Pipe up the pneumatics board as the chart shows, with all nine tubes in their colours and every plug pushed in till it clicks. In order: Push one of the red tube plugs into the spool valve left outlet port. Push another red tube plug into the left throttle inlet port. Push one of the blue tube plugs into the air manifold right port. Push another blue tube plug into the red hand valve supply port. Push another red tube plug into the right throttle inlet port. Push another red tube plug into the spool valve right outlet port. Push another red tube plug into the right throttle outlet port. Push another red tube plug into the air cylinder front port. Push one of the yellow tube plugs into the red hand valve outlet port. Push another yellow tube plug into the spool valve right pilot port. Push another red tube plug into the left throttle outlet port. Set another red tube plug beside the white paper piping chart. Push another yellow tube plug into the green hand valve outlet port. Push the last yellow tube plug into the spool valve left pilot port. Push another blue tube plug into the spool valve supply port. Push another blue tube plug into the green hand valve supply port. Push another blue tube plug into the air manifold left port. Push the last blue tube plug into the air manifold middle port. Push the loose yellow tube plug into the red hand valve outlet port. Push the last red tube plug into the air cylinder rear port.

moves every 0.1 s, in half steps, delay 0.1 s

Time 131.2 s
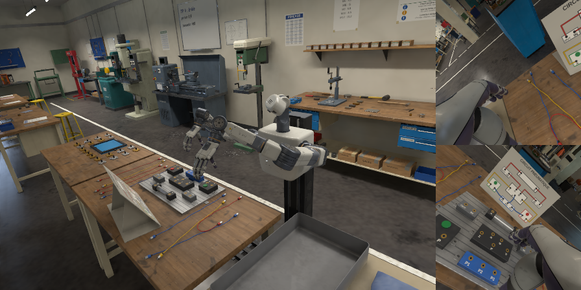C521 R446663662500600500425500434096t515488623i521606624m504606625r487607622l472604602e492670732 L471640530500600500575500567096t515512623i521394624m504394625r487393622l472396602e560626519

hold
L502498498
L514488488494500500500
L533470471486500502500
L557450454480500501500e553468476
L582434438474500501500e575456470
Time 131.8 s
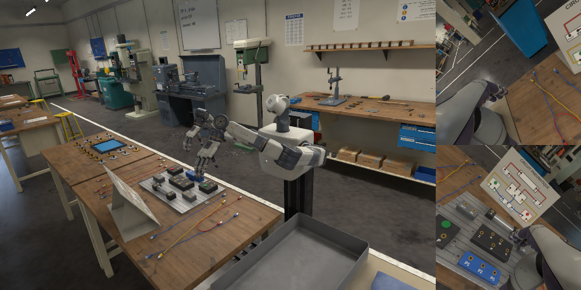C521 R446663662500600500425500434096t515488623i521606624m504606625r487607622l472604602e492670732 L477634524499600491575506566096t515512623i521394624m504394625r487393622l472396602e566623516

L604426431468500499500e593454467
L622424430464498497500e607456467
L638424432462496495500e621458472
L648434436464494493500e627466478
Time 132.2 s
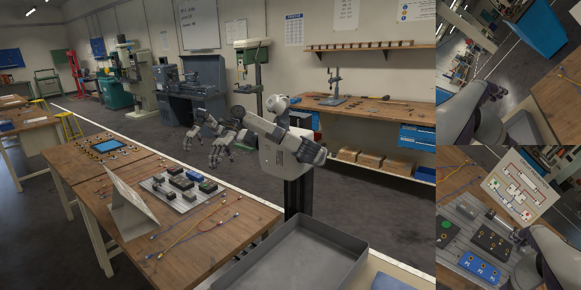C521 R446663662500600500425500434096t515488623i521606624m504606625r487607622l472604602e492670732 L498620510500595470574520564096t515512623i521394624m504394625r487393622l472396602e589614509

L646444446468494491500e624478486
L639458456472494491500e618488491
L623470468476494491500e604498495
L603482477480494493500e586502499
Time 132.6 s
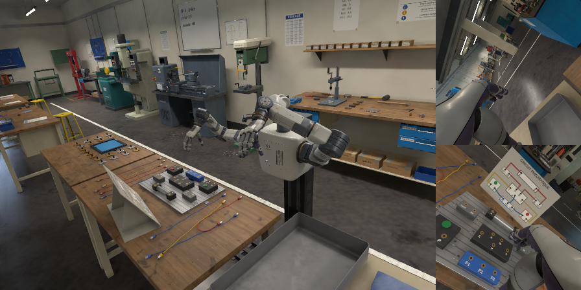C521 R446663662500600500425500433096t515488623i521606624m504606625r487607622l472604602e492670732 L532608498507585447573532561096t515512623i521394624m504394625r487393622l472396602e614611506

L576490484486494494500e562504500
L548496491492496496500e538504501
L520498497
hold
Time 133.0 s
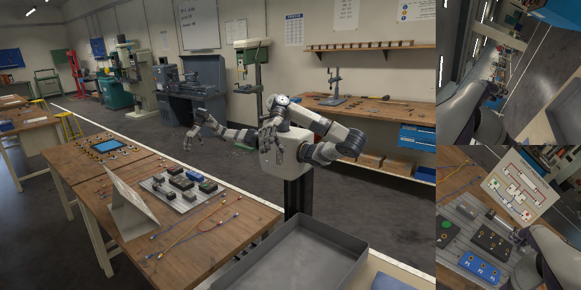C521 R446663662500600500425500434096t515488623i521606624m504606625r487607622l472604602e492670732 L543607495510581442572535560096t515512623i521394624m504394625r487393622l472396602e623612506

hold
hold
hold
Rm500497500
Ri498500500m500480498r500487501l500497502
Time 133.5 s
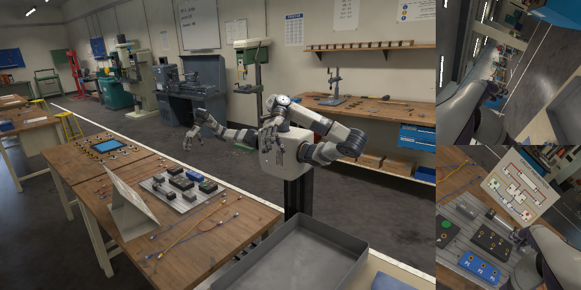C521 R446663662500600500425500434096t515488623i521606624m504606625r487607622l472604602e492670732 L543607495511581442572534560096t515512623i521394624m504394625r487393622l472396602e623612506

Ri496500500m501453483r500460494l502476507 L500500500
Ri495500500m502445459r502440468l506444494
Rm502463455r503451451l507440465
Ri498500500m501486469r502478455l504464454
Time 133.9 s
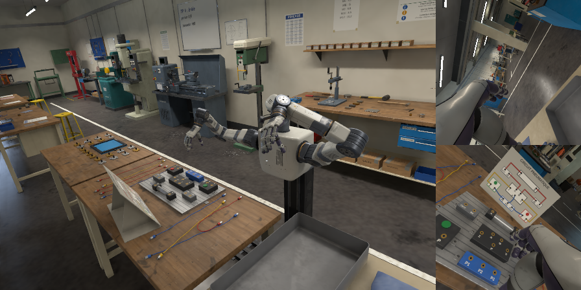C521 R446663662500600500425500434073t515488623i516604624m506546587r489544591l477547595e492670732 L543607495511581442572534561096t515512623i521394624m504394625r487393622l472396602e623612506

Rr501496477l501493468
Rr500500492l500501487
Rt500502501i500498501m500500499r500500497l501501495
R500492500t500512501i500489501
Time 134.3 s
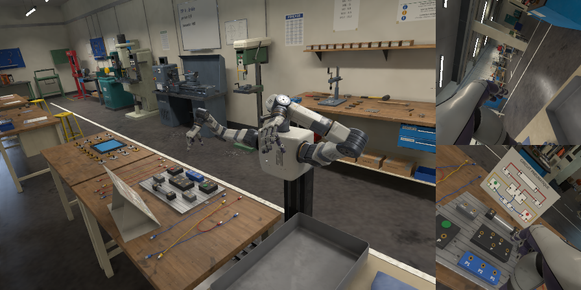C521 R446663662500600500425500434071t515488623i515605624m506543575r490540567l479539561e492670732 L543607495511581442572534561096t515512623i521394624m504394625r487393622l472396602e623612506

R500480500i500488501
R500480500t500513501i500488498
Ri500488488
Rt500503497i501486483
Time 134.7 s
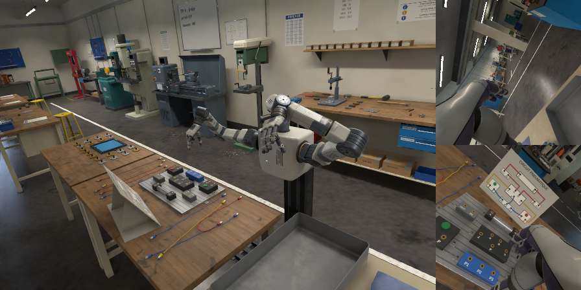C521 R446660662500600500425500433049t515502625i515589624m506544575r490540566l479539560e490668731 L543607495511581442572534561096t515512623i521394624m504394625r487393622l472396602e623612506

Rt500506492i501490486
Rt500511485i501490494
Rt501510485i501490499
R500496500t501510489i501495499 L500496500
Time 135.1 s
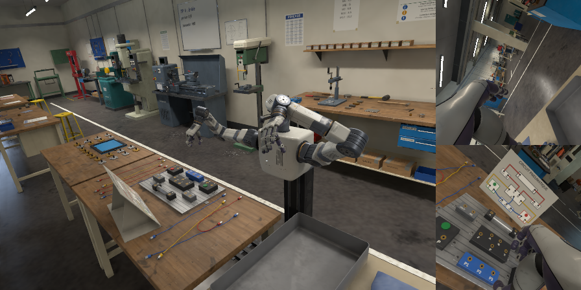C521 R446660662500600500425500433031t516513614i517573608m506544575r490540566l479539560e490668731 L543607495511581442572534561096t515512623i521394624m504394625r487393622l472396602e623612506

R500484500t501510495i500495499e500484500 L500484500e500484500
R500468500t501510498i500497500e502468500 L500468500e500466500
R500456500t500503500e500454500 L500454500e500454500
R502446500e496450498 L502446500e498450502
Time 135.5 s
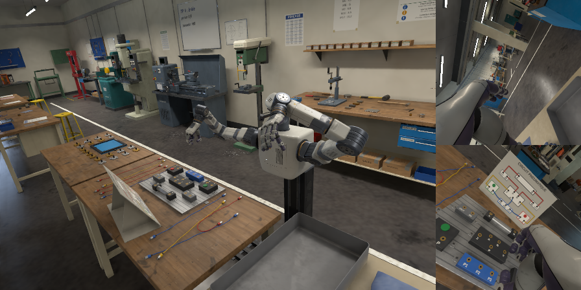C521 R446655662500600500425500433016t517525606i517567608m506543575r490540566l479539560e490662731 L543602495511581442572534561096t515512623i521394624m504394625r487393622l472396602e623606507

R500444500t500501500e496448498 L500444500e498450502
R500448500t500503500e498450500 L500448500e498452502
R500458500t500502499i500497499m500500499r500500499l500500499e500458500 L500458500e500456500
R500458500t500506498i501493497m500500497r500500497l500500497e500458500 L500458500e500456500
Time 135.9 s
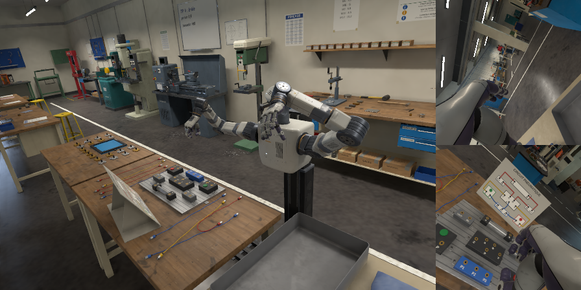C521 R446643662500600500425500433014t517526606i517566608m506543574r490540566l479539560e489652731 L543590495511581442572534561096t515512623i521394624m504394625r487393622l472396602e623596507

R500456500t500501500i500501500m501500500r500500501l500500499e500456500 L500456500e500454500
R500458500i500503501m500500501r500500501l500500501e502456502 L500458500e500456500
R500464500e504460502 L500464500e500460498
R500478500e506472504 L500476500e502470498
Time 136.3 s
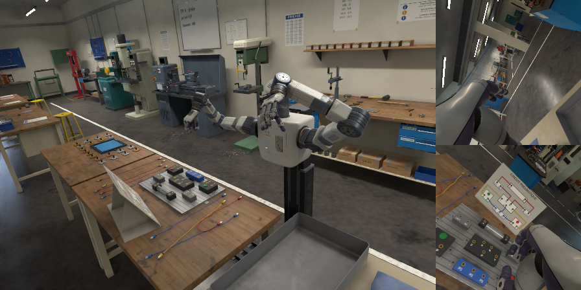C521 R446635662500600500425500433012t517528606i518566608m506543574r490540566l479539559e490643731 L543582495511581442572534561096t515512623i521394624m504394625r487393622l472396602e623587507

hold
hold
hold
hold
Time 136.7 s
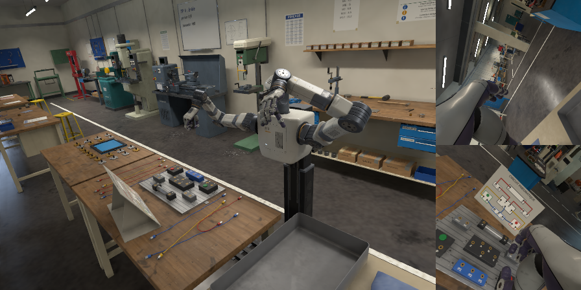C521 R446633662500600500425500434013t517527606i518567608m506543574r490540566l478539560e490642731 L543580495511581442572534561096t515512623i521394624m504394625r487393622l472396602e623585507

R500498500
B500499501
L500500500 B500496507
B500491516
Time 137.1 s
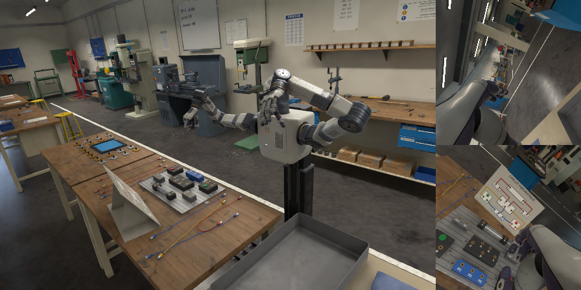C521 R446633662500600500426500433013t517527606i518567608m506543574r490540566l478539560e489641731 L544580495511581442572534561096t515512623i521394624m504394625r487393622l472396602e624585507

B500485525
B500479534
B499473542
B497468550
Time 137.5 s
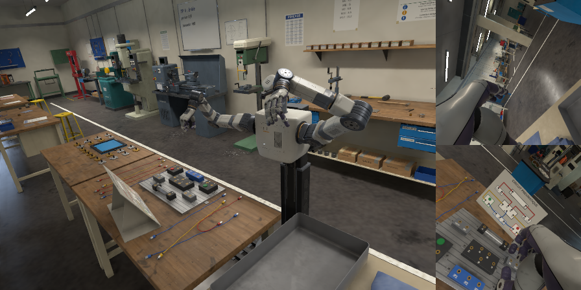C521 R439633654500600500431500427013t517527606i518567608m506543574r490540566l478539560e474641727 L550580497516581443566534567096t515512623i521394624m504394625r487393622l472396602e630585518

B496463557
B494460562
B491456568
B489453573
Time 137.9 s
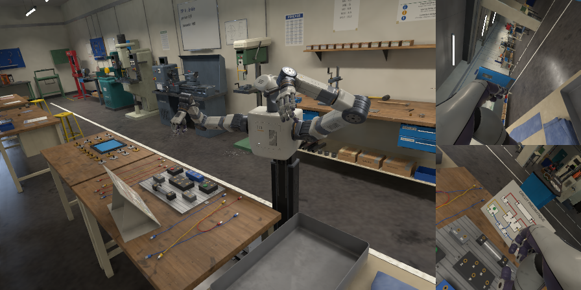C521 R427633641500600500446500416013t517527606i518567608m506543574r490540566l478539560e447641718 L565580506526581447553534577096t515512623i521394624m504394625r487393622l472396602e640585542

B485450577
B481449580
B478449580
B474450580
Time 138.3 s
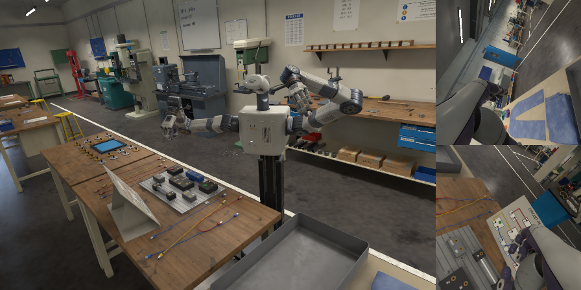C521 R417633622500600500470500405013t517527606i518567608m506543574r490540566l478539560e419641704 L586580528539581455531534589096t515512623i521394624m504394625r487393622l472396602e649585579

B472453580
B470456579
B469461575
B469464571
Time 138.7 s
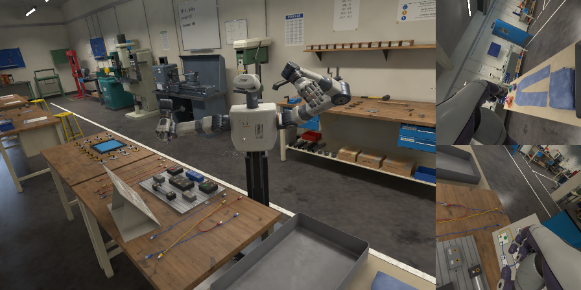C521 R416633608500600500494500400013t517527606i518567608m506543574r490540566l478539560e399641688 L603580558548581466509534594096t515512623i521394624m504394625r487393622l472396602e652585622

B470469566
B471474561
B474479554
B477482547
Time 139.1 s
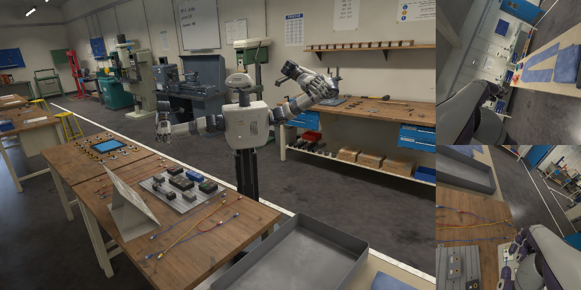C521 R421633600500600500510500401013t517527606i518567608m506543574r490540566l478539560e390641675 L613579582554581474493534594096t515512623i521394624m504394625r487393622l472396602e650585657

B480486539
B484491530
B489494521
B494496512
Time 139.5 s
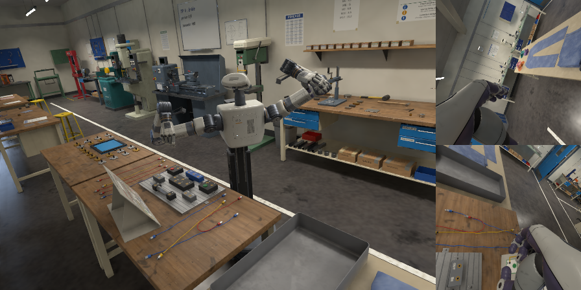C521 R426633596500600500521500402013t517527606i518567608m506543574r490540566l478539560e387641668 L619579599556581481483534592096t515512623i521394624m504394625r487393622l472396602e648585676

hold
hold
hold
hold
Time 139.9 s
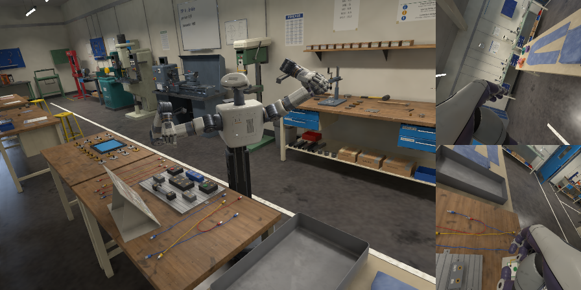C521 R427633595500600500523500403013t517527606i518567608m506543574r490540566l478539560e387641668 L620580601556581482481534592096t515512623i521394624m504394625r487393622l472396602e648585677

hold
hold
hold
hold
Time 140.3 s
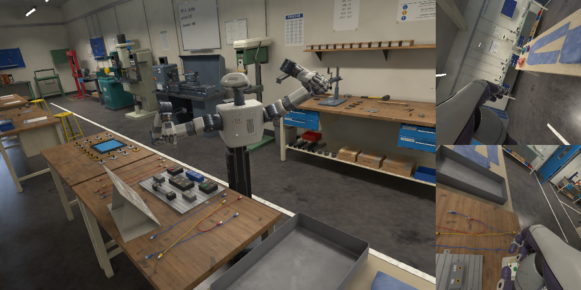C521 R427633596500600500523500403013t517527606i518567608m506543574r490540566l478539560e387641668 L620580601556581482481534592096t515512623i521394624m504394625r487393622l472396602e648585677

hold
hold
hold
hold
R503500496
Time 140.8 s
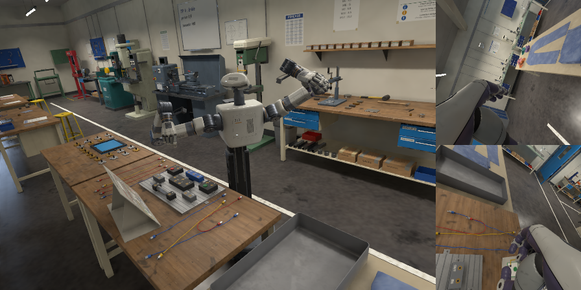C521 R427633596500600500523500403013t517527606i518567608m506543574r490540566l478539560e387641668 L620580601556581482481534592096t515512623i521394624m504394625r487393622l472396602e648585677

R505500493498498501500
R508498489496494505500
R512498485494494505500
R515498481494492505500
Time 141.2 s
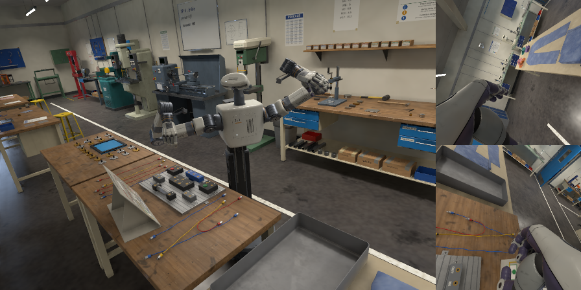C521 R429633593497600497526498403013t517527606i518567608m506543574r490540566l478539560e387640666 L620580601556581482481534592096t515512623i521394624m504394625r487393622l472396602e648585677

R518498478495490507500e503494479
R520496474493490508500e503490476
R523494470489488510500e503490479
R527494469488486513500e503484479
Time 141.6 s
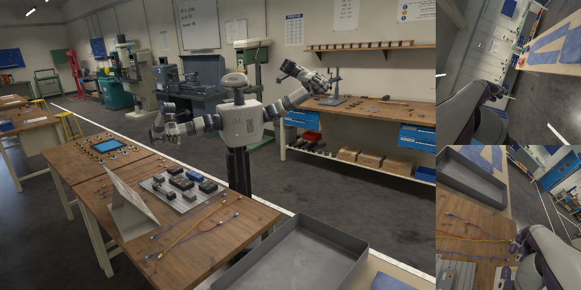C521 R432632588492599492533495406013t517527606i518567608m506543574r490540566l478539560e388638662 L620580601556581482481534592096t515512623i521394624m504394625r487393622l472396602e648585677

R528492468488486515500e503482476
R529490465486486516500
R531490464484484517500
R533490463485482519500
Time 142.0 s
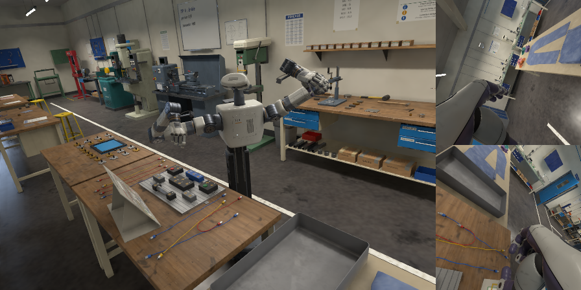C521 R438630580482596481544490411013t517527606i518567608m506543574r490540566l478539560e388633657 L620580601556581482481534592096t515512623i521394624m504394625r487393622l472396602e648585677

R531488464484482522500
R531486464483482524500
R531484464480482526500
R527482464479482529500e509464487
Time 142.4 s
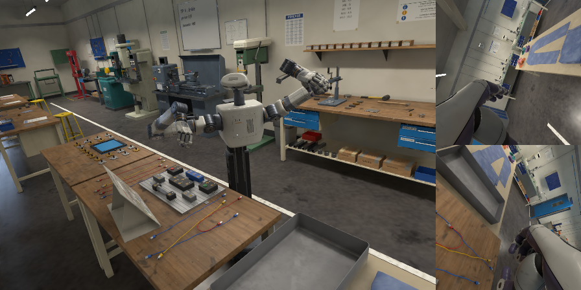C521 R445626570467587464559489420013t517527606i518567608m506543574r490540566l478539560e390626653 L620580601556581482481534592096t515512623i521394624m504394625r487393622l472396602e648585677

R523482466480480531500e507448496
R518478469479480533500e505448504
R512478471478482536500e506446508
R507480474479484538500e508444512
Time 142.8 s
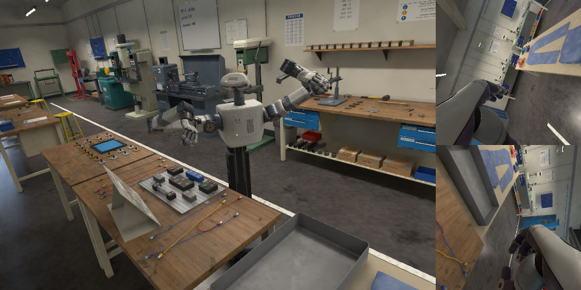C521 R448622564455573449570493429013t517527606i518567608m506543574r490540566l478539560e391615652 L620580601556581482481534592096t515512623i521394624m504394625r487393622l472396602e648585677

R499478476479484538500e507448519
R491478478480484539500e506450526
R482476482480486539500e507452532
R470474486481488541500e507452541
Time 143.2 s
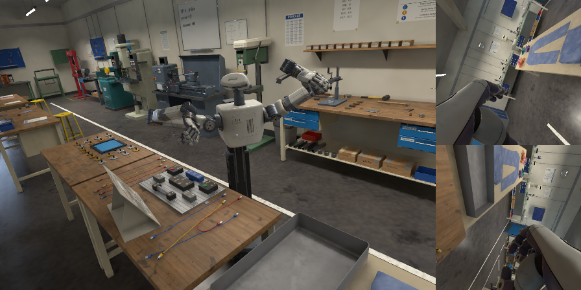C521 R446616559443549434578505437013t517527606i518567608m506543574r490540566l478539560e393603658 L620580601556581482481534592096t515512623i521394624m504394625r487393622l472396602e648585677

R461474493482490540500e507454550
R452476498483492542500e508458555
R441476503485496541500e508462561
R433478509487496540500e510466569
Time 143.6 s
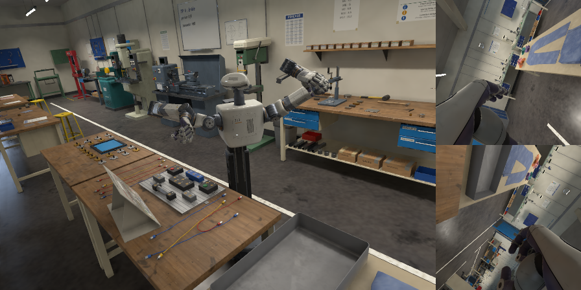C521 R435610557436522426577522440013t517527606i518567608m506543574r490540566l478539560e395594669 L620580601556581482481534592096t515512623i521394624m504394625r487393622l472396602e648585677

R425480516488498538500e509474574
R421482520487496536500e509482576
R421484518486494534500e510490573
R428490512484486531500e511494566
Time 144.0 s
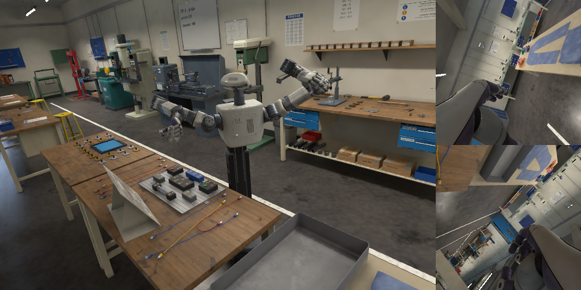C521 R419604561436497423571536440013t517527606i518567608m506543574r490540566l478539560e397590685 L620580601556581481481534592096t515512623i521394624m504394625r487393622l472396602e648585677

R441500503486478530500e509496554
R463518498493470526500e506498535
R479538499503466523500e506498521
R488558504514464522500e506496512
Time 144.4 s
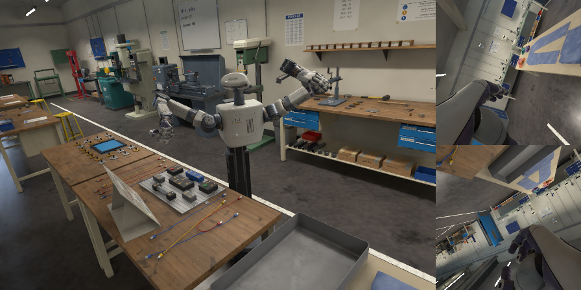C521 R411607561456482412574547453013t517527606i518567608m506543574r490540566l478539560e398590694 L620580601556581482481534592096t515512623i521394624m504394625r487393622l472396602e648585677

R490576512522466520500e505494506
R487592522531468520500e505494504
R480606535541472519500e505492504
R468614548548476520500e505492502
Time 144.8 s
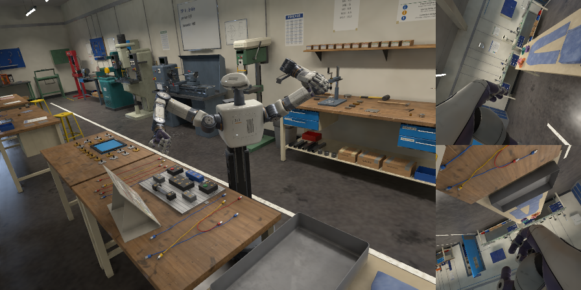C521 R408630567481501402573567487013t517527606i518567608m506543574r490540566l478539560e399589695 L620580601556581482481534592096t515512623i521394624m504394625r487393622l472396602e648585677

R456620563554482522500e505492502
R445618577557488520500e505492502
R434614590560492521500e504490500
R427604600560496521500e504490500
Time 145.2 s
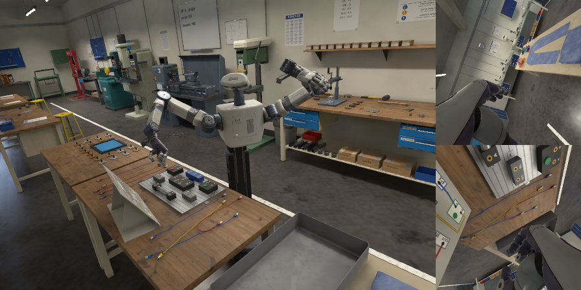C521 R398653582487534407563575519013t517527606i518567608m506543574r490540566l478539560e400588696 L620580601556581482481534592096t515512623i521394624m504394625r487393622l472396602e648585677

R423594609563502522500e504492498
R418580616563506522500e505492497
R417564619559508524500e505492497
R416550621557512525500e504494498
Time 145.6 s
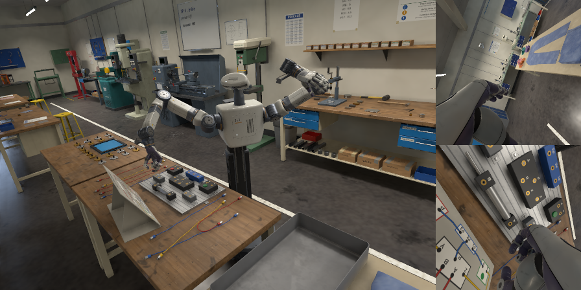C521 R378673610475571434552567553013t517527606i518567608m506543574r490540566l478539560e401587697 L620580601556581482481534592096t515512623i521394624m504394625r487393622l472396602e648585677

R420534617555514524500e504494498
R424522615552514523500e503494496
R430510610548516523500e504494498
R437500601543516523500e502496499
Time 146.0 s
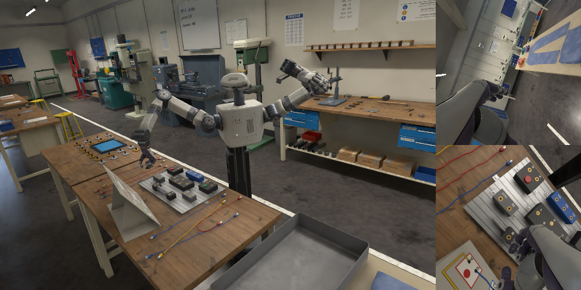C521 R364678633459583462549555568013t517527606i518567608m506543574r490540566l478539560e401586697 L620580601556581482481534592096t515512623i521394624m504394625r487393622l472396602e648585677

R443492592539514520500e501496497
R452486583537512519500e501496497
R459484570531512518500e501498497
R466484560526510516500e501498497
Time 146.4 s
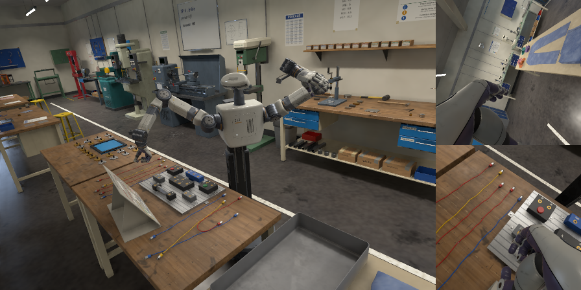C521 R351675654443582492549542577013t517527606i518567608m506543574r490540566l478539560e402586697 L620580601556581482481534592096t515512623i521394624m504394625r487393622l472396602e648585677

R472484550522508516500e501498497
R480486539518508513500e501498497
R485488528513506509500e501498497
R491492518509504504500e499500498
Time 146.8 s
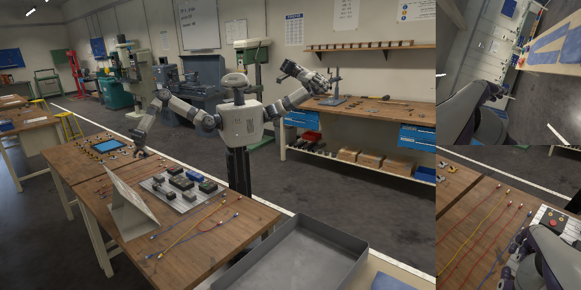C521 R347672662437578503549537579013t517527606i518567608m506543574r490540566l478539560e402585697 L620580601556581482481534592096t515512623i521394624m504394625r487393622l472396602e648585677

R496496509
hold
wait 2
R500502500
R501508502503496496500
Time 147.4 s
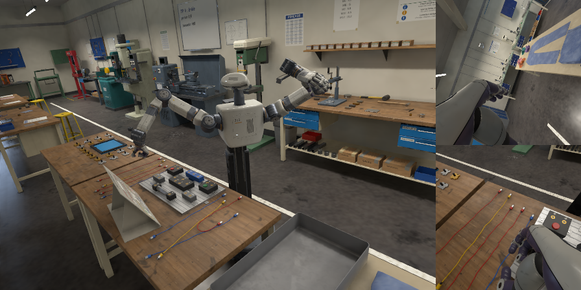C521 R347672663437577505550536579013t517527606i518567608m506543574r490540566l478539560e402585697 L620580601556581482481534592096t515512623i521394624m504394625r487393622l472396602e648585677

R504518503505488493500e499496489
R505530506509478487500e500492482
R509542513514472479500e499492476
R513552520517464471500e498494470
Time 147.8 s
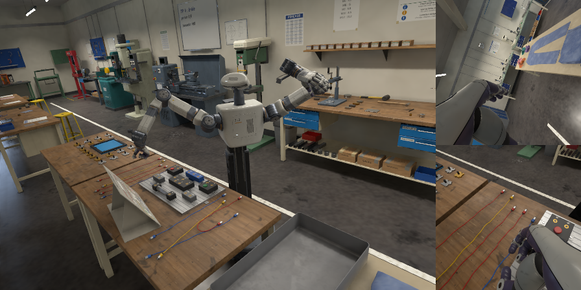C521 R348678665444583502541526587013t517527606i518567608m506543574r490540566l478539560e401585694 L620580601556581482481534592096t515512623i521394624m504394625r487393622l472396602e648585677

R517560529519458466500e499492462
R521564541520454461500e499492458
R526564552523452457500e497494454
R532562562523450452500e498496452
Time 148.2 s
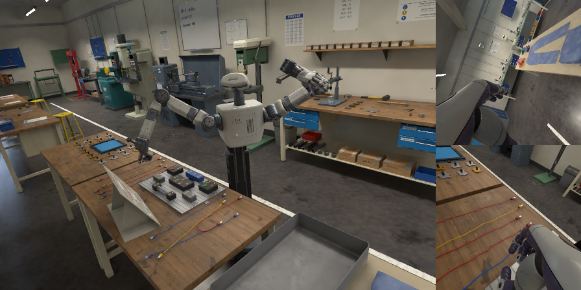C521 R353692673469595501514504599013t517527606i518567608m506543574r490540566l478539560e401583685 L620580601556581482481534592096t515512623i521394624m504394625r487393622l472396602e648585677

R535556574522450451500e498498452
R538548584522452451500e498500452
R539536590522454451500e499502453
R538526593520456452500e498506456
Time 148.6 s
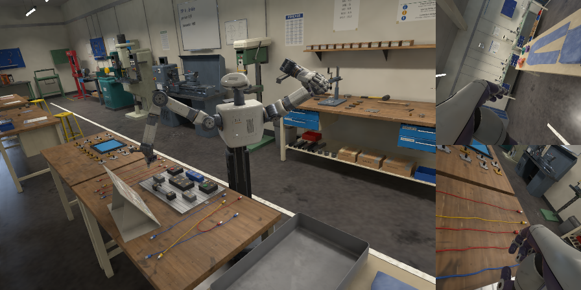C521 R361702688498600509482491598013t517527606i518567608m506543574r490540566l478539560e400583675 L620580601556581482481534592096t515512623i521394624m504394625r487393622l472396602e648585677

R536514589518462452500e499506458
R534504584517468458500e499508462
R530498577513472464500e499508467
R525494566511476470500e498508474
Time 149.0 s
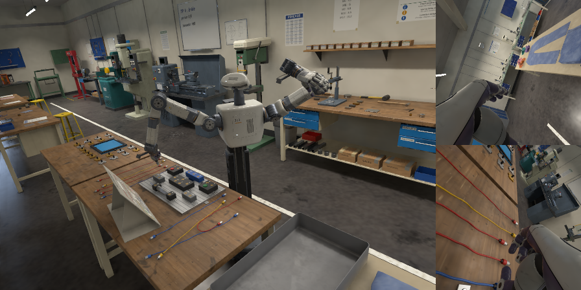C521 R370704707526593524453490588013t517527606i518567608m506543574r490540566l478539560e400585667 L620580601556581482481534592096t515512623i521394624m504394625r487393622l472396602e648585677

R519492551508482476500e499506480
R514492536507488483500e499506485
R508494521504492491500
hold
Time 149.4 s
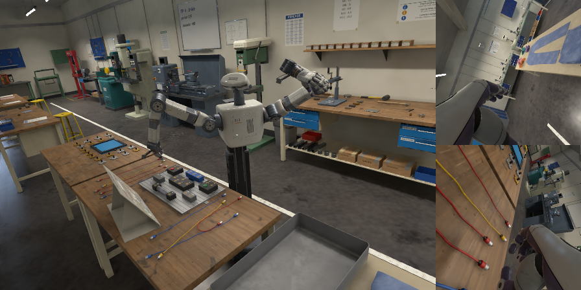C521 R374702717537587533442494581013t517527606i518567608m506543574r490540566l478539560e400586664 L620580601556581482481534592096t515512623i521394624m504394625r487393622l472396602e648585677

R501500502
hold
hold
R504516503505498493500
R510534506511494486500
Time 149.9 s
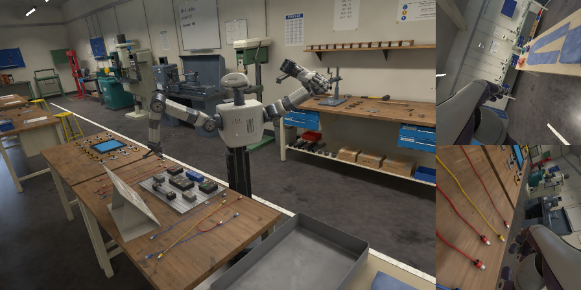C521 R375702718537586534441494580013t517527606i518567608m506543574r490540566l478539560e399587664 L620580601556581482481534592096t515512623i521394624m504394625r487393622l472396602e648585677

R511552508517492480500
R508562507521490476500
R507572505519492479500
R505572504512494485500
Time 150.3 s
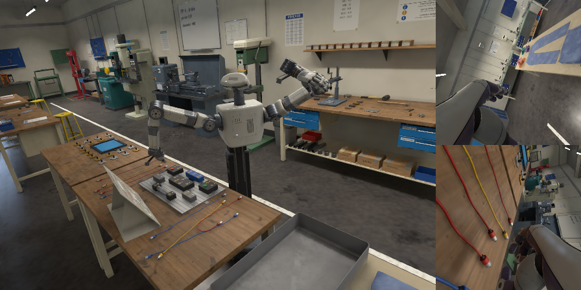C521 R377715720548573548435494576013t517527606i518567608m506543574r490540566l478539560e392603661 L620580601556581482481534592096t515512623i521394624m504394625r487393622l472396602e648585677

R504554503
R502532499502498499500
hold
R500504500
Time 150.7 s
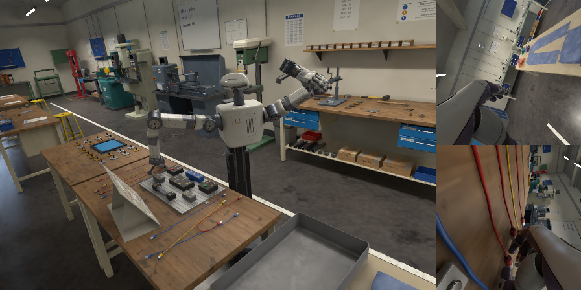C521 R378723721550570551433493574012t516528606i518567608m506543574r490540566l478539560e390611660 L620580601556581482481534592096t515512623i521394624m504394625r487393622l472396602e648585677

Rt502499501
R500504500
Rt502504501i500495500
hold
Ri500495500
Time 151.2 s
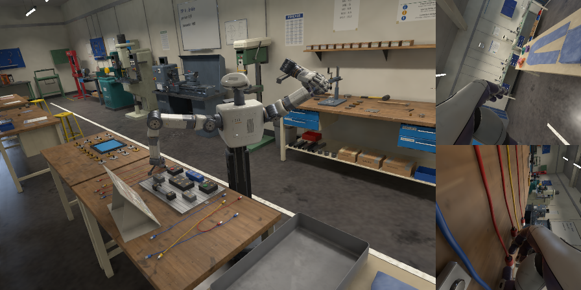C521 R378723721550570551433494574009t516530606i518564608m506543574r490540566l478539560e390611660 L620580601556581482481534592096t515512623i521394624m504394625r487393622l472396602e648585677

Ri501495500
Rt502502500i501495500
Rt502502500i501495500
Rt501503500i500495500
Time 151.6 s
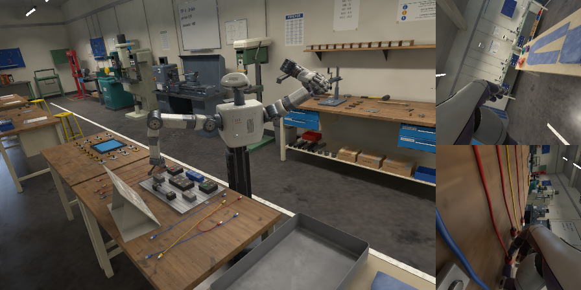C521 R378722721549570551433493574004t517533606i518560608m506543574r490540566l478539560e390611660 L620580601556581482481534592096t515512623i521394624m504394625r487393622l472396602e648585677

Rt501503501i500495500
Rt501500500i500498499
Rt501504497i501494496m500500498r500501498l501500498
Rt502508495i502490494m500500497r500500497
Rt502509495i502490494m500500497r500500497l501500497
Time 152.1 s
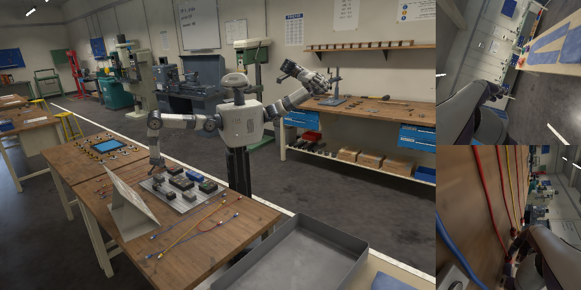C521 R378723721549570551433493574003t516534606i518559607m506543573r490541565l479539559e390611660 L620580601556581482481534592096t515512623i521394624m504394625r487393622l472396602e648585677

Rt502510496i502489495m500500497r500500497
Rm500500497r500500497l501500497
Rm500500497r500500497
Rt502510495i502489494m500500497r500500497l500500498
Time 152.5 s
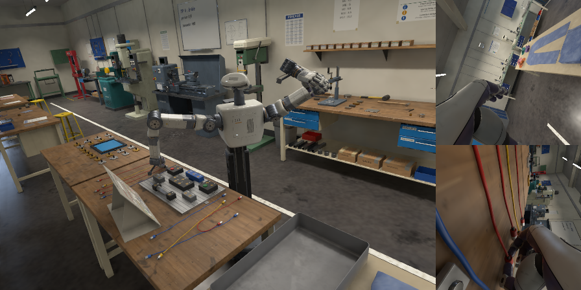C521 R378722721549570551433493574002t516534606i518559608m506543569r490540561l479539555e390611660 L620580601556581482481534592096t515512623i521394624m504394625r487393622l472396602e648585677

Rm500500497r500501497l500500498
hold
R501502497t503513494i503487493m500501498r500501498l500501498
R500482500t504520488i505480487r500501499l500501499
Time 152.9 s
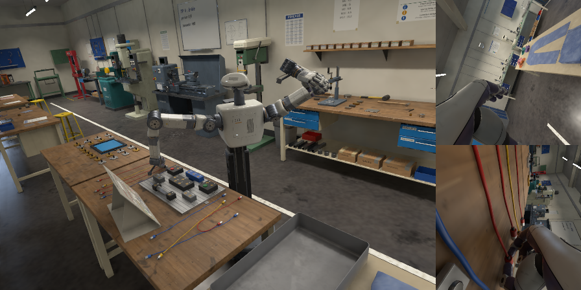C521 R378722721549570551433493574002t516534606i518559608m506543565r490541558l479539553e390611660 L620580601556581482481534592096t515512623i521394624m504394625r487393622l472396602e648585677

R499456498500500500500t504523485i504478484m500501498l500501499
R501422497t504522487i501478485r499501499l500501499
R504398494501502502500t504518489i503481487m500501498r499501498
R510396484506512512500t504514492i503485490m500501498l500501498e538410508
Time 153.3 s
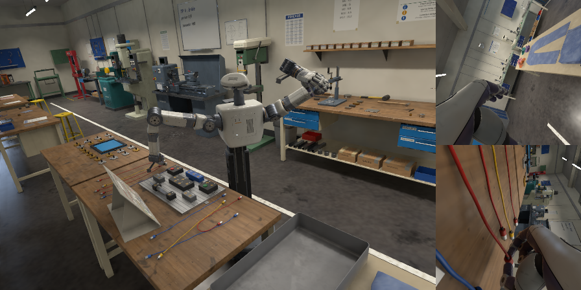C521 R377711720549570551433493574002t516534607i518558609m506545563r490542557l478541552e394597661 L619580601556581482481534592096t515512623i521394624m504394625r487393622l472396602e648585677

R515406472512522523500r500501499l500501499
R519430461515528529500t503517490i503483489
R519448454515532530500t503519488i504481487m500500501r500501500
R520464447515532530500t503521486i504480485
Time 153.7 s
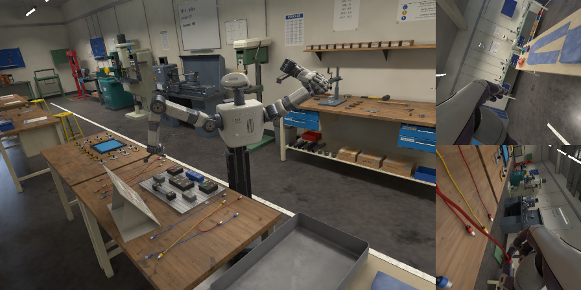C521 R381692713544575549452474583003t517534607i518558609m506546562r490543555l478542550e401585659 L620580601556581482481534592096t515512623i521394624m504394625r487393622l472396602e648585677

R525472443515532533500t503524484i505478483
R529480438515532533500t503525483i505477482
R530484435515532530500
R528488432515532530500
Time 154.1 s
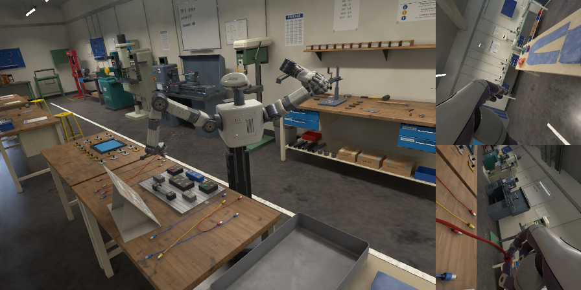C521 R386688702537579548476458587003t517534607i519558609m506546563r490543556l478542550e404583655 L620580601556581482481534592096t515512623i521394624m504394625r487393622l472396602e648585677

R527492430516532532500
R529496429515532533500
R531496428514532531500
R533496427514532531500
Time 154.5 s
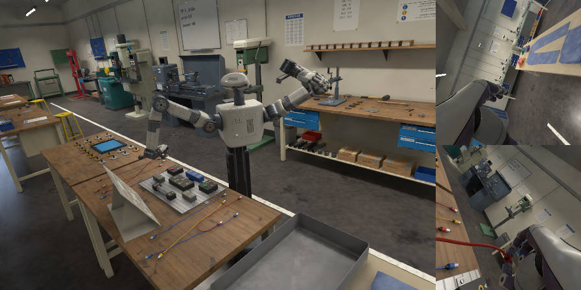C521 R392686685528582550512445583003t517534607i519558609m506546563r490543556l478542550e404584651 L620580601556581482481534592096t515512623i521394624m504394625r487393622l472396602e648585677

R532498426514532531500
R532500426514532531500
R529502425515532533500
R529504425516532532500
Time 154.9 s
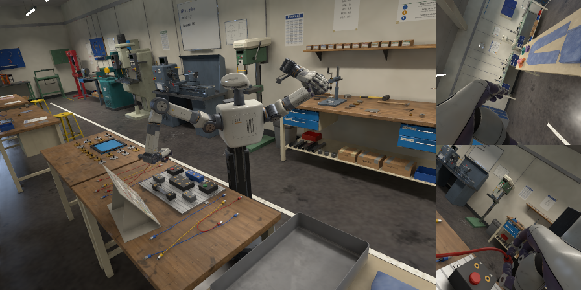C521 R399685669520582554543443570003t517534607i519558609m506546563r490543556l478542550e405587646 L620580601556581482481534592096t515512623i521394624m504394625r487393622l472396602e648585677

R530504426515532530500
R531504428514532531500
R531504428515532533500
R529504429515532533500
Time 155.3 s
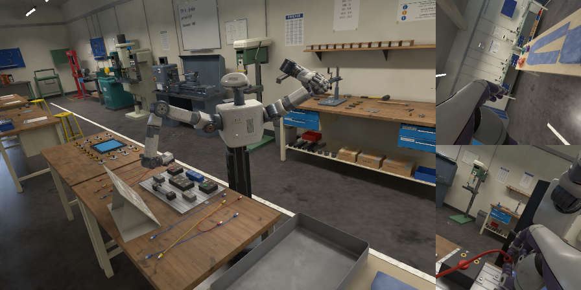C521 R404685656515580558566448554003t517534607i519558609m506546563r490543556l478542550e405591641 L620580601556581482481534592096t515512623i521394624m504394625r487393622l472396602e648585677

R526506433515530533500
R526508435513530534500e515510468
R525508438513532534500e519508466
R524508441515532533500
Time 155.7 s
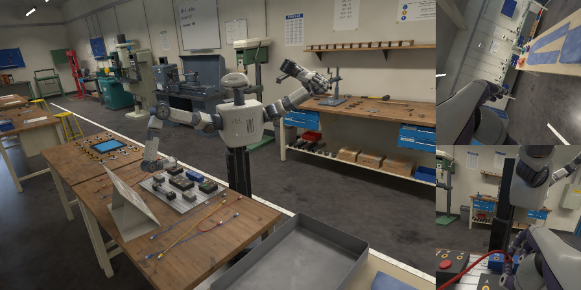C521 R410686642510576564587462531003t517534607i519558609m506546563r490543556l478542550e408593634 L620580601556581482481534592096t515512623i521394624m504394625r487393622l472396602e648585677

R521510444514532531500
R519514450514530531500
R518520455515530533500
R515526463515530533500
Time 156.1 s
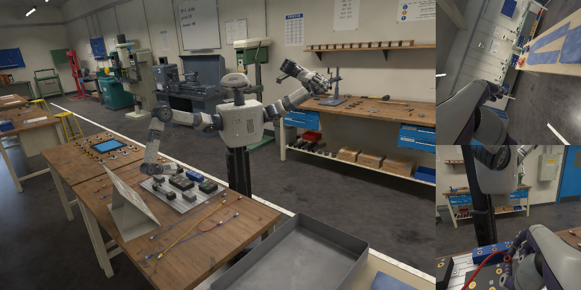C521 R414689630508570571598482507003t517534607i519558609m506546563r490543556l478542550e411596628 L620580601556581482481534592096t515512623i521394624m504394625r487393622l472396602e648585677

R512534471511530530500
R507542483505518520500
R503546492502508508500
R499530498
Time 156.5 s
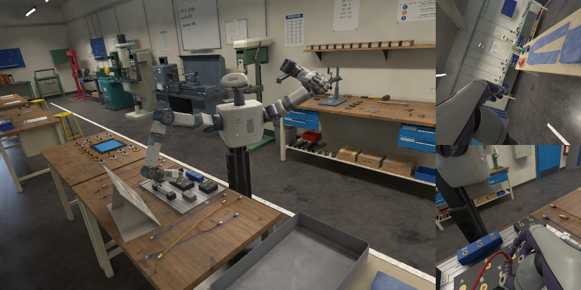C521 R416696625508566575599500490003t517534607i519558609m506546563r490543556l478542550e412601624 L620580601556581482481534592096t515512623i521394624m504394625r487393622l472396602e648585677

Rt503521486i504480486
R500500500t503517489i503483489m500500498r500501499l500501499
Rt502513492i502487492
Rt502512493i502488493m500500499
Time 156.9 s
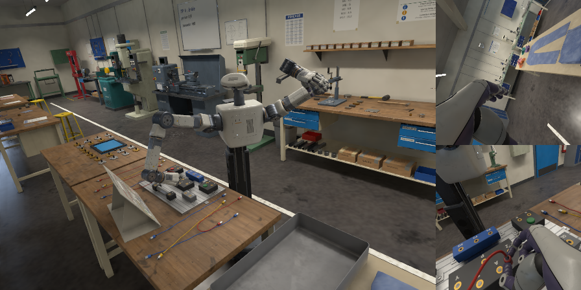C521 R416699625508566575599500489003t517534607i519558609m506546562r490544555l478543550e411602624 L620580601556581482481534592096t515512623i521394624m504394625r487393622l472396602e648585677

Rm500500501l501499501
R500502504
R503502514
R506504524502500499500e502496499
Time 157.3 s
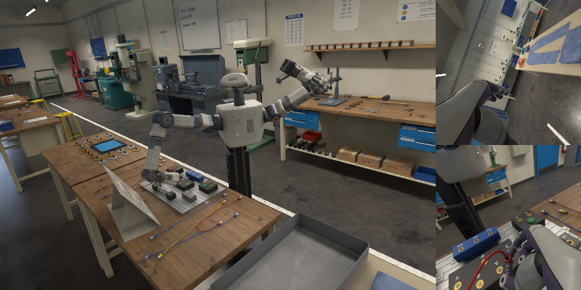C521 R416699626508566575599500489003t517534606i518558609m506546562r490544555l478542550e411601624 L620580601556581482481534592096t515512623i521394624m504394625r487393622l472396602e648585677

R506508529504500498500r500499501
R506514529505500497500
R504520525506500495500
R503522519
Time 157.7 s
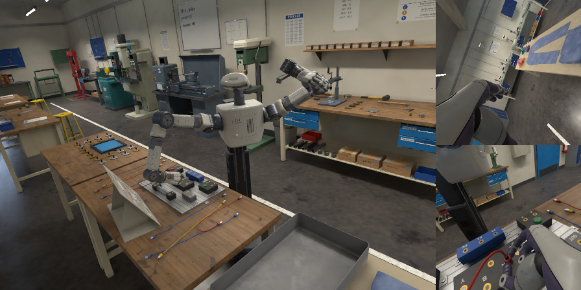C521 R418702632510563577599498489003t517534606i518558609m506546562r490543556l478542551e410603624 L620580601556581482481534592096t515512623i521394624m504394625r487393622l472396602e648585677

R501522511504500498500
R502516504e485518510
R500512500e481514516
R499508498e487508514
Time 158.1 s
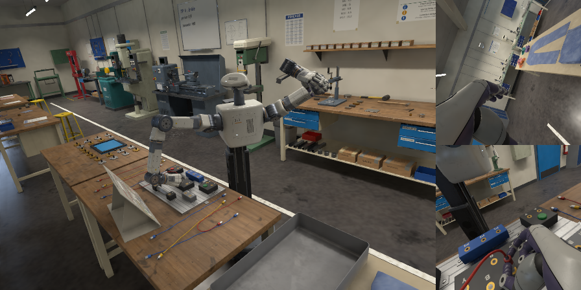C521 R418705634510562578599497489003t517534606i518558609m506546562r490543556l478542551e407607626 L620580601556581482481534592096t515512623i521394624m504394625r487393622l472396602e648585677

R500508500
R500510500
R500512500t501513493i502488493e490512507
R500514500t501516491i503485491e488512511
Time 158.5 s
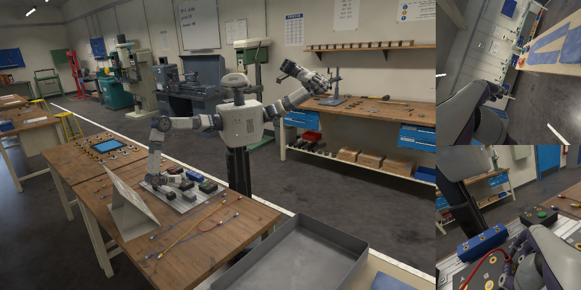C521 R418706634510562578599497489003t518534607i518558608m506546562r490543556l478542551e406609627 L620580601556581482481534592096t515512623i521394624m504394625r487393622l472396602e648585677

Rt501519489i504483490
Rt501521487i504481488
Rt501523485i505480486
Rt501525482i505478484
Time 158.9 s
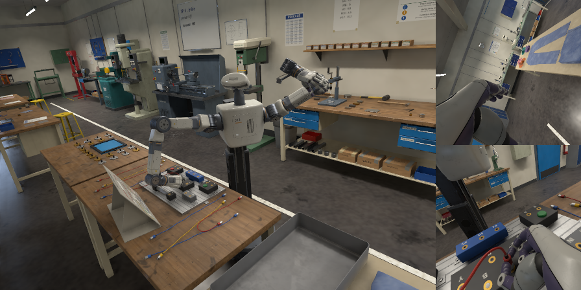C521 R418707634510562578599497489003t519534607i519557608m506546562r490543556l478542551e405609628 L620580601556581481481534592096t515512623i521394624m504394625r487393622l472396602e648585677

hold
hold
hold
hold
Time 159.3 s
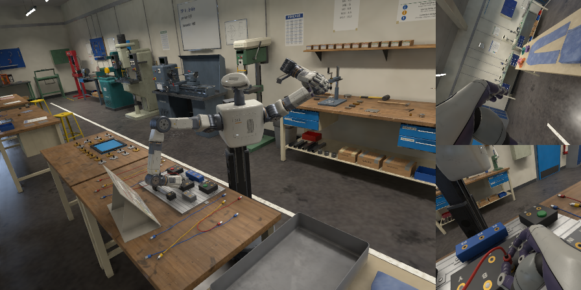C521 R418707634510562578599497489003t520534607i519558608m506546562r490543556l478542551e405609628 L620580601556581482481534592096t515512623i521394624m504394625r487393622l472396602e648585677

hold
R496508500494500501500
R496508500483500502500
R496508500475500504500
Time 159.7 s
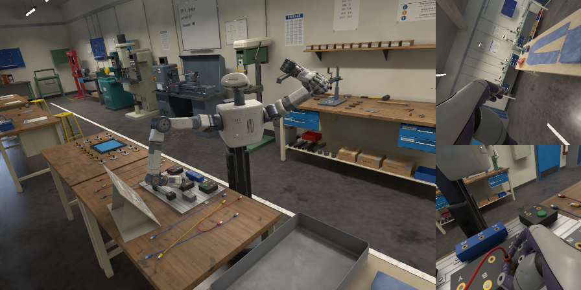C521 R418707634510565576599497489003t520534607i519558608m506546562r490543556l478542551e405607629 L620580601556581482481534592096t515512623i521394624m504394625r487393622l472396602e648585677

R493508499471500504500
R492508497471500504500
R492510497471500504500
R491512496478500505500
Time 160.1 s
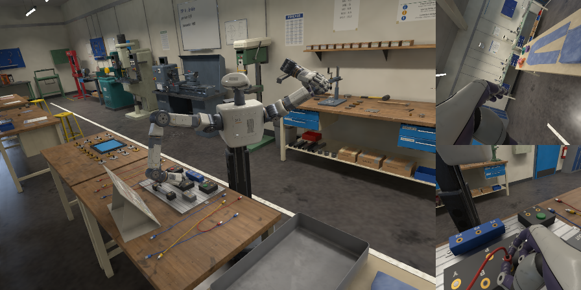C521 R418708634508579561599497490003t520534607i519558608m506546562r490543556l478542551e404600635 L620580602556581481481534592096t515512623i521394624m504394625r487393622l472396602e648585677

R491516496488500504500
R490520494t501524483
R492522493
R493502495
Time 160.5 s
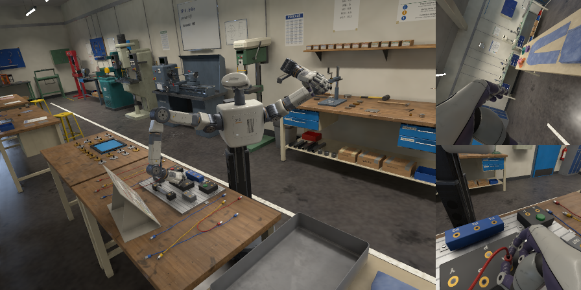C521 R418708633507583555600498490003t522534606i519557606m506546562r490543556l478542551e404599636 L621580602556581481481534592096t515512623i521394624m504394625r487393622l472396602e648585677

R492500497500500500500
hold
hold
hold
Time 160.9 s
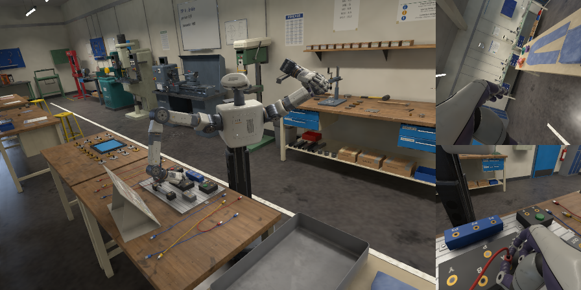C521 R418708633507583555600498490002t522535607i519558608m506546562r490543556l478542551e404598636 L620580601556581482481534592096t515512623i521394624m504394625r487393622l472396602e648585677

hold
hold
R495502498
R492504497498500501500i505477483
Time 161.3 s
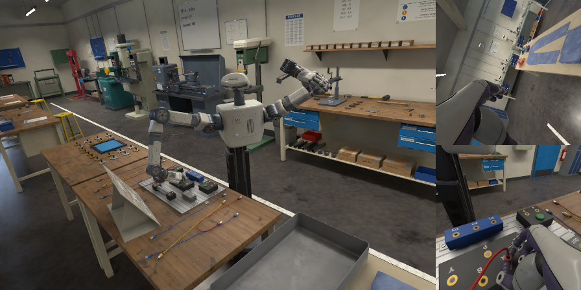C521 R418708633507583555600498490002t522535607i519558608m506546562r490543556l478542551e404598636 L620580601556581482481534592096t515512623i521394624m504394625r487393622l472396602e648585677

R491508496
R491512496
R491516496
R489518496
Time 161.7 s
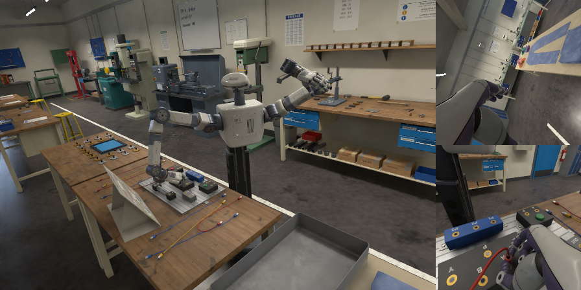C521 R418708633508583555600497490002t522535607i519558608m506546562r490543556l478542551e403599636 L621580601556581481481534592096t515512623i521394624m504394625r487393622l472396602e648585677

R489518496
R492518497
R492520497
R490522498
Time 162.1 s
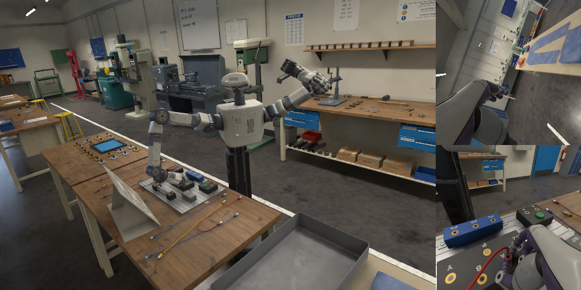C521 R418709633507583555600497491002t524535606i519558607m506546562r490543556l478542551e403600636 L621580601556581481481534592096t515512623i521394624m504394625r487393622l472396602e648585677

R490522498
R492522497
R492524497
R491524500
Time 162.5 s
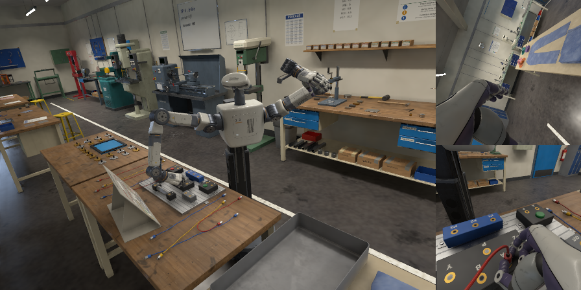C521 R418710633508583555600497491002t525535605i519558607m506546562r490543556l478542551e403601636 L621580602556581481481534592096t515512623i521394624m504394625r487393622l472396602e648585677

R491524500
hold
hold
R491518500t497522487i504478486
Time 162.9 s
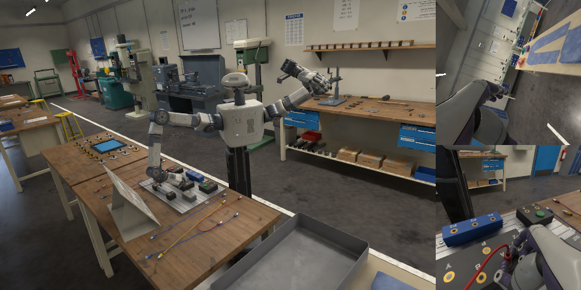C521 R418711633508583555600497490002t526535605i519558607m506546562r490543556l478542551e402601636 L621580602556581481481534592096t515512623i521394624m504394625r487393622l472396602e648585677

R494502501t497511495i502488495
R496484500t500499500i500499500
R495470487t501497499i500502499
R495458469t501495499i499504498
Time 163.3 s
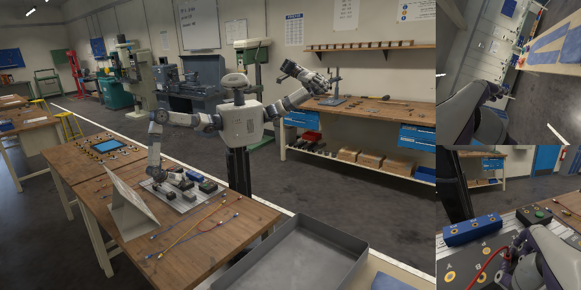C521 R417707631507583555600498490005t526533605i519559607m506546562r490543556l478542551e404598636 L619580601556581482481534592096t515512623i521394624m504394625r487393622l472396602e648585677

R494442449t498493501i499507499m500499503r500499502l500499502
R493430438t495495501m500499506r500499504l500499503
R492424437t494498501r500497505l501498506
R492420441t495500501m500500506r500498506l500499504
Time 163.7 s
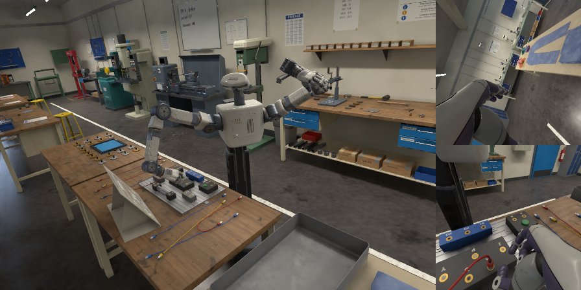C521 R415692618507583555600498490013t520527606i518566607m506544568r490540561l478540555e408592635 L620580601556581482481534592096t515512623i521394624m504394625r487393622l472396602e648585677

R494414449t497500501m500500506r500500504l500500502e529462496
R495414460t498500500m500499505r500501503l500500502e529462499
R498428470m500499503r500500502
R499450480t499500500r500500502
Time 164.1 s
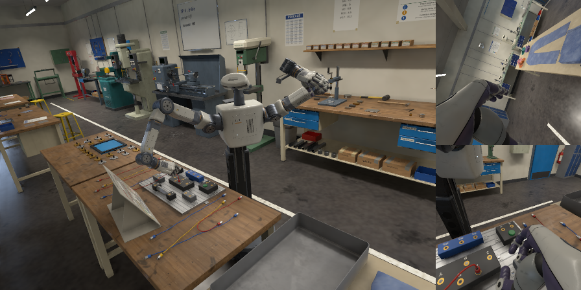C521 R414676611507584554600498490013t518527606i518566607m506543573r490541564l478540558e413584635 L620580601556581482481534592096t515512623i521394624m504394625r487393622l472396602e648585677

R497476490m500500501l501500501
Rr500500501l501500501
hold
Rl500499501
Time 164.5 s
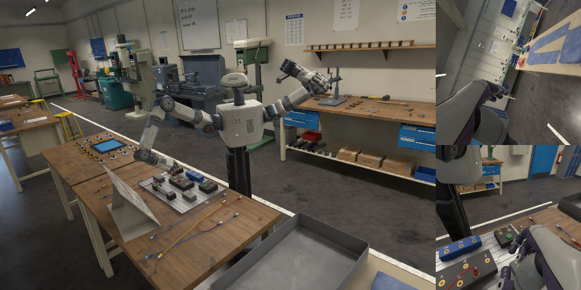C521 R414673609507583555600498490013t518527606i518566607m506543574r490541566l479540559e414583635 L620580601556581482481534592096t515512623i521394624m504394625r487393622l472396602e648585677

hold
R502500499497502499500
R499502494493506499500e500496504
R495506489487512496500e497496508
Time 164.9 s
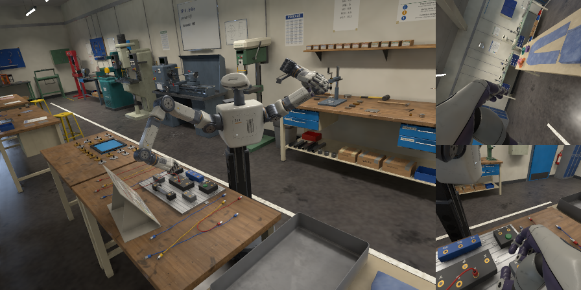C521 R414674608509585552599497488013t518527606i518566607m506543574r490540566l479539560e414583636 L620580601556581482481534592096t515512623i521394624m504394625r487393622l472396602e648585677

R490508485478520493500e492496515
R483508480470528493500e489494523
R473508473462534495500e487492531
R461508468457540499500e484492535
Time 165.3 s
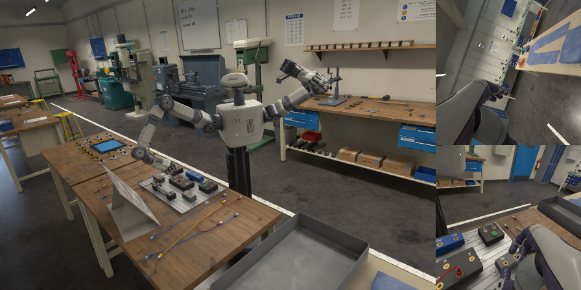C521 R411675603520593532595489472013t517527606i518566607m506543574r490540566l479539560e412582640 L620580601556581482481534592096t515512623i521394624m504394625r487393622l472396602e648585677

R443508464454546503500e482494540
R422506466452552507500e482496543
R401506472451558514500e480496548
R378506486455564521500e479496551
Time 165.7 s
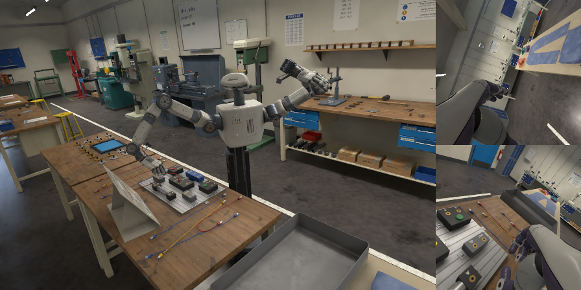C521 R396677595520598490580479444013t517527606i518566607m506543574r490540566l479539560e408581649 L620580601556581482481534592096t515512623i521394624m504394625r487393622l472396602e648585677

R361506505460568527500e480498553
R346510529468572530500e480502553
R339516555476574532500e482506552
R341522581487572531500e483508551
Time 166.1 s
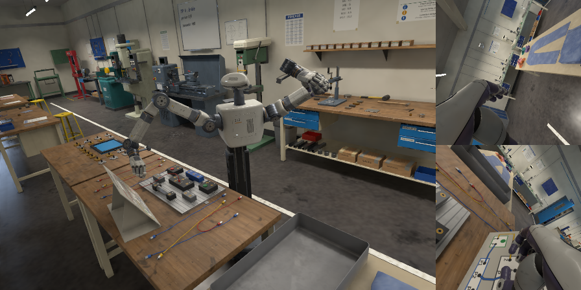C521 R359679601483592465543475413013t517527606i518566607m506543574r490540566l479539560e404581660 L620580601556581482481534592096t515512623i521394624m504394625r487393622l472396602e648585677

R352526607497570529500e485508550
R371530622504566525500e485508546
R394536630509562522500
R415538633514556518500
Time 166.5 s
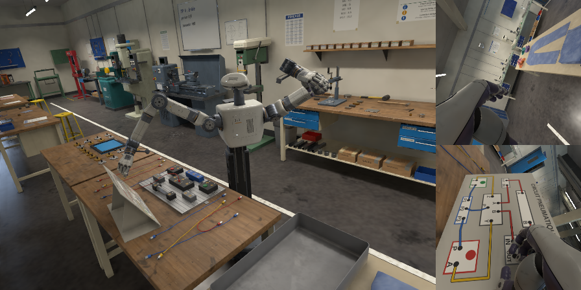C521 R332686628456588483503482402013t517527606i518566607m506543574r490540566l479539560e400584669 L620580601556581481481534592096t515512623i521394624m504394625r487393622l472396602e648585677

R437538628516550510500
R456532612516540505500e493508526
R470526591513532504500e494508523
R483520567511522504500e497506515
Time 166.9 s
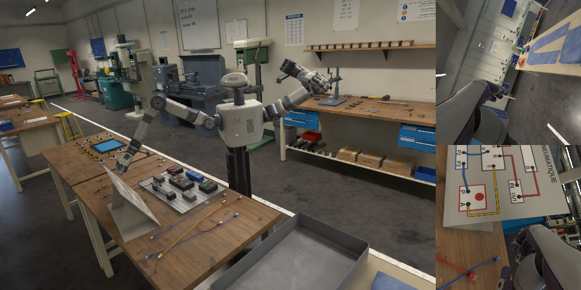C521 R324692649451587503479491403013t517527606i518566607m506543574r490540566l479539560e399586675 L620580601556581482481534592096t515512623i521394624m504394625r487393622l472396602e648585677

R491512540507514501500e499502507
R497504517
hold
hold
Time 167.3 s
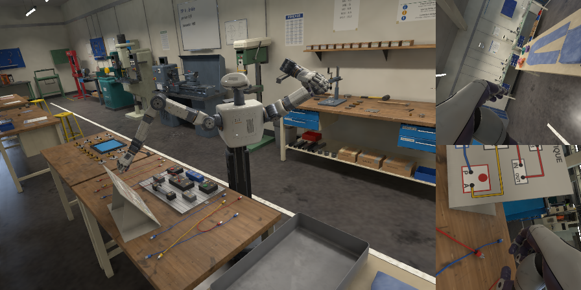C521 R323693654451587508473494404013t517527606i518566607m506543574r490540566l479539560e398586676 L620580601556581482481534592096t515512623i521394624m504394625r487393622l472396602e648585677

hold
R493518499501500502500
R484538499501498506500
R476560497503494510500
R471570492503492514500
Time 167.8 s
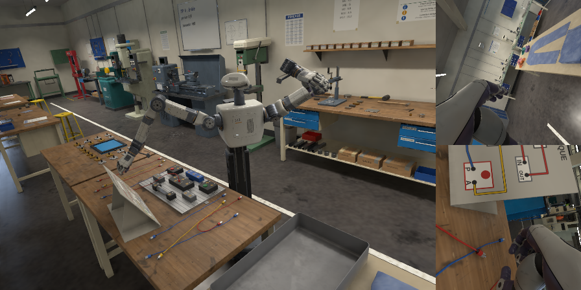C521 R320700654447585508475494403013t517527606i518566607m506543574r490540566l479539560e395593675 L620580601556581482481534592096t515512623i521394624m504394625r487393622l472396602e648585677

R470574486503490519500
R474572480506488524500
R479572472505486527500
R485568471504486525500
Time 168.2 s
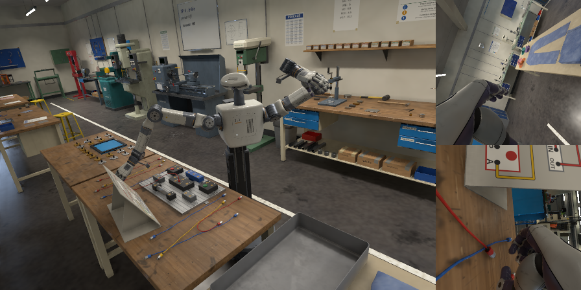C521 R314714651436577506483494402013t517527606i518566607m506543574r490540566l479539560e389610669 L620580601556581482481534592096t515512623i521394624m504394625r487393622l472396602e648585677

R492552479504492516500
R496532488
R499512498
R503506501500500500500
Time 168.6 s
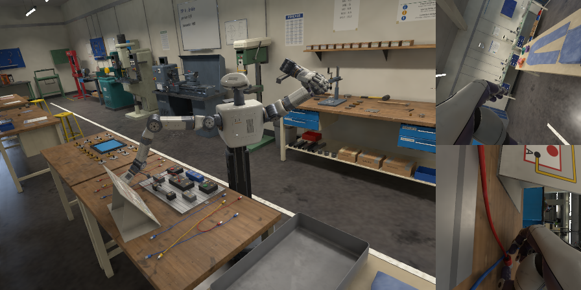C521 R312722647429570504488494401012t517528606i518566606m506543574r490540566l479539560e388618665 L620580601556581482481534592096t515512623i521394624m504394625r487393622l472396602e648585677

Ri499501501
Ri500501501
hold
hold
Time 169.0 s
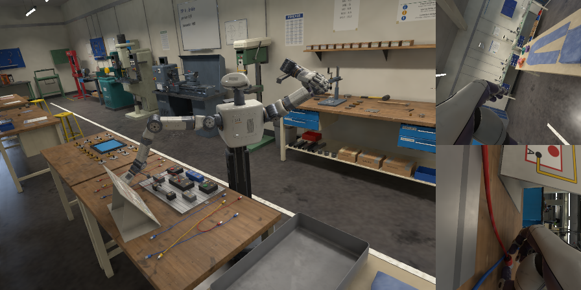C521 R312722647429570504488494401012t517528606i517566607m506543574r490540566l479539560e388618665 L620580601556581482481534592096t515512623i521394624m504394625r487393622l472396602e648585677

Rt500505500i500496501
hold
Ri501496501
Ri501495500
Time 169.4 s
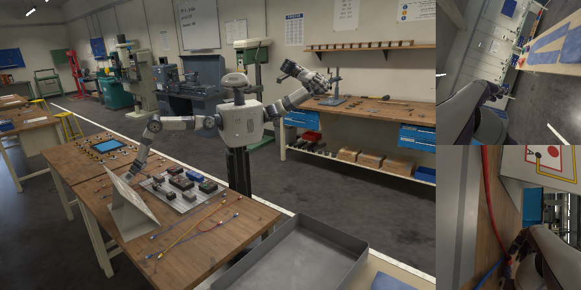C521 R312722647429570504488493401007t517532606i518564608m506543574r490540566l479539560e388618665 L620580601556581482481534592096t515512623i521394624m504394625r487393622l472396602e648585677

Rt501501500i501495500
Rt501498499i500498499
Rt501502499i501495498m500500499r500500499l500501499
Rt500503500i500499500m500501500r499500500l500501500
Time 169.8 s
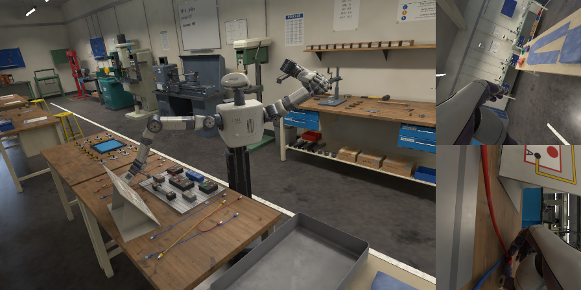C521 R312722646429570504488493401007t518532606i518563608m506543574r490540566l479539559e388618665 L620580601556581482481534592096t515512623i521394624m504394625r487393622l472396602e648585677

Rm500500501
Rt500503500m500500501r500500501
Rt500502500
Ri500499500
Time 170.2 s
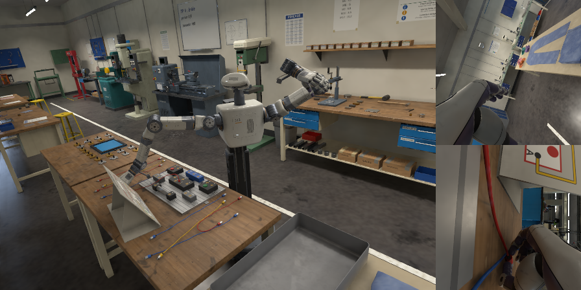C521 R312722647429570504488493401003t518536606i518563608m506543574r490540566l478540559e388618665 L620580601556581482481534592096t515512623i521394624m504394625r487393622l472396602e648585677

Rt500502500
Rt500500499i501496499m500500499r500500499
Rt500504497i501492497m500500497r500500497l501500498
Rt501508495i502489495
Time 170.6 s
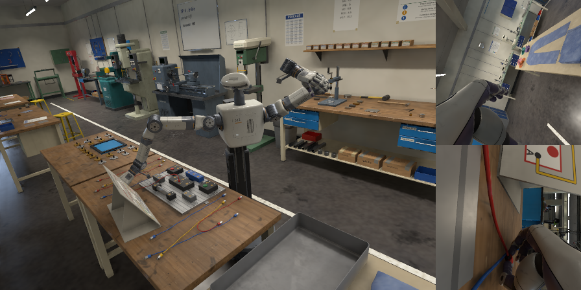C521 R312722647429570504488493401002t518536606i518563608m506543574r490540566l478540559e388618665 L620580601556581482481534592096t515512623i521394624m504394625r487393622l472396602e648585677

Ri502489495m500500497r500500497l501500497
Rm500500497r500500497
Rm500500497r500500497l500500498
Rm500500497r500500497l500500498
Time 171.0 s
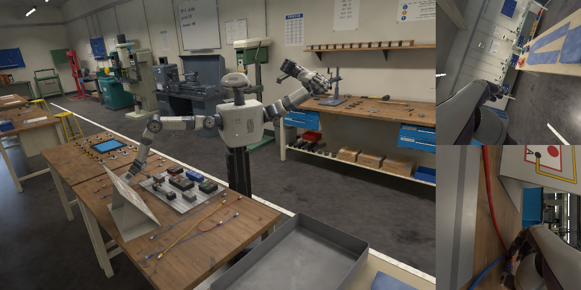C521 R312722646429570504488493401001t518537605i518562607m506544570r490540562l479540556e388618665 L620580601556581482481534592096t515512623i521394624m504394625r487393622l472396602e648585677

Rm500500497r500500497l500500498
hold
Rm500500497r500501497l500501498
hold
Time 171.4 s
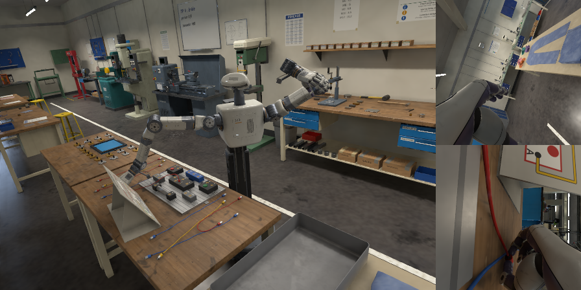C521 R312722646429570504488493401001t518537605i518562607m506544566r490540558l479540553e388618665 L620580601556581482481534592096t515512623i521394624m504394625r487393622l472396602e648585677

R501492502t502515491i504483491m500501498l500501498
R500470500500500500500t503521486i505478486r499501499l500501499
R499436498499500503500t503522485i505478485m500501499l500501499
R502406499i505477484r500502499
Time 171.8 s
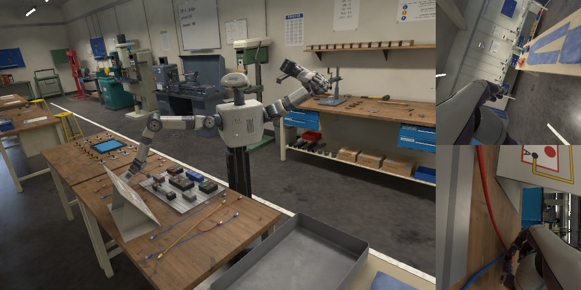C521 R312718646428570504488493401002t518537606i518561608m506544564r490541557l478541552e389612668 L619580601556581482481534592096t515512623i521394624m504394625r487393622l472396602e648585677

R506392499499500498500
R511390495499500494500m500500499
R521396489499498485500
R537402484499498476500
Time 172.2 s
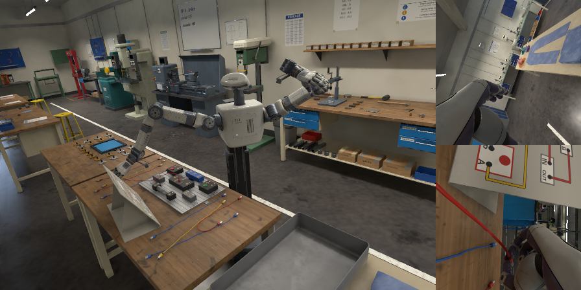C521 R314696646430571504488493401002t518537606i519561608m506545563r490543556l478542551e395592674 L620580601556581482481534592096t515512623i521394624m504394625r487393622l472396602e648585677

R554412477499498467500
R570430469498498461500
R580450464499496458500
R590466461499496458500
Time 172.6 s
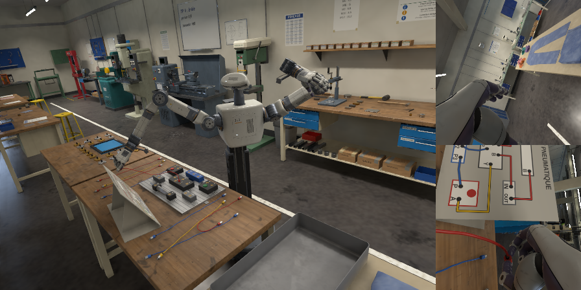C521 R327679640448586502489495401001t518536606i519560608m506545563r490543556l478542551e406576675 L620580601556581482481534592096t515512623i521394624m504394625r487393622l472396602e648585677

R594478459500496460500t503523483i504478485e544460437
R595486458500498460500e541468439
R595490458500498460500e535476446
R596494460498498461500e531482455
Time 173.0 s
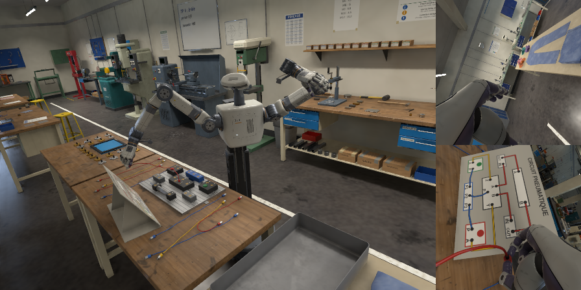C521 R347675631474597501490498401001t518537607i519560608m506545563r490543556l478542551e414568663 L620580601556581482481534592096t515512623i521394624m504394625r487393622l472396602e648585677

R596496460497496463500e528486463
R595498458497496463500
R595500458499498462500
R595502458499498462500
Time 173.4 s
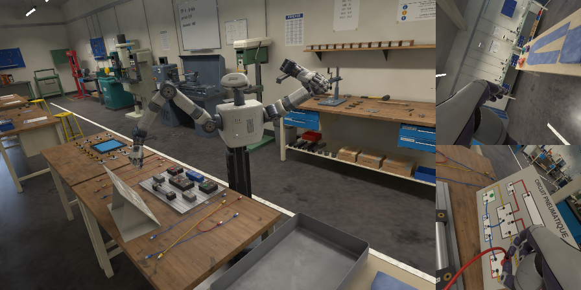C521 R368674623500600499492499400001t518537607i519560608m506545563r490543556l478542551e420566656 L620580601556581482481534592096t515512623i521394624m504394625r487393622l472396602e648585677

R595504458499498462500
R595504458499496462500
R595506461499496462500e504504478
R594510459498498461500e498510479
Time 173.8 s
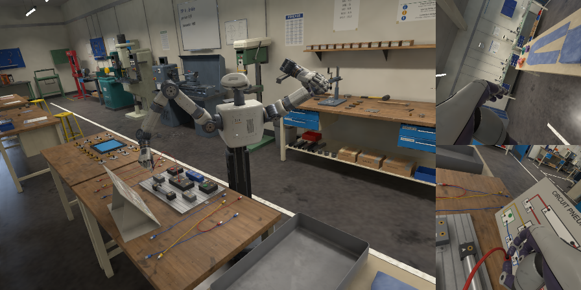C521 R390675614526597499494500400001t518537607i519560608m506545563r490543556l478542551e422565652 L620580601556581482481534592096t515512623i521394624m504394625r487393622l472396602e648585677

R594516459498498461500
R592520460499496458500
R585530464498496456500
R577542466497496454500
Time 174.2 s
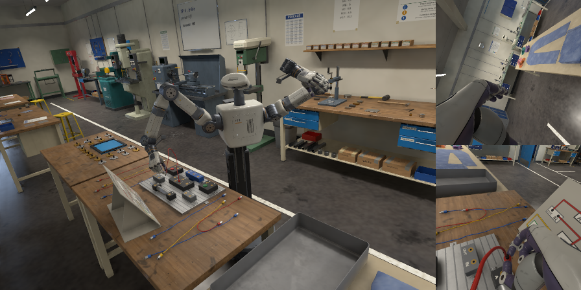C521 R411678605553585499496501400001t518537607i519560608m506545563r490543556l478542551e418571649 L620580601556581482481534592096t515512623i521394624m504394625r487393622l472396602e648585677

R558562473498498461500
R537584484498498470500e430594482
R521588492499500480500
R507568496
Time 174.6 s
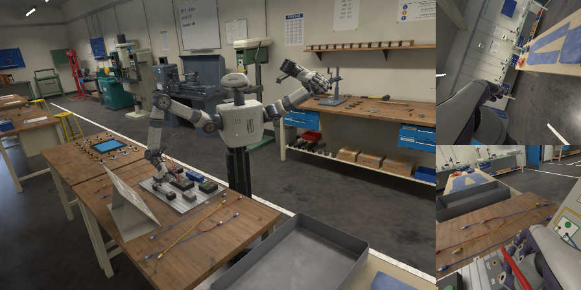C521 R422692601574568499499500400001t518537607i519560608m506545563r490543556l478542551e404589646 L620580601556581482481534592096t515512623i521394624m504394625r487393622l472396602e648585677

R502540499500500500500
hold
hold
hold
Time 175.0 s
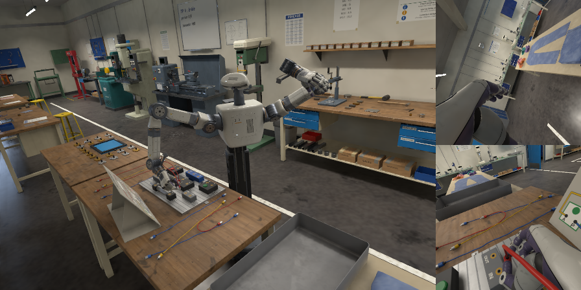C521 R423699600575567499498500400001t518537607i519560608m506545563r490543556l478542551e401593646 L620580601556581482481534592096t515512623i521394624m504394625r487393622l472396602e648585677

hold
R509502500
R519502502499500503500
R526502503496500506500
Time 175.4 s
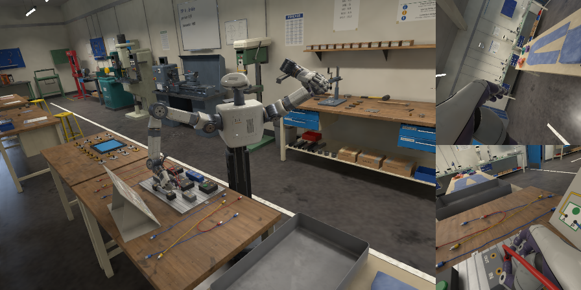C521 R424699600574567499498500400001t518537607i519560608m506545563r490543556l478542551e401593647 L620580601556581482481534592096t515512623i521394624m504394625r487393622l472396602e648585677

R526504503494500510500
R524508503492500511500
R521512503492500511500
R513514503
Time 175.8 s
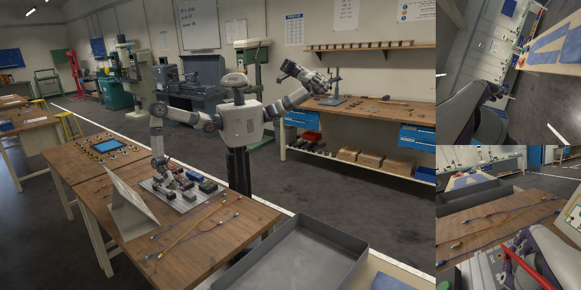C521 R430701601569572495499495400001t518537607i519560608m506545563r490543556l478542551e400592649 L620580601556581482481534592096t515512623i521394624m504394625r487393622l472396602e648585677

R504512500
R502508499
hold
hold
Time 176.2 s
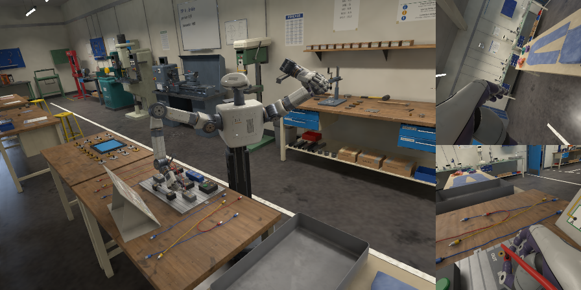C521 R430703601568573495499494400001t518537607i519560608m506545563r490543556l478542551e399594649 L620580601556581482481534592096t515512623i521394624m504394625r487393622l472396602e648585677

hold
R500504500
R500510500
R500512500
R500508500
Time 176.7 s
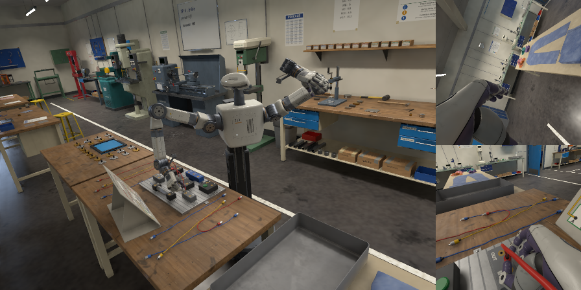C521 R430704601568573495499494400001t518537607i519560608m506545563r490543556l478542551e399596649 L620580601556581482481534592096t515512623i521394624m504394625r487393622l472396602e648585677

R500508500
R500508500
R498514501
R500518500
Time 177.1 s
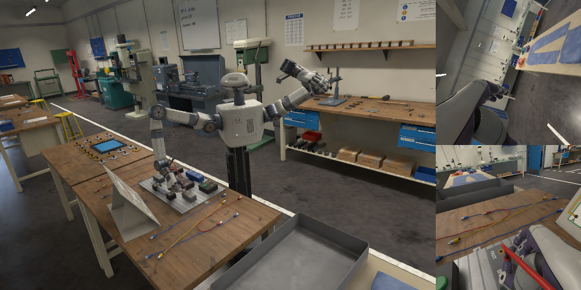C521 R430705601568573494499494400001t519537606i519561608m506545563r490543556l478542551e398597649 L620580601556581481481534592096t515512623i521394624m504394625r487393622l472396602e648585677

hold
Rt502518488i503483489
Rt499495504i499502504m500500503r500499502l501499502
R501498502t499499503i500498503m500499512r500497510l501497508
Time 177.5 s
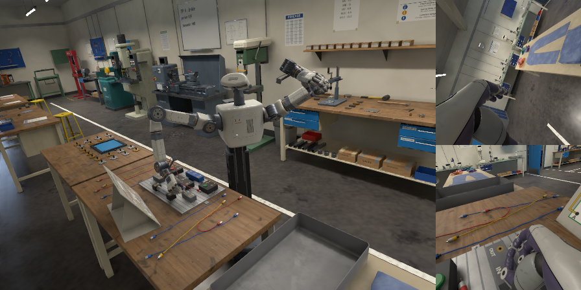C521 R430708600568573495499494400000t519544603i520553605m506545563r490543556l478542551e397598649 L620580601556581482481534592096t515512623i521394624m504394625r487393622l472396602e648585677

Rt500501500i500498500m500499511
Rt501513493i502488492m500500504r500499504l500499503
Rt503519487i504483487m500500497r500500497l500500498
Rt502514491i503487491r500500497l501501497
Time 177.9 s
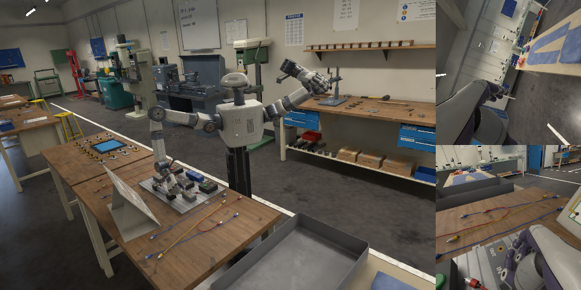C521 R430707601568573495499494400000t518543605i520552607m506544572r490540564l479539558e397598649 L620580601556581482481534592096t515512623i521394624m504394625r487393622l472396602e648585677

Rt501508495i501492495m500500497r500500497l501501497
Rt501503498i501496498m500500497r500500497
R498488501t501501498i501498498m500500498r500500498
R491466500t500494500i500506500m500500502r500500502l501500502
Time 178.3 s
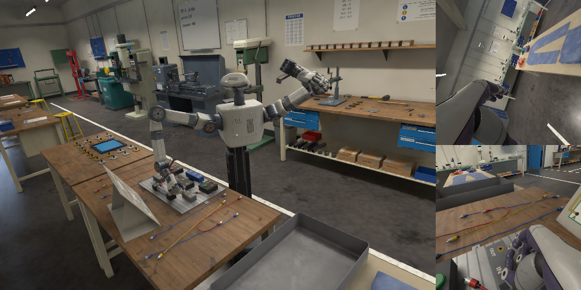C521 R430706601568573495499494400000t518542605i520553607m507544567r490540560l479540554e398597649 L620580601556581482481534592096t515512623i521394624m504394625r487393622l472396602e648585677

R487440500t500486501i499513501m500500506r500500502l500500503
R480416501t500485502i498514501m500500506r499501504l500500503
R479404502t500489502r499501503l499500503
R479400502t500495500r500500502l500500502e558420504
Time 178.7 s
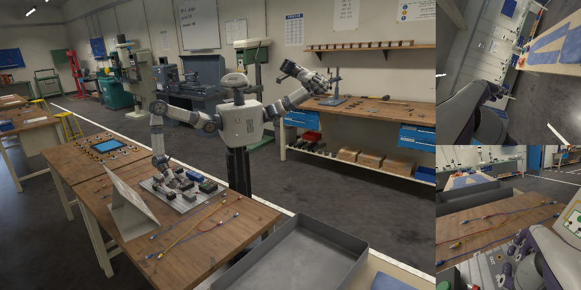C521 R427693601568573495498494400011t518529606i518566608m507543573r490540563l479540557e406583650 L620580601556581482481534592096t515512623i521394624m504394625r487393622l472396602e648585677

R479412502t499499500r500500502e554434504
R485436501i499500500l500499501
R491462500r500500501l500499501
R496484500i500499500
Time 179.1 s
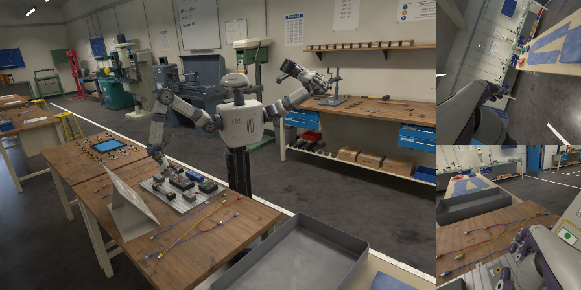C521 R423677601568573495498494400015t517526606i517568608m507544574r490541566l478539559e415572651 L620580601556581482481534592096t515512623i521394624m504394625r487393622l472396602e648585677

Rt500501500
Ri500499500
hold
hold
R505502502498494501500
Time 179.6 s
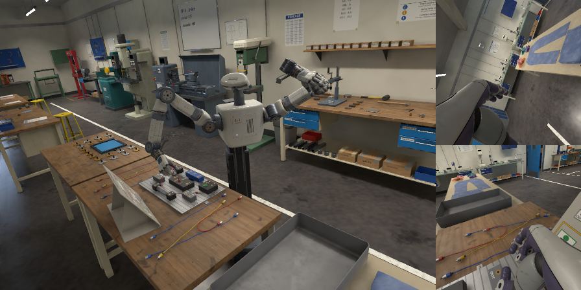C521 R423676601568573495499494400013t517527606i517567608m507544574r490540566l478539560e415572651 L620580601556581482481534592096t515512623i521394624m504394625r487393622l472396602e648585677

R513506507495484503500
R522510513489474505500
R532512519483464506500e480516513
R540514525479454506500e472522516
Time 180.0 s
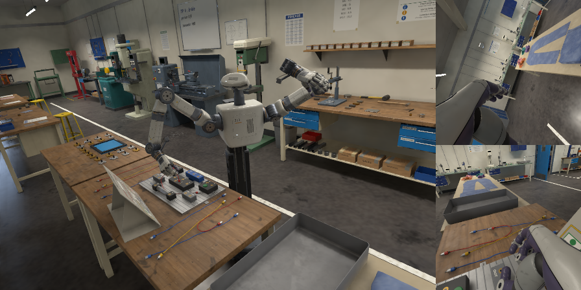C521 R428677604566575501517487402013t517527606i517567608m507544574r490540566l478539560e412574652 L620580601556581482481534592096t515512623i521394624m504394625r487393622l472396602e648585677

R543516532473444509500e470526515
R545520535464436509500e467532515
R546522537457428508500e463538516
R544524538451422509500e463544516
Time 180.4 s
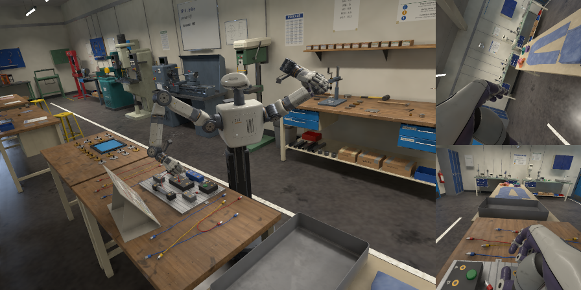C521 R437682612558581510558468426013t517527606i517567608m507544574r490540566l478539560e405581656 L620580601556581482481534592096t515512623i521394624m504394625r487393622l472396602e648585677

R540526538444420508500e463546516
R532530537437418505500e464552514
R525530532434416502500e465554511
R519534524429414502500e468556507
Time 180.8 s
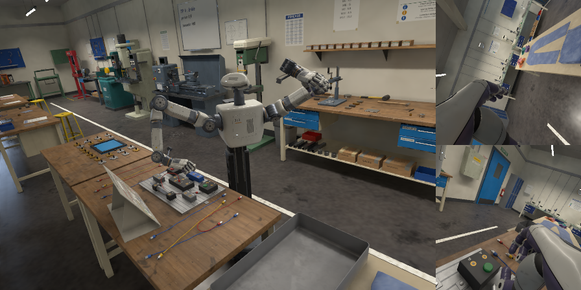C521 R444688619549587504587452490013t517527606i517567608m507544574r490540566l478539560e398591659 L620580601556581482481534592096t515512623i521394624m504394625r487393622l472396602e648585677

R514536515428416499500e470558506
R510536506429418498500e473560505
R505534497431422497500e479556502
R503534487434426498500e483552497
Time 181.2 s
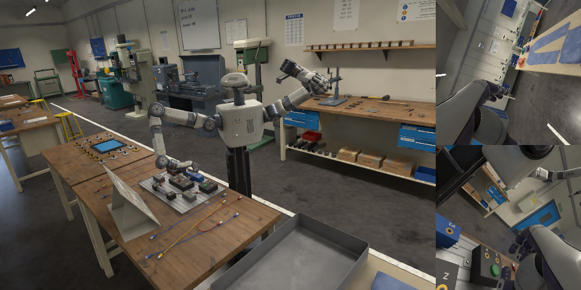C521 R446694620551585489574463556013t517527606i517567608m507544574r490540566l478539560e392603660 L620580601556581482481534592096t515512623i521394624m504394625r487393622l472396602e648585677

R500530482438432498500e487548496
R499526476445438497500e488544495
R498524474450446499500e492540493
R498520474457454499500e495534494
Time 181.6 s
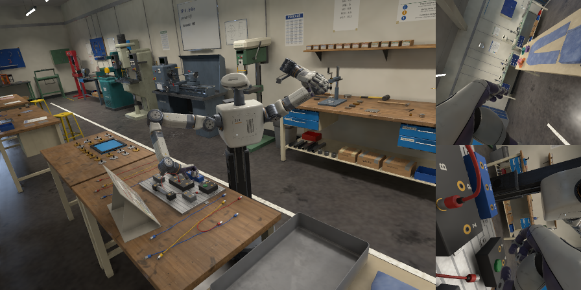C521 R446700616561577480536495593013t517527606i517567608m507544574r490540566l478539560e390613659 L620580601556581482481534592096t515512623i521394624m504394625r487393622l472396602e648585677

R500514478466462499500e495530496
R500510482476470501500
R500506487483480502500
R499504494
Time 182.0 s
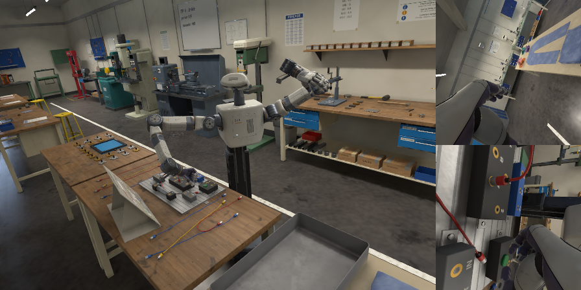C521 R446703611567572480509519598013t517527606i517567608m507544574r490540566l478539560e389618658 L620580601556581482481534592096t515512623i521394624m504394625r487393622l472396602e648585677

R501502497497498499500
hold
hold
R502518499
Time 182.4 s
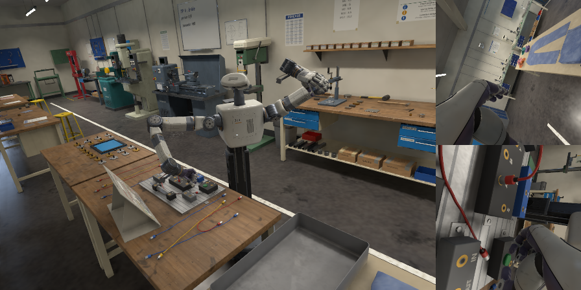C521 R446703611567571480508520598013t517527606i517567608m507544574r490540566l478539560e389618658 L620580601556581482481534592096t515512623i521394624m504394625r487393622l472396602e648585677

R505538497499500498500
R507546496
R507544496501502497500
R504544495501502497500
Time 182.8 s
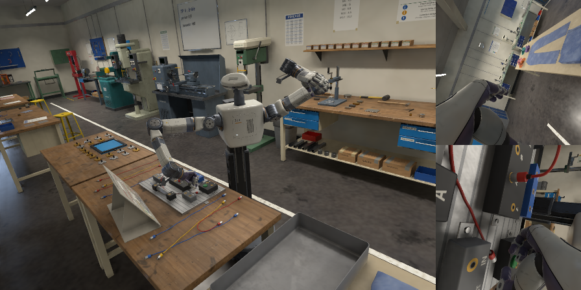C521 R448711610568571480509520598013t517527606i517567608m507544574r490540566l478539560e389625656 L620580601556581482481534592096t515512623i521394624m504394625r487393622l472396602e648585677

R505540497
R504530498499500498500
R504520500
hold
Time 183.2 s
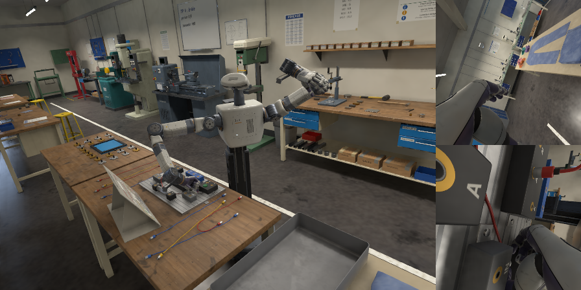C521 R448718609569569479509520598012t516528606i517567608m507543573r490540566l478539560e389630655 L620580601556581482481534592096t515512623i521394624m504394625r487393622l472396602e648585677

Rt502499500m499501502
hold
Rt503499500
Rt502504500i500496501
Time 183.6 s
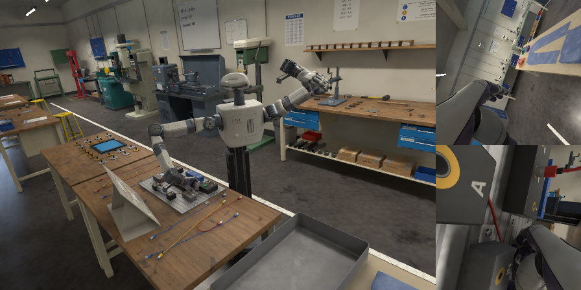C521 R448718610569569480509520598012t516528606i517566607m506542573r490540566l478539560e389630654 L620580601556581482481534592096t515512623i521394624m504394625r487393622l472396602e648585677

hold
hold
Rt500502500i500495500m501501501
Ri501495500
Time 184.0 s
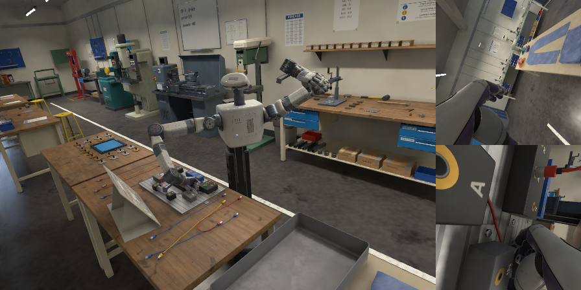C521 R448718610569570480509519598006t517532606i518564607m506542573r490540566l478539560e389630654 L620580601556581482481534592096t515512623i521394624m504394625r487393622l472396602e648585677

Rt500502500
Rt500502500i500496500m500501501
Rt500503500i500496501
hold
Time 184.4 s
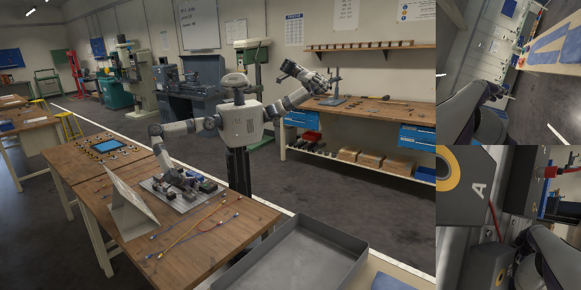C521 R448718610569569480509519598002t517534606i518560607m506542573r490540566l478539560e389630654 L620580601556581481481534592096t515512623i521394624m504394625r487393622l472396602e648585677

Rt501500499i500499500
Rt501504497i501496498m500501499r500500498l501501498
Rt502508495i502492495m500500497r500500497
Rt502509496i502491496m500500497r500500497l501500497
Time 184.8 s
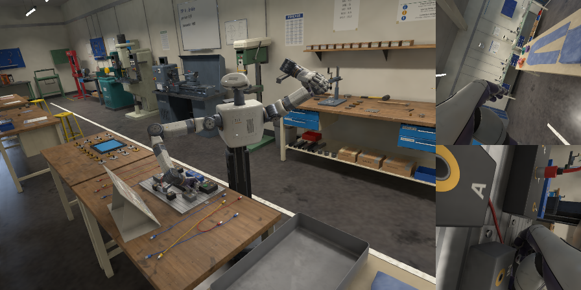C521 R448718610569569480509519598002t517535605i518559607m506543571r490540564l479540558e389630654 L620580601556581481481534592096t515512623i521394624m504394625r487393622l472396602e648585677

Rt501510496i502490496m500500497r500500497l500500497
Rm500500497r500500497
Rt501510495m500500497r500500497l500500498
Rm500500497r500500497l501501498
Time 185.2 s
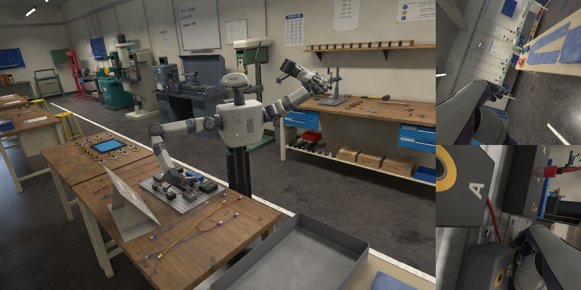C521 R448718610569570480509519598001t517535606i519559607m506543568r490540561l479540555e389630654 L620580601556581481481534592096t515512623i521394624m504394625r487393622l472396602e648585677

R499502498500500500500
Rm500501497r500501497l500501498
hold
hold
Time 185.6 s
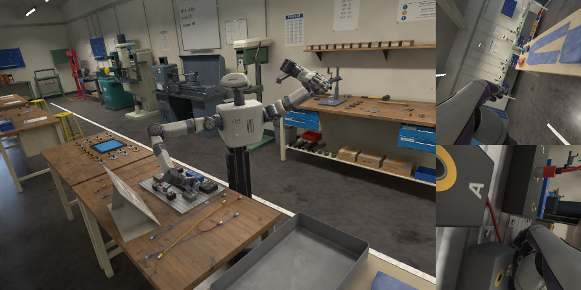C521 R448718610569570480509519598002t517535606i519559607m506544564r490541557l479541552e389630654 L620580601556581482481534592096t515512623i521394624m504394625r487393622l472396602e648585677

R500500500500500500500m500501499r499501499l500501498
hold
hold
Rm500501499r500502499
R500500500
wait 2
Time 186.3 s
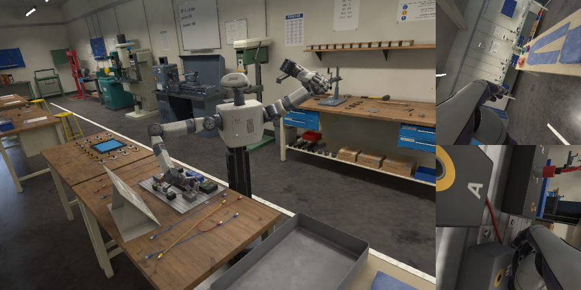C521 R448718610569570480509518598003t517535606i519559608m506545562r490543556l478542551e389630654 L620580601556581482481534592096t515512623i521394624m504394625r487393622l472396602e648585677

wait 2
Rt501506497i501495497
Rt500501500i500499500
Rt500498500i500502500
Rt500495501i500504500
Rt500493501i499508500m500499502r500499502l500499501
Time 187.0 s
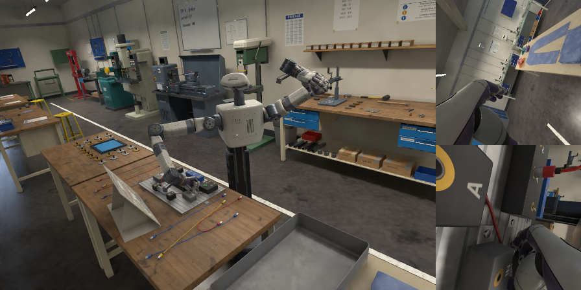C521 R448718610569570480509519598006t517532606i519560608m506545562r490543556l478542551e389630654 L620580601556581482481534592096t515512623i521394624m504394625r487393622l472396602e648585677

Ri499508500m500498507r500498504l500498504
Rt500497500i498507500m500498507r500496505l501498506
Rt500498499m500499507r500499506l500500504
Ri498504501m500500505l500500502
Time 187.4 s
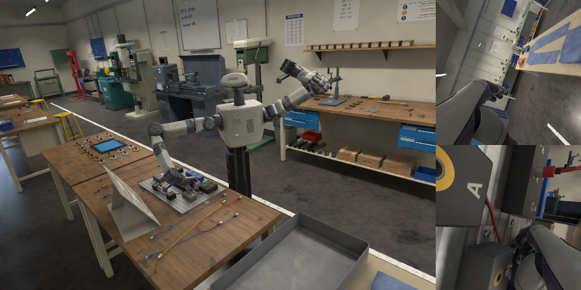C521 R448718610569570480509519598012t517528606i518566607m506543570r490540561l478540556e389630655 L620580601556581482481534592096t515512623i521394624m504394625r487393622l472396602e648585677

Rm500501504r500501503l500500502
Rm500501502r500500502
Rm500501502r500500502
R503504501t502498501m500501503l501500501
R502510499497502499500r500499501
R503514496m500502503l500500501
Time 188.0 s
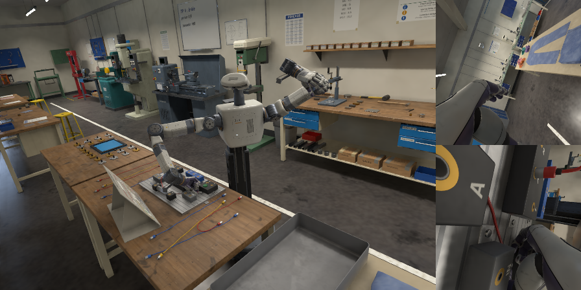C521 R448718610569569480509520598012t516528606i517567607m506542574r490541566l479540558e389630655 L620580601556581482481534592096t515512623i521394624m504394625r487393622l472396602e648585677

R504516498t503497501i499502502
R504516498499504498500l500499501
Rm500503503
Ri499501502
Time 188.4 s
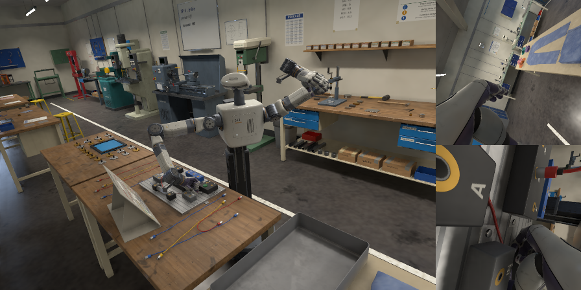C521 R448718610569569479509520598012t516528606i517568607m506542574r490540566l478539560e389630654 L620580601556581481481534592096t515512623i521394624m504394625r487393622l472396602e648585677

Rt504497500
Ri499501503
Rt502502500i500497501m500502501
Ri500496501m500501501
Rt501503501
Rt501503500i500496501
R503514496i500496501
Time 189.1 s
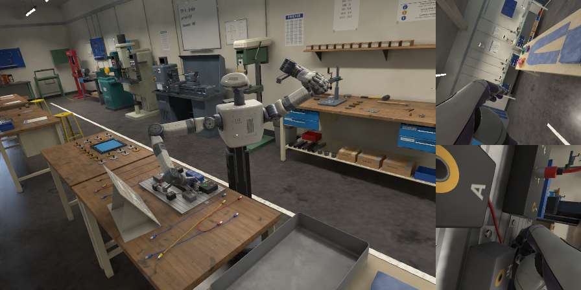C521 R448718610569569480510519598009t517530607i517566607m506542573r490540566l478539560e389630654 L620580602556581481481534592096t515512623i521394624m504394625r487393622l472396602e648585677

Rt501500500i500501501
Rt501500499i500498500m500502501
Rt501504498i501494499m500501498r500500498l501501498
Rt501507496i501491497m500500497r500500497
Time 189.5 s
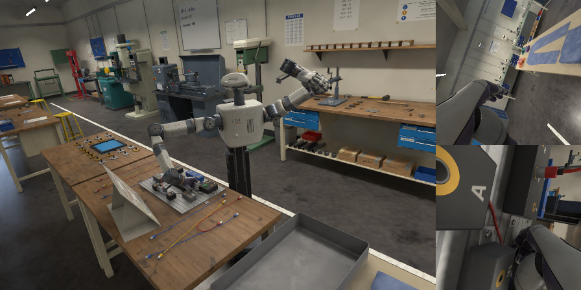C521 R448718610569569479510519598005t517533605i518564606m506543572r490540566l479539559e389630654 L620580601556581481481534592096t515512623i521394624m504394625r487393622l472396602e648585677

R503514496t502508497i502490497m500500497r500500497l501501497
Rm500500497r500500497
Rt501507497m500500497r500500497l500500498
Ri501492498m500500497r500500497l500500498
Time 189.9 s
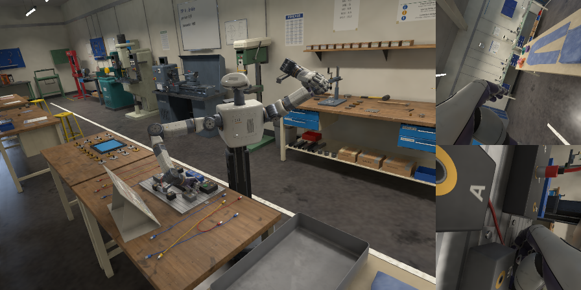C521 R448718610569569479511519598001t518536605i518561605m506542568r490540562l479540556e389630654 L620580602556581481481534592096t515512623i521394624m504394625r487393622l472396602e648585677

Rt501508497m500500497r500500497l500500498
Rr500501497l500501498
Ri502491497m500501498l500501498
hold
R502504495t502514493i503486494m500502499r500501499l500501498
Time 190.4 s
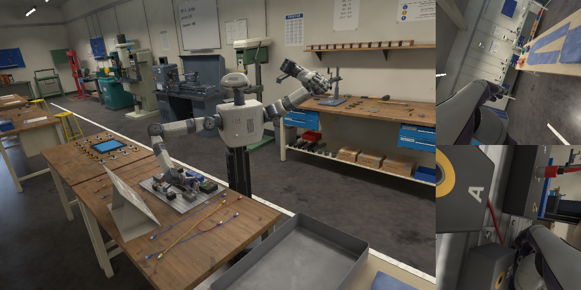C521 R448718610569569479511519598002t518536605i518560606m506543564r490540558l478541553e389630655 L620580602556581481481534592096t515512623i521394624m504394625r487393622l472396602e648585677

R502484495t503521487i504480489
R497456495t503521486i503480487m500501499r500501499
R498422496t503521486i500479486r499501499
R498398501499504503500t503518489i503482489m500501498r499501498l500500499
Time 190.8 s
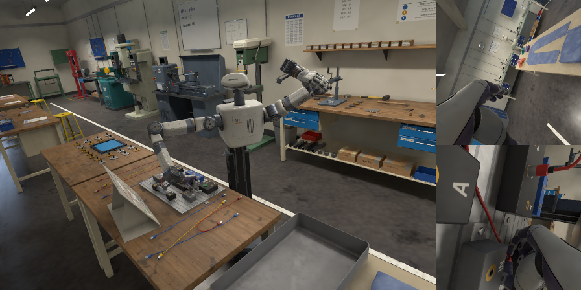C521 R449711609569569478511520597002t518536606i519560607m506545563r490542557l478542551e389623656 L620580601556581482481534592096t515512623i521394624m504394625r487393622l472396602e648585677

R499396503499514507500t502514492i503486492m500501498l500501499
R498404501502526513500t501512493i502488493r500501499
R496426497504534516500t501513492i503487492
R494444496505540518500t501516490i503485491m500499501r500501500l500499500
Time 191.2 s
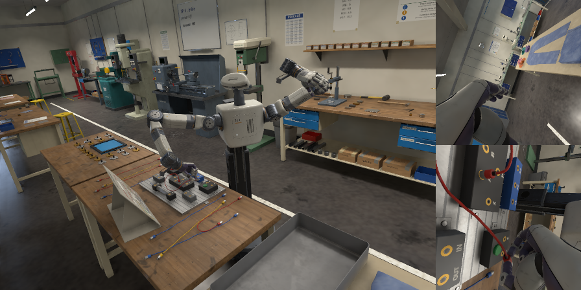C521 R448691609560574470522521595002t518536606i518560608m506546561r490543555l478543550e391604664 L620580601556581482481534592096t515512623i521394624m504394625r487393622l472396602e648585677

R491458496507542519500t501512493i502488493
R492466497509542518500t501510494i500489494
R492474497511542517500
R491478496511542517500
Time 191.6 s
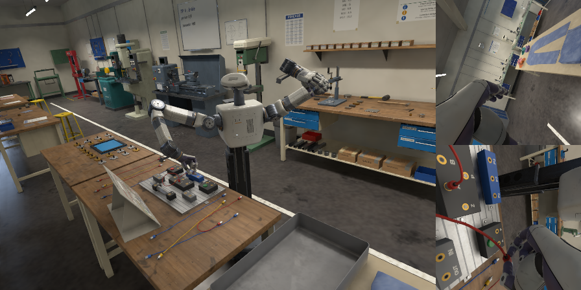C521 R445682608538583459547520586001t517536606i519559608m506545562r490543556l477542550e396592669 L620580601556581482481534592096t515512623i521394624m504394625r487393622l472396602e648585677

R490482494513540516500
R489484492514542515500
R488486495515542512500
R488488495515540512500
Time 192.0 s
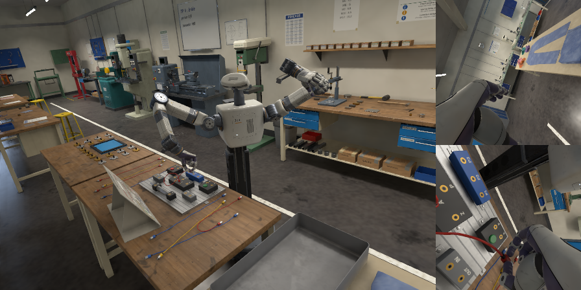C521 R442679607515590460569519570001t517536606i520559608m506545562r490543556l477542550e401583670 L620580601556581482481534592096t515512623i521394624m504394625r487393622l472396602e648585677

R488490495517542512500
R487492493517542512500
R487494493518542509500
R487496493519540506500
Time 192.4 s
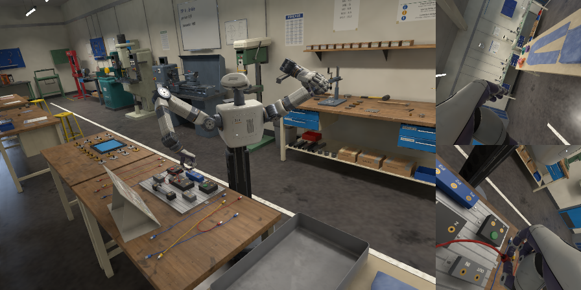C521 R439677606497595470586518548001t517536606i520559608m506545562r490543556l477542550e407576667 L620580601556581482481534592096t515512623i521394624m504394625r487393622l472396602e648585677

R486496494521542505500
R486496494521542505500
R487498493520540503500
R487498491521540501500e500504487
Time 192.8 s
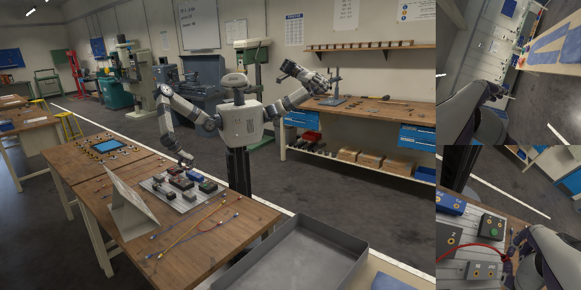C521 R436676605486598487596516523001t517536606i520559608m506545562r490543556l477542550e411572662 L620580601556581482481534592096t515512623i521394624m504394625r487393622l472396602e648585677

R485498492521542498500e494510492
R483500493521542498500e498506487
R484500495521542496500
R486500494520542495500
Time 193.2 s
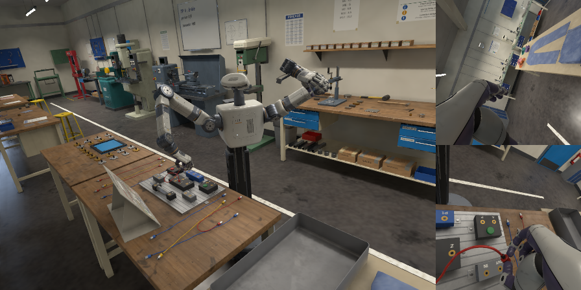C521 R432676605486599507599514495001t517536606i520559608m506545562r490543556l477542550e411573660 L620580601556581482481534592096t515512623i521394624m504394625r487393622l472396602e648585677

R486500494520542495500
R487502496521542492500
R486504494520540490500
R484504495519540488500
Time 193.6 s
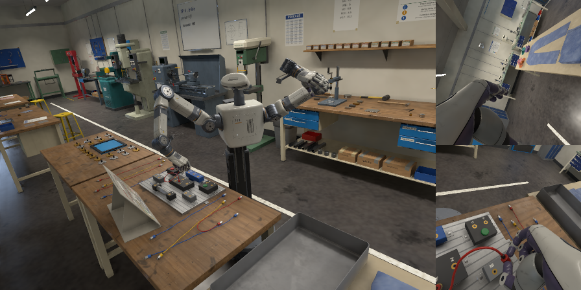C521 R430676604497597524594511467001t517536606i520559608m506545562r490543556l477542550e411574657 L620580601556581482481534592096t515512623i521394624m504394625r487393622l472396602e648585677

R484504495516540487500
R487504496515542486500
R487506496515542486500
R487506496514542484500
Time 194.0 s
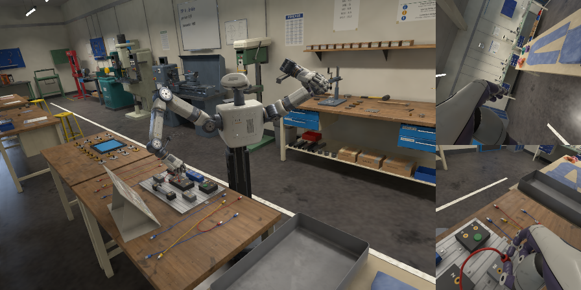C521 R428677603516593535581508441001t517536606i520559608m506545562r490543556l477542550e408577657 L620580601556581482481534592096t515512623i521394624m504394625r487393622l472396602e648585677

R487508496512540483500
R487510497511540481500
R487510497511542481500
R487512497508542480500
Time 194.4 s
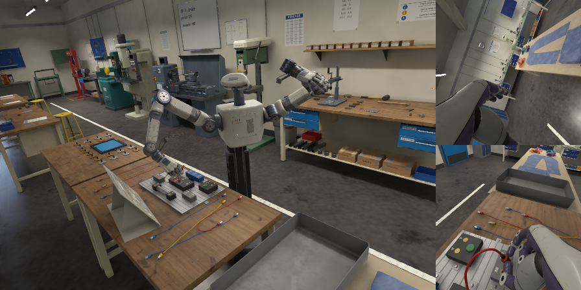C521 R426678602538586535561505421001t517536606i520559608m506545562r490543556l477542550e405581659 L620580601556581482481534592096t515512623i521394624m504394625r487393622l472396602e648585677

R487514497508540480500
R490516498505540479500
R490520498503542480500
R493524499503542479500t500510494i501489493
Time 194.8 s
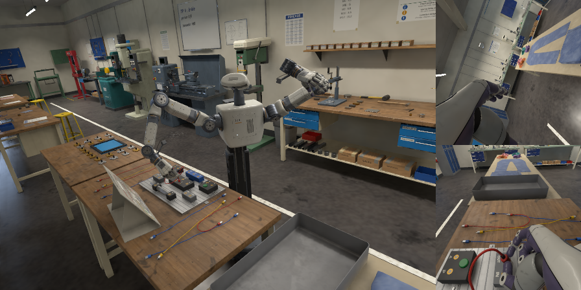C521 R424681601559577524535502406001t517536606i520559608m506545562r490543556l477542550e400585663 L620580601556581482481534592096t515512623i521394624m504394625r487393622l472396602e648585677

R493530499500540478500
R493544499499538480500
R495562498498532483500
R497572499498524487500
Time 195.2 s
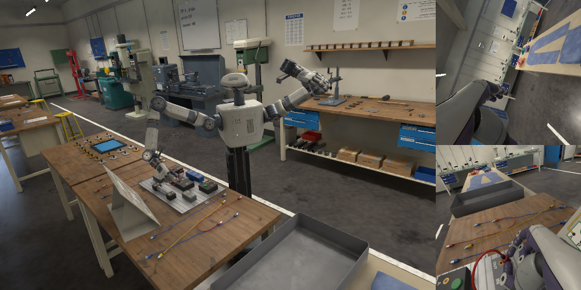C521 R423688600574567504507499400001t517536606i519559608m506545562r490543556l477542550e394595668 L620580601556581482481534592096t515512623i521394624m504394625r487393622l472396602e648585677

R499564498
R500546500
hold
hold
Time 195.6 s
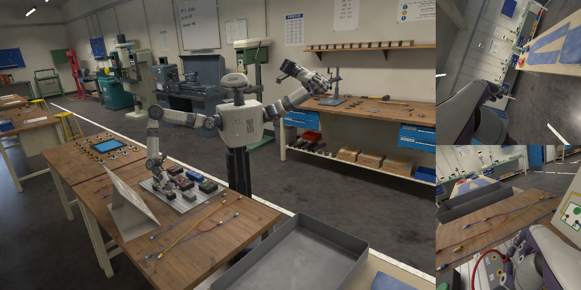C521 R423700600577563498499498400001t516536606i519559608m506545562r490543556l477542550e391603666 L620580601556581482481534592096t515512623i521394624m504394625r487393622l472396602e648585677

hold
R500500500
R504502500502500499500
R518502500501500497500
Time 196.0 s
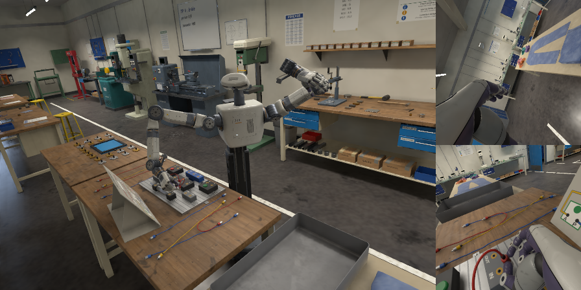C521 R423700600577564498499498400001t516536606i519559608m506545562r490543556l477542550e391603666 L620580601556581482481534592096t515512623i521394624m504394625r487393622l472396602e648585677

R528502502501500493500
R528504502502500486500
R523506502503500479500
R518508500503500476500
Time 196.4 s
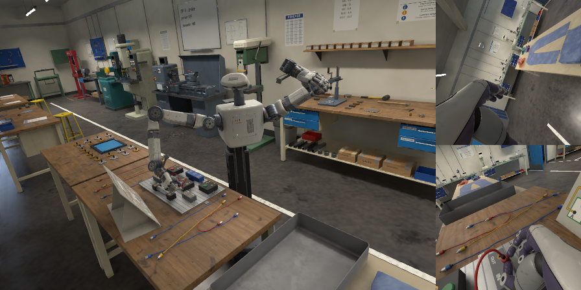C521 R429701600583556499499500400001t516536606i519559608m506545562r490543556l477542550e390606665 L620580601556581482481534592096t515512623i521394624m504394625r487393622l472396602e648585677

R512512501503500480500
R507514501501500488500
R504512500
R503506501
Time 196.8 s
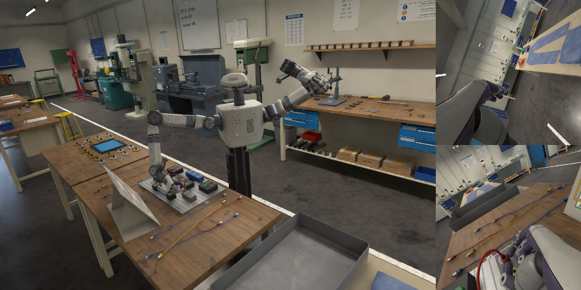C521 R431703600588548500499501400001t517536606i519559608m506545562r490543556l477542550e389611663 L620580601556581482481534592096t515512623i521394624m504394625r487393622l472396602e648585677

hold
R500500500
hold
R500492500t499508495i501491494
R500476500t499507496i501493496
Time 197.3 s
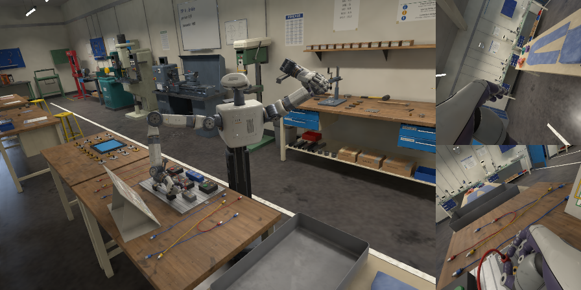C521 R431703600588548500499501400001t516536606i519559607m506545562r490543556l477542550e389611663 L620580601556581482481534592096t515512623i521394624m504394625r487393622l472396602e648585677

R500452500t499506497
R501424497t500506497i501495497
R503410492496496502500t501505497
R504412487488490504500i500496498
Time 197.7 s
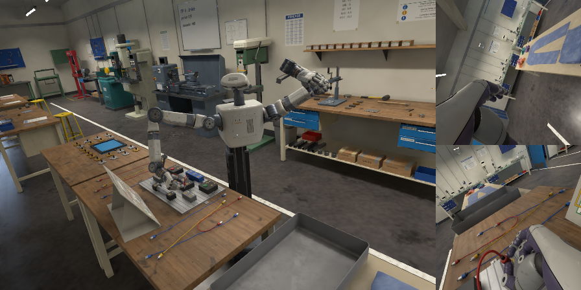C521 R431689600588548500500500400001t515536606i519558607m506545562r490543556l477542550e392600667 L620580601556581482481534592096t515512623i521394624m504394625r487393622l472396602e648585677

R506430481479484508500t502506497i501495498
R505452479473480509500t501505497i501496498
R504470478470478511500t501504498i501497499
R506480477468476512500t502503499i500498500
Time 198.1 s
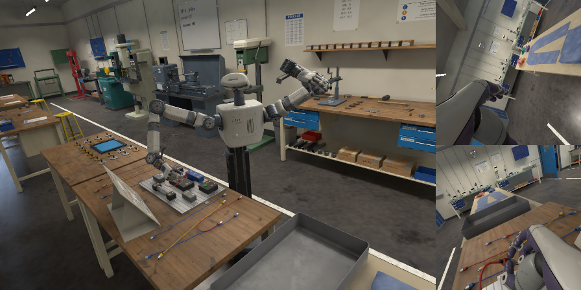C521 R432678596584554502512486402000t516540604i519555605m506545562r490543556l477542550e394596669 L620580601556581482481534592096t515512623i521394624m504394625r487393622l472396602e648585677

R506484477468476512500t501499503i499500503m500499509r500498508l502498507
R505490484478484509500t501501503i500498503m500499512r500497511l501497509
Rt500502502i500497501l501498508
Rt501500500i500499500
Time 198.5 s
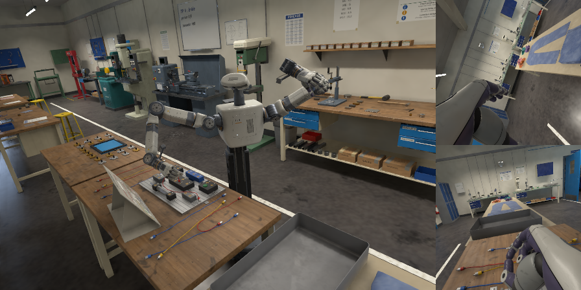C521 R433676592580560503527469409000t517541607i519553608m507543573r490540565l478539559e393599669 L620580601556581482481534592096t515512623i521394624m504394625r487393622l472396602e648585677

R500500500500500500500t501505497i501495497m500500499r500500499l501500500
Rm500500498l501500498
R500496500496498506500t500502498i500498498m500500498r500500498
R499492503492494515500t500494500i499506500m499500500l500500499
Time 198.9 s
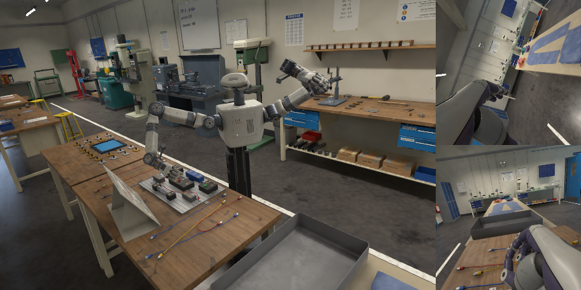C521 R433675592579562503528469409000t518541606i519553608m507544572r490540565l479539558e393599669 L620580601556581482481534592096t515512623i521394624m504394625r487393622l472396602e648585677

R499490507485490528500t499488502i498512500m500500502r500500501l500500501
R501494511481486537500t500488501i499513501m500500502r500500502
R499496512477484543500t500491500i499508500
R499500512475482544500l500500501
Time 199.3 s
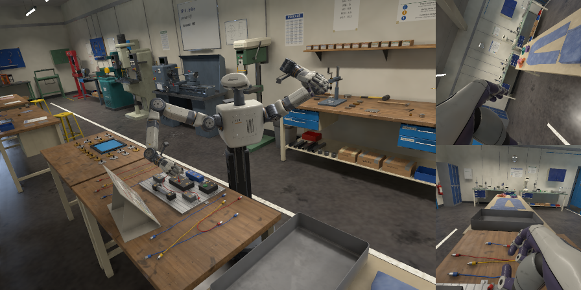C521 R432675594561579500544466417011t517529606i518566608m506544574r490540566l479539559e395592672 L620580601556581482481534592096t515512623i521394624m504394625r487393622l472396602e648585677

R497504513477482543500
R497508513477482543500
R498524510477484543500
R500546509478486540500
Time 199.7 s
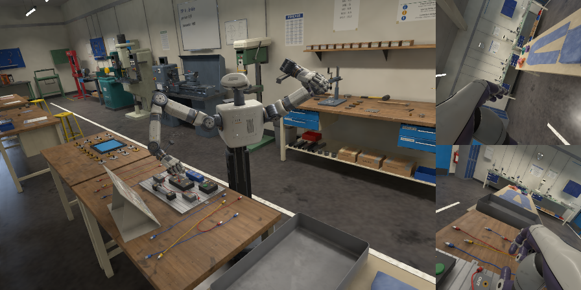C521 R431678596533594491564471429013t518527606i517566607m506544574r490540566l479539560e398587676 L620580601556581482481534592096t515512623i521394624m504394625r487393622l472396602e648585677

R501558506485490528500
R501554502493494513500
R500538500
R500516500
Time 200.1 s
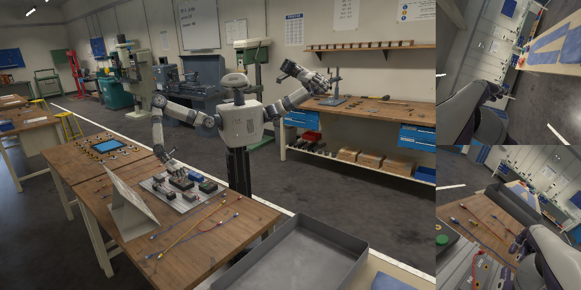C521 R431688597522597486571474435013t518527606i517566607m506544574r490540566l479539560e396592675 L620580601556581482481534592096t515512623i521394624m504394625r487393622l472396602e648585677

hold
hold
R501478497502500499500
R498458487504496498500
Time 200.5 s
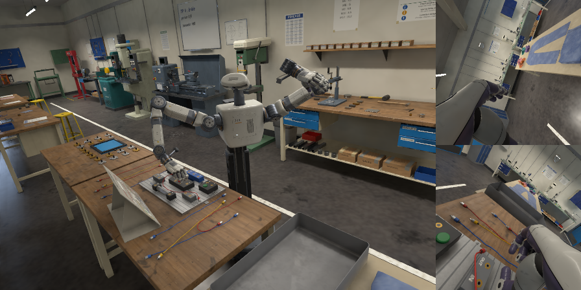C521 R431687597522597486571474435013t518527606i517566607m506544574r490540566l479539560e396591675 L620580601556581482481534592096t515512623i521394624m504394625r487393622l472396602e648585677

R494454458510484493500
R494466427518474486500
R494484409520472486500
R493498407519474488500
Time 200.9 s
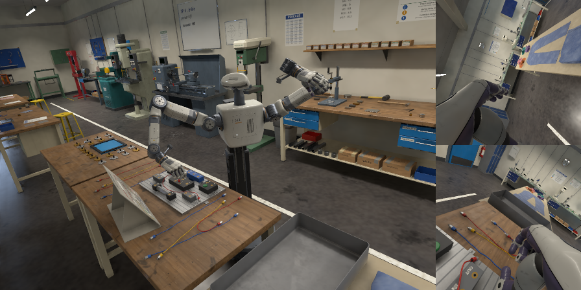C521 R430680584530595500579475444013t518527606i517566607m506544574r490540566l479539560e397593660 L620580601556581482481534592096t515512623i521394624m504394625r487393622l472396602e648585677

R494506427515478490500
R497510450512484492500
R500514464508486494500e495564455
R498516470506488495500e499558458
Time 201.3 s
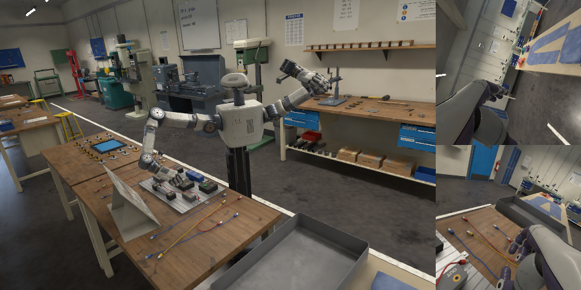C521 R429682573535593513584475453013t518527606i517566607m506544574r490540566l479539560e395607646 L620580601556581482481534592096t515512623i521394624m504394625r487393622l472396602e648585677

R495518469508488494500
R497524472506490495500
R503536483504494498500
R504532494502498499500
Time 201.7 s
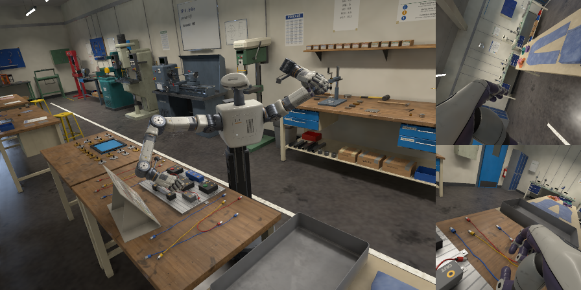C521 R429688568537591521587475457013t518527606i517566607m506544574r490540566l479539560e399613636 L620580601556581482481534592096t515512623i521394624m504394625r487393622l472396602e648585677

R503516501
hold
hold
hold
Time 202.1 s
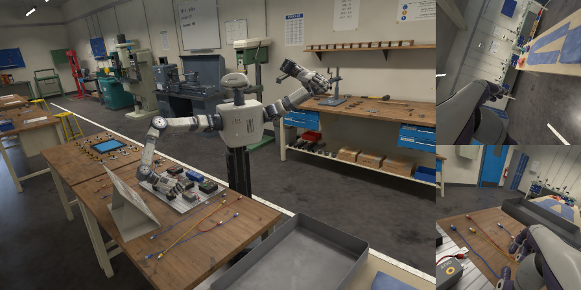C521 R429689568537591520587474457013t518527606i517566607m506544574r490540566l479539560e399614635 L620580601556581482481534592096t515512623i521394624m504394625r487393622l472396602e648585677

R500472500495494503500
R503444501489488505500
R513428512481476512500
R523430524473464518500
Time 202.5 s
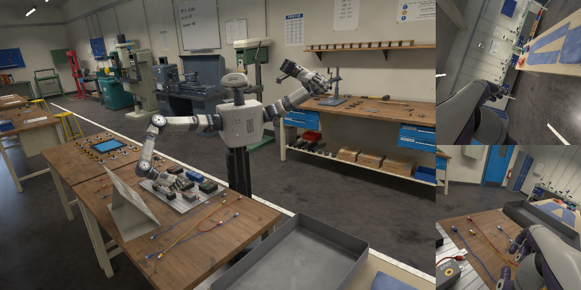C521 R429680568531594517591475467013t518527606i517566607m506544574r490540566l479539560e398610638 L620580601556581482481534592096t515512623i521394624m504394625r487393622l472396602e648585677

R537446533470458520500
R545470540470458520500
R553488547468458521500
R558498552468456521500e491480540
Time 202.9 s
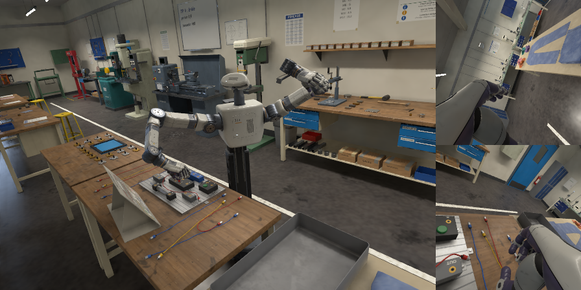C521 R438673576513599501599487501013t518527606i517566607m506544574r490540566l479539560e397602647 L620580601556581482481534592096t515512623i521394624m504394625r487393622l472396602e648585677

R556508552470458520500e496482531
R555522551470458520500
R546546542470458520500
R538574535471460517500
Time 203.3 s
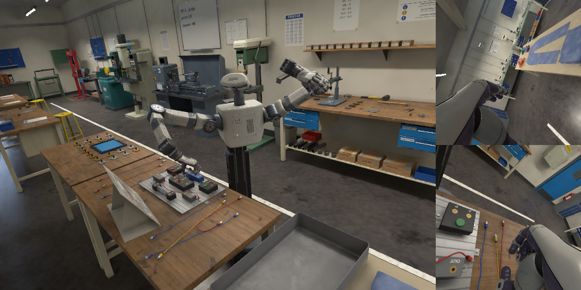C521 R449677585501598480594506533013t518527606i517566607m506544574r490540566l479539560e396599652 L620580601556581482481534592096t515512623i521394624m504394625r487393622l472396602e648585677

R524600521478470514500
R510610511485480510500
R502594504491488505500
R501566502
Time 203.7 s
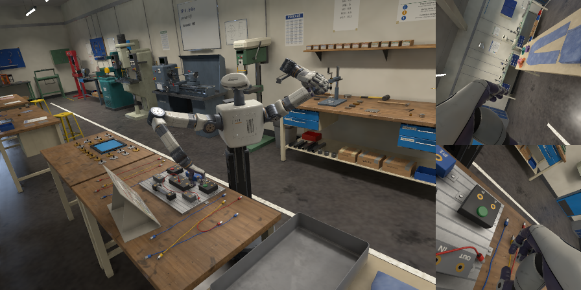C521 R452700588498595468586518547013t518527606i517566607m506544574r490540566l479539560e396605647 L620580601556581482481534592096t515512623i521394624m504394625r487393622l472396602e648585677

R500532500
hold
hold
hold
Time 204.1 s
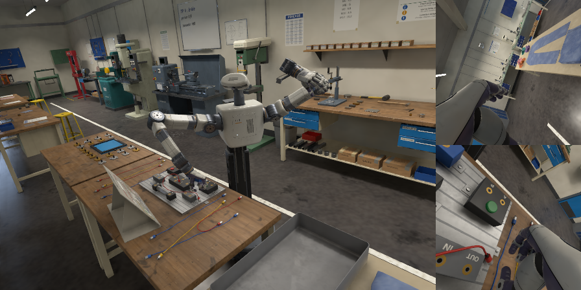C521 R452703588498594467586518547013t518527606i517566607m506544574r490540566l479539560e395608645 L620580601556581482481534592096t515512623i521394624m504394625r487393622l472396602e648585677

R497520499
R497540499498500501500
R496546500
R496544500497502499500
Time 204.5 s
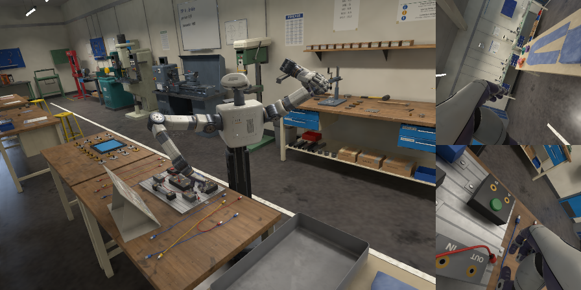C521 R451709588497594467586519547013t518527606i517566607m506544574r490540566l479539560e395611643 L620580601556581482481534592096t515512623i521394624m504394625r487393622l472396602e648585677

R496542500
R498540501
R497530499
R497518499
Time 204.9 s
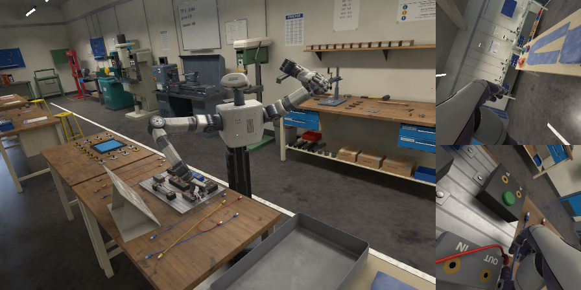C521 R451717588498594466587519546013t518527606i517566607m506544574r490540566l479539560e395616641 L620580601556581482481534592096t515512623i521394624m504394625r487393622l472396602e648585677

R500508500
hold
hold
hold
Rt500505500i500495500
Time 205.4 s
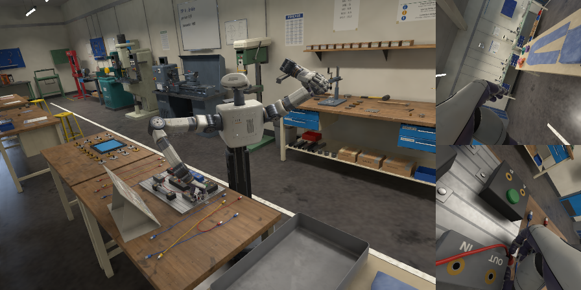C521 R451718588498594466587519546013t518527606i517566607m506544574r490540566l479539560e395616641 L620580601556581482481534592096t515512623i521394624m504394625r487393622l472396602e648585677

hold
Ri501495500
Rt500502500i501495500
Ri501495500
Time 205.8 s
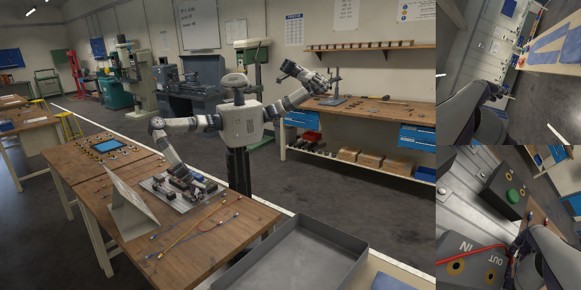C521 R451718588498594466587519546005t518532606i519559608m506544574r490540566l479539560e395616641 L620580601556581482481534592096t515512623i521394624m504394625r487393622l472396602e648585677

Rt500502500i500495500
Rt500500499i500499499
Rt501505497i501496497m500500498r500500498l500501498
Rt501509495i502492494m500500497r500500497l501500497
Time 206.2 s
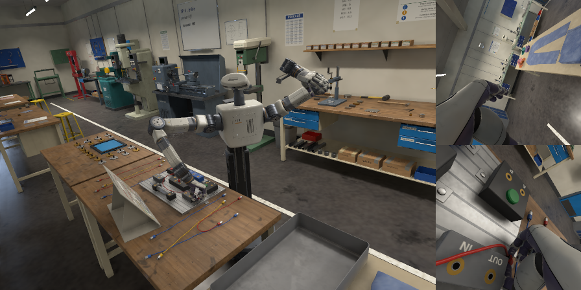C521 R451718588498594466587519546003t518533605i519558607m506544573r490540565l478539558e395616641 L620580601556581482481534592096t515512623i521394624m504394625r487393622l472396602e648585677

Rt501509496i502491495m500500497r500500497l501501497
Rt501510496i502489495m500500497r500500497l501501497
Rm500500497r500500497
Rm500500497r500500497l500500498
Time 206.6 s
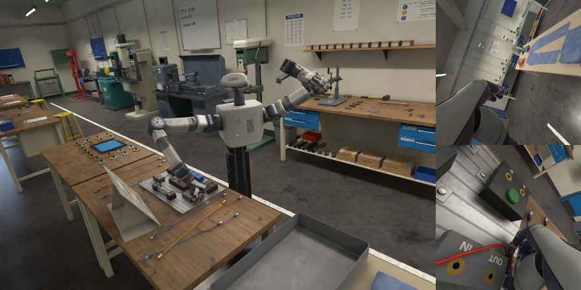C521 R451718588498594466587519546002t518534606i521557608m506544569r490540562l479540555e395616641 L620580601556581482481534592096t515512623i521394624m504394625r487393622l472396602e648585677

Ri500490494m500500497r500500497l500500498
hold
R500490500t502516491i502484489m500500497r500501498l500501498
R500470500t503523486i504479484r500501498
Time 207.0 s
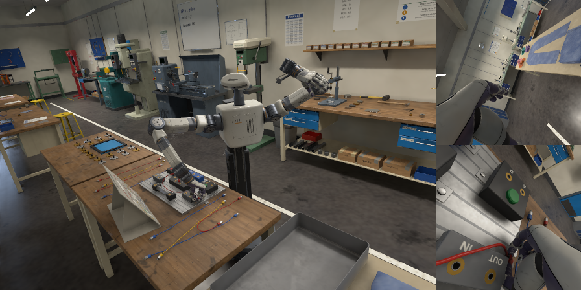C521 R451717588498594466587519546002t518534606i519557608m506544566r490540559l479540553e395616641 L620580601556581482481534592096t515512623i521394624m504394625r487393622l472396602e648585677

R500442500t503521486i505480485m500501497
R498414501t502519489i504482488r500501498l500501498e498446532
R496396502501506497500t501513494i503486492m500501498r500501498e505432536
R495392503506514495500t501514493i503485491
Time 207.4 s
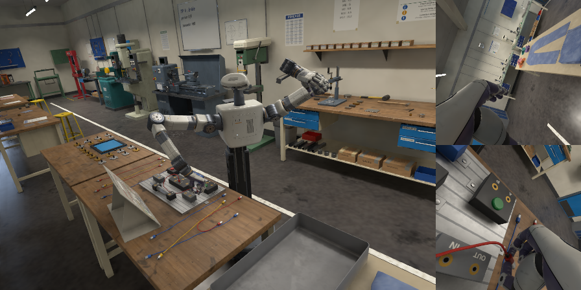C521 R450698588498594466588517543002t518535606i518557608m506545563r490542556l478542551e395606648 L620580601556581482481534592096t515512623i521394624m504394625r487393622l472396602e648585677

R493402504513522491500t501517491i504482489r499501499
R487418502520530486500t502519489i504480487r499502500
R483440502520534483500t503521487i505479484
R479454504522536482500t503523485i506477482r500501500
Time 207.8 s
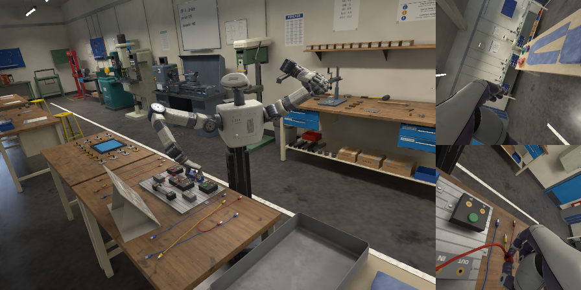C521 R448682589502598479597503525002t518535606i518557608m506545562r490543556l478542550e396598656 L620580601556581482481534592096t515512623i521394624m504394625r487393622l472396602e648585677

R479466506522536482500
R479474506520536483500
R479482506520536483500
R477486507522536482500
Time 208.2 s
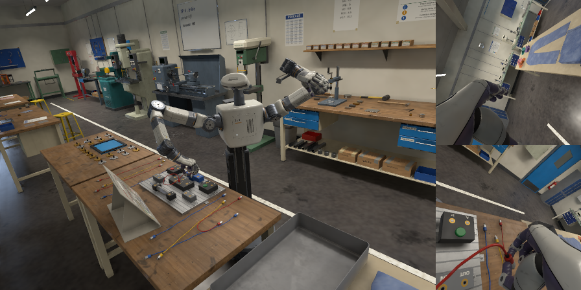C521 R443677591512599493599488497001t518535606i518557608m506545562r490543556l478542550e395595661 L620580601556581482481534592096t515512623i521394624m504394625r487393622l472396602e648585677

R475488508522536482500
R475492508520536483500
R478494509520536483500
R475496508520536483500
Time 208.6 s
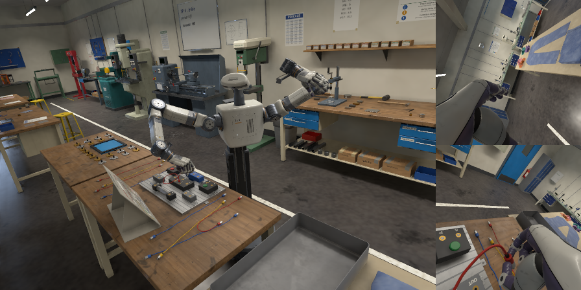C521 R439675594524597503592478469001t518535606i518557608m506545562r490543556l478542550e395594665 L620580601556581482481534592096t515512623i521394624m504394625r487393622l472396602e648585677

R475498508520536483500
R475500508522536482500
R474500511522536482500
R474502511521536485500
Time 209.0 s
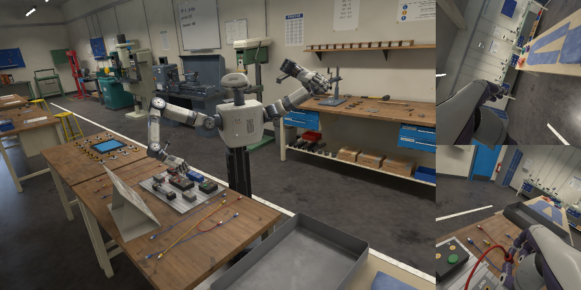C521 R434675596537592509580474445001t518535606i518557608m506545562r490543556l478542550e395593669 L620580601556581482481534592096t515512623i521394624m504394625r487393622l472396602e648585677

R476502510521536485500
R478504509520536483500
R477506507520536483500
R477508507520536483500
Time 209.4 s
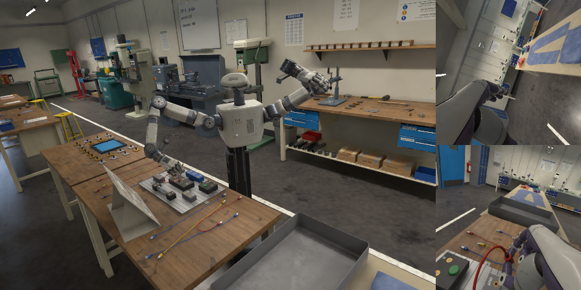C521 R430675598551585511558475423001t518535606i518557608m506545562r490543556l478542550e396591672 L620580601556581482481534592096t515512623i521394624m504394625r487393622l472396602e648585677

R478510509520536483500
R480514510522536482500
R480516510522536482500
R482520509520534483500
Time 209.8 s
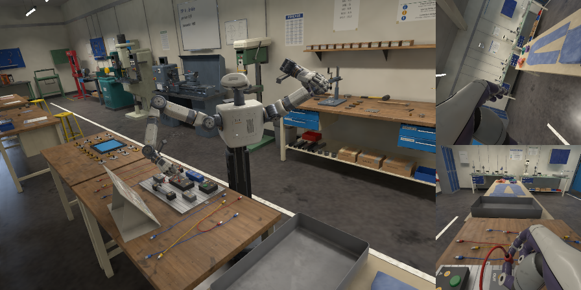C521 R426677599564576509533483407001t518535606i518557608m506545562r490543556l478542550e396591674 L620580601556581482481534592096t515512623i521394624m504394625r487393622l472396602e648585677

R483528506520536483500
R488536506520536483500
R489552505520532486500
R493572504516526487500
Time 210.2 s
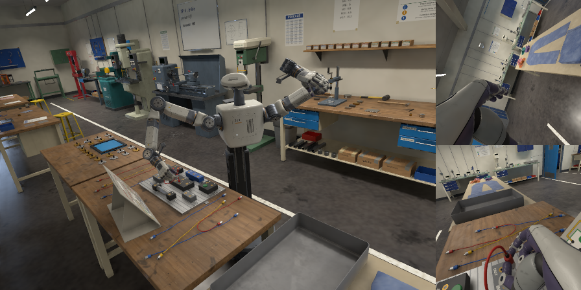C521 R423685601575566502507495400001t518535606i518557608m506545562r490543556l478542550e395594674 L620580601556581482481534592096t515512623i521394624m504394625r487393622l472396602e648585677

R495578503510518493500
R497566499505508497500
R500542500
R500518500t502523486i506477481
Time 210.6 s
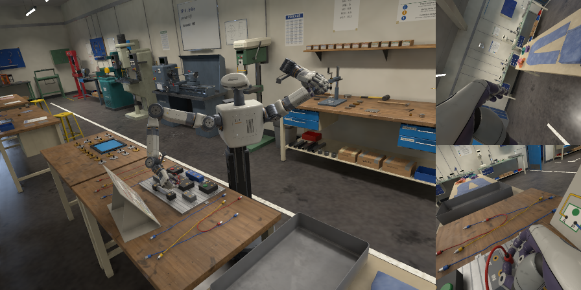C521 R423698601577563499499500400001t518535606i518557608m506545562r490543556l478542550e391603670 L620580601556581482481534592096t515512623i521394624m504394625r487393622l472396602e648585677

hold
hold
R501500502
R507502501
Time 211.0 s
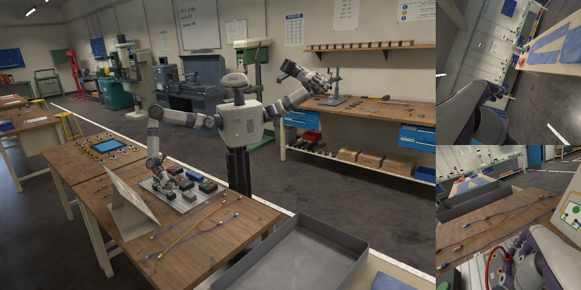C521 R423699601577564499499500400001t518535606i518557608m506545562r490543556l478542550e391603670 L620580601556581482481534592096t515512623i521394624m504394625r487393622l472396602e648585677

R517502498499500498500
R526504498496500497500
R531508500495500496500
R531514500494500492500
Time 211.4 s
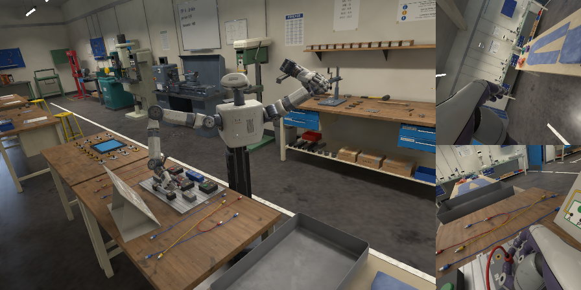C521 R428700600578562498498498400001t518535606i518557608m506545562r490543556l478542550e390605670 L620580601556581482481534592096t515512623i521394624m504394625r487393622l472396602e648585677

R527520500493500490500
R520522499494500492500
R509520500
R504514500499500498500
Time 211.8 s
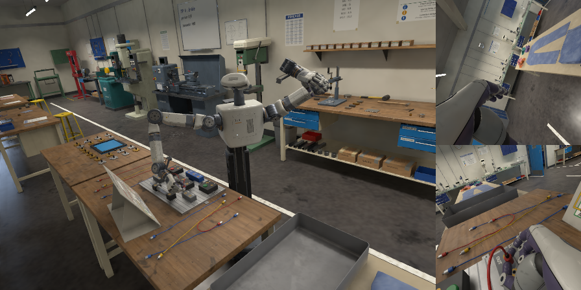C521 R432704600581558495499494400001t518535606i518557608m506545562r490543556l478542550e389611668 L620580601556581482481534592096t515512623i521394624m504394625r487393622l472396602e648585677

hold
hold
hold
R500504500502500504500
R498510501504500507500
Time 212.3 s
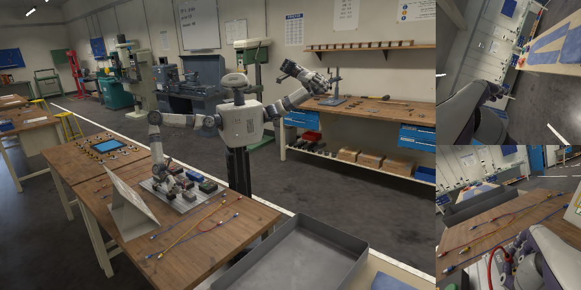C521 R432705600582558495498494400001t518535606i518557608m506545562r490543556l478542550e389611668 L620580601556581482481534592096t515512623i521394624m504394625r487393622l472396602e648585677

R498510501
R500508500
R500508500
R500510500
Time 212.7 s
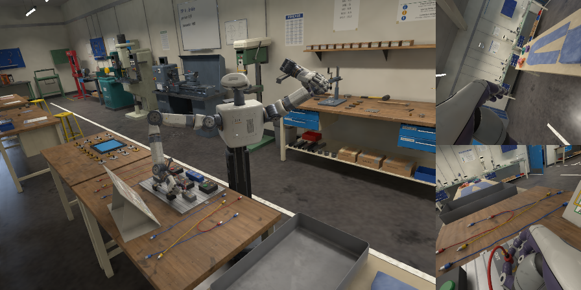C521 R432707600580560496499496400001t518535606i518557608m506545562r490543556l478542550e389612668 L620580601556581482481534592096t515512623i521394624m504394625r487393622l472396602e648585677

R500512500
R498512501
R496512502
hold
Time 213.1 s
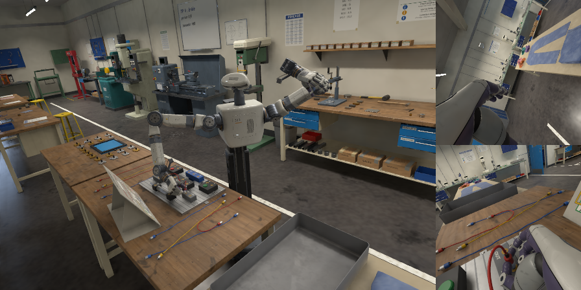C521 R433707600580560496499495400001t518535606i518557608m506545562r490543556l478542550e388613667 L620580601556581482481534592096t515512623i521394624m504394625r487393622l472396602e648585677

hold
R496508502502500504500
R495508503500500513500
R495508503501500524500
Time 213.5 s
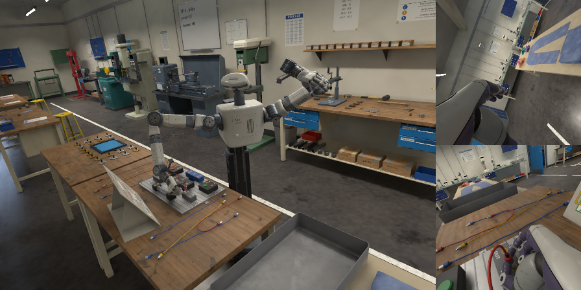C521 R433708600578563496499495400001t518535606i518557608m506545562r490543556l478542550e389612668 L620580601556581482481534592096t515512623i521394624m504394625r487393622l472396602e648585677

R493508504503502532500
R491510505504502534500t501522487i506476480
R488510504504500534500
R487510505502500530500
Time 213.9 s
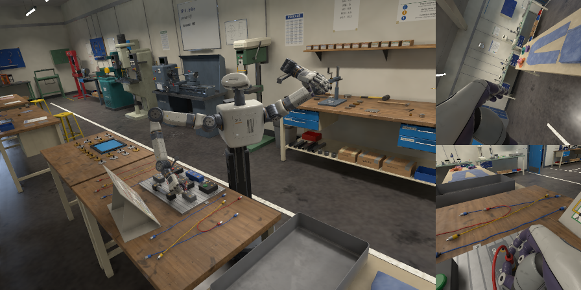C521 R432709600559580497500496400000t519539604i520550605m506545562r490543556l478542550e390607671 L621580601556581482481534592096t515512623i521394624m504394625r487393622l472396602e648585677

R487514505502500521500
R487516502t502520487i504483488
R497502499500500500500
hold
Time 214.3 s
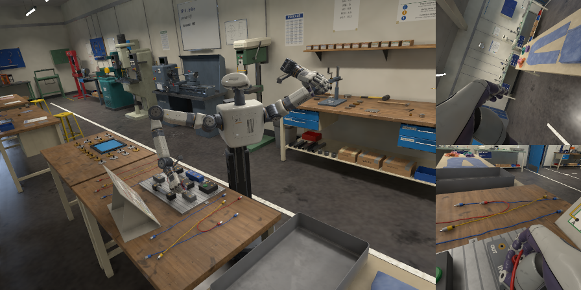C521 R432708601555584497501496400000t519539605i520549606m506546561r490543556l478542550e390606673 L620580601556581481481534592096t515512623i521394624m504394625r487393622l472396602e648585677

Rt502522485i504482486
Rt503523484i505481485
Rt503524484i505481484
Rt503524483i505480483
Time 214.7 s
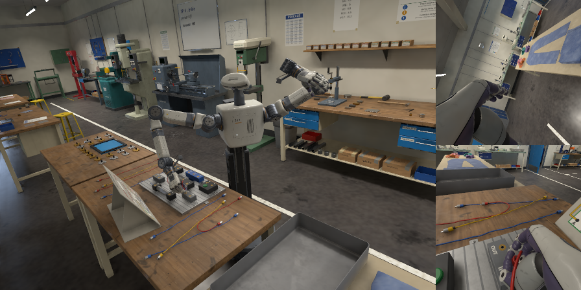C521 R432708601555583497501496400000t519540606i520549607m506546561r490543556l478542550e390606673 L620580601556581481481534592096t515512623i521394624m504394625r487393622l472396602e648585677

hold
R496504500t502520487i504484487m500500502r500499501l500499501
R497500499t500507495i501499496m500498507r500499502l501499503
R497498499t499492501i498513500m500498511r500497506l501498507
Rt498487501i497517501m500499507r500498505l500498505
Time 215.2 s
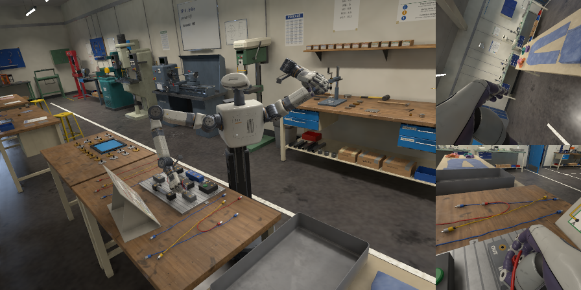C521 R432708600555583497500496400000t519540606i520551607m506544564r490542558l478541552e390605673 L620580601556581482481534592096t515512623i521394624m504394625r487393622l472396602e648585677

Rt498486501i498515501m500500506r500499504l500499503
Rt499491500i499508500m500500504r500500502l500500502
R500500500502502499500t500498500i500502500m500500505r500500502
R500498500503504501500i500499500m500500503r500500502l501500502
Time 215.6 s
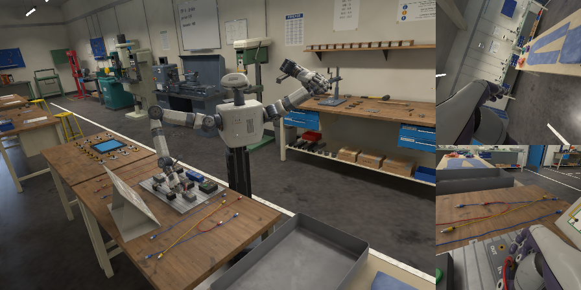C521 R432708600555583497500496400015t517526607i517568607m506543573r490540563l478539558e390605673 L620580601556581482481534592096t515512623i521394624m504394625r487393622l472396602e648585677

R497498499504506503500r500500502
R495496498504508503500r500500502
R495496498505506502500l500500501
R496498500504504503500
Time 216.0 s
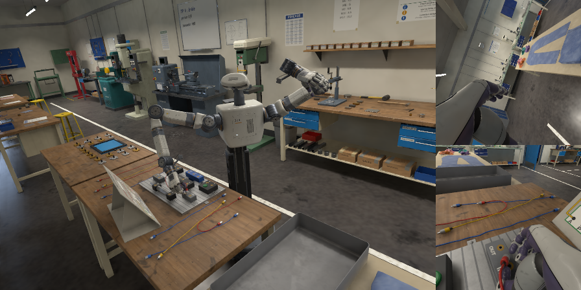C521 R431707600554584497496499400014t517527607i517567607m506544574r490540565l479539559e390604674 L620580601556581482481534592096t515512623i521394624m504394625r487393622l472396602e648585677

R498500501503504501500
hold
R500500500500500500500
hold
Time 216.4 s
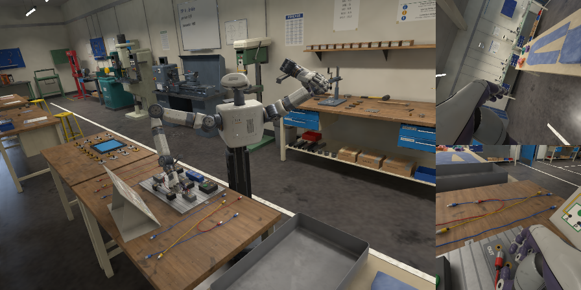C521 R431707600553584497494500400014t517527607i517567607m506544574r490540566l479539560e390604674 L620580601556581482481534592096t515512623i521394624m504394625r487393622l472396602e648585677

hold
hold
Rt500502500i500498501
R500502500t500505500i500496501
Ri500495500
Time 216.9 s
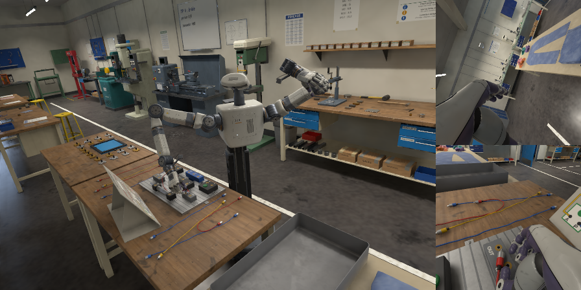C521 R431707600553585497494500400012t517528607i517566608m506544574r490540566l479539560e390604674 L620580601556581482481534592096t515512623i521394624m504394625r487393622l472396602e648585677

Ri501494500
Rt500502500i501495500
Ri501495500
Rt500502500i500495500
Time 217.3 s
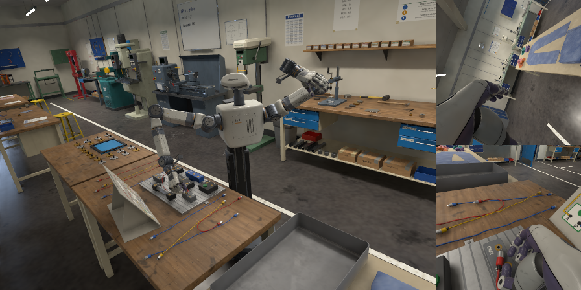C521 R431707600553585497494500400004t517532607i518559608m507544574r490540566l479539560e390604674 L620580601556581482481534592096t515512623i521394624m504394625r487393622l472396602e648585677

Rt500503500i500495500
Rt500504500i500495500
Ri501496499
Rt500503499
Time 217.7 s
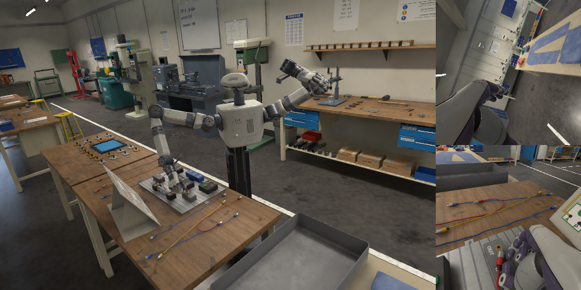C521 R431707600553585497494500400000t517536607i519553608m507543574r490540566l479539560e390604674 L620580601556581482481534592096t515512623i521394624m504394625r487393622l472396602e648585677

Rt500503499
Rt500504500i500499500
Rt500504500
Rt500504500
Rt500502498i500497498m500500498r500500499l500500499
Rm500500497r500500497l500500497
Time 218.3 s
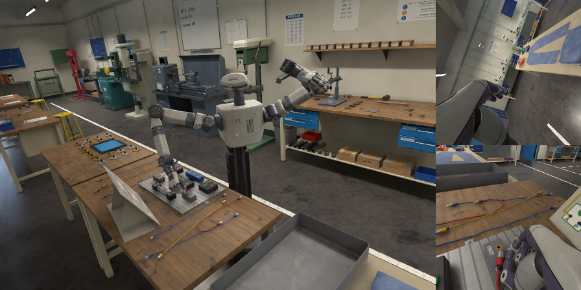C521 R431707600553585497494500400000t517540607i519552608m507544573r490540565l478539559e390604674 L620580601556581482481534592096t515512623i521394624m504394625r487393622l472396602e648585677

Rt501502498m500500497l501500497
Rm500500497r500500497
Rm500500497r500501498l500501498
Rr500501498
R502498499498498501500t500502499
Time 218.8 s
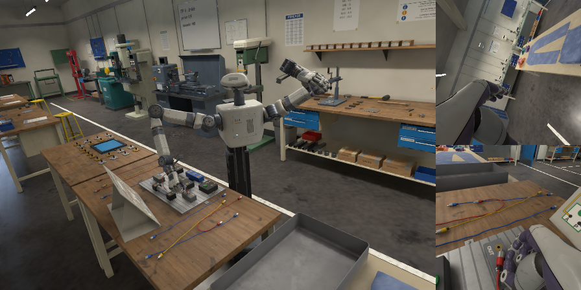C521 R431707600553585497494500400000t518540606i519551608m507544569r490541561l478540556e390604674 L620580601556581482481534592096t515512623i521394624m504394625r487393622l472396602e648585677

R502482499494492505500t500499500i500502500m500500501r500500501l501500501
R500466500486484512500t500492500i499510500m500500502r500499503l501499503
R500460500478476518500t500488501i498514500m499501503r500498503l501498503
R503462501472470523500i498512500m499500502r500499503
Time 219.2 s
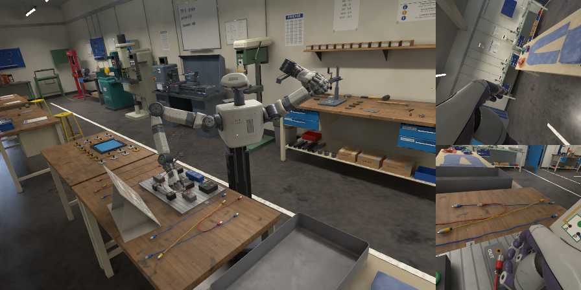C521 R431701600545589493508488401008t517531607i518563607m506544571r490540564l479539558e391601677 L620580601556581482481534592096t515512623i521394624m504394625r487393622l472396602e648585677

R504470503470466524500t500494500m500500502l500500502
R503480501470464524500m500500502
R503486501468464525500m500500502r500501501
R505490502468464525500
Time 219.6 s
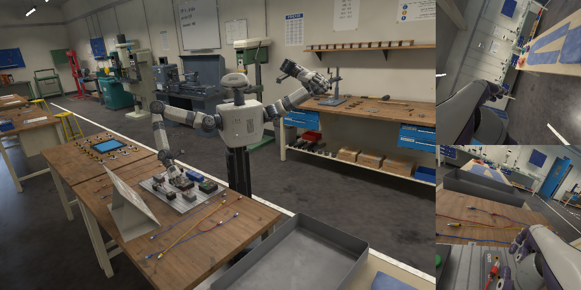C521 R431697600532593484533472410013t517527606i517567608m506544573r490540566l479539560e392601683 L620580601556581482481534592096t515512623i521394624m504394625r487393622l472396602e648585677

R506492504470466524500
R506494504470466524500
R505496502468464525500
R505498502470464524500
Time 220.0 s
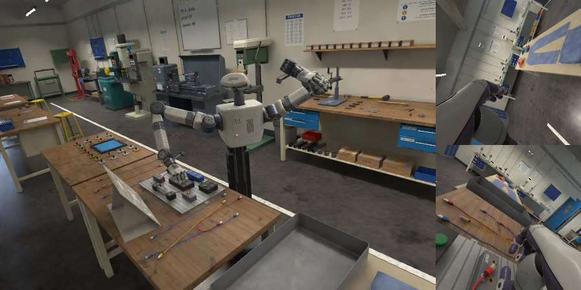C521 R432695600520592467564462433013t518527606i517567608m506544574r490540566l479539560e391604687 L620580601556581482481534592096t515512623i521394624m504394625r487393622l472396602e648585677

R505498504470466524500
R505498504470466524500
R506498504470466524500
R506500504470466524500
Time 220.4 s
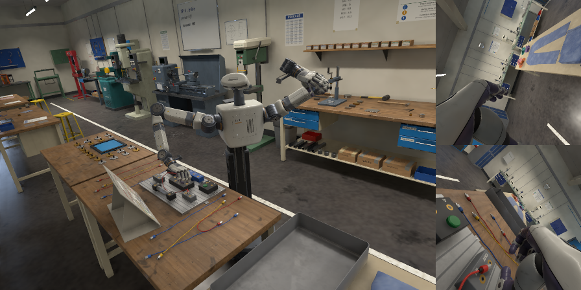C521 R433695600514586451584464460013t518527606i517567608m506544574r490540566l479539560e390606689 L620580601556581482481534592096t515512623i521394624m504394625r487393622l472396602e648585677

R506502504470464524500
R504500503470464524500
R504502503469464527500
R504502503468466525500
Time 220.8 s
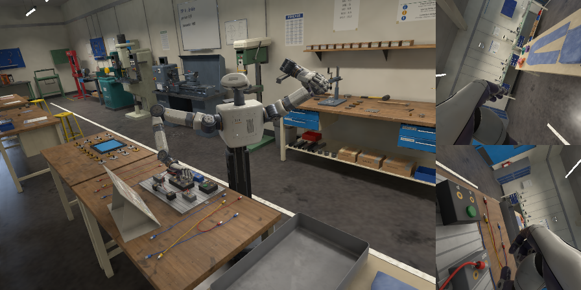C521 R434695600513575436597476491013t518527606i517567608m506544574r490540566l479539560e390609690 L620580601556581482481534592096t515512623i521394624m504394625r487393622l472396602e648585677

R504502503470466524500
R502502504472468523500e497514508
R501504502477474521500
R501504502482480514500
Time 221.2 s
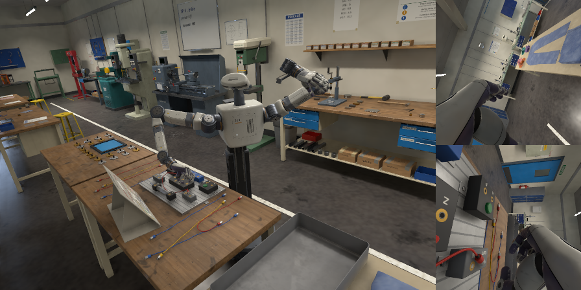C521 R434695600516565426599491514013t518527606i517567608m506544574r490540566l479539560e389612691 L620580601556581482481534592096t515512623i521394624m504394625r487393622l472396602e648585677

R500504500492490506500
R500502500
hold
hold
R503520496
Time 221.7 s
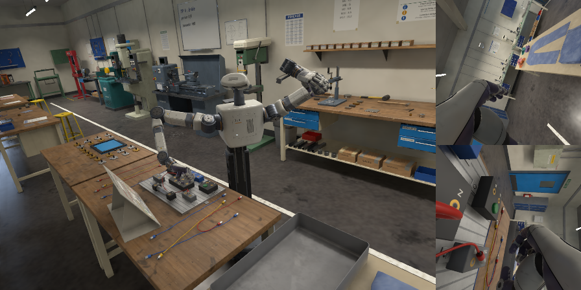C521 R434695600518563424598494518013t518527606i517567608m506544574r490540566l479539560e389612691 L620580601556581482481534592096t515512623i521394624m504394625r487393622l472396602e648585677

R503538492
R502546490
R501544493
R502542495498502501500
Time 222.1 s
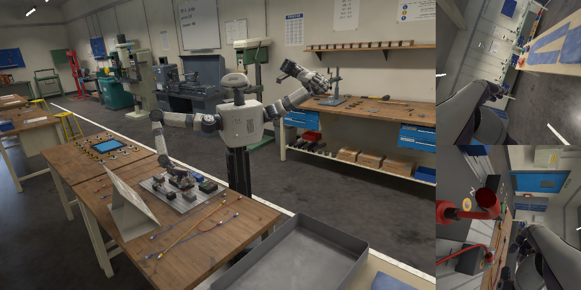C521 R434703599518563424598494518013t518527606i517567608m506544574r490540566l479539560e387617686 L620580601556581482481534592096t515512623i521394624m504394625r487393622l472396602e648585677

R504538494
R502528495
R501518497
hold
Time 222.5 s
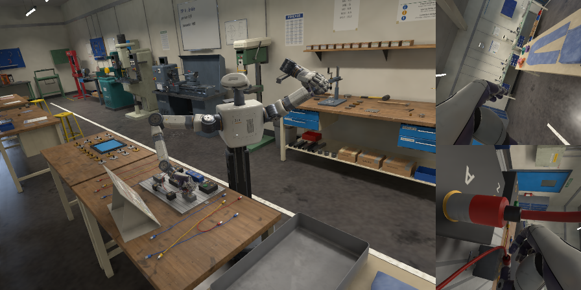C521 R435709598517562424598494518013t517527606i517567608m506544574r490540566l479539560e387621683 L620580601556581482481534592096t515512623i521394624m504394625r487393622l472396602e648585677

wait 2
Rt502500501
Rt502504501i500495500
Ri501495500
Ri501495500
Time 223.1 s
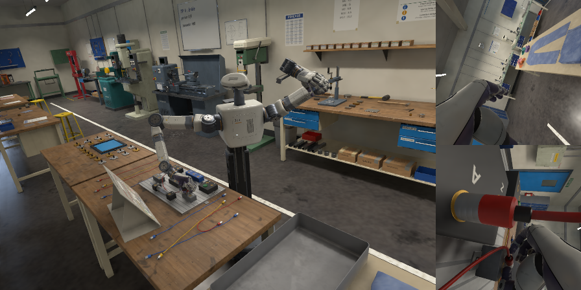C521 R435710598517562424598495518009t516530606i518564608m506544574r490540566l479539560e387621683 L620580601556581482481534592096t515512623i521394624m504394625r487393622l472396602e648585677

Rt502503500i501495500
hold
Rt501502500i500495500
R497506499t501502500i500495500
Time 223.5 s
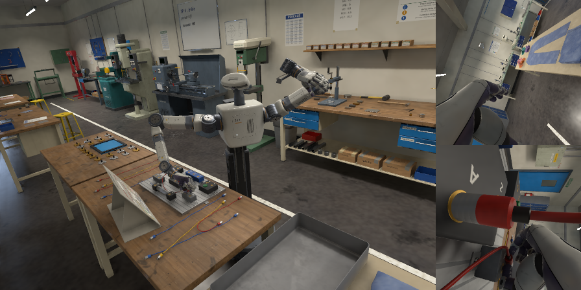C521 R435710598517562424598494518005t516532606i518560608m506544574r490540566l479539560e387621683 L620580601556581482481534592096t515512623i521394624m504394625r487393622l472396602e648585677

Ri500497500
Rt502502499i501497498r500500499l500500499
Rt502506497i502493496m500500497r500500497l500500497
Rt502509495i502490494l501500497
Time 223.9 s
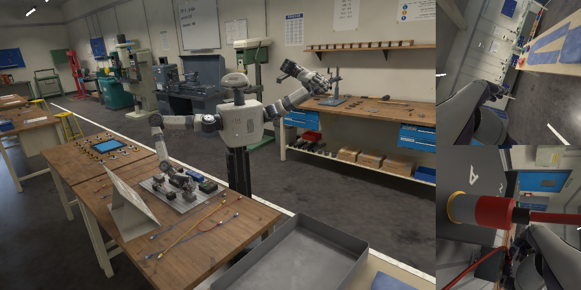C521 R435710598518562424598494518003t517534605i519559607m506544573r490540565l479539559e387621682 L620580601556581482481534592096t515512623i521394624m504394625r487393622l472396602e648585677

Rt502508496m500500497r500500497
Rt502509496i502489495m500500497r500500497l501501497
Rt502509496m500500497
Rm500500497r500500497l500500498
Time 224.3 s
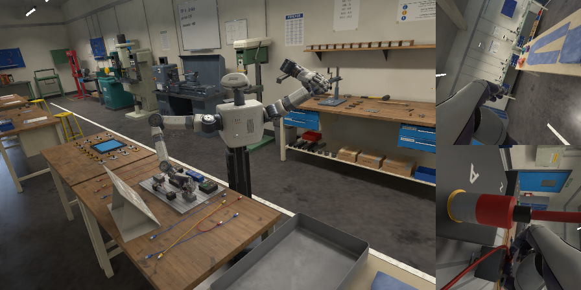C521 R436709597518562424598494518002t517534605i520559608m506544569r490540561l479540555e387621682 L620580601556581482481534592096t515512623i521394624m504394625r487393622l472396602e648585677

R496504500t501512494i501486492m500500497r500500497l500500498
R496488500t503519489i503480487m500500497
R495466503t503522486i502478484m500500497r500501498l500501498
R498432501t504523485i501477483
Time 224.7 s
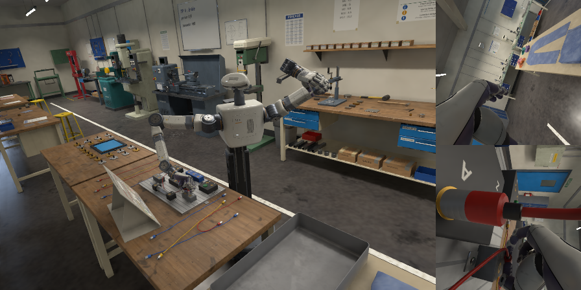C521 R435708597517562424598494517002t517534606i521558608m506544565r491540558l479540553e387619684 L620580601556581482481534592096t515512623i521394624m504394625r487393622l472396602e648585677

R500406500501502497500t504520488i503479486m500501498r499501498l500501498
R500398500509510491500t503516491i503483489m500501498r499501498
R498408501519518484500t503513493i503486491m500501498
R495428498525522478500t503515491i503484490r500501499l500501499
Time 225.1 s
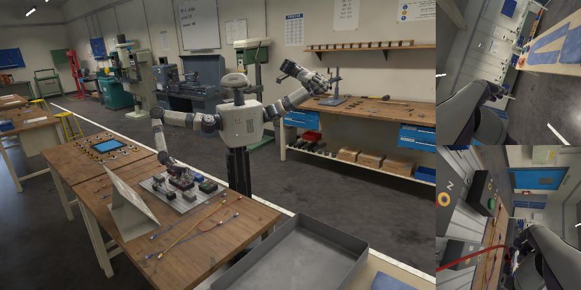C521 R435689598516565426599489512003t517534607i519558609m506545563r490542556l478541551e391607692 L620580601556581482481534592096t515512623i521394624m504394625r487393622l472396602e648585677

R492448497528524477500t503518489i504482488r500502499e514466513
R490466498528524477500i504483488
R490474498527526477500t501513493i503487492
R490480498528526477500t501512493i503488492
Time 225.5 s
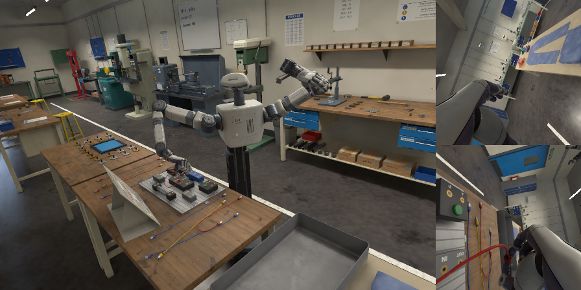C521 R433679598516577438596473491003t518534607i518558609m506545562r490543555l478542550e393600693 L620580601556581482481534592096t515512623i521394624m504394625r487393622l472396602e648585677

R491484500528526477500
R490490498527526477500
R488492499527526477500
R487494500528526477500
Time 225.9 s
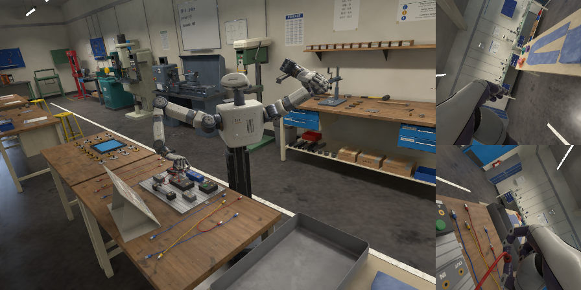C521 R431676598519585451586462467000t516535605i527555608m506545562r490543555l478542550e395596692 L620580601556581482481534592096t515512623i521394624m504394625r487393622l472396602e648585677

R488496499528526477500
R490498498529524478500t505510495i494489493m500500501l500500501
R489498501529524478500
R487500502528526477500
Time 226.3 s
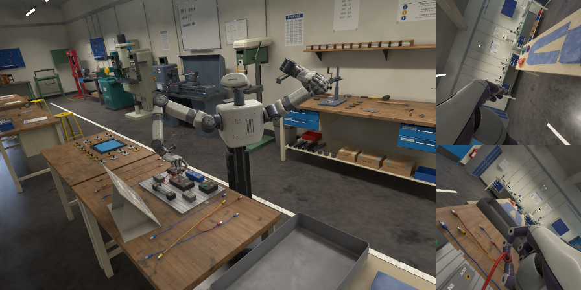C521 R429676599526590466571458444002t516535606i521558609m506545562r490543555l478542551e397591689 L620580601556581482481534592096t515512623i521394624m504394625r487393622l472396602e648585677

R488502499527526477500i502488492
R488504499528526479500
R489504501529526478500
R489506501528526477500
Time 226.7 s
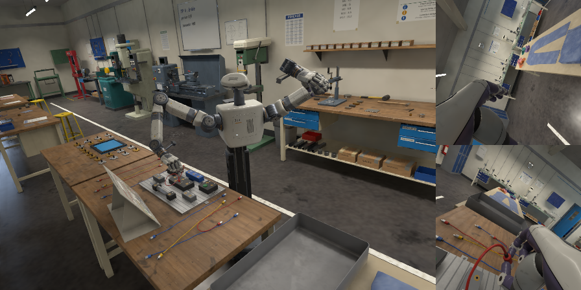C521 R427676599536591479551462423003t520534606i518557608m506545563r490543555l478542551e398588686 L620580601556581482481534592096t515512623i521394624m504394625r487393622l472396602e648585677

R491508500528524477500
R491512500528524477500
R491514500528526479500
R491518500528526479500
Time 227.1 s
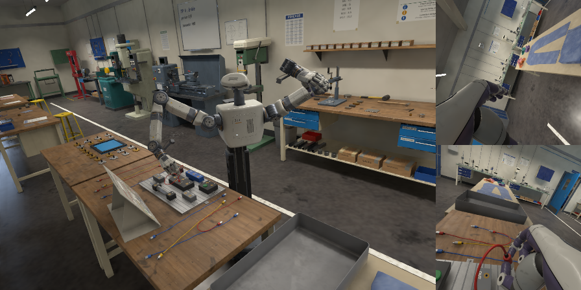C521 R425678600549587490530472409003t520534606i518557608m506545563r490543555l478542551e399586681 L620580601556581482481534592096t515512623i521394624m504394625r487393622l472396602e648585677

R492522502529526478500
R494530501528524477500t499512494i502489494
R496540500527524477500
R496562500524522481500
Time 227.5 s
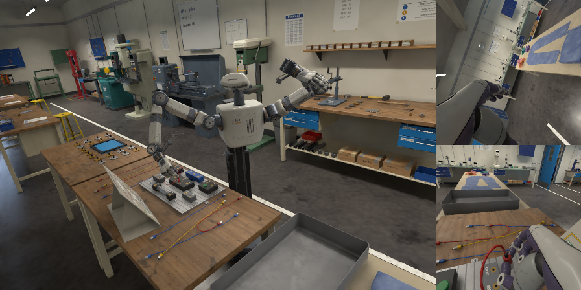C521 R424683600562579497509489401003t519534606i518557608m506545563r490543555l478542551e398587674 L620580601556581482481534592096t515512623i521394624m504394625r487393622l472396602e648585677

R496578502519516488500
R498572501510508493500
R498554501
R500528500i503488493
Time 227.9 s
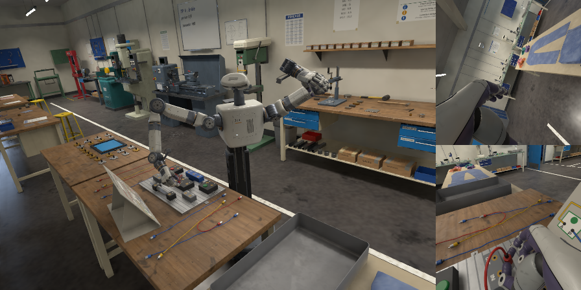C521 R424697601568573499499500400003t518534606i518558609m506545563r490543555l478542551e393597669 L620580601556581482481534592096t515512623i521394624m504394625r487393622l472396602e648585677

R501510502
hold
hold
hold
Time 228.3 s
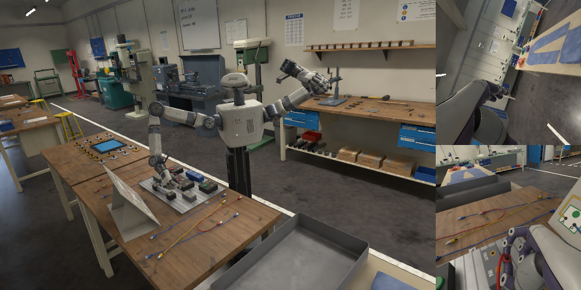C521 R424700601568574499499500400000t516536605i527555608m506545563r490543555l478542551e393598669 L620580601556581482481534592096t515512623i521394624m504394625r487393622l472396602e648585677

Rt504510495i494489492
R504500500
R513502500503500501500
R522504500507500501500t505510495i499488492
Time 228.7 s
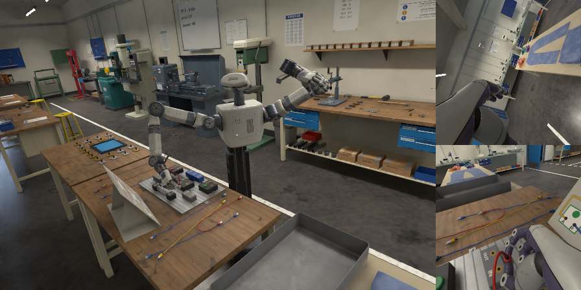C521 R425700601568574499499500400002t516535606i521558609m506545563r490543555l478542551e393598669 L620580601556581482481534592096t515512623i521394624m504394625r487393622l472396602e648585677

R526508498513500500500
R523510497515502499500
R518514495518502500500
R512516496515500499500
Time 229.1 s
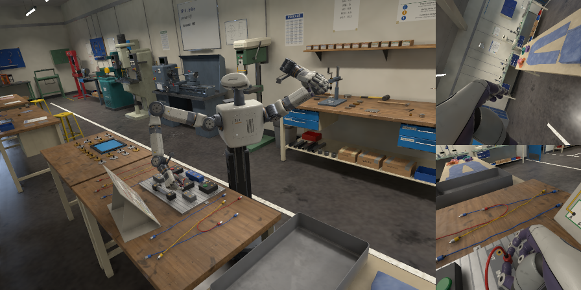C521 R430702601568573506498509400002t519534606i520557608m506545563r490543555l478542551e394597665 L620580601556581482481534592096t515512623i521394624m504394625r487393622l472396602e648585677

R506518499
R503514501
R500506500501500502500
hold
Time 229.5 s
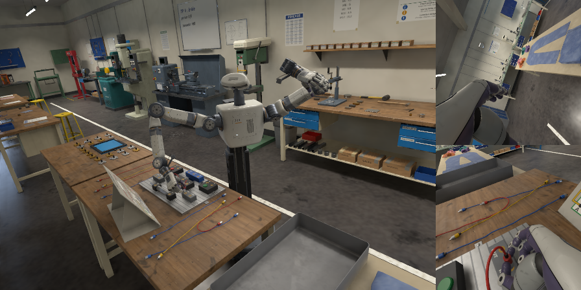C521 R431705600568573510498515401003t519534606i520557608m506545563r490543555l478542551e394599662 L620580601556581482481534592096t515512623i521394624m504394625r487393622l472396602e648585677

hold
R502500499495500496500
R504500498488500490500
R502500499485500488500
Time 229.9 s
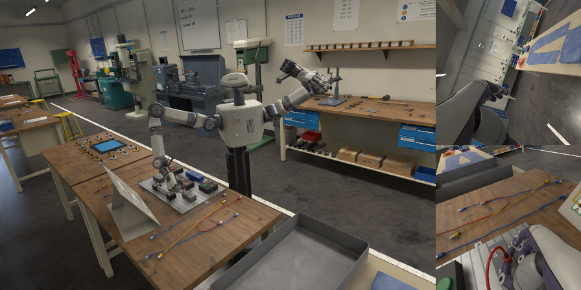C521 R431705600570571507499511401003t519534606i520557608m506545563r490543555l478542551e393601663 L620580601556581482481534592096t515512623i521394624m504394625r487393622l472396602e648585677

R498500501484500486500
R499502503484502486500
R501502502484502486500
R501504502487500488500
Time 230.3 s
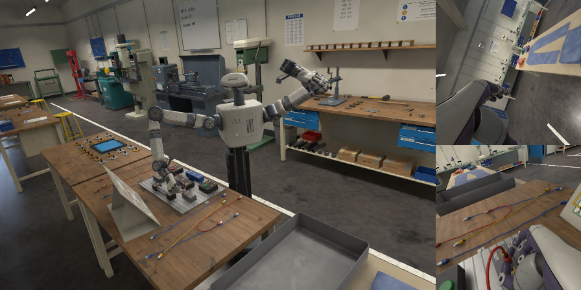C521 R432704600576565500499501400003t519534606i520557608m506545563r490543555l478542551e390606666 L620580601556581482481534592096t515512623i521394624m504394625r487393622l472396602e648585677

R498508501492500493500
R500510500
R500508500
R500508500
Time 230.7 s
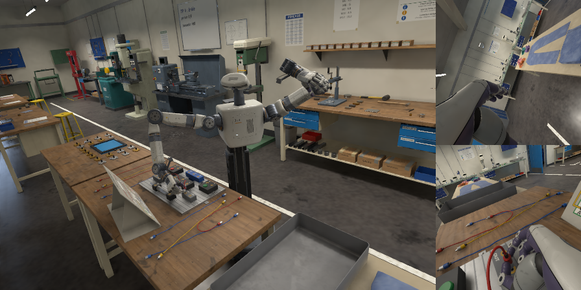C521 R432706600579562496499496400003t519534606i520557608m506545563r490543555l478542551e390609665 L620580601556581482481534592096t515512623i521394624m504394625r487393622l472396602e648585677

R501508502
R501510502t500512494i501489493
R500512500t500513493i502488492
Rt500515492i503485491
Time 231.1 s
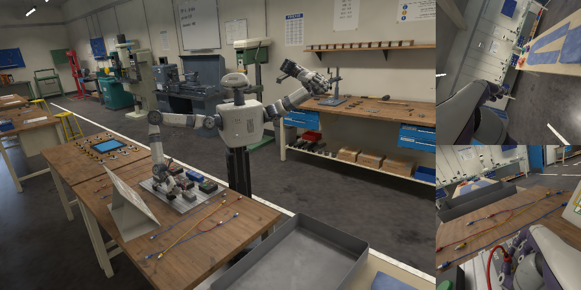C521 R432707600579561496499496400003t520534606i518557608m506545563r490543555l478542551e389611665 L620580601556581482481534592096t515512623i521394624m504394625r487393622l472396602e648585677

Rt500518490i504483489
Rt500520489i504481488
Rt501522487i505480486
R499506503501500502500t501524484i505478483
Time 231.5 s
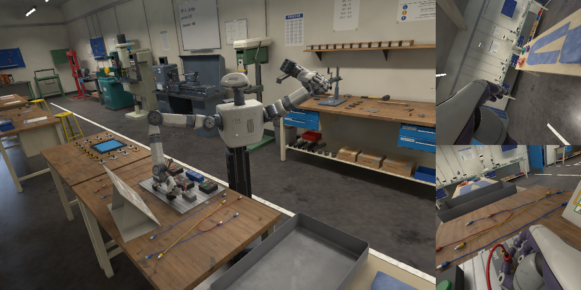C521 R432707600579561496499496400002t520534606i519557608m506545563r490543555l478542551e389611665 L620580601556581482481534592096t515512623i521394624m504394625r487393622l472396602e648585677

R497506504502500513500
R497506504501500524500
R497506504502500530500i505477483
R496506505503500532500
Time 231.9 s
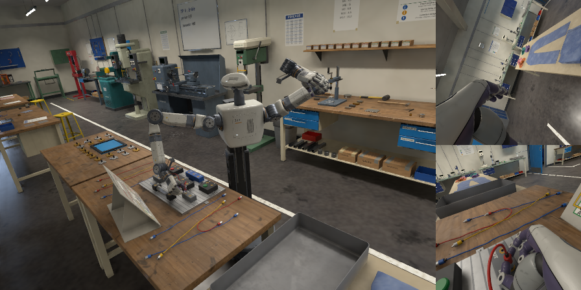C521 R432708600570572497499496400002t520535606i519558608m506545563r490543555l478542551e390607667 L620580601556581482481534592096t515512623i521394624m504394625r487393622l472396602e648585677

R494508505504500534500e502482526
R491508505503500532500
R491512505502500521500
R491516505
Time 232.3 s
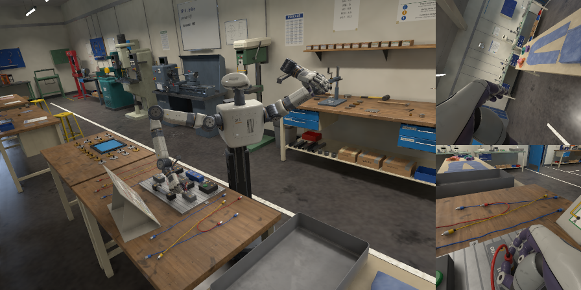C521 R432708600555583498501497400002t521535606i519558608m506545563r490543555l478542551e390604671 L620580601556581482481534592096t515512623i521394624m504394625r487393622l472396602e648585677

R491518505t499522485
R491520505
R492524506
R490524507
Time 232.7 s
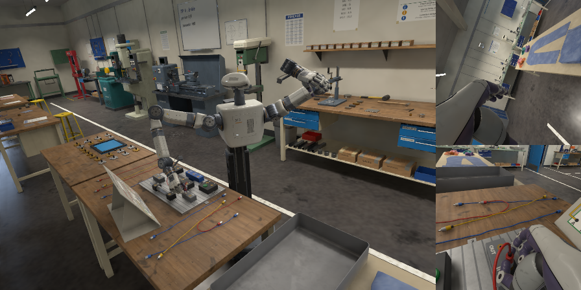C521 R432709600554584497501496400000t522537604i519557608m506545563r490543555l478542551e390606671 L621580601556581482481534592096t515512623i521394624m504394625r487393622l472396602e648585677

R487522505t499519489i504480486
R484520504
hold
R481520503t499520487i504480486
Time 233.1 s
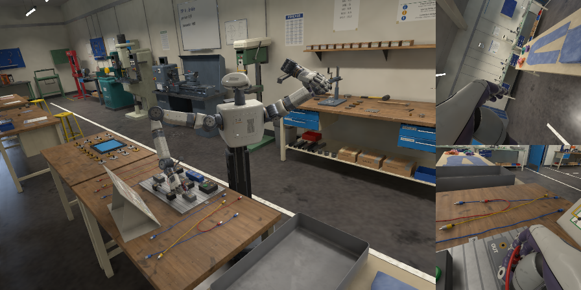C521 R433711600554584497501496400000t523542604i520551606m506546561r490543555l478542551e390607671 L621580601556581481481534592096t515512623i521394624m504394625r487393622l472396602e648585677

hold
Rt499520486i505480485
Rt499521484i505479483
hold
R484514504t500520485r500500501
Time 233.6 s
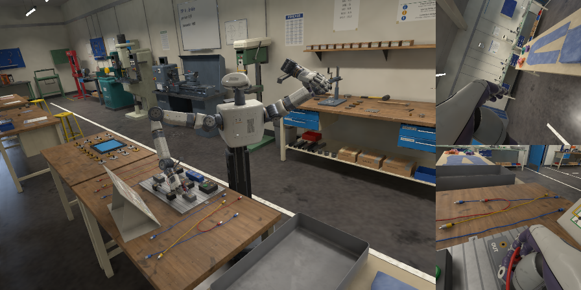C521 R433711600554584498501497400000t523542605i519551607m506545562r490543555l478542551e389607671 L621580601556581482481534592096t515512623i521394624m504394625r487393622l472396602e648585677

R492506502t498513491i503487490m500499503r500499502l500499501
R500496500t496499499i500503498m500499504r500498506l501498505
R500496500t495488502i498514501m500499510r500496507
Rt495486502i498515501m500499508r500498507
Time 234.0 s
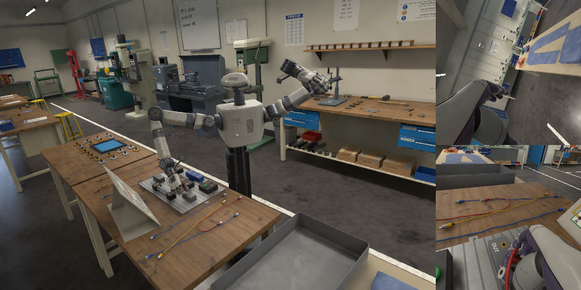C521 R433711600553585498500498400000t522538606i519555606m506544566r490541561l478540555e390607671 L620580601556581482481534592096t515512623i521394624m504394625r487393622l472396602e648585677

R498498501t495486502i498512501m500500506l500500502
Rt497493500i499505500m500500504r500500502
R500496500t499498500i500501500r500500502l500500502
R497494499503502501500t500501499
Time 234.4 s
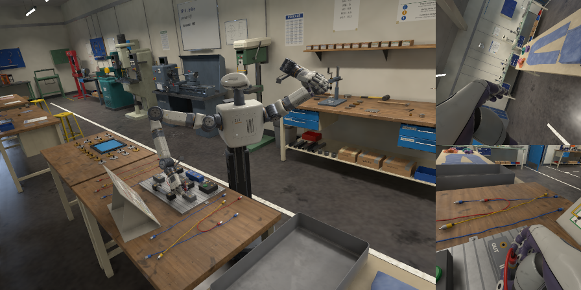C521 R433710600553585498500498400015t517526607i517567608m506543574r490540566l478540558e390606671 L620580601556581482481534592096t515512623i521394624m504394625r487393622l472396602e648585677

R496492500503504501500m500500502
R496490500503506501500m500500501l501500501
R496488500503506501500
R496490500503504501500l500499501
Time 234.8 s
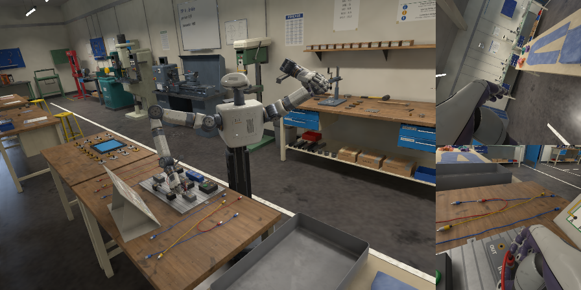C521 R432708600553585498497500400014t517527606i517567608m506543575r490540566l479540559e390604672 L620580601556581482481534592096t515512623i521394624m504394625r487393622l472396602e648585677

R496492500503504501500l500499501
R496494500
hold
hold
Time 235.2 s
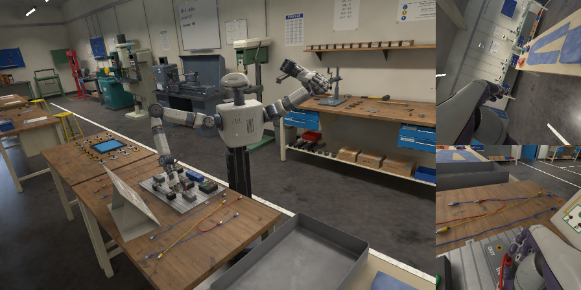C521 R431707600552585498495501400013t517527606i517567608m506543575r490540566l479539560e391602673 L620580601556581482481534592096t515512623i521394624m504394625r487393622l472396602e648585677

hold
R502504499t500505500i500495500
R502506499
Ri501495500
Ri501495500
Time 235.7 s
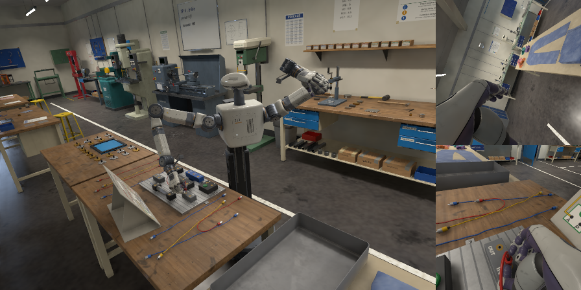C521 R431708600552585498495501400007t517531606i518562608m506543575r490540566l479539560e391603673 L620580601556581482481534592096t515512623i521394624m504394625r487393622l472396602e648585677

Rt500497500i500495500
Ri500495500
Ri500495500
Ri501495500
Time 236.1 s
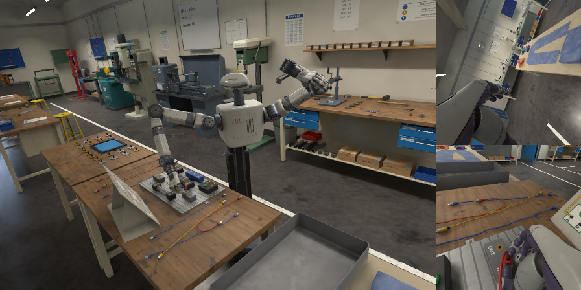C521 R431707600552585498495501400007t517528606i518556608m506543575r490540566l479539560e391603673 L620580601556581482481534592096t515512623i521394624m504394625r487393622l472396602e648585677

Ri500499499
Rt501510496i502492494m500500498r500501498l500500499
Rt502519491i503484488m500500497r500500497l501500497
Rt503524487i505479483m500500497r500500497
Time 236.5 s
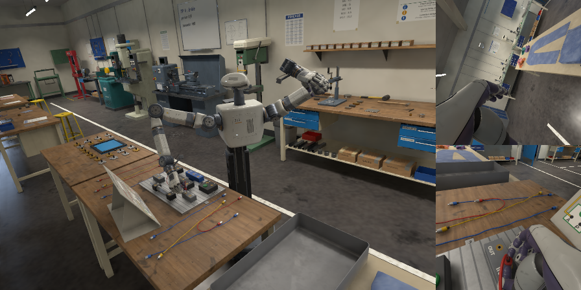C521 R431708600552585498495501400004t517532606i519556608m506543573r490540565l479539558e391603673 L620580601556581482481534592096t515512623i521394624m504394625r487393622l472396602e648585677

Ri505477482m500500497r500500497l501501497
Rt503523486i505475480m500500497r500500497
Rm500500497r500500497l500500498
Ri506474479m500500497r500500497l500500498
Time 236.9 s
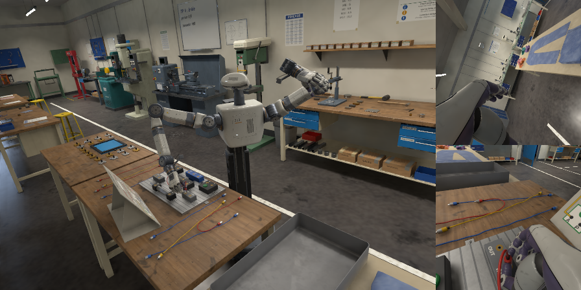C521 R431707600552585498495501400002t518533607i519557610m506543569r490540561l479540555e391603673 L620580601556581482481534592096t515512623i521394624m504394625r487393622l472396602e648585677

R498504501
R496506502i506474478m500500497r500501497l500501498
R496510500
R496512500m500500497l500501498
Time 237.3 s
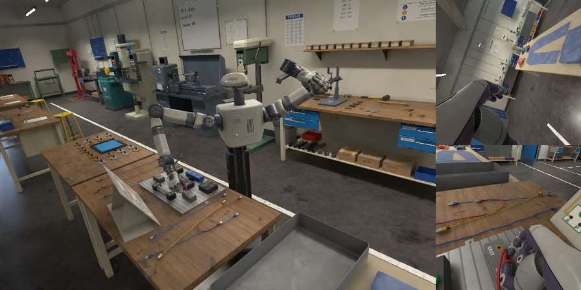C521 R431707600552585498495500400002t519533607i519557610m506544565r490541558l479540553e391603672 L620580601556581482481534592096t515512623i521394624m504394625r487393622l472396602e648585677

R496516502m500501498r500501499
R496518502
R496520502t499522485i506475480m500501499r499501499l500501499
R497522504
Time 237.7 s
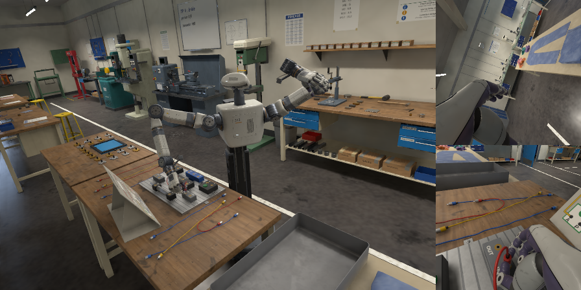C521 R430708600552585497495500400003t522533607i519557608m506545563r490542557l478541551e390604672 L620580601556581481481534592096t515512623i521394624m504394625r487393622l472396602e648585677

R499522503
R499520503t499523484i506476482r500501499
R499524503
R499526503
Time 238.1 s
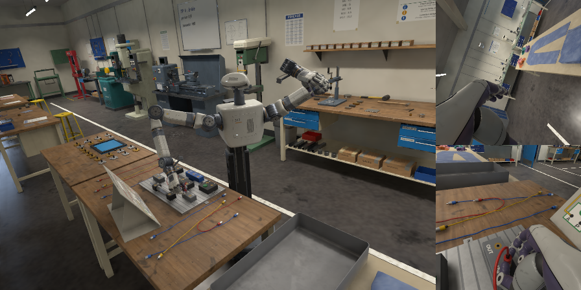C521 R430709600552585497495499400003t522533607i518557608m506545563r490543556l478542551e390605672 L620580602556581481481534592096t515512623i521394624m504394625r487393622l472396602e648585677

R499528503
R497528504
R497530504
R497532504
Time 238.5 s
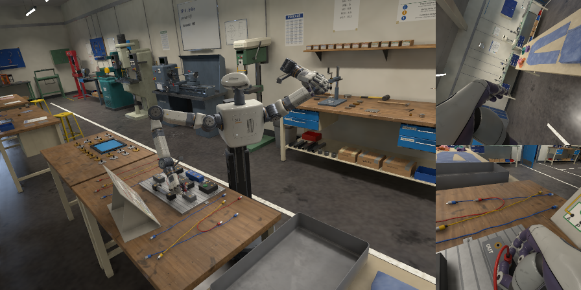C521 R431710600553585496495499400002t524534606i519557607m506545563r490543556l478542551e390606672 L620580602556581481481534592096t515512623i521394624m504394625r487393622l472396602e648585677

R497534504
hold
hold
hold
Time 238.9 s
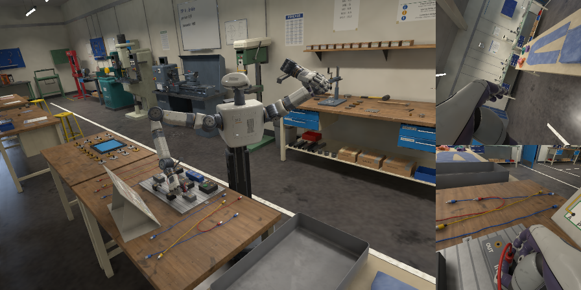C521 R431712599552585496495498400001t525534605i519556606m506545563r490543556l478542551e389608672 L621580601556581481481534592096t515512623i521394624m504394625r487393622l472396602e648585677

hold
R499508503t498514493i503485492
R496490500t499502499i500497499
R480474501t500498500i500501499
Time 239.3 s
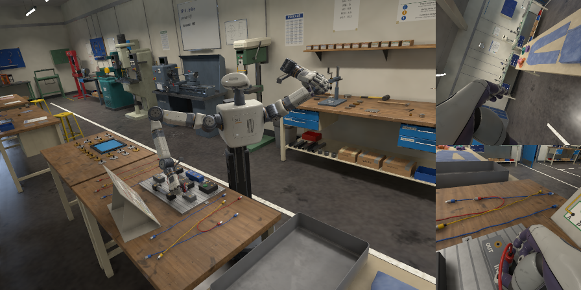C521 R430711600552585498495500400002t525534606i519556608m506545563r490543556l478542551e390606672 L620580601556581482481534592096t515512623i521394624m504394625r487393622l472396602e648585677

R460456500501500497500t501496499i500503498
R440432501495500496500t499493500i499509499m500500502r500499502l500499501
R437418503490500489500t496494501i499509501m500499506r500497503
R445418503478500480500t494498500m500500506r500498506l501498505
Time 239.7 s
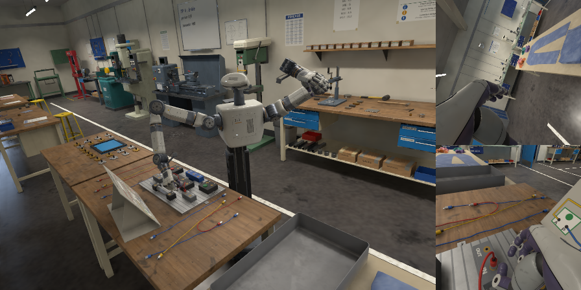C521 R420698600555583495495497400013t524527607i518564607m506544565r490541557l478541551e395592671 L620580601556581482481534592096t515512623i521394624m504394625r487393622l472396602e648585677

R461426502466500468500t495501500m500500506r500499504l501499503
R469422500459502463500t497501500m500500505l501499506
R470412499459502463500t498500500m500499504r500501504
R475402499462500465500r500500504l500499504
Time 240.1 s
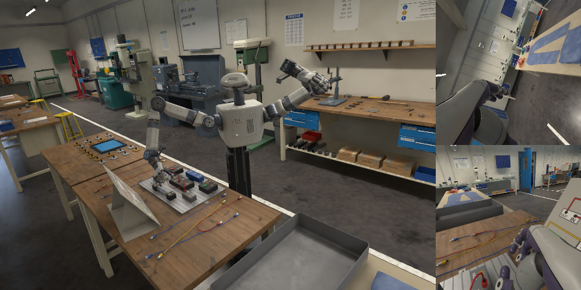C521 R413680599573564474490473404013t518527606i518566607m506544573r490540562l479539558e395593679 L620580601556581482481534592096t515512623i521394624m504394625r487393622l472396602e648585677

R479396499466500468500t499500500l500500502
R481388498470502472500m500500501r500500502
R481392498474502475500
R484412499479500481500
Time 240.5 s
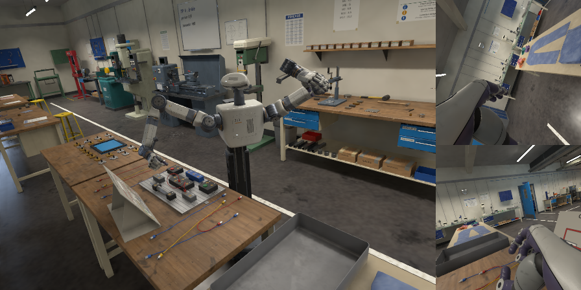C521 R409654599583540462482454413013t518527606i518566607m506543574r490540566l479539560e396591686 L620580601556581482481534592096t515512623i521394624m504394625r487393622l472396602e648585677

R488440499486500487500
R495470498
R499492498496500497500
hold
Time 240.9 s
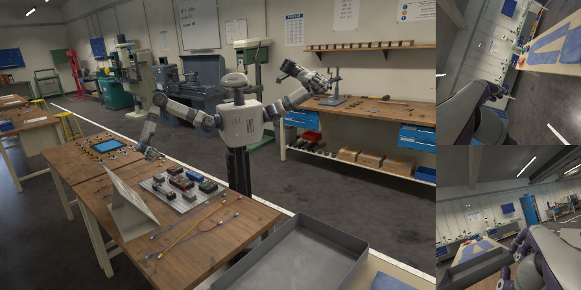C521 R408648599585534460480450415013t518527606i518566607m506543574r490540566l479539560e397590689 L620580601556581482481534592096t515512623i521394624m504394625r487393622l472396602e648585677

hold
hold
B497498502
B492495506
B485492511
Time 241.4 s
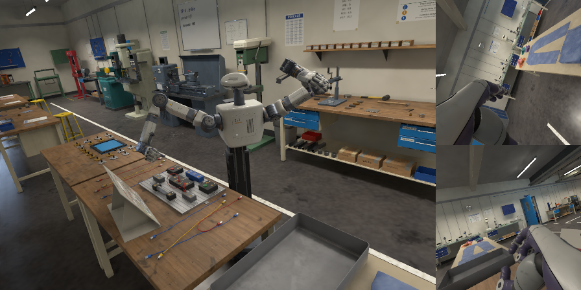C521 R408648598585534461481450415013t518527606i518566607m506543574r490540566l479539560e396590689 L620580602556581482481534592096t515512623i521394624m504394625r487393622l472396602e647585679

B479489516
B473486520
B467483524
B462481528
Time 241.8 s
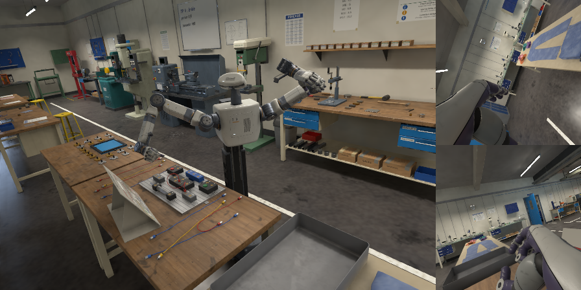C521 R406648601587534465485450414013t518527606i518566607m506543574r490540566l479539560e389590691 L618580616557581485476534591096t515512623i521394624m504394625r487393622l472396602e640585696

B457480532
B451479535
B446478538
R497498505500500500500 B442478539
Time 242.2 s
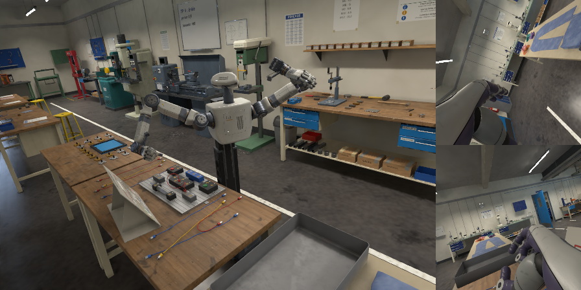C521 R403648608591534475495450413013t518527606i518566607m506543574r490540566l479539560e377590695 L612580647558581492466534588096t515512623i521394624m504394625r487393622l472396602e626585727

B438479541
B435480544
B433482545
B431484545
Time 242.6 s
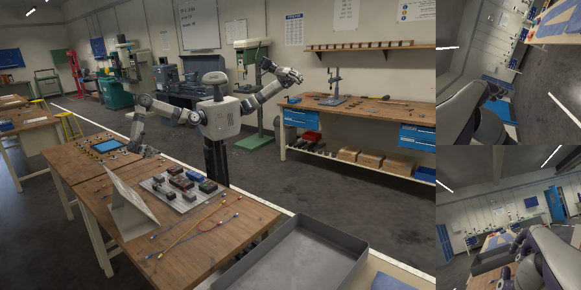C521 R401648618593534486505451413013t518527606i518566607m506543574r490540566l479539560e363590702 L603580680559581498456534583096t515512623i521394624m504394625r487393622l472396602e606585766

B430486545
B430489545
B431491545
B432493544
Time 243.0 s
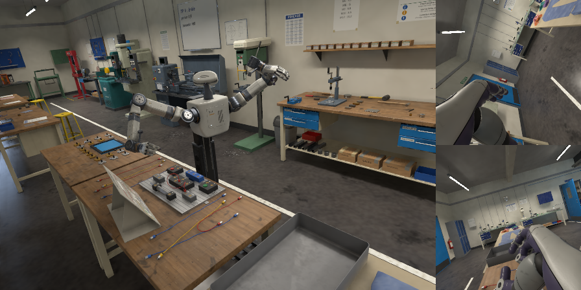C521 R400648633594534500518451415013t518527606i518566607m506543574r490540566l479539560e351590710 L590580727559581507444534575096t515512623i521394624m504394625r487393622l472396602e583585807

B435497541
B440499539
B444500537
B448502534
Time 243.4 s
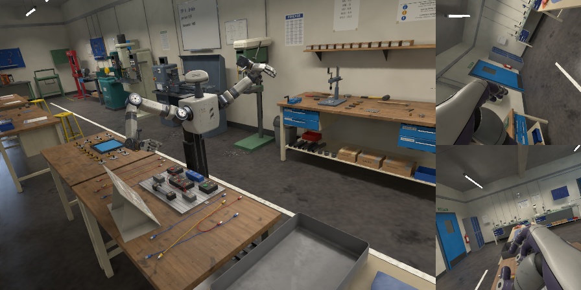C521 R400648647593534511528450418013t518527606i518566607m506543574r490540566l479539560e343590718 L579579760558581513436534569096t515512623i521394624m504394625r487393622l472396602e561585843

B453503530
B459504527
B466504523
B472503519
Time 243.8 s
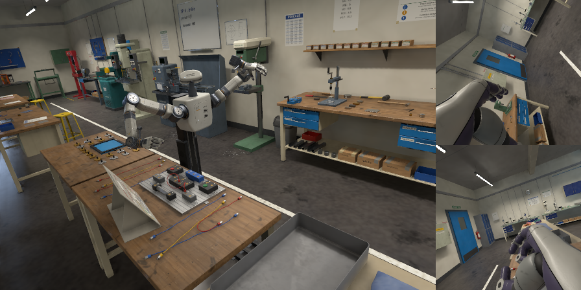C521 R400648658592534519535450420013t518527606i518566607m506543574r490540566l479539560e337590724 L568579787556581519430534563096t515512623i521394624m504394625r487393622l472396602e544585867

B479503515
B485503510
B492502505
hold
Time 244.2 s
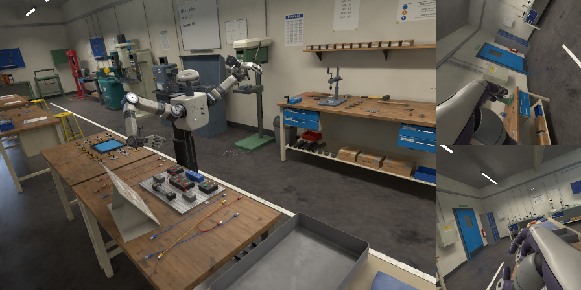C521 R401648664591534523538450422013t518527606i518566607m506543574r490540566l479539560e336590727 L564580799555581521428534560096t515512623i521394624m504394625r487393622l472396602e538585876

hold
hold
hold
hold
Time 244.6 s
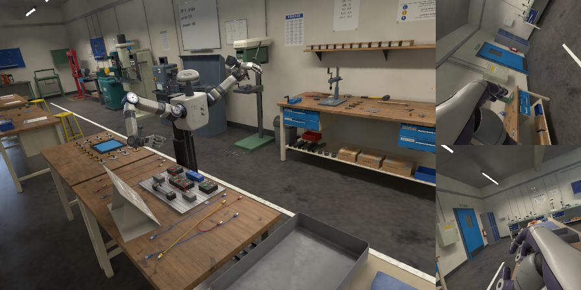C521 R401648663591534523538451422013t518527606i518566607m506543574r490540566l479539560e336590726 L564580798555581521427534560096t515512623i521394624m504394625r487393622l472396602e538585875

hold
hold
hold
hold
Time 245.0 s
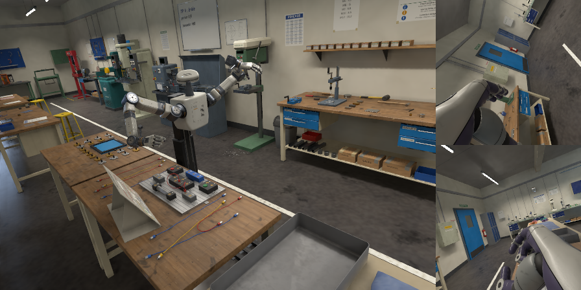C521 R401648664591534523538451422013t518527606i518566607m506543574r490540566l479539560e336590726 L564580799555581521427534560096t515512623i521394624m504394625r487393622l472396602e538585876

R498502500
R494504501497498503500
R490508498492498509500e492508507
R483512494489496514500e485514513
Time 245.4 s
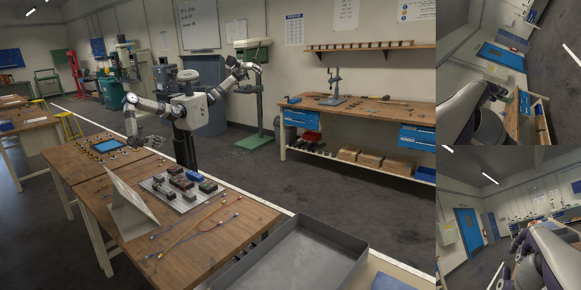C521 R400649663590538523540450423013t518527606i518566607m506543574r490540566l479539560e335591727 L564580799555581521427534560096t515512623i521394624m504394625r487393622l472396602e538585876

R475518493486496517500e480518516
R464526488483496523500e478522516
R456534484480498528500e478524518
R445540478478500534500e475530521
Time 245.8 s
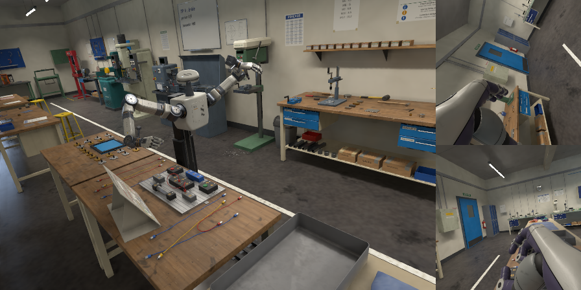C521 R394654661583551520549448430013t518527606i518566607m506543574r490540566l479539560e331595730 L564580799555581521427534560096t515512623i521394624m504394625r487393622l472396602e538585876

R434544474476502538500e473536523
R421550467473504539500e473542523
R408556460472506543500e473548521
R399560454473510547500e475550519
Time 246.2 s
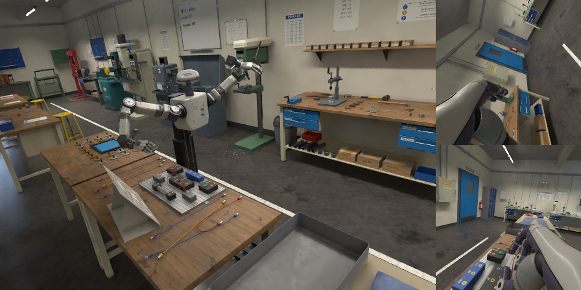C521 R378665655566575507562451438013t518527606i518566607m506543574r490540566l479539560e325604735 L564580799555581521427534560096t515512623i521394624m504394625r487393622l472396602e538585876

R390560450473514547500e477552520
R382560448473516547500e480556518
R374560450475518548500e482560517
R373558452477520548500e485562513
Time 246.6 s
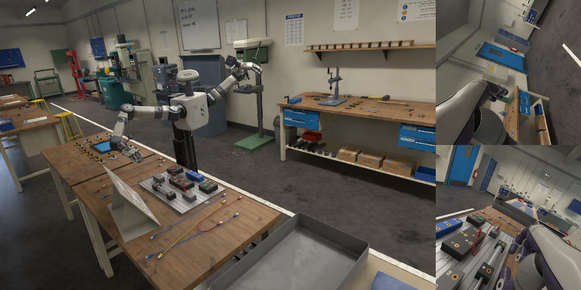C521 R350680642533593484571464439013t518527606i518566607m506543574r490540566l479539560e321617738 L564580799555581521427534560096t515512623i521394624m504394625r487393622l472396602e538585876

R370556456480522547500e489558512
R375554463482522545500e492556507
R380550470485522542500e494556507
R389546476488520538500e499552504 Le500502498
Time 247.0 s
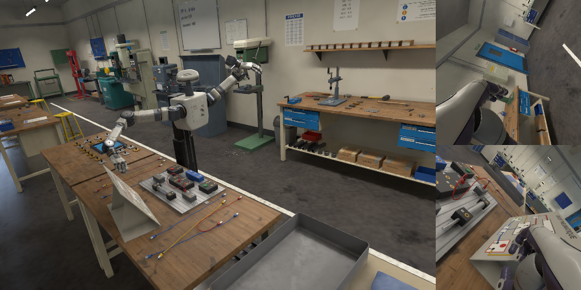C521 R325690634503595470570477433013t518527606i518566607m506543574r490540566l479539560e319630739 L564580799555581521427534560096t515512623i521394624m504394625r487393622l472396602e538585876

R401540483490518535500e502542502
R413536487491516533500e502540502
R428532493494512527500e503534503
R442526496495510522500e504528501
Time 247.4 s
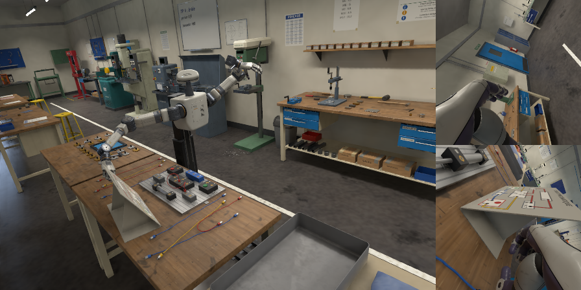C521 R304698631477591465566488425013t518527606i518566607m506543574r490540566l479539560e320639739 L564580799555581521427534560096t515512623i521394624m504394625r487393622l472396602e538586875

R456520497496508518500e503520497
R469514500497506512500e502514500
R484508501498504508500e500508500
R494502501
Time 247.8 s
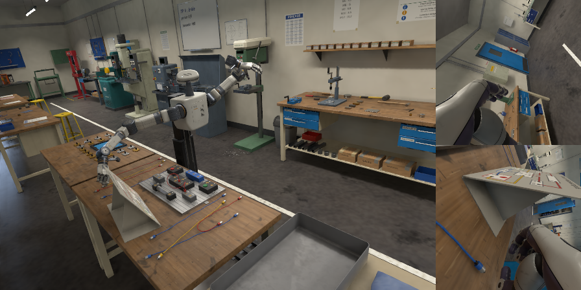C521 R295702630465587465562493422013t518527606i518566607m506543574r490540566l479539560e320642739 L564580799555581521427534560096t515512623i521394624m504394625r487393622l472396602e538585876

hold
hold
R497518495498500502500
R491538492494502507500
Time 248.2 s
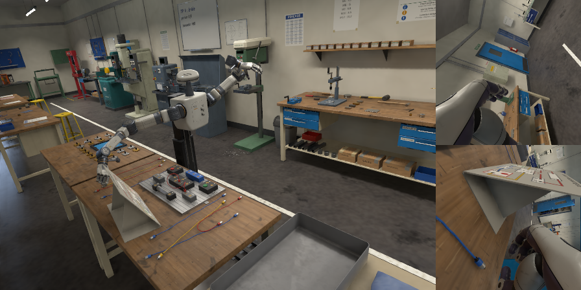C521 R294702630464586464562494422013t518527606i518566607m506543574r490540566l479539560e320643739 L564580799555581521427534560096t515512623i521394624m504394625r487393622l472396602e538585876

R490556490489506514500
R488564487485508521500
R494568489482510525500
R498564491483508523500
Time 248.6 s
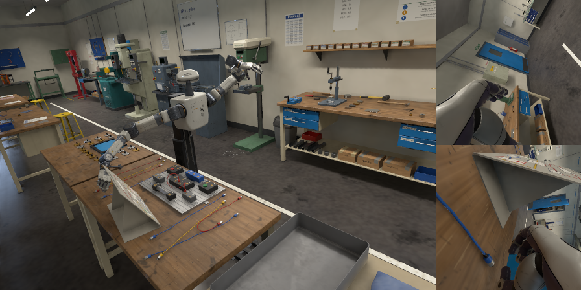C521 R291714627453578459559494420013t518527606i518566607m506543574r490540566l479539560e322651738 L564580799555581521427534560096t515512623i521394624m504394625r487393622l472396602e538585876

R501550496489504514500
R502532498
R500514500
hold
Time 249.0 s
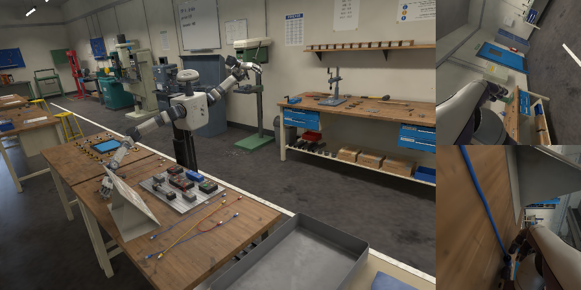C521 R291722626445571456558494418012t515528606i518566607m506543574r490540566l479539560e324657738 L564580799555581521427534560096t515512623i521394624m504394625r487393622l472396602e538585876

R500506500
Rt503499501
Rt503504501i500496500
Rt502504501i500496501
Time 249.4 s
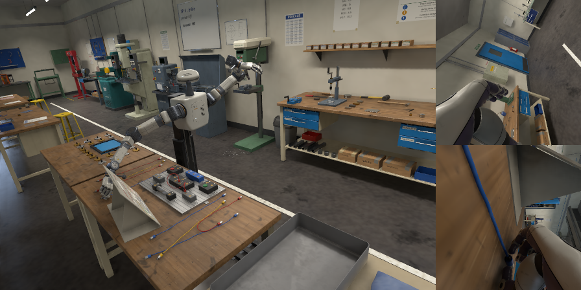C521 R291722626445571456558494418012t515528606i518566607m506543574r490540566l479539560e324657738 L564580799555581521427534560096t515512623i521394624m504394625r487393622l472396602e538585876

Ri500496501
Ri500495500
Rt502502500i501495500
Rt502502500i501495500
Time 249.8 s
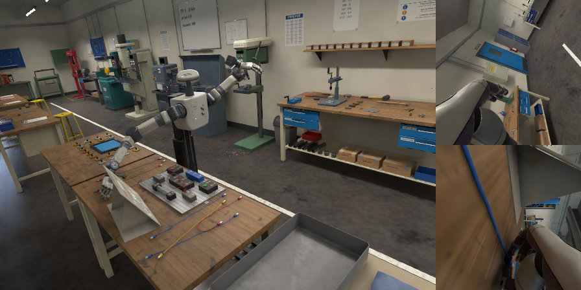C521 R292722626445571455558494418006t516532606i518561608m506543574r490540566l479539560e324657738 L564580799555581521427534560096t515512623i521394624m504394625r487393622l472396602e538585876

R498508502t502497500i501495500
Ri501494499
hold
Ri501494500
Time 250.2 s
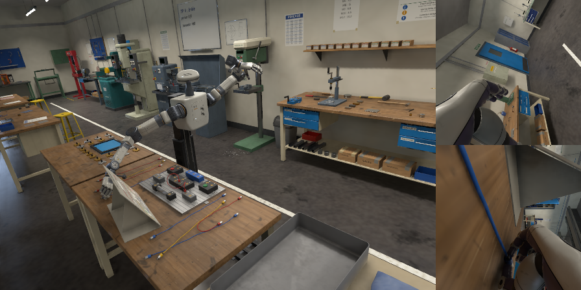C521 R292722626445571455558493419006t517530606i519558608m506543574r490540566l479539560e324657738 L564580799555581521427534560096t515512623i521394624m504394625r487393622l472396602e538585876

Rt500501500i500498499
Rt501506498i501495497m500500498r500500498l500500498
Rt501510496i501492494m500500497r500500497l501500497
Rt502509496i502490494m500500497r500500497
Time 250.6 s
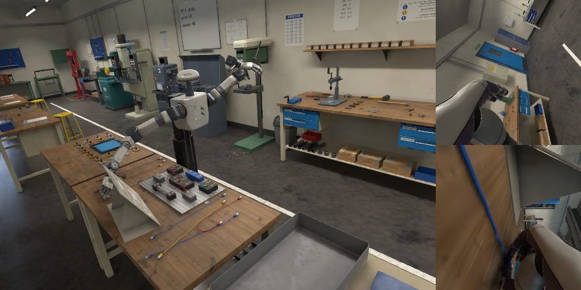C521 R292722626445571455558493418003t517533605i518558608m506543572r490540564l479539558e324657738 L564580799555581521427534560096t515512623i521394624m504394625r487393622l472396602e538585876

Rt502509496i503488494m500500497r500500497l501501497
Rm500500497r500500497
Rt501508496i500488494m500500497r500500497l500500498
Rm500500497r500500497l500500498
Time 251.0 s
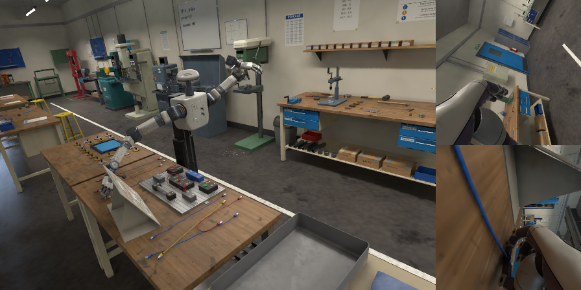C521 R292721626445571455557493418001t517534606i524556607m506543569r490540561l479540555e324657738 L564580800555581521427534560096t515512623i521394624m504394625r487393622l472396602e538585876

hold
Rm500500497r500501497l500501498
hold
hold
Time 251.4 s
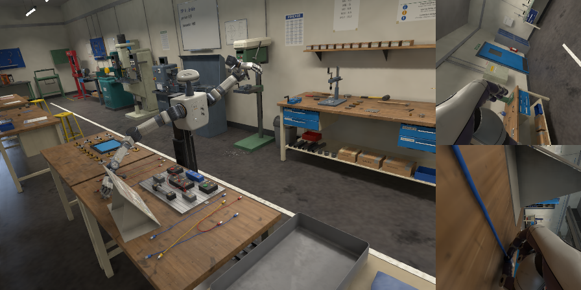C521 R292722627445571455558493419002t517534606i519558608m506544565r490541557l479541552e324657738 L564580800555581521427534560096t515512623i521394624m504394625r487393622l472396602e538585876

R498484500t501511494i502485491m500501498r499501499l500501499
R502454500500500498500t502518489i504479485r499502499
R507420504t502520488i504478484e475414513
R514400511t501515491i502482488m500501499r500501499l500500499e476388515
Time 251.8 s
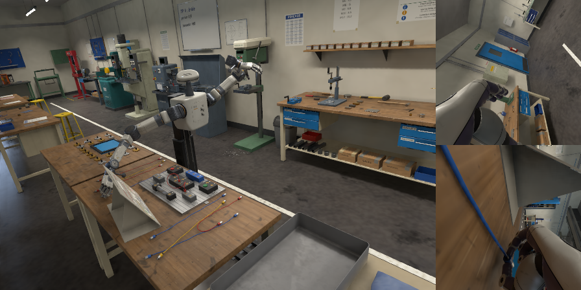C521 R292714627446571456557493418003t517534606i519557608m506545563r490543556l478542552e321647740 L564580798555581521428534560096t515512623i521394624m504394625r487393622l472396602e538585875

R525396518t500511493i502485490m500501498r500501498l500500498e483370513
R536402522505498497500t501512492i503484489m500501499r500501499l500500499e494368507
R549416527511494494500t501515491i503482487
R561426531516492491500t502517490i503480485
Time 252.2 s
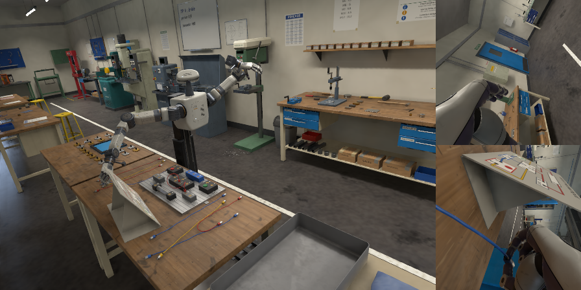C521 R300693631448574457559495419003t515534606i519557609m506546562r490543555l478542550e319620742 L564580799555581521427534560096t515512623i521394624m504394625r487393622l472396602e538586875

R572436538519490490500t503519488i505477482
R579446540521490488500t504521486i505476479
R585454541521490488500m500499501
R590464540523490487500t505520487
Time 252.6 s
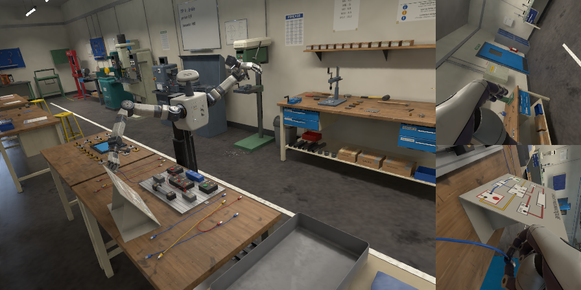C521 R314683639455582464563501423002t514535606i519557609m506546562r490543555l478542550e323601745 L564580799555581521427534560096t515512623i521394624m504394625r487393622l472396602e538585875

R592472538523488487500i505475479e514460511
R596476537523488487500e510470508
R595480535523488487500
R595486533525488487500
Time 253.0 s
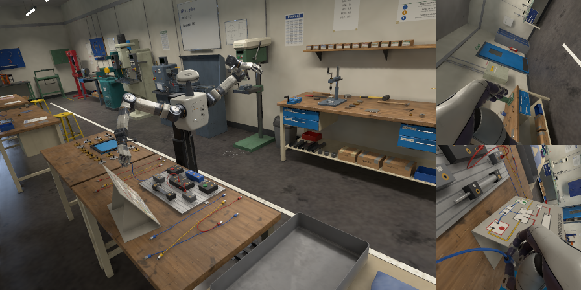C521 R337677648467591476571507430001t513535606i519558609m506545563r490543555l478542550e326593747 L564580799555581521427534560096t515512623i521394624m504394625r487393622l472396602e538585875

R597488533525488487500
R598490531523488487500
R600492530524488485500
R600494528526488485500e507500475
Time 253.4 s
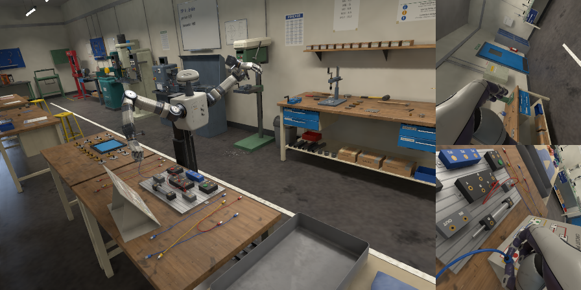C521 R355675654476596488576512437001t513535606i519558609m506545563r490543555l478542550e330588743 L564580799555581521427534560096t515512623i521394624m504394625r487393622l472396602e538585876

R601494526526488485500t504519488i505475478e510504465
R599496525525488487500t504517490i505476480e510506461
R601498524526488485500e512512453
R602500522528488485500t503512493i504480483m500501499e513518448
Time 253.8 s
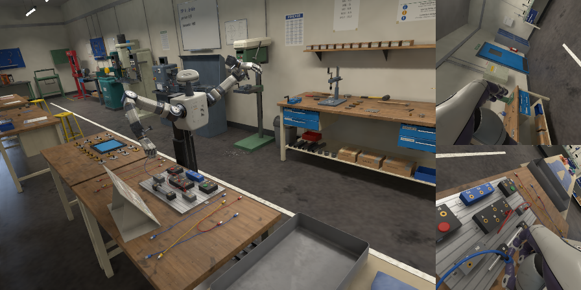C521 R377674661485599505583515446001t513535606i519558609m506545563r490543555l478542550e332589735 L564580799555581521427534560096t515512623i521394624m504394625r487393622l472396602e538585875

R602500520528488485500t502508496i503483487m500501498r500501499e515526442
R603502518528486484500t502506497i503485489m500500499r500500499
R601504516530486482500
R602506512532486482500
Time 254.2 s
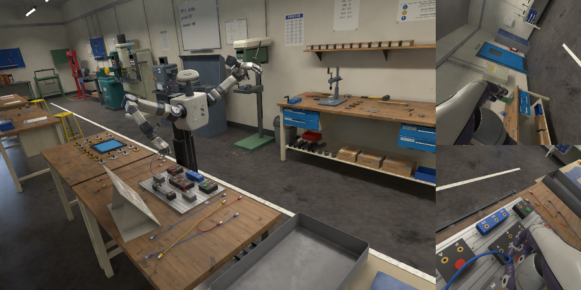C521 R400674666495597524589515458002t513534606i518557609m506545561r490544555l478542550e335596722 L564580799555581521427534560096t515512623i521394624m504394625r487393622l472396602e538585875

R599508507534484483500
R595512504535482481500
R586518498537482479500
R570524490537484479500
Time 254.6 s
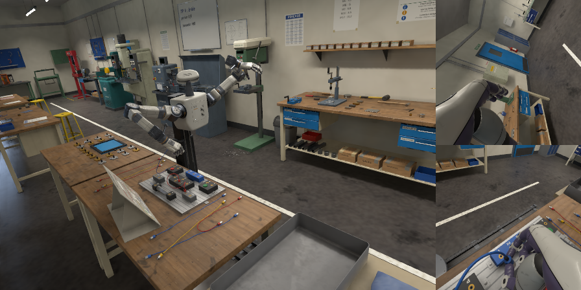C521 R423676668504586551596511475002t513534606i518557609m506545562r490543555l478542550e343612704 L564580799555581521427534560096t515512623i521394624m504394625r487393622l472396602e538585875

R549534480537484479500
R532546474535484481500
R511568470528486484500m500500501r500500501
R494584470521490488500t502509495i504483486
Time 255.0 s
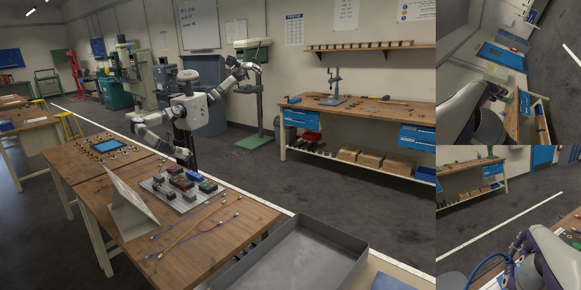C521 R430683664508572569599503486002t513534606i518557609m506545562r490543555l478542550e354635693 L564580799555581521427534560096t515512623i521394624m504394625r487393622l472396602e538585875

R488580479511494494500t502512494i504481484
R492558490t503514492i505479482
R497530497i504480483
Rt502509496i503483487m500500499r500500499
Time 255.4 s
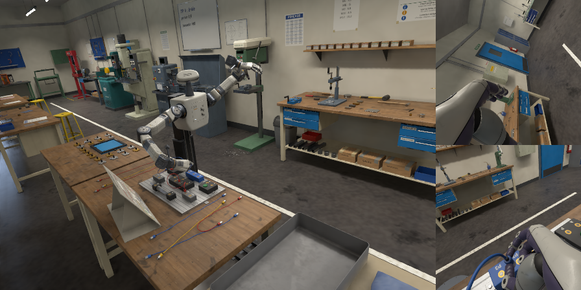C521 R428698661508566575599499490002t513534606i519557609m506545563r490543556l478542550e360645691 L564580799555581521427534560096t515512623i521394624m504394625r487393622l472396602e538585875

R500502500t502506497i502486490
hold
hold
hold
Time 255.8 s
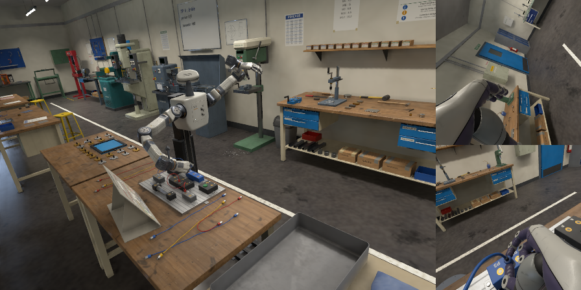C521 R428698661508566575599500490002t513534606i520557609m506545562r490543555l478542550e360645691 L564580799555581521427534560096t515512623i521394624m504394625r487393622l472396602e538585875

R500498502
R501500513502500502500
R501504525503500503500
R502506531509500506500
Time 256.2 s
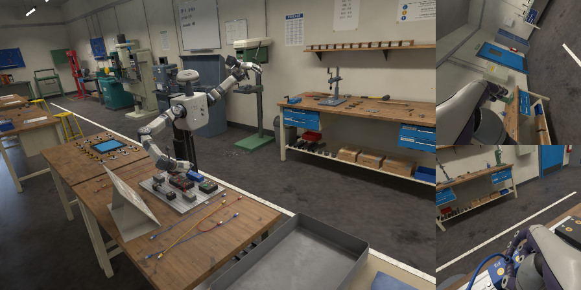C521 R428699663507565575599501490002t513534606i520557609m506545562r490543555l478542550e359643691 L564580799555581521427534560096t515512623i521394624m504394625r487393622l472396602e538585875

R504508529514500511500
R505514524515500514500
R504518517515500514500
R502518511
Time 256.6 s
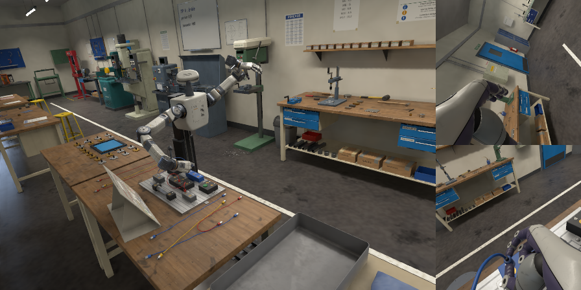C521 R429700668502559581599509490002t513534606i520557609m506545562r490543555l478542550e359645691 L564580799555581521427534560096t515512623i521394624m504394625r487393622l472396602e538585875

R501516506503500505500
R500510502
hold
R500500500
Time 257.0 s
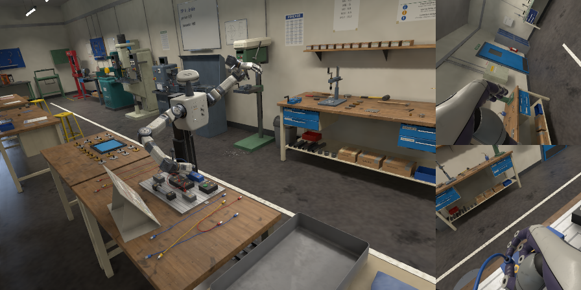C521 R429703669501556583599513491002t513534606i520557609m506545562r490543555l478542550e360646691 L564580799555581521427534560096t515512623i521394624m504394625r487393622l472396602e538585875

hold
R500502500
R500504500499500504500
R500508498498500508500
R500508498499500506500
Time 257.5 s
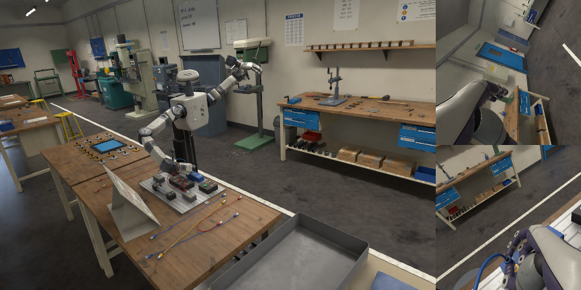C521 R429704669499557582598515490002t513534606i520557609m506545562r490543555l478542550e360646691 L564580799555581521427534560096t515512623i521394624m504394625r487393622l472396602e538585875

R500508498
R500508500
R500508500
R500508500
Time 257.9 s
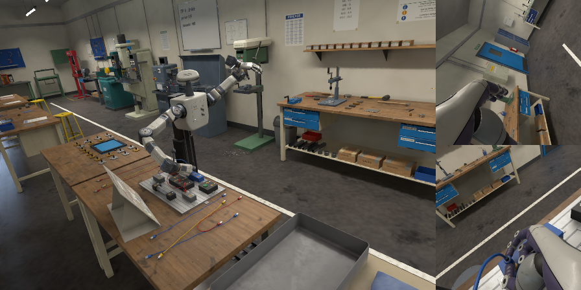C521 R429706669498557582598516490002t513534606i520557609m506545562r490543555l478542550e361647691 L564580799555581521427534560096t515512623i521394624m504394625r487393622l472396602e538585875

R500510500
Rt502507497i501485489m500500501r500500501
Rt502510495i502483486
Rt502512494i502481484
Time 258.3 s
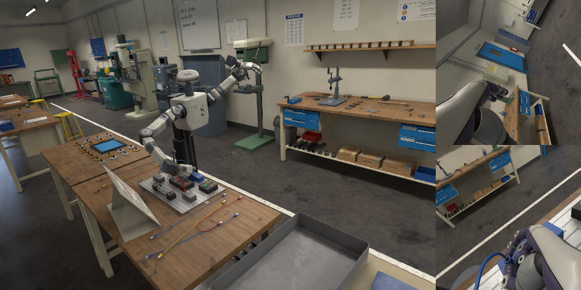C521 R429706669499557582598516490002t513534606i520557609m506545562r490543556l478542550e361647691 L564580799555581521427534560096t515512623i521394624m504394625r487393622l472396602e538585875

Rt503515492i503479482
Rt504517490i505477479
R498506498496500501500t504520489i504476478
R498506498484500501500
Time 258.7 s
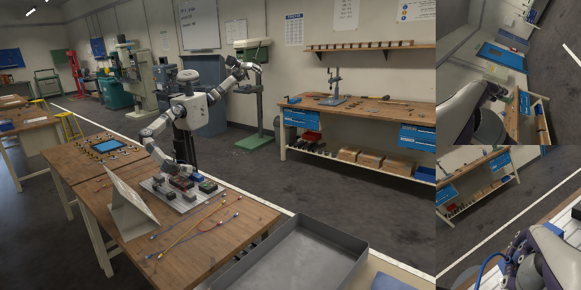C521 R429706669499558582598516490002t513534606i519557609m506545563r490543556l478542550e361647691 L564580799555581521427534560096t515512623i521394624m504394625r487393622l472396602e538585875

R497506497471500500500
R497504497465500501500
R497504495463500500500
R497506495464500498500
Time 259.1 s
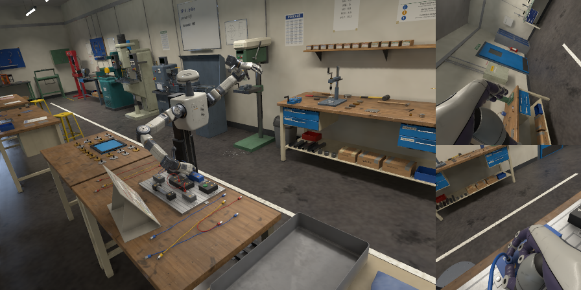C521 R429707669498572569598514488002t512534606i520557609m506545563r490543556l478542550e355639693 L564580800555581521427534560096t515512623i521394624m504394625r487393622l472396602e538585875

R495508495467500499500
R495510495
R495514493
R495518493
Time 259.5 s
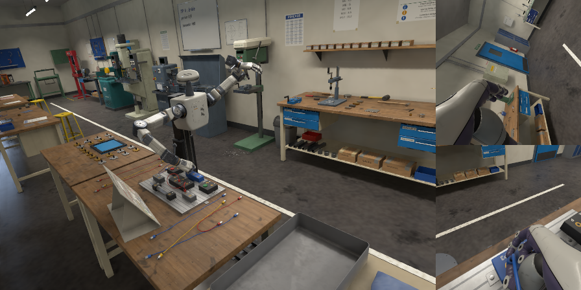C521 R429707669499583555598511486002t511535606i520556608m506545563r490543556l478542550e352633694 L564580800555581521427534560096t515512623i521394624m504394625r487393622l472396602e538585875

R495522493
R495524493
R495526495500500502500t510523485i504477484
R495526495
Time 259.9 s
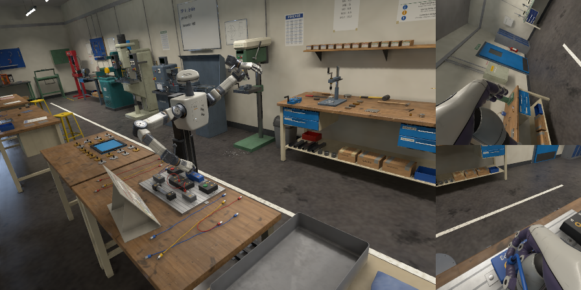C521 R429708669499584555598511486002t511534606i520556607m506545563r490543556l478542550e353634694 L564580800555581521427534560096t515512623i521394624m504394625r487393622l472396602e538585875

R493528494
R493530494
Ri505475481
R495528497
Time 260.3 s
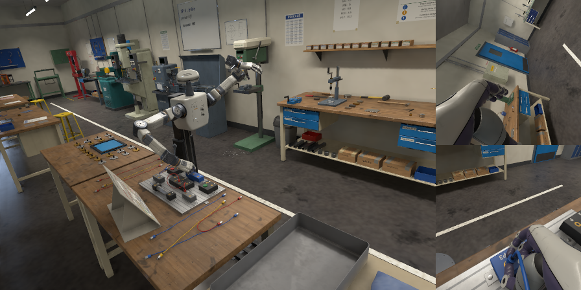C521 R429709668499584554598510485003t515534606i519558609m506545563r490543556l478542550e353634694 L564580800555581521427534560096t515512623i521394624m504394625r487393622l472396602e538585876

hold
hold
hold
hold
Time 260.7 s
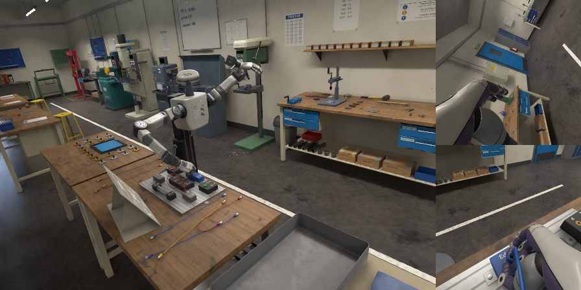C521 R430710668499584555598511486003t520534606i519557609m506545563r490543556l478542550e353635694 L564580800555581521427534560096t515512623i521394624m504394625r487393622l472396602e538585875

hold
R496506499t500513493i503485491
R497496503t499500500i500499500
R497494503t500498500i500502500
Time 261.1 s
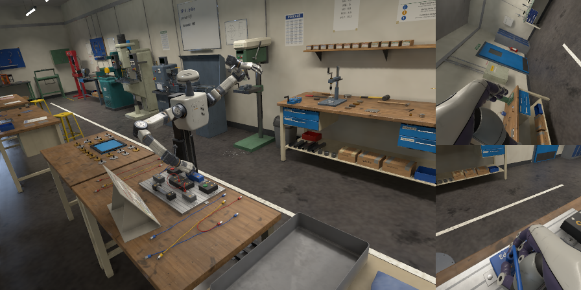C521 R430709669498584555598511486003t520534606i518557609m506545563r490543556l478542550e353634694 L564580799555581521427534560096t515512623i521394624m504394625r487393622l472396602e538586875

Rt500495501i500504500
Rt499491500i499511499m500499503r500499502l500499501
Ri499509499m500499507r500500504l501498505
R500498498499496496500t498499500i499505499m500498507r500499505l501499504
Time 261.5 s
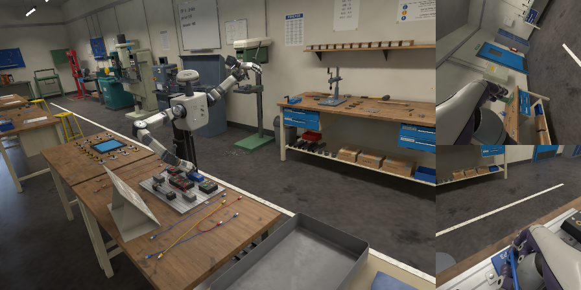C521 R429709669498584555598511486014t519526607i518565609m506544564r490543557l478541551e352633694 L564580799555581521427534560096t515512623i521394624m504394625r487393622l472396602e538585875

R500496498499490494500i500500499m500500506r500499503l500500504
R498494500498484489500t499502499m500500505r500497504l500499504
R498492502499480487500
R498492502498482489500r500499503l501499503
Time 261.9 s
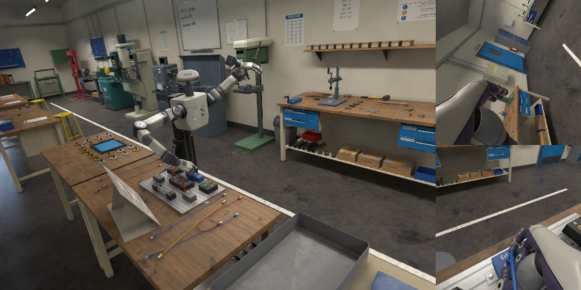C521 R429708669499584554600505494014t518527606i517567608m506543573r490540563l478540557e353635694 L564580799555581521427534560096t515512623i521394624m504394625r487393622l472396602e538585875

R500496500499488494500m500500501r500500502
R500500500501494496500r500500502
R500500500500498498500
hold
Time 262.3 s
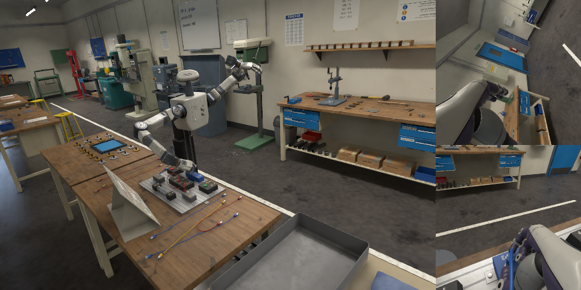C521 R429707669498584553600501502014t517527606i517567608m506543574r490540565l479539559e354636693 L564580799555581521427534560096t515512623i521394624m504394625r487393622l472396602e538585875

hold
hold
R500504502t500504500i500495500
R502506502
R502506502t500504500i500495500
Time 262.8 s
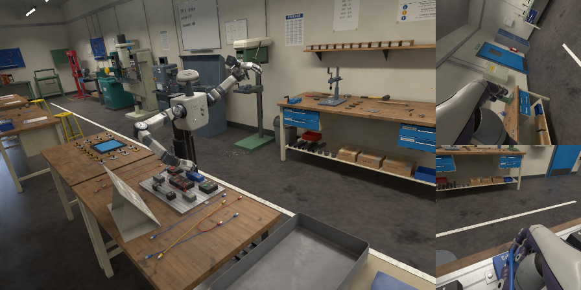C521 R429707669499585553600501501010t517529606i517565608m506543574r490540566l479539559e354636693 L564580799555581521427534560096t515512623i521394624m504394625r487393622l472396602e538585875

Ri501495500
Rt500502500i501495500
Rt500502500i501495500
Rt500503500i500495500
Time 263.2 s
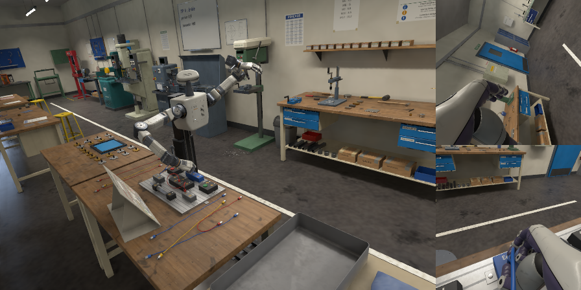C521 R429708669499585553600501501004t517532606i519559608m506543574r490540566l479539559e354636693 L564580799555581521427534560096t515512623i521394624m504394625r487393622l472396602e538585875

Rt500499500i500499499
Rt501507496i501493495m500500499r500501499l500500499
Rt502515492i503486490m500500497r500500497l500500497
Rt503521488i505481487l501500497
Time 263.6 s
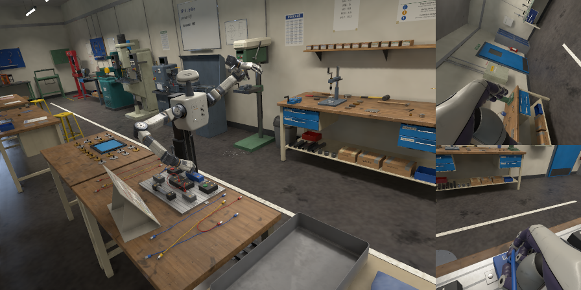C521 R429708669499585553600501501002t518534605i518557607m506543573r490540565l479539559e354636693 L564580799555581521427534560096t515512623i521394624m504394625r487393622l472396602e538585875

Ri504481486m500500497r500500497
Rt502520487i504480485m500500497r500500497l501501498
Rm500500497r500500497l500500498
Rt502522487i504479485m500500497r500500497l500500498
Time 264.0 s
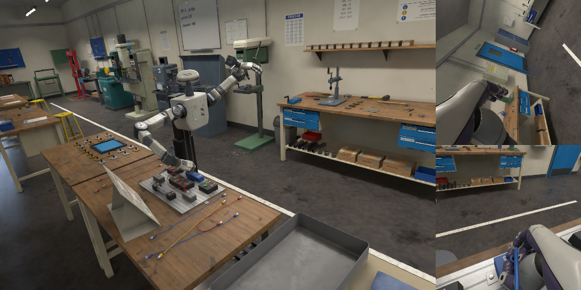C521 R429708670499584554600501502000t519538604i520550605m506544566r490540561l479540555e354636693 L564580799555581521427534560096t515512623i521394624m504394625r487393622l472396602e538585875

Rt502521487m500501498r500500497l500500498
hold
Rt502522485i504481486m500500497r500501498l500501498
hold
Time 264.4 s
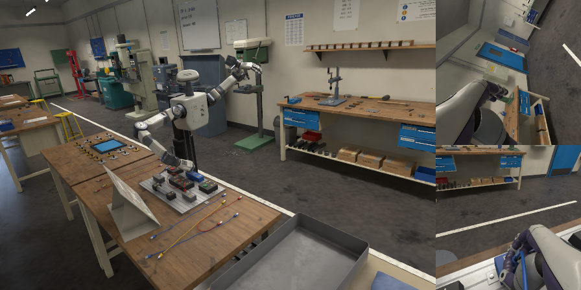C521 R429707670498584554600501502000t519540605i520550606m506546564r491540558l479540553e354636694 L564580799555581521427534560096t515512623i521394624m504394625r487393622l472396602e538585875

Rt502523485i504480485l500501499
Rt503524484i505480484r499501499l500501499
R499502496t503524483i505480483
hold
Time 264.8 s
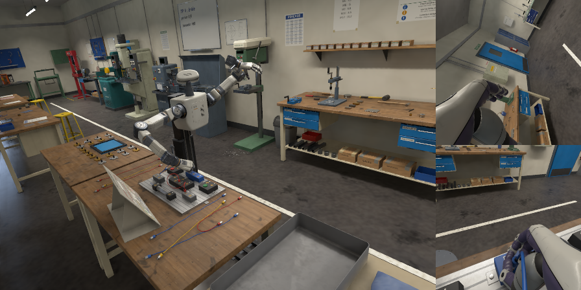C521 R429707670499585553600501502000t519540606i520549607m506545562r490541556l478541551e354636694 L564580799555581521427534560096t515512623i521394624m504394625r487393622l472396602e538585875

R500500500t501515490i503489490m500499503r500500502l500499501
R500498502t499500498i499505498m500497506r500499504l501498505
Rt499489501i498516500m500500507r500499508l501497506
Rt499487502i498516501m500500507l501499506
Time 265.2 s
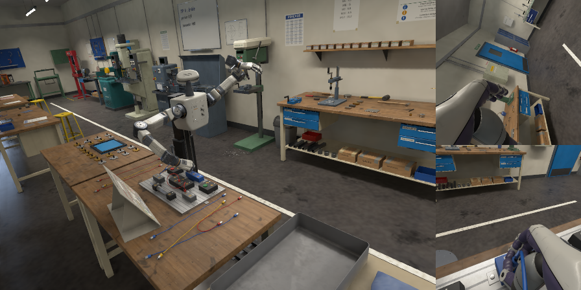C521 R429707670499585553600501501000t519538605i519556606m506543567r490540561l479539555e353635694 L564580799555581521427534560096t515512623i521394624m504394625r487393622l472396602e538585875

Rt498487502i498514501m500500506l500500504
R500500500t499495500i499505501m500500504r500500502
Ri500501500m500500504
R500498498t500501499i500499500m500500502r500500501
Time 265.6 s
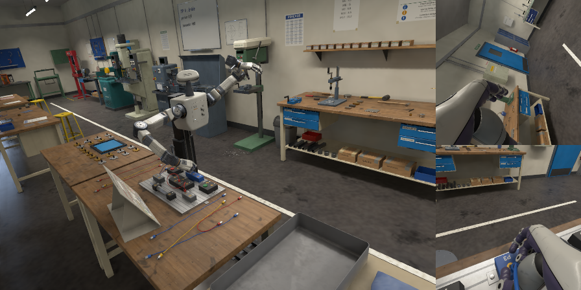C521 R429707670499585553600501501014t517527607i517568608m506544574r490540566l479539559e353635694 L564580799555581521427534560096t515512623i521394624m504394625r487393622l472396602e538585875

R501498496i500499500
R501498496i500499500
hold
R500500498
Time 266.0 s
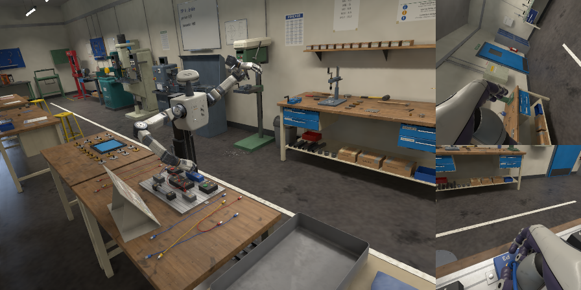C521 R429706669499585553600501501013t517527606i517567608m506544574r490540566l479539559e353635694 L564580799555581521427534560096t515512623i521394624m504394625r487393622l472396602e538585875

hold
hold
hold
R497500497504500501500
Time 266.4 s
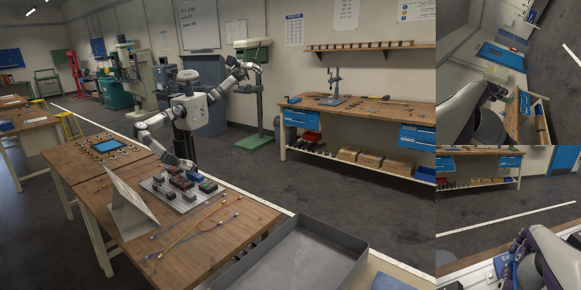C521 R429706669498584554600501501013t517527606i517567608m506543574r490540566l479539559e353635694 L564580799555581521427534560096t515512623i521394624m504394625r487393622l472396602e538585875

R495502493506498499500
R496504489509498498500
R496506491509498498500
R497504495
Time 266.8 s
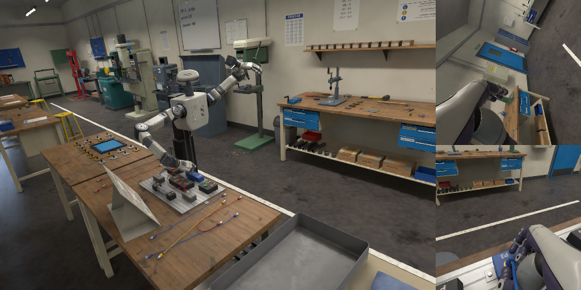C521 R428707668499581558600500503013t517527606i517567608m506543574r490540566l479539559e355639693 L564580799555581521427534560096t515512623i521394624m504394625r487393622l472396602e538585875

R498502498
hold
hold
hold
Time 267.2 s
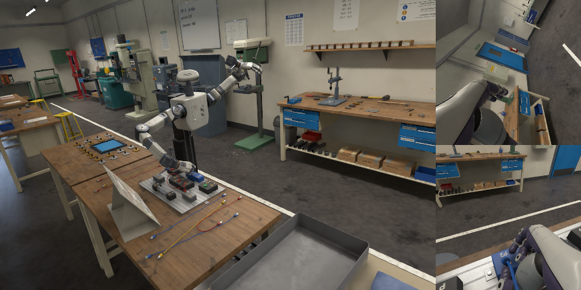C521 R428707667499581558600500503013t517527606i517567608m506543574r490540566l479539559e356639693 L564580799555581521427534560096t515512623i521394624m504394625r487393622l472396602e538585875

hold
hold
hold
Rt500504500i500495500
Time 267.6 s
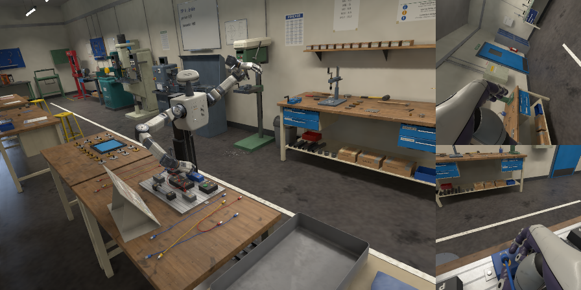C521 R428707667499581558600500503013t517527606i517567608m506543574r490540566l479539559e356639693 L564580799555581521427534560096t515512623i521394624m504394625r487393622l472396602e538585875

R500500502
Rt500504500i500495500
Ri500495500
Rt500502500i500495500
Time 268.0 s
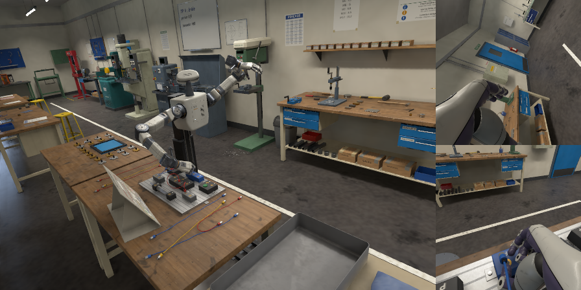C521 R428707668499581558600500503006t517532606i518561608m506543574r490540566l479539559e356639693 L564580799555581521427534560096t515512623i521394624m504394625r487393622l472396602e538585875

Rt500502500i500495500
Rt500503500i500495500
Rt501503500i501495500
Rt501503500i501495500
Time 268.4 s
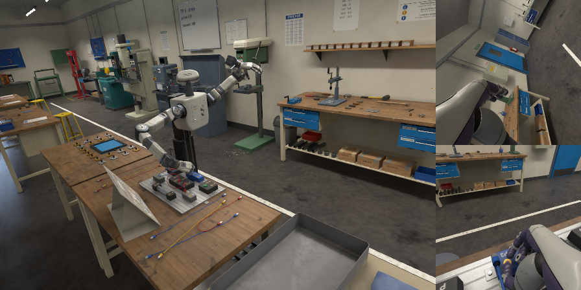C521 R428707668499581558600500503000t518535607i519554608m506543574r490540566l479539559e356639693 L564580799555581521427534560096t515512623i521394624m504394625r487393622l472396602e538585875

Rt500503500i501495499
Rt500503500i501495499
Rt500503500i501496499
Rt500504500i500497499
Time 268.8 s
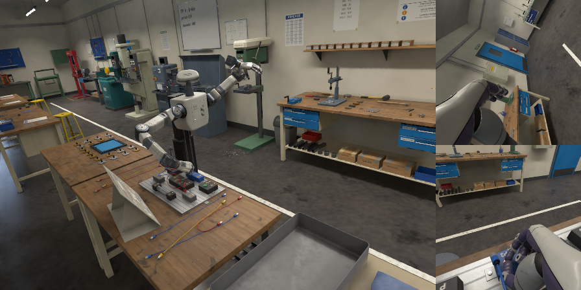C521 R428707668499581558600500503000t518538607i520550608m506543574r490540566l479539559e356639693 L564580799555581521427534560096t515512623i521394624m504394625r487393622l472396602e538585875

Rt500505500
Rt500506499
Rt500506499
Rt501506498
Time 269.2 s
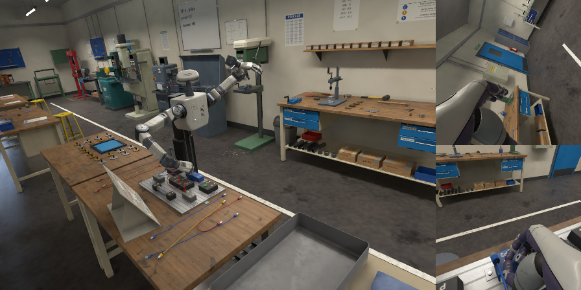C521 R428707668499581558600500503000t517540608i519551609m506543574r490540566l479539559e356639693 L564580799555581521427534560096t515512623i521394624m504394625r487393622l472396602e538585875

Rt501507498
Rt501503498i501498498
Rt501506496i501495496m500500499r500500499l500500499
Rt502509494i502491494m500500497r500500497l501500497
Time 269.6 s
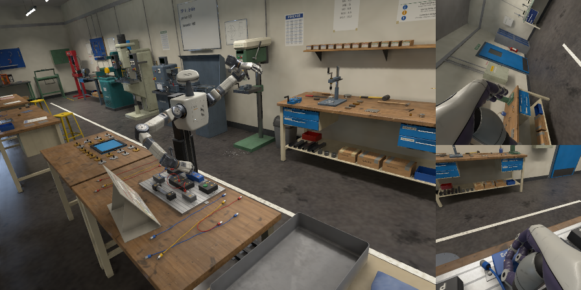C521 R428707668499581558600500503000t517541608i519551608m506544574r490540566l478539559e356639693 L564580799555581521427534560096t515512623i521394624m504394625r487393622l472396602e538585875

Rt502513492i502488492
Rm500500497r500500497l501501497
Rt501508496i501494496m500500497r500500497l501501497
Rt501503497i500498498m500500497r500500497
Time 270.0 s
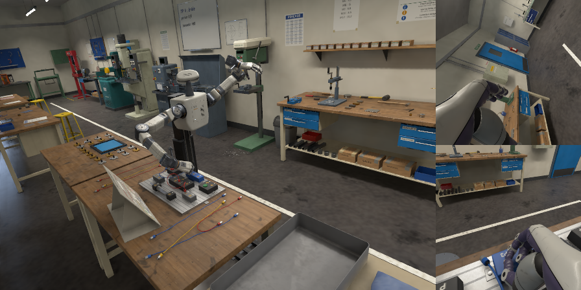C521 R428707668499581558600500503000t517542607i519551608m506544570r490540562l479540555e356639693 L564580799555581521427534560096t515512623i521394624m504394625r487393622l472396602e538585875

Rt501501498i501500499m500500497r500501497l500500498
Ri501499499r500501499l499501500
Rr500501500l500501500
R500498500498492502500t500500499i500500499m500500501r500501501l500500501
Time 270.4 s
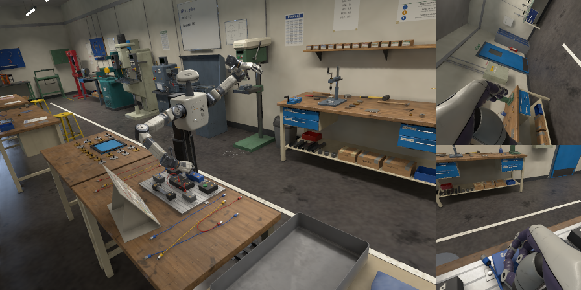C521 R428707668499581558600500503000t517541606i520552608m507544567r490541560l478541554e356639693 L564580799555581521427534560096t515512623i521394624m504394625r487393622l472396602e538585875

R502492500495480503500t500494500i499507500m500500504r500500502l501499502
R504486501491466504500t500487500i498514500m500500506l500499504
R502486502485456505500t500486501i498514500m500500505r500500502l500499504
R501488504483448504500t500491501r500500502l500499504
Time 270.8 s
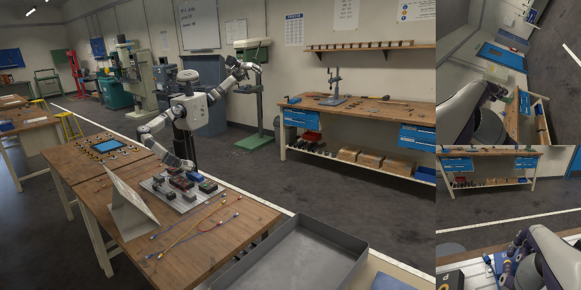C521 R427705668482586548596504529013t517528607i518566608m507544573r490541562l478539558e359643691 L564580799555581521427534560096t515512623i521394624m504394625r487393622l472396602e538585875

R501490506483446503500t500497500i499503500r500500502l500500502e532514486
R501492506482446500500r500500502
R500494508482446498500r500500502
R500494510482444496500t500501500i500499500
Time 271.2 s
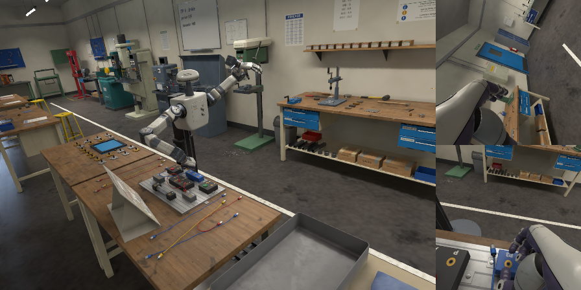C521 R427704668468590529580509559015t517526607i517568608m507544574r490541565l478539560e365645689 L564580799555581521427534560096t515512623i521394624m504394625r487393622l472396602e538585876

R498494510482446496500r500499501
R497496512485446495500
R497498514485446493500
R497498514486446491500
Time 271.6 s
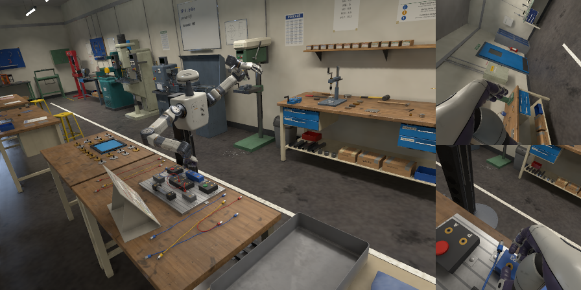C521 R426703670465594504551515584013t517527607i517567608m507544574r490540566l478539560e367646688 L564580799555581521427534560096t515512623i521394624m504394625r487393622l472396602e538585876

R497498514486446489500
R497498514488448487500
R495498513491448486500
R495500513491446486500
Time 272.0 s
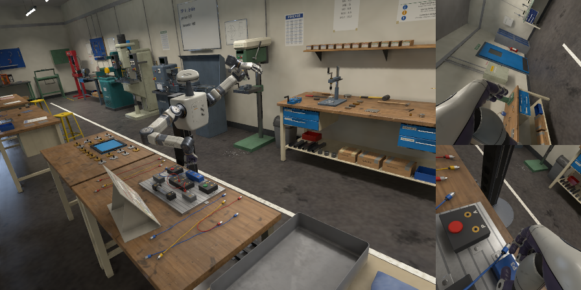C521 R426703672477596483517521596013t517527607i517567608m507544574r490540566l478539560e365644688 L564580799555581521427534560096t515512623i521394624m504394625r487393622l472396602e538585876

R495500513491446484500
R495500513494448482500
R495498513496448483500
R495500513497446483500
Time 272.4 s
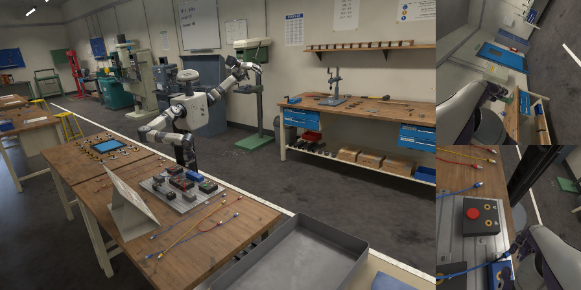C521 R426703674498596473482526595013t517527607i517567608m507544574r490540566l478539560e361641690 L564580799555581521427534560096t515512623i521394624m504394625r487393622l472396602e538585876

R495500513500446482500
R493500513502446482500
R494498511502446482500
R494498511504448482500
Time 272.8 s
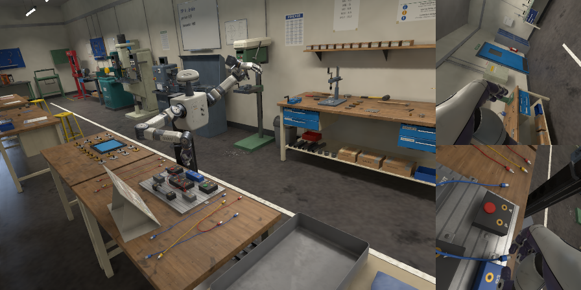C521 R426702677523595478447532578013t517527607i517567608m507544574r490540566l478539560e356636692 L564580799555581521427534560096t515512623i521394624m504394625r487393622l472396602e538585876

R496500509506448483500
R496502509508446483500
R496500509509446486500
R496500507511446486500
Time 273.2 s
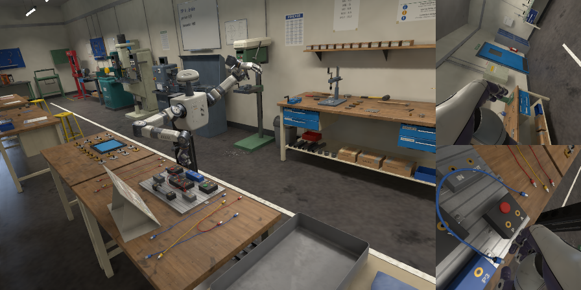C521 R425702679538592493426535558013t517527607i517567608m507544574r490540566l478539560e353632694 L564580799555581521427534560096t515512623i521394624m504394625r487393622l472396602e538585876

R497500505511446486500
R495502503513446486500
R497502503515448489500
R498502502514454493500
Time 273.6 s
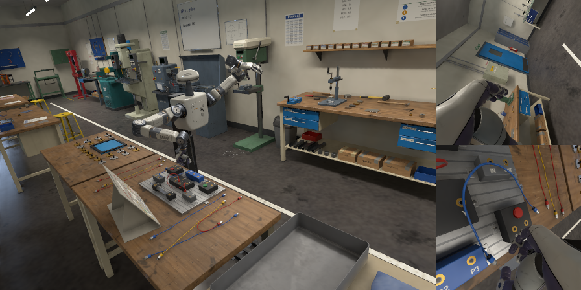C521 R425702681545587519413539529013t517527607i517567608m507544574r490540566l478539560e353632694 L564580799555581521427534560096t515512623i521394624m504394625r487393622l472396602e538585876

R500502500510466494500
R500500500505480497500
R500500502502492498500
hold
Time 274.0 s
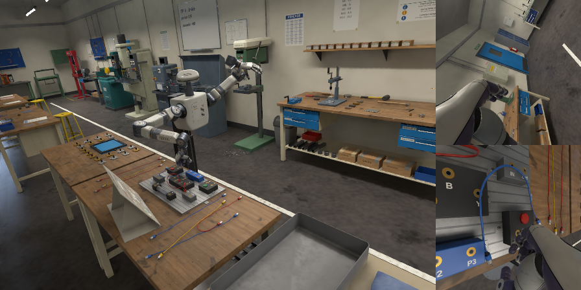C521 R425702682543585530410540516013t517527607i517567608m507544574r490540566l478539560e353633693 L564580799555581521427534560096t515512623i521394624m504394625r487393622l472396602e538585876

R500500500500500500500
hold
R502504498505502503500
R507508497515508507500
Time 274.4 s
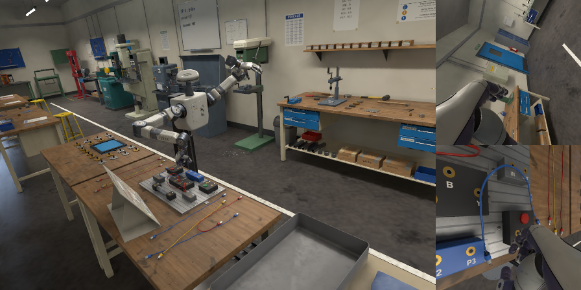C521 R425703682543585531410539517013t517527607i517567608m507544574r490540566l478539560e354634693 L564580799555581521427534560096t515512623i521394624m504394625r487393622l472396602e538585876

R509512496522512511500
R509514496524512513500
R509514496524512513500
R509514498524512513500
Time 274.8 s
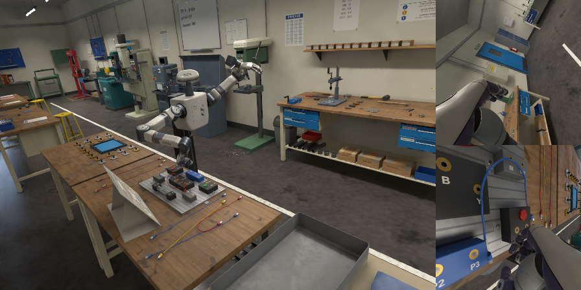C521 R427706682538582543409526532013t517527607i517567608m507544574r490540566l478539560e360642690 L564580799555581521427534560096t515512623i521394624m504394625r487393622l472396602e538585876

R507512497520510510500
R504508499515508507500
R502506498509504504500
R502502500503502503500
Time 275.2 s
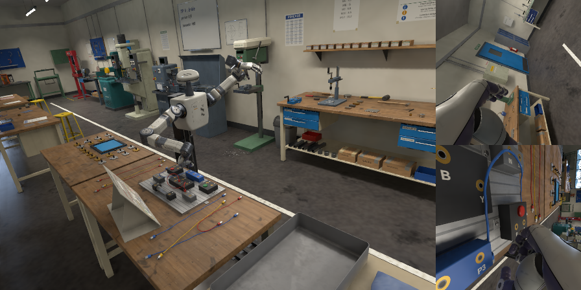C521 R427707681537579550409518538013t517527607i517567608m507544574r490540566l478539560e365647689 L564580799555581521427534560096t515512623i521394624m504394625r487393622l472396602e538585876

hold
R500500500
hold
hold
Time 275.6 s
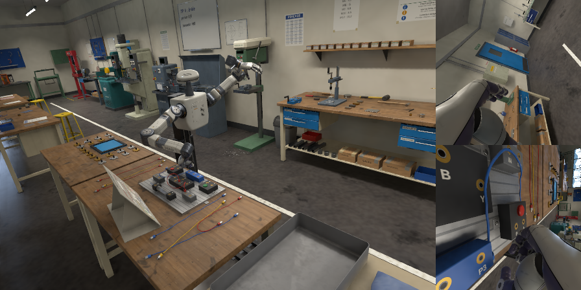C521 R427707682536579549409517539013t517527607i517567608m507544574r490540566l478539560e365647689 L564580799555581521427534560096t515512623i521394624m504394625r487393622l472396602e538585876

R502518500498500500500
R503538503496500501500
R505546503495500503500e509508498
R506544501494500501500e509508498
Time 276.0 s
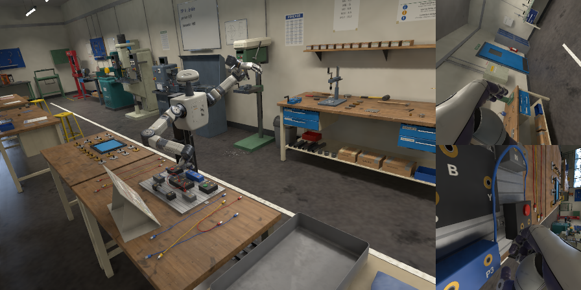C521 R428713682536580548409517538013t517527607i517567608m507544574r490540566l478539560e367649689 L564580799555581521427534560096t515512623i521394624m504394625r487393622l472396602e538585876

R504530501496502501500
R500518502
R500508500498500500500
R500504500
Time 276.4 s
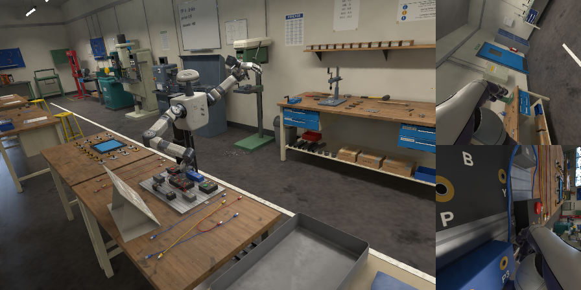C521 R429718682535581546409518538013t517527607i517566607m507544574r490540566l478539560e367650688 L564580799555581521427534560096t515512623i521394624m504394625r487393622l472396602e538585875

hold
hold
hold
Rt500504500i500496501
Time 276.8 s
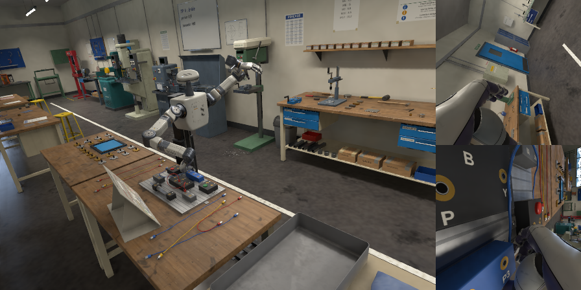C521 R429718682535582546409518538013t517527607i517566607m507544574r490540566l478539560e367650688 L564580799555581521427534560096t515512623i521394624m504394625r487393622l472396602e538585876

hold
Rt500504500i500495501
Ri501495500
Rt501502500i501495500
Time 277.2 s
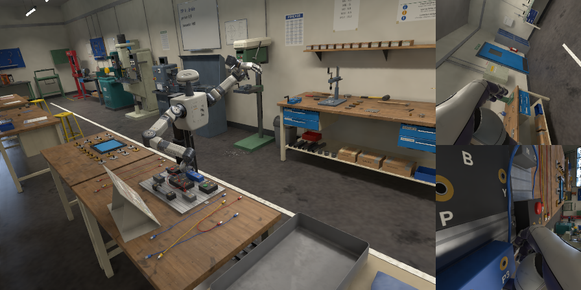C521 R429718682535582546409518538006t517531607i518561608m507544574r490540566l478539560e367650689 L564580799555581521427534560096t515512623i521394624m504394625r487393622l472396602e538585876

Rt501502500i501495500
Rt500503499i500495500
Rt500501498i500498498
Rt501506496i501495496m500500498r500501498l501500498
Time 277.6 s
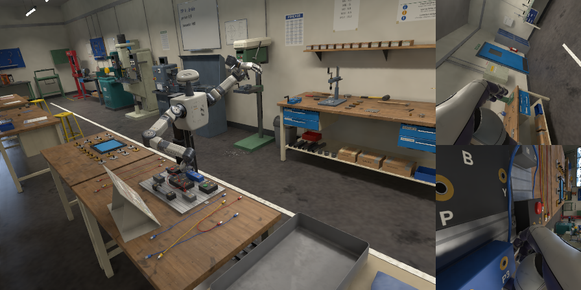C521 R429718682535582545409518538004t517532607i518557608m507544574r490540566l478539560e367650689 L564580799555581521427534560096t515512623i521394624m504394625r487393622l472396602e538585876

Rt502510494i502492494m500500497r500500497
Rt501506497i501494497m500500497l501500497
Rt501506497i501493497m500500497r500500497
Rt501507496i501492496m500500497r500500497l501500498
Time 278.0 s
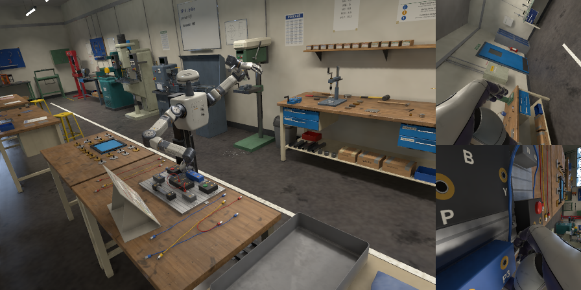C521 R429718682535582545409518538003t517533606i518558608m507544570r490540562l479539556e367650689 L564580799555581521427534560096t515512623i521394624m504394625r487393622l472396602e538585876

Rt501504497i501495497m500500497r500500497l500500498
Rt501505497i502493496m500500497r500500497l500500498
Rt501504498i501495497r500500498
Rt500501499i500498499m500500501r500500501l500500501
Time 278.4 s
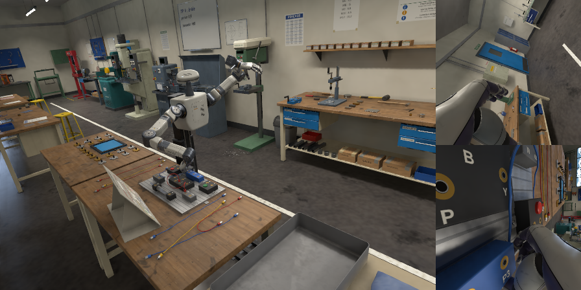C521 R429718682535582545409518538003t518533606i519558607m507544566r491540559l479539554e367650689 L564580799555581521427534560096t515512623i521394624m504394625r487393622l472396602e538585876

Rt500499500i499501500m500500502
Rt500496500i500503500
Rt500494500i499507500m500500501r500500501
Rt500493501i499509500m500500502r500500502l500500502
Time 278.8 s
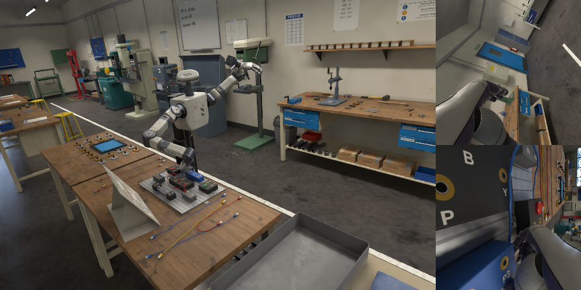C521 R429718682535582545409518538008t517530606i518561607m507544568r491540561l479539555e367650689 L564580799555581521427534560096t515512623i521394624m504394625r487393622l472396602e538585876

Rt500494501i499508501m500500504r499501503
Rt500499500i499506501m500500505r499501503
Rt500502499r500500502l500500502
Rr500500502
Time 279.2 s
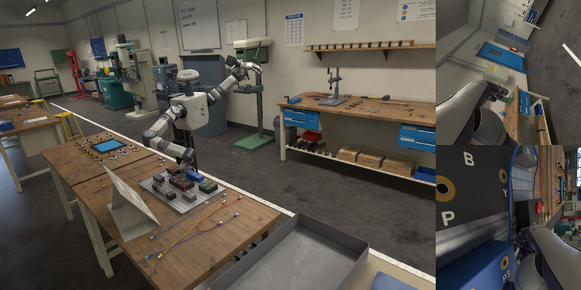C521 R429718682535582545409518538015t517526607i517567607m507544573r490540564l478539558e367650688 L564580799555581521427534560096t515512623i521394624m504394625r487393622l472396602e538585876

Rr500500502
Rl501500501
hold
R498498502
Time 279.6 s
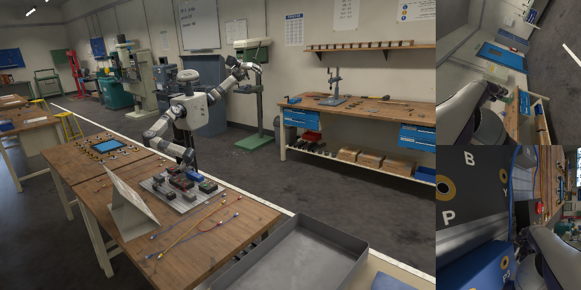C521 R429718682535582546409518538014t517527606i517568607m507544574r490540566l479539559e367650688 L564580799555581521427534560096t515512623i521394624m504394625r487393622l472396602e538585876

R498496502i499502501
hold
Ri500501501
Ri500500501
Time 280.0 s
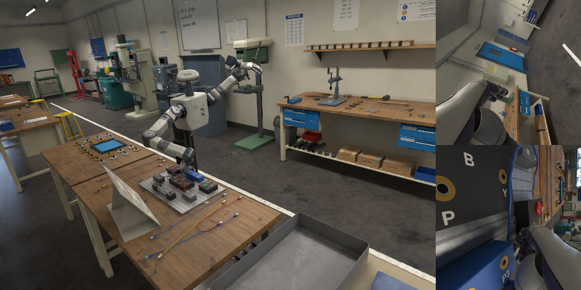C521 R429718682535582546409518538014t517527606i517568608m507544574r490540566l479539559e367650689 L564580799555581521427534560096t515512623i521394624m504394625r487393622l472396602e538585876

hold
hold
hold
Ri499500499
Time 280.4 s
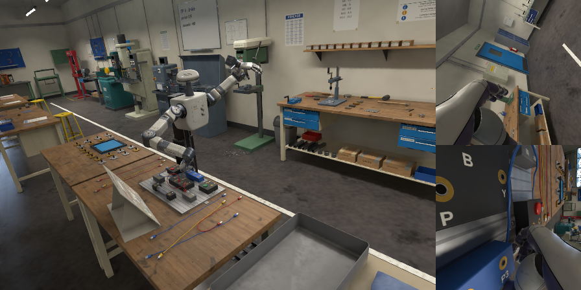C521 R429718682535582546409518538014t517527606i517568609m507544574r490540566l479539559e367650689 L564580799555581521427534560096t515512623i521394624m504394625r487393622l472396602e538585876

Rt500505500i500494499
Ri501494499
Ri501494499
Ri501495500
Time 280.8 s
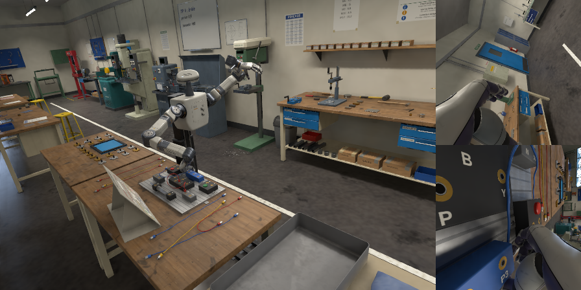C521 R429717682536582546409518538007t517531606i518562608m507544574r490540566l479539559e367650689 L564580799555581521427534560096t515512623i521394624m504394625r487393622l472396602e538585876

Ri501495500
Rt501502500i501495500
Ri499500500
Rt501503498i500497498r500500499
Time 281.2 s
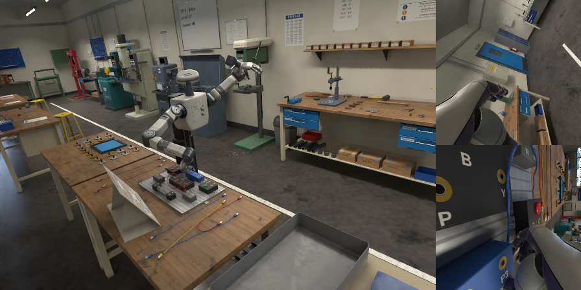C521 R429717682536582545409518538004t517532607i519558608m507544574r490540566l479539559e367650689 L564580799555581521427534560096t515512623i521394624m504394625r487393622l472396602e538585876

Rt501507496i501493496m500500497r500500497l500500498
Rt501510495i502490494
Rm500500497r500500497l501500497
Rt501508497i502491496m500500497r500500497
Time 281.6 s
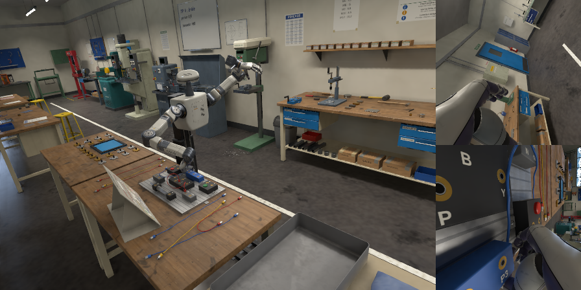C521 R429717682536582545409518538003t517533606i518558608m507544571r490540563l479539557e367650689 L564580799555581521427534560096t515512623i521394624m504394625r487393622l472396602e538585876

Rt501504498i501494498m500500497r500500497l501500498
Rm500500497r500500497l500500498
Rm500500497r500500497l500500498
Ri501494497m500500497l500500498
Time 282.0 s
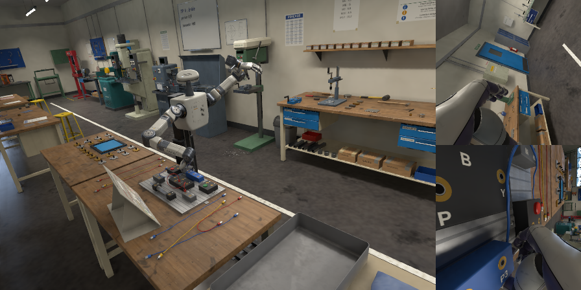C521 R429717682536582545409518538003t517533607i518558608m507544566r490540559l479539554e367650689 L564580799555581521427534560096t515512623i521394624m504394625r487393622l472396602e538585876

Rm500500497r500501497l500501498
R500500500l500501498
R500484500t501508495i502490494m500501499l500501499
R500462500t501511494i502488493m500501499r499502499l500501499
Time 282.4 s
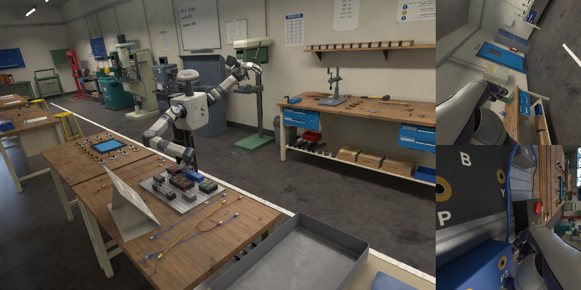C521 R429716682535582546409518538003t517533607i518558608m507544564r490541557l479541552e367650689 L564580799555581521427534560096t515512623i521394624m504394625r487393622l472396602e538585876

R500432498
R498408498t501512494i503487493
R500396498498508502500t501513493i503486492
R500396498493520505500t502516491i504484490m500500499
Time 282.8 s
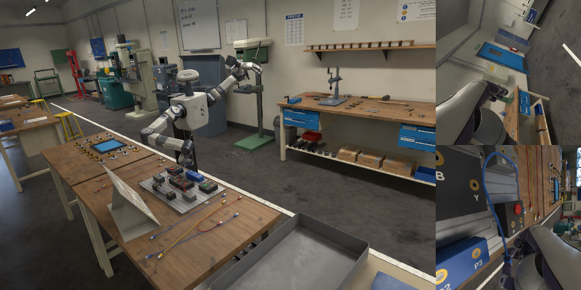C521 R429699682536582544410518540003t517533607i518557609m507545563r490543556l478541551e364644689 L564580799555581521427534560096t515512623i521394624m504394625r487393622l472396602e538585876

R501414496488530508500t502518489i504482487
R501432494485538511500t503520487i505480485
R504448493485540513500t503521487r500501499
R504462493487540512500t502516491i504483489m500501499l500501499
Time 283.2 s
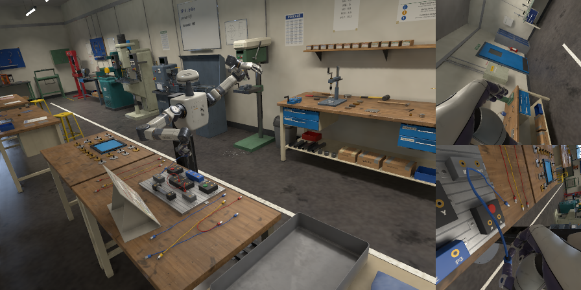C521 R429683680538589525422517560003t517533607i518557609m507545563r490543556l478541551e360638690 L564580799555581521427534560096t515512623i521394624m504394625r487393622l472396602e538585876

R502472492489540514500t501512493i503487492
R502476490488542516500
R502480490488542516500
R502484490488542516500
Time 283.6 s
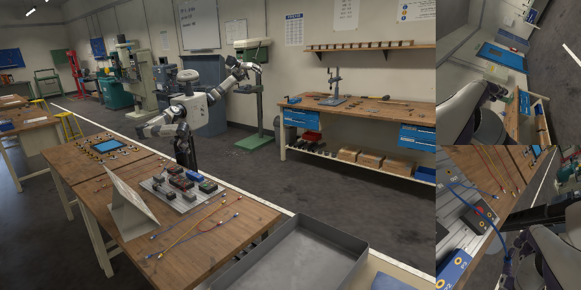C521 R429678677533594506441516579003t517533607i518557609m507546562r490543555l478542550e359636690 L564580799555581521427534560096t515512623i521394624m504394625r487393622l472396602e538585876

R504486489490542516500
R504490489494540517500
R503492488496540520500
R503492488496540520500
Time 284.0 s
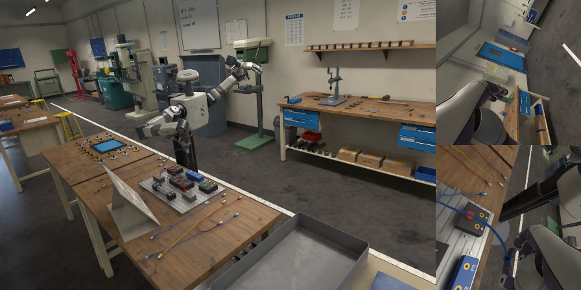C521 R429676674518598492468514594003t517533607i518557609m507546562r490543555l478542550e361637689 L564580799555581521427534560096t515512623i521394624m504394625r487393622l472396602e538585876

R503494486496540520500
R503496486498542520500
R503498486500542520500
R503498486500542520500
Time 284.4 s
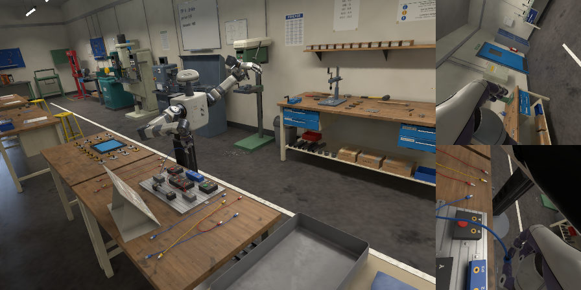C521 R429675671500599488496512599003t517533607i518557609m507546562r490543555l478542550e364638688 L564580799555581521427534560096t515512623i521394624m504394625r487393622l472396602e538585876

R503498486502540519500
R501500488504540519500
R501500488506542520500
R503500486506540518500
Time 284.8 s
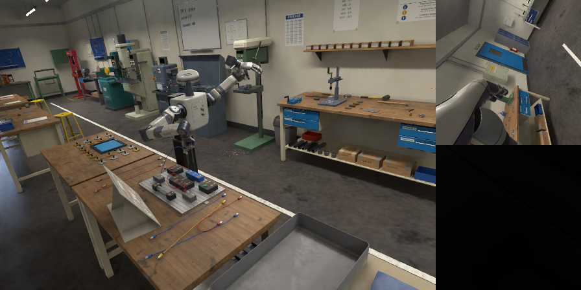C521 R429675668483598494524510596003t517533607i518557609m507546562r490543555l478542550e367640687 L564580799555581521427534560096t515512623i521394624m504394625r487393622l472396602e538585876

R503502486508540518500
R501504486509540516500
R501504486511542517500
R501504486511542515500
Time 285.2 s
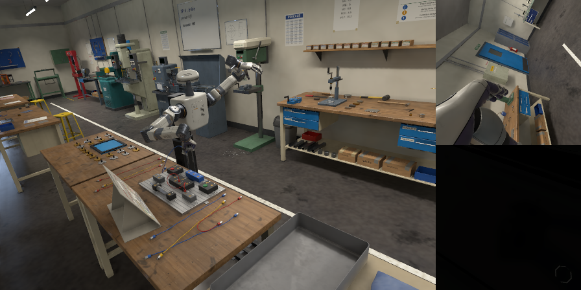C521 R429675666472596506548508587003t517533607i518557609m507546562r490543555l478542550e370641686 L564580799555581521427534560096t515512623i521394624m504394625r487393622l472396602e538585876

R501506488513542515500
R501508488515540514500
R501508488516540512500
R501510488516542512500
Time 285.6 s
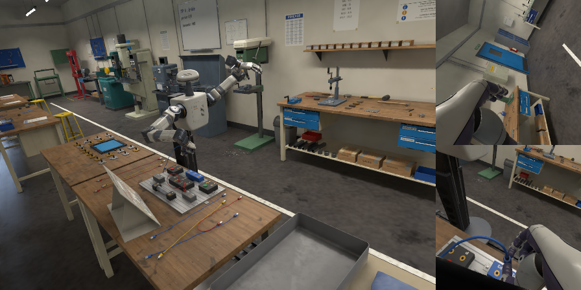C521 R429677664467590529574505567003t517533607i518557609m507546562r490543555l478542550e371642686 L564580799555581521427534560096t515512623i521394624m504394625r487393622l472396602e538585876

R501512488516542510500
R500514490517540508500
R498516489517540506500
R498520489519542506500
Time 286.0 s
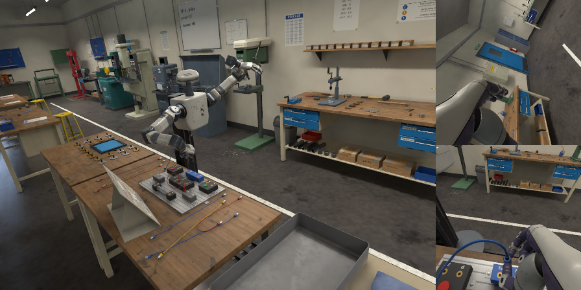C521 R429679663473584546589503546003t517533607i518557609m507546562r490543555l478542550e369643686 L564580799555581521427534560096t515512623i521394624m504394625r487393622l472396602e538585876

R500528492520542504500
R499536494518540502500
R499554496516536501500
R497572495514528501500m500499501
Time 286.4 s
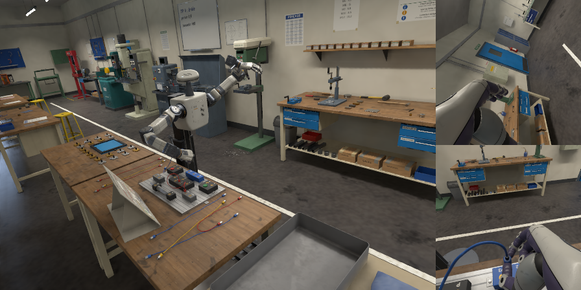C521 R429687662487576563598501519003t517533607i518557609m507546562r490543555l478542550e365643688 L564580799555581521427534560096t515512623i521394624m504394625r487393622l472396602e538585876

R498572498508518500500t501512494
R500558498
R502534500
hold
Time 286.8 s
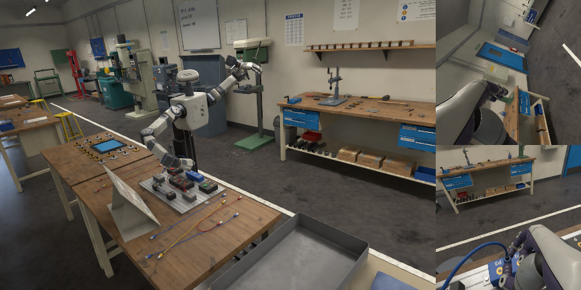C521 R430699662492573567599500511003t517533607i518557609m507545563r490543555l478542550e365647689 L564580799555581521427534560096t515512623i521394624m504394625r487393622l472396602e538585876

hold
hold
hold
R500500500
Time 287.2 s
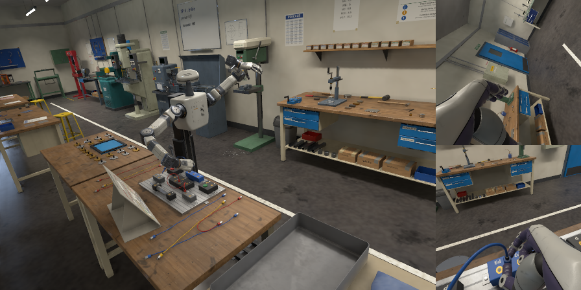C521 R430699662492574567599500512003t517533607i518557609m507545563r490543555l478542550e365647689 L564580799555581521427534560096t515512623i521394624m504394625r487393622l472396602e538585876

hold
R498500500500504500500
R496500501500510500500
R494502501498518500500
R491504502496526501500
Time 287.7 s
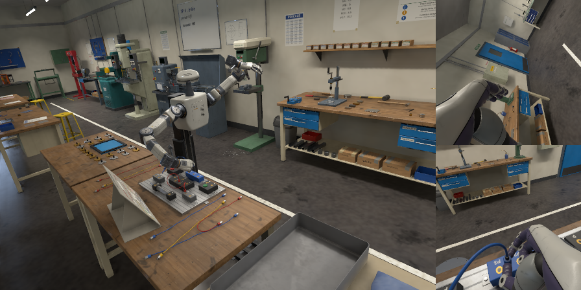C521 R429699662497574567600500505003t517533607i518557609m507545563r490543555l478542550e362645690 L564580799555581521427534560096t515512623i521394624m504394625r487393622l472396602e538585876

R489502502496532501500
R489502502496534499500t501513493i503486491
R492502500496534499500t501515491i503484488
R492504500496534501500t501512494i503487492
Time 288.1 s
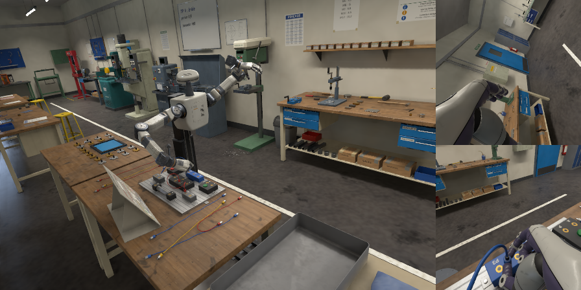C521 R428700662512576564598500481003t516533607i519557609m507545563r490543555l478542550e353634694 L564580799555581521427534560096t515512623i521394624m504394625r487393622l472396602e538585876

R491502502496530501500
R493502503496522499500
R496502501498514500500
hold
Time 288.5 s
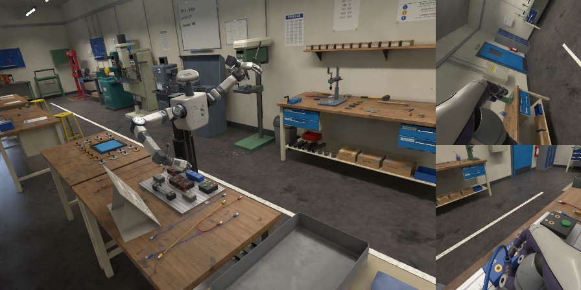C521 R427700662522578559594500465003t516533607i518557609m507545563r490543555l478542550e349626697 L564580799555581521427534560096t515512623i521394624m504394625r487393622l472396602e538585876

R500500498500502500500
hold
hold
R504502511500500498500
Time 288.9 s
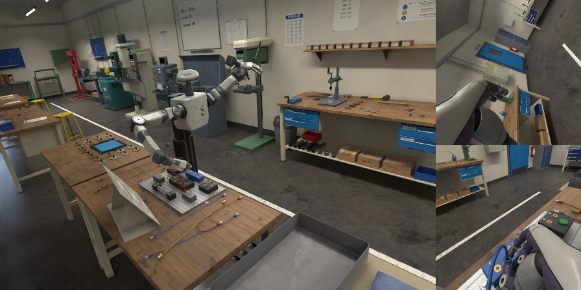C521 R427700662523577559593500464003t516533607i518557609m507545563r490543555l478542550e349626697 L564580799555581521427534560096t515512623i521394624m504394625r487393622l472396602e538585876

R509506522
R512512529505500495500
R511516527508500491500
R506520518508500493500
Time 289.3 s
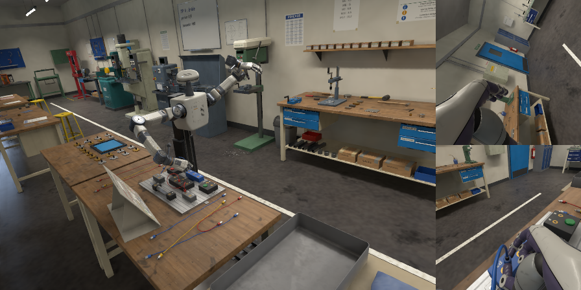C521 R429703668526574562593497464003t516533607i518557609m507545563r490543555l478542550e349626697 L564580799555581521427534560096t515512623i521394624m504394625r487393622l472396602e538585876

R503518507
R502514502
R500510500
R500508500
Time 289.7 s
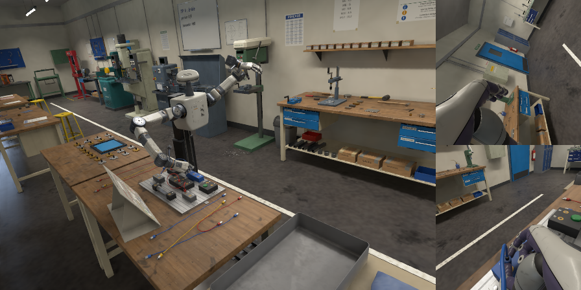C521 R430706668527573562593497464003t516533607i518557609m507545563r490543555l478542550e350628696 L564580799555581521427534560096t515512623i521394624m504394625r487393622l472396602e538585876

R500508500
R500512500
R500514500t502514492i503485490
R500514500t502517490i504483488
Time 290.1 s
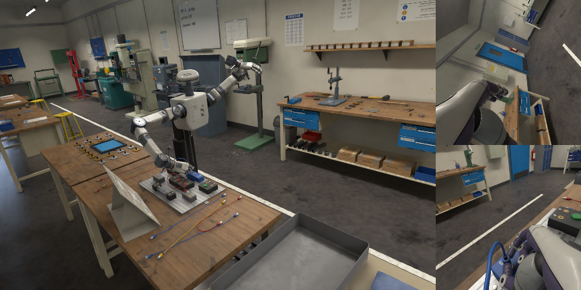C521 R430707668527573562593497464003t517533607i519557608m507545563r490543555l478542550e350629696 L564580799555581521427534560096t515512623i521394624m504394625r487393622l472396602e538585876

Rt502519489i504481487
Rt502521487i504480485
Rt502524484i505478483
Rt502525483i505477482
R500508500496500501500
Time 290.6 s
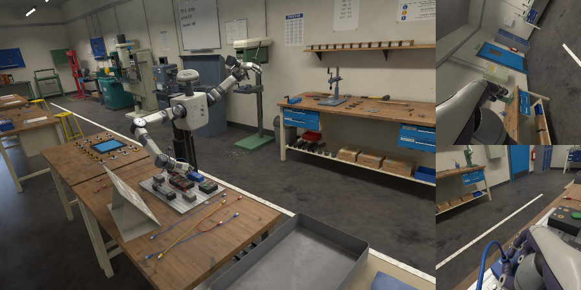C521 R430707668527574562593497463003t518533607i519557608m507545563r490543555l478542550e350629696 L564580799555581521427534560096t515512623i521394624m504394625r487393622l472396602e538585876

R502506500484500507500
R502506500475500511500
R500508500471500512500
R500508500477500511500
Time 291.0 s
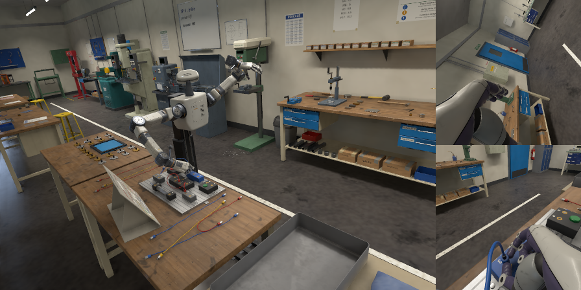C521 R430707668523582553593497464002t518534607i519557608m507545563r490543555l478542550e348624697 L564580799555581521427534560096t515512623i521394624m504394625r487393622l472396602e538585876

R500510498493500505500
R500510498504500499500
R500510498507500497500
hold
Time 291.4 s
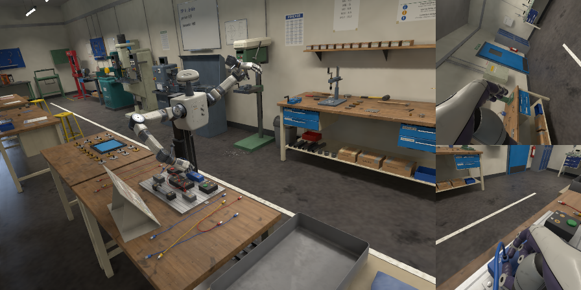C521 R430707668521585549593498464002t518534607i519557608m507545563r490543555l478542550e348623698 L564580799555581521427534560096t515512623i521394624m504394625r487393622l472396602e538585876

R500510498
hold
R500510498502500498500
R498514498511500496500
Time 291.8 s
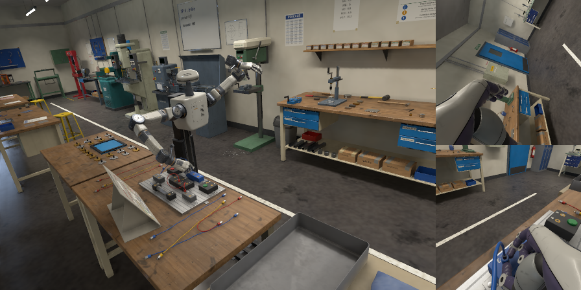C521 R430707668521584550593498464002t518534607i519557608m507545563r490543555l478542550e348623697 L564580800555581521427534560096t515512623i521394624m504394625r487393622l472396602e538585876

R497516495516500493500
R499518496515500495500
R498520498511500498500
R498522500506500499500
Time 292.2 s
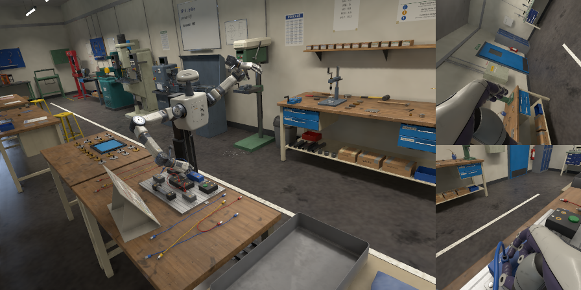C521 R429708667525578558593498463002t518534607i519557608m507545563r490543555l478542550e350627696 L564580800555581521427534560096t515512623i521394624m504394625r487393622l472396602e538585876

R498522500
R500518500
R500518502
hold
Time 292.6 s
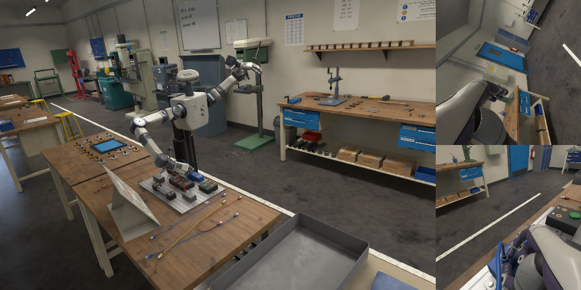C521 R429709667525577559593498463002t518534607i519557608m507545563r490543555l478542550e350628696 L564580799555581521427534560096t515512623i521394624m504394625r487393622l472396602e538585876

R500520502
hold
Rt503524483i505477483
R501518504
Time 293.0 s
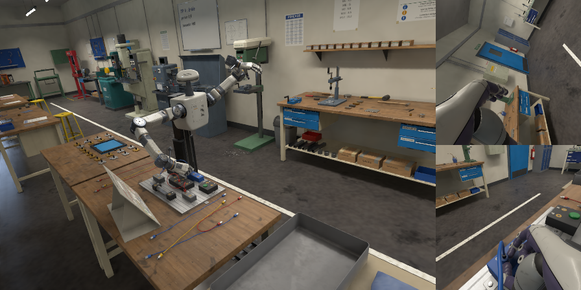C521 R429709667525577559593498463002t518534607i519557608m507545563r490543555l478542550e350629696 L564580800555581521427534560096t515512623i521394624m504394625r487393622l472396602e538585876

hold
R501514504t501517490i503484490
R499502504t500504498i501496498
R497490497t500498500i500501500
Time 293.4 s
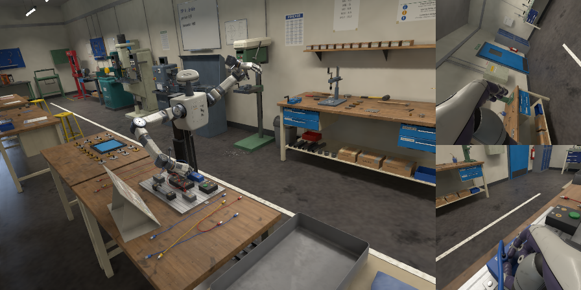C521 R429709667525577559593498463002t518534607i519557608m507545563r490543555l478542550e350629696 L564580799555581521427534560096t515512623i521394624m504394625r487393622l472396602e538585876

R490472481t500496500i499504500
R482452461t500493501i499508500m500500501r500499501l500499501
R475432445t500494500i499509500m500499505r500498504l500498503
R476418440m500499506l501498505
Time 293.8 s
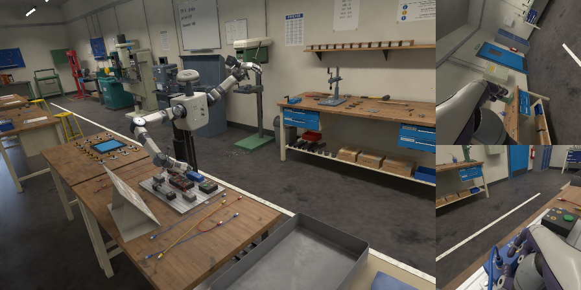C521 R426702662525577559593498463010t518529607i518562608m507545563r490543556l478542551e349626696 L564580799555581521427534560096t515512623i521394624m504394625r487393622l472396602e538585875

R479404444t499499499m499500506r500499506l501497504
R483398455m499500506l501499505e493496505
R485390466m500500505r500500504
R489388473r500500502
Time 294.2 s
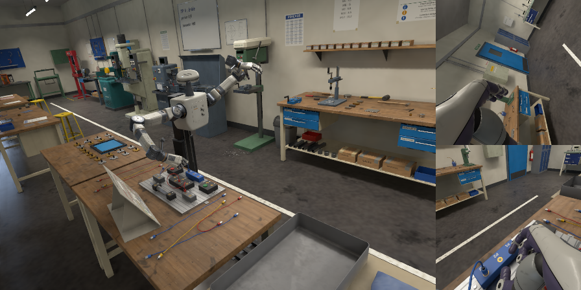C521 R422682651525577559593498463014t517527606i518567608m506544572r490541563l478539557e348625697 L564580799555581521427534560096t515512623i521394624m504394625r487393622l472396602e538585875

R491390478m500500502r500500502l500500502
R492396478
R493420484
R496448489r500499501
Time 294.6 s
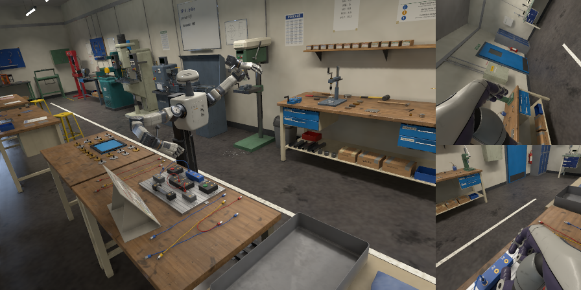C521 R420659646525577558593498463014t517527606i518567608m506544574r490541565l478539560e349625697 L564580799555581521427534560096t515512623i521394624m504394625r487393622l472396602e538585875

R499474496
hold
hold
hold
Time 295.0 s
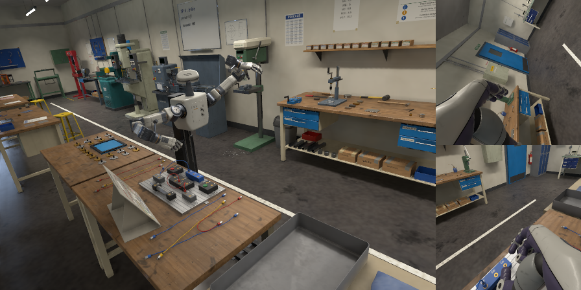C521 R420654645525577559593498464014t517527606i518567608m506544574r490540566l478539560e350626696 L564580799555581521427534560096t515512623i521394624m504394625r487393622l472396602e538585875

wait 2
B496500504
B485502512
B472506522
B459509532
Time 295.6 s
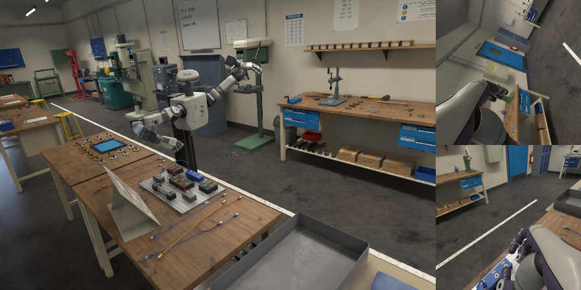C521 R422655647523577560594499466014t517527606i518567608m506544574r490540566l478539560e350626698 L562580804554581523426533558096t515512623i521394624m504394625r487393622l472396602e532585884

B449511541
B444513545
B441516548
B442519548
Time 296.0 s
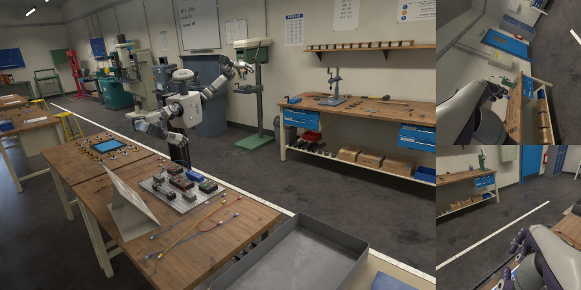C521 R427654667515577562598498478014t517527606i518567608m506544574r490540566l478539560e351626709 L547580841551581529419534548096t515512623i521394624m504394625r487393622l472396602e506585917

B447520545
B454519540
B464516532
B475512523
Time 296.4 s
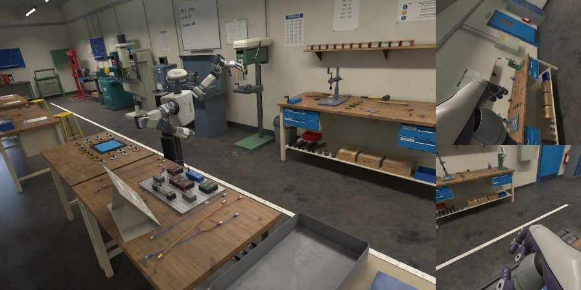C521 R434653693507577563600498492014t517527606i518567608m506544574r490540566l478539560e353626720 L528580882547581536413535536096t515512623i521394624m504394625r487393622l472396602e482585946

B487507512
hold
hold
hold
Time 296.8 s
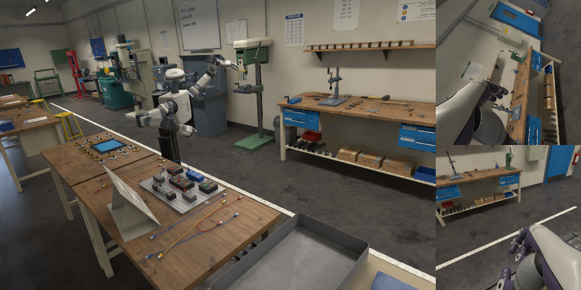C521 R436654695505577564600498494014t517527606i518567608m506544574r490540566l478539560e353626722 L525580886546581537413534535096t515512623i521394624m504394625r487393622l472396602e477585951

hold
hold
B500500500
R503498499498500499500
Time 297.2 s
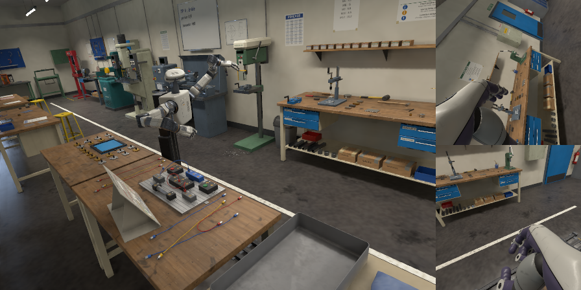C521 R435654696505577563600498494014t517527606i518567608m506544574r490540566l478539560e353626722 L525580886546581537413534534096t515512623i521394624m504394625r487393622l472396602e478585951

R512496495497498494500
R519488495494496487500
R526478494488494481500
R534468494483492474500
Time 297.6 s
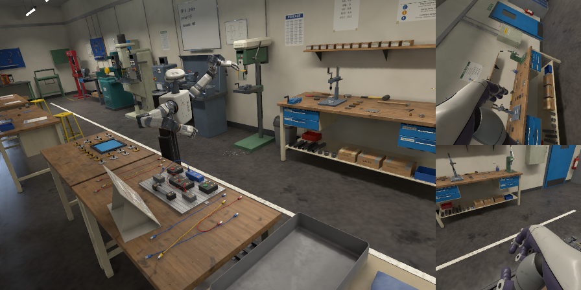C521 R439652694510580560599490497014t517527606i518567608m506544574r490540566l478539560e355628722 L526580886546581537413534535096t515512623i521394624m504394625r487393622l472396602e478585951

R543460493480490467500
R553450489475490463500
R557438485472490456500
R558428483469492450500e541534494
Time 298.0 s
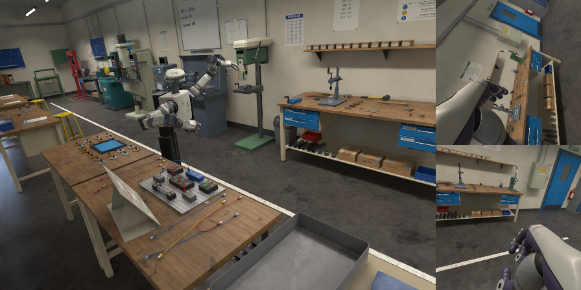C521 R449643692525584548594468506014t517527606i518567608m506544574r490540566l478539560e361633720 L526580886546581537413534535096t515512623i521394624m504394625r487393622l472396602e478585951

R558416483466492443500e548536493
R555404481464496438500e552536493
R552392477464500435500e560532496
R546384473461504431500e567528497
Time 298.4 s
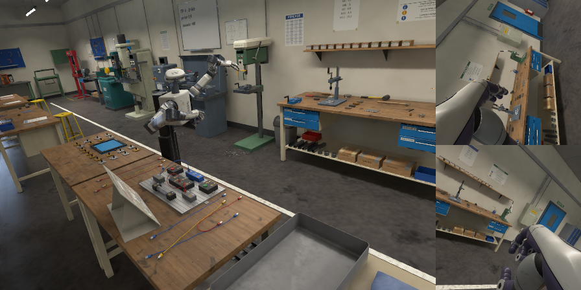C521 R462624687558576529573435523014t517527606i518567608m506544574r490540566l478539560e372640719 L526580886546581537413534535096t515512623i521394624m504394625r487393622l472396602e478586951

R536378470463508428500e573526501
R525374466465514424500e579526504
R516376461468520424500e584520507
R505378455471526423500e592514512
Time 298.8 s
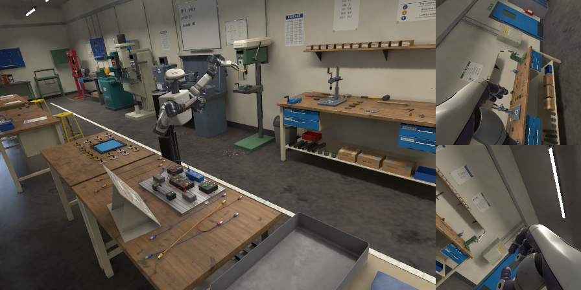C521 R470596679591541507535415540014t517527606i518567608m506544574r490540566l478539560e389645719 L526580886546581537413534535096t515512623i521394624m504394625r487393622l472396602e478585951

R499388451476530426500e597508519
R493402445484536428500e602502524
R493420440491538432500e600494530
R498436439498540436500e602484536
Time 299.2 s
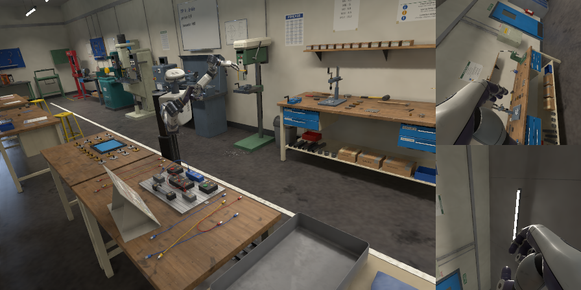C521 R470572668598488482499414550014t517527606i518567608m506544574r490540566l478539560e410645724 L526580886546581537413534535096t515512623i521394624m504394625r487393622l472396602e478585951

R506454441505542443500e604478544
R512468443511544449500e598472550
R518482446517544454500e588466548
R514490448522544462500e578462552
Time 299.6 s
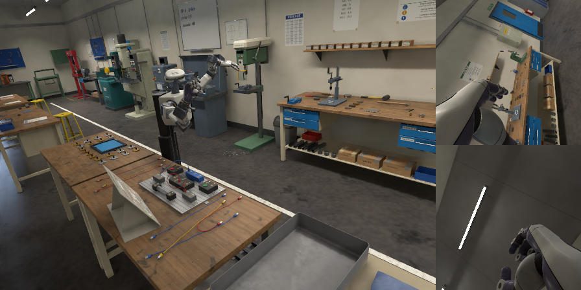C521 R470561654576454455479416550014t517527606i518567608m506544574r490540566l478539560e429639733 L526580886546581537413534535096t515512623i521394624m504394625r487393622l472396602e478585951

R507498448526546467500e570456554
R495506449529546473500e559454550
R489518447534546478500e547452543
R484530447537546484500e538452543
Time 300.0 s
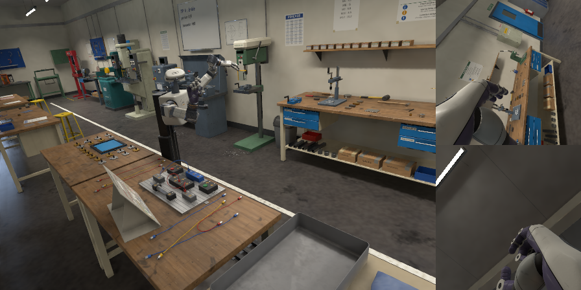C521 R469562641542453422475412540014t517527606i518567608m506544574r490540566l478539560e441629743 L526580886546581537413534535096t515512623i521394624m504394625r487393622l472396602e478585951

R488542449543542490500e533450542
R497554457544536496500e527450537
R512560468543532502500e522454538
R525562480542524508500e519456539
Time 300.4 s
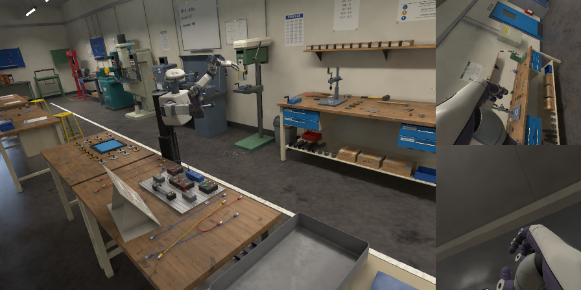C521 R467572632519474405478405521014t517527606i518567608m506544574r490540566l478539560e447619750 L526580886546581537413534535096t515512623i521394624m504394625r487393622l472396602e478585951

R537564492542518511500e519456534
R547560502539512513500e515458534
R555556509535506516500e511462532
R557550517532502516500e510464531
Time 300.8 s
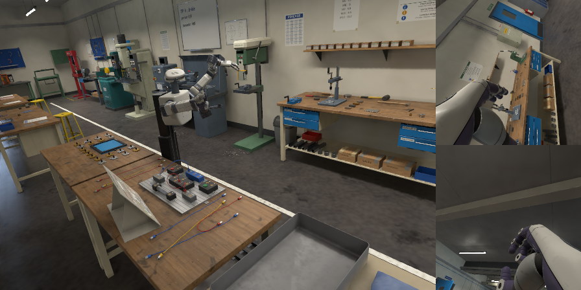C521 R477588630508506400488401493014t517527606i518567608m506544574r490540566l478539560e450611757 L526580886546581537413534535096t515512623i521394624m504394625r487393622l472396602e478585951

R559544522529498517500e508466530
R558536527523496516500e506470526
R554532527520496514500e503474523
R548526525518496513500e502478520
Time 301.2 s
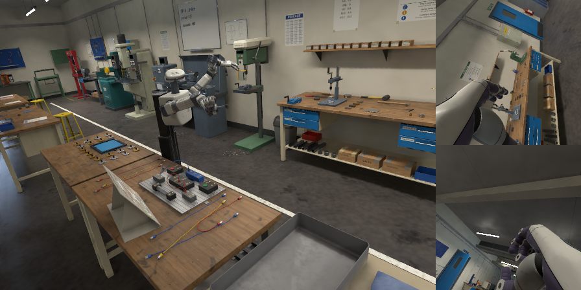C521 R488596635508523403499403477014t517527606i518567608m506544574r490540566l478539560e452605763 L526580886546581537413534535096t515512623i521394624m504394625r487393622l472396602e478585951

R538520522515494511500e502482517
R532514521510494510500e504486514
R521510515506496506500e501490510
R512504507503498502500
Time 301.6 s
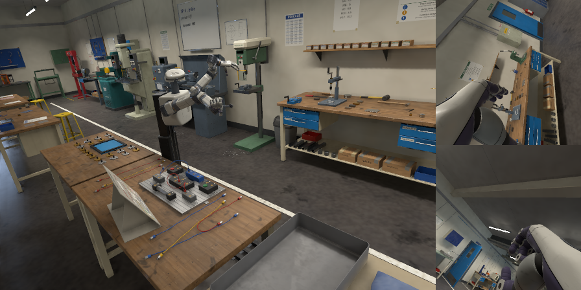C521 R496600640509533406508406468014t517527606i518567608m506544574r490540566l478539560e452602766 L526580886546581537413534535096t515512623i521394624m504394625r487393622l472396602e478585951

hold
hold
hold
R500504500
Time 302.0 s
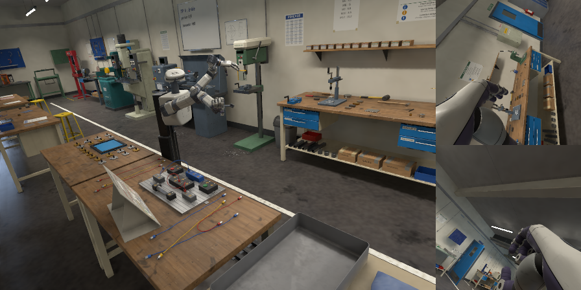C521 R497601640509533406508406467014t517527606i518567608m506544574r490540566l478539560e452601766 L526580886546581537413534535096t515512623i521394624m504394625r487393622l472396602e478585951

R498516496503500502500
R493540492510498506500
R487570486517496510500
R480602484525496512500
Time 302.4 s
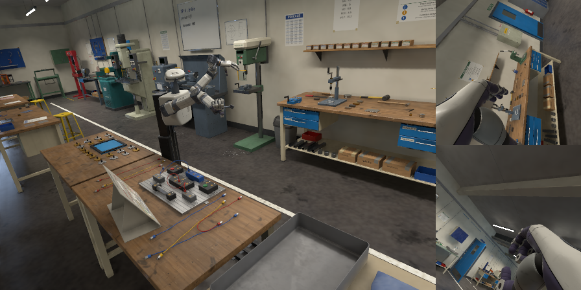C521 R496606639509538408511408463014t517527606i518567608m506544574r490540566l478539560e453603766 L526580886546581537413534535096t515512623i521394624m504394625r487393622l472396602e478585951

R466628483533500515500e512534500
R445650487541502517500e515542502
R425668494547506518500e514548504
R399678504553514517500e512552503
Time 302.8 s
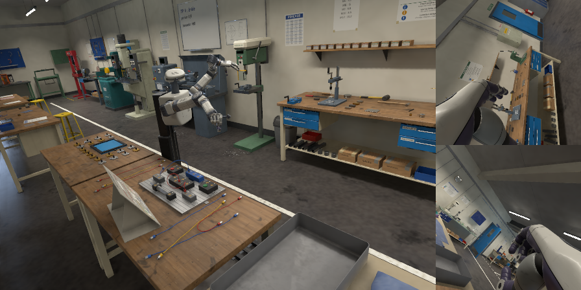C521 R484641637502565424521425437014t517527606i518567608m506544574r490540566l478539560e455612766 L526580886546581537413534535096t515512623i521394624m504394625r487393622l472396602e478585951

R372680518555522516500e511558504
R345674535558530515500e511562504
R322662556561542514500e510568503
R306638575559552513500e508570507
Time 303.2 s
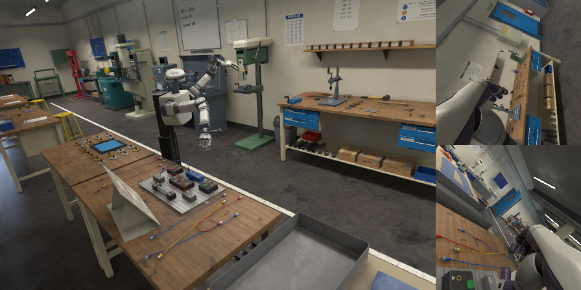C521 R458674643484587453514455412014t517527606i518567608m506544574r490540566l478539560e457624766 L526580886546581537413534535096t515512623i521394624m504394625r487393622l472396602e478585951

R300612594553562512500e505574507
R302584610549568512500e500576507
R316556622540574511500e498576508
R334530631532576512500e497566510
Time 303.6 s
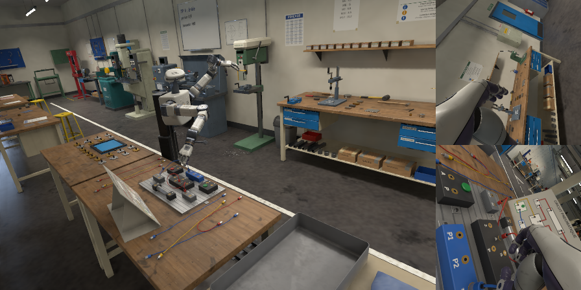C521 R412698669466594504467492406014t517527606i518567608m506544574r490540566l478539560e458639768 L526580886546581537413534534096t515512623i521394624m504394625r487393622l472396602e478585951

R353512634525576512500e493564508
R377496628518574513500e490562506
R401488619514570512500e490554506
R427482606507562511500e488548505
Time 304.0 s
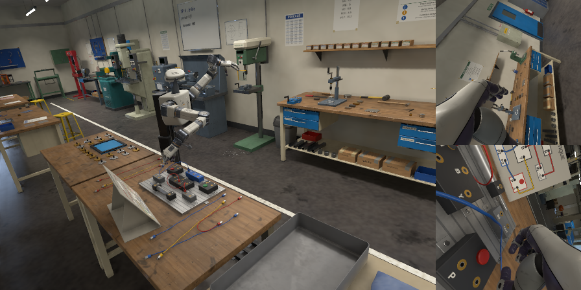C521 R385698697470589535424499436014t517527606i518567608m506544574r490540566l478539560e457651770 L526580886546581537413534535096t515512623i521394624m504394625r487393622l472396602e478585951

R445480595506556510500e490542506
R460482576502546508500e491534504
R474484557500534507500e492524502
R485490538501524505500e494520503
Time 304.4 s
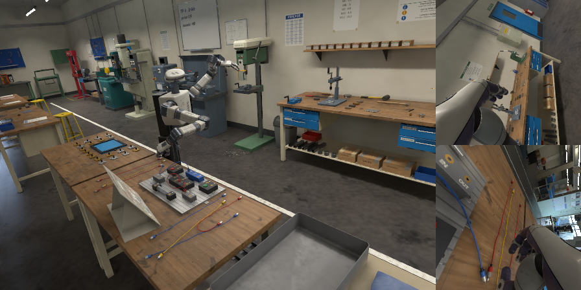C521 R376694715479587544406495465014t517527606i518567608m506544574r490540566l478539560e455659771 L526580886546581537413534535096t515512623i521394624m504394625r487393622l472396602e478585951

R492494521
R496498507502504501500
hold
hold
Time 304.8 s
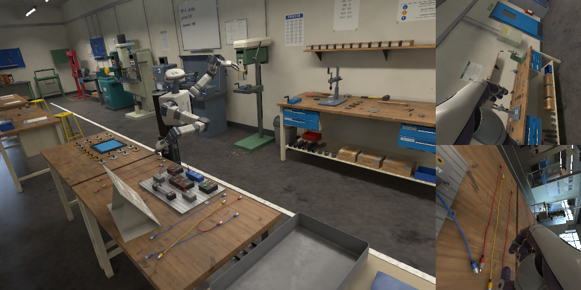C521 R375694718480586546405494471014t517527606i518567608m506544574r490540566l478539560e454660771 L526580886546581537413534535096t515512623i521394624m504394625r487393622l472396602e478585951

R504480493
R507458483
R510436475
R512426472
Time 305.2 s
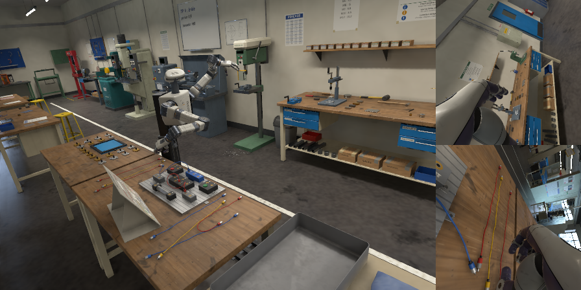C521 R376688715480586546405494470014t517527606i518567608m506544574r490540566l478539560e454656768 L526580886546581537413534535096t515512623i521394624m504394625r487393622l472396602e478585951

R511434474
R508454482
R503476490
hold
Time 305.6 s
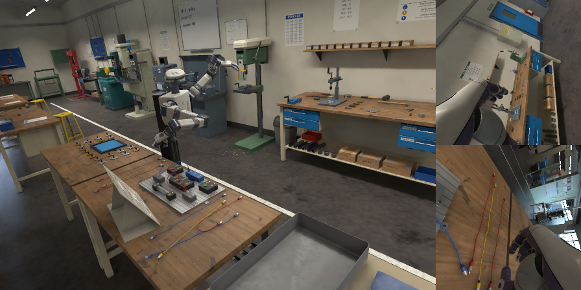C521 R378675711480586546405494470014t517527606i518567608m506544574r490540566l478539560e454651765 L526580886546581537413534535096t515512623i521394624m504394625r487393622l472396602e478585951

hold
hold
R497492510496512500500e500488496
R491484523494524499500
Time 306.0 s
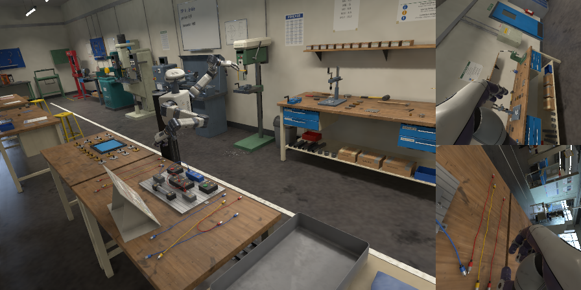C521 R378675711481587546404494473014t517527606i518567608m506544574r490540566l478539560e454650764 L526580886546581537413534535096t515512623i521394624m504394625r487393622l472396602e478585951

R480492546491536499500
R471512566489542498500
R474548561489538498500
R482580543493528500500
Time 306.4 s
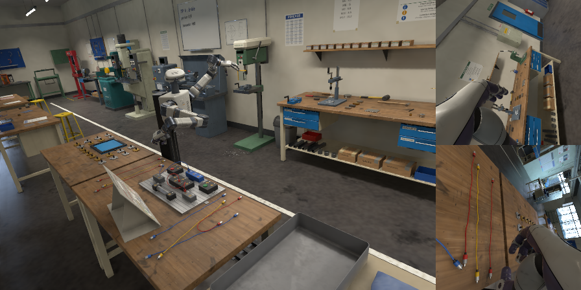C521 R373680723496591542400494503014t517527606i518567608m506544574r490540566l478539560e453652764 L525580886546581537413534535096t515512623i521394624m504394625r487393622l472396602e478585951

R492600521497518501500e492548514
R498602508498510499500
R501582503498504499500
R500556500
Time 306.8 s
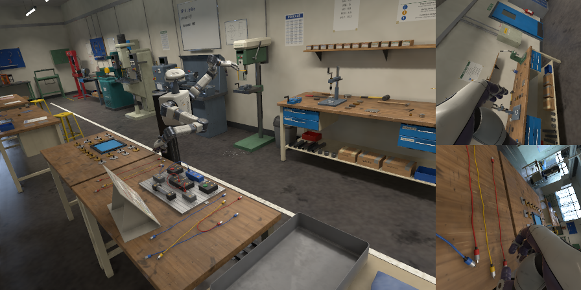C521 R373699725498591541401494510014t517527606i518567608m506544574r490540566l478539560e451662767 L526580886546581537413534535096t515512623i521394624m504394625r487393622l472396602e478586951

R500528500
hold
hold
R500500500
R500504500
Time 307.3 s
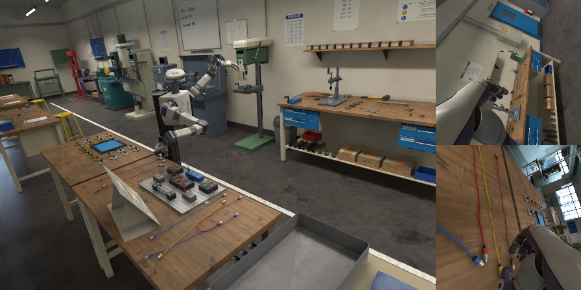C521 R373702725498591541401494510014t517527606i518567608m506544574r490540566l478539560e451664768 L526580886546581537413534535096t515512623i521394624m504394625r487393622l472396602e477585951

R497518501
R496536500
R495554501
R495566501500498500500
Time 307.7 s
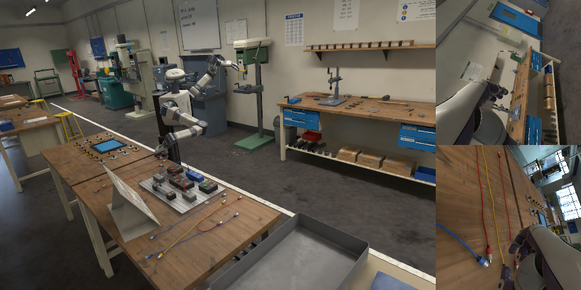C521 R372710726498591541401494510014t517527606i518567608m506544574r490540566l478539560e450667769 L526580886546581537413534535096t515512623i521394624m504394625r487393622l472396602e477586951

R495572501
R497570501e489524507
R500552500
R500532500
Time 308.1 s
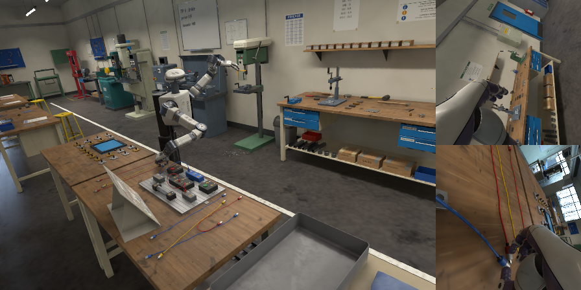C521 R371722726497591541401493509013t517527606i518566607m506544574r490540566l478539560e447673770 L526580886546581537413534535096t515512623i521394624m504394625r487393622l472396602e478585951

R502518501
hold
Ri499502503
Ri499503504
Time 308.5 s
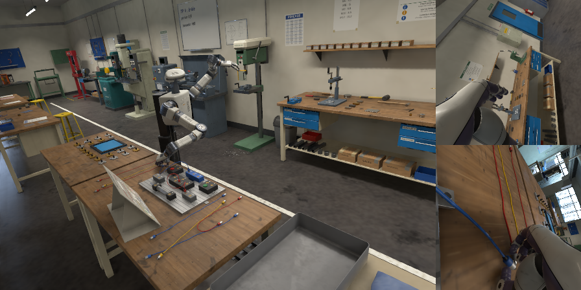C521 R371723725496591540401492508012t517527606i518565605m506544574r490540566l478539560e447673771 L526580886546581537413534534096t515512623i521394624m504394625r487393622l472396602e478585951

hold
Rt501504501i500495500
hold
R501506503501500498500i501495500
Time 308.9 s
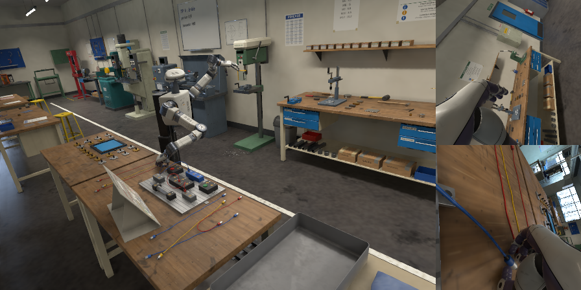C521 R371723726498591541401493509009t516530605i518564608m506544574r490540566l478539560e447673770 L526580886546581537413534535096t515512623i521394624m504394625r487393622l472396602e478585951

Rt501502501i500495500
Rt501502501
Rt501502501i500495500
Rt501503501i500495501
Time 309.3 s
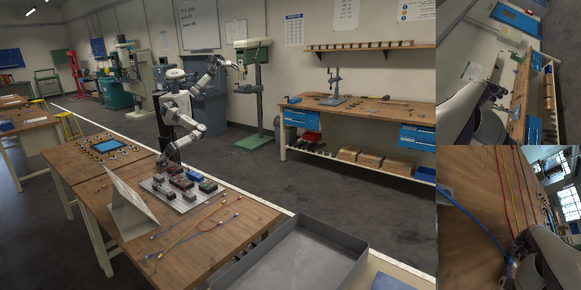C521 R371723726498591540401494509005t516532606i518560607m506544574r490540566l478539560e447673770 L526580886546581537413534535096t515512623i521394624m504394625r487393622l472396602e478585951

Rt501503501
Rt501501499i500498499
Rt502505497i501495497m500500497r500500498l501500498
Rt502509495i502491495r500500497
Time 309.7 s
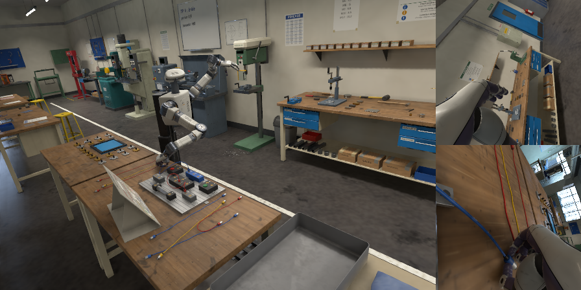C521 R371723726498591541401494509003t517534605i518558607m506544574r490540565l478539559e447673770 L526580886546581537413534535096t515512623i521394624m504394625r487393622l472396602e478585951

Rm500500497r500500497l501501497
Rt502509497i502490496m500500497r500500497
Rm500500497r500500497l501500498
Rt501509496m500500497r500500497l500500498
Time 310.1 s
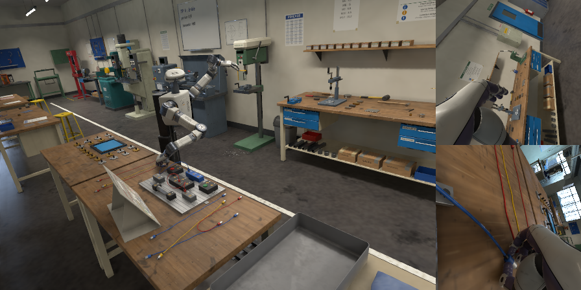C521 R371723726498591541401494509002t517534605i519558607m506544569r490540562l479540556e447673770 L526580886546581537413534534096t515512623i521394624m504394625r487393622l472396602e478585951

hold
Rm500500497r500501497l500500498
hold
R501498498m500500497r500501498l500501498
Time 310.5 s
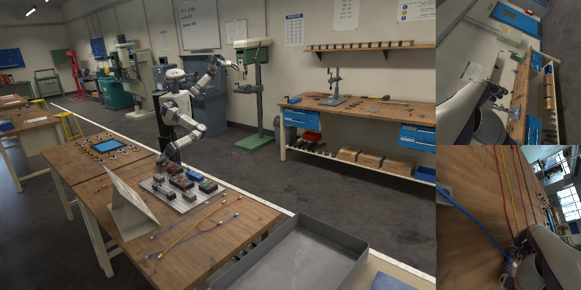C521 R371723726498591541401494509002t517535605i519558607m506544566r490541558l479540554e447673771 L526580886546581537413534535096t515512623i521394624m504394625r487393622l472396602e478585951

R501482498
R501458498i501491495m500501498r500501498l500501498
R498428499t501505498i500494497m500501498
R497412498500496500500t501503499i500496498r500501499l500501499
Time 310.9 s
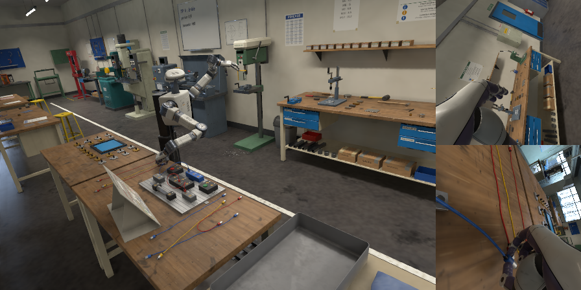C521 R371715725498591541401494508002t517534606i519558608m506545563r490542556l478541551e449670769 L526580886546581537413534535096t515512623i521394624m504394625r487393622l472396602e478585951

R494410494500488500500r499502499l500501499
R488420489500478500500t501504498i501495497
R484438484502468501500t501506497i501493496e512474500
R479454481502460501500t501505497
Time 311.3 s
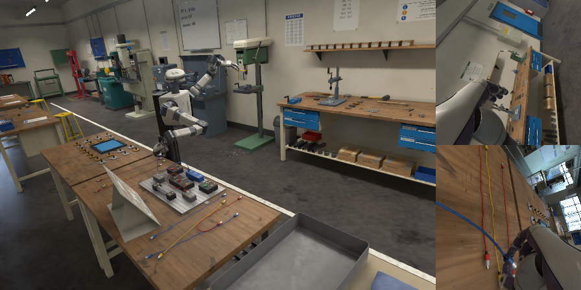C521 R368697723491591540401494490003t518534606i519558608m506545562r490543555l478542551e451664768 L526580886546581537413534535096t515512623i521394624m504394625r487393622l472396602e478585951

R477466480500458500500t501506497
R476476477500458500500t500507497
R476482474499456502500t501508496i502492495
R474488473499456502500t501509496i502491495
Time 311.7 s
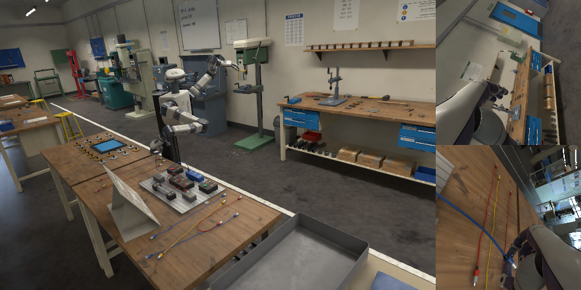C521 R363693718480591536407494463002t518534606i519558607m506545562r490543555l478542551e452662769 L526580886546581537413534535096t515512623i521394624m504394625r487393622l472396602e478585951

R471490474499458502500t501510495i502490494
R471492474500458500500i502489494
R472494472500458500500
R470496471498458499500
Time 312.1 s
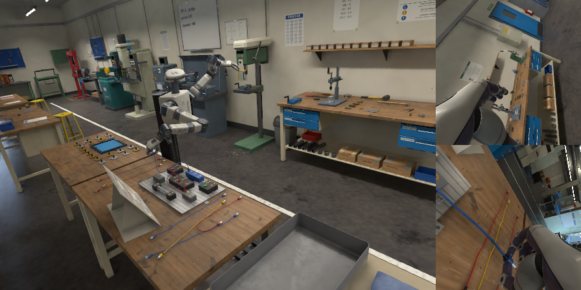C521 R357691712470591528423495436002t517534606i521557608m506545562r490543555l478542551e452660766 L526580886546581537413534535096t515512623i521394624m504394625r487393622l472396602e478585951

R470500471497458501500
R469500470499456502500
R470502471500456500500
R470504471500456500500
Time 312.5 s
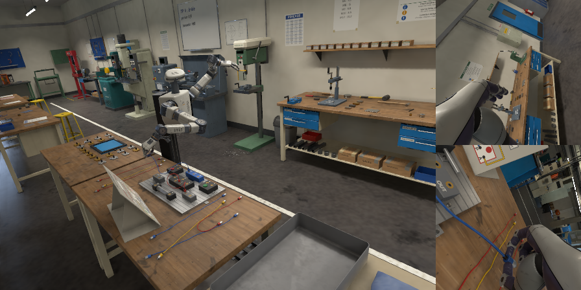C521 R349691705462591516450494414002t517535605i522557608m506545562r490543555l478542551e448662760 L526580886546581537413534535096t515512623i521394624m504394625r487393622l472396602e478585951

R470506471500456500500
R470506471498458499500
R470508471498456499500
R472514472500456500500
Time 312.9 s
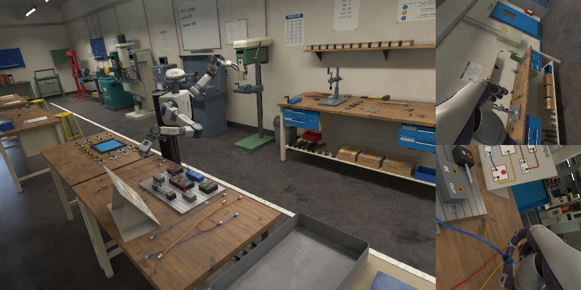C521 R344692699459591505475494403002t517535605i522557608m506545562r490543555l478542551e438668752 L526580886546581537413534535096t515512623i521394624m504394625r487393622l472396602e478585951

R472518472500456500500
R473526475498458499500
R476538477498458499500
R480552479498464499500t503510496
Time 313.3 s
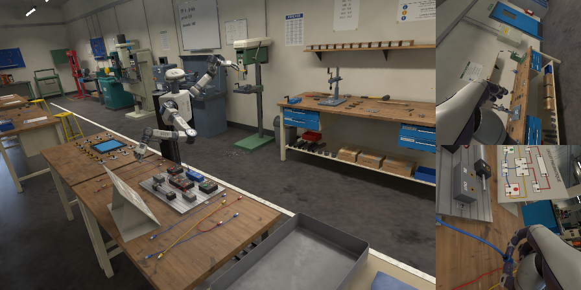C521 R338699692460591490510494401002t517535605i522557608m506545562r490543555l478542551e426676746 L526580886546581537413534535096t515512623i521394624m504394625r487393622l472396602e478585951

R484570484500476500500
R488584489500488500500t503509496i499490494e482528511
R494590494t502508497i498491495e493526519
R499584497t502509496i499491495e499524522
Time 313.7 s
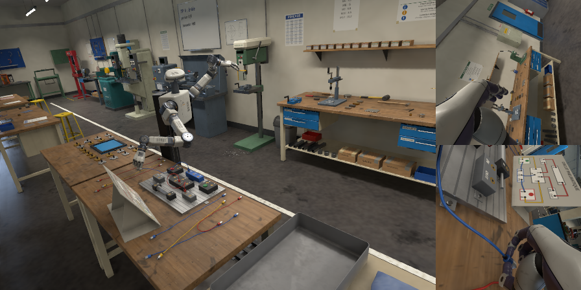C521 R335714690461591487518494402002t518534606i519557608m506545562r490543555l478542551e421682748 L526580886546581537413534535096t515512623i521394624m504394625r487393622l472396602e478585951

R502560501t502510495i502490495
R502534501i502491495
R500512500t501509496
Rt500505498i499495497
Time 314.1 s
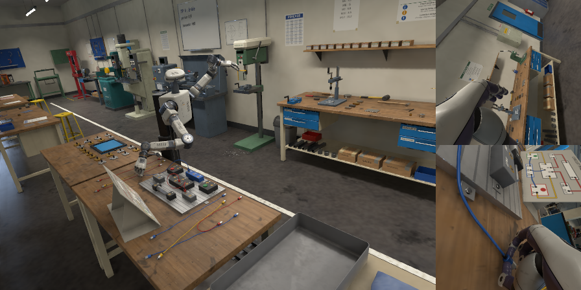C521 R336723690461591487518494402002t519534606i519557608m506545562r490543555l478542551e421685751 L526580886546581537413534535096t515512623i521394624m504394625r487393622l472396602e478585951

R500500500i500495498
hold
hold
Rt500503499i500497499
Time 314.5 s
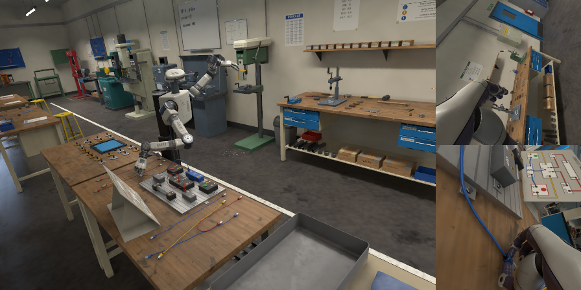C521 R336723690461591487518494402003t518534606i518558608m506545562r490543555l478542551e421685751 L526580886546581537413534535096t515512623i521394624m504394625r487393622l472396602e478585951

Rt501500500i500499500
Rt500498500i500502500
Rt500495501i499504499
Rt499492501i499508499m500499503r500499502l500499501
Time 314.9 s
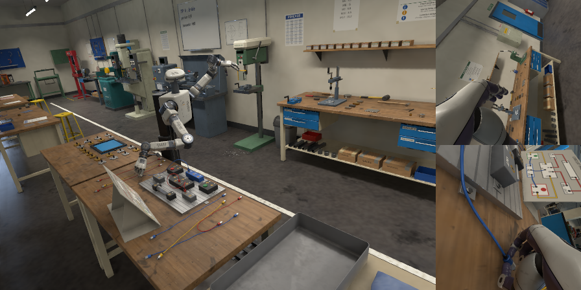C521 R336723690461591487518494402008t518530607i518561608m506545563r490543556l478542551e421685751 L526580886546581537413534535096t515512623i521394624m504394625r487393622l472396602e478585951

Rt499492501i499508499m500499507r501496504l501497503
Rt499494500i499504500m500499508r500499505l500499504
Ri500501500m500500506r500499503l501499503
Rm500500505r500501505l501499505
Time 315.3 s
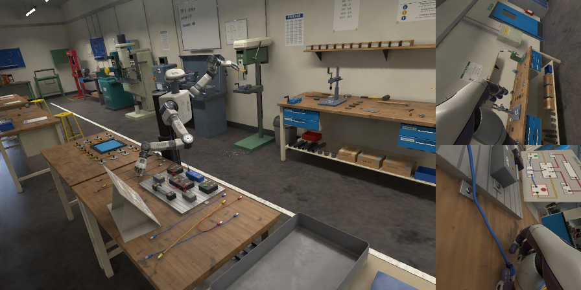C521 R336723690461591487518494402017t517524607i517567607m506543571r490541561l478540555e421685751 L526580886546581537413534535096t515512623i521394624m504394625r487393622l472396602e478585951

Rt500499499
Rt500500499l500500504
Rt500501500r500500502l500500502
R500492500t500503500
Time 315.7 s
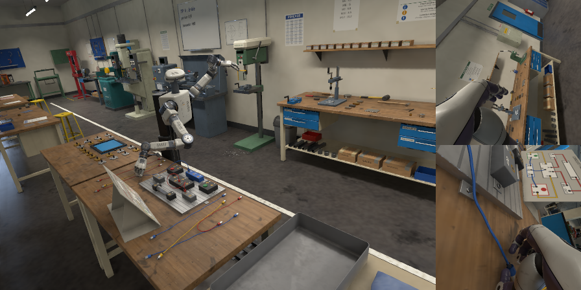C521 R336723690461591487518494402016t517524606i517567608m506543574r490541565l478539559e421685751 L526580886546581537413534535096t515512623i521394624m504394625r487393622l472396602e478585951

R500480500t500503500r500499501
R500464500r500499501
R500452500
R500450500e499480481
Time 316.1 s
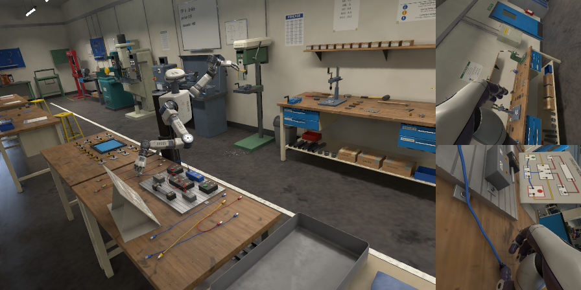C521 R336716690461591487518494402014t517527606i517567608m506543574r490540566l478539560e421684749 L526580886546581537413534535096t515512623i521394624m504394625r487393622l472396602e478585951

R500460500
R500476500
hold
R500498500
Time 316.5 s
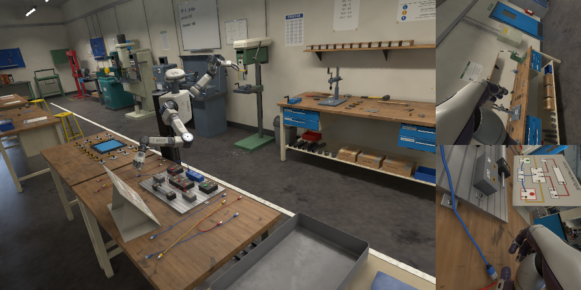C521 R336711690461591487518494402013t517527606i517567608m506543574r490540566l478539560e421681747 L526580886546581537413534535096t515512623i521394624m504394625r487393622l472396602e478585951

hold
hold
hold
R504474498500498500500
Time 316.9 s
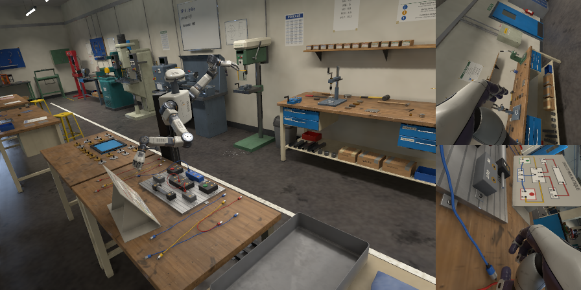C521 R336710690461591487518494402013t517527606i517567608m506543574r490540566l478539560e421681747 L526580886546581537413534535096t515512623i521394624m504394625r487393622l472396602e478585951

R510444494
R513414494500498500500
R516394496499498502500e503462471
R515386497496498502500
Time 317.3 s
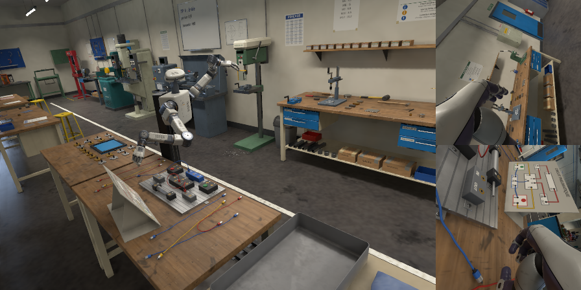C521 R338694689461591486520494402013t517527606i517567608m506543574r490540566l479539560e421676743 L526580886546581537413534535096t515512623i521394624m504394625r487393622l472396602e478585951

R514382496492500502500
R502390485484502504500
R487404471473506510500
R466450462469518514500
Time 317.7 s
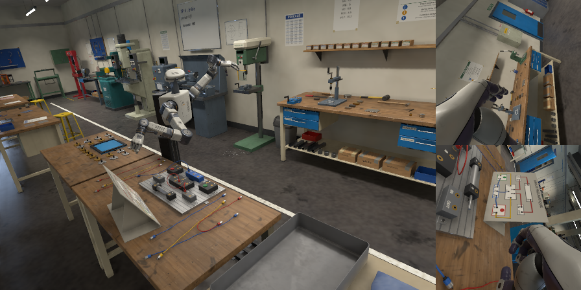C521 R337669684455585475517480403013t517527606i517567608m506543574r490540566l479539560e419670738 L526580886546581537413534535096t515512623i521394624m504394625r487393622l472396602e478585951

R457500463469530517500
R471550483484540512500e541524545
R492584507502546504500e559510550
R523596525521542496500e568488546
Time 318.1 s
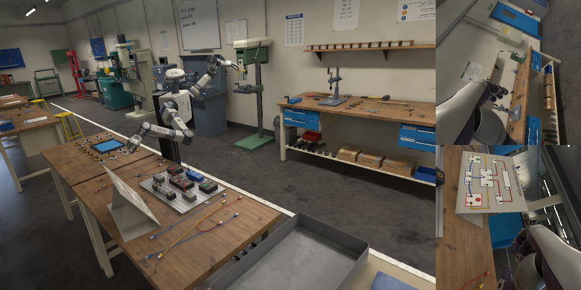C521 R332678682444581481494473404013t517527606i517567608m506543574r490540566l479539560e426673745 L525580886546581537413534535096t515512623i521394624m504394625r487393622l472396602e478585951

R544592532529532489500e564474537
R547572530528520488500e550468525
R538548522519512490500
R521524512511506493500
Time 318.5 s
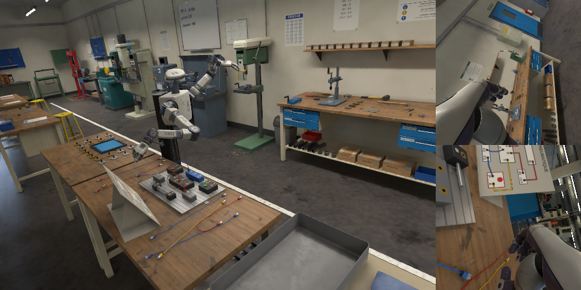C521 R340692689449586505477492403013t517527606i517567607m506543574r490540566l479539560e437668750 L526580886546581537413534535096t515512623i521394624m504394625r487393622l472396602e478585951

hold
hold
R500500500
R503496499
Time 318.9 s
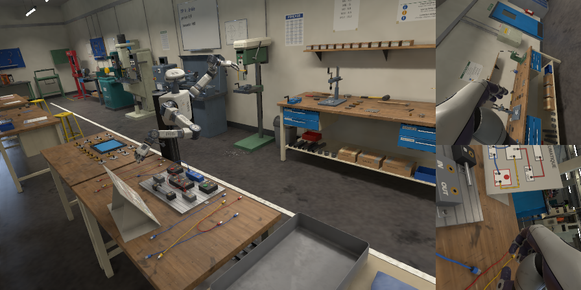C521 R341694689451587507476494403013t517527606i517567607m506543574r490540566l479539560e437667750 L526580886546581537413534535096t515512623i521394624m504394625r487393622l472396602e478585951

R508480498
R517462498
R526440499
R530424496
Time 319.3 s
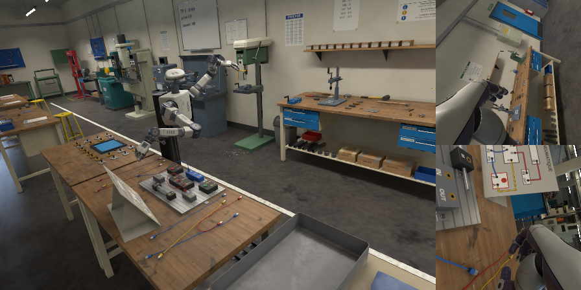C521 R345686689451587507476494403013t517527606i517567608m506543574r490540566l479539560e440663750 L525580886546581537413534535096t515512623i521394624m504394625r487393622l472396602e478585951

R525434496
R518454497
R510476499
hold
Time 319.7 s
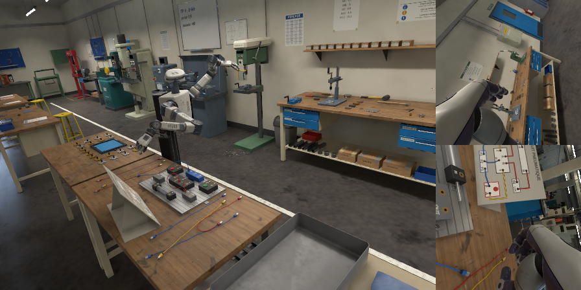C521 R349675688451587507476494403013t517527606i517567607m506543574r490540566l479539560e442657750 L526580886546581537413534535096t515512623i521394624m504394625r487393622l472396602e478585951

hold
hold
R498504499
R492518498502496501500e498496496
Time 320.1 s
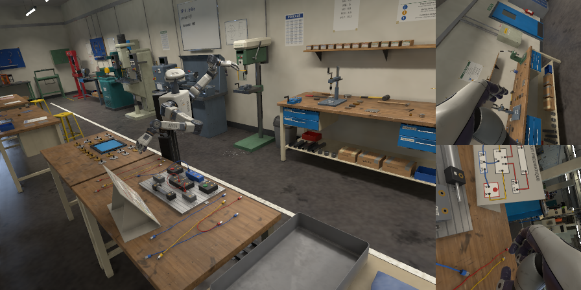C521 R349676688451587507476494403013t517527606i517567608m506543574r490540566l479539560e442657750 L526580886546581537413534535096t515512623i521394624m504394625r487393622l472396602e478585951

R479540497503490499500e491494488
R466564499502484497500e483494478
R457580503501482498500e477494473
R453586510500482500500e475496472
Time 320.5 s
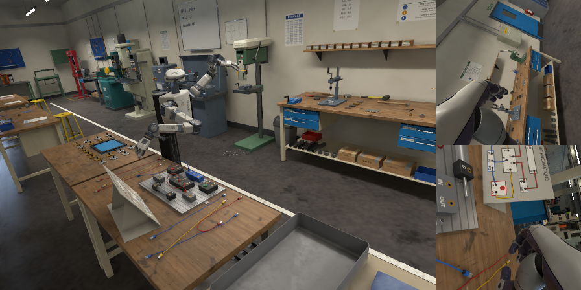C521 R342688688451587503486496401013t517527606i517567607m506543574r490540566l479539560e439656746 L526580886546581537413534535096t515512623i521394624m504394625r487393622l472396602e478585951

R457578514497488501500e476496474
R464566518496492502500e480496479
R478544515e486498488
R491520508499498502500e494498494
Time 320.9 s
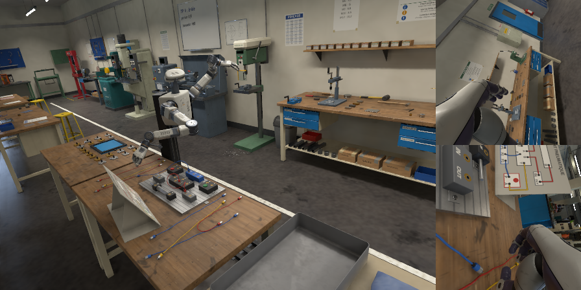C521 R335702691450587499492494400013t517527606i517567607m506543574r490540566l479539560e435655742 L525580886546581537413534535096t515512623i521394624m504394625r487393622l472396602e478585951

R496506502
hold
hold
R500502500
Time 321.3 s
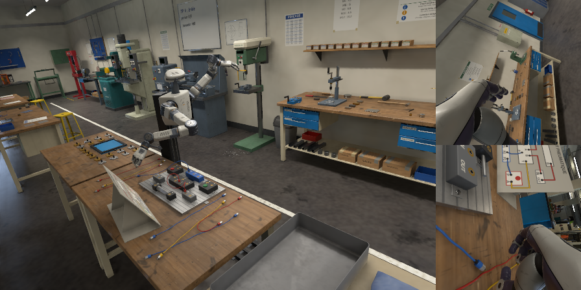C521 R335702691450586498493494400013t517527606i517567608m506543574r490540566l479539560e434655741 L526580886546581537413534535096t515512623i521394624m504394625r487393622l472396602e478585951

R496512500500500507500
R490522501502502517500
R488532500501502526500
R489538498501502531500
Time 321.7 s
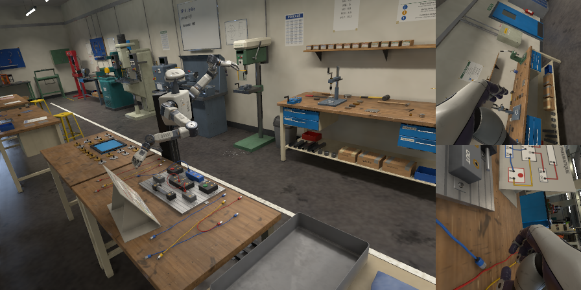C521 R332706691441581499492494400013t517527606i517567607m506543574r490540566l479539560e435662745 L526580886546581537413534535096t515512623i521394624m504394625r487393622l472396602e478585951

R491544499503502532500
R493548500503502532500
R495556501501502526500
R495558501501500519500
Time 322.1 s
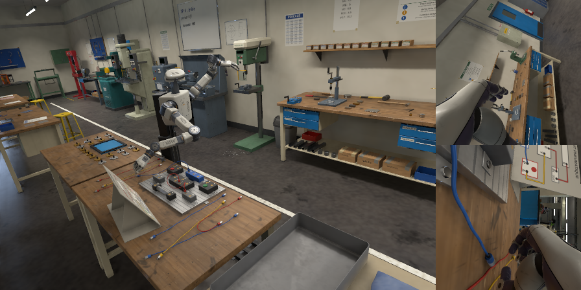C521 R330718692424565502492494401013t517527606i517567607m506543574r490540566l479539560e436674755 L526580886546581537413534535096t515512623i521394624m504394625r487393622l472396602e478585951

R496546500501500510500
R498530499
R500512500
hold
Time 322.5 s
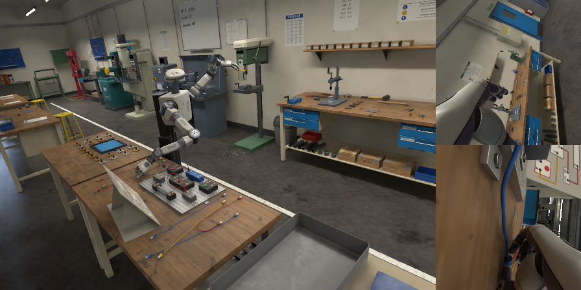C521 R329722692422562502492494400013t516527606i517567607m506543574r490540566l479539560e435679758 L526580886546581537413534535096t515512623i521394624m504394625r487393622l472396602e478585951

Rt502500501
hold
Rt502504501i500495500
hold
Ri501495500
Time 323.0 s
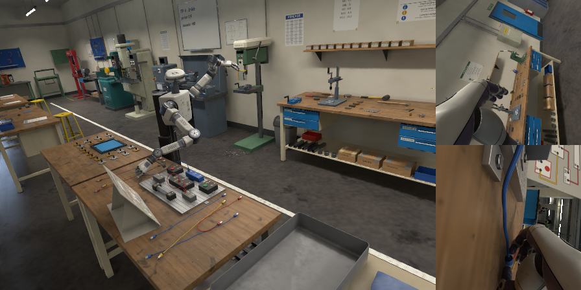C521 R330722692422563502492494400009t516530606i518563608m506543574r490540566l479539560e435679758 L526580886546581537413534535096t515512623i521394624m504394625r487393622l472396602e478585951

Rt502503500i501495500
Ri501495500
Rt501503500i500495500
Rt501503500i500495500
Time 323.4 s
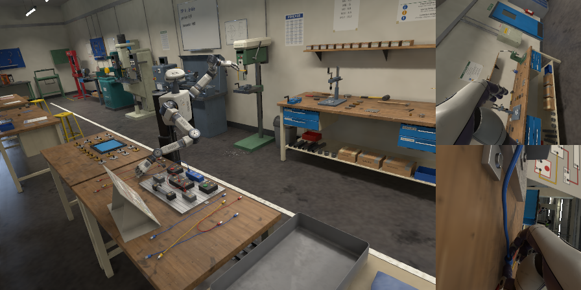C521 R329722692422562502492494400005t516532606i518559608m506543574r490540566l479539560e435679758 L526580886546581537413534535096t515512623i521394624m504394625r487393622l472396602e478585951

Rt501500500i500499500
Rt502504498i501495497m500500499r500500499l500500499
Rt502509496i502491495m500500497r500500497l501500497
Rt502511495i502489494
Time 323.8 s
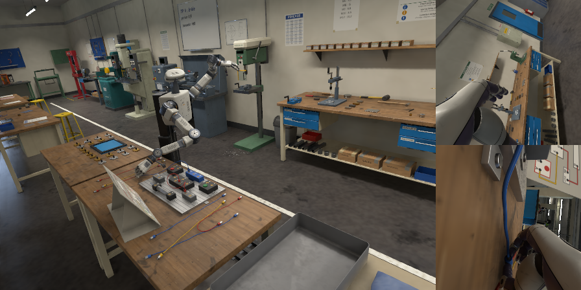C521 R329722692422562502492494401003t516533606i518558608m506543572r490540565l479539558e435679758 L526580886546581537413534535096t515512623i521394624m504394625r487393622l472396602e478585951

Rm500500497r500500497l501501497
Rt502511495m500500497r500500497l501501497
Rm500500497r500500497
Ri502488494m500500497r500500497l500500498
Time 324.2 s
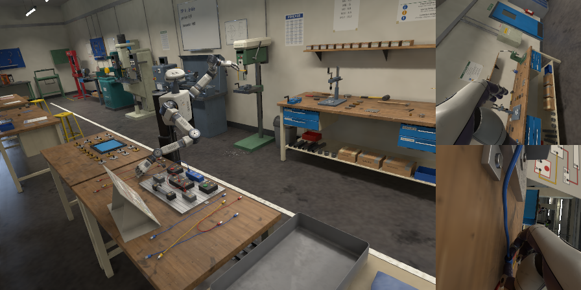C521 R329722692422562502492494401002t516534606i518558608m506543568r490540561l479540555e435679758 L526580886546581537413534535096t515512623i521394624m504394625r487393622l472396602e478585951

hold
Rm500500498r500500498l500500498
R501504498t502507497i502493496m500500501r499500500l501500500
R501502498t501499499i500502498m500500502r500500503l500500504
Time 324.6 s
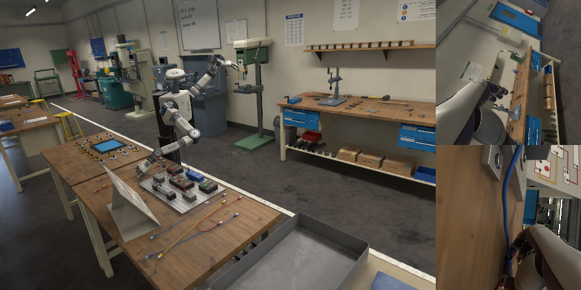C521 R329722692422562502492494400002t516534606i518558608m506543566r490540559l479540553e435679758 L526580886546581537413534535096t515512623i521394624m504394625r487393622l472396602e478585951

Rt501494501i499508499m500500506r500500504l500499504
Rt501493502i499509500m500500506
Rt501493503i499507501m500500502r500500502l500500502
Rt502495501i500502501m500500503r500500502l500500502
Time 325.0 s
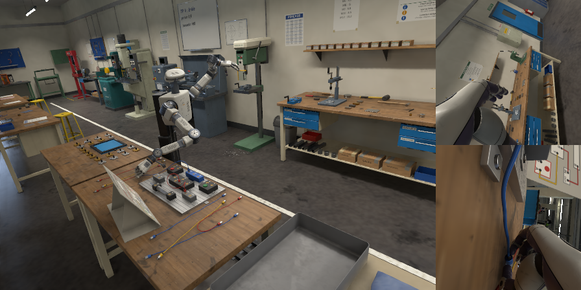C521 R330722691422563502492494400011t516529607i518567608m506543572r490540563l479539557e435679758 L526580886546581537413534535096t515512623i521394624m504394625r487393622l472396602e478585951

Rt502495500r500500502
Rr500500502l500500502
Rr500500502
Rt502502501i501494500
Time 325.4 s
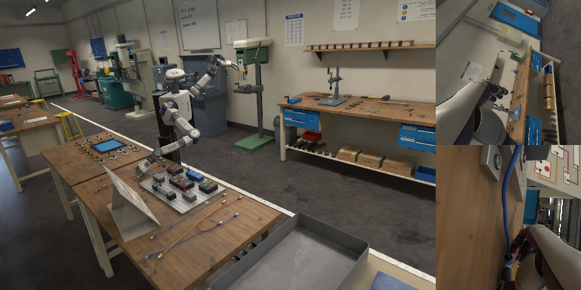C521 R329722691422563502492494400014t516526606i518566608m506543575r490540566l478539560e435679758 L526580886546581537413534535096t515512623i521394624m504394625r487393622l472396602e478585951

Rt501503501i500494500
Rt501504500i500494499
Rt501504500i500494500
Rt501504500
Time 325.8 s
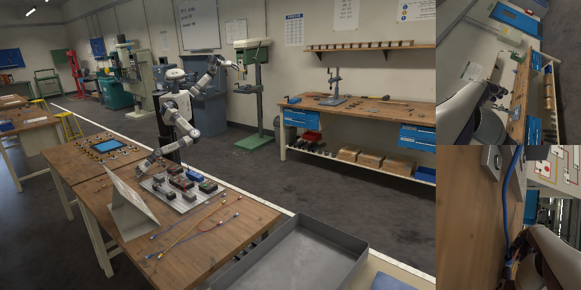C521 R330722692422563502492494400007t516529606i518559608m507543575r490540566l478539560e435679758 L526580886546581537413534535096t515512623i521394624m504394625r487393622l472396602e478585951

Rt501504500i500495500
Ri501494500
R500502500t502502499i501496498m500500499
Rt502507496i502492495m500500497r500500497l501500498
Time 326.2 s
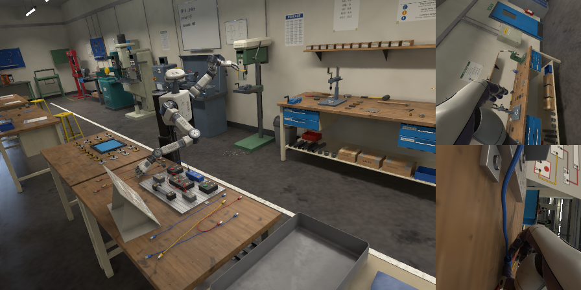C521 R330722692422563502492494400003t517532607i519556609m507543574r490540566l478539560e435679758 L526580886546581537413534535096t515512623i521394624m504394625r487393622l472396602e478585951

Rt502511494i503489492
Ri502488493m500500497r500500497l501500497
Rt501510495m500500497r500500497l501500497
Rm500500497r500500497
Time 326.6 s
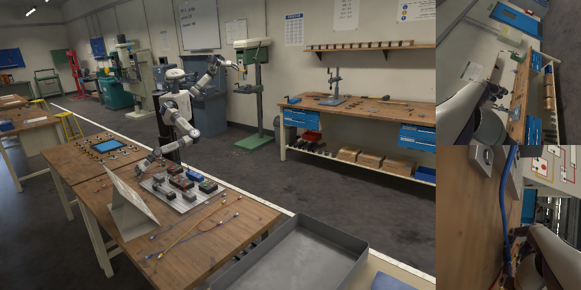C521 R329720692422563502492492401000t516534606i526555608m507543570r490540562l479539556e435679758 L526580887546581537413534534096t515512623i521394624m504394625r487393622l472396602e478585951

Rm500500497r500500497l500500498
Rm500500497r500500497l500500498
R505508499t503513492i495487491m500500497l500500498e502494497
R503486499503498499500t504521487i497481486m500500497r500501498l500501498e506482490
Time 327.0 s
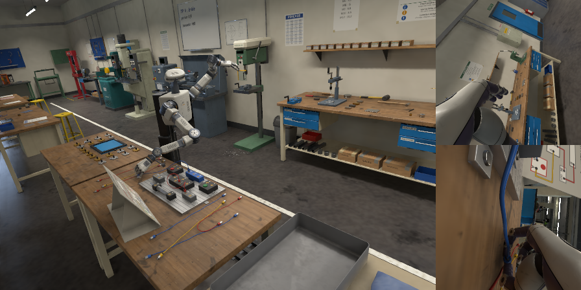C521 R330721692423563501492493401000t516535606i523557609m507543566r491540559l479539553e435678757 L526580887546581537413534534096t515512623i521394624m504394625r487393622l472396602e478585951

R497450498500500500500t505522485i499478482e510470483
R497414498t505519488i502477482m500501498r499501498l500501499e514454476
R502396501498502499500t504516490i503479485m500501498l500501498e521438473
R506388501494506499500t503511493i503483488m500501498r500501498e526420471
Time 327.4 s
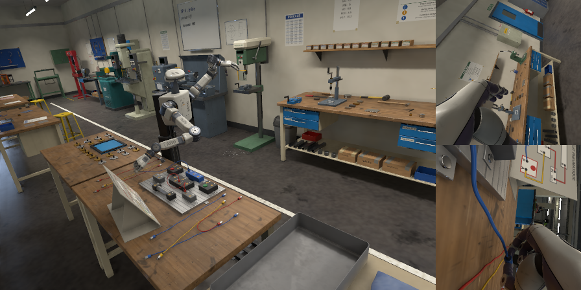C521 R329705691423563501492492401002t516534607i519557610m507544564r490541557l479540552e438669753 L525580886546581537413534535096t515512623i521394624m504394625r487393622l472396602e478585951

R513394501489512496500t502510494i502485490m500501498r500501499l500501499e530408476
R523404500479520492500m500501499r500502499e537388484
R530420501471528490500l500501500e539380497
R538438501468530488500t502512493i502484489
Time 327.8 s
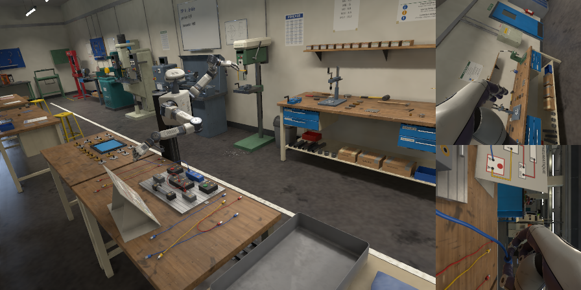C521 R334685691426568502477479405003t516534607i520557610m507545562r490542556l478542551e445647750 L526580886546581537413534535096t515512623i521394624m504394625r487393622l472396602e478585951

R543454502468530488500t502513492i502483487
R547466502468530488500t502511494i502485489
R553474501468530488500t502512493i503483488
R556480500468530488500t502513492i504482487
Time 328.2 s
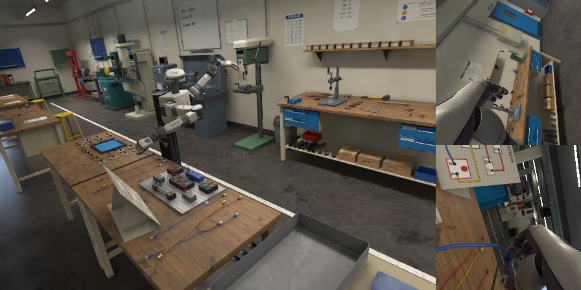C521 R344677692433574500455460420003t516533607i519557610m507545562r490543555l478542551e451625754 L526580886546581537413534535096t515512623i521394624m504394625r487393622l472396602e478585951

R557484501468530488500t501511494i503484489
R558488499468530488500t501512493i503483488
R560492500469530486500t502514492i504482487
R560494500469530486500t501511494i503484489
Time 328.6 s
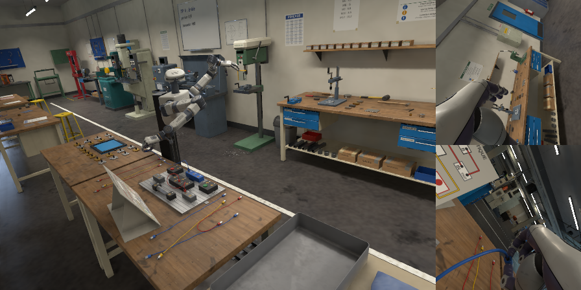C521 R357675692440580495436448443003t515534607i519557610m507545562r490543555l478542551e452611760 L526580886546581537413534535096t515512623i521394624m504394625r487393622l472396602e478585951

R562494501469530486500t501510494i502485489
R562496501469530489500t501512494i503483488m500500501
R564498500468530488500t501510494i502484489
R563500499469530486500t502512493i502483487
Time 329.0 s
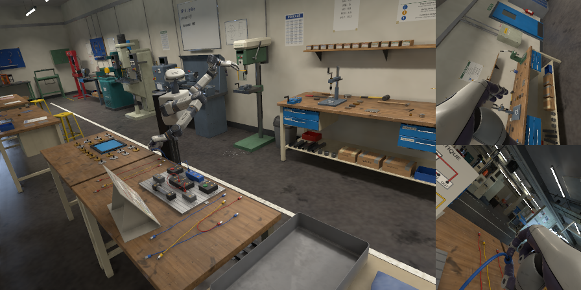C521 R372674691446583487420445476002t513534606i520557610m507545563r490543555l478542551e454607766 L526580886546581537413534535096t515512623i521394624m504394625r487393622l472396602e478585951

R563502499469530486500t503510494i502484488
R563502499469530486500t503512494i502483487
R560504500469530486500t504514493i503481485
R560504500468530488500t504516491i503478483
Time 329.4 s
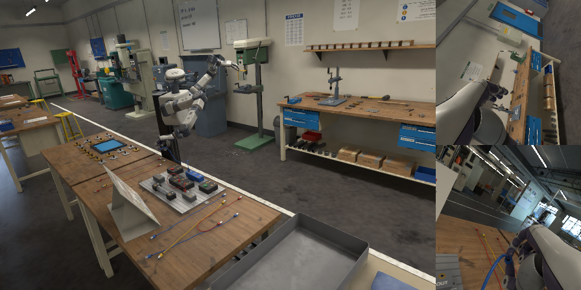C521 R385674691450584479413451507002t512534606i519557610m507545563r490543555l478542551e456608769 L526580886546581537413534535096t515512623i521394624m504394625r487393622l472396602e478585951

R560506500468530488500t505519489i504476480
R557508498469530486500t506521487i505475477
R554510499469530486500
R551512500469530486500
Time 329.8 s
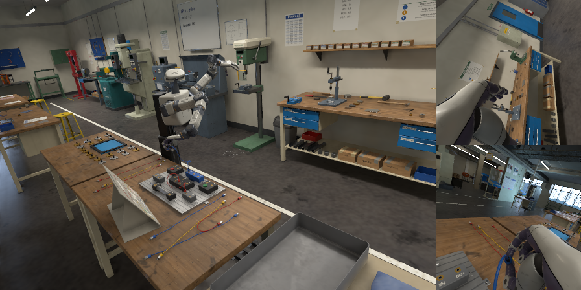C521 R396676691452583470414462533002t511535606i519557610m507545563r490543555l478542551e457611770 L526580886546581537413534535096t515512623i521394624m504394625r487393622l472396602e478585951

R548514500468530488500t506519489i505476479
R547518499468530488500t505516491i504478481
R542524499469530486500t505517490i504477480
R538532499467530485500t505513493i504480484m500500499r499501499
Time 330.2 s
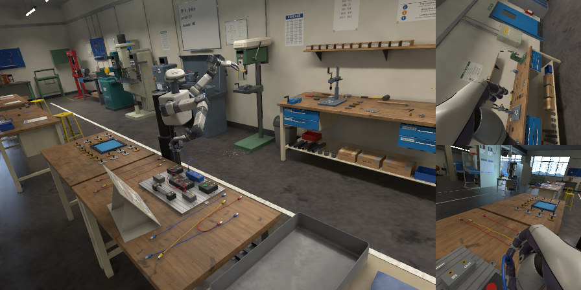C521 R406680691452579462421480559002t511535606i519557610m507545563r490543555l478542551e458616769 L526580886546581537413534535096t515512623i521394624m504394625r487393622l472396602e478585951

R531546499469528486500i504480483r500501500
R523566500475522490500t508519489i504478484
R514578499483516493500t508520488i505477483
R507570500491508495500t508516491i504480487l500500499
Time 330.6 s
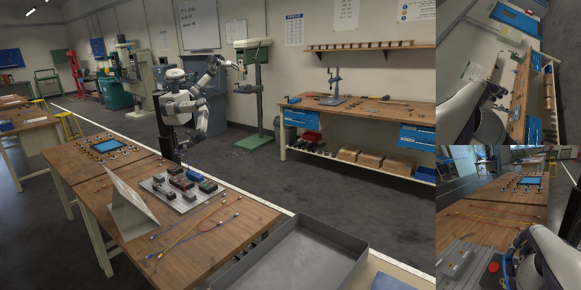C521 R411694690450574455433499574002t512534606i519557610m507545562r490543556l478542551e458625767 L526580886546581537413534535096t515512623i521394624m504394625r487393622l472396602e478585951

R503550499497502498500t507514493i503483489r499500499
R500524500t507515492i504481487
Rt506512493i503484489
R500500500501500498500l501500501
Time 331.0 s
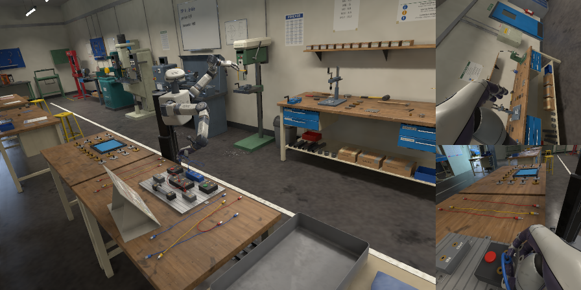C521 R411699690450574455433500574002t514534607i519557611m507545562r489543555l478542550e458629766 L526580886546581537413534535096t515512623i521394624m504394625r487393622l472396602e478585951

Rt505513493r500500501
R500500500m500500501
hold
R497500498497500501500
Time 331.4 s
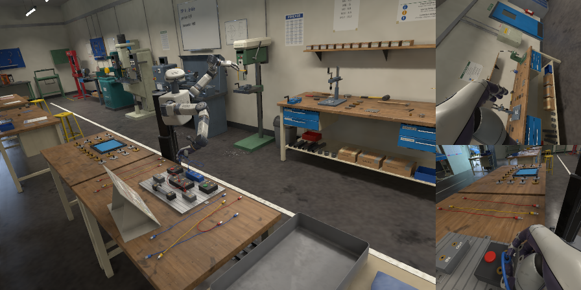C521 R411699690450574455433500574003t515534607i519557610m507545563r490543556l478542551e457629766 L526580886546581537413534535096t515512623i521394624m504394625r487393622l472396602e478585951

R490502490
R483506486494500503500
R481508485489500507500
R486510488485500510500
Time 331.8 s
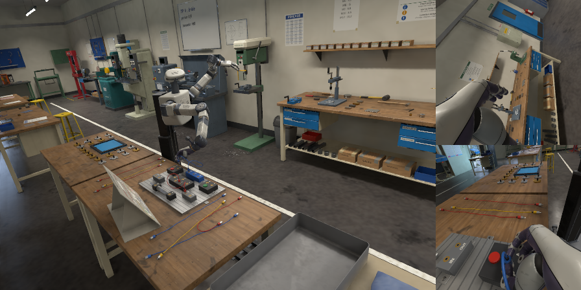C521 R408700687447569451433502574003t515534607i519557610m507545563r490543556l478542551e457632765 L525580886546581537413534535096t515512623i521394624m504394625r487393622l472396602e478585951

R492512491483500509500e501524505
R493516496486500508500
R497516498
R498512499
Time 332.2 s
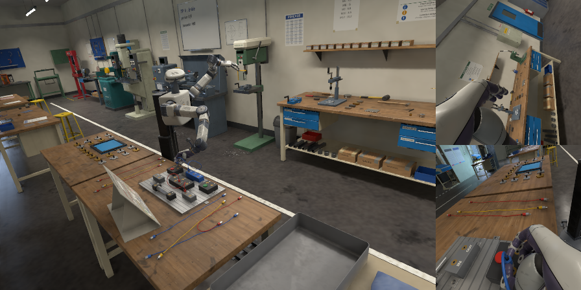C521 R407703686444563446433505574003t515534607i519557610m507545563r490543556l478542551e457637766 L526580886546581537413534535096t515512623i521394624m504394625r487393622l472396602e478585951

R498506499
hold
hold
hold
R500504500501500498500
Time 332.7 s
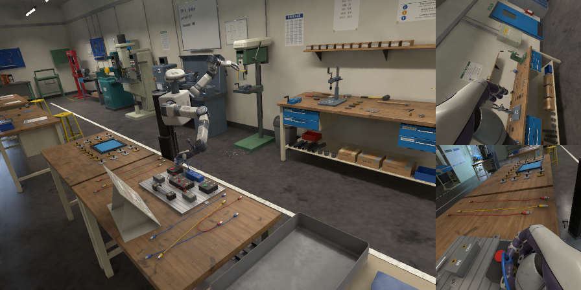C521 R406703686444563446433505574003t515534607i519557610m507545563r490543556l478542551e457638765 L526580886546581537413534535096t515512623i521394624m504394625r487393622l472396602e478585951

R500510500502500497500
R500510500502500497500
R500508500
R500508500
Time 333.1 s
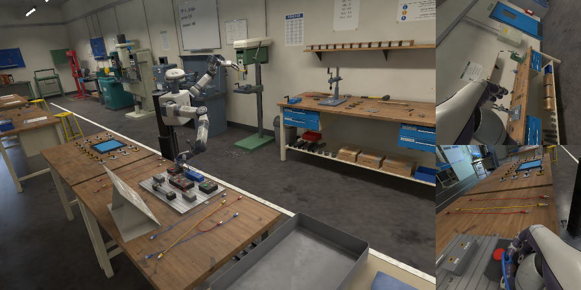C521 R406705686446565447433505574003t515534607i519557610m507545563r490543556l478542551e457638765 L526580886546581537413534535096t515512623i521394624m504394625r487393622l472396602e478585951

R500510500
R500512500
R500514500t504516491i503482488
Rt504518490i504480486
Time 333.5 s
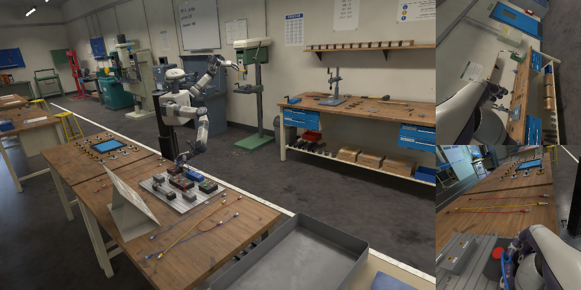C521 R406707686446565446433505574003t516533607i519557610m507545563r490543556l478542551e456639765 L526580886546581537413534534096t515512623i521394624m504394625r487393622l472396602e478585951

R499510497t504521488i504478484
Rt504523485i505476481
Rt504525483i506474479
R501508498t504526482i506474478
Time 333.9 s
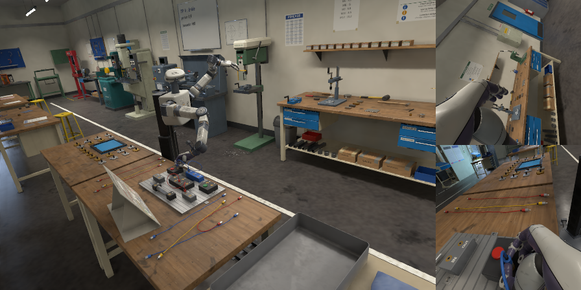C521 R406707686446565446433505574003t516533607i519557610m507545563r490543556l478542551e456639764 L526580887546581537413534534096t515512623i521394624m504394625r487393622l472396602e478585951

R501508498502500497500
R499508497511500488500
R499508497520500482500
R500508496523500476500
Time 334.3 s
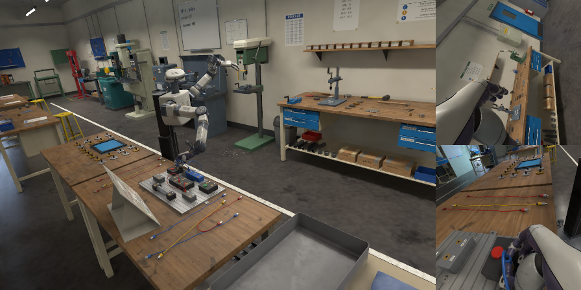C521 R406707686450572451433505574003t516534607i519557610m507545563r490543556l478542551e455635762 L525580887546581537413534535096t515512623i521394624m504394625r487393622l472396602e478585951

R499510497524500475500
R501510498526500476500
R503510499521500480500
R504510500507500492500
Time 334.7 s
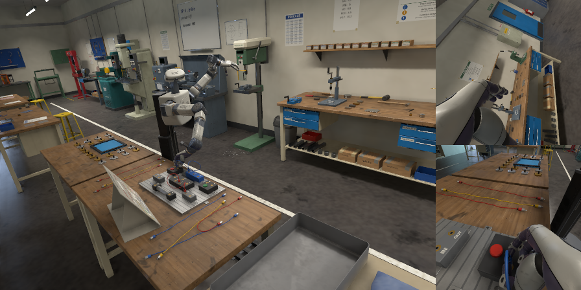C521 R406707686464586464434504575003t517534607i519557610m507545563r490543556l478542551e451627755 L525580886546581537413534535096t515512623i521394624m504394625r487393622l472396602e478585951

R504512500494500506500
R506512501493500508500
hold
hold
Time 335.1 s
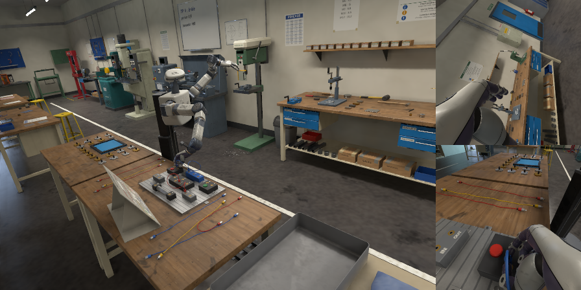C521 R406707686460583461434504575003t517534607i519557610m507545563r490543556l478542551e452628756 L525580887546581537413534534096t515512623i521394624m504394625r487393622l472396602e478585951

hold
hold
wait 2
R504512500497500505500
R504516500493500512500
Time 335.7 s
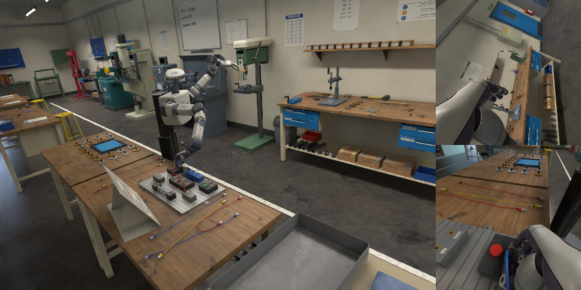C521 R406707686460583461434504575003t517534607i519557610m507545563r490543556l478542551e453629757 L525580887546581537413534534096t515512623i521394624m504394625r487393622l472396602e478585951

R504518500492500514500
R504520500493500512500
R503522499496500507500
R502520497
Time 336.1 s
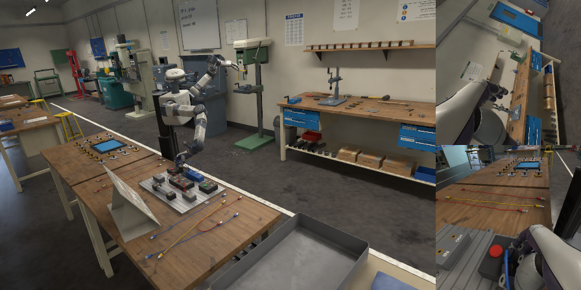C521 R406708686453576456434502575003t517534607i519557610m507545563r490543556l478542551e454634759 L526580887546581537413534534096t515512623i521394624m504394625r487393622l472396602e478585951

R501518498
hold
R499520497
R499522497
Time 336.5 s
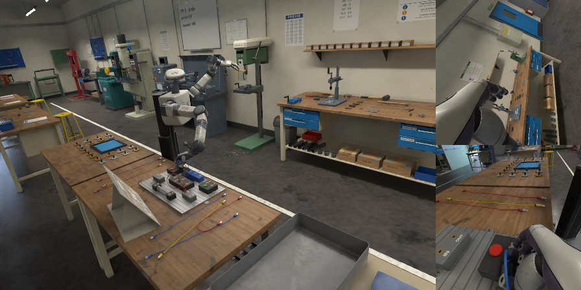C521 R406709686452576455434502575003t517534607i519557610m507545563r490543556l478542551e454635759 L525580887546581537413534534096t515512623i521394624m504394625r487393622l472396602e478585951

hold
hold
R499506497t503525484i505474480
R503492499t502517490i503483488m500499503r500498502l501499502
R515476511t501503497i500499495m500498507r501496505l501499503
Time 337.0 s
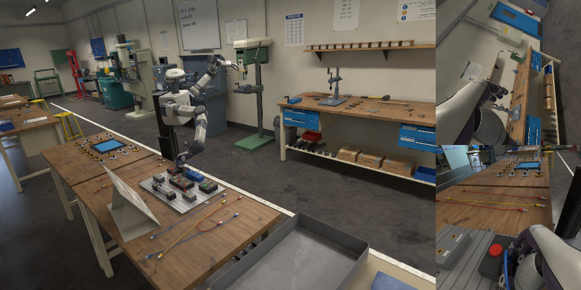C521 R407708686453576456434502575003t517534607i519557610m507545564r490543556l478542551e454634760 L526580886546581537413534535096t515512623i521394624m504394625r487393622l472396602e478586951

R532458528t501494500i499509497m500500508r500498508l500499505e517462531 Le499498502
R550430545t501492501i499510497m500499508r500499507l500499504
R553414552m500500502
R541402540t499498500i499503501m500500503r500500502l500500502e517434551
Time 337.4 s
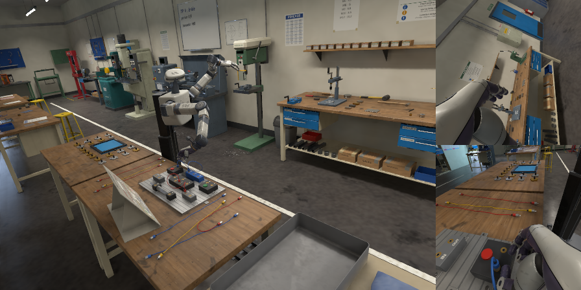C521 R415695694453576456433502575013t518527608i518567607m507543573r490540565l478540556e459624769 L526580887546581537413534534096t515512623i521394624m504394625r487393622l472396602e477585951

R523398520t500500499r500500501l500500502e497412529
R509392508e481394510
R501388503503502499500e474402506
R492382502508502493500e469410505
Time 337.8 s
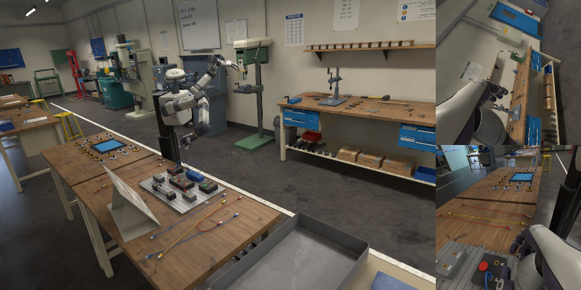C521 R418670697453577457434502575014t517527607i517567608m507544574r490540566l478540558e456604773 L525580886546581537413534535096t515512623i521394624m504394625r487393622l472396602e477585951

R483384506515502486500l501499501e461410503
R460404516524502475500e445400496
R432426525533502466500e426394485
R408454535537502464500e414402478
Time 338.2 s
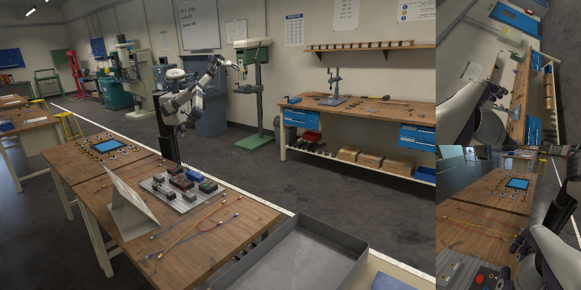C521 R411652701467590471435501576014t517527607i517567608m507544574r490540566l479539559e445583773 L526580886546581537413534535096t515512623i521394624m504394625r487393622l472396602e477585951

R394474540537502464500e407414474
R391490545534504464500e402428469
R390500547534504464500e398440464
R391512548534502464500e404460458
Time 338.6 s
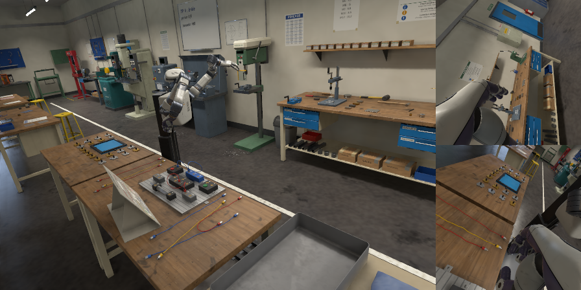C521 R386649713497600499436499577014t517527607i517567608m507544574r490540566l479539559e424566767 L526580886546581537413534535096t515512623i521394624m504394625r487393622l472396602e477585951

R393522545535502467500
R400542541535502467500
R410564536533502466500
R431588527530502469500e433542415
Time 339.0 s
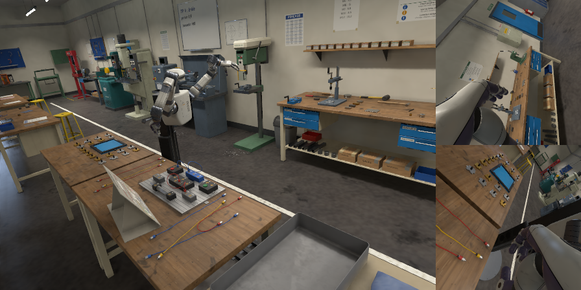C521 R369657721519596521436496577014t517527607i517567608m507544574r490540566l479539559e403564754 L526580886546581537413534535096t515512623i521394624m504394625r487393622l472396602e477585951

R455604518525502477500e456562412
R475614511518502485500
R488616505511500488500
R494616503508500491500
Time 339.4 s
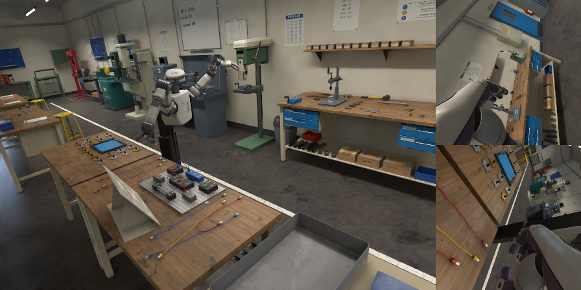C521 R363681725533588534436494577014t517527607i517567608m507544574r490540566l479539559e393578737 L526580886546581537413534535096t515512623i521394624m504394625r487393622l472396602e477585951

R496612502506500494500
R499592502
R500562500
R500530500
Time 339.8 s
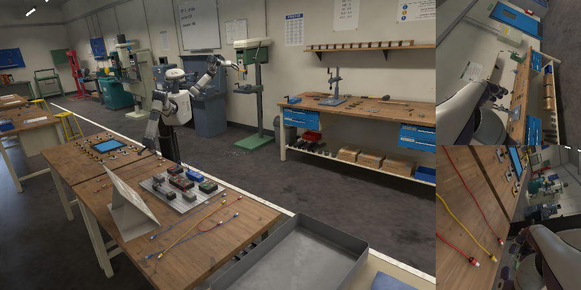C521 R362701725535586537436493577014t517527607i517567608m507544574r490540566l479539559e388592727 L525580886546581537413534535096t515512623i521394624m504394625r487393622l472396602e477585951

hold
hold
hold
R504514505504500493500
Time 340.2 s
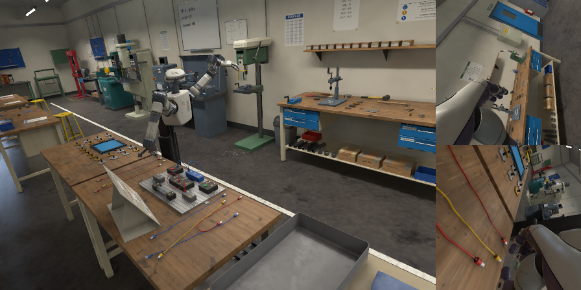C521 R362701725535586536436493577014t517527607i517567608m507544574r490540566l479539559e388592727 L526580886546581537413534535096t515512623i521394624m504394625r487393622l472396602e477585951

R506528510511498485500
R505538512518496481500
R506542510520496477500
R506548510521496475500
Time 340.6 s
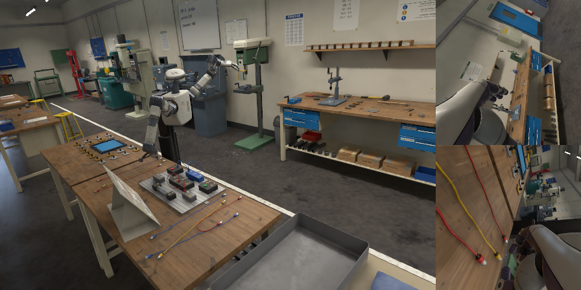C521 R364709728546575548433494574014t517527607i517567608m507544574r490540566l479539559e381601723 L526580886546581537413534535096t515512623i521394624m504394625r487393622l472396602e477585951

R504552509520496477500
R503558506515496481500
R502560504510498487500
R502548504504500493500
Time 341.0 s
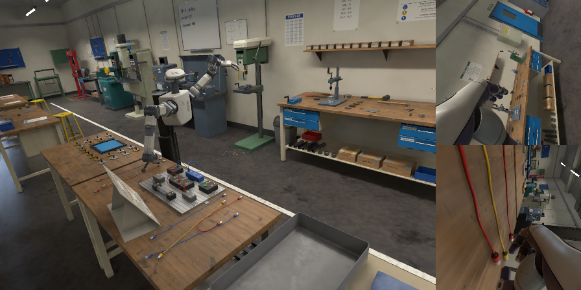C521 R365720730553563557431494572014t517527607i517567608m507544574r490540566l479539559e370615720 L526580886546581537413534535096t515512623i521394624m504394625r487393622l472396602e477585951

R501530503501500498500
hold
hold
Ri500499500
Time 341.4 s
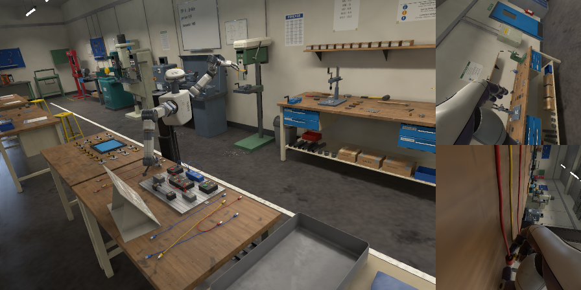C521 R365722730554563556431494572013t515528606i517567608m507544574r490540566l479539559e367619720 L526580886546581537413534534096t515512623i521394624m504394625r487393622l472396602e477585951

Rt503500501
Rt503504501i501495500
hold
Rt502504501i501495500
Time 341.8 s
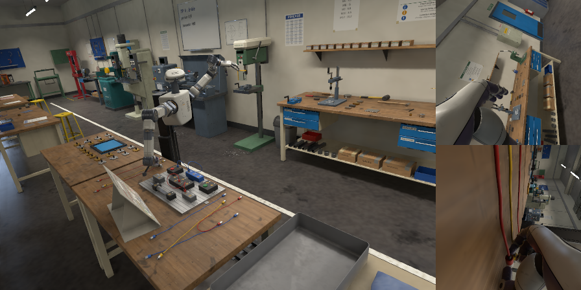C521 R365722730554563556431494572009t516530606i518564608m507544574r490540566l479539559e367619720 L526580886546581537413534534096t515512623i521394624m504394625r487393622l472396602e477585951

R500506500i501495500
Ri501495500
Rt502502500i501495500
Rt502503500i501494500
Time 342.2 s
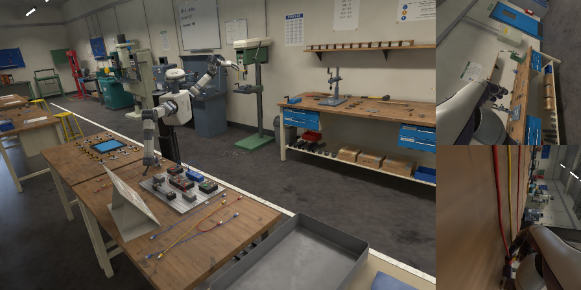C521 R365722730553563557431494572006t516532606i518561608m507544574r490540566l479539559e367619720 L526580887546581537413534534096t515512623i521394624m504394625r487393622l472396602e477585951

Rt502503500
Rt501503500i500494499
Rt501500500i500498499
Rt502502498i501495497m500500499r500500499
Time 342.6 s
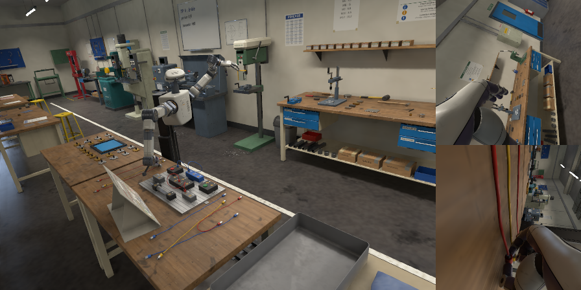C521 R365722730553563557431494572003t516534606i518560609m507544574r490540566l479539559e367619720 L526580887546581537413534535096t515512623i521394624m504394625r487393622l472396602e477585951

Rt502506497i502491495m500500497r500500497l500500498
Rt502509496i502488494
Ri502489495m500500497r500500497l501500497
Rm500500497r500500497
R502506497t502509496m500500497r500500497l501501498
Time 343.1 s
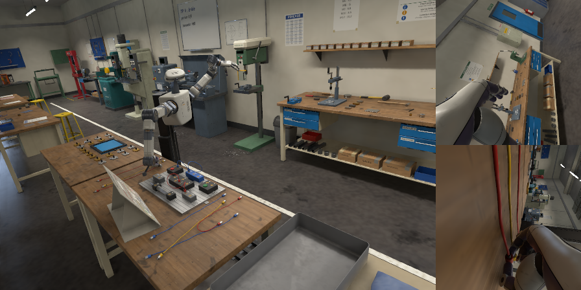C521 R365722730553563557431494572002t517535605i518559608m507544570r490540562l479539556e367619720 L526580887546581537413534534096t515512623i521394624m504394625r487393622l472396602e477585951

Rm500500497r500500497l500500498
R502502497t503512494i503486493m500500497r500500497l500500498
R501482498t503519489i504480487m500500497r500501498l500500498
R500456500t504522486i505477484m500500497r500501498l500501498
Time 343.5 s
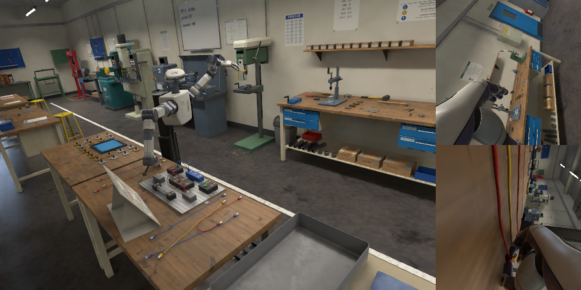C521 R365721730554563556431494572002t517535606i520559608m507544566r490540559l479540553e368617720 L525580886546581537413534535096t515512623i521394624m504394625r487393622l472396602e477585951

R500422500t503522487i503478485m500500497e536434509
R503396499t502518490i503482489m500500497r500501498l500501498
R502386497497500501500t502514492i503486491r500501498
R502386492494500506500t502515491i503485490m500501498
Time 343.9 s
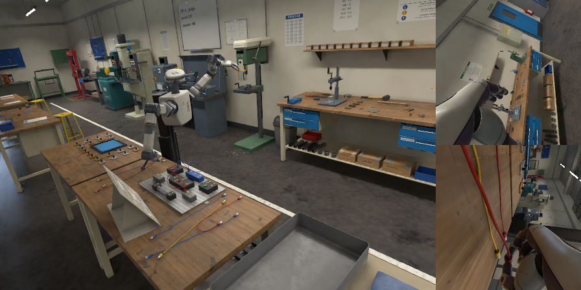C521 R365705730553563556431495572002t517534606i518559609m507544563r490541557l478541551e378601723 L526580886546581537413534535096t515512623i521394624m504394625r487393622l472396602e477585951

R507392481485498514500t503517489i504483488m500501499r499501499l500501499
R512400468476496521500t503520488i505481487m500501500r499502500
R515418453470494524500t503522486i505479485
R519438444468494528500t502518489i504482488r500502499
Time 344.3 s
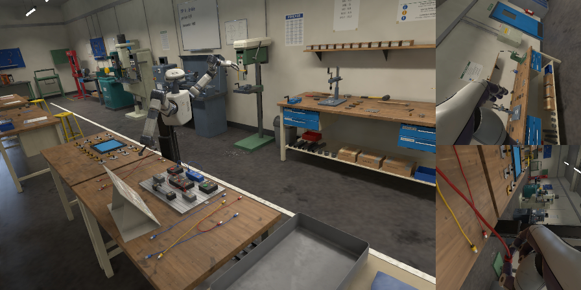C521 R367683724545576547430497572003t517534606i518559609m507545562r490542556l478542550e391583733 L525580886546581537413534535096t515512623i521394624m504394625r487393622l472396602e477585951

R521458436464494530500t501514492i503485491r500501499
R524472431464494530500t501511494i502488493
R523482428465496528500i502488493
R525488424464496530500e556504519
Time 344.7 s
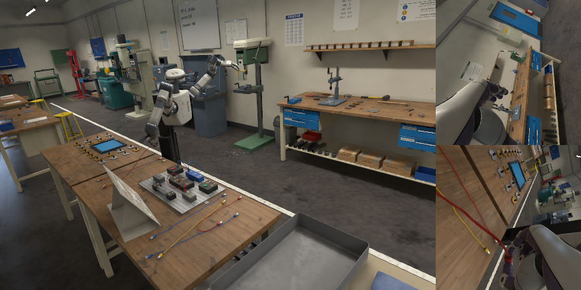C521 R371675708522595524428500569003t517534606i518558609m507545562r490544555l478542550e405579740 L526580886546581537413534535096t515512623i521394624m504394625r487393622l472396602e477585951

R525492424464494530500
R526496423462494529500
R523500423462494529500
R525502424462494529500
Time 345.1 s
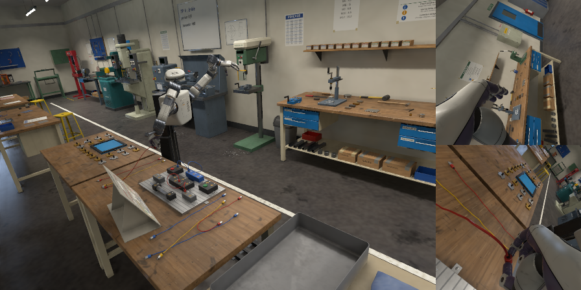C521 R375674693503600501425501566003t517534606i518558609m507545562r490544555l478542550e417583742 L526580886546581537413534535096t515512623i521394624m504394625r487393622l472396602e477585951

R525506429465496528500t502514492i503486491l500500501
R523510428464496530500t502513493
R520516433462494529500i503487492
R520522438462494529500
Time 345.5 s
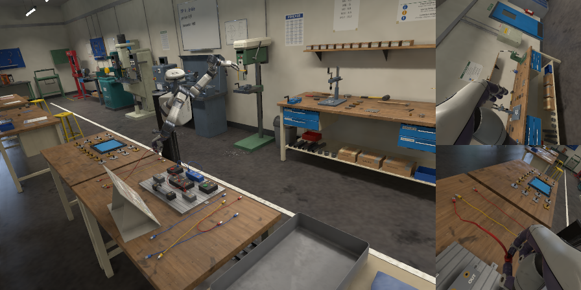C521 R379675676482595475422501563003t517534606i518558609m507545562r490544555l478542551e430595743 L526580886546581537413534535096t515512623i521394624m504394625r487393622l472396602e477585951

R518534446464494530500t502515491i503485490
R515548453465494528500t502517489i503483488
R510572467471496522500t503520488i504481486
R508590479477496516500t503522486i504479484e525596501
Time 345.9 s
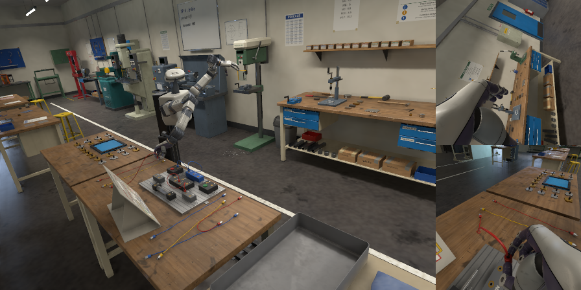C521 R382686664464579450420500559003t517534606i518558609m507545562r490544555l478542551e441615744 L526580886546581537413534535096t515512623i521394624m504394625r487393622l472396602e477585951

R503582490487498511500t503524484i505477482
R499558497
R498530499
Rt503520487i504480486l501500500
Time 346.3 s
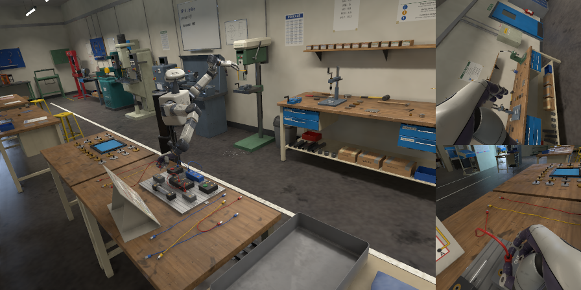C521 R382699662460574445419500559003t516535606i519559609m507545562r490544555l478542551e442627743 L526580886546581537413534535096t515512623i521394624m504394625r487393622l472396602e477585951

Rt503516490i503483489m500500499l500501499
Rt502512493i502487492
Rt502511494i502488493
Rl501499500
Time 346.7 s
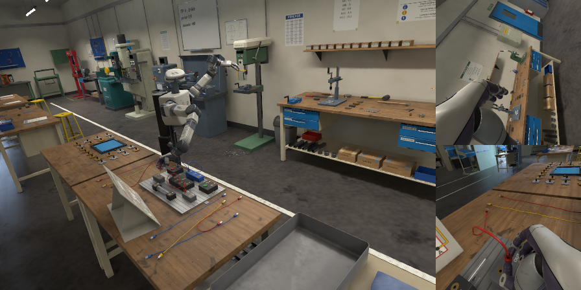C521 R382699662460574445419500559003t517534606i518558609m507545561r490544555l477543550e442627743 L526580886546581537413534535096t515512623i521394624m504394625r487393622l472396602e477585951

R498502496
R492504491
R487508483499500502500
R484514479m500500501r500500501l500500501
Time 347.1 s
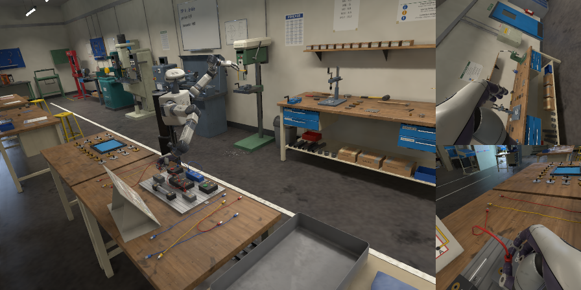C521 R381699661460574445419500559003t517534606i518558609m507545561r490544555l478542550e440628742 L526580886546581537413534535096t515512623i521394624m504394625r487393622l472396602e477585951

R488520481498500503500
R492524486500500504500
R495524493500498504500
R498520496
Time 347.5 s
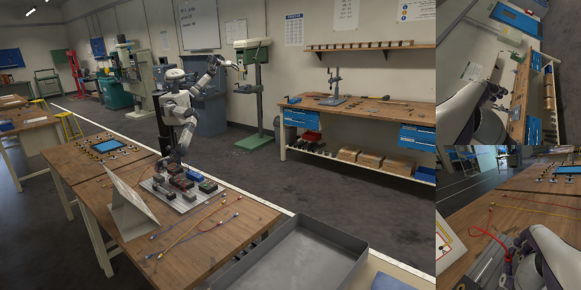C521 R378704657458572445419498559003t517534606i518558609m507545562r490544556l478542551e438634739 L526580886546581537413534535096t515512623i521394624m504394625r487393622l472396602e477585951

R501514498
R500510500
R499508502
R500508500
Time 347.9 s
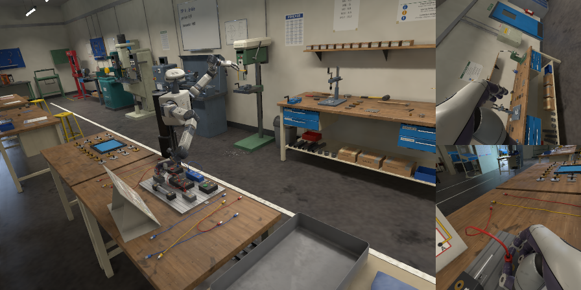C521 R378707657458572444419498558003t517534606i518558609m507545562r490544556l478542551e437636739 L526580886546581537413534535096t515512623i521394624m504394625r487393622l472396602e477585951

R500510500
R500514500t501513493i502487492
R498514499t502515492i503485490
Rt502518490i504483489
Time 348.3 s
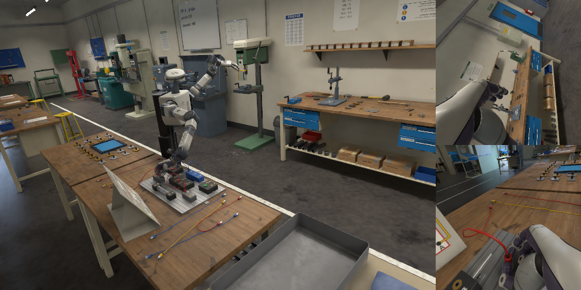C521 R378708657458572444419498558003t518534606i518558608m507545562r490544556l478542551e437637739 L526580887546581537413534534096t515512623i521394624m504394625r487393622l472396602e477585951

Rt501520488i504481487
Rt502522486i505479485
Rt502524484i505477483
R499508497
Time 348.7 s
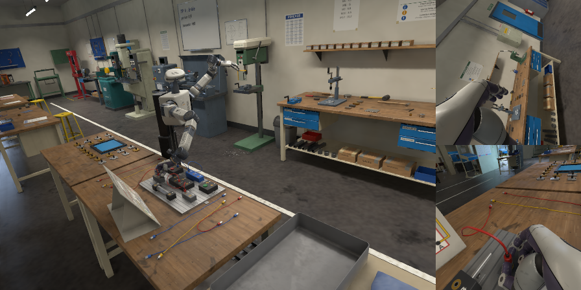C521 R378708657458572444419498558003t518534606i518558608m507545562r490544556l478542551e437637739 L526580887546581537413534535096t515512623i521394624m504394625r487393622l472396602e477585951

R499508497508500493500
R499508495521500484500
R499508495529502478500
R498510496532500477500
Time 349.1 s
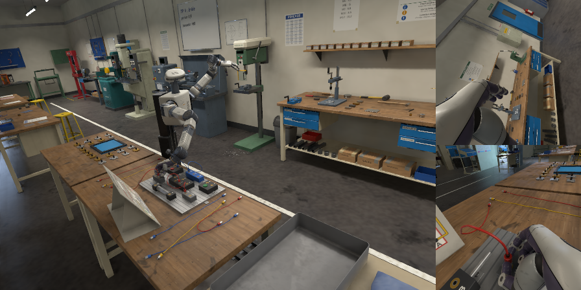C521 R378708657465581454419498558003t519534606i519558608m507545562r490544556l478542551e432632735 L526580887546581537413534535096t515512623i521394624m504394625r487393622l472396602e477585951

R499510497520500486500
R503510499501500498500
R503512499493500505500
hold
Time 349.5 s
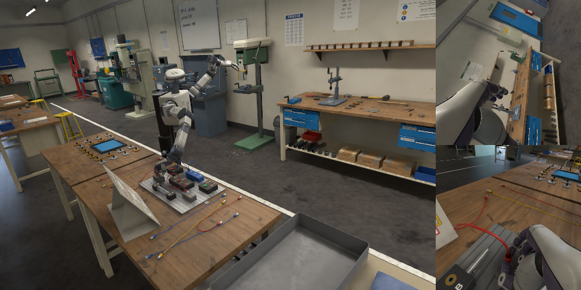C521 R378708657468585458419499558003t519534606i519558608m507545562r490544556l478542551e430630733 L526580887546581537413534534096t515512623i521394624m504394625r487393622l472396602e477585951

hold
hold
R503512499500500500500
R503514499494500506500
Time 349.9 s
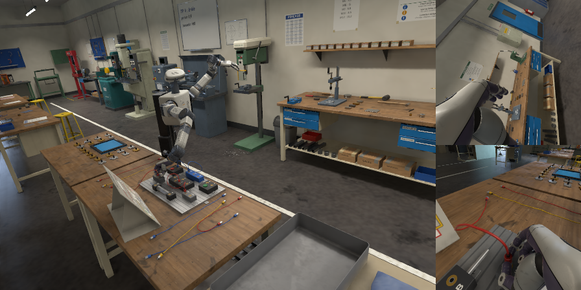C521 R378708657468584457419498558003t519534606i519558608m507545562r490544556l478542551e430631733 L525580887546581537413534534096t515512623i521394624m504394625r487393622l472396602e477585951

R502516501490500510500
R502518501491500508500
R503520499494500506500
R501522498
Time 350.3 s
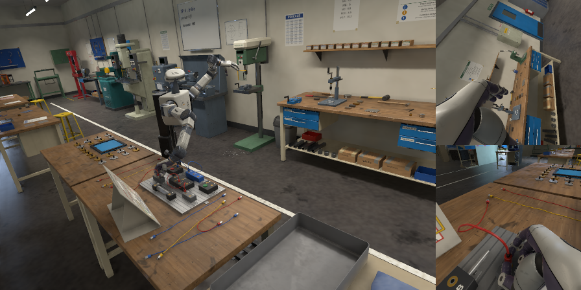C521 R379709657463579452419497558003t519534606i519558608m507545562r490544556l478542551e433634736 L526580887546581537413534534096t515512623i521394624m504394625r487393622l472396602e477585951

R499520497
R501518498
hold
R499520497
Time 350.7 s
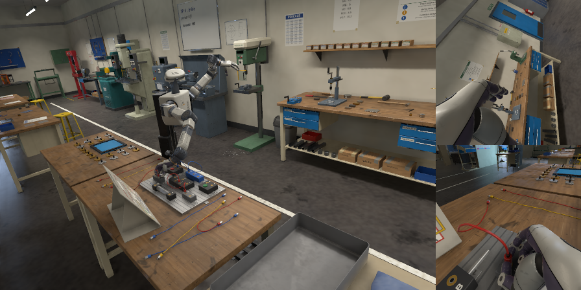C521 R379710657462579451419497558003t519534606i519558608m507545562r490544556l478542551e433635736 L526580887546581537413534534096t515512623i521394624m504394625r487393622l472396602e477585951

R499522497
hold
hold
R499518497t501523485i504478484
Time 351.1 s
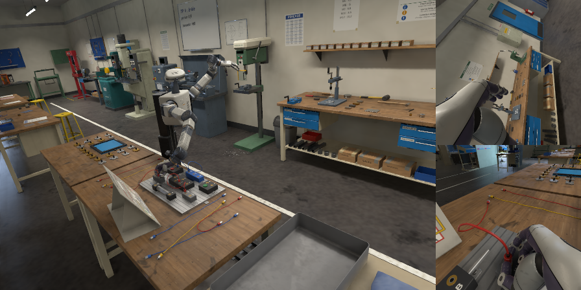C521 R379710657462579451419497558003t520534606i519558608m507545562r490544556l478542551e433636736 L526580887546581537413534534096t515512623i521394624m504394625r487393622l472396602e477585951

R500506496t500512494i501488494
R504492498t500499500i500499500
R514478512t501497500i501502500
R528460532t501495501i500504499
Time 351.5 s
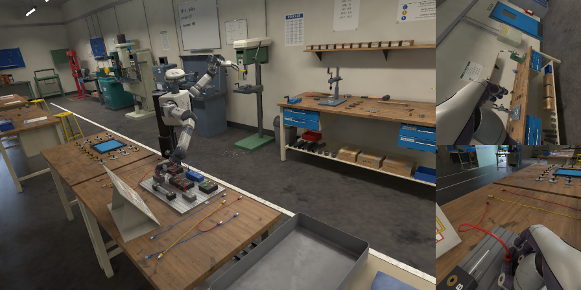C521 R379708658463579452419497558005t519533606i518559609m507545562r490544556l478542551e435633737 L525580885546581537413534535096t515512623i521394624m504394625r487393622l472396602e477585951

R542434552t500493500i500508499m500499503r500498502l501499502e549436547
R547414559t498496500i499507500m500498507r500499503l500499503e549418556
R540400546i499504500m500499508r500498506l501498505e536414553
R528394528m500499507r500500504l500499503e522424545
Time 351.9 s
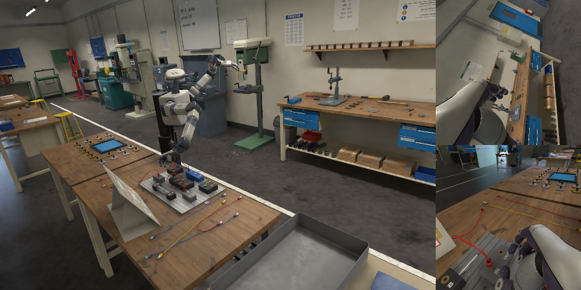C521 R389688669463579451418497558013t518527606i518567608m507544570r490541561l478540555e444617748 L526580886546581537412534534096t515512623i521394624m504394625r487393622l472396602e477585951

R521388512501500503500m499500505r500500504l500500503e509428536
R515384506r500500502l500500502
R508380502501498503500r500500502
R503382502501496503500m500500501r500500502l501500501
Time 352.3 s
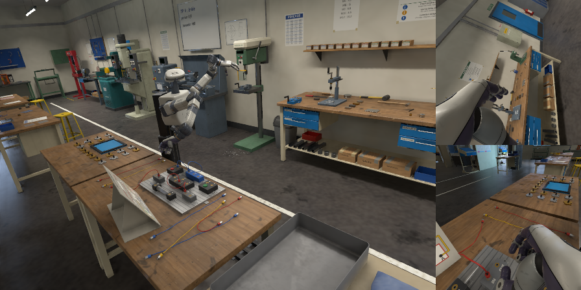C521 R392667670463579451418496557013t518527606i517567608m506543573r490542564l478540558e445602755 L526580886546581537413534535096t515512623i521394624m504394625r487393622l472396602e477585951

R495382497501494505500l501500501
R482388487501490510500r500499501
R462408466502478517500i500499500r500499501l500499501
R444440449504468525500e485488489
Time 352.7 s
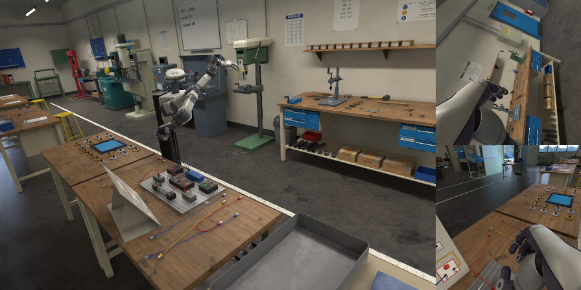C521 R388643667462577449413490549013t518527606i517567608m506543574r490541565l479540559e443593759 L526580886546581537413534535096t515512623i521394624m504394625r487393622l472396602e477585951

R429482438508460530500r500499501
R425520434511458532500
R424546435513456533500
R424560440516456532500
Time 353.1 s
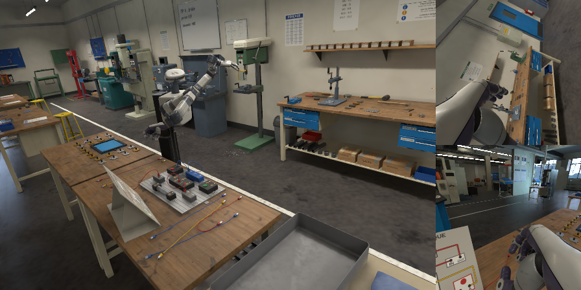C521 R372644654461573444408467520013t518527606i517566608m506543574r490540566l478539559e441598752 L526580886546581537413534535096t515512623i521394624m504394625r487393622l472396602e477585951

R425568450519456532500
R424572456521458531500
R423572465525458528500
R420576470528458528500
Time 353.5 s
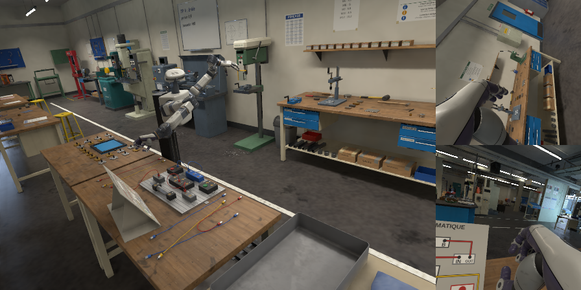C521 R355660644463575444418445481013t518527606i517566608m506543574r490540566l478539559e438613742 L526580886546581537413534535096t515512623i521394624m504394625r487393622l472396602e477585951

R421576477529460526500
R419574483529462526500
R419570492532462525500
R417568500534462525500
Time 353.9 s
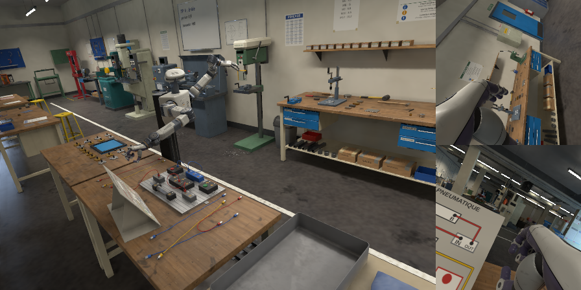C521 R338675641463579452439440448013t518527606i517566608m506543574r490540566l478539559e430634733 L526580886546581537413534535096t515512623i521394624m504394625r487393622l472396602e477585951

R414564508537464524500
R412560516538466522500
R413552526539468520500
R414544533542470520500
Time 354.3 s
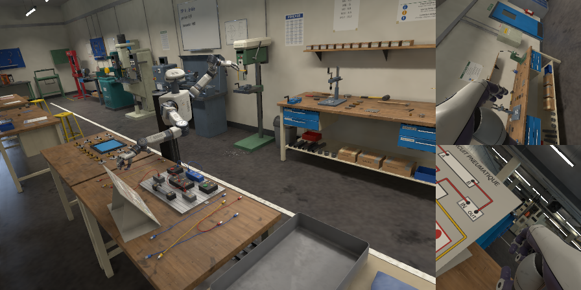C521 R322686644460584464462449423013t518527606i517566608m506543574r490540566l478539559e415654729 L526580886546581537413534535096t515512623i521394624m504394625r487393622l472396602e477585951

R414536540543470518500e420532479
R415528548546472517500
R417518556547474515500
R423508557545476514500
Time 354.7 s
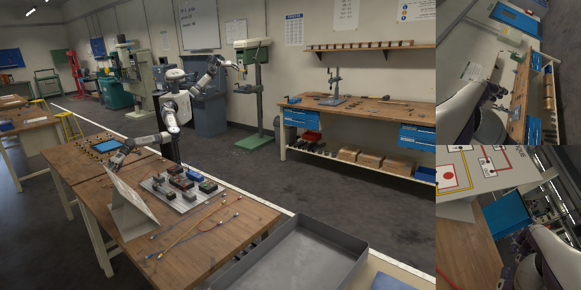C521 R304693655454587484485475404013t518527606i517566608m506543574r490540566l478539559e398660725 L526580886546581537413534535096t515512623i521394624m504394625r487393622l472396602e477585951

R440502548536482509500
R458498536527488506500
R480500518514494504500
R493500508
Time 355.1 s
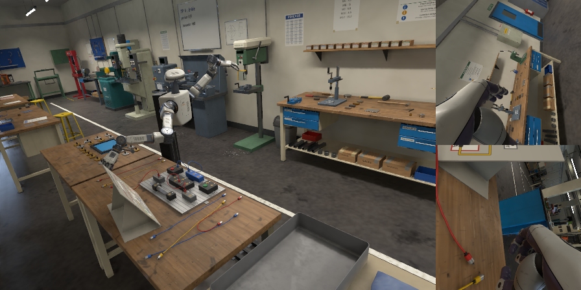C521 R294693663450587497495494400013t518527606i517566608m506543574r490540566l478539559e389660723 L525580886546581537413534535096t515512623i521394624m504394625r487393622l472396602e477585951

hold
hold
R499520495501504505500
R497540489502508513500
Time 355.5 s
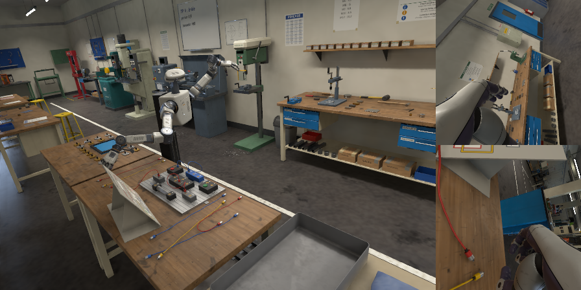C521 R294694663449586498494494400013t518527606i517566608m506543574r490540566l478539559e390660723 L526580886546581537413534535096t515512623i521394624m504394625r487393622l472396602e477585951

R498558483503512523500
R498566483505518531500
R499572486505520535500e522530517
R497572489503520534500
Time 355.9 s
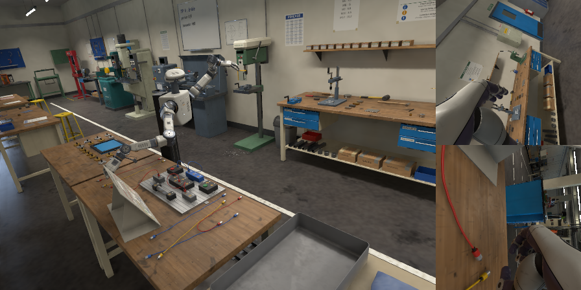C521 R293707661434575508484496401013t518527606i517566608m506543574r490540566l478539559e393667727 L526580886546581537413534535096t515512623i521394624m504394625r487393622l472396602e477585951

R498574492502516529500
R501574491501510522500e491522508
R503556490502504513500e486528513
R500534496e486528513
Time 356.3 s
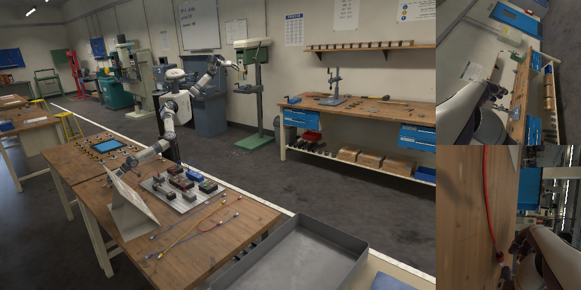C521 R292722659424563515477494403013t518527606i517566608m506543574r490540566l478539559e392671729 L526580886546581537413534535096t515512623i521394624m504394625r487393622l472396602e477585951

R500514500
hold
hold
Rt501499501
Rt501504501i500495500
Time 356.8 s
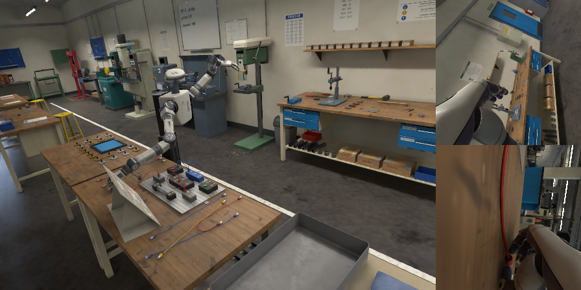C521 R292722659423563515477494403012t516528606i517566608m506543574r490540566l478539559e392673730 L526580886546581537413534535096t515512623i521394624m504394625r487393622l472396602e477585951

R500504500
Ri501495500
Ri501495500
Rt502502500i501495500
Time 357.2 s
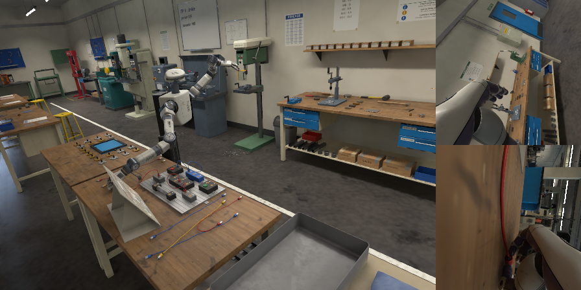C521 R292722659423563515477494403006t516532606i518561608m506543574r490540566l478539559e392673730 L526580886546581537413534535096t515512623i521394624m504394625r487393622l472396602e477585951

Rt501502500i500495500
Rt501503500i500495500
Rt501501499i500498498r500500499
Rt501505497i501494496m500500498r500500497l501500498
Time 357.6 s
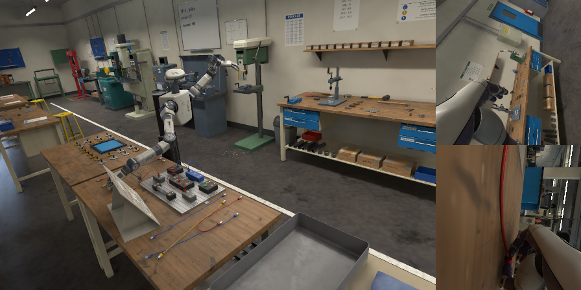C521 R292722659423563515477494403003t516533606i518558609m506543574r490540566l478539559e392673730 L526580886546581537413534535096t515512623i521394624m504394625r487393622l472396602e477585951

Rt502509495i502490494m500500497
Rt502509496m500500497r500500497l501501497
Rt502510495i502489494m500500497r500500497
Rm500500497r500500497l501501498
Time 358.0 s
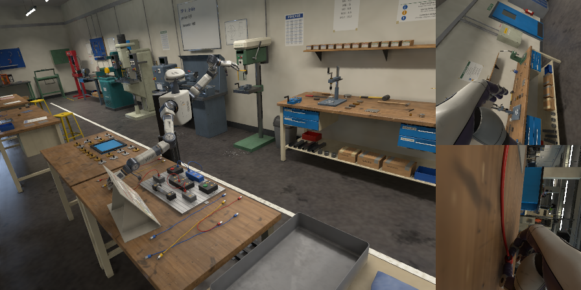C521 R292722659423563515477494403002t517534606i518558608m506543570r490540562l479540556e392673730 L526580886546581537413534535096t515512623i521394624m504394625r487393622l472396602e477585951

Rm500500497r500500497l500500498
Rm500500497r500500497l500500498
R501500498t502512494i503486492m500500497l500500498
R501482498t503520489i504480487m500500497r500501498l500501498
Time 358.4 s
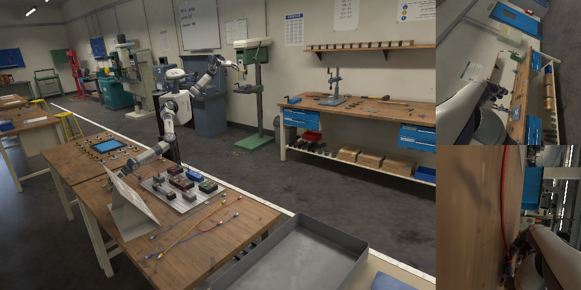C521 R292722659424563515477494403002t517534606i518558608m506543566r490540559l479540553e392673730 L526580886546581537413534535096t515512623i521394624m504394625r487393622l472396602e477585951

R500454500t504523485i505477483
R499420502t503520488i504480486m500501498r500501498l500501498
R503398502t502516491i503483489m500501497r500501498
R507388500499500497500t502512494i502487493l500501498
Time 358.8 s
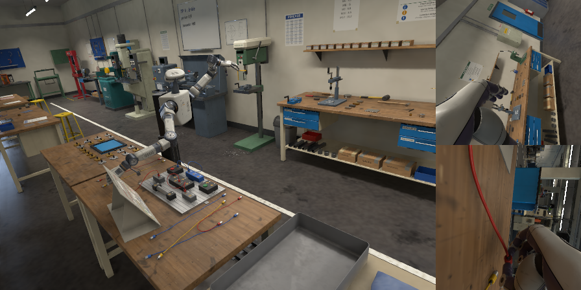C521 R293705659424563514477494403003t517534606i519558609m506544563r490541556l478541551e396668728 L526580886546581537413534535096t515512623i521394624m504394625r487393622l472396602e477585951

R515388497499500490500m500501498r499501499l500501499e522448483
R531394495498498480500t502514492i503485490m500501500r499502499e522434478
R548402493497496468500t502517490i504483488e521430480
R569420489497494461500t502519489i504481487
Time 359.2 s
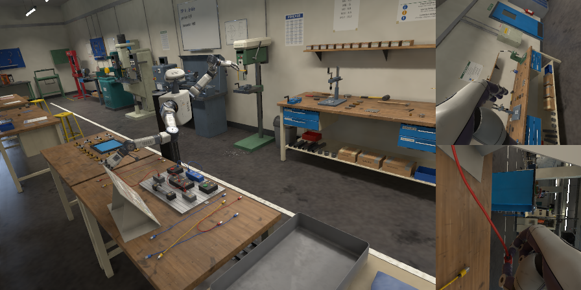C521 R299686658433573512478496403003t517534607i518558609m506545562r490543555l478542550e401655724 L525580886546581537413534535096t515512623i521394624m504394625r487393622l472396602e477585951

R584438486496494459500t503521487i505479485l500500501
R594458485497494457500t503523485i505477483
R602472483497496457500t503524484i505477482
R605482482496496459500
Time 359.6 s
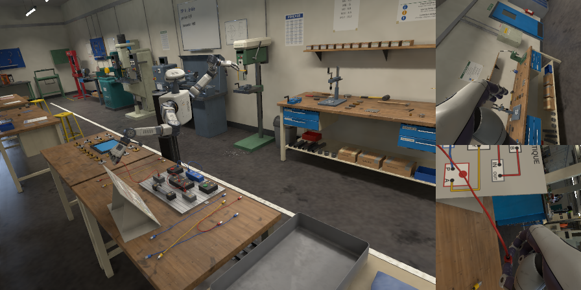C521 R322675654460592507481500402003t517534607i519558609m506545562r490543555l478542551e406644723 L525580886546581537413534535096t515512623i521394624m504394625r487393622l472396602e477585951

R608488482496494459500t503523485i505478483
R605490482496494459500
R605494482497494461500e528456507
R605498482497496461500t503523484i505477482
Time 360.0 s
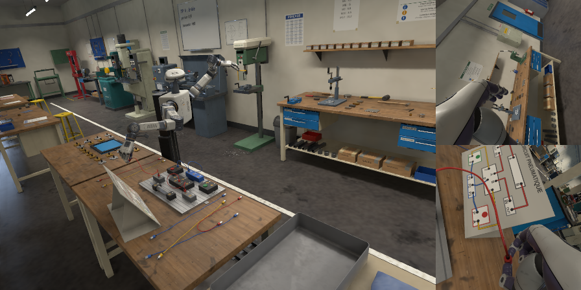C521 R345674650487599503486501401003t517534607i518558609m506545562r490543555l478542551e413635724 L526580886546581537413534535096t515512623i521394624m504394625r487393622l472396602e477585951

R605500482497496461500t503520488i505480486l501500499
R608502482497494461500t502515491i503484489m500500499r500501499l500500499
R607504483497494461500t501512494i502487492
R605508482496494459500
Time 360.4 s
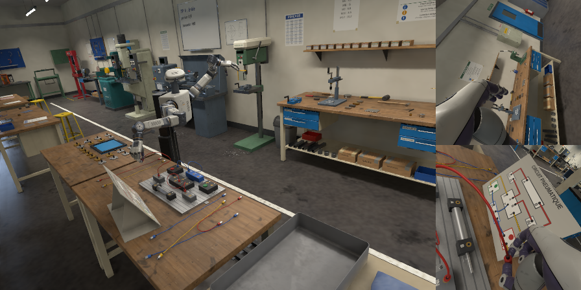C521 R369674647516599501490503401002t516534606i525556609m506545561r490544555l477542550e419629726 L526580886546581537413534535096t515512623i521394624m504394625r487393622l472396602e477585951

R602510483497494457500i499488492m500500501
R602514483496494456500e509470508
R600522484494494455500t505511495r500499501l501500501
R591534486495494453500
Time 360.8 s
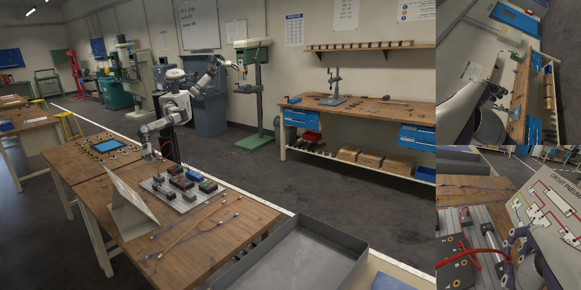C521 R389677643543590499495502400000t515535606i525556609m506545562r490544555l477542550e421624728 L526580886546581537413534535096t515512623i521394624m504394625r487393622l472396602e477586951

R579546488497494454500t505512494i496488491
R554572490497496461500t505512494
R532590493497496473500t505514492i498485489
R514584496499498486500t505517489i502482487
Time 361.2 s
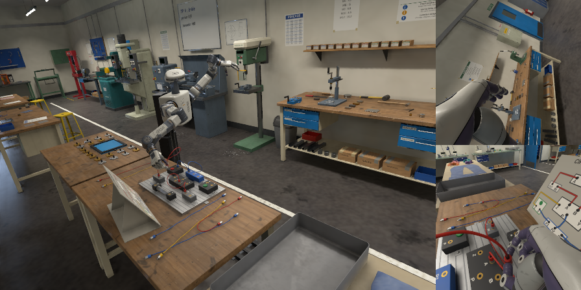C521 R403690641566575499499500400003t517534607i519558609m506545562r490543556l478542551e416628725 L526580886546581537413534535096t515512623i521394624m504394625r487393622l472396602e477586951

R505562499t504520487i504480486e482526492 Le502500501
R502530501t503522485i504479484
Rt503525483i505477482
R499500502t502523485i505478484
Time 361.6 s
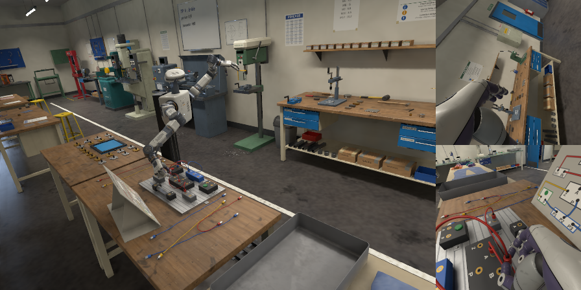C521 R404699641568574500499500400003t519534607i519557609m506545562r490543556l478542551e414632724 L526580886546581537413534535096t515512623i521394624m504394625r487393622l472396602e478586951

Rt502519488i504482487m500500499r500501499l500500499
Rt501515491i503486490m500500498r500501498
Rt500512493i502488493m500500499r500501499
R504502500
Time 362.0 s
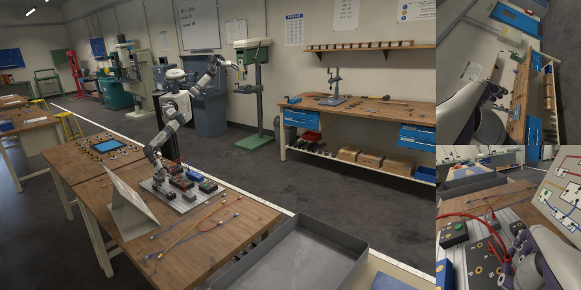C521 R404699641568574500499500400003t519533607i518557608m506545561r490544555l478542550e414632724 L526580886546581537413534535096t515512623i521394624m504394625r487393622l472396602e478586951

R513504501498500499500m500500501r500500501l501500501
R522508499497500501500
R524514498494500503500
R523520500494500503500
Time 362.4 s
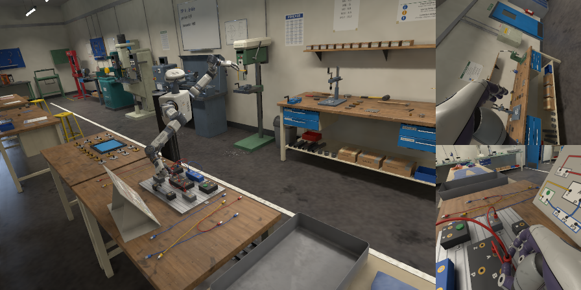C521 R407700641567574498499498400003t519533607i518557609m506545562r490544556l478542551e416633725 L526580886546581537413534535096t515512623i521394624m504394625r487393622l472396602e478586951

R518524501494500503500
R510524499495500501500
R505520499
R500516500
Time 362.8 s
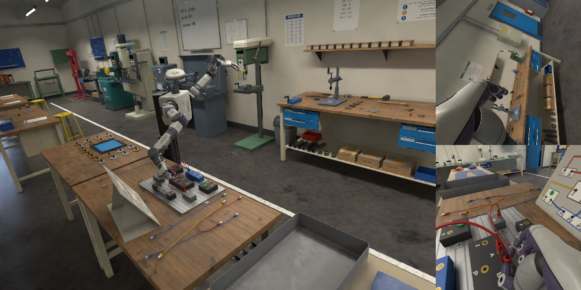C521 R410705641566575495499494400003t518533607i518557609m506545562r490544556l478542551e417636726 L526580886546581537413534535096t515512623i521394624m504394625r487393622l472396602e478586951

R500512500
R500508500
R500508500
R500512500t500514492i503486492m500500501r500499500
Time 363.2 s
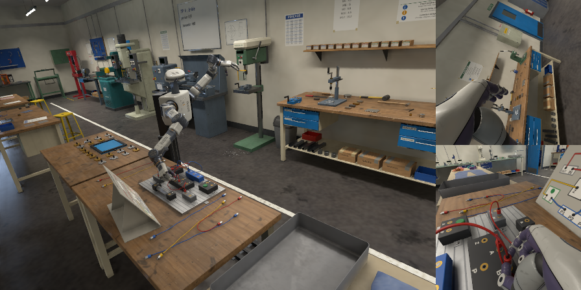C521 R410707641566575495499494400003t519533607i518557608m506545562r490544556l478542551e417637726 L526580886546581537413534535096t515512623i521394624m504394625r487393622l472396602e478586951

R498516499t500517491i503484490
R498516499t501519489i504482488
Rt501521487i505480486
Rt501524485i504478484
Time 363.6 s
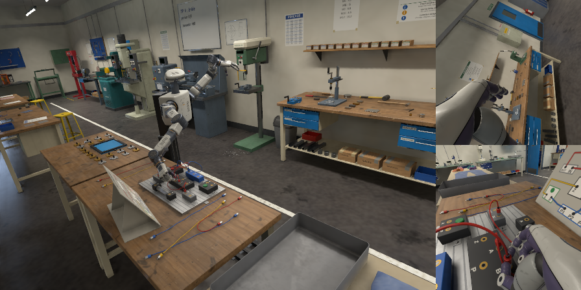C521 R410708641566575495499494400003t520533607i519557608m506545563r490543556l478542551e417638726 L525580887546581537413534534096t515512623i521394624m504394625r487393622l472396602e478586951

Rt501526483i505476482
hold
hold
hold
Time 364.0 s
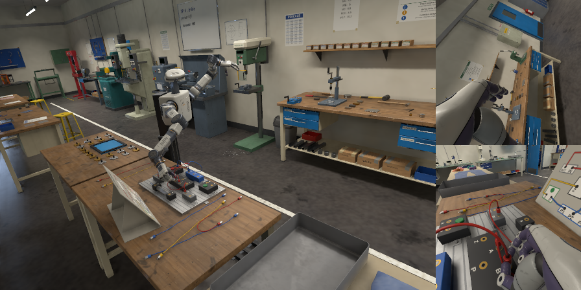C521 R410708641566575495499494400003t520533607i519557608m506545563r490543556l478542551e417638726 L526580887546581537413534534096t515512623i521394624m504394625r487393622l472396602e478586951

hold
R501510498500500512500
R504510498501500522500
R504510498503500527500e527498513
R501510498502500524500e524494514
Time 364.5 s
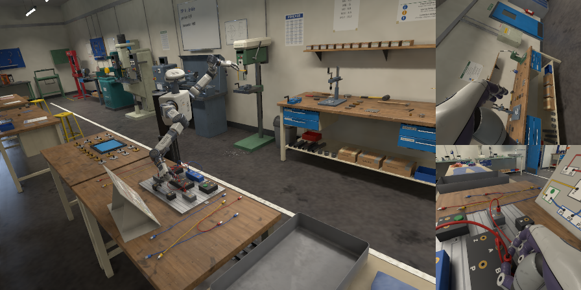C521 R410708641557582496500495400003t520533607i519557608m506545563r490543556l478542551e421637728 L526580887546581537413534534096t515512623i521394624m504394625r487393622l472396602e478586951

R499512497501500510500e511500509
R497512498501500498500e495506497
R497512498500500496500
hold
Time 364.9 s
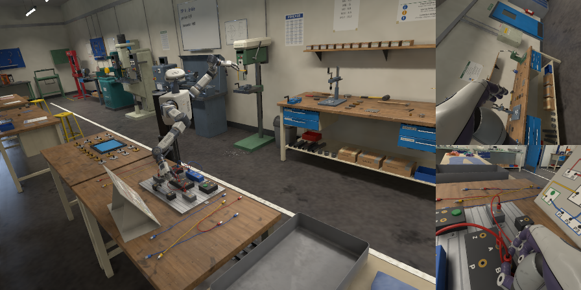C521 R410708641555584496500495400003t520534607i519557608m506545563r490543556l478542551e421637728 L526580887546581537413534534096t515512623i521394624m504394625r487393622l472396602e478586951

hold
hold
hold
hold
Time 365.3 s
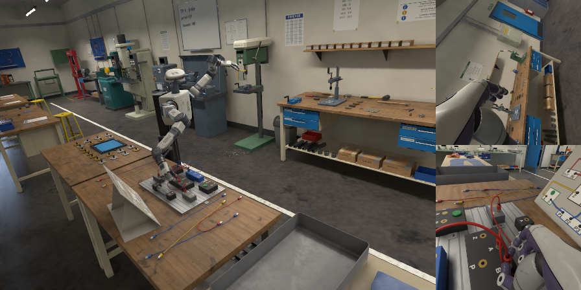C521 R410708641555583495500495400003t520534607i519557608m506545563r490543556l478542551e421637728 L526580887546581537413534534096t515512623i521394624m504394625r487393622l472396602e478585951

R497514498502500497500
R497516498503500490500
R497518498503502490500
R498520499502500492500
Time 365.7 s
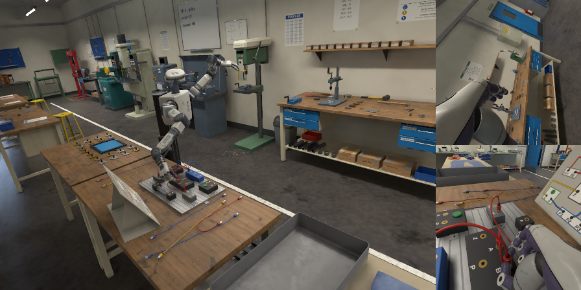C521 R410708641559581496500495400003t520534607i519557608m506545563r490543556l478542551e419637727 L526580887546581537413534534096t515512623i521394624m504394625r487393622l472396602e478585951

R498522499503500495500
R499520497
R501520498
hold
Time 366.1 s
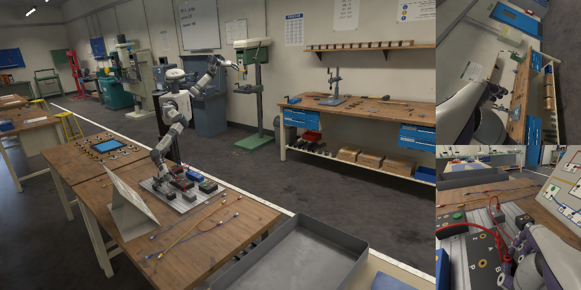C521 R410709641562579496499496400003t520534607i519557608m506545563r490543556l478542551e418638726 L525580887546581537413534534096t515512623i521394624m504394625r487393622l472396602e478585951

R501522498
R501524498
hold
hold
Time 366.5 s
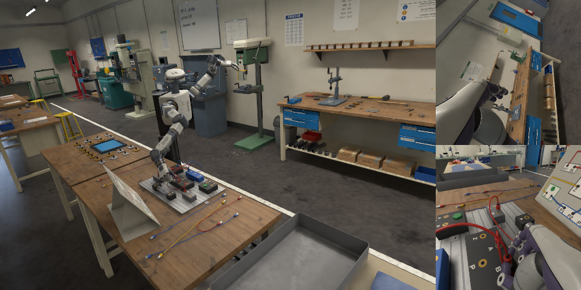C521 R410709641562579496499496400003t520534607i519557608m506545563r490543556l478542551e418638726 L525580887546581537413534534096t515512623i521394624m504394625r487393622l472396602e478585951

R501524498
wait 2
R501508498t501523485i504479485m500499501r500500501l500499501
R499492497t499512494i501490492m500499505r500498503l501498502
R482474499t498500499i499504498m500500507r500499505l501499505
R458454501t498494500i499509500m500499509r500498505l500498505
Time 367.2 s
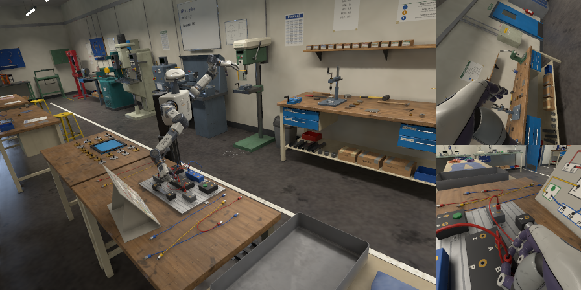C521 R410709641561579497499497400003t519533607i518557608m506544566r490542558l478541552e419637727 L526580886546581537413534535096t515512623i521394624m504394625r487393622l472396602e478586951

R435426504t499493500i499511501l500499503e478460487
R431408504t499494500i499506501r500500502l500500502e475452488 Le500498500
R438396503t500498500m500500502r500500502l500500502e478450490
R452390500m500500501r500500502e488450497
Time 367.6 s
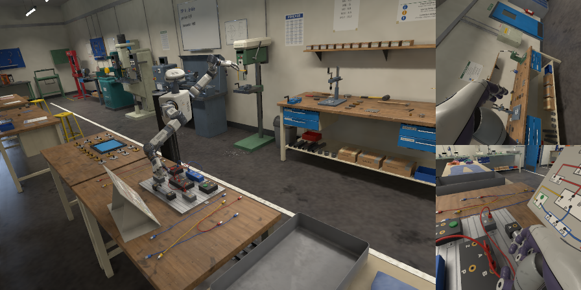C521 R397692641561579497499496400014t517527607i517567608m506543573r490541563l478540557e415628725 L525579886546581537413534534096t515512623i521394624m504394625r487393622l472396602e478585951

R465386501r500500502l500500502e491452499
R471382502r500500502e490450501
R476380502l501500501
R478386501
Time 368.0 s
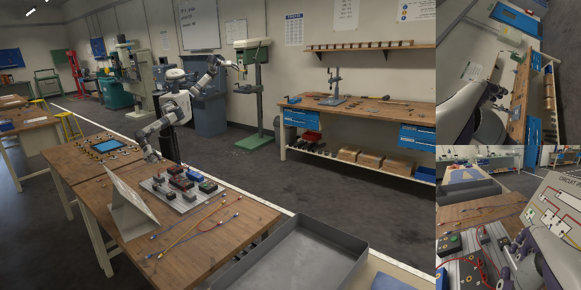C521 R390668641561579497499497400014t518527607i517567608m506543574r490541565l478540559e413617725 L526580886546581537413534535096t515512623i521394624m504394625r487393622l472396602e478585951

R484408500
R489438498
R494470499
R498490499
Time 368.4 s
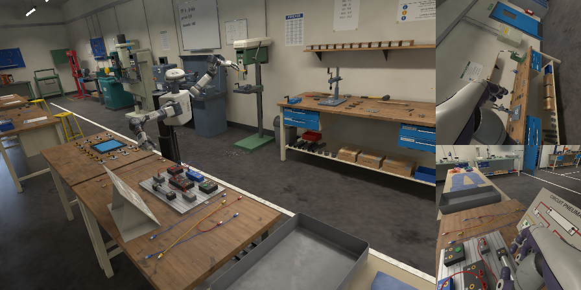C521 R386650642561579497499497400014t518527607i517567608m506543574r490541566l479540559e411612725 L526580886546581537413534535096t515512623i521394624m504394625r487393622l472396602e478585951

hold
hold
B499500500
B491505500
B479512499
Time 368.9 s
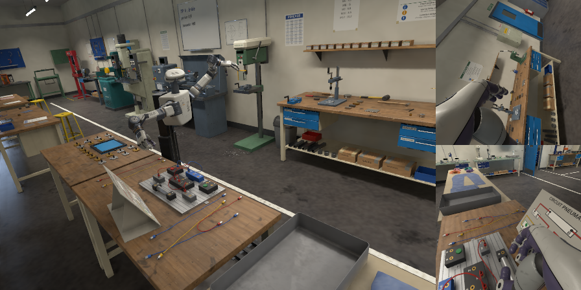C521 R386650642561579497499497400014t518527607i517567608m506543574r490541566l479540559e410612726 L525580886546581537412534535096t515512623i521394624m504394625r487393622l472396602e477585952

B468517498
B466518498
B474514498
B488506499
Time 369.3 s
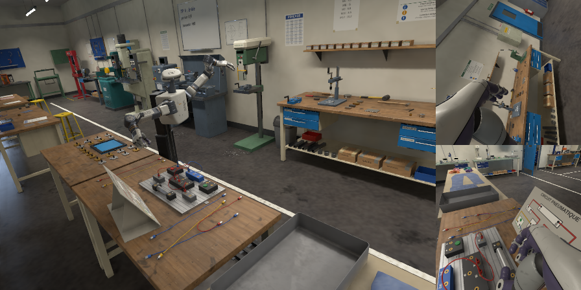C521 R372648656562579496498496400014t518527607i517567608m506543574r490541566l479540559e399612737 L512579900547581536413535535096t515512623i521394624m504394625r487393622l472396602e467585963

hold
hold
hold
hold
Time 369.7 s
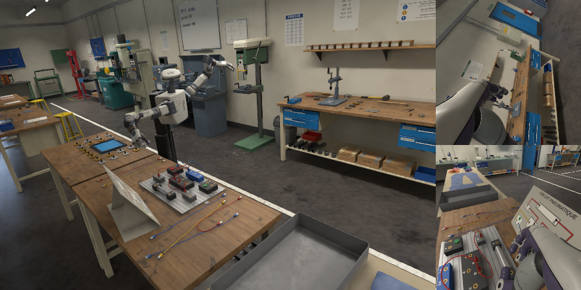C521 R375651653561579497499497400014t518527607i517567608m506543574r490541566l479540559e399612737 L516580896546581537413533535096t515512623i521394624m504394625r487393622l472396602e467585963

hold
hold
hold
hold
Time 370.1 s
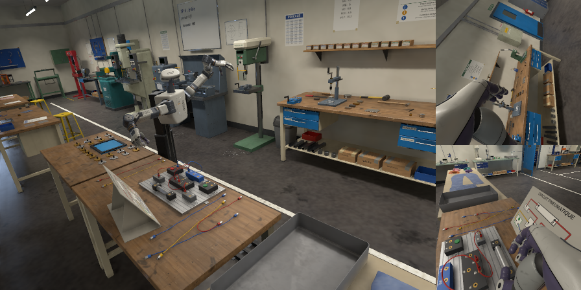C521 R374650654561579496498497400014t518527607i517567608m506543574r490541566l479540559e399612738 L514580898546581537413534535096t515512623i521394624m504394625r487393622l472396602e467585963

hold
hold
R488496489491508504500
R480498470481516510500
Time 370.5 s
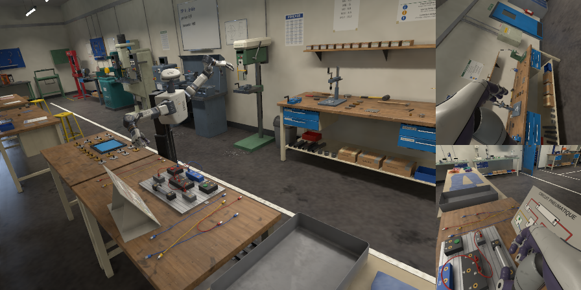C521 R373649653560580494497494400014t518527607i517567608m506543574r490541566l479540559e399613738 L514580898546581537413534535096t515512623i521394624m504394625r487393622l472396602e467585963

R468498454471524514500
R457496450465532517500
R443490454464538519500
R437488462466540520500
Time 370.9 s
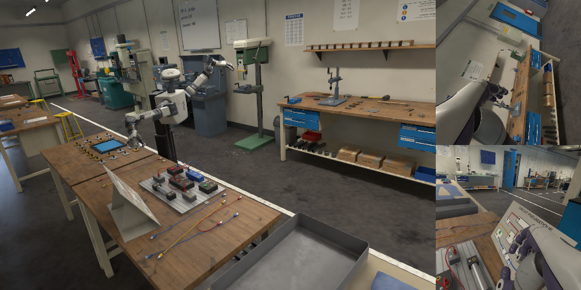C521 R362648641543581460475468409014t518527607i517567608m506543574r490541566l479540559e403617738 L514580897546581537413534535096t515512623i521394624m504394625r487393622l472396602e467585963

R431488472469544522500
R425488482472546521500e524532507
R422488495475548520500e525528509
R418492506478550518500
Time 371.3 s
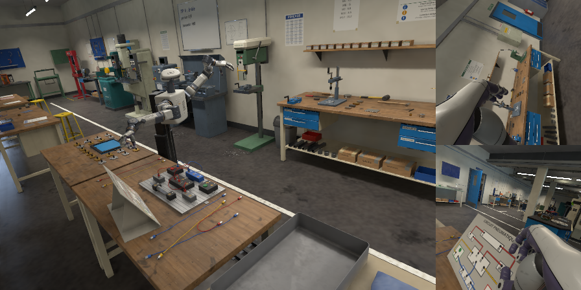C521 R345646637514575435454447429014t518527607i517567608m506543574r490541566l479540559e407623739 L514580898546581537413534535096t515512623i521394624m504394625r487393622l472396602e467586963

R417496520483550518500
R418498531487552515500
R420504544489554515500
R421508554493554512500
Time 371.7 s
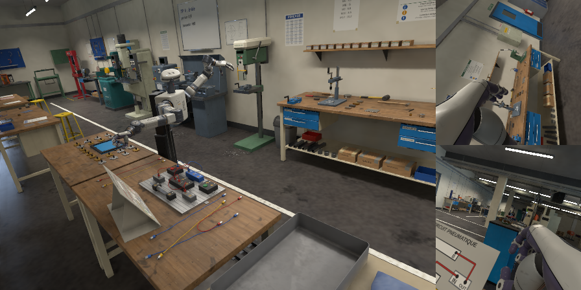C521 R326645644480568429439435455014t518527607i517567608m506543574r490541566l479540559e412631741 L514580898546581537413534535096t515512623i521394624m504394625r487393622l472396602e467586962

R424514565497556510500
R428518574500556509500
R436524583501556505500
R445530593504556500500
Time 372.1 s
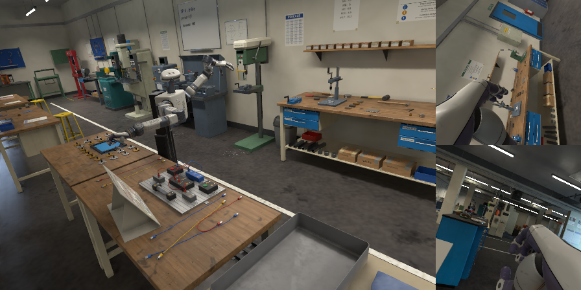C521 R312649658454566440430432478014t518527607i517567608m506543574r490541566l479540559e415629743 L514580898546581537413534535096t515512623i521394624m504394625r487393622l472396602e467586962

R455536599508554498500
R464540599511552497500
R469542602511550493500
R478544603510550490500e492452502
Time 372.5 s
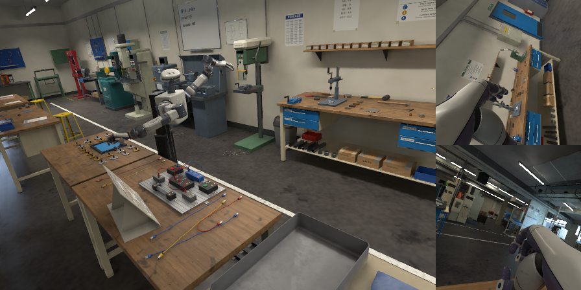C521 R302658683437571468424435505014t518527607i517567608m506543574r490541566l479540559e415619745 L514580898546581537413534535096t515512623i521394624m504394625r487393622l472396602e467586962

R490548602511548488500e490458501
R500550601513546485500e487456502
R508552603514544483500
R513552602514544480500
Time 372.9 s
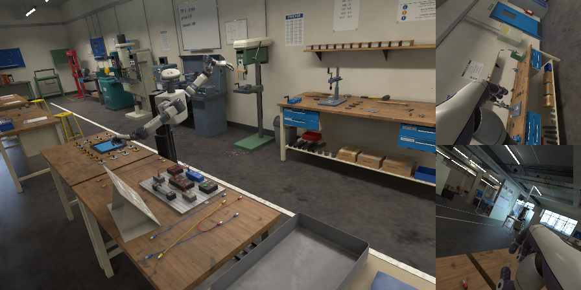C521 R303668706439579495422442525014t518527607i517567608m506543574r490541566l479540559e413611745 L514580898546581537413534535096t515512623i521394624m504394625r487393622l472396602e467586963

R522554598513542477500
R532556594512542475500
R541554593513540473500
R546554589513540473500
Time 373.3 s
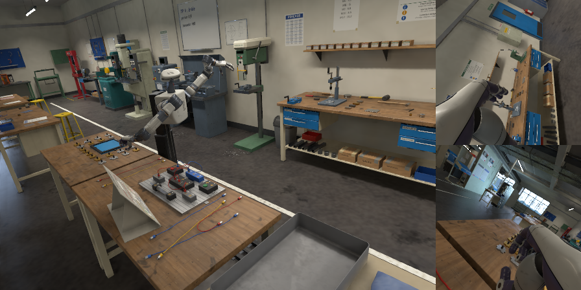C521 R309678724453587515423451541014t518527607i517567608m506543574r490541566l479540559e408603745 L514580898546581537413534535096t515512623i521394624m504394625r487393622l472396602e467586963

R554552586512540470500
R561552579510538467500
R568550574509536464500
R575550570508536461500
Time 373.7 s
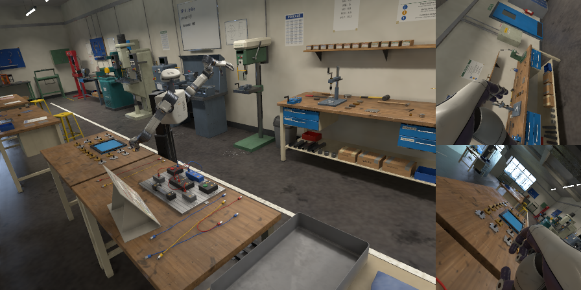C521 R325691744484593533428467561014t518527607i517567608m506543574r490541566l479540559e400595744 L514580898546581537413534535096t515512623i521394624m504394625r487393622l472396602e467586963

R579544563507536460500
R585542558506536457500e431464495
R590538552502534455500e426466497
R591534543502532455500
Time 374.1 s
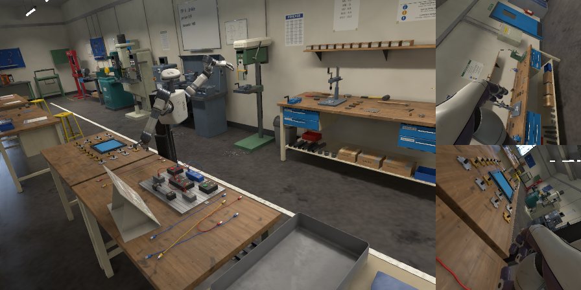C521 R342698754516592535436482575014t518527607i517567608m506543574r490541566l479540559e388588744 L514580898546581537413534535096t515512623i521394624m504394625r487393622l472396602e467586963

R578526533500526463500
R553518521500518475500
R528510511499510486500
hold
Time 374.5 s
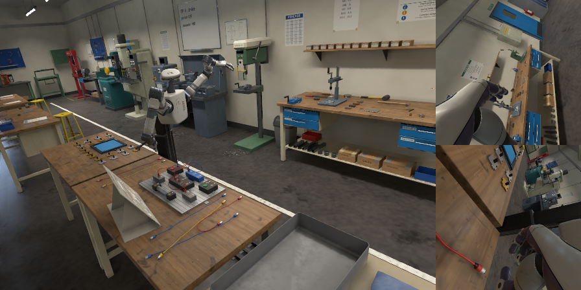C521 R355702759538587532445494583014t518527607i517567608m506543574r490541566l479540559e379586743 L514580898546581537413534535096t515512623i521394624m504394625r487393622l472396602e467586963

R500500500501500498500
hold
hold
R505514503504500493500
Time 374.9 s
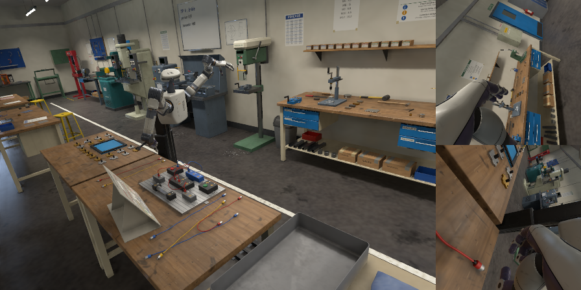C521 R355702759539586532445494583014t518527607i517567608m506543574r490541566l479540559e379586743 L514580898546581537413534535096t515512623i521394624m504394625r487393622l472396602e467586963

R509526505508498486500
R509536505514496480500
R509540505518496476500
R509546505519496474500
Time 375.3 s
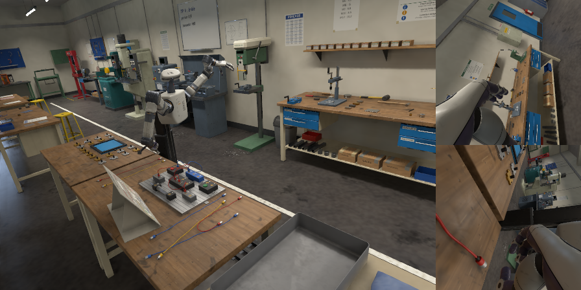C521 R357709761551575542442493581014t518527607i517567608m506543574r490541566l479540559e371595738 L514580898546581537413534535096t515512623i521394624m504394625r487393622l472396602e467586963

R507550504518496473500
R505558503515498478500
R505560503508498486500
R503546502504498493500
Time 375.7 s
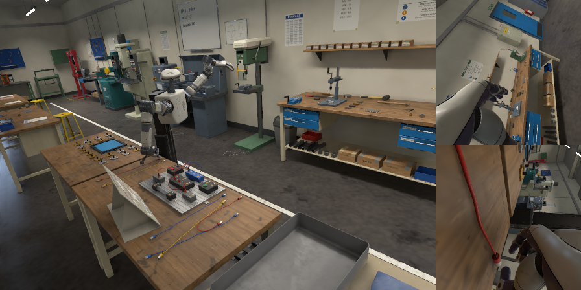C521 R359720762559564549440494580014t518527607i517567608m506543574r490541566l479540559e360610733 L514580898546581537413534535096t515512623i521394624m504394625r487393622l472396602e467586963

R502526501
R500512500
Rt502500501
Rt503500501
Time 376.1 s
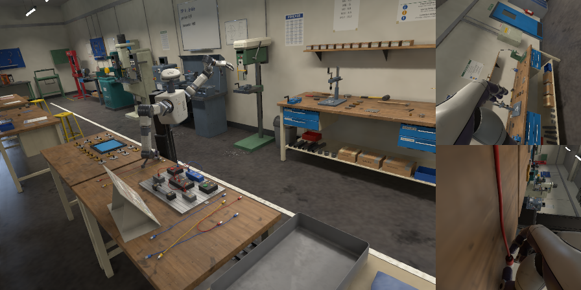C521 R359722762560563550439494579013t515528605i517567607m506543574r490541566l479540559e358613733 L515580898546581537413534535096t515512623i521394624m504394625r487393622l472396602e467585963

hold
Rt503504501i500495500
hold
hold
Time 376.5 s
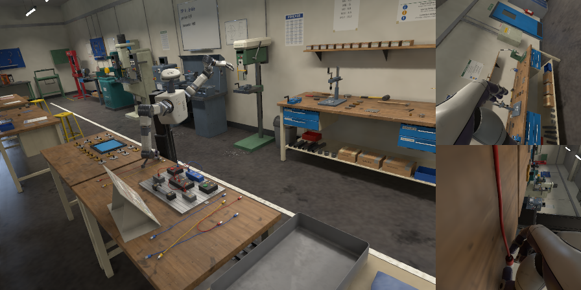C521 R359722762560563550439494579010t515530606i517565608m506543574r490541566l479540559e358613733 L514580898546581537413534535096t515512623i521394624m504394625r487393622l472396602e467586963

Ri501495500
hold
Rt502502500i500495500
Rt502497501i501495500
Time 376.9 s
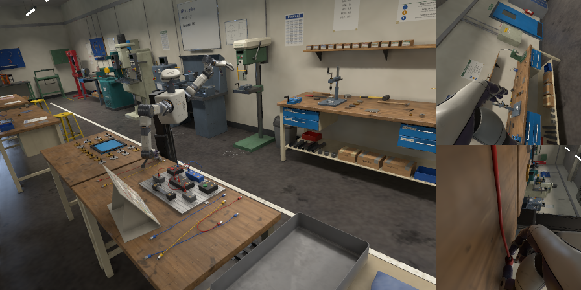C521 R359722762559563550439494579008t515531606i518564608m506543574r490541566l479540559e358613733 L514580898546581537413534535096t515512623i521394624m504394625r487393622l472396602e467586963

Ri501495500
Ri501495500
Rt502501500i500498499
Rt502506498i501494497m500500498r500500498l500500498
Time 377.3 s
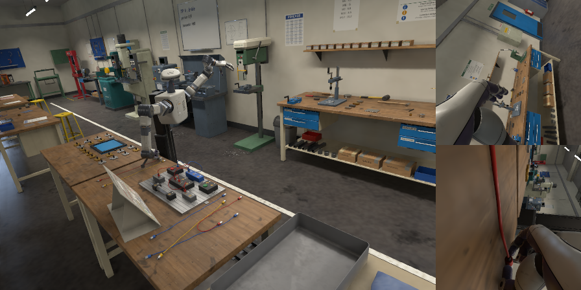C521 R359722763559563550439494579008t516530606i518563608m506543574r490541566l479540559e358613733 L514580898546581537413534535096t515512623i521394624m504394625r487393622l472396602e467586963

Rt503510496i502490495m500500497r500500497
Rt503510496i502489495m500500497l500500497
Rt502507498m500500497r500500497
Rm500500497r500500497l501501498
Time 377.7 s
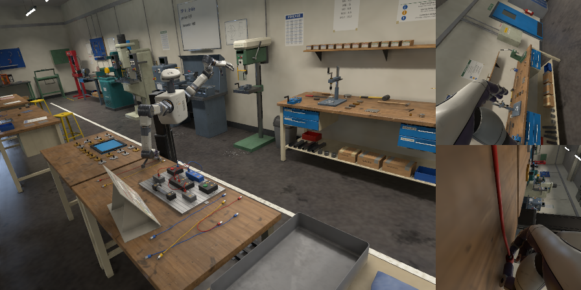C521 R359722762559563550439494579003t516534604i518560606m506543571r490541562l479540556e358613733 L514580898546581537413534535096t515512623i521394624m504394625r487393622l472396602e467586963

Rt502507498m500500497l501501498
Rt502508497i502490496m500500497r500500497l500501498
R502502497t502510496i502487495m500500497l500500498
R501484498t504517490i504481489m500500497r499501498l500500498
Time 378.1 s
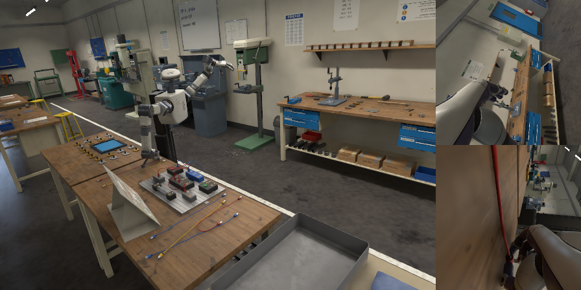C521 R359722762559563550439494579002t516535605i518560607m506543566r491541559l479541554e358612733 L514580898546581537413534535096t515512623i521394624m504394625r487393622l472396602e467586963

R500460500t504521487i505478486r499501498l500501498
R499426502m500501498
R500402500t502518490i504482489m500501498r500501498l500501498
R502392497497500501500t502514493i503486492m500501497r500501498
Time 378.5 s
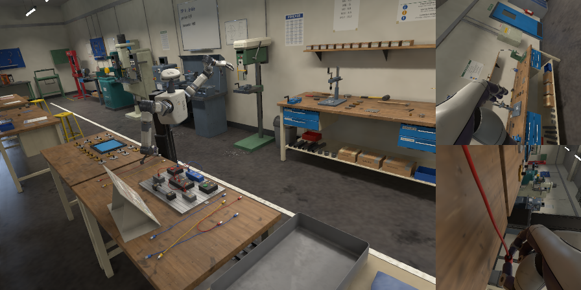C521 R359709762559563550439494579003t517534606i518559608m506544564r490542557l478542552e365600736 L514580897546581537413534535096t515512623i521394624m504394625r487393622l472396602e467585963

R503394490495498504500m500501498
R506396478488494509500t502516490i504484490r500502499
R508402466479492516500t502518488i504482488r500501500e559404566
R513416450472490521500t502521487i504480487m500500501
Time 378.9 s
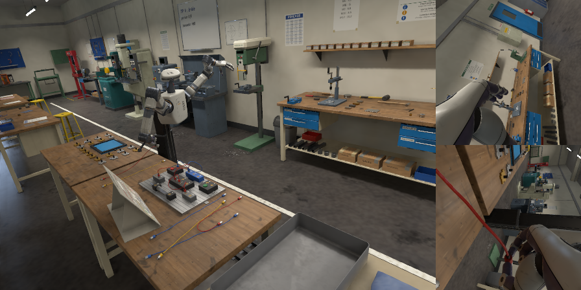C521 R360685756551574544436499577003t517534606i518559608m506545562r490543555l478542550e377580747 L514580897546581537413534535096t515512623i521394624m504394625r487393622l472396602e467585963

R515432437467490525500t502520487i504481487
R518452425467490525500t502516491i503484490m500500499r500501499
R519468414466488524500t502511494i502488493
R519478407465488526500i502489493m500500499
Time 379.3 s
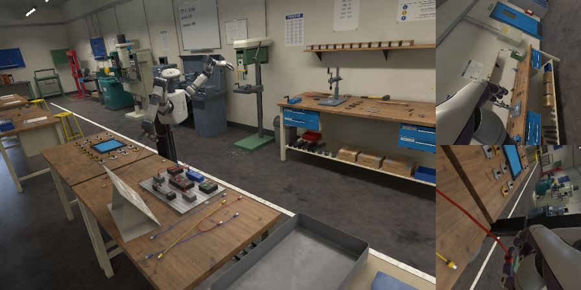C521 R363676739533590527430505571003t517535606i520558608m506545561r490544555l478542550e391571758 L514580898546581537413534535096t515512623i521394624m504394625r487393622l472396602e467585963

R519484407465488526500m500500501
R521488406465488526500
R521492406465490526500t502512494i500488492r500500501
R521496403465490526500
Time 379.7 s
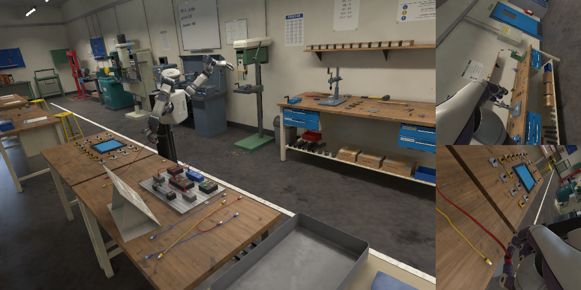C521 R366674718514599504423508564002t517535606i521558608m506545562r490544555l478542550e404574762 L514580898546581537413534535096t515512623i521394624m504394625r487393622l472396602e467585963

R521500403465488526500
R521502403465488526500t503514492i501486490
R520506405463488525500t503517491i501483489e549546498
R519508410463488525500t503519489i503481487
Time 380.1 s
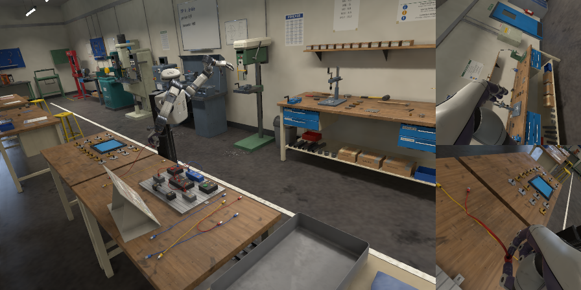C521 R370675697496598479417508554003t518534606i519558608m506545562r490544556l478542550e415583762 L515580898546581537413534535096t515512623i521394624m504394625r487393622l472396602e467585963

R517512413465488526500t503522486i505480485
R516516419465488526500t503524484i505478483
R515522426465488526500
R514534435463488525500
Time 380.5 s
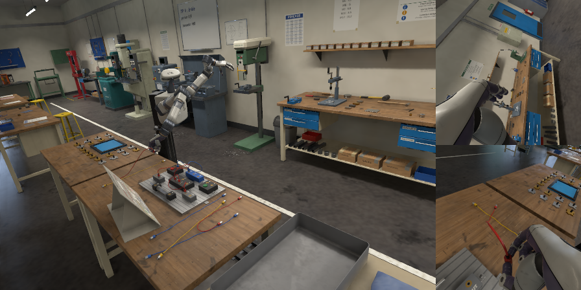C521 R372677681483589458412505546003t517534606i518559608m506545562r490544556l478542550e426598761 L514580898546581537413534535096t515512623i521394624m504394625r487393622l472396602e467585963

R511548444466490524500
R507572460472492521500
R503588474478492515500
R500580488
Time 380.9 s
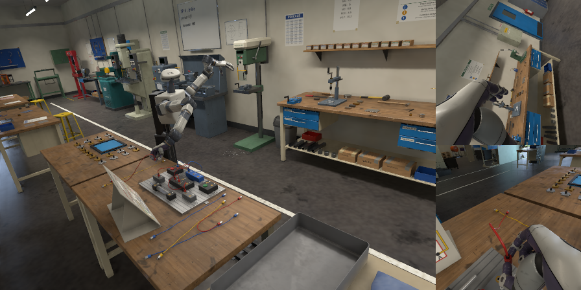C521 R374693671473574438408500539003t517534606i518558608m506545562r490544556l478542550e434621761 L515580897546581537413534535096t515512623i521394624m504394625r487393622l472396602e467585963

R499556497
R499528502
R499508502500500500500t502520486i504481486
R499500502t501516490i503484490m500501499r499500498l500501499
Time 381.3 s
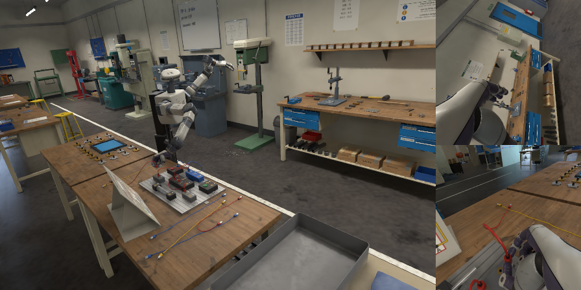C521 R374699671474574438408500539003t517534606i518558608m506545562r490544556l478542550e434627760 L514580898546581537413534535096t515512623i521394624m504394625r487393622l472396602e467585963

Rt501512493i502488493
Rt501511494i501489493r500500499
Rm500499501r500500501l500499501
R498502496
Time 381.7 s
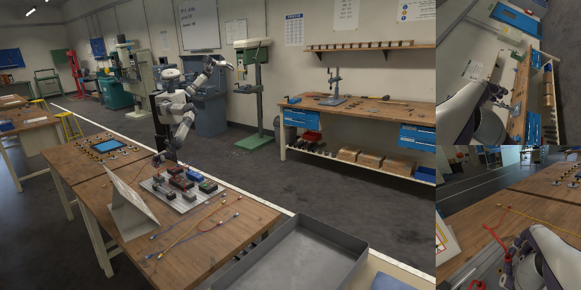C521 R374699671474574438408500539003t517534606i518559608m506546562r490544555l478543550e434627760 L514580898546581537413534535096t515512623i521394624m504394625r487393622l472396602e467585963

R495504488
R491508479499500502500
R491512476500500504500
R491518479499500506500
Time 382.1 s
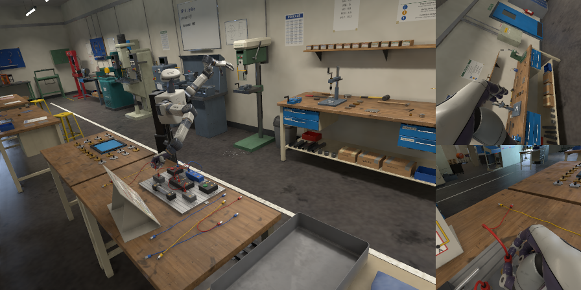C521 R372701667472573438408498539003t517534606i518559608m506545562r490544556l477542551e432630758 L514580898546581537413534535096t515512623i521394624m504394625r487393622l472396602e467586963

R493522484499500506500
R496522491
R499520495
R501514498
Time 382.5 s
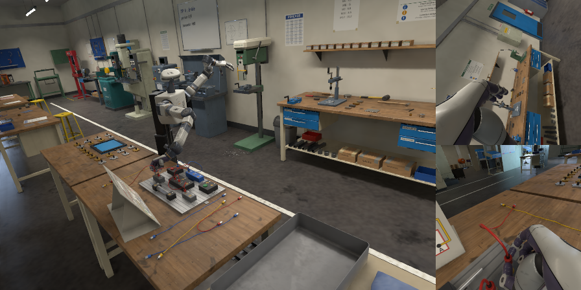C521 R371705665470572437408497540003t517534606i518559608m506545562r490544556l477542551e430636756 L514580898546581537413534535096t515512623i521394624m504394625r487393622l472396602e467585963

R500510500
R500508500
R500508500
R500510500
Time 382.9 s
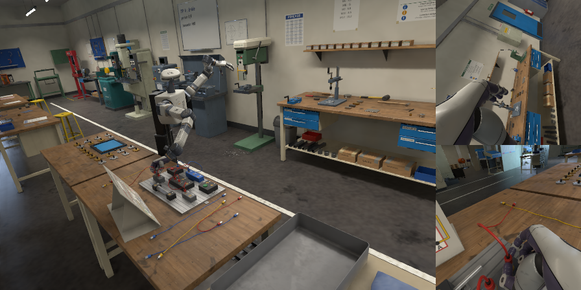C521 R371706665470572437408497539003t517534606i518558608m506545562r490544556l477542551e430637756 L514580898546581537413534535096t515512623i521394624m504394625r487393622l472396602e467585963

R500514500t501513493i503488492l501500500
R500514500t501515492i503486491
Rt501517490i502484489
Rt502519489i501482489
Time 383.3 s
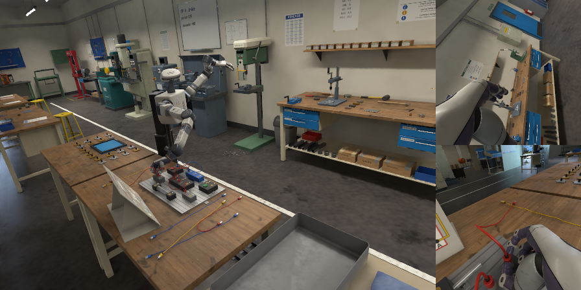C521 R371708665470572437408497539003t517534606i520558607m506545562r490544556l478542551e430638756 L515580898546581537413534535096t515512623i521394624m504394625r487393622l472396602e467585963

Rt503522487i503480487
Rt503524484i504478484
hold
hold
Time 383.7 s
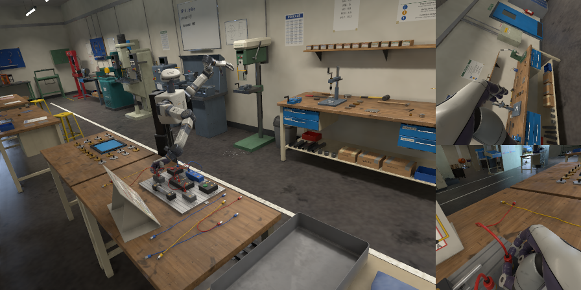C521 R371708665470572437408497539003t517534606i518558608m506545562r490544556l478542551e430638756 L514580898546581537413534535096t515512623i521394624m504394625r487393622l472396602e467585963

R498508499510500494500
R499508497525500489500
R499508497534500485500
R499510497535500483500
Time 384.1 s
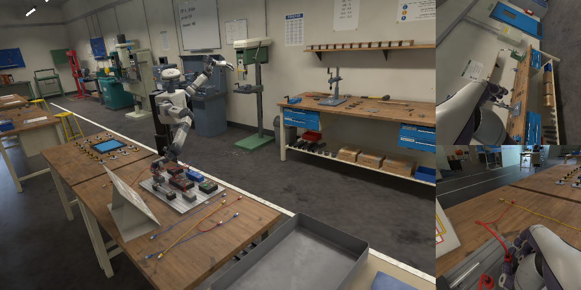C521 R371708665475582448408497539003t518534607i518558608m506545562r490544556l478542551e425632751 L514580898546581537413534535096t515512623i521394624m504394625r487393622l472396602e467586963

hold
R500510500500500500500
R502510501493500505500
hold
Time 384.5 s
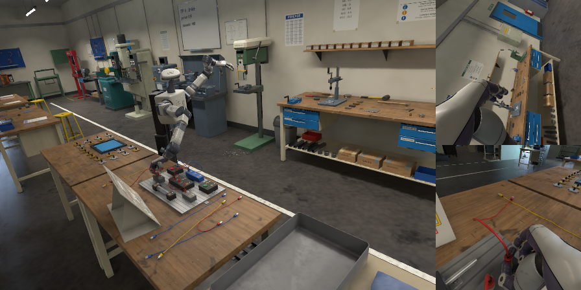C521 R371708665477585452408497539003t518534606i518558608m506545562r490544556l478542551e423630749 L515580898546581537413534535096t515512623i521394624m504394625r487393622l472396602e467586963

hold
hold
hold
R500510500500500500500
R501512503494500503500
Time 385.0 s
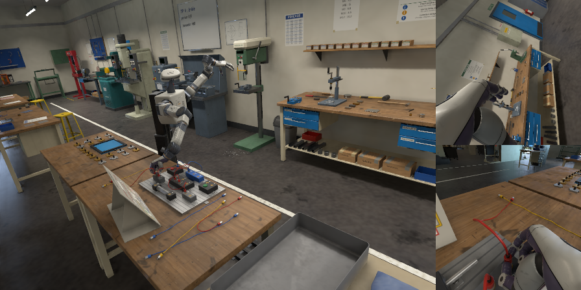C521 R371708665477585452408497539003t518534606i518558608m506545562r490544556l478542551e423631749 L514580898546581537413534535096t515512623i521394624m504394625r487393622l472396602e467585963

R501514503486500508500
R501518503486500508500
R502520501490500506500
R500522500
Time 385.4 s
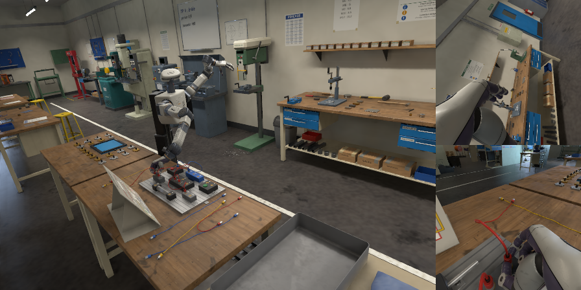C521 R371708665474579444408497539003t519534606i518558607m506545562r490544556l478542551e427635753 L515580898546581537413534535096t515512623i521394624m504394625r487393622l472396602e467585963

R500522500
R499518497500502500500
R499518497
R498520499
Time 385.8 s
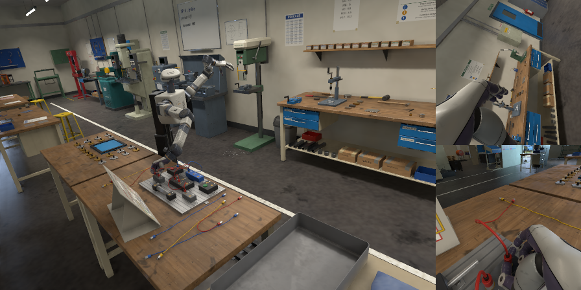C521 R371709665473577443408496539003t519534606i518558607m506545562r490544556l478542551e427637753 L514580899546581537413534535096t515512623i521394624m504394625r487393622l472396602e467585963

hold
R499522497
hold
hold
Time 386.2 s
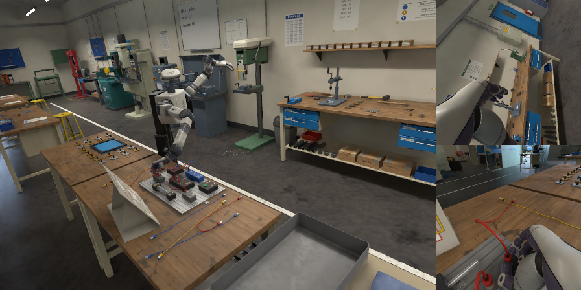C521 R371709665473577443408496539003t519534606i518558607m506545562r490544556l478542551e427637753 L514580899546581537413534535096t515512623i521394624m504394625r487393622l472396602e467585963

R499506497t501514492i503487493e498494496
R502492501t500501499i500498499e503480502
R509476517t500498500i500502500e517466514
R519458539t501495501i500504500e534458533
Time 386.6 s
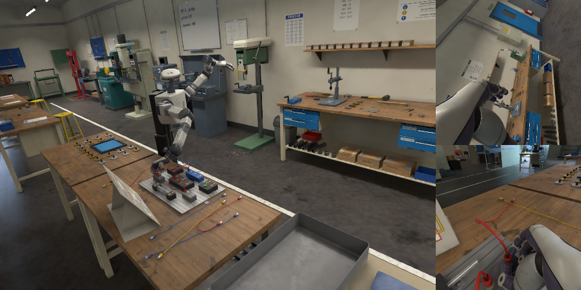C521 R371709666473578444408496539003t519534606i518559608m506545562r490544556l478542551e428633754 L514580897546581537413534535096t515512623i521394624m504394625r487393622l472396602e467586963

R528434560t500492502i499508500m500499502r500499502l500499501e546440552
R531416566t499495500m500499507r500499504l500499503e546424561
R529404554m500498507r500499505l501498506
R523396532502500501500t499500499m500499507r500497504l501499504
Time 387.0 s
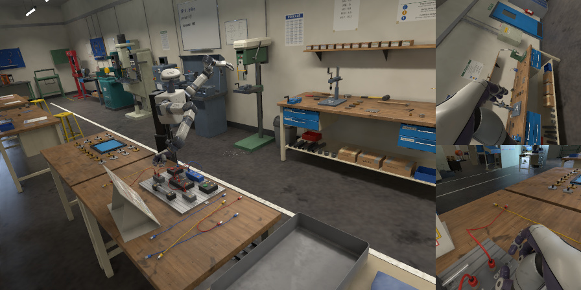C521 R378691678473578443408497539013t518527607i517566608m506543568r490542559l478540554e437618765 L515580898546581537413534535096t515512623i521394624m504394625r487393622l472396602e467585963

R516392516501498503500m500500505r500498504
R511386509501498503500r500499504l500500502
R506382506501498503500m500501502r500500504
R499380502501496505500r500500502l500500502
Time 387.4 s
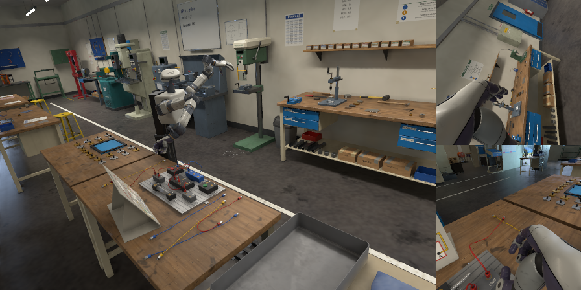C521 R381667681473578443407496537013t518527606i517567608m506544573r490540565l478540557e438603773 L514580898546581537413534535096t515512623i521394624m504394625r487393622l472396602e467585963

R486386497501492510500m500500501r500500501
R472394489500488516500r500500501l501500501
R450426474502478524500
R433462460506468533500
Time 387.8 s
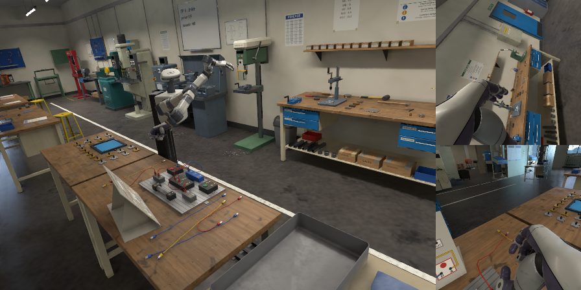C521 R375646679470575441405484528013t518527606i517567608m506544574r490540566l479540559e436594777 L514580898546581537413534535096t515512623i521394624m504394625r487393622l472396602e467585963

R427500454510464538500l500499501
R427530454512462539500
R427550458516462537500
R428560466520462534500
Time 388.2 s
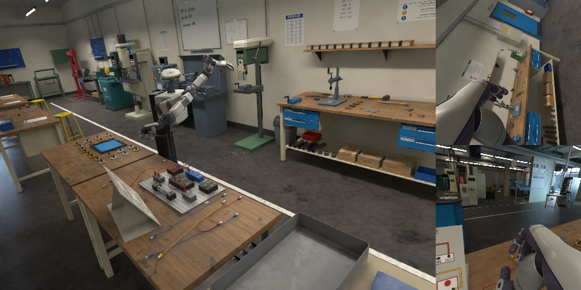C521 R361648670467573440408461503013t518527606i517567608m506543574r490540566l479539559e436604769 L514580898546581537413534535096t515512623i521394624m504394625r487393622l472396602e467585963

R426566472522462533500
R426570481526464531500
R422576488530464529500
R420576496533466528500
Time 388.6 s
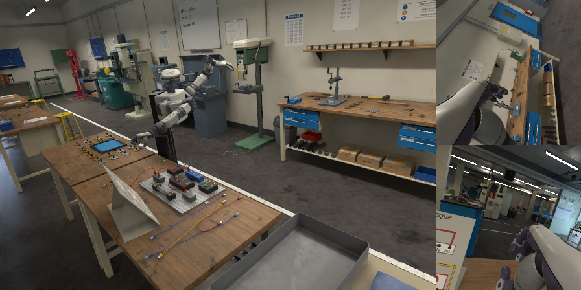C521 R344663665465576445425442467013t518527606i517567608m506543574r490540566l478539559e432622758 L514580898546581537413534535096t515512623i521394624m504394625r487393622l472396602e467585963

R416576505536468525500
R413574515539470525500
R410572525541472521500
R409566534542474519500
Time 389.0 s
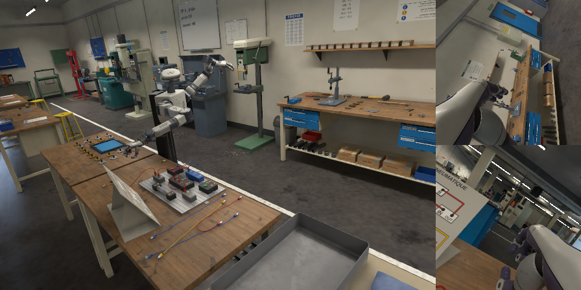C521 R328677667462582458444443440013t518527606i517567608m506543574r490540566l478539559e422640749 L515580898546581537413534535096t515512623i521394624m504394625r487393622l472396602e467585963

R411556543544478516500
R411546551545482514500
R411538560546486512500
R413530563545490510500
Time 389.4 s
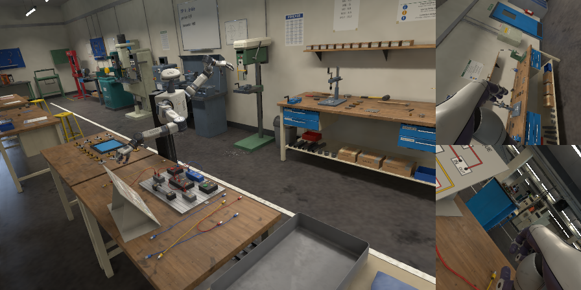C521 R307690679456588482462464415013t518527606i517567608m506543574r490540566l478539559e409649742 L514580898546581537413534535096t515512623i521394624m504394625r487393622l472396602e467585963

R414518570546492508500
R422510573543494506500
R438502564534498505500
R458500545526500503500
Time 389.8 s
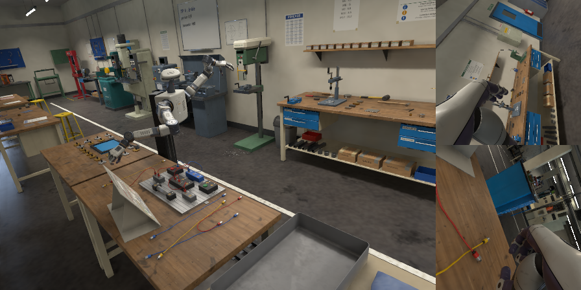C521 R292693693452588505467487406013t518527606i517567608m506543574r490540566l478539559e397650737 L514580898546581537413534535096t515512623i521394624m504394625r487393622l472396602e467585963

R480498523
hold
hold
hold
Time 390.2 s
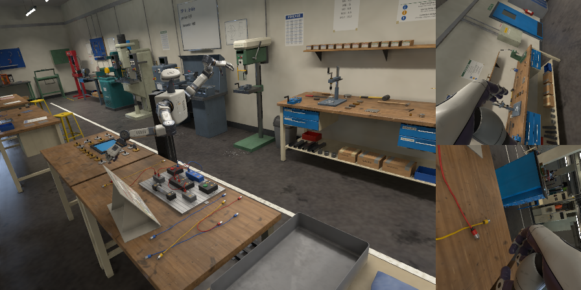C521 R287692698452587512467495406013t518527606i517567608m506543574r490540566l478539559e395649736 L514580898546581537413534535096t515512623i521394624m504394625r487393622l472396602e467585963

hold
R499514486502502504500e498498499
R497528473504504509500e500502500
R497540461505506515500
R497550457508508518500
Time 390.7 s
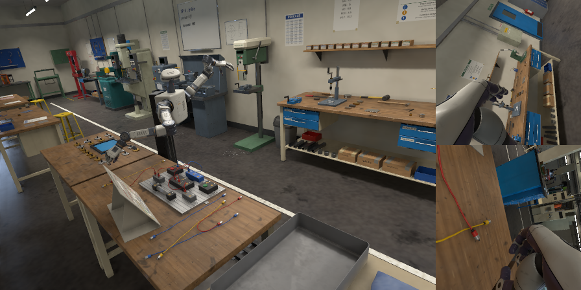C521 R287697693447583516465495407013t518527606i517567608m506543574r490540566l478539559e395650736 L514580898546581537413534535096t515512623i521394624m504394625r487393622l472396602e467586963

R497556457510510522500
R496558459510512527500
R498556460508510526500e487548511
R499554461507510525500e481596529
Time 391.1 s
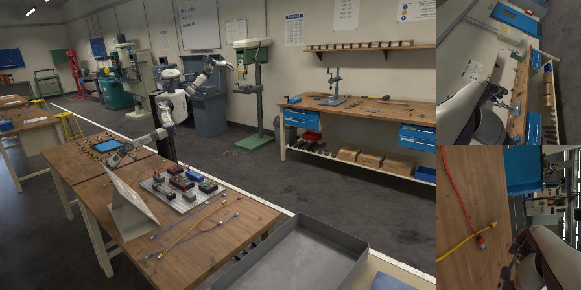C521 R286708686437574525459496409013t518527606i517567608m506543574r490540566l478539559e393655737 L514580898546581537413534535096t515512623i521394624m504394625r487393622l472396602e467585963

R498558471506508522500e471612539
R499566478504506516500e460596537
R497556489502504508500
R498536496
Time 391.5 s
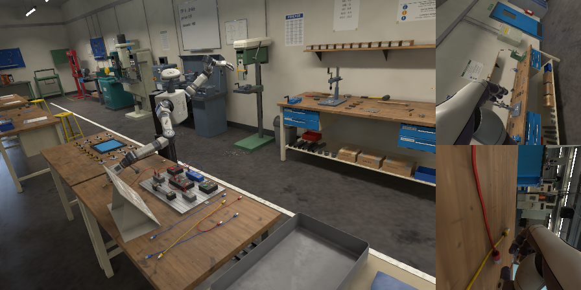C521 R285720680429563532455494411013t518527606i517567608m506543574r490540566l478539559e386675744 L515580897546581537413534535096t515512623i521394624m504394625r487393622l472396602e467585963

R500516500
R503508499500500500500
hold
hold
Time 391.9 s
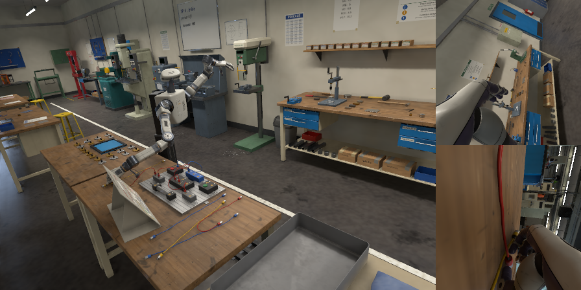C521 R285722680429562532455494411013t516528606i517567608m506543574r490540566l478539559e384676745 L515580898546581537413534535096t515512623i521394624m504394625r487393622l472396602e467585963

hold
hold
Rt502504501i500495500
hold
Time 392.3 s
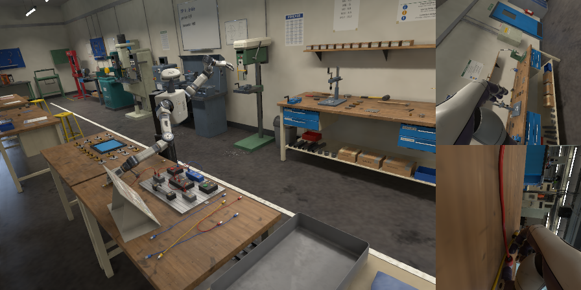C521 R285722680429562532455494411013t516528606i517567608m506543574r490540566l478539559e384676745 L515580898546581537413534535096t515512623i521394624m504394625r487393622l472396602e467585963

Ri501495500
Rt502503500i501495500
Ri501495500
Rt502502500i501495500
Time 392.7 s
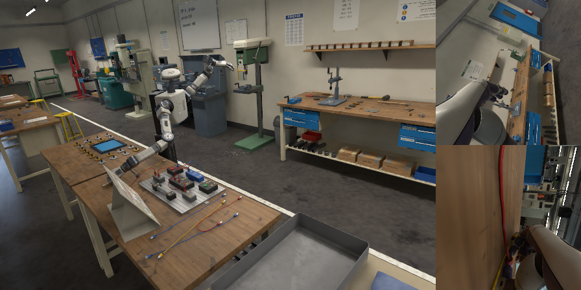C521 R285722680429562532455494411006t516532606i518561608m506543574r490540566l478539559e384676745 L515580898546581537413534535096t515512623i521394624m504394625r487393622l472396602e467585963

R500506500t501503500i500495500
Ri500495500
Rt501501499i500497498
Rt502506497i502493496m500500498r500500498l500501498
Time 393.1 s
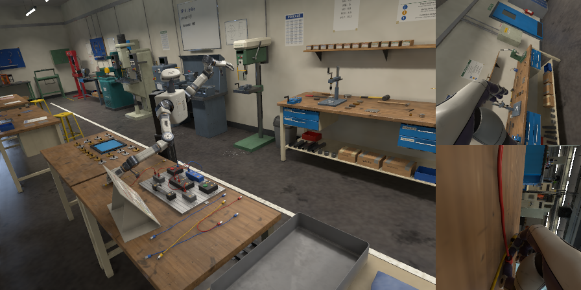C521 R285722680428562532455493411003t516533606i518559609m506543574r490540566l478539559e384676745 L515580898546581537413534535096t515512623i521394624m504394625r487393622l472396602e467585963

Rt502510495i502489493m500500497r500500497l501500497
Rt502511495i502488494m500500497r500500497l501501497
Rm500500497r500500497l501501497
Rm500500497r500500497
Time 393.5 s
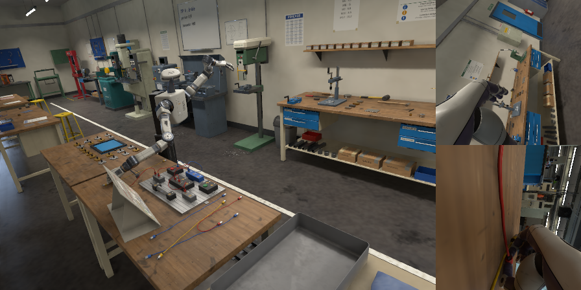C521 R285722680428562532455494411002t517534606i518558608m507544571r490540563l479540556e384676745 L515580898546581537413534535096t515512623i521394624m504394625r487393622l472396602e467585963

Rm500500497r500500497l500500498
Rm500500497r500500497l500500498
hold
R502504501t502513494i503486492m500500497r500501497l500501498
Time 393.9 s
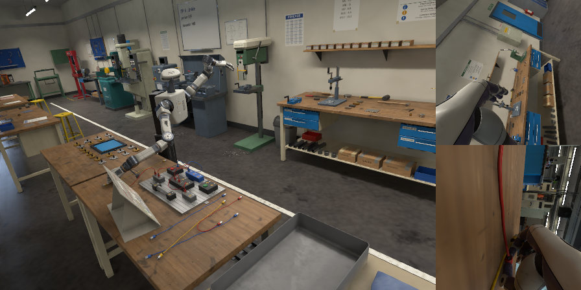C521 R285722680428562532455494411002t517534606i518558608m507544567r490540559l479540553e384676745 L515580898546581537413534535096t515512623i521394624m504394625r487393622l472396602e467585963

R500486500t503520489i504480487r500501498
R500462500500500500500t504524485i505477483m500501498
R498428499t504523485i505477483m500501498r500501499l500501499
R503404499t503519489i504481487m500501498r500501498e531438474
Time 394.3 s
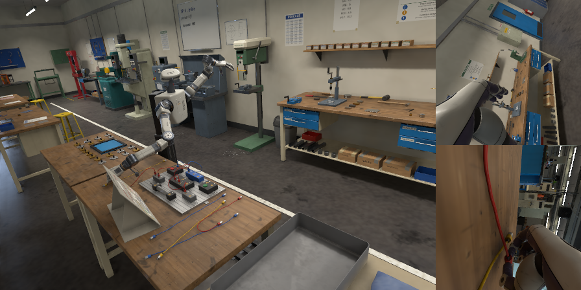C521 R285715680428562532455494411003t517534606i519558609m507545564r490541557l478541552e387672743 L514580897546581537413534535096t515512623i521394624m504394625r487393622l472396602e467585963

R505392499t503515492i503484490m500501497l500501498e532426472
R509392496499500495500t502512494i502487493r499501498
R518396492495500485500i503487492m500500499
R529400486490500478500m500500501r499502500
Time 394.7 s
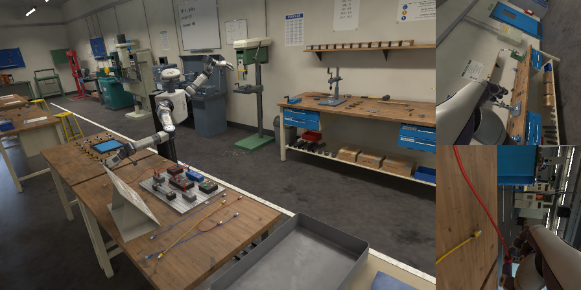C521 R287693679431566530455494411003t517534607i518558609m507545561r490542555l478542550e394654737 L514580898546581537413534535096t515512623i521394624m504394625r487393622l472396602e467585963

R545416477486500469500l500500501
R561432470482498462500
R574448464482498460500
R578464460483498461500t502514492i503486491
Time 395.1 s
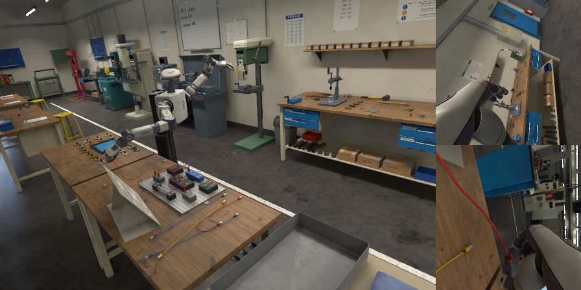C521 R300678672450584521454495411003t517534607i518558609m507545562r489544556l478542551e397637735 L514580898546581537413534535096t515512623i521394624m504394625r487393622l472396602e467585963

R586478455483498461500e512442502 Le500502500
R588484456482498460500t501512493i502487492
R590488455482498460500
R588492456482498462500t501512494
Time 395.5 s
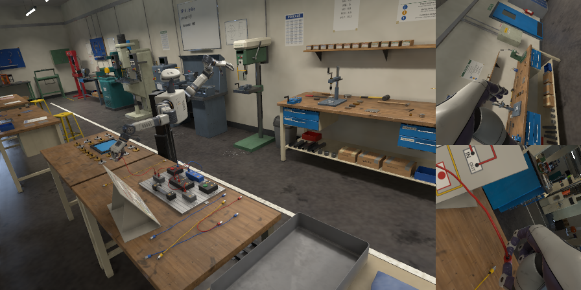C521 R322674661480598507454497411000t515535605i527555608m507545562r489544556l478542551e400626736 L514580898546581537413534535096t515512623i521394624m504394625r487393622l472396602e467586963

R588498456484498463500
R589502454482498462500
R588504456482498462500t505511495e503466506
R588504456483498461500
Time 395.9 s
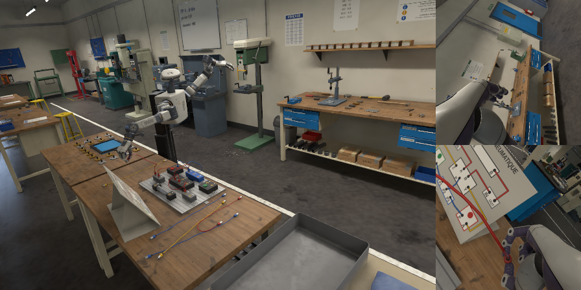C521 R339675652503600496455498411000t515536605i527555608m507545562r489544556l478542551e401620737 L514580898546581537413534535096t515512623i521394624m504394625r487393622l472396602e467586963

R587506457482498460500
R584512458482498460500t506512494i494488491
R583518460482498460500
R575524462482500460500t506512494
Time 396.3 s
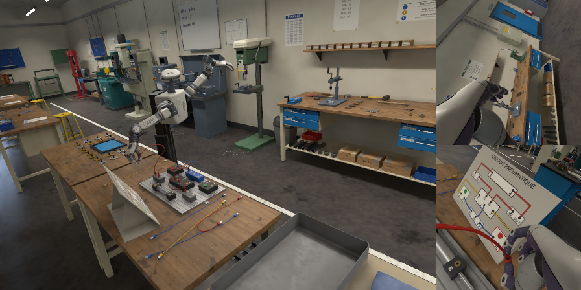C521 R358677643532593484456499410002t517535606i522557609m507545562r489544556l478542551e400616737 L514580898546581537413534535096t515512623i521394624m504394625r487393622l472396602e467586963

R565536466480498459500i500486491e477498492
R555548472482498460500t504515492e468508487
R540570479484498468500t503518490i503484490e463524484
R524588486488500477500t501520488i504483488
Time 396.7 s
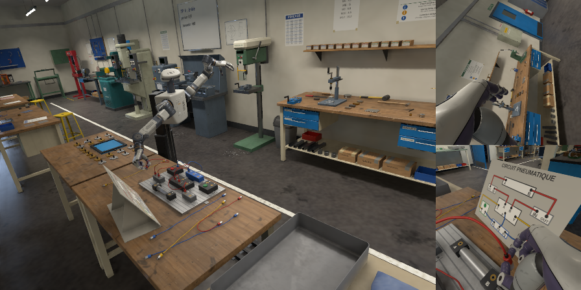C521 R371686636556578473457500410002t521534607i518557608m507545562r489544556l478542551e394618735 L514580898546581537413534535096t515512623i521394624m504394625r487393622l472396602e467586963

R510580494494500487500t501522486i504481486
R503562499t501524484i505479484
R499532502t501524483i505478483
Rt501521486i505480486
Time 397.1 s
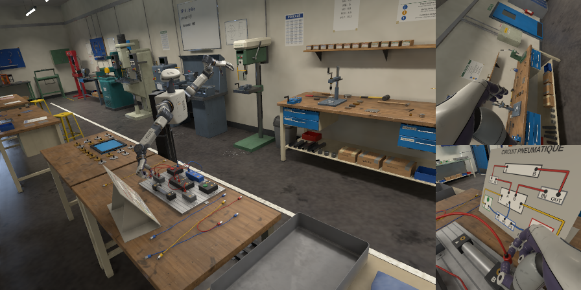C521 R373699635561574471457500410002t521534607i519557608m507545562r489544556l478542551e390626733 L514580897546581537413534535096t515512623i521394624m504394625r487393622l472396602e467586963

Rt500517490i503484490m500500499r500500499l500500499
Rt499513493i502488493
Rt499512493
Rl501500500
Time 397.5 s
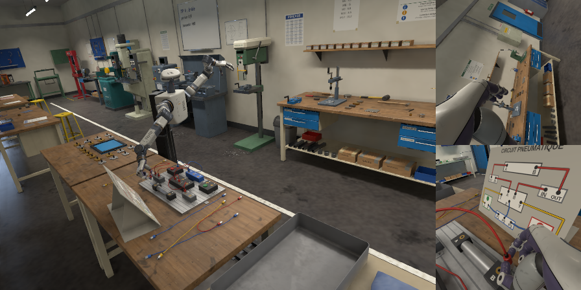C521 R373699636561574471457500410002t520534607i518557608m507545561r489543555l477542550e390626733 L514580898546581537413534535096t515512623i521394624m504394625r487393622l472396602e467586963

R504502498
R513502494497500498500
R520504489490500497500
R520506489484500496500
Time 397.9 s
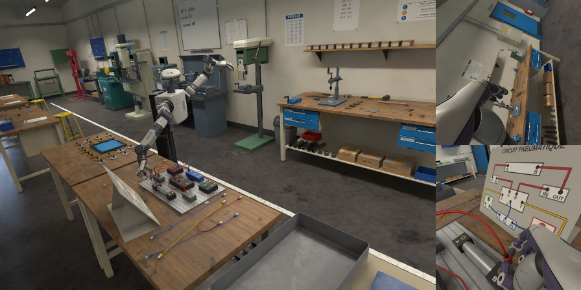C521 R375699634562572468457498410003t520534607i518557608m507545561r489543555l478543550e390627733 L514580898546581537413534535096t515512623i521394624m504394625r487393622l472396602e467586963

R517508491482500495500
R512508495481500494500
R510510499479500493500
R507512500479500493500
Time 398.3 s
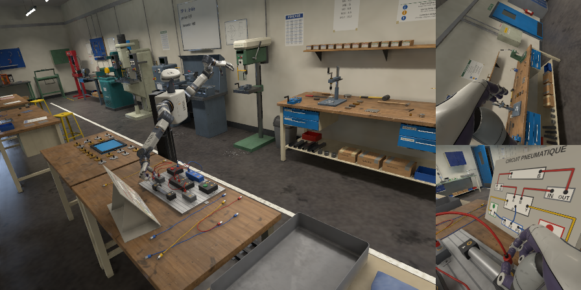C521 R378701633565564459456487411003t520534607i518557608m507545561r490543555l478543550e391631733 L514580898546581537413534535096t515512623i521394624m504394625r487393622l472396602e467586963

R505514499482500495500
R503514499t498512493m500500501r500500501l501499501
R500514500
R500508500
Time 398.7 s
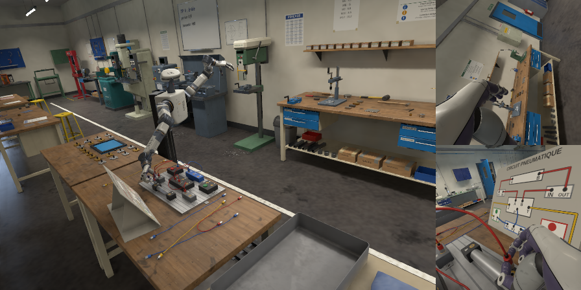C521 R379704632566559454456481412003t518534606i518557609m507545562r490543556l478542550e390636733 L514580898546581537413534535096t515512623i521394624m504394625r487393622l472396602e467586963

hold
hold
hold
hold
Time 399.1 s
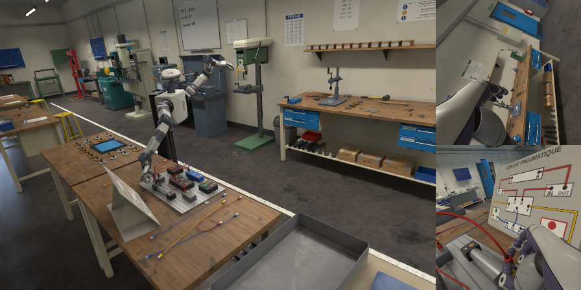C521 R379704632566559454456481412002t517534606i518557609m507545562r490543556l478542551e390636733 L514580898546581537413534535096t515512623i521394624m504394625r487393622l472396602e467586963

R503500499502500497500e504510500
R503502499505500491500e502512501
R503502499505500487500e496510500
R500502500506500485500
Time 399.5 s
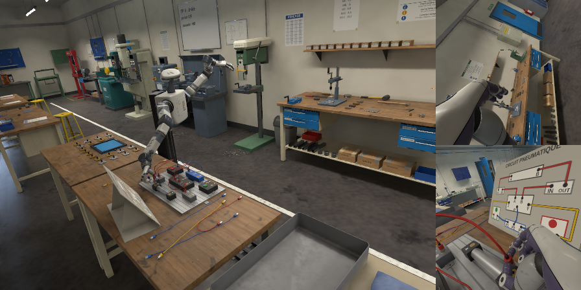C521 R380704632569557456455486412002t517534606i518557609m507545562r490543556l478542551e390638733 L515580898546581537413534535096t515512623i521394624m504394625r487393622l472396602e467585963

R498504499506500490500e496512500
R498504499504500493500
R500506500e505520503
R500506500e509520505
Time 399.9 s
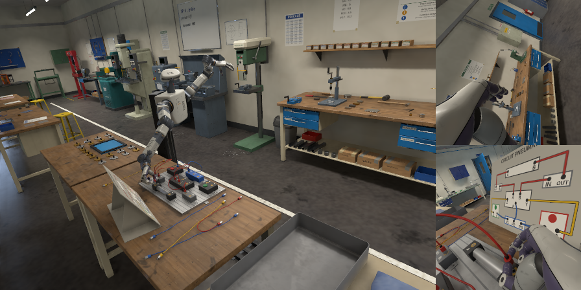C521 R379705632573554457455491411002t517534606i518557609m507545562r490543556l478542551e390640733 L514580898546581537413534535096t515512623i521394624m504394625r487393622l472396602e467586963

R502508501e509520505
R502510501e503518502
R500510500e506518506
R498514499t502514493i503486491e502522504
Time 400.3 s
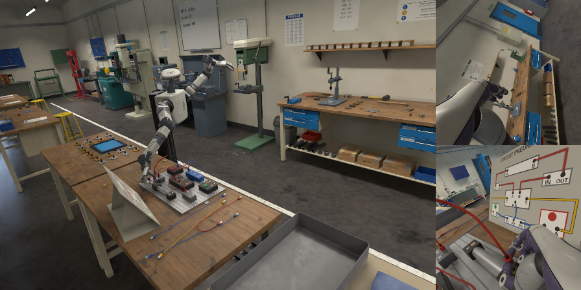C521 R380706632573554457455491411002t517534606i519557609m507545562r490543556l478542551e391644734 L514580898546581537413534535096t515512623i521394624m504394625r487393622l472396602e467585963

Rt502516491i503484489
Rt502519490i504482488
Rt502521487i505480486
R499506497t502523485i505478484
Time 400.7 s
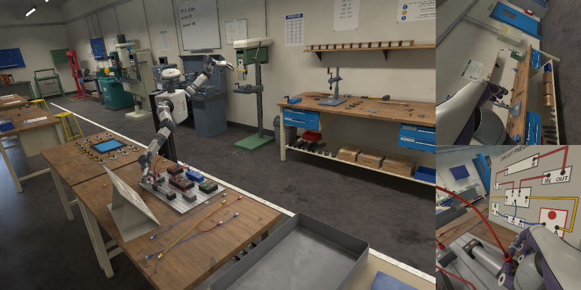C521 R380707632573554457455491411002t519534606i518557608m507545562r490543556l478542551e392646734 L515580898546581537413534535096t515512623i521394624m504394625r487393622l472396602e467586963

Rt502524484i505477483
hold
hold
hold
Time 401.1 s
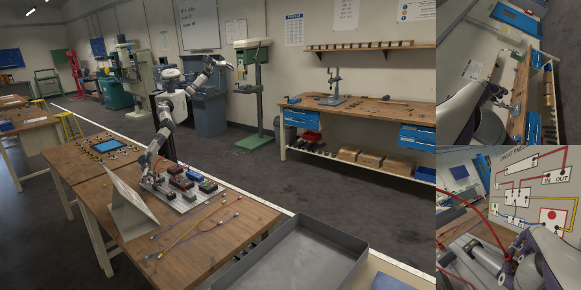C521 R380707632573554457455491411002t519534606i519557608m507545562r490543556l478542551e392646734 L514580898546581537413534535096t515512623i521394624m504394625r487393622l472396602e467585963

hold
R501506498506500513500
R501506498514500524500
R501506498517500531500
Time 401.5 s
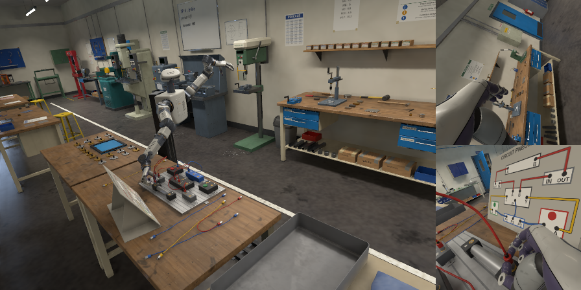C521 R380707632567564461456492411002t519535606i519557608m507545562r490543556l478542551e394644735 L514580898546581537413534535096t515512623i521394624m504394625r487393622l472396602e467585963

R499506497519500531500
R498506499519502531500
R496506500519502531500
R496508500519500532500
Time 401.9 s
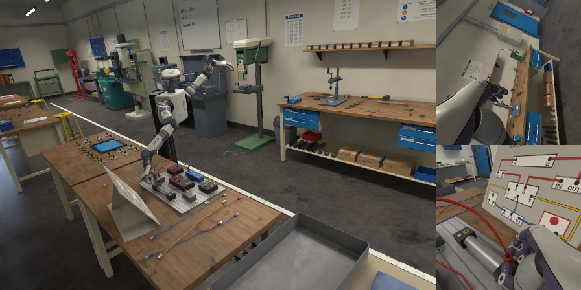C521 R380708632553579469457494410002t519535606i519557608m507545562r490543556l478542551e399642736 L515580898546581537413534535096t515512623i521394624m504394625r487393622l472396602e467585963

R496508500516500528500e508490502
R493508500505500512500
R492508502496500495500
R490508501494502490500
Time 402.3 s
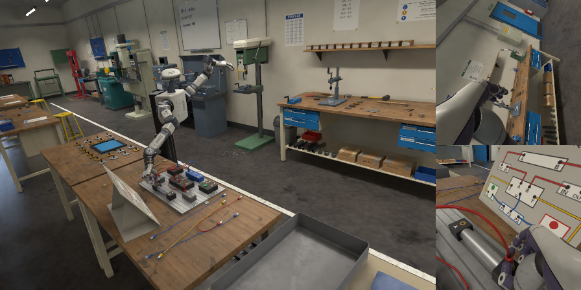C521 R380708632547584472458494410002t519535606i519557608m507545562r490543556l478542551e399641736 L515580898546581537413534535096t515512623i521394624m504394625r487393622l472396602e467585963

R492508502498502496500
hold
hold
hold
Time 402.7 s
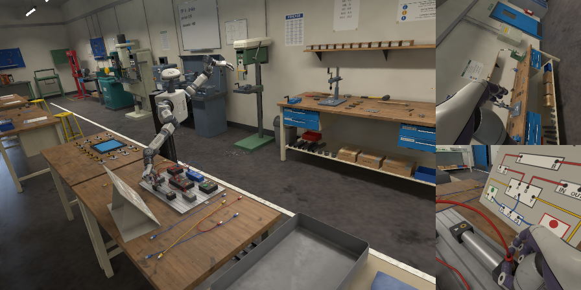C521 R380708632548583471457494410002t519535606i519557608m507545562r490543556l478542551e399641736 L515580898546581537413534535096t515512623i521394624m504394625r487393622l472396602e467585963

hold
R493508500500500500500
R493510500498500492500
R491514500493500484500
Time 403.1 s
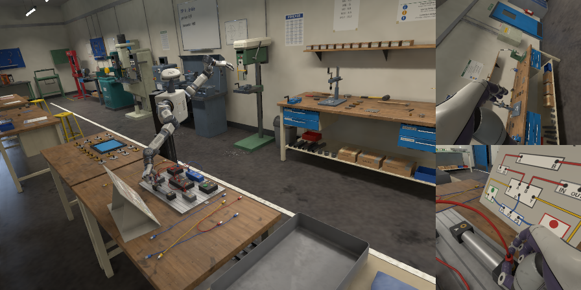C521 R380708632550582471457494410002t519535606i519557608m507545562r490543556l478542551e399641736 L515580898546581537413534535096t515512623i521394624m504394625r487393622l472396602e467585963

R491516500492500486500
R491518500496502491500t500523485i505477482
R494520499
R493520500501500498500
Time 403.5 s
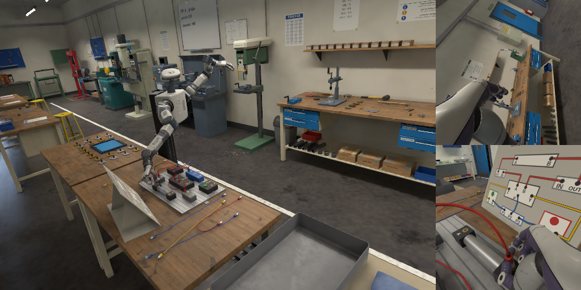C521 R380708632556576467457493410001t520535605i519557608m507545562r490543556l478542551e397643736 L515580898546581537413534535096t515512623i521394624m504394625r487393622l472396602e467585963

R493522500t501523485i505477483
R493524500
Rt501521488
R488516500t501519489i504482487
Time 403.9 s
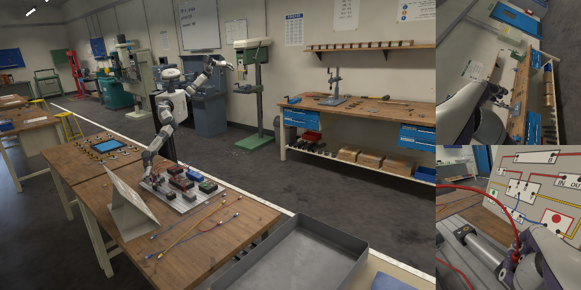C521 R381710632557576468457494410000t520541603i520551605m507546561r490543556l478542551e397644736 L515580898546581537413534535096t515512623i521394624m504394625r487393622l472396602e467585963

hold
hold
Rt501520487i505481485
R487512499i505480485
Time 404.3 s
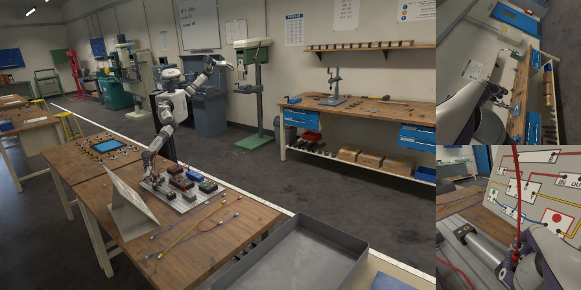C521 R381710632557576468457494410000t521541604i520551606m507546561r490543556l478542551e397644736 L515580898546581537413534535096t515512623i521394624m504394625r487393622l472396602e467585963

hold
Rt501521485i505480484
Rt501522485i505480483
hold
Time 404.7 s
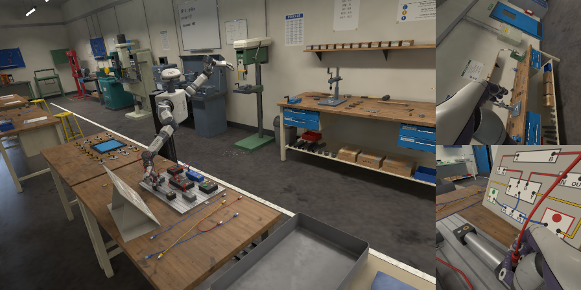C521 R381710632557576468457494410000t520541605i519550607m507546561r490543556l478542551e397644736 L515580898546581537413534535096t515512623i521394624m504394625r487393622l472396602e467585963

Rt501522484
hold
hold
hold
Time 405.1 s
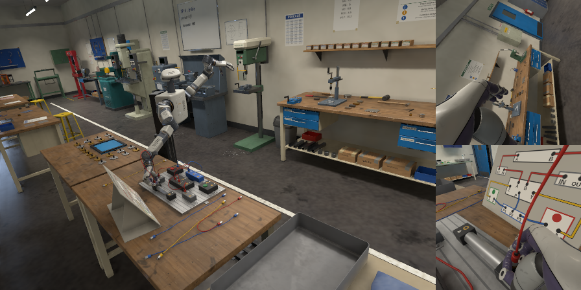C521 R381710632557576468457494410000t520541605i519550607m507546562r490543556l478542551e397644736 L515580898546581537413534535096t515512623i521394624m504394625r487393622l472396602e467585963

R492502498t501521485i505480484
R498494496t499512493i502490491m500499505r500498502l500499501
R498492496t498497499i500506498m500498508r501496505l501498505
Rt497487501i498516500m500498509r500498508l501498508
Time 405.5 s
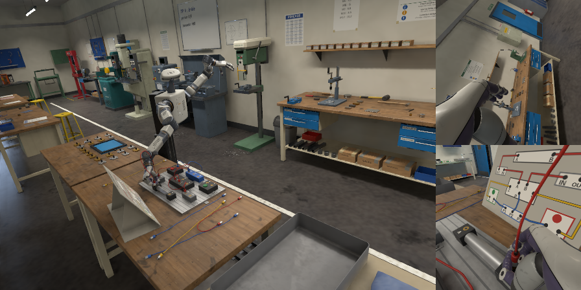C521 R381710631556576468457494410000t520541605i520552607m507544565r490541558l478540552e397643736 L515580897546581537413534535096t515512623i521394624m504394625r487393622l472396602e467585963

Rt497486501m500499506
Rt497487502i497512501m500500504r500500504
R498498499502502501500t499495500i499504500m500500504r500500502l500500502
R497498501503504502500t500499500i500501500
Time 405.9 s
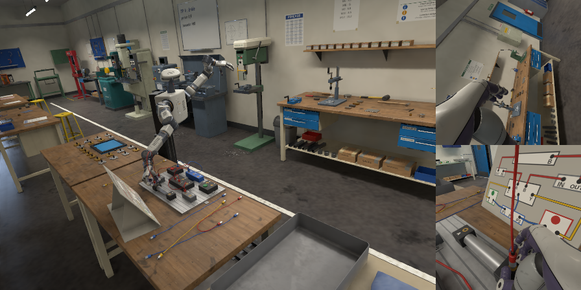C521 R380709632556576468456494410015t517526607i517568608m507543573r490540565l479539559e397643736 L514580898546581537413534535096t515512623i521394624m504394625r487393622l472396602e467585963

R496494502507506504500t500502500i500498500r500500501
R496492502509506505500
R495490501509506505500t500501500i500499500
R493490501509506505500e503482499
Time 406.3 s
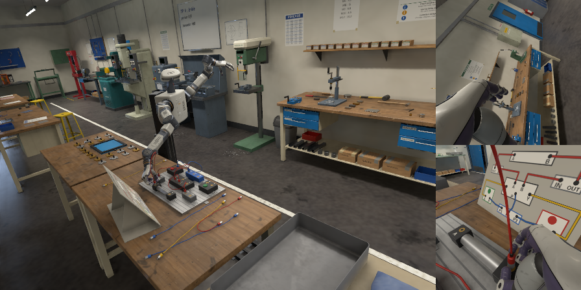C521 R379707632552580470452498412013t517528607i517567608m507543575r490540566l479539560e399640736 L514580898546581537413534535096t515512623i521394624m504394625r487393622l472396602e467585963

R493492500507506504500e501482498
R495494501505504503500
hold
hold
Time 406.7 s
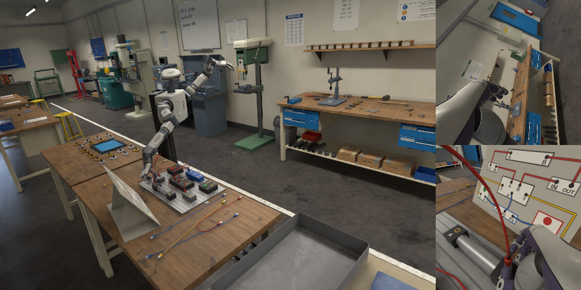C521 R378706632550582471450500413013t517528606i517567608m507543575r490540566l479539560e399637736 L514580898546581537413534535096t515512623i521394624m504394625r487393622l472396602e467585963

hold
hold
hold
hold
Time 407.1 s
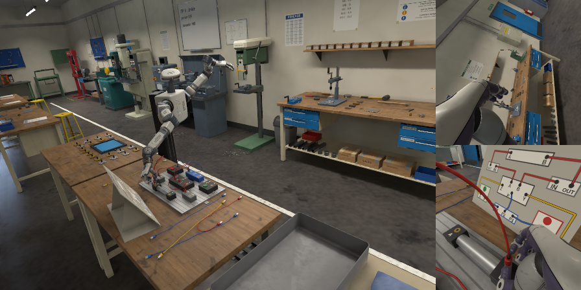C521 R378706632550582471450500413013t517528606i517567608m507543575r490540566l479539560e399637736 L514580898546581537413534535096t515512623i521394624m504394625r487393622l472396602e467585963

hold
R500504500t501504500i501495500
R502506501
Ri500495500
R500502500t500502500i500495500
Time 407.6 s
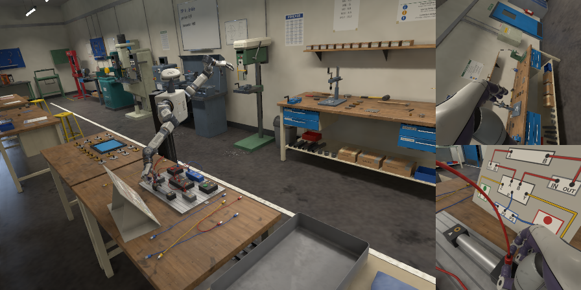C521 R379707632550582471450500413007t518531606i518562608m507543575r490540566l479539560e399638736 L514580898546581537413534535096t515512623i521394624m504394625r487393622l472396602e467585963

Rt500502500i501495500
Rt500502500i500499500
Rt500500499i500499500
Rt501508496i502491495m500500498r500500498l500500498
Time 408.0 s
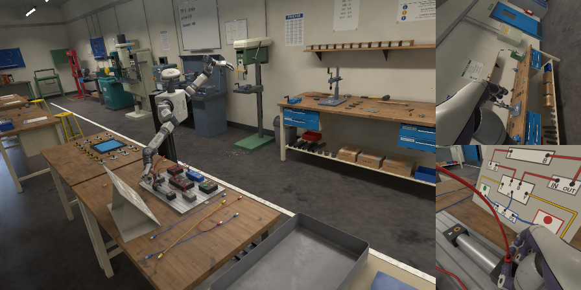C521 R378707632550582471450500413004t518533606i518559608m507543574r490540566l479539560e399638736 L514580898546581537413534535096t515512623i521394624m504394625r487393622l472396602e467585963

Rt502517491i504482489m500500497r500500497
Rt503523486i505478484m500500497r500500497l501500497
Rt503523485m500500497r500500497
Rt503525484i505477484m500500497r500500497l501501497
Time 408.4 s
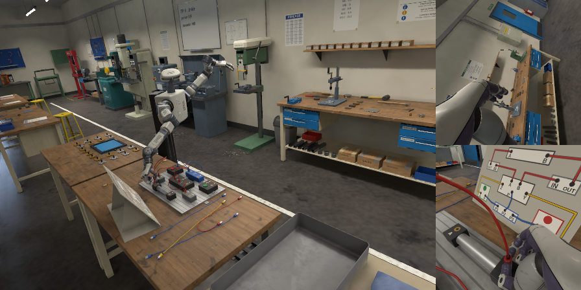C521 R378707632550582471450500413002t519533607i518558608m507543570r490540562l479539557e399638736 L514580898546581537413534535096t515512623i521394624m504394625r487393622l472396602e467585963

Rt502525483m500500497r500500497
Ri505477483m500500497r500500497l500500498
Rm500500497r500501497l500500498
hold
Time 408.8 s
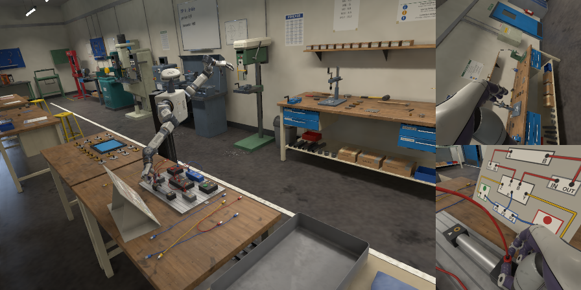C521 R378707632549582471450500413002t519533607i519557609m507543567r490541559l479540553e399638736 L514580898546581537413534535096t515512623i521394624m504394625r487393622l472396602e467585963

R501504498m500500497r500501498l500501498
R500506500497500498500
R500510500494500499500
R500512500m500501499r499501499l500501499
R500516500498500499500
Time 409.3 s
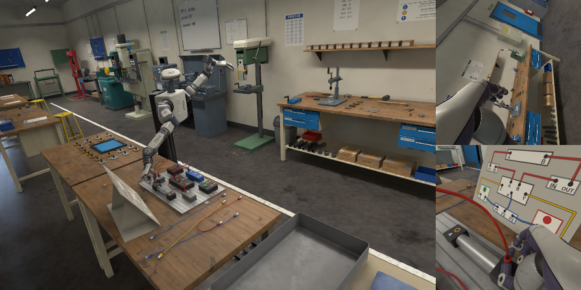C521 R378707633550581469450498413002t519534607i519557608m507543564r490541557l479541552e399639736 L514580898546581537413534535096t515512623i521394624m504394625r487393622l472396602e467585963

R501518498
R501520498m500501499r500501499
R502522497
R504522498
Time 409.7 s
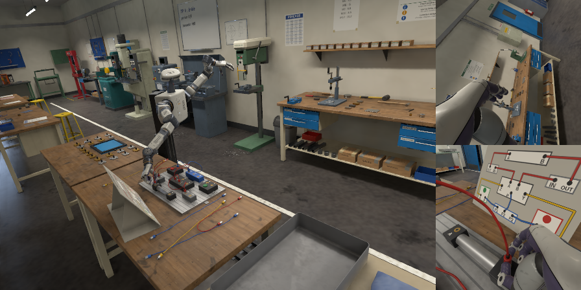C521 R378708633550580468450497413003t520534607i519558608m507545563r490542556l478542551e399640736 L514580899546581537413534535096t515512623i521394624m504394625r487393622l472396602e467585963

R504522498
R502518497
hold
R502518497
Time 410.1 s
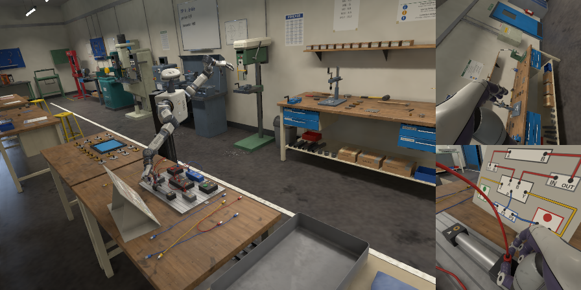C521 R378709633550580468450497413003t520534607i519558608m507545563r490543556l478542551e399641736 L514580899546581537413534535096t515512623i521394624m504394625r487393622l472396602e467585963

hold
hold
R502506497t499514492i502486492
R498494499t500501499i500498499
R487478506t500498500i499502500
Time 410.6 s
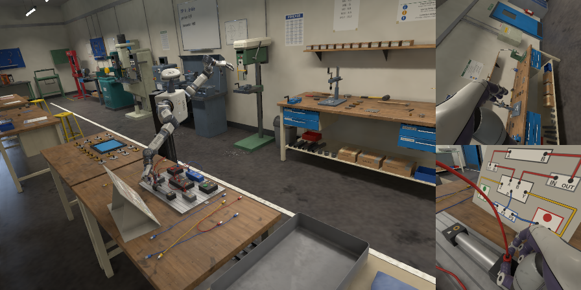C521 R378709633550581469450498413004t520533607i519558609m507545563r490543556l478542551e399640736 L514580897546581537413534535096t515512623i521394624m504394625r487393622l472396602e467585963

R469462517t501496500i499504500
R454440529t500492500i499510499m500499502r500499502l500499501e505458499
R449426533t498495500i499508499m500499506r500499504l501498503e507446499
R453418531l501498506e507444504
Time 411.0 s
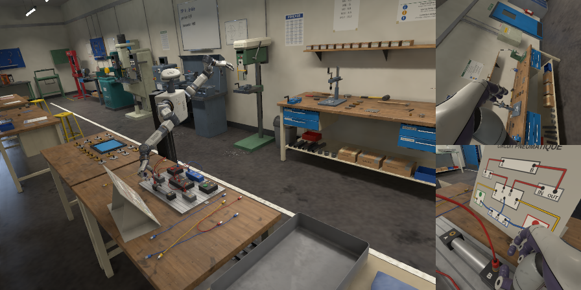C521 R370697638550581468450497414014t520526607i518566608m507544565r490542558l478541553e401632736 L514580898546581537413534535096t515512623i521394624m504394625r487393622l472396602e467585963

R461414524t498501499i499501500m500500506r500499506
R469408519m500500506l500500502
R475402516r500499505l500500502
R479400513t499500500r500500502
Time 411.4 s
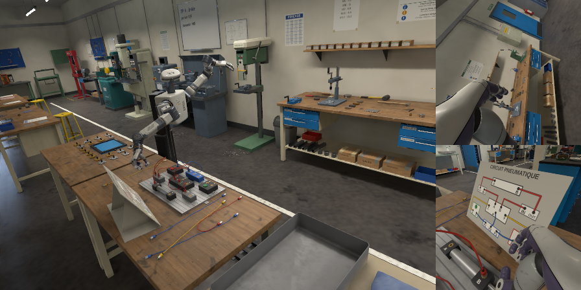C521 R363678642550581469450498414014t518527606i517567608m507544573r490540564l478539557e403622737 L515580897546581537413534535096t515512623i521394624m504394625r487393622l472396602e467586962

R482402511r500500502l500500502e499452506
R483402509
R484404507
R487424506m499500501
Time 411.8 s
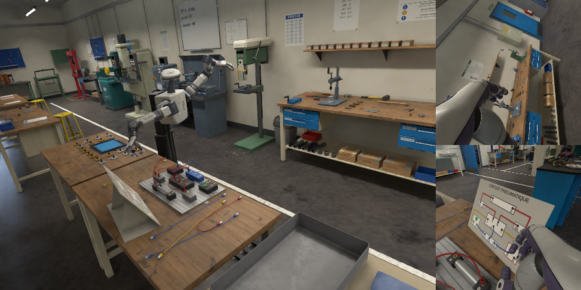C521 R358655645550581469450498414014t517527606i517567608m507544574r490540566l478539559e402612739 L514580898546581537413534535096t515512623i521394624m504394625r487393622l472396602e467585963

R493444505
R497472501
hold
hold
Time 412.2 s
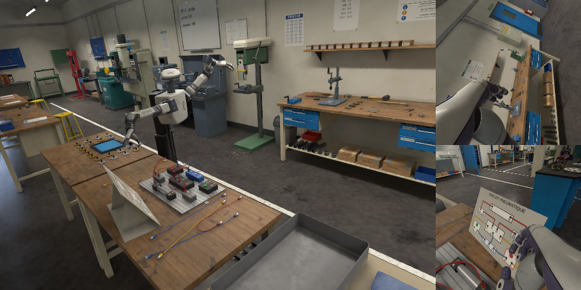C521 R358649645550581469450498413014t517527606i517567608m506544574r490540566l478539559e402610739 L514580898546581537413534535096t515512623i521394624m504394625r487393622l472396602e467585963

R500502500
B501500500
B509496500
B520489500
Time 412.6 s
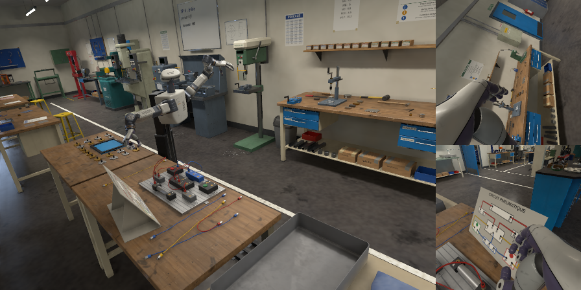C521 R359649644551580468450497413014t517527606i517567608m506544574r490540566l478539559e403610738 L515579897547581536413535535096t515512623i521394624m504394625r487393622l472396602e468585962

B527485500
B524488500
B512494500
hold
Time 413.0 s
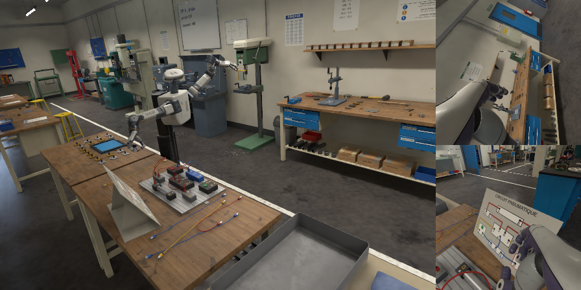C521 R368651634550581470450498413014t517527606i517567608m506544574r490540566l478539559e410610731 L525581886546581538412533535096t515512623i521394624m504394625r487393622l472396602e475585954

hold
hold
hold
hold
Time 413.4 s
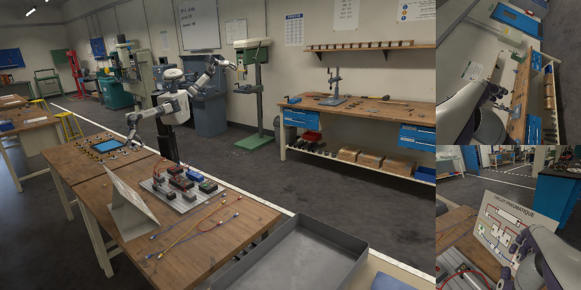C521 R365649637550580469450498413014t517527606i517567608m506544574r490540566l478539559e409610731 L522580890546581537413534535096t515512623i521394624m504394625r487393622l472396602e474585955

hold
hold
hold
hold
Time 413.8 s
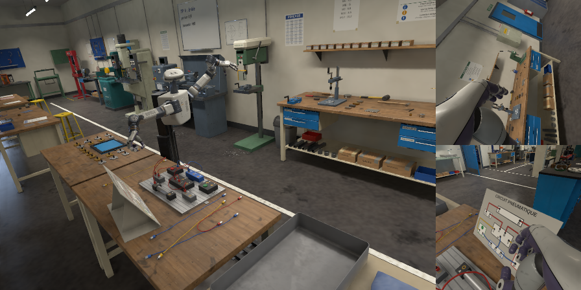C521 R365650637550580469450498413014t517527606i517567608m506544574r490540566l478539559e410610731 L522580889546581537413534535096t515512623i521394624m504394625r487393622l472396602e474585954

hold
R494498487492506507500
R482490478480512514500
R467480474472518521500
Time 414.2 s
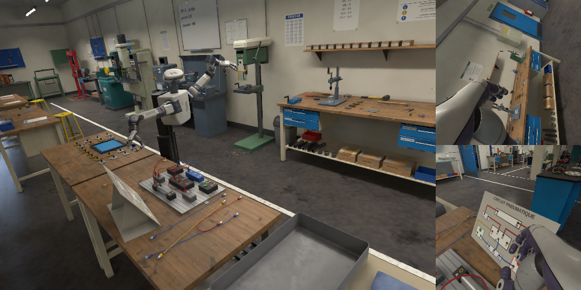C521 R364649634545581462447490416014t517527606i517567608m506544574r490540566l478539559e411611731 L522580889546581537413534535096t515512623i521394624m504394625r487393622l472396602e474585954

R455474474466524527500
R446474481467530530500
R444478489469536531500
R441480503474540529500
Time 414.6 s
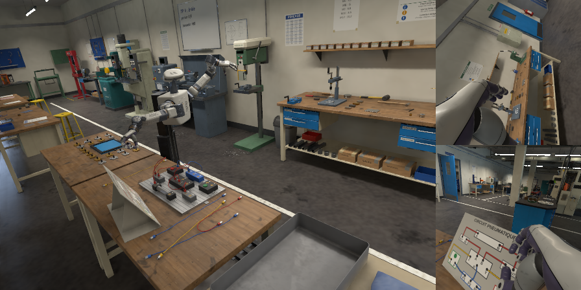C521 R352643629518576437437460434014t517527606i517567608m506544574r490540566l478539559e416620732 L522580889546581537413534535096t515512623i521394624m504394625r487393622l472396602e474585954

R437482517478542527500
R434486531483546525500
R431494544486550524500
R438500557491550520500
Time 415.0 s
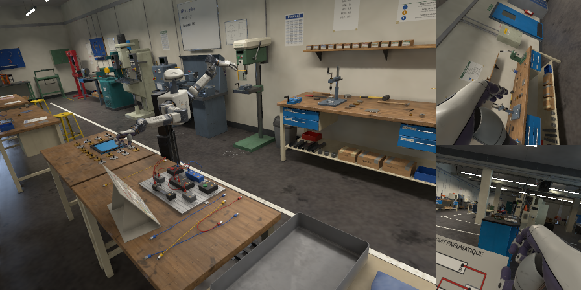C521 R335640636477566428428439467014t517527606i517567608m506544574r490540566l478539559e422629734 L522580889546581537413534535096t515512623i521394624m504394625r487393622l472396602e474585954

R439508567495552518500
R445516577499552513500
R449524586504554509500
R457532591507554504500e499426511
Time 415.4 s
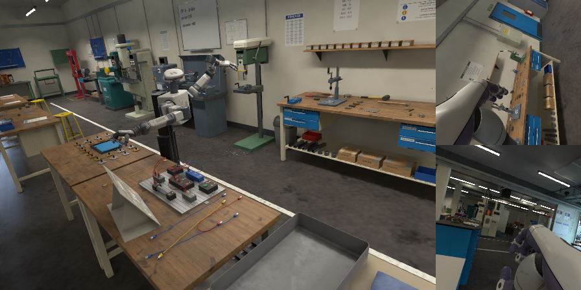C521 R323642651450562439427432491014t517527606i517567608m506544574r490540566l478539559e425620737 L522580889546581537413534535096t515512623i521394624m504394625r487393622l472396602e474585954

R465538598509552500500e492438507
R476546599512550495500
R485550599514548492500
R494552596516544488500
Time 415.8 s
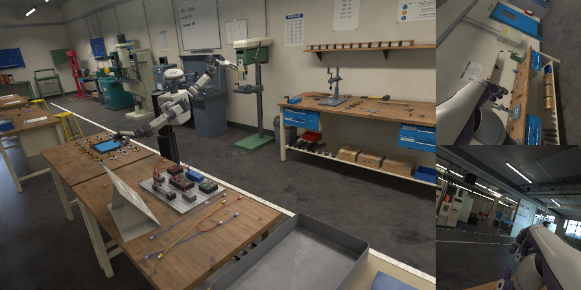C521 R317653676433567469427434516014t517527606i517567608m506544574r490540566l478539559e424608739 L522580889546581537413534535096t515512623i521394624m504394625r487393622l472396602e475585954

R499554598517544487500
R508558595516542484500
R516560592516540479500
R525562590516538477500
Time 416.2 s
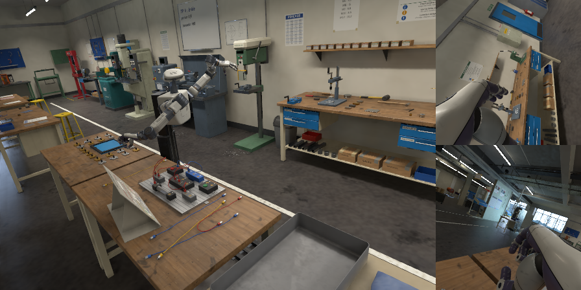C521 R318663694435576494426439529014t517527606i517567608m506544574r490540566l478539559e420601740 L522580889546581537413534535096t515512623i521394624m504394625r487393622l472396602e474585954

R527562589515538474500e464464495
R537562585516536472500e457462494
R543562582516534468500
R550562577514532467500
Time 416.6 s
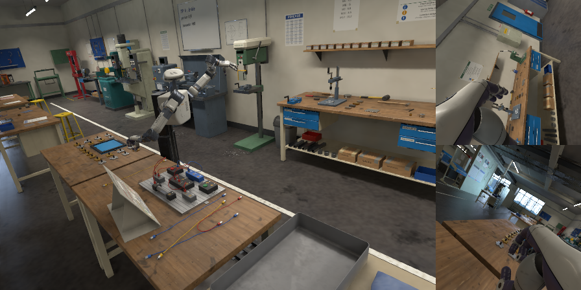C521 R326676714452586517425449542014t517527606i517567608m506544574r490540566l478539559e413594739 L522580889546581537413534535096t515512623i521394624m504394625r487393622l472396602e474585954

R554562575515532465500
R563560571515530462500
R568560566512530459500
R573556562510528458500
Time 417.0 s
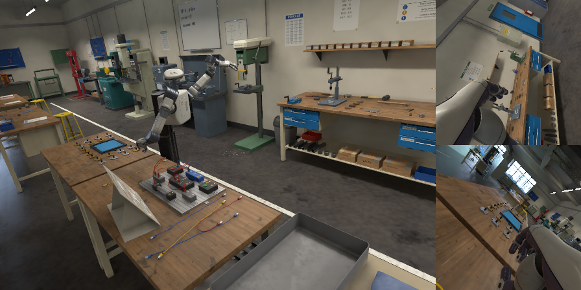C521 R342690731485592535425466557014t517527606i517567608m506544574r490540566l478539559e404589738 L522580889546581537413534535096t515512623i521394624m504394625r487393622l472396602e474585954

R577554558510526455500e429478492
R583550552507526451500e422480492
R584544546506524453500e424486491
R570534535504518461500
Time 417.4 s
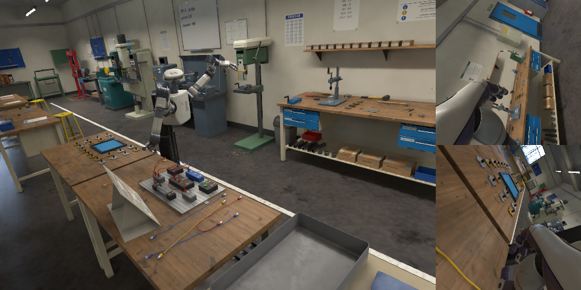C521 R359699742518590539427485567014t517527606i517567608m506544574r490540566l478539559e389585736 L522580889546581537413534535096t515512623i521394624m504394625r487393622l472396602e474586954

R549524523502514471500
R525514512
hold
R501500498
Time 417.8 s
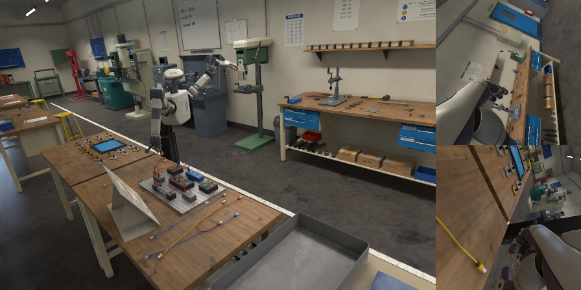C521 R366702745531587539430493572014t517527606i517567608m506544574r490540566l478539559e384585735 L522580889546581537413534535096t515512623i521394624m504394625r487393622l472396602e474585954

hold
R500502500501500498500
R504512505505502491500
R510522510510504487500
R512532511517504482500
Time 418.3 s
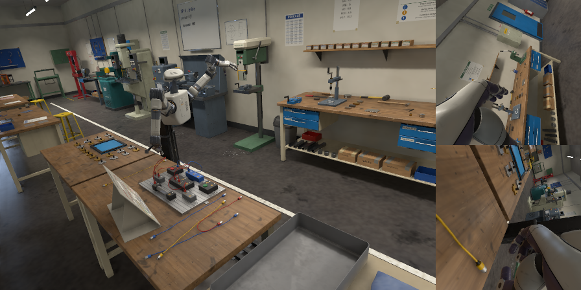C521 R367705746536584541431494572014t517527606i517567608m506544574r490540566l478539559e381588733 L522580889546581537413534535096t515512623i521394624m504394625r487393622l472396602e474585954

R512538511520506477500
R510544510521506475500
R508548509521506475500
R506556506518506480500
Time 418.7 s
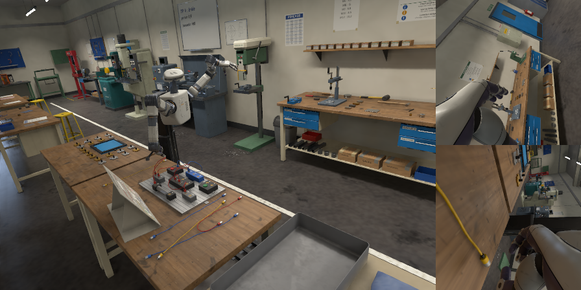C521 R370713748551569551433495574014t517527606i517567608m506544574r490540566l478539559e370601727 L522580889546581537413534535096t515512623i521394624m504394625r487393622l472396602e474585954

R506560506512504486500
R504548505506502494500
R502528501
R500512500
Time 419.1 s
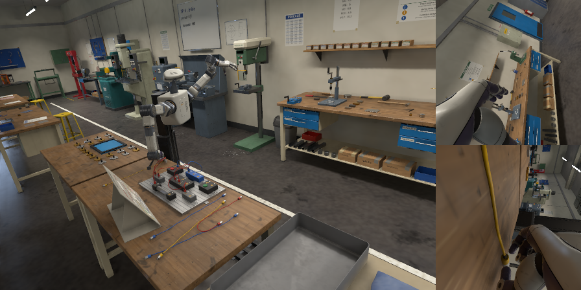C521 R371722749556562554434494575013t517527606i517567608m506544574r490540566l478539559e363613725 L522580889546581537413534535096t515512623i521394624m504394625r487393622l472396602e474585954

hold
Rt503499501
hold
Rt503504501i501495500
hold
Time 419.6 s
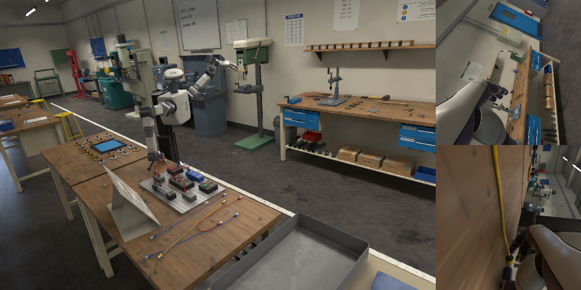C521 R371722749556562554434494575013t515528605i517567607m506544574r490540566l478539559e363613725 L522580889546581537413534535096t515512623i521394624m504394625r487393622l472396602e474585954

Rt502504501
Ri500495500
Ri500495500
Rt502502500
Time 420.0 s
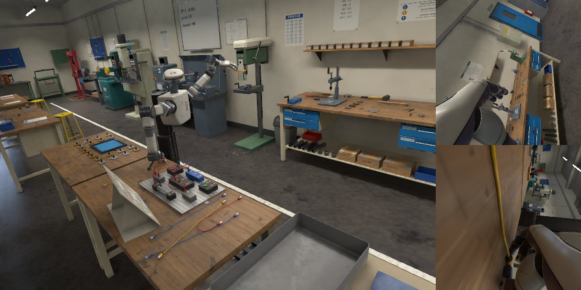C521 R371722749556562554434494575007t516531606i518563608m506544574r490540566l478539559e363613725 L522580890546581537413534535096t515512623i521394624m504394625r487393622l472396602e474585954

Rt502497500i501495500
Ri501495500
Ri501495500
Ri501494500
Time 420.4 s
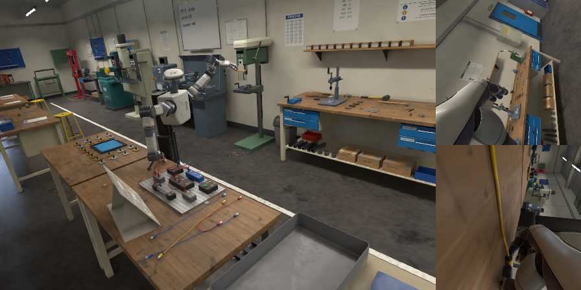C521 R371722750556562554434494575008t516530606i518561608m506544574r490540566l478539559e363613725 L522580890546581537413534535096t515512623i521394624m504394625r487393622l472396602e474585954

hold
Ri500499499
Rt501504499i501495497m500500499r500500499
Rt502508497i502491495m501500497r500500497l501500498
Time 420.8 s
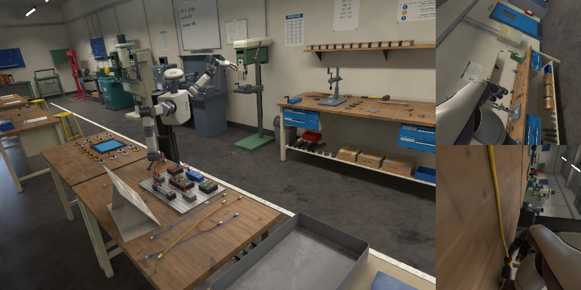C521 R371722750556562554434494575007t517530605i518560608m506544574r490540566l478539559e363613725 L522580890546581537413534535096t515512623i521394624m504394625r487393622l472396602e474585954

Rt502510497i502489495
Rm500500497r500500497l501501497
Rt502509497i502489495m500500497r500500497
Rm500500497r500500497l500500498
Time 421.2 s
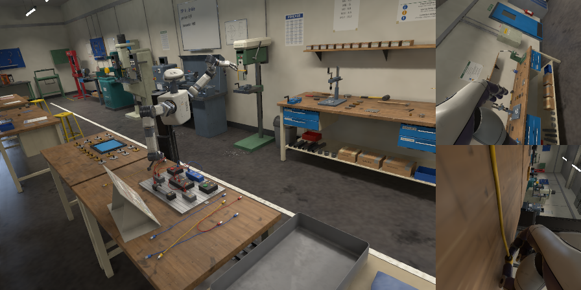C521 R371722749556563554434494575003t517533605i518558607m506544570r490540562l479540556e363613725 L522580890546581537413534535096t515512623i521394624m504394625r487393622l472396602e474585954

Rm500500497r500500497l500500498
R501504498t502510495i502486493m500500497r500500497l500500498
R501484498t502518490i503480487m500500497l500501498
R501458498501500498500t503521487i505477484m500500497r500501498l500501498
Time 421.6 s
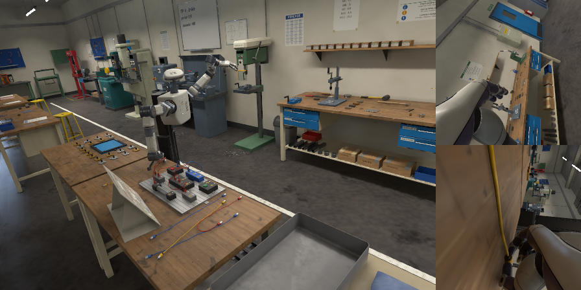C521 R371722749556563554434494575003t517534606i518558608m507544566r490540559l479540554e364612725 L522580889546581537413534535096t515512623i521394624m504394625r487393622l472396602e474586954

R500424500t503522486l500501498
R502402501t502518489i504480487m500501497r500501498l500501498
R503394499497500501500t501514492i503484490r500501498l500501498
R503394495494498503500e564408541
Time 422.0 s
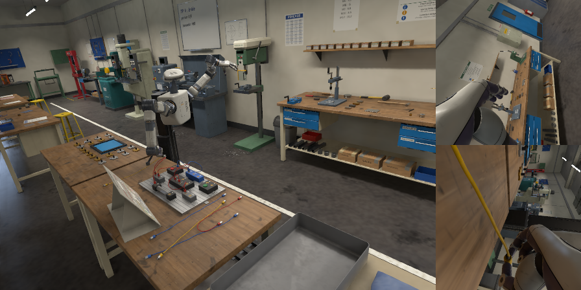C521 R371702749556563553434495575003t518533607i519557609m507545562r490541556l478542551e372595730 L522580889546581537413534535096t515512623i521394624m504394625r487393622l472396602e474585954

R507396488486496508500t501516490i503482488r499501499
R515400481479492516500t502519488i504480486r499502500
R522416473472490521500t502521487i504478484
R528436467466490524500t502520487i504479484r500501500
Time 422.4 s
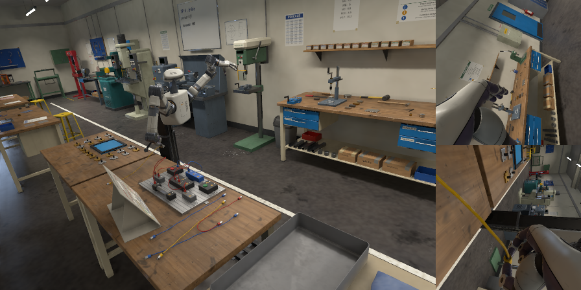C521 R373684746549573547432498573003t517533607i518557609m507545562r490543556l478542550e387575743 L522580889546581537413534535096t515512623i521394624m504394625r487393622l472396602e474585954

R531454462464490523500t502518489i504481486
R533468459466490524500t501514492i503484490m500501499r500500499
R534478453466490524500t501511493i502487491m500501500
R538484450466490524500
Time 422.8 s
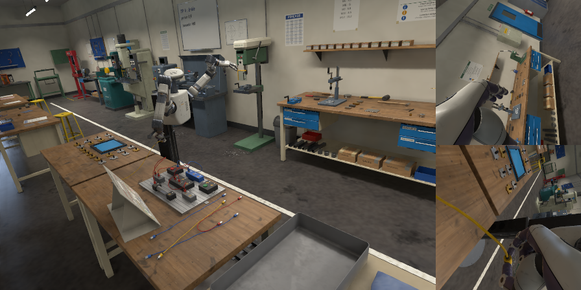C521 R380675735529592526425505566003t517533607i520557609m507546562r490543555l478542550e403566757 L522580889546581537413534535096t515512623i521394624m504394625r487393622l472396602e474585954

R538488450466492524500m500500501
R539492451464492523500
R538498450464490523500e562510540
R538500450463490525500e561516539
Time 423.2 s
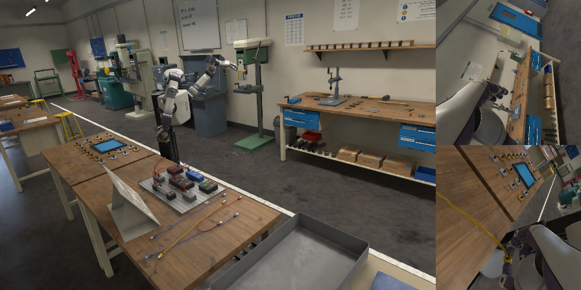C521 R387674724511599502420507560003t517534606i521557609m506546562r490543555l478542550e417568766 L522580889546581537413534535096t515512623i521394624m504394625r487393622l472396602e474585954

R537502452464490523500
R537504452464490523500
R536508454466490524500
R535512455466490524500
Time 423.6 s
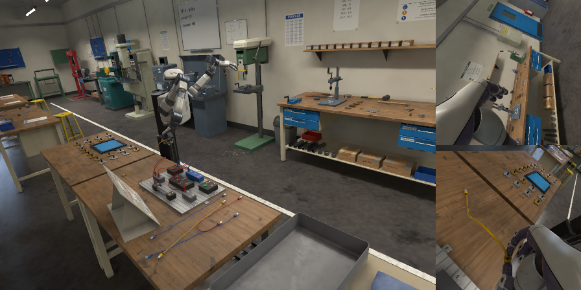C521 R393674714496598480415508553003t517534606i521557609m506546562r490543555l478542550e432575774 L522580889546581537413534535096t515512623i521394624m504394625r487393622l472396602e474585954

R533516459463490525500
R530522460463490525500e566568533
R526534467464490523500t502510495i500486491l500500501e554568522
R521548471464490523500e548574513
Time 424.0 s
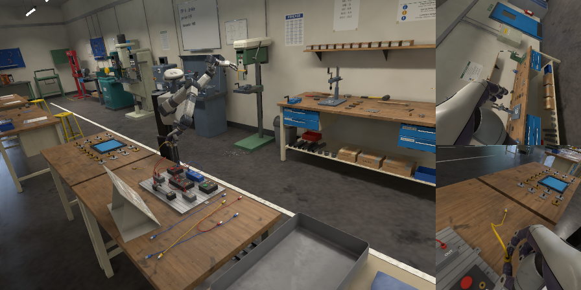C521 R400679703480585452410504544003t517534606i521557609m506546562r490543555l478542550e446589780 L522580889546581537413534535096t515512623i521394624m504394625r487393622l472396602e474585954

R515570478470492520500t502512494i501485490r500500501e539580497
R510588487480494514500t502511494i502487491e527578481
R504580493490496506500e516564479
R501558498t501514492i502485490e510544487
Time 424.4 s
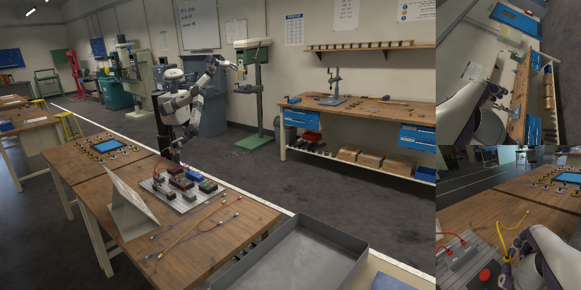C521 R402693700474575439408500539003t518533607i521557609m506546562r490543556l478542551e453605778 L522580889546581537413534535096t515512623i521394624m504394625r487393622l472396602e474586954

R501528503498500499500t502516491i501483488e504522493
R501508503t501512494i500486491r500500499
Rt502511494i502487492
hold
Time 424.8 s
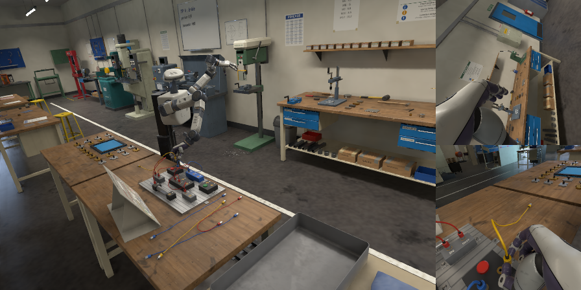C521 R402698700474574438408501539003t518533607i519557609m506546562r490543556l478542551e453608777 L522580889546581537413534535096t515512623i521394624m504394625r487393622l472396602e474585954

hold
hold
R493502492
R491506483501500503500
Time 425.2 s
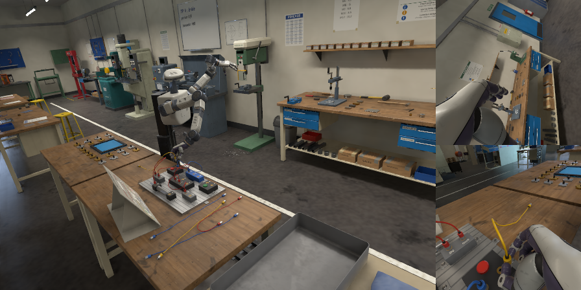C521 R402699699474574438408501539004t519533607i518557609m506546562r490543555l478542551e453608776 L522580889546581537413534535096t515512623i521394624m504394625r487393622l472396602e474586954

R490512478501500505500
R491516476503500506500
R492520482503500506500
R495522488503500506500
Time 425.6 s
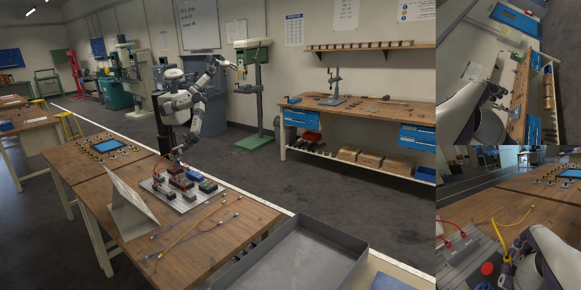C521 R400702695471574439408497540004t519533607i518557609m506546562r490543555l478542551e453613772 L522580889546581537413534535096t515512623i521394624m504394625r487393622l472396602e474586954

R497522494
R499518497
R500512500t500512493
R500508500
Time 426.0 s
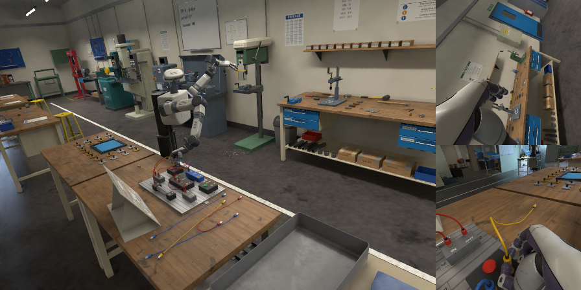C521 R399706694470574440408494539004t518533607i518557609m506546562r490543555l478542551e453617771 L522580889546581537413534535096t515512623i521394624m504394625r487393622l472396602e474586954

R500508500
R500510500
R500510500
R500514500t500513493i503486491
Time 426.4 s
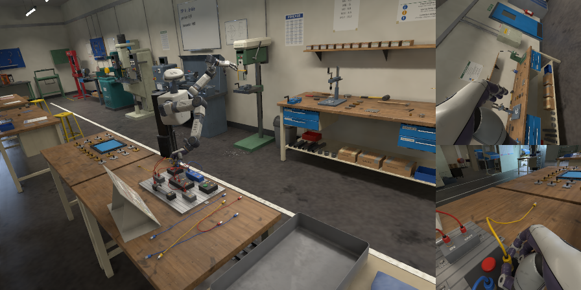C521 R399707694470574440408495539004t518533607i518557609m506546562r490543555l478542551e453618770 L522580889546581537413534535096t515512623i521394624m504394625r487393622l472396602e474585954

R500512500t500515491i503483489
Rt500518489i504481487
Rt500520487i504480485
Rt501522486i505478483
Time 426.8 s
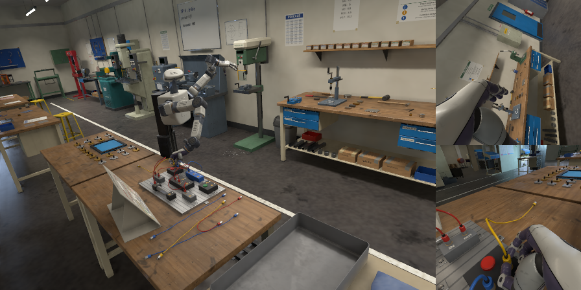C521 R399708694470574440408495539003t519533607i519557609m506546562r490543555l478542551e453619770 L522580889546581537413534535096t515512623i521394624m504394625r487393622l472396602e474586954

Rt501524484i505476481
hold
hold
R500508500512500495500
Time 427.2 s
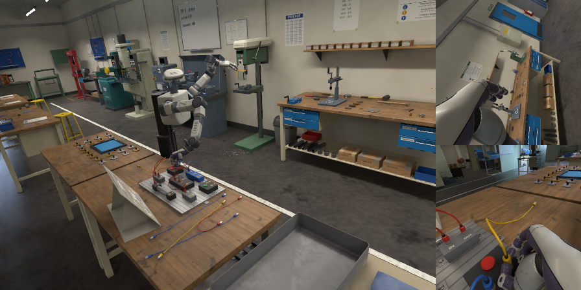C521 R399708694470574440408495539003t519533607i519557609m506546562r490543555l478542551e453619770 L522580890546581537413534535096t515512623i521394624m504394625r487393622l472396602e474586954

R500508500525500489500
R499508497530500485500
R499508497529500486500
R502510501513500494500
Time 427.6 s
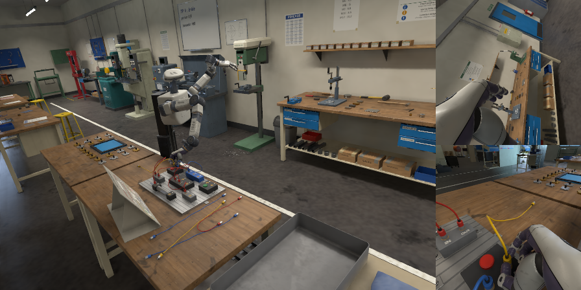C521 R399708694477586454408496539003t519533607i519557609m506546562r490543555l478542551e446610762 L522580889546581537413534535096t515512623i521394624m504394625r487393622l472396602e474586954

R502510504497498501500
R502510504494498503500
hold
hold
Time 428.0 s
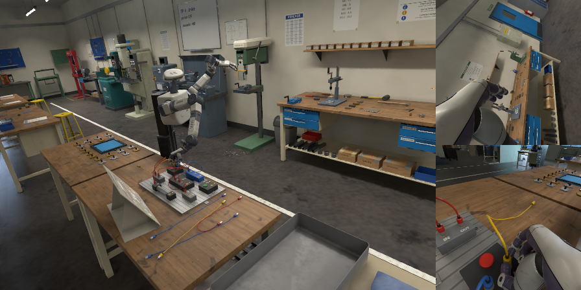C521 R399708694477584451408496538003t519533607i519557609m506546562r490543555l478542551e447611763 L522580890546581537413534535096t515512623i521394624m504394625r487393622l472396602e474586954

R502510501502500501500
hold
hold
hold
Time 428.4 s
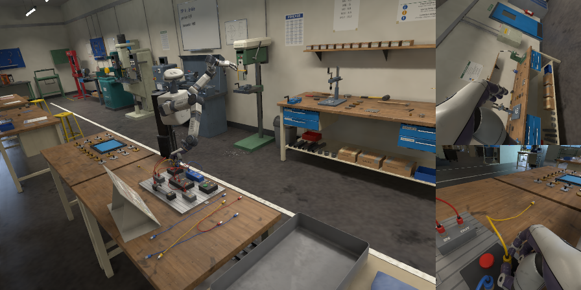C521 R399708694476584452408496538003t519533607i519557609m506546562r490543555l478542551e447611763 L522580890546581537413534535096t515512623i521394624m504394625r487393622l472396602e474586954

hold
hold
R501510503499500502500
R501512503492500507500
R502516504488500509500
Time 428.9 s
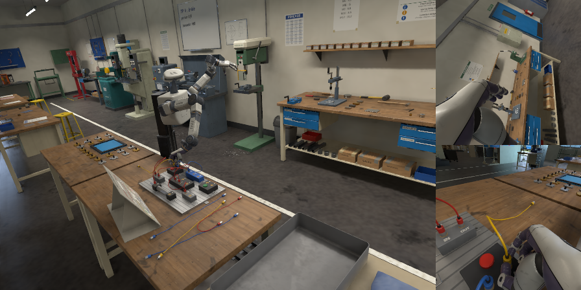C521 R399708694475583450408495538003t519533607i519557609m506546562r490543555l478542551e449612764 L522580890546581537413534535096t515512623i521394624m504394625r487393622l472396602e474585954

R503518502488500509500
R502520501492500507500t499524483
R500520500
R500516500
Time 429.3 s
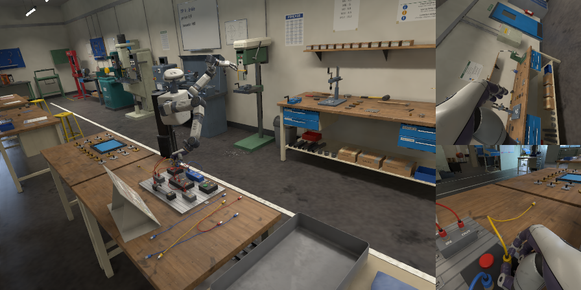C521 R399709694471577444408493539003t519533607i519557609m506546562r490543555l478542551e452618768 L522580890546581537413534535096t515512623i521394624m504394625r487393622l472396602e474585954

R498518499
hold
R499520497t502524484i505476482
hold
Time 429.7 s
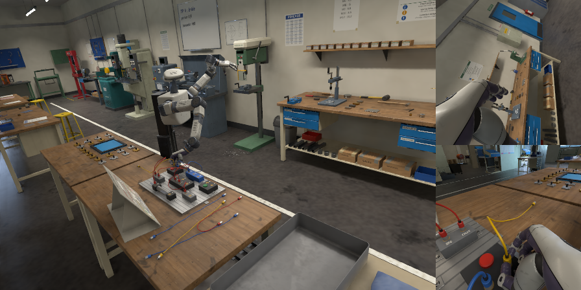C521 R400709694471577444408493539003t520534607i519557609m506546562r490543555l478542551e452618768 L522580890546581537413534535096t515512623i521394624m504394625r487393622l472396602e474585954

hold
R499520497
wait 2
R499506497t500517490i503483489e495494493
R502490501t500504498i501495498e497482501
R511476518t500498500i500501500
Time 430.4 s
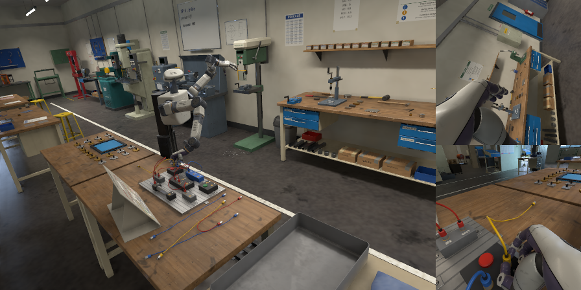C521 R400709695471578444408493539003t520533607i519557609m506546562r490543555l478542551e451617768 L522580889546581537413534535096t515512623i521394624m504394625r487393622l472396602e474586954

R522456538t501496500i500504500
R532432557t500493501i499509499m500500501r500499501l500500501
R533416567t498495500i498509499m500499505r500498504l501498503e495410557
R522410554507492504500m500499506r500497505l501498506e472388537
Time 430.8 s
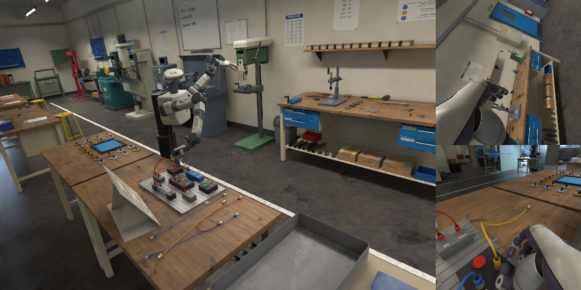C521 R405698703471578444408493538011t520528607i518563608m506545563r490542556l477542551e453604779 L522580889546581537413534535096t515512623i521394624m504394625r487393622l472396602e474585954

R505414531514482508500i499502500m500500506r500499506l501499503e455390518
R476428498522472515500t499500500m500500506l501498503e457418503
R450442474527462518500t499500500m500499505r500500502l501499503e463444493
R425456457529458521500r500500502e468466479
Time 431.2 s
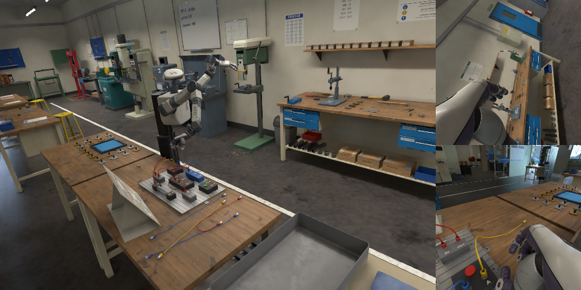C521 R403681707474582449404483522014t518527606i517567608m506545572r490541563l479539557e444585780 L522580889546581537413534535096t515512623i521394624m504394625r487393622l472396602e474585954

R410468451529458521500m500499502r500500502l500500502
R399476447529460519500r500500502
R393480446529460519500r500500502l500500501
R391486449526460519500
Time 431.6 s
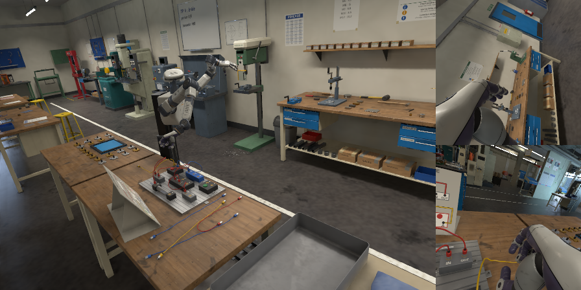C521 R384675698476588460406469487013t518527606i517567608m506543574r490540565l479539559e438582773 L522580889546581537413534535096t515512623i521394624m504394625r487393622l472396602e474586954

R388488454526460519500
R389492460527462518500
R389494464527462518500e546640448
R387496468526460519500e546690439
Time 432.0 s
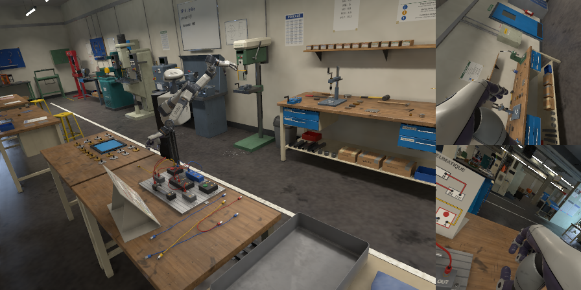C521 R360673689474592472419464455013t518527606i517567608m506543574r490540566l479539560e441597762 L522580889546581537413534535096t515512623i521394624m504394625r487393622l472396602e474586954

R391494470528458520500
R392496475528454520500
R394502483528454520500
R401506492528456520500
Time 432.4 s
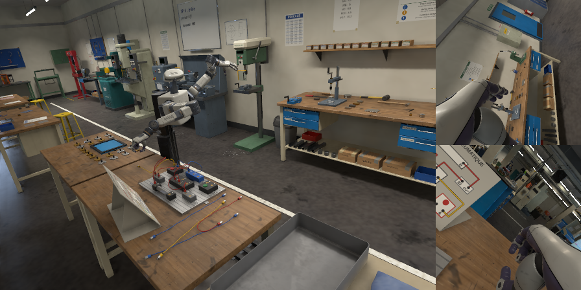C521 R334673684467593484446468422013t518527606i517567608m506543574r490540566l479539560e435629745 L522580889546581537413534535096t515512623i521394624m504394625r487393622l472396602e474586954

R411510498528456520500
R424518505528456520500
R438530508529456519500
R453550510529456519500e440544472
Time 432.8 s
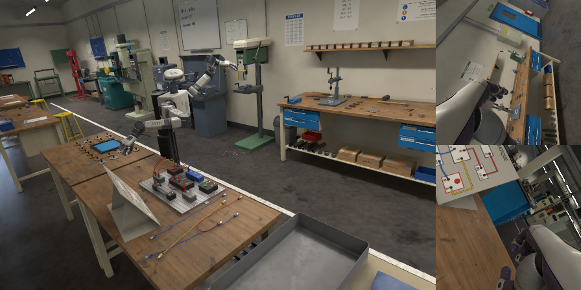C521 R319676685459591492473479406013t518527606i517567608m506543574r490540566l479539560e419643734 L522580889546581537413534535096t515512623i521394624m504394625r487393622l472396602e474586954

R467570509527458518500e458544485
R483572506518472513500
R494560503508486507500
R502536501503496502500
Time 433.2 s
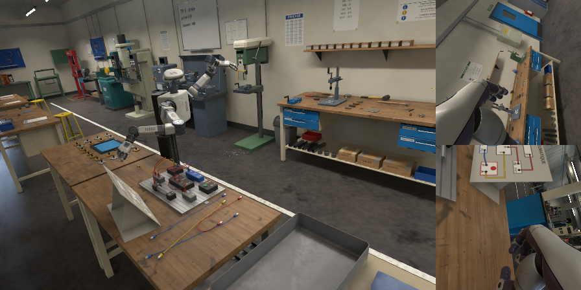C521 R313690687451587495499494400013t518527606i517567608m506543574r490540566l479539560e412651732 L522580889546581537413534535096t515512623i521394624m504394625r487393622l472396602e474586954

hold
R502502501500500500500
hold
hold
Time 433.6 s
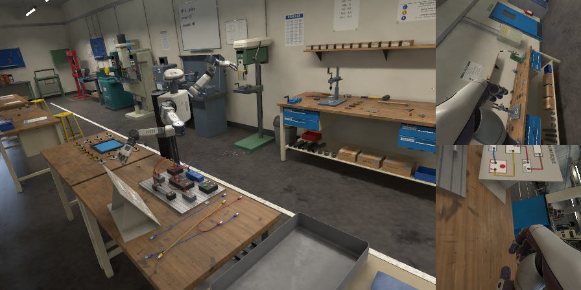C521 R313693687450587495500494400013t518527606i517567608m506543574r490540566l479539560e412651732 L522580889546581537413534535096t515512623i521394624m504394625r487393622l472396602e474586954

R491460500500500496500
R482420499500500491500
R474396501500500488500
R472396500500498488500
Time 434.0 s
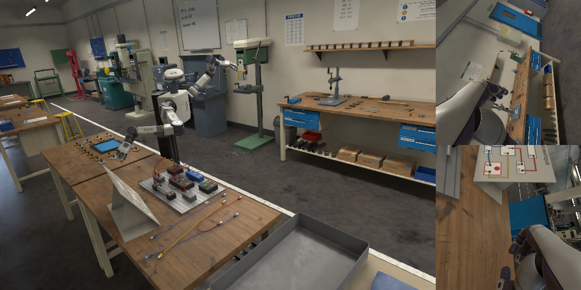C521 R311682687454588495500495400013t518527606i517567608m506543574r490540566l479539560e407646729 L522580889546581537413534535096t515512623i521394624m504394625r487393622l472396602e474586954

R477412501499498490500
R484438500500500493500
R494468499
hold
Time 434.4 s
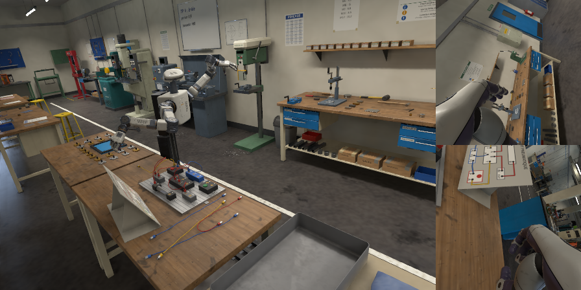C521 R307665687459591495500494400013t518527606i517567608m506543574r490540566l479539560e400641726 L522580889546581537413534535096t515512623i521394624m504394625r487393622l472396602e474586954

hold
hold
R499504497499510502500
R499508497501524503500
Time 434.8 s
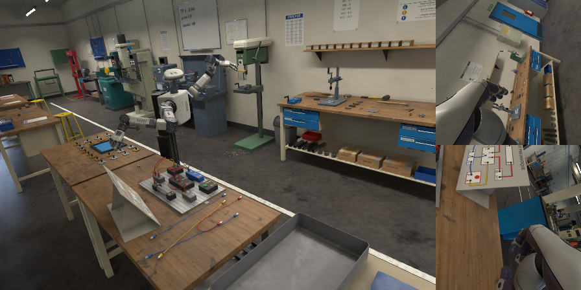C521 R307666687459591495498494400013t518527606i517567608m506543574r490540566l479539560e401641726 L522580889546581537413534535096t515512623i521394624m504394625r487393622l472396602e474586954

R509520512501538505500
R522530531503546506500
R532534562503544506500e578524537
R538530586503538506500
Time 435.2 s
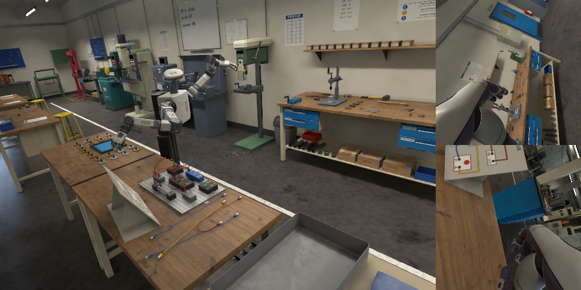C521 R309670691457590508472495404013t518527606i517567608m506543574r490540566l479539560e413646731 L522580889546581537413534535096t515512623i521394624m504394625r487393622l472396602e474585954

R544526601501532505500
R543526605501530505500
R543528603502528504500
R540536599503526502500
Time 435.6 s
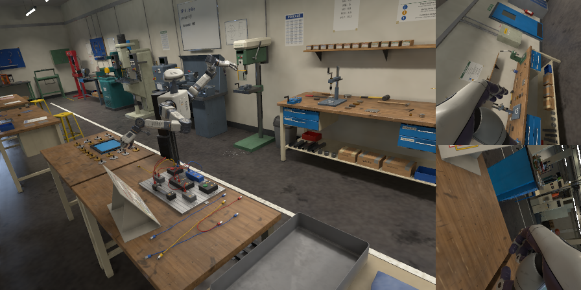C521 R318676713456588518451494413013t518527606i517567608m506543574r490540566l479539560e428651742 L522580889546581537413534535096t515512623i521394624m504394625r487393622l472396602e474585954

R535556584503524502500
R527574566502524504500
R515572538502516504500
R505556515502508501500
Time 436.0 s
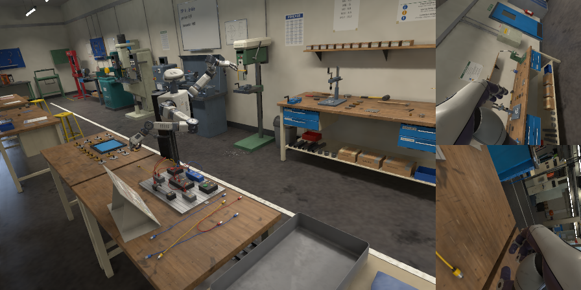C521 R325688729458587526437493422013t518527606i517567608m506543574r490540566l479539560e438657753 L522580889546581537413534535096t515512623i521394624m504394625r487393622l472396602e474585954

R501532503
R500512500
hold
hold
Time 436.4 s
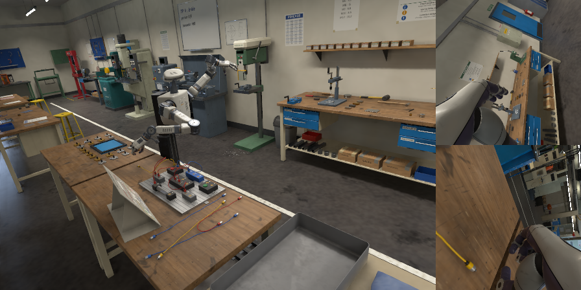C521 R325694730458587528436494424013t518527606i517567608m506543574r490540566l479539560e438659754 L522580889546581537413534535096t515512623i521394624m504394625r487393622l472396602e474585954

R496518502504500505500
R490538506508502509500
R486554508516506516500
R485564510521510524500
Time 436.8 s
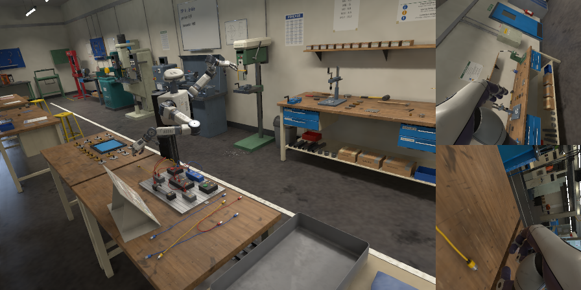C521 R323700731454582534434494425013t518527606i517567608m506543574r490540566l479539560e438663757 L522580889546581537413534535096t515512623i521394624m504394625r487393622l472396602e474585954

R488570509524510527500
R492574507525508526500
R493574505519506520500
R494570503511504513500
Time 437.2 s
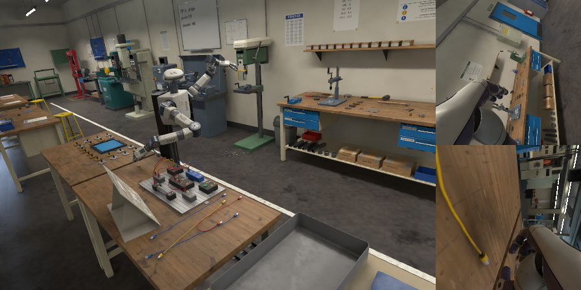C521 R321713733444567548431495428013t518527606i517567608m506543574r490540566l479539560e437669761 L522580889546581537413534535096t515512623i521394624m504394625r487393622l472396602e474585954

R496552502505502507500
R499532502
R500514500
hold
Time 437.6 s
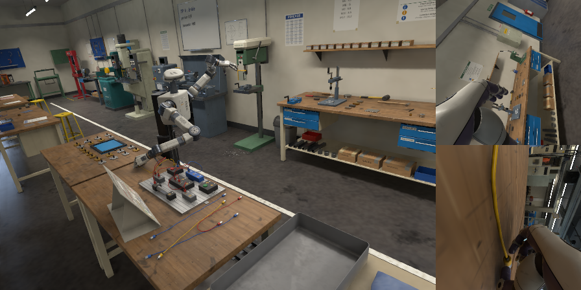C521 R320722734441563551431494428013t516528606i517567608m506543574r490540566l479539560e435676764 L522580889546581537413534535096t515512623i521394624m504394625r487393622l472396602e474585954

R499504502
hold
Rt502504501i501494500
R499504502500500500500
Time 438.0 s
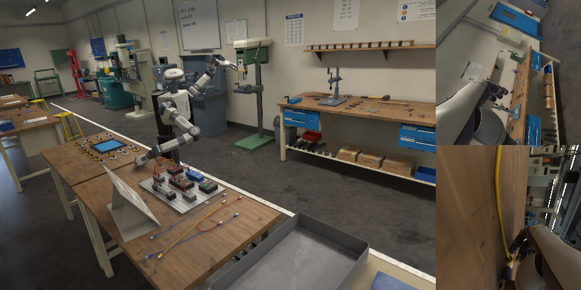C521 R320722734442563551431494428012t516528606i517566608m506543574r490540566l479539560e435675764 L522580889546581537413534535096t515512623i521394624m504394625r487393622l472396602e474585954

Ri501494500
Ri501494499
Ri501494499
Rt501502500i500494499
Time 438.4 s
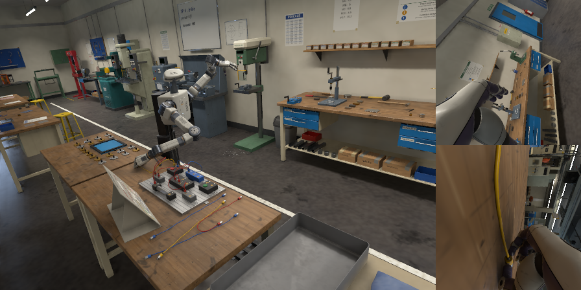C521 R320722734441563551431494428006t516531606i518560608m507543574r490540566l479539560e435676764 L522580889546581537413534535096t515512623i521394624m504394625r487393622l472396602e474585954

Rt501503500i500495500
Rt501501500i500498499
Rt502505498i501495497m500500498r500500498l500500498
Rt502509495i502491494m500500497r500500497l501500497
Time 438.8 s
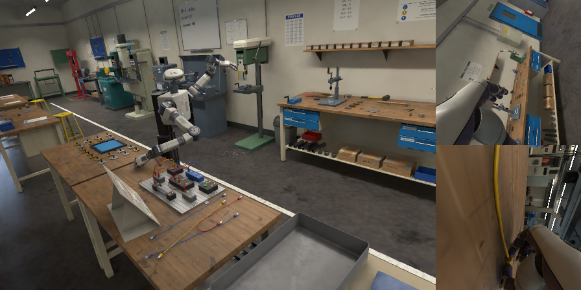C521 R320722734441563551431494428003t516533606i518558608m507543574r490540566l479539559e435676764 L522580889546581537413534535096t515512623i521394624m504394625r487393622l472396602e474585954

Rt502509495i502490494m500500497r500500497
Rt502510496i502488494m500500497r500500497l501501497
Rm500500497r500500497
Rm500500497r500500497l500500498
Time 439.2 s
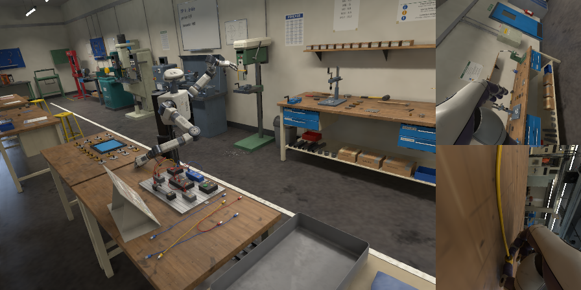C521 R320722734441563551431494428002t516534606i518558608m507543570r490540561l479540555e435676764 L522580889546581537413534535096t515512623i521394624m504394625r487393622l472396602e474585954

Rm500500497r500500497l500500498
R500502500t502512494i503486492m500500497l500500498
R500482500t504520489i505480486m500500497r500501498l500501498
R500456500500500500500t504523486i506477483m500500497
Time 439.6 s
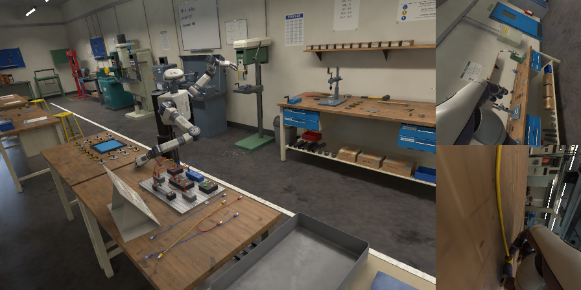C521 R320721734442563551431494428002t517534606i518558608m507543566r490541558l479540553e436675764 L522580889546581537413534535096t515512623i521394624m504394625r487393622l472396602e474586954

R501422498t503520488i505479486r500501498l500501498
R502398501t502516491i504483489m500501497r500501497e519436471
R500388500t501512494i503487492l500501498e518428469
R501386498m500501499r499501499
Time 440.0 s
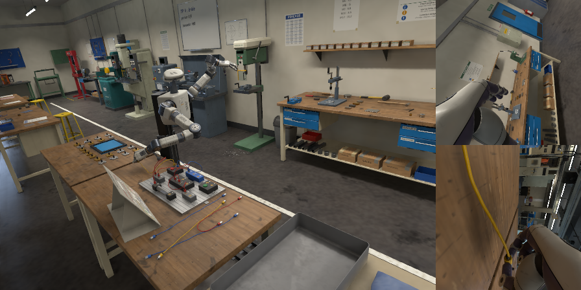C521 R320702734441563551431494428003t517533607i518557609m507544562r491542556l478541551e439663759 L522580889546581537413534535096t515512623i521394624m504394625r487393622l472396602e474585954

R502388497t501514492i503485490m500501500r499502500l500501500
R505390496t501513493i503486491
R509388492502498501500
R514390487502496501500
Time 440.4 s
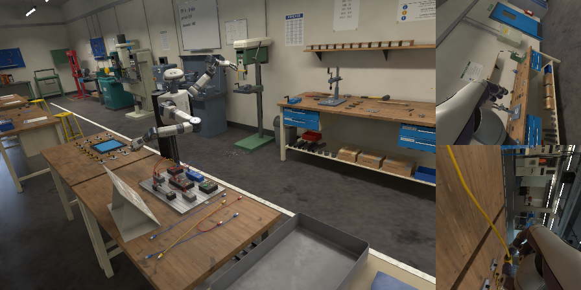C521 R321681733441563551431494428003t517533607i519557609m507545562r490543556l478542551e442650755 L522580889546581537413534535096t515512623i521394624m504394625r487393622l472396602e474585954

R521396480500494500500t502516491i503484489
R530398471500494500500t502518489i504482487
R543408458500492500500t502520488i504480485
R553422447502492501500t502522486i505478483e518480517
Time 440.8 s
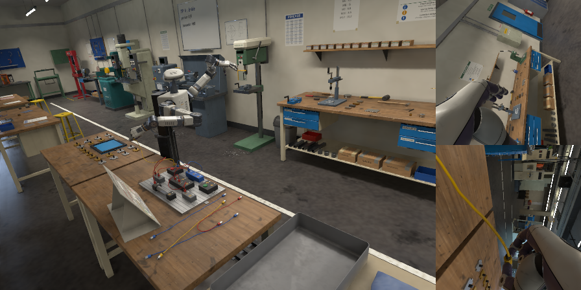C521 R326659728439563548434494425003t517533607i518557609m507545562r490543556l478542551e444641756 L522580889546581537413534535096t515512623i521394624m504394625r487393622l472396602e474585954

R565438438502492501500t503525484i506476481e515490518
R571454432500492500500t503523485i505478482e512498516
R576466428500490500500i505477482e510504515
R577474426500490500500t502520488i504480485r500500499e506504510
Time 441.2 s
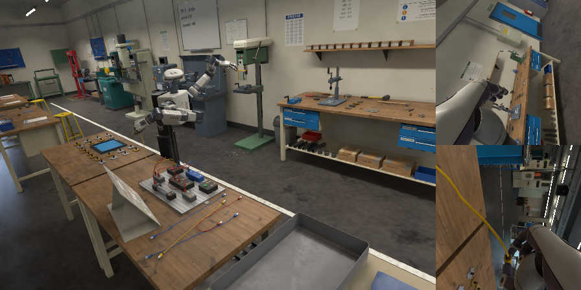C521 R340646714436563544439494421003t517534607i518558609m507545562r490543556l478542551e447640759 L522580889546581537413534535096t515512623i521394624m504394625r487393622l472396602e474586954

R579484423500490500500t502515491i504484488m500501499l500500499e503506506
R579490423498492499500t502513493i503486491e502502504
R579494426495492493500t501511494i503487492
R579498426489490482500m500499501l501500501
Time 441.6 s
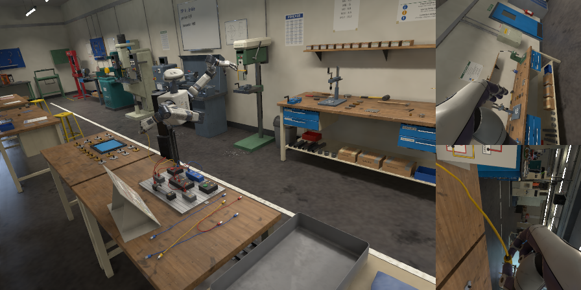C521 R359643696434564539445494417004t517533607i518557609m507546561r490543555l478542550e447640760 L522580889546581537413534535096t515512623i521394624m504394625r487393622l472396602e474585954

R573502429482490471500t501513493i503486491
R569506431477492464500t501515491i504484488r500500501
R563508437477492459500t501518490i504482487e497442494
R557510445477492459500t502520488i504480485
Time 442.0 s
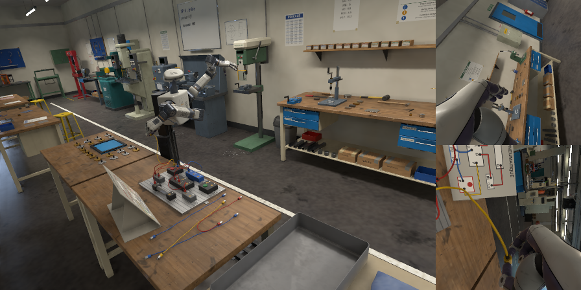C521 R374645681449583525449494414003t517533607i518558609m507545562r490543556l478542551e447631758 L522580889546581537413534535096t515512623i521394624m504394625r487393622l472396602e474586954

R550512453475492458500t502522486i505478483
R545516457476494457500t503524484i505476480
R542518459478494458500
R538520462478494458500
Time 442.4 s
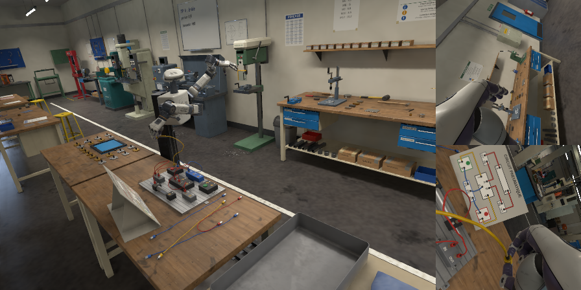C521 R386648670476597508452495413003t516534606i519558609m507545562r490543556l478542551e446622758 L522580889546581537413534535096t515512623i521394624m504394625r487393622l472396602e474586954

R533524466478494458500i505476480e492458498
R531528469478496458500
R527532474480496459500
R526536475480496459500
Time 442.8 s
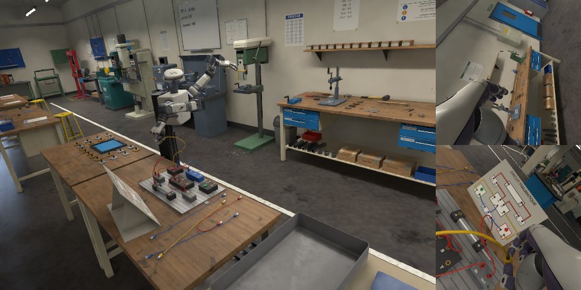C521 R393653664503600494453496412003t515534606i519558609m507545562r490543556l478542551e444615757 L522580889546581537413534535096t515512623i521394624m504394625r487393622l472396602e474585954

R522542478481496457500
R521552480481494457500
R517562482481494457500
R515576486481496457500
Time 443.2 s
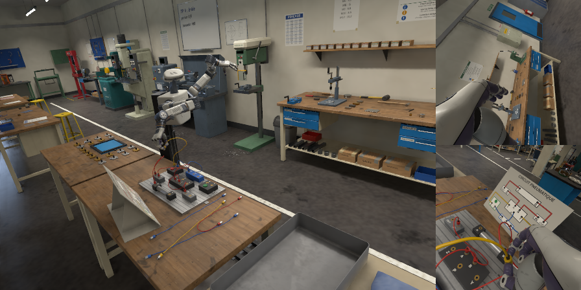C521 R399665658537591480456499410002t515534606i519558609m507545562r490543556l478542551e441612753 L522580889546581537413534535096t515512623i521394624m504394625r487393622l472396602e474586954

R509590489484498459500
R507604492484498463500e473548459
R503610495487500474500t505525483i505475480e479560468
R501608498493500484500e483566474
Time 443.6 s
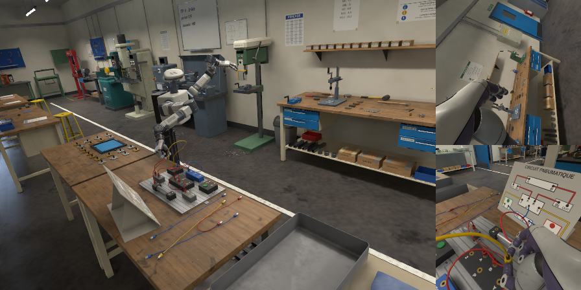C521 R402682656558577472457500410002t515534606i519558609m507545562r490543556l478542551e436622746 L522580889546581537413534535096t515512623i521394624m504394625r487393622l472396602e474586954

R502586501
R502560501t505523485i505476482
R500530500t505524484i505475481
Rt505521487i505478484r500500499
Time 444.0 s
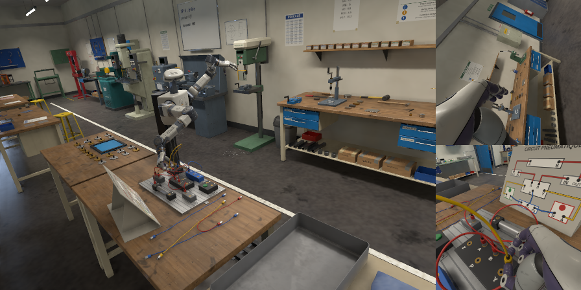C521 R402698656561574471457500410002t515534607i519558610m507545562r490543556l478542551e434631744 L522580889546581537413534535096t515512623i521394624m504394625r487393622l472396602e474586954

Rt504517491i503482488m500501499r500501498l500500499
R500500500t504513493i503485490
hold
Rt503513493m500499500r500500501l500500501
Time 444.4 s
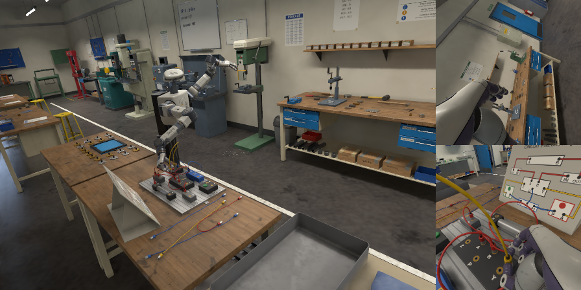C521 R402699656561574471457500410003t516534607i519558610m507546562r490544555l478542550e434631744 L522580889546581537413534535096t515512623i521394624m504394625r487393622l472396602e474586954

hold
R508502498
R517504491
R522508490497500501500
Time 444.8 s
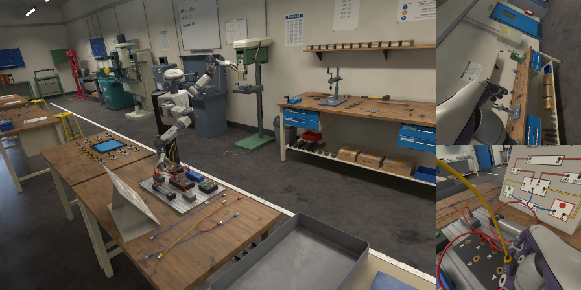C521 R403699656561574471457500410003t517534607i518557610m507545562r490544556l478542551e435632744 L522580889546581537413534535096t515512623i521394624m504394625r487393622l472396602e474586954

R522512490495500501500
R519518490
R516524493496500502500
R509522496497500501500
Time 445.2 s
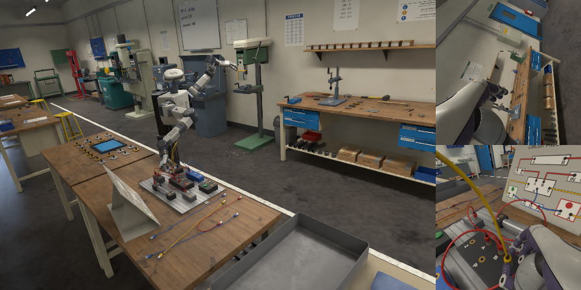C521 R407703653560574469457497410003t517534607i518557610m507545562r490544556l478542551e436635746 L522580889546581537413534535096t515512623i521394624m504394625r487393622l472396602e474586954

R504518498
R500512500
R500508500e498502499
R500508500e498502499
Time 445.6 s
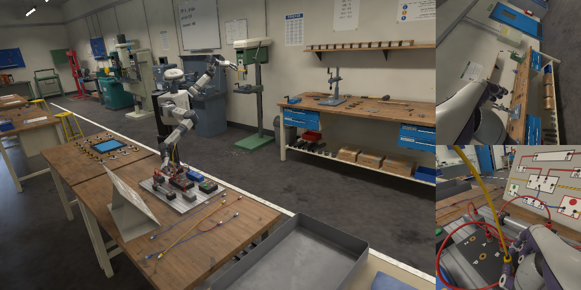C521 R408706653560574469457496410003t517534607i518557610m507545562r490544556l478542551e436637746 L522580889546581537413534535096t515512623i521394624m504394625r487393622l472396602e474585954

R500510500e498504499
R500512500e498506499
R500514500t502515492i503484490m500500501r500499500e498506499
Rt502518490i504482488
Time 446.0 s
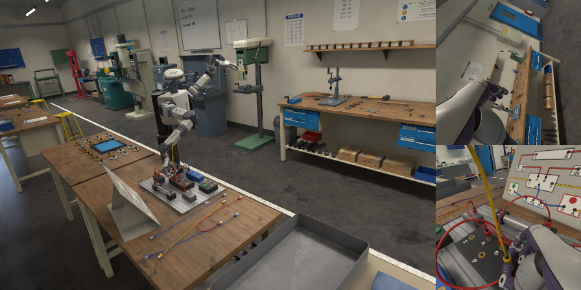C521 R408707653560573468457496410003t518533607i519557609m507545562r490544556l478542551e435638745 L522580890546581537413534535096t515512623i521394624m504394625r487393622l472396602e474586954

Rt502520489i504480487
Rt502522487i504478485
Rt503524484i505477482
R503508499t503527482i506475480
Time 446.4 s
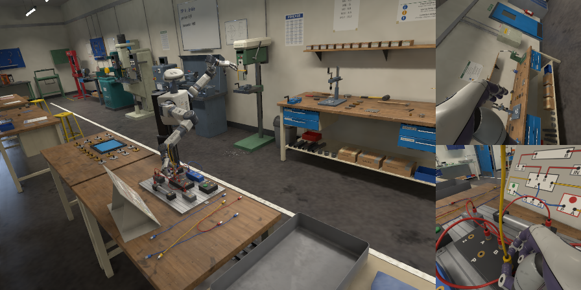C521 R407707653560573468457496410003t518533607i519557609m507545563r490543556l478542551e435638745 L522580890546581537413534535096t515512623i521394624m504394625r487393622l472396602e474586954

hold
hold
hold
hold
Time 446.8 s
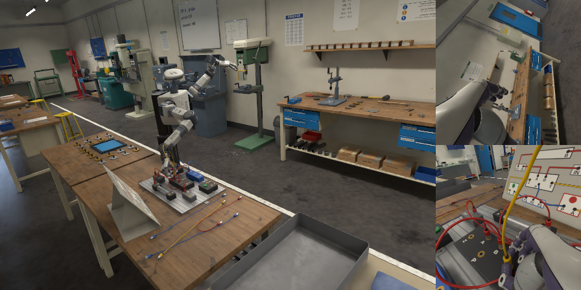C521 R407707653560573468457496410003t518534607i518557609m507545563r490543556l478542551e435638745 L522580890546581537413534535096t515512623i521394624m504394625r487393622l472396602e474586954

hold
R503508499507500511500
R504510498512500523500
R504510498515500530500
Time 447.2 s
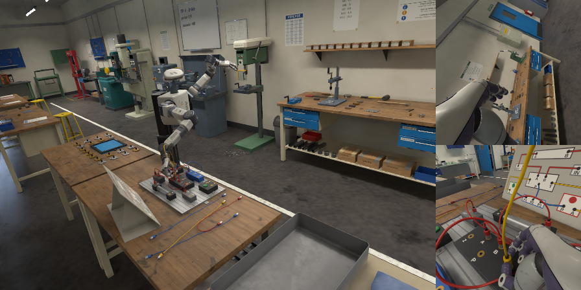C521 R408707653554579471457496410003t518534607i518557609m507545563r490543556l478542551e436637746 L522580890546581537413534535096t515512623i521394624m504394625r487393622l472396602e474586954

R503510499515500527500
R500510500507500511500
R500510500499500497500
R497510501497500494500
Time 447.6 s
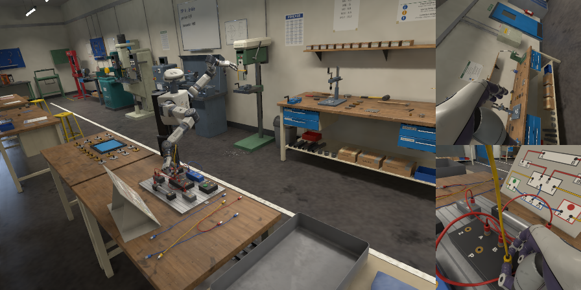C521 R408708653546585476458497409003t518534607i518557609m507545563r490543556l478542551e437635747 L522580890546581537413534535096t515512623i521394624m504394625r487393622l472396602e474586954

hold
hold
hold
hold
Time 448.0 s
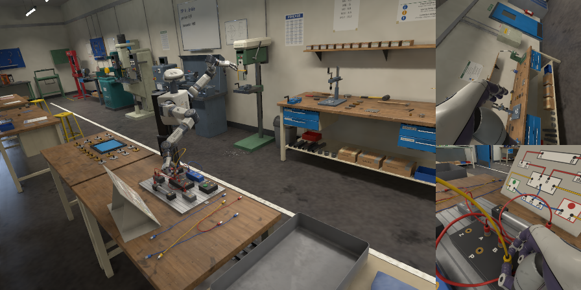C521 R408708653548584474458497409003t518534607i518557609m507545563r490543556l478542551e437636747 L522580890546581537413534535096t515512623i521394624m504394625r487393622l472396602e474586954

hold
hold
hold
hold
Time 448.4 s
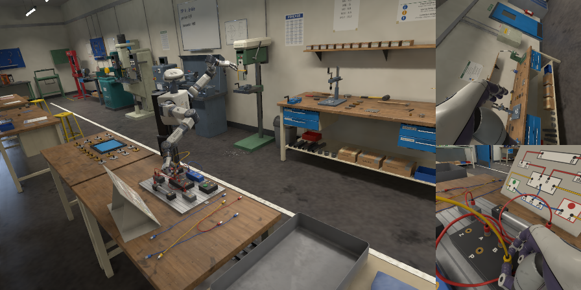C521 R408708653548584474458497409003t518534607i518557609m507545563r490543556l478542551e437636747 L522580890546581537413534535096t515512623i521394624m504394625r487393622l472396602e474586954

R500510500501500498500
R497512501498500492500
R497516501495500485500
R496518500496500486500e486510488
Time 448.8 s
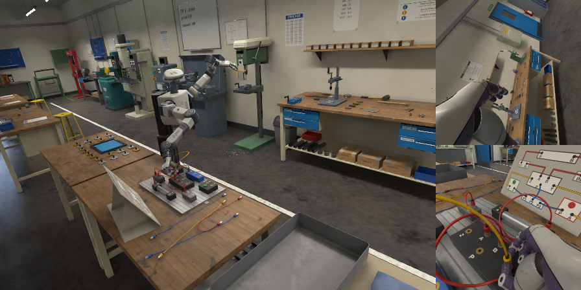C521 R408708653551581473458497410003t518534607i518557609m507545563r490543556l478542551e436637746 L522580890546581537413534535096t515512623i521394624m504394625r487393622l472396602e474586954

R498520499497500489500
R500522500
R500524500501500498500
R501522498503500499500
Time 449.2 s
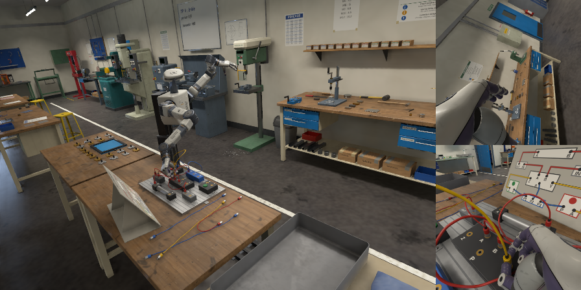C521 R407709653557577471457497410003t519534607i518557609m507545563r490543556l478542551e435638745 L522580890546581537413534535096t515512623i521394624m504394625r487393622l472396602e474585954

R501520498
hold
R501522498
hold
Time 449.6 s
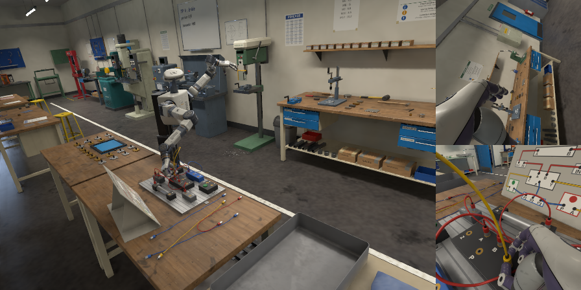C521 R407709653557577471457497410003t519534607i518557609m507545563r490543556l478542551e435638745 L522580890546581537413534535096t515512623i521394624m504394625r487393622l472396602e474585954

hold
hold
hold
R504520498i506475481
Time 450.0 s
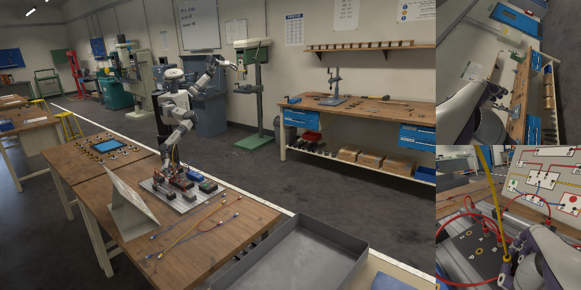C521 R407709653557577471457497410003t519534607i518557609m507545563r490543556l478542551e435638745 L522580890546581537413534535096t515512623i521394624m504394625r487393622l472396602e474585954

R504508498t501523485i505478484m500500501r500500501l501499501
R501494498t500512495i502490493m500499505r500500503l501498503
R488480505t499499500i500505498m500499506r500498507l501498505
R471462514t498494500i499509499m500498508r500498508l501498507
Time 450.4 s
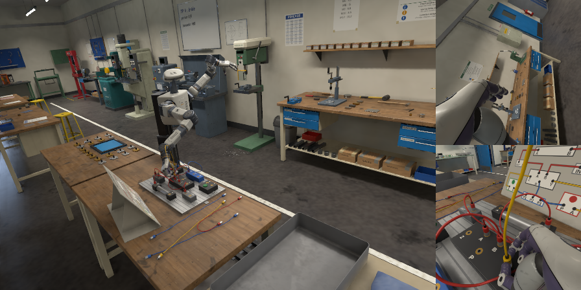C521 R407708653557577472457498410003t518533608i518557609m507544566r490543558l478541553e435637745 L522580889546581537413534535096t515512623i521394624m504394625r487393622l472396602e474586954

R452438523t499493499i499511499m500500504r500498507e495460493
R445424528i499506500m499500505l500499503e492450491 Le501500498
R447418525t500498499e491446492
R456412521r500500501l500500501
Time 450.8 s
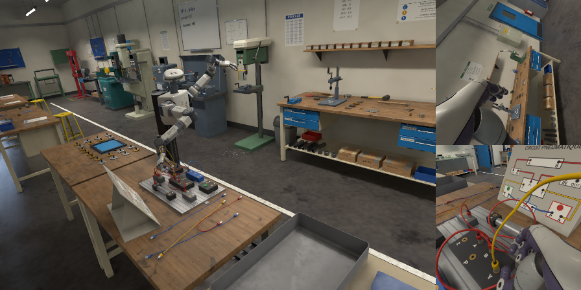C521 R397693658557577471457498410014t517527606i517567607m506543573r490540566l479539559e434627744 L522580890546581537413534535096t515512623i521394624m504394625r487393622l472396602e475586954

R465406517t500501500
R474402513
R478402510r500500499
R482400508e493442508
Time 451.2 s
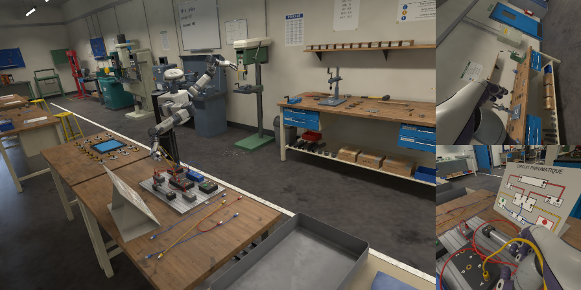C521 R391673662557577472457498410013t517528606i517567607m506543574r490540567l479539560e434617745 L522580889546581537413534535096t515512623i521394624m504394625r487393622l472396602e475586954

R480392507e491438508
R472386512
R482418511
R492446502
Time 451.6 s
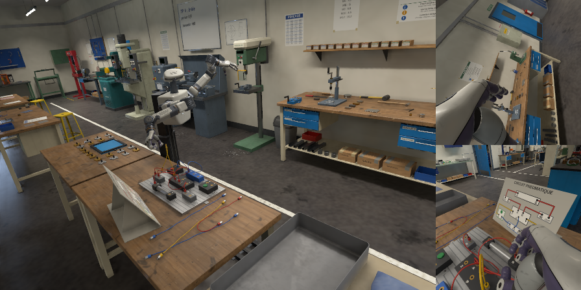C521 R387654663557577471457498410013t517527607i517567607m506543574r490540566l479539560e432606747 L522579890546581537413534535096t515512623i521394624m504394625r487393622l472396602e475585954

R500476496
R502494497
hold
hold
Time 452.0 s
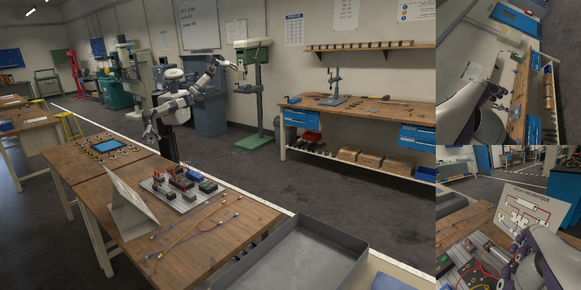C521 R386650663557577472457498410013t517527607i517567607m506543574r490540566l479539560e432604747 L522580889546581537413534535096t515512623i521394624m504394625r487393622l472396602e475585954

hold
hold
hold
R502496504
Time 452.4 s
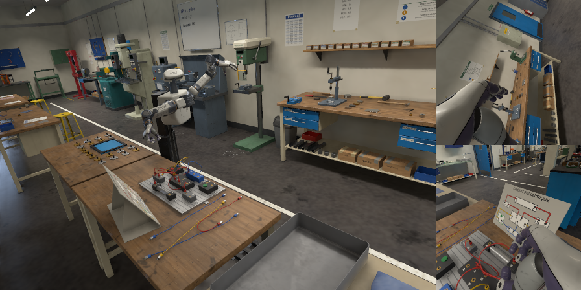C521 R386649663557577472457498410013t517527607i517567607m506543574r490540566l479539560e432604747 L522580889546581537413534535096t515512623i521394624m504394625r487393622l472396602e475585954

R502478524502496501500
R504448558504490500500e505458528
R505420593507486500500e506436545
R503402628509482496500e506418561
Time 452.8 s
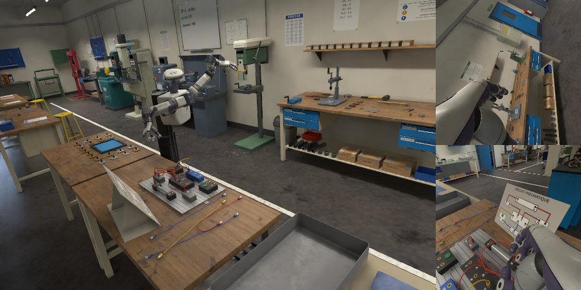C521 R387642671558578476461500408013t517528607i517567607m506543574r490540566l479539560e434597753 L522580889546581537413534535096t515512623i521394624m504394625r487393622l472396602e475586954

R500396657510482490500e502412573
R501400671508482482500e496410580
R504414670507484476500e488418581
R507432654504486472500
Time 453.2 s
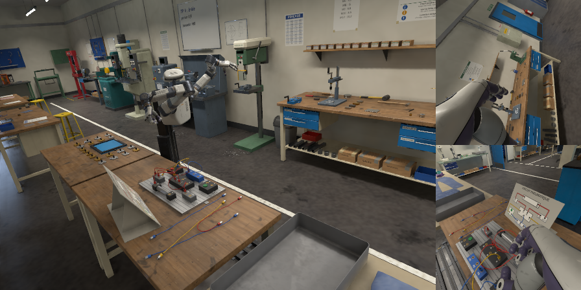C521 R388621704567573486472507404013t517528607i517567607m506543574r490540566l479539560e434579769 L522580889546581537413534535096t515512623i521394624m504394625r487393622l472396602e475586954

R507450624503488474500
R506470577504490481500
R503488534503494490500
R502498508502496497500
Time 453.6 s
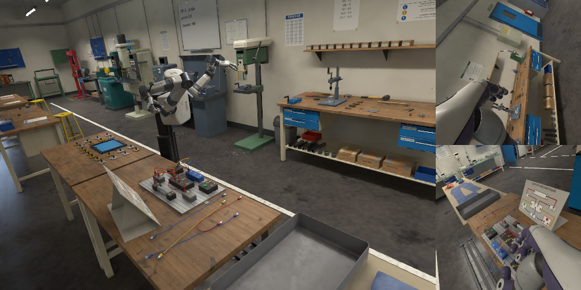C521 R390612727578562492480513403013t517528607i517567607m506543574r490540566l479539560e431571779 L522580890546581537413534535096t515512623i521394624m504394625r487393622l472396602e475586954

hold
hold
hold
Lm500503500
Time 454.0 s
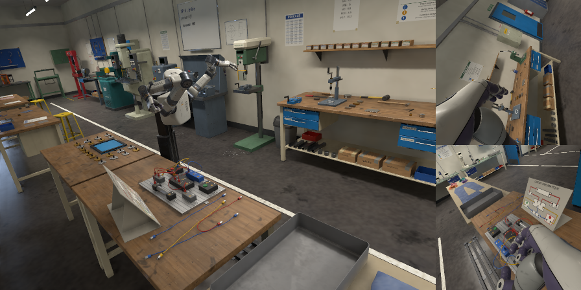C521 R390612727578562493481513403013t517528607i517567607m506543574r490540566l479539560e431571779 L522580889546581537413534535096t515512623i521394624m504394625r487393622l472396602e475586954

Li498500500m500520498r500513502l500503502
Li496500500m500547483r500540494l502524507
Li495500500m502555459r502561468l506556494
Lm502537455r503549450l507560465
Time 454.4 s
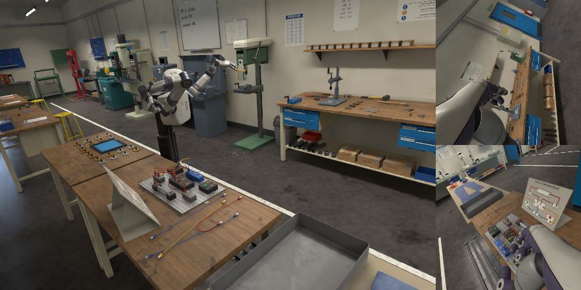C521 R390612727578562493481513403013t517528607i517567607m506543574r490540566l479539560e431571779 L522580889546581537413534535084t515512623i518395624m504432615r487424620l473413609e475586954

Li498500500m502514469r502522455l504536454
Lr501504477l501507468
Ll500499487
Lt500498501i500502501m500500499r500500497l501499495
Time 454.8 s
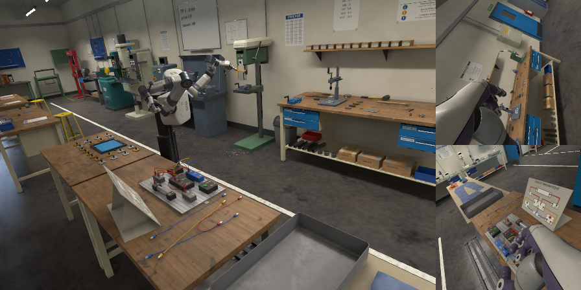C521 R390612727578562493481513403013t517528607i517567607m506543574r490540566l479539560e431571779 L522580889546581537413534535072t515512623i515395624m506457575r490460568l478461563e475586954

L500492500t500488501i500511501
L500480500i500512501
L500480500t500487501i500512498
Li500512488
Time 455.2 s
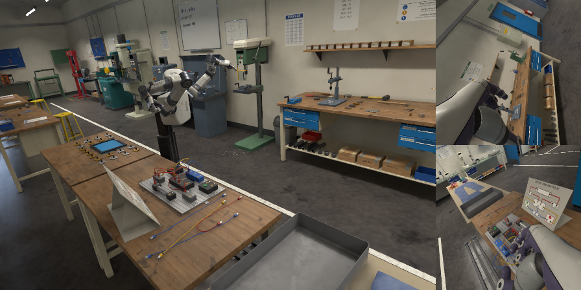C521 R390612727578562493481513403013t517528607i517567607m506543574r490540566l479539560e431571779 L522577889546581537413534535054t515501626i515407625m506457575r490460566l479461560e474584953

Lt500497497i501514483
Lt500494492i501511486
Lt500489485i501510494
Lt500490485i501510499
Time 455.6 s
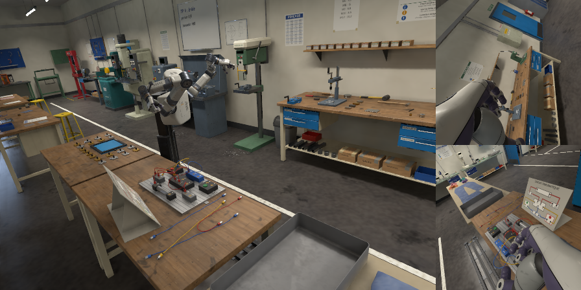C521 R390612727578562493481513403013t517528607i517567607m506543574r490540566l479539560e431571779 L522577889546581537413534535033t516489617i516425608m506457575r490460566l479461560e474584953

Lt501490489i501505499 B501500498
Lt501490495i500505499 B502499493
R500500500 Lt501490498i500502500 B504497488
Lt500498499i501504499m500500499r500500499l500500499 B507496482
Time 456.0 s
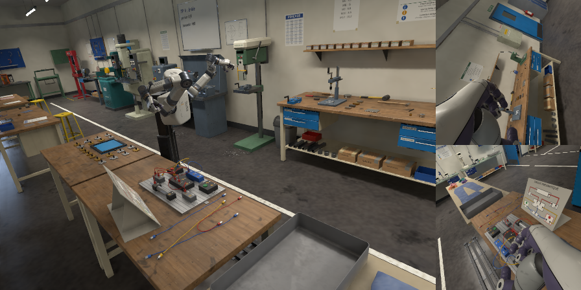C521 R388611727578562492480513403013t517528607i517567607m506543574r490540566l479539560e430571777 L523577886547581536413534537017t517476606i517433607m506457575r490460566l479461560e477584951

Lt500503500i500501500r500499500 B510495476
Lt501499500 B512494471
B514494466
Lt501496500 B517493461
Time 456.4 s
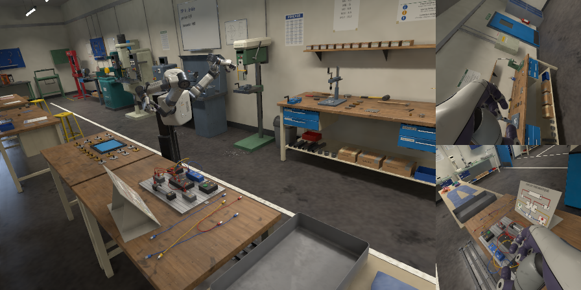C521 R379612722577562485471513405013t517528607i517567607m506543574r490540566l479539560e426571769 L528577869550581532417534544015t517475606i517434607m506457574r490459566l479461559e488584938

Lt500494498i501506498m500500499r500500499 B520491457
L499500497t500499500i500500501m500500501r500501500 B524491452
Lt500500501i500498501m500500501 B528491447
B532491442
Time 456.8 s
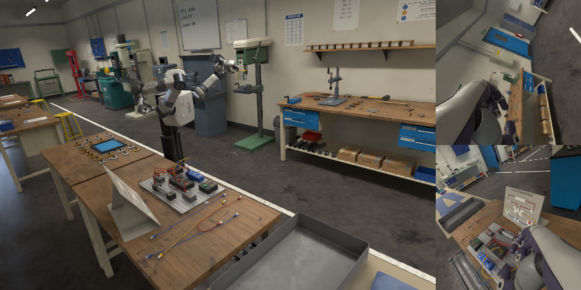C521 R366612716574562474458513410013t517528607i517567607m506543574r490540566l479539560e419571756 L535577840554581524424534556012t518472606i518435608m506457574r490460566l479461559e505584914

Li500499500 B536492438
B540492435
B544493431
B548496429
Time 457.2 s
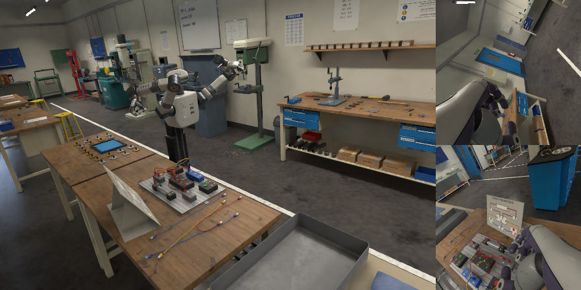C521 R354611711569562462443513419013t517528607i517567607m506543574r490540566l479539560e411571739 L541577805557581515435534568013t518473607i518433608m506457574r490460566l479461559e526584877

B552498425
B554501423
B558504421
B561508418
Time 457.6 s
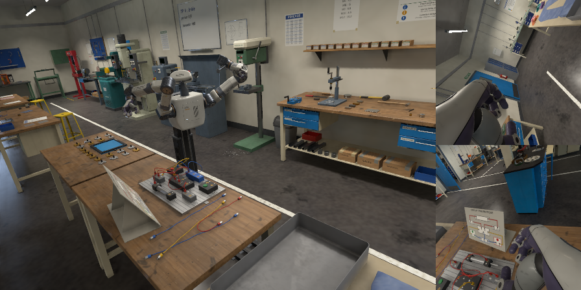C521 R341612708558562447426513434013t517528607i517567607m506543574r490540566l479539560e403571722 L544577757559581501452534581013t518473607i518433608m506457574r490460566l479461559e548584830

B562513416
B562517416
B563521416
B563525415
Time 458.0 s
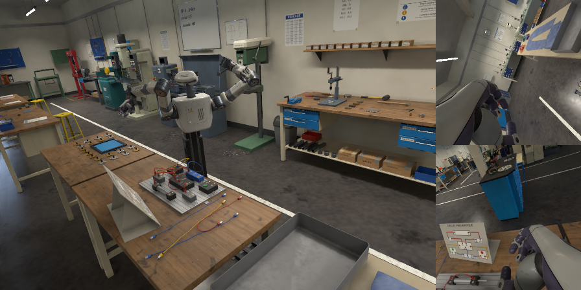C521 R332612711541562433410513458013t517528607i517567607m506543574r490540566l479539560e398571708 L541577699557581485477534591013t518473607i518433608m506457574r490460566l479461559e565584776

B561530414
B558533415
B554536417
B551539416
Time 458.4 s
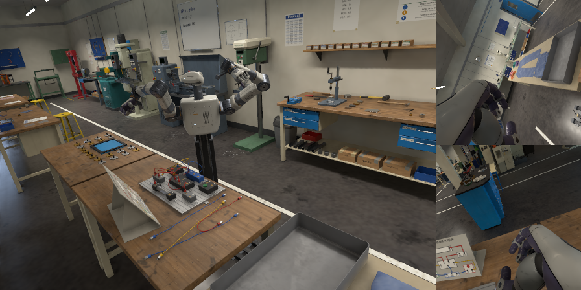C521 R332612718524562425403513479013t517528607i517567607m506543574r490540566l479539560e395571700 L533577659552581472498534594013t518473607i518433608m506457574r490460566l479461559e574584722

B548541417
B543543419
B538543422
B534542424
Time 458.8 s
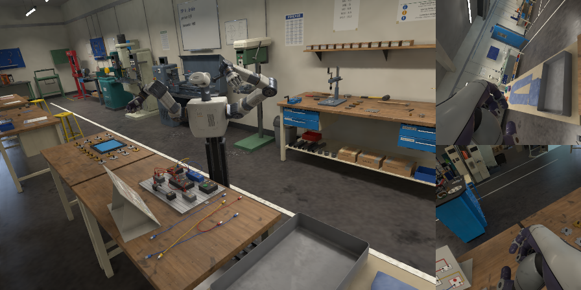C521 R340612732503562421401513507013t517528607i517567607m506543574r490540566l479539560e395571698 L516577620542581459524534591013t518473607i518433608m506457574r490460566l479461559e574584675

B529541427
B524540429
B520538434
B517536437
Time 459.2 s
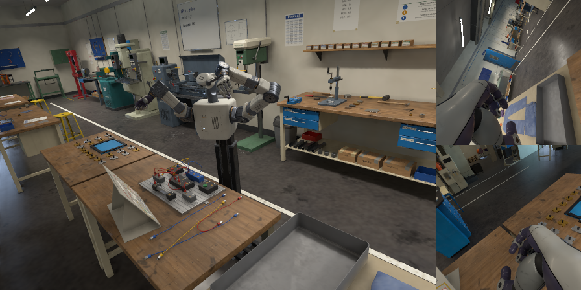C521 R349612745488562422404513526013t517528607i517567607m506543574r490540566l479539560e398571701 L501577601533581451541534585013t518473607i518433608m506457574r490460566l479461559e568584640

B514533442
B511530445
B508527449
B506523454
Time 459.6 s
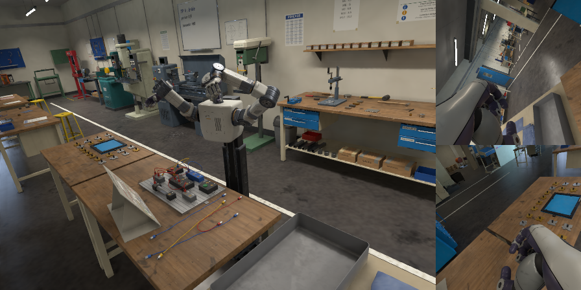C521 R363612759473562426411513544013t517528607i517567607m506543574r490540566l479539560e402571706 L484577588523581446557534575013t518473607i518433608m506457574r490460566l479461559e559584618

B505520460
B504518464
B502515469
B501512474
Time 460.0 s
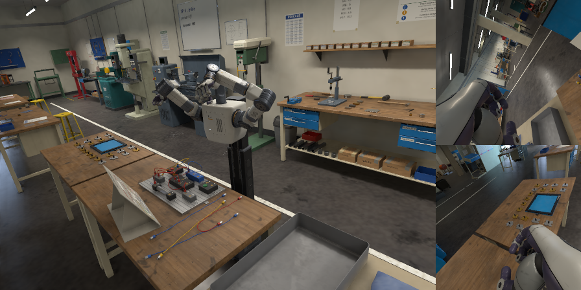C521 R371612767465562429416513553013t517528607i517567607m506543574r490540566l479539560e405571711 L475577585518581444564534569013t518473607i518433608m506457574r490460566l479461559e551584606

B501509480
B501507486
B500504491
hold
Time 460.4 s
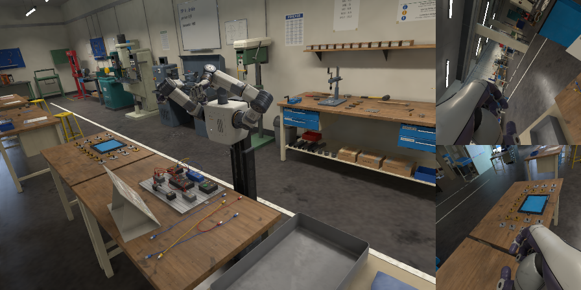C521 R377612772462562431419513557013t517528607i517567607m506543574r490540566l479539560e407571714 L469577585514581443568534565013t518473607i518433608m506457574r490460566l479461559e547584602

B501501497
B501503493
B500505487
B500507481
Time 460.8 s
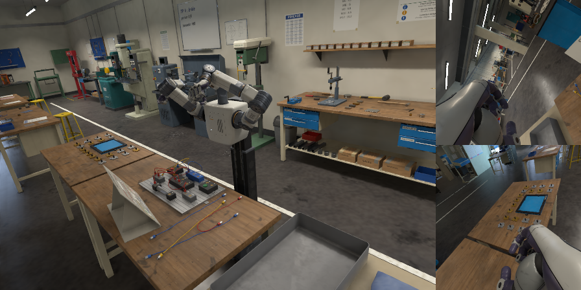C521 R378612774460562432420513559013t517528607i517567607m506543574r490540566l479539560e407571715 L467577585513581442569534564013t518473607i518433608m506457574r490460566l479461559e545584600

B500509476
B500511471
B500514466
B500516461
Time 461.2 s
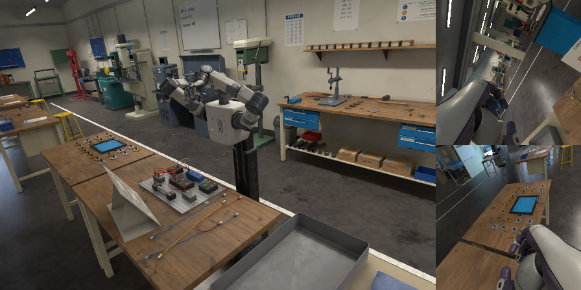C521 R387612782454562436426513566013t517528607i517567607m506543574r490540566l479539560e410571720 L458577585508581441575534557013t518473607i518433608m506457574r490460566l479461559e538584594

B499519456
B498522451
B497525448
B496528444
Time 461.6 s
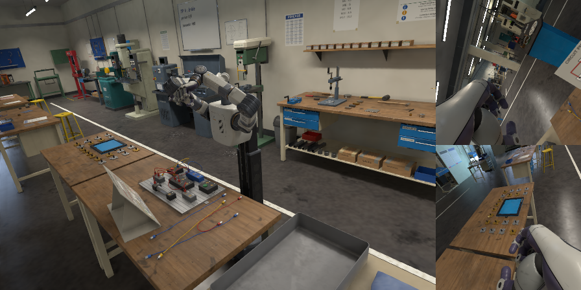C521 R401612791447562442435513574013t517528607i517567607m506543574r490540566l479539560e418571728 L447577587501581441581534547013t518473607i518433608m506457574r490460566l479461559e525584584

B494532439
B491535435
B489538432
B486541428
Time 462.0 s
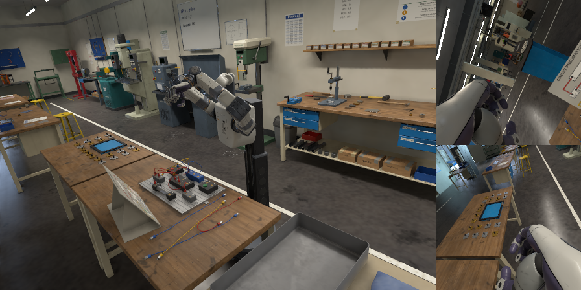C521 R431612801436562455452513587013t517528607i517567607m506543574r490540566l479539560e433571735 L433577592488581442590534529013t518473607i518433608m506457574r490460566l479461559e510584573

B482543426
B479545423
B475546421
B470547420
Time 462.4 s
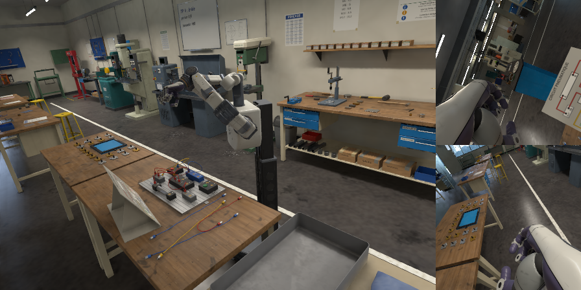C521 R472612805427562471474513596013t517528607i517567607m506543574r490540566l479539560e458571740 L424577601475581446594534507013t518473607i518433608m506457574r490460566l479461559e496584564

B466547419
B462547416
B458545415
B454543414
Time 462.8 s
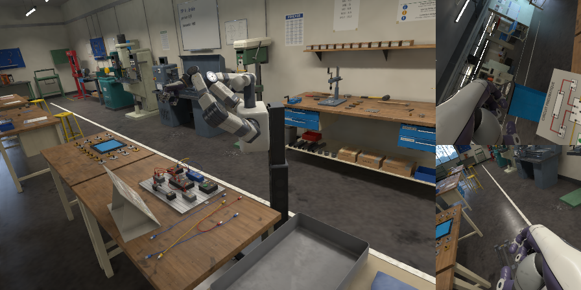C521 R515612800422562488495513599013t517528607i517567607m506543574r490540566l479539560e492571740 L424577612464581453593534486013t518473607i518433608m506457574r490460566l479461559e484584560

B451541414
B449537416
B447533416
B445530415
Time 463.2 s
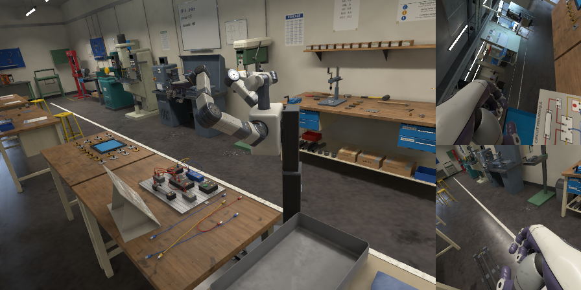C521 R576612783422562511524513596013t517528607i517567607m506543574r490540566l479539560e532571734 L434577629452581466585534460013t518473607i518433608m506457574r490460566l479461559e478584562

B444526416
B445521418
B447516421
B448512423
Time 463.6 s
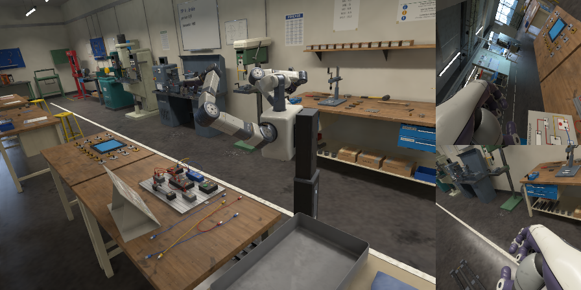C521 R623611762426562528545513588013t517528607i517567607m506543574r490540566l479539560e574571723 L450576644445581477574534442013t518473607i518433608m506457574r490460566l479461559e478584571

B450509424
B453506427
B456503430
B459500435
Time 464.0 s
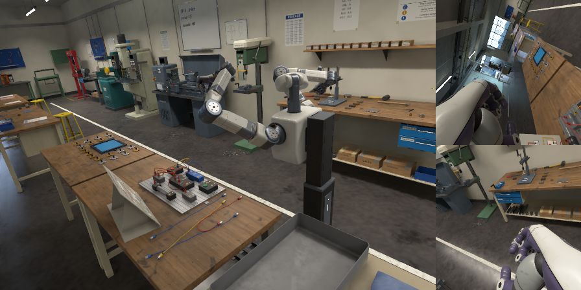C521 R667612736435562544564513576013t517528607i517567607m506543574r490540566l479539560e610571710 L472577660442581490559534427013t518473607i518433608m506457574r490460566l479461559e483584582

B463498438
B466497441
B470496445
B474495449
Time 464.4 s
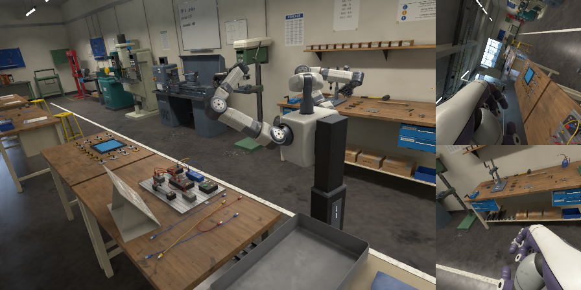C521 R700612711444562555577513563013t517528607i517567607m506543574r490540566l479539560e638571696 L494577672441581501544534417013t518473607i518433608m506457574r490460566l479461559e491584594

B477494454
B480494458
B483495463
B486496468
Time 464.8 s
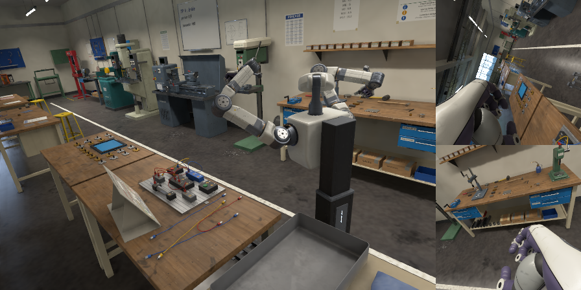C521 R723612690453562563585513550013t517528607i517567607m506543574r490540566l479539560e657571686 L514577682442581510531534411013t518473607i518433608m506457574r490460566l479461559e498584604

B489496475
B492496480
B494497484
B496499489
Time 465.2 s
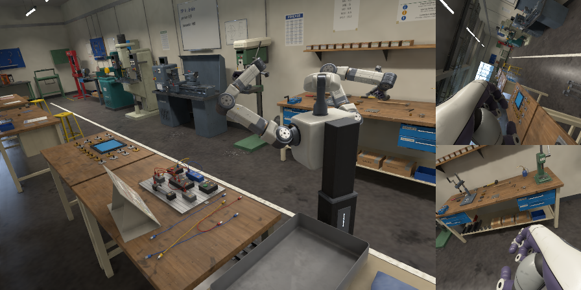C521 R732612680457562566588513545013t517528607i517567607m506543574r490540566l479539560e666571681 L523577686443581514525534409013t518473607i518433608m506457574r490460566l479461559e501584609

hold
hold
hold
hold
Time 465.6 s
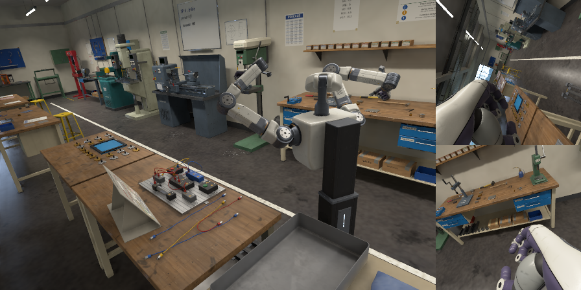C521 R733612679458562566589513544013t517528607i517567607m506543574r490540566l479539560e667571680 L524577686443581515525534409013t518473607i518433608m506457574r490460566l479461559e502584610

hold
hold
hold
hold
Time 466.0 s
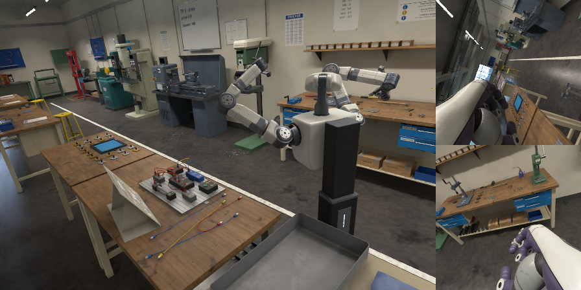C521 R733612679458562566589513544013t517528607i517567607m506543574r490540566l479539560e667571680 L524577686443581515525534409013t518473607i518433608m506457574r490460566l479461559e502584610

hold
hold
hold
L500500500
L493504499497500499500
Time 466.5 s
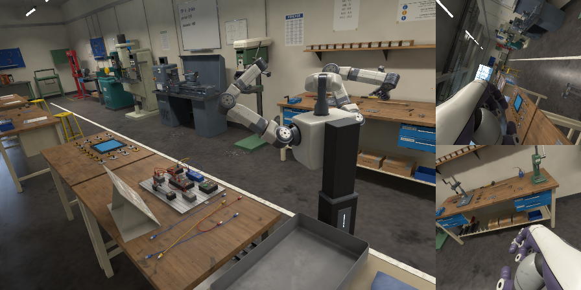C521 R733612679458562566589513544013t517528607i517567607m506543574r490540566l479539560e667571680 L524577686443581515525534409013t518473607i518433608m506457574r490460566l479461559e502584610

L480514498493502499500
L464528498488502497500
L447544494481504495500
L433558490473506492500
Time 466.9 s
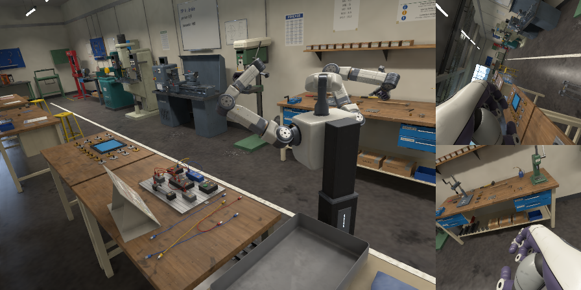C521 R733612679458562566589513544013t517528607i517567607m506543574r490540566l479539560e667571680 L519581686444582510524528407013t518473607i518433608m506457574r490460566l479461559e499589608

L419570483467508490500e465556480
L407584475465510489500e462568473
L398598465464512487500e461574460
L392610451461514484500e465576448
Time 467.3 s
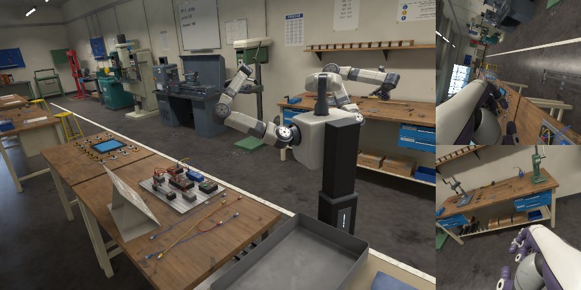C521 R733612679458562566589513544013t517528607i517567607m506543574r490540566l479539560e667571680 L501597681450586493519503402013t518473607i518433608m506457574r490460566l479461559e491602602

L390618436460516482500e470578435
L392626420460520478500e476580423
L394630404462522477500e484578416
L399630386464524476500
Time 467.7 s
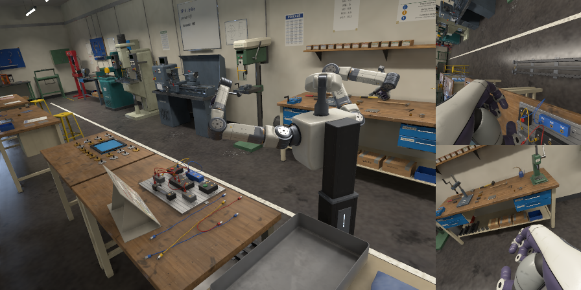C521 R733612679458562566589513544013t517528607i517567607m506543574r490540566l479539560e667571680 L476626663462588471502469405013t518473607i518433608m506457574r490460566l479461559e485619586

L407628368467524475500
L418618354472524475500
L431604343476524475500
Re498500501 L444592333482522477500e536524387
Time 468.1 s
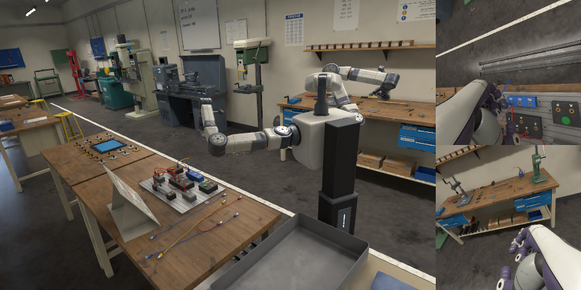C521 R733612679458562566589513544013t517528607i517567607m506543574r490540566l479539560e667571680 L458652632471586458478452415013t518473607i518433608m506457574r490460566l479461559e488630563

L456574330485520480500e542508391
Re500500500 L465556326488520483500e551492396
L479538333491518484500e556482407
L488522340493516488500e558470417
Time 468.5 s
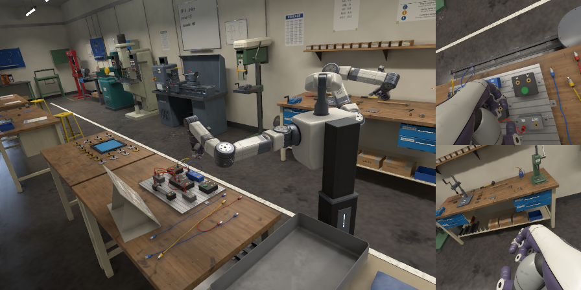C521 R733612679458562566589513544013t517528607i517567607m506543574r490540566l479539560e667571680 L451664600476586455462449423013t518473607i518433608m506457574r490460566l479461559e499629541

L495508352496514491500e556466428
L500496367498512494500e555462440
L504486381497512497500e554458449
L507482399497510499500e546462461
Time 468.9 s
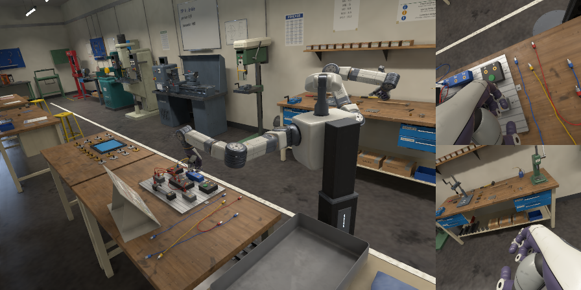C521 R733611679458562566589513544013t517528607i517567607m506543574r490540566l479539560e667571680 L450665570476586455451449429013t518473607i518433608m506457574r490460566l479461559e511621527

L508480418497508499500e539470470
L507482436497506499500e529470481
L505484455498504501500e524478485
L503490472498502501500e514486492
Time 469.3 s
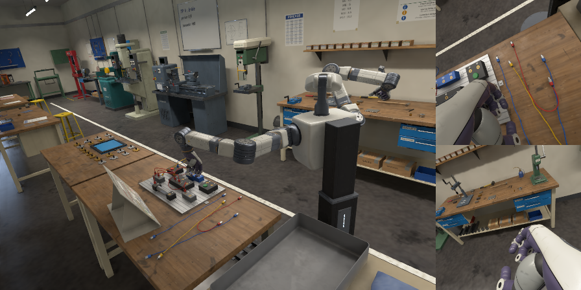C521 R733612679458562566589513544013t517528607i517567607m506543574r490540566l479539560e667571680 L451661554474585455447448433013t518473607i518433608m506457574r490460566l479461559e518615522

L502496488
hold
hold
hold
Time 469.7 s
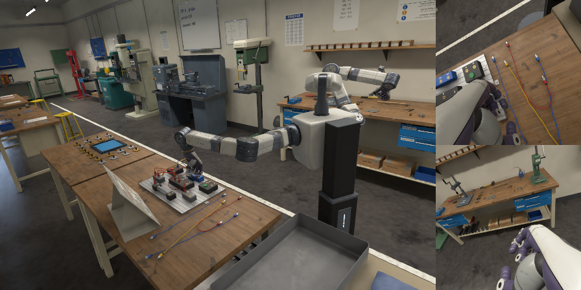C521 R733612679458562566589513544013t517528607i517567607m506543574r490540566l479539560e667571680 L452660551474585454447448433013t518473607i518433608m506457574r490460566l479461559e519615522

L500500500 B503501494
B508503483
B511505476
B509505482
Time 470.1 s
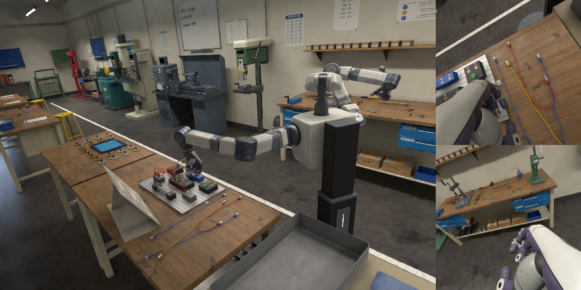C521 R735612676460562568590513541013t517528607i517567607m506543574r490540566l479539560e669571681 L450660558472585455445448435013t518473607i518433608m506457574r490460566l479461559e514615529

hold
hold
hold
hold
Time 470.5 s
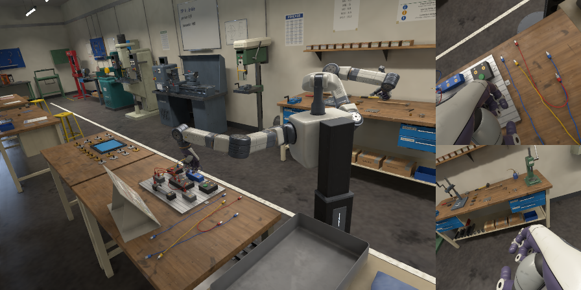C521 R735612676462562569591513539013t517528607i517567607m506543574r490540566l479539560e669571681 L447660564471585456443448436013t518473607i518433608m506457574r490460566l479461559e512615531

hold
hold
hold
hold
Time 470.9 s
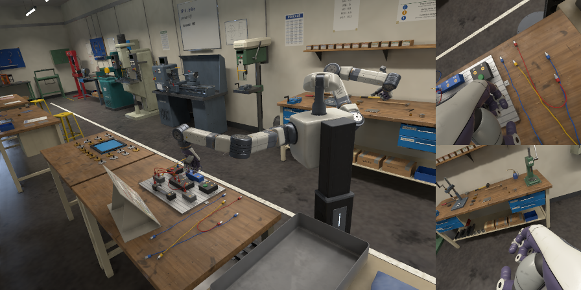C521 R735612677462562569591513539013t517528607i517567607m506543574r490540566l479539560e670571681 L447660564471585456443448436013t518473607i518433608m506457574r490460566l479461559e512615531

hold
hold
hold
R498510501e500510500 L498510501e500510500
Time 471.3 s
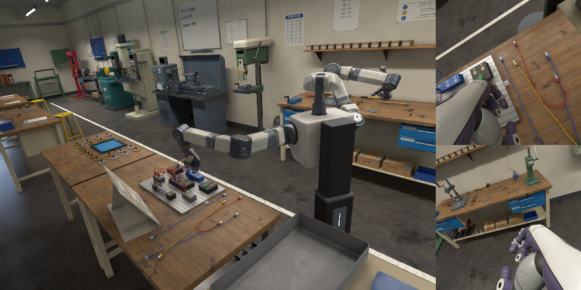C521 R735612676462562569591513539013t517528607i517567607m506543574r490540566l479539560e670571681 L447660564471585456443448436013t518473607i518433608m506457574r490460566l479461559e512615531

R500526500e500526500 L500526500e500526500
R500542500e500540500 L500542500e500540500
R500550500e503546501 L500552500e500546500
R500554500e504546503 L500554500e500546500
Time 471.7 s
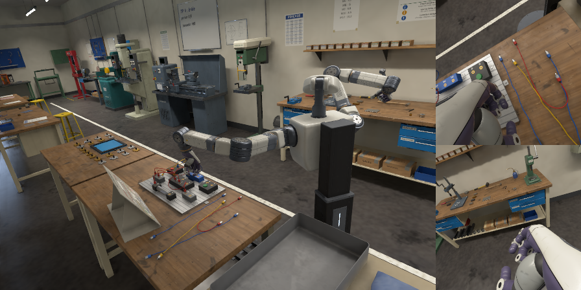C521 R735618676462562569591513539013t517528607i517567607m506543574r490540566l479539560e670578681 L447666564471585456444448436013t518473607i518433608m506457574r490460566l479461559e512622531

R500550500e503544501 L500548500e500546500
R500538500e497542499 L500536500e500542500
R500522500e494534496 L500522500e500534500
hold
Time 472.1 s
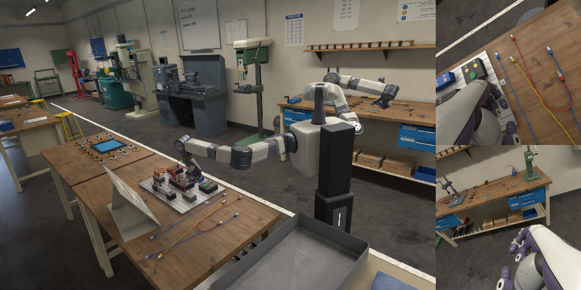C521 R735628676462562569591513539013t517528607i517567607m506543574r490540566l479539560e670587681 L447676564471585456444448436013t518473607i518433608m506457574r490460566l479461559e512631531

hold
hold
hold
hold
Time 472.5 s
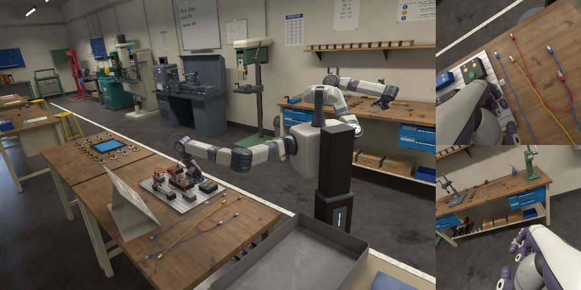C521 R735628676462562569591513539013t517528607i517567607m506543574r490540566l479539560e669587681 L447676564471585456444448436013t518473607i518433608m506457574r490460566l479461559e512631531

L498500501
L492498502496496506500
L480490501493490517500
L466480503488484530500e509476500
L453470508488480544500e509460505
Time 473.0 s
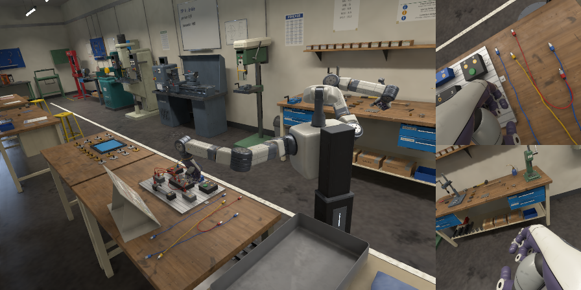C521 R735628676462562569591513539013t517528607i517567607m506543574r490540566l479539560e669587681 L444675564467581452451441435013t518473607i518433608m506457574r490460566l479461559e513629531

L441456516487480555500e510456506
L432440529491482567500e510450511
L425424548497486575500e510444515
L426410572504496581500e510440520
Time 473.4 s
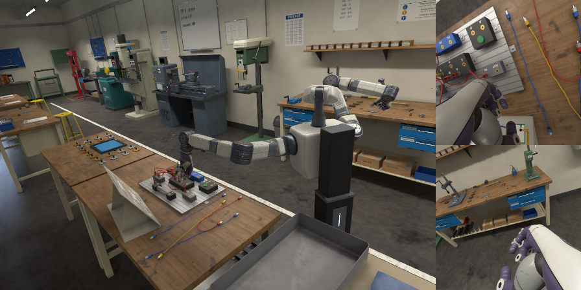C521 R735628676462562569591513539013t517528607i517567607m506543574r490540566l479539560e669587681 L430663568445558440490424436013t518473607i518433608m506457574r490460566l479461559e514618534

L436400601510508580500e511438526
L455398629515524575500e511436530
L480408655519536566500e510438533
L506422671522548554500e511442535
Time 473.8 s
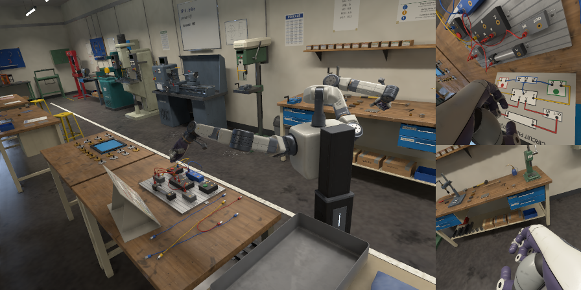C521 R735628676462562569591513539013t517528607i517567607m506543574r490540566l479539560e669587681 L417642591418525449524434429013t518473607i518433608m506457574r490460566l479461559e516605541

L530444675521554539500e508448539
L549466668520558526500e508454539
L562486652516556514500e506460535
L567502627510550506500e504470531
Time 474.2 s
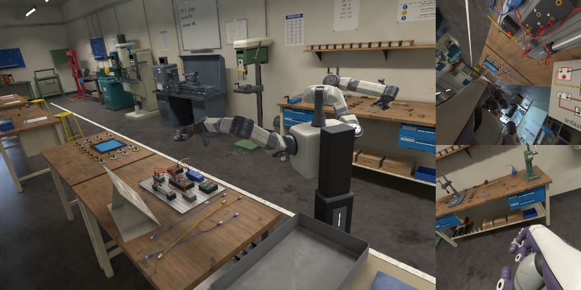C521 R735628676462562569591513539013t517528607i517567607m506543574r490540566l479539560e669587681 L424631628401507486509451413013t518473607i518433608m506457574r490460566l479461559e517595549

L561508597504540500500e502476526
L545510565502528499500e502484517
L526506534502516499500
L511504513
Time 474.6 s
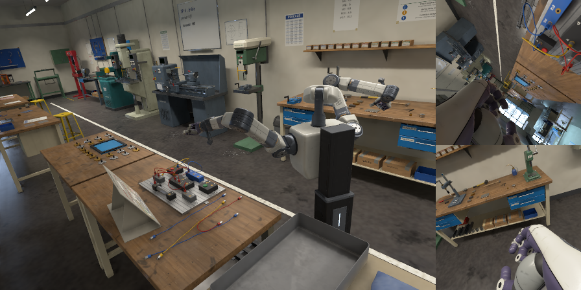C521 R735628676462562569591513539013t517528607i517567607m506543574r490540566l479539560e669587681 L435632647401506511487454412013t518473607i518433608m506457574r490460566l479461559e517591553

hold
hold
hold
hold
L501502502500504500500
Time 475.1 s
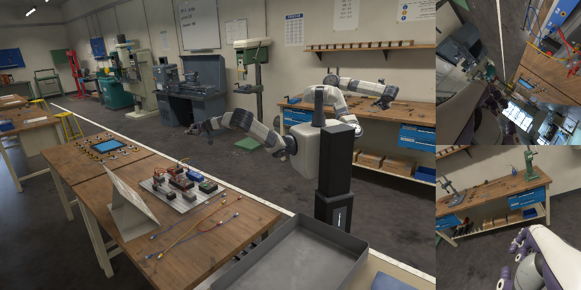C521 R735628676462562569591513539013t517528607i517567607m506543574r490540566l479539560e669587681 L436632648401507512486454412013t518473607i518433608m506457574r490460566l479461559e517592553

L503506505498508501500
L506512513496514502500e499500503
L512520519495522503500e498502501
L517530521494530501500e495506498
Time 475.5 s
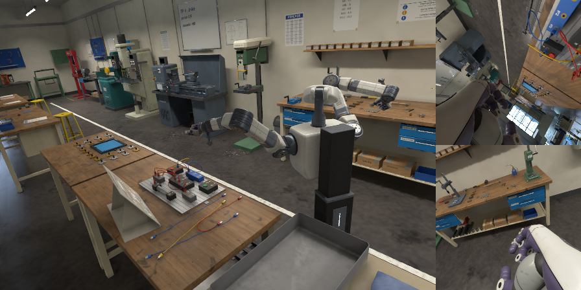C521 R735628676462562569591513539013t517528607i517567607m506543574r490540566l479539560e669587681 L438635651403506522478452415013t518473607i518433608m506457574r490460566l479461559e517592553

L527540523492538502500e494508496
L535550521487542502500
L547562519483548497500
L557572512479552495500
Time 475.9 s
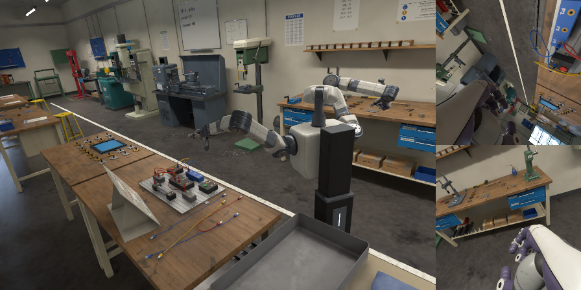C521 R735628676462562569591513539013t517528607i517567607m506543574r490540566l479539560e669587681 L445645656414509550454445430013t518473607i518433608m506457574r490460566l479461559e515594552

L569586499476558492500e489514496
L581598484472560489500e488516495
L590608465468562485500e489516496
L593610445463562480500e488514499
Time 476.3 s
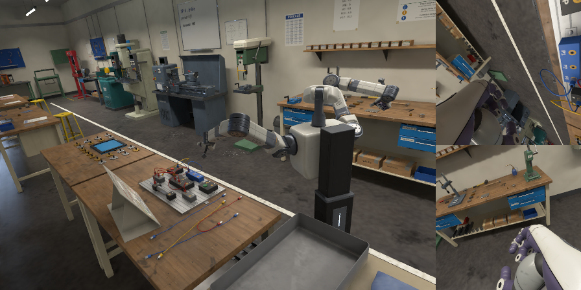C521 R735628676462562569591513539013t517528607i517567607m506543574r490540566l479539560e669587681 L466669653448530580425440474013t518473607i518433608m506457574r490460566l479461559e513597551

L597608425457562477500e488514499
L597602408455558476500e488514499
L591594390454556474500e488514499
L585580378453554472500e488514499
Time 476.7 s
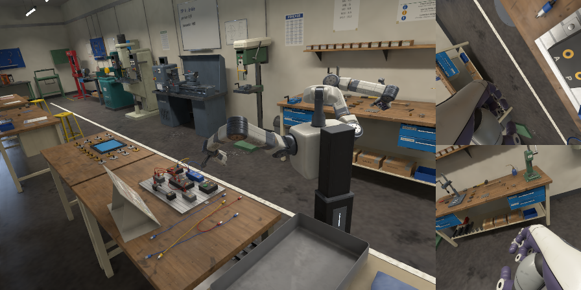C521 R735628676462562569591513539013t517528607i517567607m506543574r490540566l479539560e669587681 L485689636485558580415451520013t518473607i518433608m506457574r490460566l479461559e511601550

L574564374452548470500e487514502
L563548375453542472500e488512504
L552534383456538475500e490510503
L541522393460534477500e490510503
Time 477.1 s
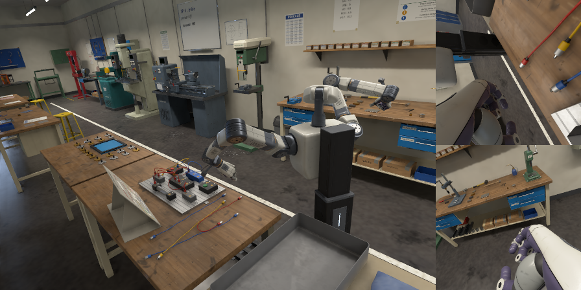C521 R735628676462562569591513539013t517528607i517567607m506543574r490540566l479539560e669587681 L502701605525581553423484561013t518473607i518433608m506457574r490460566l479461559e509603549

L531512409464528482500e492510502
L522506427471522486500e492508502
L515502444477516489500e494506501
L507500465486510494500e496504502
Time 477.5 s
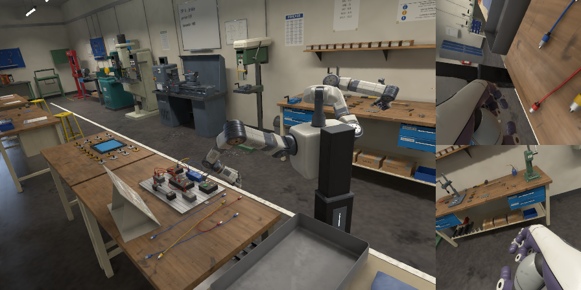C521 R735628676462562569591513539013t517528607i517567607m506543574r490540566l479539560e669587681 L506702591539586534431503572013t518473607i518433608m506457574r490460566l479461559e508605549

L504500485492504497500e496502502
L502500495
hold
hold
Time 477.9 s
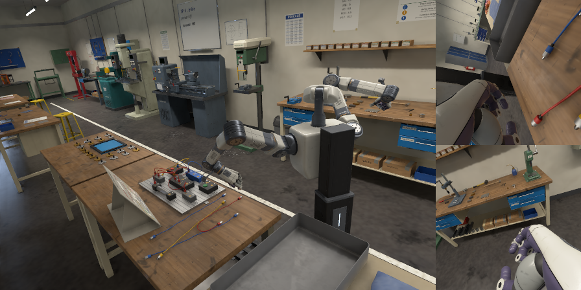C521 R735628676462562569591513539013t517528607i517567607m506543574r490540566l479539560e670587681 L507702588540587530433506574013t518473607i518433608m506457574r490460566l479461559e508605549

hold
L504512504505500493500
L509524509512500488500
L509534509518498482500
L506538508521498479500
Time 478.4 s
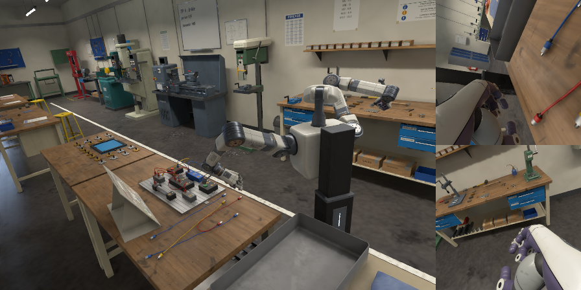C521 R735628676462562569591513539013t517528607i517567607m506543574r490540566l479539560e670587681 L508705590545582535433506574013t518473607i518433608m506457574r490460566l479461559e505609549

L506544508522498476500
L508548507520498477500
L507556505517498480500
L504560504512498488500
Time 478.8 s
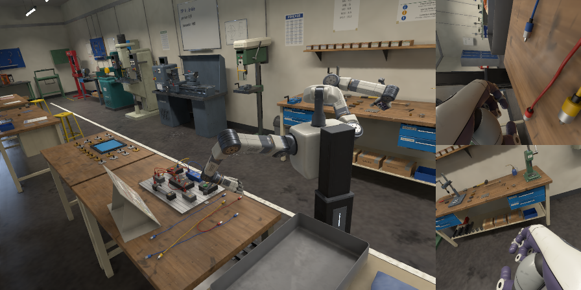C521 R735628676462562569591513539013t517528607i517567607m506543574r490540566l479539560e670587681 L510716592558566548433507574013t518473607i518433608m506457574r490460566l479461559e498620552

L501548502506500495500
L500528500
L502512499
hold
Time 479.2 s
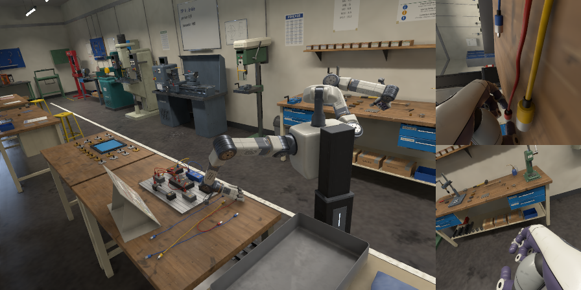C521 R735628676462562569591513539013t517528607i517567607m506543574r490540566l479539560e670587681 L510722592560562550433506574012t515472606i518433608m506457574r490460566l479461559e495624555

hold
Lt503501501
Lt503496501i500504500
hold
Li500505500
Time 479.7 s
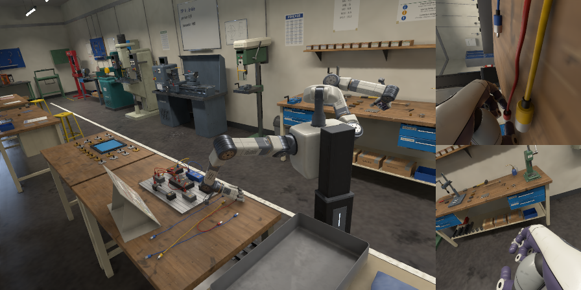C521 R735628676462562569591513539013t517528607i517567607m506543574r490540566l479539560e670587681 L511722592560563550433506574010t515471606i517435608m506457574r490460566l479461559e495624555

Li500505500
Lt502497500
Li501505500
Lt502503500i501505500
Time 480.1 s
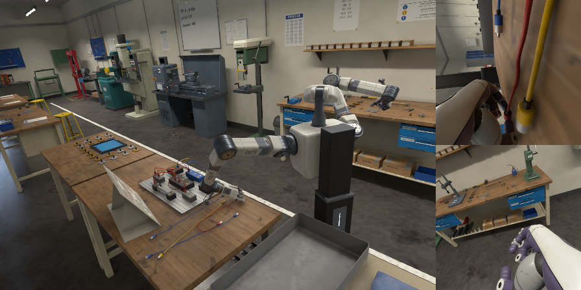C521 R735628676462562569591513539013t517528607i517567607m506543574r490540566l479539560e670587681 L511722592560563549433506574006t516468606i518438608m506457574r490460566l479461559e495624555

hold
Li501505500
Lt501499500i500502499
Lt502494499i501506497m500500497r500499498l500500499
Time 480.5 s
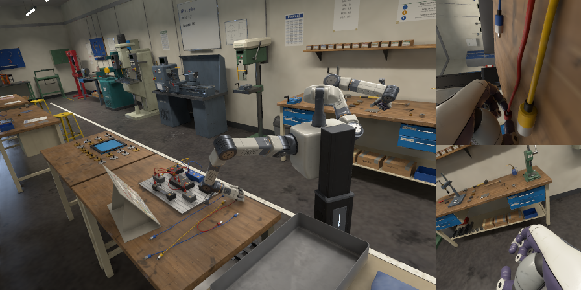C521 R736628676462562569591513539013t517528607i517567607m506543574r490540566l479539560e670587681 L511722592560563549433506574007t516470605i518440608m506457574r490460566l479461559e495624555

Lt502490497i502509495r500500497l501500497
Lt502490496i502510495m500500497r500500497
Lt502491497m500500497r500500497l501499497
Li502510496m500500497r500500497
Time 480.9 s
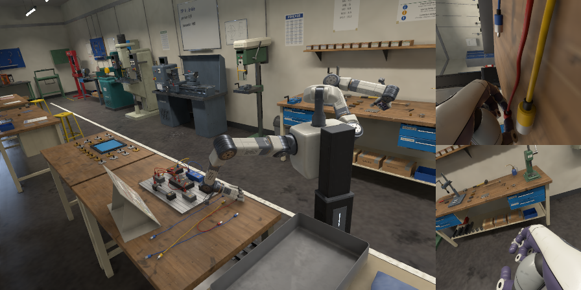C521 R735628676462562569591513539013t517528607i517567607m506543574r490540566l479539560e670587681 L511722592560563549433506574003t516466605i519441607m506457570r490460563l479461556e495624555

Lm500500497r500500497l500500498
Lm500500497r500500497l500500498
hold
Lm500500497r500499497l500499498
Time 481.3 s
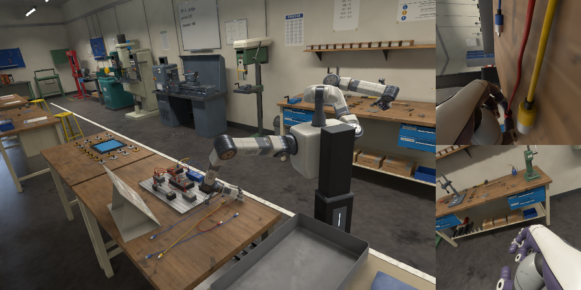C521 R735628676462562569591513539013t517528607i517567607m506543574r490540566l479539560e670587681 L511722592560563549433506574002t517466605i519441607m506456567r490460560l479460554e495624555

L498500501t502488494i502514493
L498480501t503480488i503520486m500499498l500499499
L501452502t503479487i505521485m500499498r499499499l500499499
L503420501t502481489i504520488l500499499e536458469
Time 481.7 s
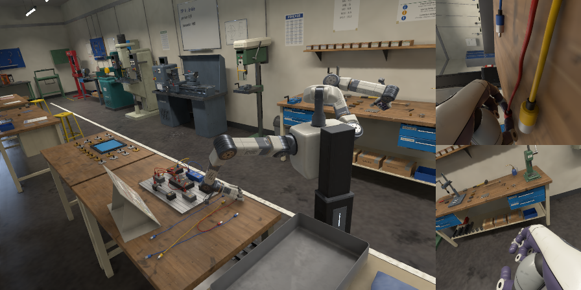C521 R735628676462562569591513539013t517528607i517567607m506543574r490540566l479539560e670587681 L511719592560563549433506574002t517466606i518442608m506456564r490459557l478459552e497621553

L500398500t502485492i503516491m500499498r500499498l500499498e545450464
L497392499498500501500t502487493i503514492e548448467
L491394500496502506500t502484491i503516489r500499499
L481398503492506515500t502482489i504518488r500498500
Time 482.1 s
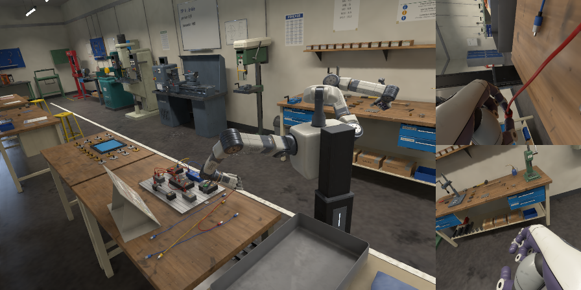C521 R735628676462562569591513539013t517528607i517567607m506543574r490540566l479539560e669587681 L510699592559564549433506574003t517466607i518442609m506455562r490458555l478458550e507610546

L470400503486508525500t503479487i505520486l500500501
L462418503483508533500t503477485i505522483m500500501
L453438503480510537500t503476484i505523482
L442456504480510537500
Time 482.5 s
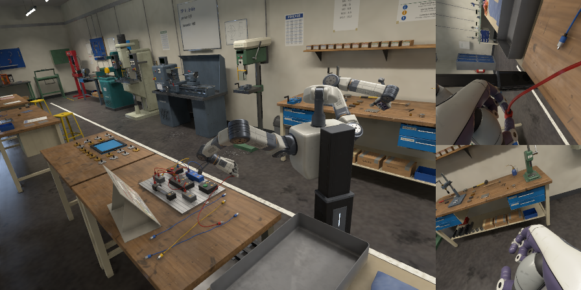C521 R735628676462562569591513539013t517528607i517567607m506543574r490540566l479539560e669587681 L502679592545582536437500578003t517466607i519442609m506455563r490456556l478458551e515599547

L436470505480510537500t502480487i504520486m500500499
L434480506480510537500t502484491i503516490m500500498r499499498l500500499
L434486506479510539500t501489493i502512492r499500499
L434490506479510539500t501487492i502514491m501500500
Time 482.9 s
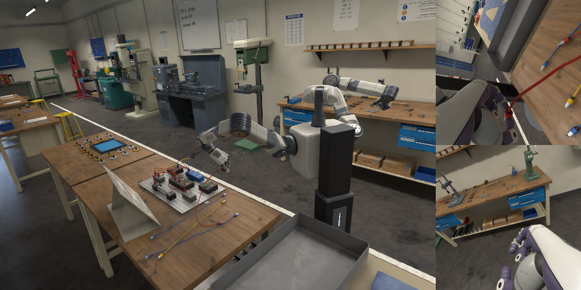C521 R735628676462562569591513539013t517528607i517567607m506543574r490540566l479539560e669587681 L489675593525594522443496582003t517466607i518442609m506455561r490456555l478458550e515594552

L431494505479510539500t502484490i504516489m500500501l501500501
L430498503481510538500t502482489i503518487r500500501
L428500504481510538500t503480488i502520485
L431502505479510539500t504478486i505522483
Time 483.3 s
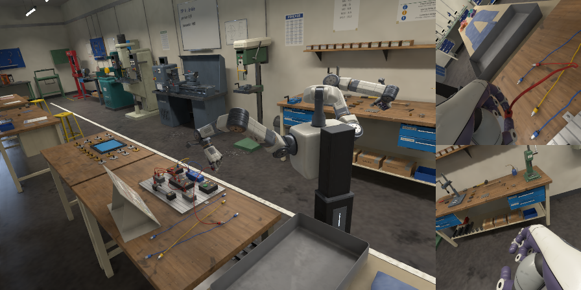C521 R735628676462562569591513539013t517528607i517567607m506543574r490540566l479539560e669587681 L471674593496600505452493587003t517466606i518442609m506455562r490456556l478458551e512592560

L434506506479510539500t504476484i506523482
L436510505479512539500
L439514503481510538500
L444518503479510539500i506523481
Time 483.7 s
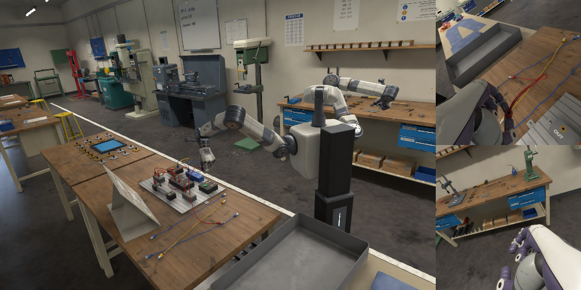C521 R735628676462562569591513539013t517528607i517567607m506543574r490540566l479539560e669587681 L458675594472596494460494591003t517466607i518442609m506455562r490456556l478458551e509591568

L447526502479510539500
L453538503479512539500
L463554502482510536500
L476576501486508529500
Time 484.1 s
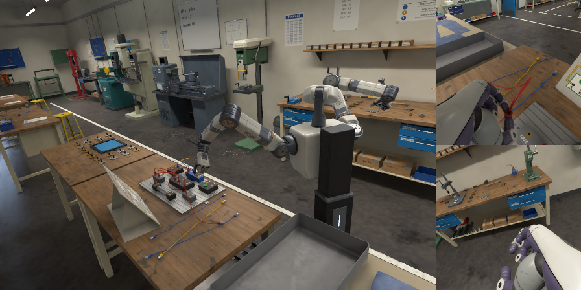C521 R735628676462562569591513539013t517528607i517567607m506543574r490540566l479539560e669587681 L445683594443580483469498595003t517466607i518442609m506455562r490456556l478458551e503594579

L486588498490506521500
L493576499
L499552498
L502524499i506523482
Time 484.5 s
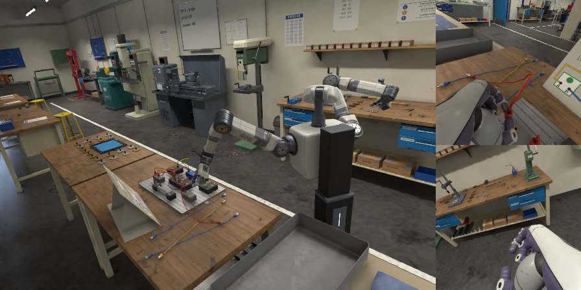C521 R735628676462562569591513539013t517528607i517567607m506543574r490540566l479539560e669587681 L442697594436574481471500596003t517466607i518442609m506455562r490456556l478458551e495603584

Lt503480487i505520485r500500499
Lt502485491i504516489m500500499r500499498l500500499
Lt502489494i503513492
Lr500500499
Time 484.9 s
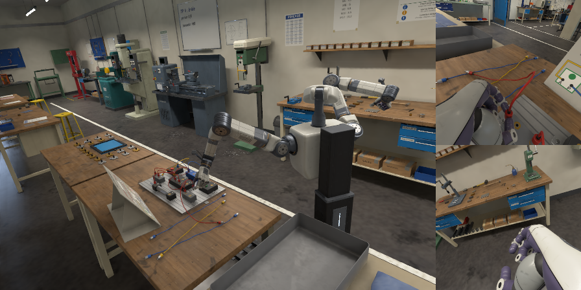C521 R735628676462562569591513539013t517528607i517567607m506543574r490540566l479539560e669587681 L443699594435574481471500596003t517466607i518442609m506455562r490456555l478458550e494604584

L496502500m500500501r500501501
L489502496498500501500
L481506494496500502500
L476512492494500501500
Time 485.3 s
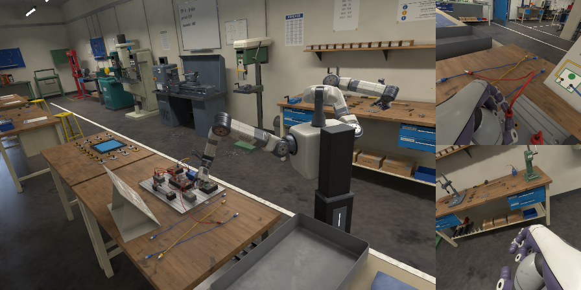C521 R735628676462562569591513539013t517528607i517567607m506543574r490540566l479539560e669587681 L441699593435574480471500596003t517466607i518442609m506455562r490457555l478458550e494605584

L477516494492500502500
L482520495492500502500
L489522496495500503500
L495518498
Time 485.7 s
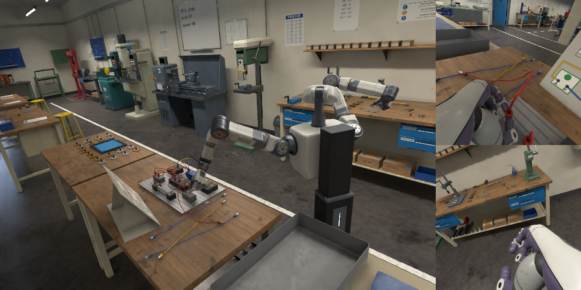C521 R735628676462562569591513539013t517528607i517567607m506543574r490540566l479539560e669587681 L437703592435572476471505596003t517466607i518442609m506455562r490457555l478458550e491610586

L498514501
L500510500
L500508500
L500508500
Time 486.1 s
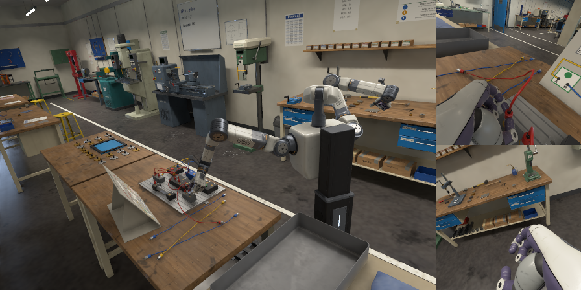C521 R735628676462562569591513539013t517528607i517567607m506543574r490540566l479539560e669587681 L436706592434571476471505596003t517466607i518442609m506455562r490457555l478458550e490613586

L500510500
L500512500
L500512500t501487493i503513491l501500501
Lt500485491i503516489
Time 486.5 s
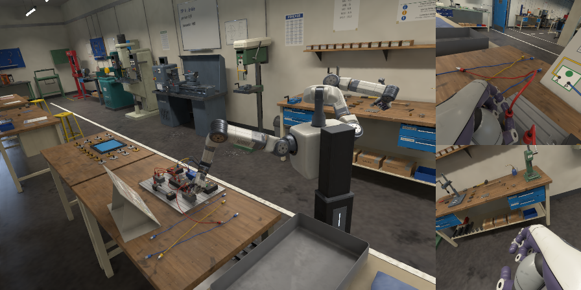C521 R735628676462562569591513539013t517528607i517567607m506543574r490540566l479539560e669587681 L437707592434571476471505596003t518467607i518442608m506455562r490457556l478458550e489614586

Lt500482490i504518488
Lt501480488i505519486
Lt501478486i504521484
Lt502476484i505523482
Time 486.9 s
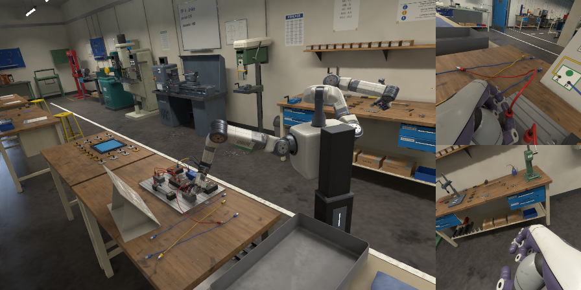C521 R735628676462562569591513539013t517528607i517567607m506543574r490540566l479539560e669587681 L437707592434571476471505596003t518466606i518442608m506455562r490457556l478458551e489614586

hold
hold
L499506498501500497500
L497506499505500484500
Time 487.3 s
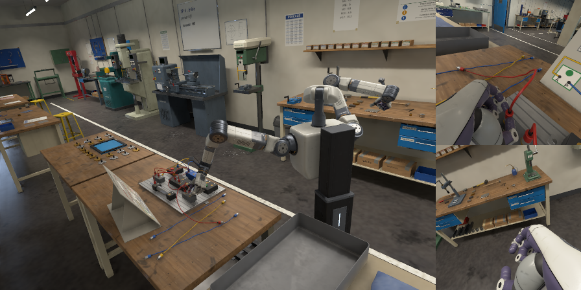C521 R735628676462562569591513539013t517528607i517567607m506543574r490540566l479539560e669587681 L437707592435572477471505596003t518466606i519442608m506455562r490457556l478458551e489614586

L496508497510500471500
L496508497514500464500
L499508498512500465500
L502510499505500484500
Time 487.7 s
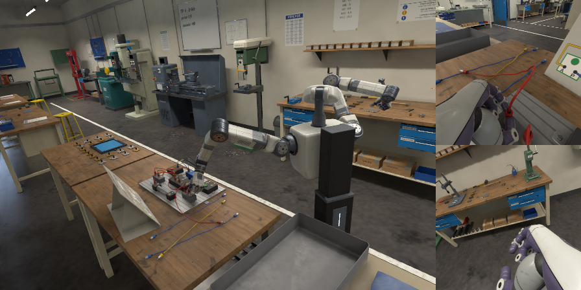C521 R735628676462562569591513539013t517528607i517567607m506543574r490540566l479539560e669587681 L436708592451586482472504596003t519466607i519442608m506455562r490457556l478458551e490612583

L503510501499500503500
L503510501497500508500
hold
hold
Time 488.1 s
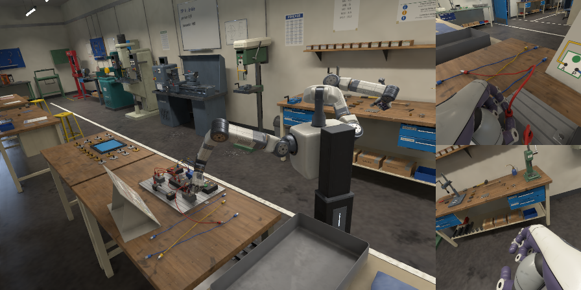C521 R735628676462562569591513539013t517528607i517567607m506543574r490540566l479539560e669587681 L436708592449584482472504596003t519466607i519442608m506455562r490457556l478458551e490612583

hold
L503512501496500506500
L503516501493500512500
L503518501493500512500
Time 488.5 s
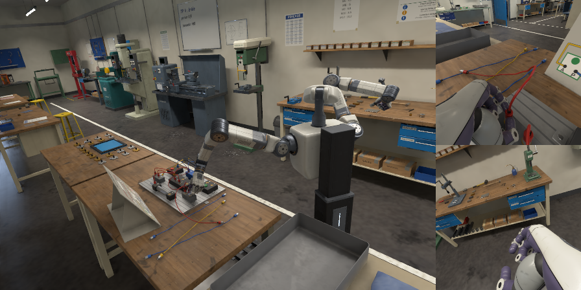C521 R736628676462562569591513539013t517528607i517567607m506543574r490540566l479539560e669587681 L437708592445581480472505596003t519466606i519442608m506455562r490457556l478458551e490613584

L502520499495500509500
L500522500497500504500
L499522498
L499518498
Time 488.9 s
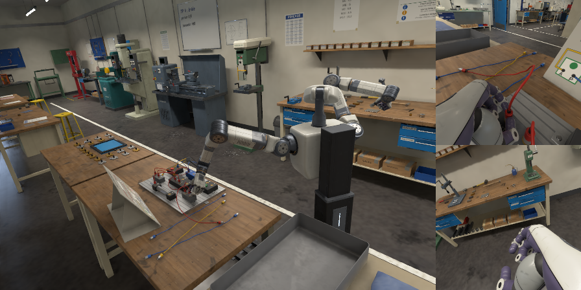C521 R736628676462562569591513539013t517528607i517567607m506543574r490540566l479539560e669587681 L437709592441577478471506596003t519466606i519442608m506455562r490457556l478458551e489614585

L499518498
L499520498
L499522498
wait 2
L497508499t501487493i502513493
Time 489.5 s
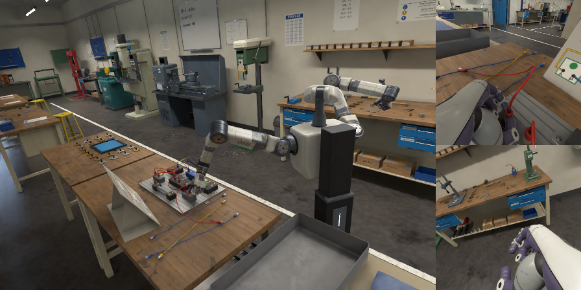C521 R736628676462562569591513539013t517528607i517567607m506543574r490540566l479539560e669587681 L437709592440577478472506596003t519466606i519442608m506455562r490457556l478458551e489615585

L500494500t499500500i500501500
L517478507t500502500i500498500
L539458516t500505500i500496500
L563432525t500508501i499491499m500501503r500501502l500501501
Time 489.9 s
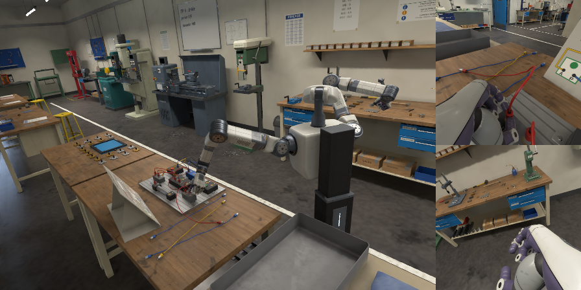C521 R734628676462562569591513539013t517528607i517567607m506543574r490540566l479539560e669587681 L439707593442578478472506596005t519467606i519441608m506455562r490457556l478458551e491610585

L569414526500498500500t499505500i499493499m500502507r500503504l501503503
L550400520505494488500m500502507r500501505l500501504
L526390512510488475500t499499499m500501507r500501503l500501503
L513386505520486463500m500500505r500500502l501501505
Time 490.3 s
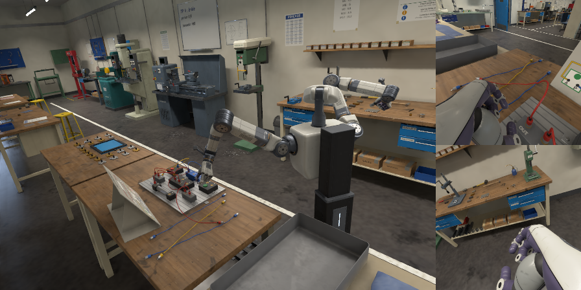C521 R735628676462562569591513539013t517528607i517567607m506543574r490540566l479539560e669587681 L451688598446581478470505595013t518473607i518433607m506457569r490459560l478460554e501595581

L510384502528488457500r500500502
L513392498532496455500m500499502r500500502l501500504
L513406491534502456500r500500502l500500502
L513432476535512458500m500500501r500500502
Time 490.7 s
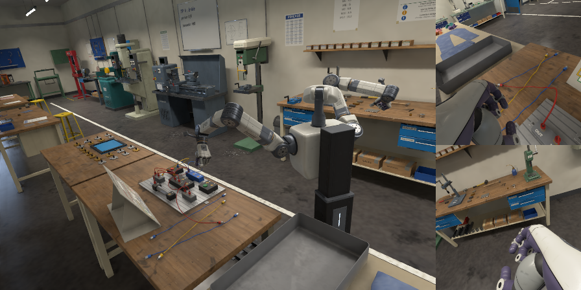C521 R735628676462562569591513539013t517528607i517567607m506543574r490540566l479539560e669587681 L455665598474596493465497593013t517473606i518433607m506456574r490459563l479461559e510589568

L510462457531520458500r500500502
L508510434515526463500
L506550417503530470500r500501501
L507572410494532474500r500501501
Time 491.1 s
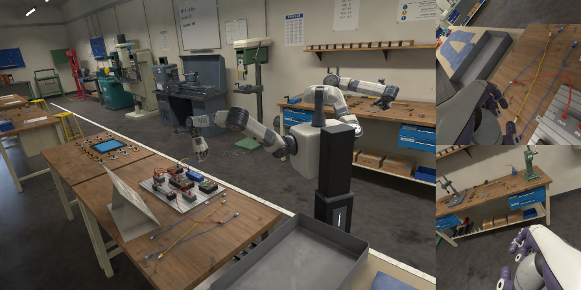C521 R735628676462562569591513539013t517528607i517567607m506543574r490540566l479539560e669587681 L458661588503599512477489597013t517473606i518433607m506457574r490459565l479461560e513594555

L511574410490530476500
L519572408487526478500
L525570405487526478500
L529564405486526476500
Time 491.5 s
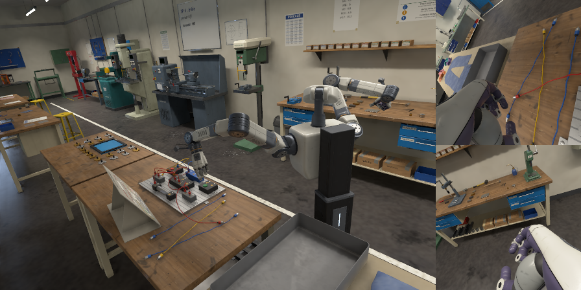C521 R735628676462562569591513539013t517528607i517567607m506543574r490540566l479539560e669587681 L462676569522597503496498600013t517473606i518433607m506457574r490460566l479461560e514597549

L535560403488526475500
L540554405489526472500
L544546409490524471500e511506481
L539534425493518477500
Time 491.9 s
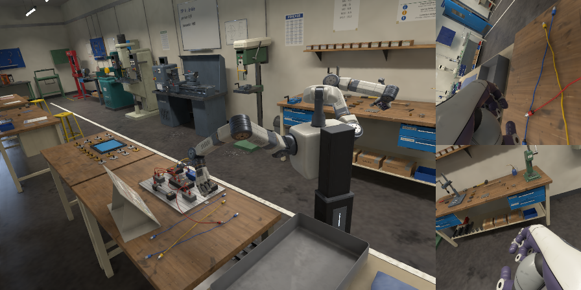C521 R735628676462562569591513539013t517528607i517567607m506543574r490540566l479539560e669587681 L470688548540591489516505599013t517473606i518433607m506457574r490460566l479461560e516599546

L528522448495514485500
L514510473
L505504493
L500500500
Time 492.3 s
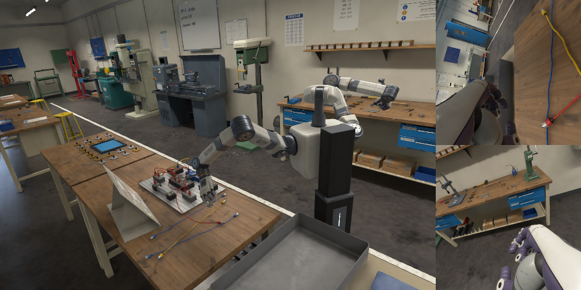C521 R735628676462562569591513539013t517528607i517567607m506543574r490540566l479539560e669587681 L475692538548586483525505597013t517473606i518433607m506457574r490460566l479461560e517599545

L500500500499500498500
hold
hold
L504518500498500496500
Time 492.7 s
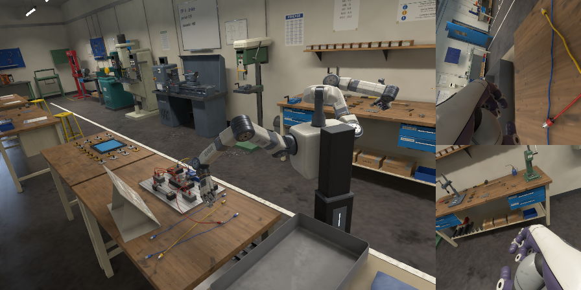C521 R735628676462562569591513539013t517528607i517567607m506543574r490540566l479539560e669587681 L475692538548586483525506597013t517473606i518433607m506457574r490460566l479461560e517599545

L512538501497500490500
L514558502495498480500
L514570502492498470500
L513576500490498467500e434566528
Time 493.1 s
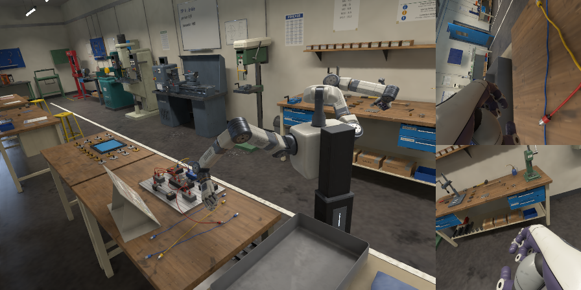C521 R735628676462562569591513539013t517528607i517567607m506543574r490540566l479539560e670587681 L479703538560578480524506597013t517473606i518433607m506457574r490460566l479461560e508606549

L513578500491498469500e438572528
L512578501492498475500
L507572501496500482500
L504554500
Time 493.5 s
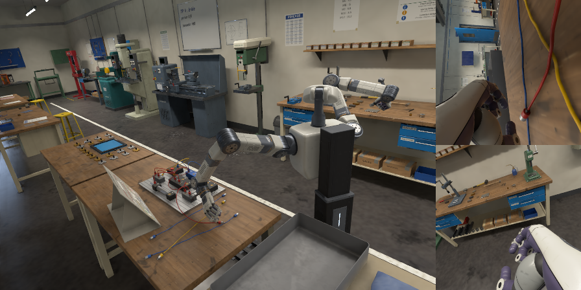C521 R735628676462562569591513539013t517528607i517567607m506543574r490540566l479539560e670587681 L481719538574564477525506597013t517473606i518433607m506457574r490460566l479461560e496620555

L503532501
L502514499
hold
Lt501501501
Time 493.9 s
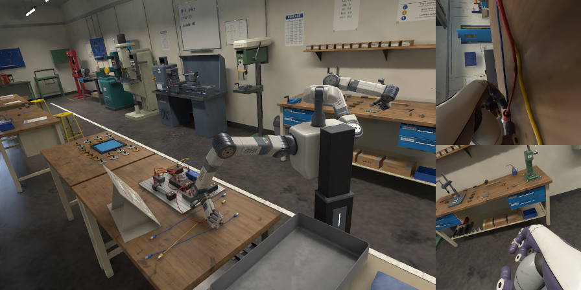C521 R735628676462562569591513539013t517528607i517567607m506543574r490540566l479539560e670587681 L482722538574563477525506597012t516472605i518433607m506457574r490460566l479461560e494623557

Li499500501
L500504500t502496501i500504501
L500496500500500500500
L500490500t501496501i500504501
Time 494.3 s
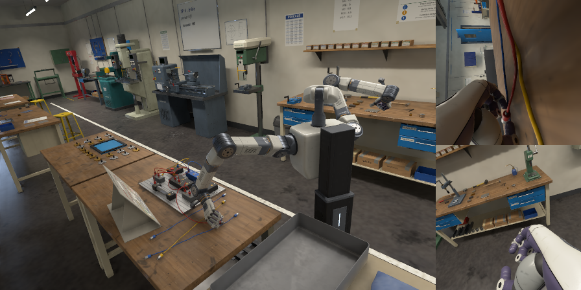C521 R735628676462562569591513539013t517528607i517567607m506543574r490540566l479539560e670587681 L482722538574563477525507597010t516471606i517435607m506457574r490460566l479461560e495623557

L500490500i500505500
Lt500498500i501505500
Li501505500
Lt500498500i500505500
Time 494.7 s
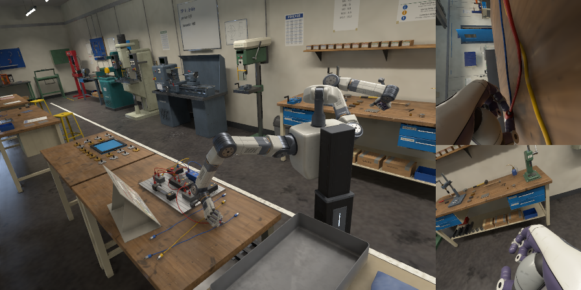C521 R735628676462562569591513539013t517528607i517567607m506543574r490540566l479539560e669587681 L482721538574563477525507597004t517467607i518440608m506457574r490460566l479461560e495622556

Lt500501499i500501499
Lt501498498i501503498m500500499r500500499l500500499
Lt501493496i501506496m500500497r500500497l501500497
Lt501491495i501508495
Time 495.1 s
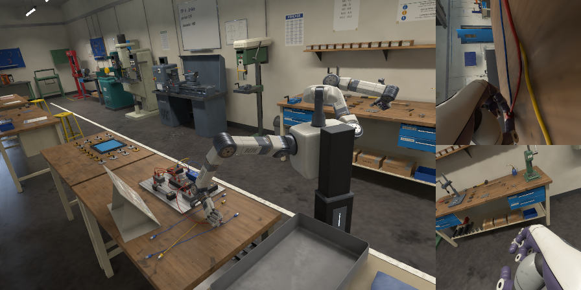C521 R735628676462562569591513539013t517528607i517567607m506543574r490540566l479539560e669587681 L482721538574563477525506597003t518467606i519442608m506457574r490460565l479461559e495622556

Lm500500497r500500497l501499497
Lt501490496i502510495m500500497r500500497l501500497
Lm500500497l500500498
Lm500500497r500500497l500500498
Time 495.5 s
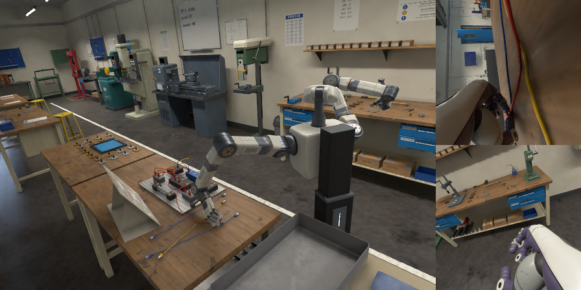C521 R735628676462562569591513539013t517528607i517567607m506543574r490540566l479539560e669587681 L482721538574563477525506597002t518466606i518442608m507456570r490460561l479461555e495622556

Lt501490495m500500497l500500498
Lm500500497r500499497l500499498
hold
Lm500500497l500499499
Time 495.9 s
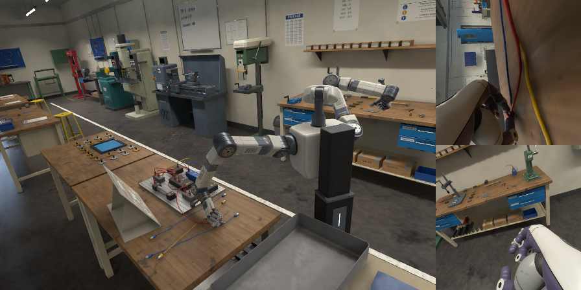C521 R735628676462562569591513539013t517528607i517567607m506543574r490540566l479539560e669587681 L482721538574563477525506597002t518466606i518442608m507456566r490460558l479460552e495622556

L500496500t501487493i503513492m500499498r500499499l500499499
L500478500t502480488i504519487r499498499
L498454501t503478486i505521485
L498422501t503477485i505522484e533454477
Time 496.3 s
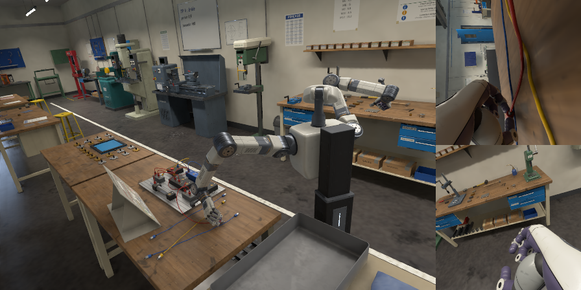C521 R735628676462562569591513539013t517528607i517567607m506543574r490540566l479539560e669587681 L481716538574563477525507597002t517466607i518443608m507456563r490458557l478459552e497618555

L500400500t503476485m500499499r500499499l500499499e546442471
L500390500t503478486i505520485e547434481
L499390503500500500500t503477485i505521484e541426506
L495390507t503475483i505523482e537420531
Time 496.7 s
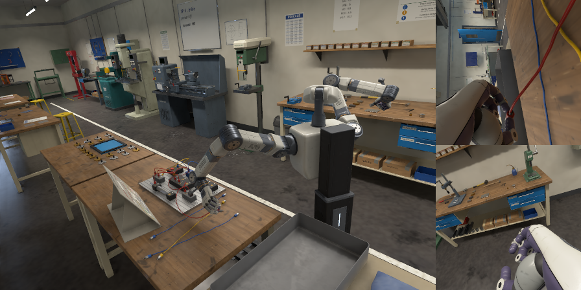C521 R735628676462562569591513539013t517528607i517567607m506543574r490540566l479539560e670587681 L481697538573564477525507597003t517466607i518443609m507455563r490457556l478458551e506605552

L490392512500502500500e536428536
L481392516499504498500e530432543
L474398524499506498500e523444547
L458408536500508500500
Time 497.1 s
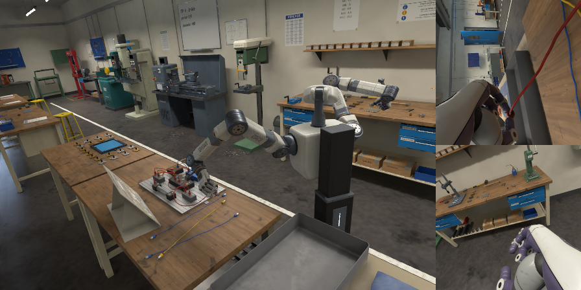C521 R735628676462562569591513539013t517528607i517567607m506543574r490540566l479539560e669587681 L479674541573564475527507596002t517466607i519443609m507455563r490457556l478458551e513590561

L446422549500510500500
L433440558500510500500e479490562
L425458564499512498500e466502570
L419472571499512498500e458514577
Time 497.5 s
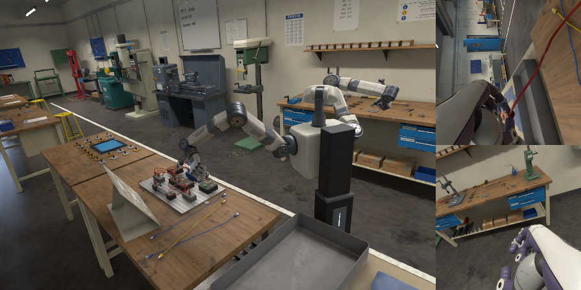C521 R735628676462562569591513539013t517528607i517567607m506543574r490540566l479539560e669587681 L467659551571564470534507594002t517466607i519443609m507455563r490457556l478458551e509588572

L417480572500512500500e456524573
L419488571502512504500e455536553
L421494570505512511500e460542536
L425500566511510523500
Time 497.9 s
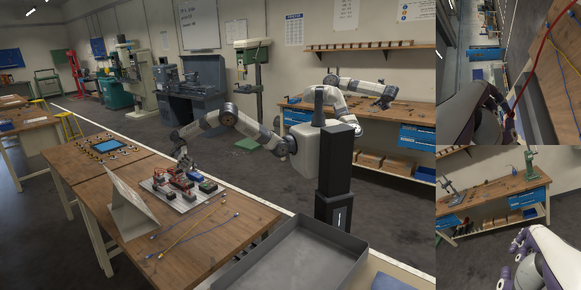C521 R735628676462562569591513539013t517528607i517567607m506543574r490540566l479539560e669587681 L449655566567565464542507591002t517466607i519443609m507455563r490457556l478458551e500595584

L431502559517510534500
L439504552520510541500
L447506546521508543500
L455508540523506542500
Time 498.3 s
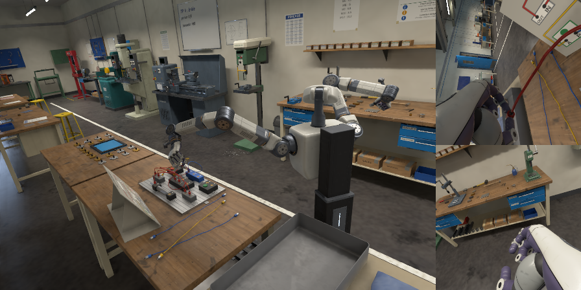C521 R735628676462562569591513539013t517528607i517567607m506543574r490540566l479539560e669587681 L433656580544585470547507588002t517466607i519443609m507455563r490457556l478458551e499597586

L460510536523506542500
L462512532525506541500
L466514530525506541500
L470516526524506539500
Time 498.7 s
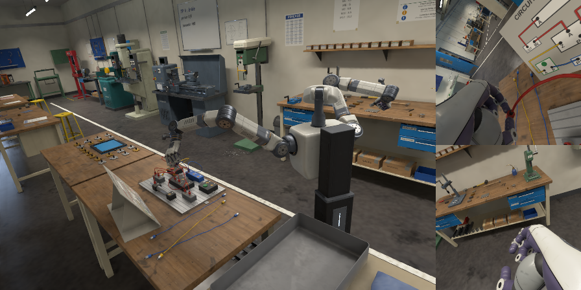C521 R735628676462562569591513539013t517528607i517567607m506543574r490540566l479539560e669587681 L425659587519597483549506587002t517466607i519443609m507455563r490457556l478458551e502594580

L474518524524506539500
L475522521526506539500
L476526519526506539500
L478530518526506539500
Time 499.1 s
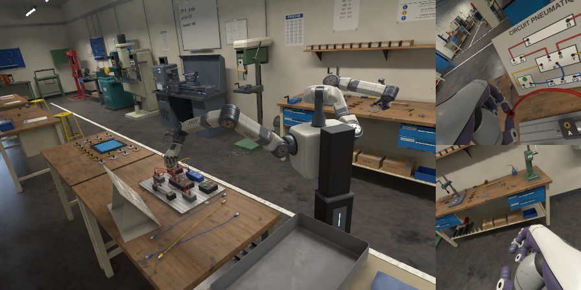C521 R735628676462562569591513539013t517528607i517567607m506543574r490540566l479539560e669587681 L418663593491600501551504586002t517466607i519443609m507455563r490457556l478458551e505592573

L481534516526504539500
L483542515526504539500t504481487i504517488
L486550512526504539500
L488560508527504536500t504480486i504518487
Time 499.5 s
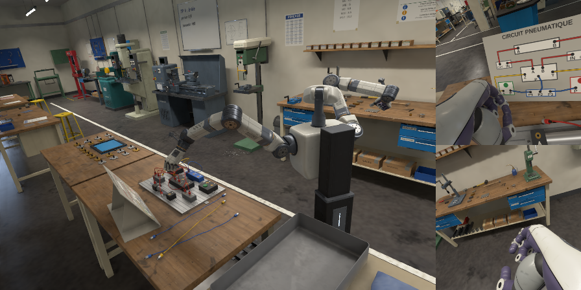C521 R735628676462562569591513539013t517528607i517567607m506543574r490540566l479539560e669587681 L413671597464591519553503585000t517459604i520450605m507455563r490457556l478458551e507592569

L496542504517502521500t504479485i504519486
L498516501t504478485i504519485
L500500500501500502500t504478484
hold
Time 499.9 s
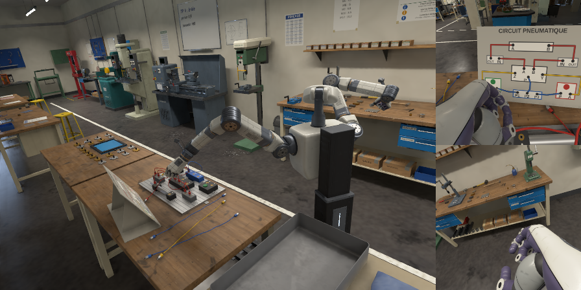C521 R735628676462562569591513539013t517528607i517567607m506543574r490540566l479539560e669587681 L411678598453583529554502584000t517459605i520450606m507455562r490457556l478458551e506594568

Lt503484488i503514489m500499497r500499498l500499498
Lt502488491i502510492
Lt502493494i502506495r500499498
L500498500t501496496i501503497m500499498l500499499
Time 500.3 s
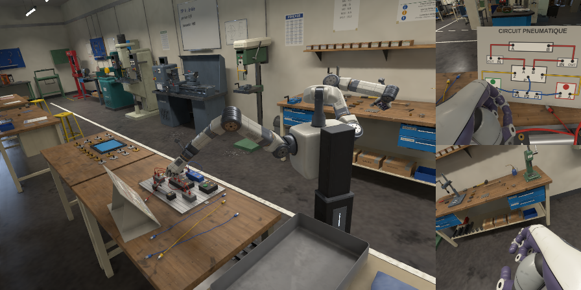C521 R735628676462562569591513539013t517528607i517567607m506543574r490540566l479539560e669587681 L411678598453583529554502584000t517459605i520450606m507454560r490456554l478457549e506594568

L500482500t501500498i501498499m500501501r500501501l500501501
L500462500t500509501i499488502m500502507r500502506l501503505
L500440500t500515502i499481503m500504511r500503511l501503508
L501424502t500515502i498484502m500501508l501502507
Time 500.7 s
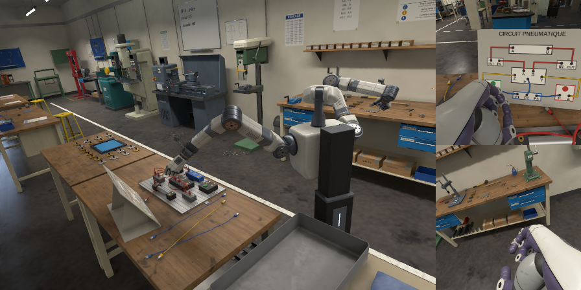C521 R735628676462562569591513539013t517528607i517567607m506543574r490540566l479539560e669587681 L411673598453583528554502584000t517464605i520442607m507456564r490458558l478459552e509591568

L501414502t500508501i499492501m500500506e527486473
L500416500t500502500i499499500m500499505r500500502e520504454
L499432498i499501500r500500502l500500502e511516454
L499454498t500499500e503518465
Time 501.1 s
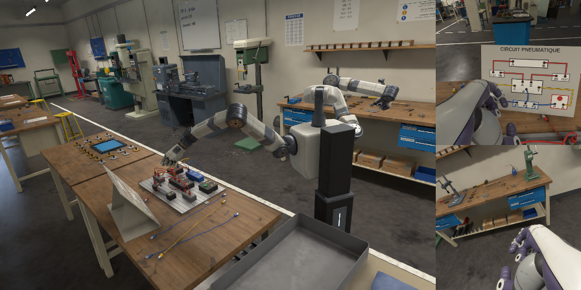C521 R735628676462562569591513539013t517528607i517567607m506543574r490540566l479539560e669587681 L411655598453583529554502584016t517475606i518431608m507456573r490460565l478460557e513590560

L498476501t500499500i500501500e499512480
Li500501500
Lt500499500l501501501
hold
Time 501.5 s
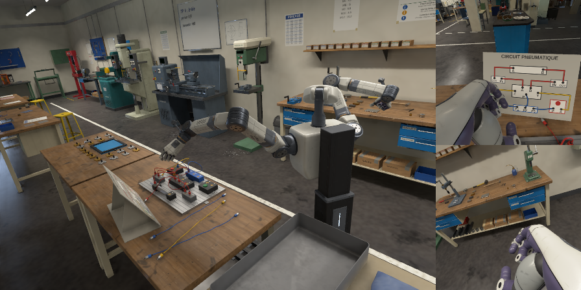C521 R735628676462562569591513539013t517528607i517567607m506543574r490540566l479539560e669587681 L411650598453583529554502584015t517474606i518432608m507456574r490460566l479461560e513592558

Lt500499500i500501499
Li500501500 B507504500
B519510500
B528515500
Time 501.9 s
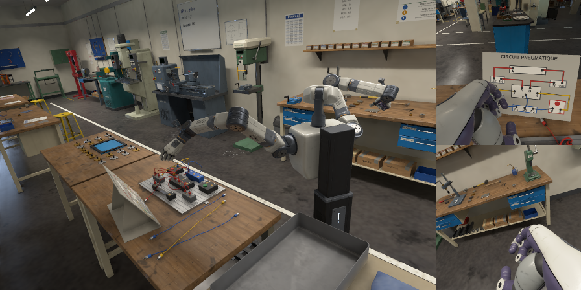C521 R732628679461561569591513539013t517528607i517567607m506543574r490540566l479539560e667587684 L409650601452583529554501584013t517473606i518433608m507456574r490460566l479461560e511592561

B528515499
B518509499
hold
hold
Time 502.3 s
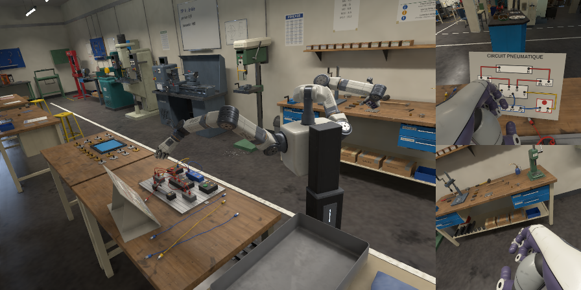C521 R725628688462563568591513539013t517528607i517567607m506543574r490540566l479539560e661587691 L401652610453584528554502584013t517473606i518433608m507456574r490460566l479461560e504592568

hold
hold
hold
hold
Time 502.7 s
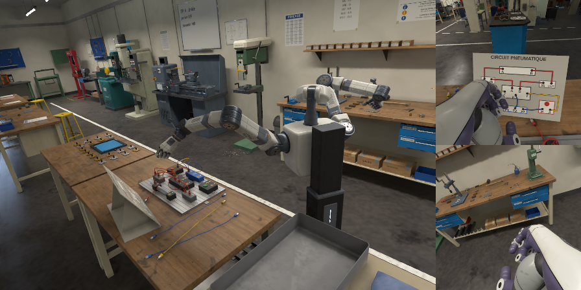C521 R727628685462562569591513539013t517528607i517567607m506543574r490540566l479539560e661587690 L403651608453583529554502584013t517473606i518433608m507456574r490460566l479461560e505592568

hold
hold
hold
hold
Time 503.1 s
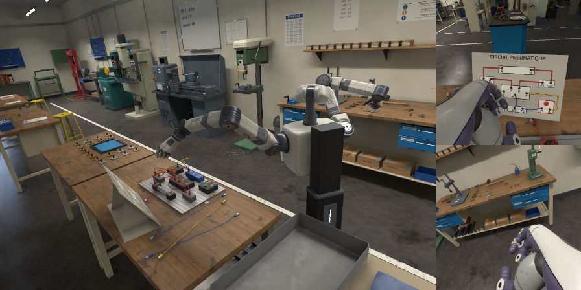C521 R727628685462562569591513539013t517528607i517567607m506543574r490540566l479539560e661587690 L403650608453583529554502584013t517473606i518433608m507456574r490460566l479461560e505592568

L497476504e504502494
L500444500e503512479
L509412491502496495500e499520471
L518408482503490487500e498512483
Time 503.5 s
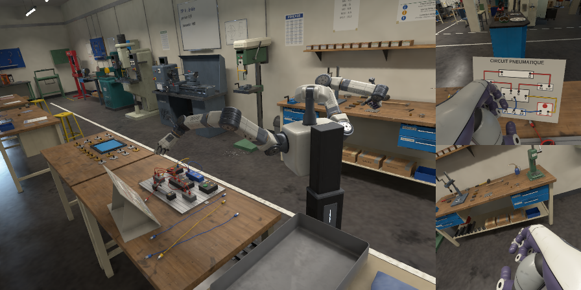C521 R727628686462562569591513539013t517528607i517567607m506543574r490540566l479539560e661587690 L404640608454584528553501585013t517473606i518433608m507456574r490460566l479461560e505594564

L534456470503480474500e494516487
L552514461505472464500e495516489
L560562459506468462500e496512488
L562580458504468462500e499510489
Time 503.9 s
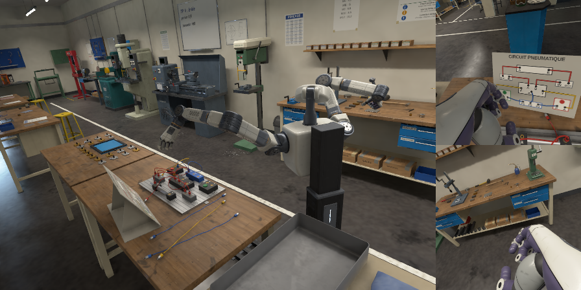C521 R727628686462562569591513539013t517528607i517567607m506543574r490540566l479539560e661587690 L416642599471593524533486594013t517473606i518433608m507456574r490460566l479461560e505597561

L566590458502468463500
L568588462503468465500
L572586464503466465500
L575588467501466466500
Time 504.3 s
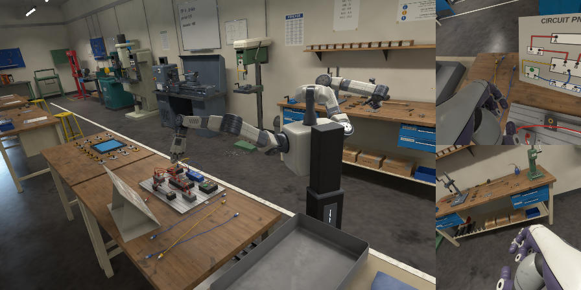C521 R727628685462562569591513539013t517528607i517567607m506543574r490540566l479539560e661587690 L431660591489597521505479598013t517473606i518433608m507456574r490460566l479461560e505599558

L576586469501466466500
L577582471501466466500e500504496
L581578473501466466500e499502498
L584576476500464464500e497510495
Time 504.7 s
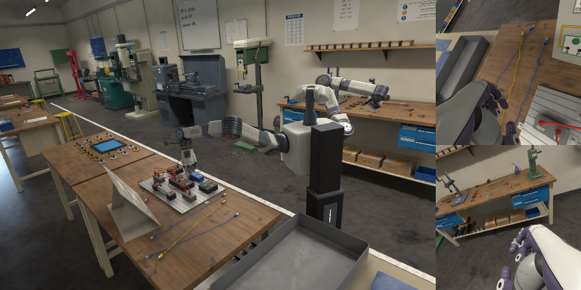C521 R727628685462562569591513539013t517528607i517567607m506543574r490540566l479539560e661587690 L446675585505598521480480596013t517473606i518433608m507456574r490460566l479461560e505600556

L588574479500460464500
L587572482500458464500
L585568487500458464500
L585564491501458466500
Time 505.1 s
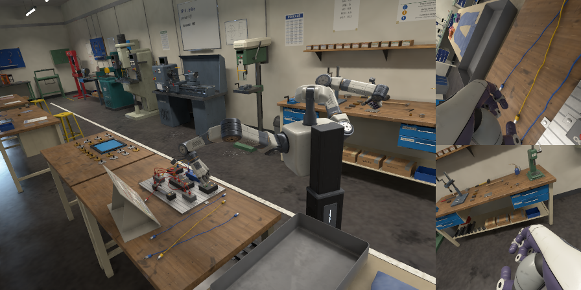C521 R727628685462562569591513539013t517528607i517567607m506543574r490540566l479539560e661587690 L465690582523594526449489585013t517473606i518433608m507456574r490460566l479461560e504604555

L582558495499456467500
L575552498500456469500
L559540502500464473500
L538526501500476482500
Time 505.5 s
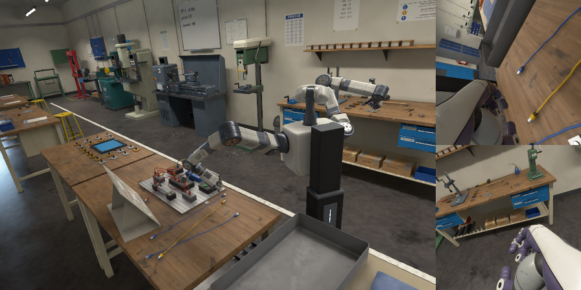C521 R727628685462562569591513539013t517528607i517567607m506543574r490540566l479539560e661587690 L481701582533588534425503566013t517473606i518433608m507456574r490460566l479461560e502608554

L519514502500488491500
hold
hold
L499500498500500500500
L500502500
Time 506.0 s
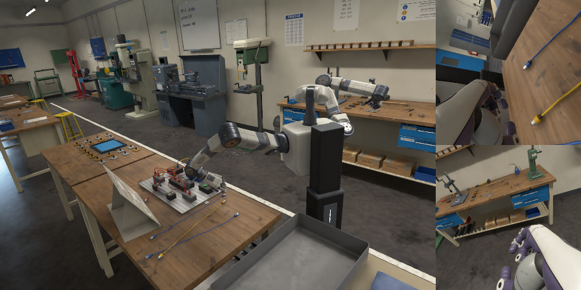C521 R727628685462562569591513539013t517528607i517567607m506543574r490540566l479539560e661587690 L484702582535586536421506561013t517473606i518433608m507456574r490460566l479461560e502609553

L502512504506498495500
L506522508513494491500
L507532510520490486500
L508536507523490484500
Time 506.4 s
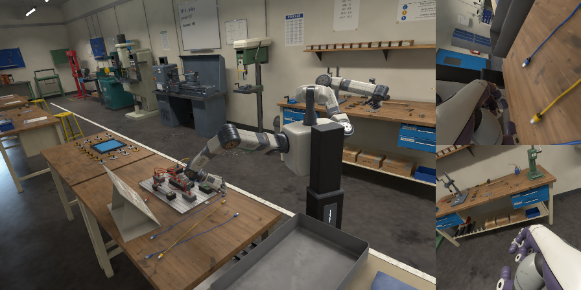C521 R727628686462562569591513539013t517528607i517567607m506543574r490540566l479539560e661587690 L484706583538582543420506559013t517473606i518433608m507456574r490460566l479461560e500613553

L507542505527490482500
L505546506525490483500
L505556506520490486500e474556502
L504560504515494490500
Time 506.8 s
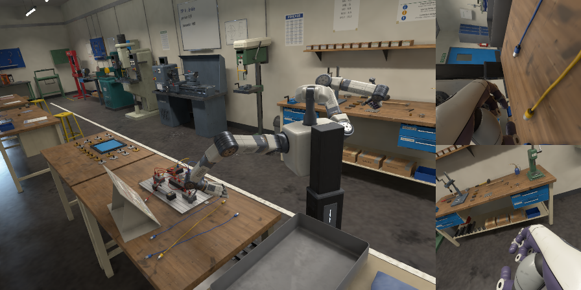C521 R727628685462562569591513539013t517528607i517567607m506543574r490540566l479539560e661587690 L486714585543568559416506554013t517473606i518433608m507456574r490460566l479461560e495623553

L501548502509498496500
L500530500
hold
L503504501
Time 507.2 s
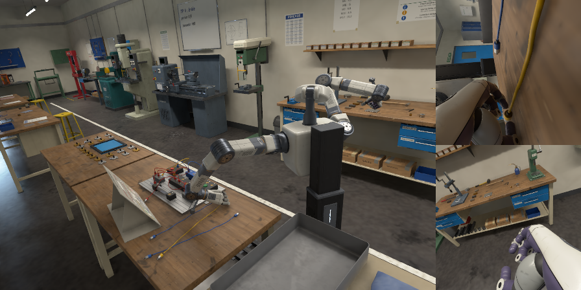C521 R727628685462562569591513539013t517528607i517567607m506543574r490540566l479539560e661587691 L486722586544563564415506553013t515473605i518433608m507456574r490460566l479461560e492628554

hold
Lt503500502
Lt502496501i500505500
hold
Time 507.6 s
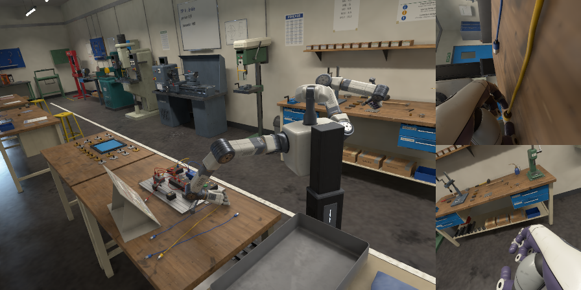C521 R727628685462562569591513539013t517528607i517567607m506543574r490540566l479539560e661587691 L486722586544563564415506553011t515471606i518436608m507456574r490460566l479461560e492628554

Lt502496501i501505500
Li501505500
Lt502498500i501505500
Lt502497500i501505500
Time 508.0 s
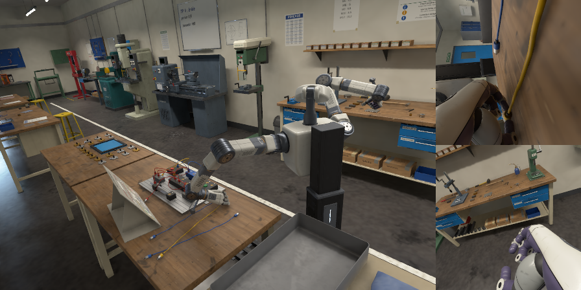C521 R727628685462562569591513539013t517528607i517567607m506543574r490540566l479539560e661587691 L487722586544563564415506553006t516468606i518439608m507456574r490460566l479461560e492628554

Lt502497500i501505500
Lt501497501i500505500
Lt501501500i500501499
Lt502497498i501505497m500500499r500500498l500500499
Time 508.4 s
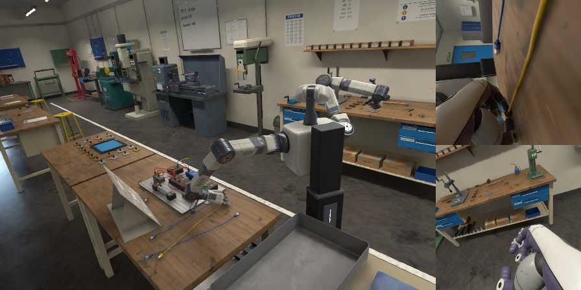C521 R727628685462562569591513539013t517528607i517567607m506543574r490540566l479539560e661587690 L487722586544563564415506553004t516467606i518440608m507456574r490460566l479461560e492628554

Lt502493496i502509495m500500497r500500497l500500497
Lt502491496i502511494r500500497l501500497
Lm500500497r500500497
Li502511495m500500497r500500497l501499497
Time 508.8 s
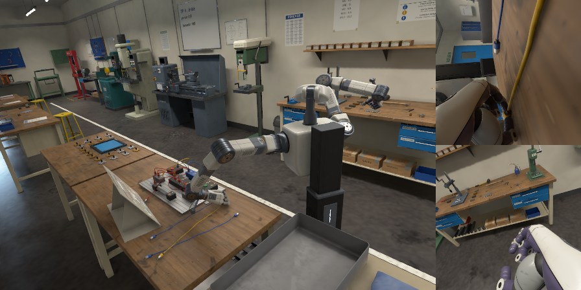C521 R727628685462562569591513539013t517528607i517567607m506543574r490540566l479539560e661587690 L487722586544563564415506553002t517465605i518440608m507456570r490460563l479461557e492628554

Lm500500497r500500497
Lt501491497m500500497r500500497l500500498
Li502512494m500500497r500500497l500500498
hold
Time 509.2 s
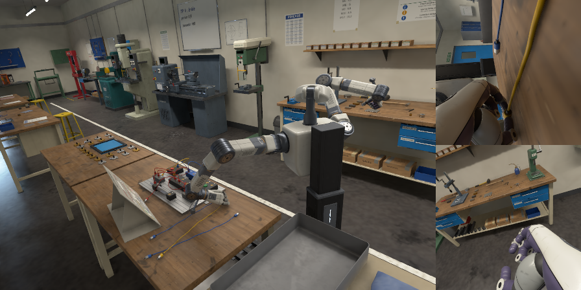C521 R727628685462562569591513539013t517528607i517567607m506543574r490540566l479539560e661587690 L487722586544563564415506553002t517465605i518441608m507456567r490460559l479460554e492628554

L498502501t502489495i503514492m500500497r500499498l500499498
L500484500t503481489i505521486m500499498
L500458500t504478486i506523483m500499498l500499499
L500426500t503478487i505522484r499499499l500499499
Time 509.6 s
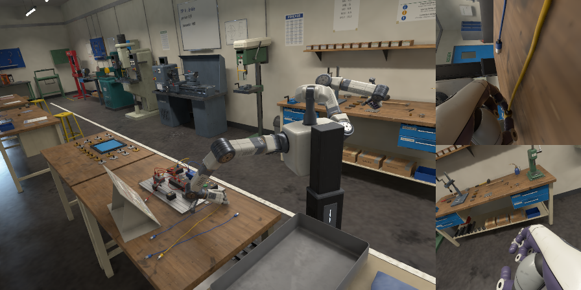C521 R726628685462562569591513539013t517528607i517567607m506543574r490540566l479539560e661587690 L487718586544563564415506553002t517465606i518441608m507455564r491459558l479459552e494626553

L500402500t502482490i504519487m500500498r499499498
L501394502498500501500t501487493i503515490m500499498l500499499e546448475
L500394504494498501500t502486492i503516489m500500499r500499499
L495394512484496504500t502483491i503518488r500498499
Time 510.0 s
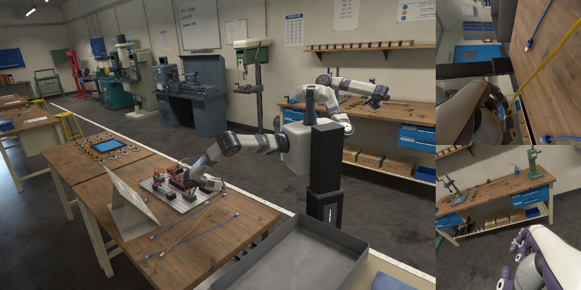C521 R727628685462562569591513539013t517528607i517567607m506543574r490540566l479539560e661587690 L486697586543565562415506552002t517465606i520441609m507454562r490458556l478458551e503614548

L492398520474492506500t503481489i503520486
L492414529465490511500t503479487i504522483
L490434534461490511500t503477485i505524481
L486452538459490511500t503478487i505523483
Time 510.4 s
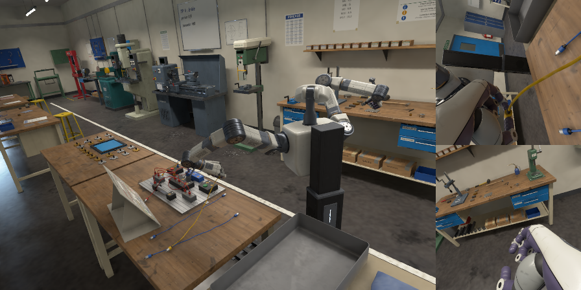C521 R727628685462562569591513539013t517528607i517567607m506543574r490540566l479539560e661587690 L484680591535581547411512545002t517465606i519441609m507455562r490457555l478458551e508600553

L483468542459490511500t503482490i504519487
L484478544459488511500t503483490
L484484544461488511500t502487493i503515490
L482488545461488511500t501489495i503513492
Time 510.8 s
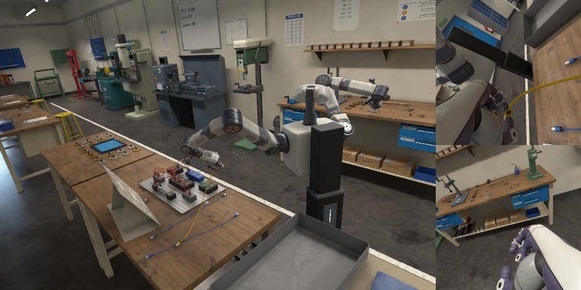C521 R727628685462562569591513539013t517528607i517567607m506543574r490540566l479539560e661587690 L480674600523595519407516532002t517466606i519442609m507455562r490457555l478458551e506592565

L481494547460490513500
L483498546460490513500
L483500546460490513500
L482502545461490512500
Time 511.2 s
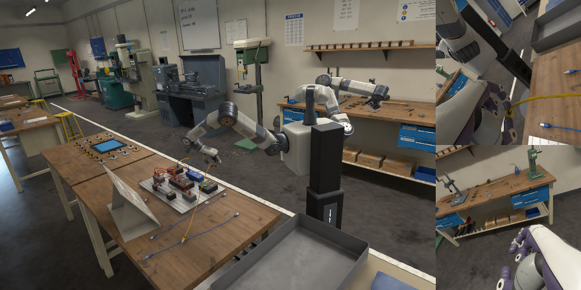C521 R727628685462562569591513539013t517528607i517567607m506543574r490540566l479539560e661587691 L476674608514599495404515521002t516465606i522442609m507455562r490457555l478458551e501589580

L482506545461490511500
L483508542459488511500
L485512541460488513500
L486518538460490513500
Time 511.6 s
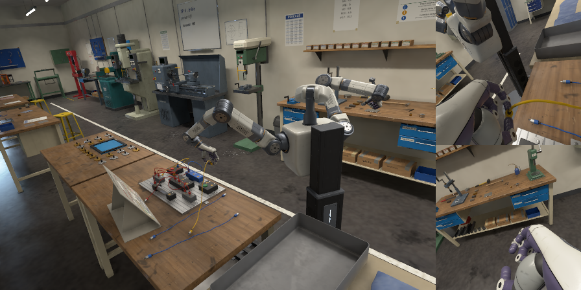C521 R727628686462562569591513539013t517528607i517567607m506543574r490540566l479539560e661587690 L473675616508594467401511509001t516465606i523442609m507455562r490457555l478458551e496590596

L485524537460490513500
L486536531460490513500t503490495i498512491m500500501
L489548528461490512500
L492572520469492509500e474552578
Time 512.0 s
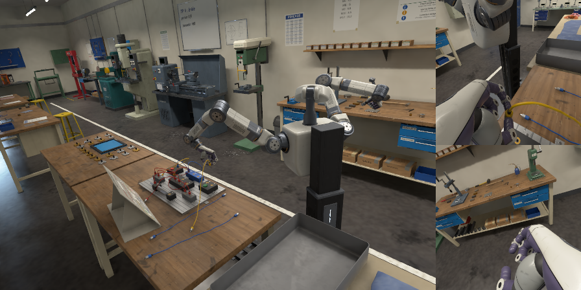C521 R727628686462562569591513539013t517528607i517567607m506543574r490540566l479539560e661587690 L469684622503578438400503499002t517465606i521442609m507455563r490457555l478458551e491596615

L495586512479494506500
L497580504488498504500t503487493i500515489
L500556500t504484492i501517488
L502528499501500502500t504482490i502519486
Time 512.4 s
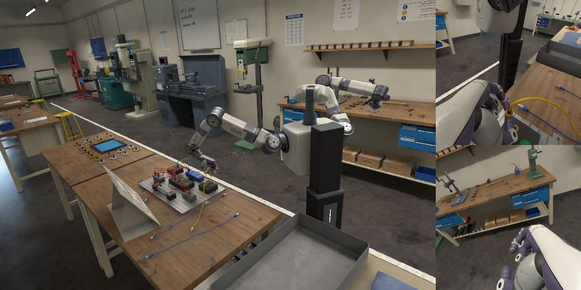C521 R727628686462562569591513539013t517528607i517567607m506543574r490540566l479539560e661587691 L469699623503573432400501497002t518466606i519442609m507455563r490457555l478458551e486607624

Li502518486
Lt502486493i503514491m500500499
Lt500488494i502511492
hold
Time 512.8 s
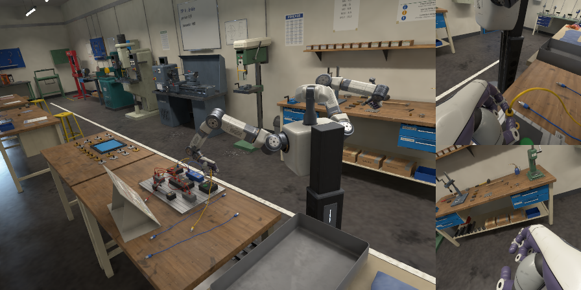C521 R727628685462562569591513539013t517528607i517567607m506543574r490540566l479539560e661587690 L469699623502574432400500497003t519466607i518442608m507455562r490457555l478458551e486608624

hold
L500504491502500499500
L502508481501500497500
L502512477502500495500
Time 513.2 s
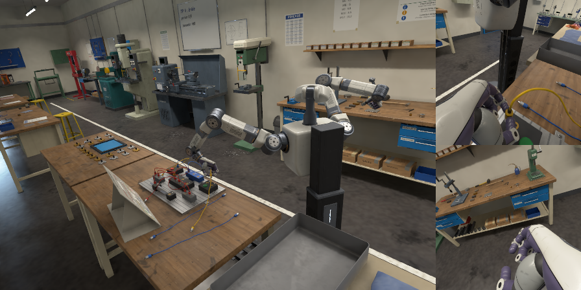C521 R727628685462562569591513539013t517528607i517567607m506543574r490540566l479539560e661587691 L469700620503574433400501497003t519466607i518442608m507455562r490457555l478458551e485608622

L502516477505500491500
L500522482505500491500
L500524487503500492500
L499522494
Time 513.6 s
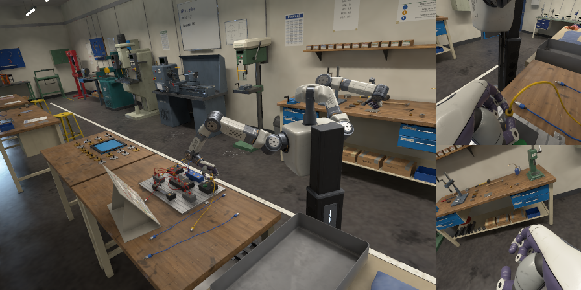C521 R727628685462562569591513539013t517528607i517567607m506543574r490540566l479539560e661587690 L469704617508575435400507497003t519466607i518442608m507455562r490457555l478458551e483611620

L501518497
L500512500
L500508500
L500508500
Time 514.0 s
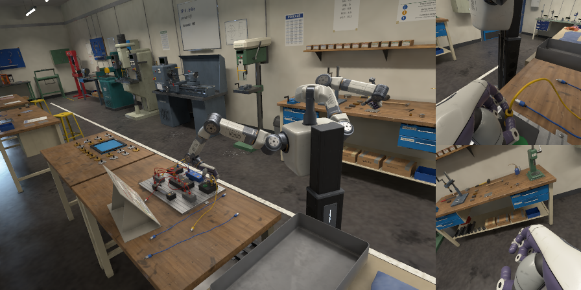C521 R727628685462562569591513539013t517528607i517567607m506543574r490540566l479539560e661587690 L469707617508575435400507497003t519466607i518442608m507455562r490457555l478458551e482614620

L500510500
L500512500t499486492i503514491m500500501
L500514500t499483491i503516490
L500512500t499481489i504518488
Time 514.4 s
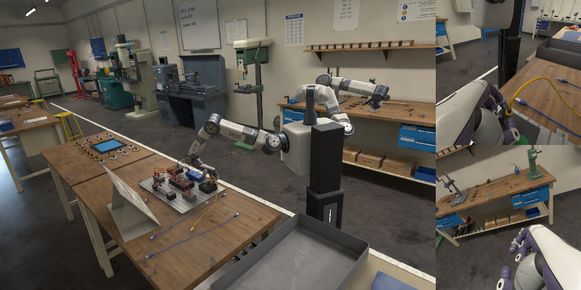C521 R727628685462562569591513539013t517528607i517567607m506543574r490540566l479539560e661587691 L469708617507575434400507497003t520466606i519442608m507455563r490457555l478458551e482615620

Lt500479487i504520486
Lt500477485i504522484
Lt500476484
hold
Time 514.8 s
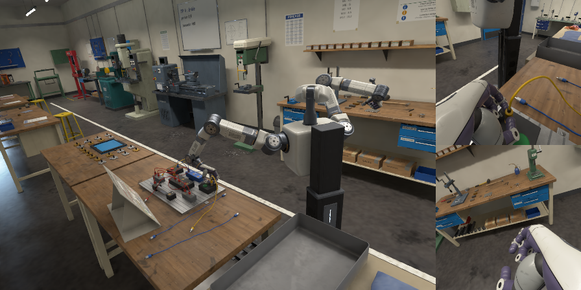C521 R727628685462562569591513539013t517528607i517567607m506543574r490540566l479539560e661587691 L469708617507575435400507497003t520466606i519442608m507455563r490457555l478458551e481615620

hold
L501506497513500500500
L501506497528500502500
L500506496535500503500
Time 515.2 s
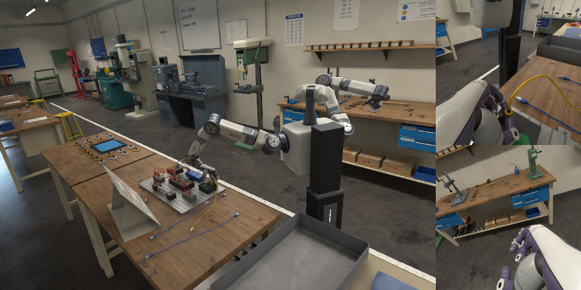C521 R727628686462562569591513539013t517528607i517567607m506543574r490540566l479539560e661587691 L469708617507581442400507498002t520466606i519442608m507455563r490457555l478458551e482612616

L500506496536500505500
L499506498536500505500
L499506498535500503500
L499506498535500503500
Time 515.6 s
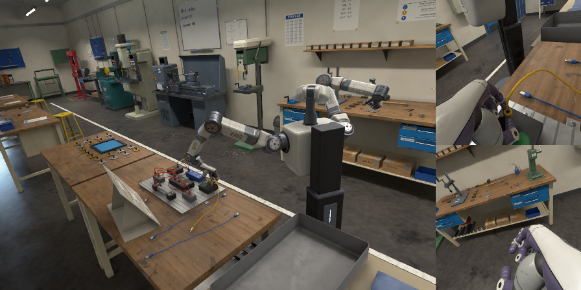C521 R727628685462562569591513539013t517528607i517567607m506543574r490540566l479539560e661587690 L469709617504593464400504499002t519466606i519442608m507455563r490457555l478458551e484607604

L499508498532500502500
L500508500512500501500
L499508503493500499500
L499508503487500497500
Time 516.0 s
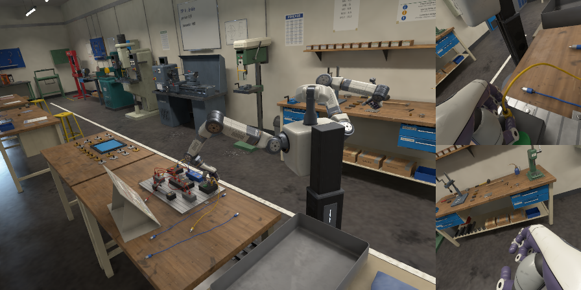C521 R727628685462562569591513539013t517528607i517567607m506543574r490540566l479539560e661587690 L469709617503596473400503499002t519466606i519442608m507455563r490457555l478458551e484605600

hold
hold
hold
L500508500497500499500
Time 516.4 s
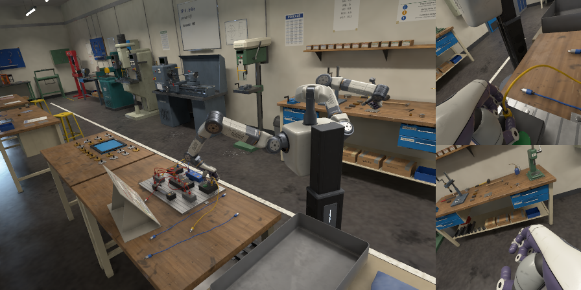C521 R727628685462562569591513539013t517528607i517567607m506543574r490540566l479539560e661587691 L469709617504595470400504499003t519466606i519442608m507455563r490457555l478458551e484606601

L500510500495500498500t500476484i505523483
L500514500494500496500
L499516498494500496500
L499516498
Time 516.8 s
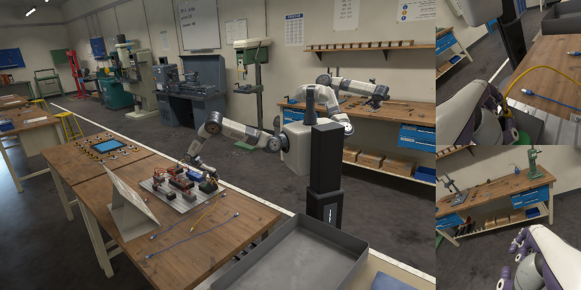C521 R727628685462562569591513539013t517528607i517567607m506543574r490540566l479539560e661587691 L469710617505594467400505499003t519466606i518442608m507455563r490457555l478458551e483608603

L499516498
L499518498
L499520498
L499522498t502476484i505523484
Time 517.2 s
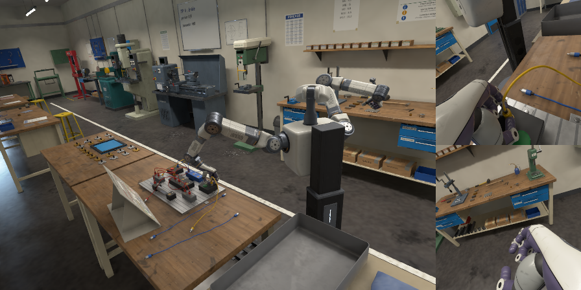C521 R727628685462562569591513539013t517528607i517567607m506543574r490540566l479539560e661587691 L469710617505594466400505499003t519466606i519442608m507455563r490457555l478458551e483608603

L499524498
hold
hold
hold
L498504496t501481489i504518489
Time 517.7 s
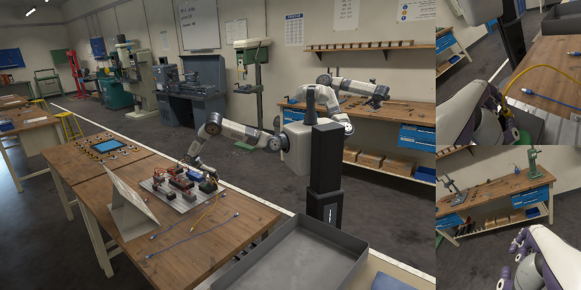C521 R727628685462562569591513539013t517528607i517567607m506543574r490540566l479539560e661587691 L469710618505594466400505499003t520466606i519442608m507455563r490457555l478458551e483609603

L497488499t500493497i501507497e508486507
L494472514t500501500i500499500e510482511
L492458533t500504500i500497499
L492442551t500506500i500496498
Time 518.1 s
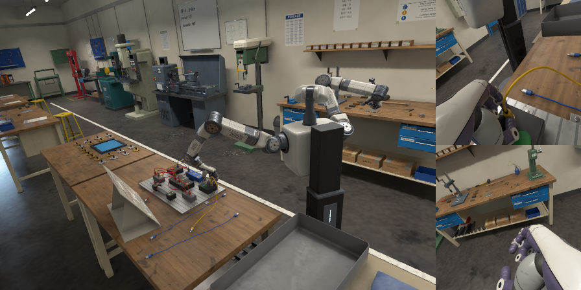C521 R726628685462562569591513539013t517528607i517567607m506543574r490540566l479539560e661587690 L468707619506594466400506499003t520466606i518441609m507455563r490457555l478458551e484606605

L492432560t499506501i499493499m500501505r500502504l500502504
L490422561t498504500i499495500m500501506r500501503l500501503
L490416552m500500506r500502506l501502505
L494410541m499500506r500501503l501501503
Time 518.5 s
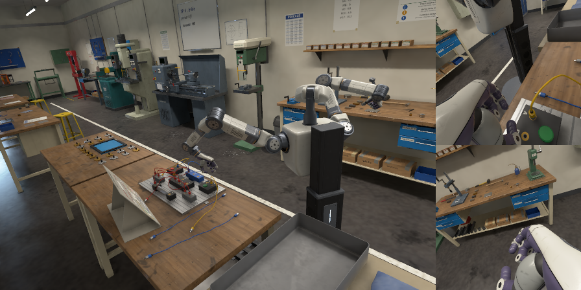C521 R727628686462562569591513539013t517528607i517567607m506543574r490540566l479539560e661587690 L467692631505594466400505499012t518472606i517434607m507456568r490458559l478459554e487601609

L496408533m499501505
L497404530r500500502l500500502
L495408525e526470516
L496428520m500500501r500500502l500500502
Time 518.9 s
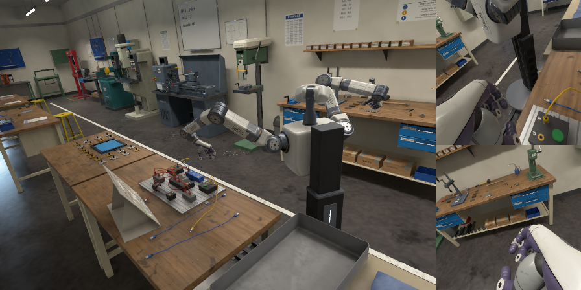C521 R727628685462562569591513539013t517528607i517567607m506543574r490540566l479539560e661587690 L466672638505594467400505499013t518473606i517434608m506457573r490459562l478461557e492594611

L498450514r500500502l500500502
L499474507r500500502
hold
Lr500501501l501500501
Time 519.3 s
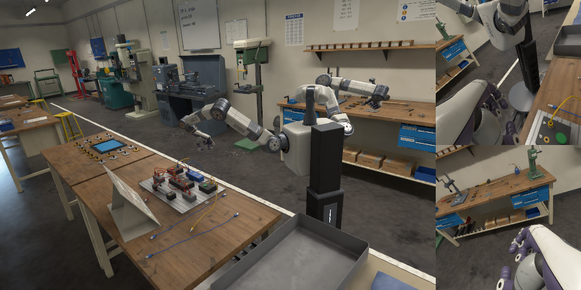C521 R727628685462562569591513539013t517528607i517567607m506543574r490540566l479539560e661587690 L465662641505594466400505499013t518473606i517434608m506457574r490459565l478461559e494592612

hold
hold
hold
B500500503
B498499512
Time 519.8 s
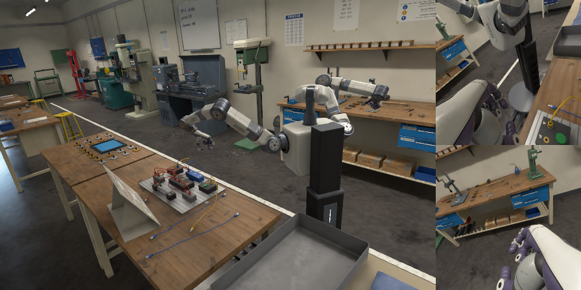C521 R727628686462562569591513539013t517528607i517567607m506543574r490540566l479539560e661587691 L465662641506594466400505499013t518473606i517434608m506457574r490460566l479461560e494592612

B497498524
B495498537
B494498548
B493496558
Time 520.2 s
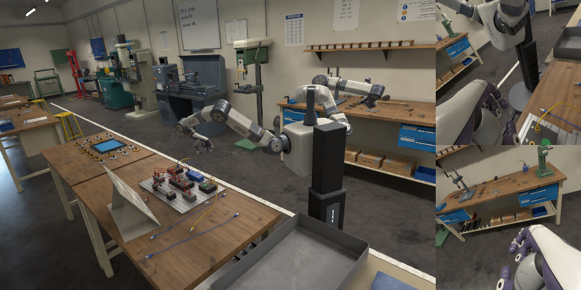C521 R718628695455562564587513548013t517528607i517567607m506543574r490540566l479539560e653587693 L463662623509594467401505489013t518473606i517434608m506457574r490460566l479461560e495592597

B492496566
B490497570
B490497574
B489497576
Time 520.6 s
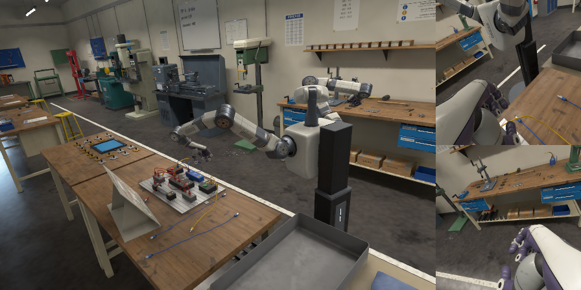C521 R699628711442562553574513566013t517528607i517567607m506543574r490540566l479539560e635587695 L464662586516594470406506468013t518473606i517434608m506457574r490460566l479461560e501592568

B490499574
B490499572
B491499567
L500500502498500500500 B492500558
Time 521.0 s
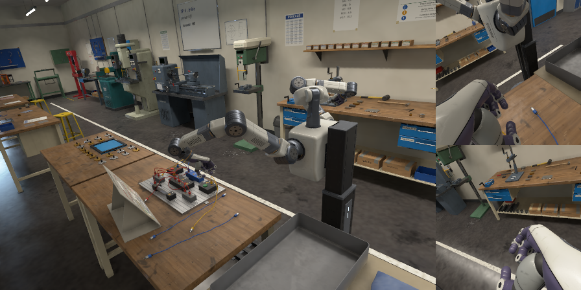C521 R672628722431562538556513582013t517528607i517567607m506543574r490540566l479539560e616587692 L474663545523594475416506446013t518473606i517434608m506457574r490460566l479461560e513592539

B493501550
L500500500 B495501538
L500500500 B496500527
B498500514
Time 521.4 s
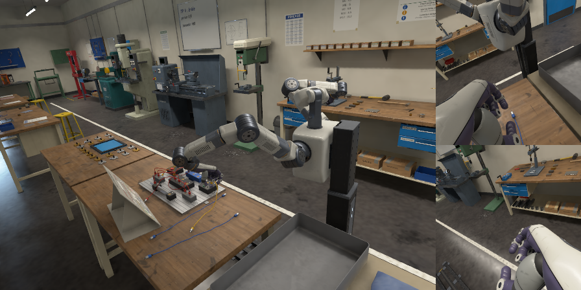C521 R660628724428562531548513587013t517528607i517567607m506543574r490540566l479539560e605587688 L481663528525594477422505438013t518473606i517434608m506457574r490460566l479461560e522592524

hold
hold
hold
hold
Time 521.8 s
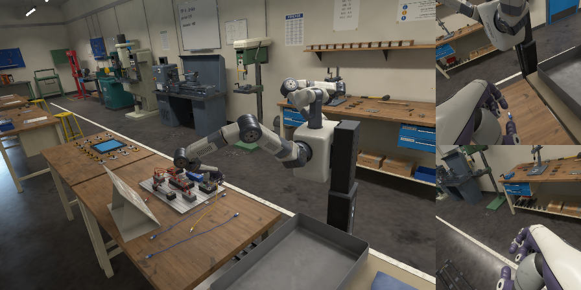C521 R659628725427562530547513587013t517528607i517567607m506543574r490540566l479539560e605587688 L482663528525594476422505437013t518473606i517434608m506457574r490460566l479461560e522592523

hold
hold
hold
hold
hold
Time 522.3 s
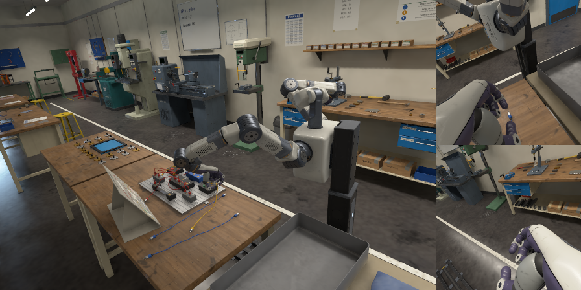C521 R659628725427562530547513587013t517528607i517567607m506543574r490540566l479539560e605587688 L482663528525594476422505437013t518473606i517434608m506457574r490460566l479461560e522592523

L498504500502500502500
L496508499503498505500
L494512499506496509500
L490518498509492514500
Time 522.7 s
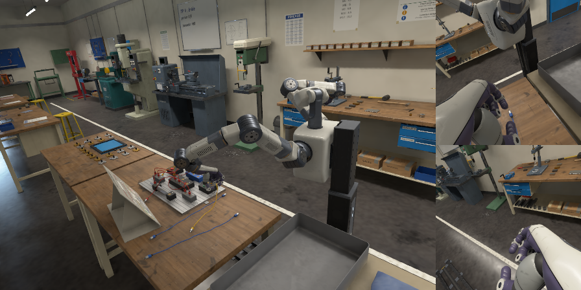C521 R659628725427562530547513587013t517528607i517567607m506543574r490540566l479539560e605587688 L481664528522595479423504436013t518473606i517434608m506457574r490460566l479461560e523592521

L484524497512490519500
L480528498514490521500e513504476
L476530499515488524500
L471534500517486528500
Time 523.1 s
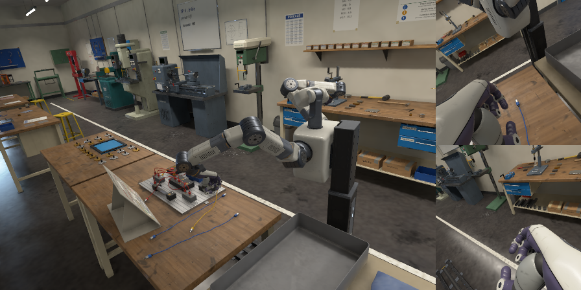C521 R659628725427562530547513587013t517528607i517567607m506543574r490540566l479539560e605587688 L476670527509599489428499431013t518473606i517434608m506457574r490460566l479461560e525594516

L465536501520482533500
L461536502521480535500
L454536503521478537500
L448536505520476539500e521522459
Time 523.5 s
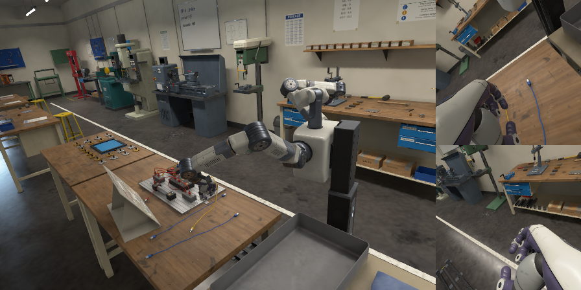C521 R659628725427562530547513587013t517528607i517567607m506543574r490540566l479539560e605587688 L467678529485599504440494420013t518473606i517434608m506457574r490460566l479461560e530598506

L443534506520472539500
L440532506522470540500
L438530505522468540500
L434530504520464539500
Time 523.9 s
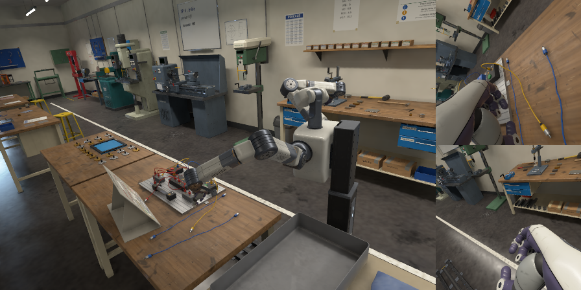C521 R659628725427562530547513587013t517528607i517567607m506543574r490540566l479539560e605587688 L453684530457589512460493408013t518473606i517434608m506457574r490460566l479461560e534605497

L433528506518462539500
L435524507517460536500e517554457
L438522505515458534500
L441522506516456530500
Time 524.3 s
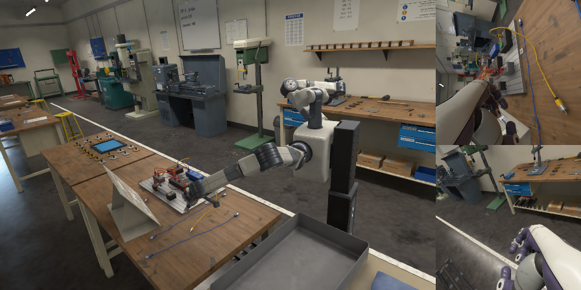C521 R659628725427562530547513587013t517528607i517567607m506543574r490540566l479539560e605587688 L438689531433574506490499401013t518473606i517434608m506457574r490460566l479461560e536615489

L447524507513456525500
L451524508510456522500
L459522510508456518500
L466520513508456512500
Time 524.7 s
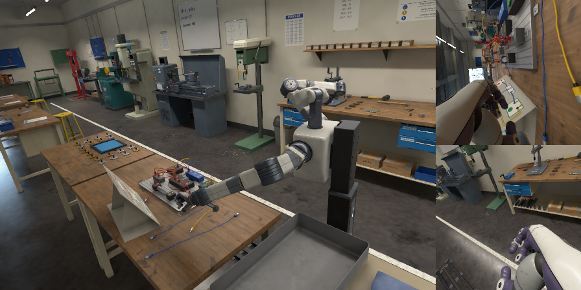C521 R659628725427562530547513587013t517528607i517567607m506543574r490540566l479539560e605587688 L428694532423563488521508403013t518473606i517434608m506457574r490460566l479461560e536628485

L475518513507456508500
L481516512507454504500e486554499
L487512514508454500500e483552503
L496508511511454496500e480546506
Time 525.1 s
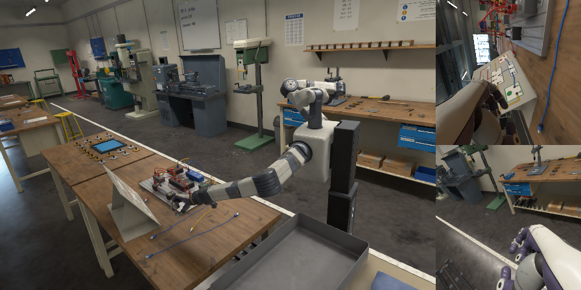C521 R659628725427562530547513587013t517528607i517567607m506543574r490540566l479539560e604587688 L423697534429562467551514415013t518473606i517434608m506457574r490460566l479461560e532639485

L501502506511454494500e482536506
L506498501514456491500
L511498498517458489500
L513496497515460489500e484516509
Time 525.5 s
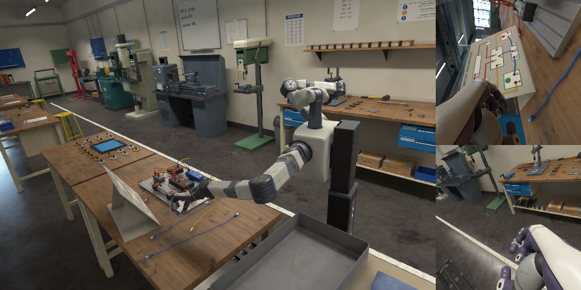C521 R659628725427562530547513587013t517528607i517567607m506543574r490540566l479539560e604587688 L425698534446570454576518438013t518473606i517434608m506457574r490460566l479461560e528644487

L515494499515462487500e486516509
Re500500498 L518494502515466487500e486514509
L520492500513468488500
L522490503510472490500
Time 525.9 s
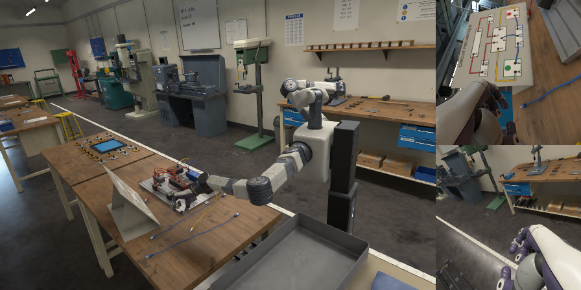C521 R659628725427562530547513587013t517528607i517567607m506543574r490540566l479539560e604587688 L430696534465580451591516461013t518473606i517434608m506457574r490460566l479461560e526647489

L522492503508476490500
L520492502506478489500
L520492504506480489500
L518492504504484491500
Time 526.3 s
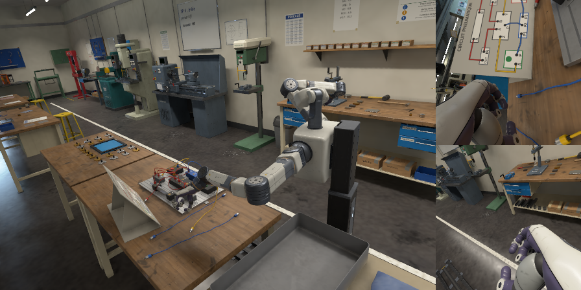C521 R659628725427562530547513587013t517528607i517567607m506543574r490540566l479539560e604587688 L435695534480585451597510478013t518473606i517434608m506457574r490460566l479461560e524647491

L516492503503486495500
L514494503503488495500
L510496502501492496500
L506498501501496496500
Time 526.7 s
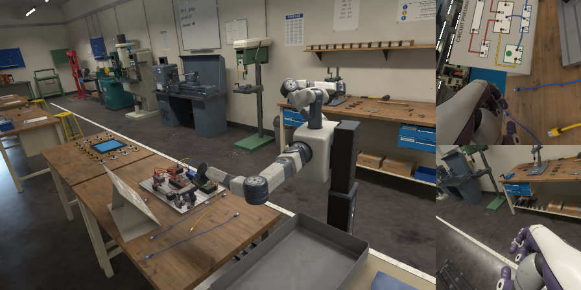C521 R659628725427562530547513587013t517528607i517567607m506543574r490540566l479539560e604587688 L438694535487586451599507486013t518473606i517434608m506457574r490460566l479461560e523648492

L504498501500498498500
hold
hold
hold
L503518495494502501500
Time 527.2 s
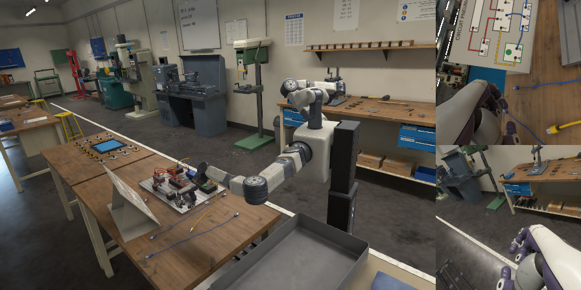C521 R659628725427562530547513587013t517528607i517567607m506543574r490540566l479539560e604587688 L439693535488586451599506487013t518473606i517434608m506457574r490460566l479461560e522648492

L509538488487504503500
L514556484479508504500
L515566485470512506500
L515570487466514507500
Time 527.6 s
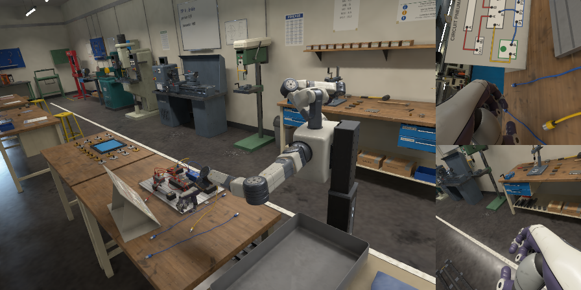C521 R659628725427562530547513587013t517528607i517567607m506543574r490540566l479539560e604587688 L440702532484580442598507482013t518473606i517434608m506457574r490460566l479461560e523648492

L513572488468514507500
L510574490474510507500
L508574491481508504500
L505556495489504502500
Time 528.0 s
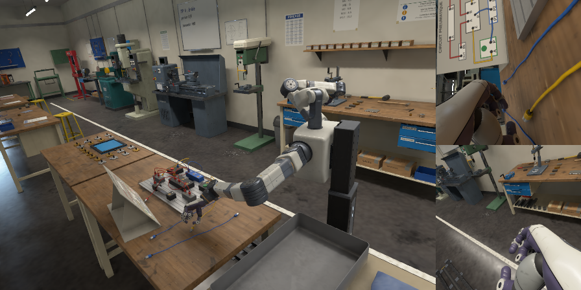C521 R659628725427562530547513587013t517528607i517567607m506543574r490540566l479539560e604587688 L442717529475565428596507472013t518473606i517434608m506457574r490460566l479461560e520652494

L502534498
L500514500
hold
hold
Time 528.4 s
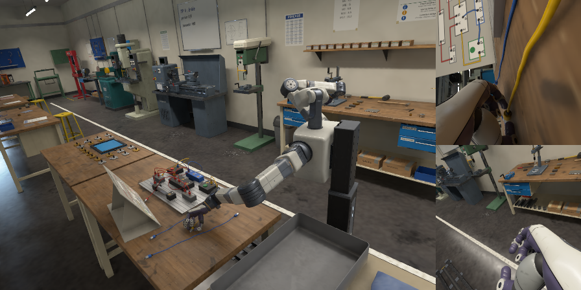C521 R659628725427562530547513587013t517528607i517567607m506543574r490540566l479539560e604587688 L443722529473562426595506471012t515472605i517434608m506457574r490460566l479461560e519653496

Lt503501501
Lt503496501i501505500
hold
Lt502496501
Li500505500
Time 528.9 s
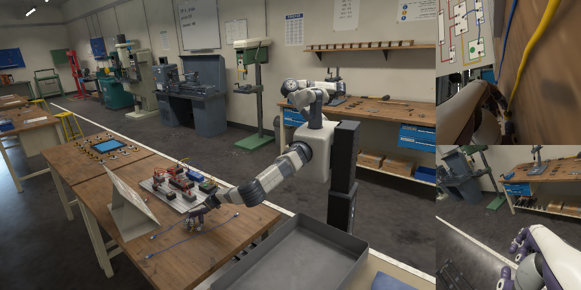C521 R659628725427562530547513587013t517528607i517567607m506543574r490540566l479539560e604587688 L443722529473562426595506471008t516470606i518437608m506457574r490460566l479461560e519653496

Lt502498500i500505500
Lt502498500i501505500
Lt502497500i501505500
Lt502497501i501506500
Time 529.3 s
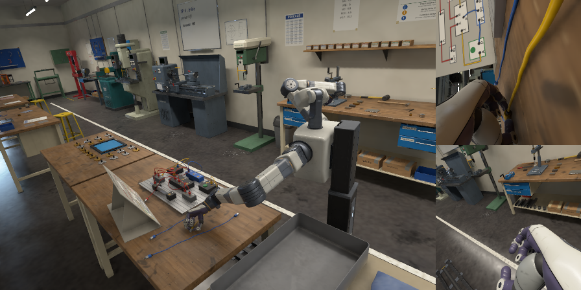C521 R659628725427562530547513587013t517528607i517567607m506543574r490540566l479539560e604587688 L443722529473562427595507471005t516468606i518440608m506457574r490460566l479461560e519653496

Lt501496500
Lt501499499i500503498l500500499
Lt501495496i501507495m500500498r500499498l500500498
Lt502491495i502510493m500500497r500500497l500500497
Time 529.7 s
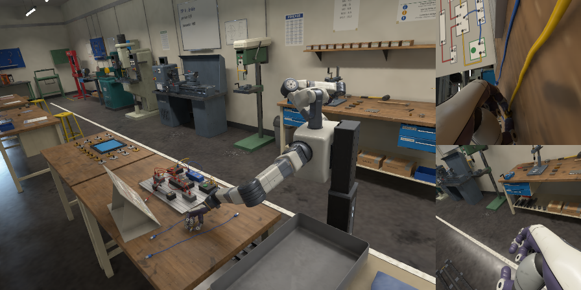C521 R659628725427562530547513587013t517528607i517567607m506543574r490540566l479539560e604587688 L443722529473562427595507471003t516466606i518441609m506457574r490460566l479461559e519653496

Li502511494m500500497r500500497
Lt502491496m500500497r500500497l501500497
Lm500500497r500500497
Lm500500497r500500497l501499498
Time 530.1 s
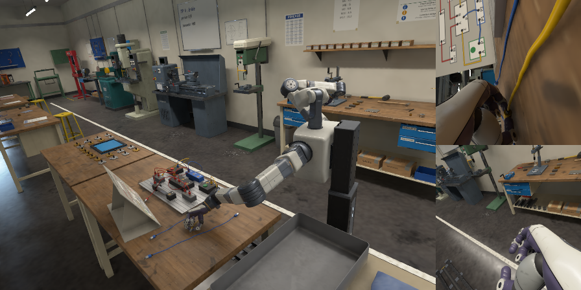C521 R659628725427562530547513587013t517528607i517567607m506543574r490540566l479539560e604587688 L443722529473562426595507471002t517466605i518441608m506457569r490460561l479461555e519653496

Lm500500497r500500497l500500498
L502504498t502488494i503514492m500500497l500500498
L500484500t503481489i504520487m500500497r500499498l500499498
L498458500500500500500t504478487i506523484
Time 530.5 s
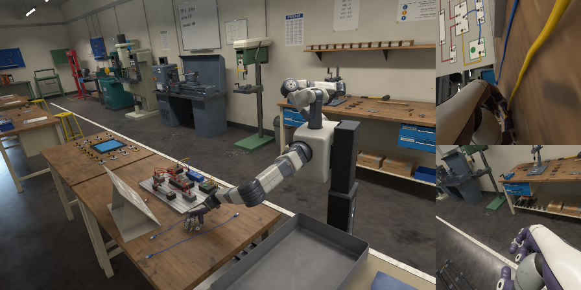C521 R659628725427562530547513587013t517528607i517567607m506543574r490540566l479539560e604587688 L443721529474562426595506471002t517466606i518441608m506457565r490460558l479460553e519653495

L498422500i505522485m500499498r500499499l500499499
L500398500t503482490i504519488m500499498r499499498l500499498
L500388502t502486493i503515491m500499498
L500390502t501489494i503512492m500499498
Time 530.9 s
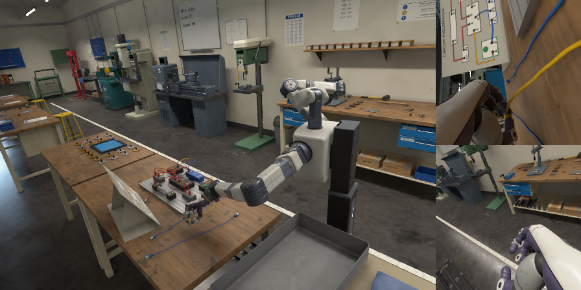C521 R659628725427562530547513587013t517528607i517567607m506543574r490540566l479539560e604587688 L442705529473562427595507471002t517466606i518442609m506456563r490459556l478458551e523648491

L499392504r500498499
L499392506500498500500
L498392510500496500500
L497392514500494500500
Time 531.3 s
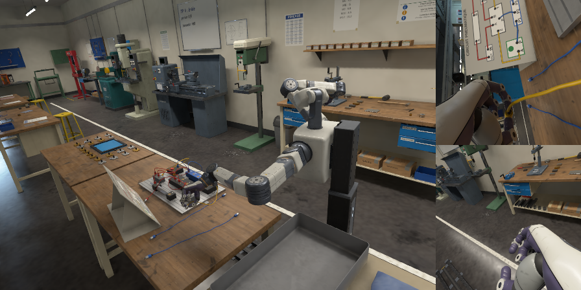C521 R659628725427562530547513587013t517528607i517567607m506543574r490540566l479539560e604587688 L442682530474563427596507472001t516465605i524443608m506455562r490457555l478458550e525646490

L497394524500490500500t503490496m500500501
L494398536500488500500t503489495i497513492
Re500500500 L492408549498486500500t504486493i498515490e435500564
L491418560498482500500t504484491i499517488
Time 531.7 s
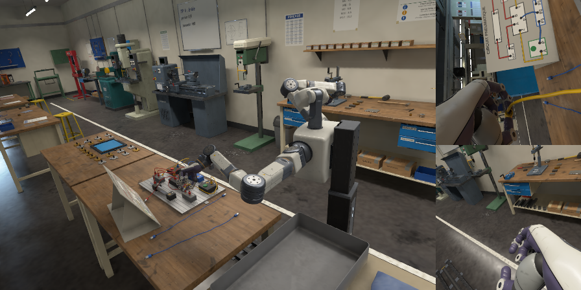C521 R659628725427562530547513587013t517528607i517567607m506543574r490540566l479539560e604587688 L442660536479563425597507478002t516465606i521442609m506455562r490457555l478458550e515647499

L494440558498484502500t504481488i503520485
L495468550500488500500t503482490i504517488
L496480540500490500500t502483490
Re502500500 L494482540500492500500t502487493i503513492m500500499e474482544
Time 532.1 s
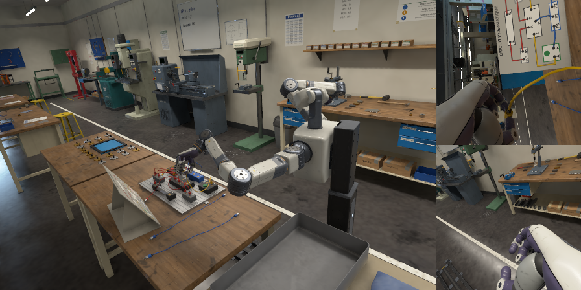C521 R659628725427562530547513587013t517528607i517567607m506543574r490540566l479539560e604587688 L441649547487563423599507488003t518466607i518442609m506455563r490457555l478458550e505646513

L493482543498492500500t501488494i502512493e481450539
L493484552498490500500e485424544
L493484560500488502500m500500501e487416552
L493486564500486502500t501487493i503512492e489422563
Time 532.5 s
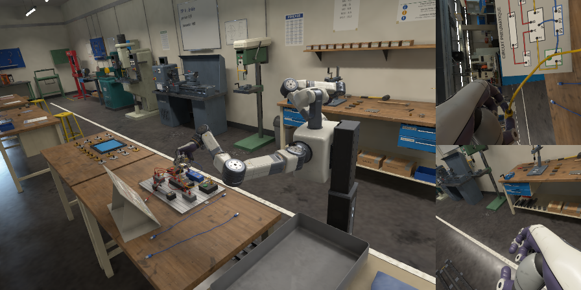C521 R659628725427562530547513587013t517528607i517567607m506543574r490540566l479539560e604587688 L440645559493562422600507497003t518466607i518442609m506455562r490457555l478458550e501633522

L490488578502484500500e488424585
L488490594504480499500t501488494e487432610
L487494601516480501500t502487493i499514491e491448611
L489500600530482504500t502485491i498516489e498462594
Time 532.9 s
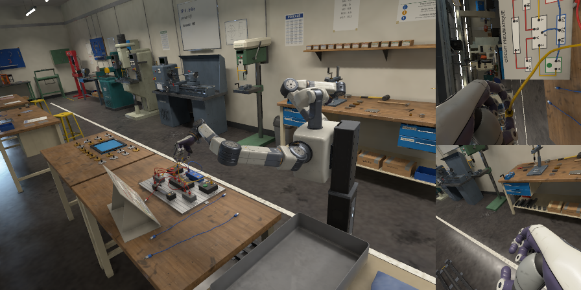C521 R659628725427562530547513587013t517528607i517567607m506543574r490540566l479539560e604587688 L438643577504566425599507511002t517465606i522442609m506455563r490457555l478458550e499619543

L490504584540484506500t503482490i500518487e502474566
L491506570543484509500t503479487i504520485e501490545
L493508562545486510500t504477484i505522483e498502528
L494512558543488511500t503479486i504520485
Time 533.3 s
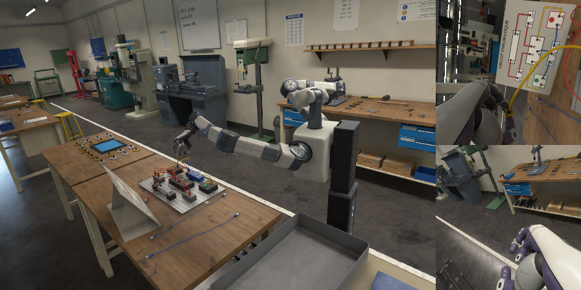C521 R659628725427562530547513587013t517528607i517567607m506543574r490540566l479539560e604588688 L436645594507585448597507524003t518466606i519442609m506455563r490457555l478458550e499616555

L493514554543488511500t503482489i504518488m500500499
L494516548543490511500t501486492i503514491r500499499l500499499
L495518542542490513500t501488494i503512493
L496520538544490515500l500500501
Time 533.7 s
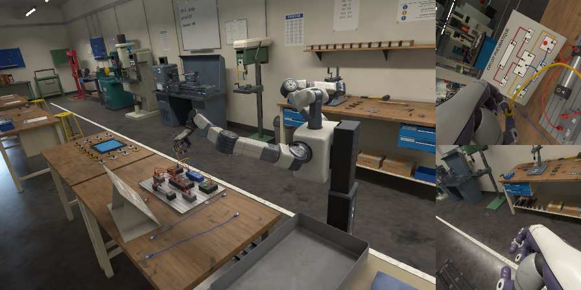C521 R659628725427562530547513587013t517528607i517567607m506543574r490540566l479539560e604588688 L435649606502597477594506534003t519466607i520442609m506455562r490456555l478457550e498619554

L496524536544490515500r500500501l500501501
L497528532542490515500
L498532530542492515500e496524462
L496536528541492517500e497530456
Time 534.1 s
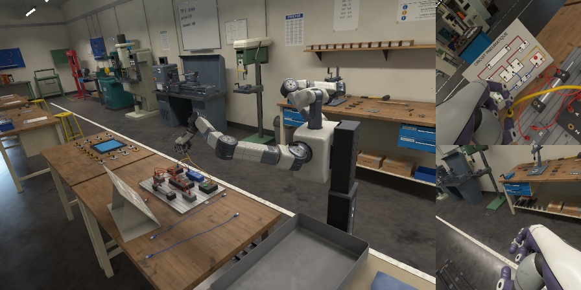C521 R659628725427562530547513587013t517528607i517567607m506543574r490540566l479539560e604588688 L434655614492599508591504542001t517465606i526444609m506455562r490456556l478458551e497624547

L497542524541492517500t503489494i495512491m500500501e495542458
L497548522541492519500t503490495i495511492
L498560520541490519500t504489494i497513491
L498570518541492519500i500512492
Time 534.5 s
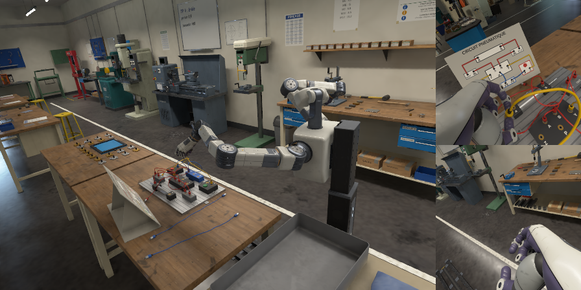C521 R659628725427562530547513587013t517528607i517567607m506543574r490540566l479539560e605587688 L433665620477591535587503549003t518466607i519442609m506455563r490456556l478458551e496634539

L499586512539494519500i502512493
L500602508535494518500t501487493i501512493
L501610504526496514500t502485492i498515490e503552474
L500610502517500508500t502487494i498513492e503542486
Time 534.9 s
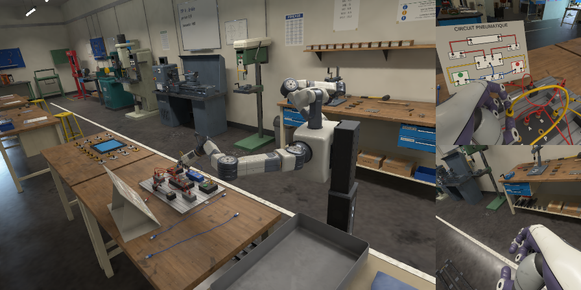C521 R659628725427562530547513587013t517528607i517567607m506543574r490540566l479539560e605587688 L432684623465576554585501553002t519466606i521442609m506455563r490456556l478458551e497646532

L500588502t502487493e500528500
L500564500t502488494i501511493
L500532500502500502500i500512492
Li500512493
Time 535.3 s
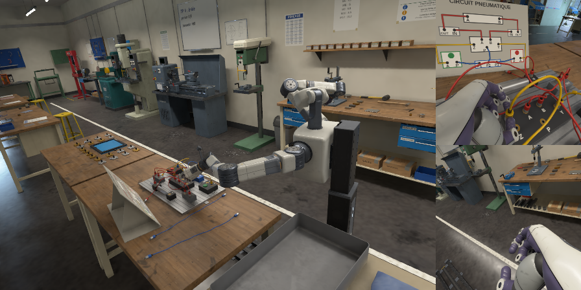C521 R659628725427562530547513587013t517528607i517567607m506543574r490540566l479539560e604588688 L432699624464574557585500553002t519466606i521442609m506455563r490456556l478458551e497651532

L500500500500500500500t500487494
hold
L500500500
hold
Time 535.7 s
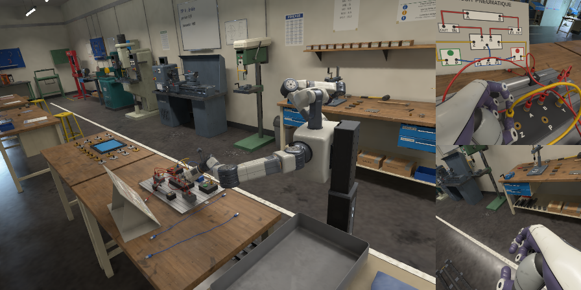C521 R659628725427562530547513587013t517528607i517567607m506543574r490540566l479539560e604588688 L432699623464574558585500553000t516464606i526444608m506455563r490456556l478458551e497651532

L499502504
L493504515501500496500
L487510524500500492500
L484518525499500487500
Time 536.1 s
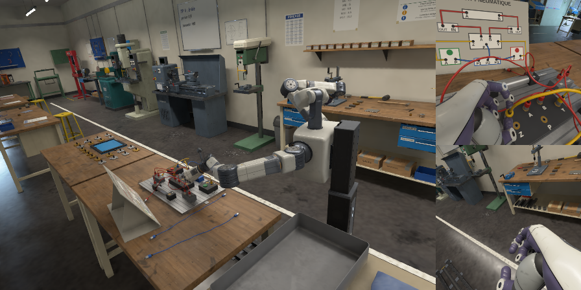C521 R659628725427562530547513587013t517528607i517567607m506543574r490540566l479539560e604588688 L431699625466574558585498553000t516464606i526444609m506455563r490456556l478458551e496651535

L487524522499500487500
L492524510500500492500
L498518502
hold
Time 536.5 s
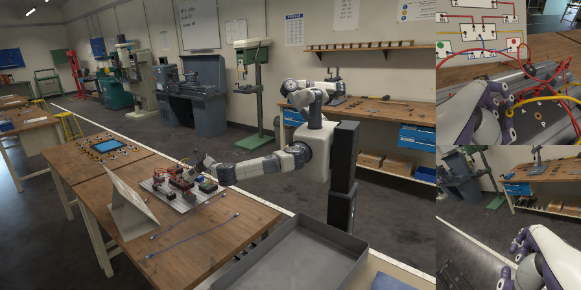C521 R659628725427562530547513587013t517528607i517567607m506543574r490540566l479539560e604588688 L429704629471577557585492552000t516464606i526444609m506455563r490456556l478458551e495652539

L500502500
hold
hold
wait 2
L500502500505500495500
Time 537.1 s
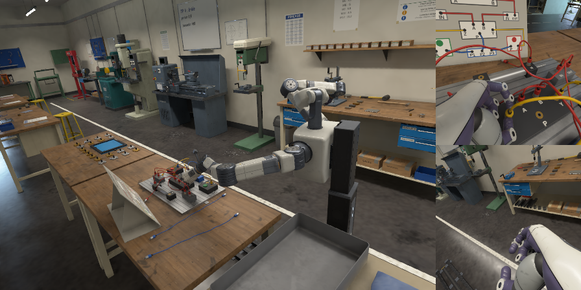C521 R659628725427562530547513587013t517528607i517567607m506543574r490540566l479539560e604588688 L429705629471577557585492553000t516464606i526444609m506455563r490456556l478458551e495653539

L500506502508500490500
L500508502506500491500
L500508500
L500508500
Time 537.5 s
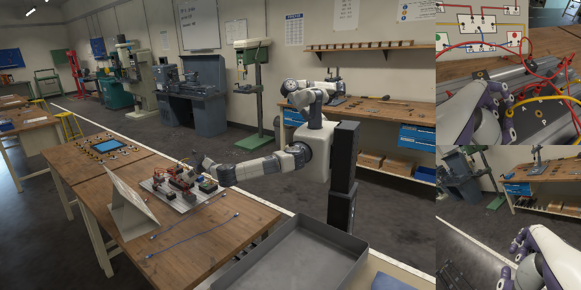C521 R659628725427562530547513587013t517528607i517567607m506543574r490540566l479539560e604588688 L429706629475576560584486552000t516464606i526444609m506455563r490456556l478458551e495653539

L500508500
L500510500
L500514500t503488494i495512493e500496502
Lt503486492i495514491e500498502
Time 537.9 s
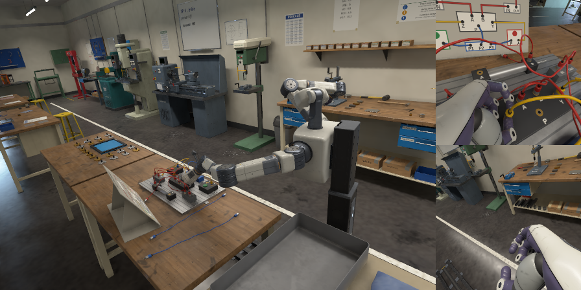C521 R659628725427562530547513587013t517528607i517567607m506543574r490540566l479539560e604587688 L429707629475576560584486552000t516464605i526443609m506455563r490456556l478458551e495653539

Lt504483490i498518488
L504512499500500498500t504480488i503522484
Lt504478486i504524482
Lt505476484i505526480
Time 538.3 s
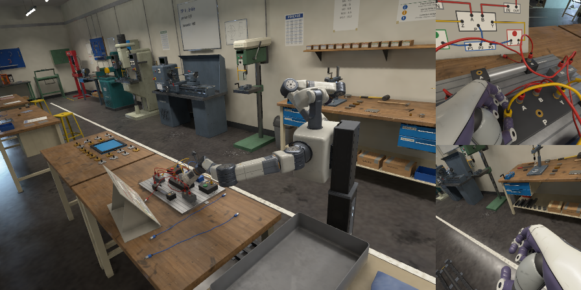C521 R659628725427562530547513587013t517528607i517567607m506543574r490540566l479539560e604588688 L429707629475575561584486552001t516464606i519441610m506455563r490456556l478458551e495653539

hold
L504512499497500497500
L504512501487500493500
L504512501478500489500
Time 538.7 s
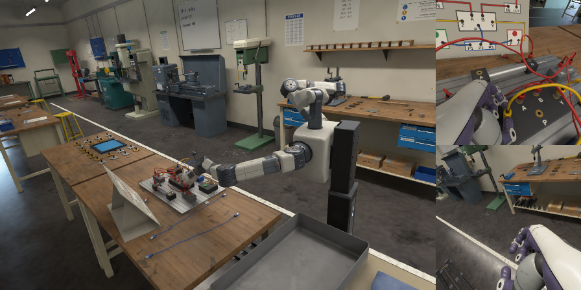C521 R659628725427562530547513587013t517528607i517567607m506543574r490540566l479539560e604588688 L428707629475576560584486552001t516464606i519441610m506455563r490456556l478458551e495653540

L503514503474500488500
L503514503480500490500
L506514499493500494500
L507514497502500500500
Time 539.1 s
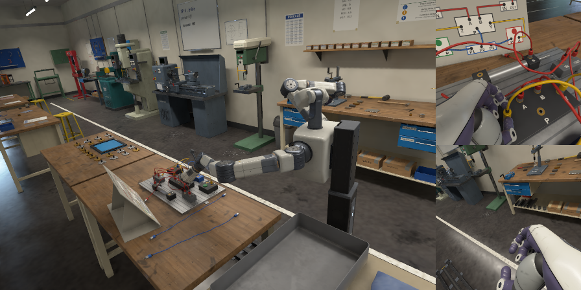C521 R659628725427562530547513587013t517528607i517567607m506543574r490540566l479539560e604588688 L428708630480585549583489554001t516464606i519441610m506455563r490456556l478458551e494651545

L507514497504500501500
hold
hold
L504516499498500500500
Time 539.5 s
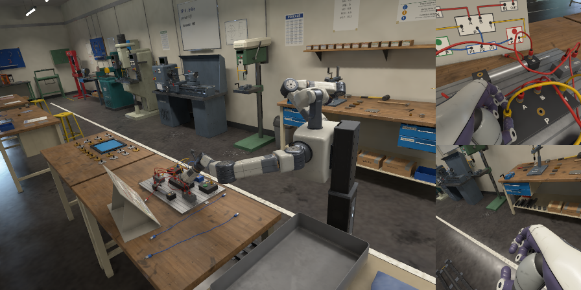C521 R659628725427562530547513587013t517528607i517567607m506543574r490540566l479539560e604588688 L428708630479583551583489554001t516464606i519441610m506455563r490456556l478458551e494652544

L504518499499500506500
L504520499499500512500
L504522499500500510500
L502524498501500506500
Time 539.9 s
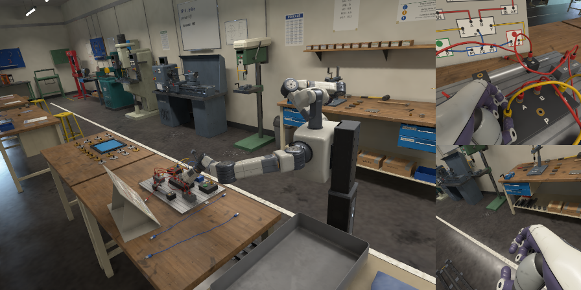C521 R660628725427562530547513587013t517528607i517567607m506543574r490540566l479539560e604588688 L428708630473582551584494554002t516464606i519441610m506455563r490456556l478458551e494653544

L502524500
L500526498
hold
L500528498
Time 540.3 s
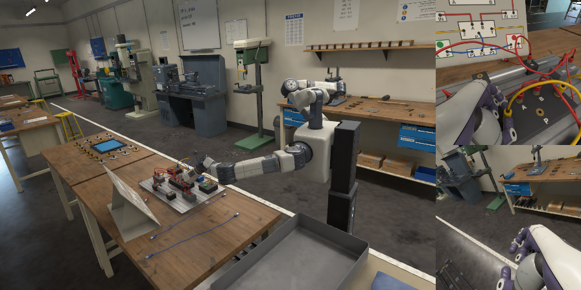C521 R660628725427562530547513587013t517528607i517567607m506543574r490540566l479539560e604588688 L428708630471580552584496554002t516464605i519441610m506455563r490456556l478458551e494653543

hold
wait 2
L500530498498500498500
L500532498503500503500e500504498
L501532496507500506500e502508492
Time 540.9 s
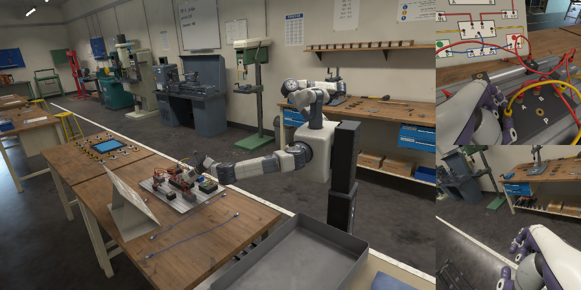C521 R660628725427562530547513587013t517528607i517567607m506543574r490540566l479539560e604588688 L428708630471580552584496554001t517464605i519441610m506455563r490456556l478458551e494653543

L501532496505500503500
L501528496503500503500
L501528496502500500500
hold
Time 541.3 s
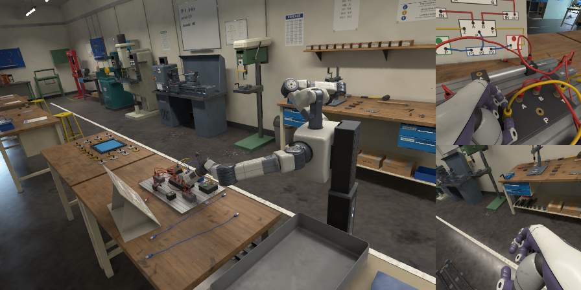C521 R660628725427562530547513587013t517528607i517567607m506543574r490540566l479539560e604588688 L429709630467576556585497553001t517464605i519441610m506455563r490456556l478458551e494654542

hold
L496514499t503477486i505525481r500501500
L497502497t502485492i503516488m500501503r500502503l501501502
L505484485t501499499i500502496m500502507r500504505l501502505
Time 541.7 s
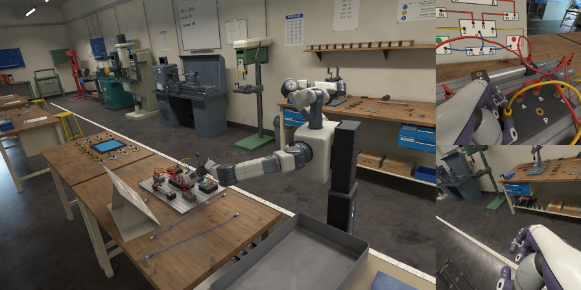C521 R659628725427562530547513587013t517528607i517567607m506543574r490540566l479539560e604588688 L429709630468576556585496553001t517464605i519441610m506455564r490457556l478459551e494654541

L515464466t501508501i499493498m500500508r500501506l501503506
L528434447t501509501i499492498m500500506r500501504l501501506
L538414437t500508501m500500502r500500503e520466425
L535406442t499502500m500500502r500500503l500500502e522464433
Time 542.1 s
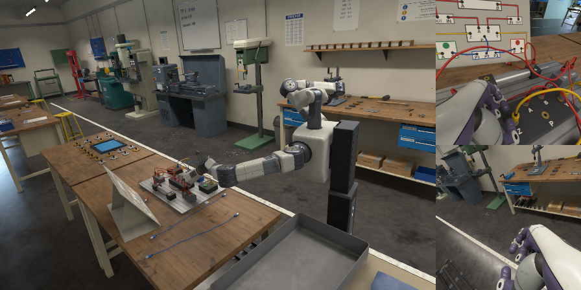C521 R659628725427562530547513587013t517528607i517567607m506543574r490540566l479539560e604587688 L432700622467576556584496554012t518472606i518434607m506456572r490459562l479461558e497649530

Re502496502 L526402452m500500503l500500501e522464443
L520398463t500499500r500500502e519468457
L518398471i500501500e518470465
L515414477
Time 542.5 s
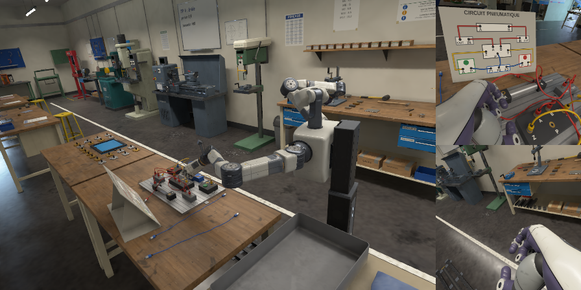C521 R659628725427562530547513587013t517528607i517567607m506543574r490540566l479539560e604588688 L438679613468576556584496554013t517473606i517433607m506456574r490459565l479461559e501642520

L510440484
L504470493
hold
hold
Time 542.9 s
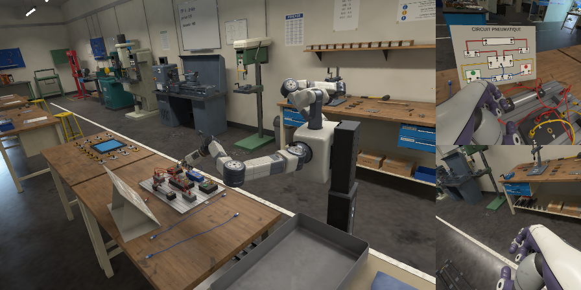C521 R659628725427562530547513587013t517528607i517567607m506543574r490540566l479539560e604588687 L440668610468576556584496554013t517473606i518434607m506456574r490460566l479461559e502641518

hold
L500498500
R500490500e500488500 L500490500e500490500
R500474500e500472500 L500476500e500474500
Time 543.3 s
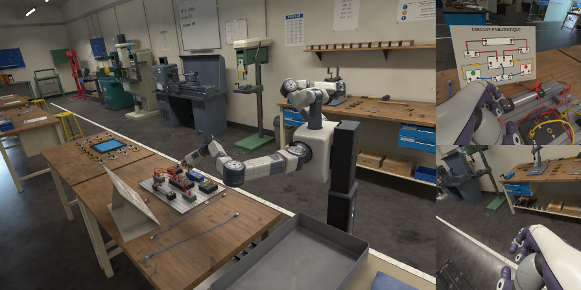C521 R659626725427562530547513587013t517528607i517567607m506543574r490540566l479539560e604587687 L440667610468576556584496554013t517473606i518434607m506456574r490460566l479461559e502640518

R500460500e500460500 L500460500e500462500
R500450500e500456498 L500450500e500456500
R500448500e498456498 L500448500e500456502
R500454500e500456498 L500454500e500458500
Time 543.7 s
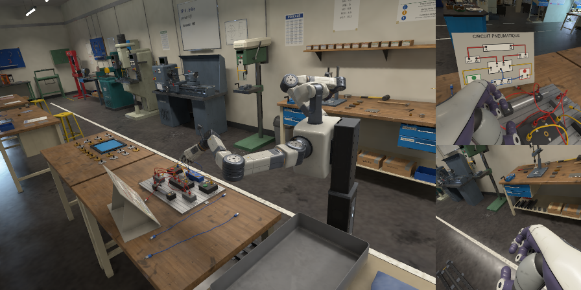C521 R659616725427562530547513587013t517528607i517567607m506543574r490540566l479539560e604578687 L440656610468576556584496554013t517473606i518434607m506456574r490460566l479461559e502631518

R500458500e500458500 L500458500e500458500
R500462500e502458502 L500464500e500458500
R500474500e501462506 L500474500e500462498
hold
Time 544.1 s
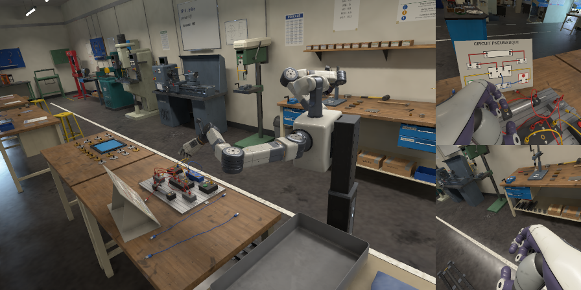C521 R659609725427562530547513587013t517528607i517567607m506543574r490540566l479539560e604569687 L440650610468576556584496553013t517473606i518434607m506456574r490460566l479461559e502622518

hold
hold
hold
hold
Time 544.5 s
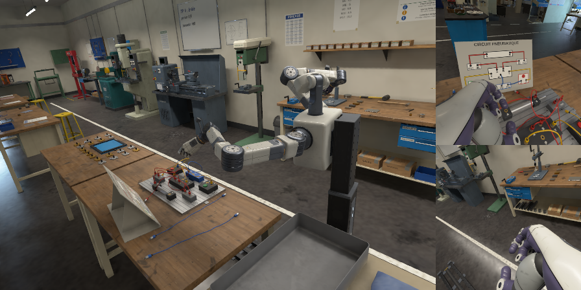C521 R659609725427562530547513587013t517528607i517567607m506543574r490540566l479539560e604569688 L440650610468576556584496554013t517473606i518434607m506456574r490460566l479461559e502622518

B501500501
B507499507
B515497516
B525495525
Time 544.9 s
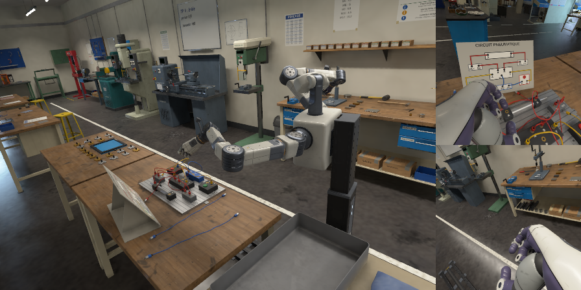C521 R653609728426562528544513589013t517528607i517567607m506543574r490540566l479539560e600569689 L437649606466576555583496556013t517473606i518434607m506456574r490460566l479461559e502622517

B534493534
B541490542
B548488548
B554485555
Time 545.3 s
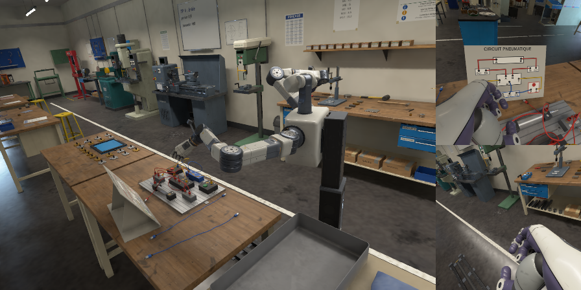C521 R621609746423562518532513594013t517528607i517567607m506543574r490540566l479539560e576569699 L423649596459576550574496567013t517473606i518434607m506456574r490460566l479461559e500622516

B557480559
B561476563
B562473565
B560470565
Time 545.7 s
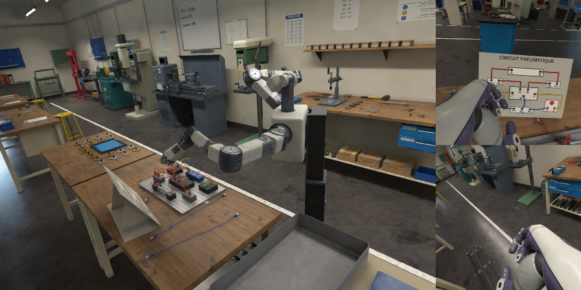C521 R580609765422562504516513598013t517528607i517567607m506543574r490540566l479539560e541569712 L411650584451576542562496578013t517473606i518434607m506456574r490460566l479461559e500622518

B558467565
B554466562
B550465560
B544465555
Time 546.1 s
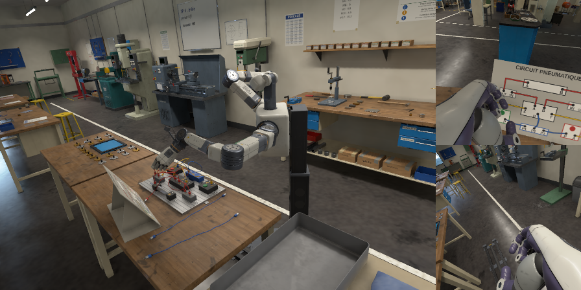C521 R534609781422562489497513599013t517528607i517567607m506543574r490540566l479539560e506569721 L403650571444576532546496589013t517473606i518434607m506456574r490460566l479461559e504622523

B537468549
B530472542
B523477534
B517482526
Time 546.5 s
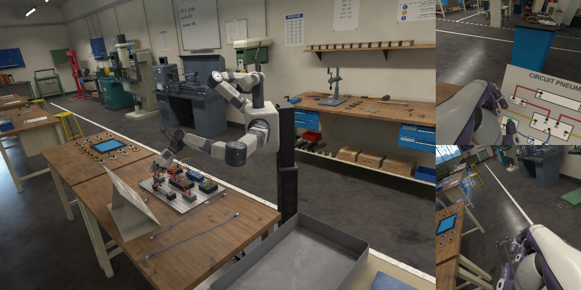C521 R502609789425562478483513598013t517528607i517567607m506543574r490540566l479539560e484569726 L402650562440576524533496594013t517473606i518434607m506456574r490460566l479461559e509622529

B511488517
B505494508
hold
hold
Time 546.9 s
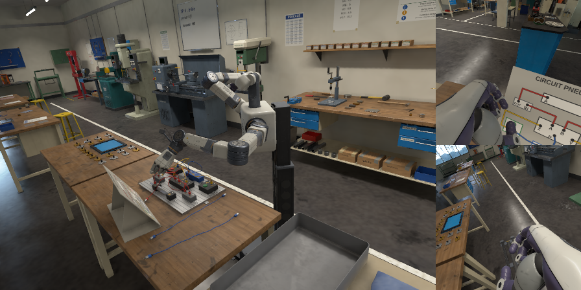C521 R498610790425562477481513597013t517528607i517567607m506543574r490540566l479539560e480569726 L402650561440576522531496595013t517473606i518434607m506456574r490460566l479461559e510622531

hold
hold
hold
hold
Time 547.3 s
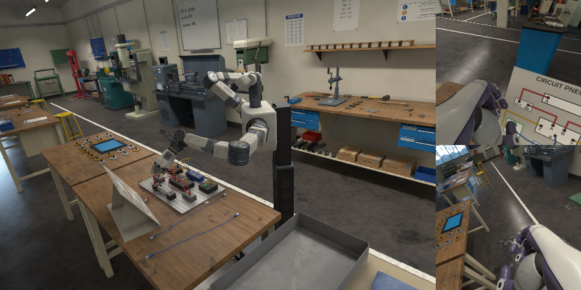C521 R498609790425562477481513597013t517528607i517567607m506543574r490540566l479539560e480569726 L403650561440576523531496595013t517473606i518434607m506456574r490460566l479461559e510622530

hold
hold
hold
hold
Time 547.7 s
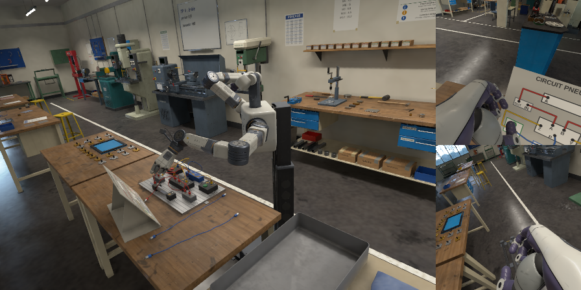C521 R498609790425562477481513597013t517528607i517567607m506543574r490540566l479539560e480569726 L403650561439576523531496595013t517473606i518434607m506456574r490460566l479461559e510622531

L480496488493506508500
L459490471484514515500
L444488455472520522500
L441486447464526526500
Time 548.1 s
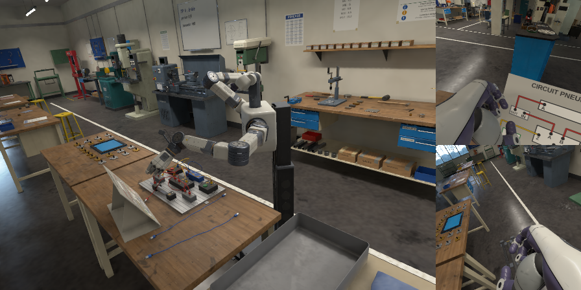C521 R498609790425562477481513597013t517528607i517567607m506543574r490540566l479539560e480569726 L395648556434573520538510592013t517473606i518434607m506456574r490460566l479461559e510623530

L442490446459530525500
L450492450456530522500
L461500457454530516500
L469504461451530513500e506504498
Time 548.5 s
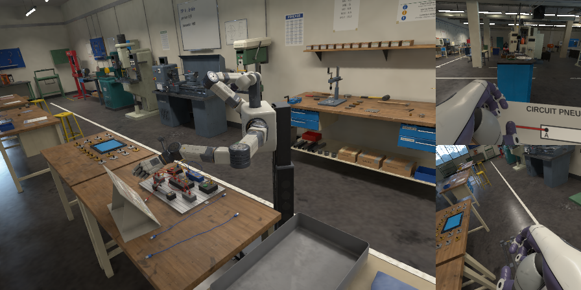C521 R498609790425562477481513597013t517528607i517567607m506543574r490540566l479539560e480569726 L384647544428568512555546570013t517473606i518434607m506456574r490460566l479461559e511626530

L478514466452530510500
L484518470452530507500
L491530472453530502500
L495534474452528500500
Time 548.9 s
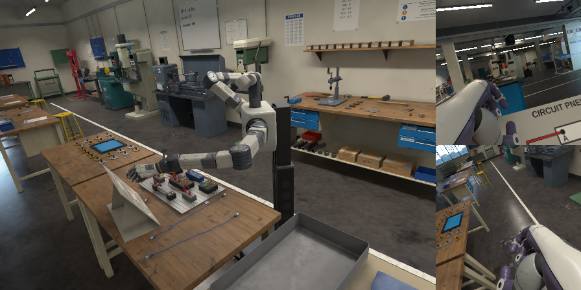C521 R498609790425562477481513597013t517528607i517567607m506543574r490540566l479539560e480569726 L381650538427568505564565541013t517473606i518434607m506456574r490460566l479461559e512627529

L500540474452528497500
L507546477454530493500
L514556476454530487500
L519562475455530485500
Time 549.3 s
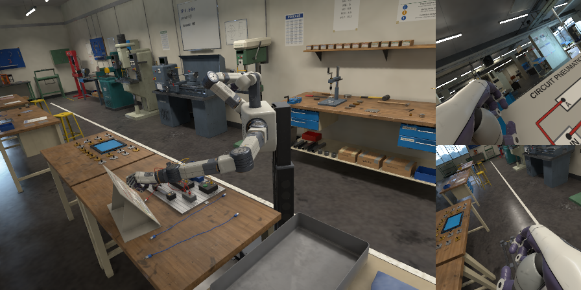C521 R498609790425562477481513597013t517528607i517567607m506543574r490540566l479539560e480569726 L382661533431572496572569502013t517473606i518434607m506456574r490460566l479461559e514630529

L525566473456530483500
L531572471458530482500
L536574469458530479500
L542576467460532478500e504508499
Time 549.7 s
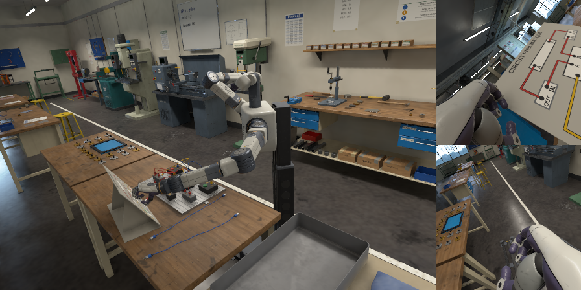C521 R498609790425562477481513597013t517528607i517567607m506543574r490540566l479539560e480569726 L388676526439578487577554465013t517473606i518434607m506456574r490460566l479461559e515631528

L547578463462532474500e506510501
L555582459462530471500e502506499
L562580456464530470500
L567576455468528469500
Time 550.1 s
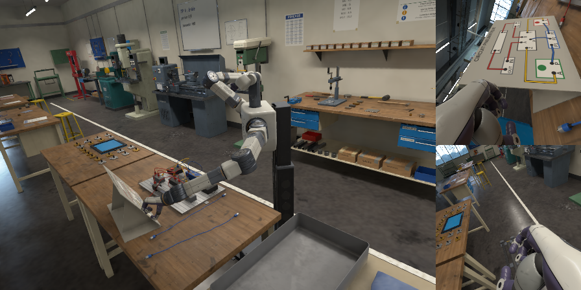C521 R498609790425562477481513597013t517528607i517567607m506543574r490540566l479539560e480569726 L400693518450584477573526437013t517473606i518434607m506456574r490460566l479461559e516632528

L557558463476522473500
L539540475484516482500
L520522487490508490500
L508508497
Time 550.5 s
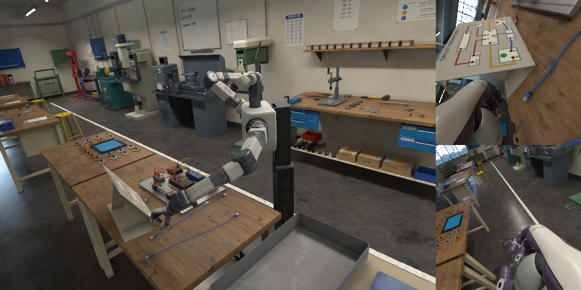C521 R498609790425562477481513597013t517528607i517567607m506543574r490540566l479539560e480569726 L410702511459586471567506426013t517473606i518434607m506456574r490460566l479461559e516633528

hold
L500498500502500499500
hold
hold
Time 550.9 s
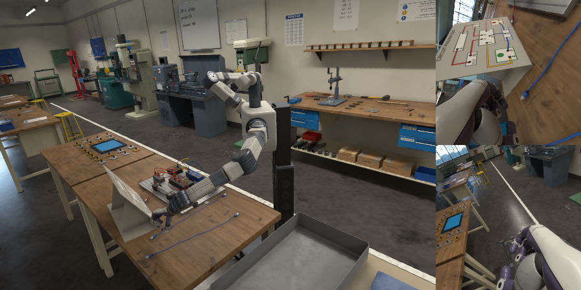C521 R498609790425562477481513597013t517528607i517567607m506543574r490540566l479539560e480569726 L410702511460587471567506426013t517473606i518434607m506456574r490460566l479461559e516632528

L493518501495500504500
L484534500492498509500
L473548508487498516500
L465550517482496522500
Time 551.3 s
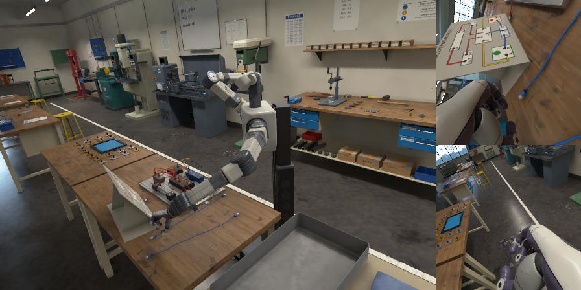C521 R498609790425562477481513597013t517528607i517567607m506543574r490540566l479539560e480569726 L406708512455582466567506426013t517473606i518434607m506456574r490460566l479461559e514636529

L458550528477496526500
L454544536476494524500
L458544541479496522500
L461542538484496518500
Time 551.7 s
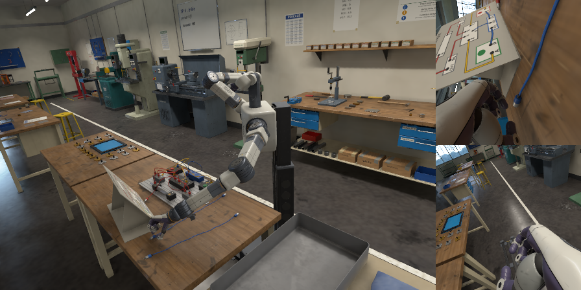C521 R498609790425562477481513597013t517528607i517567607m506543574r490540566l479539560e480569726 L397717518443567452568506427013t517473606i518434607m506456574r490460566l479461559e511647532

L477536523
L489524511
L497510502498500501500
L500508503
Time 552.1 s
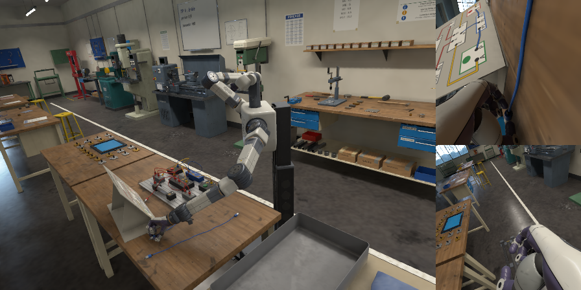C521 R498609790425562477481513597013t517528607i517567607m506543574r490540566l479539560e480569726 L394722521441563449569506428012t516472606i518434607m506456574r490460566l479461559e510654535

hold
hold
Lt502496501i500505501
hold
Li500505500
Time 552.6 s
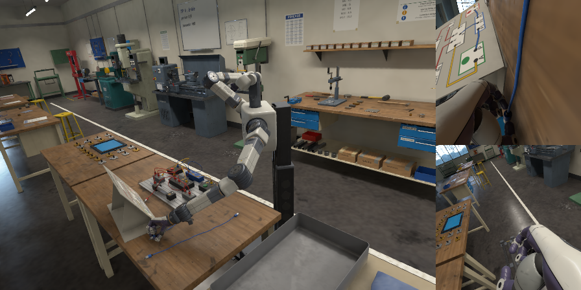C521 R498609790425562477481513597013t517528607i517567607m506543574r490540566l479539560e480569726 L394722521441562449569506428009t515470606i518436609m506456574r490460566l479461559e510655535

Lt502497500i501506499
Li501506499
Lt502502500i501506500
Li501505500
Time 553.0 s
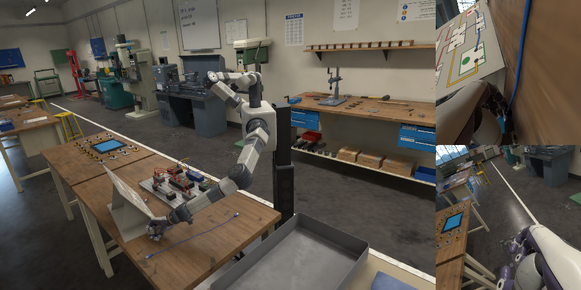C521 R498609790425562477481513597013t517528607i517567607m506543574r490540566l479539560e480569726 L393722522441562449569506428005t516469606i518441608m506456574r490460566l479461559e510655535

Lt501503500i500506500
Li501506499
Li501506499
Lt501498500i501503498
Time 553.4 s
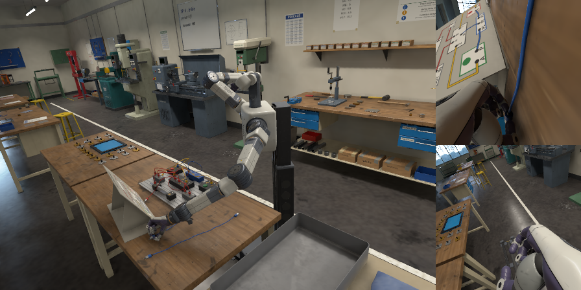C521 R498609790425562477481513597013t517528607i517567607m506543574r490540566l479539560e480569726 L393722522441562449569506428006t517471606i519444609m506456574r490460566l479461559e510655535

Lt501493498i501506496m500500497r500500498l500500498
Lt501489496i502510494r500500497
Li502511494m500500497l501500497
Lm500500497r500500497
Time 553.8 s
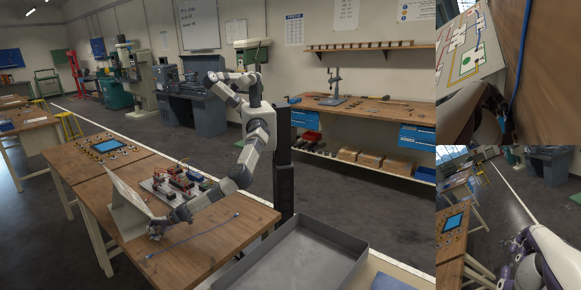C521 R498609790425562477481513597013t517528607i517567607m506543574r490540566l479539560e480569726 L394722521441562449569506428003t517468606i518443609m506456571r490460563l479461557e510655535

Lm500500497r500500497l501499498
Lm500500497l501499498
Lm500500497r500500497l500500498
Lm500500497l500500498
L502498493t502486492i504518488m500500497r499499498l500500498
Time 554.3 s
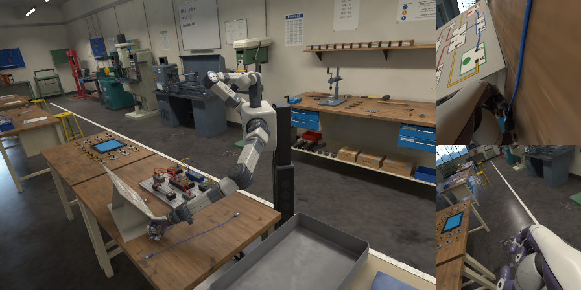C521 R498609790425562477481513597013t517528607i517567607m506543574r490540566l479539560e480569726 L394722521441562449569506428003t517467607i518443609m506456567r491460559l479460554e510655535

L510478484500500500500t504480487i506523482m500500497r499499498l500499498
L522450473500502500500t503479486i506524481m500499498
L536422464502506499500t502480487i505523483m500499498r500499498l500499499
L545410467506516495500t500484490i504519487m500499498l500499499
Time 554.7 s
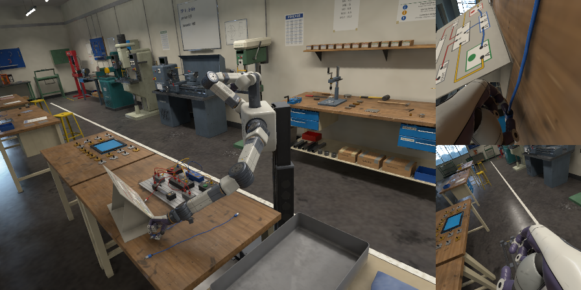C521 R498609790425562477481513597013t517528607i517567607m506543574r490540566l479539560e480569726 L397715517441562449568506427003t519467607i518444609m506455564r490459557l479459552e515646530

L547412476510530490500t499488492i503516490l500499499
L543424489510540484500t500485490i504518488r500499499
L539432497511544481500t500483489i504520486r500498499
L536438507511544479500t500481487i504522484
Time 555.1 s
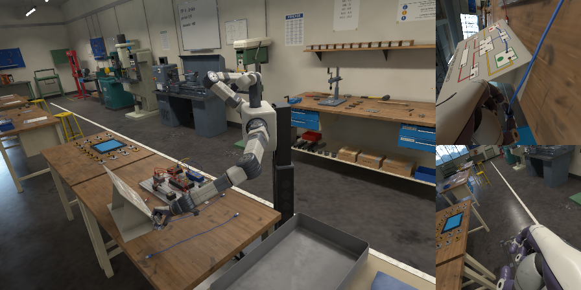C521 R498609790425562477481513597013t517528607i517567607m506543574r490540566l479539560e480569726 L406698514436570467551506414003t519467607i518444609m506455562r490458556l478458551e521636527

L534442514510542480500t501478485i506524482
L531448524507542479500t501476483i506526479m500500501
L531452529505544478500
L529456533504544479500
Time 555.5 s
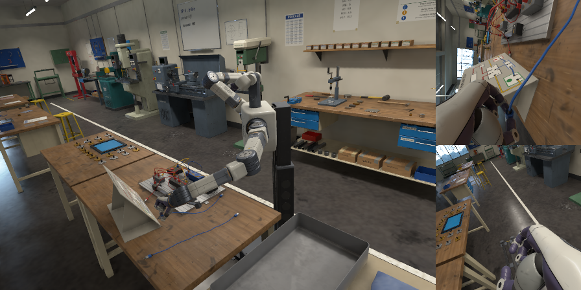C521 R498609790425562477481513597013t517528607i517567607m506543574r490540566l479539560e480569726 L413686518440580490523506403003t519467608i518444610m506455562r490457555l478458551e518632527

L527458537503544478500
L526462543500542477500
L524466547498542478500
L522468551498544478500
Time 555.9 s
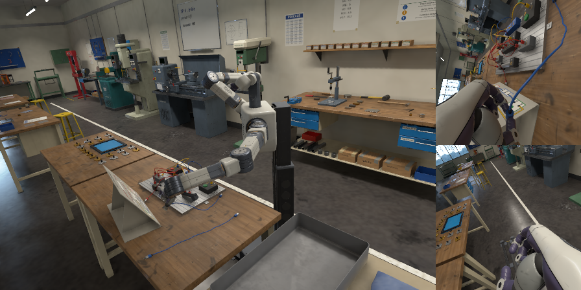C521 R498609790425562477481513597013t517528607i517567607m506543574r490540566l479539560e480569726 L420678527452588507494505400003t519467608i519444610m506455563r490457555l478458551e510629530

L522470554495544478500
L519474556494542479500
L519476559494542479500
L520476564491544479500
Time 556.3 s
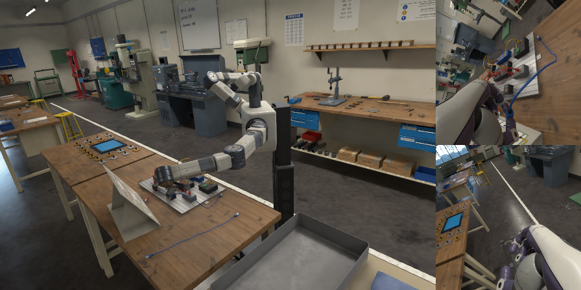C521 R498609790425562477481513597013t517528607i517567607m506543574r490540566l479539560e480569726 L425672538469594516464505407003t519467608i518444610m506455563r490457555l478458551e502626534

L518480565490542480500
L516482566489542483500
L516484566488542484500e465476523
L515484567488544484500t499480485i505523482m500500499e463478527
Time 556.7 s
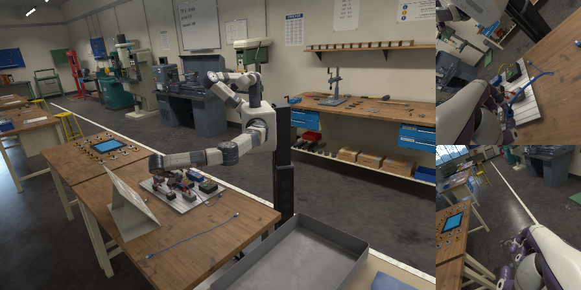C521 R498609790425562477481513597013t517528607i517567607m506543574r490540566l479539560e480569726 L430668552487598516438504422003t519467608i518444610m506455563r490457555l478458551e496622538

L514486570485542484500t498484489i504520486m500500498r499499499l500499499e464482528
L513490571484542487500t498489492i503516490e465476530
L511490573483542488500e463460537
L511490573483542491500m500500501r500501500l500501500e464450541
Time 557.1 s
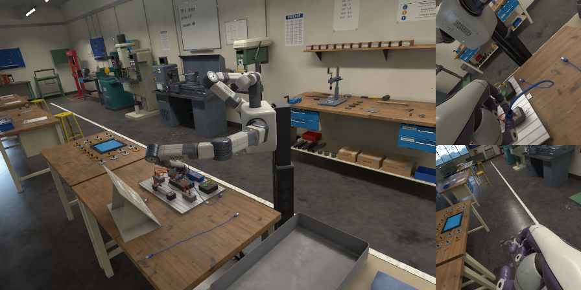C521 R498609790425562477481513597013t517528607i517567607m506543574r490540566l479539560e480569726 L433665568501600505415503447003t516467607i519443610m506455561r489456555l478457550e488616545

L511492573483542491500e465452546
L510494574481542492500e463460550
L508496575481542495500t501490493i503516489r500500501l501500501e461466554
L505498575481542495500e462470558
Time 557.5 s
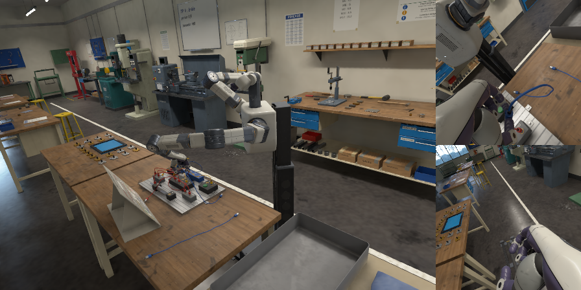C521 R498609790425562477481513597013t517528607i517567607m506543574r490540566l479539560e480569726 L436664581506599491404503472003t516467607i519443610m506455562r490457555l477458550e481608555

L505498575482540496500e463470563
L505500575480540498500e465472566
L504502573480540500500
L501504576481542502500e469476573
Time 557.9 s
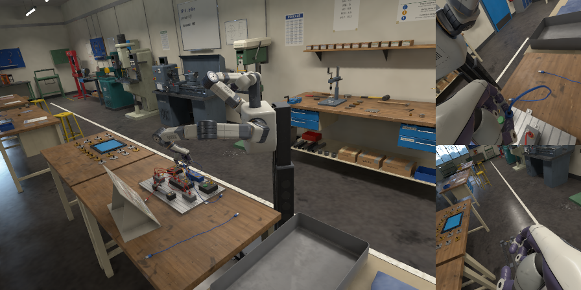C521 R498609790425562477481513597013t517528607i517567607m506543574r490540566l479539560e480569726 L437664598501596474400503505003t516467607i518443610m506455562r490457556l478458551e473602569

L500506574481542505500e473466585
L499508572481542505500e476472585
L499510572482542506500t501488493i504517488e478486579
L496512572483542508500e479494577
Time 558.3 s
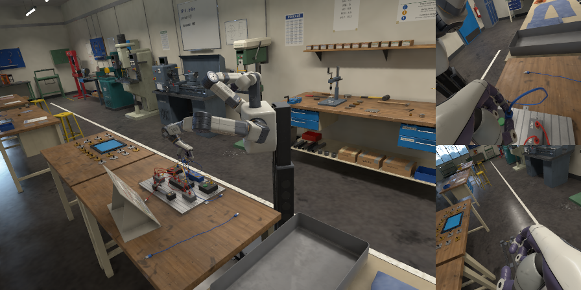C521 R498609790425562477481513597013t517528607i517567607m506543574r490540566l479539560e480569726 L436665611490592463405502531003t516467607i518443610m506455562r490457556l478458551e468597586

L493516572483542511500t501490493i503516489
L490520569484542512500t502488492i504517488
L489524567484542512500t501490493i503516489
L488530566486542514500
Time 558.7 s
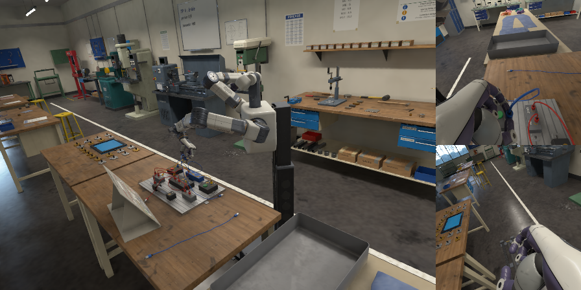C521 R498609790425562477481513597013t517528607i517567607m506543574r490540566l479539560e480569726 L434669626470586458419501559003t516467607i519443610m506455562r490457556l478458551e465597602

L485538562486542514500
L482546558488542514500t501488493i503517488e485542552
L479560555490542516500t502486491i504519486e479572535
L479576547493534513500t502484490i504521484e475602520
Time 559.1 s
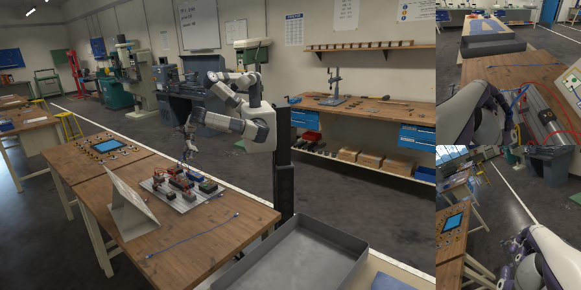C521 R498609790425562477481513597013t517528607i517567607m506543574r490540566l479539560e480569726 L430677639450578462440501580003t516467607i519444610m506455562r490457556l478458551e462606614

L481592538497520510500t503481488i505523482e478618515
L487590523499508506500t503479486i506525480e486614508
L493574511t503477484i506526477e492588503
L497544502t505475483e499554498
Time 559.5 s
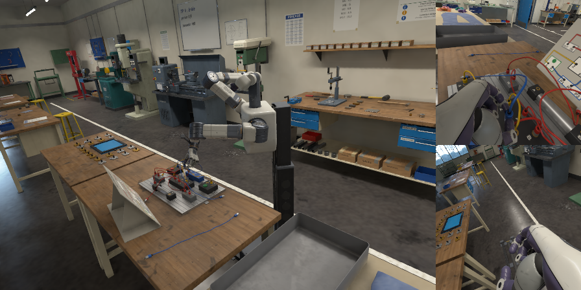C521 R498609790425562477481513597013t517528607i517567607m506543574r490540566l479539560e480569726 L426696647441574467451500587003t516467607i518443610m506455562r490457556l478458551e459628616

L499518498t504476484i506526479
L500504497t504481488i505523484m500500499r500499499l500500499
Lt503485491i504519487r500499498
Lt502487492i503517489r500499499
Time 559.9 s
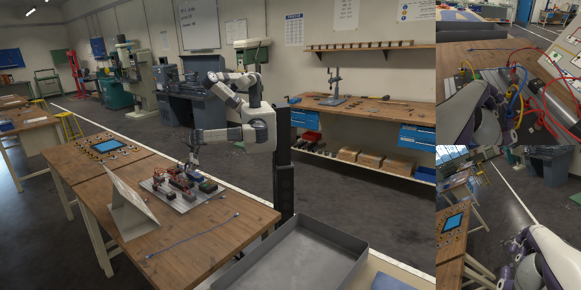C521 R498609790425562477481513597013t517528607i517567607m506543574r490540566l479539560e480569726 L426699646441573467451499587003t517467607i518444611m506455562r490456555l478458550e459631616

hold
Lm500500501r500500501
hold
hold
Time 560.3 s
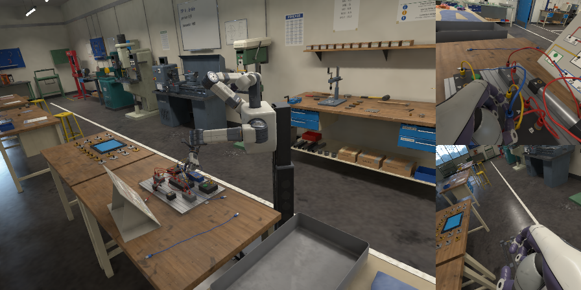C521 R498609790425562477481513597013t517528607i517567607m506543574r490540566l479539560e480569726 L426699646441574467451499587003t517467607i519444611m506455562r490456555l478458550e459631616

hold
hold
hold
hold
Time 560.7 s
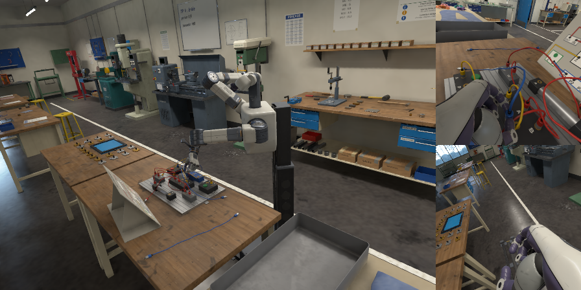C521 R498609790425562477481513597013t517528607i517567607m506543574r490540566l479539560e480569726 L426699646441574467451499587003t517467607i519444611m506455562r490456555l478458550e459631616

hold
hold
hold
hold
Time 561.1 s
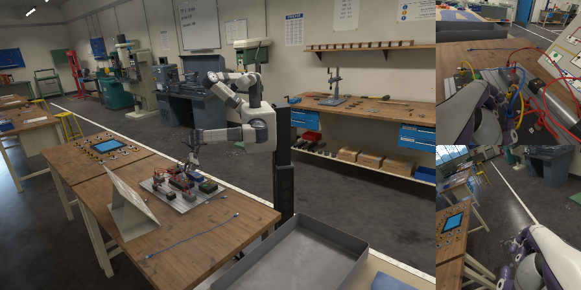C521 R498609790425562477481513597013t517528607i517567607m506543574r490540566l479539560e480569726 L426699646441574467451499587003t517467607i519444611m506455562r490456555l478458550e459631616

hold
hold
hold
hold
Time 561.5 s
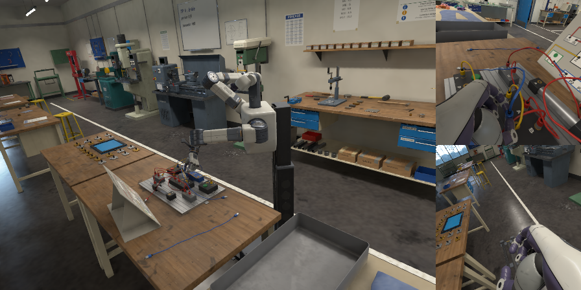C521 R498609790425562477481513597013t517528607i517567607m506543574r490540566l479539560e480569726 L426699646441574467451499587003t517467607i519444611m506455562r490456555l478458550e459631616

hold
hold
hold
hold
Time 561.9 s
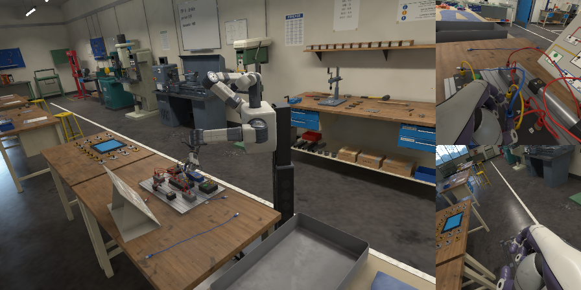C521 R498609790425562477481513597013t517528607i517567607m506543574r490540566l479539560e480569726 L426699646441574467451499587003t517467607i519444611m506455562r490456555l478458550e459631616

hold
hold
hold
hold
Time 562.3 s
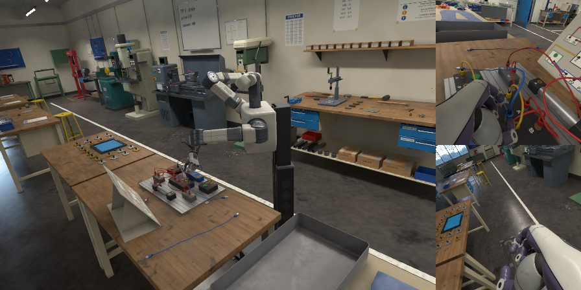C521 R498609790425562477481513597013t517528607i517567607m506543574r490540566l479539560e480569726 L426699646441574467451499587003t517467607i519444611m506455562r490456555l478458550e459631616

hold
hold
hold
hold
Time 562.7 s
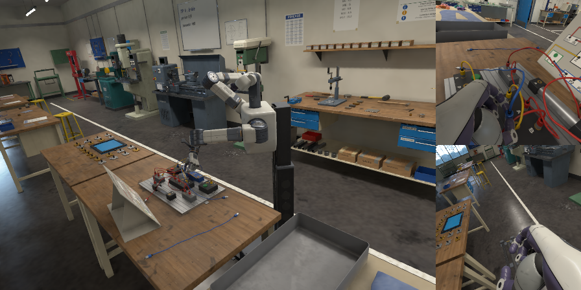C521 R498609790425562477481513597013t517528607i517567607m506543574r490540566l479539560e480569726 L426699646441574467451499587003t517467607i519444611m506455562r490456555l478458550e459631616

hold
hold
hold
hold
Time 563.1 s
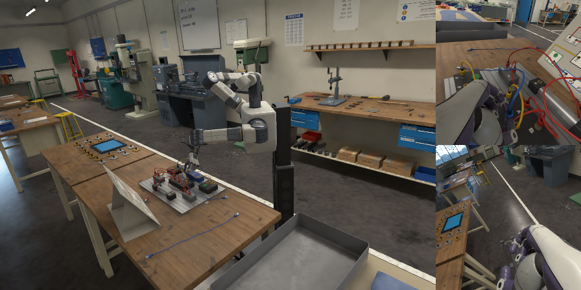C521 R498609790425562477481513597013t517528607i517567607m506543574r490540566l479539560e480569726 L426699646441574467451499587003t517467607i519444611m506455562r490456555l478458550e459631616

hold
L493502495499500498500
L484506490e499512496
Re498496501 L480510488498500497500e501516494
L482514486496500495500e500518500
L483518488495500494500e501518504
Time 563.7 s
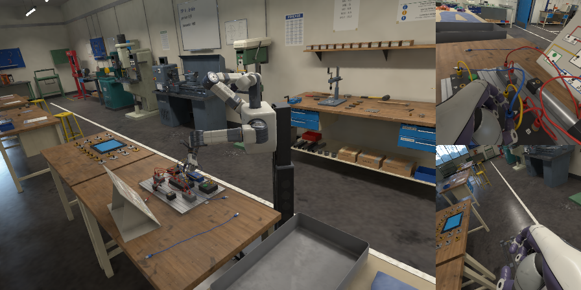C521 R498609790425562477481513597013t517528607i517567607m506543574r490540566l479539560e480569726 L423700644442574466451502587003t517467607i519444611m506455562r490456555l478458550e459633615

L488524491495500494500e502522503
L492520496e503520500
L497516500
L500512500
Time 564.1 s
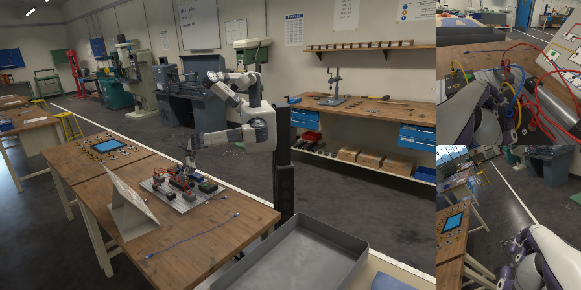C521 R498609790425562477481513597013t517528607i517567607m506543574r490540566l479539560e480568726 L421705643445575464451506587003t517467607i519444611m506455562r490456555l478458550e459637615

L500508500
L500508500
L500510500
L500512500e502516499
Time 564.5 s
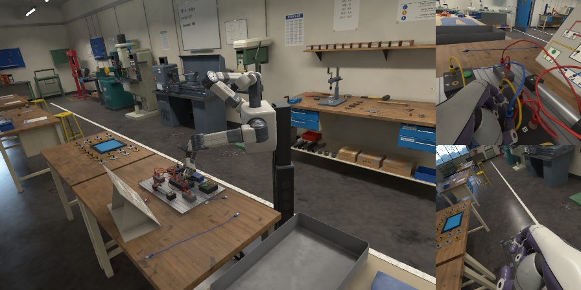C521 R498609790425562477481513597013t517528607i517567607m506543574r490540566l479539560e480568726 L421706643444575464451505587003t517467607i519444611m506455562r490456555l478458550e459638616

L500514500t502486492i503518488r500501500l501500501e502518499
Lt502483490i503520486
Lt502481488i504522484
Lt502479487i505524482
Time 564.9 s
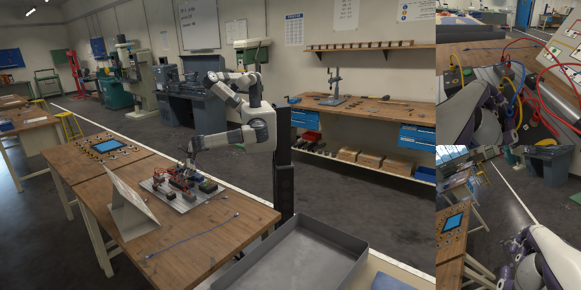C521 R498609790425562477481513597013t517528607i517567607m506543574r490540566l479539560e480569726 L421707643444575464451505587003t518467607i519444610m506455562r490457556l478458551e459640616

L499508498t503476485i506525480
L499508498500500497500t503474482i506527477
L498508497505500491500
L498508497512500483500
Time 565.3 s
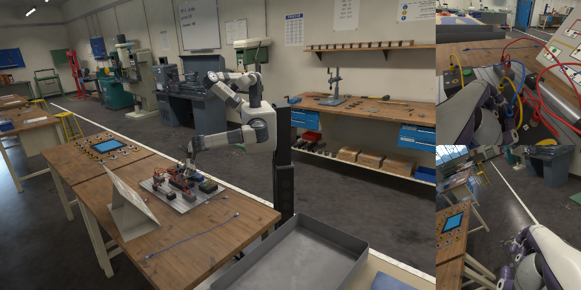C521 R498609790425562477481513597013t517528607i517567607m506543574r490540566l479539560e480569726 L421708643446577465451505587003t518467607i519444610m506455562r490457556l478458551e459640615

L498510497514500479500
L498510497514500479500e499488486
L499510498507500489500e499494496
L500510500498500501500e501506502
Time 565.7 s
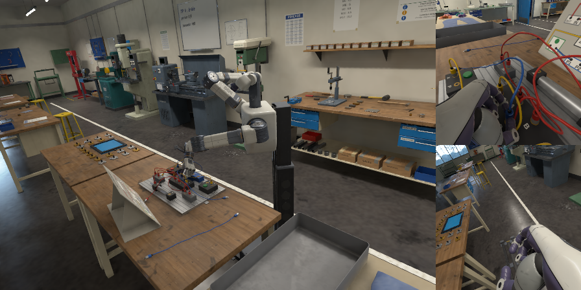C521 R498609790425562477481513597013t517528607i517567607m506543574r490540566l479539560e480569726 L421708643455585472452504588003t519467607i519444610m506455562r490457556l478458551e459638612

L501510502495500504500
hold
hold
hold
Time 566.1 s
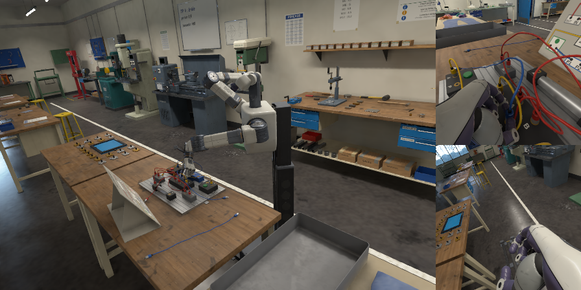C521 R498609790425562477481513597013t517528607i517567607m506543574r490540566l479539560e480569726 L421708643453583470452504587003t519467607i519444610m506455562r490457556l478458551e459639613

L502512499498500501500
L502514499498500507500e501518502
L502516499496500508500e503524500
L500518500495500507500e504526505
L500520500e504520505
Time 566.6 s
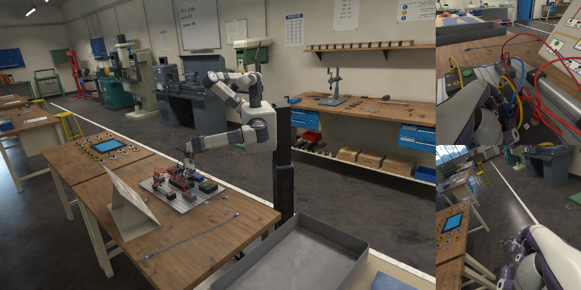C521 R499609790425562477481513597013t517528607i517567607m506543574r490540566l479539560e480569726 L421708643449580468451504587003t519467607i519444610m506455562r490457556l478458551e459642613

L499522498e502516503
L499518498500500500500e503512500
L499518498e503512498
L499520498
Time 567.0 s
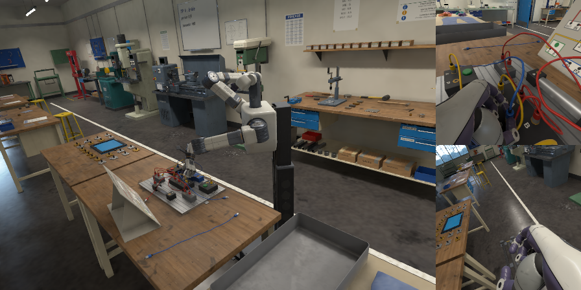C521 R499609790425562477481513597013t517528607i517567607m506543574r490540566l479539560e480569726 L421709643448579467451504587003t520467607i519444610m506455562r490457556l478458551e460643613

hold
L498520497
hold
L498520497
hold
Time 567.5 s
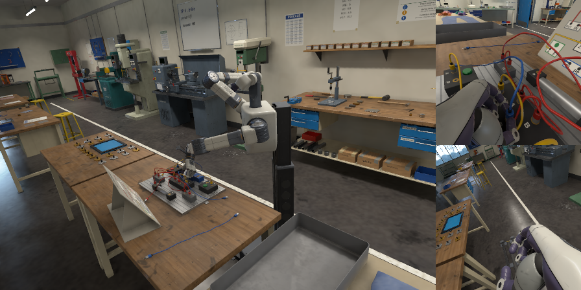C521 R499609790425562477481513597013t517528607i517567607m506543574r490540566l479539560e480569726 L421709643448579467451504587003t520467607i519444610m506455562r490457556l478458551e460643613

hold
L499506498t501477484i505524481m500500501r500500501
L501492502t499486493i502512491m500501505r500502503l500501501e497480502
L516474510t498500499i499496497m500502508r500501505l501501505e495460509
L535454521501500502500t498506499i498490498m500500506r500502505l501502505e494444512
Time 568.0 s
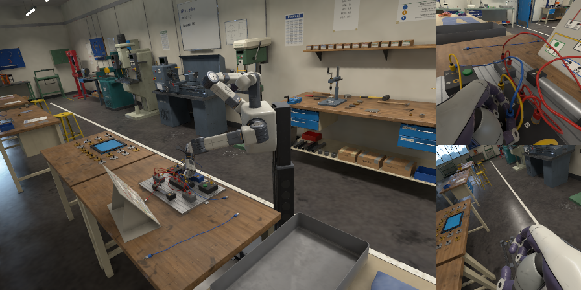C521 R497609790425562477481513597013t517528607i517567607m506543574r490540566l479539560e480569726 L422706644448579468451504587002t517466607i520442607m506456569r490458560l479459554e459640614

L553430532505500506500t500507499i497488499m500500506r500501504l500501504e497428505
Re500498500 L560420537513500513500i498492500m500500505r500500502e499426498
L546430530526500523500t500502500i499498500r500500502l500500502e499430483
L530446519536500530500r500500502e503428465
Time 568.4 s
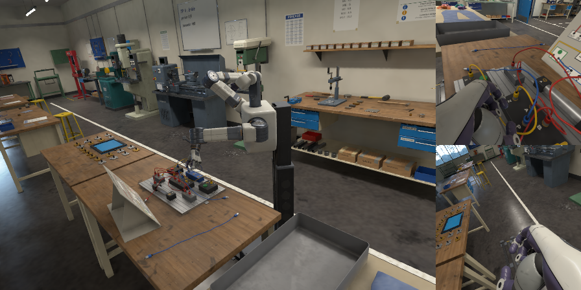C521 R498610790425562477481513597013t517528607i517567607m506543574r490540566l479539560e480569726 L432693651440576475452491587014t517473606i517432607m506456574r490459563l478460557e459625613

L523444513543498535500r500500502l500500502e509410463
L523440513544498537500t500499500i500501500r500500502e513418462
L524428514541498536500
L525420516540500535500l501501501
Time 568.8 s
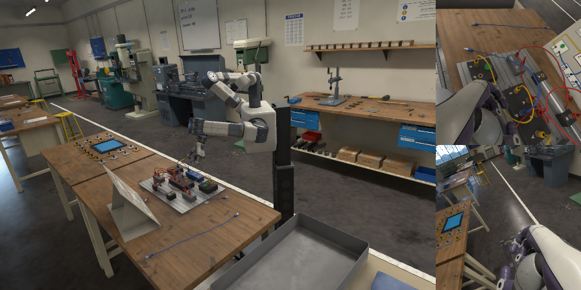C521 R498609790425562477481513597013t517528607i517567607m506543574r490540566l479539560e480569726 L437679655422562497459453578013t518473606i517433608m506456574r490459565l478460559e461609605

L520428512532500528500
L513446507522500518500
L507470505513500510500
hold
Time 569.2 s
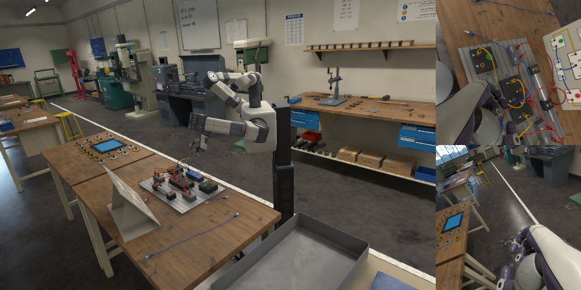C521 R498609790425562477481513597013t517528607i517567607m506543574r490540566l479539560e480569726 L440667657413549507468434568013t518472606i517433608m506456574r490459566l479461560e463602599

L498500501
hold
hold
hold
B499502497
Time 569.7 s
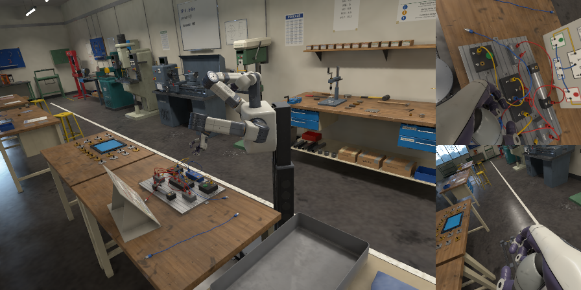C521 R498609790425562477481513597013t517528607i517567607m506543574r490540566l479539560e480569726 L439667657413549507468434568013t518472606i517433608m506456574r490459566l479461560e463602599

B495506489
B489512477
B484519464
B479524453
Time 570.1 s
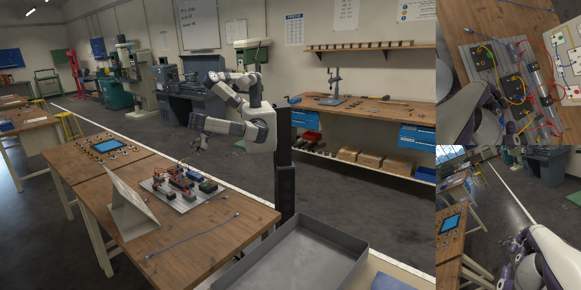C521 R507610790424562480486513598013t517528607i517567607m506543574r490540566l479539560e488569727 L442667660414549511471434569013t518472606i517433608m506456574r490459566l479461560e463602600

B473528444
B467532437
B462534430
B458533426
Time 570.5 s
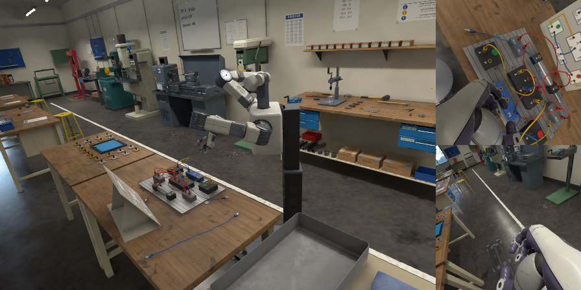C521 R543609784422562494503513599013t517528607i517567607m506543574r490540566l479539560e515569725 L455667667417549526484434573013t518472606i517433608m506456574r490459566l479461560e467602606

B456531424
B455529425
B454525427
B455521430
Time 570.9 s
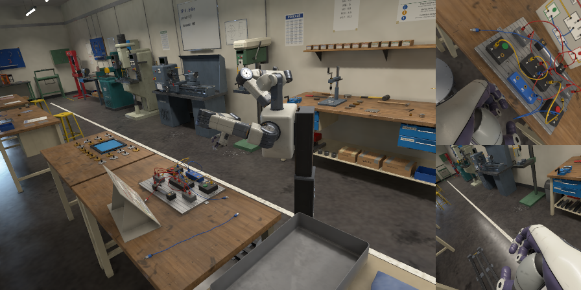C521 R591609769422562512526513596013t517528607i517567607m506543574r490540566l479539560e551569719 L479667676425549545501434575013t518472606i517433608m506456574r490459566l479461560e476602614

B458517436
B463512445
B470509455
B477506464
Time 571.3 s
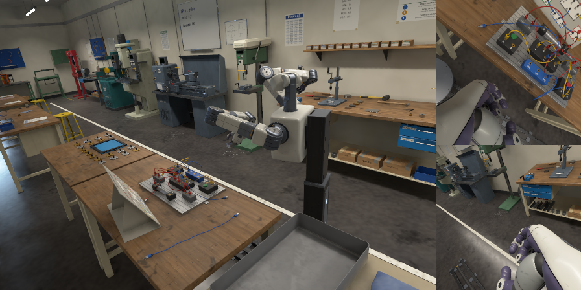C521 R630609752426561527543513589013t517528607i517567607m506543574r490540566l479539560e579569712 L503666681435549558515434573013t518472606i517433608m506456574r490459566l479461560e487602622

B485503476
B492502488
hold
hold
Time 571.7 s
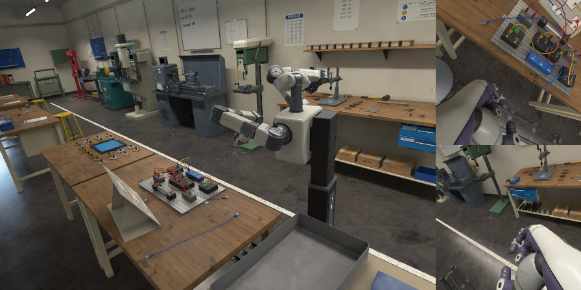C521 R642609746428562531549513586013t517528607i517567607m506543574r490540566l479539560e586569710 L511667683438549562520434572013t518472606i517433608m506456574r490459566l479461560e491602624

hold
hold
hold
hold
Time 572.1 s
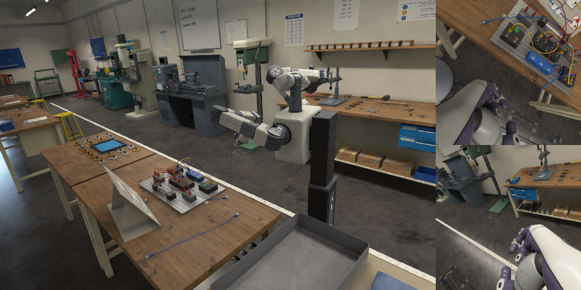C521 R641609746428562531548513586013t517528607i517567607m506543574r490540566l479539560e586569710 L510667683438549562520434572013t518472606i517433608m506456574r490459566l479461560e491602624

hold
hold
hold
hold
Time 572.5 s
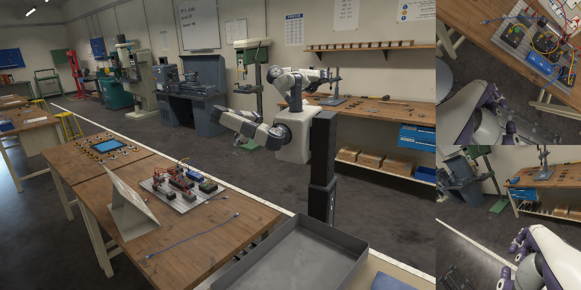C521 R641609746428562531548513586013t517528607i517567607m506543574r490540566l479539560e586569710 L510667683439549562520434572013t518472606i517433608m506456574r490459566l479461560e491602624

L497502495498500498500
L488508489495498495500
L481514484494496491500e482518480
L474518478490494488500e471528470
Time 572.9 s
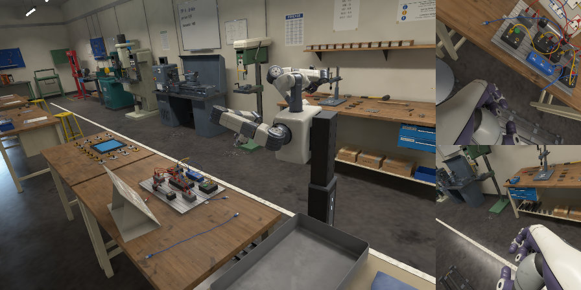C521 R641609746428562531548513586013t517528607i517567607m506543574r490540566l479539560e586569710 L509668682439552560517435574013t518472606i517433608m506456574r490459566l479461560e489604621

L467524469487494483500e469532461
L463530462485494481500e463538450
L460534453484492476500e463542442
L456540444483492474500e463546431
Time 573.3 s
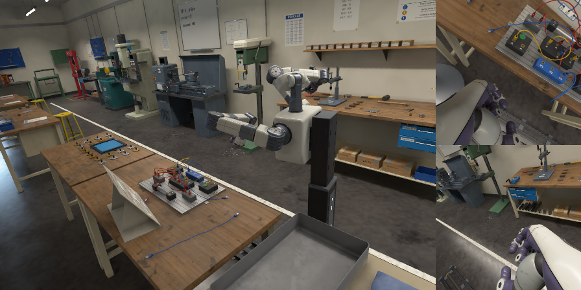C521 R641609746428562531548513586013t517528607i517567607m506543574r490540566l479539560e586569710 L501675673445567550504442581013t518472606i517433608m506456574r490459566l479461560e481612611

L454546436481492472500e464552424
L454552426482492468500e468556414
L456554416483490464500e473556401
L460558404483490462500e481556392
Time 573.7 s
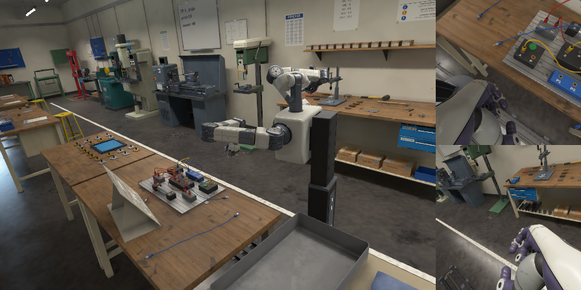C521 R641609746428562531548513587013t517528607i517567607m506543574r490540566l479539560e586568710 L493685660458582539489452587013t518472606i517433608m506456574r490459566l479461560e474623593

L464558395483490460500e491556390
L469558388483490460500e499554382
L475556379486488458500e510546378
L482552374488488459500e520538378
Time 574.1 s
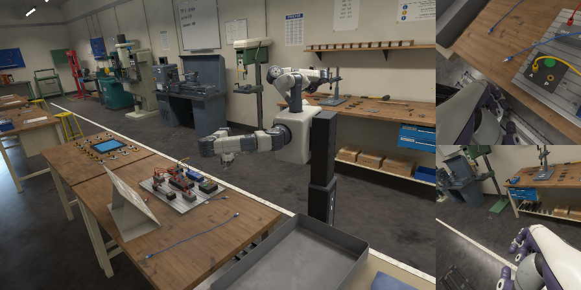C521 R641609746428562531548513587013t517528607i517567607m506543574r490540566l479539560e586569710 L487697637482595526470469590013t518472606i517433608m506456574r490459566l479461560e474634568

L491548370492486460500e531530376
L498542365493486462500e541520378
L504532366495486464500e547508387
L510524369497486465500e554502392
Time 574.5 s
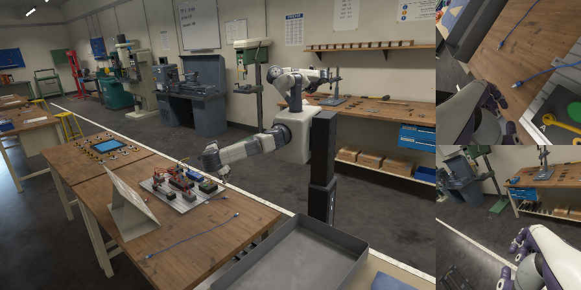C521 R641609746428562531548513587013t517528607i517567607m506543574r490540566l479539560e586569710 L486708605511597520453487587013t518472606i517433608m506456574r490459566l479461560e482639542

L515516373498486467500
L519508375500484471500
L521500382501484476500
L524494391502486480500
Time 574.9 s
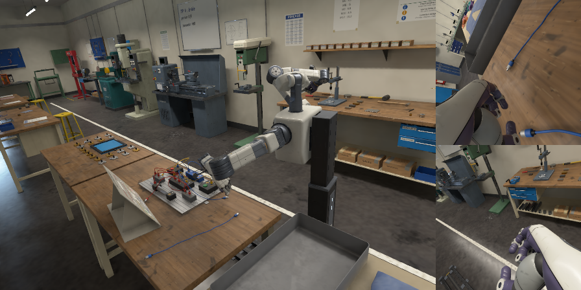C521 R641609746428562531548513586013t517528607i517567607m506543574r490540566l479539560e586569710 L490710582527594522443497582013t518472606i517433608m506456574r490459566l479461560e495635522

L524490401502488482500
L524486411501488484500
L522482423501490486500
Re498500500 L519480434502490490500e541464469
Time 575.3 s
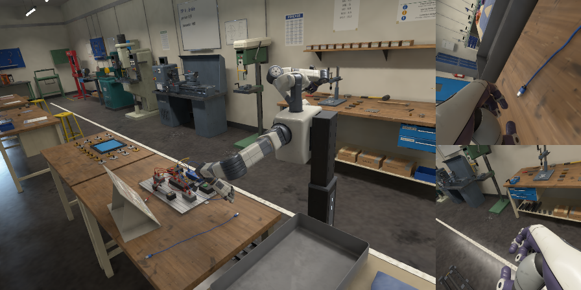C521 R641609746428562531548513586013t517528607i517567607m506543574r490540566l479539560e586569710 L495707562536589527436503577013t518472606i517433608m506456574r490459566l479461560e507628511

L515482446502492492500e535464476
L513484456501494494500e530470482
L510488469501496496500e523480486
L506492479e514486493
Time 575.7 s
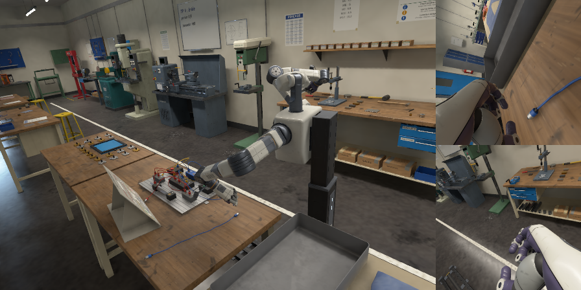C521 R641609746428562531549513586013t517528607i517567607m506543574r490540566l479539560e586569710 L498703551539587530432505573013t518472606i517433608m506456574r490459566l479461560e513622507

L504496491
hold
L500500500500498500500
hold
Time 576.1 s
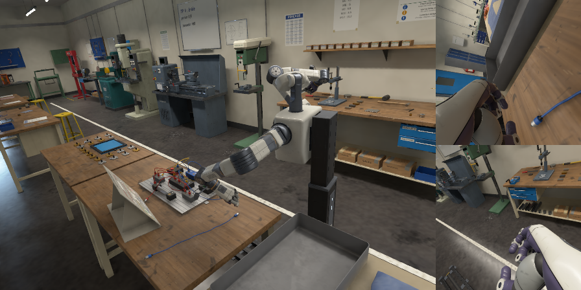C521 R641609746428562531548513586013t517528607i517567607m506543574r490540566l479539560e586569710 L499702549540586531432506573013t518472606i517433608m506456574r490459566l479461560e514621506

hold
L503512505505500495500
L508524510511500488500
L510534510516500481500
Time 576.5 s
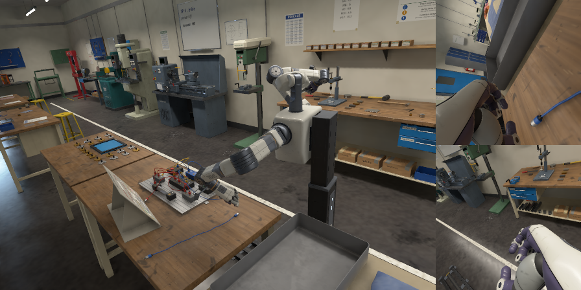C521 R641609746428562531548513586013t517528607i517567607m506543574r490540566l479539560e586569710 L500704550542585533431506572013t518472606i517433608m506456574r490459566l479461560e513622507

L508538510521500478500
L509544508523498476500
L507548507521498478500
L507556505516500483500
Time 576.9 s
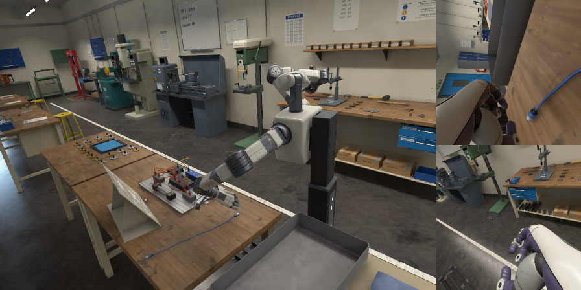C521 R641609746428562531548513586013t517528607i517567607m506543574r490540566l479539560e586569710 L502712552555571545432506573013t518472606i517433608m506456574r490459566l479461560e506627511

L505558505513500488500
L504546503507500493500
L500528500
L500512500
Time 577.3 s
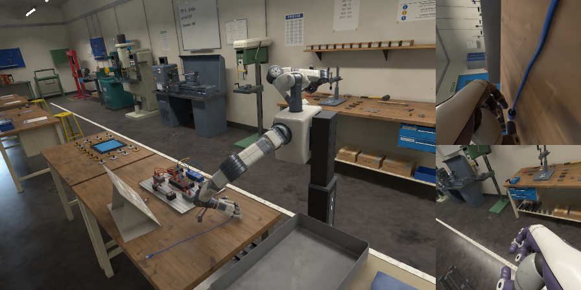C521 R641609746428562531548513586013t517528607i517567607m506543574r490540566l479539560e586569710 L503722553560562550432507573012t517472606i517433608m506456574r490459566l479461560e502633515

Lt501501501
L502504500t502501501
Lt503501501
Lt503497501i501505500
Lt503496501
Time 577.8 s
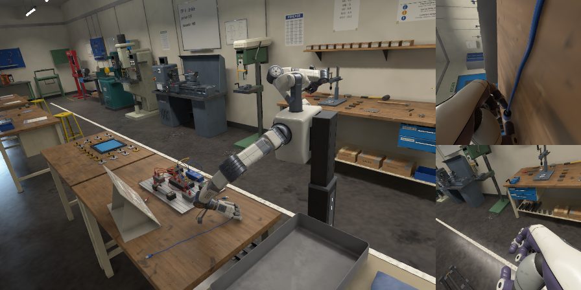C521 R641609746428562531548513586013t517528607i517567607m506543574r490540566l479539560e586569710 L503722553560563550432506573011t515472605i517434608m506456574r490459566l479461560e502633515

Lt502496501
Li500505500
hold
Lt502498500i501505500
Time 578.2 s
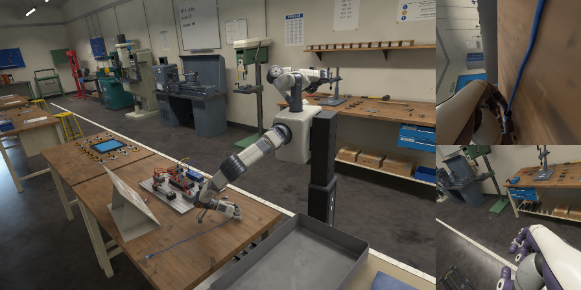C521 R641609746428562531548513586013t517528607i517567607m506543574r490540566l479539560e586569710 L503722553560563550432506573006t516468606i518438608m506456574r490459566l479461560e502633515

Lt502503500i501505500
Li501505500
Li501505500
Li500505500
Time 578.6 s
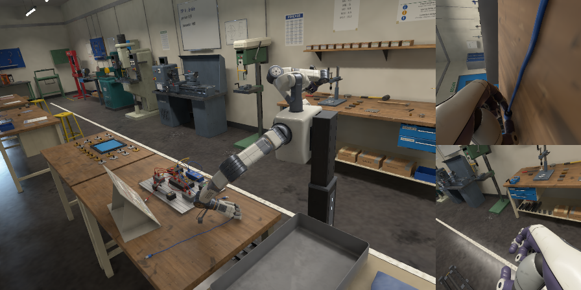C521 R642609746428562531548513586013t517528607i517567607m506543574r490540566l479539560e586569710 L504722553560563550432507573007t516470605i518441608m506456574r490459566l479461560e502633515

Lt501501501i501505500
Li501506500
hold
Li501506499
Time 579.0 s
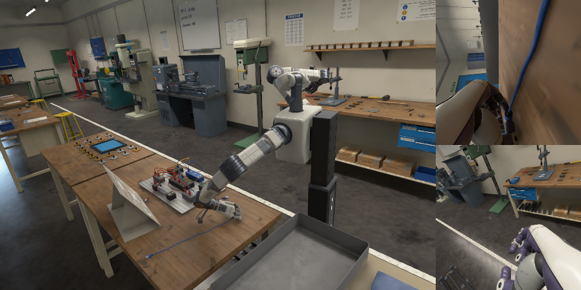C521 R642609746428562531548513586013t517528607i517567607m506543574r490540566l479539560e586569710 L504722553560563550432507573006t517470606i518442609m506456574r490459566l479461560e502633515

Li501506499
Li501506499
Lt501497499i501505497m500500499l500500499
Lt501492497i501508495m500500497r500500497l500500498
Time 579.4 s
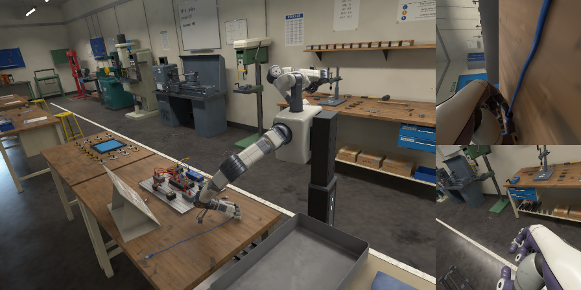C521 R642609746428562531548513586013t517528607i517567607m506543574r490540566l479539560e586569710 L504722553560563550432507573005t517470606i519444609m506456574r490459566l479461559e502633515

Lt501489496i502511493l501500497
Lm500500497r500500497
Li503513493m500500497r500500497l501499497
Lt502492496m500500497r500500497
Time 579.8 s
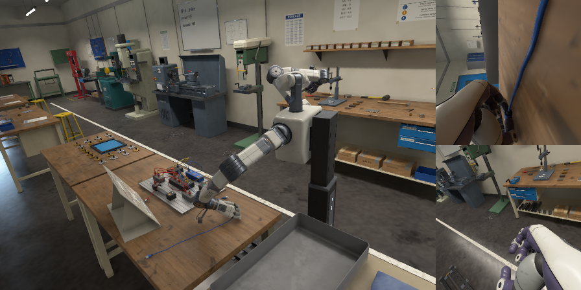C521 R642609746428562531548513586013t517528607i517567607m506543574r490540566l479539560e586569710 L503722553560563550432507573003t517467606i518442609m507456570r490459562l479461556e502633515

Lm500500497r500500497l500500498
L500502500t502490494i503516490m500500497r500500497l500500498
L500482500t503482489i505522484m500500497
L500456500t503479487i506525481m500500497r500499498l500499498
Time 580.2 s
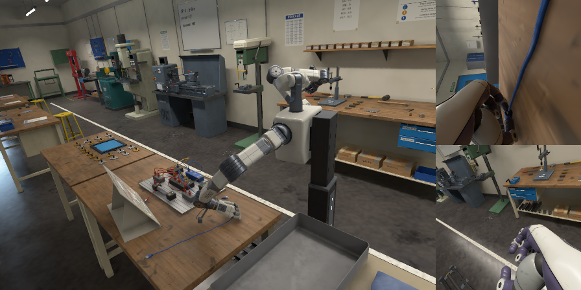C521 R641609746428562531549513586013t517528607i517567607m506543574r490540566l479539560e586569710 L503720553560563550432506573002t518467606i519443609m507456566r491460558l479460553e502632514

L498422502i505525482m500500497
L500398502t502483490i504521486r499499498l500499498
L499386504498498500500t501487492i504517488m500499498r499499498
L496388507496494501500t501486491i504518487l500499499
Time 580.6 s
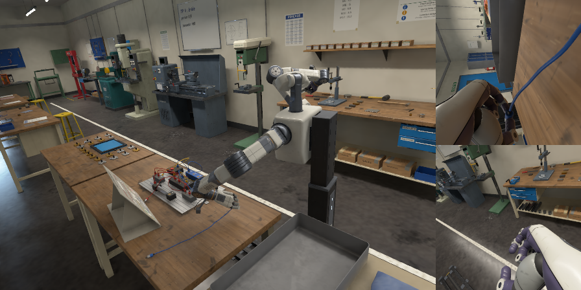C521 R641609746428562531549513586013t517528607i517567607m506543574r490540566l479539560e586569710 L503701554559563550432506573003t518467607i518443610m507456563r490458556l478459551e510624509

L491392515491482506500t502483489i505520485r500499499e546468474
L487400522485472511500t502481487i505522483r500498499e548474475
L484414527481464515500t502479486i506524481r500499500e541482480
L481434533479462514500t502477484i506525479
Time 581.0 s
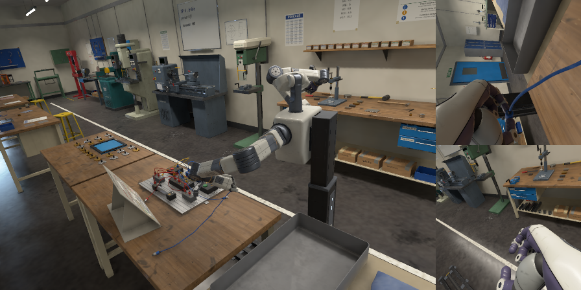C521 R641609746428562531549513586013t517528607i517567607m506543574r490540566l479539560e586569710 L500681558545573552420507559003t518467607i518443610m507455562r490457555l478458551e519618504

L478450538477460514500
L475462542477462512500
L473470544478462510500
L471476545476462507500t502478485i506524480
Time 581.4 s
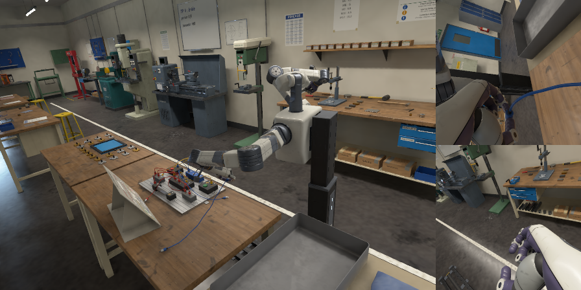C521 R641609746428562531549513586013t517528607i517567607m506543574r490540566l479539560e586569710 L494673566523585548406507533003t518467607i519443610m507455562r490457556l478458551e520617504

L470480547474460507500i506525479
L470484549475460505500t501482487i505522483r500499499
L469488551473462503500t501486491i504518487m500499499l500499499
L467492553473462503500t500488492i503517489
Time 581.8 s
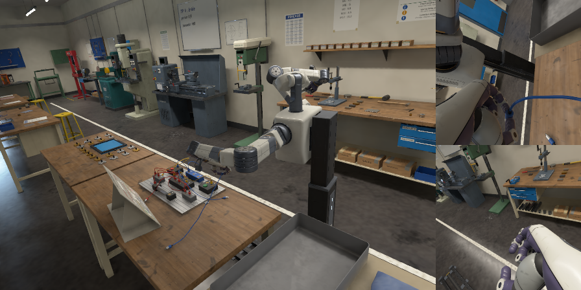C521 R641609746428562531549513586013t517528607i517567607m506543574r490540566l479539560e586569710 L486669577506595532400507501003t518467607i518443610m507454562r490456555l478458550e514620507

L467494553473462501500t500490493i503515490
L467494551474462497500m500500501l500500501
L467496553474462497500
L465498552475462495500r500500501
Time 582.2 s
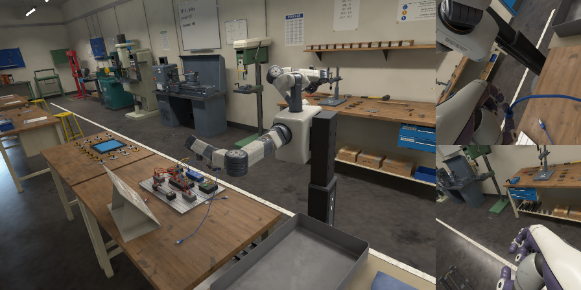C521 R641609746428562531548513586013t517528607i517567607m506543574r490540566l479539560e586569710 L480668586502599516403506475003t517467607i519443610m507454562r490456555l478457550e503627513

L465498554475460493500l501501500
L467500555475460491500
L467502553476462489500
L467504551476462487500t501488492i503517488m500501500
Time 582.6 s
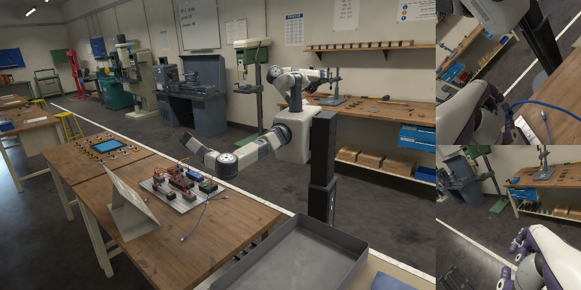C521 R641609746428562531548513586013t517528607i517567607m506543574r490540566l479539560e586569710 L473668597506600499415505448003t517467607i519443610m507454562r490456556l478458551e493634524

L467504551476462485500t501490494i503515490
L468506549478462486500t501488492i503517488
L468506549481462484500t501485491i504519486
L468508547481462482500t502482489i505521484e475508544
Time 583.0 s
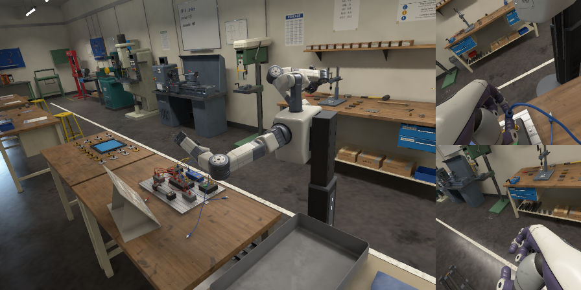C521 R641609746428562531548513586013t517528607i517567607m506543574r490540566l479539560e586569710 L466669608523596486435504424003t517467607i519443610m507455562r490456556l478458551e486640535

L471512543482462480500t502480487i505523482
L471514543484462480500t502481487
L474516540486462479500t502480487
L474518538488462477500t501484490i504520485r499500499
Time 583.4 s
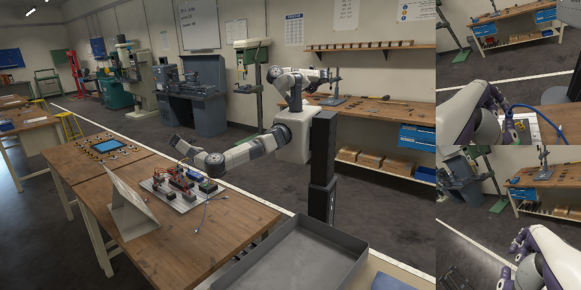C521 R641609746428562531549513586013t517528607i517567607m506543574r490540566l479539560e586569710 L461672616540590483457502410003t517467607i519443610m507455562r490456556l478458551e481641544

L477526534490462478500t501488492i504517488m500499499l500499500
L480534531491462476500t501490494i503515490
L483544525493462476500t501489493i504516489
L486556522494464476500m500500501
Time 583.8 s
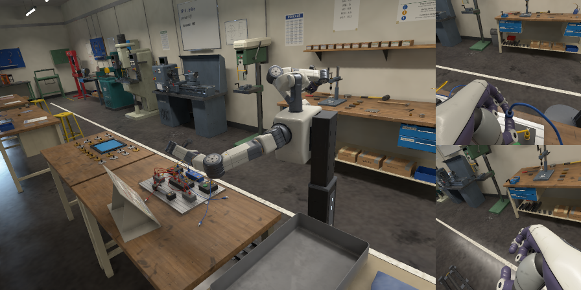C521 R641609746428562531548513586013t517528607i517567607m506543574r490540566l479539560e586569710 L457678623559580491484501401003t517467607i518443610m507454562r489456555l478457550e480645548

L489576516498472481500t500490494i503515490l500501500
L492592509498482487500
L497584504499490494500t501488493i504516489
L500560502t501489493
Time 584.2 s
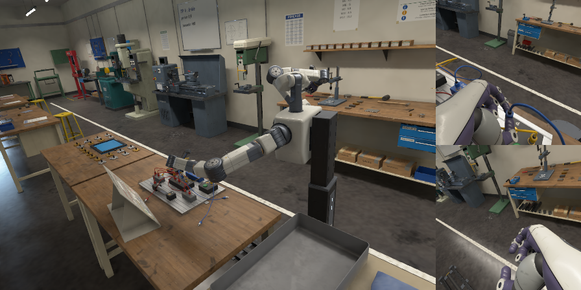C521 R641609746428562531548513586013t517528607i517567607m506543574r490540566l479539560e586569710 L456697626568573499499500400003t517467607i518443610m507454563r489456555l477458550e481652550

L500530500
Lt501490494i504515490
L500500500500500502500t502488493
L500498500
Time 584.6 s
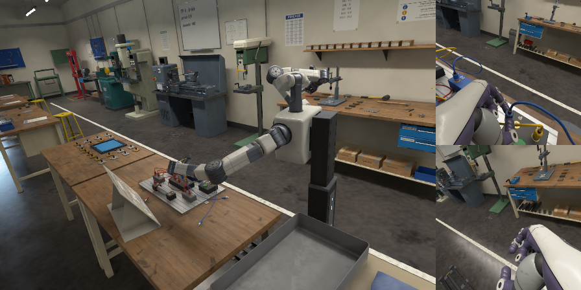C521 R641609746428562531548513586013t517528607i517567607m506543574r490540566l479539560e586569710 L456699626568573499499500400003t517467607i518443610m507454563r489456555l477458550e482653550

hold
hold
L510502502
L518504502502500500500
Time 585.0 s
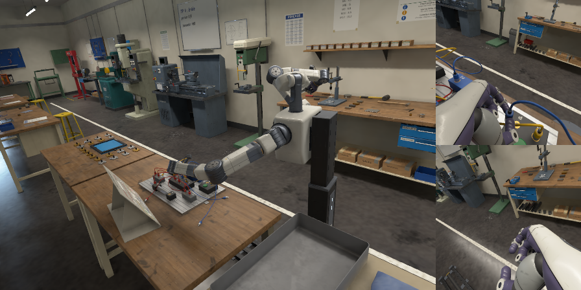C521 R641609746428562531548513586013t517528607i517567607m506543574r490540566l479539560e586569710 L457699626568574499499500400003t518467607i518443610m507454563r489456555l477458550e482653550

L524508501504500501500
L524512501508500502500
L520518500508500500500
L515524499506500499500
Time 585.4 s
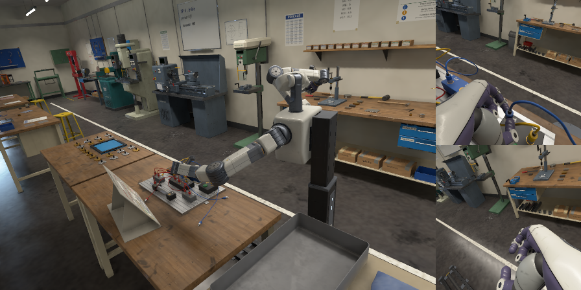C521 R641609746428562531548513586013t517528607i517567607m506543574r490540566l479539560e586569710 L461702626567574502499504400003t518467607i518443610m507454563r489456555l477458550e484654546

L508522500504500501500
L502518500
L500512500
L500508500
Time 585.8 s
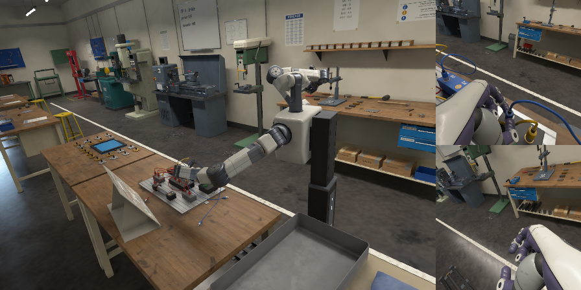C521 R641609746428562531548513586013t517528607i517567607m506543574r490540566l479539560e586569710 L462706626567574504499506400003t518467607i518443610m507454563r489456555l477458550e484656546

L500508500
L500510500
L500512500
L502514500t501486492i504517489
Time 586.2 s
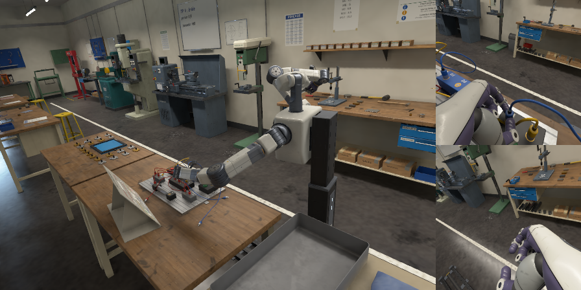C521 R641609746428562531548513586013t517528607i517567607m506543574r490540566l479539560e586569710 L462707626567574504499506400003t519467607i518443610m507454563r489456555l477458550e484656546

Lt501484491i504519488r500500501
Lt501481489i505521486
Lt501479487i505523484
Lt501477485i506524481
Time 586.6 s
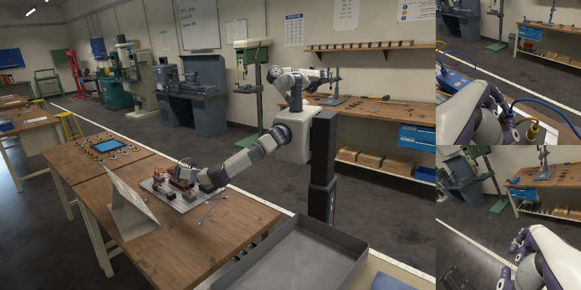C521 R641609746428562531548513586013t517528607i517567607m506543574r490540566l479539560e586569710 L462707627567574504499506400003t519467607i518444610m507454563r489457556l477458550e484657546

Lt502475483i507526479
Li506526479
L500508498499500504500
L502508498499500514500
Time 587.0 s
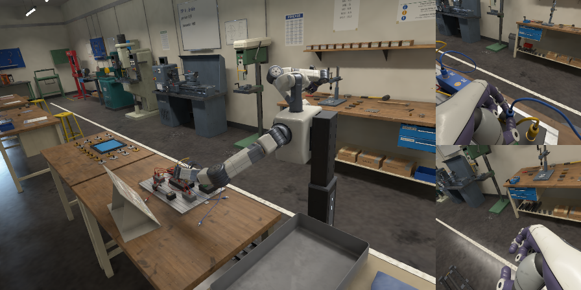C521 R641609746428562531548513586013t517528607i517567607m506543574r490540566l479539560e586569710 L462707626566575504499506400003t520467607i518443610m507454563r489457556l477458550e484656546

L504506499499500526500
L502506498498500532500
L502506498498500532500
L500506498498500532500
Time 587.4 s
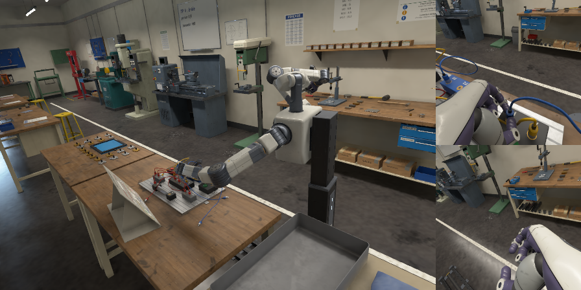C521 R642609746428562531548513586013t517528607i517567607m506543574r490540566l479539560e586569710 L462708627547588503497504400003t521467607i519444610m507454563r489457556l477458550e486653540

L500506498498500532500
L500508498498500532500
L498508498499500526500
L496508497499500506500
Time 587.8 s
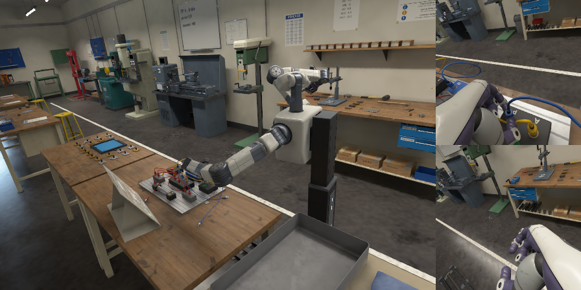C521 R642609746428562531548513586013t517528607i517567607m506543574r490540566l479539560e586569710 L462708627530596502497503400003t521467607i519444609m507454563r489457556l477458550e488649535

L496508499500500490500
L496508499500500490500
hold
hold
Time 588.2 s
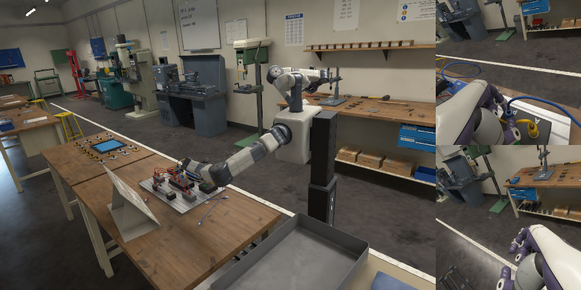C521 R642609746428562531548513586013t517528607i517567607m506543574r490540566l479539560e586569710 L462708627534594502497503400003t521467607i519444609m507454563r489457556l477458550e487650536

hold
L496510497501500496500
L496512497502500488500
L495514497504500482500
L495518497503500484500
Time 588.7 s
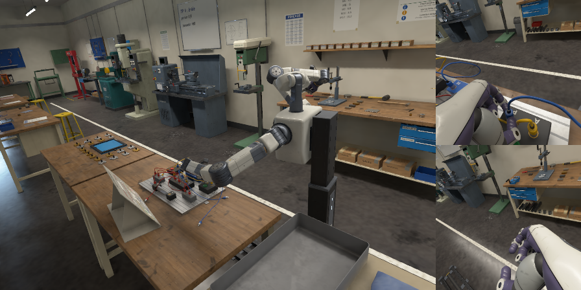C521 R642609746428562531548513586013t517528607i517567607m506543574r490540566l479539560e586569710 L462708627541591504497505400003t522467607i519444609m507454563r489457556l477458550e487651538

L496520497502500490500
L498522498
L498524498498500498500
L498524498
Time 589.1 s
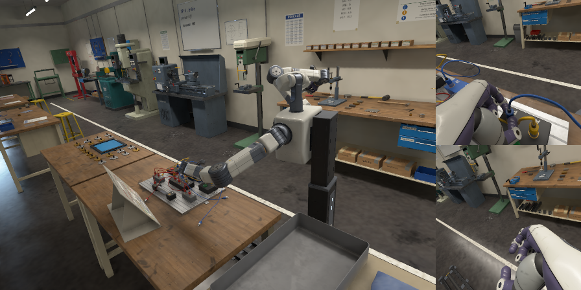C521 R642609746428562531548513586013t517528607i517567607m506543574r490540566l479539560e586569710 L462708627545589505497507400003t524467607i519444608m507454563r489457556l477458550e487652539

L499526496
L499526496
L499526496
hold
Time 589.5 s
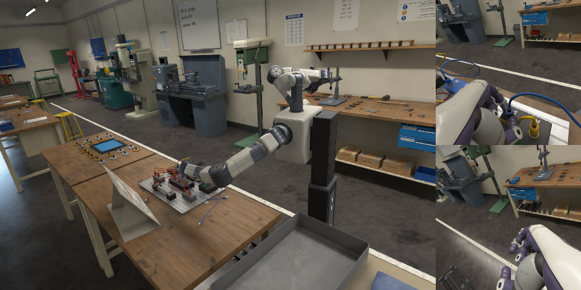C521 R642609746428562531548513586013t517528607i517567607m506543574r490540566l479539560e586569710 L462709627545589505497507400002t525467606i519444608m507454563r489457556l477458550e486653539

hold
L499524496498500498500
L497526495502500490500
L497528495505500485500
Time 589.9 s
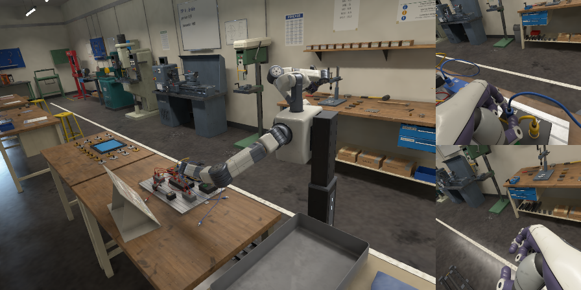C521 R642609746428562531548513586013t517528607i517567607m506543574r490540566l479539560e586569710 L462709627548588506498508400002t525467606i519444608m507454563r489457556l477458550e486653540

L497530495503500486500
L499528494502500490500
L499524496
L499524496498500498500
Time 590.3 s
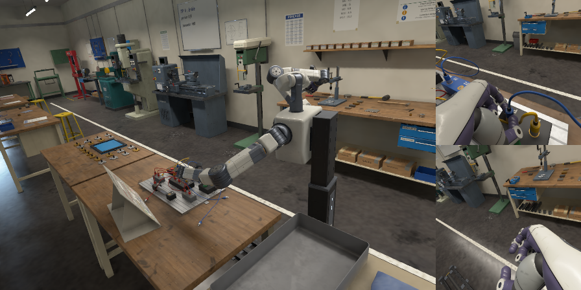C521 R642609746428562531548513586013t517528607i517567607m506543574r490540566l479539560e586569710 L462710627554584509498511401002t525466606i519444608m507454563r489457556l477458550e486655541

L499526496
L499528496
hold
hold
L501510496t498476485i506524483m500501500l501500501
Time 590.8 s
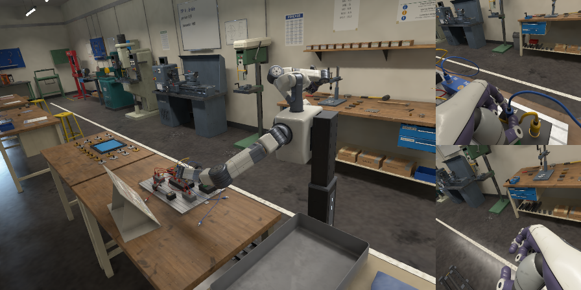C521 R642609746428562531548513586013t517528607i517567607m506543574r490540566l479539560e586569710 L462710627554584509498511401002t525466606i519444608m507454563r489457556l477458550e486656542

L499492496t496484492i503515490m500501504r500500502l501501503
L483474493t495497498i500499497m500501506r501502505l501502507
L463456491t493506500i499490499m500501509r500502506l501502507
L441430490t495507500i499489499m500501507r500501504l501501505
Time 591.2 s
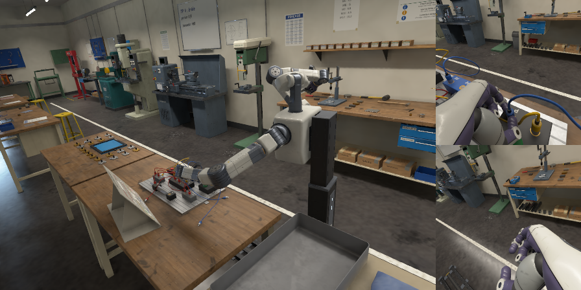C521 R641609746428562531549513586013t517528607i517567607m506543574r490540566l479539560e586569710 L458706626554584508498510401002t520466606i518441607m507456569r490458561l478461557e485654542

L433418491t497508501i499491501m500500505
L434406493t498503500i499497500r500500502l500500502
L442400493
L454396495i500501500r500500502
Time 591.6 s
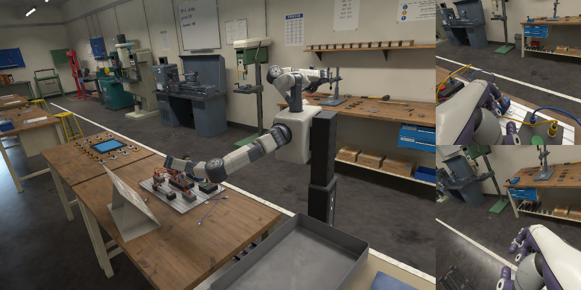C521 R641609746428562531548513586013t517528607i517567607m506543574r490540566l479539560e586569710 L444684624554584508498510401014t517473607i517433608m507456574r490458564l478461560e481648548

L462394495r500501501
L475416495r500501501
L482440498
L492470500r500501501
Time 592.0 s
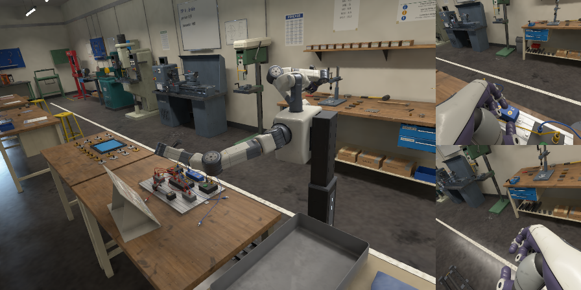C521 R641609746428562531548513586013t517528607i517567607m506543574r490540566l479539560e586569710 L439668623554584508498510401013t517473606i517434608m507456574r490459565l478461560e478642553

hold
hold
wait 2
L500502500
hold
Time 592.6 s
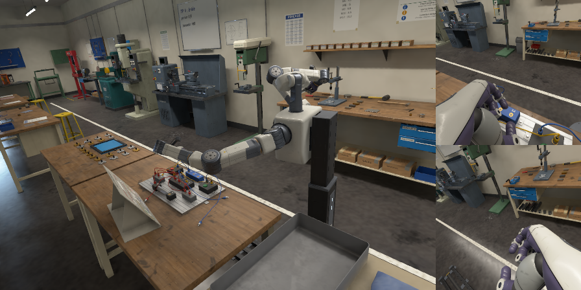C521 R641609746428562531548513586013t517528607i517567607m506543574r490540566l479539560e586569710 L439667623554584508498510401013t517473606i517434608m507456574r490460566l478461560e478641554

L498502500
hold
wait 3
L497500504504498503500
L495500507509496506500
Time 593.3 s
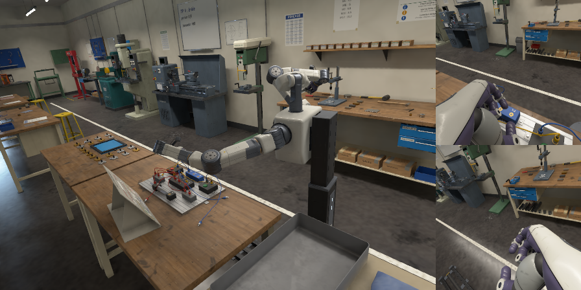C521 R641609746428562531548513586013t517528607i517567607m506543574r490540566l479539560e586569710 L438667623554584508498511401013t517473606i517434608m507456574r490460566l478461560e478642554

L492498509513494509500e506494481
L490494510516492511500
L487492514520490514500
L485492515524488515500e510496471
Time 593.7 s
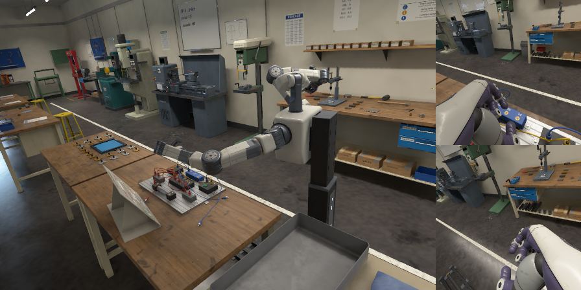C521 R641609746428562531548513586013t517528607i517567607m506543574r490540566l479539560e586569710 L436667626547586519502520402013t517473606i517434608m507456574r490460566l478461560e479641550

L480488516525486517500e513494468
L477486514527482520500e516494462
L475484513528480522500e518496461
L472482509528476522500e521494457
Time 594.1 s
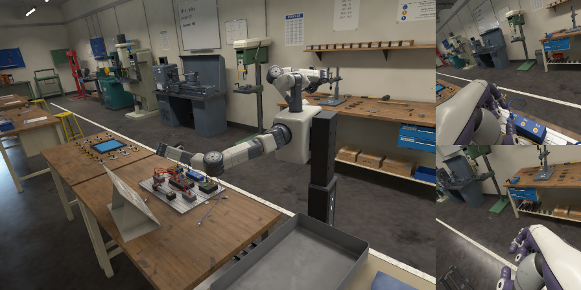C521 R641609746428562531548513586013t517528607i517567607m506543574r490540566l479539560e586569710 L430664630530586542509541409013t517473606i517434608m507456574r490460566l478461560e482640543

L468478506528472522500e523492456
L465478499526466522500e523490454
L463482491524462521500e528488451
L459486480520460520500e533486449
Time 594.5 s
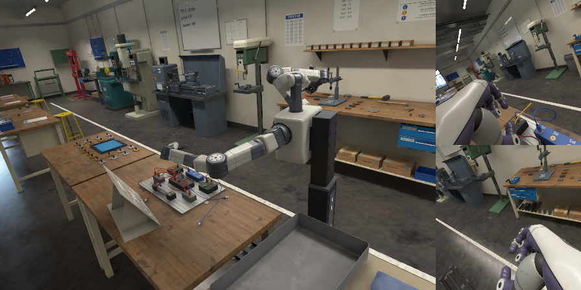C521 R641609746428562531548513586013t517528607i517567607m506543574r490540566l479539560e586569710 L422659631505578562521560423013t517473606i517434608m507456574r490460566l478461560e487638533

L458488467516456520500e532482451
L456496455511450518500e536482450
L458506443506448513500e538482453
L463516429500444510500e540482455
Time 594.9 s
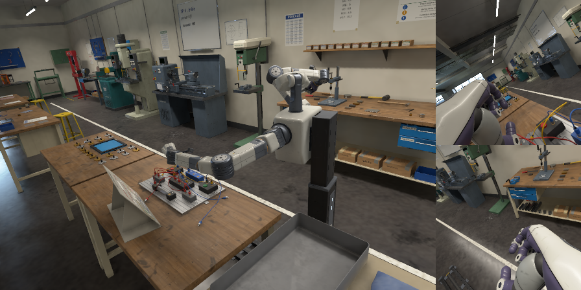C521 R641609746428562531548513586013t517528607i517567607m506543574r490540566l479539560e586569710 L413657624477572565535569436013t517473606i517434608m507456574r490460566l478461560e494634523

L469526418495444507500e539478457
L476538405487444504500
L486548397480444498500
L500552390477444493500
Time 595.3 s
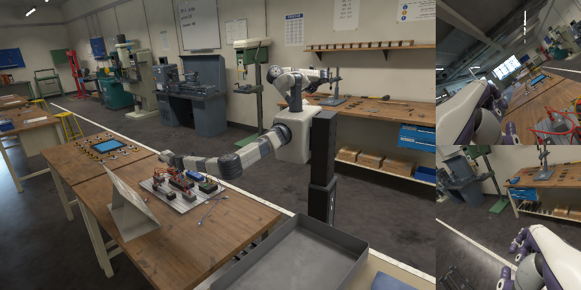C521 R641609746428562531548513586013t517528607i517567607m506543574r490540566l479539560e586568710 L406664605451574546555567450013t517473606i517434608m507456574r490460566l478461560e502629515

L515560383472446488500e542476465
L530562382468452486500e541478469
L544562380465454481500e540478473
L553558386465458479500e535478478
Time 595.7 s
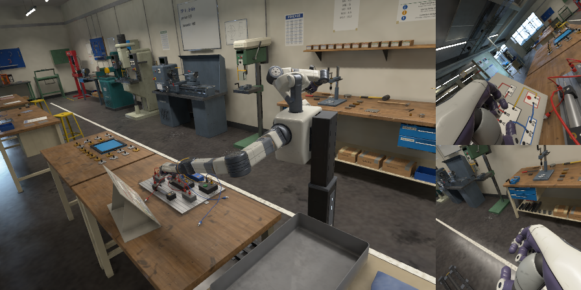C521 R641609746428562531549513586013t517528607i517567607m506543574r490540566l479539560e586569710 L410677579447584509577552463013t517473606i517434608m507456574r490460566l478461560e511624508

L564556394466462477500
L569548401466466475500
L571540410468472475500
L569532420470474476500e525484489
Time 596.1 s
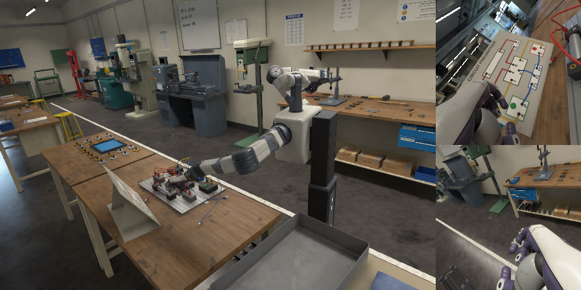C521 R641609746428562531548513586013t517528607i517567607m506543574r490540566l479539560e586569710 L424688555464590476592530476013t517473606i517434608m507456574r490460566l478461560e518618505

L564524433474478476500e520490492
L558518446480484480500e520492492
L549514457483488482500
L537510469486490487500
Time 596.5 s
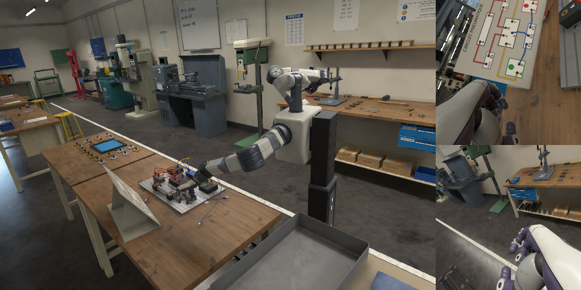C521 R641609746428562531549513586013t517528607i517567607m506543574r490540566l479539560e586569710 L438693541482588457598512485013t517473606i517434608m507456574r490460566l478461560e522616503

L527506479489492492500
L512502490
hold
L500500500500500498500
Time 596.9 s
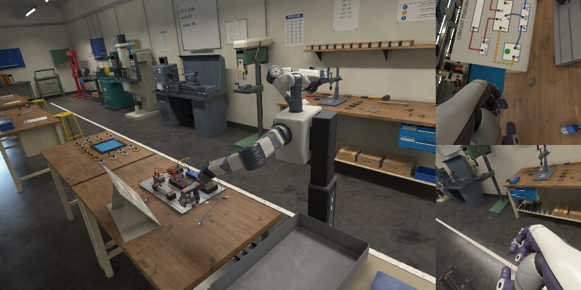C521 R641609746428562531548513586013t517528607i517567607m506543574r490540566l479539560e586569710 L443694537489586451599507489013t517473606i517434608m507456574r490460566l478461560e523615502

hold
hold
L509518504494504501500
L519538508487508504500
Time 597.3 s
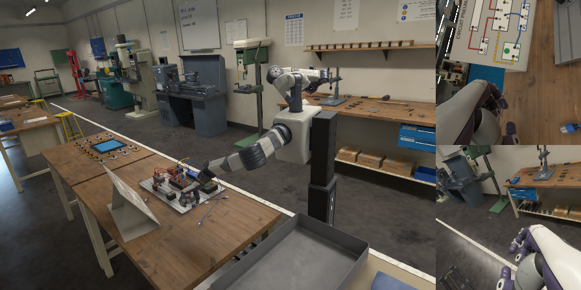C521 R641609746428562531548513586013t517528607i517567607m506543574r490540566l479539560e586569710 L443694537489586450599506489013t517473606i517434608m507456574r490460566l478461560e522615503

L526556511478514506500
L529564510472518507500
L528570512468522508500
L525570509468520508500
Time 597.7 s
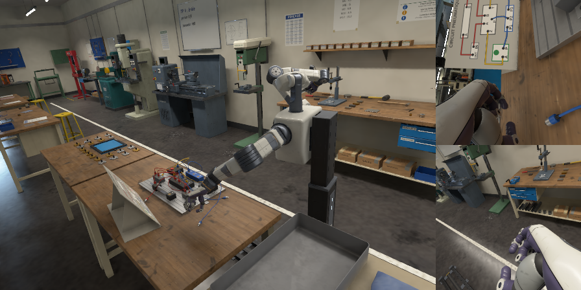C521 R641609746428562531548513586013t517528607i517567607m506543574r490540566l479539560e586569710 L449707539478574437597507475013t517473606i517434608m507456574r490460566l478461560e515619506

L519574508473516505500
L513574505481512504500
L509558504489508502500
L504534501
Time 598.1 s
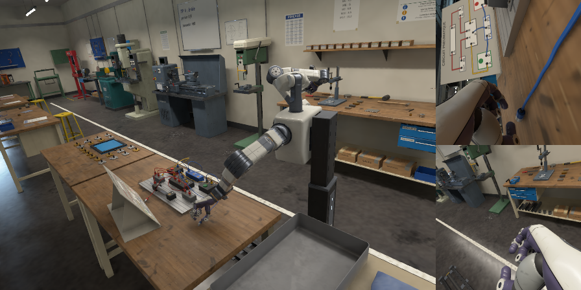C521 R641609746428562531548513586013t517528607i517567607m506543574r490540566l479539560e586569710 L452720540469564429594506465013t517473606i517434608m507456574r490460566l478461560e506629512

L502514500
Lt502500501
hold
Lt504501501
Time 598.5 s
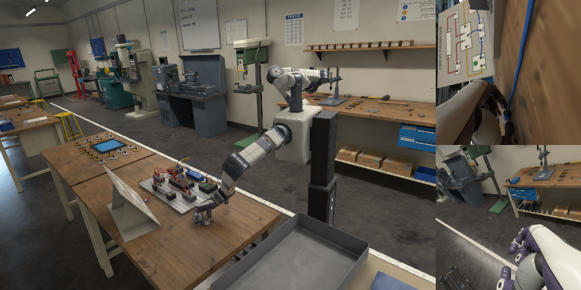C521 R641609746428562531548513586013t517528607i517567607m506543574r490540566l479539560e586569710 L452722540469563429593506465012t515472606i517433608m507456574r490460566l478461560e505630512

Lt503496501i500505500
Li501505500
Li501505500
Lt502497500i500505500
Li500505500
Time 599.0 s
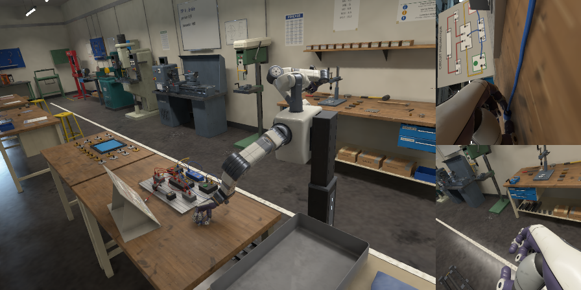C521 R642609746428562531548513586013t517528607i517567607m506543574r490540566l479539560e586569710 L453722540469563429593506465008t515469606i518437608m507456574r490460566l478461560e505630512

Lt502498500i501505500
L500506498t502497500i501506500
hold
Lt501501500i500501499
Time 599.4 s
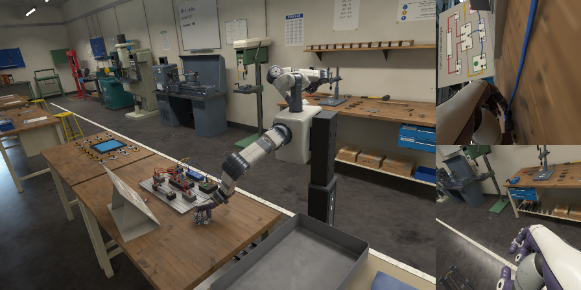C521 R642609746428562531548513586013t517528607i517567607m506543574r490540566l479539560e586569710 L452722540469563429593507465004t516467606i518441609m507456574r490460566l478461560e505630512

Lt501497498i501505497m500500499r500500499l501500499
Lt502493497i502509495m500500497r500500497l501500497
Lt502490496i502511494
Lt502491496m500500497r500500497l501500497
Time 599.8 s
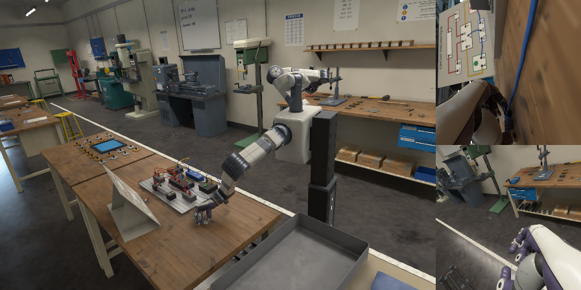C521 R641609746428562531548513586013t517528607i517567607m506543574r490540566l479539560e586569710 L452722540469563429593507465002t517466605i518441608m507456571r490460564l479461558e505630512

Li502512494m500500497r500500497l501500497
Lt502491496m500500497
Lm500500497r500500497l500500498
Lm500500497r500499497l500500498
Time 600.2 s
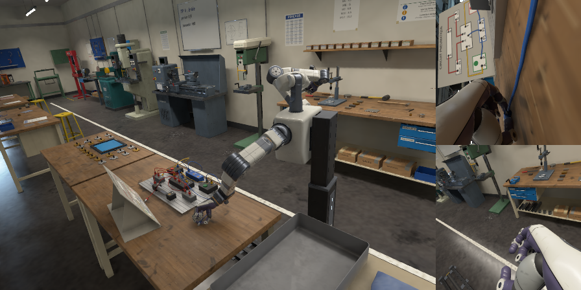C521 R641609746428562531548513586013t517528607i517567607m506543574r490540566l479539560e586569710 L452722540469563429593507465002t516466606i518441608m507456568r490460561l479461555e505630512

L500502498t502488494i503514492m500500497l500499498
L500484500t504481489i505520487m500500497
L500456502500500500500t504478486i505523484m500499498r500499498l500499499
L498420502t503478486i505522485m500499498l500499499
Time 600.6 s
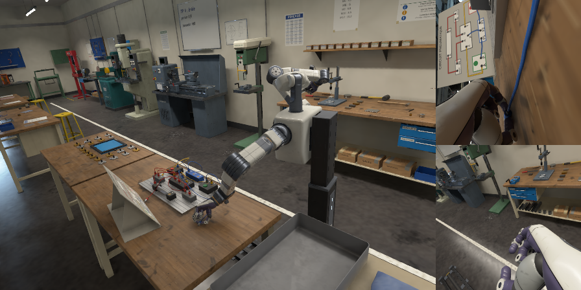C521 R641609746428562531548513586013t517528607i517567607m506543574r490540566l479539560e586569710 L452720540469563429593506465002t518466606i518442608m507456564r490459558l479460553e507627511

L500398502t502482489i504518488m500499498r500499498l500499498
L501388504t501486492i503514491m500499498r500499498e557450469
L501388506t500488494i502512493e561460469
L498390512509498498500t501487493i503513493r499498499l500499499e563464472
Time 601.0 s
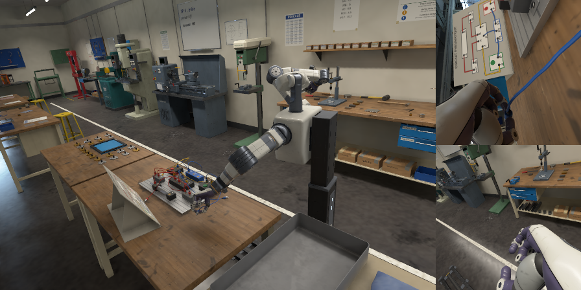C521 R641609746428562531549513586013t517528607i517567607m506543574r490540566l479539560e586569710 L452699541469563429593506465003t518466607i518442608m507454562r490458556l478459551e518617504

L496392518515498495500t500488493i502512493m500501500l500499500
L495394534524498494500m500501501
L494402552532498492500
L492420570538496491500
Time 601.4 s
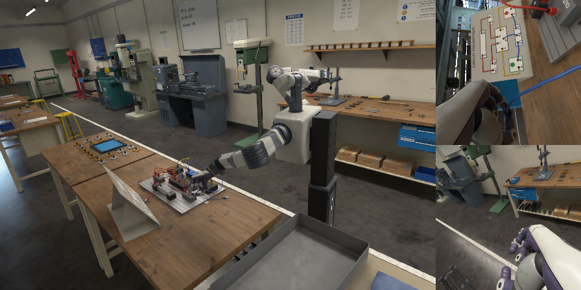C521 R641609746428562531549513586013t517528607i517567607m506543574r490540566l479539560e586569710 L451674548473575440594508467003t517466606i518442609m507455562r490457555l478458551e528613501

L491438584541496490500
L489456596541496488500t501488494
L488470600541496488500
L489480604543496488500
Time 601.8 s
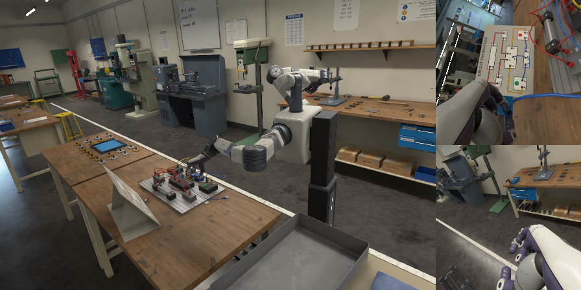C521 R641609746428562531549513586013t517528607i517567607m506543574r490540566l479539560e586569710 L450664569481592465596509473003t517466606i518442609m507455563r490457555l478458551e519619504

L489486604541496490500
L489490606541496490500
L489494604539496489500
L489500604541496490500
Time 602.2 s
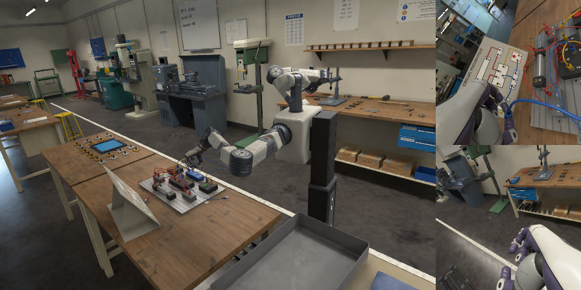C521 R641609746428562531548513586013t517528607i517567607m506543574r490540566l479539560e586569710 L448662589489599489597509478003t517466606i518442609m507455563r490457555l478458551e506626511

L491504604541496490500t501487493i503513492
L491506604541496490500t501484491i503515490
L490510602541496490500t501487493i503513492
L490518602545496491500
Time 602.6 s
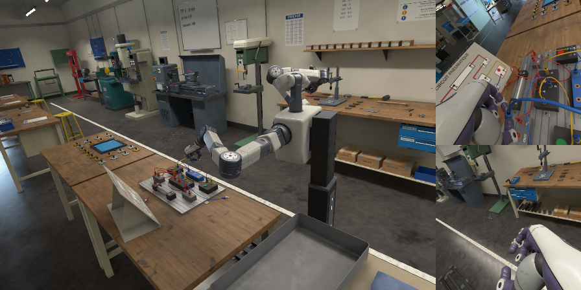C521 R641609746428562531548513586013t517528607i517567607m506543574r490540566l479539560e586569710 L447663615497598522598506483003t516466606i519442609m507455563r490457555l478458551e496631521

L490524600545496489500t502486492i502514491
L492536592545496489500t503483490i504517489
L492550580545496489500t503481489i503518487e486522520
L493572564543494490500t504480488i502520485
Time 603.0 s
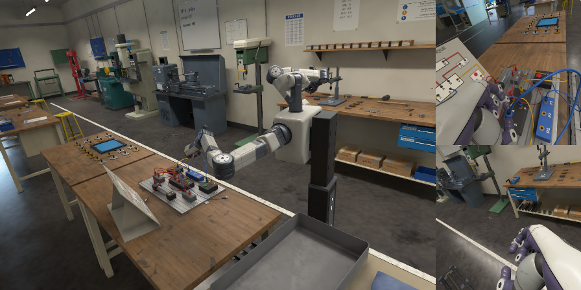C521 R641609746428562531548513586013t517528607i517567607m506543574r490540566l479539560e586569710 L445670636505585552599502488002t515465606i519442609m507455563r490457555l478458551e491637527

L495592546538496493500t505478486i505522483
L501608527524498494500t506477485i506523482
L500610510511498498500
L502590502504500501500i506523481
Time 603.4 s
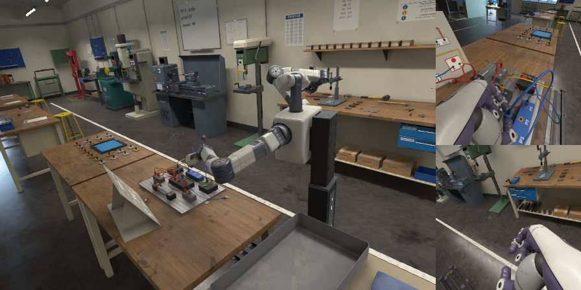C521 R641609746428562531548513586013t517528607i517567607m506543574r490540566l479539560e586569710 L445690644507574567600500490002t515465606i518442609m507455563r490457555l478458551e490644530

L502562498502500500500t505479486i505522483
L500530498t505479487i505521484
Lt504483490i504518487m500499499l500500499
Lt504488494i503514491r500499499
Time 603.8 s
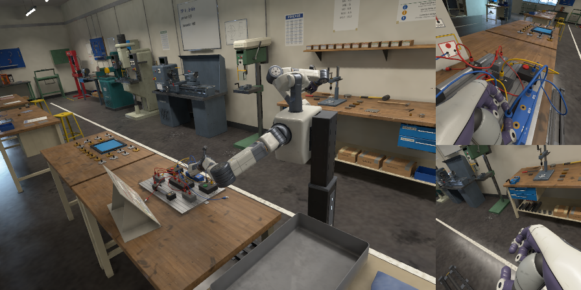C521 R641609746428562531548513586013t517528607i517567607m506543574r490540566l479539560e586569710 L445699644507573568599500490002t515465606i519442609m507455563r490457555l478458551e490648531

Lt503489494i502512492
Lt503489494l501500500
Lm500501501r500500501l501500501
hold
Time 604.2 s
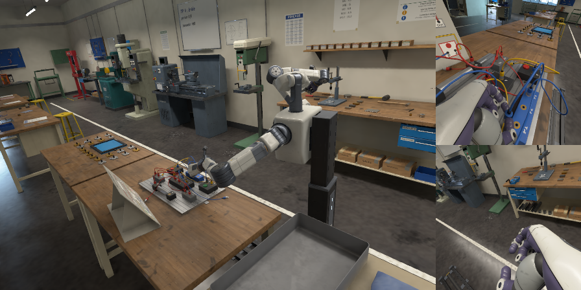C521 R641609746428562531548513586013t517528607i517567607m506543574r490540566l479539560e586569710 L445699644507573567600500490003t517466606i518442609m507454562r490456555l478458550e490648531

L500498500
hold
hold
hold
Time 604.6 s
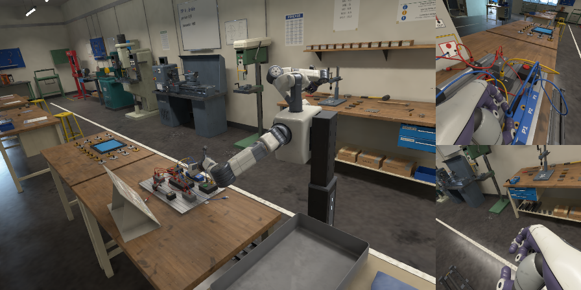C521 R641609746428562531548513586013t517528607i517567607m506543574r490540566l479539560e586569710 L445698644507574567600500490003t517466606i518442609m507455563r490456556l478458551e490648531

hold
L500502508
L500506518502500500500
L501510525504500501500
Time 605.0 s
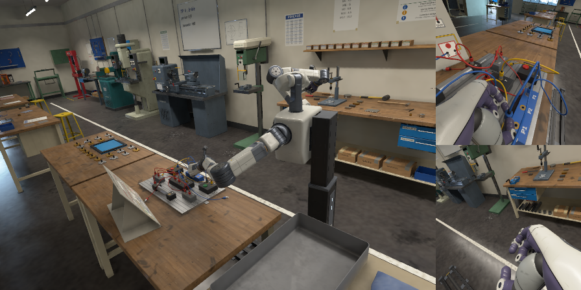C521 R641609746428562531548513586013t517528607i517567607m506543574r490540566l479539560e586569710 L445699646507573568600500490003t517466606i518442609m507455563r490456556l478458551e490649532

L501514525508500502500
L502520521507500504500
L502524513507500504500e498514510
L501520506e499508506
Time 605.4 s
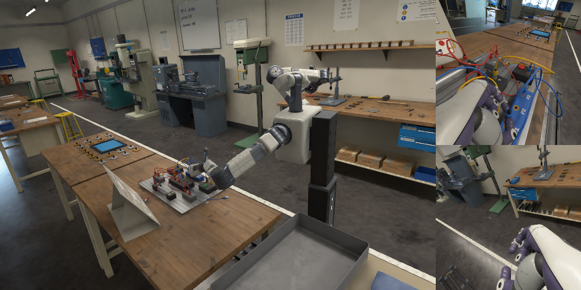C521 R641609746428562531549513586013t517528607i517567607m506543574r490540566l479539560e586569710 L445703650505569572599502490003t517466606i518442609m507455563r490456556l478458551e489653535

L501516504e502510502
L502512502
L500510500
L498508500
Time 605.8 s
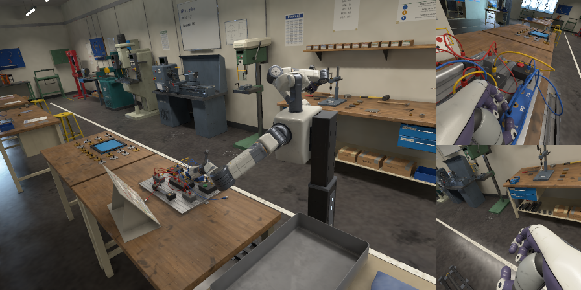C521 R641609746428562531548513586013t517528607i517567607m506543574r490540566l479539560e586569710 L445705650505569572599503490003t517466606i518442609m507455563r490456556l478458551e489655535

L500508500
L500512500t502486493i503514492r500501500
L500514498t501487494i502513493
L500514498t501485492i503515491
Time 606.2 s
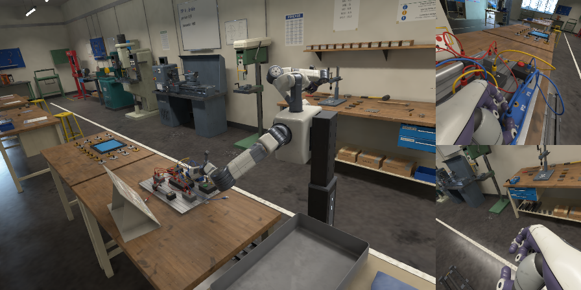C521 R641609746428562531548513586013t517528607i517567607m506543574r490540566l479539560e586569710 L445707650505569572599503490002t519466606i520443608m507455563r490457556l478458551e490656536

Lt501482490i502517489
Lt501480489i499517488
Lt503478486i503521485
Lt503475484i505523483
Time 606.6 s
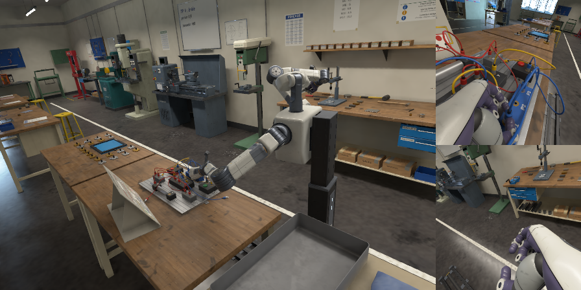C521 R641609746428562531548513586013t517528607i517567607m506543574r490540566l479539560e586569710 L445707651505569572599503490002t518466607i519443609m507455563r490457556l478458551e490656536

Lt503474483i505524482
hold
L502508498496500499500t503474482
L502508498484500499500
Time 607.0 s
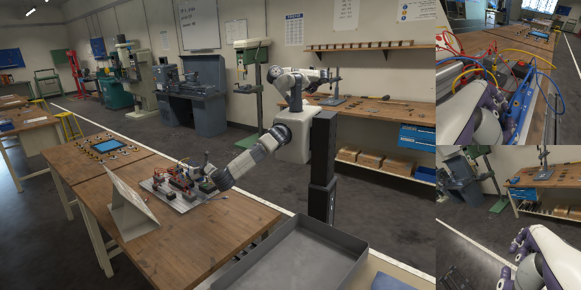C521 R641609746428562531548513586013t517528607i517567607m506543574r490540566l479539560e586569710 L445707650505570571599503490002t519466607i519443609m507455563r490457556l478458551e489656536

L502508500473500501500
L502508500469500500500
L502508498469500500500
L502508498467500502500
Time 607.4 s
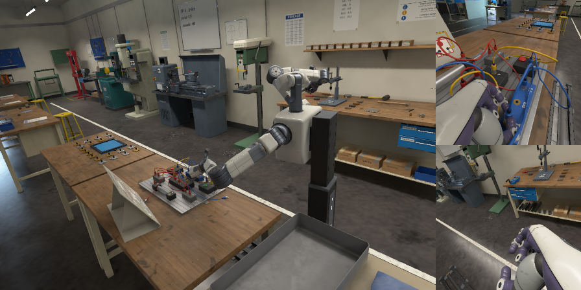C521 R641609746428562531549513586013t517528607i517567607m506543574r490540566l479539560e586569710 L445707650504582557599502489002t520466607i519443609m507455563r490457556l478458551e486654540

L503510496473500501500
L503510495494500499500
L503510495509500498500
L503510495509500498500
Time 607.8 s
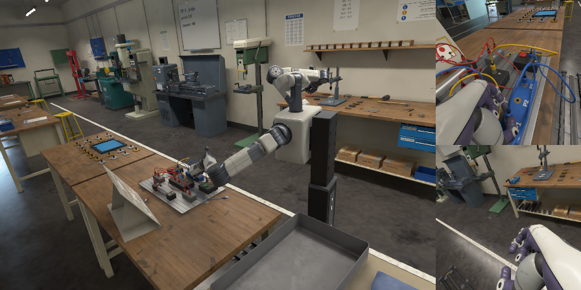C521 R641609746428562531548513586013t517528607i517567607m506543574r490540566l479539560e586569710 L445707651504585552599502489002t521466607i519443609m507455563r490457556l478458551e485654542

L503510495
hold
hold
hold
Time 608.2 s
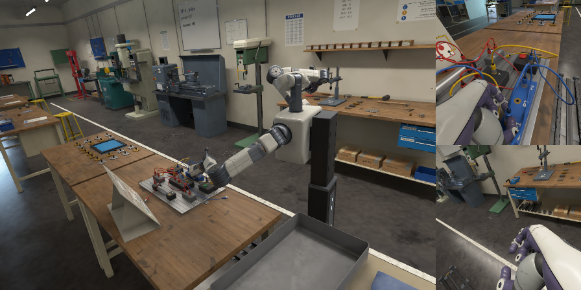C521 R641609746428562531548513586013t517528607i517567607m506543574r490540566l479539560e586569710 L445707650504584553599502489002t521466607i519443609m507455563r490457556l478458551e486654542

L503512495504500501500
L503514495511498504500
L503518495515498505500
L503520495513500505500
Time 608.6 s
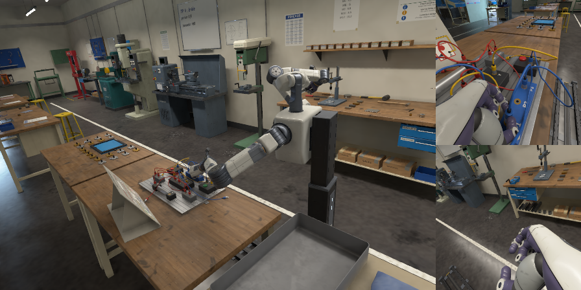C521 R642609746428562531548513586013t517528607i517567607m506543574r490540566l479539560e586569710 L445708650501580560599506490002t521466607i519443609m507455563r490457556l478458551e487655540

L501522496508500502500
L501524496
L503524496
L502526498
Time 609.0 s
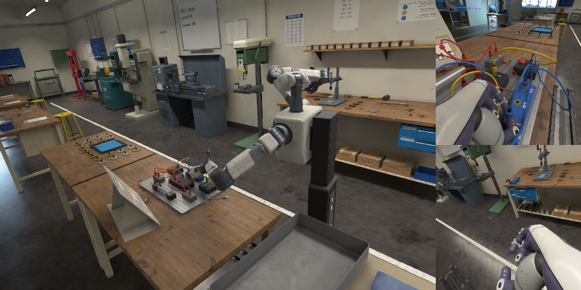C521 R642609746428562531548513586013t517528607i517567607m506543574r490540566l479539560e586569710 L445708650500578563599508490002t522465607i519443608m507455563r490457556l478458551e488656538

L502526498
L502528498
hold
hold
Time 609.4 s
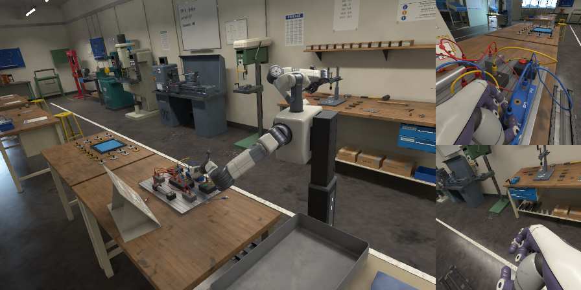C521 R642609746428562531548513586013t517528607i517567607m506543574r490540566l479539560e586569710 L445709650500578563599508490001t523465606i519443608m507455563r490457556l478458551e488656539

hold
L503526496500500500500
L503528495507500505500e507510495
L505530495511500506500
L505532495509500504500
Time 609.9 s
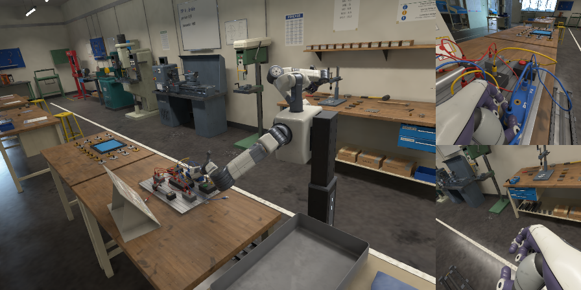C521 R642609746428562531548513586013t517528607i517567607m506543574r490540566l479539560e586569710 L445709650497575566599512491001t524465606i519443608m507455563r490457556l478458551e489657537

L503526496505500503500
L503526496502500500500
hold
hold
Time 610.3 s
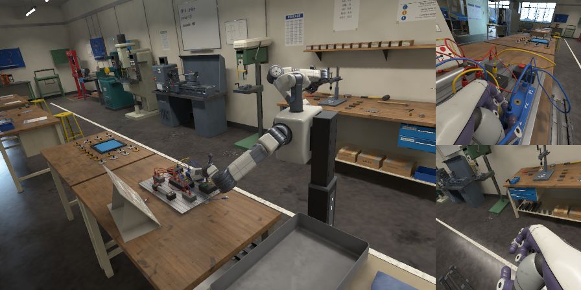C521 R642609746428562531548513586013t517528607i517567607m506543574r490540566l479539560e586569710 L445709650495571570598516491001t524465606i519443608m507455563r490457556l478458551e490659537

L500514498
L498500498t497481489i504518488m500500502r500501502l500501501
L500482482t496494497i501504496m500502507r500503504l501502505
L502464460t495506501i499492499m500501507r500502508
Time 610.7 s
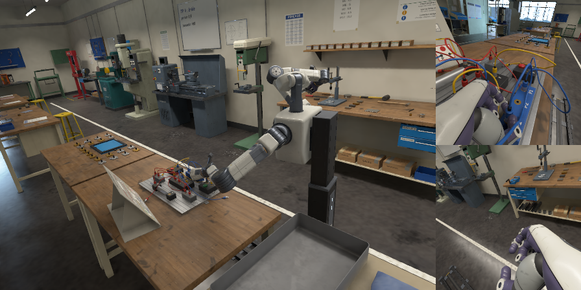C521 R641609746428562531549513586013t517528607i517567607m506543574r490540566l479539560e586569710 L445709650496572569599514491001t523465607i518443608m507455564r490458557l478458551e490657536

L502436437t495508501i499490499m499500506r500501505l501502507
L504414427t496509502m499499504l500501504
L505404434t498504499m500500504r500500502l500501503
L504402448i500499500m500500502r500500502
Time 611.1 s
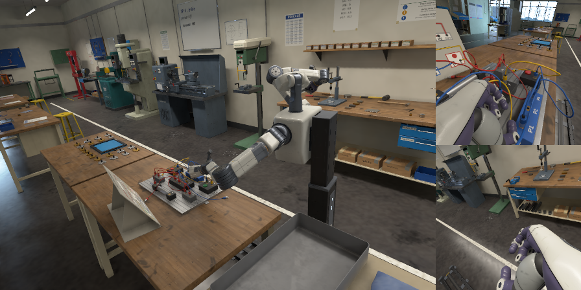C521 R641609746428562531548513587013t517528607i517567607m506543574r490540566l479539560e586569710 L445695637495572569599515491013t518473608i517433608m506456572r490460563l478461558e495642523

L500398457i500501500m500500502r500500502
L501396464i500501500m500500501r500500502
L502414472r500500501
L502440482
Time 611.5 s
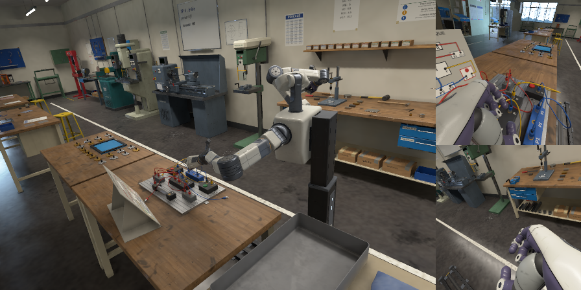C521 R641609746428562531548513586013t517528607i517567607m506543574r490540566l479539560e586569710 L446673628496572569599515491013t517473606i517433608m506456574r490460566l479461559e501630515

L500470492
hold
hold
hold
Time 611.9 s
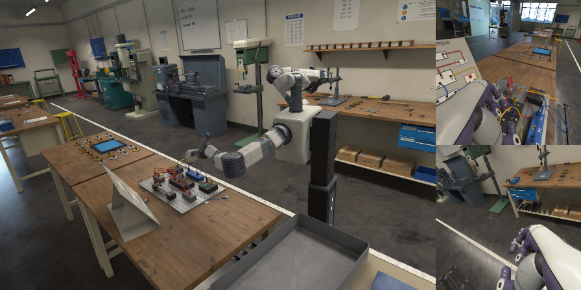C521 R641609746428562531548513586013t517528607i517567607m506543574r490540566l479539560e586569710 L446668627496572569599514491013t517473606i517433608m506456574r490460566l479461559e502628514

L500498500
L500478500503502505500
L498424500511506516500
L503352496520510531500
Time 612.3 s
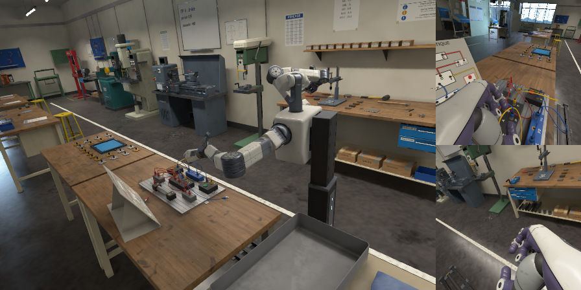C521 R641609746428562531549513586013t517528607i517567607m506543574r490540566l479539560e586569710 L445661627494569572597520490013t517473606i517433608m506456574r490460566l479461559e504626513

L524290493527516546500
L556252487529522559500
L589252481526526564500
L612282481518526563500e580448467
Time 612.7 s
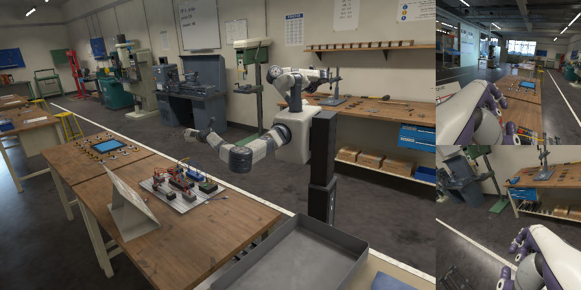C521 R641609746428562531549513586013t517528607i517567607m506543574r490540566l479539560e586569710 L453619625483552584584552485013t517473606i517433608m506456574r490460566l479461559e517616505

L615328486511524555500e575454474
L591390492506518540500e555472482
L554442494504512523500
L518480500502506509500
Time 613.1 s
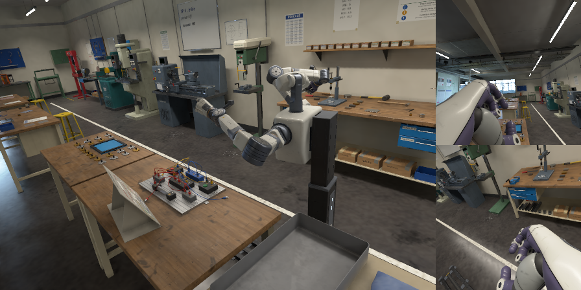C521 R642609746428562531548513586013t517528607i517567607m506543574r490540566l479539560e586569710 L474586622479539590558579479013t517473606i517433608m506456574r490460566l479461559e530608501

hold
hold
hold
B500500501
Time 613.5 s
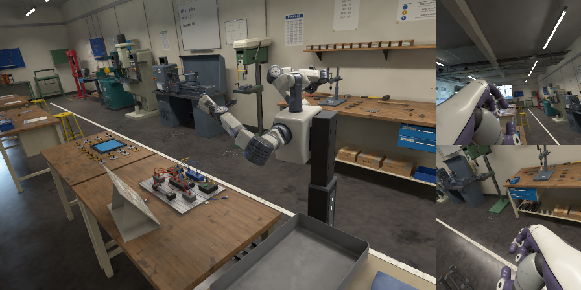C521 R641609746428562531548513586013t517528607i517567607m506543574r490540566l479539560e586569710 L474585623480538590556580478013t517473606i517433608m506456574r490460566l479461559e529609501

B500500504
B500500509
B500500514
B499500519
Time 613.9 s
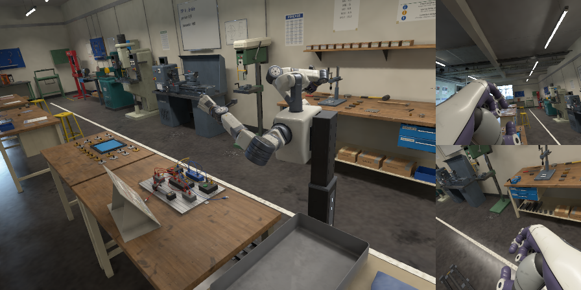C521 R638609747427562529546513588013t517528607i517567607m506543574r490540566l479539560e584569709 L474585619478538590556580480013t517473606i517433608m506456574r490460566l479461559e532609499

B499500524
B499500530
L501500498 B499500535
B499500539
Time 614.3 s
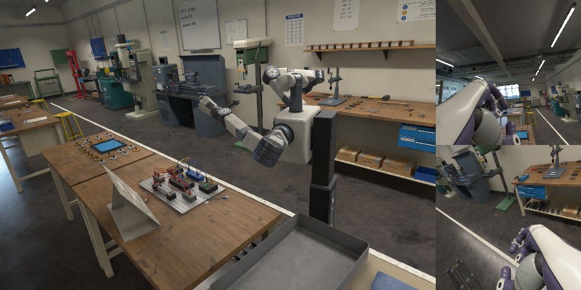C521 R628609749425562524540513591013t517528607i517567607m506543574r490540566l479539560e576569706 L475585609471538588558580484013t517473606i517433608m506456574r490460566l479461559e542609493

B499500544
B499501549
B499501553
B498500557
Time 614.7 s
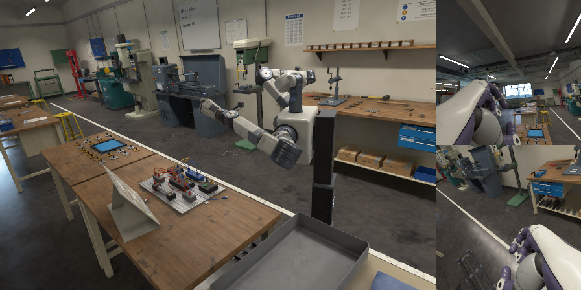C521 R609609750423562513527513595013t517528607i517567607m506543574r490540566l479539560e562569700 L476585590459538583559580492013t517473606i517433608m506456574r490460566l479461559e561609484

B498501560
B498501564
B498501567
B498502571
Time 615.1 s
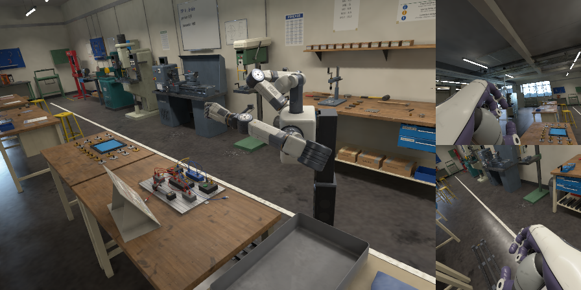C521 R583609747422562498508513599013t517528607i517567607m506543574r490540566l479539560e546569689 L483585565444538574560580504013t517473606i517433608m506456574r490460566l479461559e587609477

B498501573
B498502577
B498502577
B497502581
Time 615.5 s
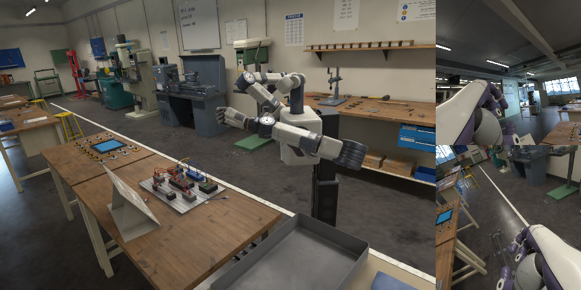C521 R554609737424562480485513598013t517528607i517567607m506543574r490540566l479539560e531569672 L498585537429538559557580517013t517473606i517433608m506456574r490460566l479461559e619609475

B498503581
B498503584
B497503585
B498503585
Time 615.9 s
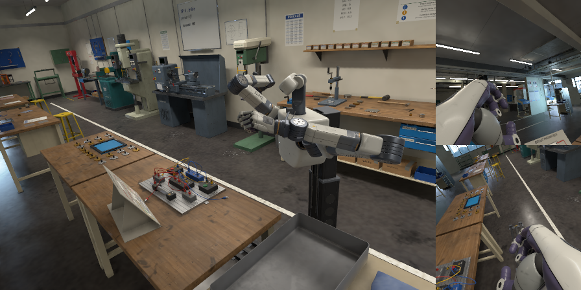C521 R525609718431562462461513591013t517528607i517567607m506543574r490540566l479539560e519569649 L520585510416538540551580531013t517473606i517433608m506456574r490460566l479461559e654609480

B499504586
B499504585
B498504586
B499503584
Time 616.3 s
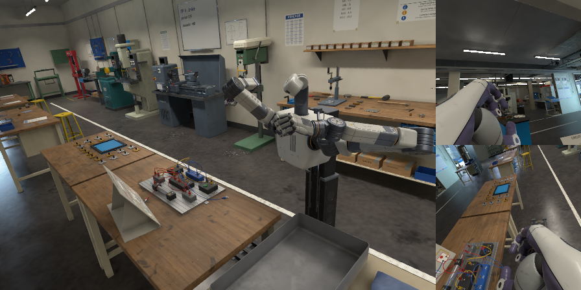C521 R500609690444562445439513578013t517528607i517567607m506543574r490540566l479539560e512569622 L550585489409538516541580543013t517473606i517433608m506456574r490460566l479461559e687609495

B500503584
B499503583
B499504582
B500503580
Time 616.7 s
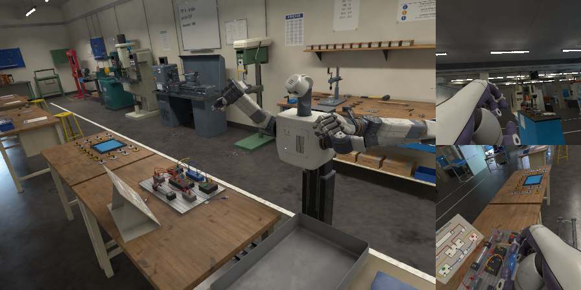C521 R484609659459562433421513560013t517528607i517567607m506543574r490540566l479539560e513569596 L583585477408538493529580552013t517473606i517433608m506456574r490460566l479461559e714609516

B501503577
B501503575
B500503572
B500502568
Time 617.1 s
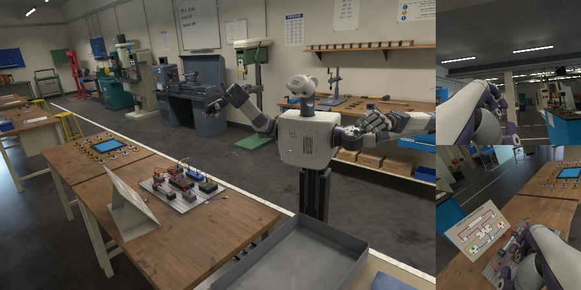C521 R476609626476562425409513540013t517528607i517567607m506543574r490540566l479539560e518569572 L615585472412538472516580558013t517473606i517433608m506456574r490460566l479461559e732609541

B501502565
B501502562
B500502558
B500501554
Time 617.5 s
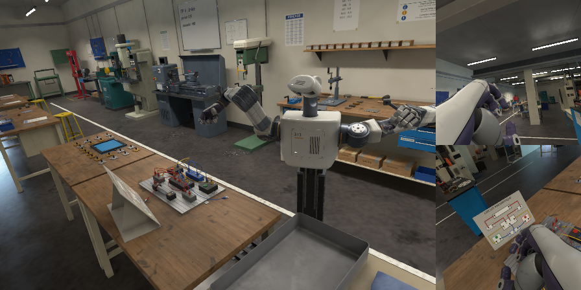C521 R475609599491562422403513522013t517528607i517567607m506543574r490540566l479539560e527569554 L641585474419538455505580560013t517473606i517433608m506456574r490460566l479461559e743609564

B501501550
B501501545
B501501540
B500501536
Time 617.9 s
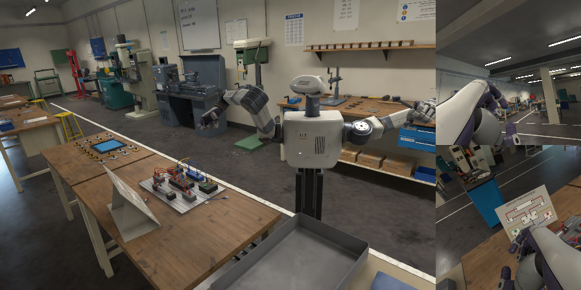C521 R478609578503562422401513507013t517528607i517567607m506543574r490540566l479539560e535569542 L661585480427538444496580560013t517473606i517433608m506456574r490460566l479461559e747609582

B500501531
B501500526
B500500521
B500500516
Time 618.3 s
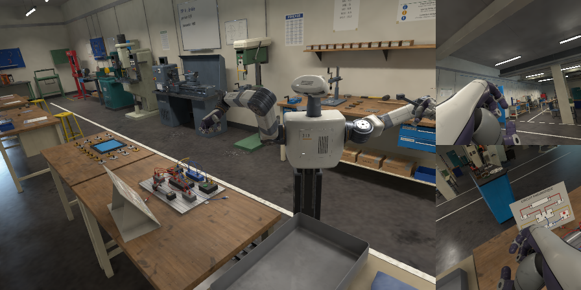C521 R481609565510562422401513498013t517528607i517567607m506543574r490540566l479539560e541569536 L672585484432538437490580559013t517473606i517433608m506456574r490460566l479461559e749609593

B500500511
hold
hold
hold
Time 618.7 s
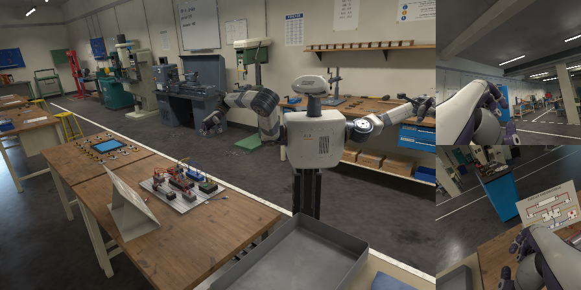C521 R482609562512562422401513496013t517528607i517567607m506543574r490540566l479539560e542569534 L675585486434538435489580559013t517473606i517433608m506456574r490460566l479461559e749609596

hold
hold
hold
R501500501501502499500
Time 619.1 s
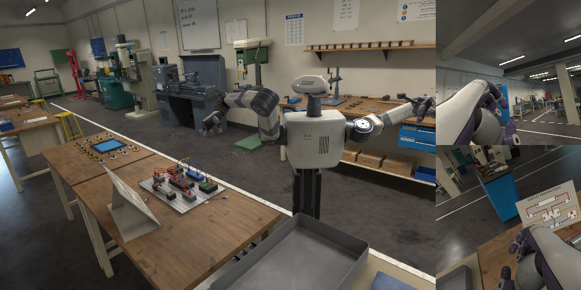C521 R482609562512562422401513496013t517528607i517567607m506543574r490540566l479539560e542569534 L675585485434538435489580559013t517473606i517433608m506456574r490460566l479461559e749609596

R499502501508506494500
R493510502517514491500
R485530505528522485500
R475552509535526480500
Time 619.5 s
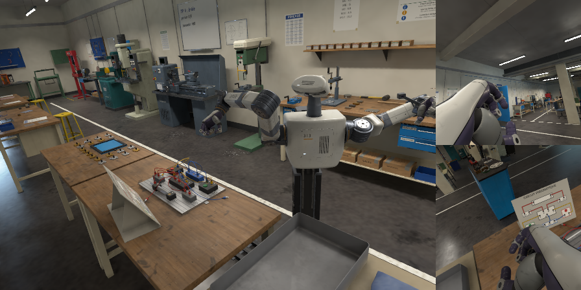C521 R480612563509570429402520507013t517528607i517567607m506543574r490540566l479539560e542574529 L675585486434538435489580559013t517473606i517433608m506456574r490460566l479461559e749609596

R465574517536528479500
R460588523536530479500
R460598528536530479500
R463600531535528480500
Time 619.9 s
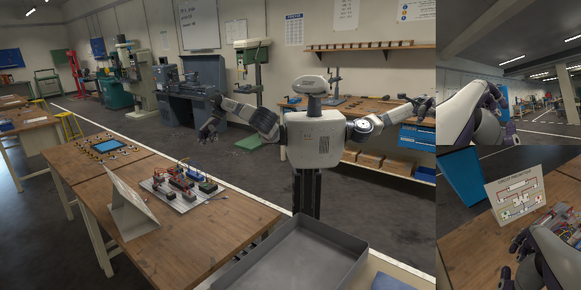C521 R474628567508583445409529531013t517528607i517567607m506543574r490540566l479539560e534592519 L675585486434538435489580559013t517473606i517433608m506456574r490460566l479461559e749609596

R470600532533528482500
R476600535533528482500
R481602537535528480500
R487602540538528480500
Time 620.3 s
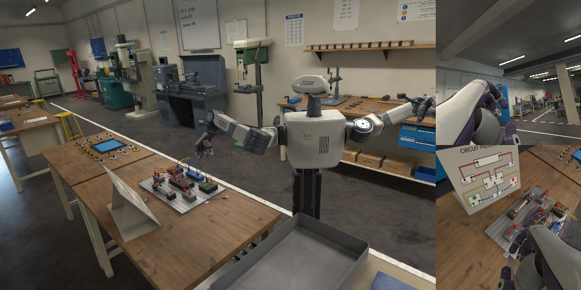C521 R467653576513594468424530558013t517528607i517567607m506543574r490540566l479539560e528612514 L675585486434538435489580559013t517473606i517433608m506456574r490460566l479461559e749609596

R499596542539530479500
R507588542539530479500
R516580542538530480500
R523572540538530480500
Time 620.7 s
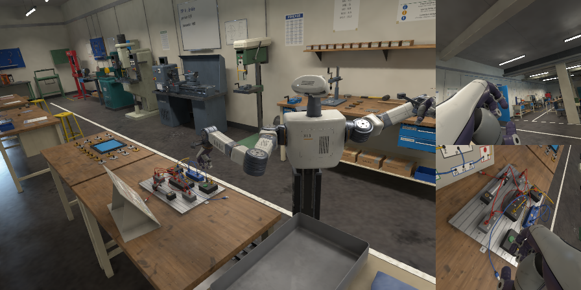C521 R468670585522597488441523578013t517528607i517567607m506543574r490540566l479539560e527635513 L675585486434538435489580559013t517473606i517433608m506456574r490460566l479461559e749609596

R529562536537530478500
R534556531537530478500
R532556524537530478500
R527556517536530479500
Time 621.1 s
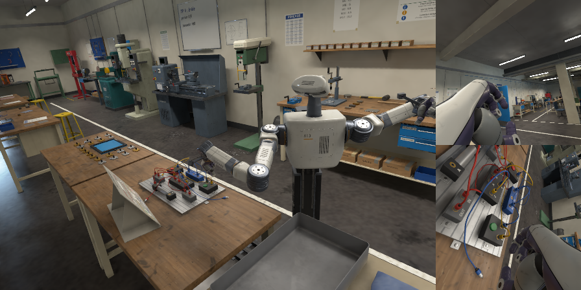C521 R475683593536593508463507593013t517528607i517567607m506543574r490540566l479539560e530653516 L675585486434538435489580559013t517473606i517433608m506456574r490460566l479461559e749609596

R517552511526522484500
R509544505515512490500
R503528503
hold
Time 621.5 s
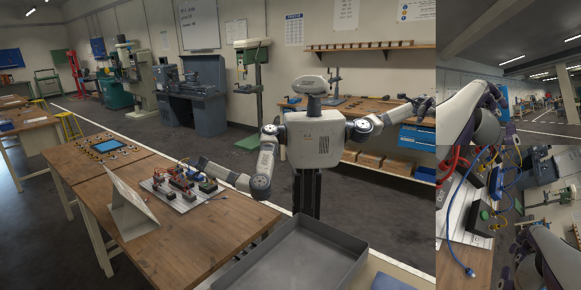C521 R479693596547586517476494597013t517528607i517567607m506543574r490540566l479539560e531663519 L675585486434538435489580559013t517473606i517433608m506456574r490460566l479461559e749609596

hold
hold
R508516500501502496500
R518534498502504489500
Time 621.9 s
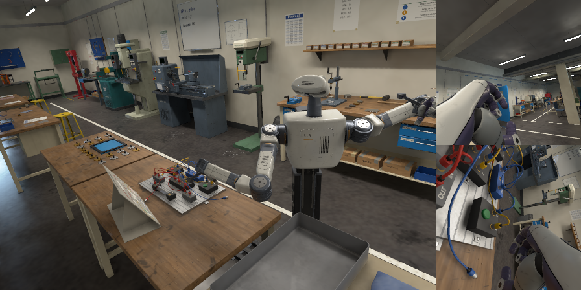C521 R479694596547586517476494597013t517528607i517567607m506543574r490540566l479539560e531663519 L675585486434538435489580559013t517473606i517433608m506456574r490460566l479461559e749609596

R525552499505504480500
R530564500508506471500
R528572499507508466500
R524574501507508466500
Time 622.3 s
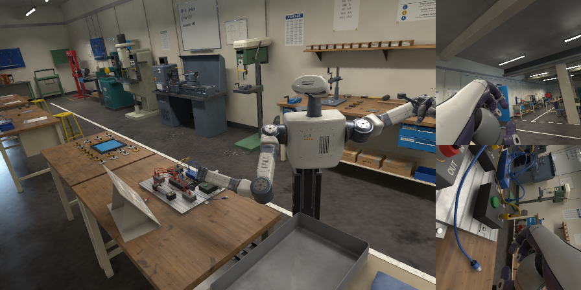C521 R486707596565574518479494598013t517528607i517567607m506543574r490540566l479539560e532670522 L675585486434538435489580559013t517473606i517433608m506456574r490460566l479461559e749609596

R518576501506506473500e489530523
R513572501504504481500e492526520
R508554500e495518514
R504534501
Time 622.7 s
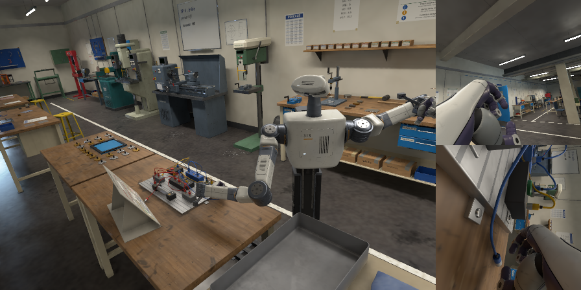C521 R489721596576563518482493598013t517528607i517567607m506543574r490540566l479539560e531676527 L675585486434538435489580559013t517473606i517433608m506456574r490460566l479461559e749609596

R501514499
hold
R500504500t502499501
hold
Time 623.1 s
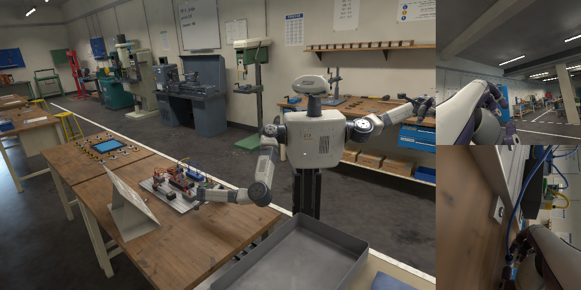C521 R489722596575563518482494598012t515528606i517567607m506543574r490540566l479539560e531676527 L675585486434538435489580559013t517473606i517433608m506456574r490460566l479461559e749609596

Rt502504501i500496501
hold
Ri500495500
Ri501494500
hold
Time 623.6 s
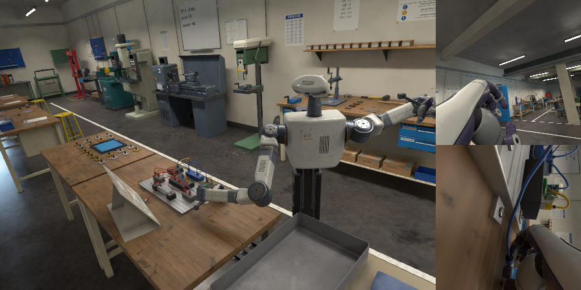C521 R490722596575563518482494598007t516531606i518563608m506543574r490540566l479539560e531676527 L675585486434538435489580559013t517473606i517433608m506456574r490460566l479461559e749609596

Rt502502500i501494499
Rt502497500i501494499
hold
Ri500495500
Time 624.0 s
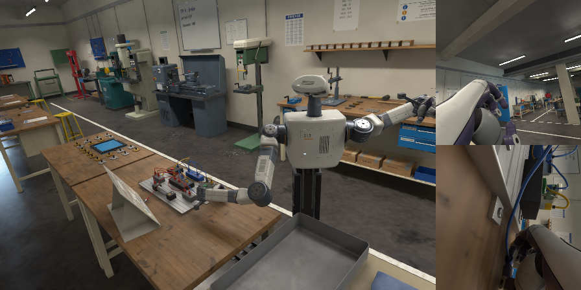C521 R490722596575563518482493598005t516531606i518559608m506543574r490540566l479539560e531676527 L675585486434538435489580559013t517473606i517433608m506456574r490460566l479461559e749609596

Rt501498501i501495500
Ri501495500
Ri501494500
hold
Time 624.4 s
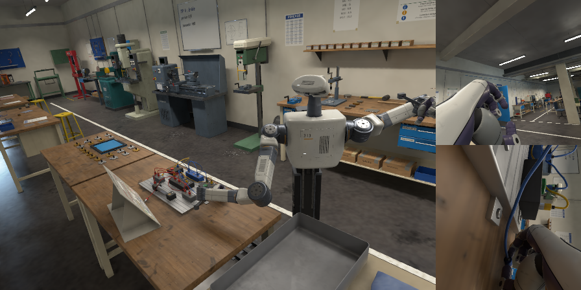C521 R489722596575563518482493598006t517529606i519557609m506543574r490540566l479539560e531676527 L675585486434538435489580559013t517473606i517433608m506456574r490460566l479461559e749609596

Rt500502499i500497498
Rt501507498i501494496m500500498r500500498l500500498
Rt501510496i502491494m501500497r500500497l501500497
Rt501509496i502489493r500500497
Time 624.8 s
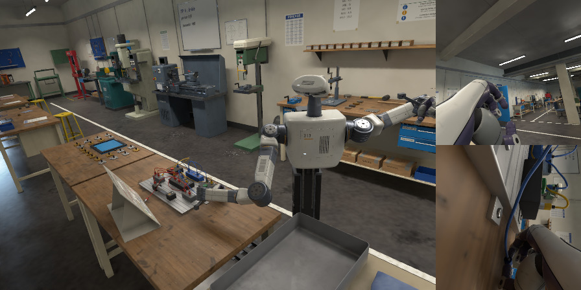C521 R490722596575563518482493598003t517533606i519557608m506543572r490540564l479539557e531676527 L675585486434538435489580559013t517473606i517433608m506456574r490460566l479461559e749609596

Rt501509496i502487493m500500497r500500497l501501497
Rm500500497r500500497
Rm500500497r500500497l500500498
Rt501509495m500500497r500500497l500500498
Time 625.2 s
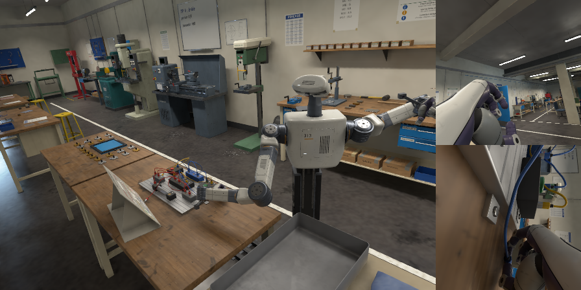C521 R490721597575564518482493598001t517534606i524556608m507543569r490540561l479540555e531676527 L676585486434538435489580559013t517473606i517433608m506456574r490460566l479461559e749609596

hold
Rt501506497i497492495
R494510495501498499500t501501499i499498499m500500501r500500501l500500501
R496508496t500498500i501501500
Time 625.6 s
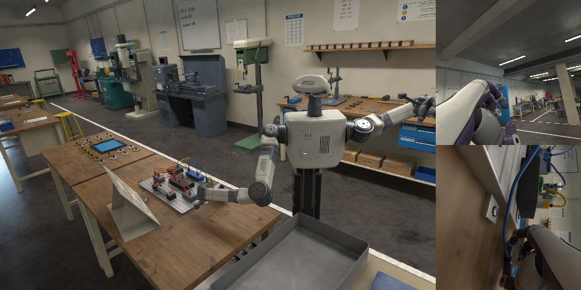C521 R490722596575563519482492598002t517534606i522557609m506543567r491540559l479540554e531676527 L675585486434538435489580559013t517473606i517433608m506456574r490460566l479461559e749609596

R497504497501500499500t500496500i503502500
Rt499493501i502508500m500500501r500500501l500500501
Rt500491502i499511500m500500504r500500503l500500502
Rt501496500i496512500m500500505r500501503
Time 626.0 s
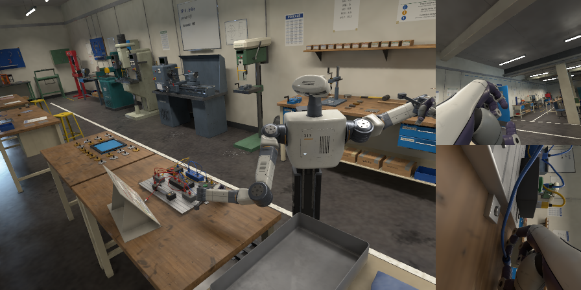C521 R490722596575563520482491598012t516526607i523562607m506543569r491540561l478540555e531677527 L675585486434538435489580559013t517473606i517433608m506456574r490460566l479461559e749609596

R499506501t501501499i493510500m500500504r499501503l500500502
R501506501i493504500m500500503r499500504l500499504
Rt502504499i498495499m500500501r500500502l501499502
Rt502507498i501489497m500500497r500500498l501500499
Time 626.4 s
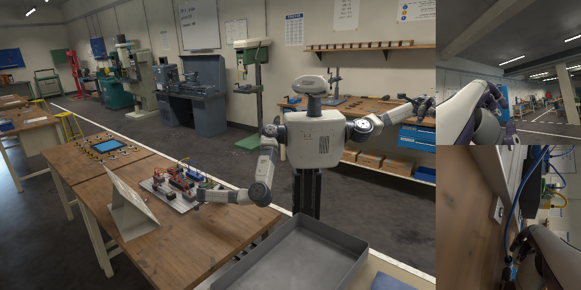C521 R490722596575563519482491598015t515527606i517570607m506543574r490540566l478539559e531677527 L675585486434538435489580559013t517473606i517433608m506456574r490460566l479461559e749609596

Rt502510497i502487496
Rm500500497r500500497l501500497
Rt501495502i499506503m500500502r500500502l500500502
Rt502492503i499508504r500500502l500500502
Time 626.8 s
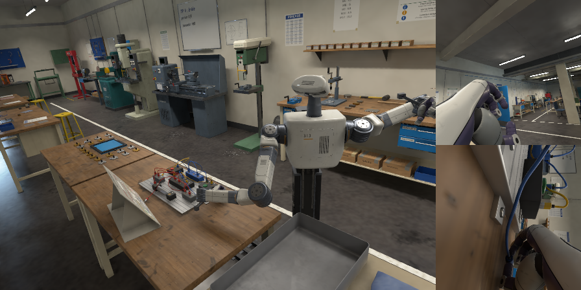C521 R490723596575563519482491598004t516533604i518561605m506543571r490540563l479539557e531677527 L675585486434538435489580559013t517473606i517433608m506456574r490460566l479461559e749609596

Rt501496502i499501502m500501503r500500503l500500503
R499500499t502503500i501492498m500501499r500500499l500500499
Rt502508498i502487495m500500497r500500497l500500497
Rt502509497i502490495l501500497
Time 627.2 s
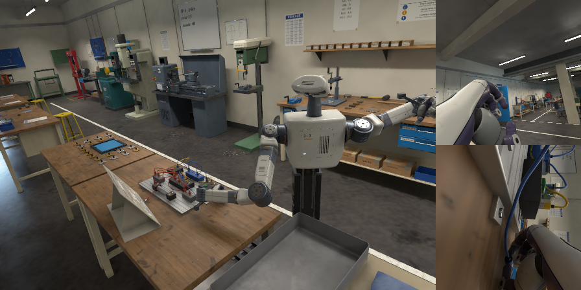C521 R489722596575563519482491598004t517533605i519559606m507544571r490540564l479539557e531677527 L675585486434538435489580559013t517473606i517433608m506456574r490460566l479461559e749609596

R500500500t502507498i501494498m500500497r500500497l501501498
Rt502506498m500500497r500500497l501501498
Rt501507497i501493497m500500497l500500498
Rt501508497i501492496m500500497r500500497l500500498
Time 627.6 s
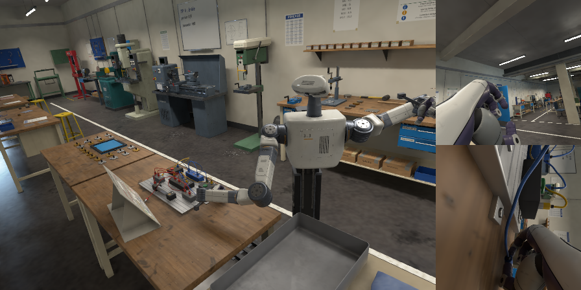C521 R489722596575563520482491598003t517534605i518559607m507544567r490540560l479540554e531677527 L675585486434538435489580559013t517473606i517433608m506456574r490460566l479461559e749609596

Rm500500497l500500498
Rt501510496i502489495m500500497r500501498l500501498
Rm500501498
R500496500t502514493i503485492r500501499l500501499
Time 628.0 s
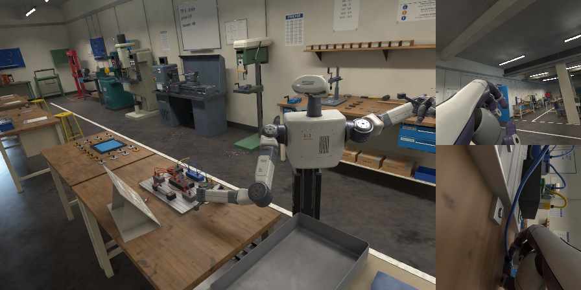C521 R489722596575563520482491598003t517534606i518559608m507544564r490541558l479541552e531677527 L675585486434538435489580559013t517473606i517433608m506456574r490460566l479461559e749609596

R500476500t504521487i505479485r499502499
R499450499t503520488i504480486l500501499
R499422499t502516491i503484490m500501498r500501498l500501499
R500402500t501512494i502488493r500501498l500501499e495460476
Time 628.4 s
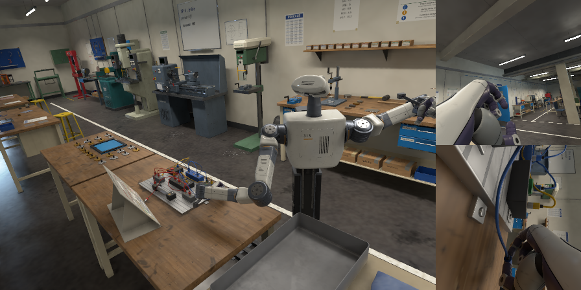C521 R489710595575563520482491598003t517534606i519558608m507545562r490542556l478542551e531673525 L675585486434538435489580559013t517473606i517433608m506456574r490460566l479461559e749609596

R500392503t501511494e489454476
R499390504500500503500t502514492i503486491r500501500e487454479
R496392507497498506500t502516490i504484489m500500501e485452481
R495394511493496510500t502519488i504482487
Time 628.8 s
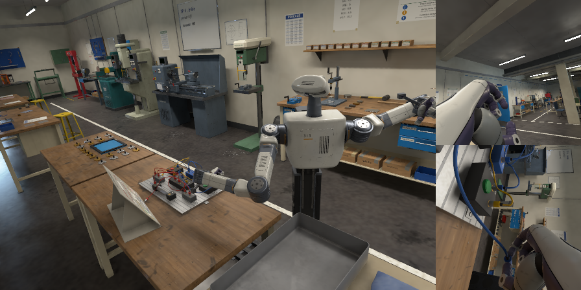C521 R489690596573565519482492598003t518534606i518558608m507546562r490543555l478542550e529663520 L675585486434538435489580559013t517473606i517433608m506456574r490460566l479461559e749609596

R489394520488492516500t502521486i505480485
R481400532485488522500t502523484i505478483
R473412543481486529500
R466428553478484532500
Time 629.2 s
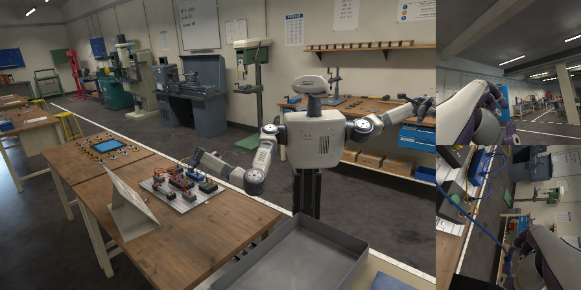C521 R484669602560578516475499597003t518534606i519558608m507546562r490543556l478542550e522650518 L675585485434538435489580559013t517473606i517433608m506456574r490460566l479461559e749609596

R462446561477482533500e444420510
R460462566477482533500t502522486i504479484e440416520
R457474569476484535500t503523484i505478482e435416532
R454482572477484536500e435418540
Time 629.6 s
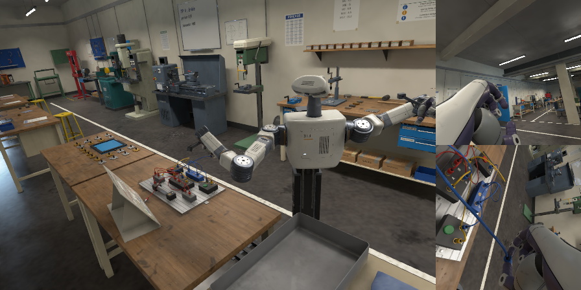C521 R475661616538592507462509592003t518534606i519558608m507546562r490543556l478542550e508632523 L675585485434538435489580559013t517473606i517433608m506456574r490460566l479461559e749609596

R453488574477484536500
R453492574479484535500t502523484
R452498575477482536500
R452502575477482536500
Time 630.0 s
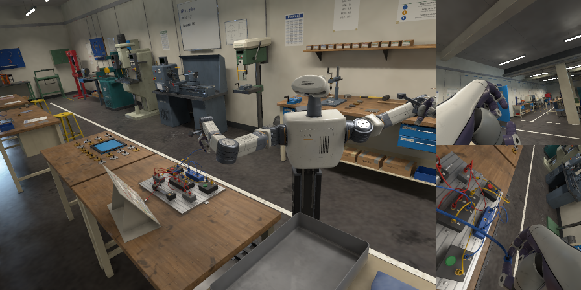C521 R464659631514599494449513585003t518534607i518558608m507546562r490543556l478542550e494615537 L675585485434538435489580559013t517473606i517433608m506456574r490460566l479461559e749609596

R450504574477484536500
R450508574476484538500
R451512570476482538500
R454518567476482538500
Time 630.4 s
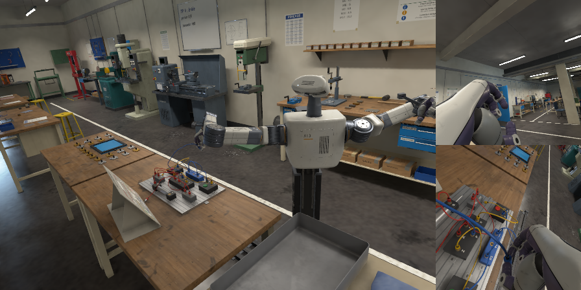C521 R454660646490597477436512576003t518534607i518558608m507546562r490543556l478542550e481606560 L675585486434538435489580559013t517473606i517433608m506456574r490460566l479461559e749609596

R457524561477482536500
R459534558474482536500
R462548552474484536500
R466564545474484536500
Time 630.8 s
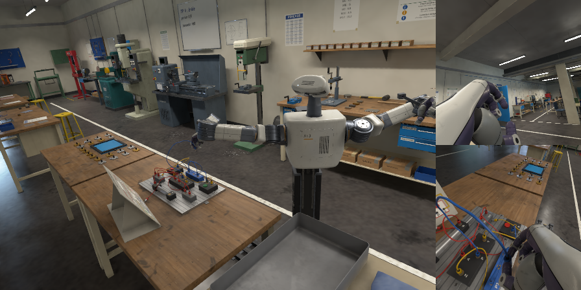C521 R445667658471586459425507566003t518534607i518558608m507546562r490543556l478542550e473611585 L675585486434538435489580559013t517473606i517433608m506456574r490460566l479461559e749609596

R476584532477484533500
R484602520483488527500
R489608509491494516500
R493598502496498507500
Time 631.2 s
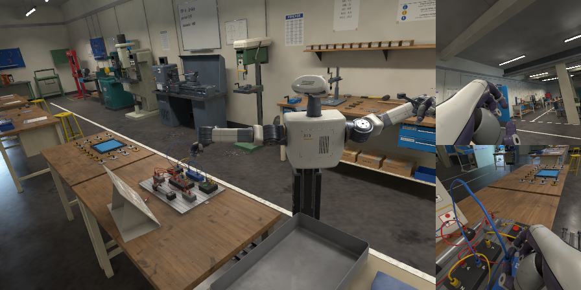C521 R441689663461574446419500558003t518534607i518558608m507546562r490543556l478542550e472624602 L675585486434538435489580559013t517473606i517433608m506456574r490460566l479461559e749609596

R497578497
R499552499
R500524500i505478483
Rt500519488i504481486m500500499
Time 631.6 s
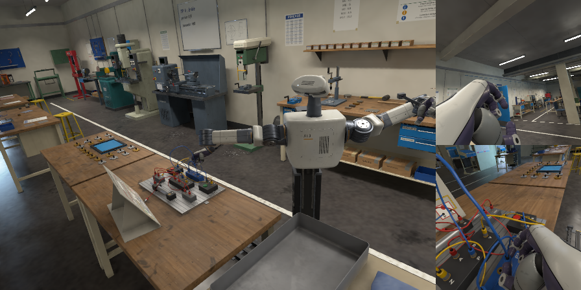C521 R441698663460574445419500558003t518534607i518558608m507546562r490543556l478542550e472629606 L675585486434538435489580559013t517473606i517433608m506456574r490460566l479461559e749609596

Rt499514491i503485490m500500498r499501499l500500499
R499500499t499510494i502488493m500500499
Ri502488492
Rm500500501l501500501
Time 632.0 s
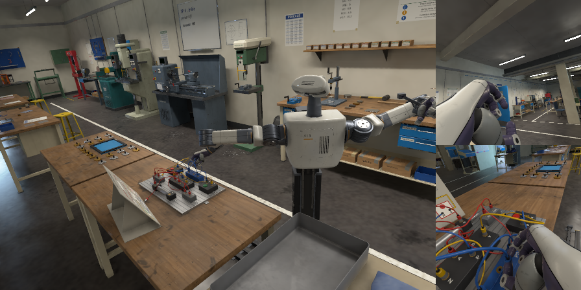C521 R440698663460574446419499559003t516534606i518558608m507546561r489544555l478542549e472629606 L675585486434538435489580559013t517473606i517433608m506456574r490460566l479461559e749609596

Rr500499501
hold
hold
hold
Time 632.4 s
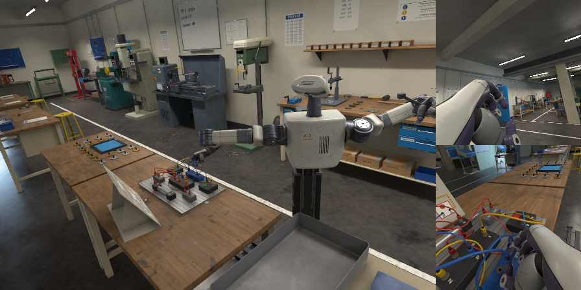C521 R440698663460574446419499559003t516534606i518558608m507546562r490543556l478542550e472629606 L675585486434538435489580559013t517473606i517433608m506456574r490460566l479461559e749609596

hold
hold
hold
hold
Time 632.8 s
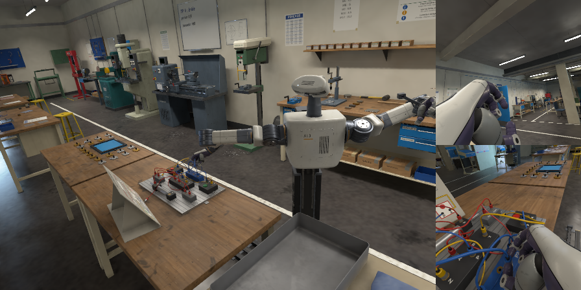C521 R440698663460574446419499559003t516534606i518558608m507546562r490543556l478542550e472629606 L675585486434538435489580559013t517473606i517433608m506456574r490460566l479461559e749609596

hold
hold
R499500499
R491500492499500501500
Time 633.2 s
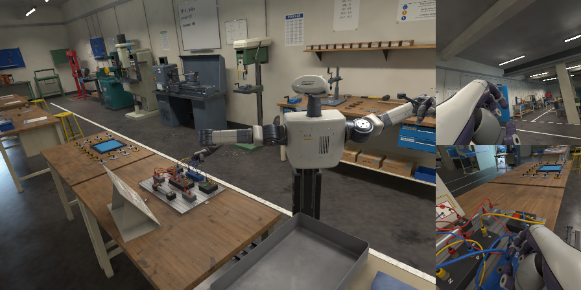C521 R440698662460574446419499559003t516534606i518558608m507546562r490543556l478542550e472629606 L675585486434538435489580559013t517473606i517433608m506456574r490460566l479461559e749609596

R485502484494500503500
R482506481489500509500
R482512481486500512500
R485518486485500513500t503512494i502488493
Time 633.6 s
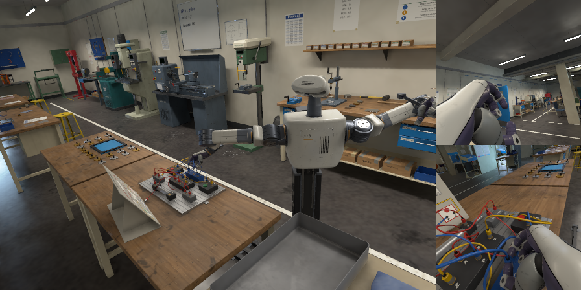C521 R437699659456568441419499559003t516534606i518558608m507546562r490543556l478542550e472629606 L675585485434538435489580559013t517473606i517433608m506456574r490460566l479461559e749609596

R490522490486500512500
R494524495490500507500
R497522494
R499516499t502514493i503486492
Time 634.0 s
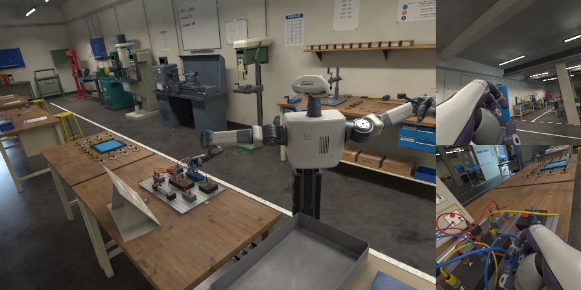C521 R435704657453561436419498559003t517534606i518558608m507546562r490543556l478542550e473633608 L675585486434538435489580559013t517473606i517433608m506456574r490460566l479461559e749609596

R501510501t503516491i504484490
R507506507t503518489i504482488
R512502511t504521487i505480486
R513500515t503520488i504481487
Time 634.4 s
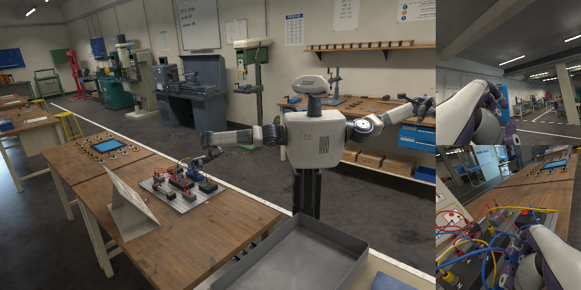C521 R437705659453561437419498559003t517534606i518558608m507546562r490543556l478542550e473635609 L675585486434538435489580559013t517473606i517433608m506456574r490460566l479461559e749609596

R515500516t502516491i503484490r500501499
R516500518t502513494i503487493
R516498518r500500499
R512496514
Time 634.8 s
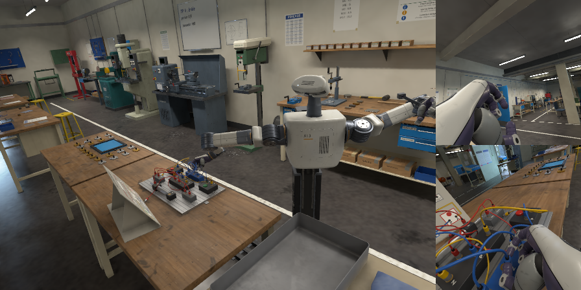C521 R440705662453561436419498559003t517534606i521558609m507546562r490544555l478542550e474637612 L675585486434538435489580559013t517473606i517433608m506456574r490460566l479461559e749609596

R507492510
R503482506
R501476501
R497476497
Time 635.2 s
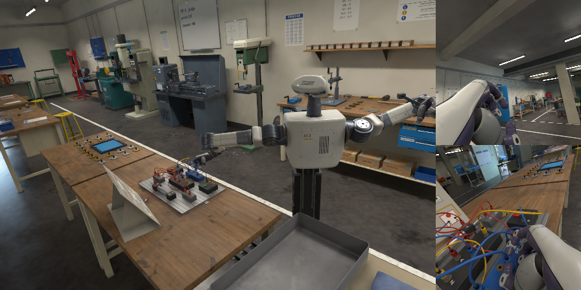C521 R441701663453561436419498559002t517534606i522558609m507546562r490543555l478542550e474636612 L675585486434538435489580559013t517473606i517433608m506456574r490460566l479461559e749609596

R497482497
R497490497
hold
R500500500
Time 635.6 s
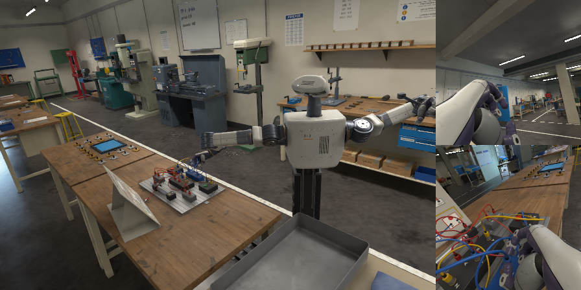C521 R440699663453561436419498559002t517534607i522558609m507546562r490543555l478542550e473635611 L675585486434538435489580559013t517473606i517433608m506456574r490460566l479461559e749609596

hold
R499500499
R494502492501500499500
R490504485504500496500
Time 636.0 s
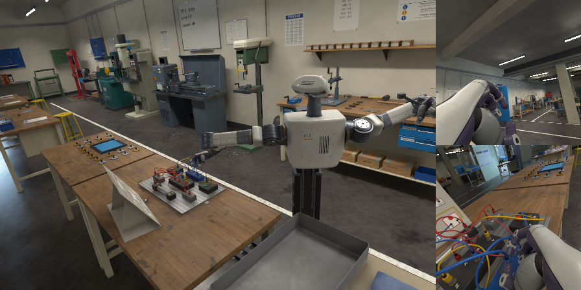C521 R440699662453561437419498559002t517534607i522558609m507546562r490543555l478542550e473635610 L675585486434538435489580559013t517473606i517433608m506456574r490460566l479461559e749609596

R487504482507500493500
R487506482511500491500
R488508486512500490500
R491510489512500490500
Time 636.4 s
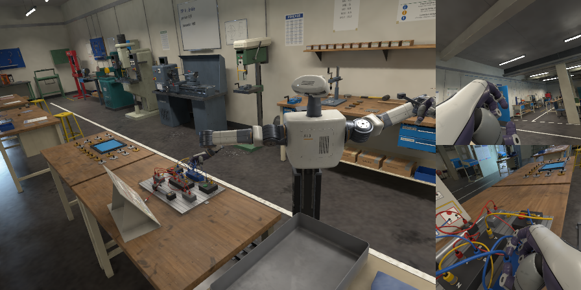C521 R437701659457568441419499559002t517535607i522558609m507546562r490543555l478542550e472630606 L675585485434538435489580559013t517473606i517433608m506456574r490460566l479461559e749609596

R496514493
R497514497
hold
hold
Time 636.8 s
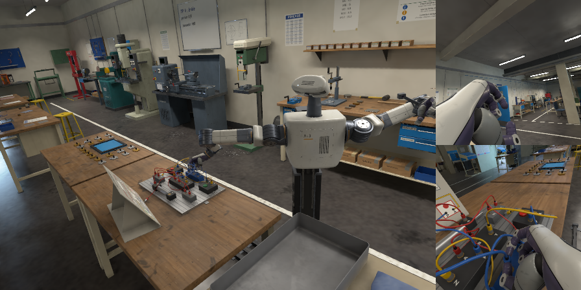C521 R436703658459571443419500559002t517534607i522558609m507546562r490543555l478542550e472629605 L675585486434538435489580559013t517473606i517433608m506456574r490460566l479461559e749609596

hold
hold
R500506500
R500510500
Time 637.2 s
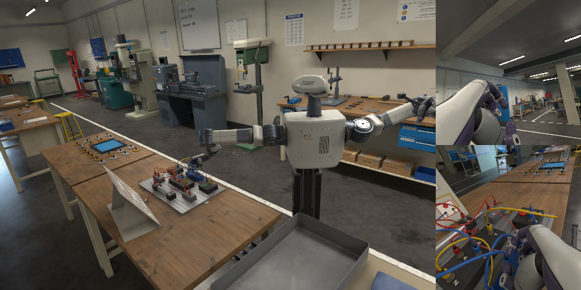C521 R437704658459571443419500559002t517535607i522558609m507546562r490543555l478542550e472629605 L675585485434538435489580559013t517473606i517433608m506456574r490460566l479461559e749609596

R500510500
R500508500
R500508500
R499510499
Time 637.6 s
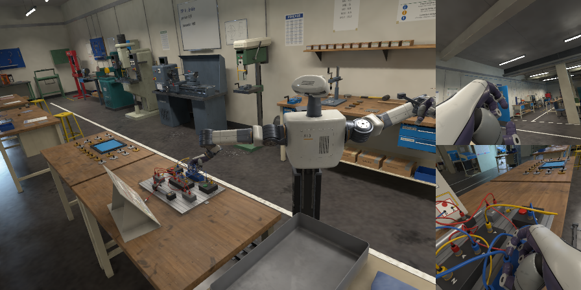C521 R437706658459571443419500559002t517534607i522558609m507546562r490543555l478542550e472630606 L675585486434538435489580559013t517473606i517433608m506456574r490460566l479461559e749609596

R499512499501500499500
R500514500t503515492i500485490
Rt502518490i500483489
R499512501t503520488i502481487
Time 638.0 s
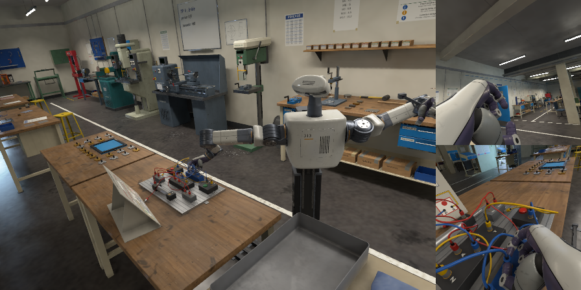C521 R436706658459572444419499558003t517534607i519558609m507546562r490543555l478542550e472630606 L675585485434538435489580559013t517473606i517433608m506456574r490460566l479461559e749609596

Rt503522486i504479485
Rt504525484i505477483
Rt504526483i505476482
hold
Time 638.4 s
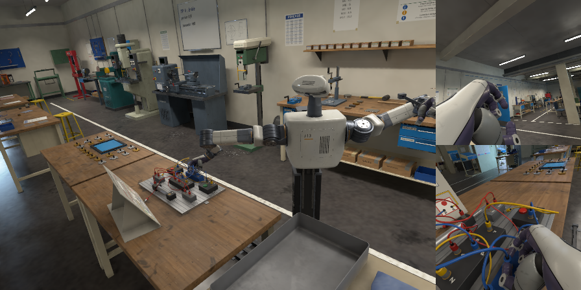C521 R436707658459572444419499558003t518534607i519558609m507546562r490543555l478542550e472630606 L675585485434538435489580559013t517473606i517433608m506456574r490460566l479461559e749609596

Rt503526482
hold
R501510499503500497500
R501510499514500488500
R500510497523500481500
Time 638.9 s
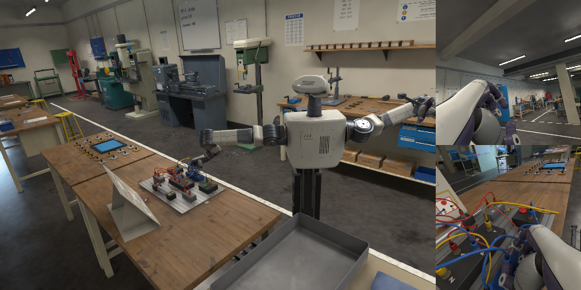C521 R436707658462577449419499558003t518534607i519558609m507546562r490543555l478542550e472629605 L675585486434538435489580559013t517473606i517433608m506456574r490460566l479461559e749609596

R500508497529500475500
R501510499526500478500
R503510500511500491500
R504510501496500502500
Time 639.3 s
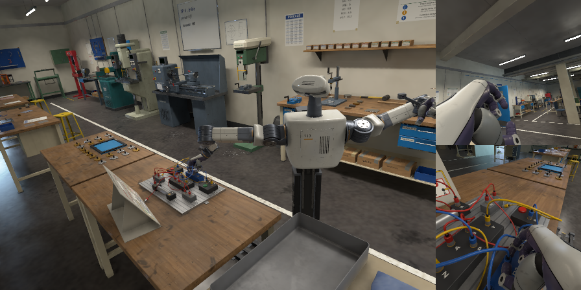C521 R436707658469586459419499558003t518534607i519558609m507546562r490543555l478542550e472622600 L675586485434538435489580559013t517473606i517433608m506456574r490460566l479461559e749609596

R504510501493500502500
R504510501
hold
hold
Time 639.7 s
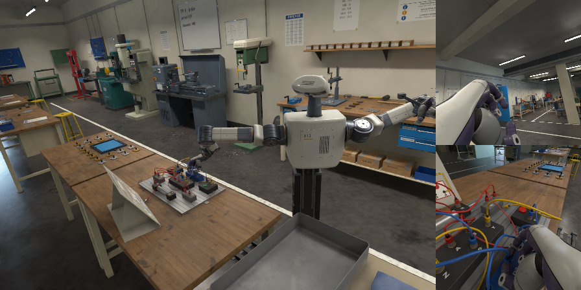C521 R436707658468584457419499558003t518534607i519558609m507546562r490543555l478542550e472623600 L675585485434538435489580559013t517473606i517433608m506456574r490460566l479461559e749609596

hold
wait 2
R504512501500500500500
R503514500499500504500
R503516500500502508500
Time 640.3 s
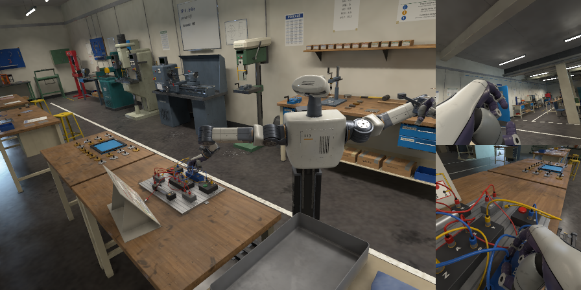C521 R436707658467584457419498558003t518534607i519558609m507546562r490543555l478542550e472624601 L675585485434538435489580559013t517473606i517433608m506456574r490460566l479461559e749609596

R503518500
R503520500500500503500
R501524499
R501524499
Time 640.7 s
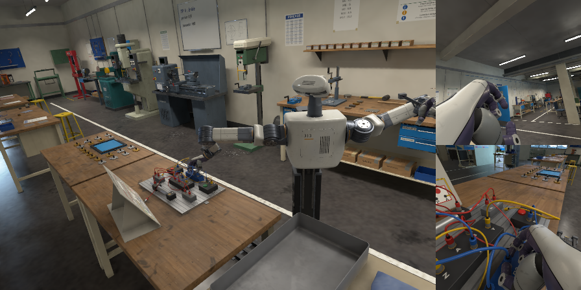C521 R436708658463583458419493558003t519534607i519558608m507546562r490543555l478542550e472625602 L676586485434538435489580559013t517473606i517433608m506456574r490460566l479461559e749609596

R500520500
R501522499
R501522499
R501524499
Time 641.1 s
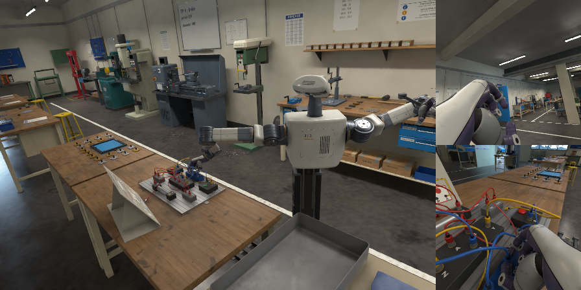C521 R436708658462582458419493558003t519534607i519558608m507546562r490543555l478542550e472625602 L676586485434538435489580559013t517473606i517433608m506456574r490460566l479461559e749609596

hold
hold
R500508500t502525483m500500501r500500501
R502492504t501518489i503484489m500499504r500498502l500499501
R510476515t499505497i500498496m500499506r500496505l501499504
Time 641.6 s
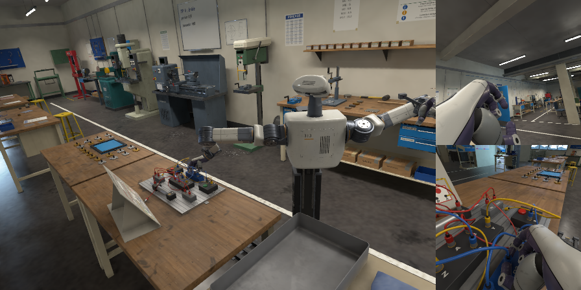C521 R436708658463583457419494558003t519534607i519558609m507545563r490543556l478542551e472625601 L675585486434538435489580559013t517473606i517433608m506456574r490460566l479461559e749609596

R525458529t499494500i499508499m500498508r500499506l501498508
R541432547t500492500i499510499m500500505r500499505l501498505
R550420552t500491502m500501504l500499502
R543410551t500497500i500503501m500500504r500500502l500500502
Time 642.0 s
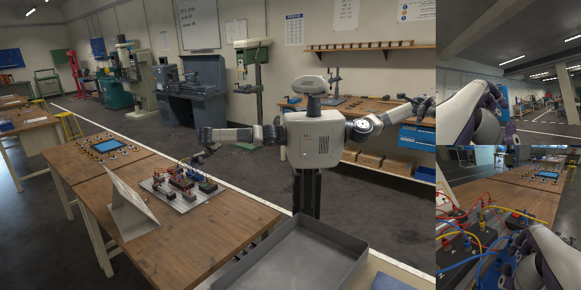C521 R442698665463583458419494559012t518528607i518565607m507544571r490540562l479540557e472626603 L675585485434538435489580559013t517473606i517433608m506456574r490460566l479461559e749609596

R534406543r500500502l500500502
R529402536r500500502
R526400530r500500502
R521418522
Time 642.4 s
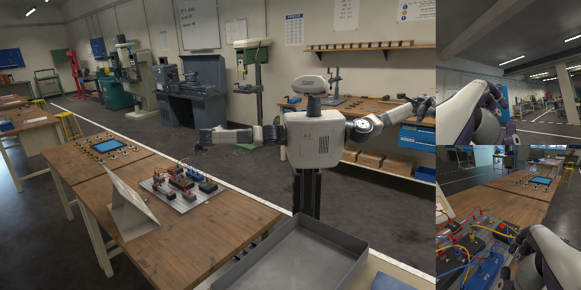C521 R450675674463583458419494558013t518527607i518567608m507544574r490540565l478540559e472627605 L675585486434538435489580559013t517473606i517433608m506456574r490460566l479461559e749609596

R513444515499500501500
R504472507
hold
hold
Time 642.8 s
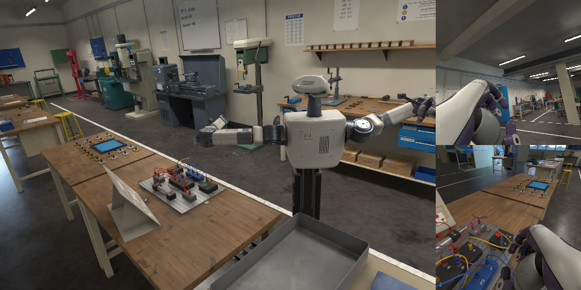C521 R452667676463583457419494559013t518527607i518567608m507544574r490540566l478540559e472628607 L675585486434538435489580559013t517473606i517433608m506456574r490460566l479461559e749609596

hold
hold
hold
B499498499
B495494498
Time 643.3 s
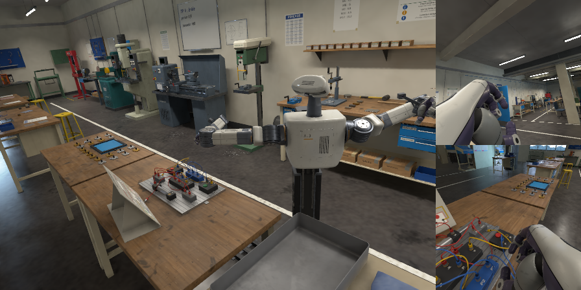C521 R452667676463582457419494558013t518527607i518567608m507544574r490540566l478540559e472628607 L675585486434538435489580559013t517473606i517433608m506456574r490460566l479461559e749609596

B489488496
B483481494
B478474492
B473468490
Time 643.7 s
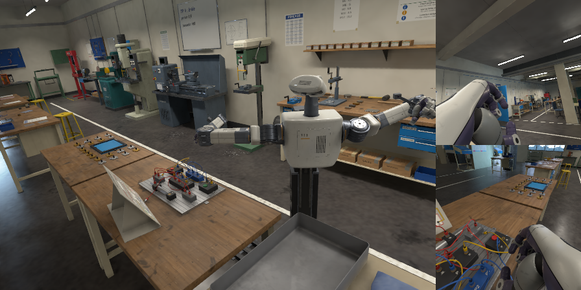C521 R448667684462582458420494560013t518527607i518567608m507544574r490540566l478540559e465628617 L668586490433538437490580559013t517473606i517433608m506456574r490460566l479461559e742609601

B469464488
B466459486
B462454485
B460451485
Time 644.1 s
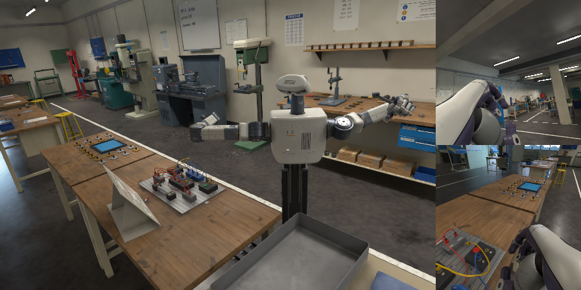C521 R436667707461582459422494563013t518527607i518567608m507544574r490540566l478540559e450628640 L649586505430538439492580559013t517473606i517433608m506456574r490460566l479461559e726609613

B459447484
B459445483
B459445483
B459444482
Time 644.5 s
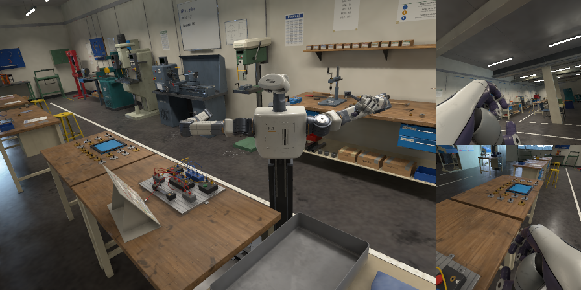C521 R420668737459582461426494566013t518527607i518567608m507544574r490540566l478540559e431628670 L622585524428538443495580560013t517473606i517433608m506456574r490460566l479461559e705609629

B461445483
B463446484
B467449485
B470454486
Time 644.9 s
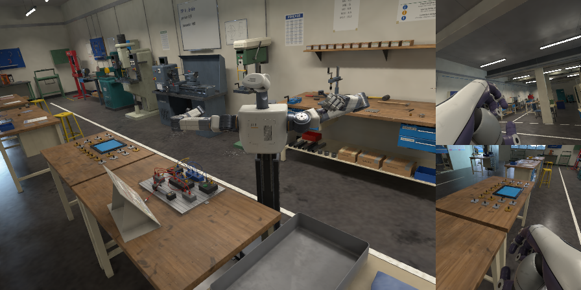C521 R404668770457582463429494571013t518527607i518567608m507544574r490540566l478540559e413628698 L593585547424538447498580560013t517473606i517433608m506456574r490460566l479461559e684609643

B473458487
B477462489
B481468491
B485475493
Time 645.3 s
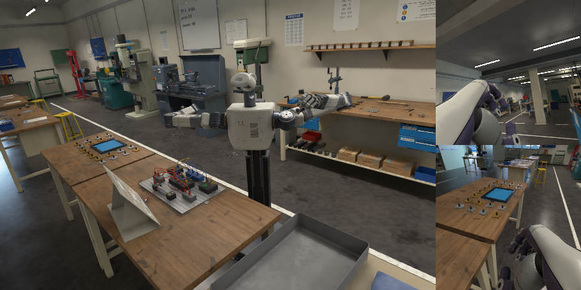C521 R395668788456582465432494573013t518527607i518567608m507544574r490540566l478540559e401628718 L577585559423538449500580560013t517473606i517433608m506456574r490460566l479461559e670609654

B490482495
B494490497
hold
hold
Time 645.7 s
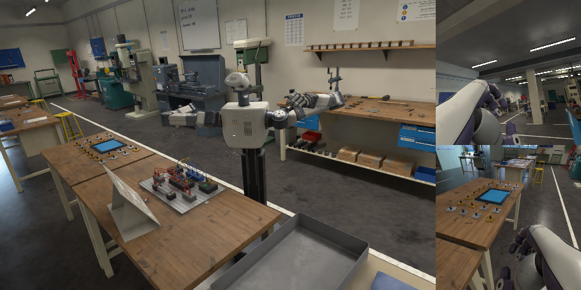C521 R391668796455582465433494574013t518527607i518567608m507544574r490540566l478540559e397628724 L570585564422538450501580560013t517473606i517433608m506456574r490460566l479461559e666609657

hold
hold
hold
hold
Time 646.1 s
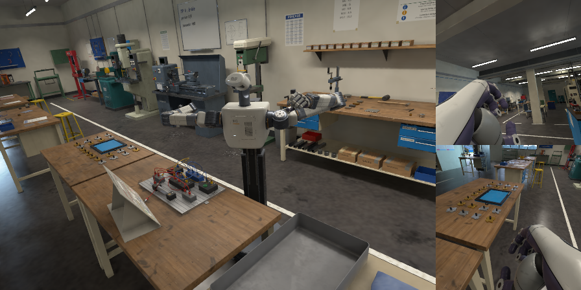C521 R392667795455582466433494574013t518527607i518567608m507544574r490540566l478540559e397628724 L571585563422538450501580560013t517473606i517433608m506456574r490460566l479461559e666609657

hold
hold
hold
hold
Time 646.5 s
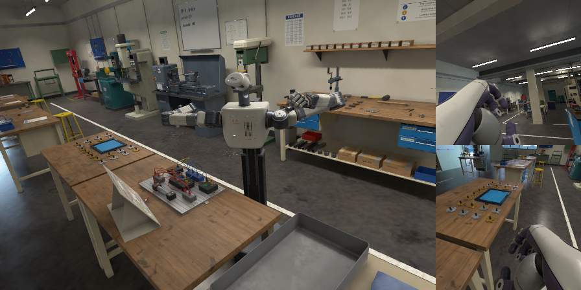C521 R392667796455582466433494574013t518527607i518567608m507544574r490540566l478540559e397628724 L571585564422538450501580560013t517473606i517433608m506456574r490460566l479461559e666609657

hold
hold
R497500498502500501500
R490502497504498505500
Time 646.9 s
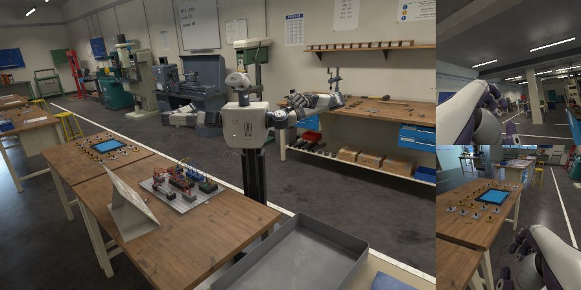C521 R391668796455582466433494574013t518527607i518567608m507544574r490540566l478540559e397628724 L571585564422538450501580560013t517473606i517433608m506456574r490460566l479461559e666609657

R483504494506498509500
R476506493508498510500
R471508490512498512500
R466508486515498514500
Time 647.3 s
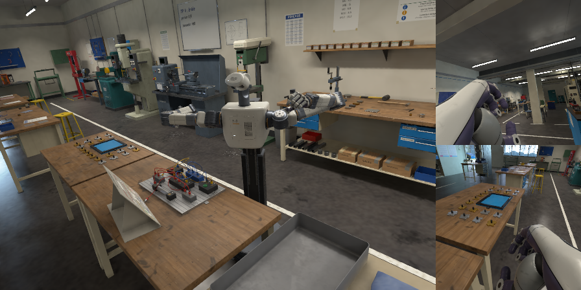C521 R387668795451581469432486572013t518527607i518567608m507544574r490540566l478540559e396626721 L571585564422538450501580560013t517473606i517433608m506456574r490460566l479461559e666609657

R462510482516498517500e491486473
R458512477516500517500e490486466
R454516472518500516500e491482462
R451520465518502516500e491476457
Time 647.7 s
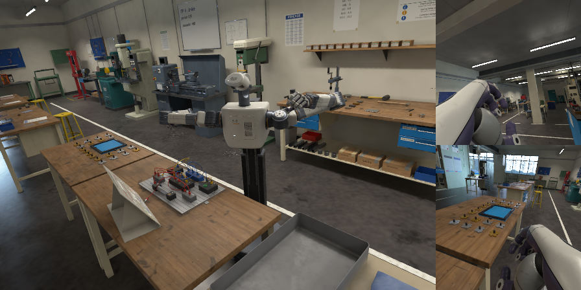C521 R377671790440578480435468568013t518527607i518567608m507544574r490540566l478540559e394622714 L571585564422538450501580560013t517473606i517433608m506456574r490460566l479461559e666609657

R450524460518506516500e491476450
R450528451519508514500e493474446
R451534442518508509500e495474443
R456540433516510505500e496474437
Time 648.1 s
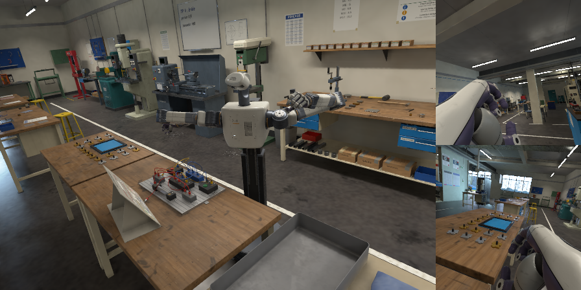C521 R368676782433574491441454566013t518527607i518567608m507544574r490540566l478540559e393617703 L571585564422538450501580560013t517473606i517433608m506456574r490460566l479461559e666609657

R461546422514512499500e500474434
R470556411513512494500e502474431
R479562403509516489500e507474427
R493558430497530486500e509476431
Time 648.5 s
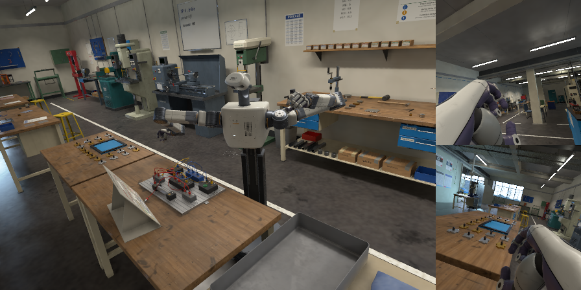C521 R360687766434575505446448566013t518527607i518567608m507544574r490540566l478540559e393612689 L571585564422538450501580560013t517473606i517433608m506456574r490460566l479461559e666609657

R503540480480546490500e510478450
R510524518467556496500e509478470
R517518527463562503500e508478475
R522518518461566507500e509478477
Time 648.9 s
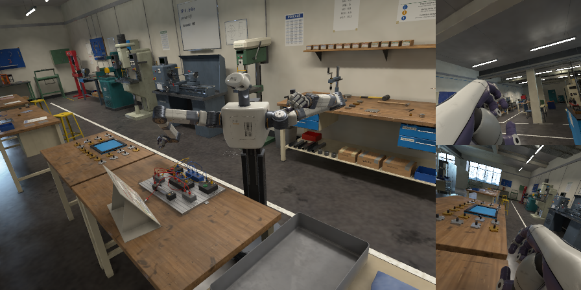C521 R361695762441580513470463588013t518527607i518567608m507544574r490540566l478540559e395607681 L571585564422538450501580560013t517473606i517433608m506456574r490460566l479461559e666609657

R525520506460566508500e510478480
R527522493458566507500e511478478
R532524482457568509500e511482474
R531526468455568508500
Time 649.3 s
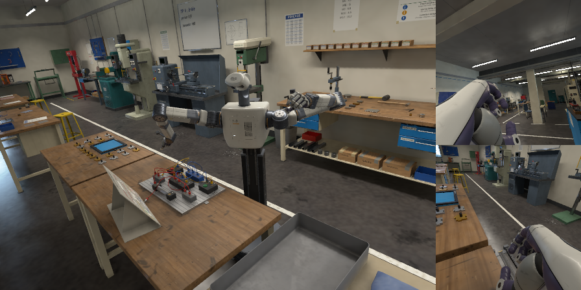C521 R368700762444581518524496597013t518527607i518567608m507544574r490540566l478540559e397603676 L571585564422538450501580560013t517473606i517433608m506456574r490460566l479461559e666609657

R530528455455566508500
R528526442455564505500
R526524431455562505500
R523520420454560502500
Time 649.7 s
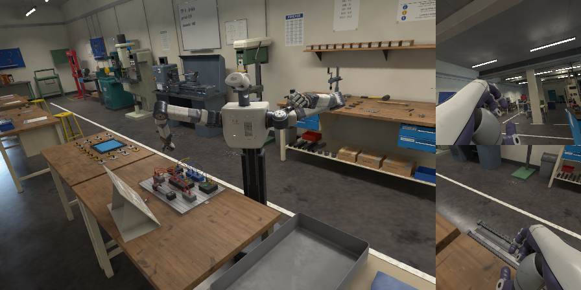C521 R374705752447583517560523576013t518527607i518567608m507544574r490540566l478540559e400598672 L571585564422538450501580560013t517473606i517433608m506456574r490460566l479461559e666609657

R519518411455558501500
R514514401454552498500e513482482
R511508390454546495500e514482481
R511502382454542491500e515482483
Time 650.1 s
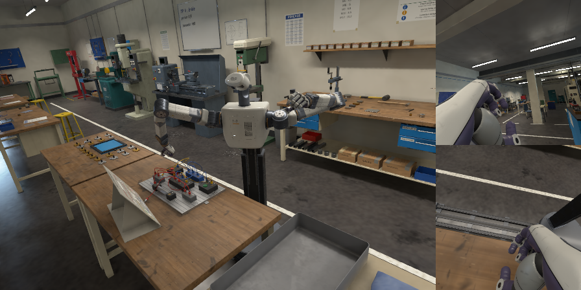C521 R378709732452587509584542535013t518527607i518567608m507544574r490540566l478540559e403595668 L571585564422538450501580560013t517473606i517433608m506456574r490460566l479461559e666609657

R510496384455536489500e513482487
R508490388457532490500e512484488
R503484394460528489500e512484488
R503480399462524489500e512488491
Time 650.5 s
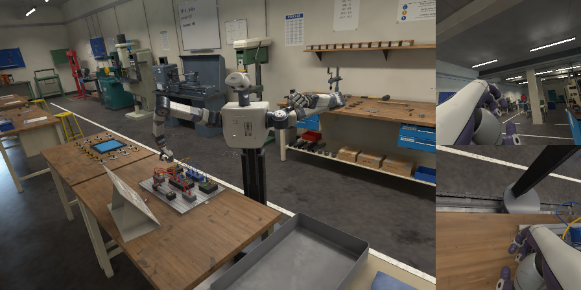C521 R380708707459591493591541498013t518527607i518567608m507544574r490540566l478540559e406591664 L571585564422538450501580560013t517473606i517433608m506456574r490460566l479461559e666609657

R502476408465520488500e511488493
R503474418468518487500e509490494
R503474427471516490500e508490495
R502476436475512492500e508492495
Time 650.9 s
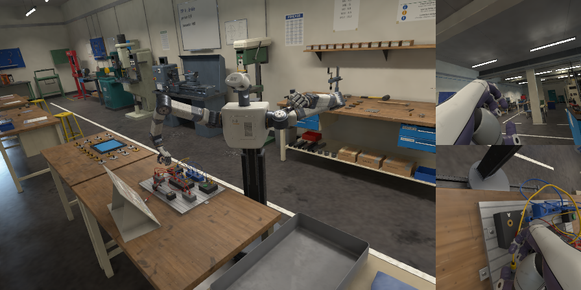C521 R381703687464590476592530476013t518527607i518567608m507544574r490540566l478540559e408589662 L571585564422538450501580560013t517473606i517433608m506456574r490460566l479461559e666609657

R502476447479508492500e505494496
R502480459484506492500e504494498
R502484471487506494500e503496499
R501490479490504497500e503498499
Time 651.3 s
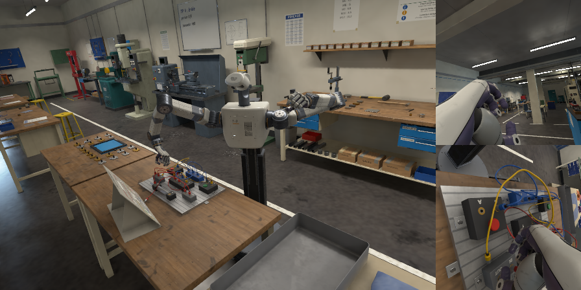C521 R381698676467588466592521466013t518527607i518567608m507544574r490540566l478540559e409587661 L571585564422538450501580560013t517473606i517433608m506456574r490460566l479461559e666609657

R500494488
hold
R500500500498500499500
hold
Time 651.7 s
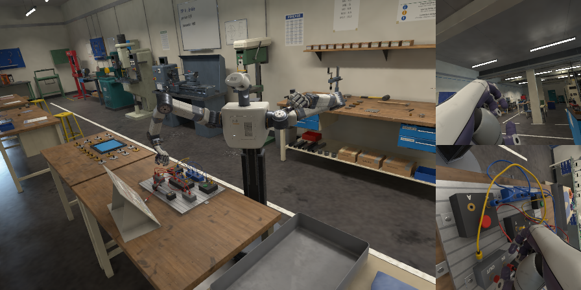C521 R381697674468587464592519464013t518527607i518567608m507544574r490540566l478540559e410587661 L571585564422538450501580560013t517473606i517433608m506456574r490460566l479461559e666609657

hold
R499514502500504500500
R497528501500508500500
R497540501499516497500
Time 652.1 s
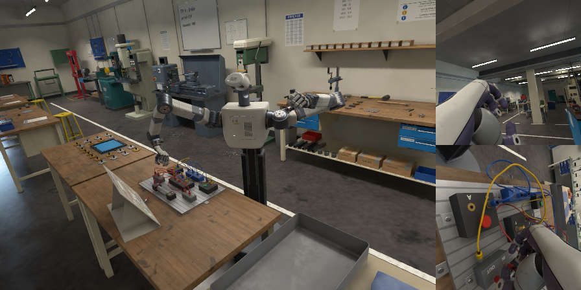C521 R381700674467587464591518462013t518527607i518567608m507544574r490540566l478540559e408589662 L571585564422538450501580560013t517473606i517433608m506456574r490460566l479461559e666609657

R496546502498520496500
R495548501496522495500
R495548501498518496500
R496548502499512497500
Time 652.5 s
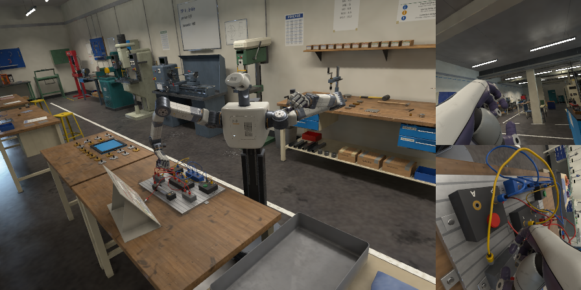C521 R380708674465588467585515450013t518527607i518567608m507544574r490540566l478540559e403595667 L571585564422538450501580560013t517473606i517433608m506456574r490460566l479461559e666609657

R496546502
R497534501
R497522501
hold
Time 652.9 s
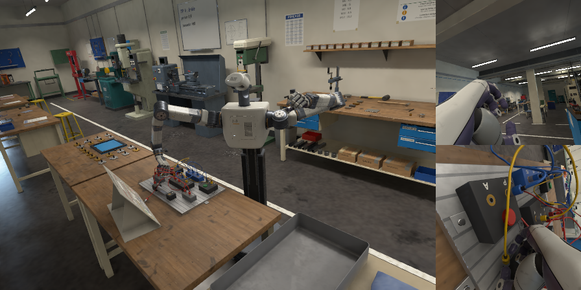C521 R379717674465588468584514447013t518527607i518567608m507544574r490540566l478540559e400600670 L571585564422538450501580560013t517473606i517433608m506456574r490460566l479461559e666609657

hold
hold
Rt500505500i500495500
hold
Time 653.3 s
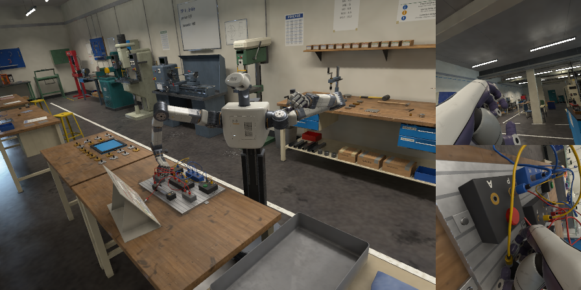C521 R379717674465588468584514447012t518528607i518566608m507544574r490540566l478540559e400601670 L571585564422538450501580560013t517473606i517433608m506456574r490460566l479461559e666609657

Ri500495500
Ri501495500
Rt500501500i501495500
Rt500502500i501494500
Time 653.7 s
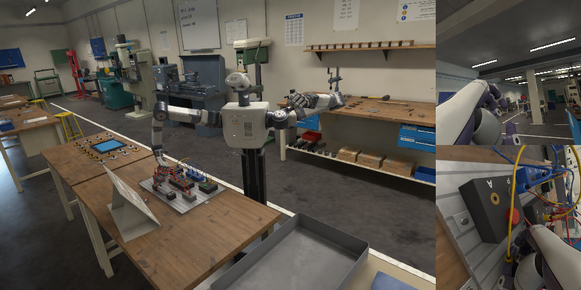C521 R379717674465588468584514447004t518532607i519559609m507544574r490540566l478540559e400601670 L571585564422538450501580560013t517473606i517433608m506456574r490460566l479461559e666609657

Rt500499499i500499499
Rt500503497i500496497m500500499r500500499
Rt501508495i501493495m500500497r500500497l500500498
Rt501511495i502491495l501500497
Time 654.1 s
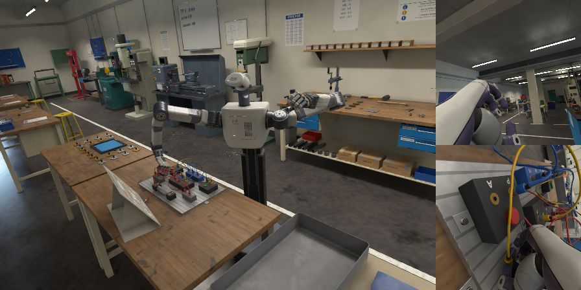C521 R379717674465588468584514447003t518533606i518558608m507544573r490540565l478540559e400601670 L571585564422538450501580560013t517473606i517433608m506456574r490460566l479461559e666609657

Rt501509496m500500497r500500497
Rt501510495i502488494m500500497r500500497l501501498
Rm500500497l500500498
Rm500500497r500500497l500500498
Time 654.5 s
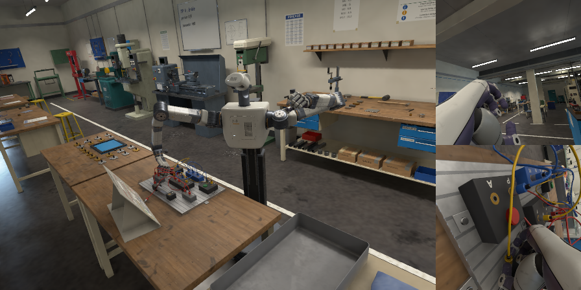C521 R379717674465588468584514447003t518533606i518558608m507544569r490540561l479540555e400601670 L571585564422538450501580560013t517473606i517433608m506456574r490460566l479461559e666609657

hold
Rt500510495m500500497r500501497l500501498
Rt500508496i502491495r500500498
R502498501t500503498i501496498m499500500r500499500l501500500
Rt500499500i500501500m500500502r500500502l500499501
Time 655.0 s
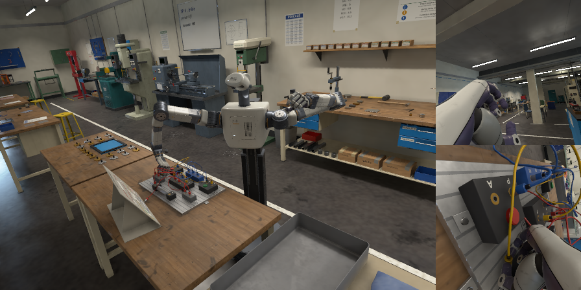C521 R379717674465588468584514447003t518533606i519558608m507544565r490540558l478541553e400600670 L571585564422538450501580560013t517473606i517433608m506456574r490460566l479461559e666609657

R500498500t500496501i499503500
Rt500494501i499505500r500500501
Rt500492501i499509499m500500503r500500502l500500502
Rt499497499i499506499m500500505r500501503l501499503
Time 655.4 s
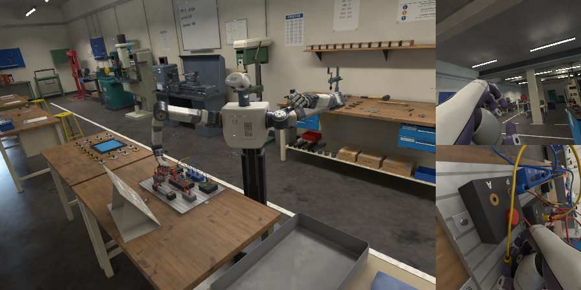C521 R379717675465588468584514447010t518528607i518562609m507544568r490540560l478540554e400600670 L571585564422538450501580560013t517473606i517433608m506456574r490460566l479461559e666609657

Rt499500499m500500505r500500504
Rr500500504l501499503
Rt500505500i501495500m500500502r500500503l500500503
Rt500505500
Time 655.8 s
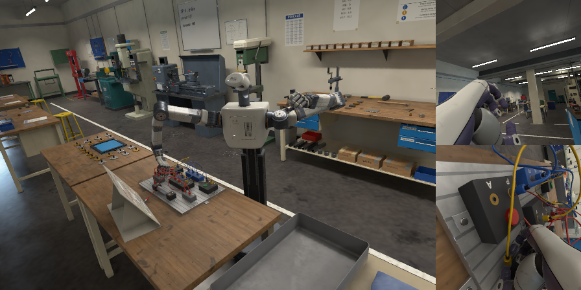C521 R379717675465588468584514447014t517527606i517567608m507544573r490540565l479539558e400600670 L571585564422538450501580560013t517473606i517433608m506456574r490460566l479461559e666609657

Ri501495500
Rt500502500i500495500
Ri500495500
Rt500502500i500495500
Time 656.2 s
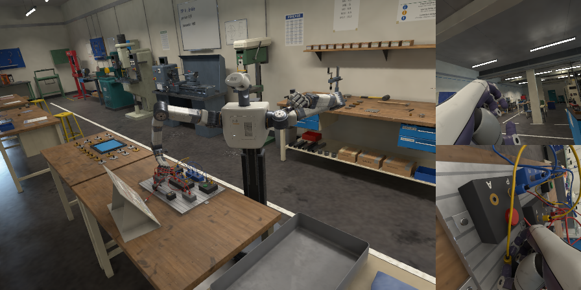C521 R379717675465588468584514447005t518532607i518560608m507544574r490541566l479539559e400600670 L571585564422538450501580560013t517473606i517433608m506456574r490460566l479461559e666609657

Ri500497500
Rt500502498i500497498
Rt501506497i501494496m500500497r500500497l500500498
Rt501509495i502492494l501500497
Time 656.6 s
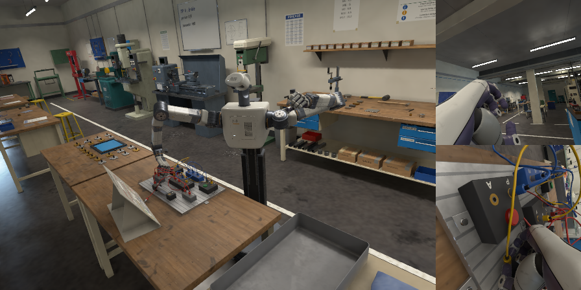C521 R379717675465588468584514447003t517533606i518557608m507544574r490541566l479539559e400600669 L571585564422538450501580560013t517473606i517433608m506456574r490460566l479461559e666609657

Ri502492495m500500497r500500497
Rt501510495i502489494m500500497r500500497l501501497
Rm500500497
Rm500500497r500500497l500500498
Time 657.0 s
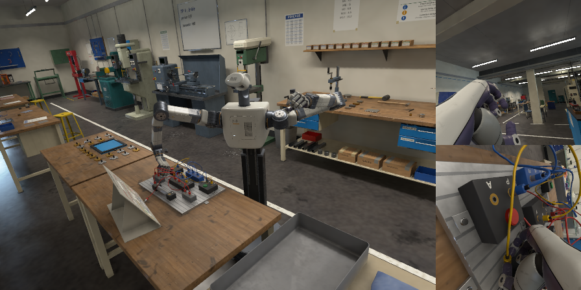C521 R379717675465588468584514447002t518534606i518558608m507544569r490541561l479540555e400600669 L571585564422538450501580560013t517473606i517433608m506456574r490460566l479461559e666609657

Rt501510495m500500497r500500497l500500498
R500498500t501512493i503487492m500500497l500500498
R500482500t502520488i504481487m500500497r499501498l500501498
R500460500t503524485i505477483m500501498
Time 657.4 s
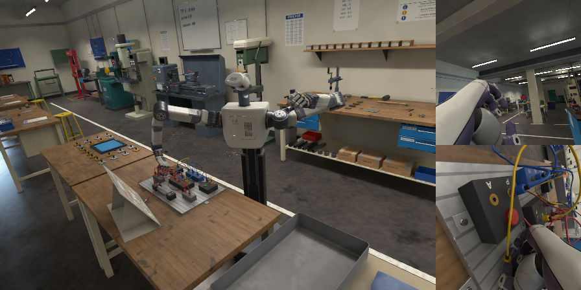C521 R379716675465588468584514447002t518534606i518558608m507544565r491541558l479540553e401599669 L571585564422538450501580560013t517473606i517433608m506456574r490460566l479461559e666609657

R503428499t503524484m500501498r500501499l500501499
R503402502t503525484i505476482r500501499l500501499
R505394503499512490500
R505404508499526478500r500501499l500501499
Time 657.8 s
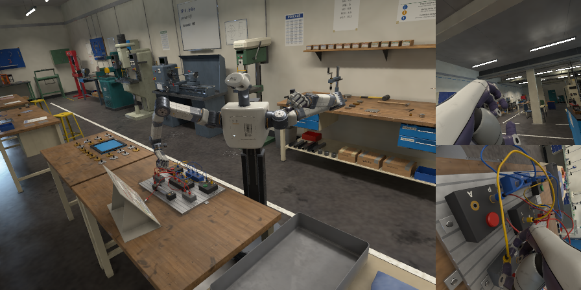C521 R379700675465588468583514446003t517534607i519557609m507545563r490542557l478541552e408588664 L571585564422538450501580560013t517473606i517433608m506456574r490460566l479461559e666609657

R504426512499534471500
R505448515498536468500
R507464516498536468500
R508472517498536468500
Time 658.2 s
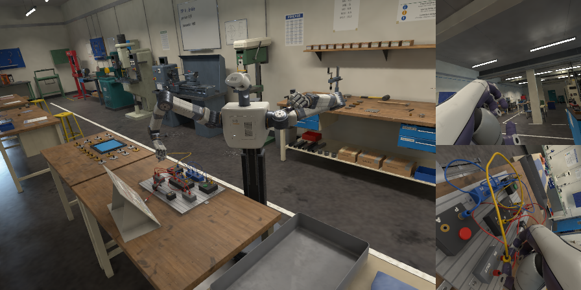C521 R381686678477594475569498428002t517534607i519557609m507545563r490543556l478542551e411583664 L571585564422538450501580560013t517473606i517433608m506456574r490460566l479461559e666609657

R510480518498536468500
R511486521499536471500
R511490521499536471500
R513492522500536469500
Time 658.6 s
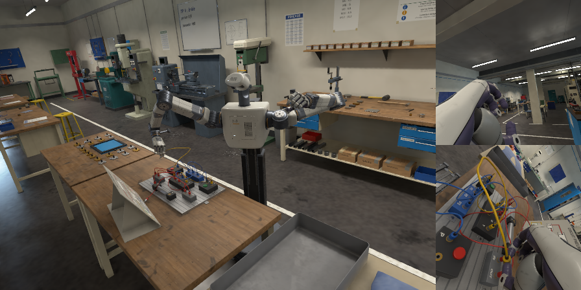C521 R384682682492597478545484412002t517534607i519557609m507545563r490543556l478542551e409584668 L571585564422538450501580560013t517473606i517433608m506456574r490460566l479461559e666609657

R513494522498536468500
R513498522498536468500
R512500523500536469500
R512500523499536471500
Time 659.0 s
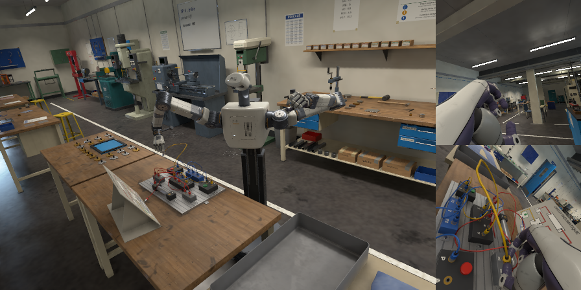C521 R388681687510597477512476404002t517534607i519557609m507545563r490543556l478542551e406586672 L571585564422538450501580560013t517473606i517433608m506456574r490460566l479461559e666609657

R513500522499536471500
R514502523499536471500
R514504523500536469500
R513506522500536469500
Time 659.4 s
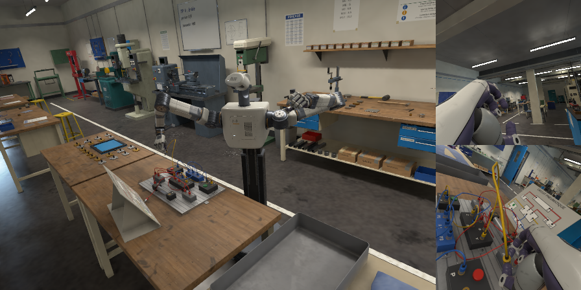C521 R391681691522594472485475404002t517534607i519557609m507545563r490543556l478542551e403589676 L571585564422538450501580560013t517473606i517433608m506456574r490460566l479461559e666609657

R511506521500536469500t504525483i505476480e492500537
R511508521499536471500e494496545
R512512519497536470500e491506534
R512516519500536469500e488518523
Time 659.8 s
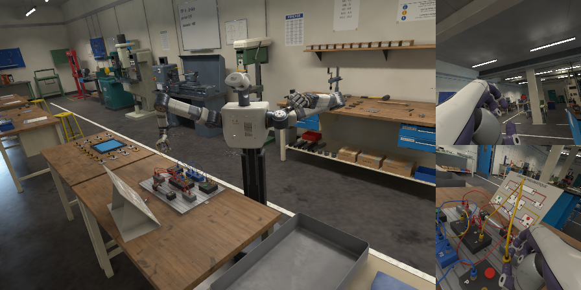C521 R394682695534587464455481413002t517534607i519557609m507545563r490543556l478542551e401590683 L571585564422538450501580560013t517473606i517433608m506456574r490460566l479461559e666609657

R510520515500536469500
R508526514500536469500
R507542511499534471500
R505560510500530477500
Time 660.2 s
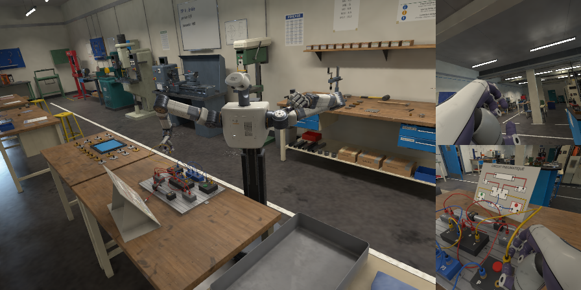C521 R396687698542578453431493428002t518534607i519557609m507545563r490543556l478542551e398595688 L571585564422538450501580560013t517473606i517433608m506456574r490460566l479461559e666609657

R503562507499518486500
R501552503500508496500
R500532500
hold
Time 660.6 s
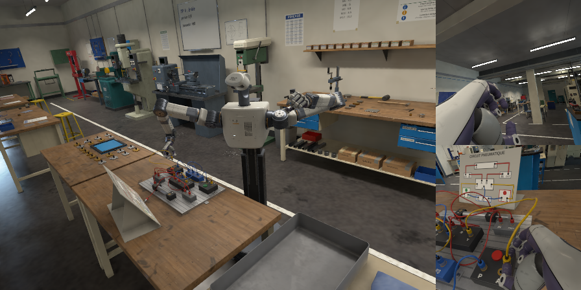C521 R396699699543574448423500437002t518534607i519557609m507545563r490543556l478542551e396602694 L571585564422538450501580560013t517473606i517433608m506456574r490460566l479461559e666609657

R501500498
hold
hold
hold
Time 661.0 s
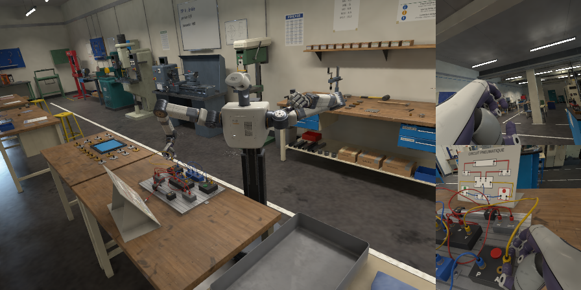C521 R397699699542574448423500437002t518534607i519557609m507545563r490543556l478542551e396602694 L571585564422538450501580560013t517473606i517433608m506456574r490460566l479461559e666609657

hold
hold
R508504491t504523485i505477481
R514508481502500504500t503520488i504480484
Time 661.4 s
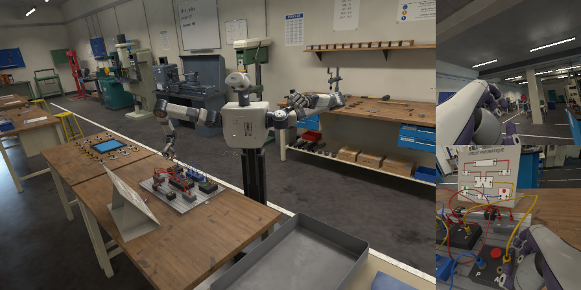C521 R397699698542574448423500437002t518534607i519557609m507545563r490543556l478542551e396602694 L571585564422538450501580560013t517473606i517433608m506456574r490460566l479461559e666609657

R515514476504500509500t503518489i504482486
R515518479506500513500t503516491i504483488
R510520487504500509500t502515492i503484489
R503518495t502514492i503485489
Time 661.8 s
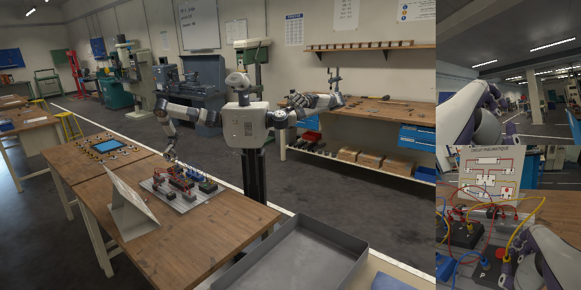C521 R400702694537578450423497437003t518533607i518557609m507545563r490543556l478542551e396601693 L571585564422538450501580560013t517473606i517433608m506456574r490460566l479461559e666609657

Ri503486490
Rt502513493
R500500500
hold
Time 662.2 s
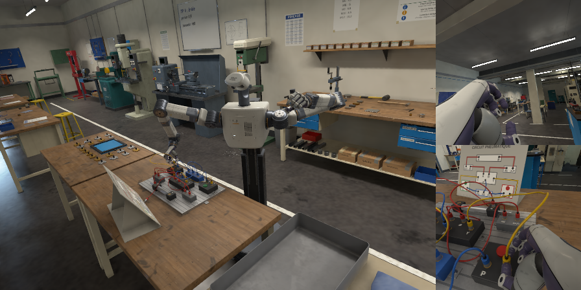C521 R400704694537578450423496437003t518533607i519557609m507545563r490543556l478542551e396602694 L571585564422538450501580560013t517473606i517433608m506456574r490460566l479461559e666609657

hold
Rt501512494i502487491
hold
R500502500
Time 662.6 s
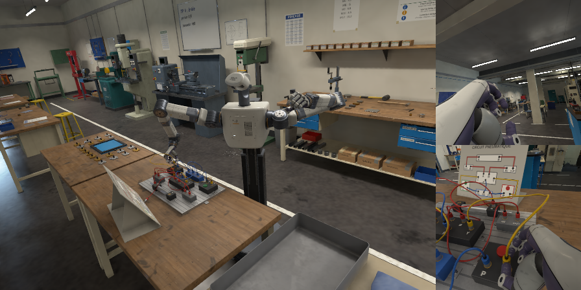C521 R400704694537578450423496437003t518533607i519557609m507545563r490543556l478542551e396602694 L571585564422538450501580560013t517473606i517433608m506456574r490460566l479461559e666609657

R500506500502500501500
R499508502503500502500
R499508502
R500508500
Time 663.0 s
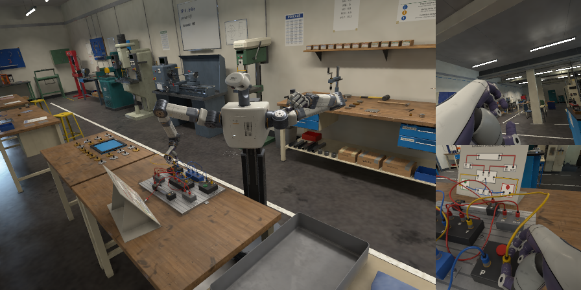C521 R400705694536579451423496436003t518533607i519557609m507545563r490543556l478542551e396602695 L571585564422538450501580560013t517473606i517433608m506456574r490460566l479461559e666609657

R500510500
R500510500
R500512500
R500514500
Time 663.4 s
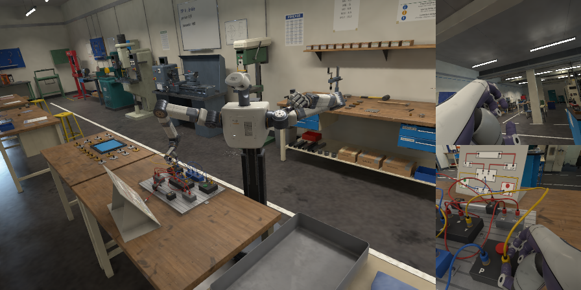C521 R400707694536579451423496437003t519533607i519557608m507545563r490543556l478542551e395603696 L571585564422538450501580560013t517473606i517433608m506456574r490460566l479461559e666609657

hold
hold
hold
hold
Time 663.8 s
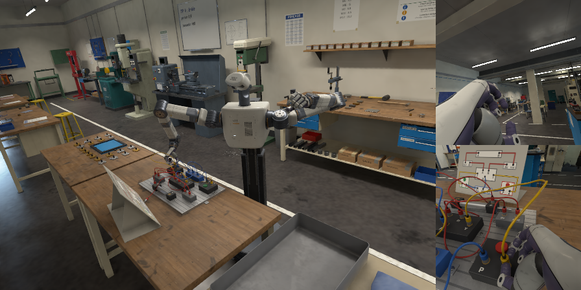C521 R400708694536579451423496437003t519533607i519556608m507545563r490543556l478542551e395603696 L571585564422538450501580560013t517473606i517433608m506456574r490460566l479461559e666609657

Ri502489493
R500500500t500506497i501494497
R498494499t500499500i501500500
R498494499t500497500i500502500
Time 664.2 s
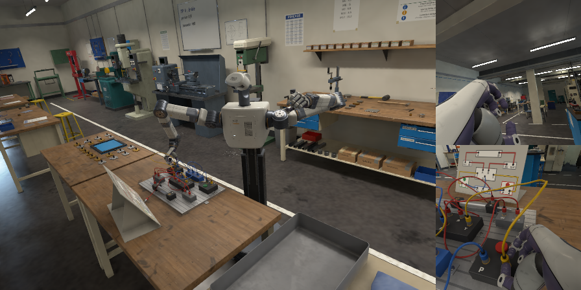C521 R399707694536580451423496437004t519532607i519556608m507545563r490543556l478542551e395603695 L571585564422538450501580560013t517473606i517433608m506456574r490460566l479461559e666609657

Rt500495500i499505500
Rt499492501i498510500m500499503r500499502l500499502
R503498499t499497500m500499507r500497503l500499503
R503498499505506499500t499500499m500498507r500498506l501498506
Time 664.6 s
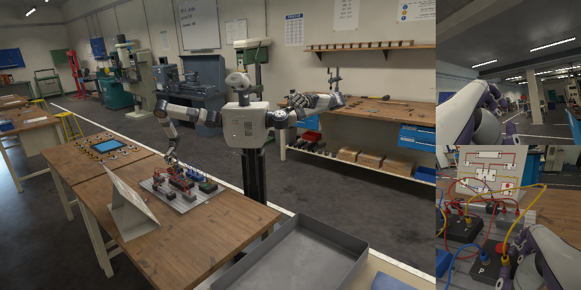C521 R400707694536580451423496437014t518526608i518565608m507544566r490541558l478541553e396603695 L571585564422538450501580560013t517473606i517433608m506456574r490460566l479461559e666609657

R504498498511510497500m499500506r500499504l500499504
R504498498510508499500m499500504r500500503l500500503
Rm500501503r500500502l500500502
Rr500500502
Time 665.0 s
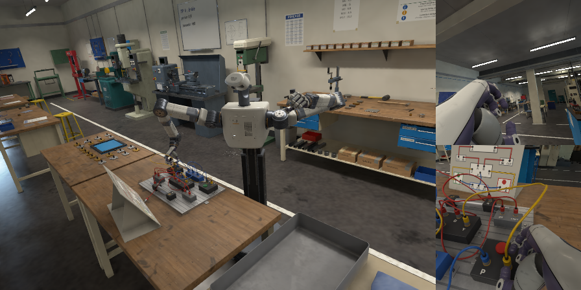C521 R400706694534582454420500441013t518527606i517567608m506543573r490540563l478540557e396600692 L571585564422538450501580560013t517473606i517433608m506456574r490460566l479461559e666609657

Rr500500502
Rr500500502l501500501
hold
R501500498t500505500i501495500r500500501l501499501
R504502498l500499501
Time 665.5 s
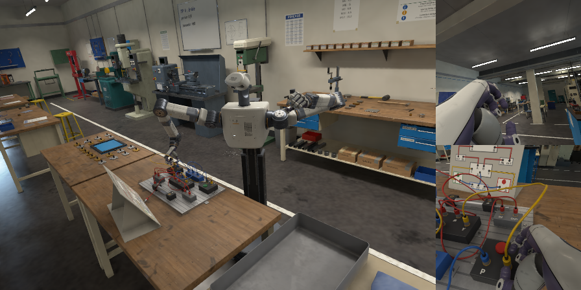C521 R400706694534582454420500440013t518527606i517567608m507544574r490540565l479540559e396600692 L571585564422538450501580560013t517473606i517433608m506456574r490460566l479461559e666609657

R505504496i500495500
Ri500495500
R501502498i500495500
Rt500502500i501495500
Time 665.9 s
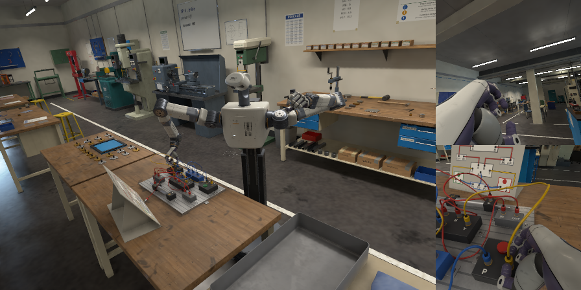C521 R401707693534582454420500440005t518532607i518560608m507544574r490540566l479539560e396600693 L571585564422538450501580560013t517473606i517433608m506456574r490460566l479461559e666609657

Rt500502498i501496498
Rt501512494i502489493m500500498r500501498l500500498
Rt502520487i504482486m500500497r500500497l501500497
Rt503523486i505479484m500500497
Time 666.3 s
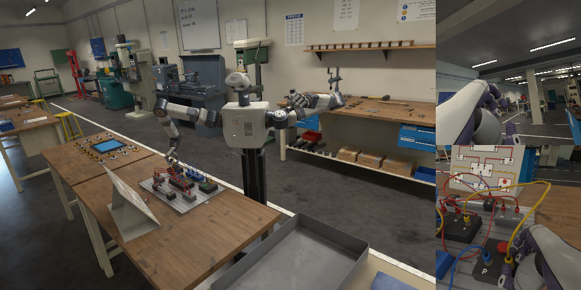C521 R401707693534582454420500440003t518534606i518558608m507544572r490540564l479539558e396600693 L571585564422538450501580560013t517473606i517433608m506456574r490460566l479461559e666609657

Rt503523486i505477483m500500497r500500497l501501497
Rm500500497r500500497
Rt502520488i504480486m500500497r500500497l500500498
Rt501515491i503483489m500500497r500500497l500500498
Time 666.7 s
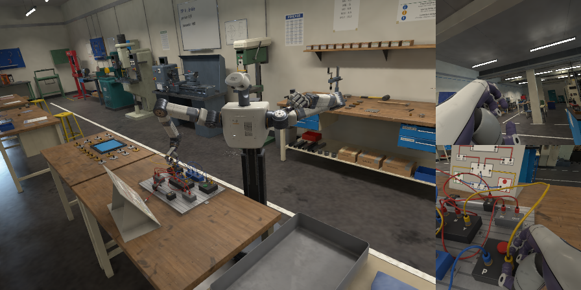C521 R401707693534582454420500440002t518534606i519558608m507544569r491540561l479540555e396600693 L571585564422538450501580560013t517473606i517433608m506456574r490460566l479461559e666609657

Rt501513493i502485491m500500497l500500498
Rm500500497r500501497l500501498
R499504502495500497500m500500497l500501498
R499506502491500495500
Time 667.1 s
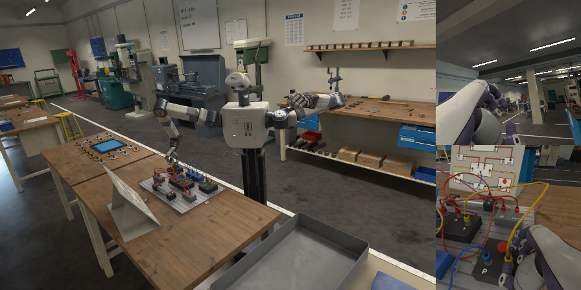C521 R401707693535582454420500440002t518534606i521557608m507544565r491541558l479540552e396601693 L571585564422538450501580560013t517473606i517433608m506456574r490460566l479461559e666609657

R497510501493500493500t502514493i500485490m500501498r499501499l500501499
R497514501496500495500t502516492i500483488
R496516502t503518490i502481486r499502499
R498516503t502521488i503479484
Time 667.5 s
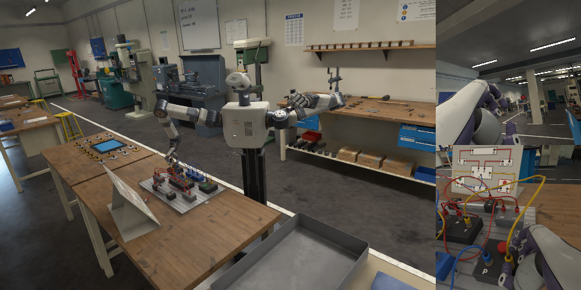C521 R401708693537578450420500440003t519534605i519558608m507545562r490542556l478541551e395603695 L571585564422538450501580560013t517473606i517433608m506456574r490460566l479461559e666609657

R498518503t502523486i504477482
R501516503
R501514503
R501516503
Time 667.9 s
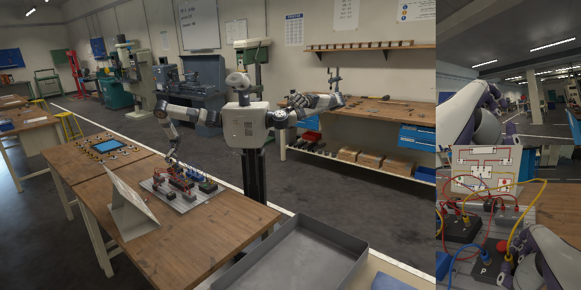C521 R400709693537578450420500440002t521534605i519558608m507545562r490543556l478541551e395604696 L571585564422538450501580560013t517473606i517433608m506456574r490460566l479461559e666609657

hold
R502516504501500498500i504478485
hold
hold
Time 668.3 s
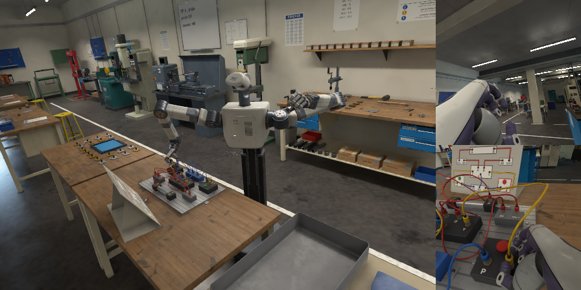C521 R400709693537578450420499440002t521535605i519557607m507545562r490543556l478541551e395604697 L571586564422538450501580560013t517473606i517433608m506456574r490460566l479461559e666609657

hold
hold
hold
Rt500519490i505478484
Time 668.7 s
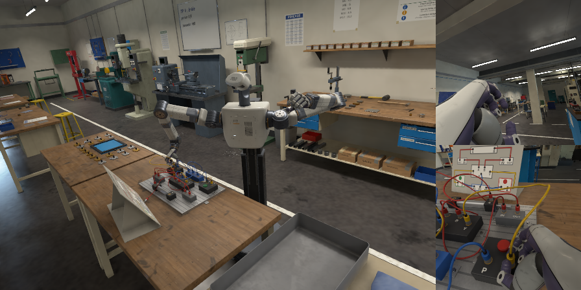C521 R401710693537578450420500440000t521538603i519557607m507545562r490543556l478541551e395605697 L572586563422538450501580560013t517473606i517433608m506456574r490460566l479461559e666609657

hold
hold
hold
R491494506t499508495i502491493
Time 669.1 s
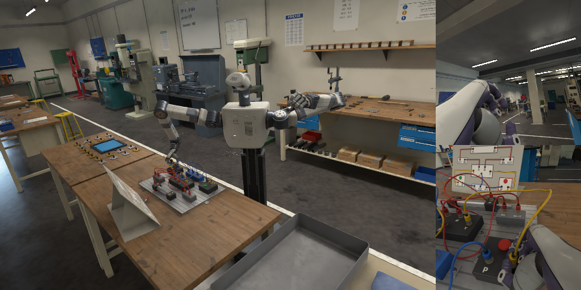C521 R401710692537578450420500440000t522541603i519551605m507545561r490543556l478541551e395605697 L572586563422538450501580560013t517473606i517433608m506456574r490460566l479461559e666609657

R486480508t499499499i500502501
R476468520t499495500i499507502
R467456539t499493500i499509501
R458438557t497492499i498512500m500499502r500499501l500499501
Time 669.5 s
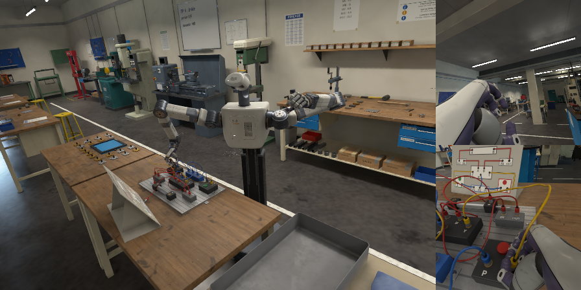C521 R399706694537578450420500440002t523535605i519557608m507545562r490543556l478541551e396602694 L571585563422538450501580560013t517473606i517433608m506456574r490460566l479461559e666609657

R451420561t496492502i498510500m500499506r500497503l501498503
R458406549t497495502i499506501r500498506l501498505
R470398531i500501500m500500506r500499504l500500504
R477392503m500500506r500500503l500500502
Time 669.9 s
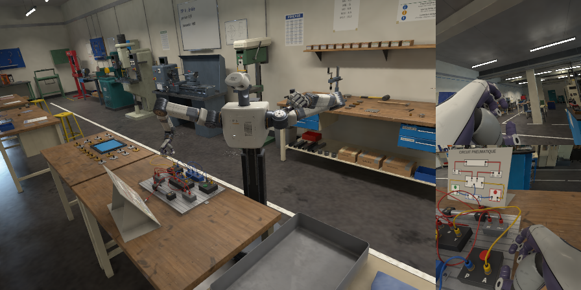C521 R390689706538578450420501440014t518527606i517567608m507544568r490540560l479539555e398596689 L571585564422538450501580560013t517473606i517433608m506456574r490460566l479461559e666609657

R481390477m500500505r500500502l500500502e540428461
R482396452r500500502e550420456
R481404435499498502500r500500502l500500502
R479420419498490508500m499500501r500500502
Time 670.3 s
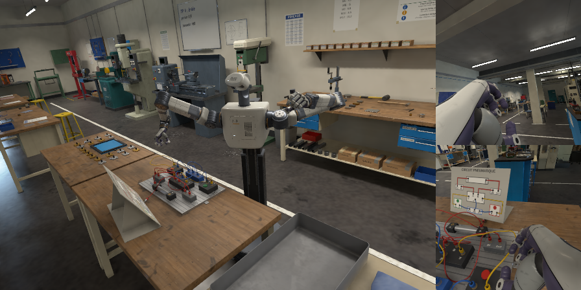C521 R385664697537579451420500440013t518527606i517567607m507544573r490540563l478539558e408581678 L571585564422538450501580560013t517473606i517433608m506456574r490460566l479461559e666609657

R477434407497482517500r500500502l501500502
R478446402497474528500m500500501r500500502
R479454400495466535500
R479464403496464537500
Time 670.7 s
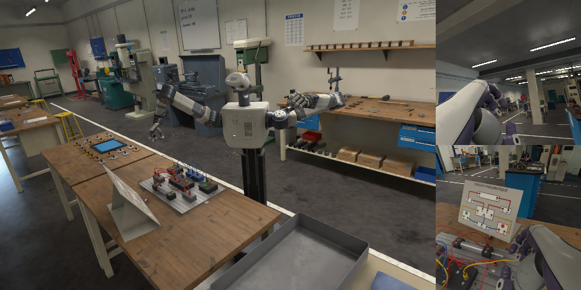C521 R380652677531584455434486427013t518527606i517567607m506544574r490540566l479539560e419573666 L571585564422538450501580560013t517473606i517433608m506456574r490460566l479461559e666609657

R480472406495462539500
R481480411495462539500
R482486414495462539500
R483490417495462539500
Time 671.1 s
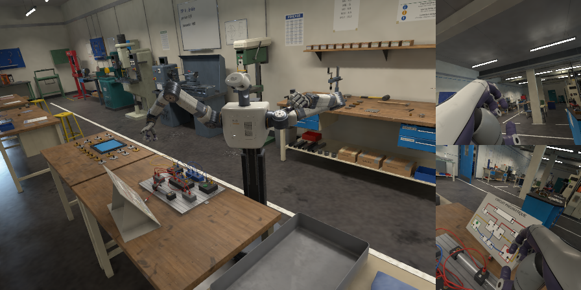C521 R376648661520589460459470414013t518527606i517567607m506544574r490540566l479539560e425570659 L571585564422538450501580560013t517473606i517433608m506456574r490460566l479461559e666609657

R485494421496462537500
R486498423495462539500
R486500426495462539500
R486504431495464539500
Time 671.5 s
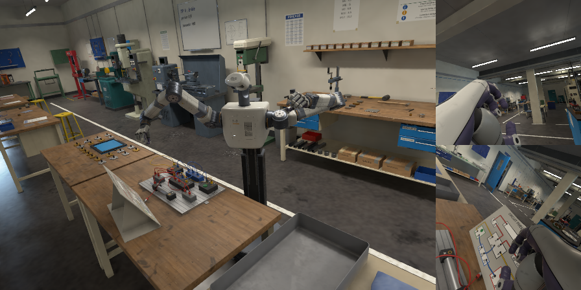C521 R373647644505592461495461408013t518527606i517567607m506544574r490540566l479539560e428571654 L571585564422538450501580560013t517473606i517433608m506456574r490460566l479461559e666609657

R487508433495464539500
R487512436497462540500
R490516440498462538500
R490520443496462537500
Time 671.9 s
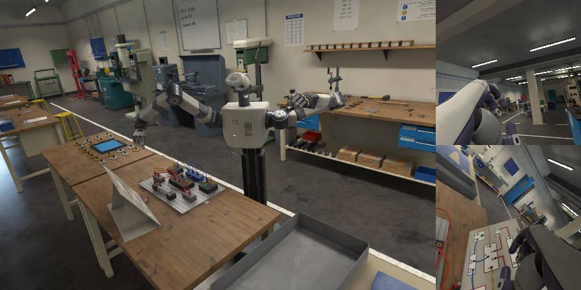C521 R369648630490590458532463413013t518527606i517567607m506544574r490540566l479539560e428575648 L571585564422538450501580560013t517473606i517433608m506456574r490460566l479461559e666609657

R491526445495462539500
R491532453495462539500
R493540458496462537500
R493550461496464537500
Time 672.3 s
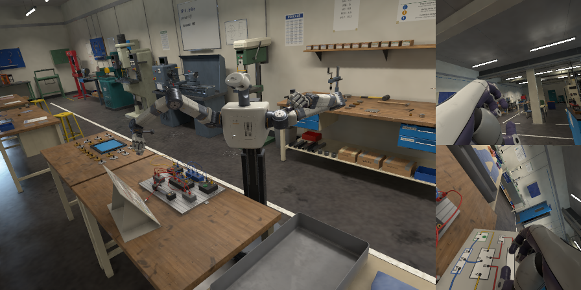C521 R367655617477584450567476430013t518527606i517567607m506544574r490540566l479539560e426581644 L571585564422538450501580560013t517473606i517433608m506456574r490460566l479461559e666609657

R496562465495464539500
R496578472495462539500
R496594476498462538500e482566468
R498610485498468534500e482576468
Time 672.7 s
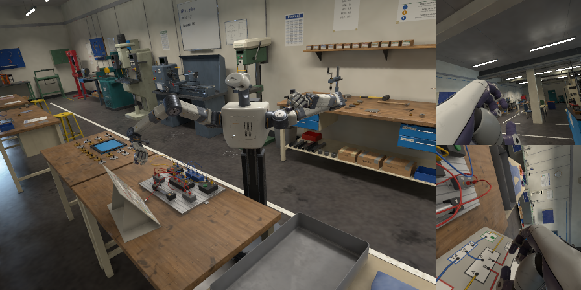C521 R366668611471576441586493449013t518527606i517567607m506544574r490540566l479539560e423592638 L571585564422538450501580560013t517473606i517433608m506456574r490460566l479461559e666609657

R501618491498474527500e481580474
R500618496497482520500
R500612500498488511500
R502590501499494506500
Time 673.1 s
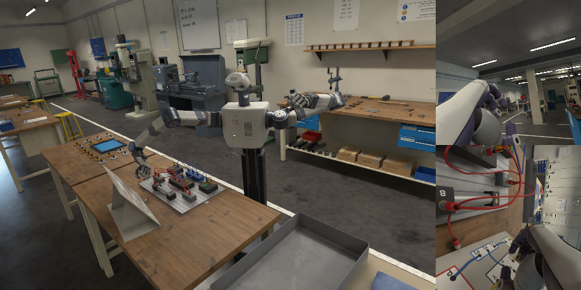C521 R365693609468569435593509464013t518527606i517567607m506544574r490540566l479539560e418609634 L571585564422538450501580560013t517473606i517433608m506456574r490460566l479461559e666609657

R501564503500498504500
R502530501
R502510501
hold
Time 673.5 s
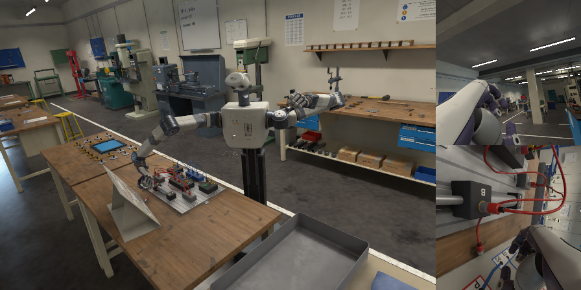C521 R366704609468568434593511466013t518527606i517567607m506544574r490540566l479539560e417615634 L571585564422538450501580560013t517473606i517433608m506456574r490460566l479461559e666609657

hold
R499510497501502498500
R499524497502504497500
R502534497506508494500
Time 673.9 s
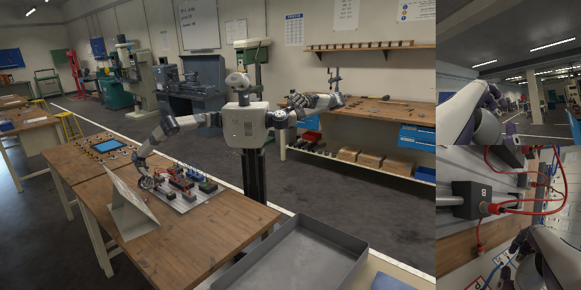C521 R366706609468569435593510465013t518527606i517567607m506544574r490540566l479539560e416616634 L571585564422538450501580560013t517473606i517433608m506456574r490460566l479461559e666609657

R502538497507510493500e507532488
R502540497507510493500e509542485
R502542497506508494500e513550482
R503540495503506495500e511550486
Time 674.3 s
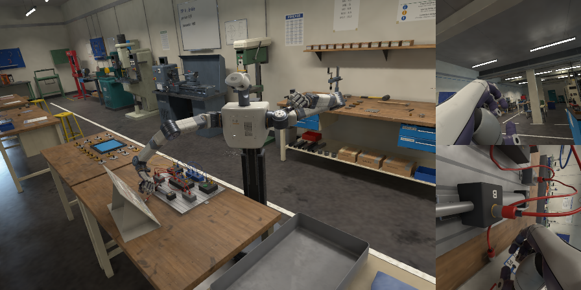C521 R366714608467573440591507459013t518527606i517567607m506544574r490540566l479539560e418625631 L571585564422538450501580560013t517473606i517433608m506456574r490460566l479461559e666609657

R502540497e506544494
R501530498
R501518498
hold
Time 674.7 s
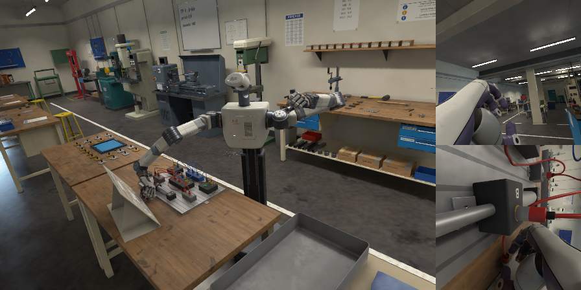C521 R366721608468575442590506458013t518527606i517567607m506544574r490540566l479539560e419631631 L571585564422538450501580560013t517473606i517433608m506456574r490460566l479461559e666609657

hold
hold
Rt499505500i500495500
R500502500
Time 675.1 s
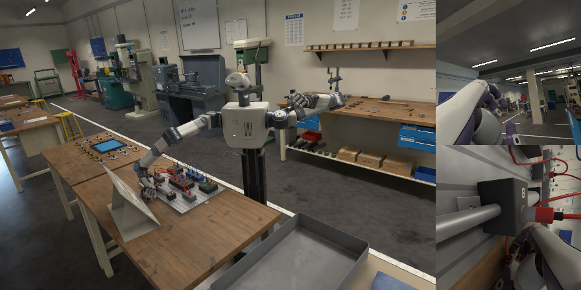C521 R366722607468574442590506458011t518528606i517565607m506544574r490540566l479539560e419631631 L571585564422538450501580560013t517473606i517433608m506456574r490460566l479461559e666609657

Rt500504500i501495500
Ri500495500
Rt500501500i500495500
Rt500502500i500495500
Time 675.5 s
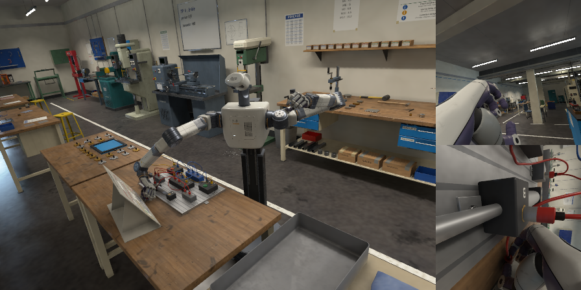C521 R366722607468574442590506458004t517532606i518559608m506544574r490540566l479539560e419631631 L571585564422538450501580560013t517473606i517433608m506456574r490460566l479461559e666609657

Rt500500499i500499499
Rt501504497i501496497m500500498r500500498l500500498
Rt502508496i502492495m500500497r500500497
Rt501509496i502491495m500500497r500500497l501500497
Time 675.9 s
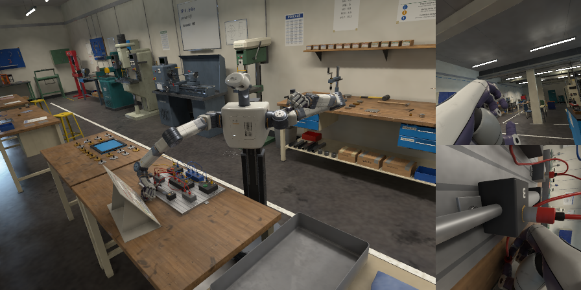C521 R366722607468574442590506458003t518533606i519558607m507544572r490540564l479539558e419631631 L571585564422538450501580560013t517473606i517433608m506456574r490460566l479461559e666609657

Rt501510496i502489495m500500497r500500497
Rm500500497r500500497l501500498
Rm500500497r500500497l500500498
Rm500500497r500500497l500500498
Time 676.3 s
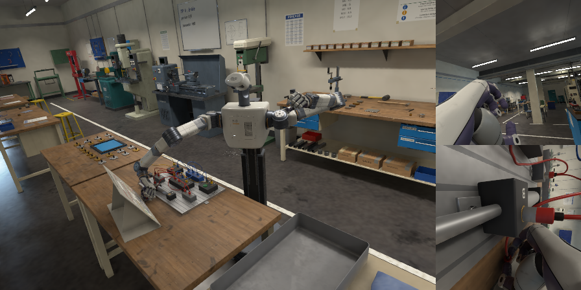C521 R367722607468574442590506458003t518534606i519558608m507544568r490540560l479540555e419631631 L571585564422538450501580560013t517473606i517433608m506456574r490460566l479461559e666609657

hold
Rm500500497r500501497l500501498
hold
Rm500500497l500501498
hold
R501500503t501516491i502484489m500501499r500502499l500501499
R505494508t503523486i504478484
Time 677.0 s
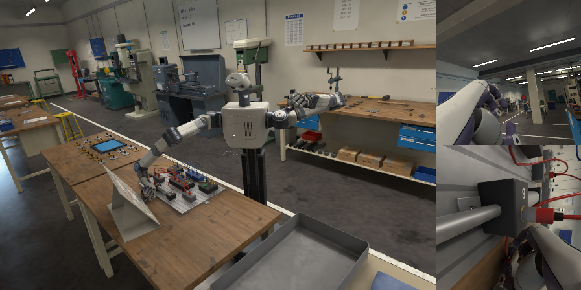C521 R367722608468574442590506458003t518534606i519558608m507544564r490541557l478541552e419631631 L571585564422538450501580560013t517473606i517433608m506456574r490460566l479461559e666609657

R503484507t503523485i504478483
R498472499t503524484i504477482m500500499
R495454492t503525484
R497432489r499501499
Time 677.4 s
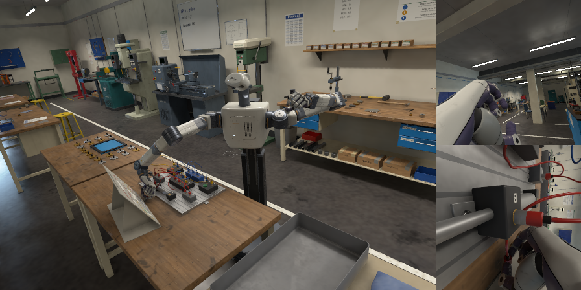C521 R366716608468574442590506458003t518534607i519558608m507545563r490542556l478542551e419627630 L571585564422538450501580560013t517473606i517433608m506456574r490460566l479461559e666609657

R502414485507506497500
R508408486517516492500
R514416488525522485500
R520426491529526483500
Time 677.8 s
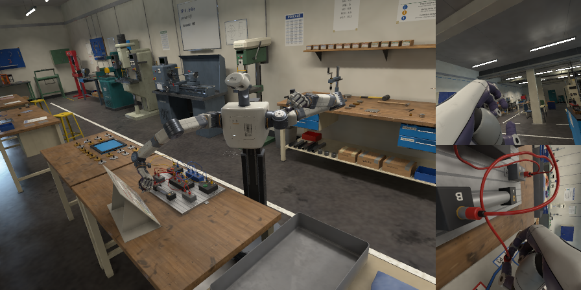C521 R368698606467582453586506450003t518534607i519558608m507545563r490543556l478542551e427613626 L571585564422538450501580560013t517473606i517433608m506456574r490460566l479461559e666609657

R522440490530528481500
R526450492528528477500
R527458493526530476500
R527466493526530476500
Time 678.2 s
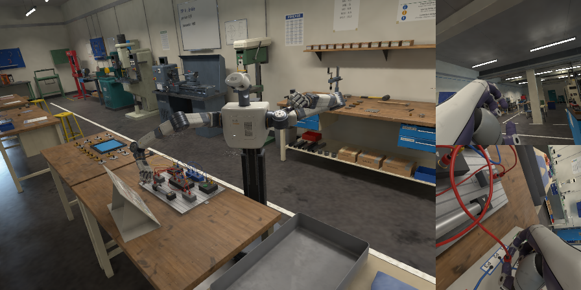C521 R374687605474594477575505434003t518534607i519558608m507545563r490543556l478542551e436604622 L571585564422538450501580560013t517473606i517433608m506456574r490460566l479461559e666609657

R527472493526528473500
R530476493524528472500
R530480493522528471500
R529484494520528470500
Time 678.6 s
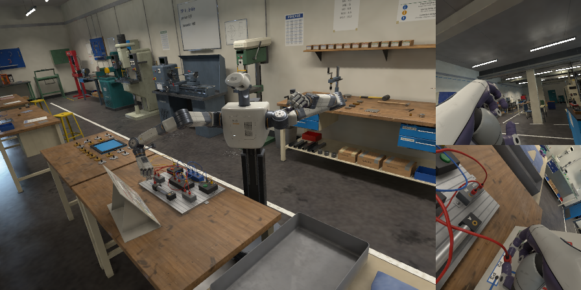C521 R380683604488599496563505422003t519534607i519558608m507545563r490543556l478542551e441602621 L571585564422538450501580560013t517473606i517433608m506456574r490460566l479461559e666609657

R528488496519528469500
R529492494517528468500
R529496494515530467500
R528500496514530466500
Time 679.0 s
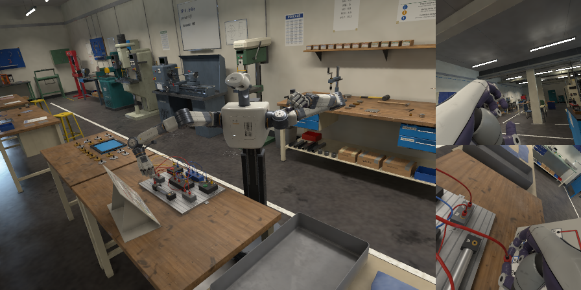C521 R388680604514598511544503410003t519534607i519558608m507545563r490543556l478542551e440602621 L571585564422538450501580560013t517473606i517433608m506456574r490460566l479461559e666609657

R527502498512528465500
R525506497510528464500
R524510496507528465500
R523514497506528466500
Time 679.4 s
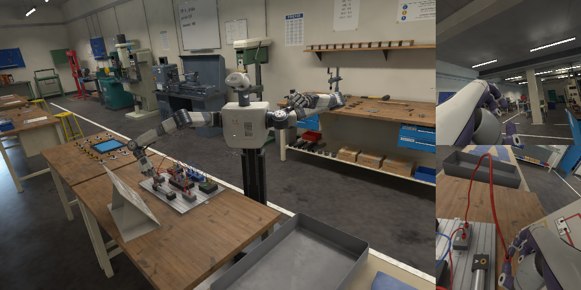C521 R394681603541590512525502403003t519534607i519558608m507545563r490543556l478542551e437604622 L571585564422538450501580560013t517473606i517433608m506456574r490460566l479461559e666609657

R522520499505528465500
R517530499503530464500
R514546499502526466500
R510564499499522474500
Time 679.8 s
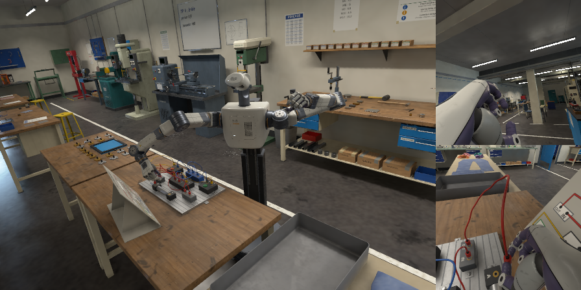C521 R399685602562579505507501400003t519534607i519558608m507545563r490543556l478542551e431609624 L571585564422538450501580560013t517473606i517433608m506456574r490460566l479461559e666609657

R505568499499514483500
R503558499
R500536500
hold
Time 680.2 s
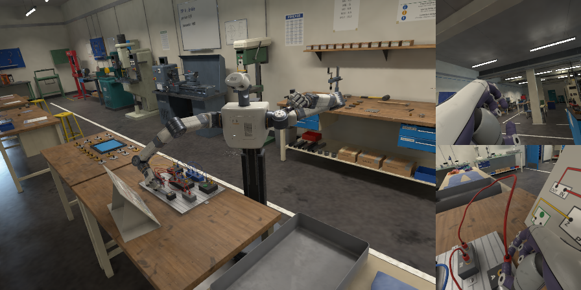C521 R400698602570571500499500400003t519534607i519558608m507545563r490543556l478542551e427617625 L571585564422538450501580560013t517473606i517433608m506456574r490460566l479461559e666609657

R500502500
hold
R500500500
hold
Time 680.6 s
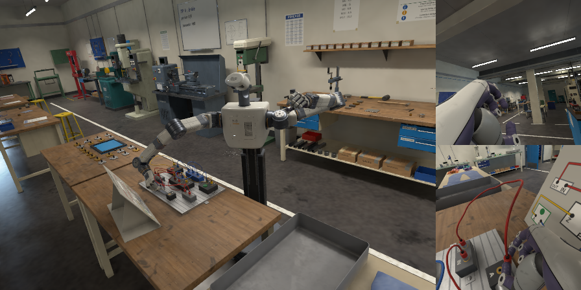C521 R400699602570572499499500400003t519534607i519558608m507545563r490543556l478542551e427618625 L571585564422538450501580560013t517473606i517433608m506456574r490460566l479461559e666609657

hold
hold
hold
R513502498
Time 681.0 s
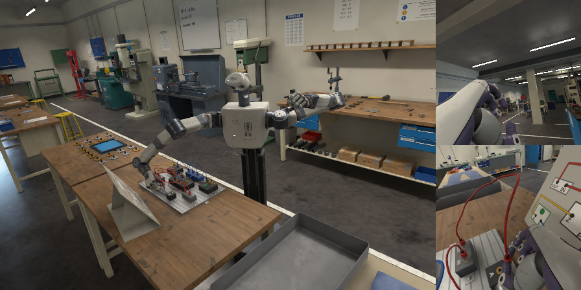C521 R400699602570572499499500400003t519534607i519558608m507545563r490543556l478542551e427617625 L571585564422538450501580560013t517473606i517433608m506456574r490460566l479461559e666609657

R526506499496500502500
R532514501493500507500
R531518500491500511500
R521520501493500507500
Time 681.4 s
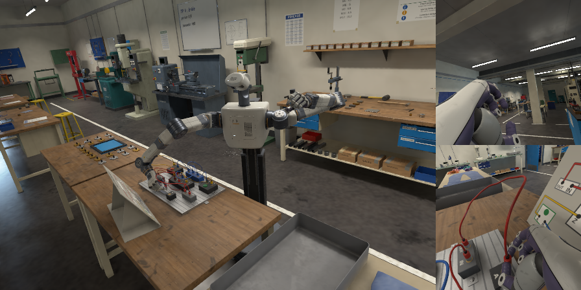C521 R405701602567574497499497400003t519534607i519558608m507545563r490543556l478542551e431616622 L571585564422538450501580560013t517473606i517433608m506456574r490460566l479461559e666609657

R509518501
R500514500
hold
hold
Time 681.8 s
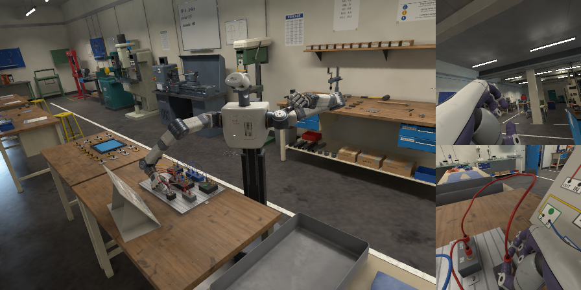C521 R407704602566575495499494400003t519534607i519558608m507545563r490543556l478542551e431617622 L571585564422538450501580560013t517473606i517433608m506456574r490460566l479461559e666609657

hold
R500498500499500502500
hold
R500502500
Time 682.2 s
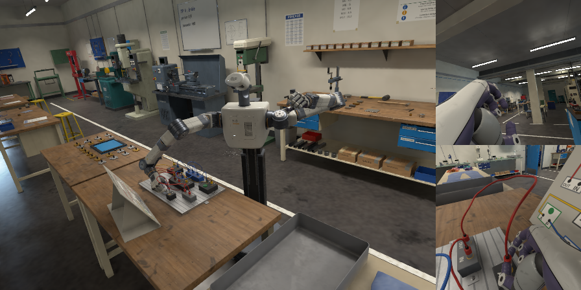C521 R407704602565576495499494400003t519534607i519558608m507545563r490543556l478542551e431617622 L571585564422538450501580560013t517473606i517433608m506456574r490460566l479461559e666609657

R500506500499500497500
R500510500500500496500
R500510500
R500508500
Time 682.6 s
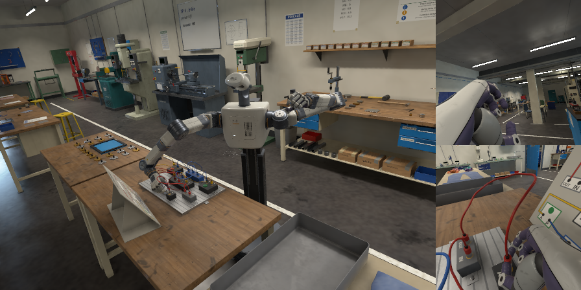C521 R407705602567574495499494400003t519534607i519558608m507545563r490543556l478542551e430619622 L571585564422538450501580560013t517473606i517433608m506456574r490460566l479461559e666609657

R500508500
R500510500
R500512500
R502514501
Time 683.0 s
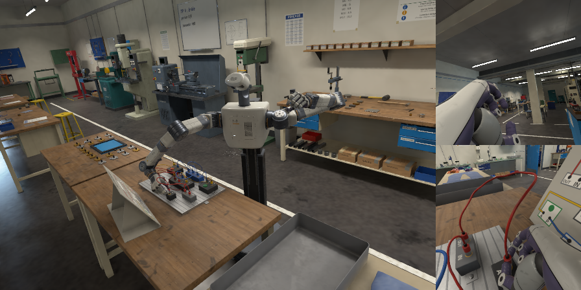C521 R407707602567574495499494400003t519534607i519558608m507545563r490543556l478542551e430620623 L571585564422538450501580560013t517473606i517433608m506456574r490460566l479461559e666609657

hold
hold
R502508501501500510500
R502508501502500520500
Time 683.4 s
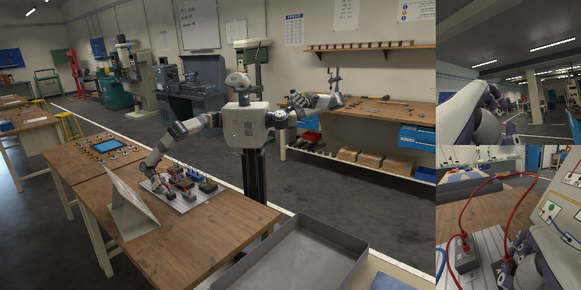C521 R406707602566575495499494400003t520534607i519558608m507545563r490543556l478542551e430620622 L571585564422538450501580560013t517473606i517433608m506456574r490460566l479461559e666609657

R503508499503500525500
R502508501504500524500
R500510500503500511500
R497510501499500497500
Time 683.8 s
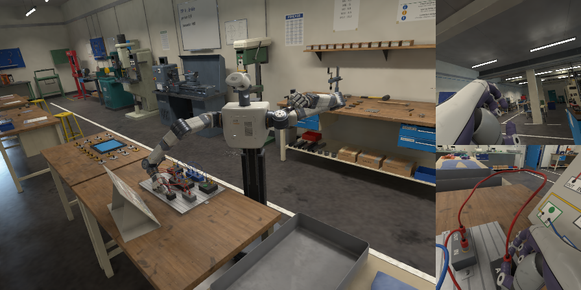C521 R407708602553585496500495400003t520534607i519558608m507545563r490543556l478542551e436616619 L572585564422538450501580560013t517473606i517433608m506456574r490460566l479461559e666609657

R496510502500500493500
hold
hold
hold
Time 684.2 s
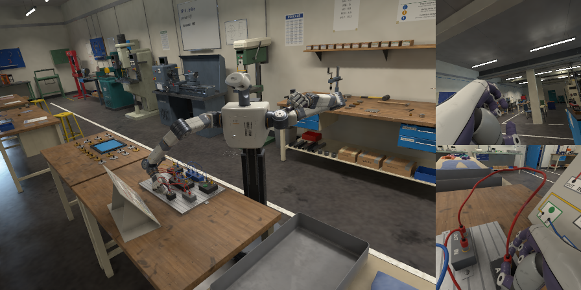C521 R407708602556583496500495400003t520534607i519558608m507545563r490543556l478542551e435617620 L571585564422538450501580560013t517473606i517433608m506456574r490460566l479461559e666609657

hold
R497510501499500497500
R497512501500502493500
R499514502498502492500
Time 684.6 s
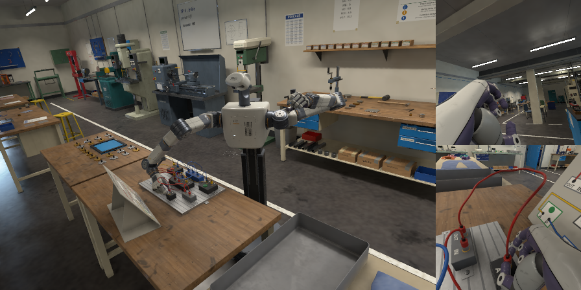C521 R407708602558582495500494400003t520534607i519558608m507545563r490543556l478542551e433618620 L571585564422538450501580560013t517473606i517433608m506456574r490460566l479461559e666609657

R499518502498500492500t500524483
R500520500
R500520500
R500516500
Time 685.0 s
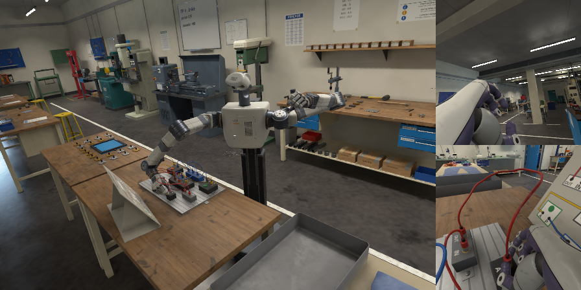C521 R406709602560579494499493400003t520534606i519558608m507545563r490543556l478542551e432620621 L571585564422538450501580560013t517473606i517433608m506456574r490460566l479461559e666609657

R500516500
R500518500
R500520500
hold
hold
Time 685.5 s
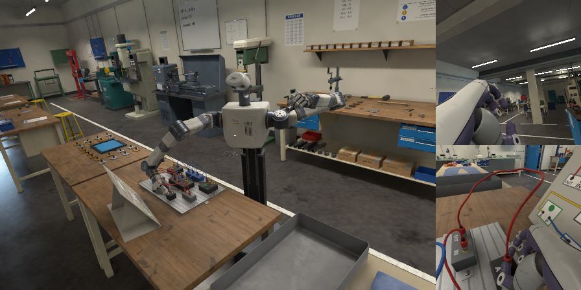C521 R407709602560580494499492400003t520534606i519558608m507545563r490543556l478542551e431620621 L572585564422538450501580560013t517473606i517433608m506456574r490460566l479461559e666609657

R501506503t500513493i502487493
R496490502t500500501i500499500
R478476505t500498500i500502500
R458458507t500495500i500504500
R441438508t499493500i499509500m500499503r500499502l500500502
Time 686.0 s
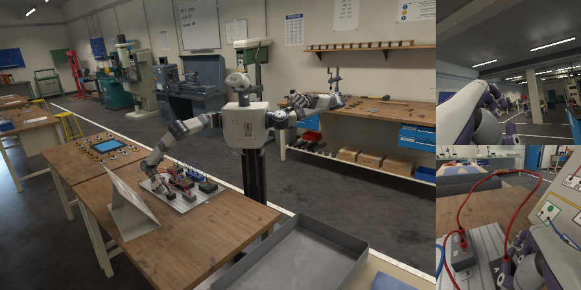C521 R403706602560580494499493400004t520533607i519559608m507545563r490543556l478542551e430617623 L571586563422538450501580560013t517473606i517433608m506456574r490460566l479461559e666609657

R432422508t498495500i499507500m500499506r501497503l500498504
R436408508m500500506r500499505l500499504
R454402510m500500506r500499503l501499504
R468396525t499500500m500500506
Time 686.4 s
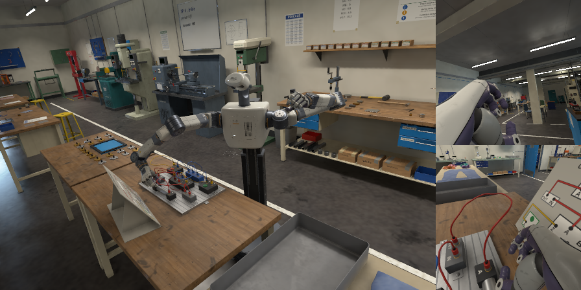C521 R389686604560580494499493400013t518527606i518567608m507544570r490541561l478540556e425609628 L571585564422538450501580560013t517473606i517433608m506456574r490460566l479461559e666609657

R478398543500502500500r500501504
R480406563501508498500r500501504l500500502e494430536
R478420578501514498500e485424552
R474436592501516498500r500499501e477424568
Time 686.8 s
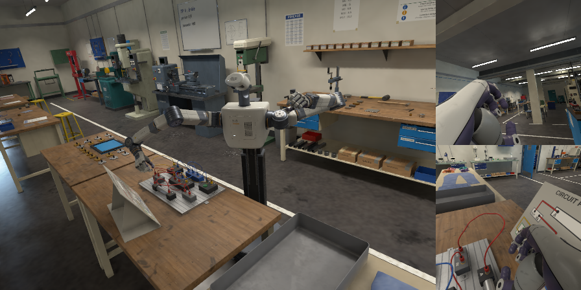C521 R386668614560579492495493400013t517527606i518567608m507544574r490542564l478540558e424594636 L571585564422538450501580560013t517473606i517433608m506456574r490460566l479461559e666609657

R474446601501518498500r500499501l501499501e477434573
R475456607502520497500e475442579
R476462609502520497500r500499501e476452577
R474470608501520498500e477458584
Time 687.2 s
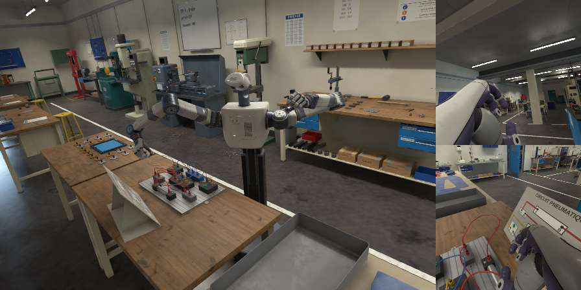C521 R379656638559579483479494402013t517527606i518567608m507544574r490540566l479539559e419581652 L571585564422538450501580560013t517473606i517433608m506456574r490460566l479461559e666609657

R473476610503522499500e478470578
R473480613504522498500e478484566
R473482613502522497500
R474486613501524498500e478492571
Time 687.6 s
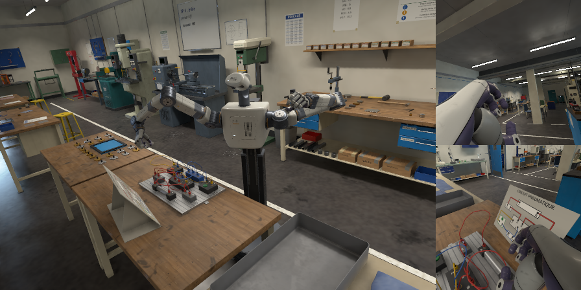C521 R374651662557578474463496407013t517527606i518567608m507544574r490540566l479539559e415577667 L571585564422538450501580560013t517473606i517433608m506456574r490460566l479461559e666609657

R474490615503526499500e480488584
R475494614504526498500e481498577
R475496614504528498500
R473500613504534498500
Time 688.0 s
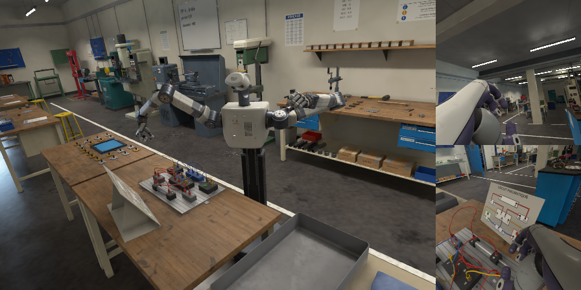C521 R369650683553578466448498415013t517527606i518567608m507544574r490540566l479539559e410576683 L571585564422538450501580560013t517473606i517433608m506456574r490460566l479461559e666609657

R476504605502538497500
R485510575502534497500e483518527
R493512542503526499500e490512505
R498508515503514499500
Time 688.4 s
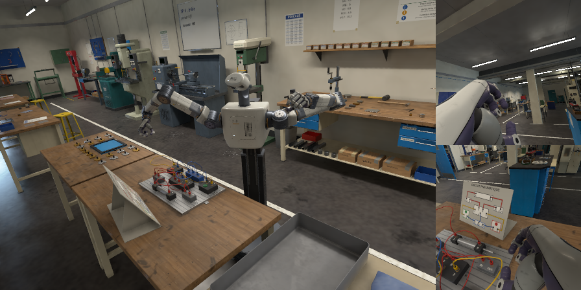C521 R364651701544578455428500430013t517527606i518567608m507544574r490540566l479539559e407580690 L571585564422538450501580560013t517473606i517433608m506456574r490460566l479461559e666609657

hold
hold
R498500499500500500500
hold
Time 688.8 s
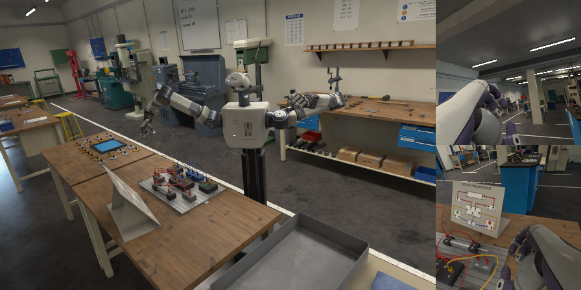C521 R364651702542578454426501433013t517527606i518567608m507544574r490540566l479539559e407580689 L571585564422538450501580560013t517473606i517433608m506456574r490460566l479461559e666609657

R500500500
hold
hold
hold
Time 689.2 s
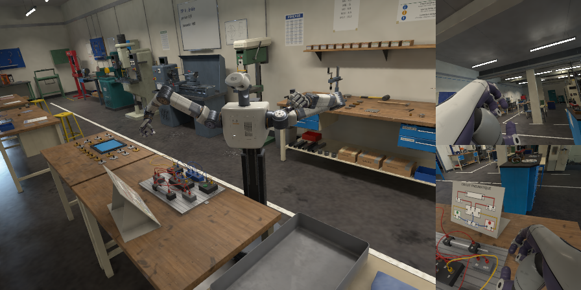C521 R364651702542578454425501433013t517527606i518567608m507544574r490540566l479539559e407580689 L571585564422538450501580560013t517473606i517433608m506456574r490460566l479461559e666609657

hold
hold
hold
hold
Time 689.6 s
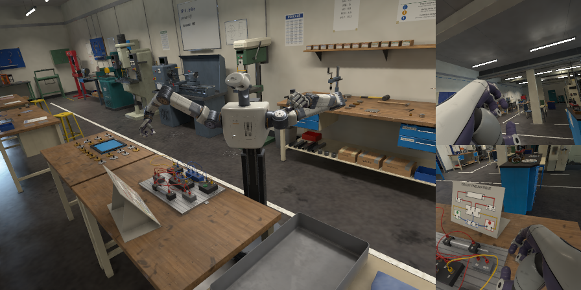C521 R364651702542578454425501433013t517527606i518567608m507544574r490540566l479539559e407580689 L571585564422538450501580560013t517473606i517433608m506456574r490460566l479461559e666609657

done
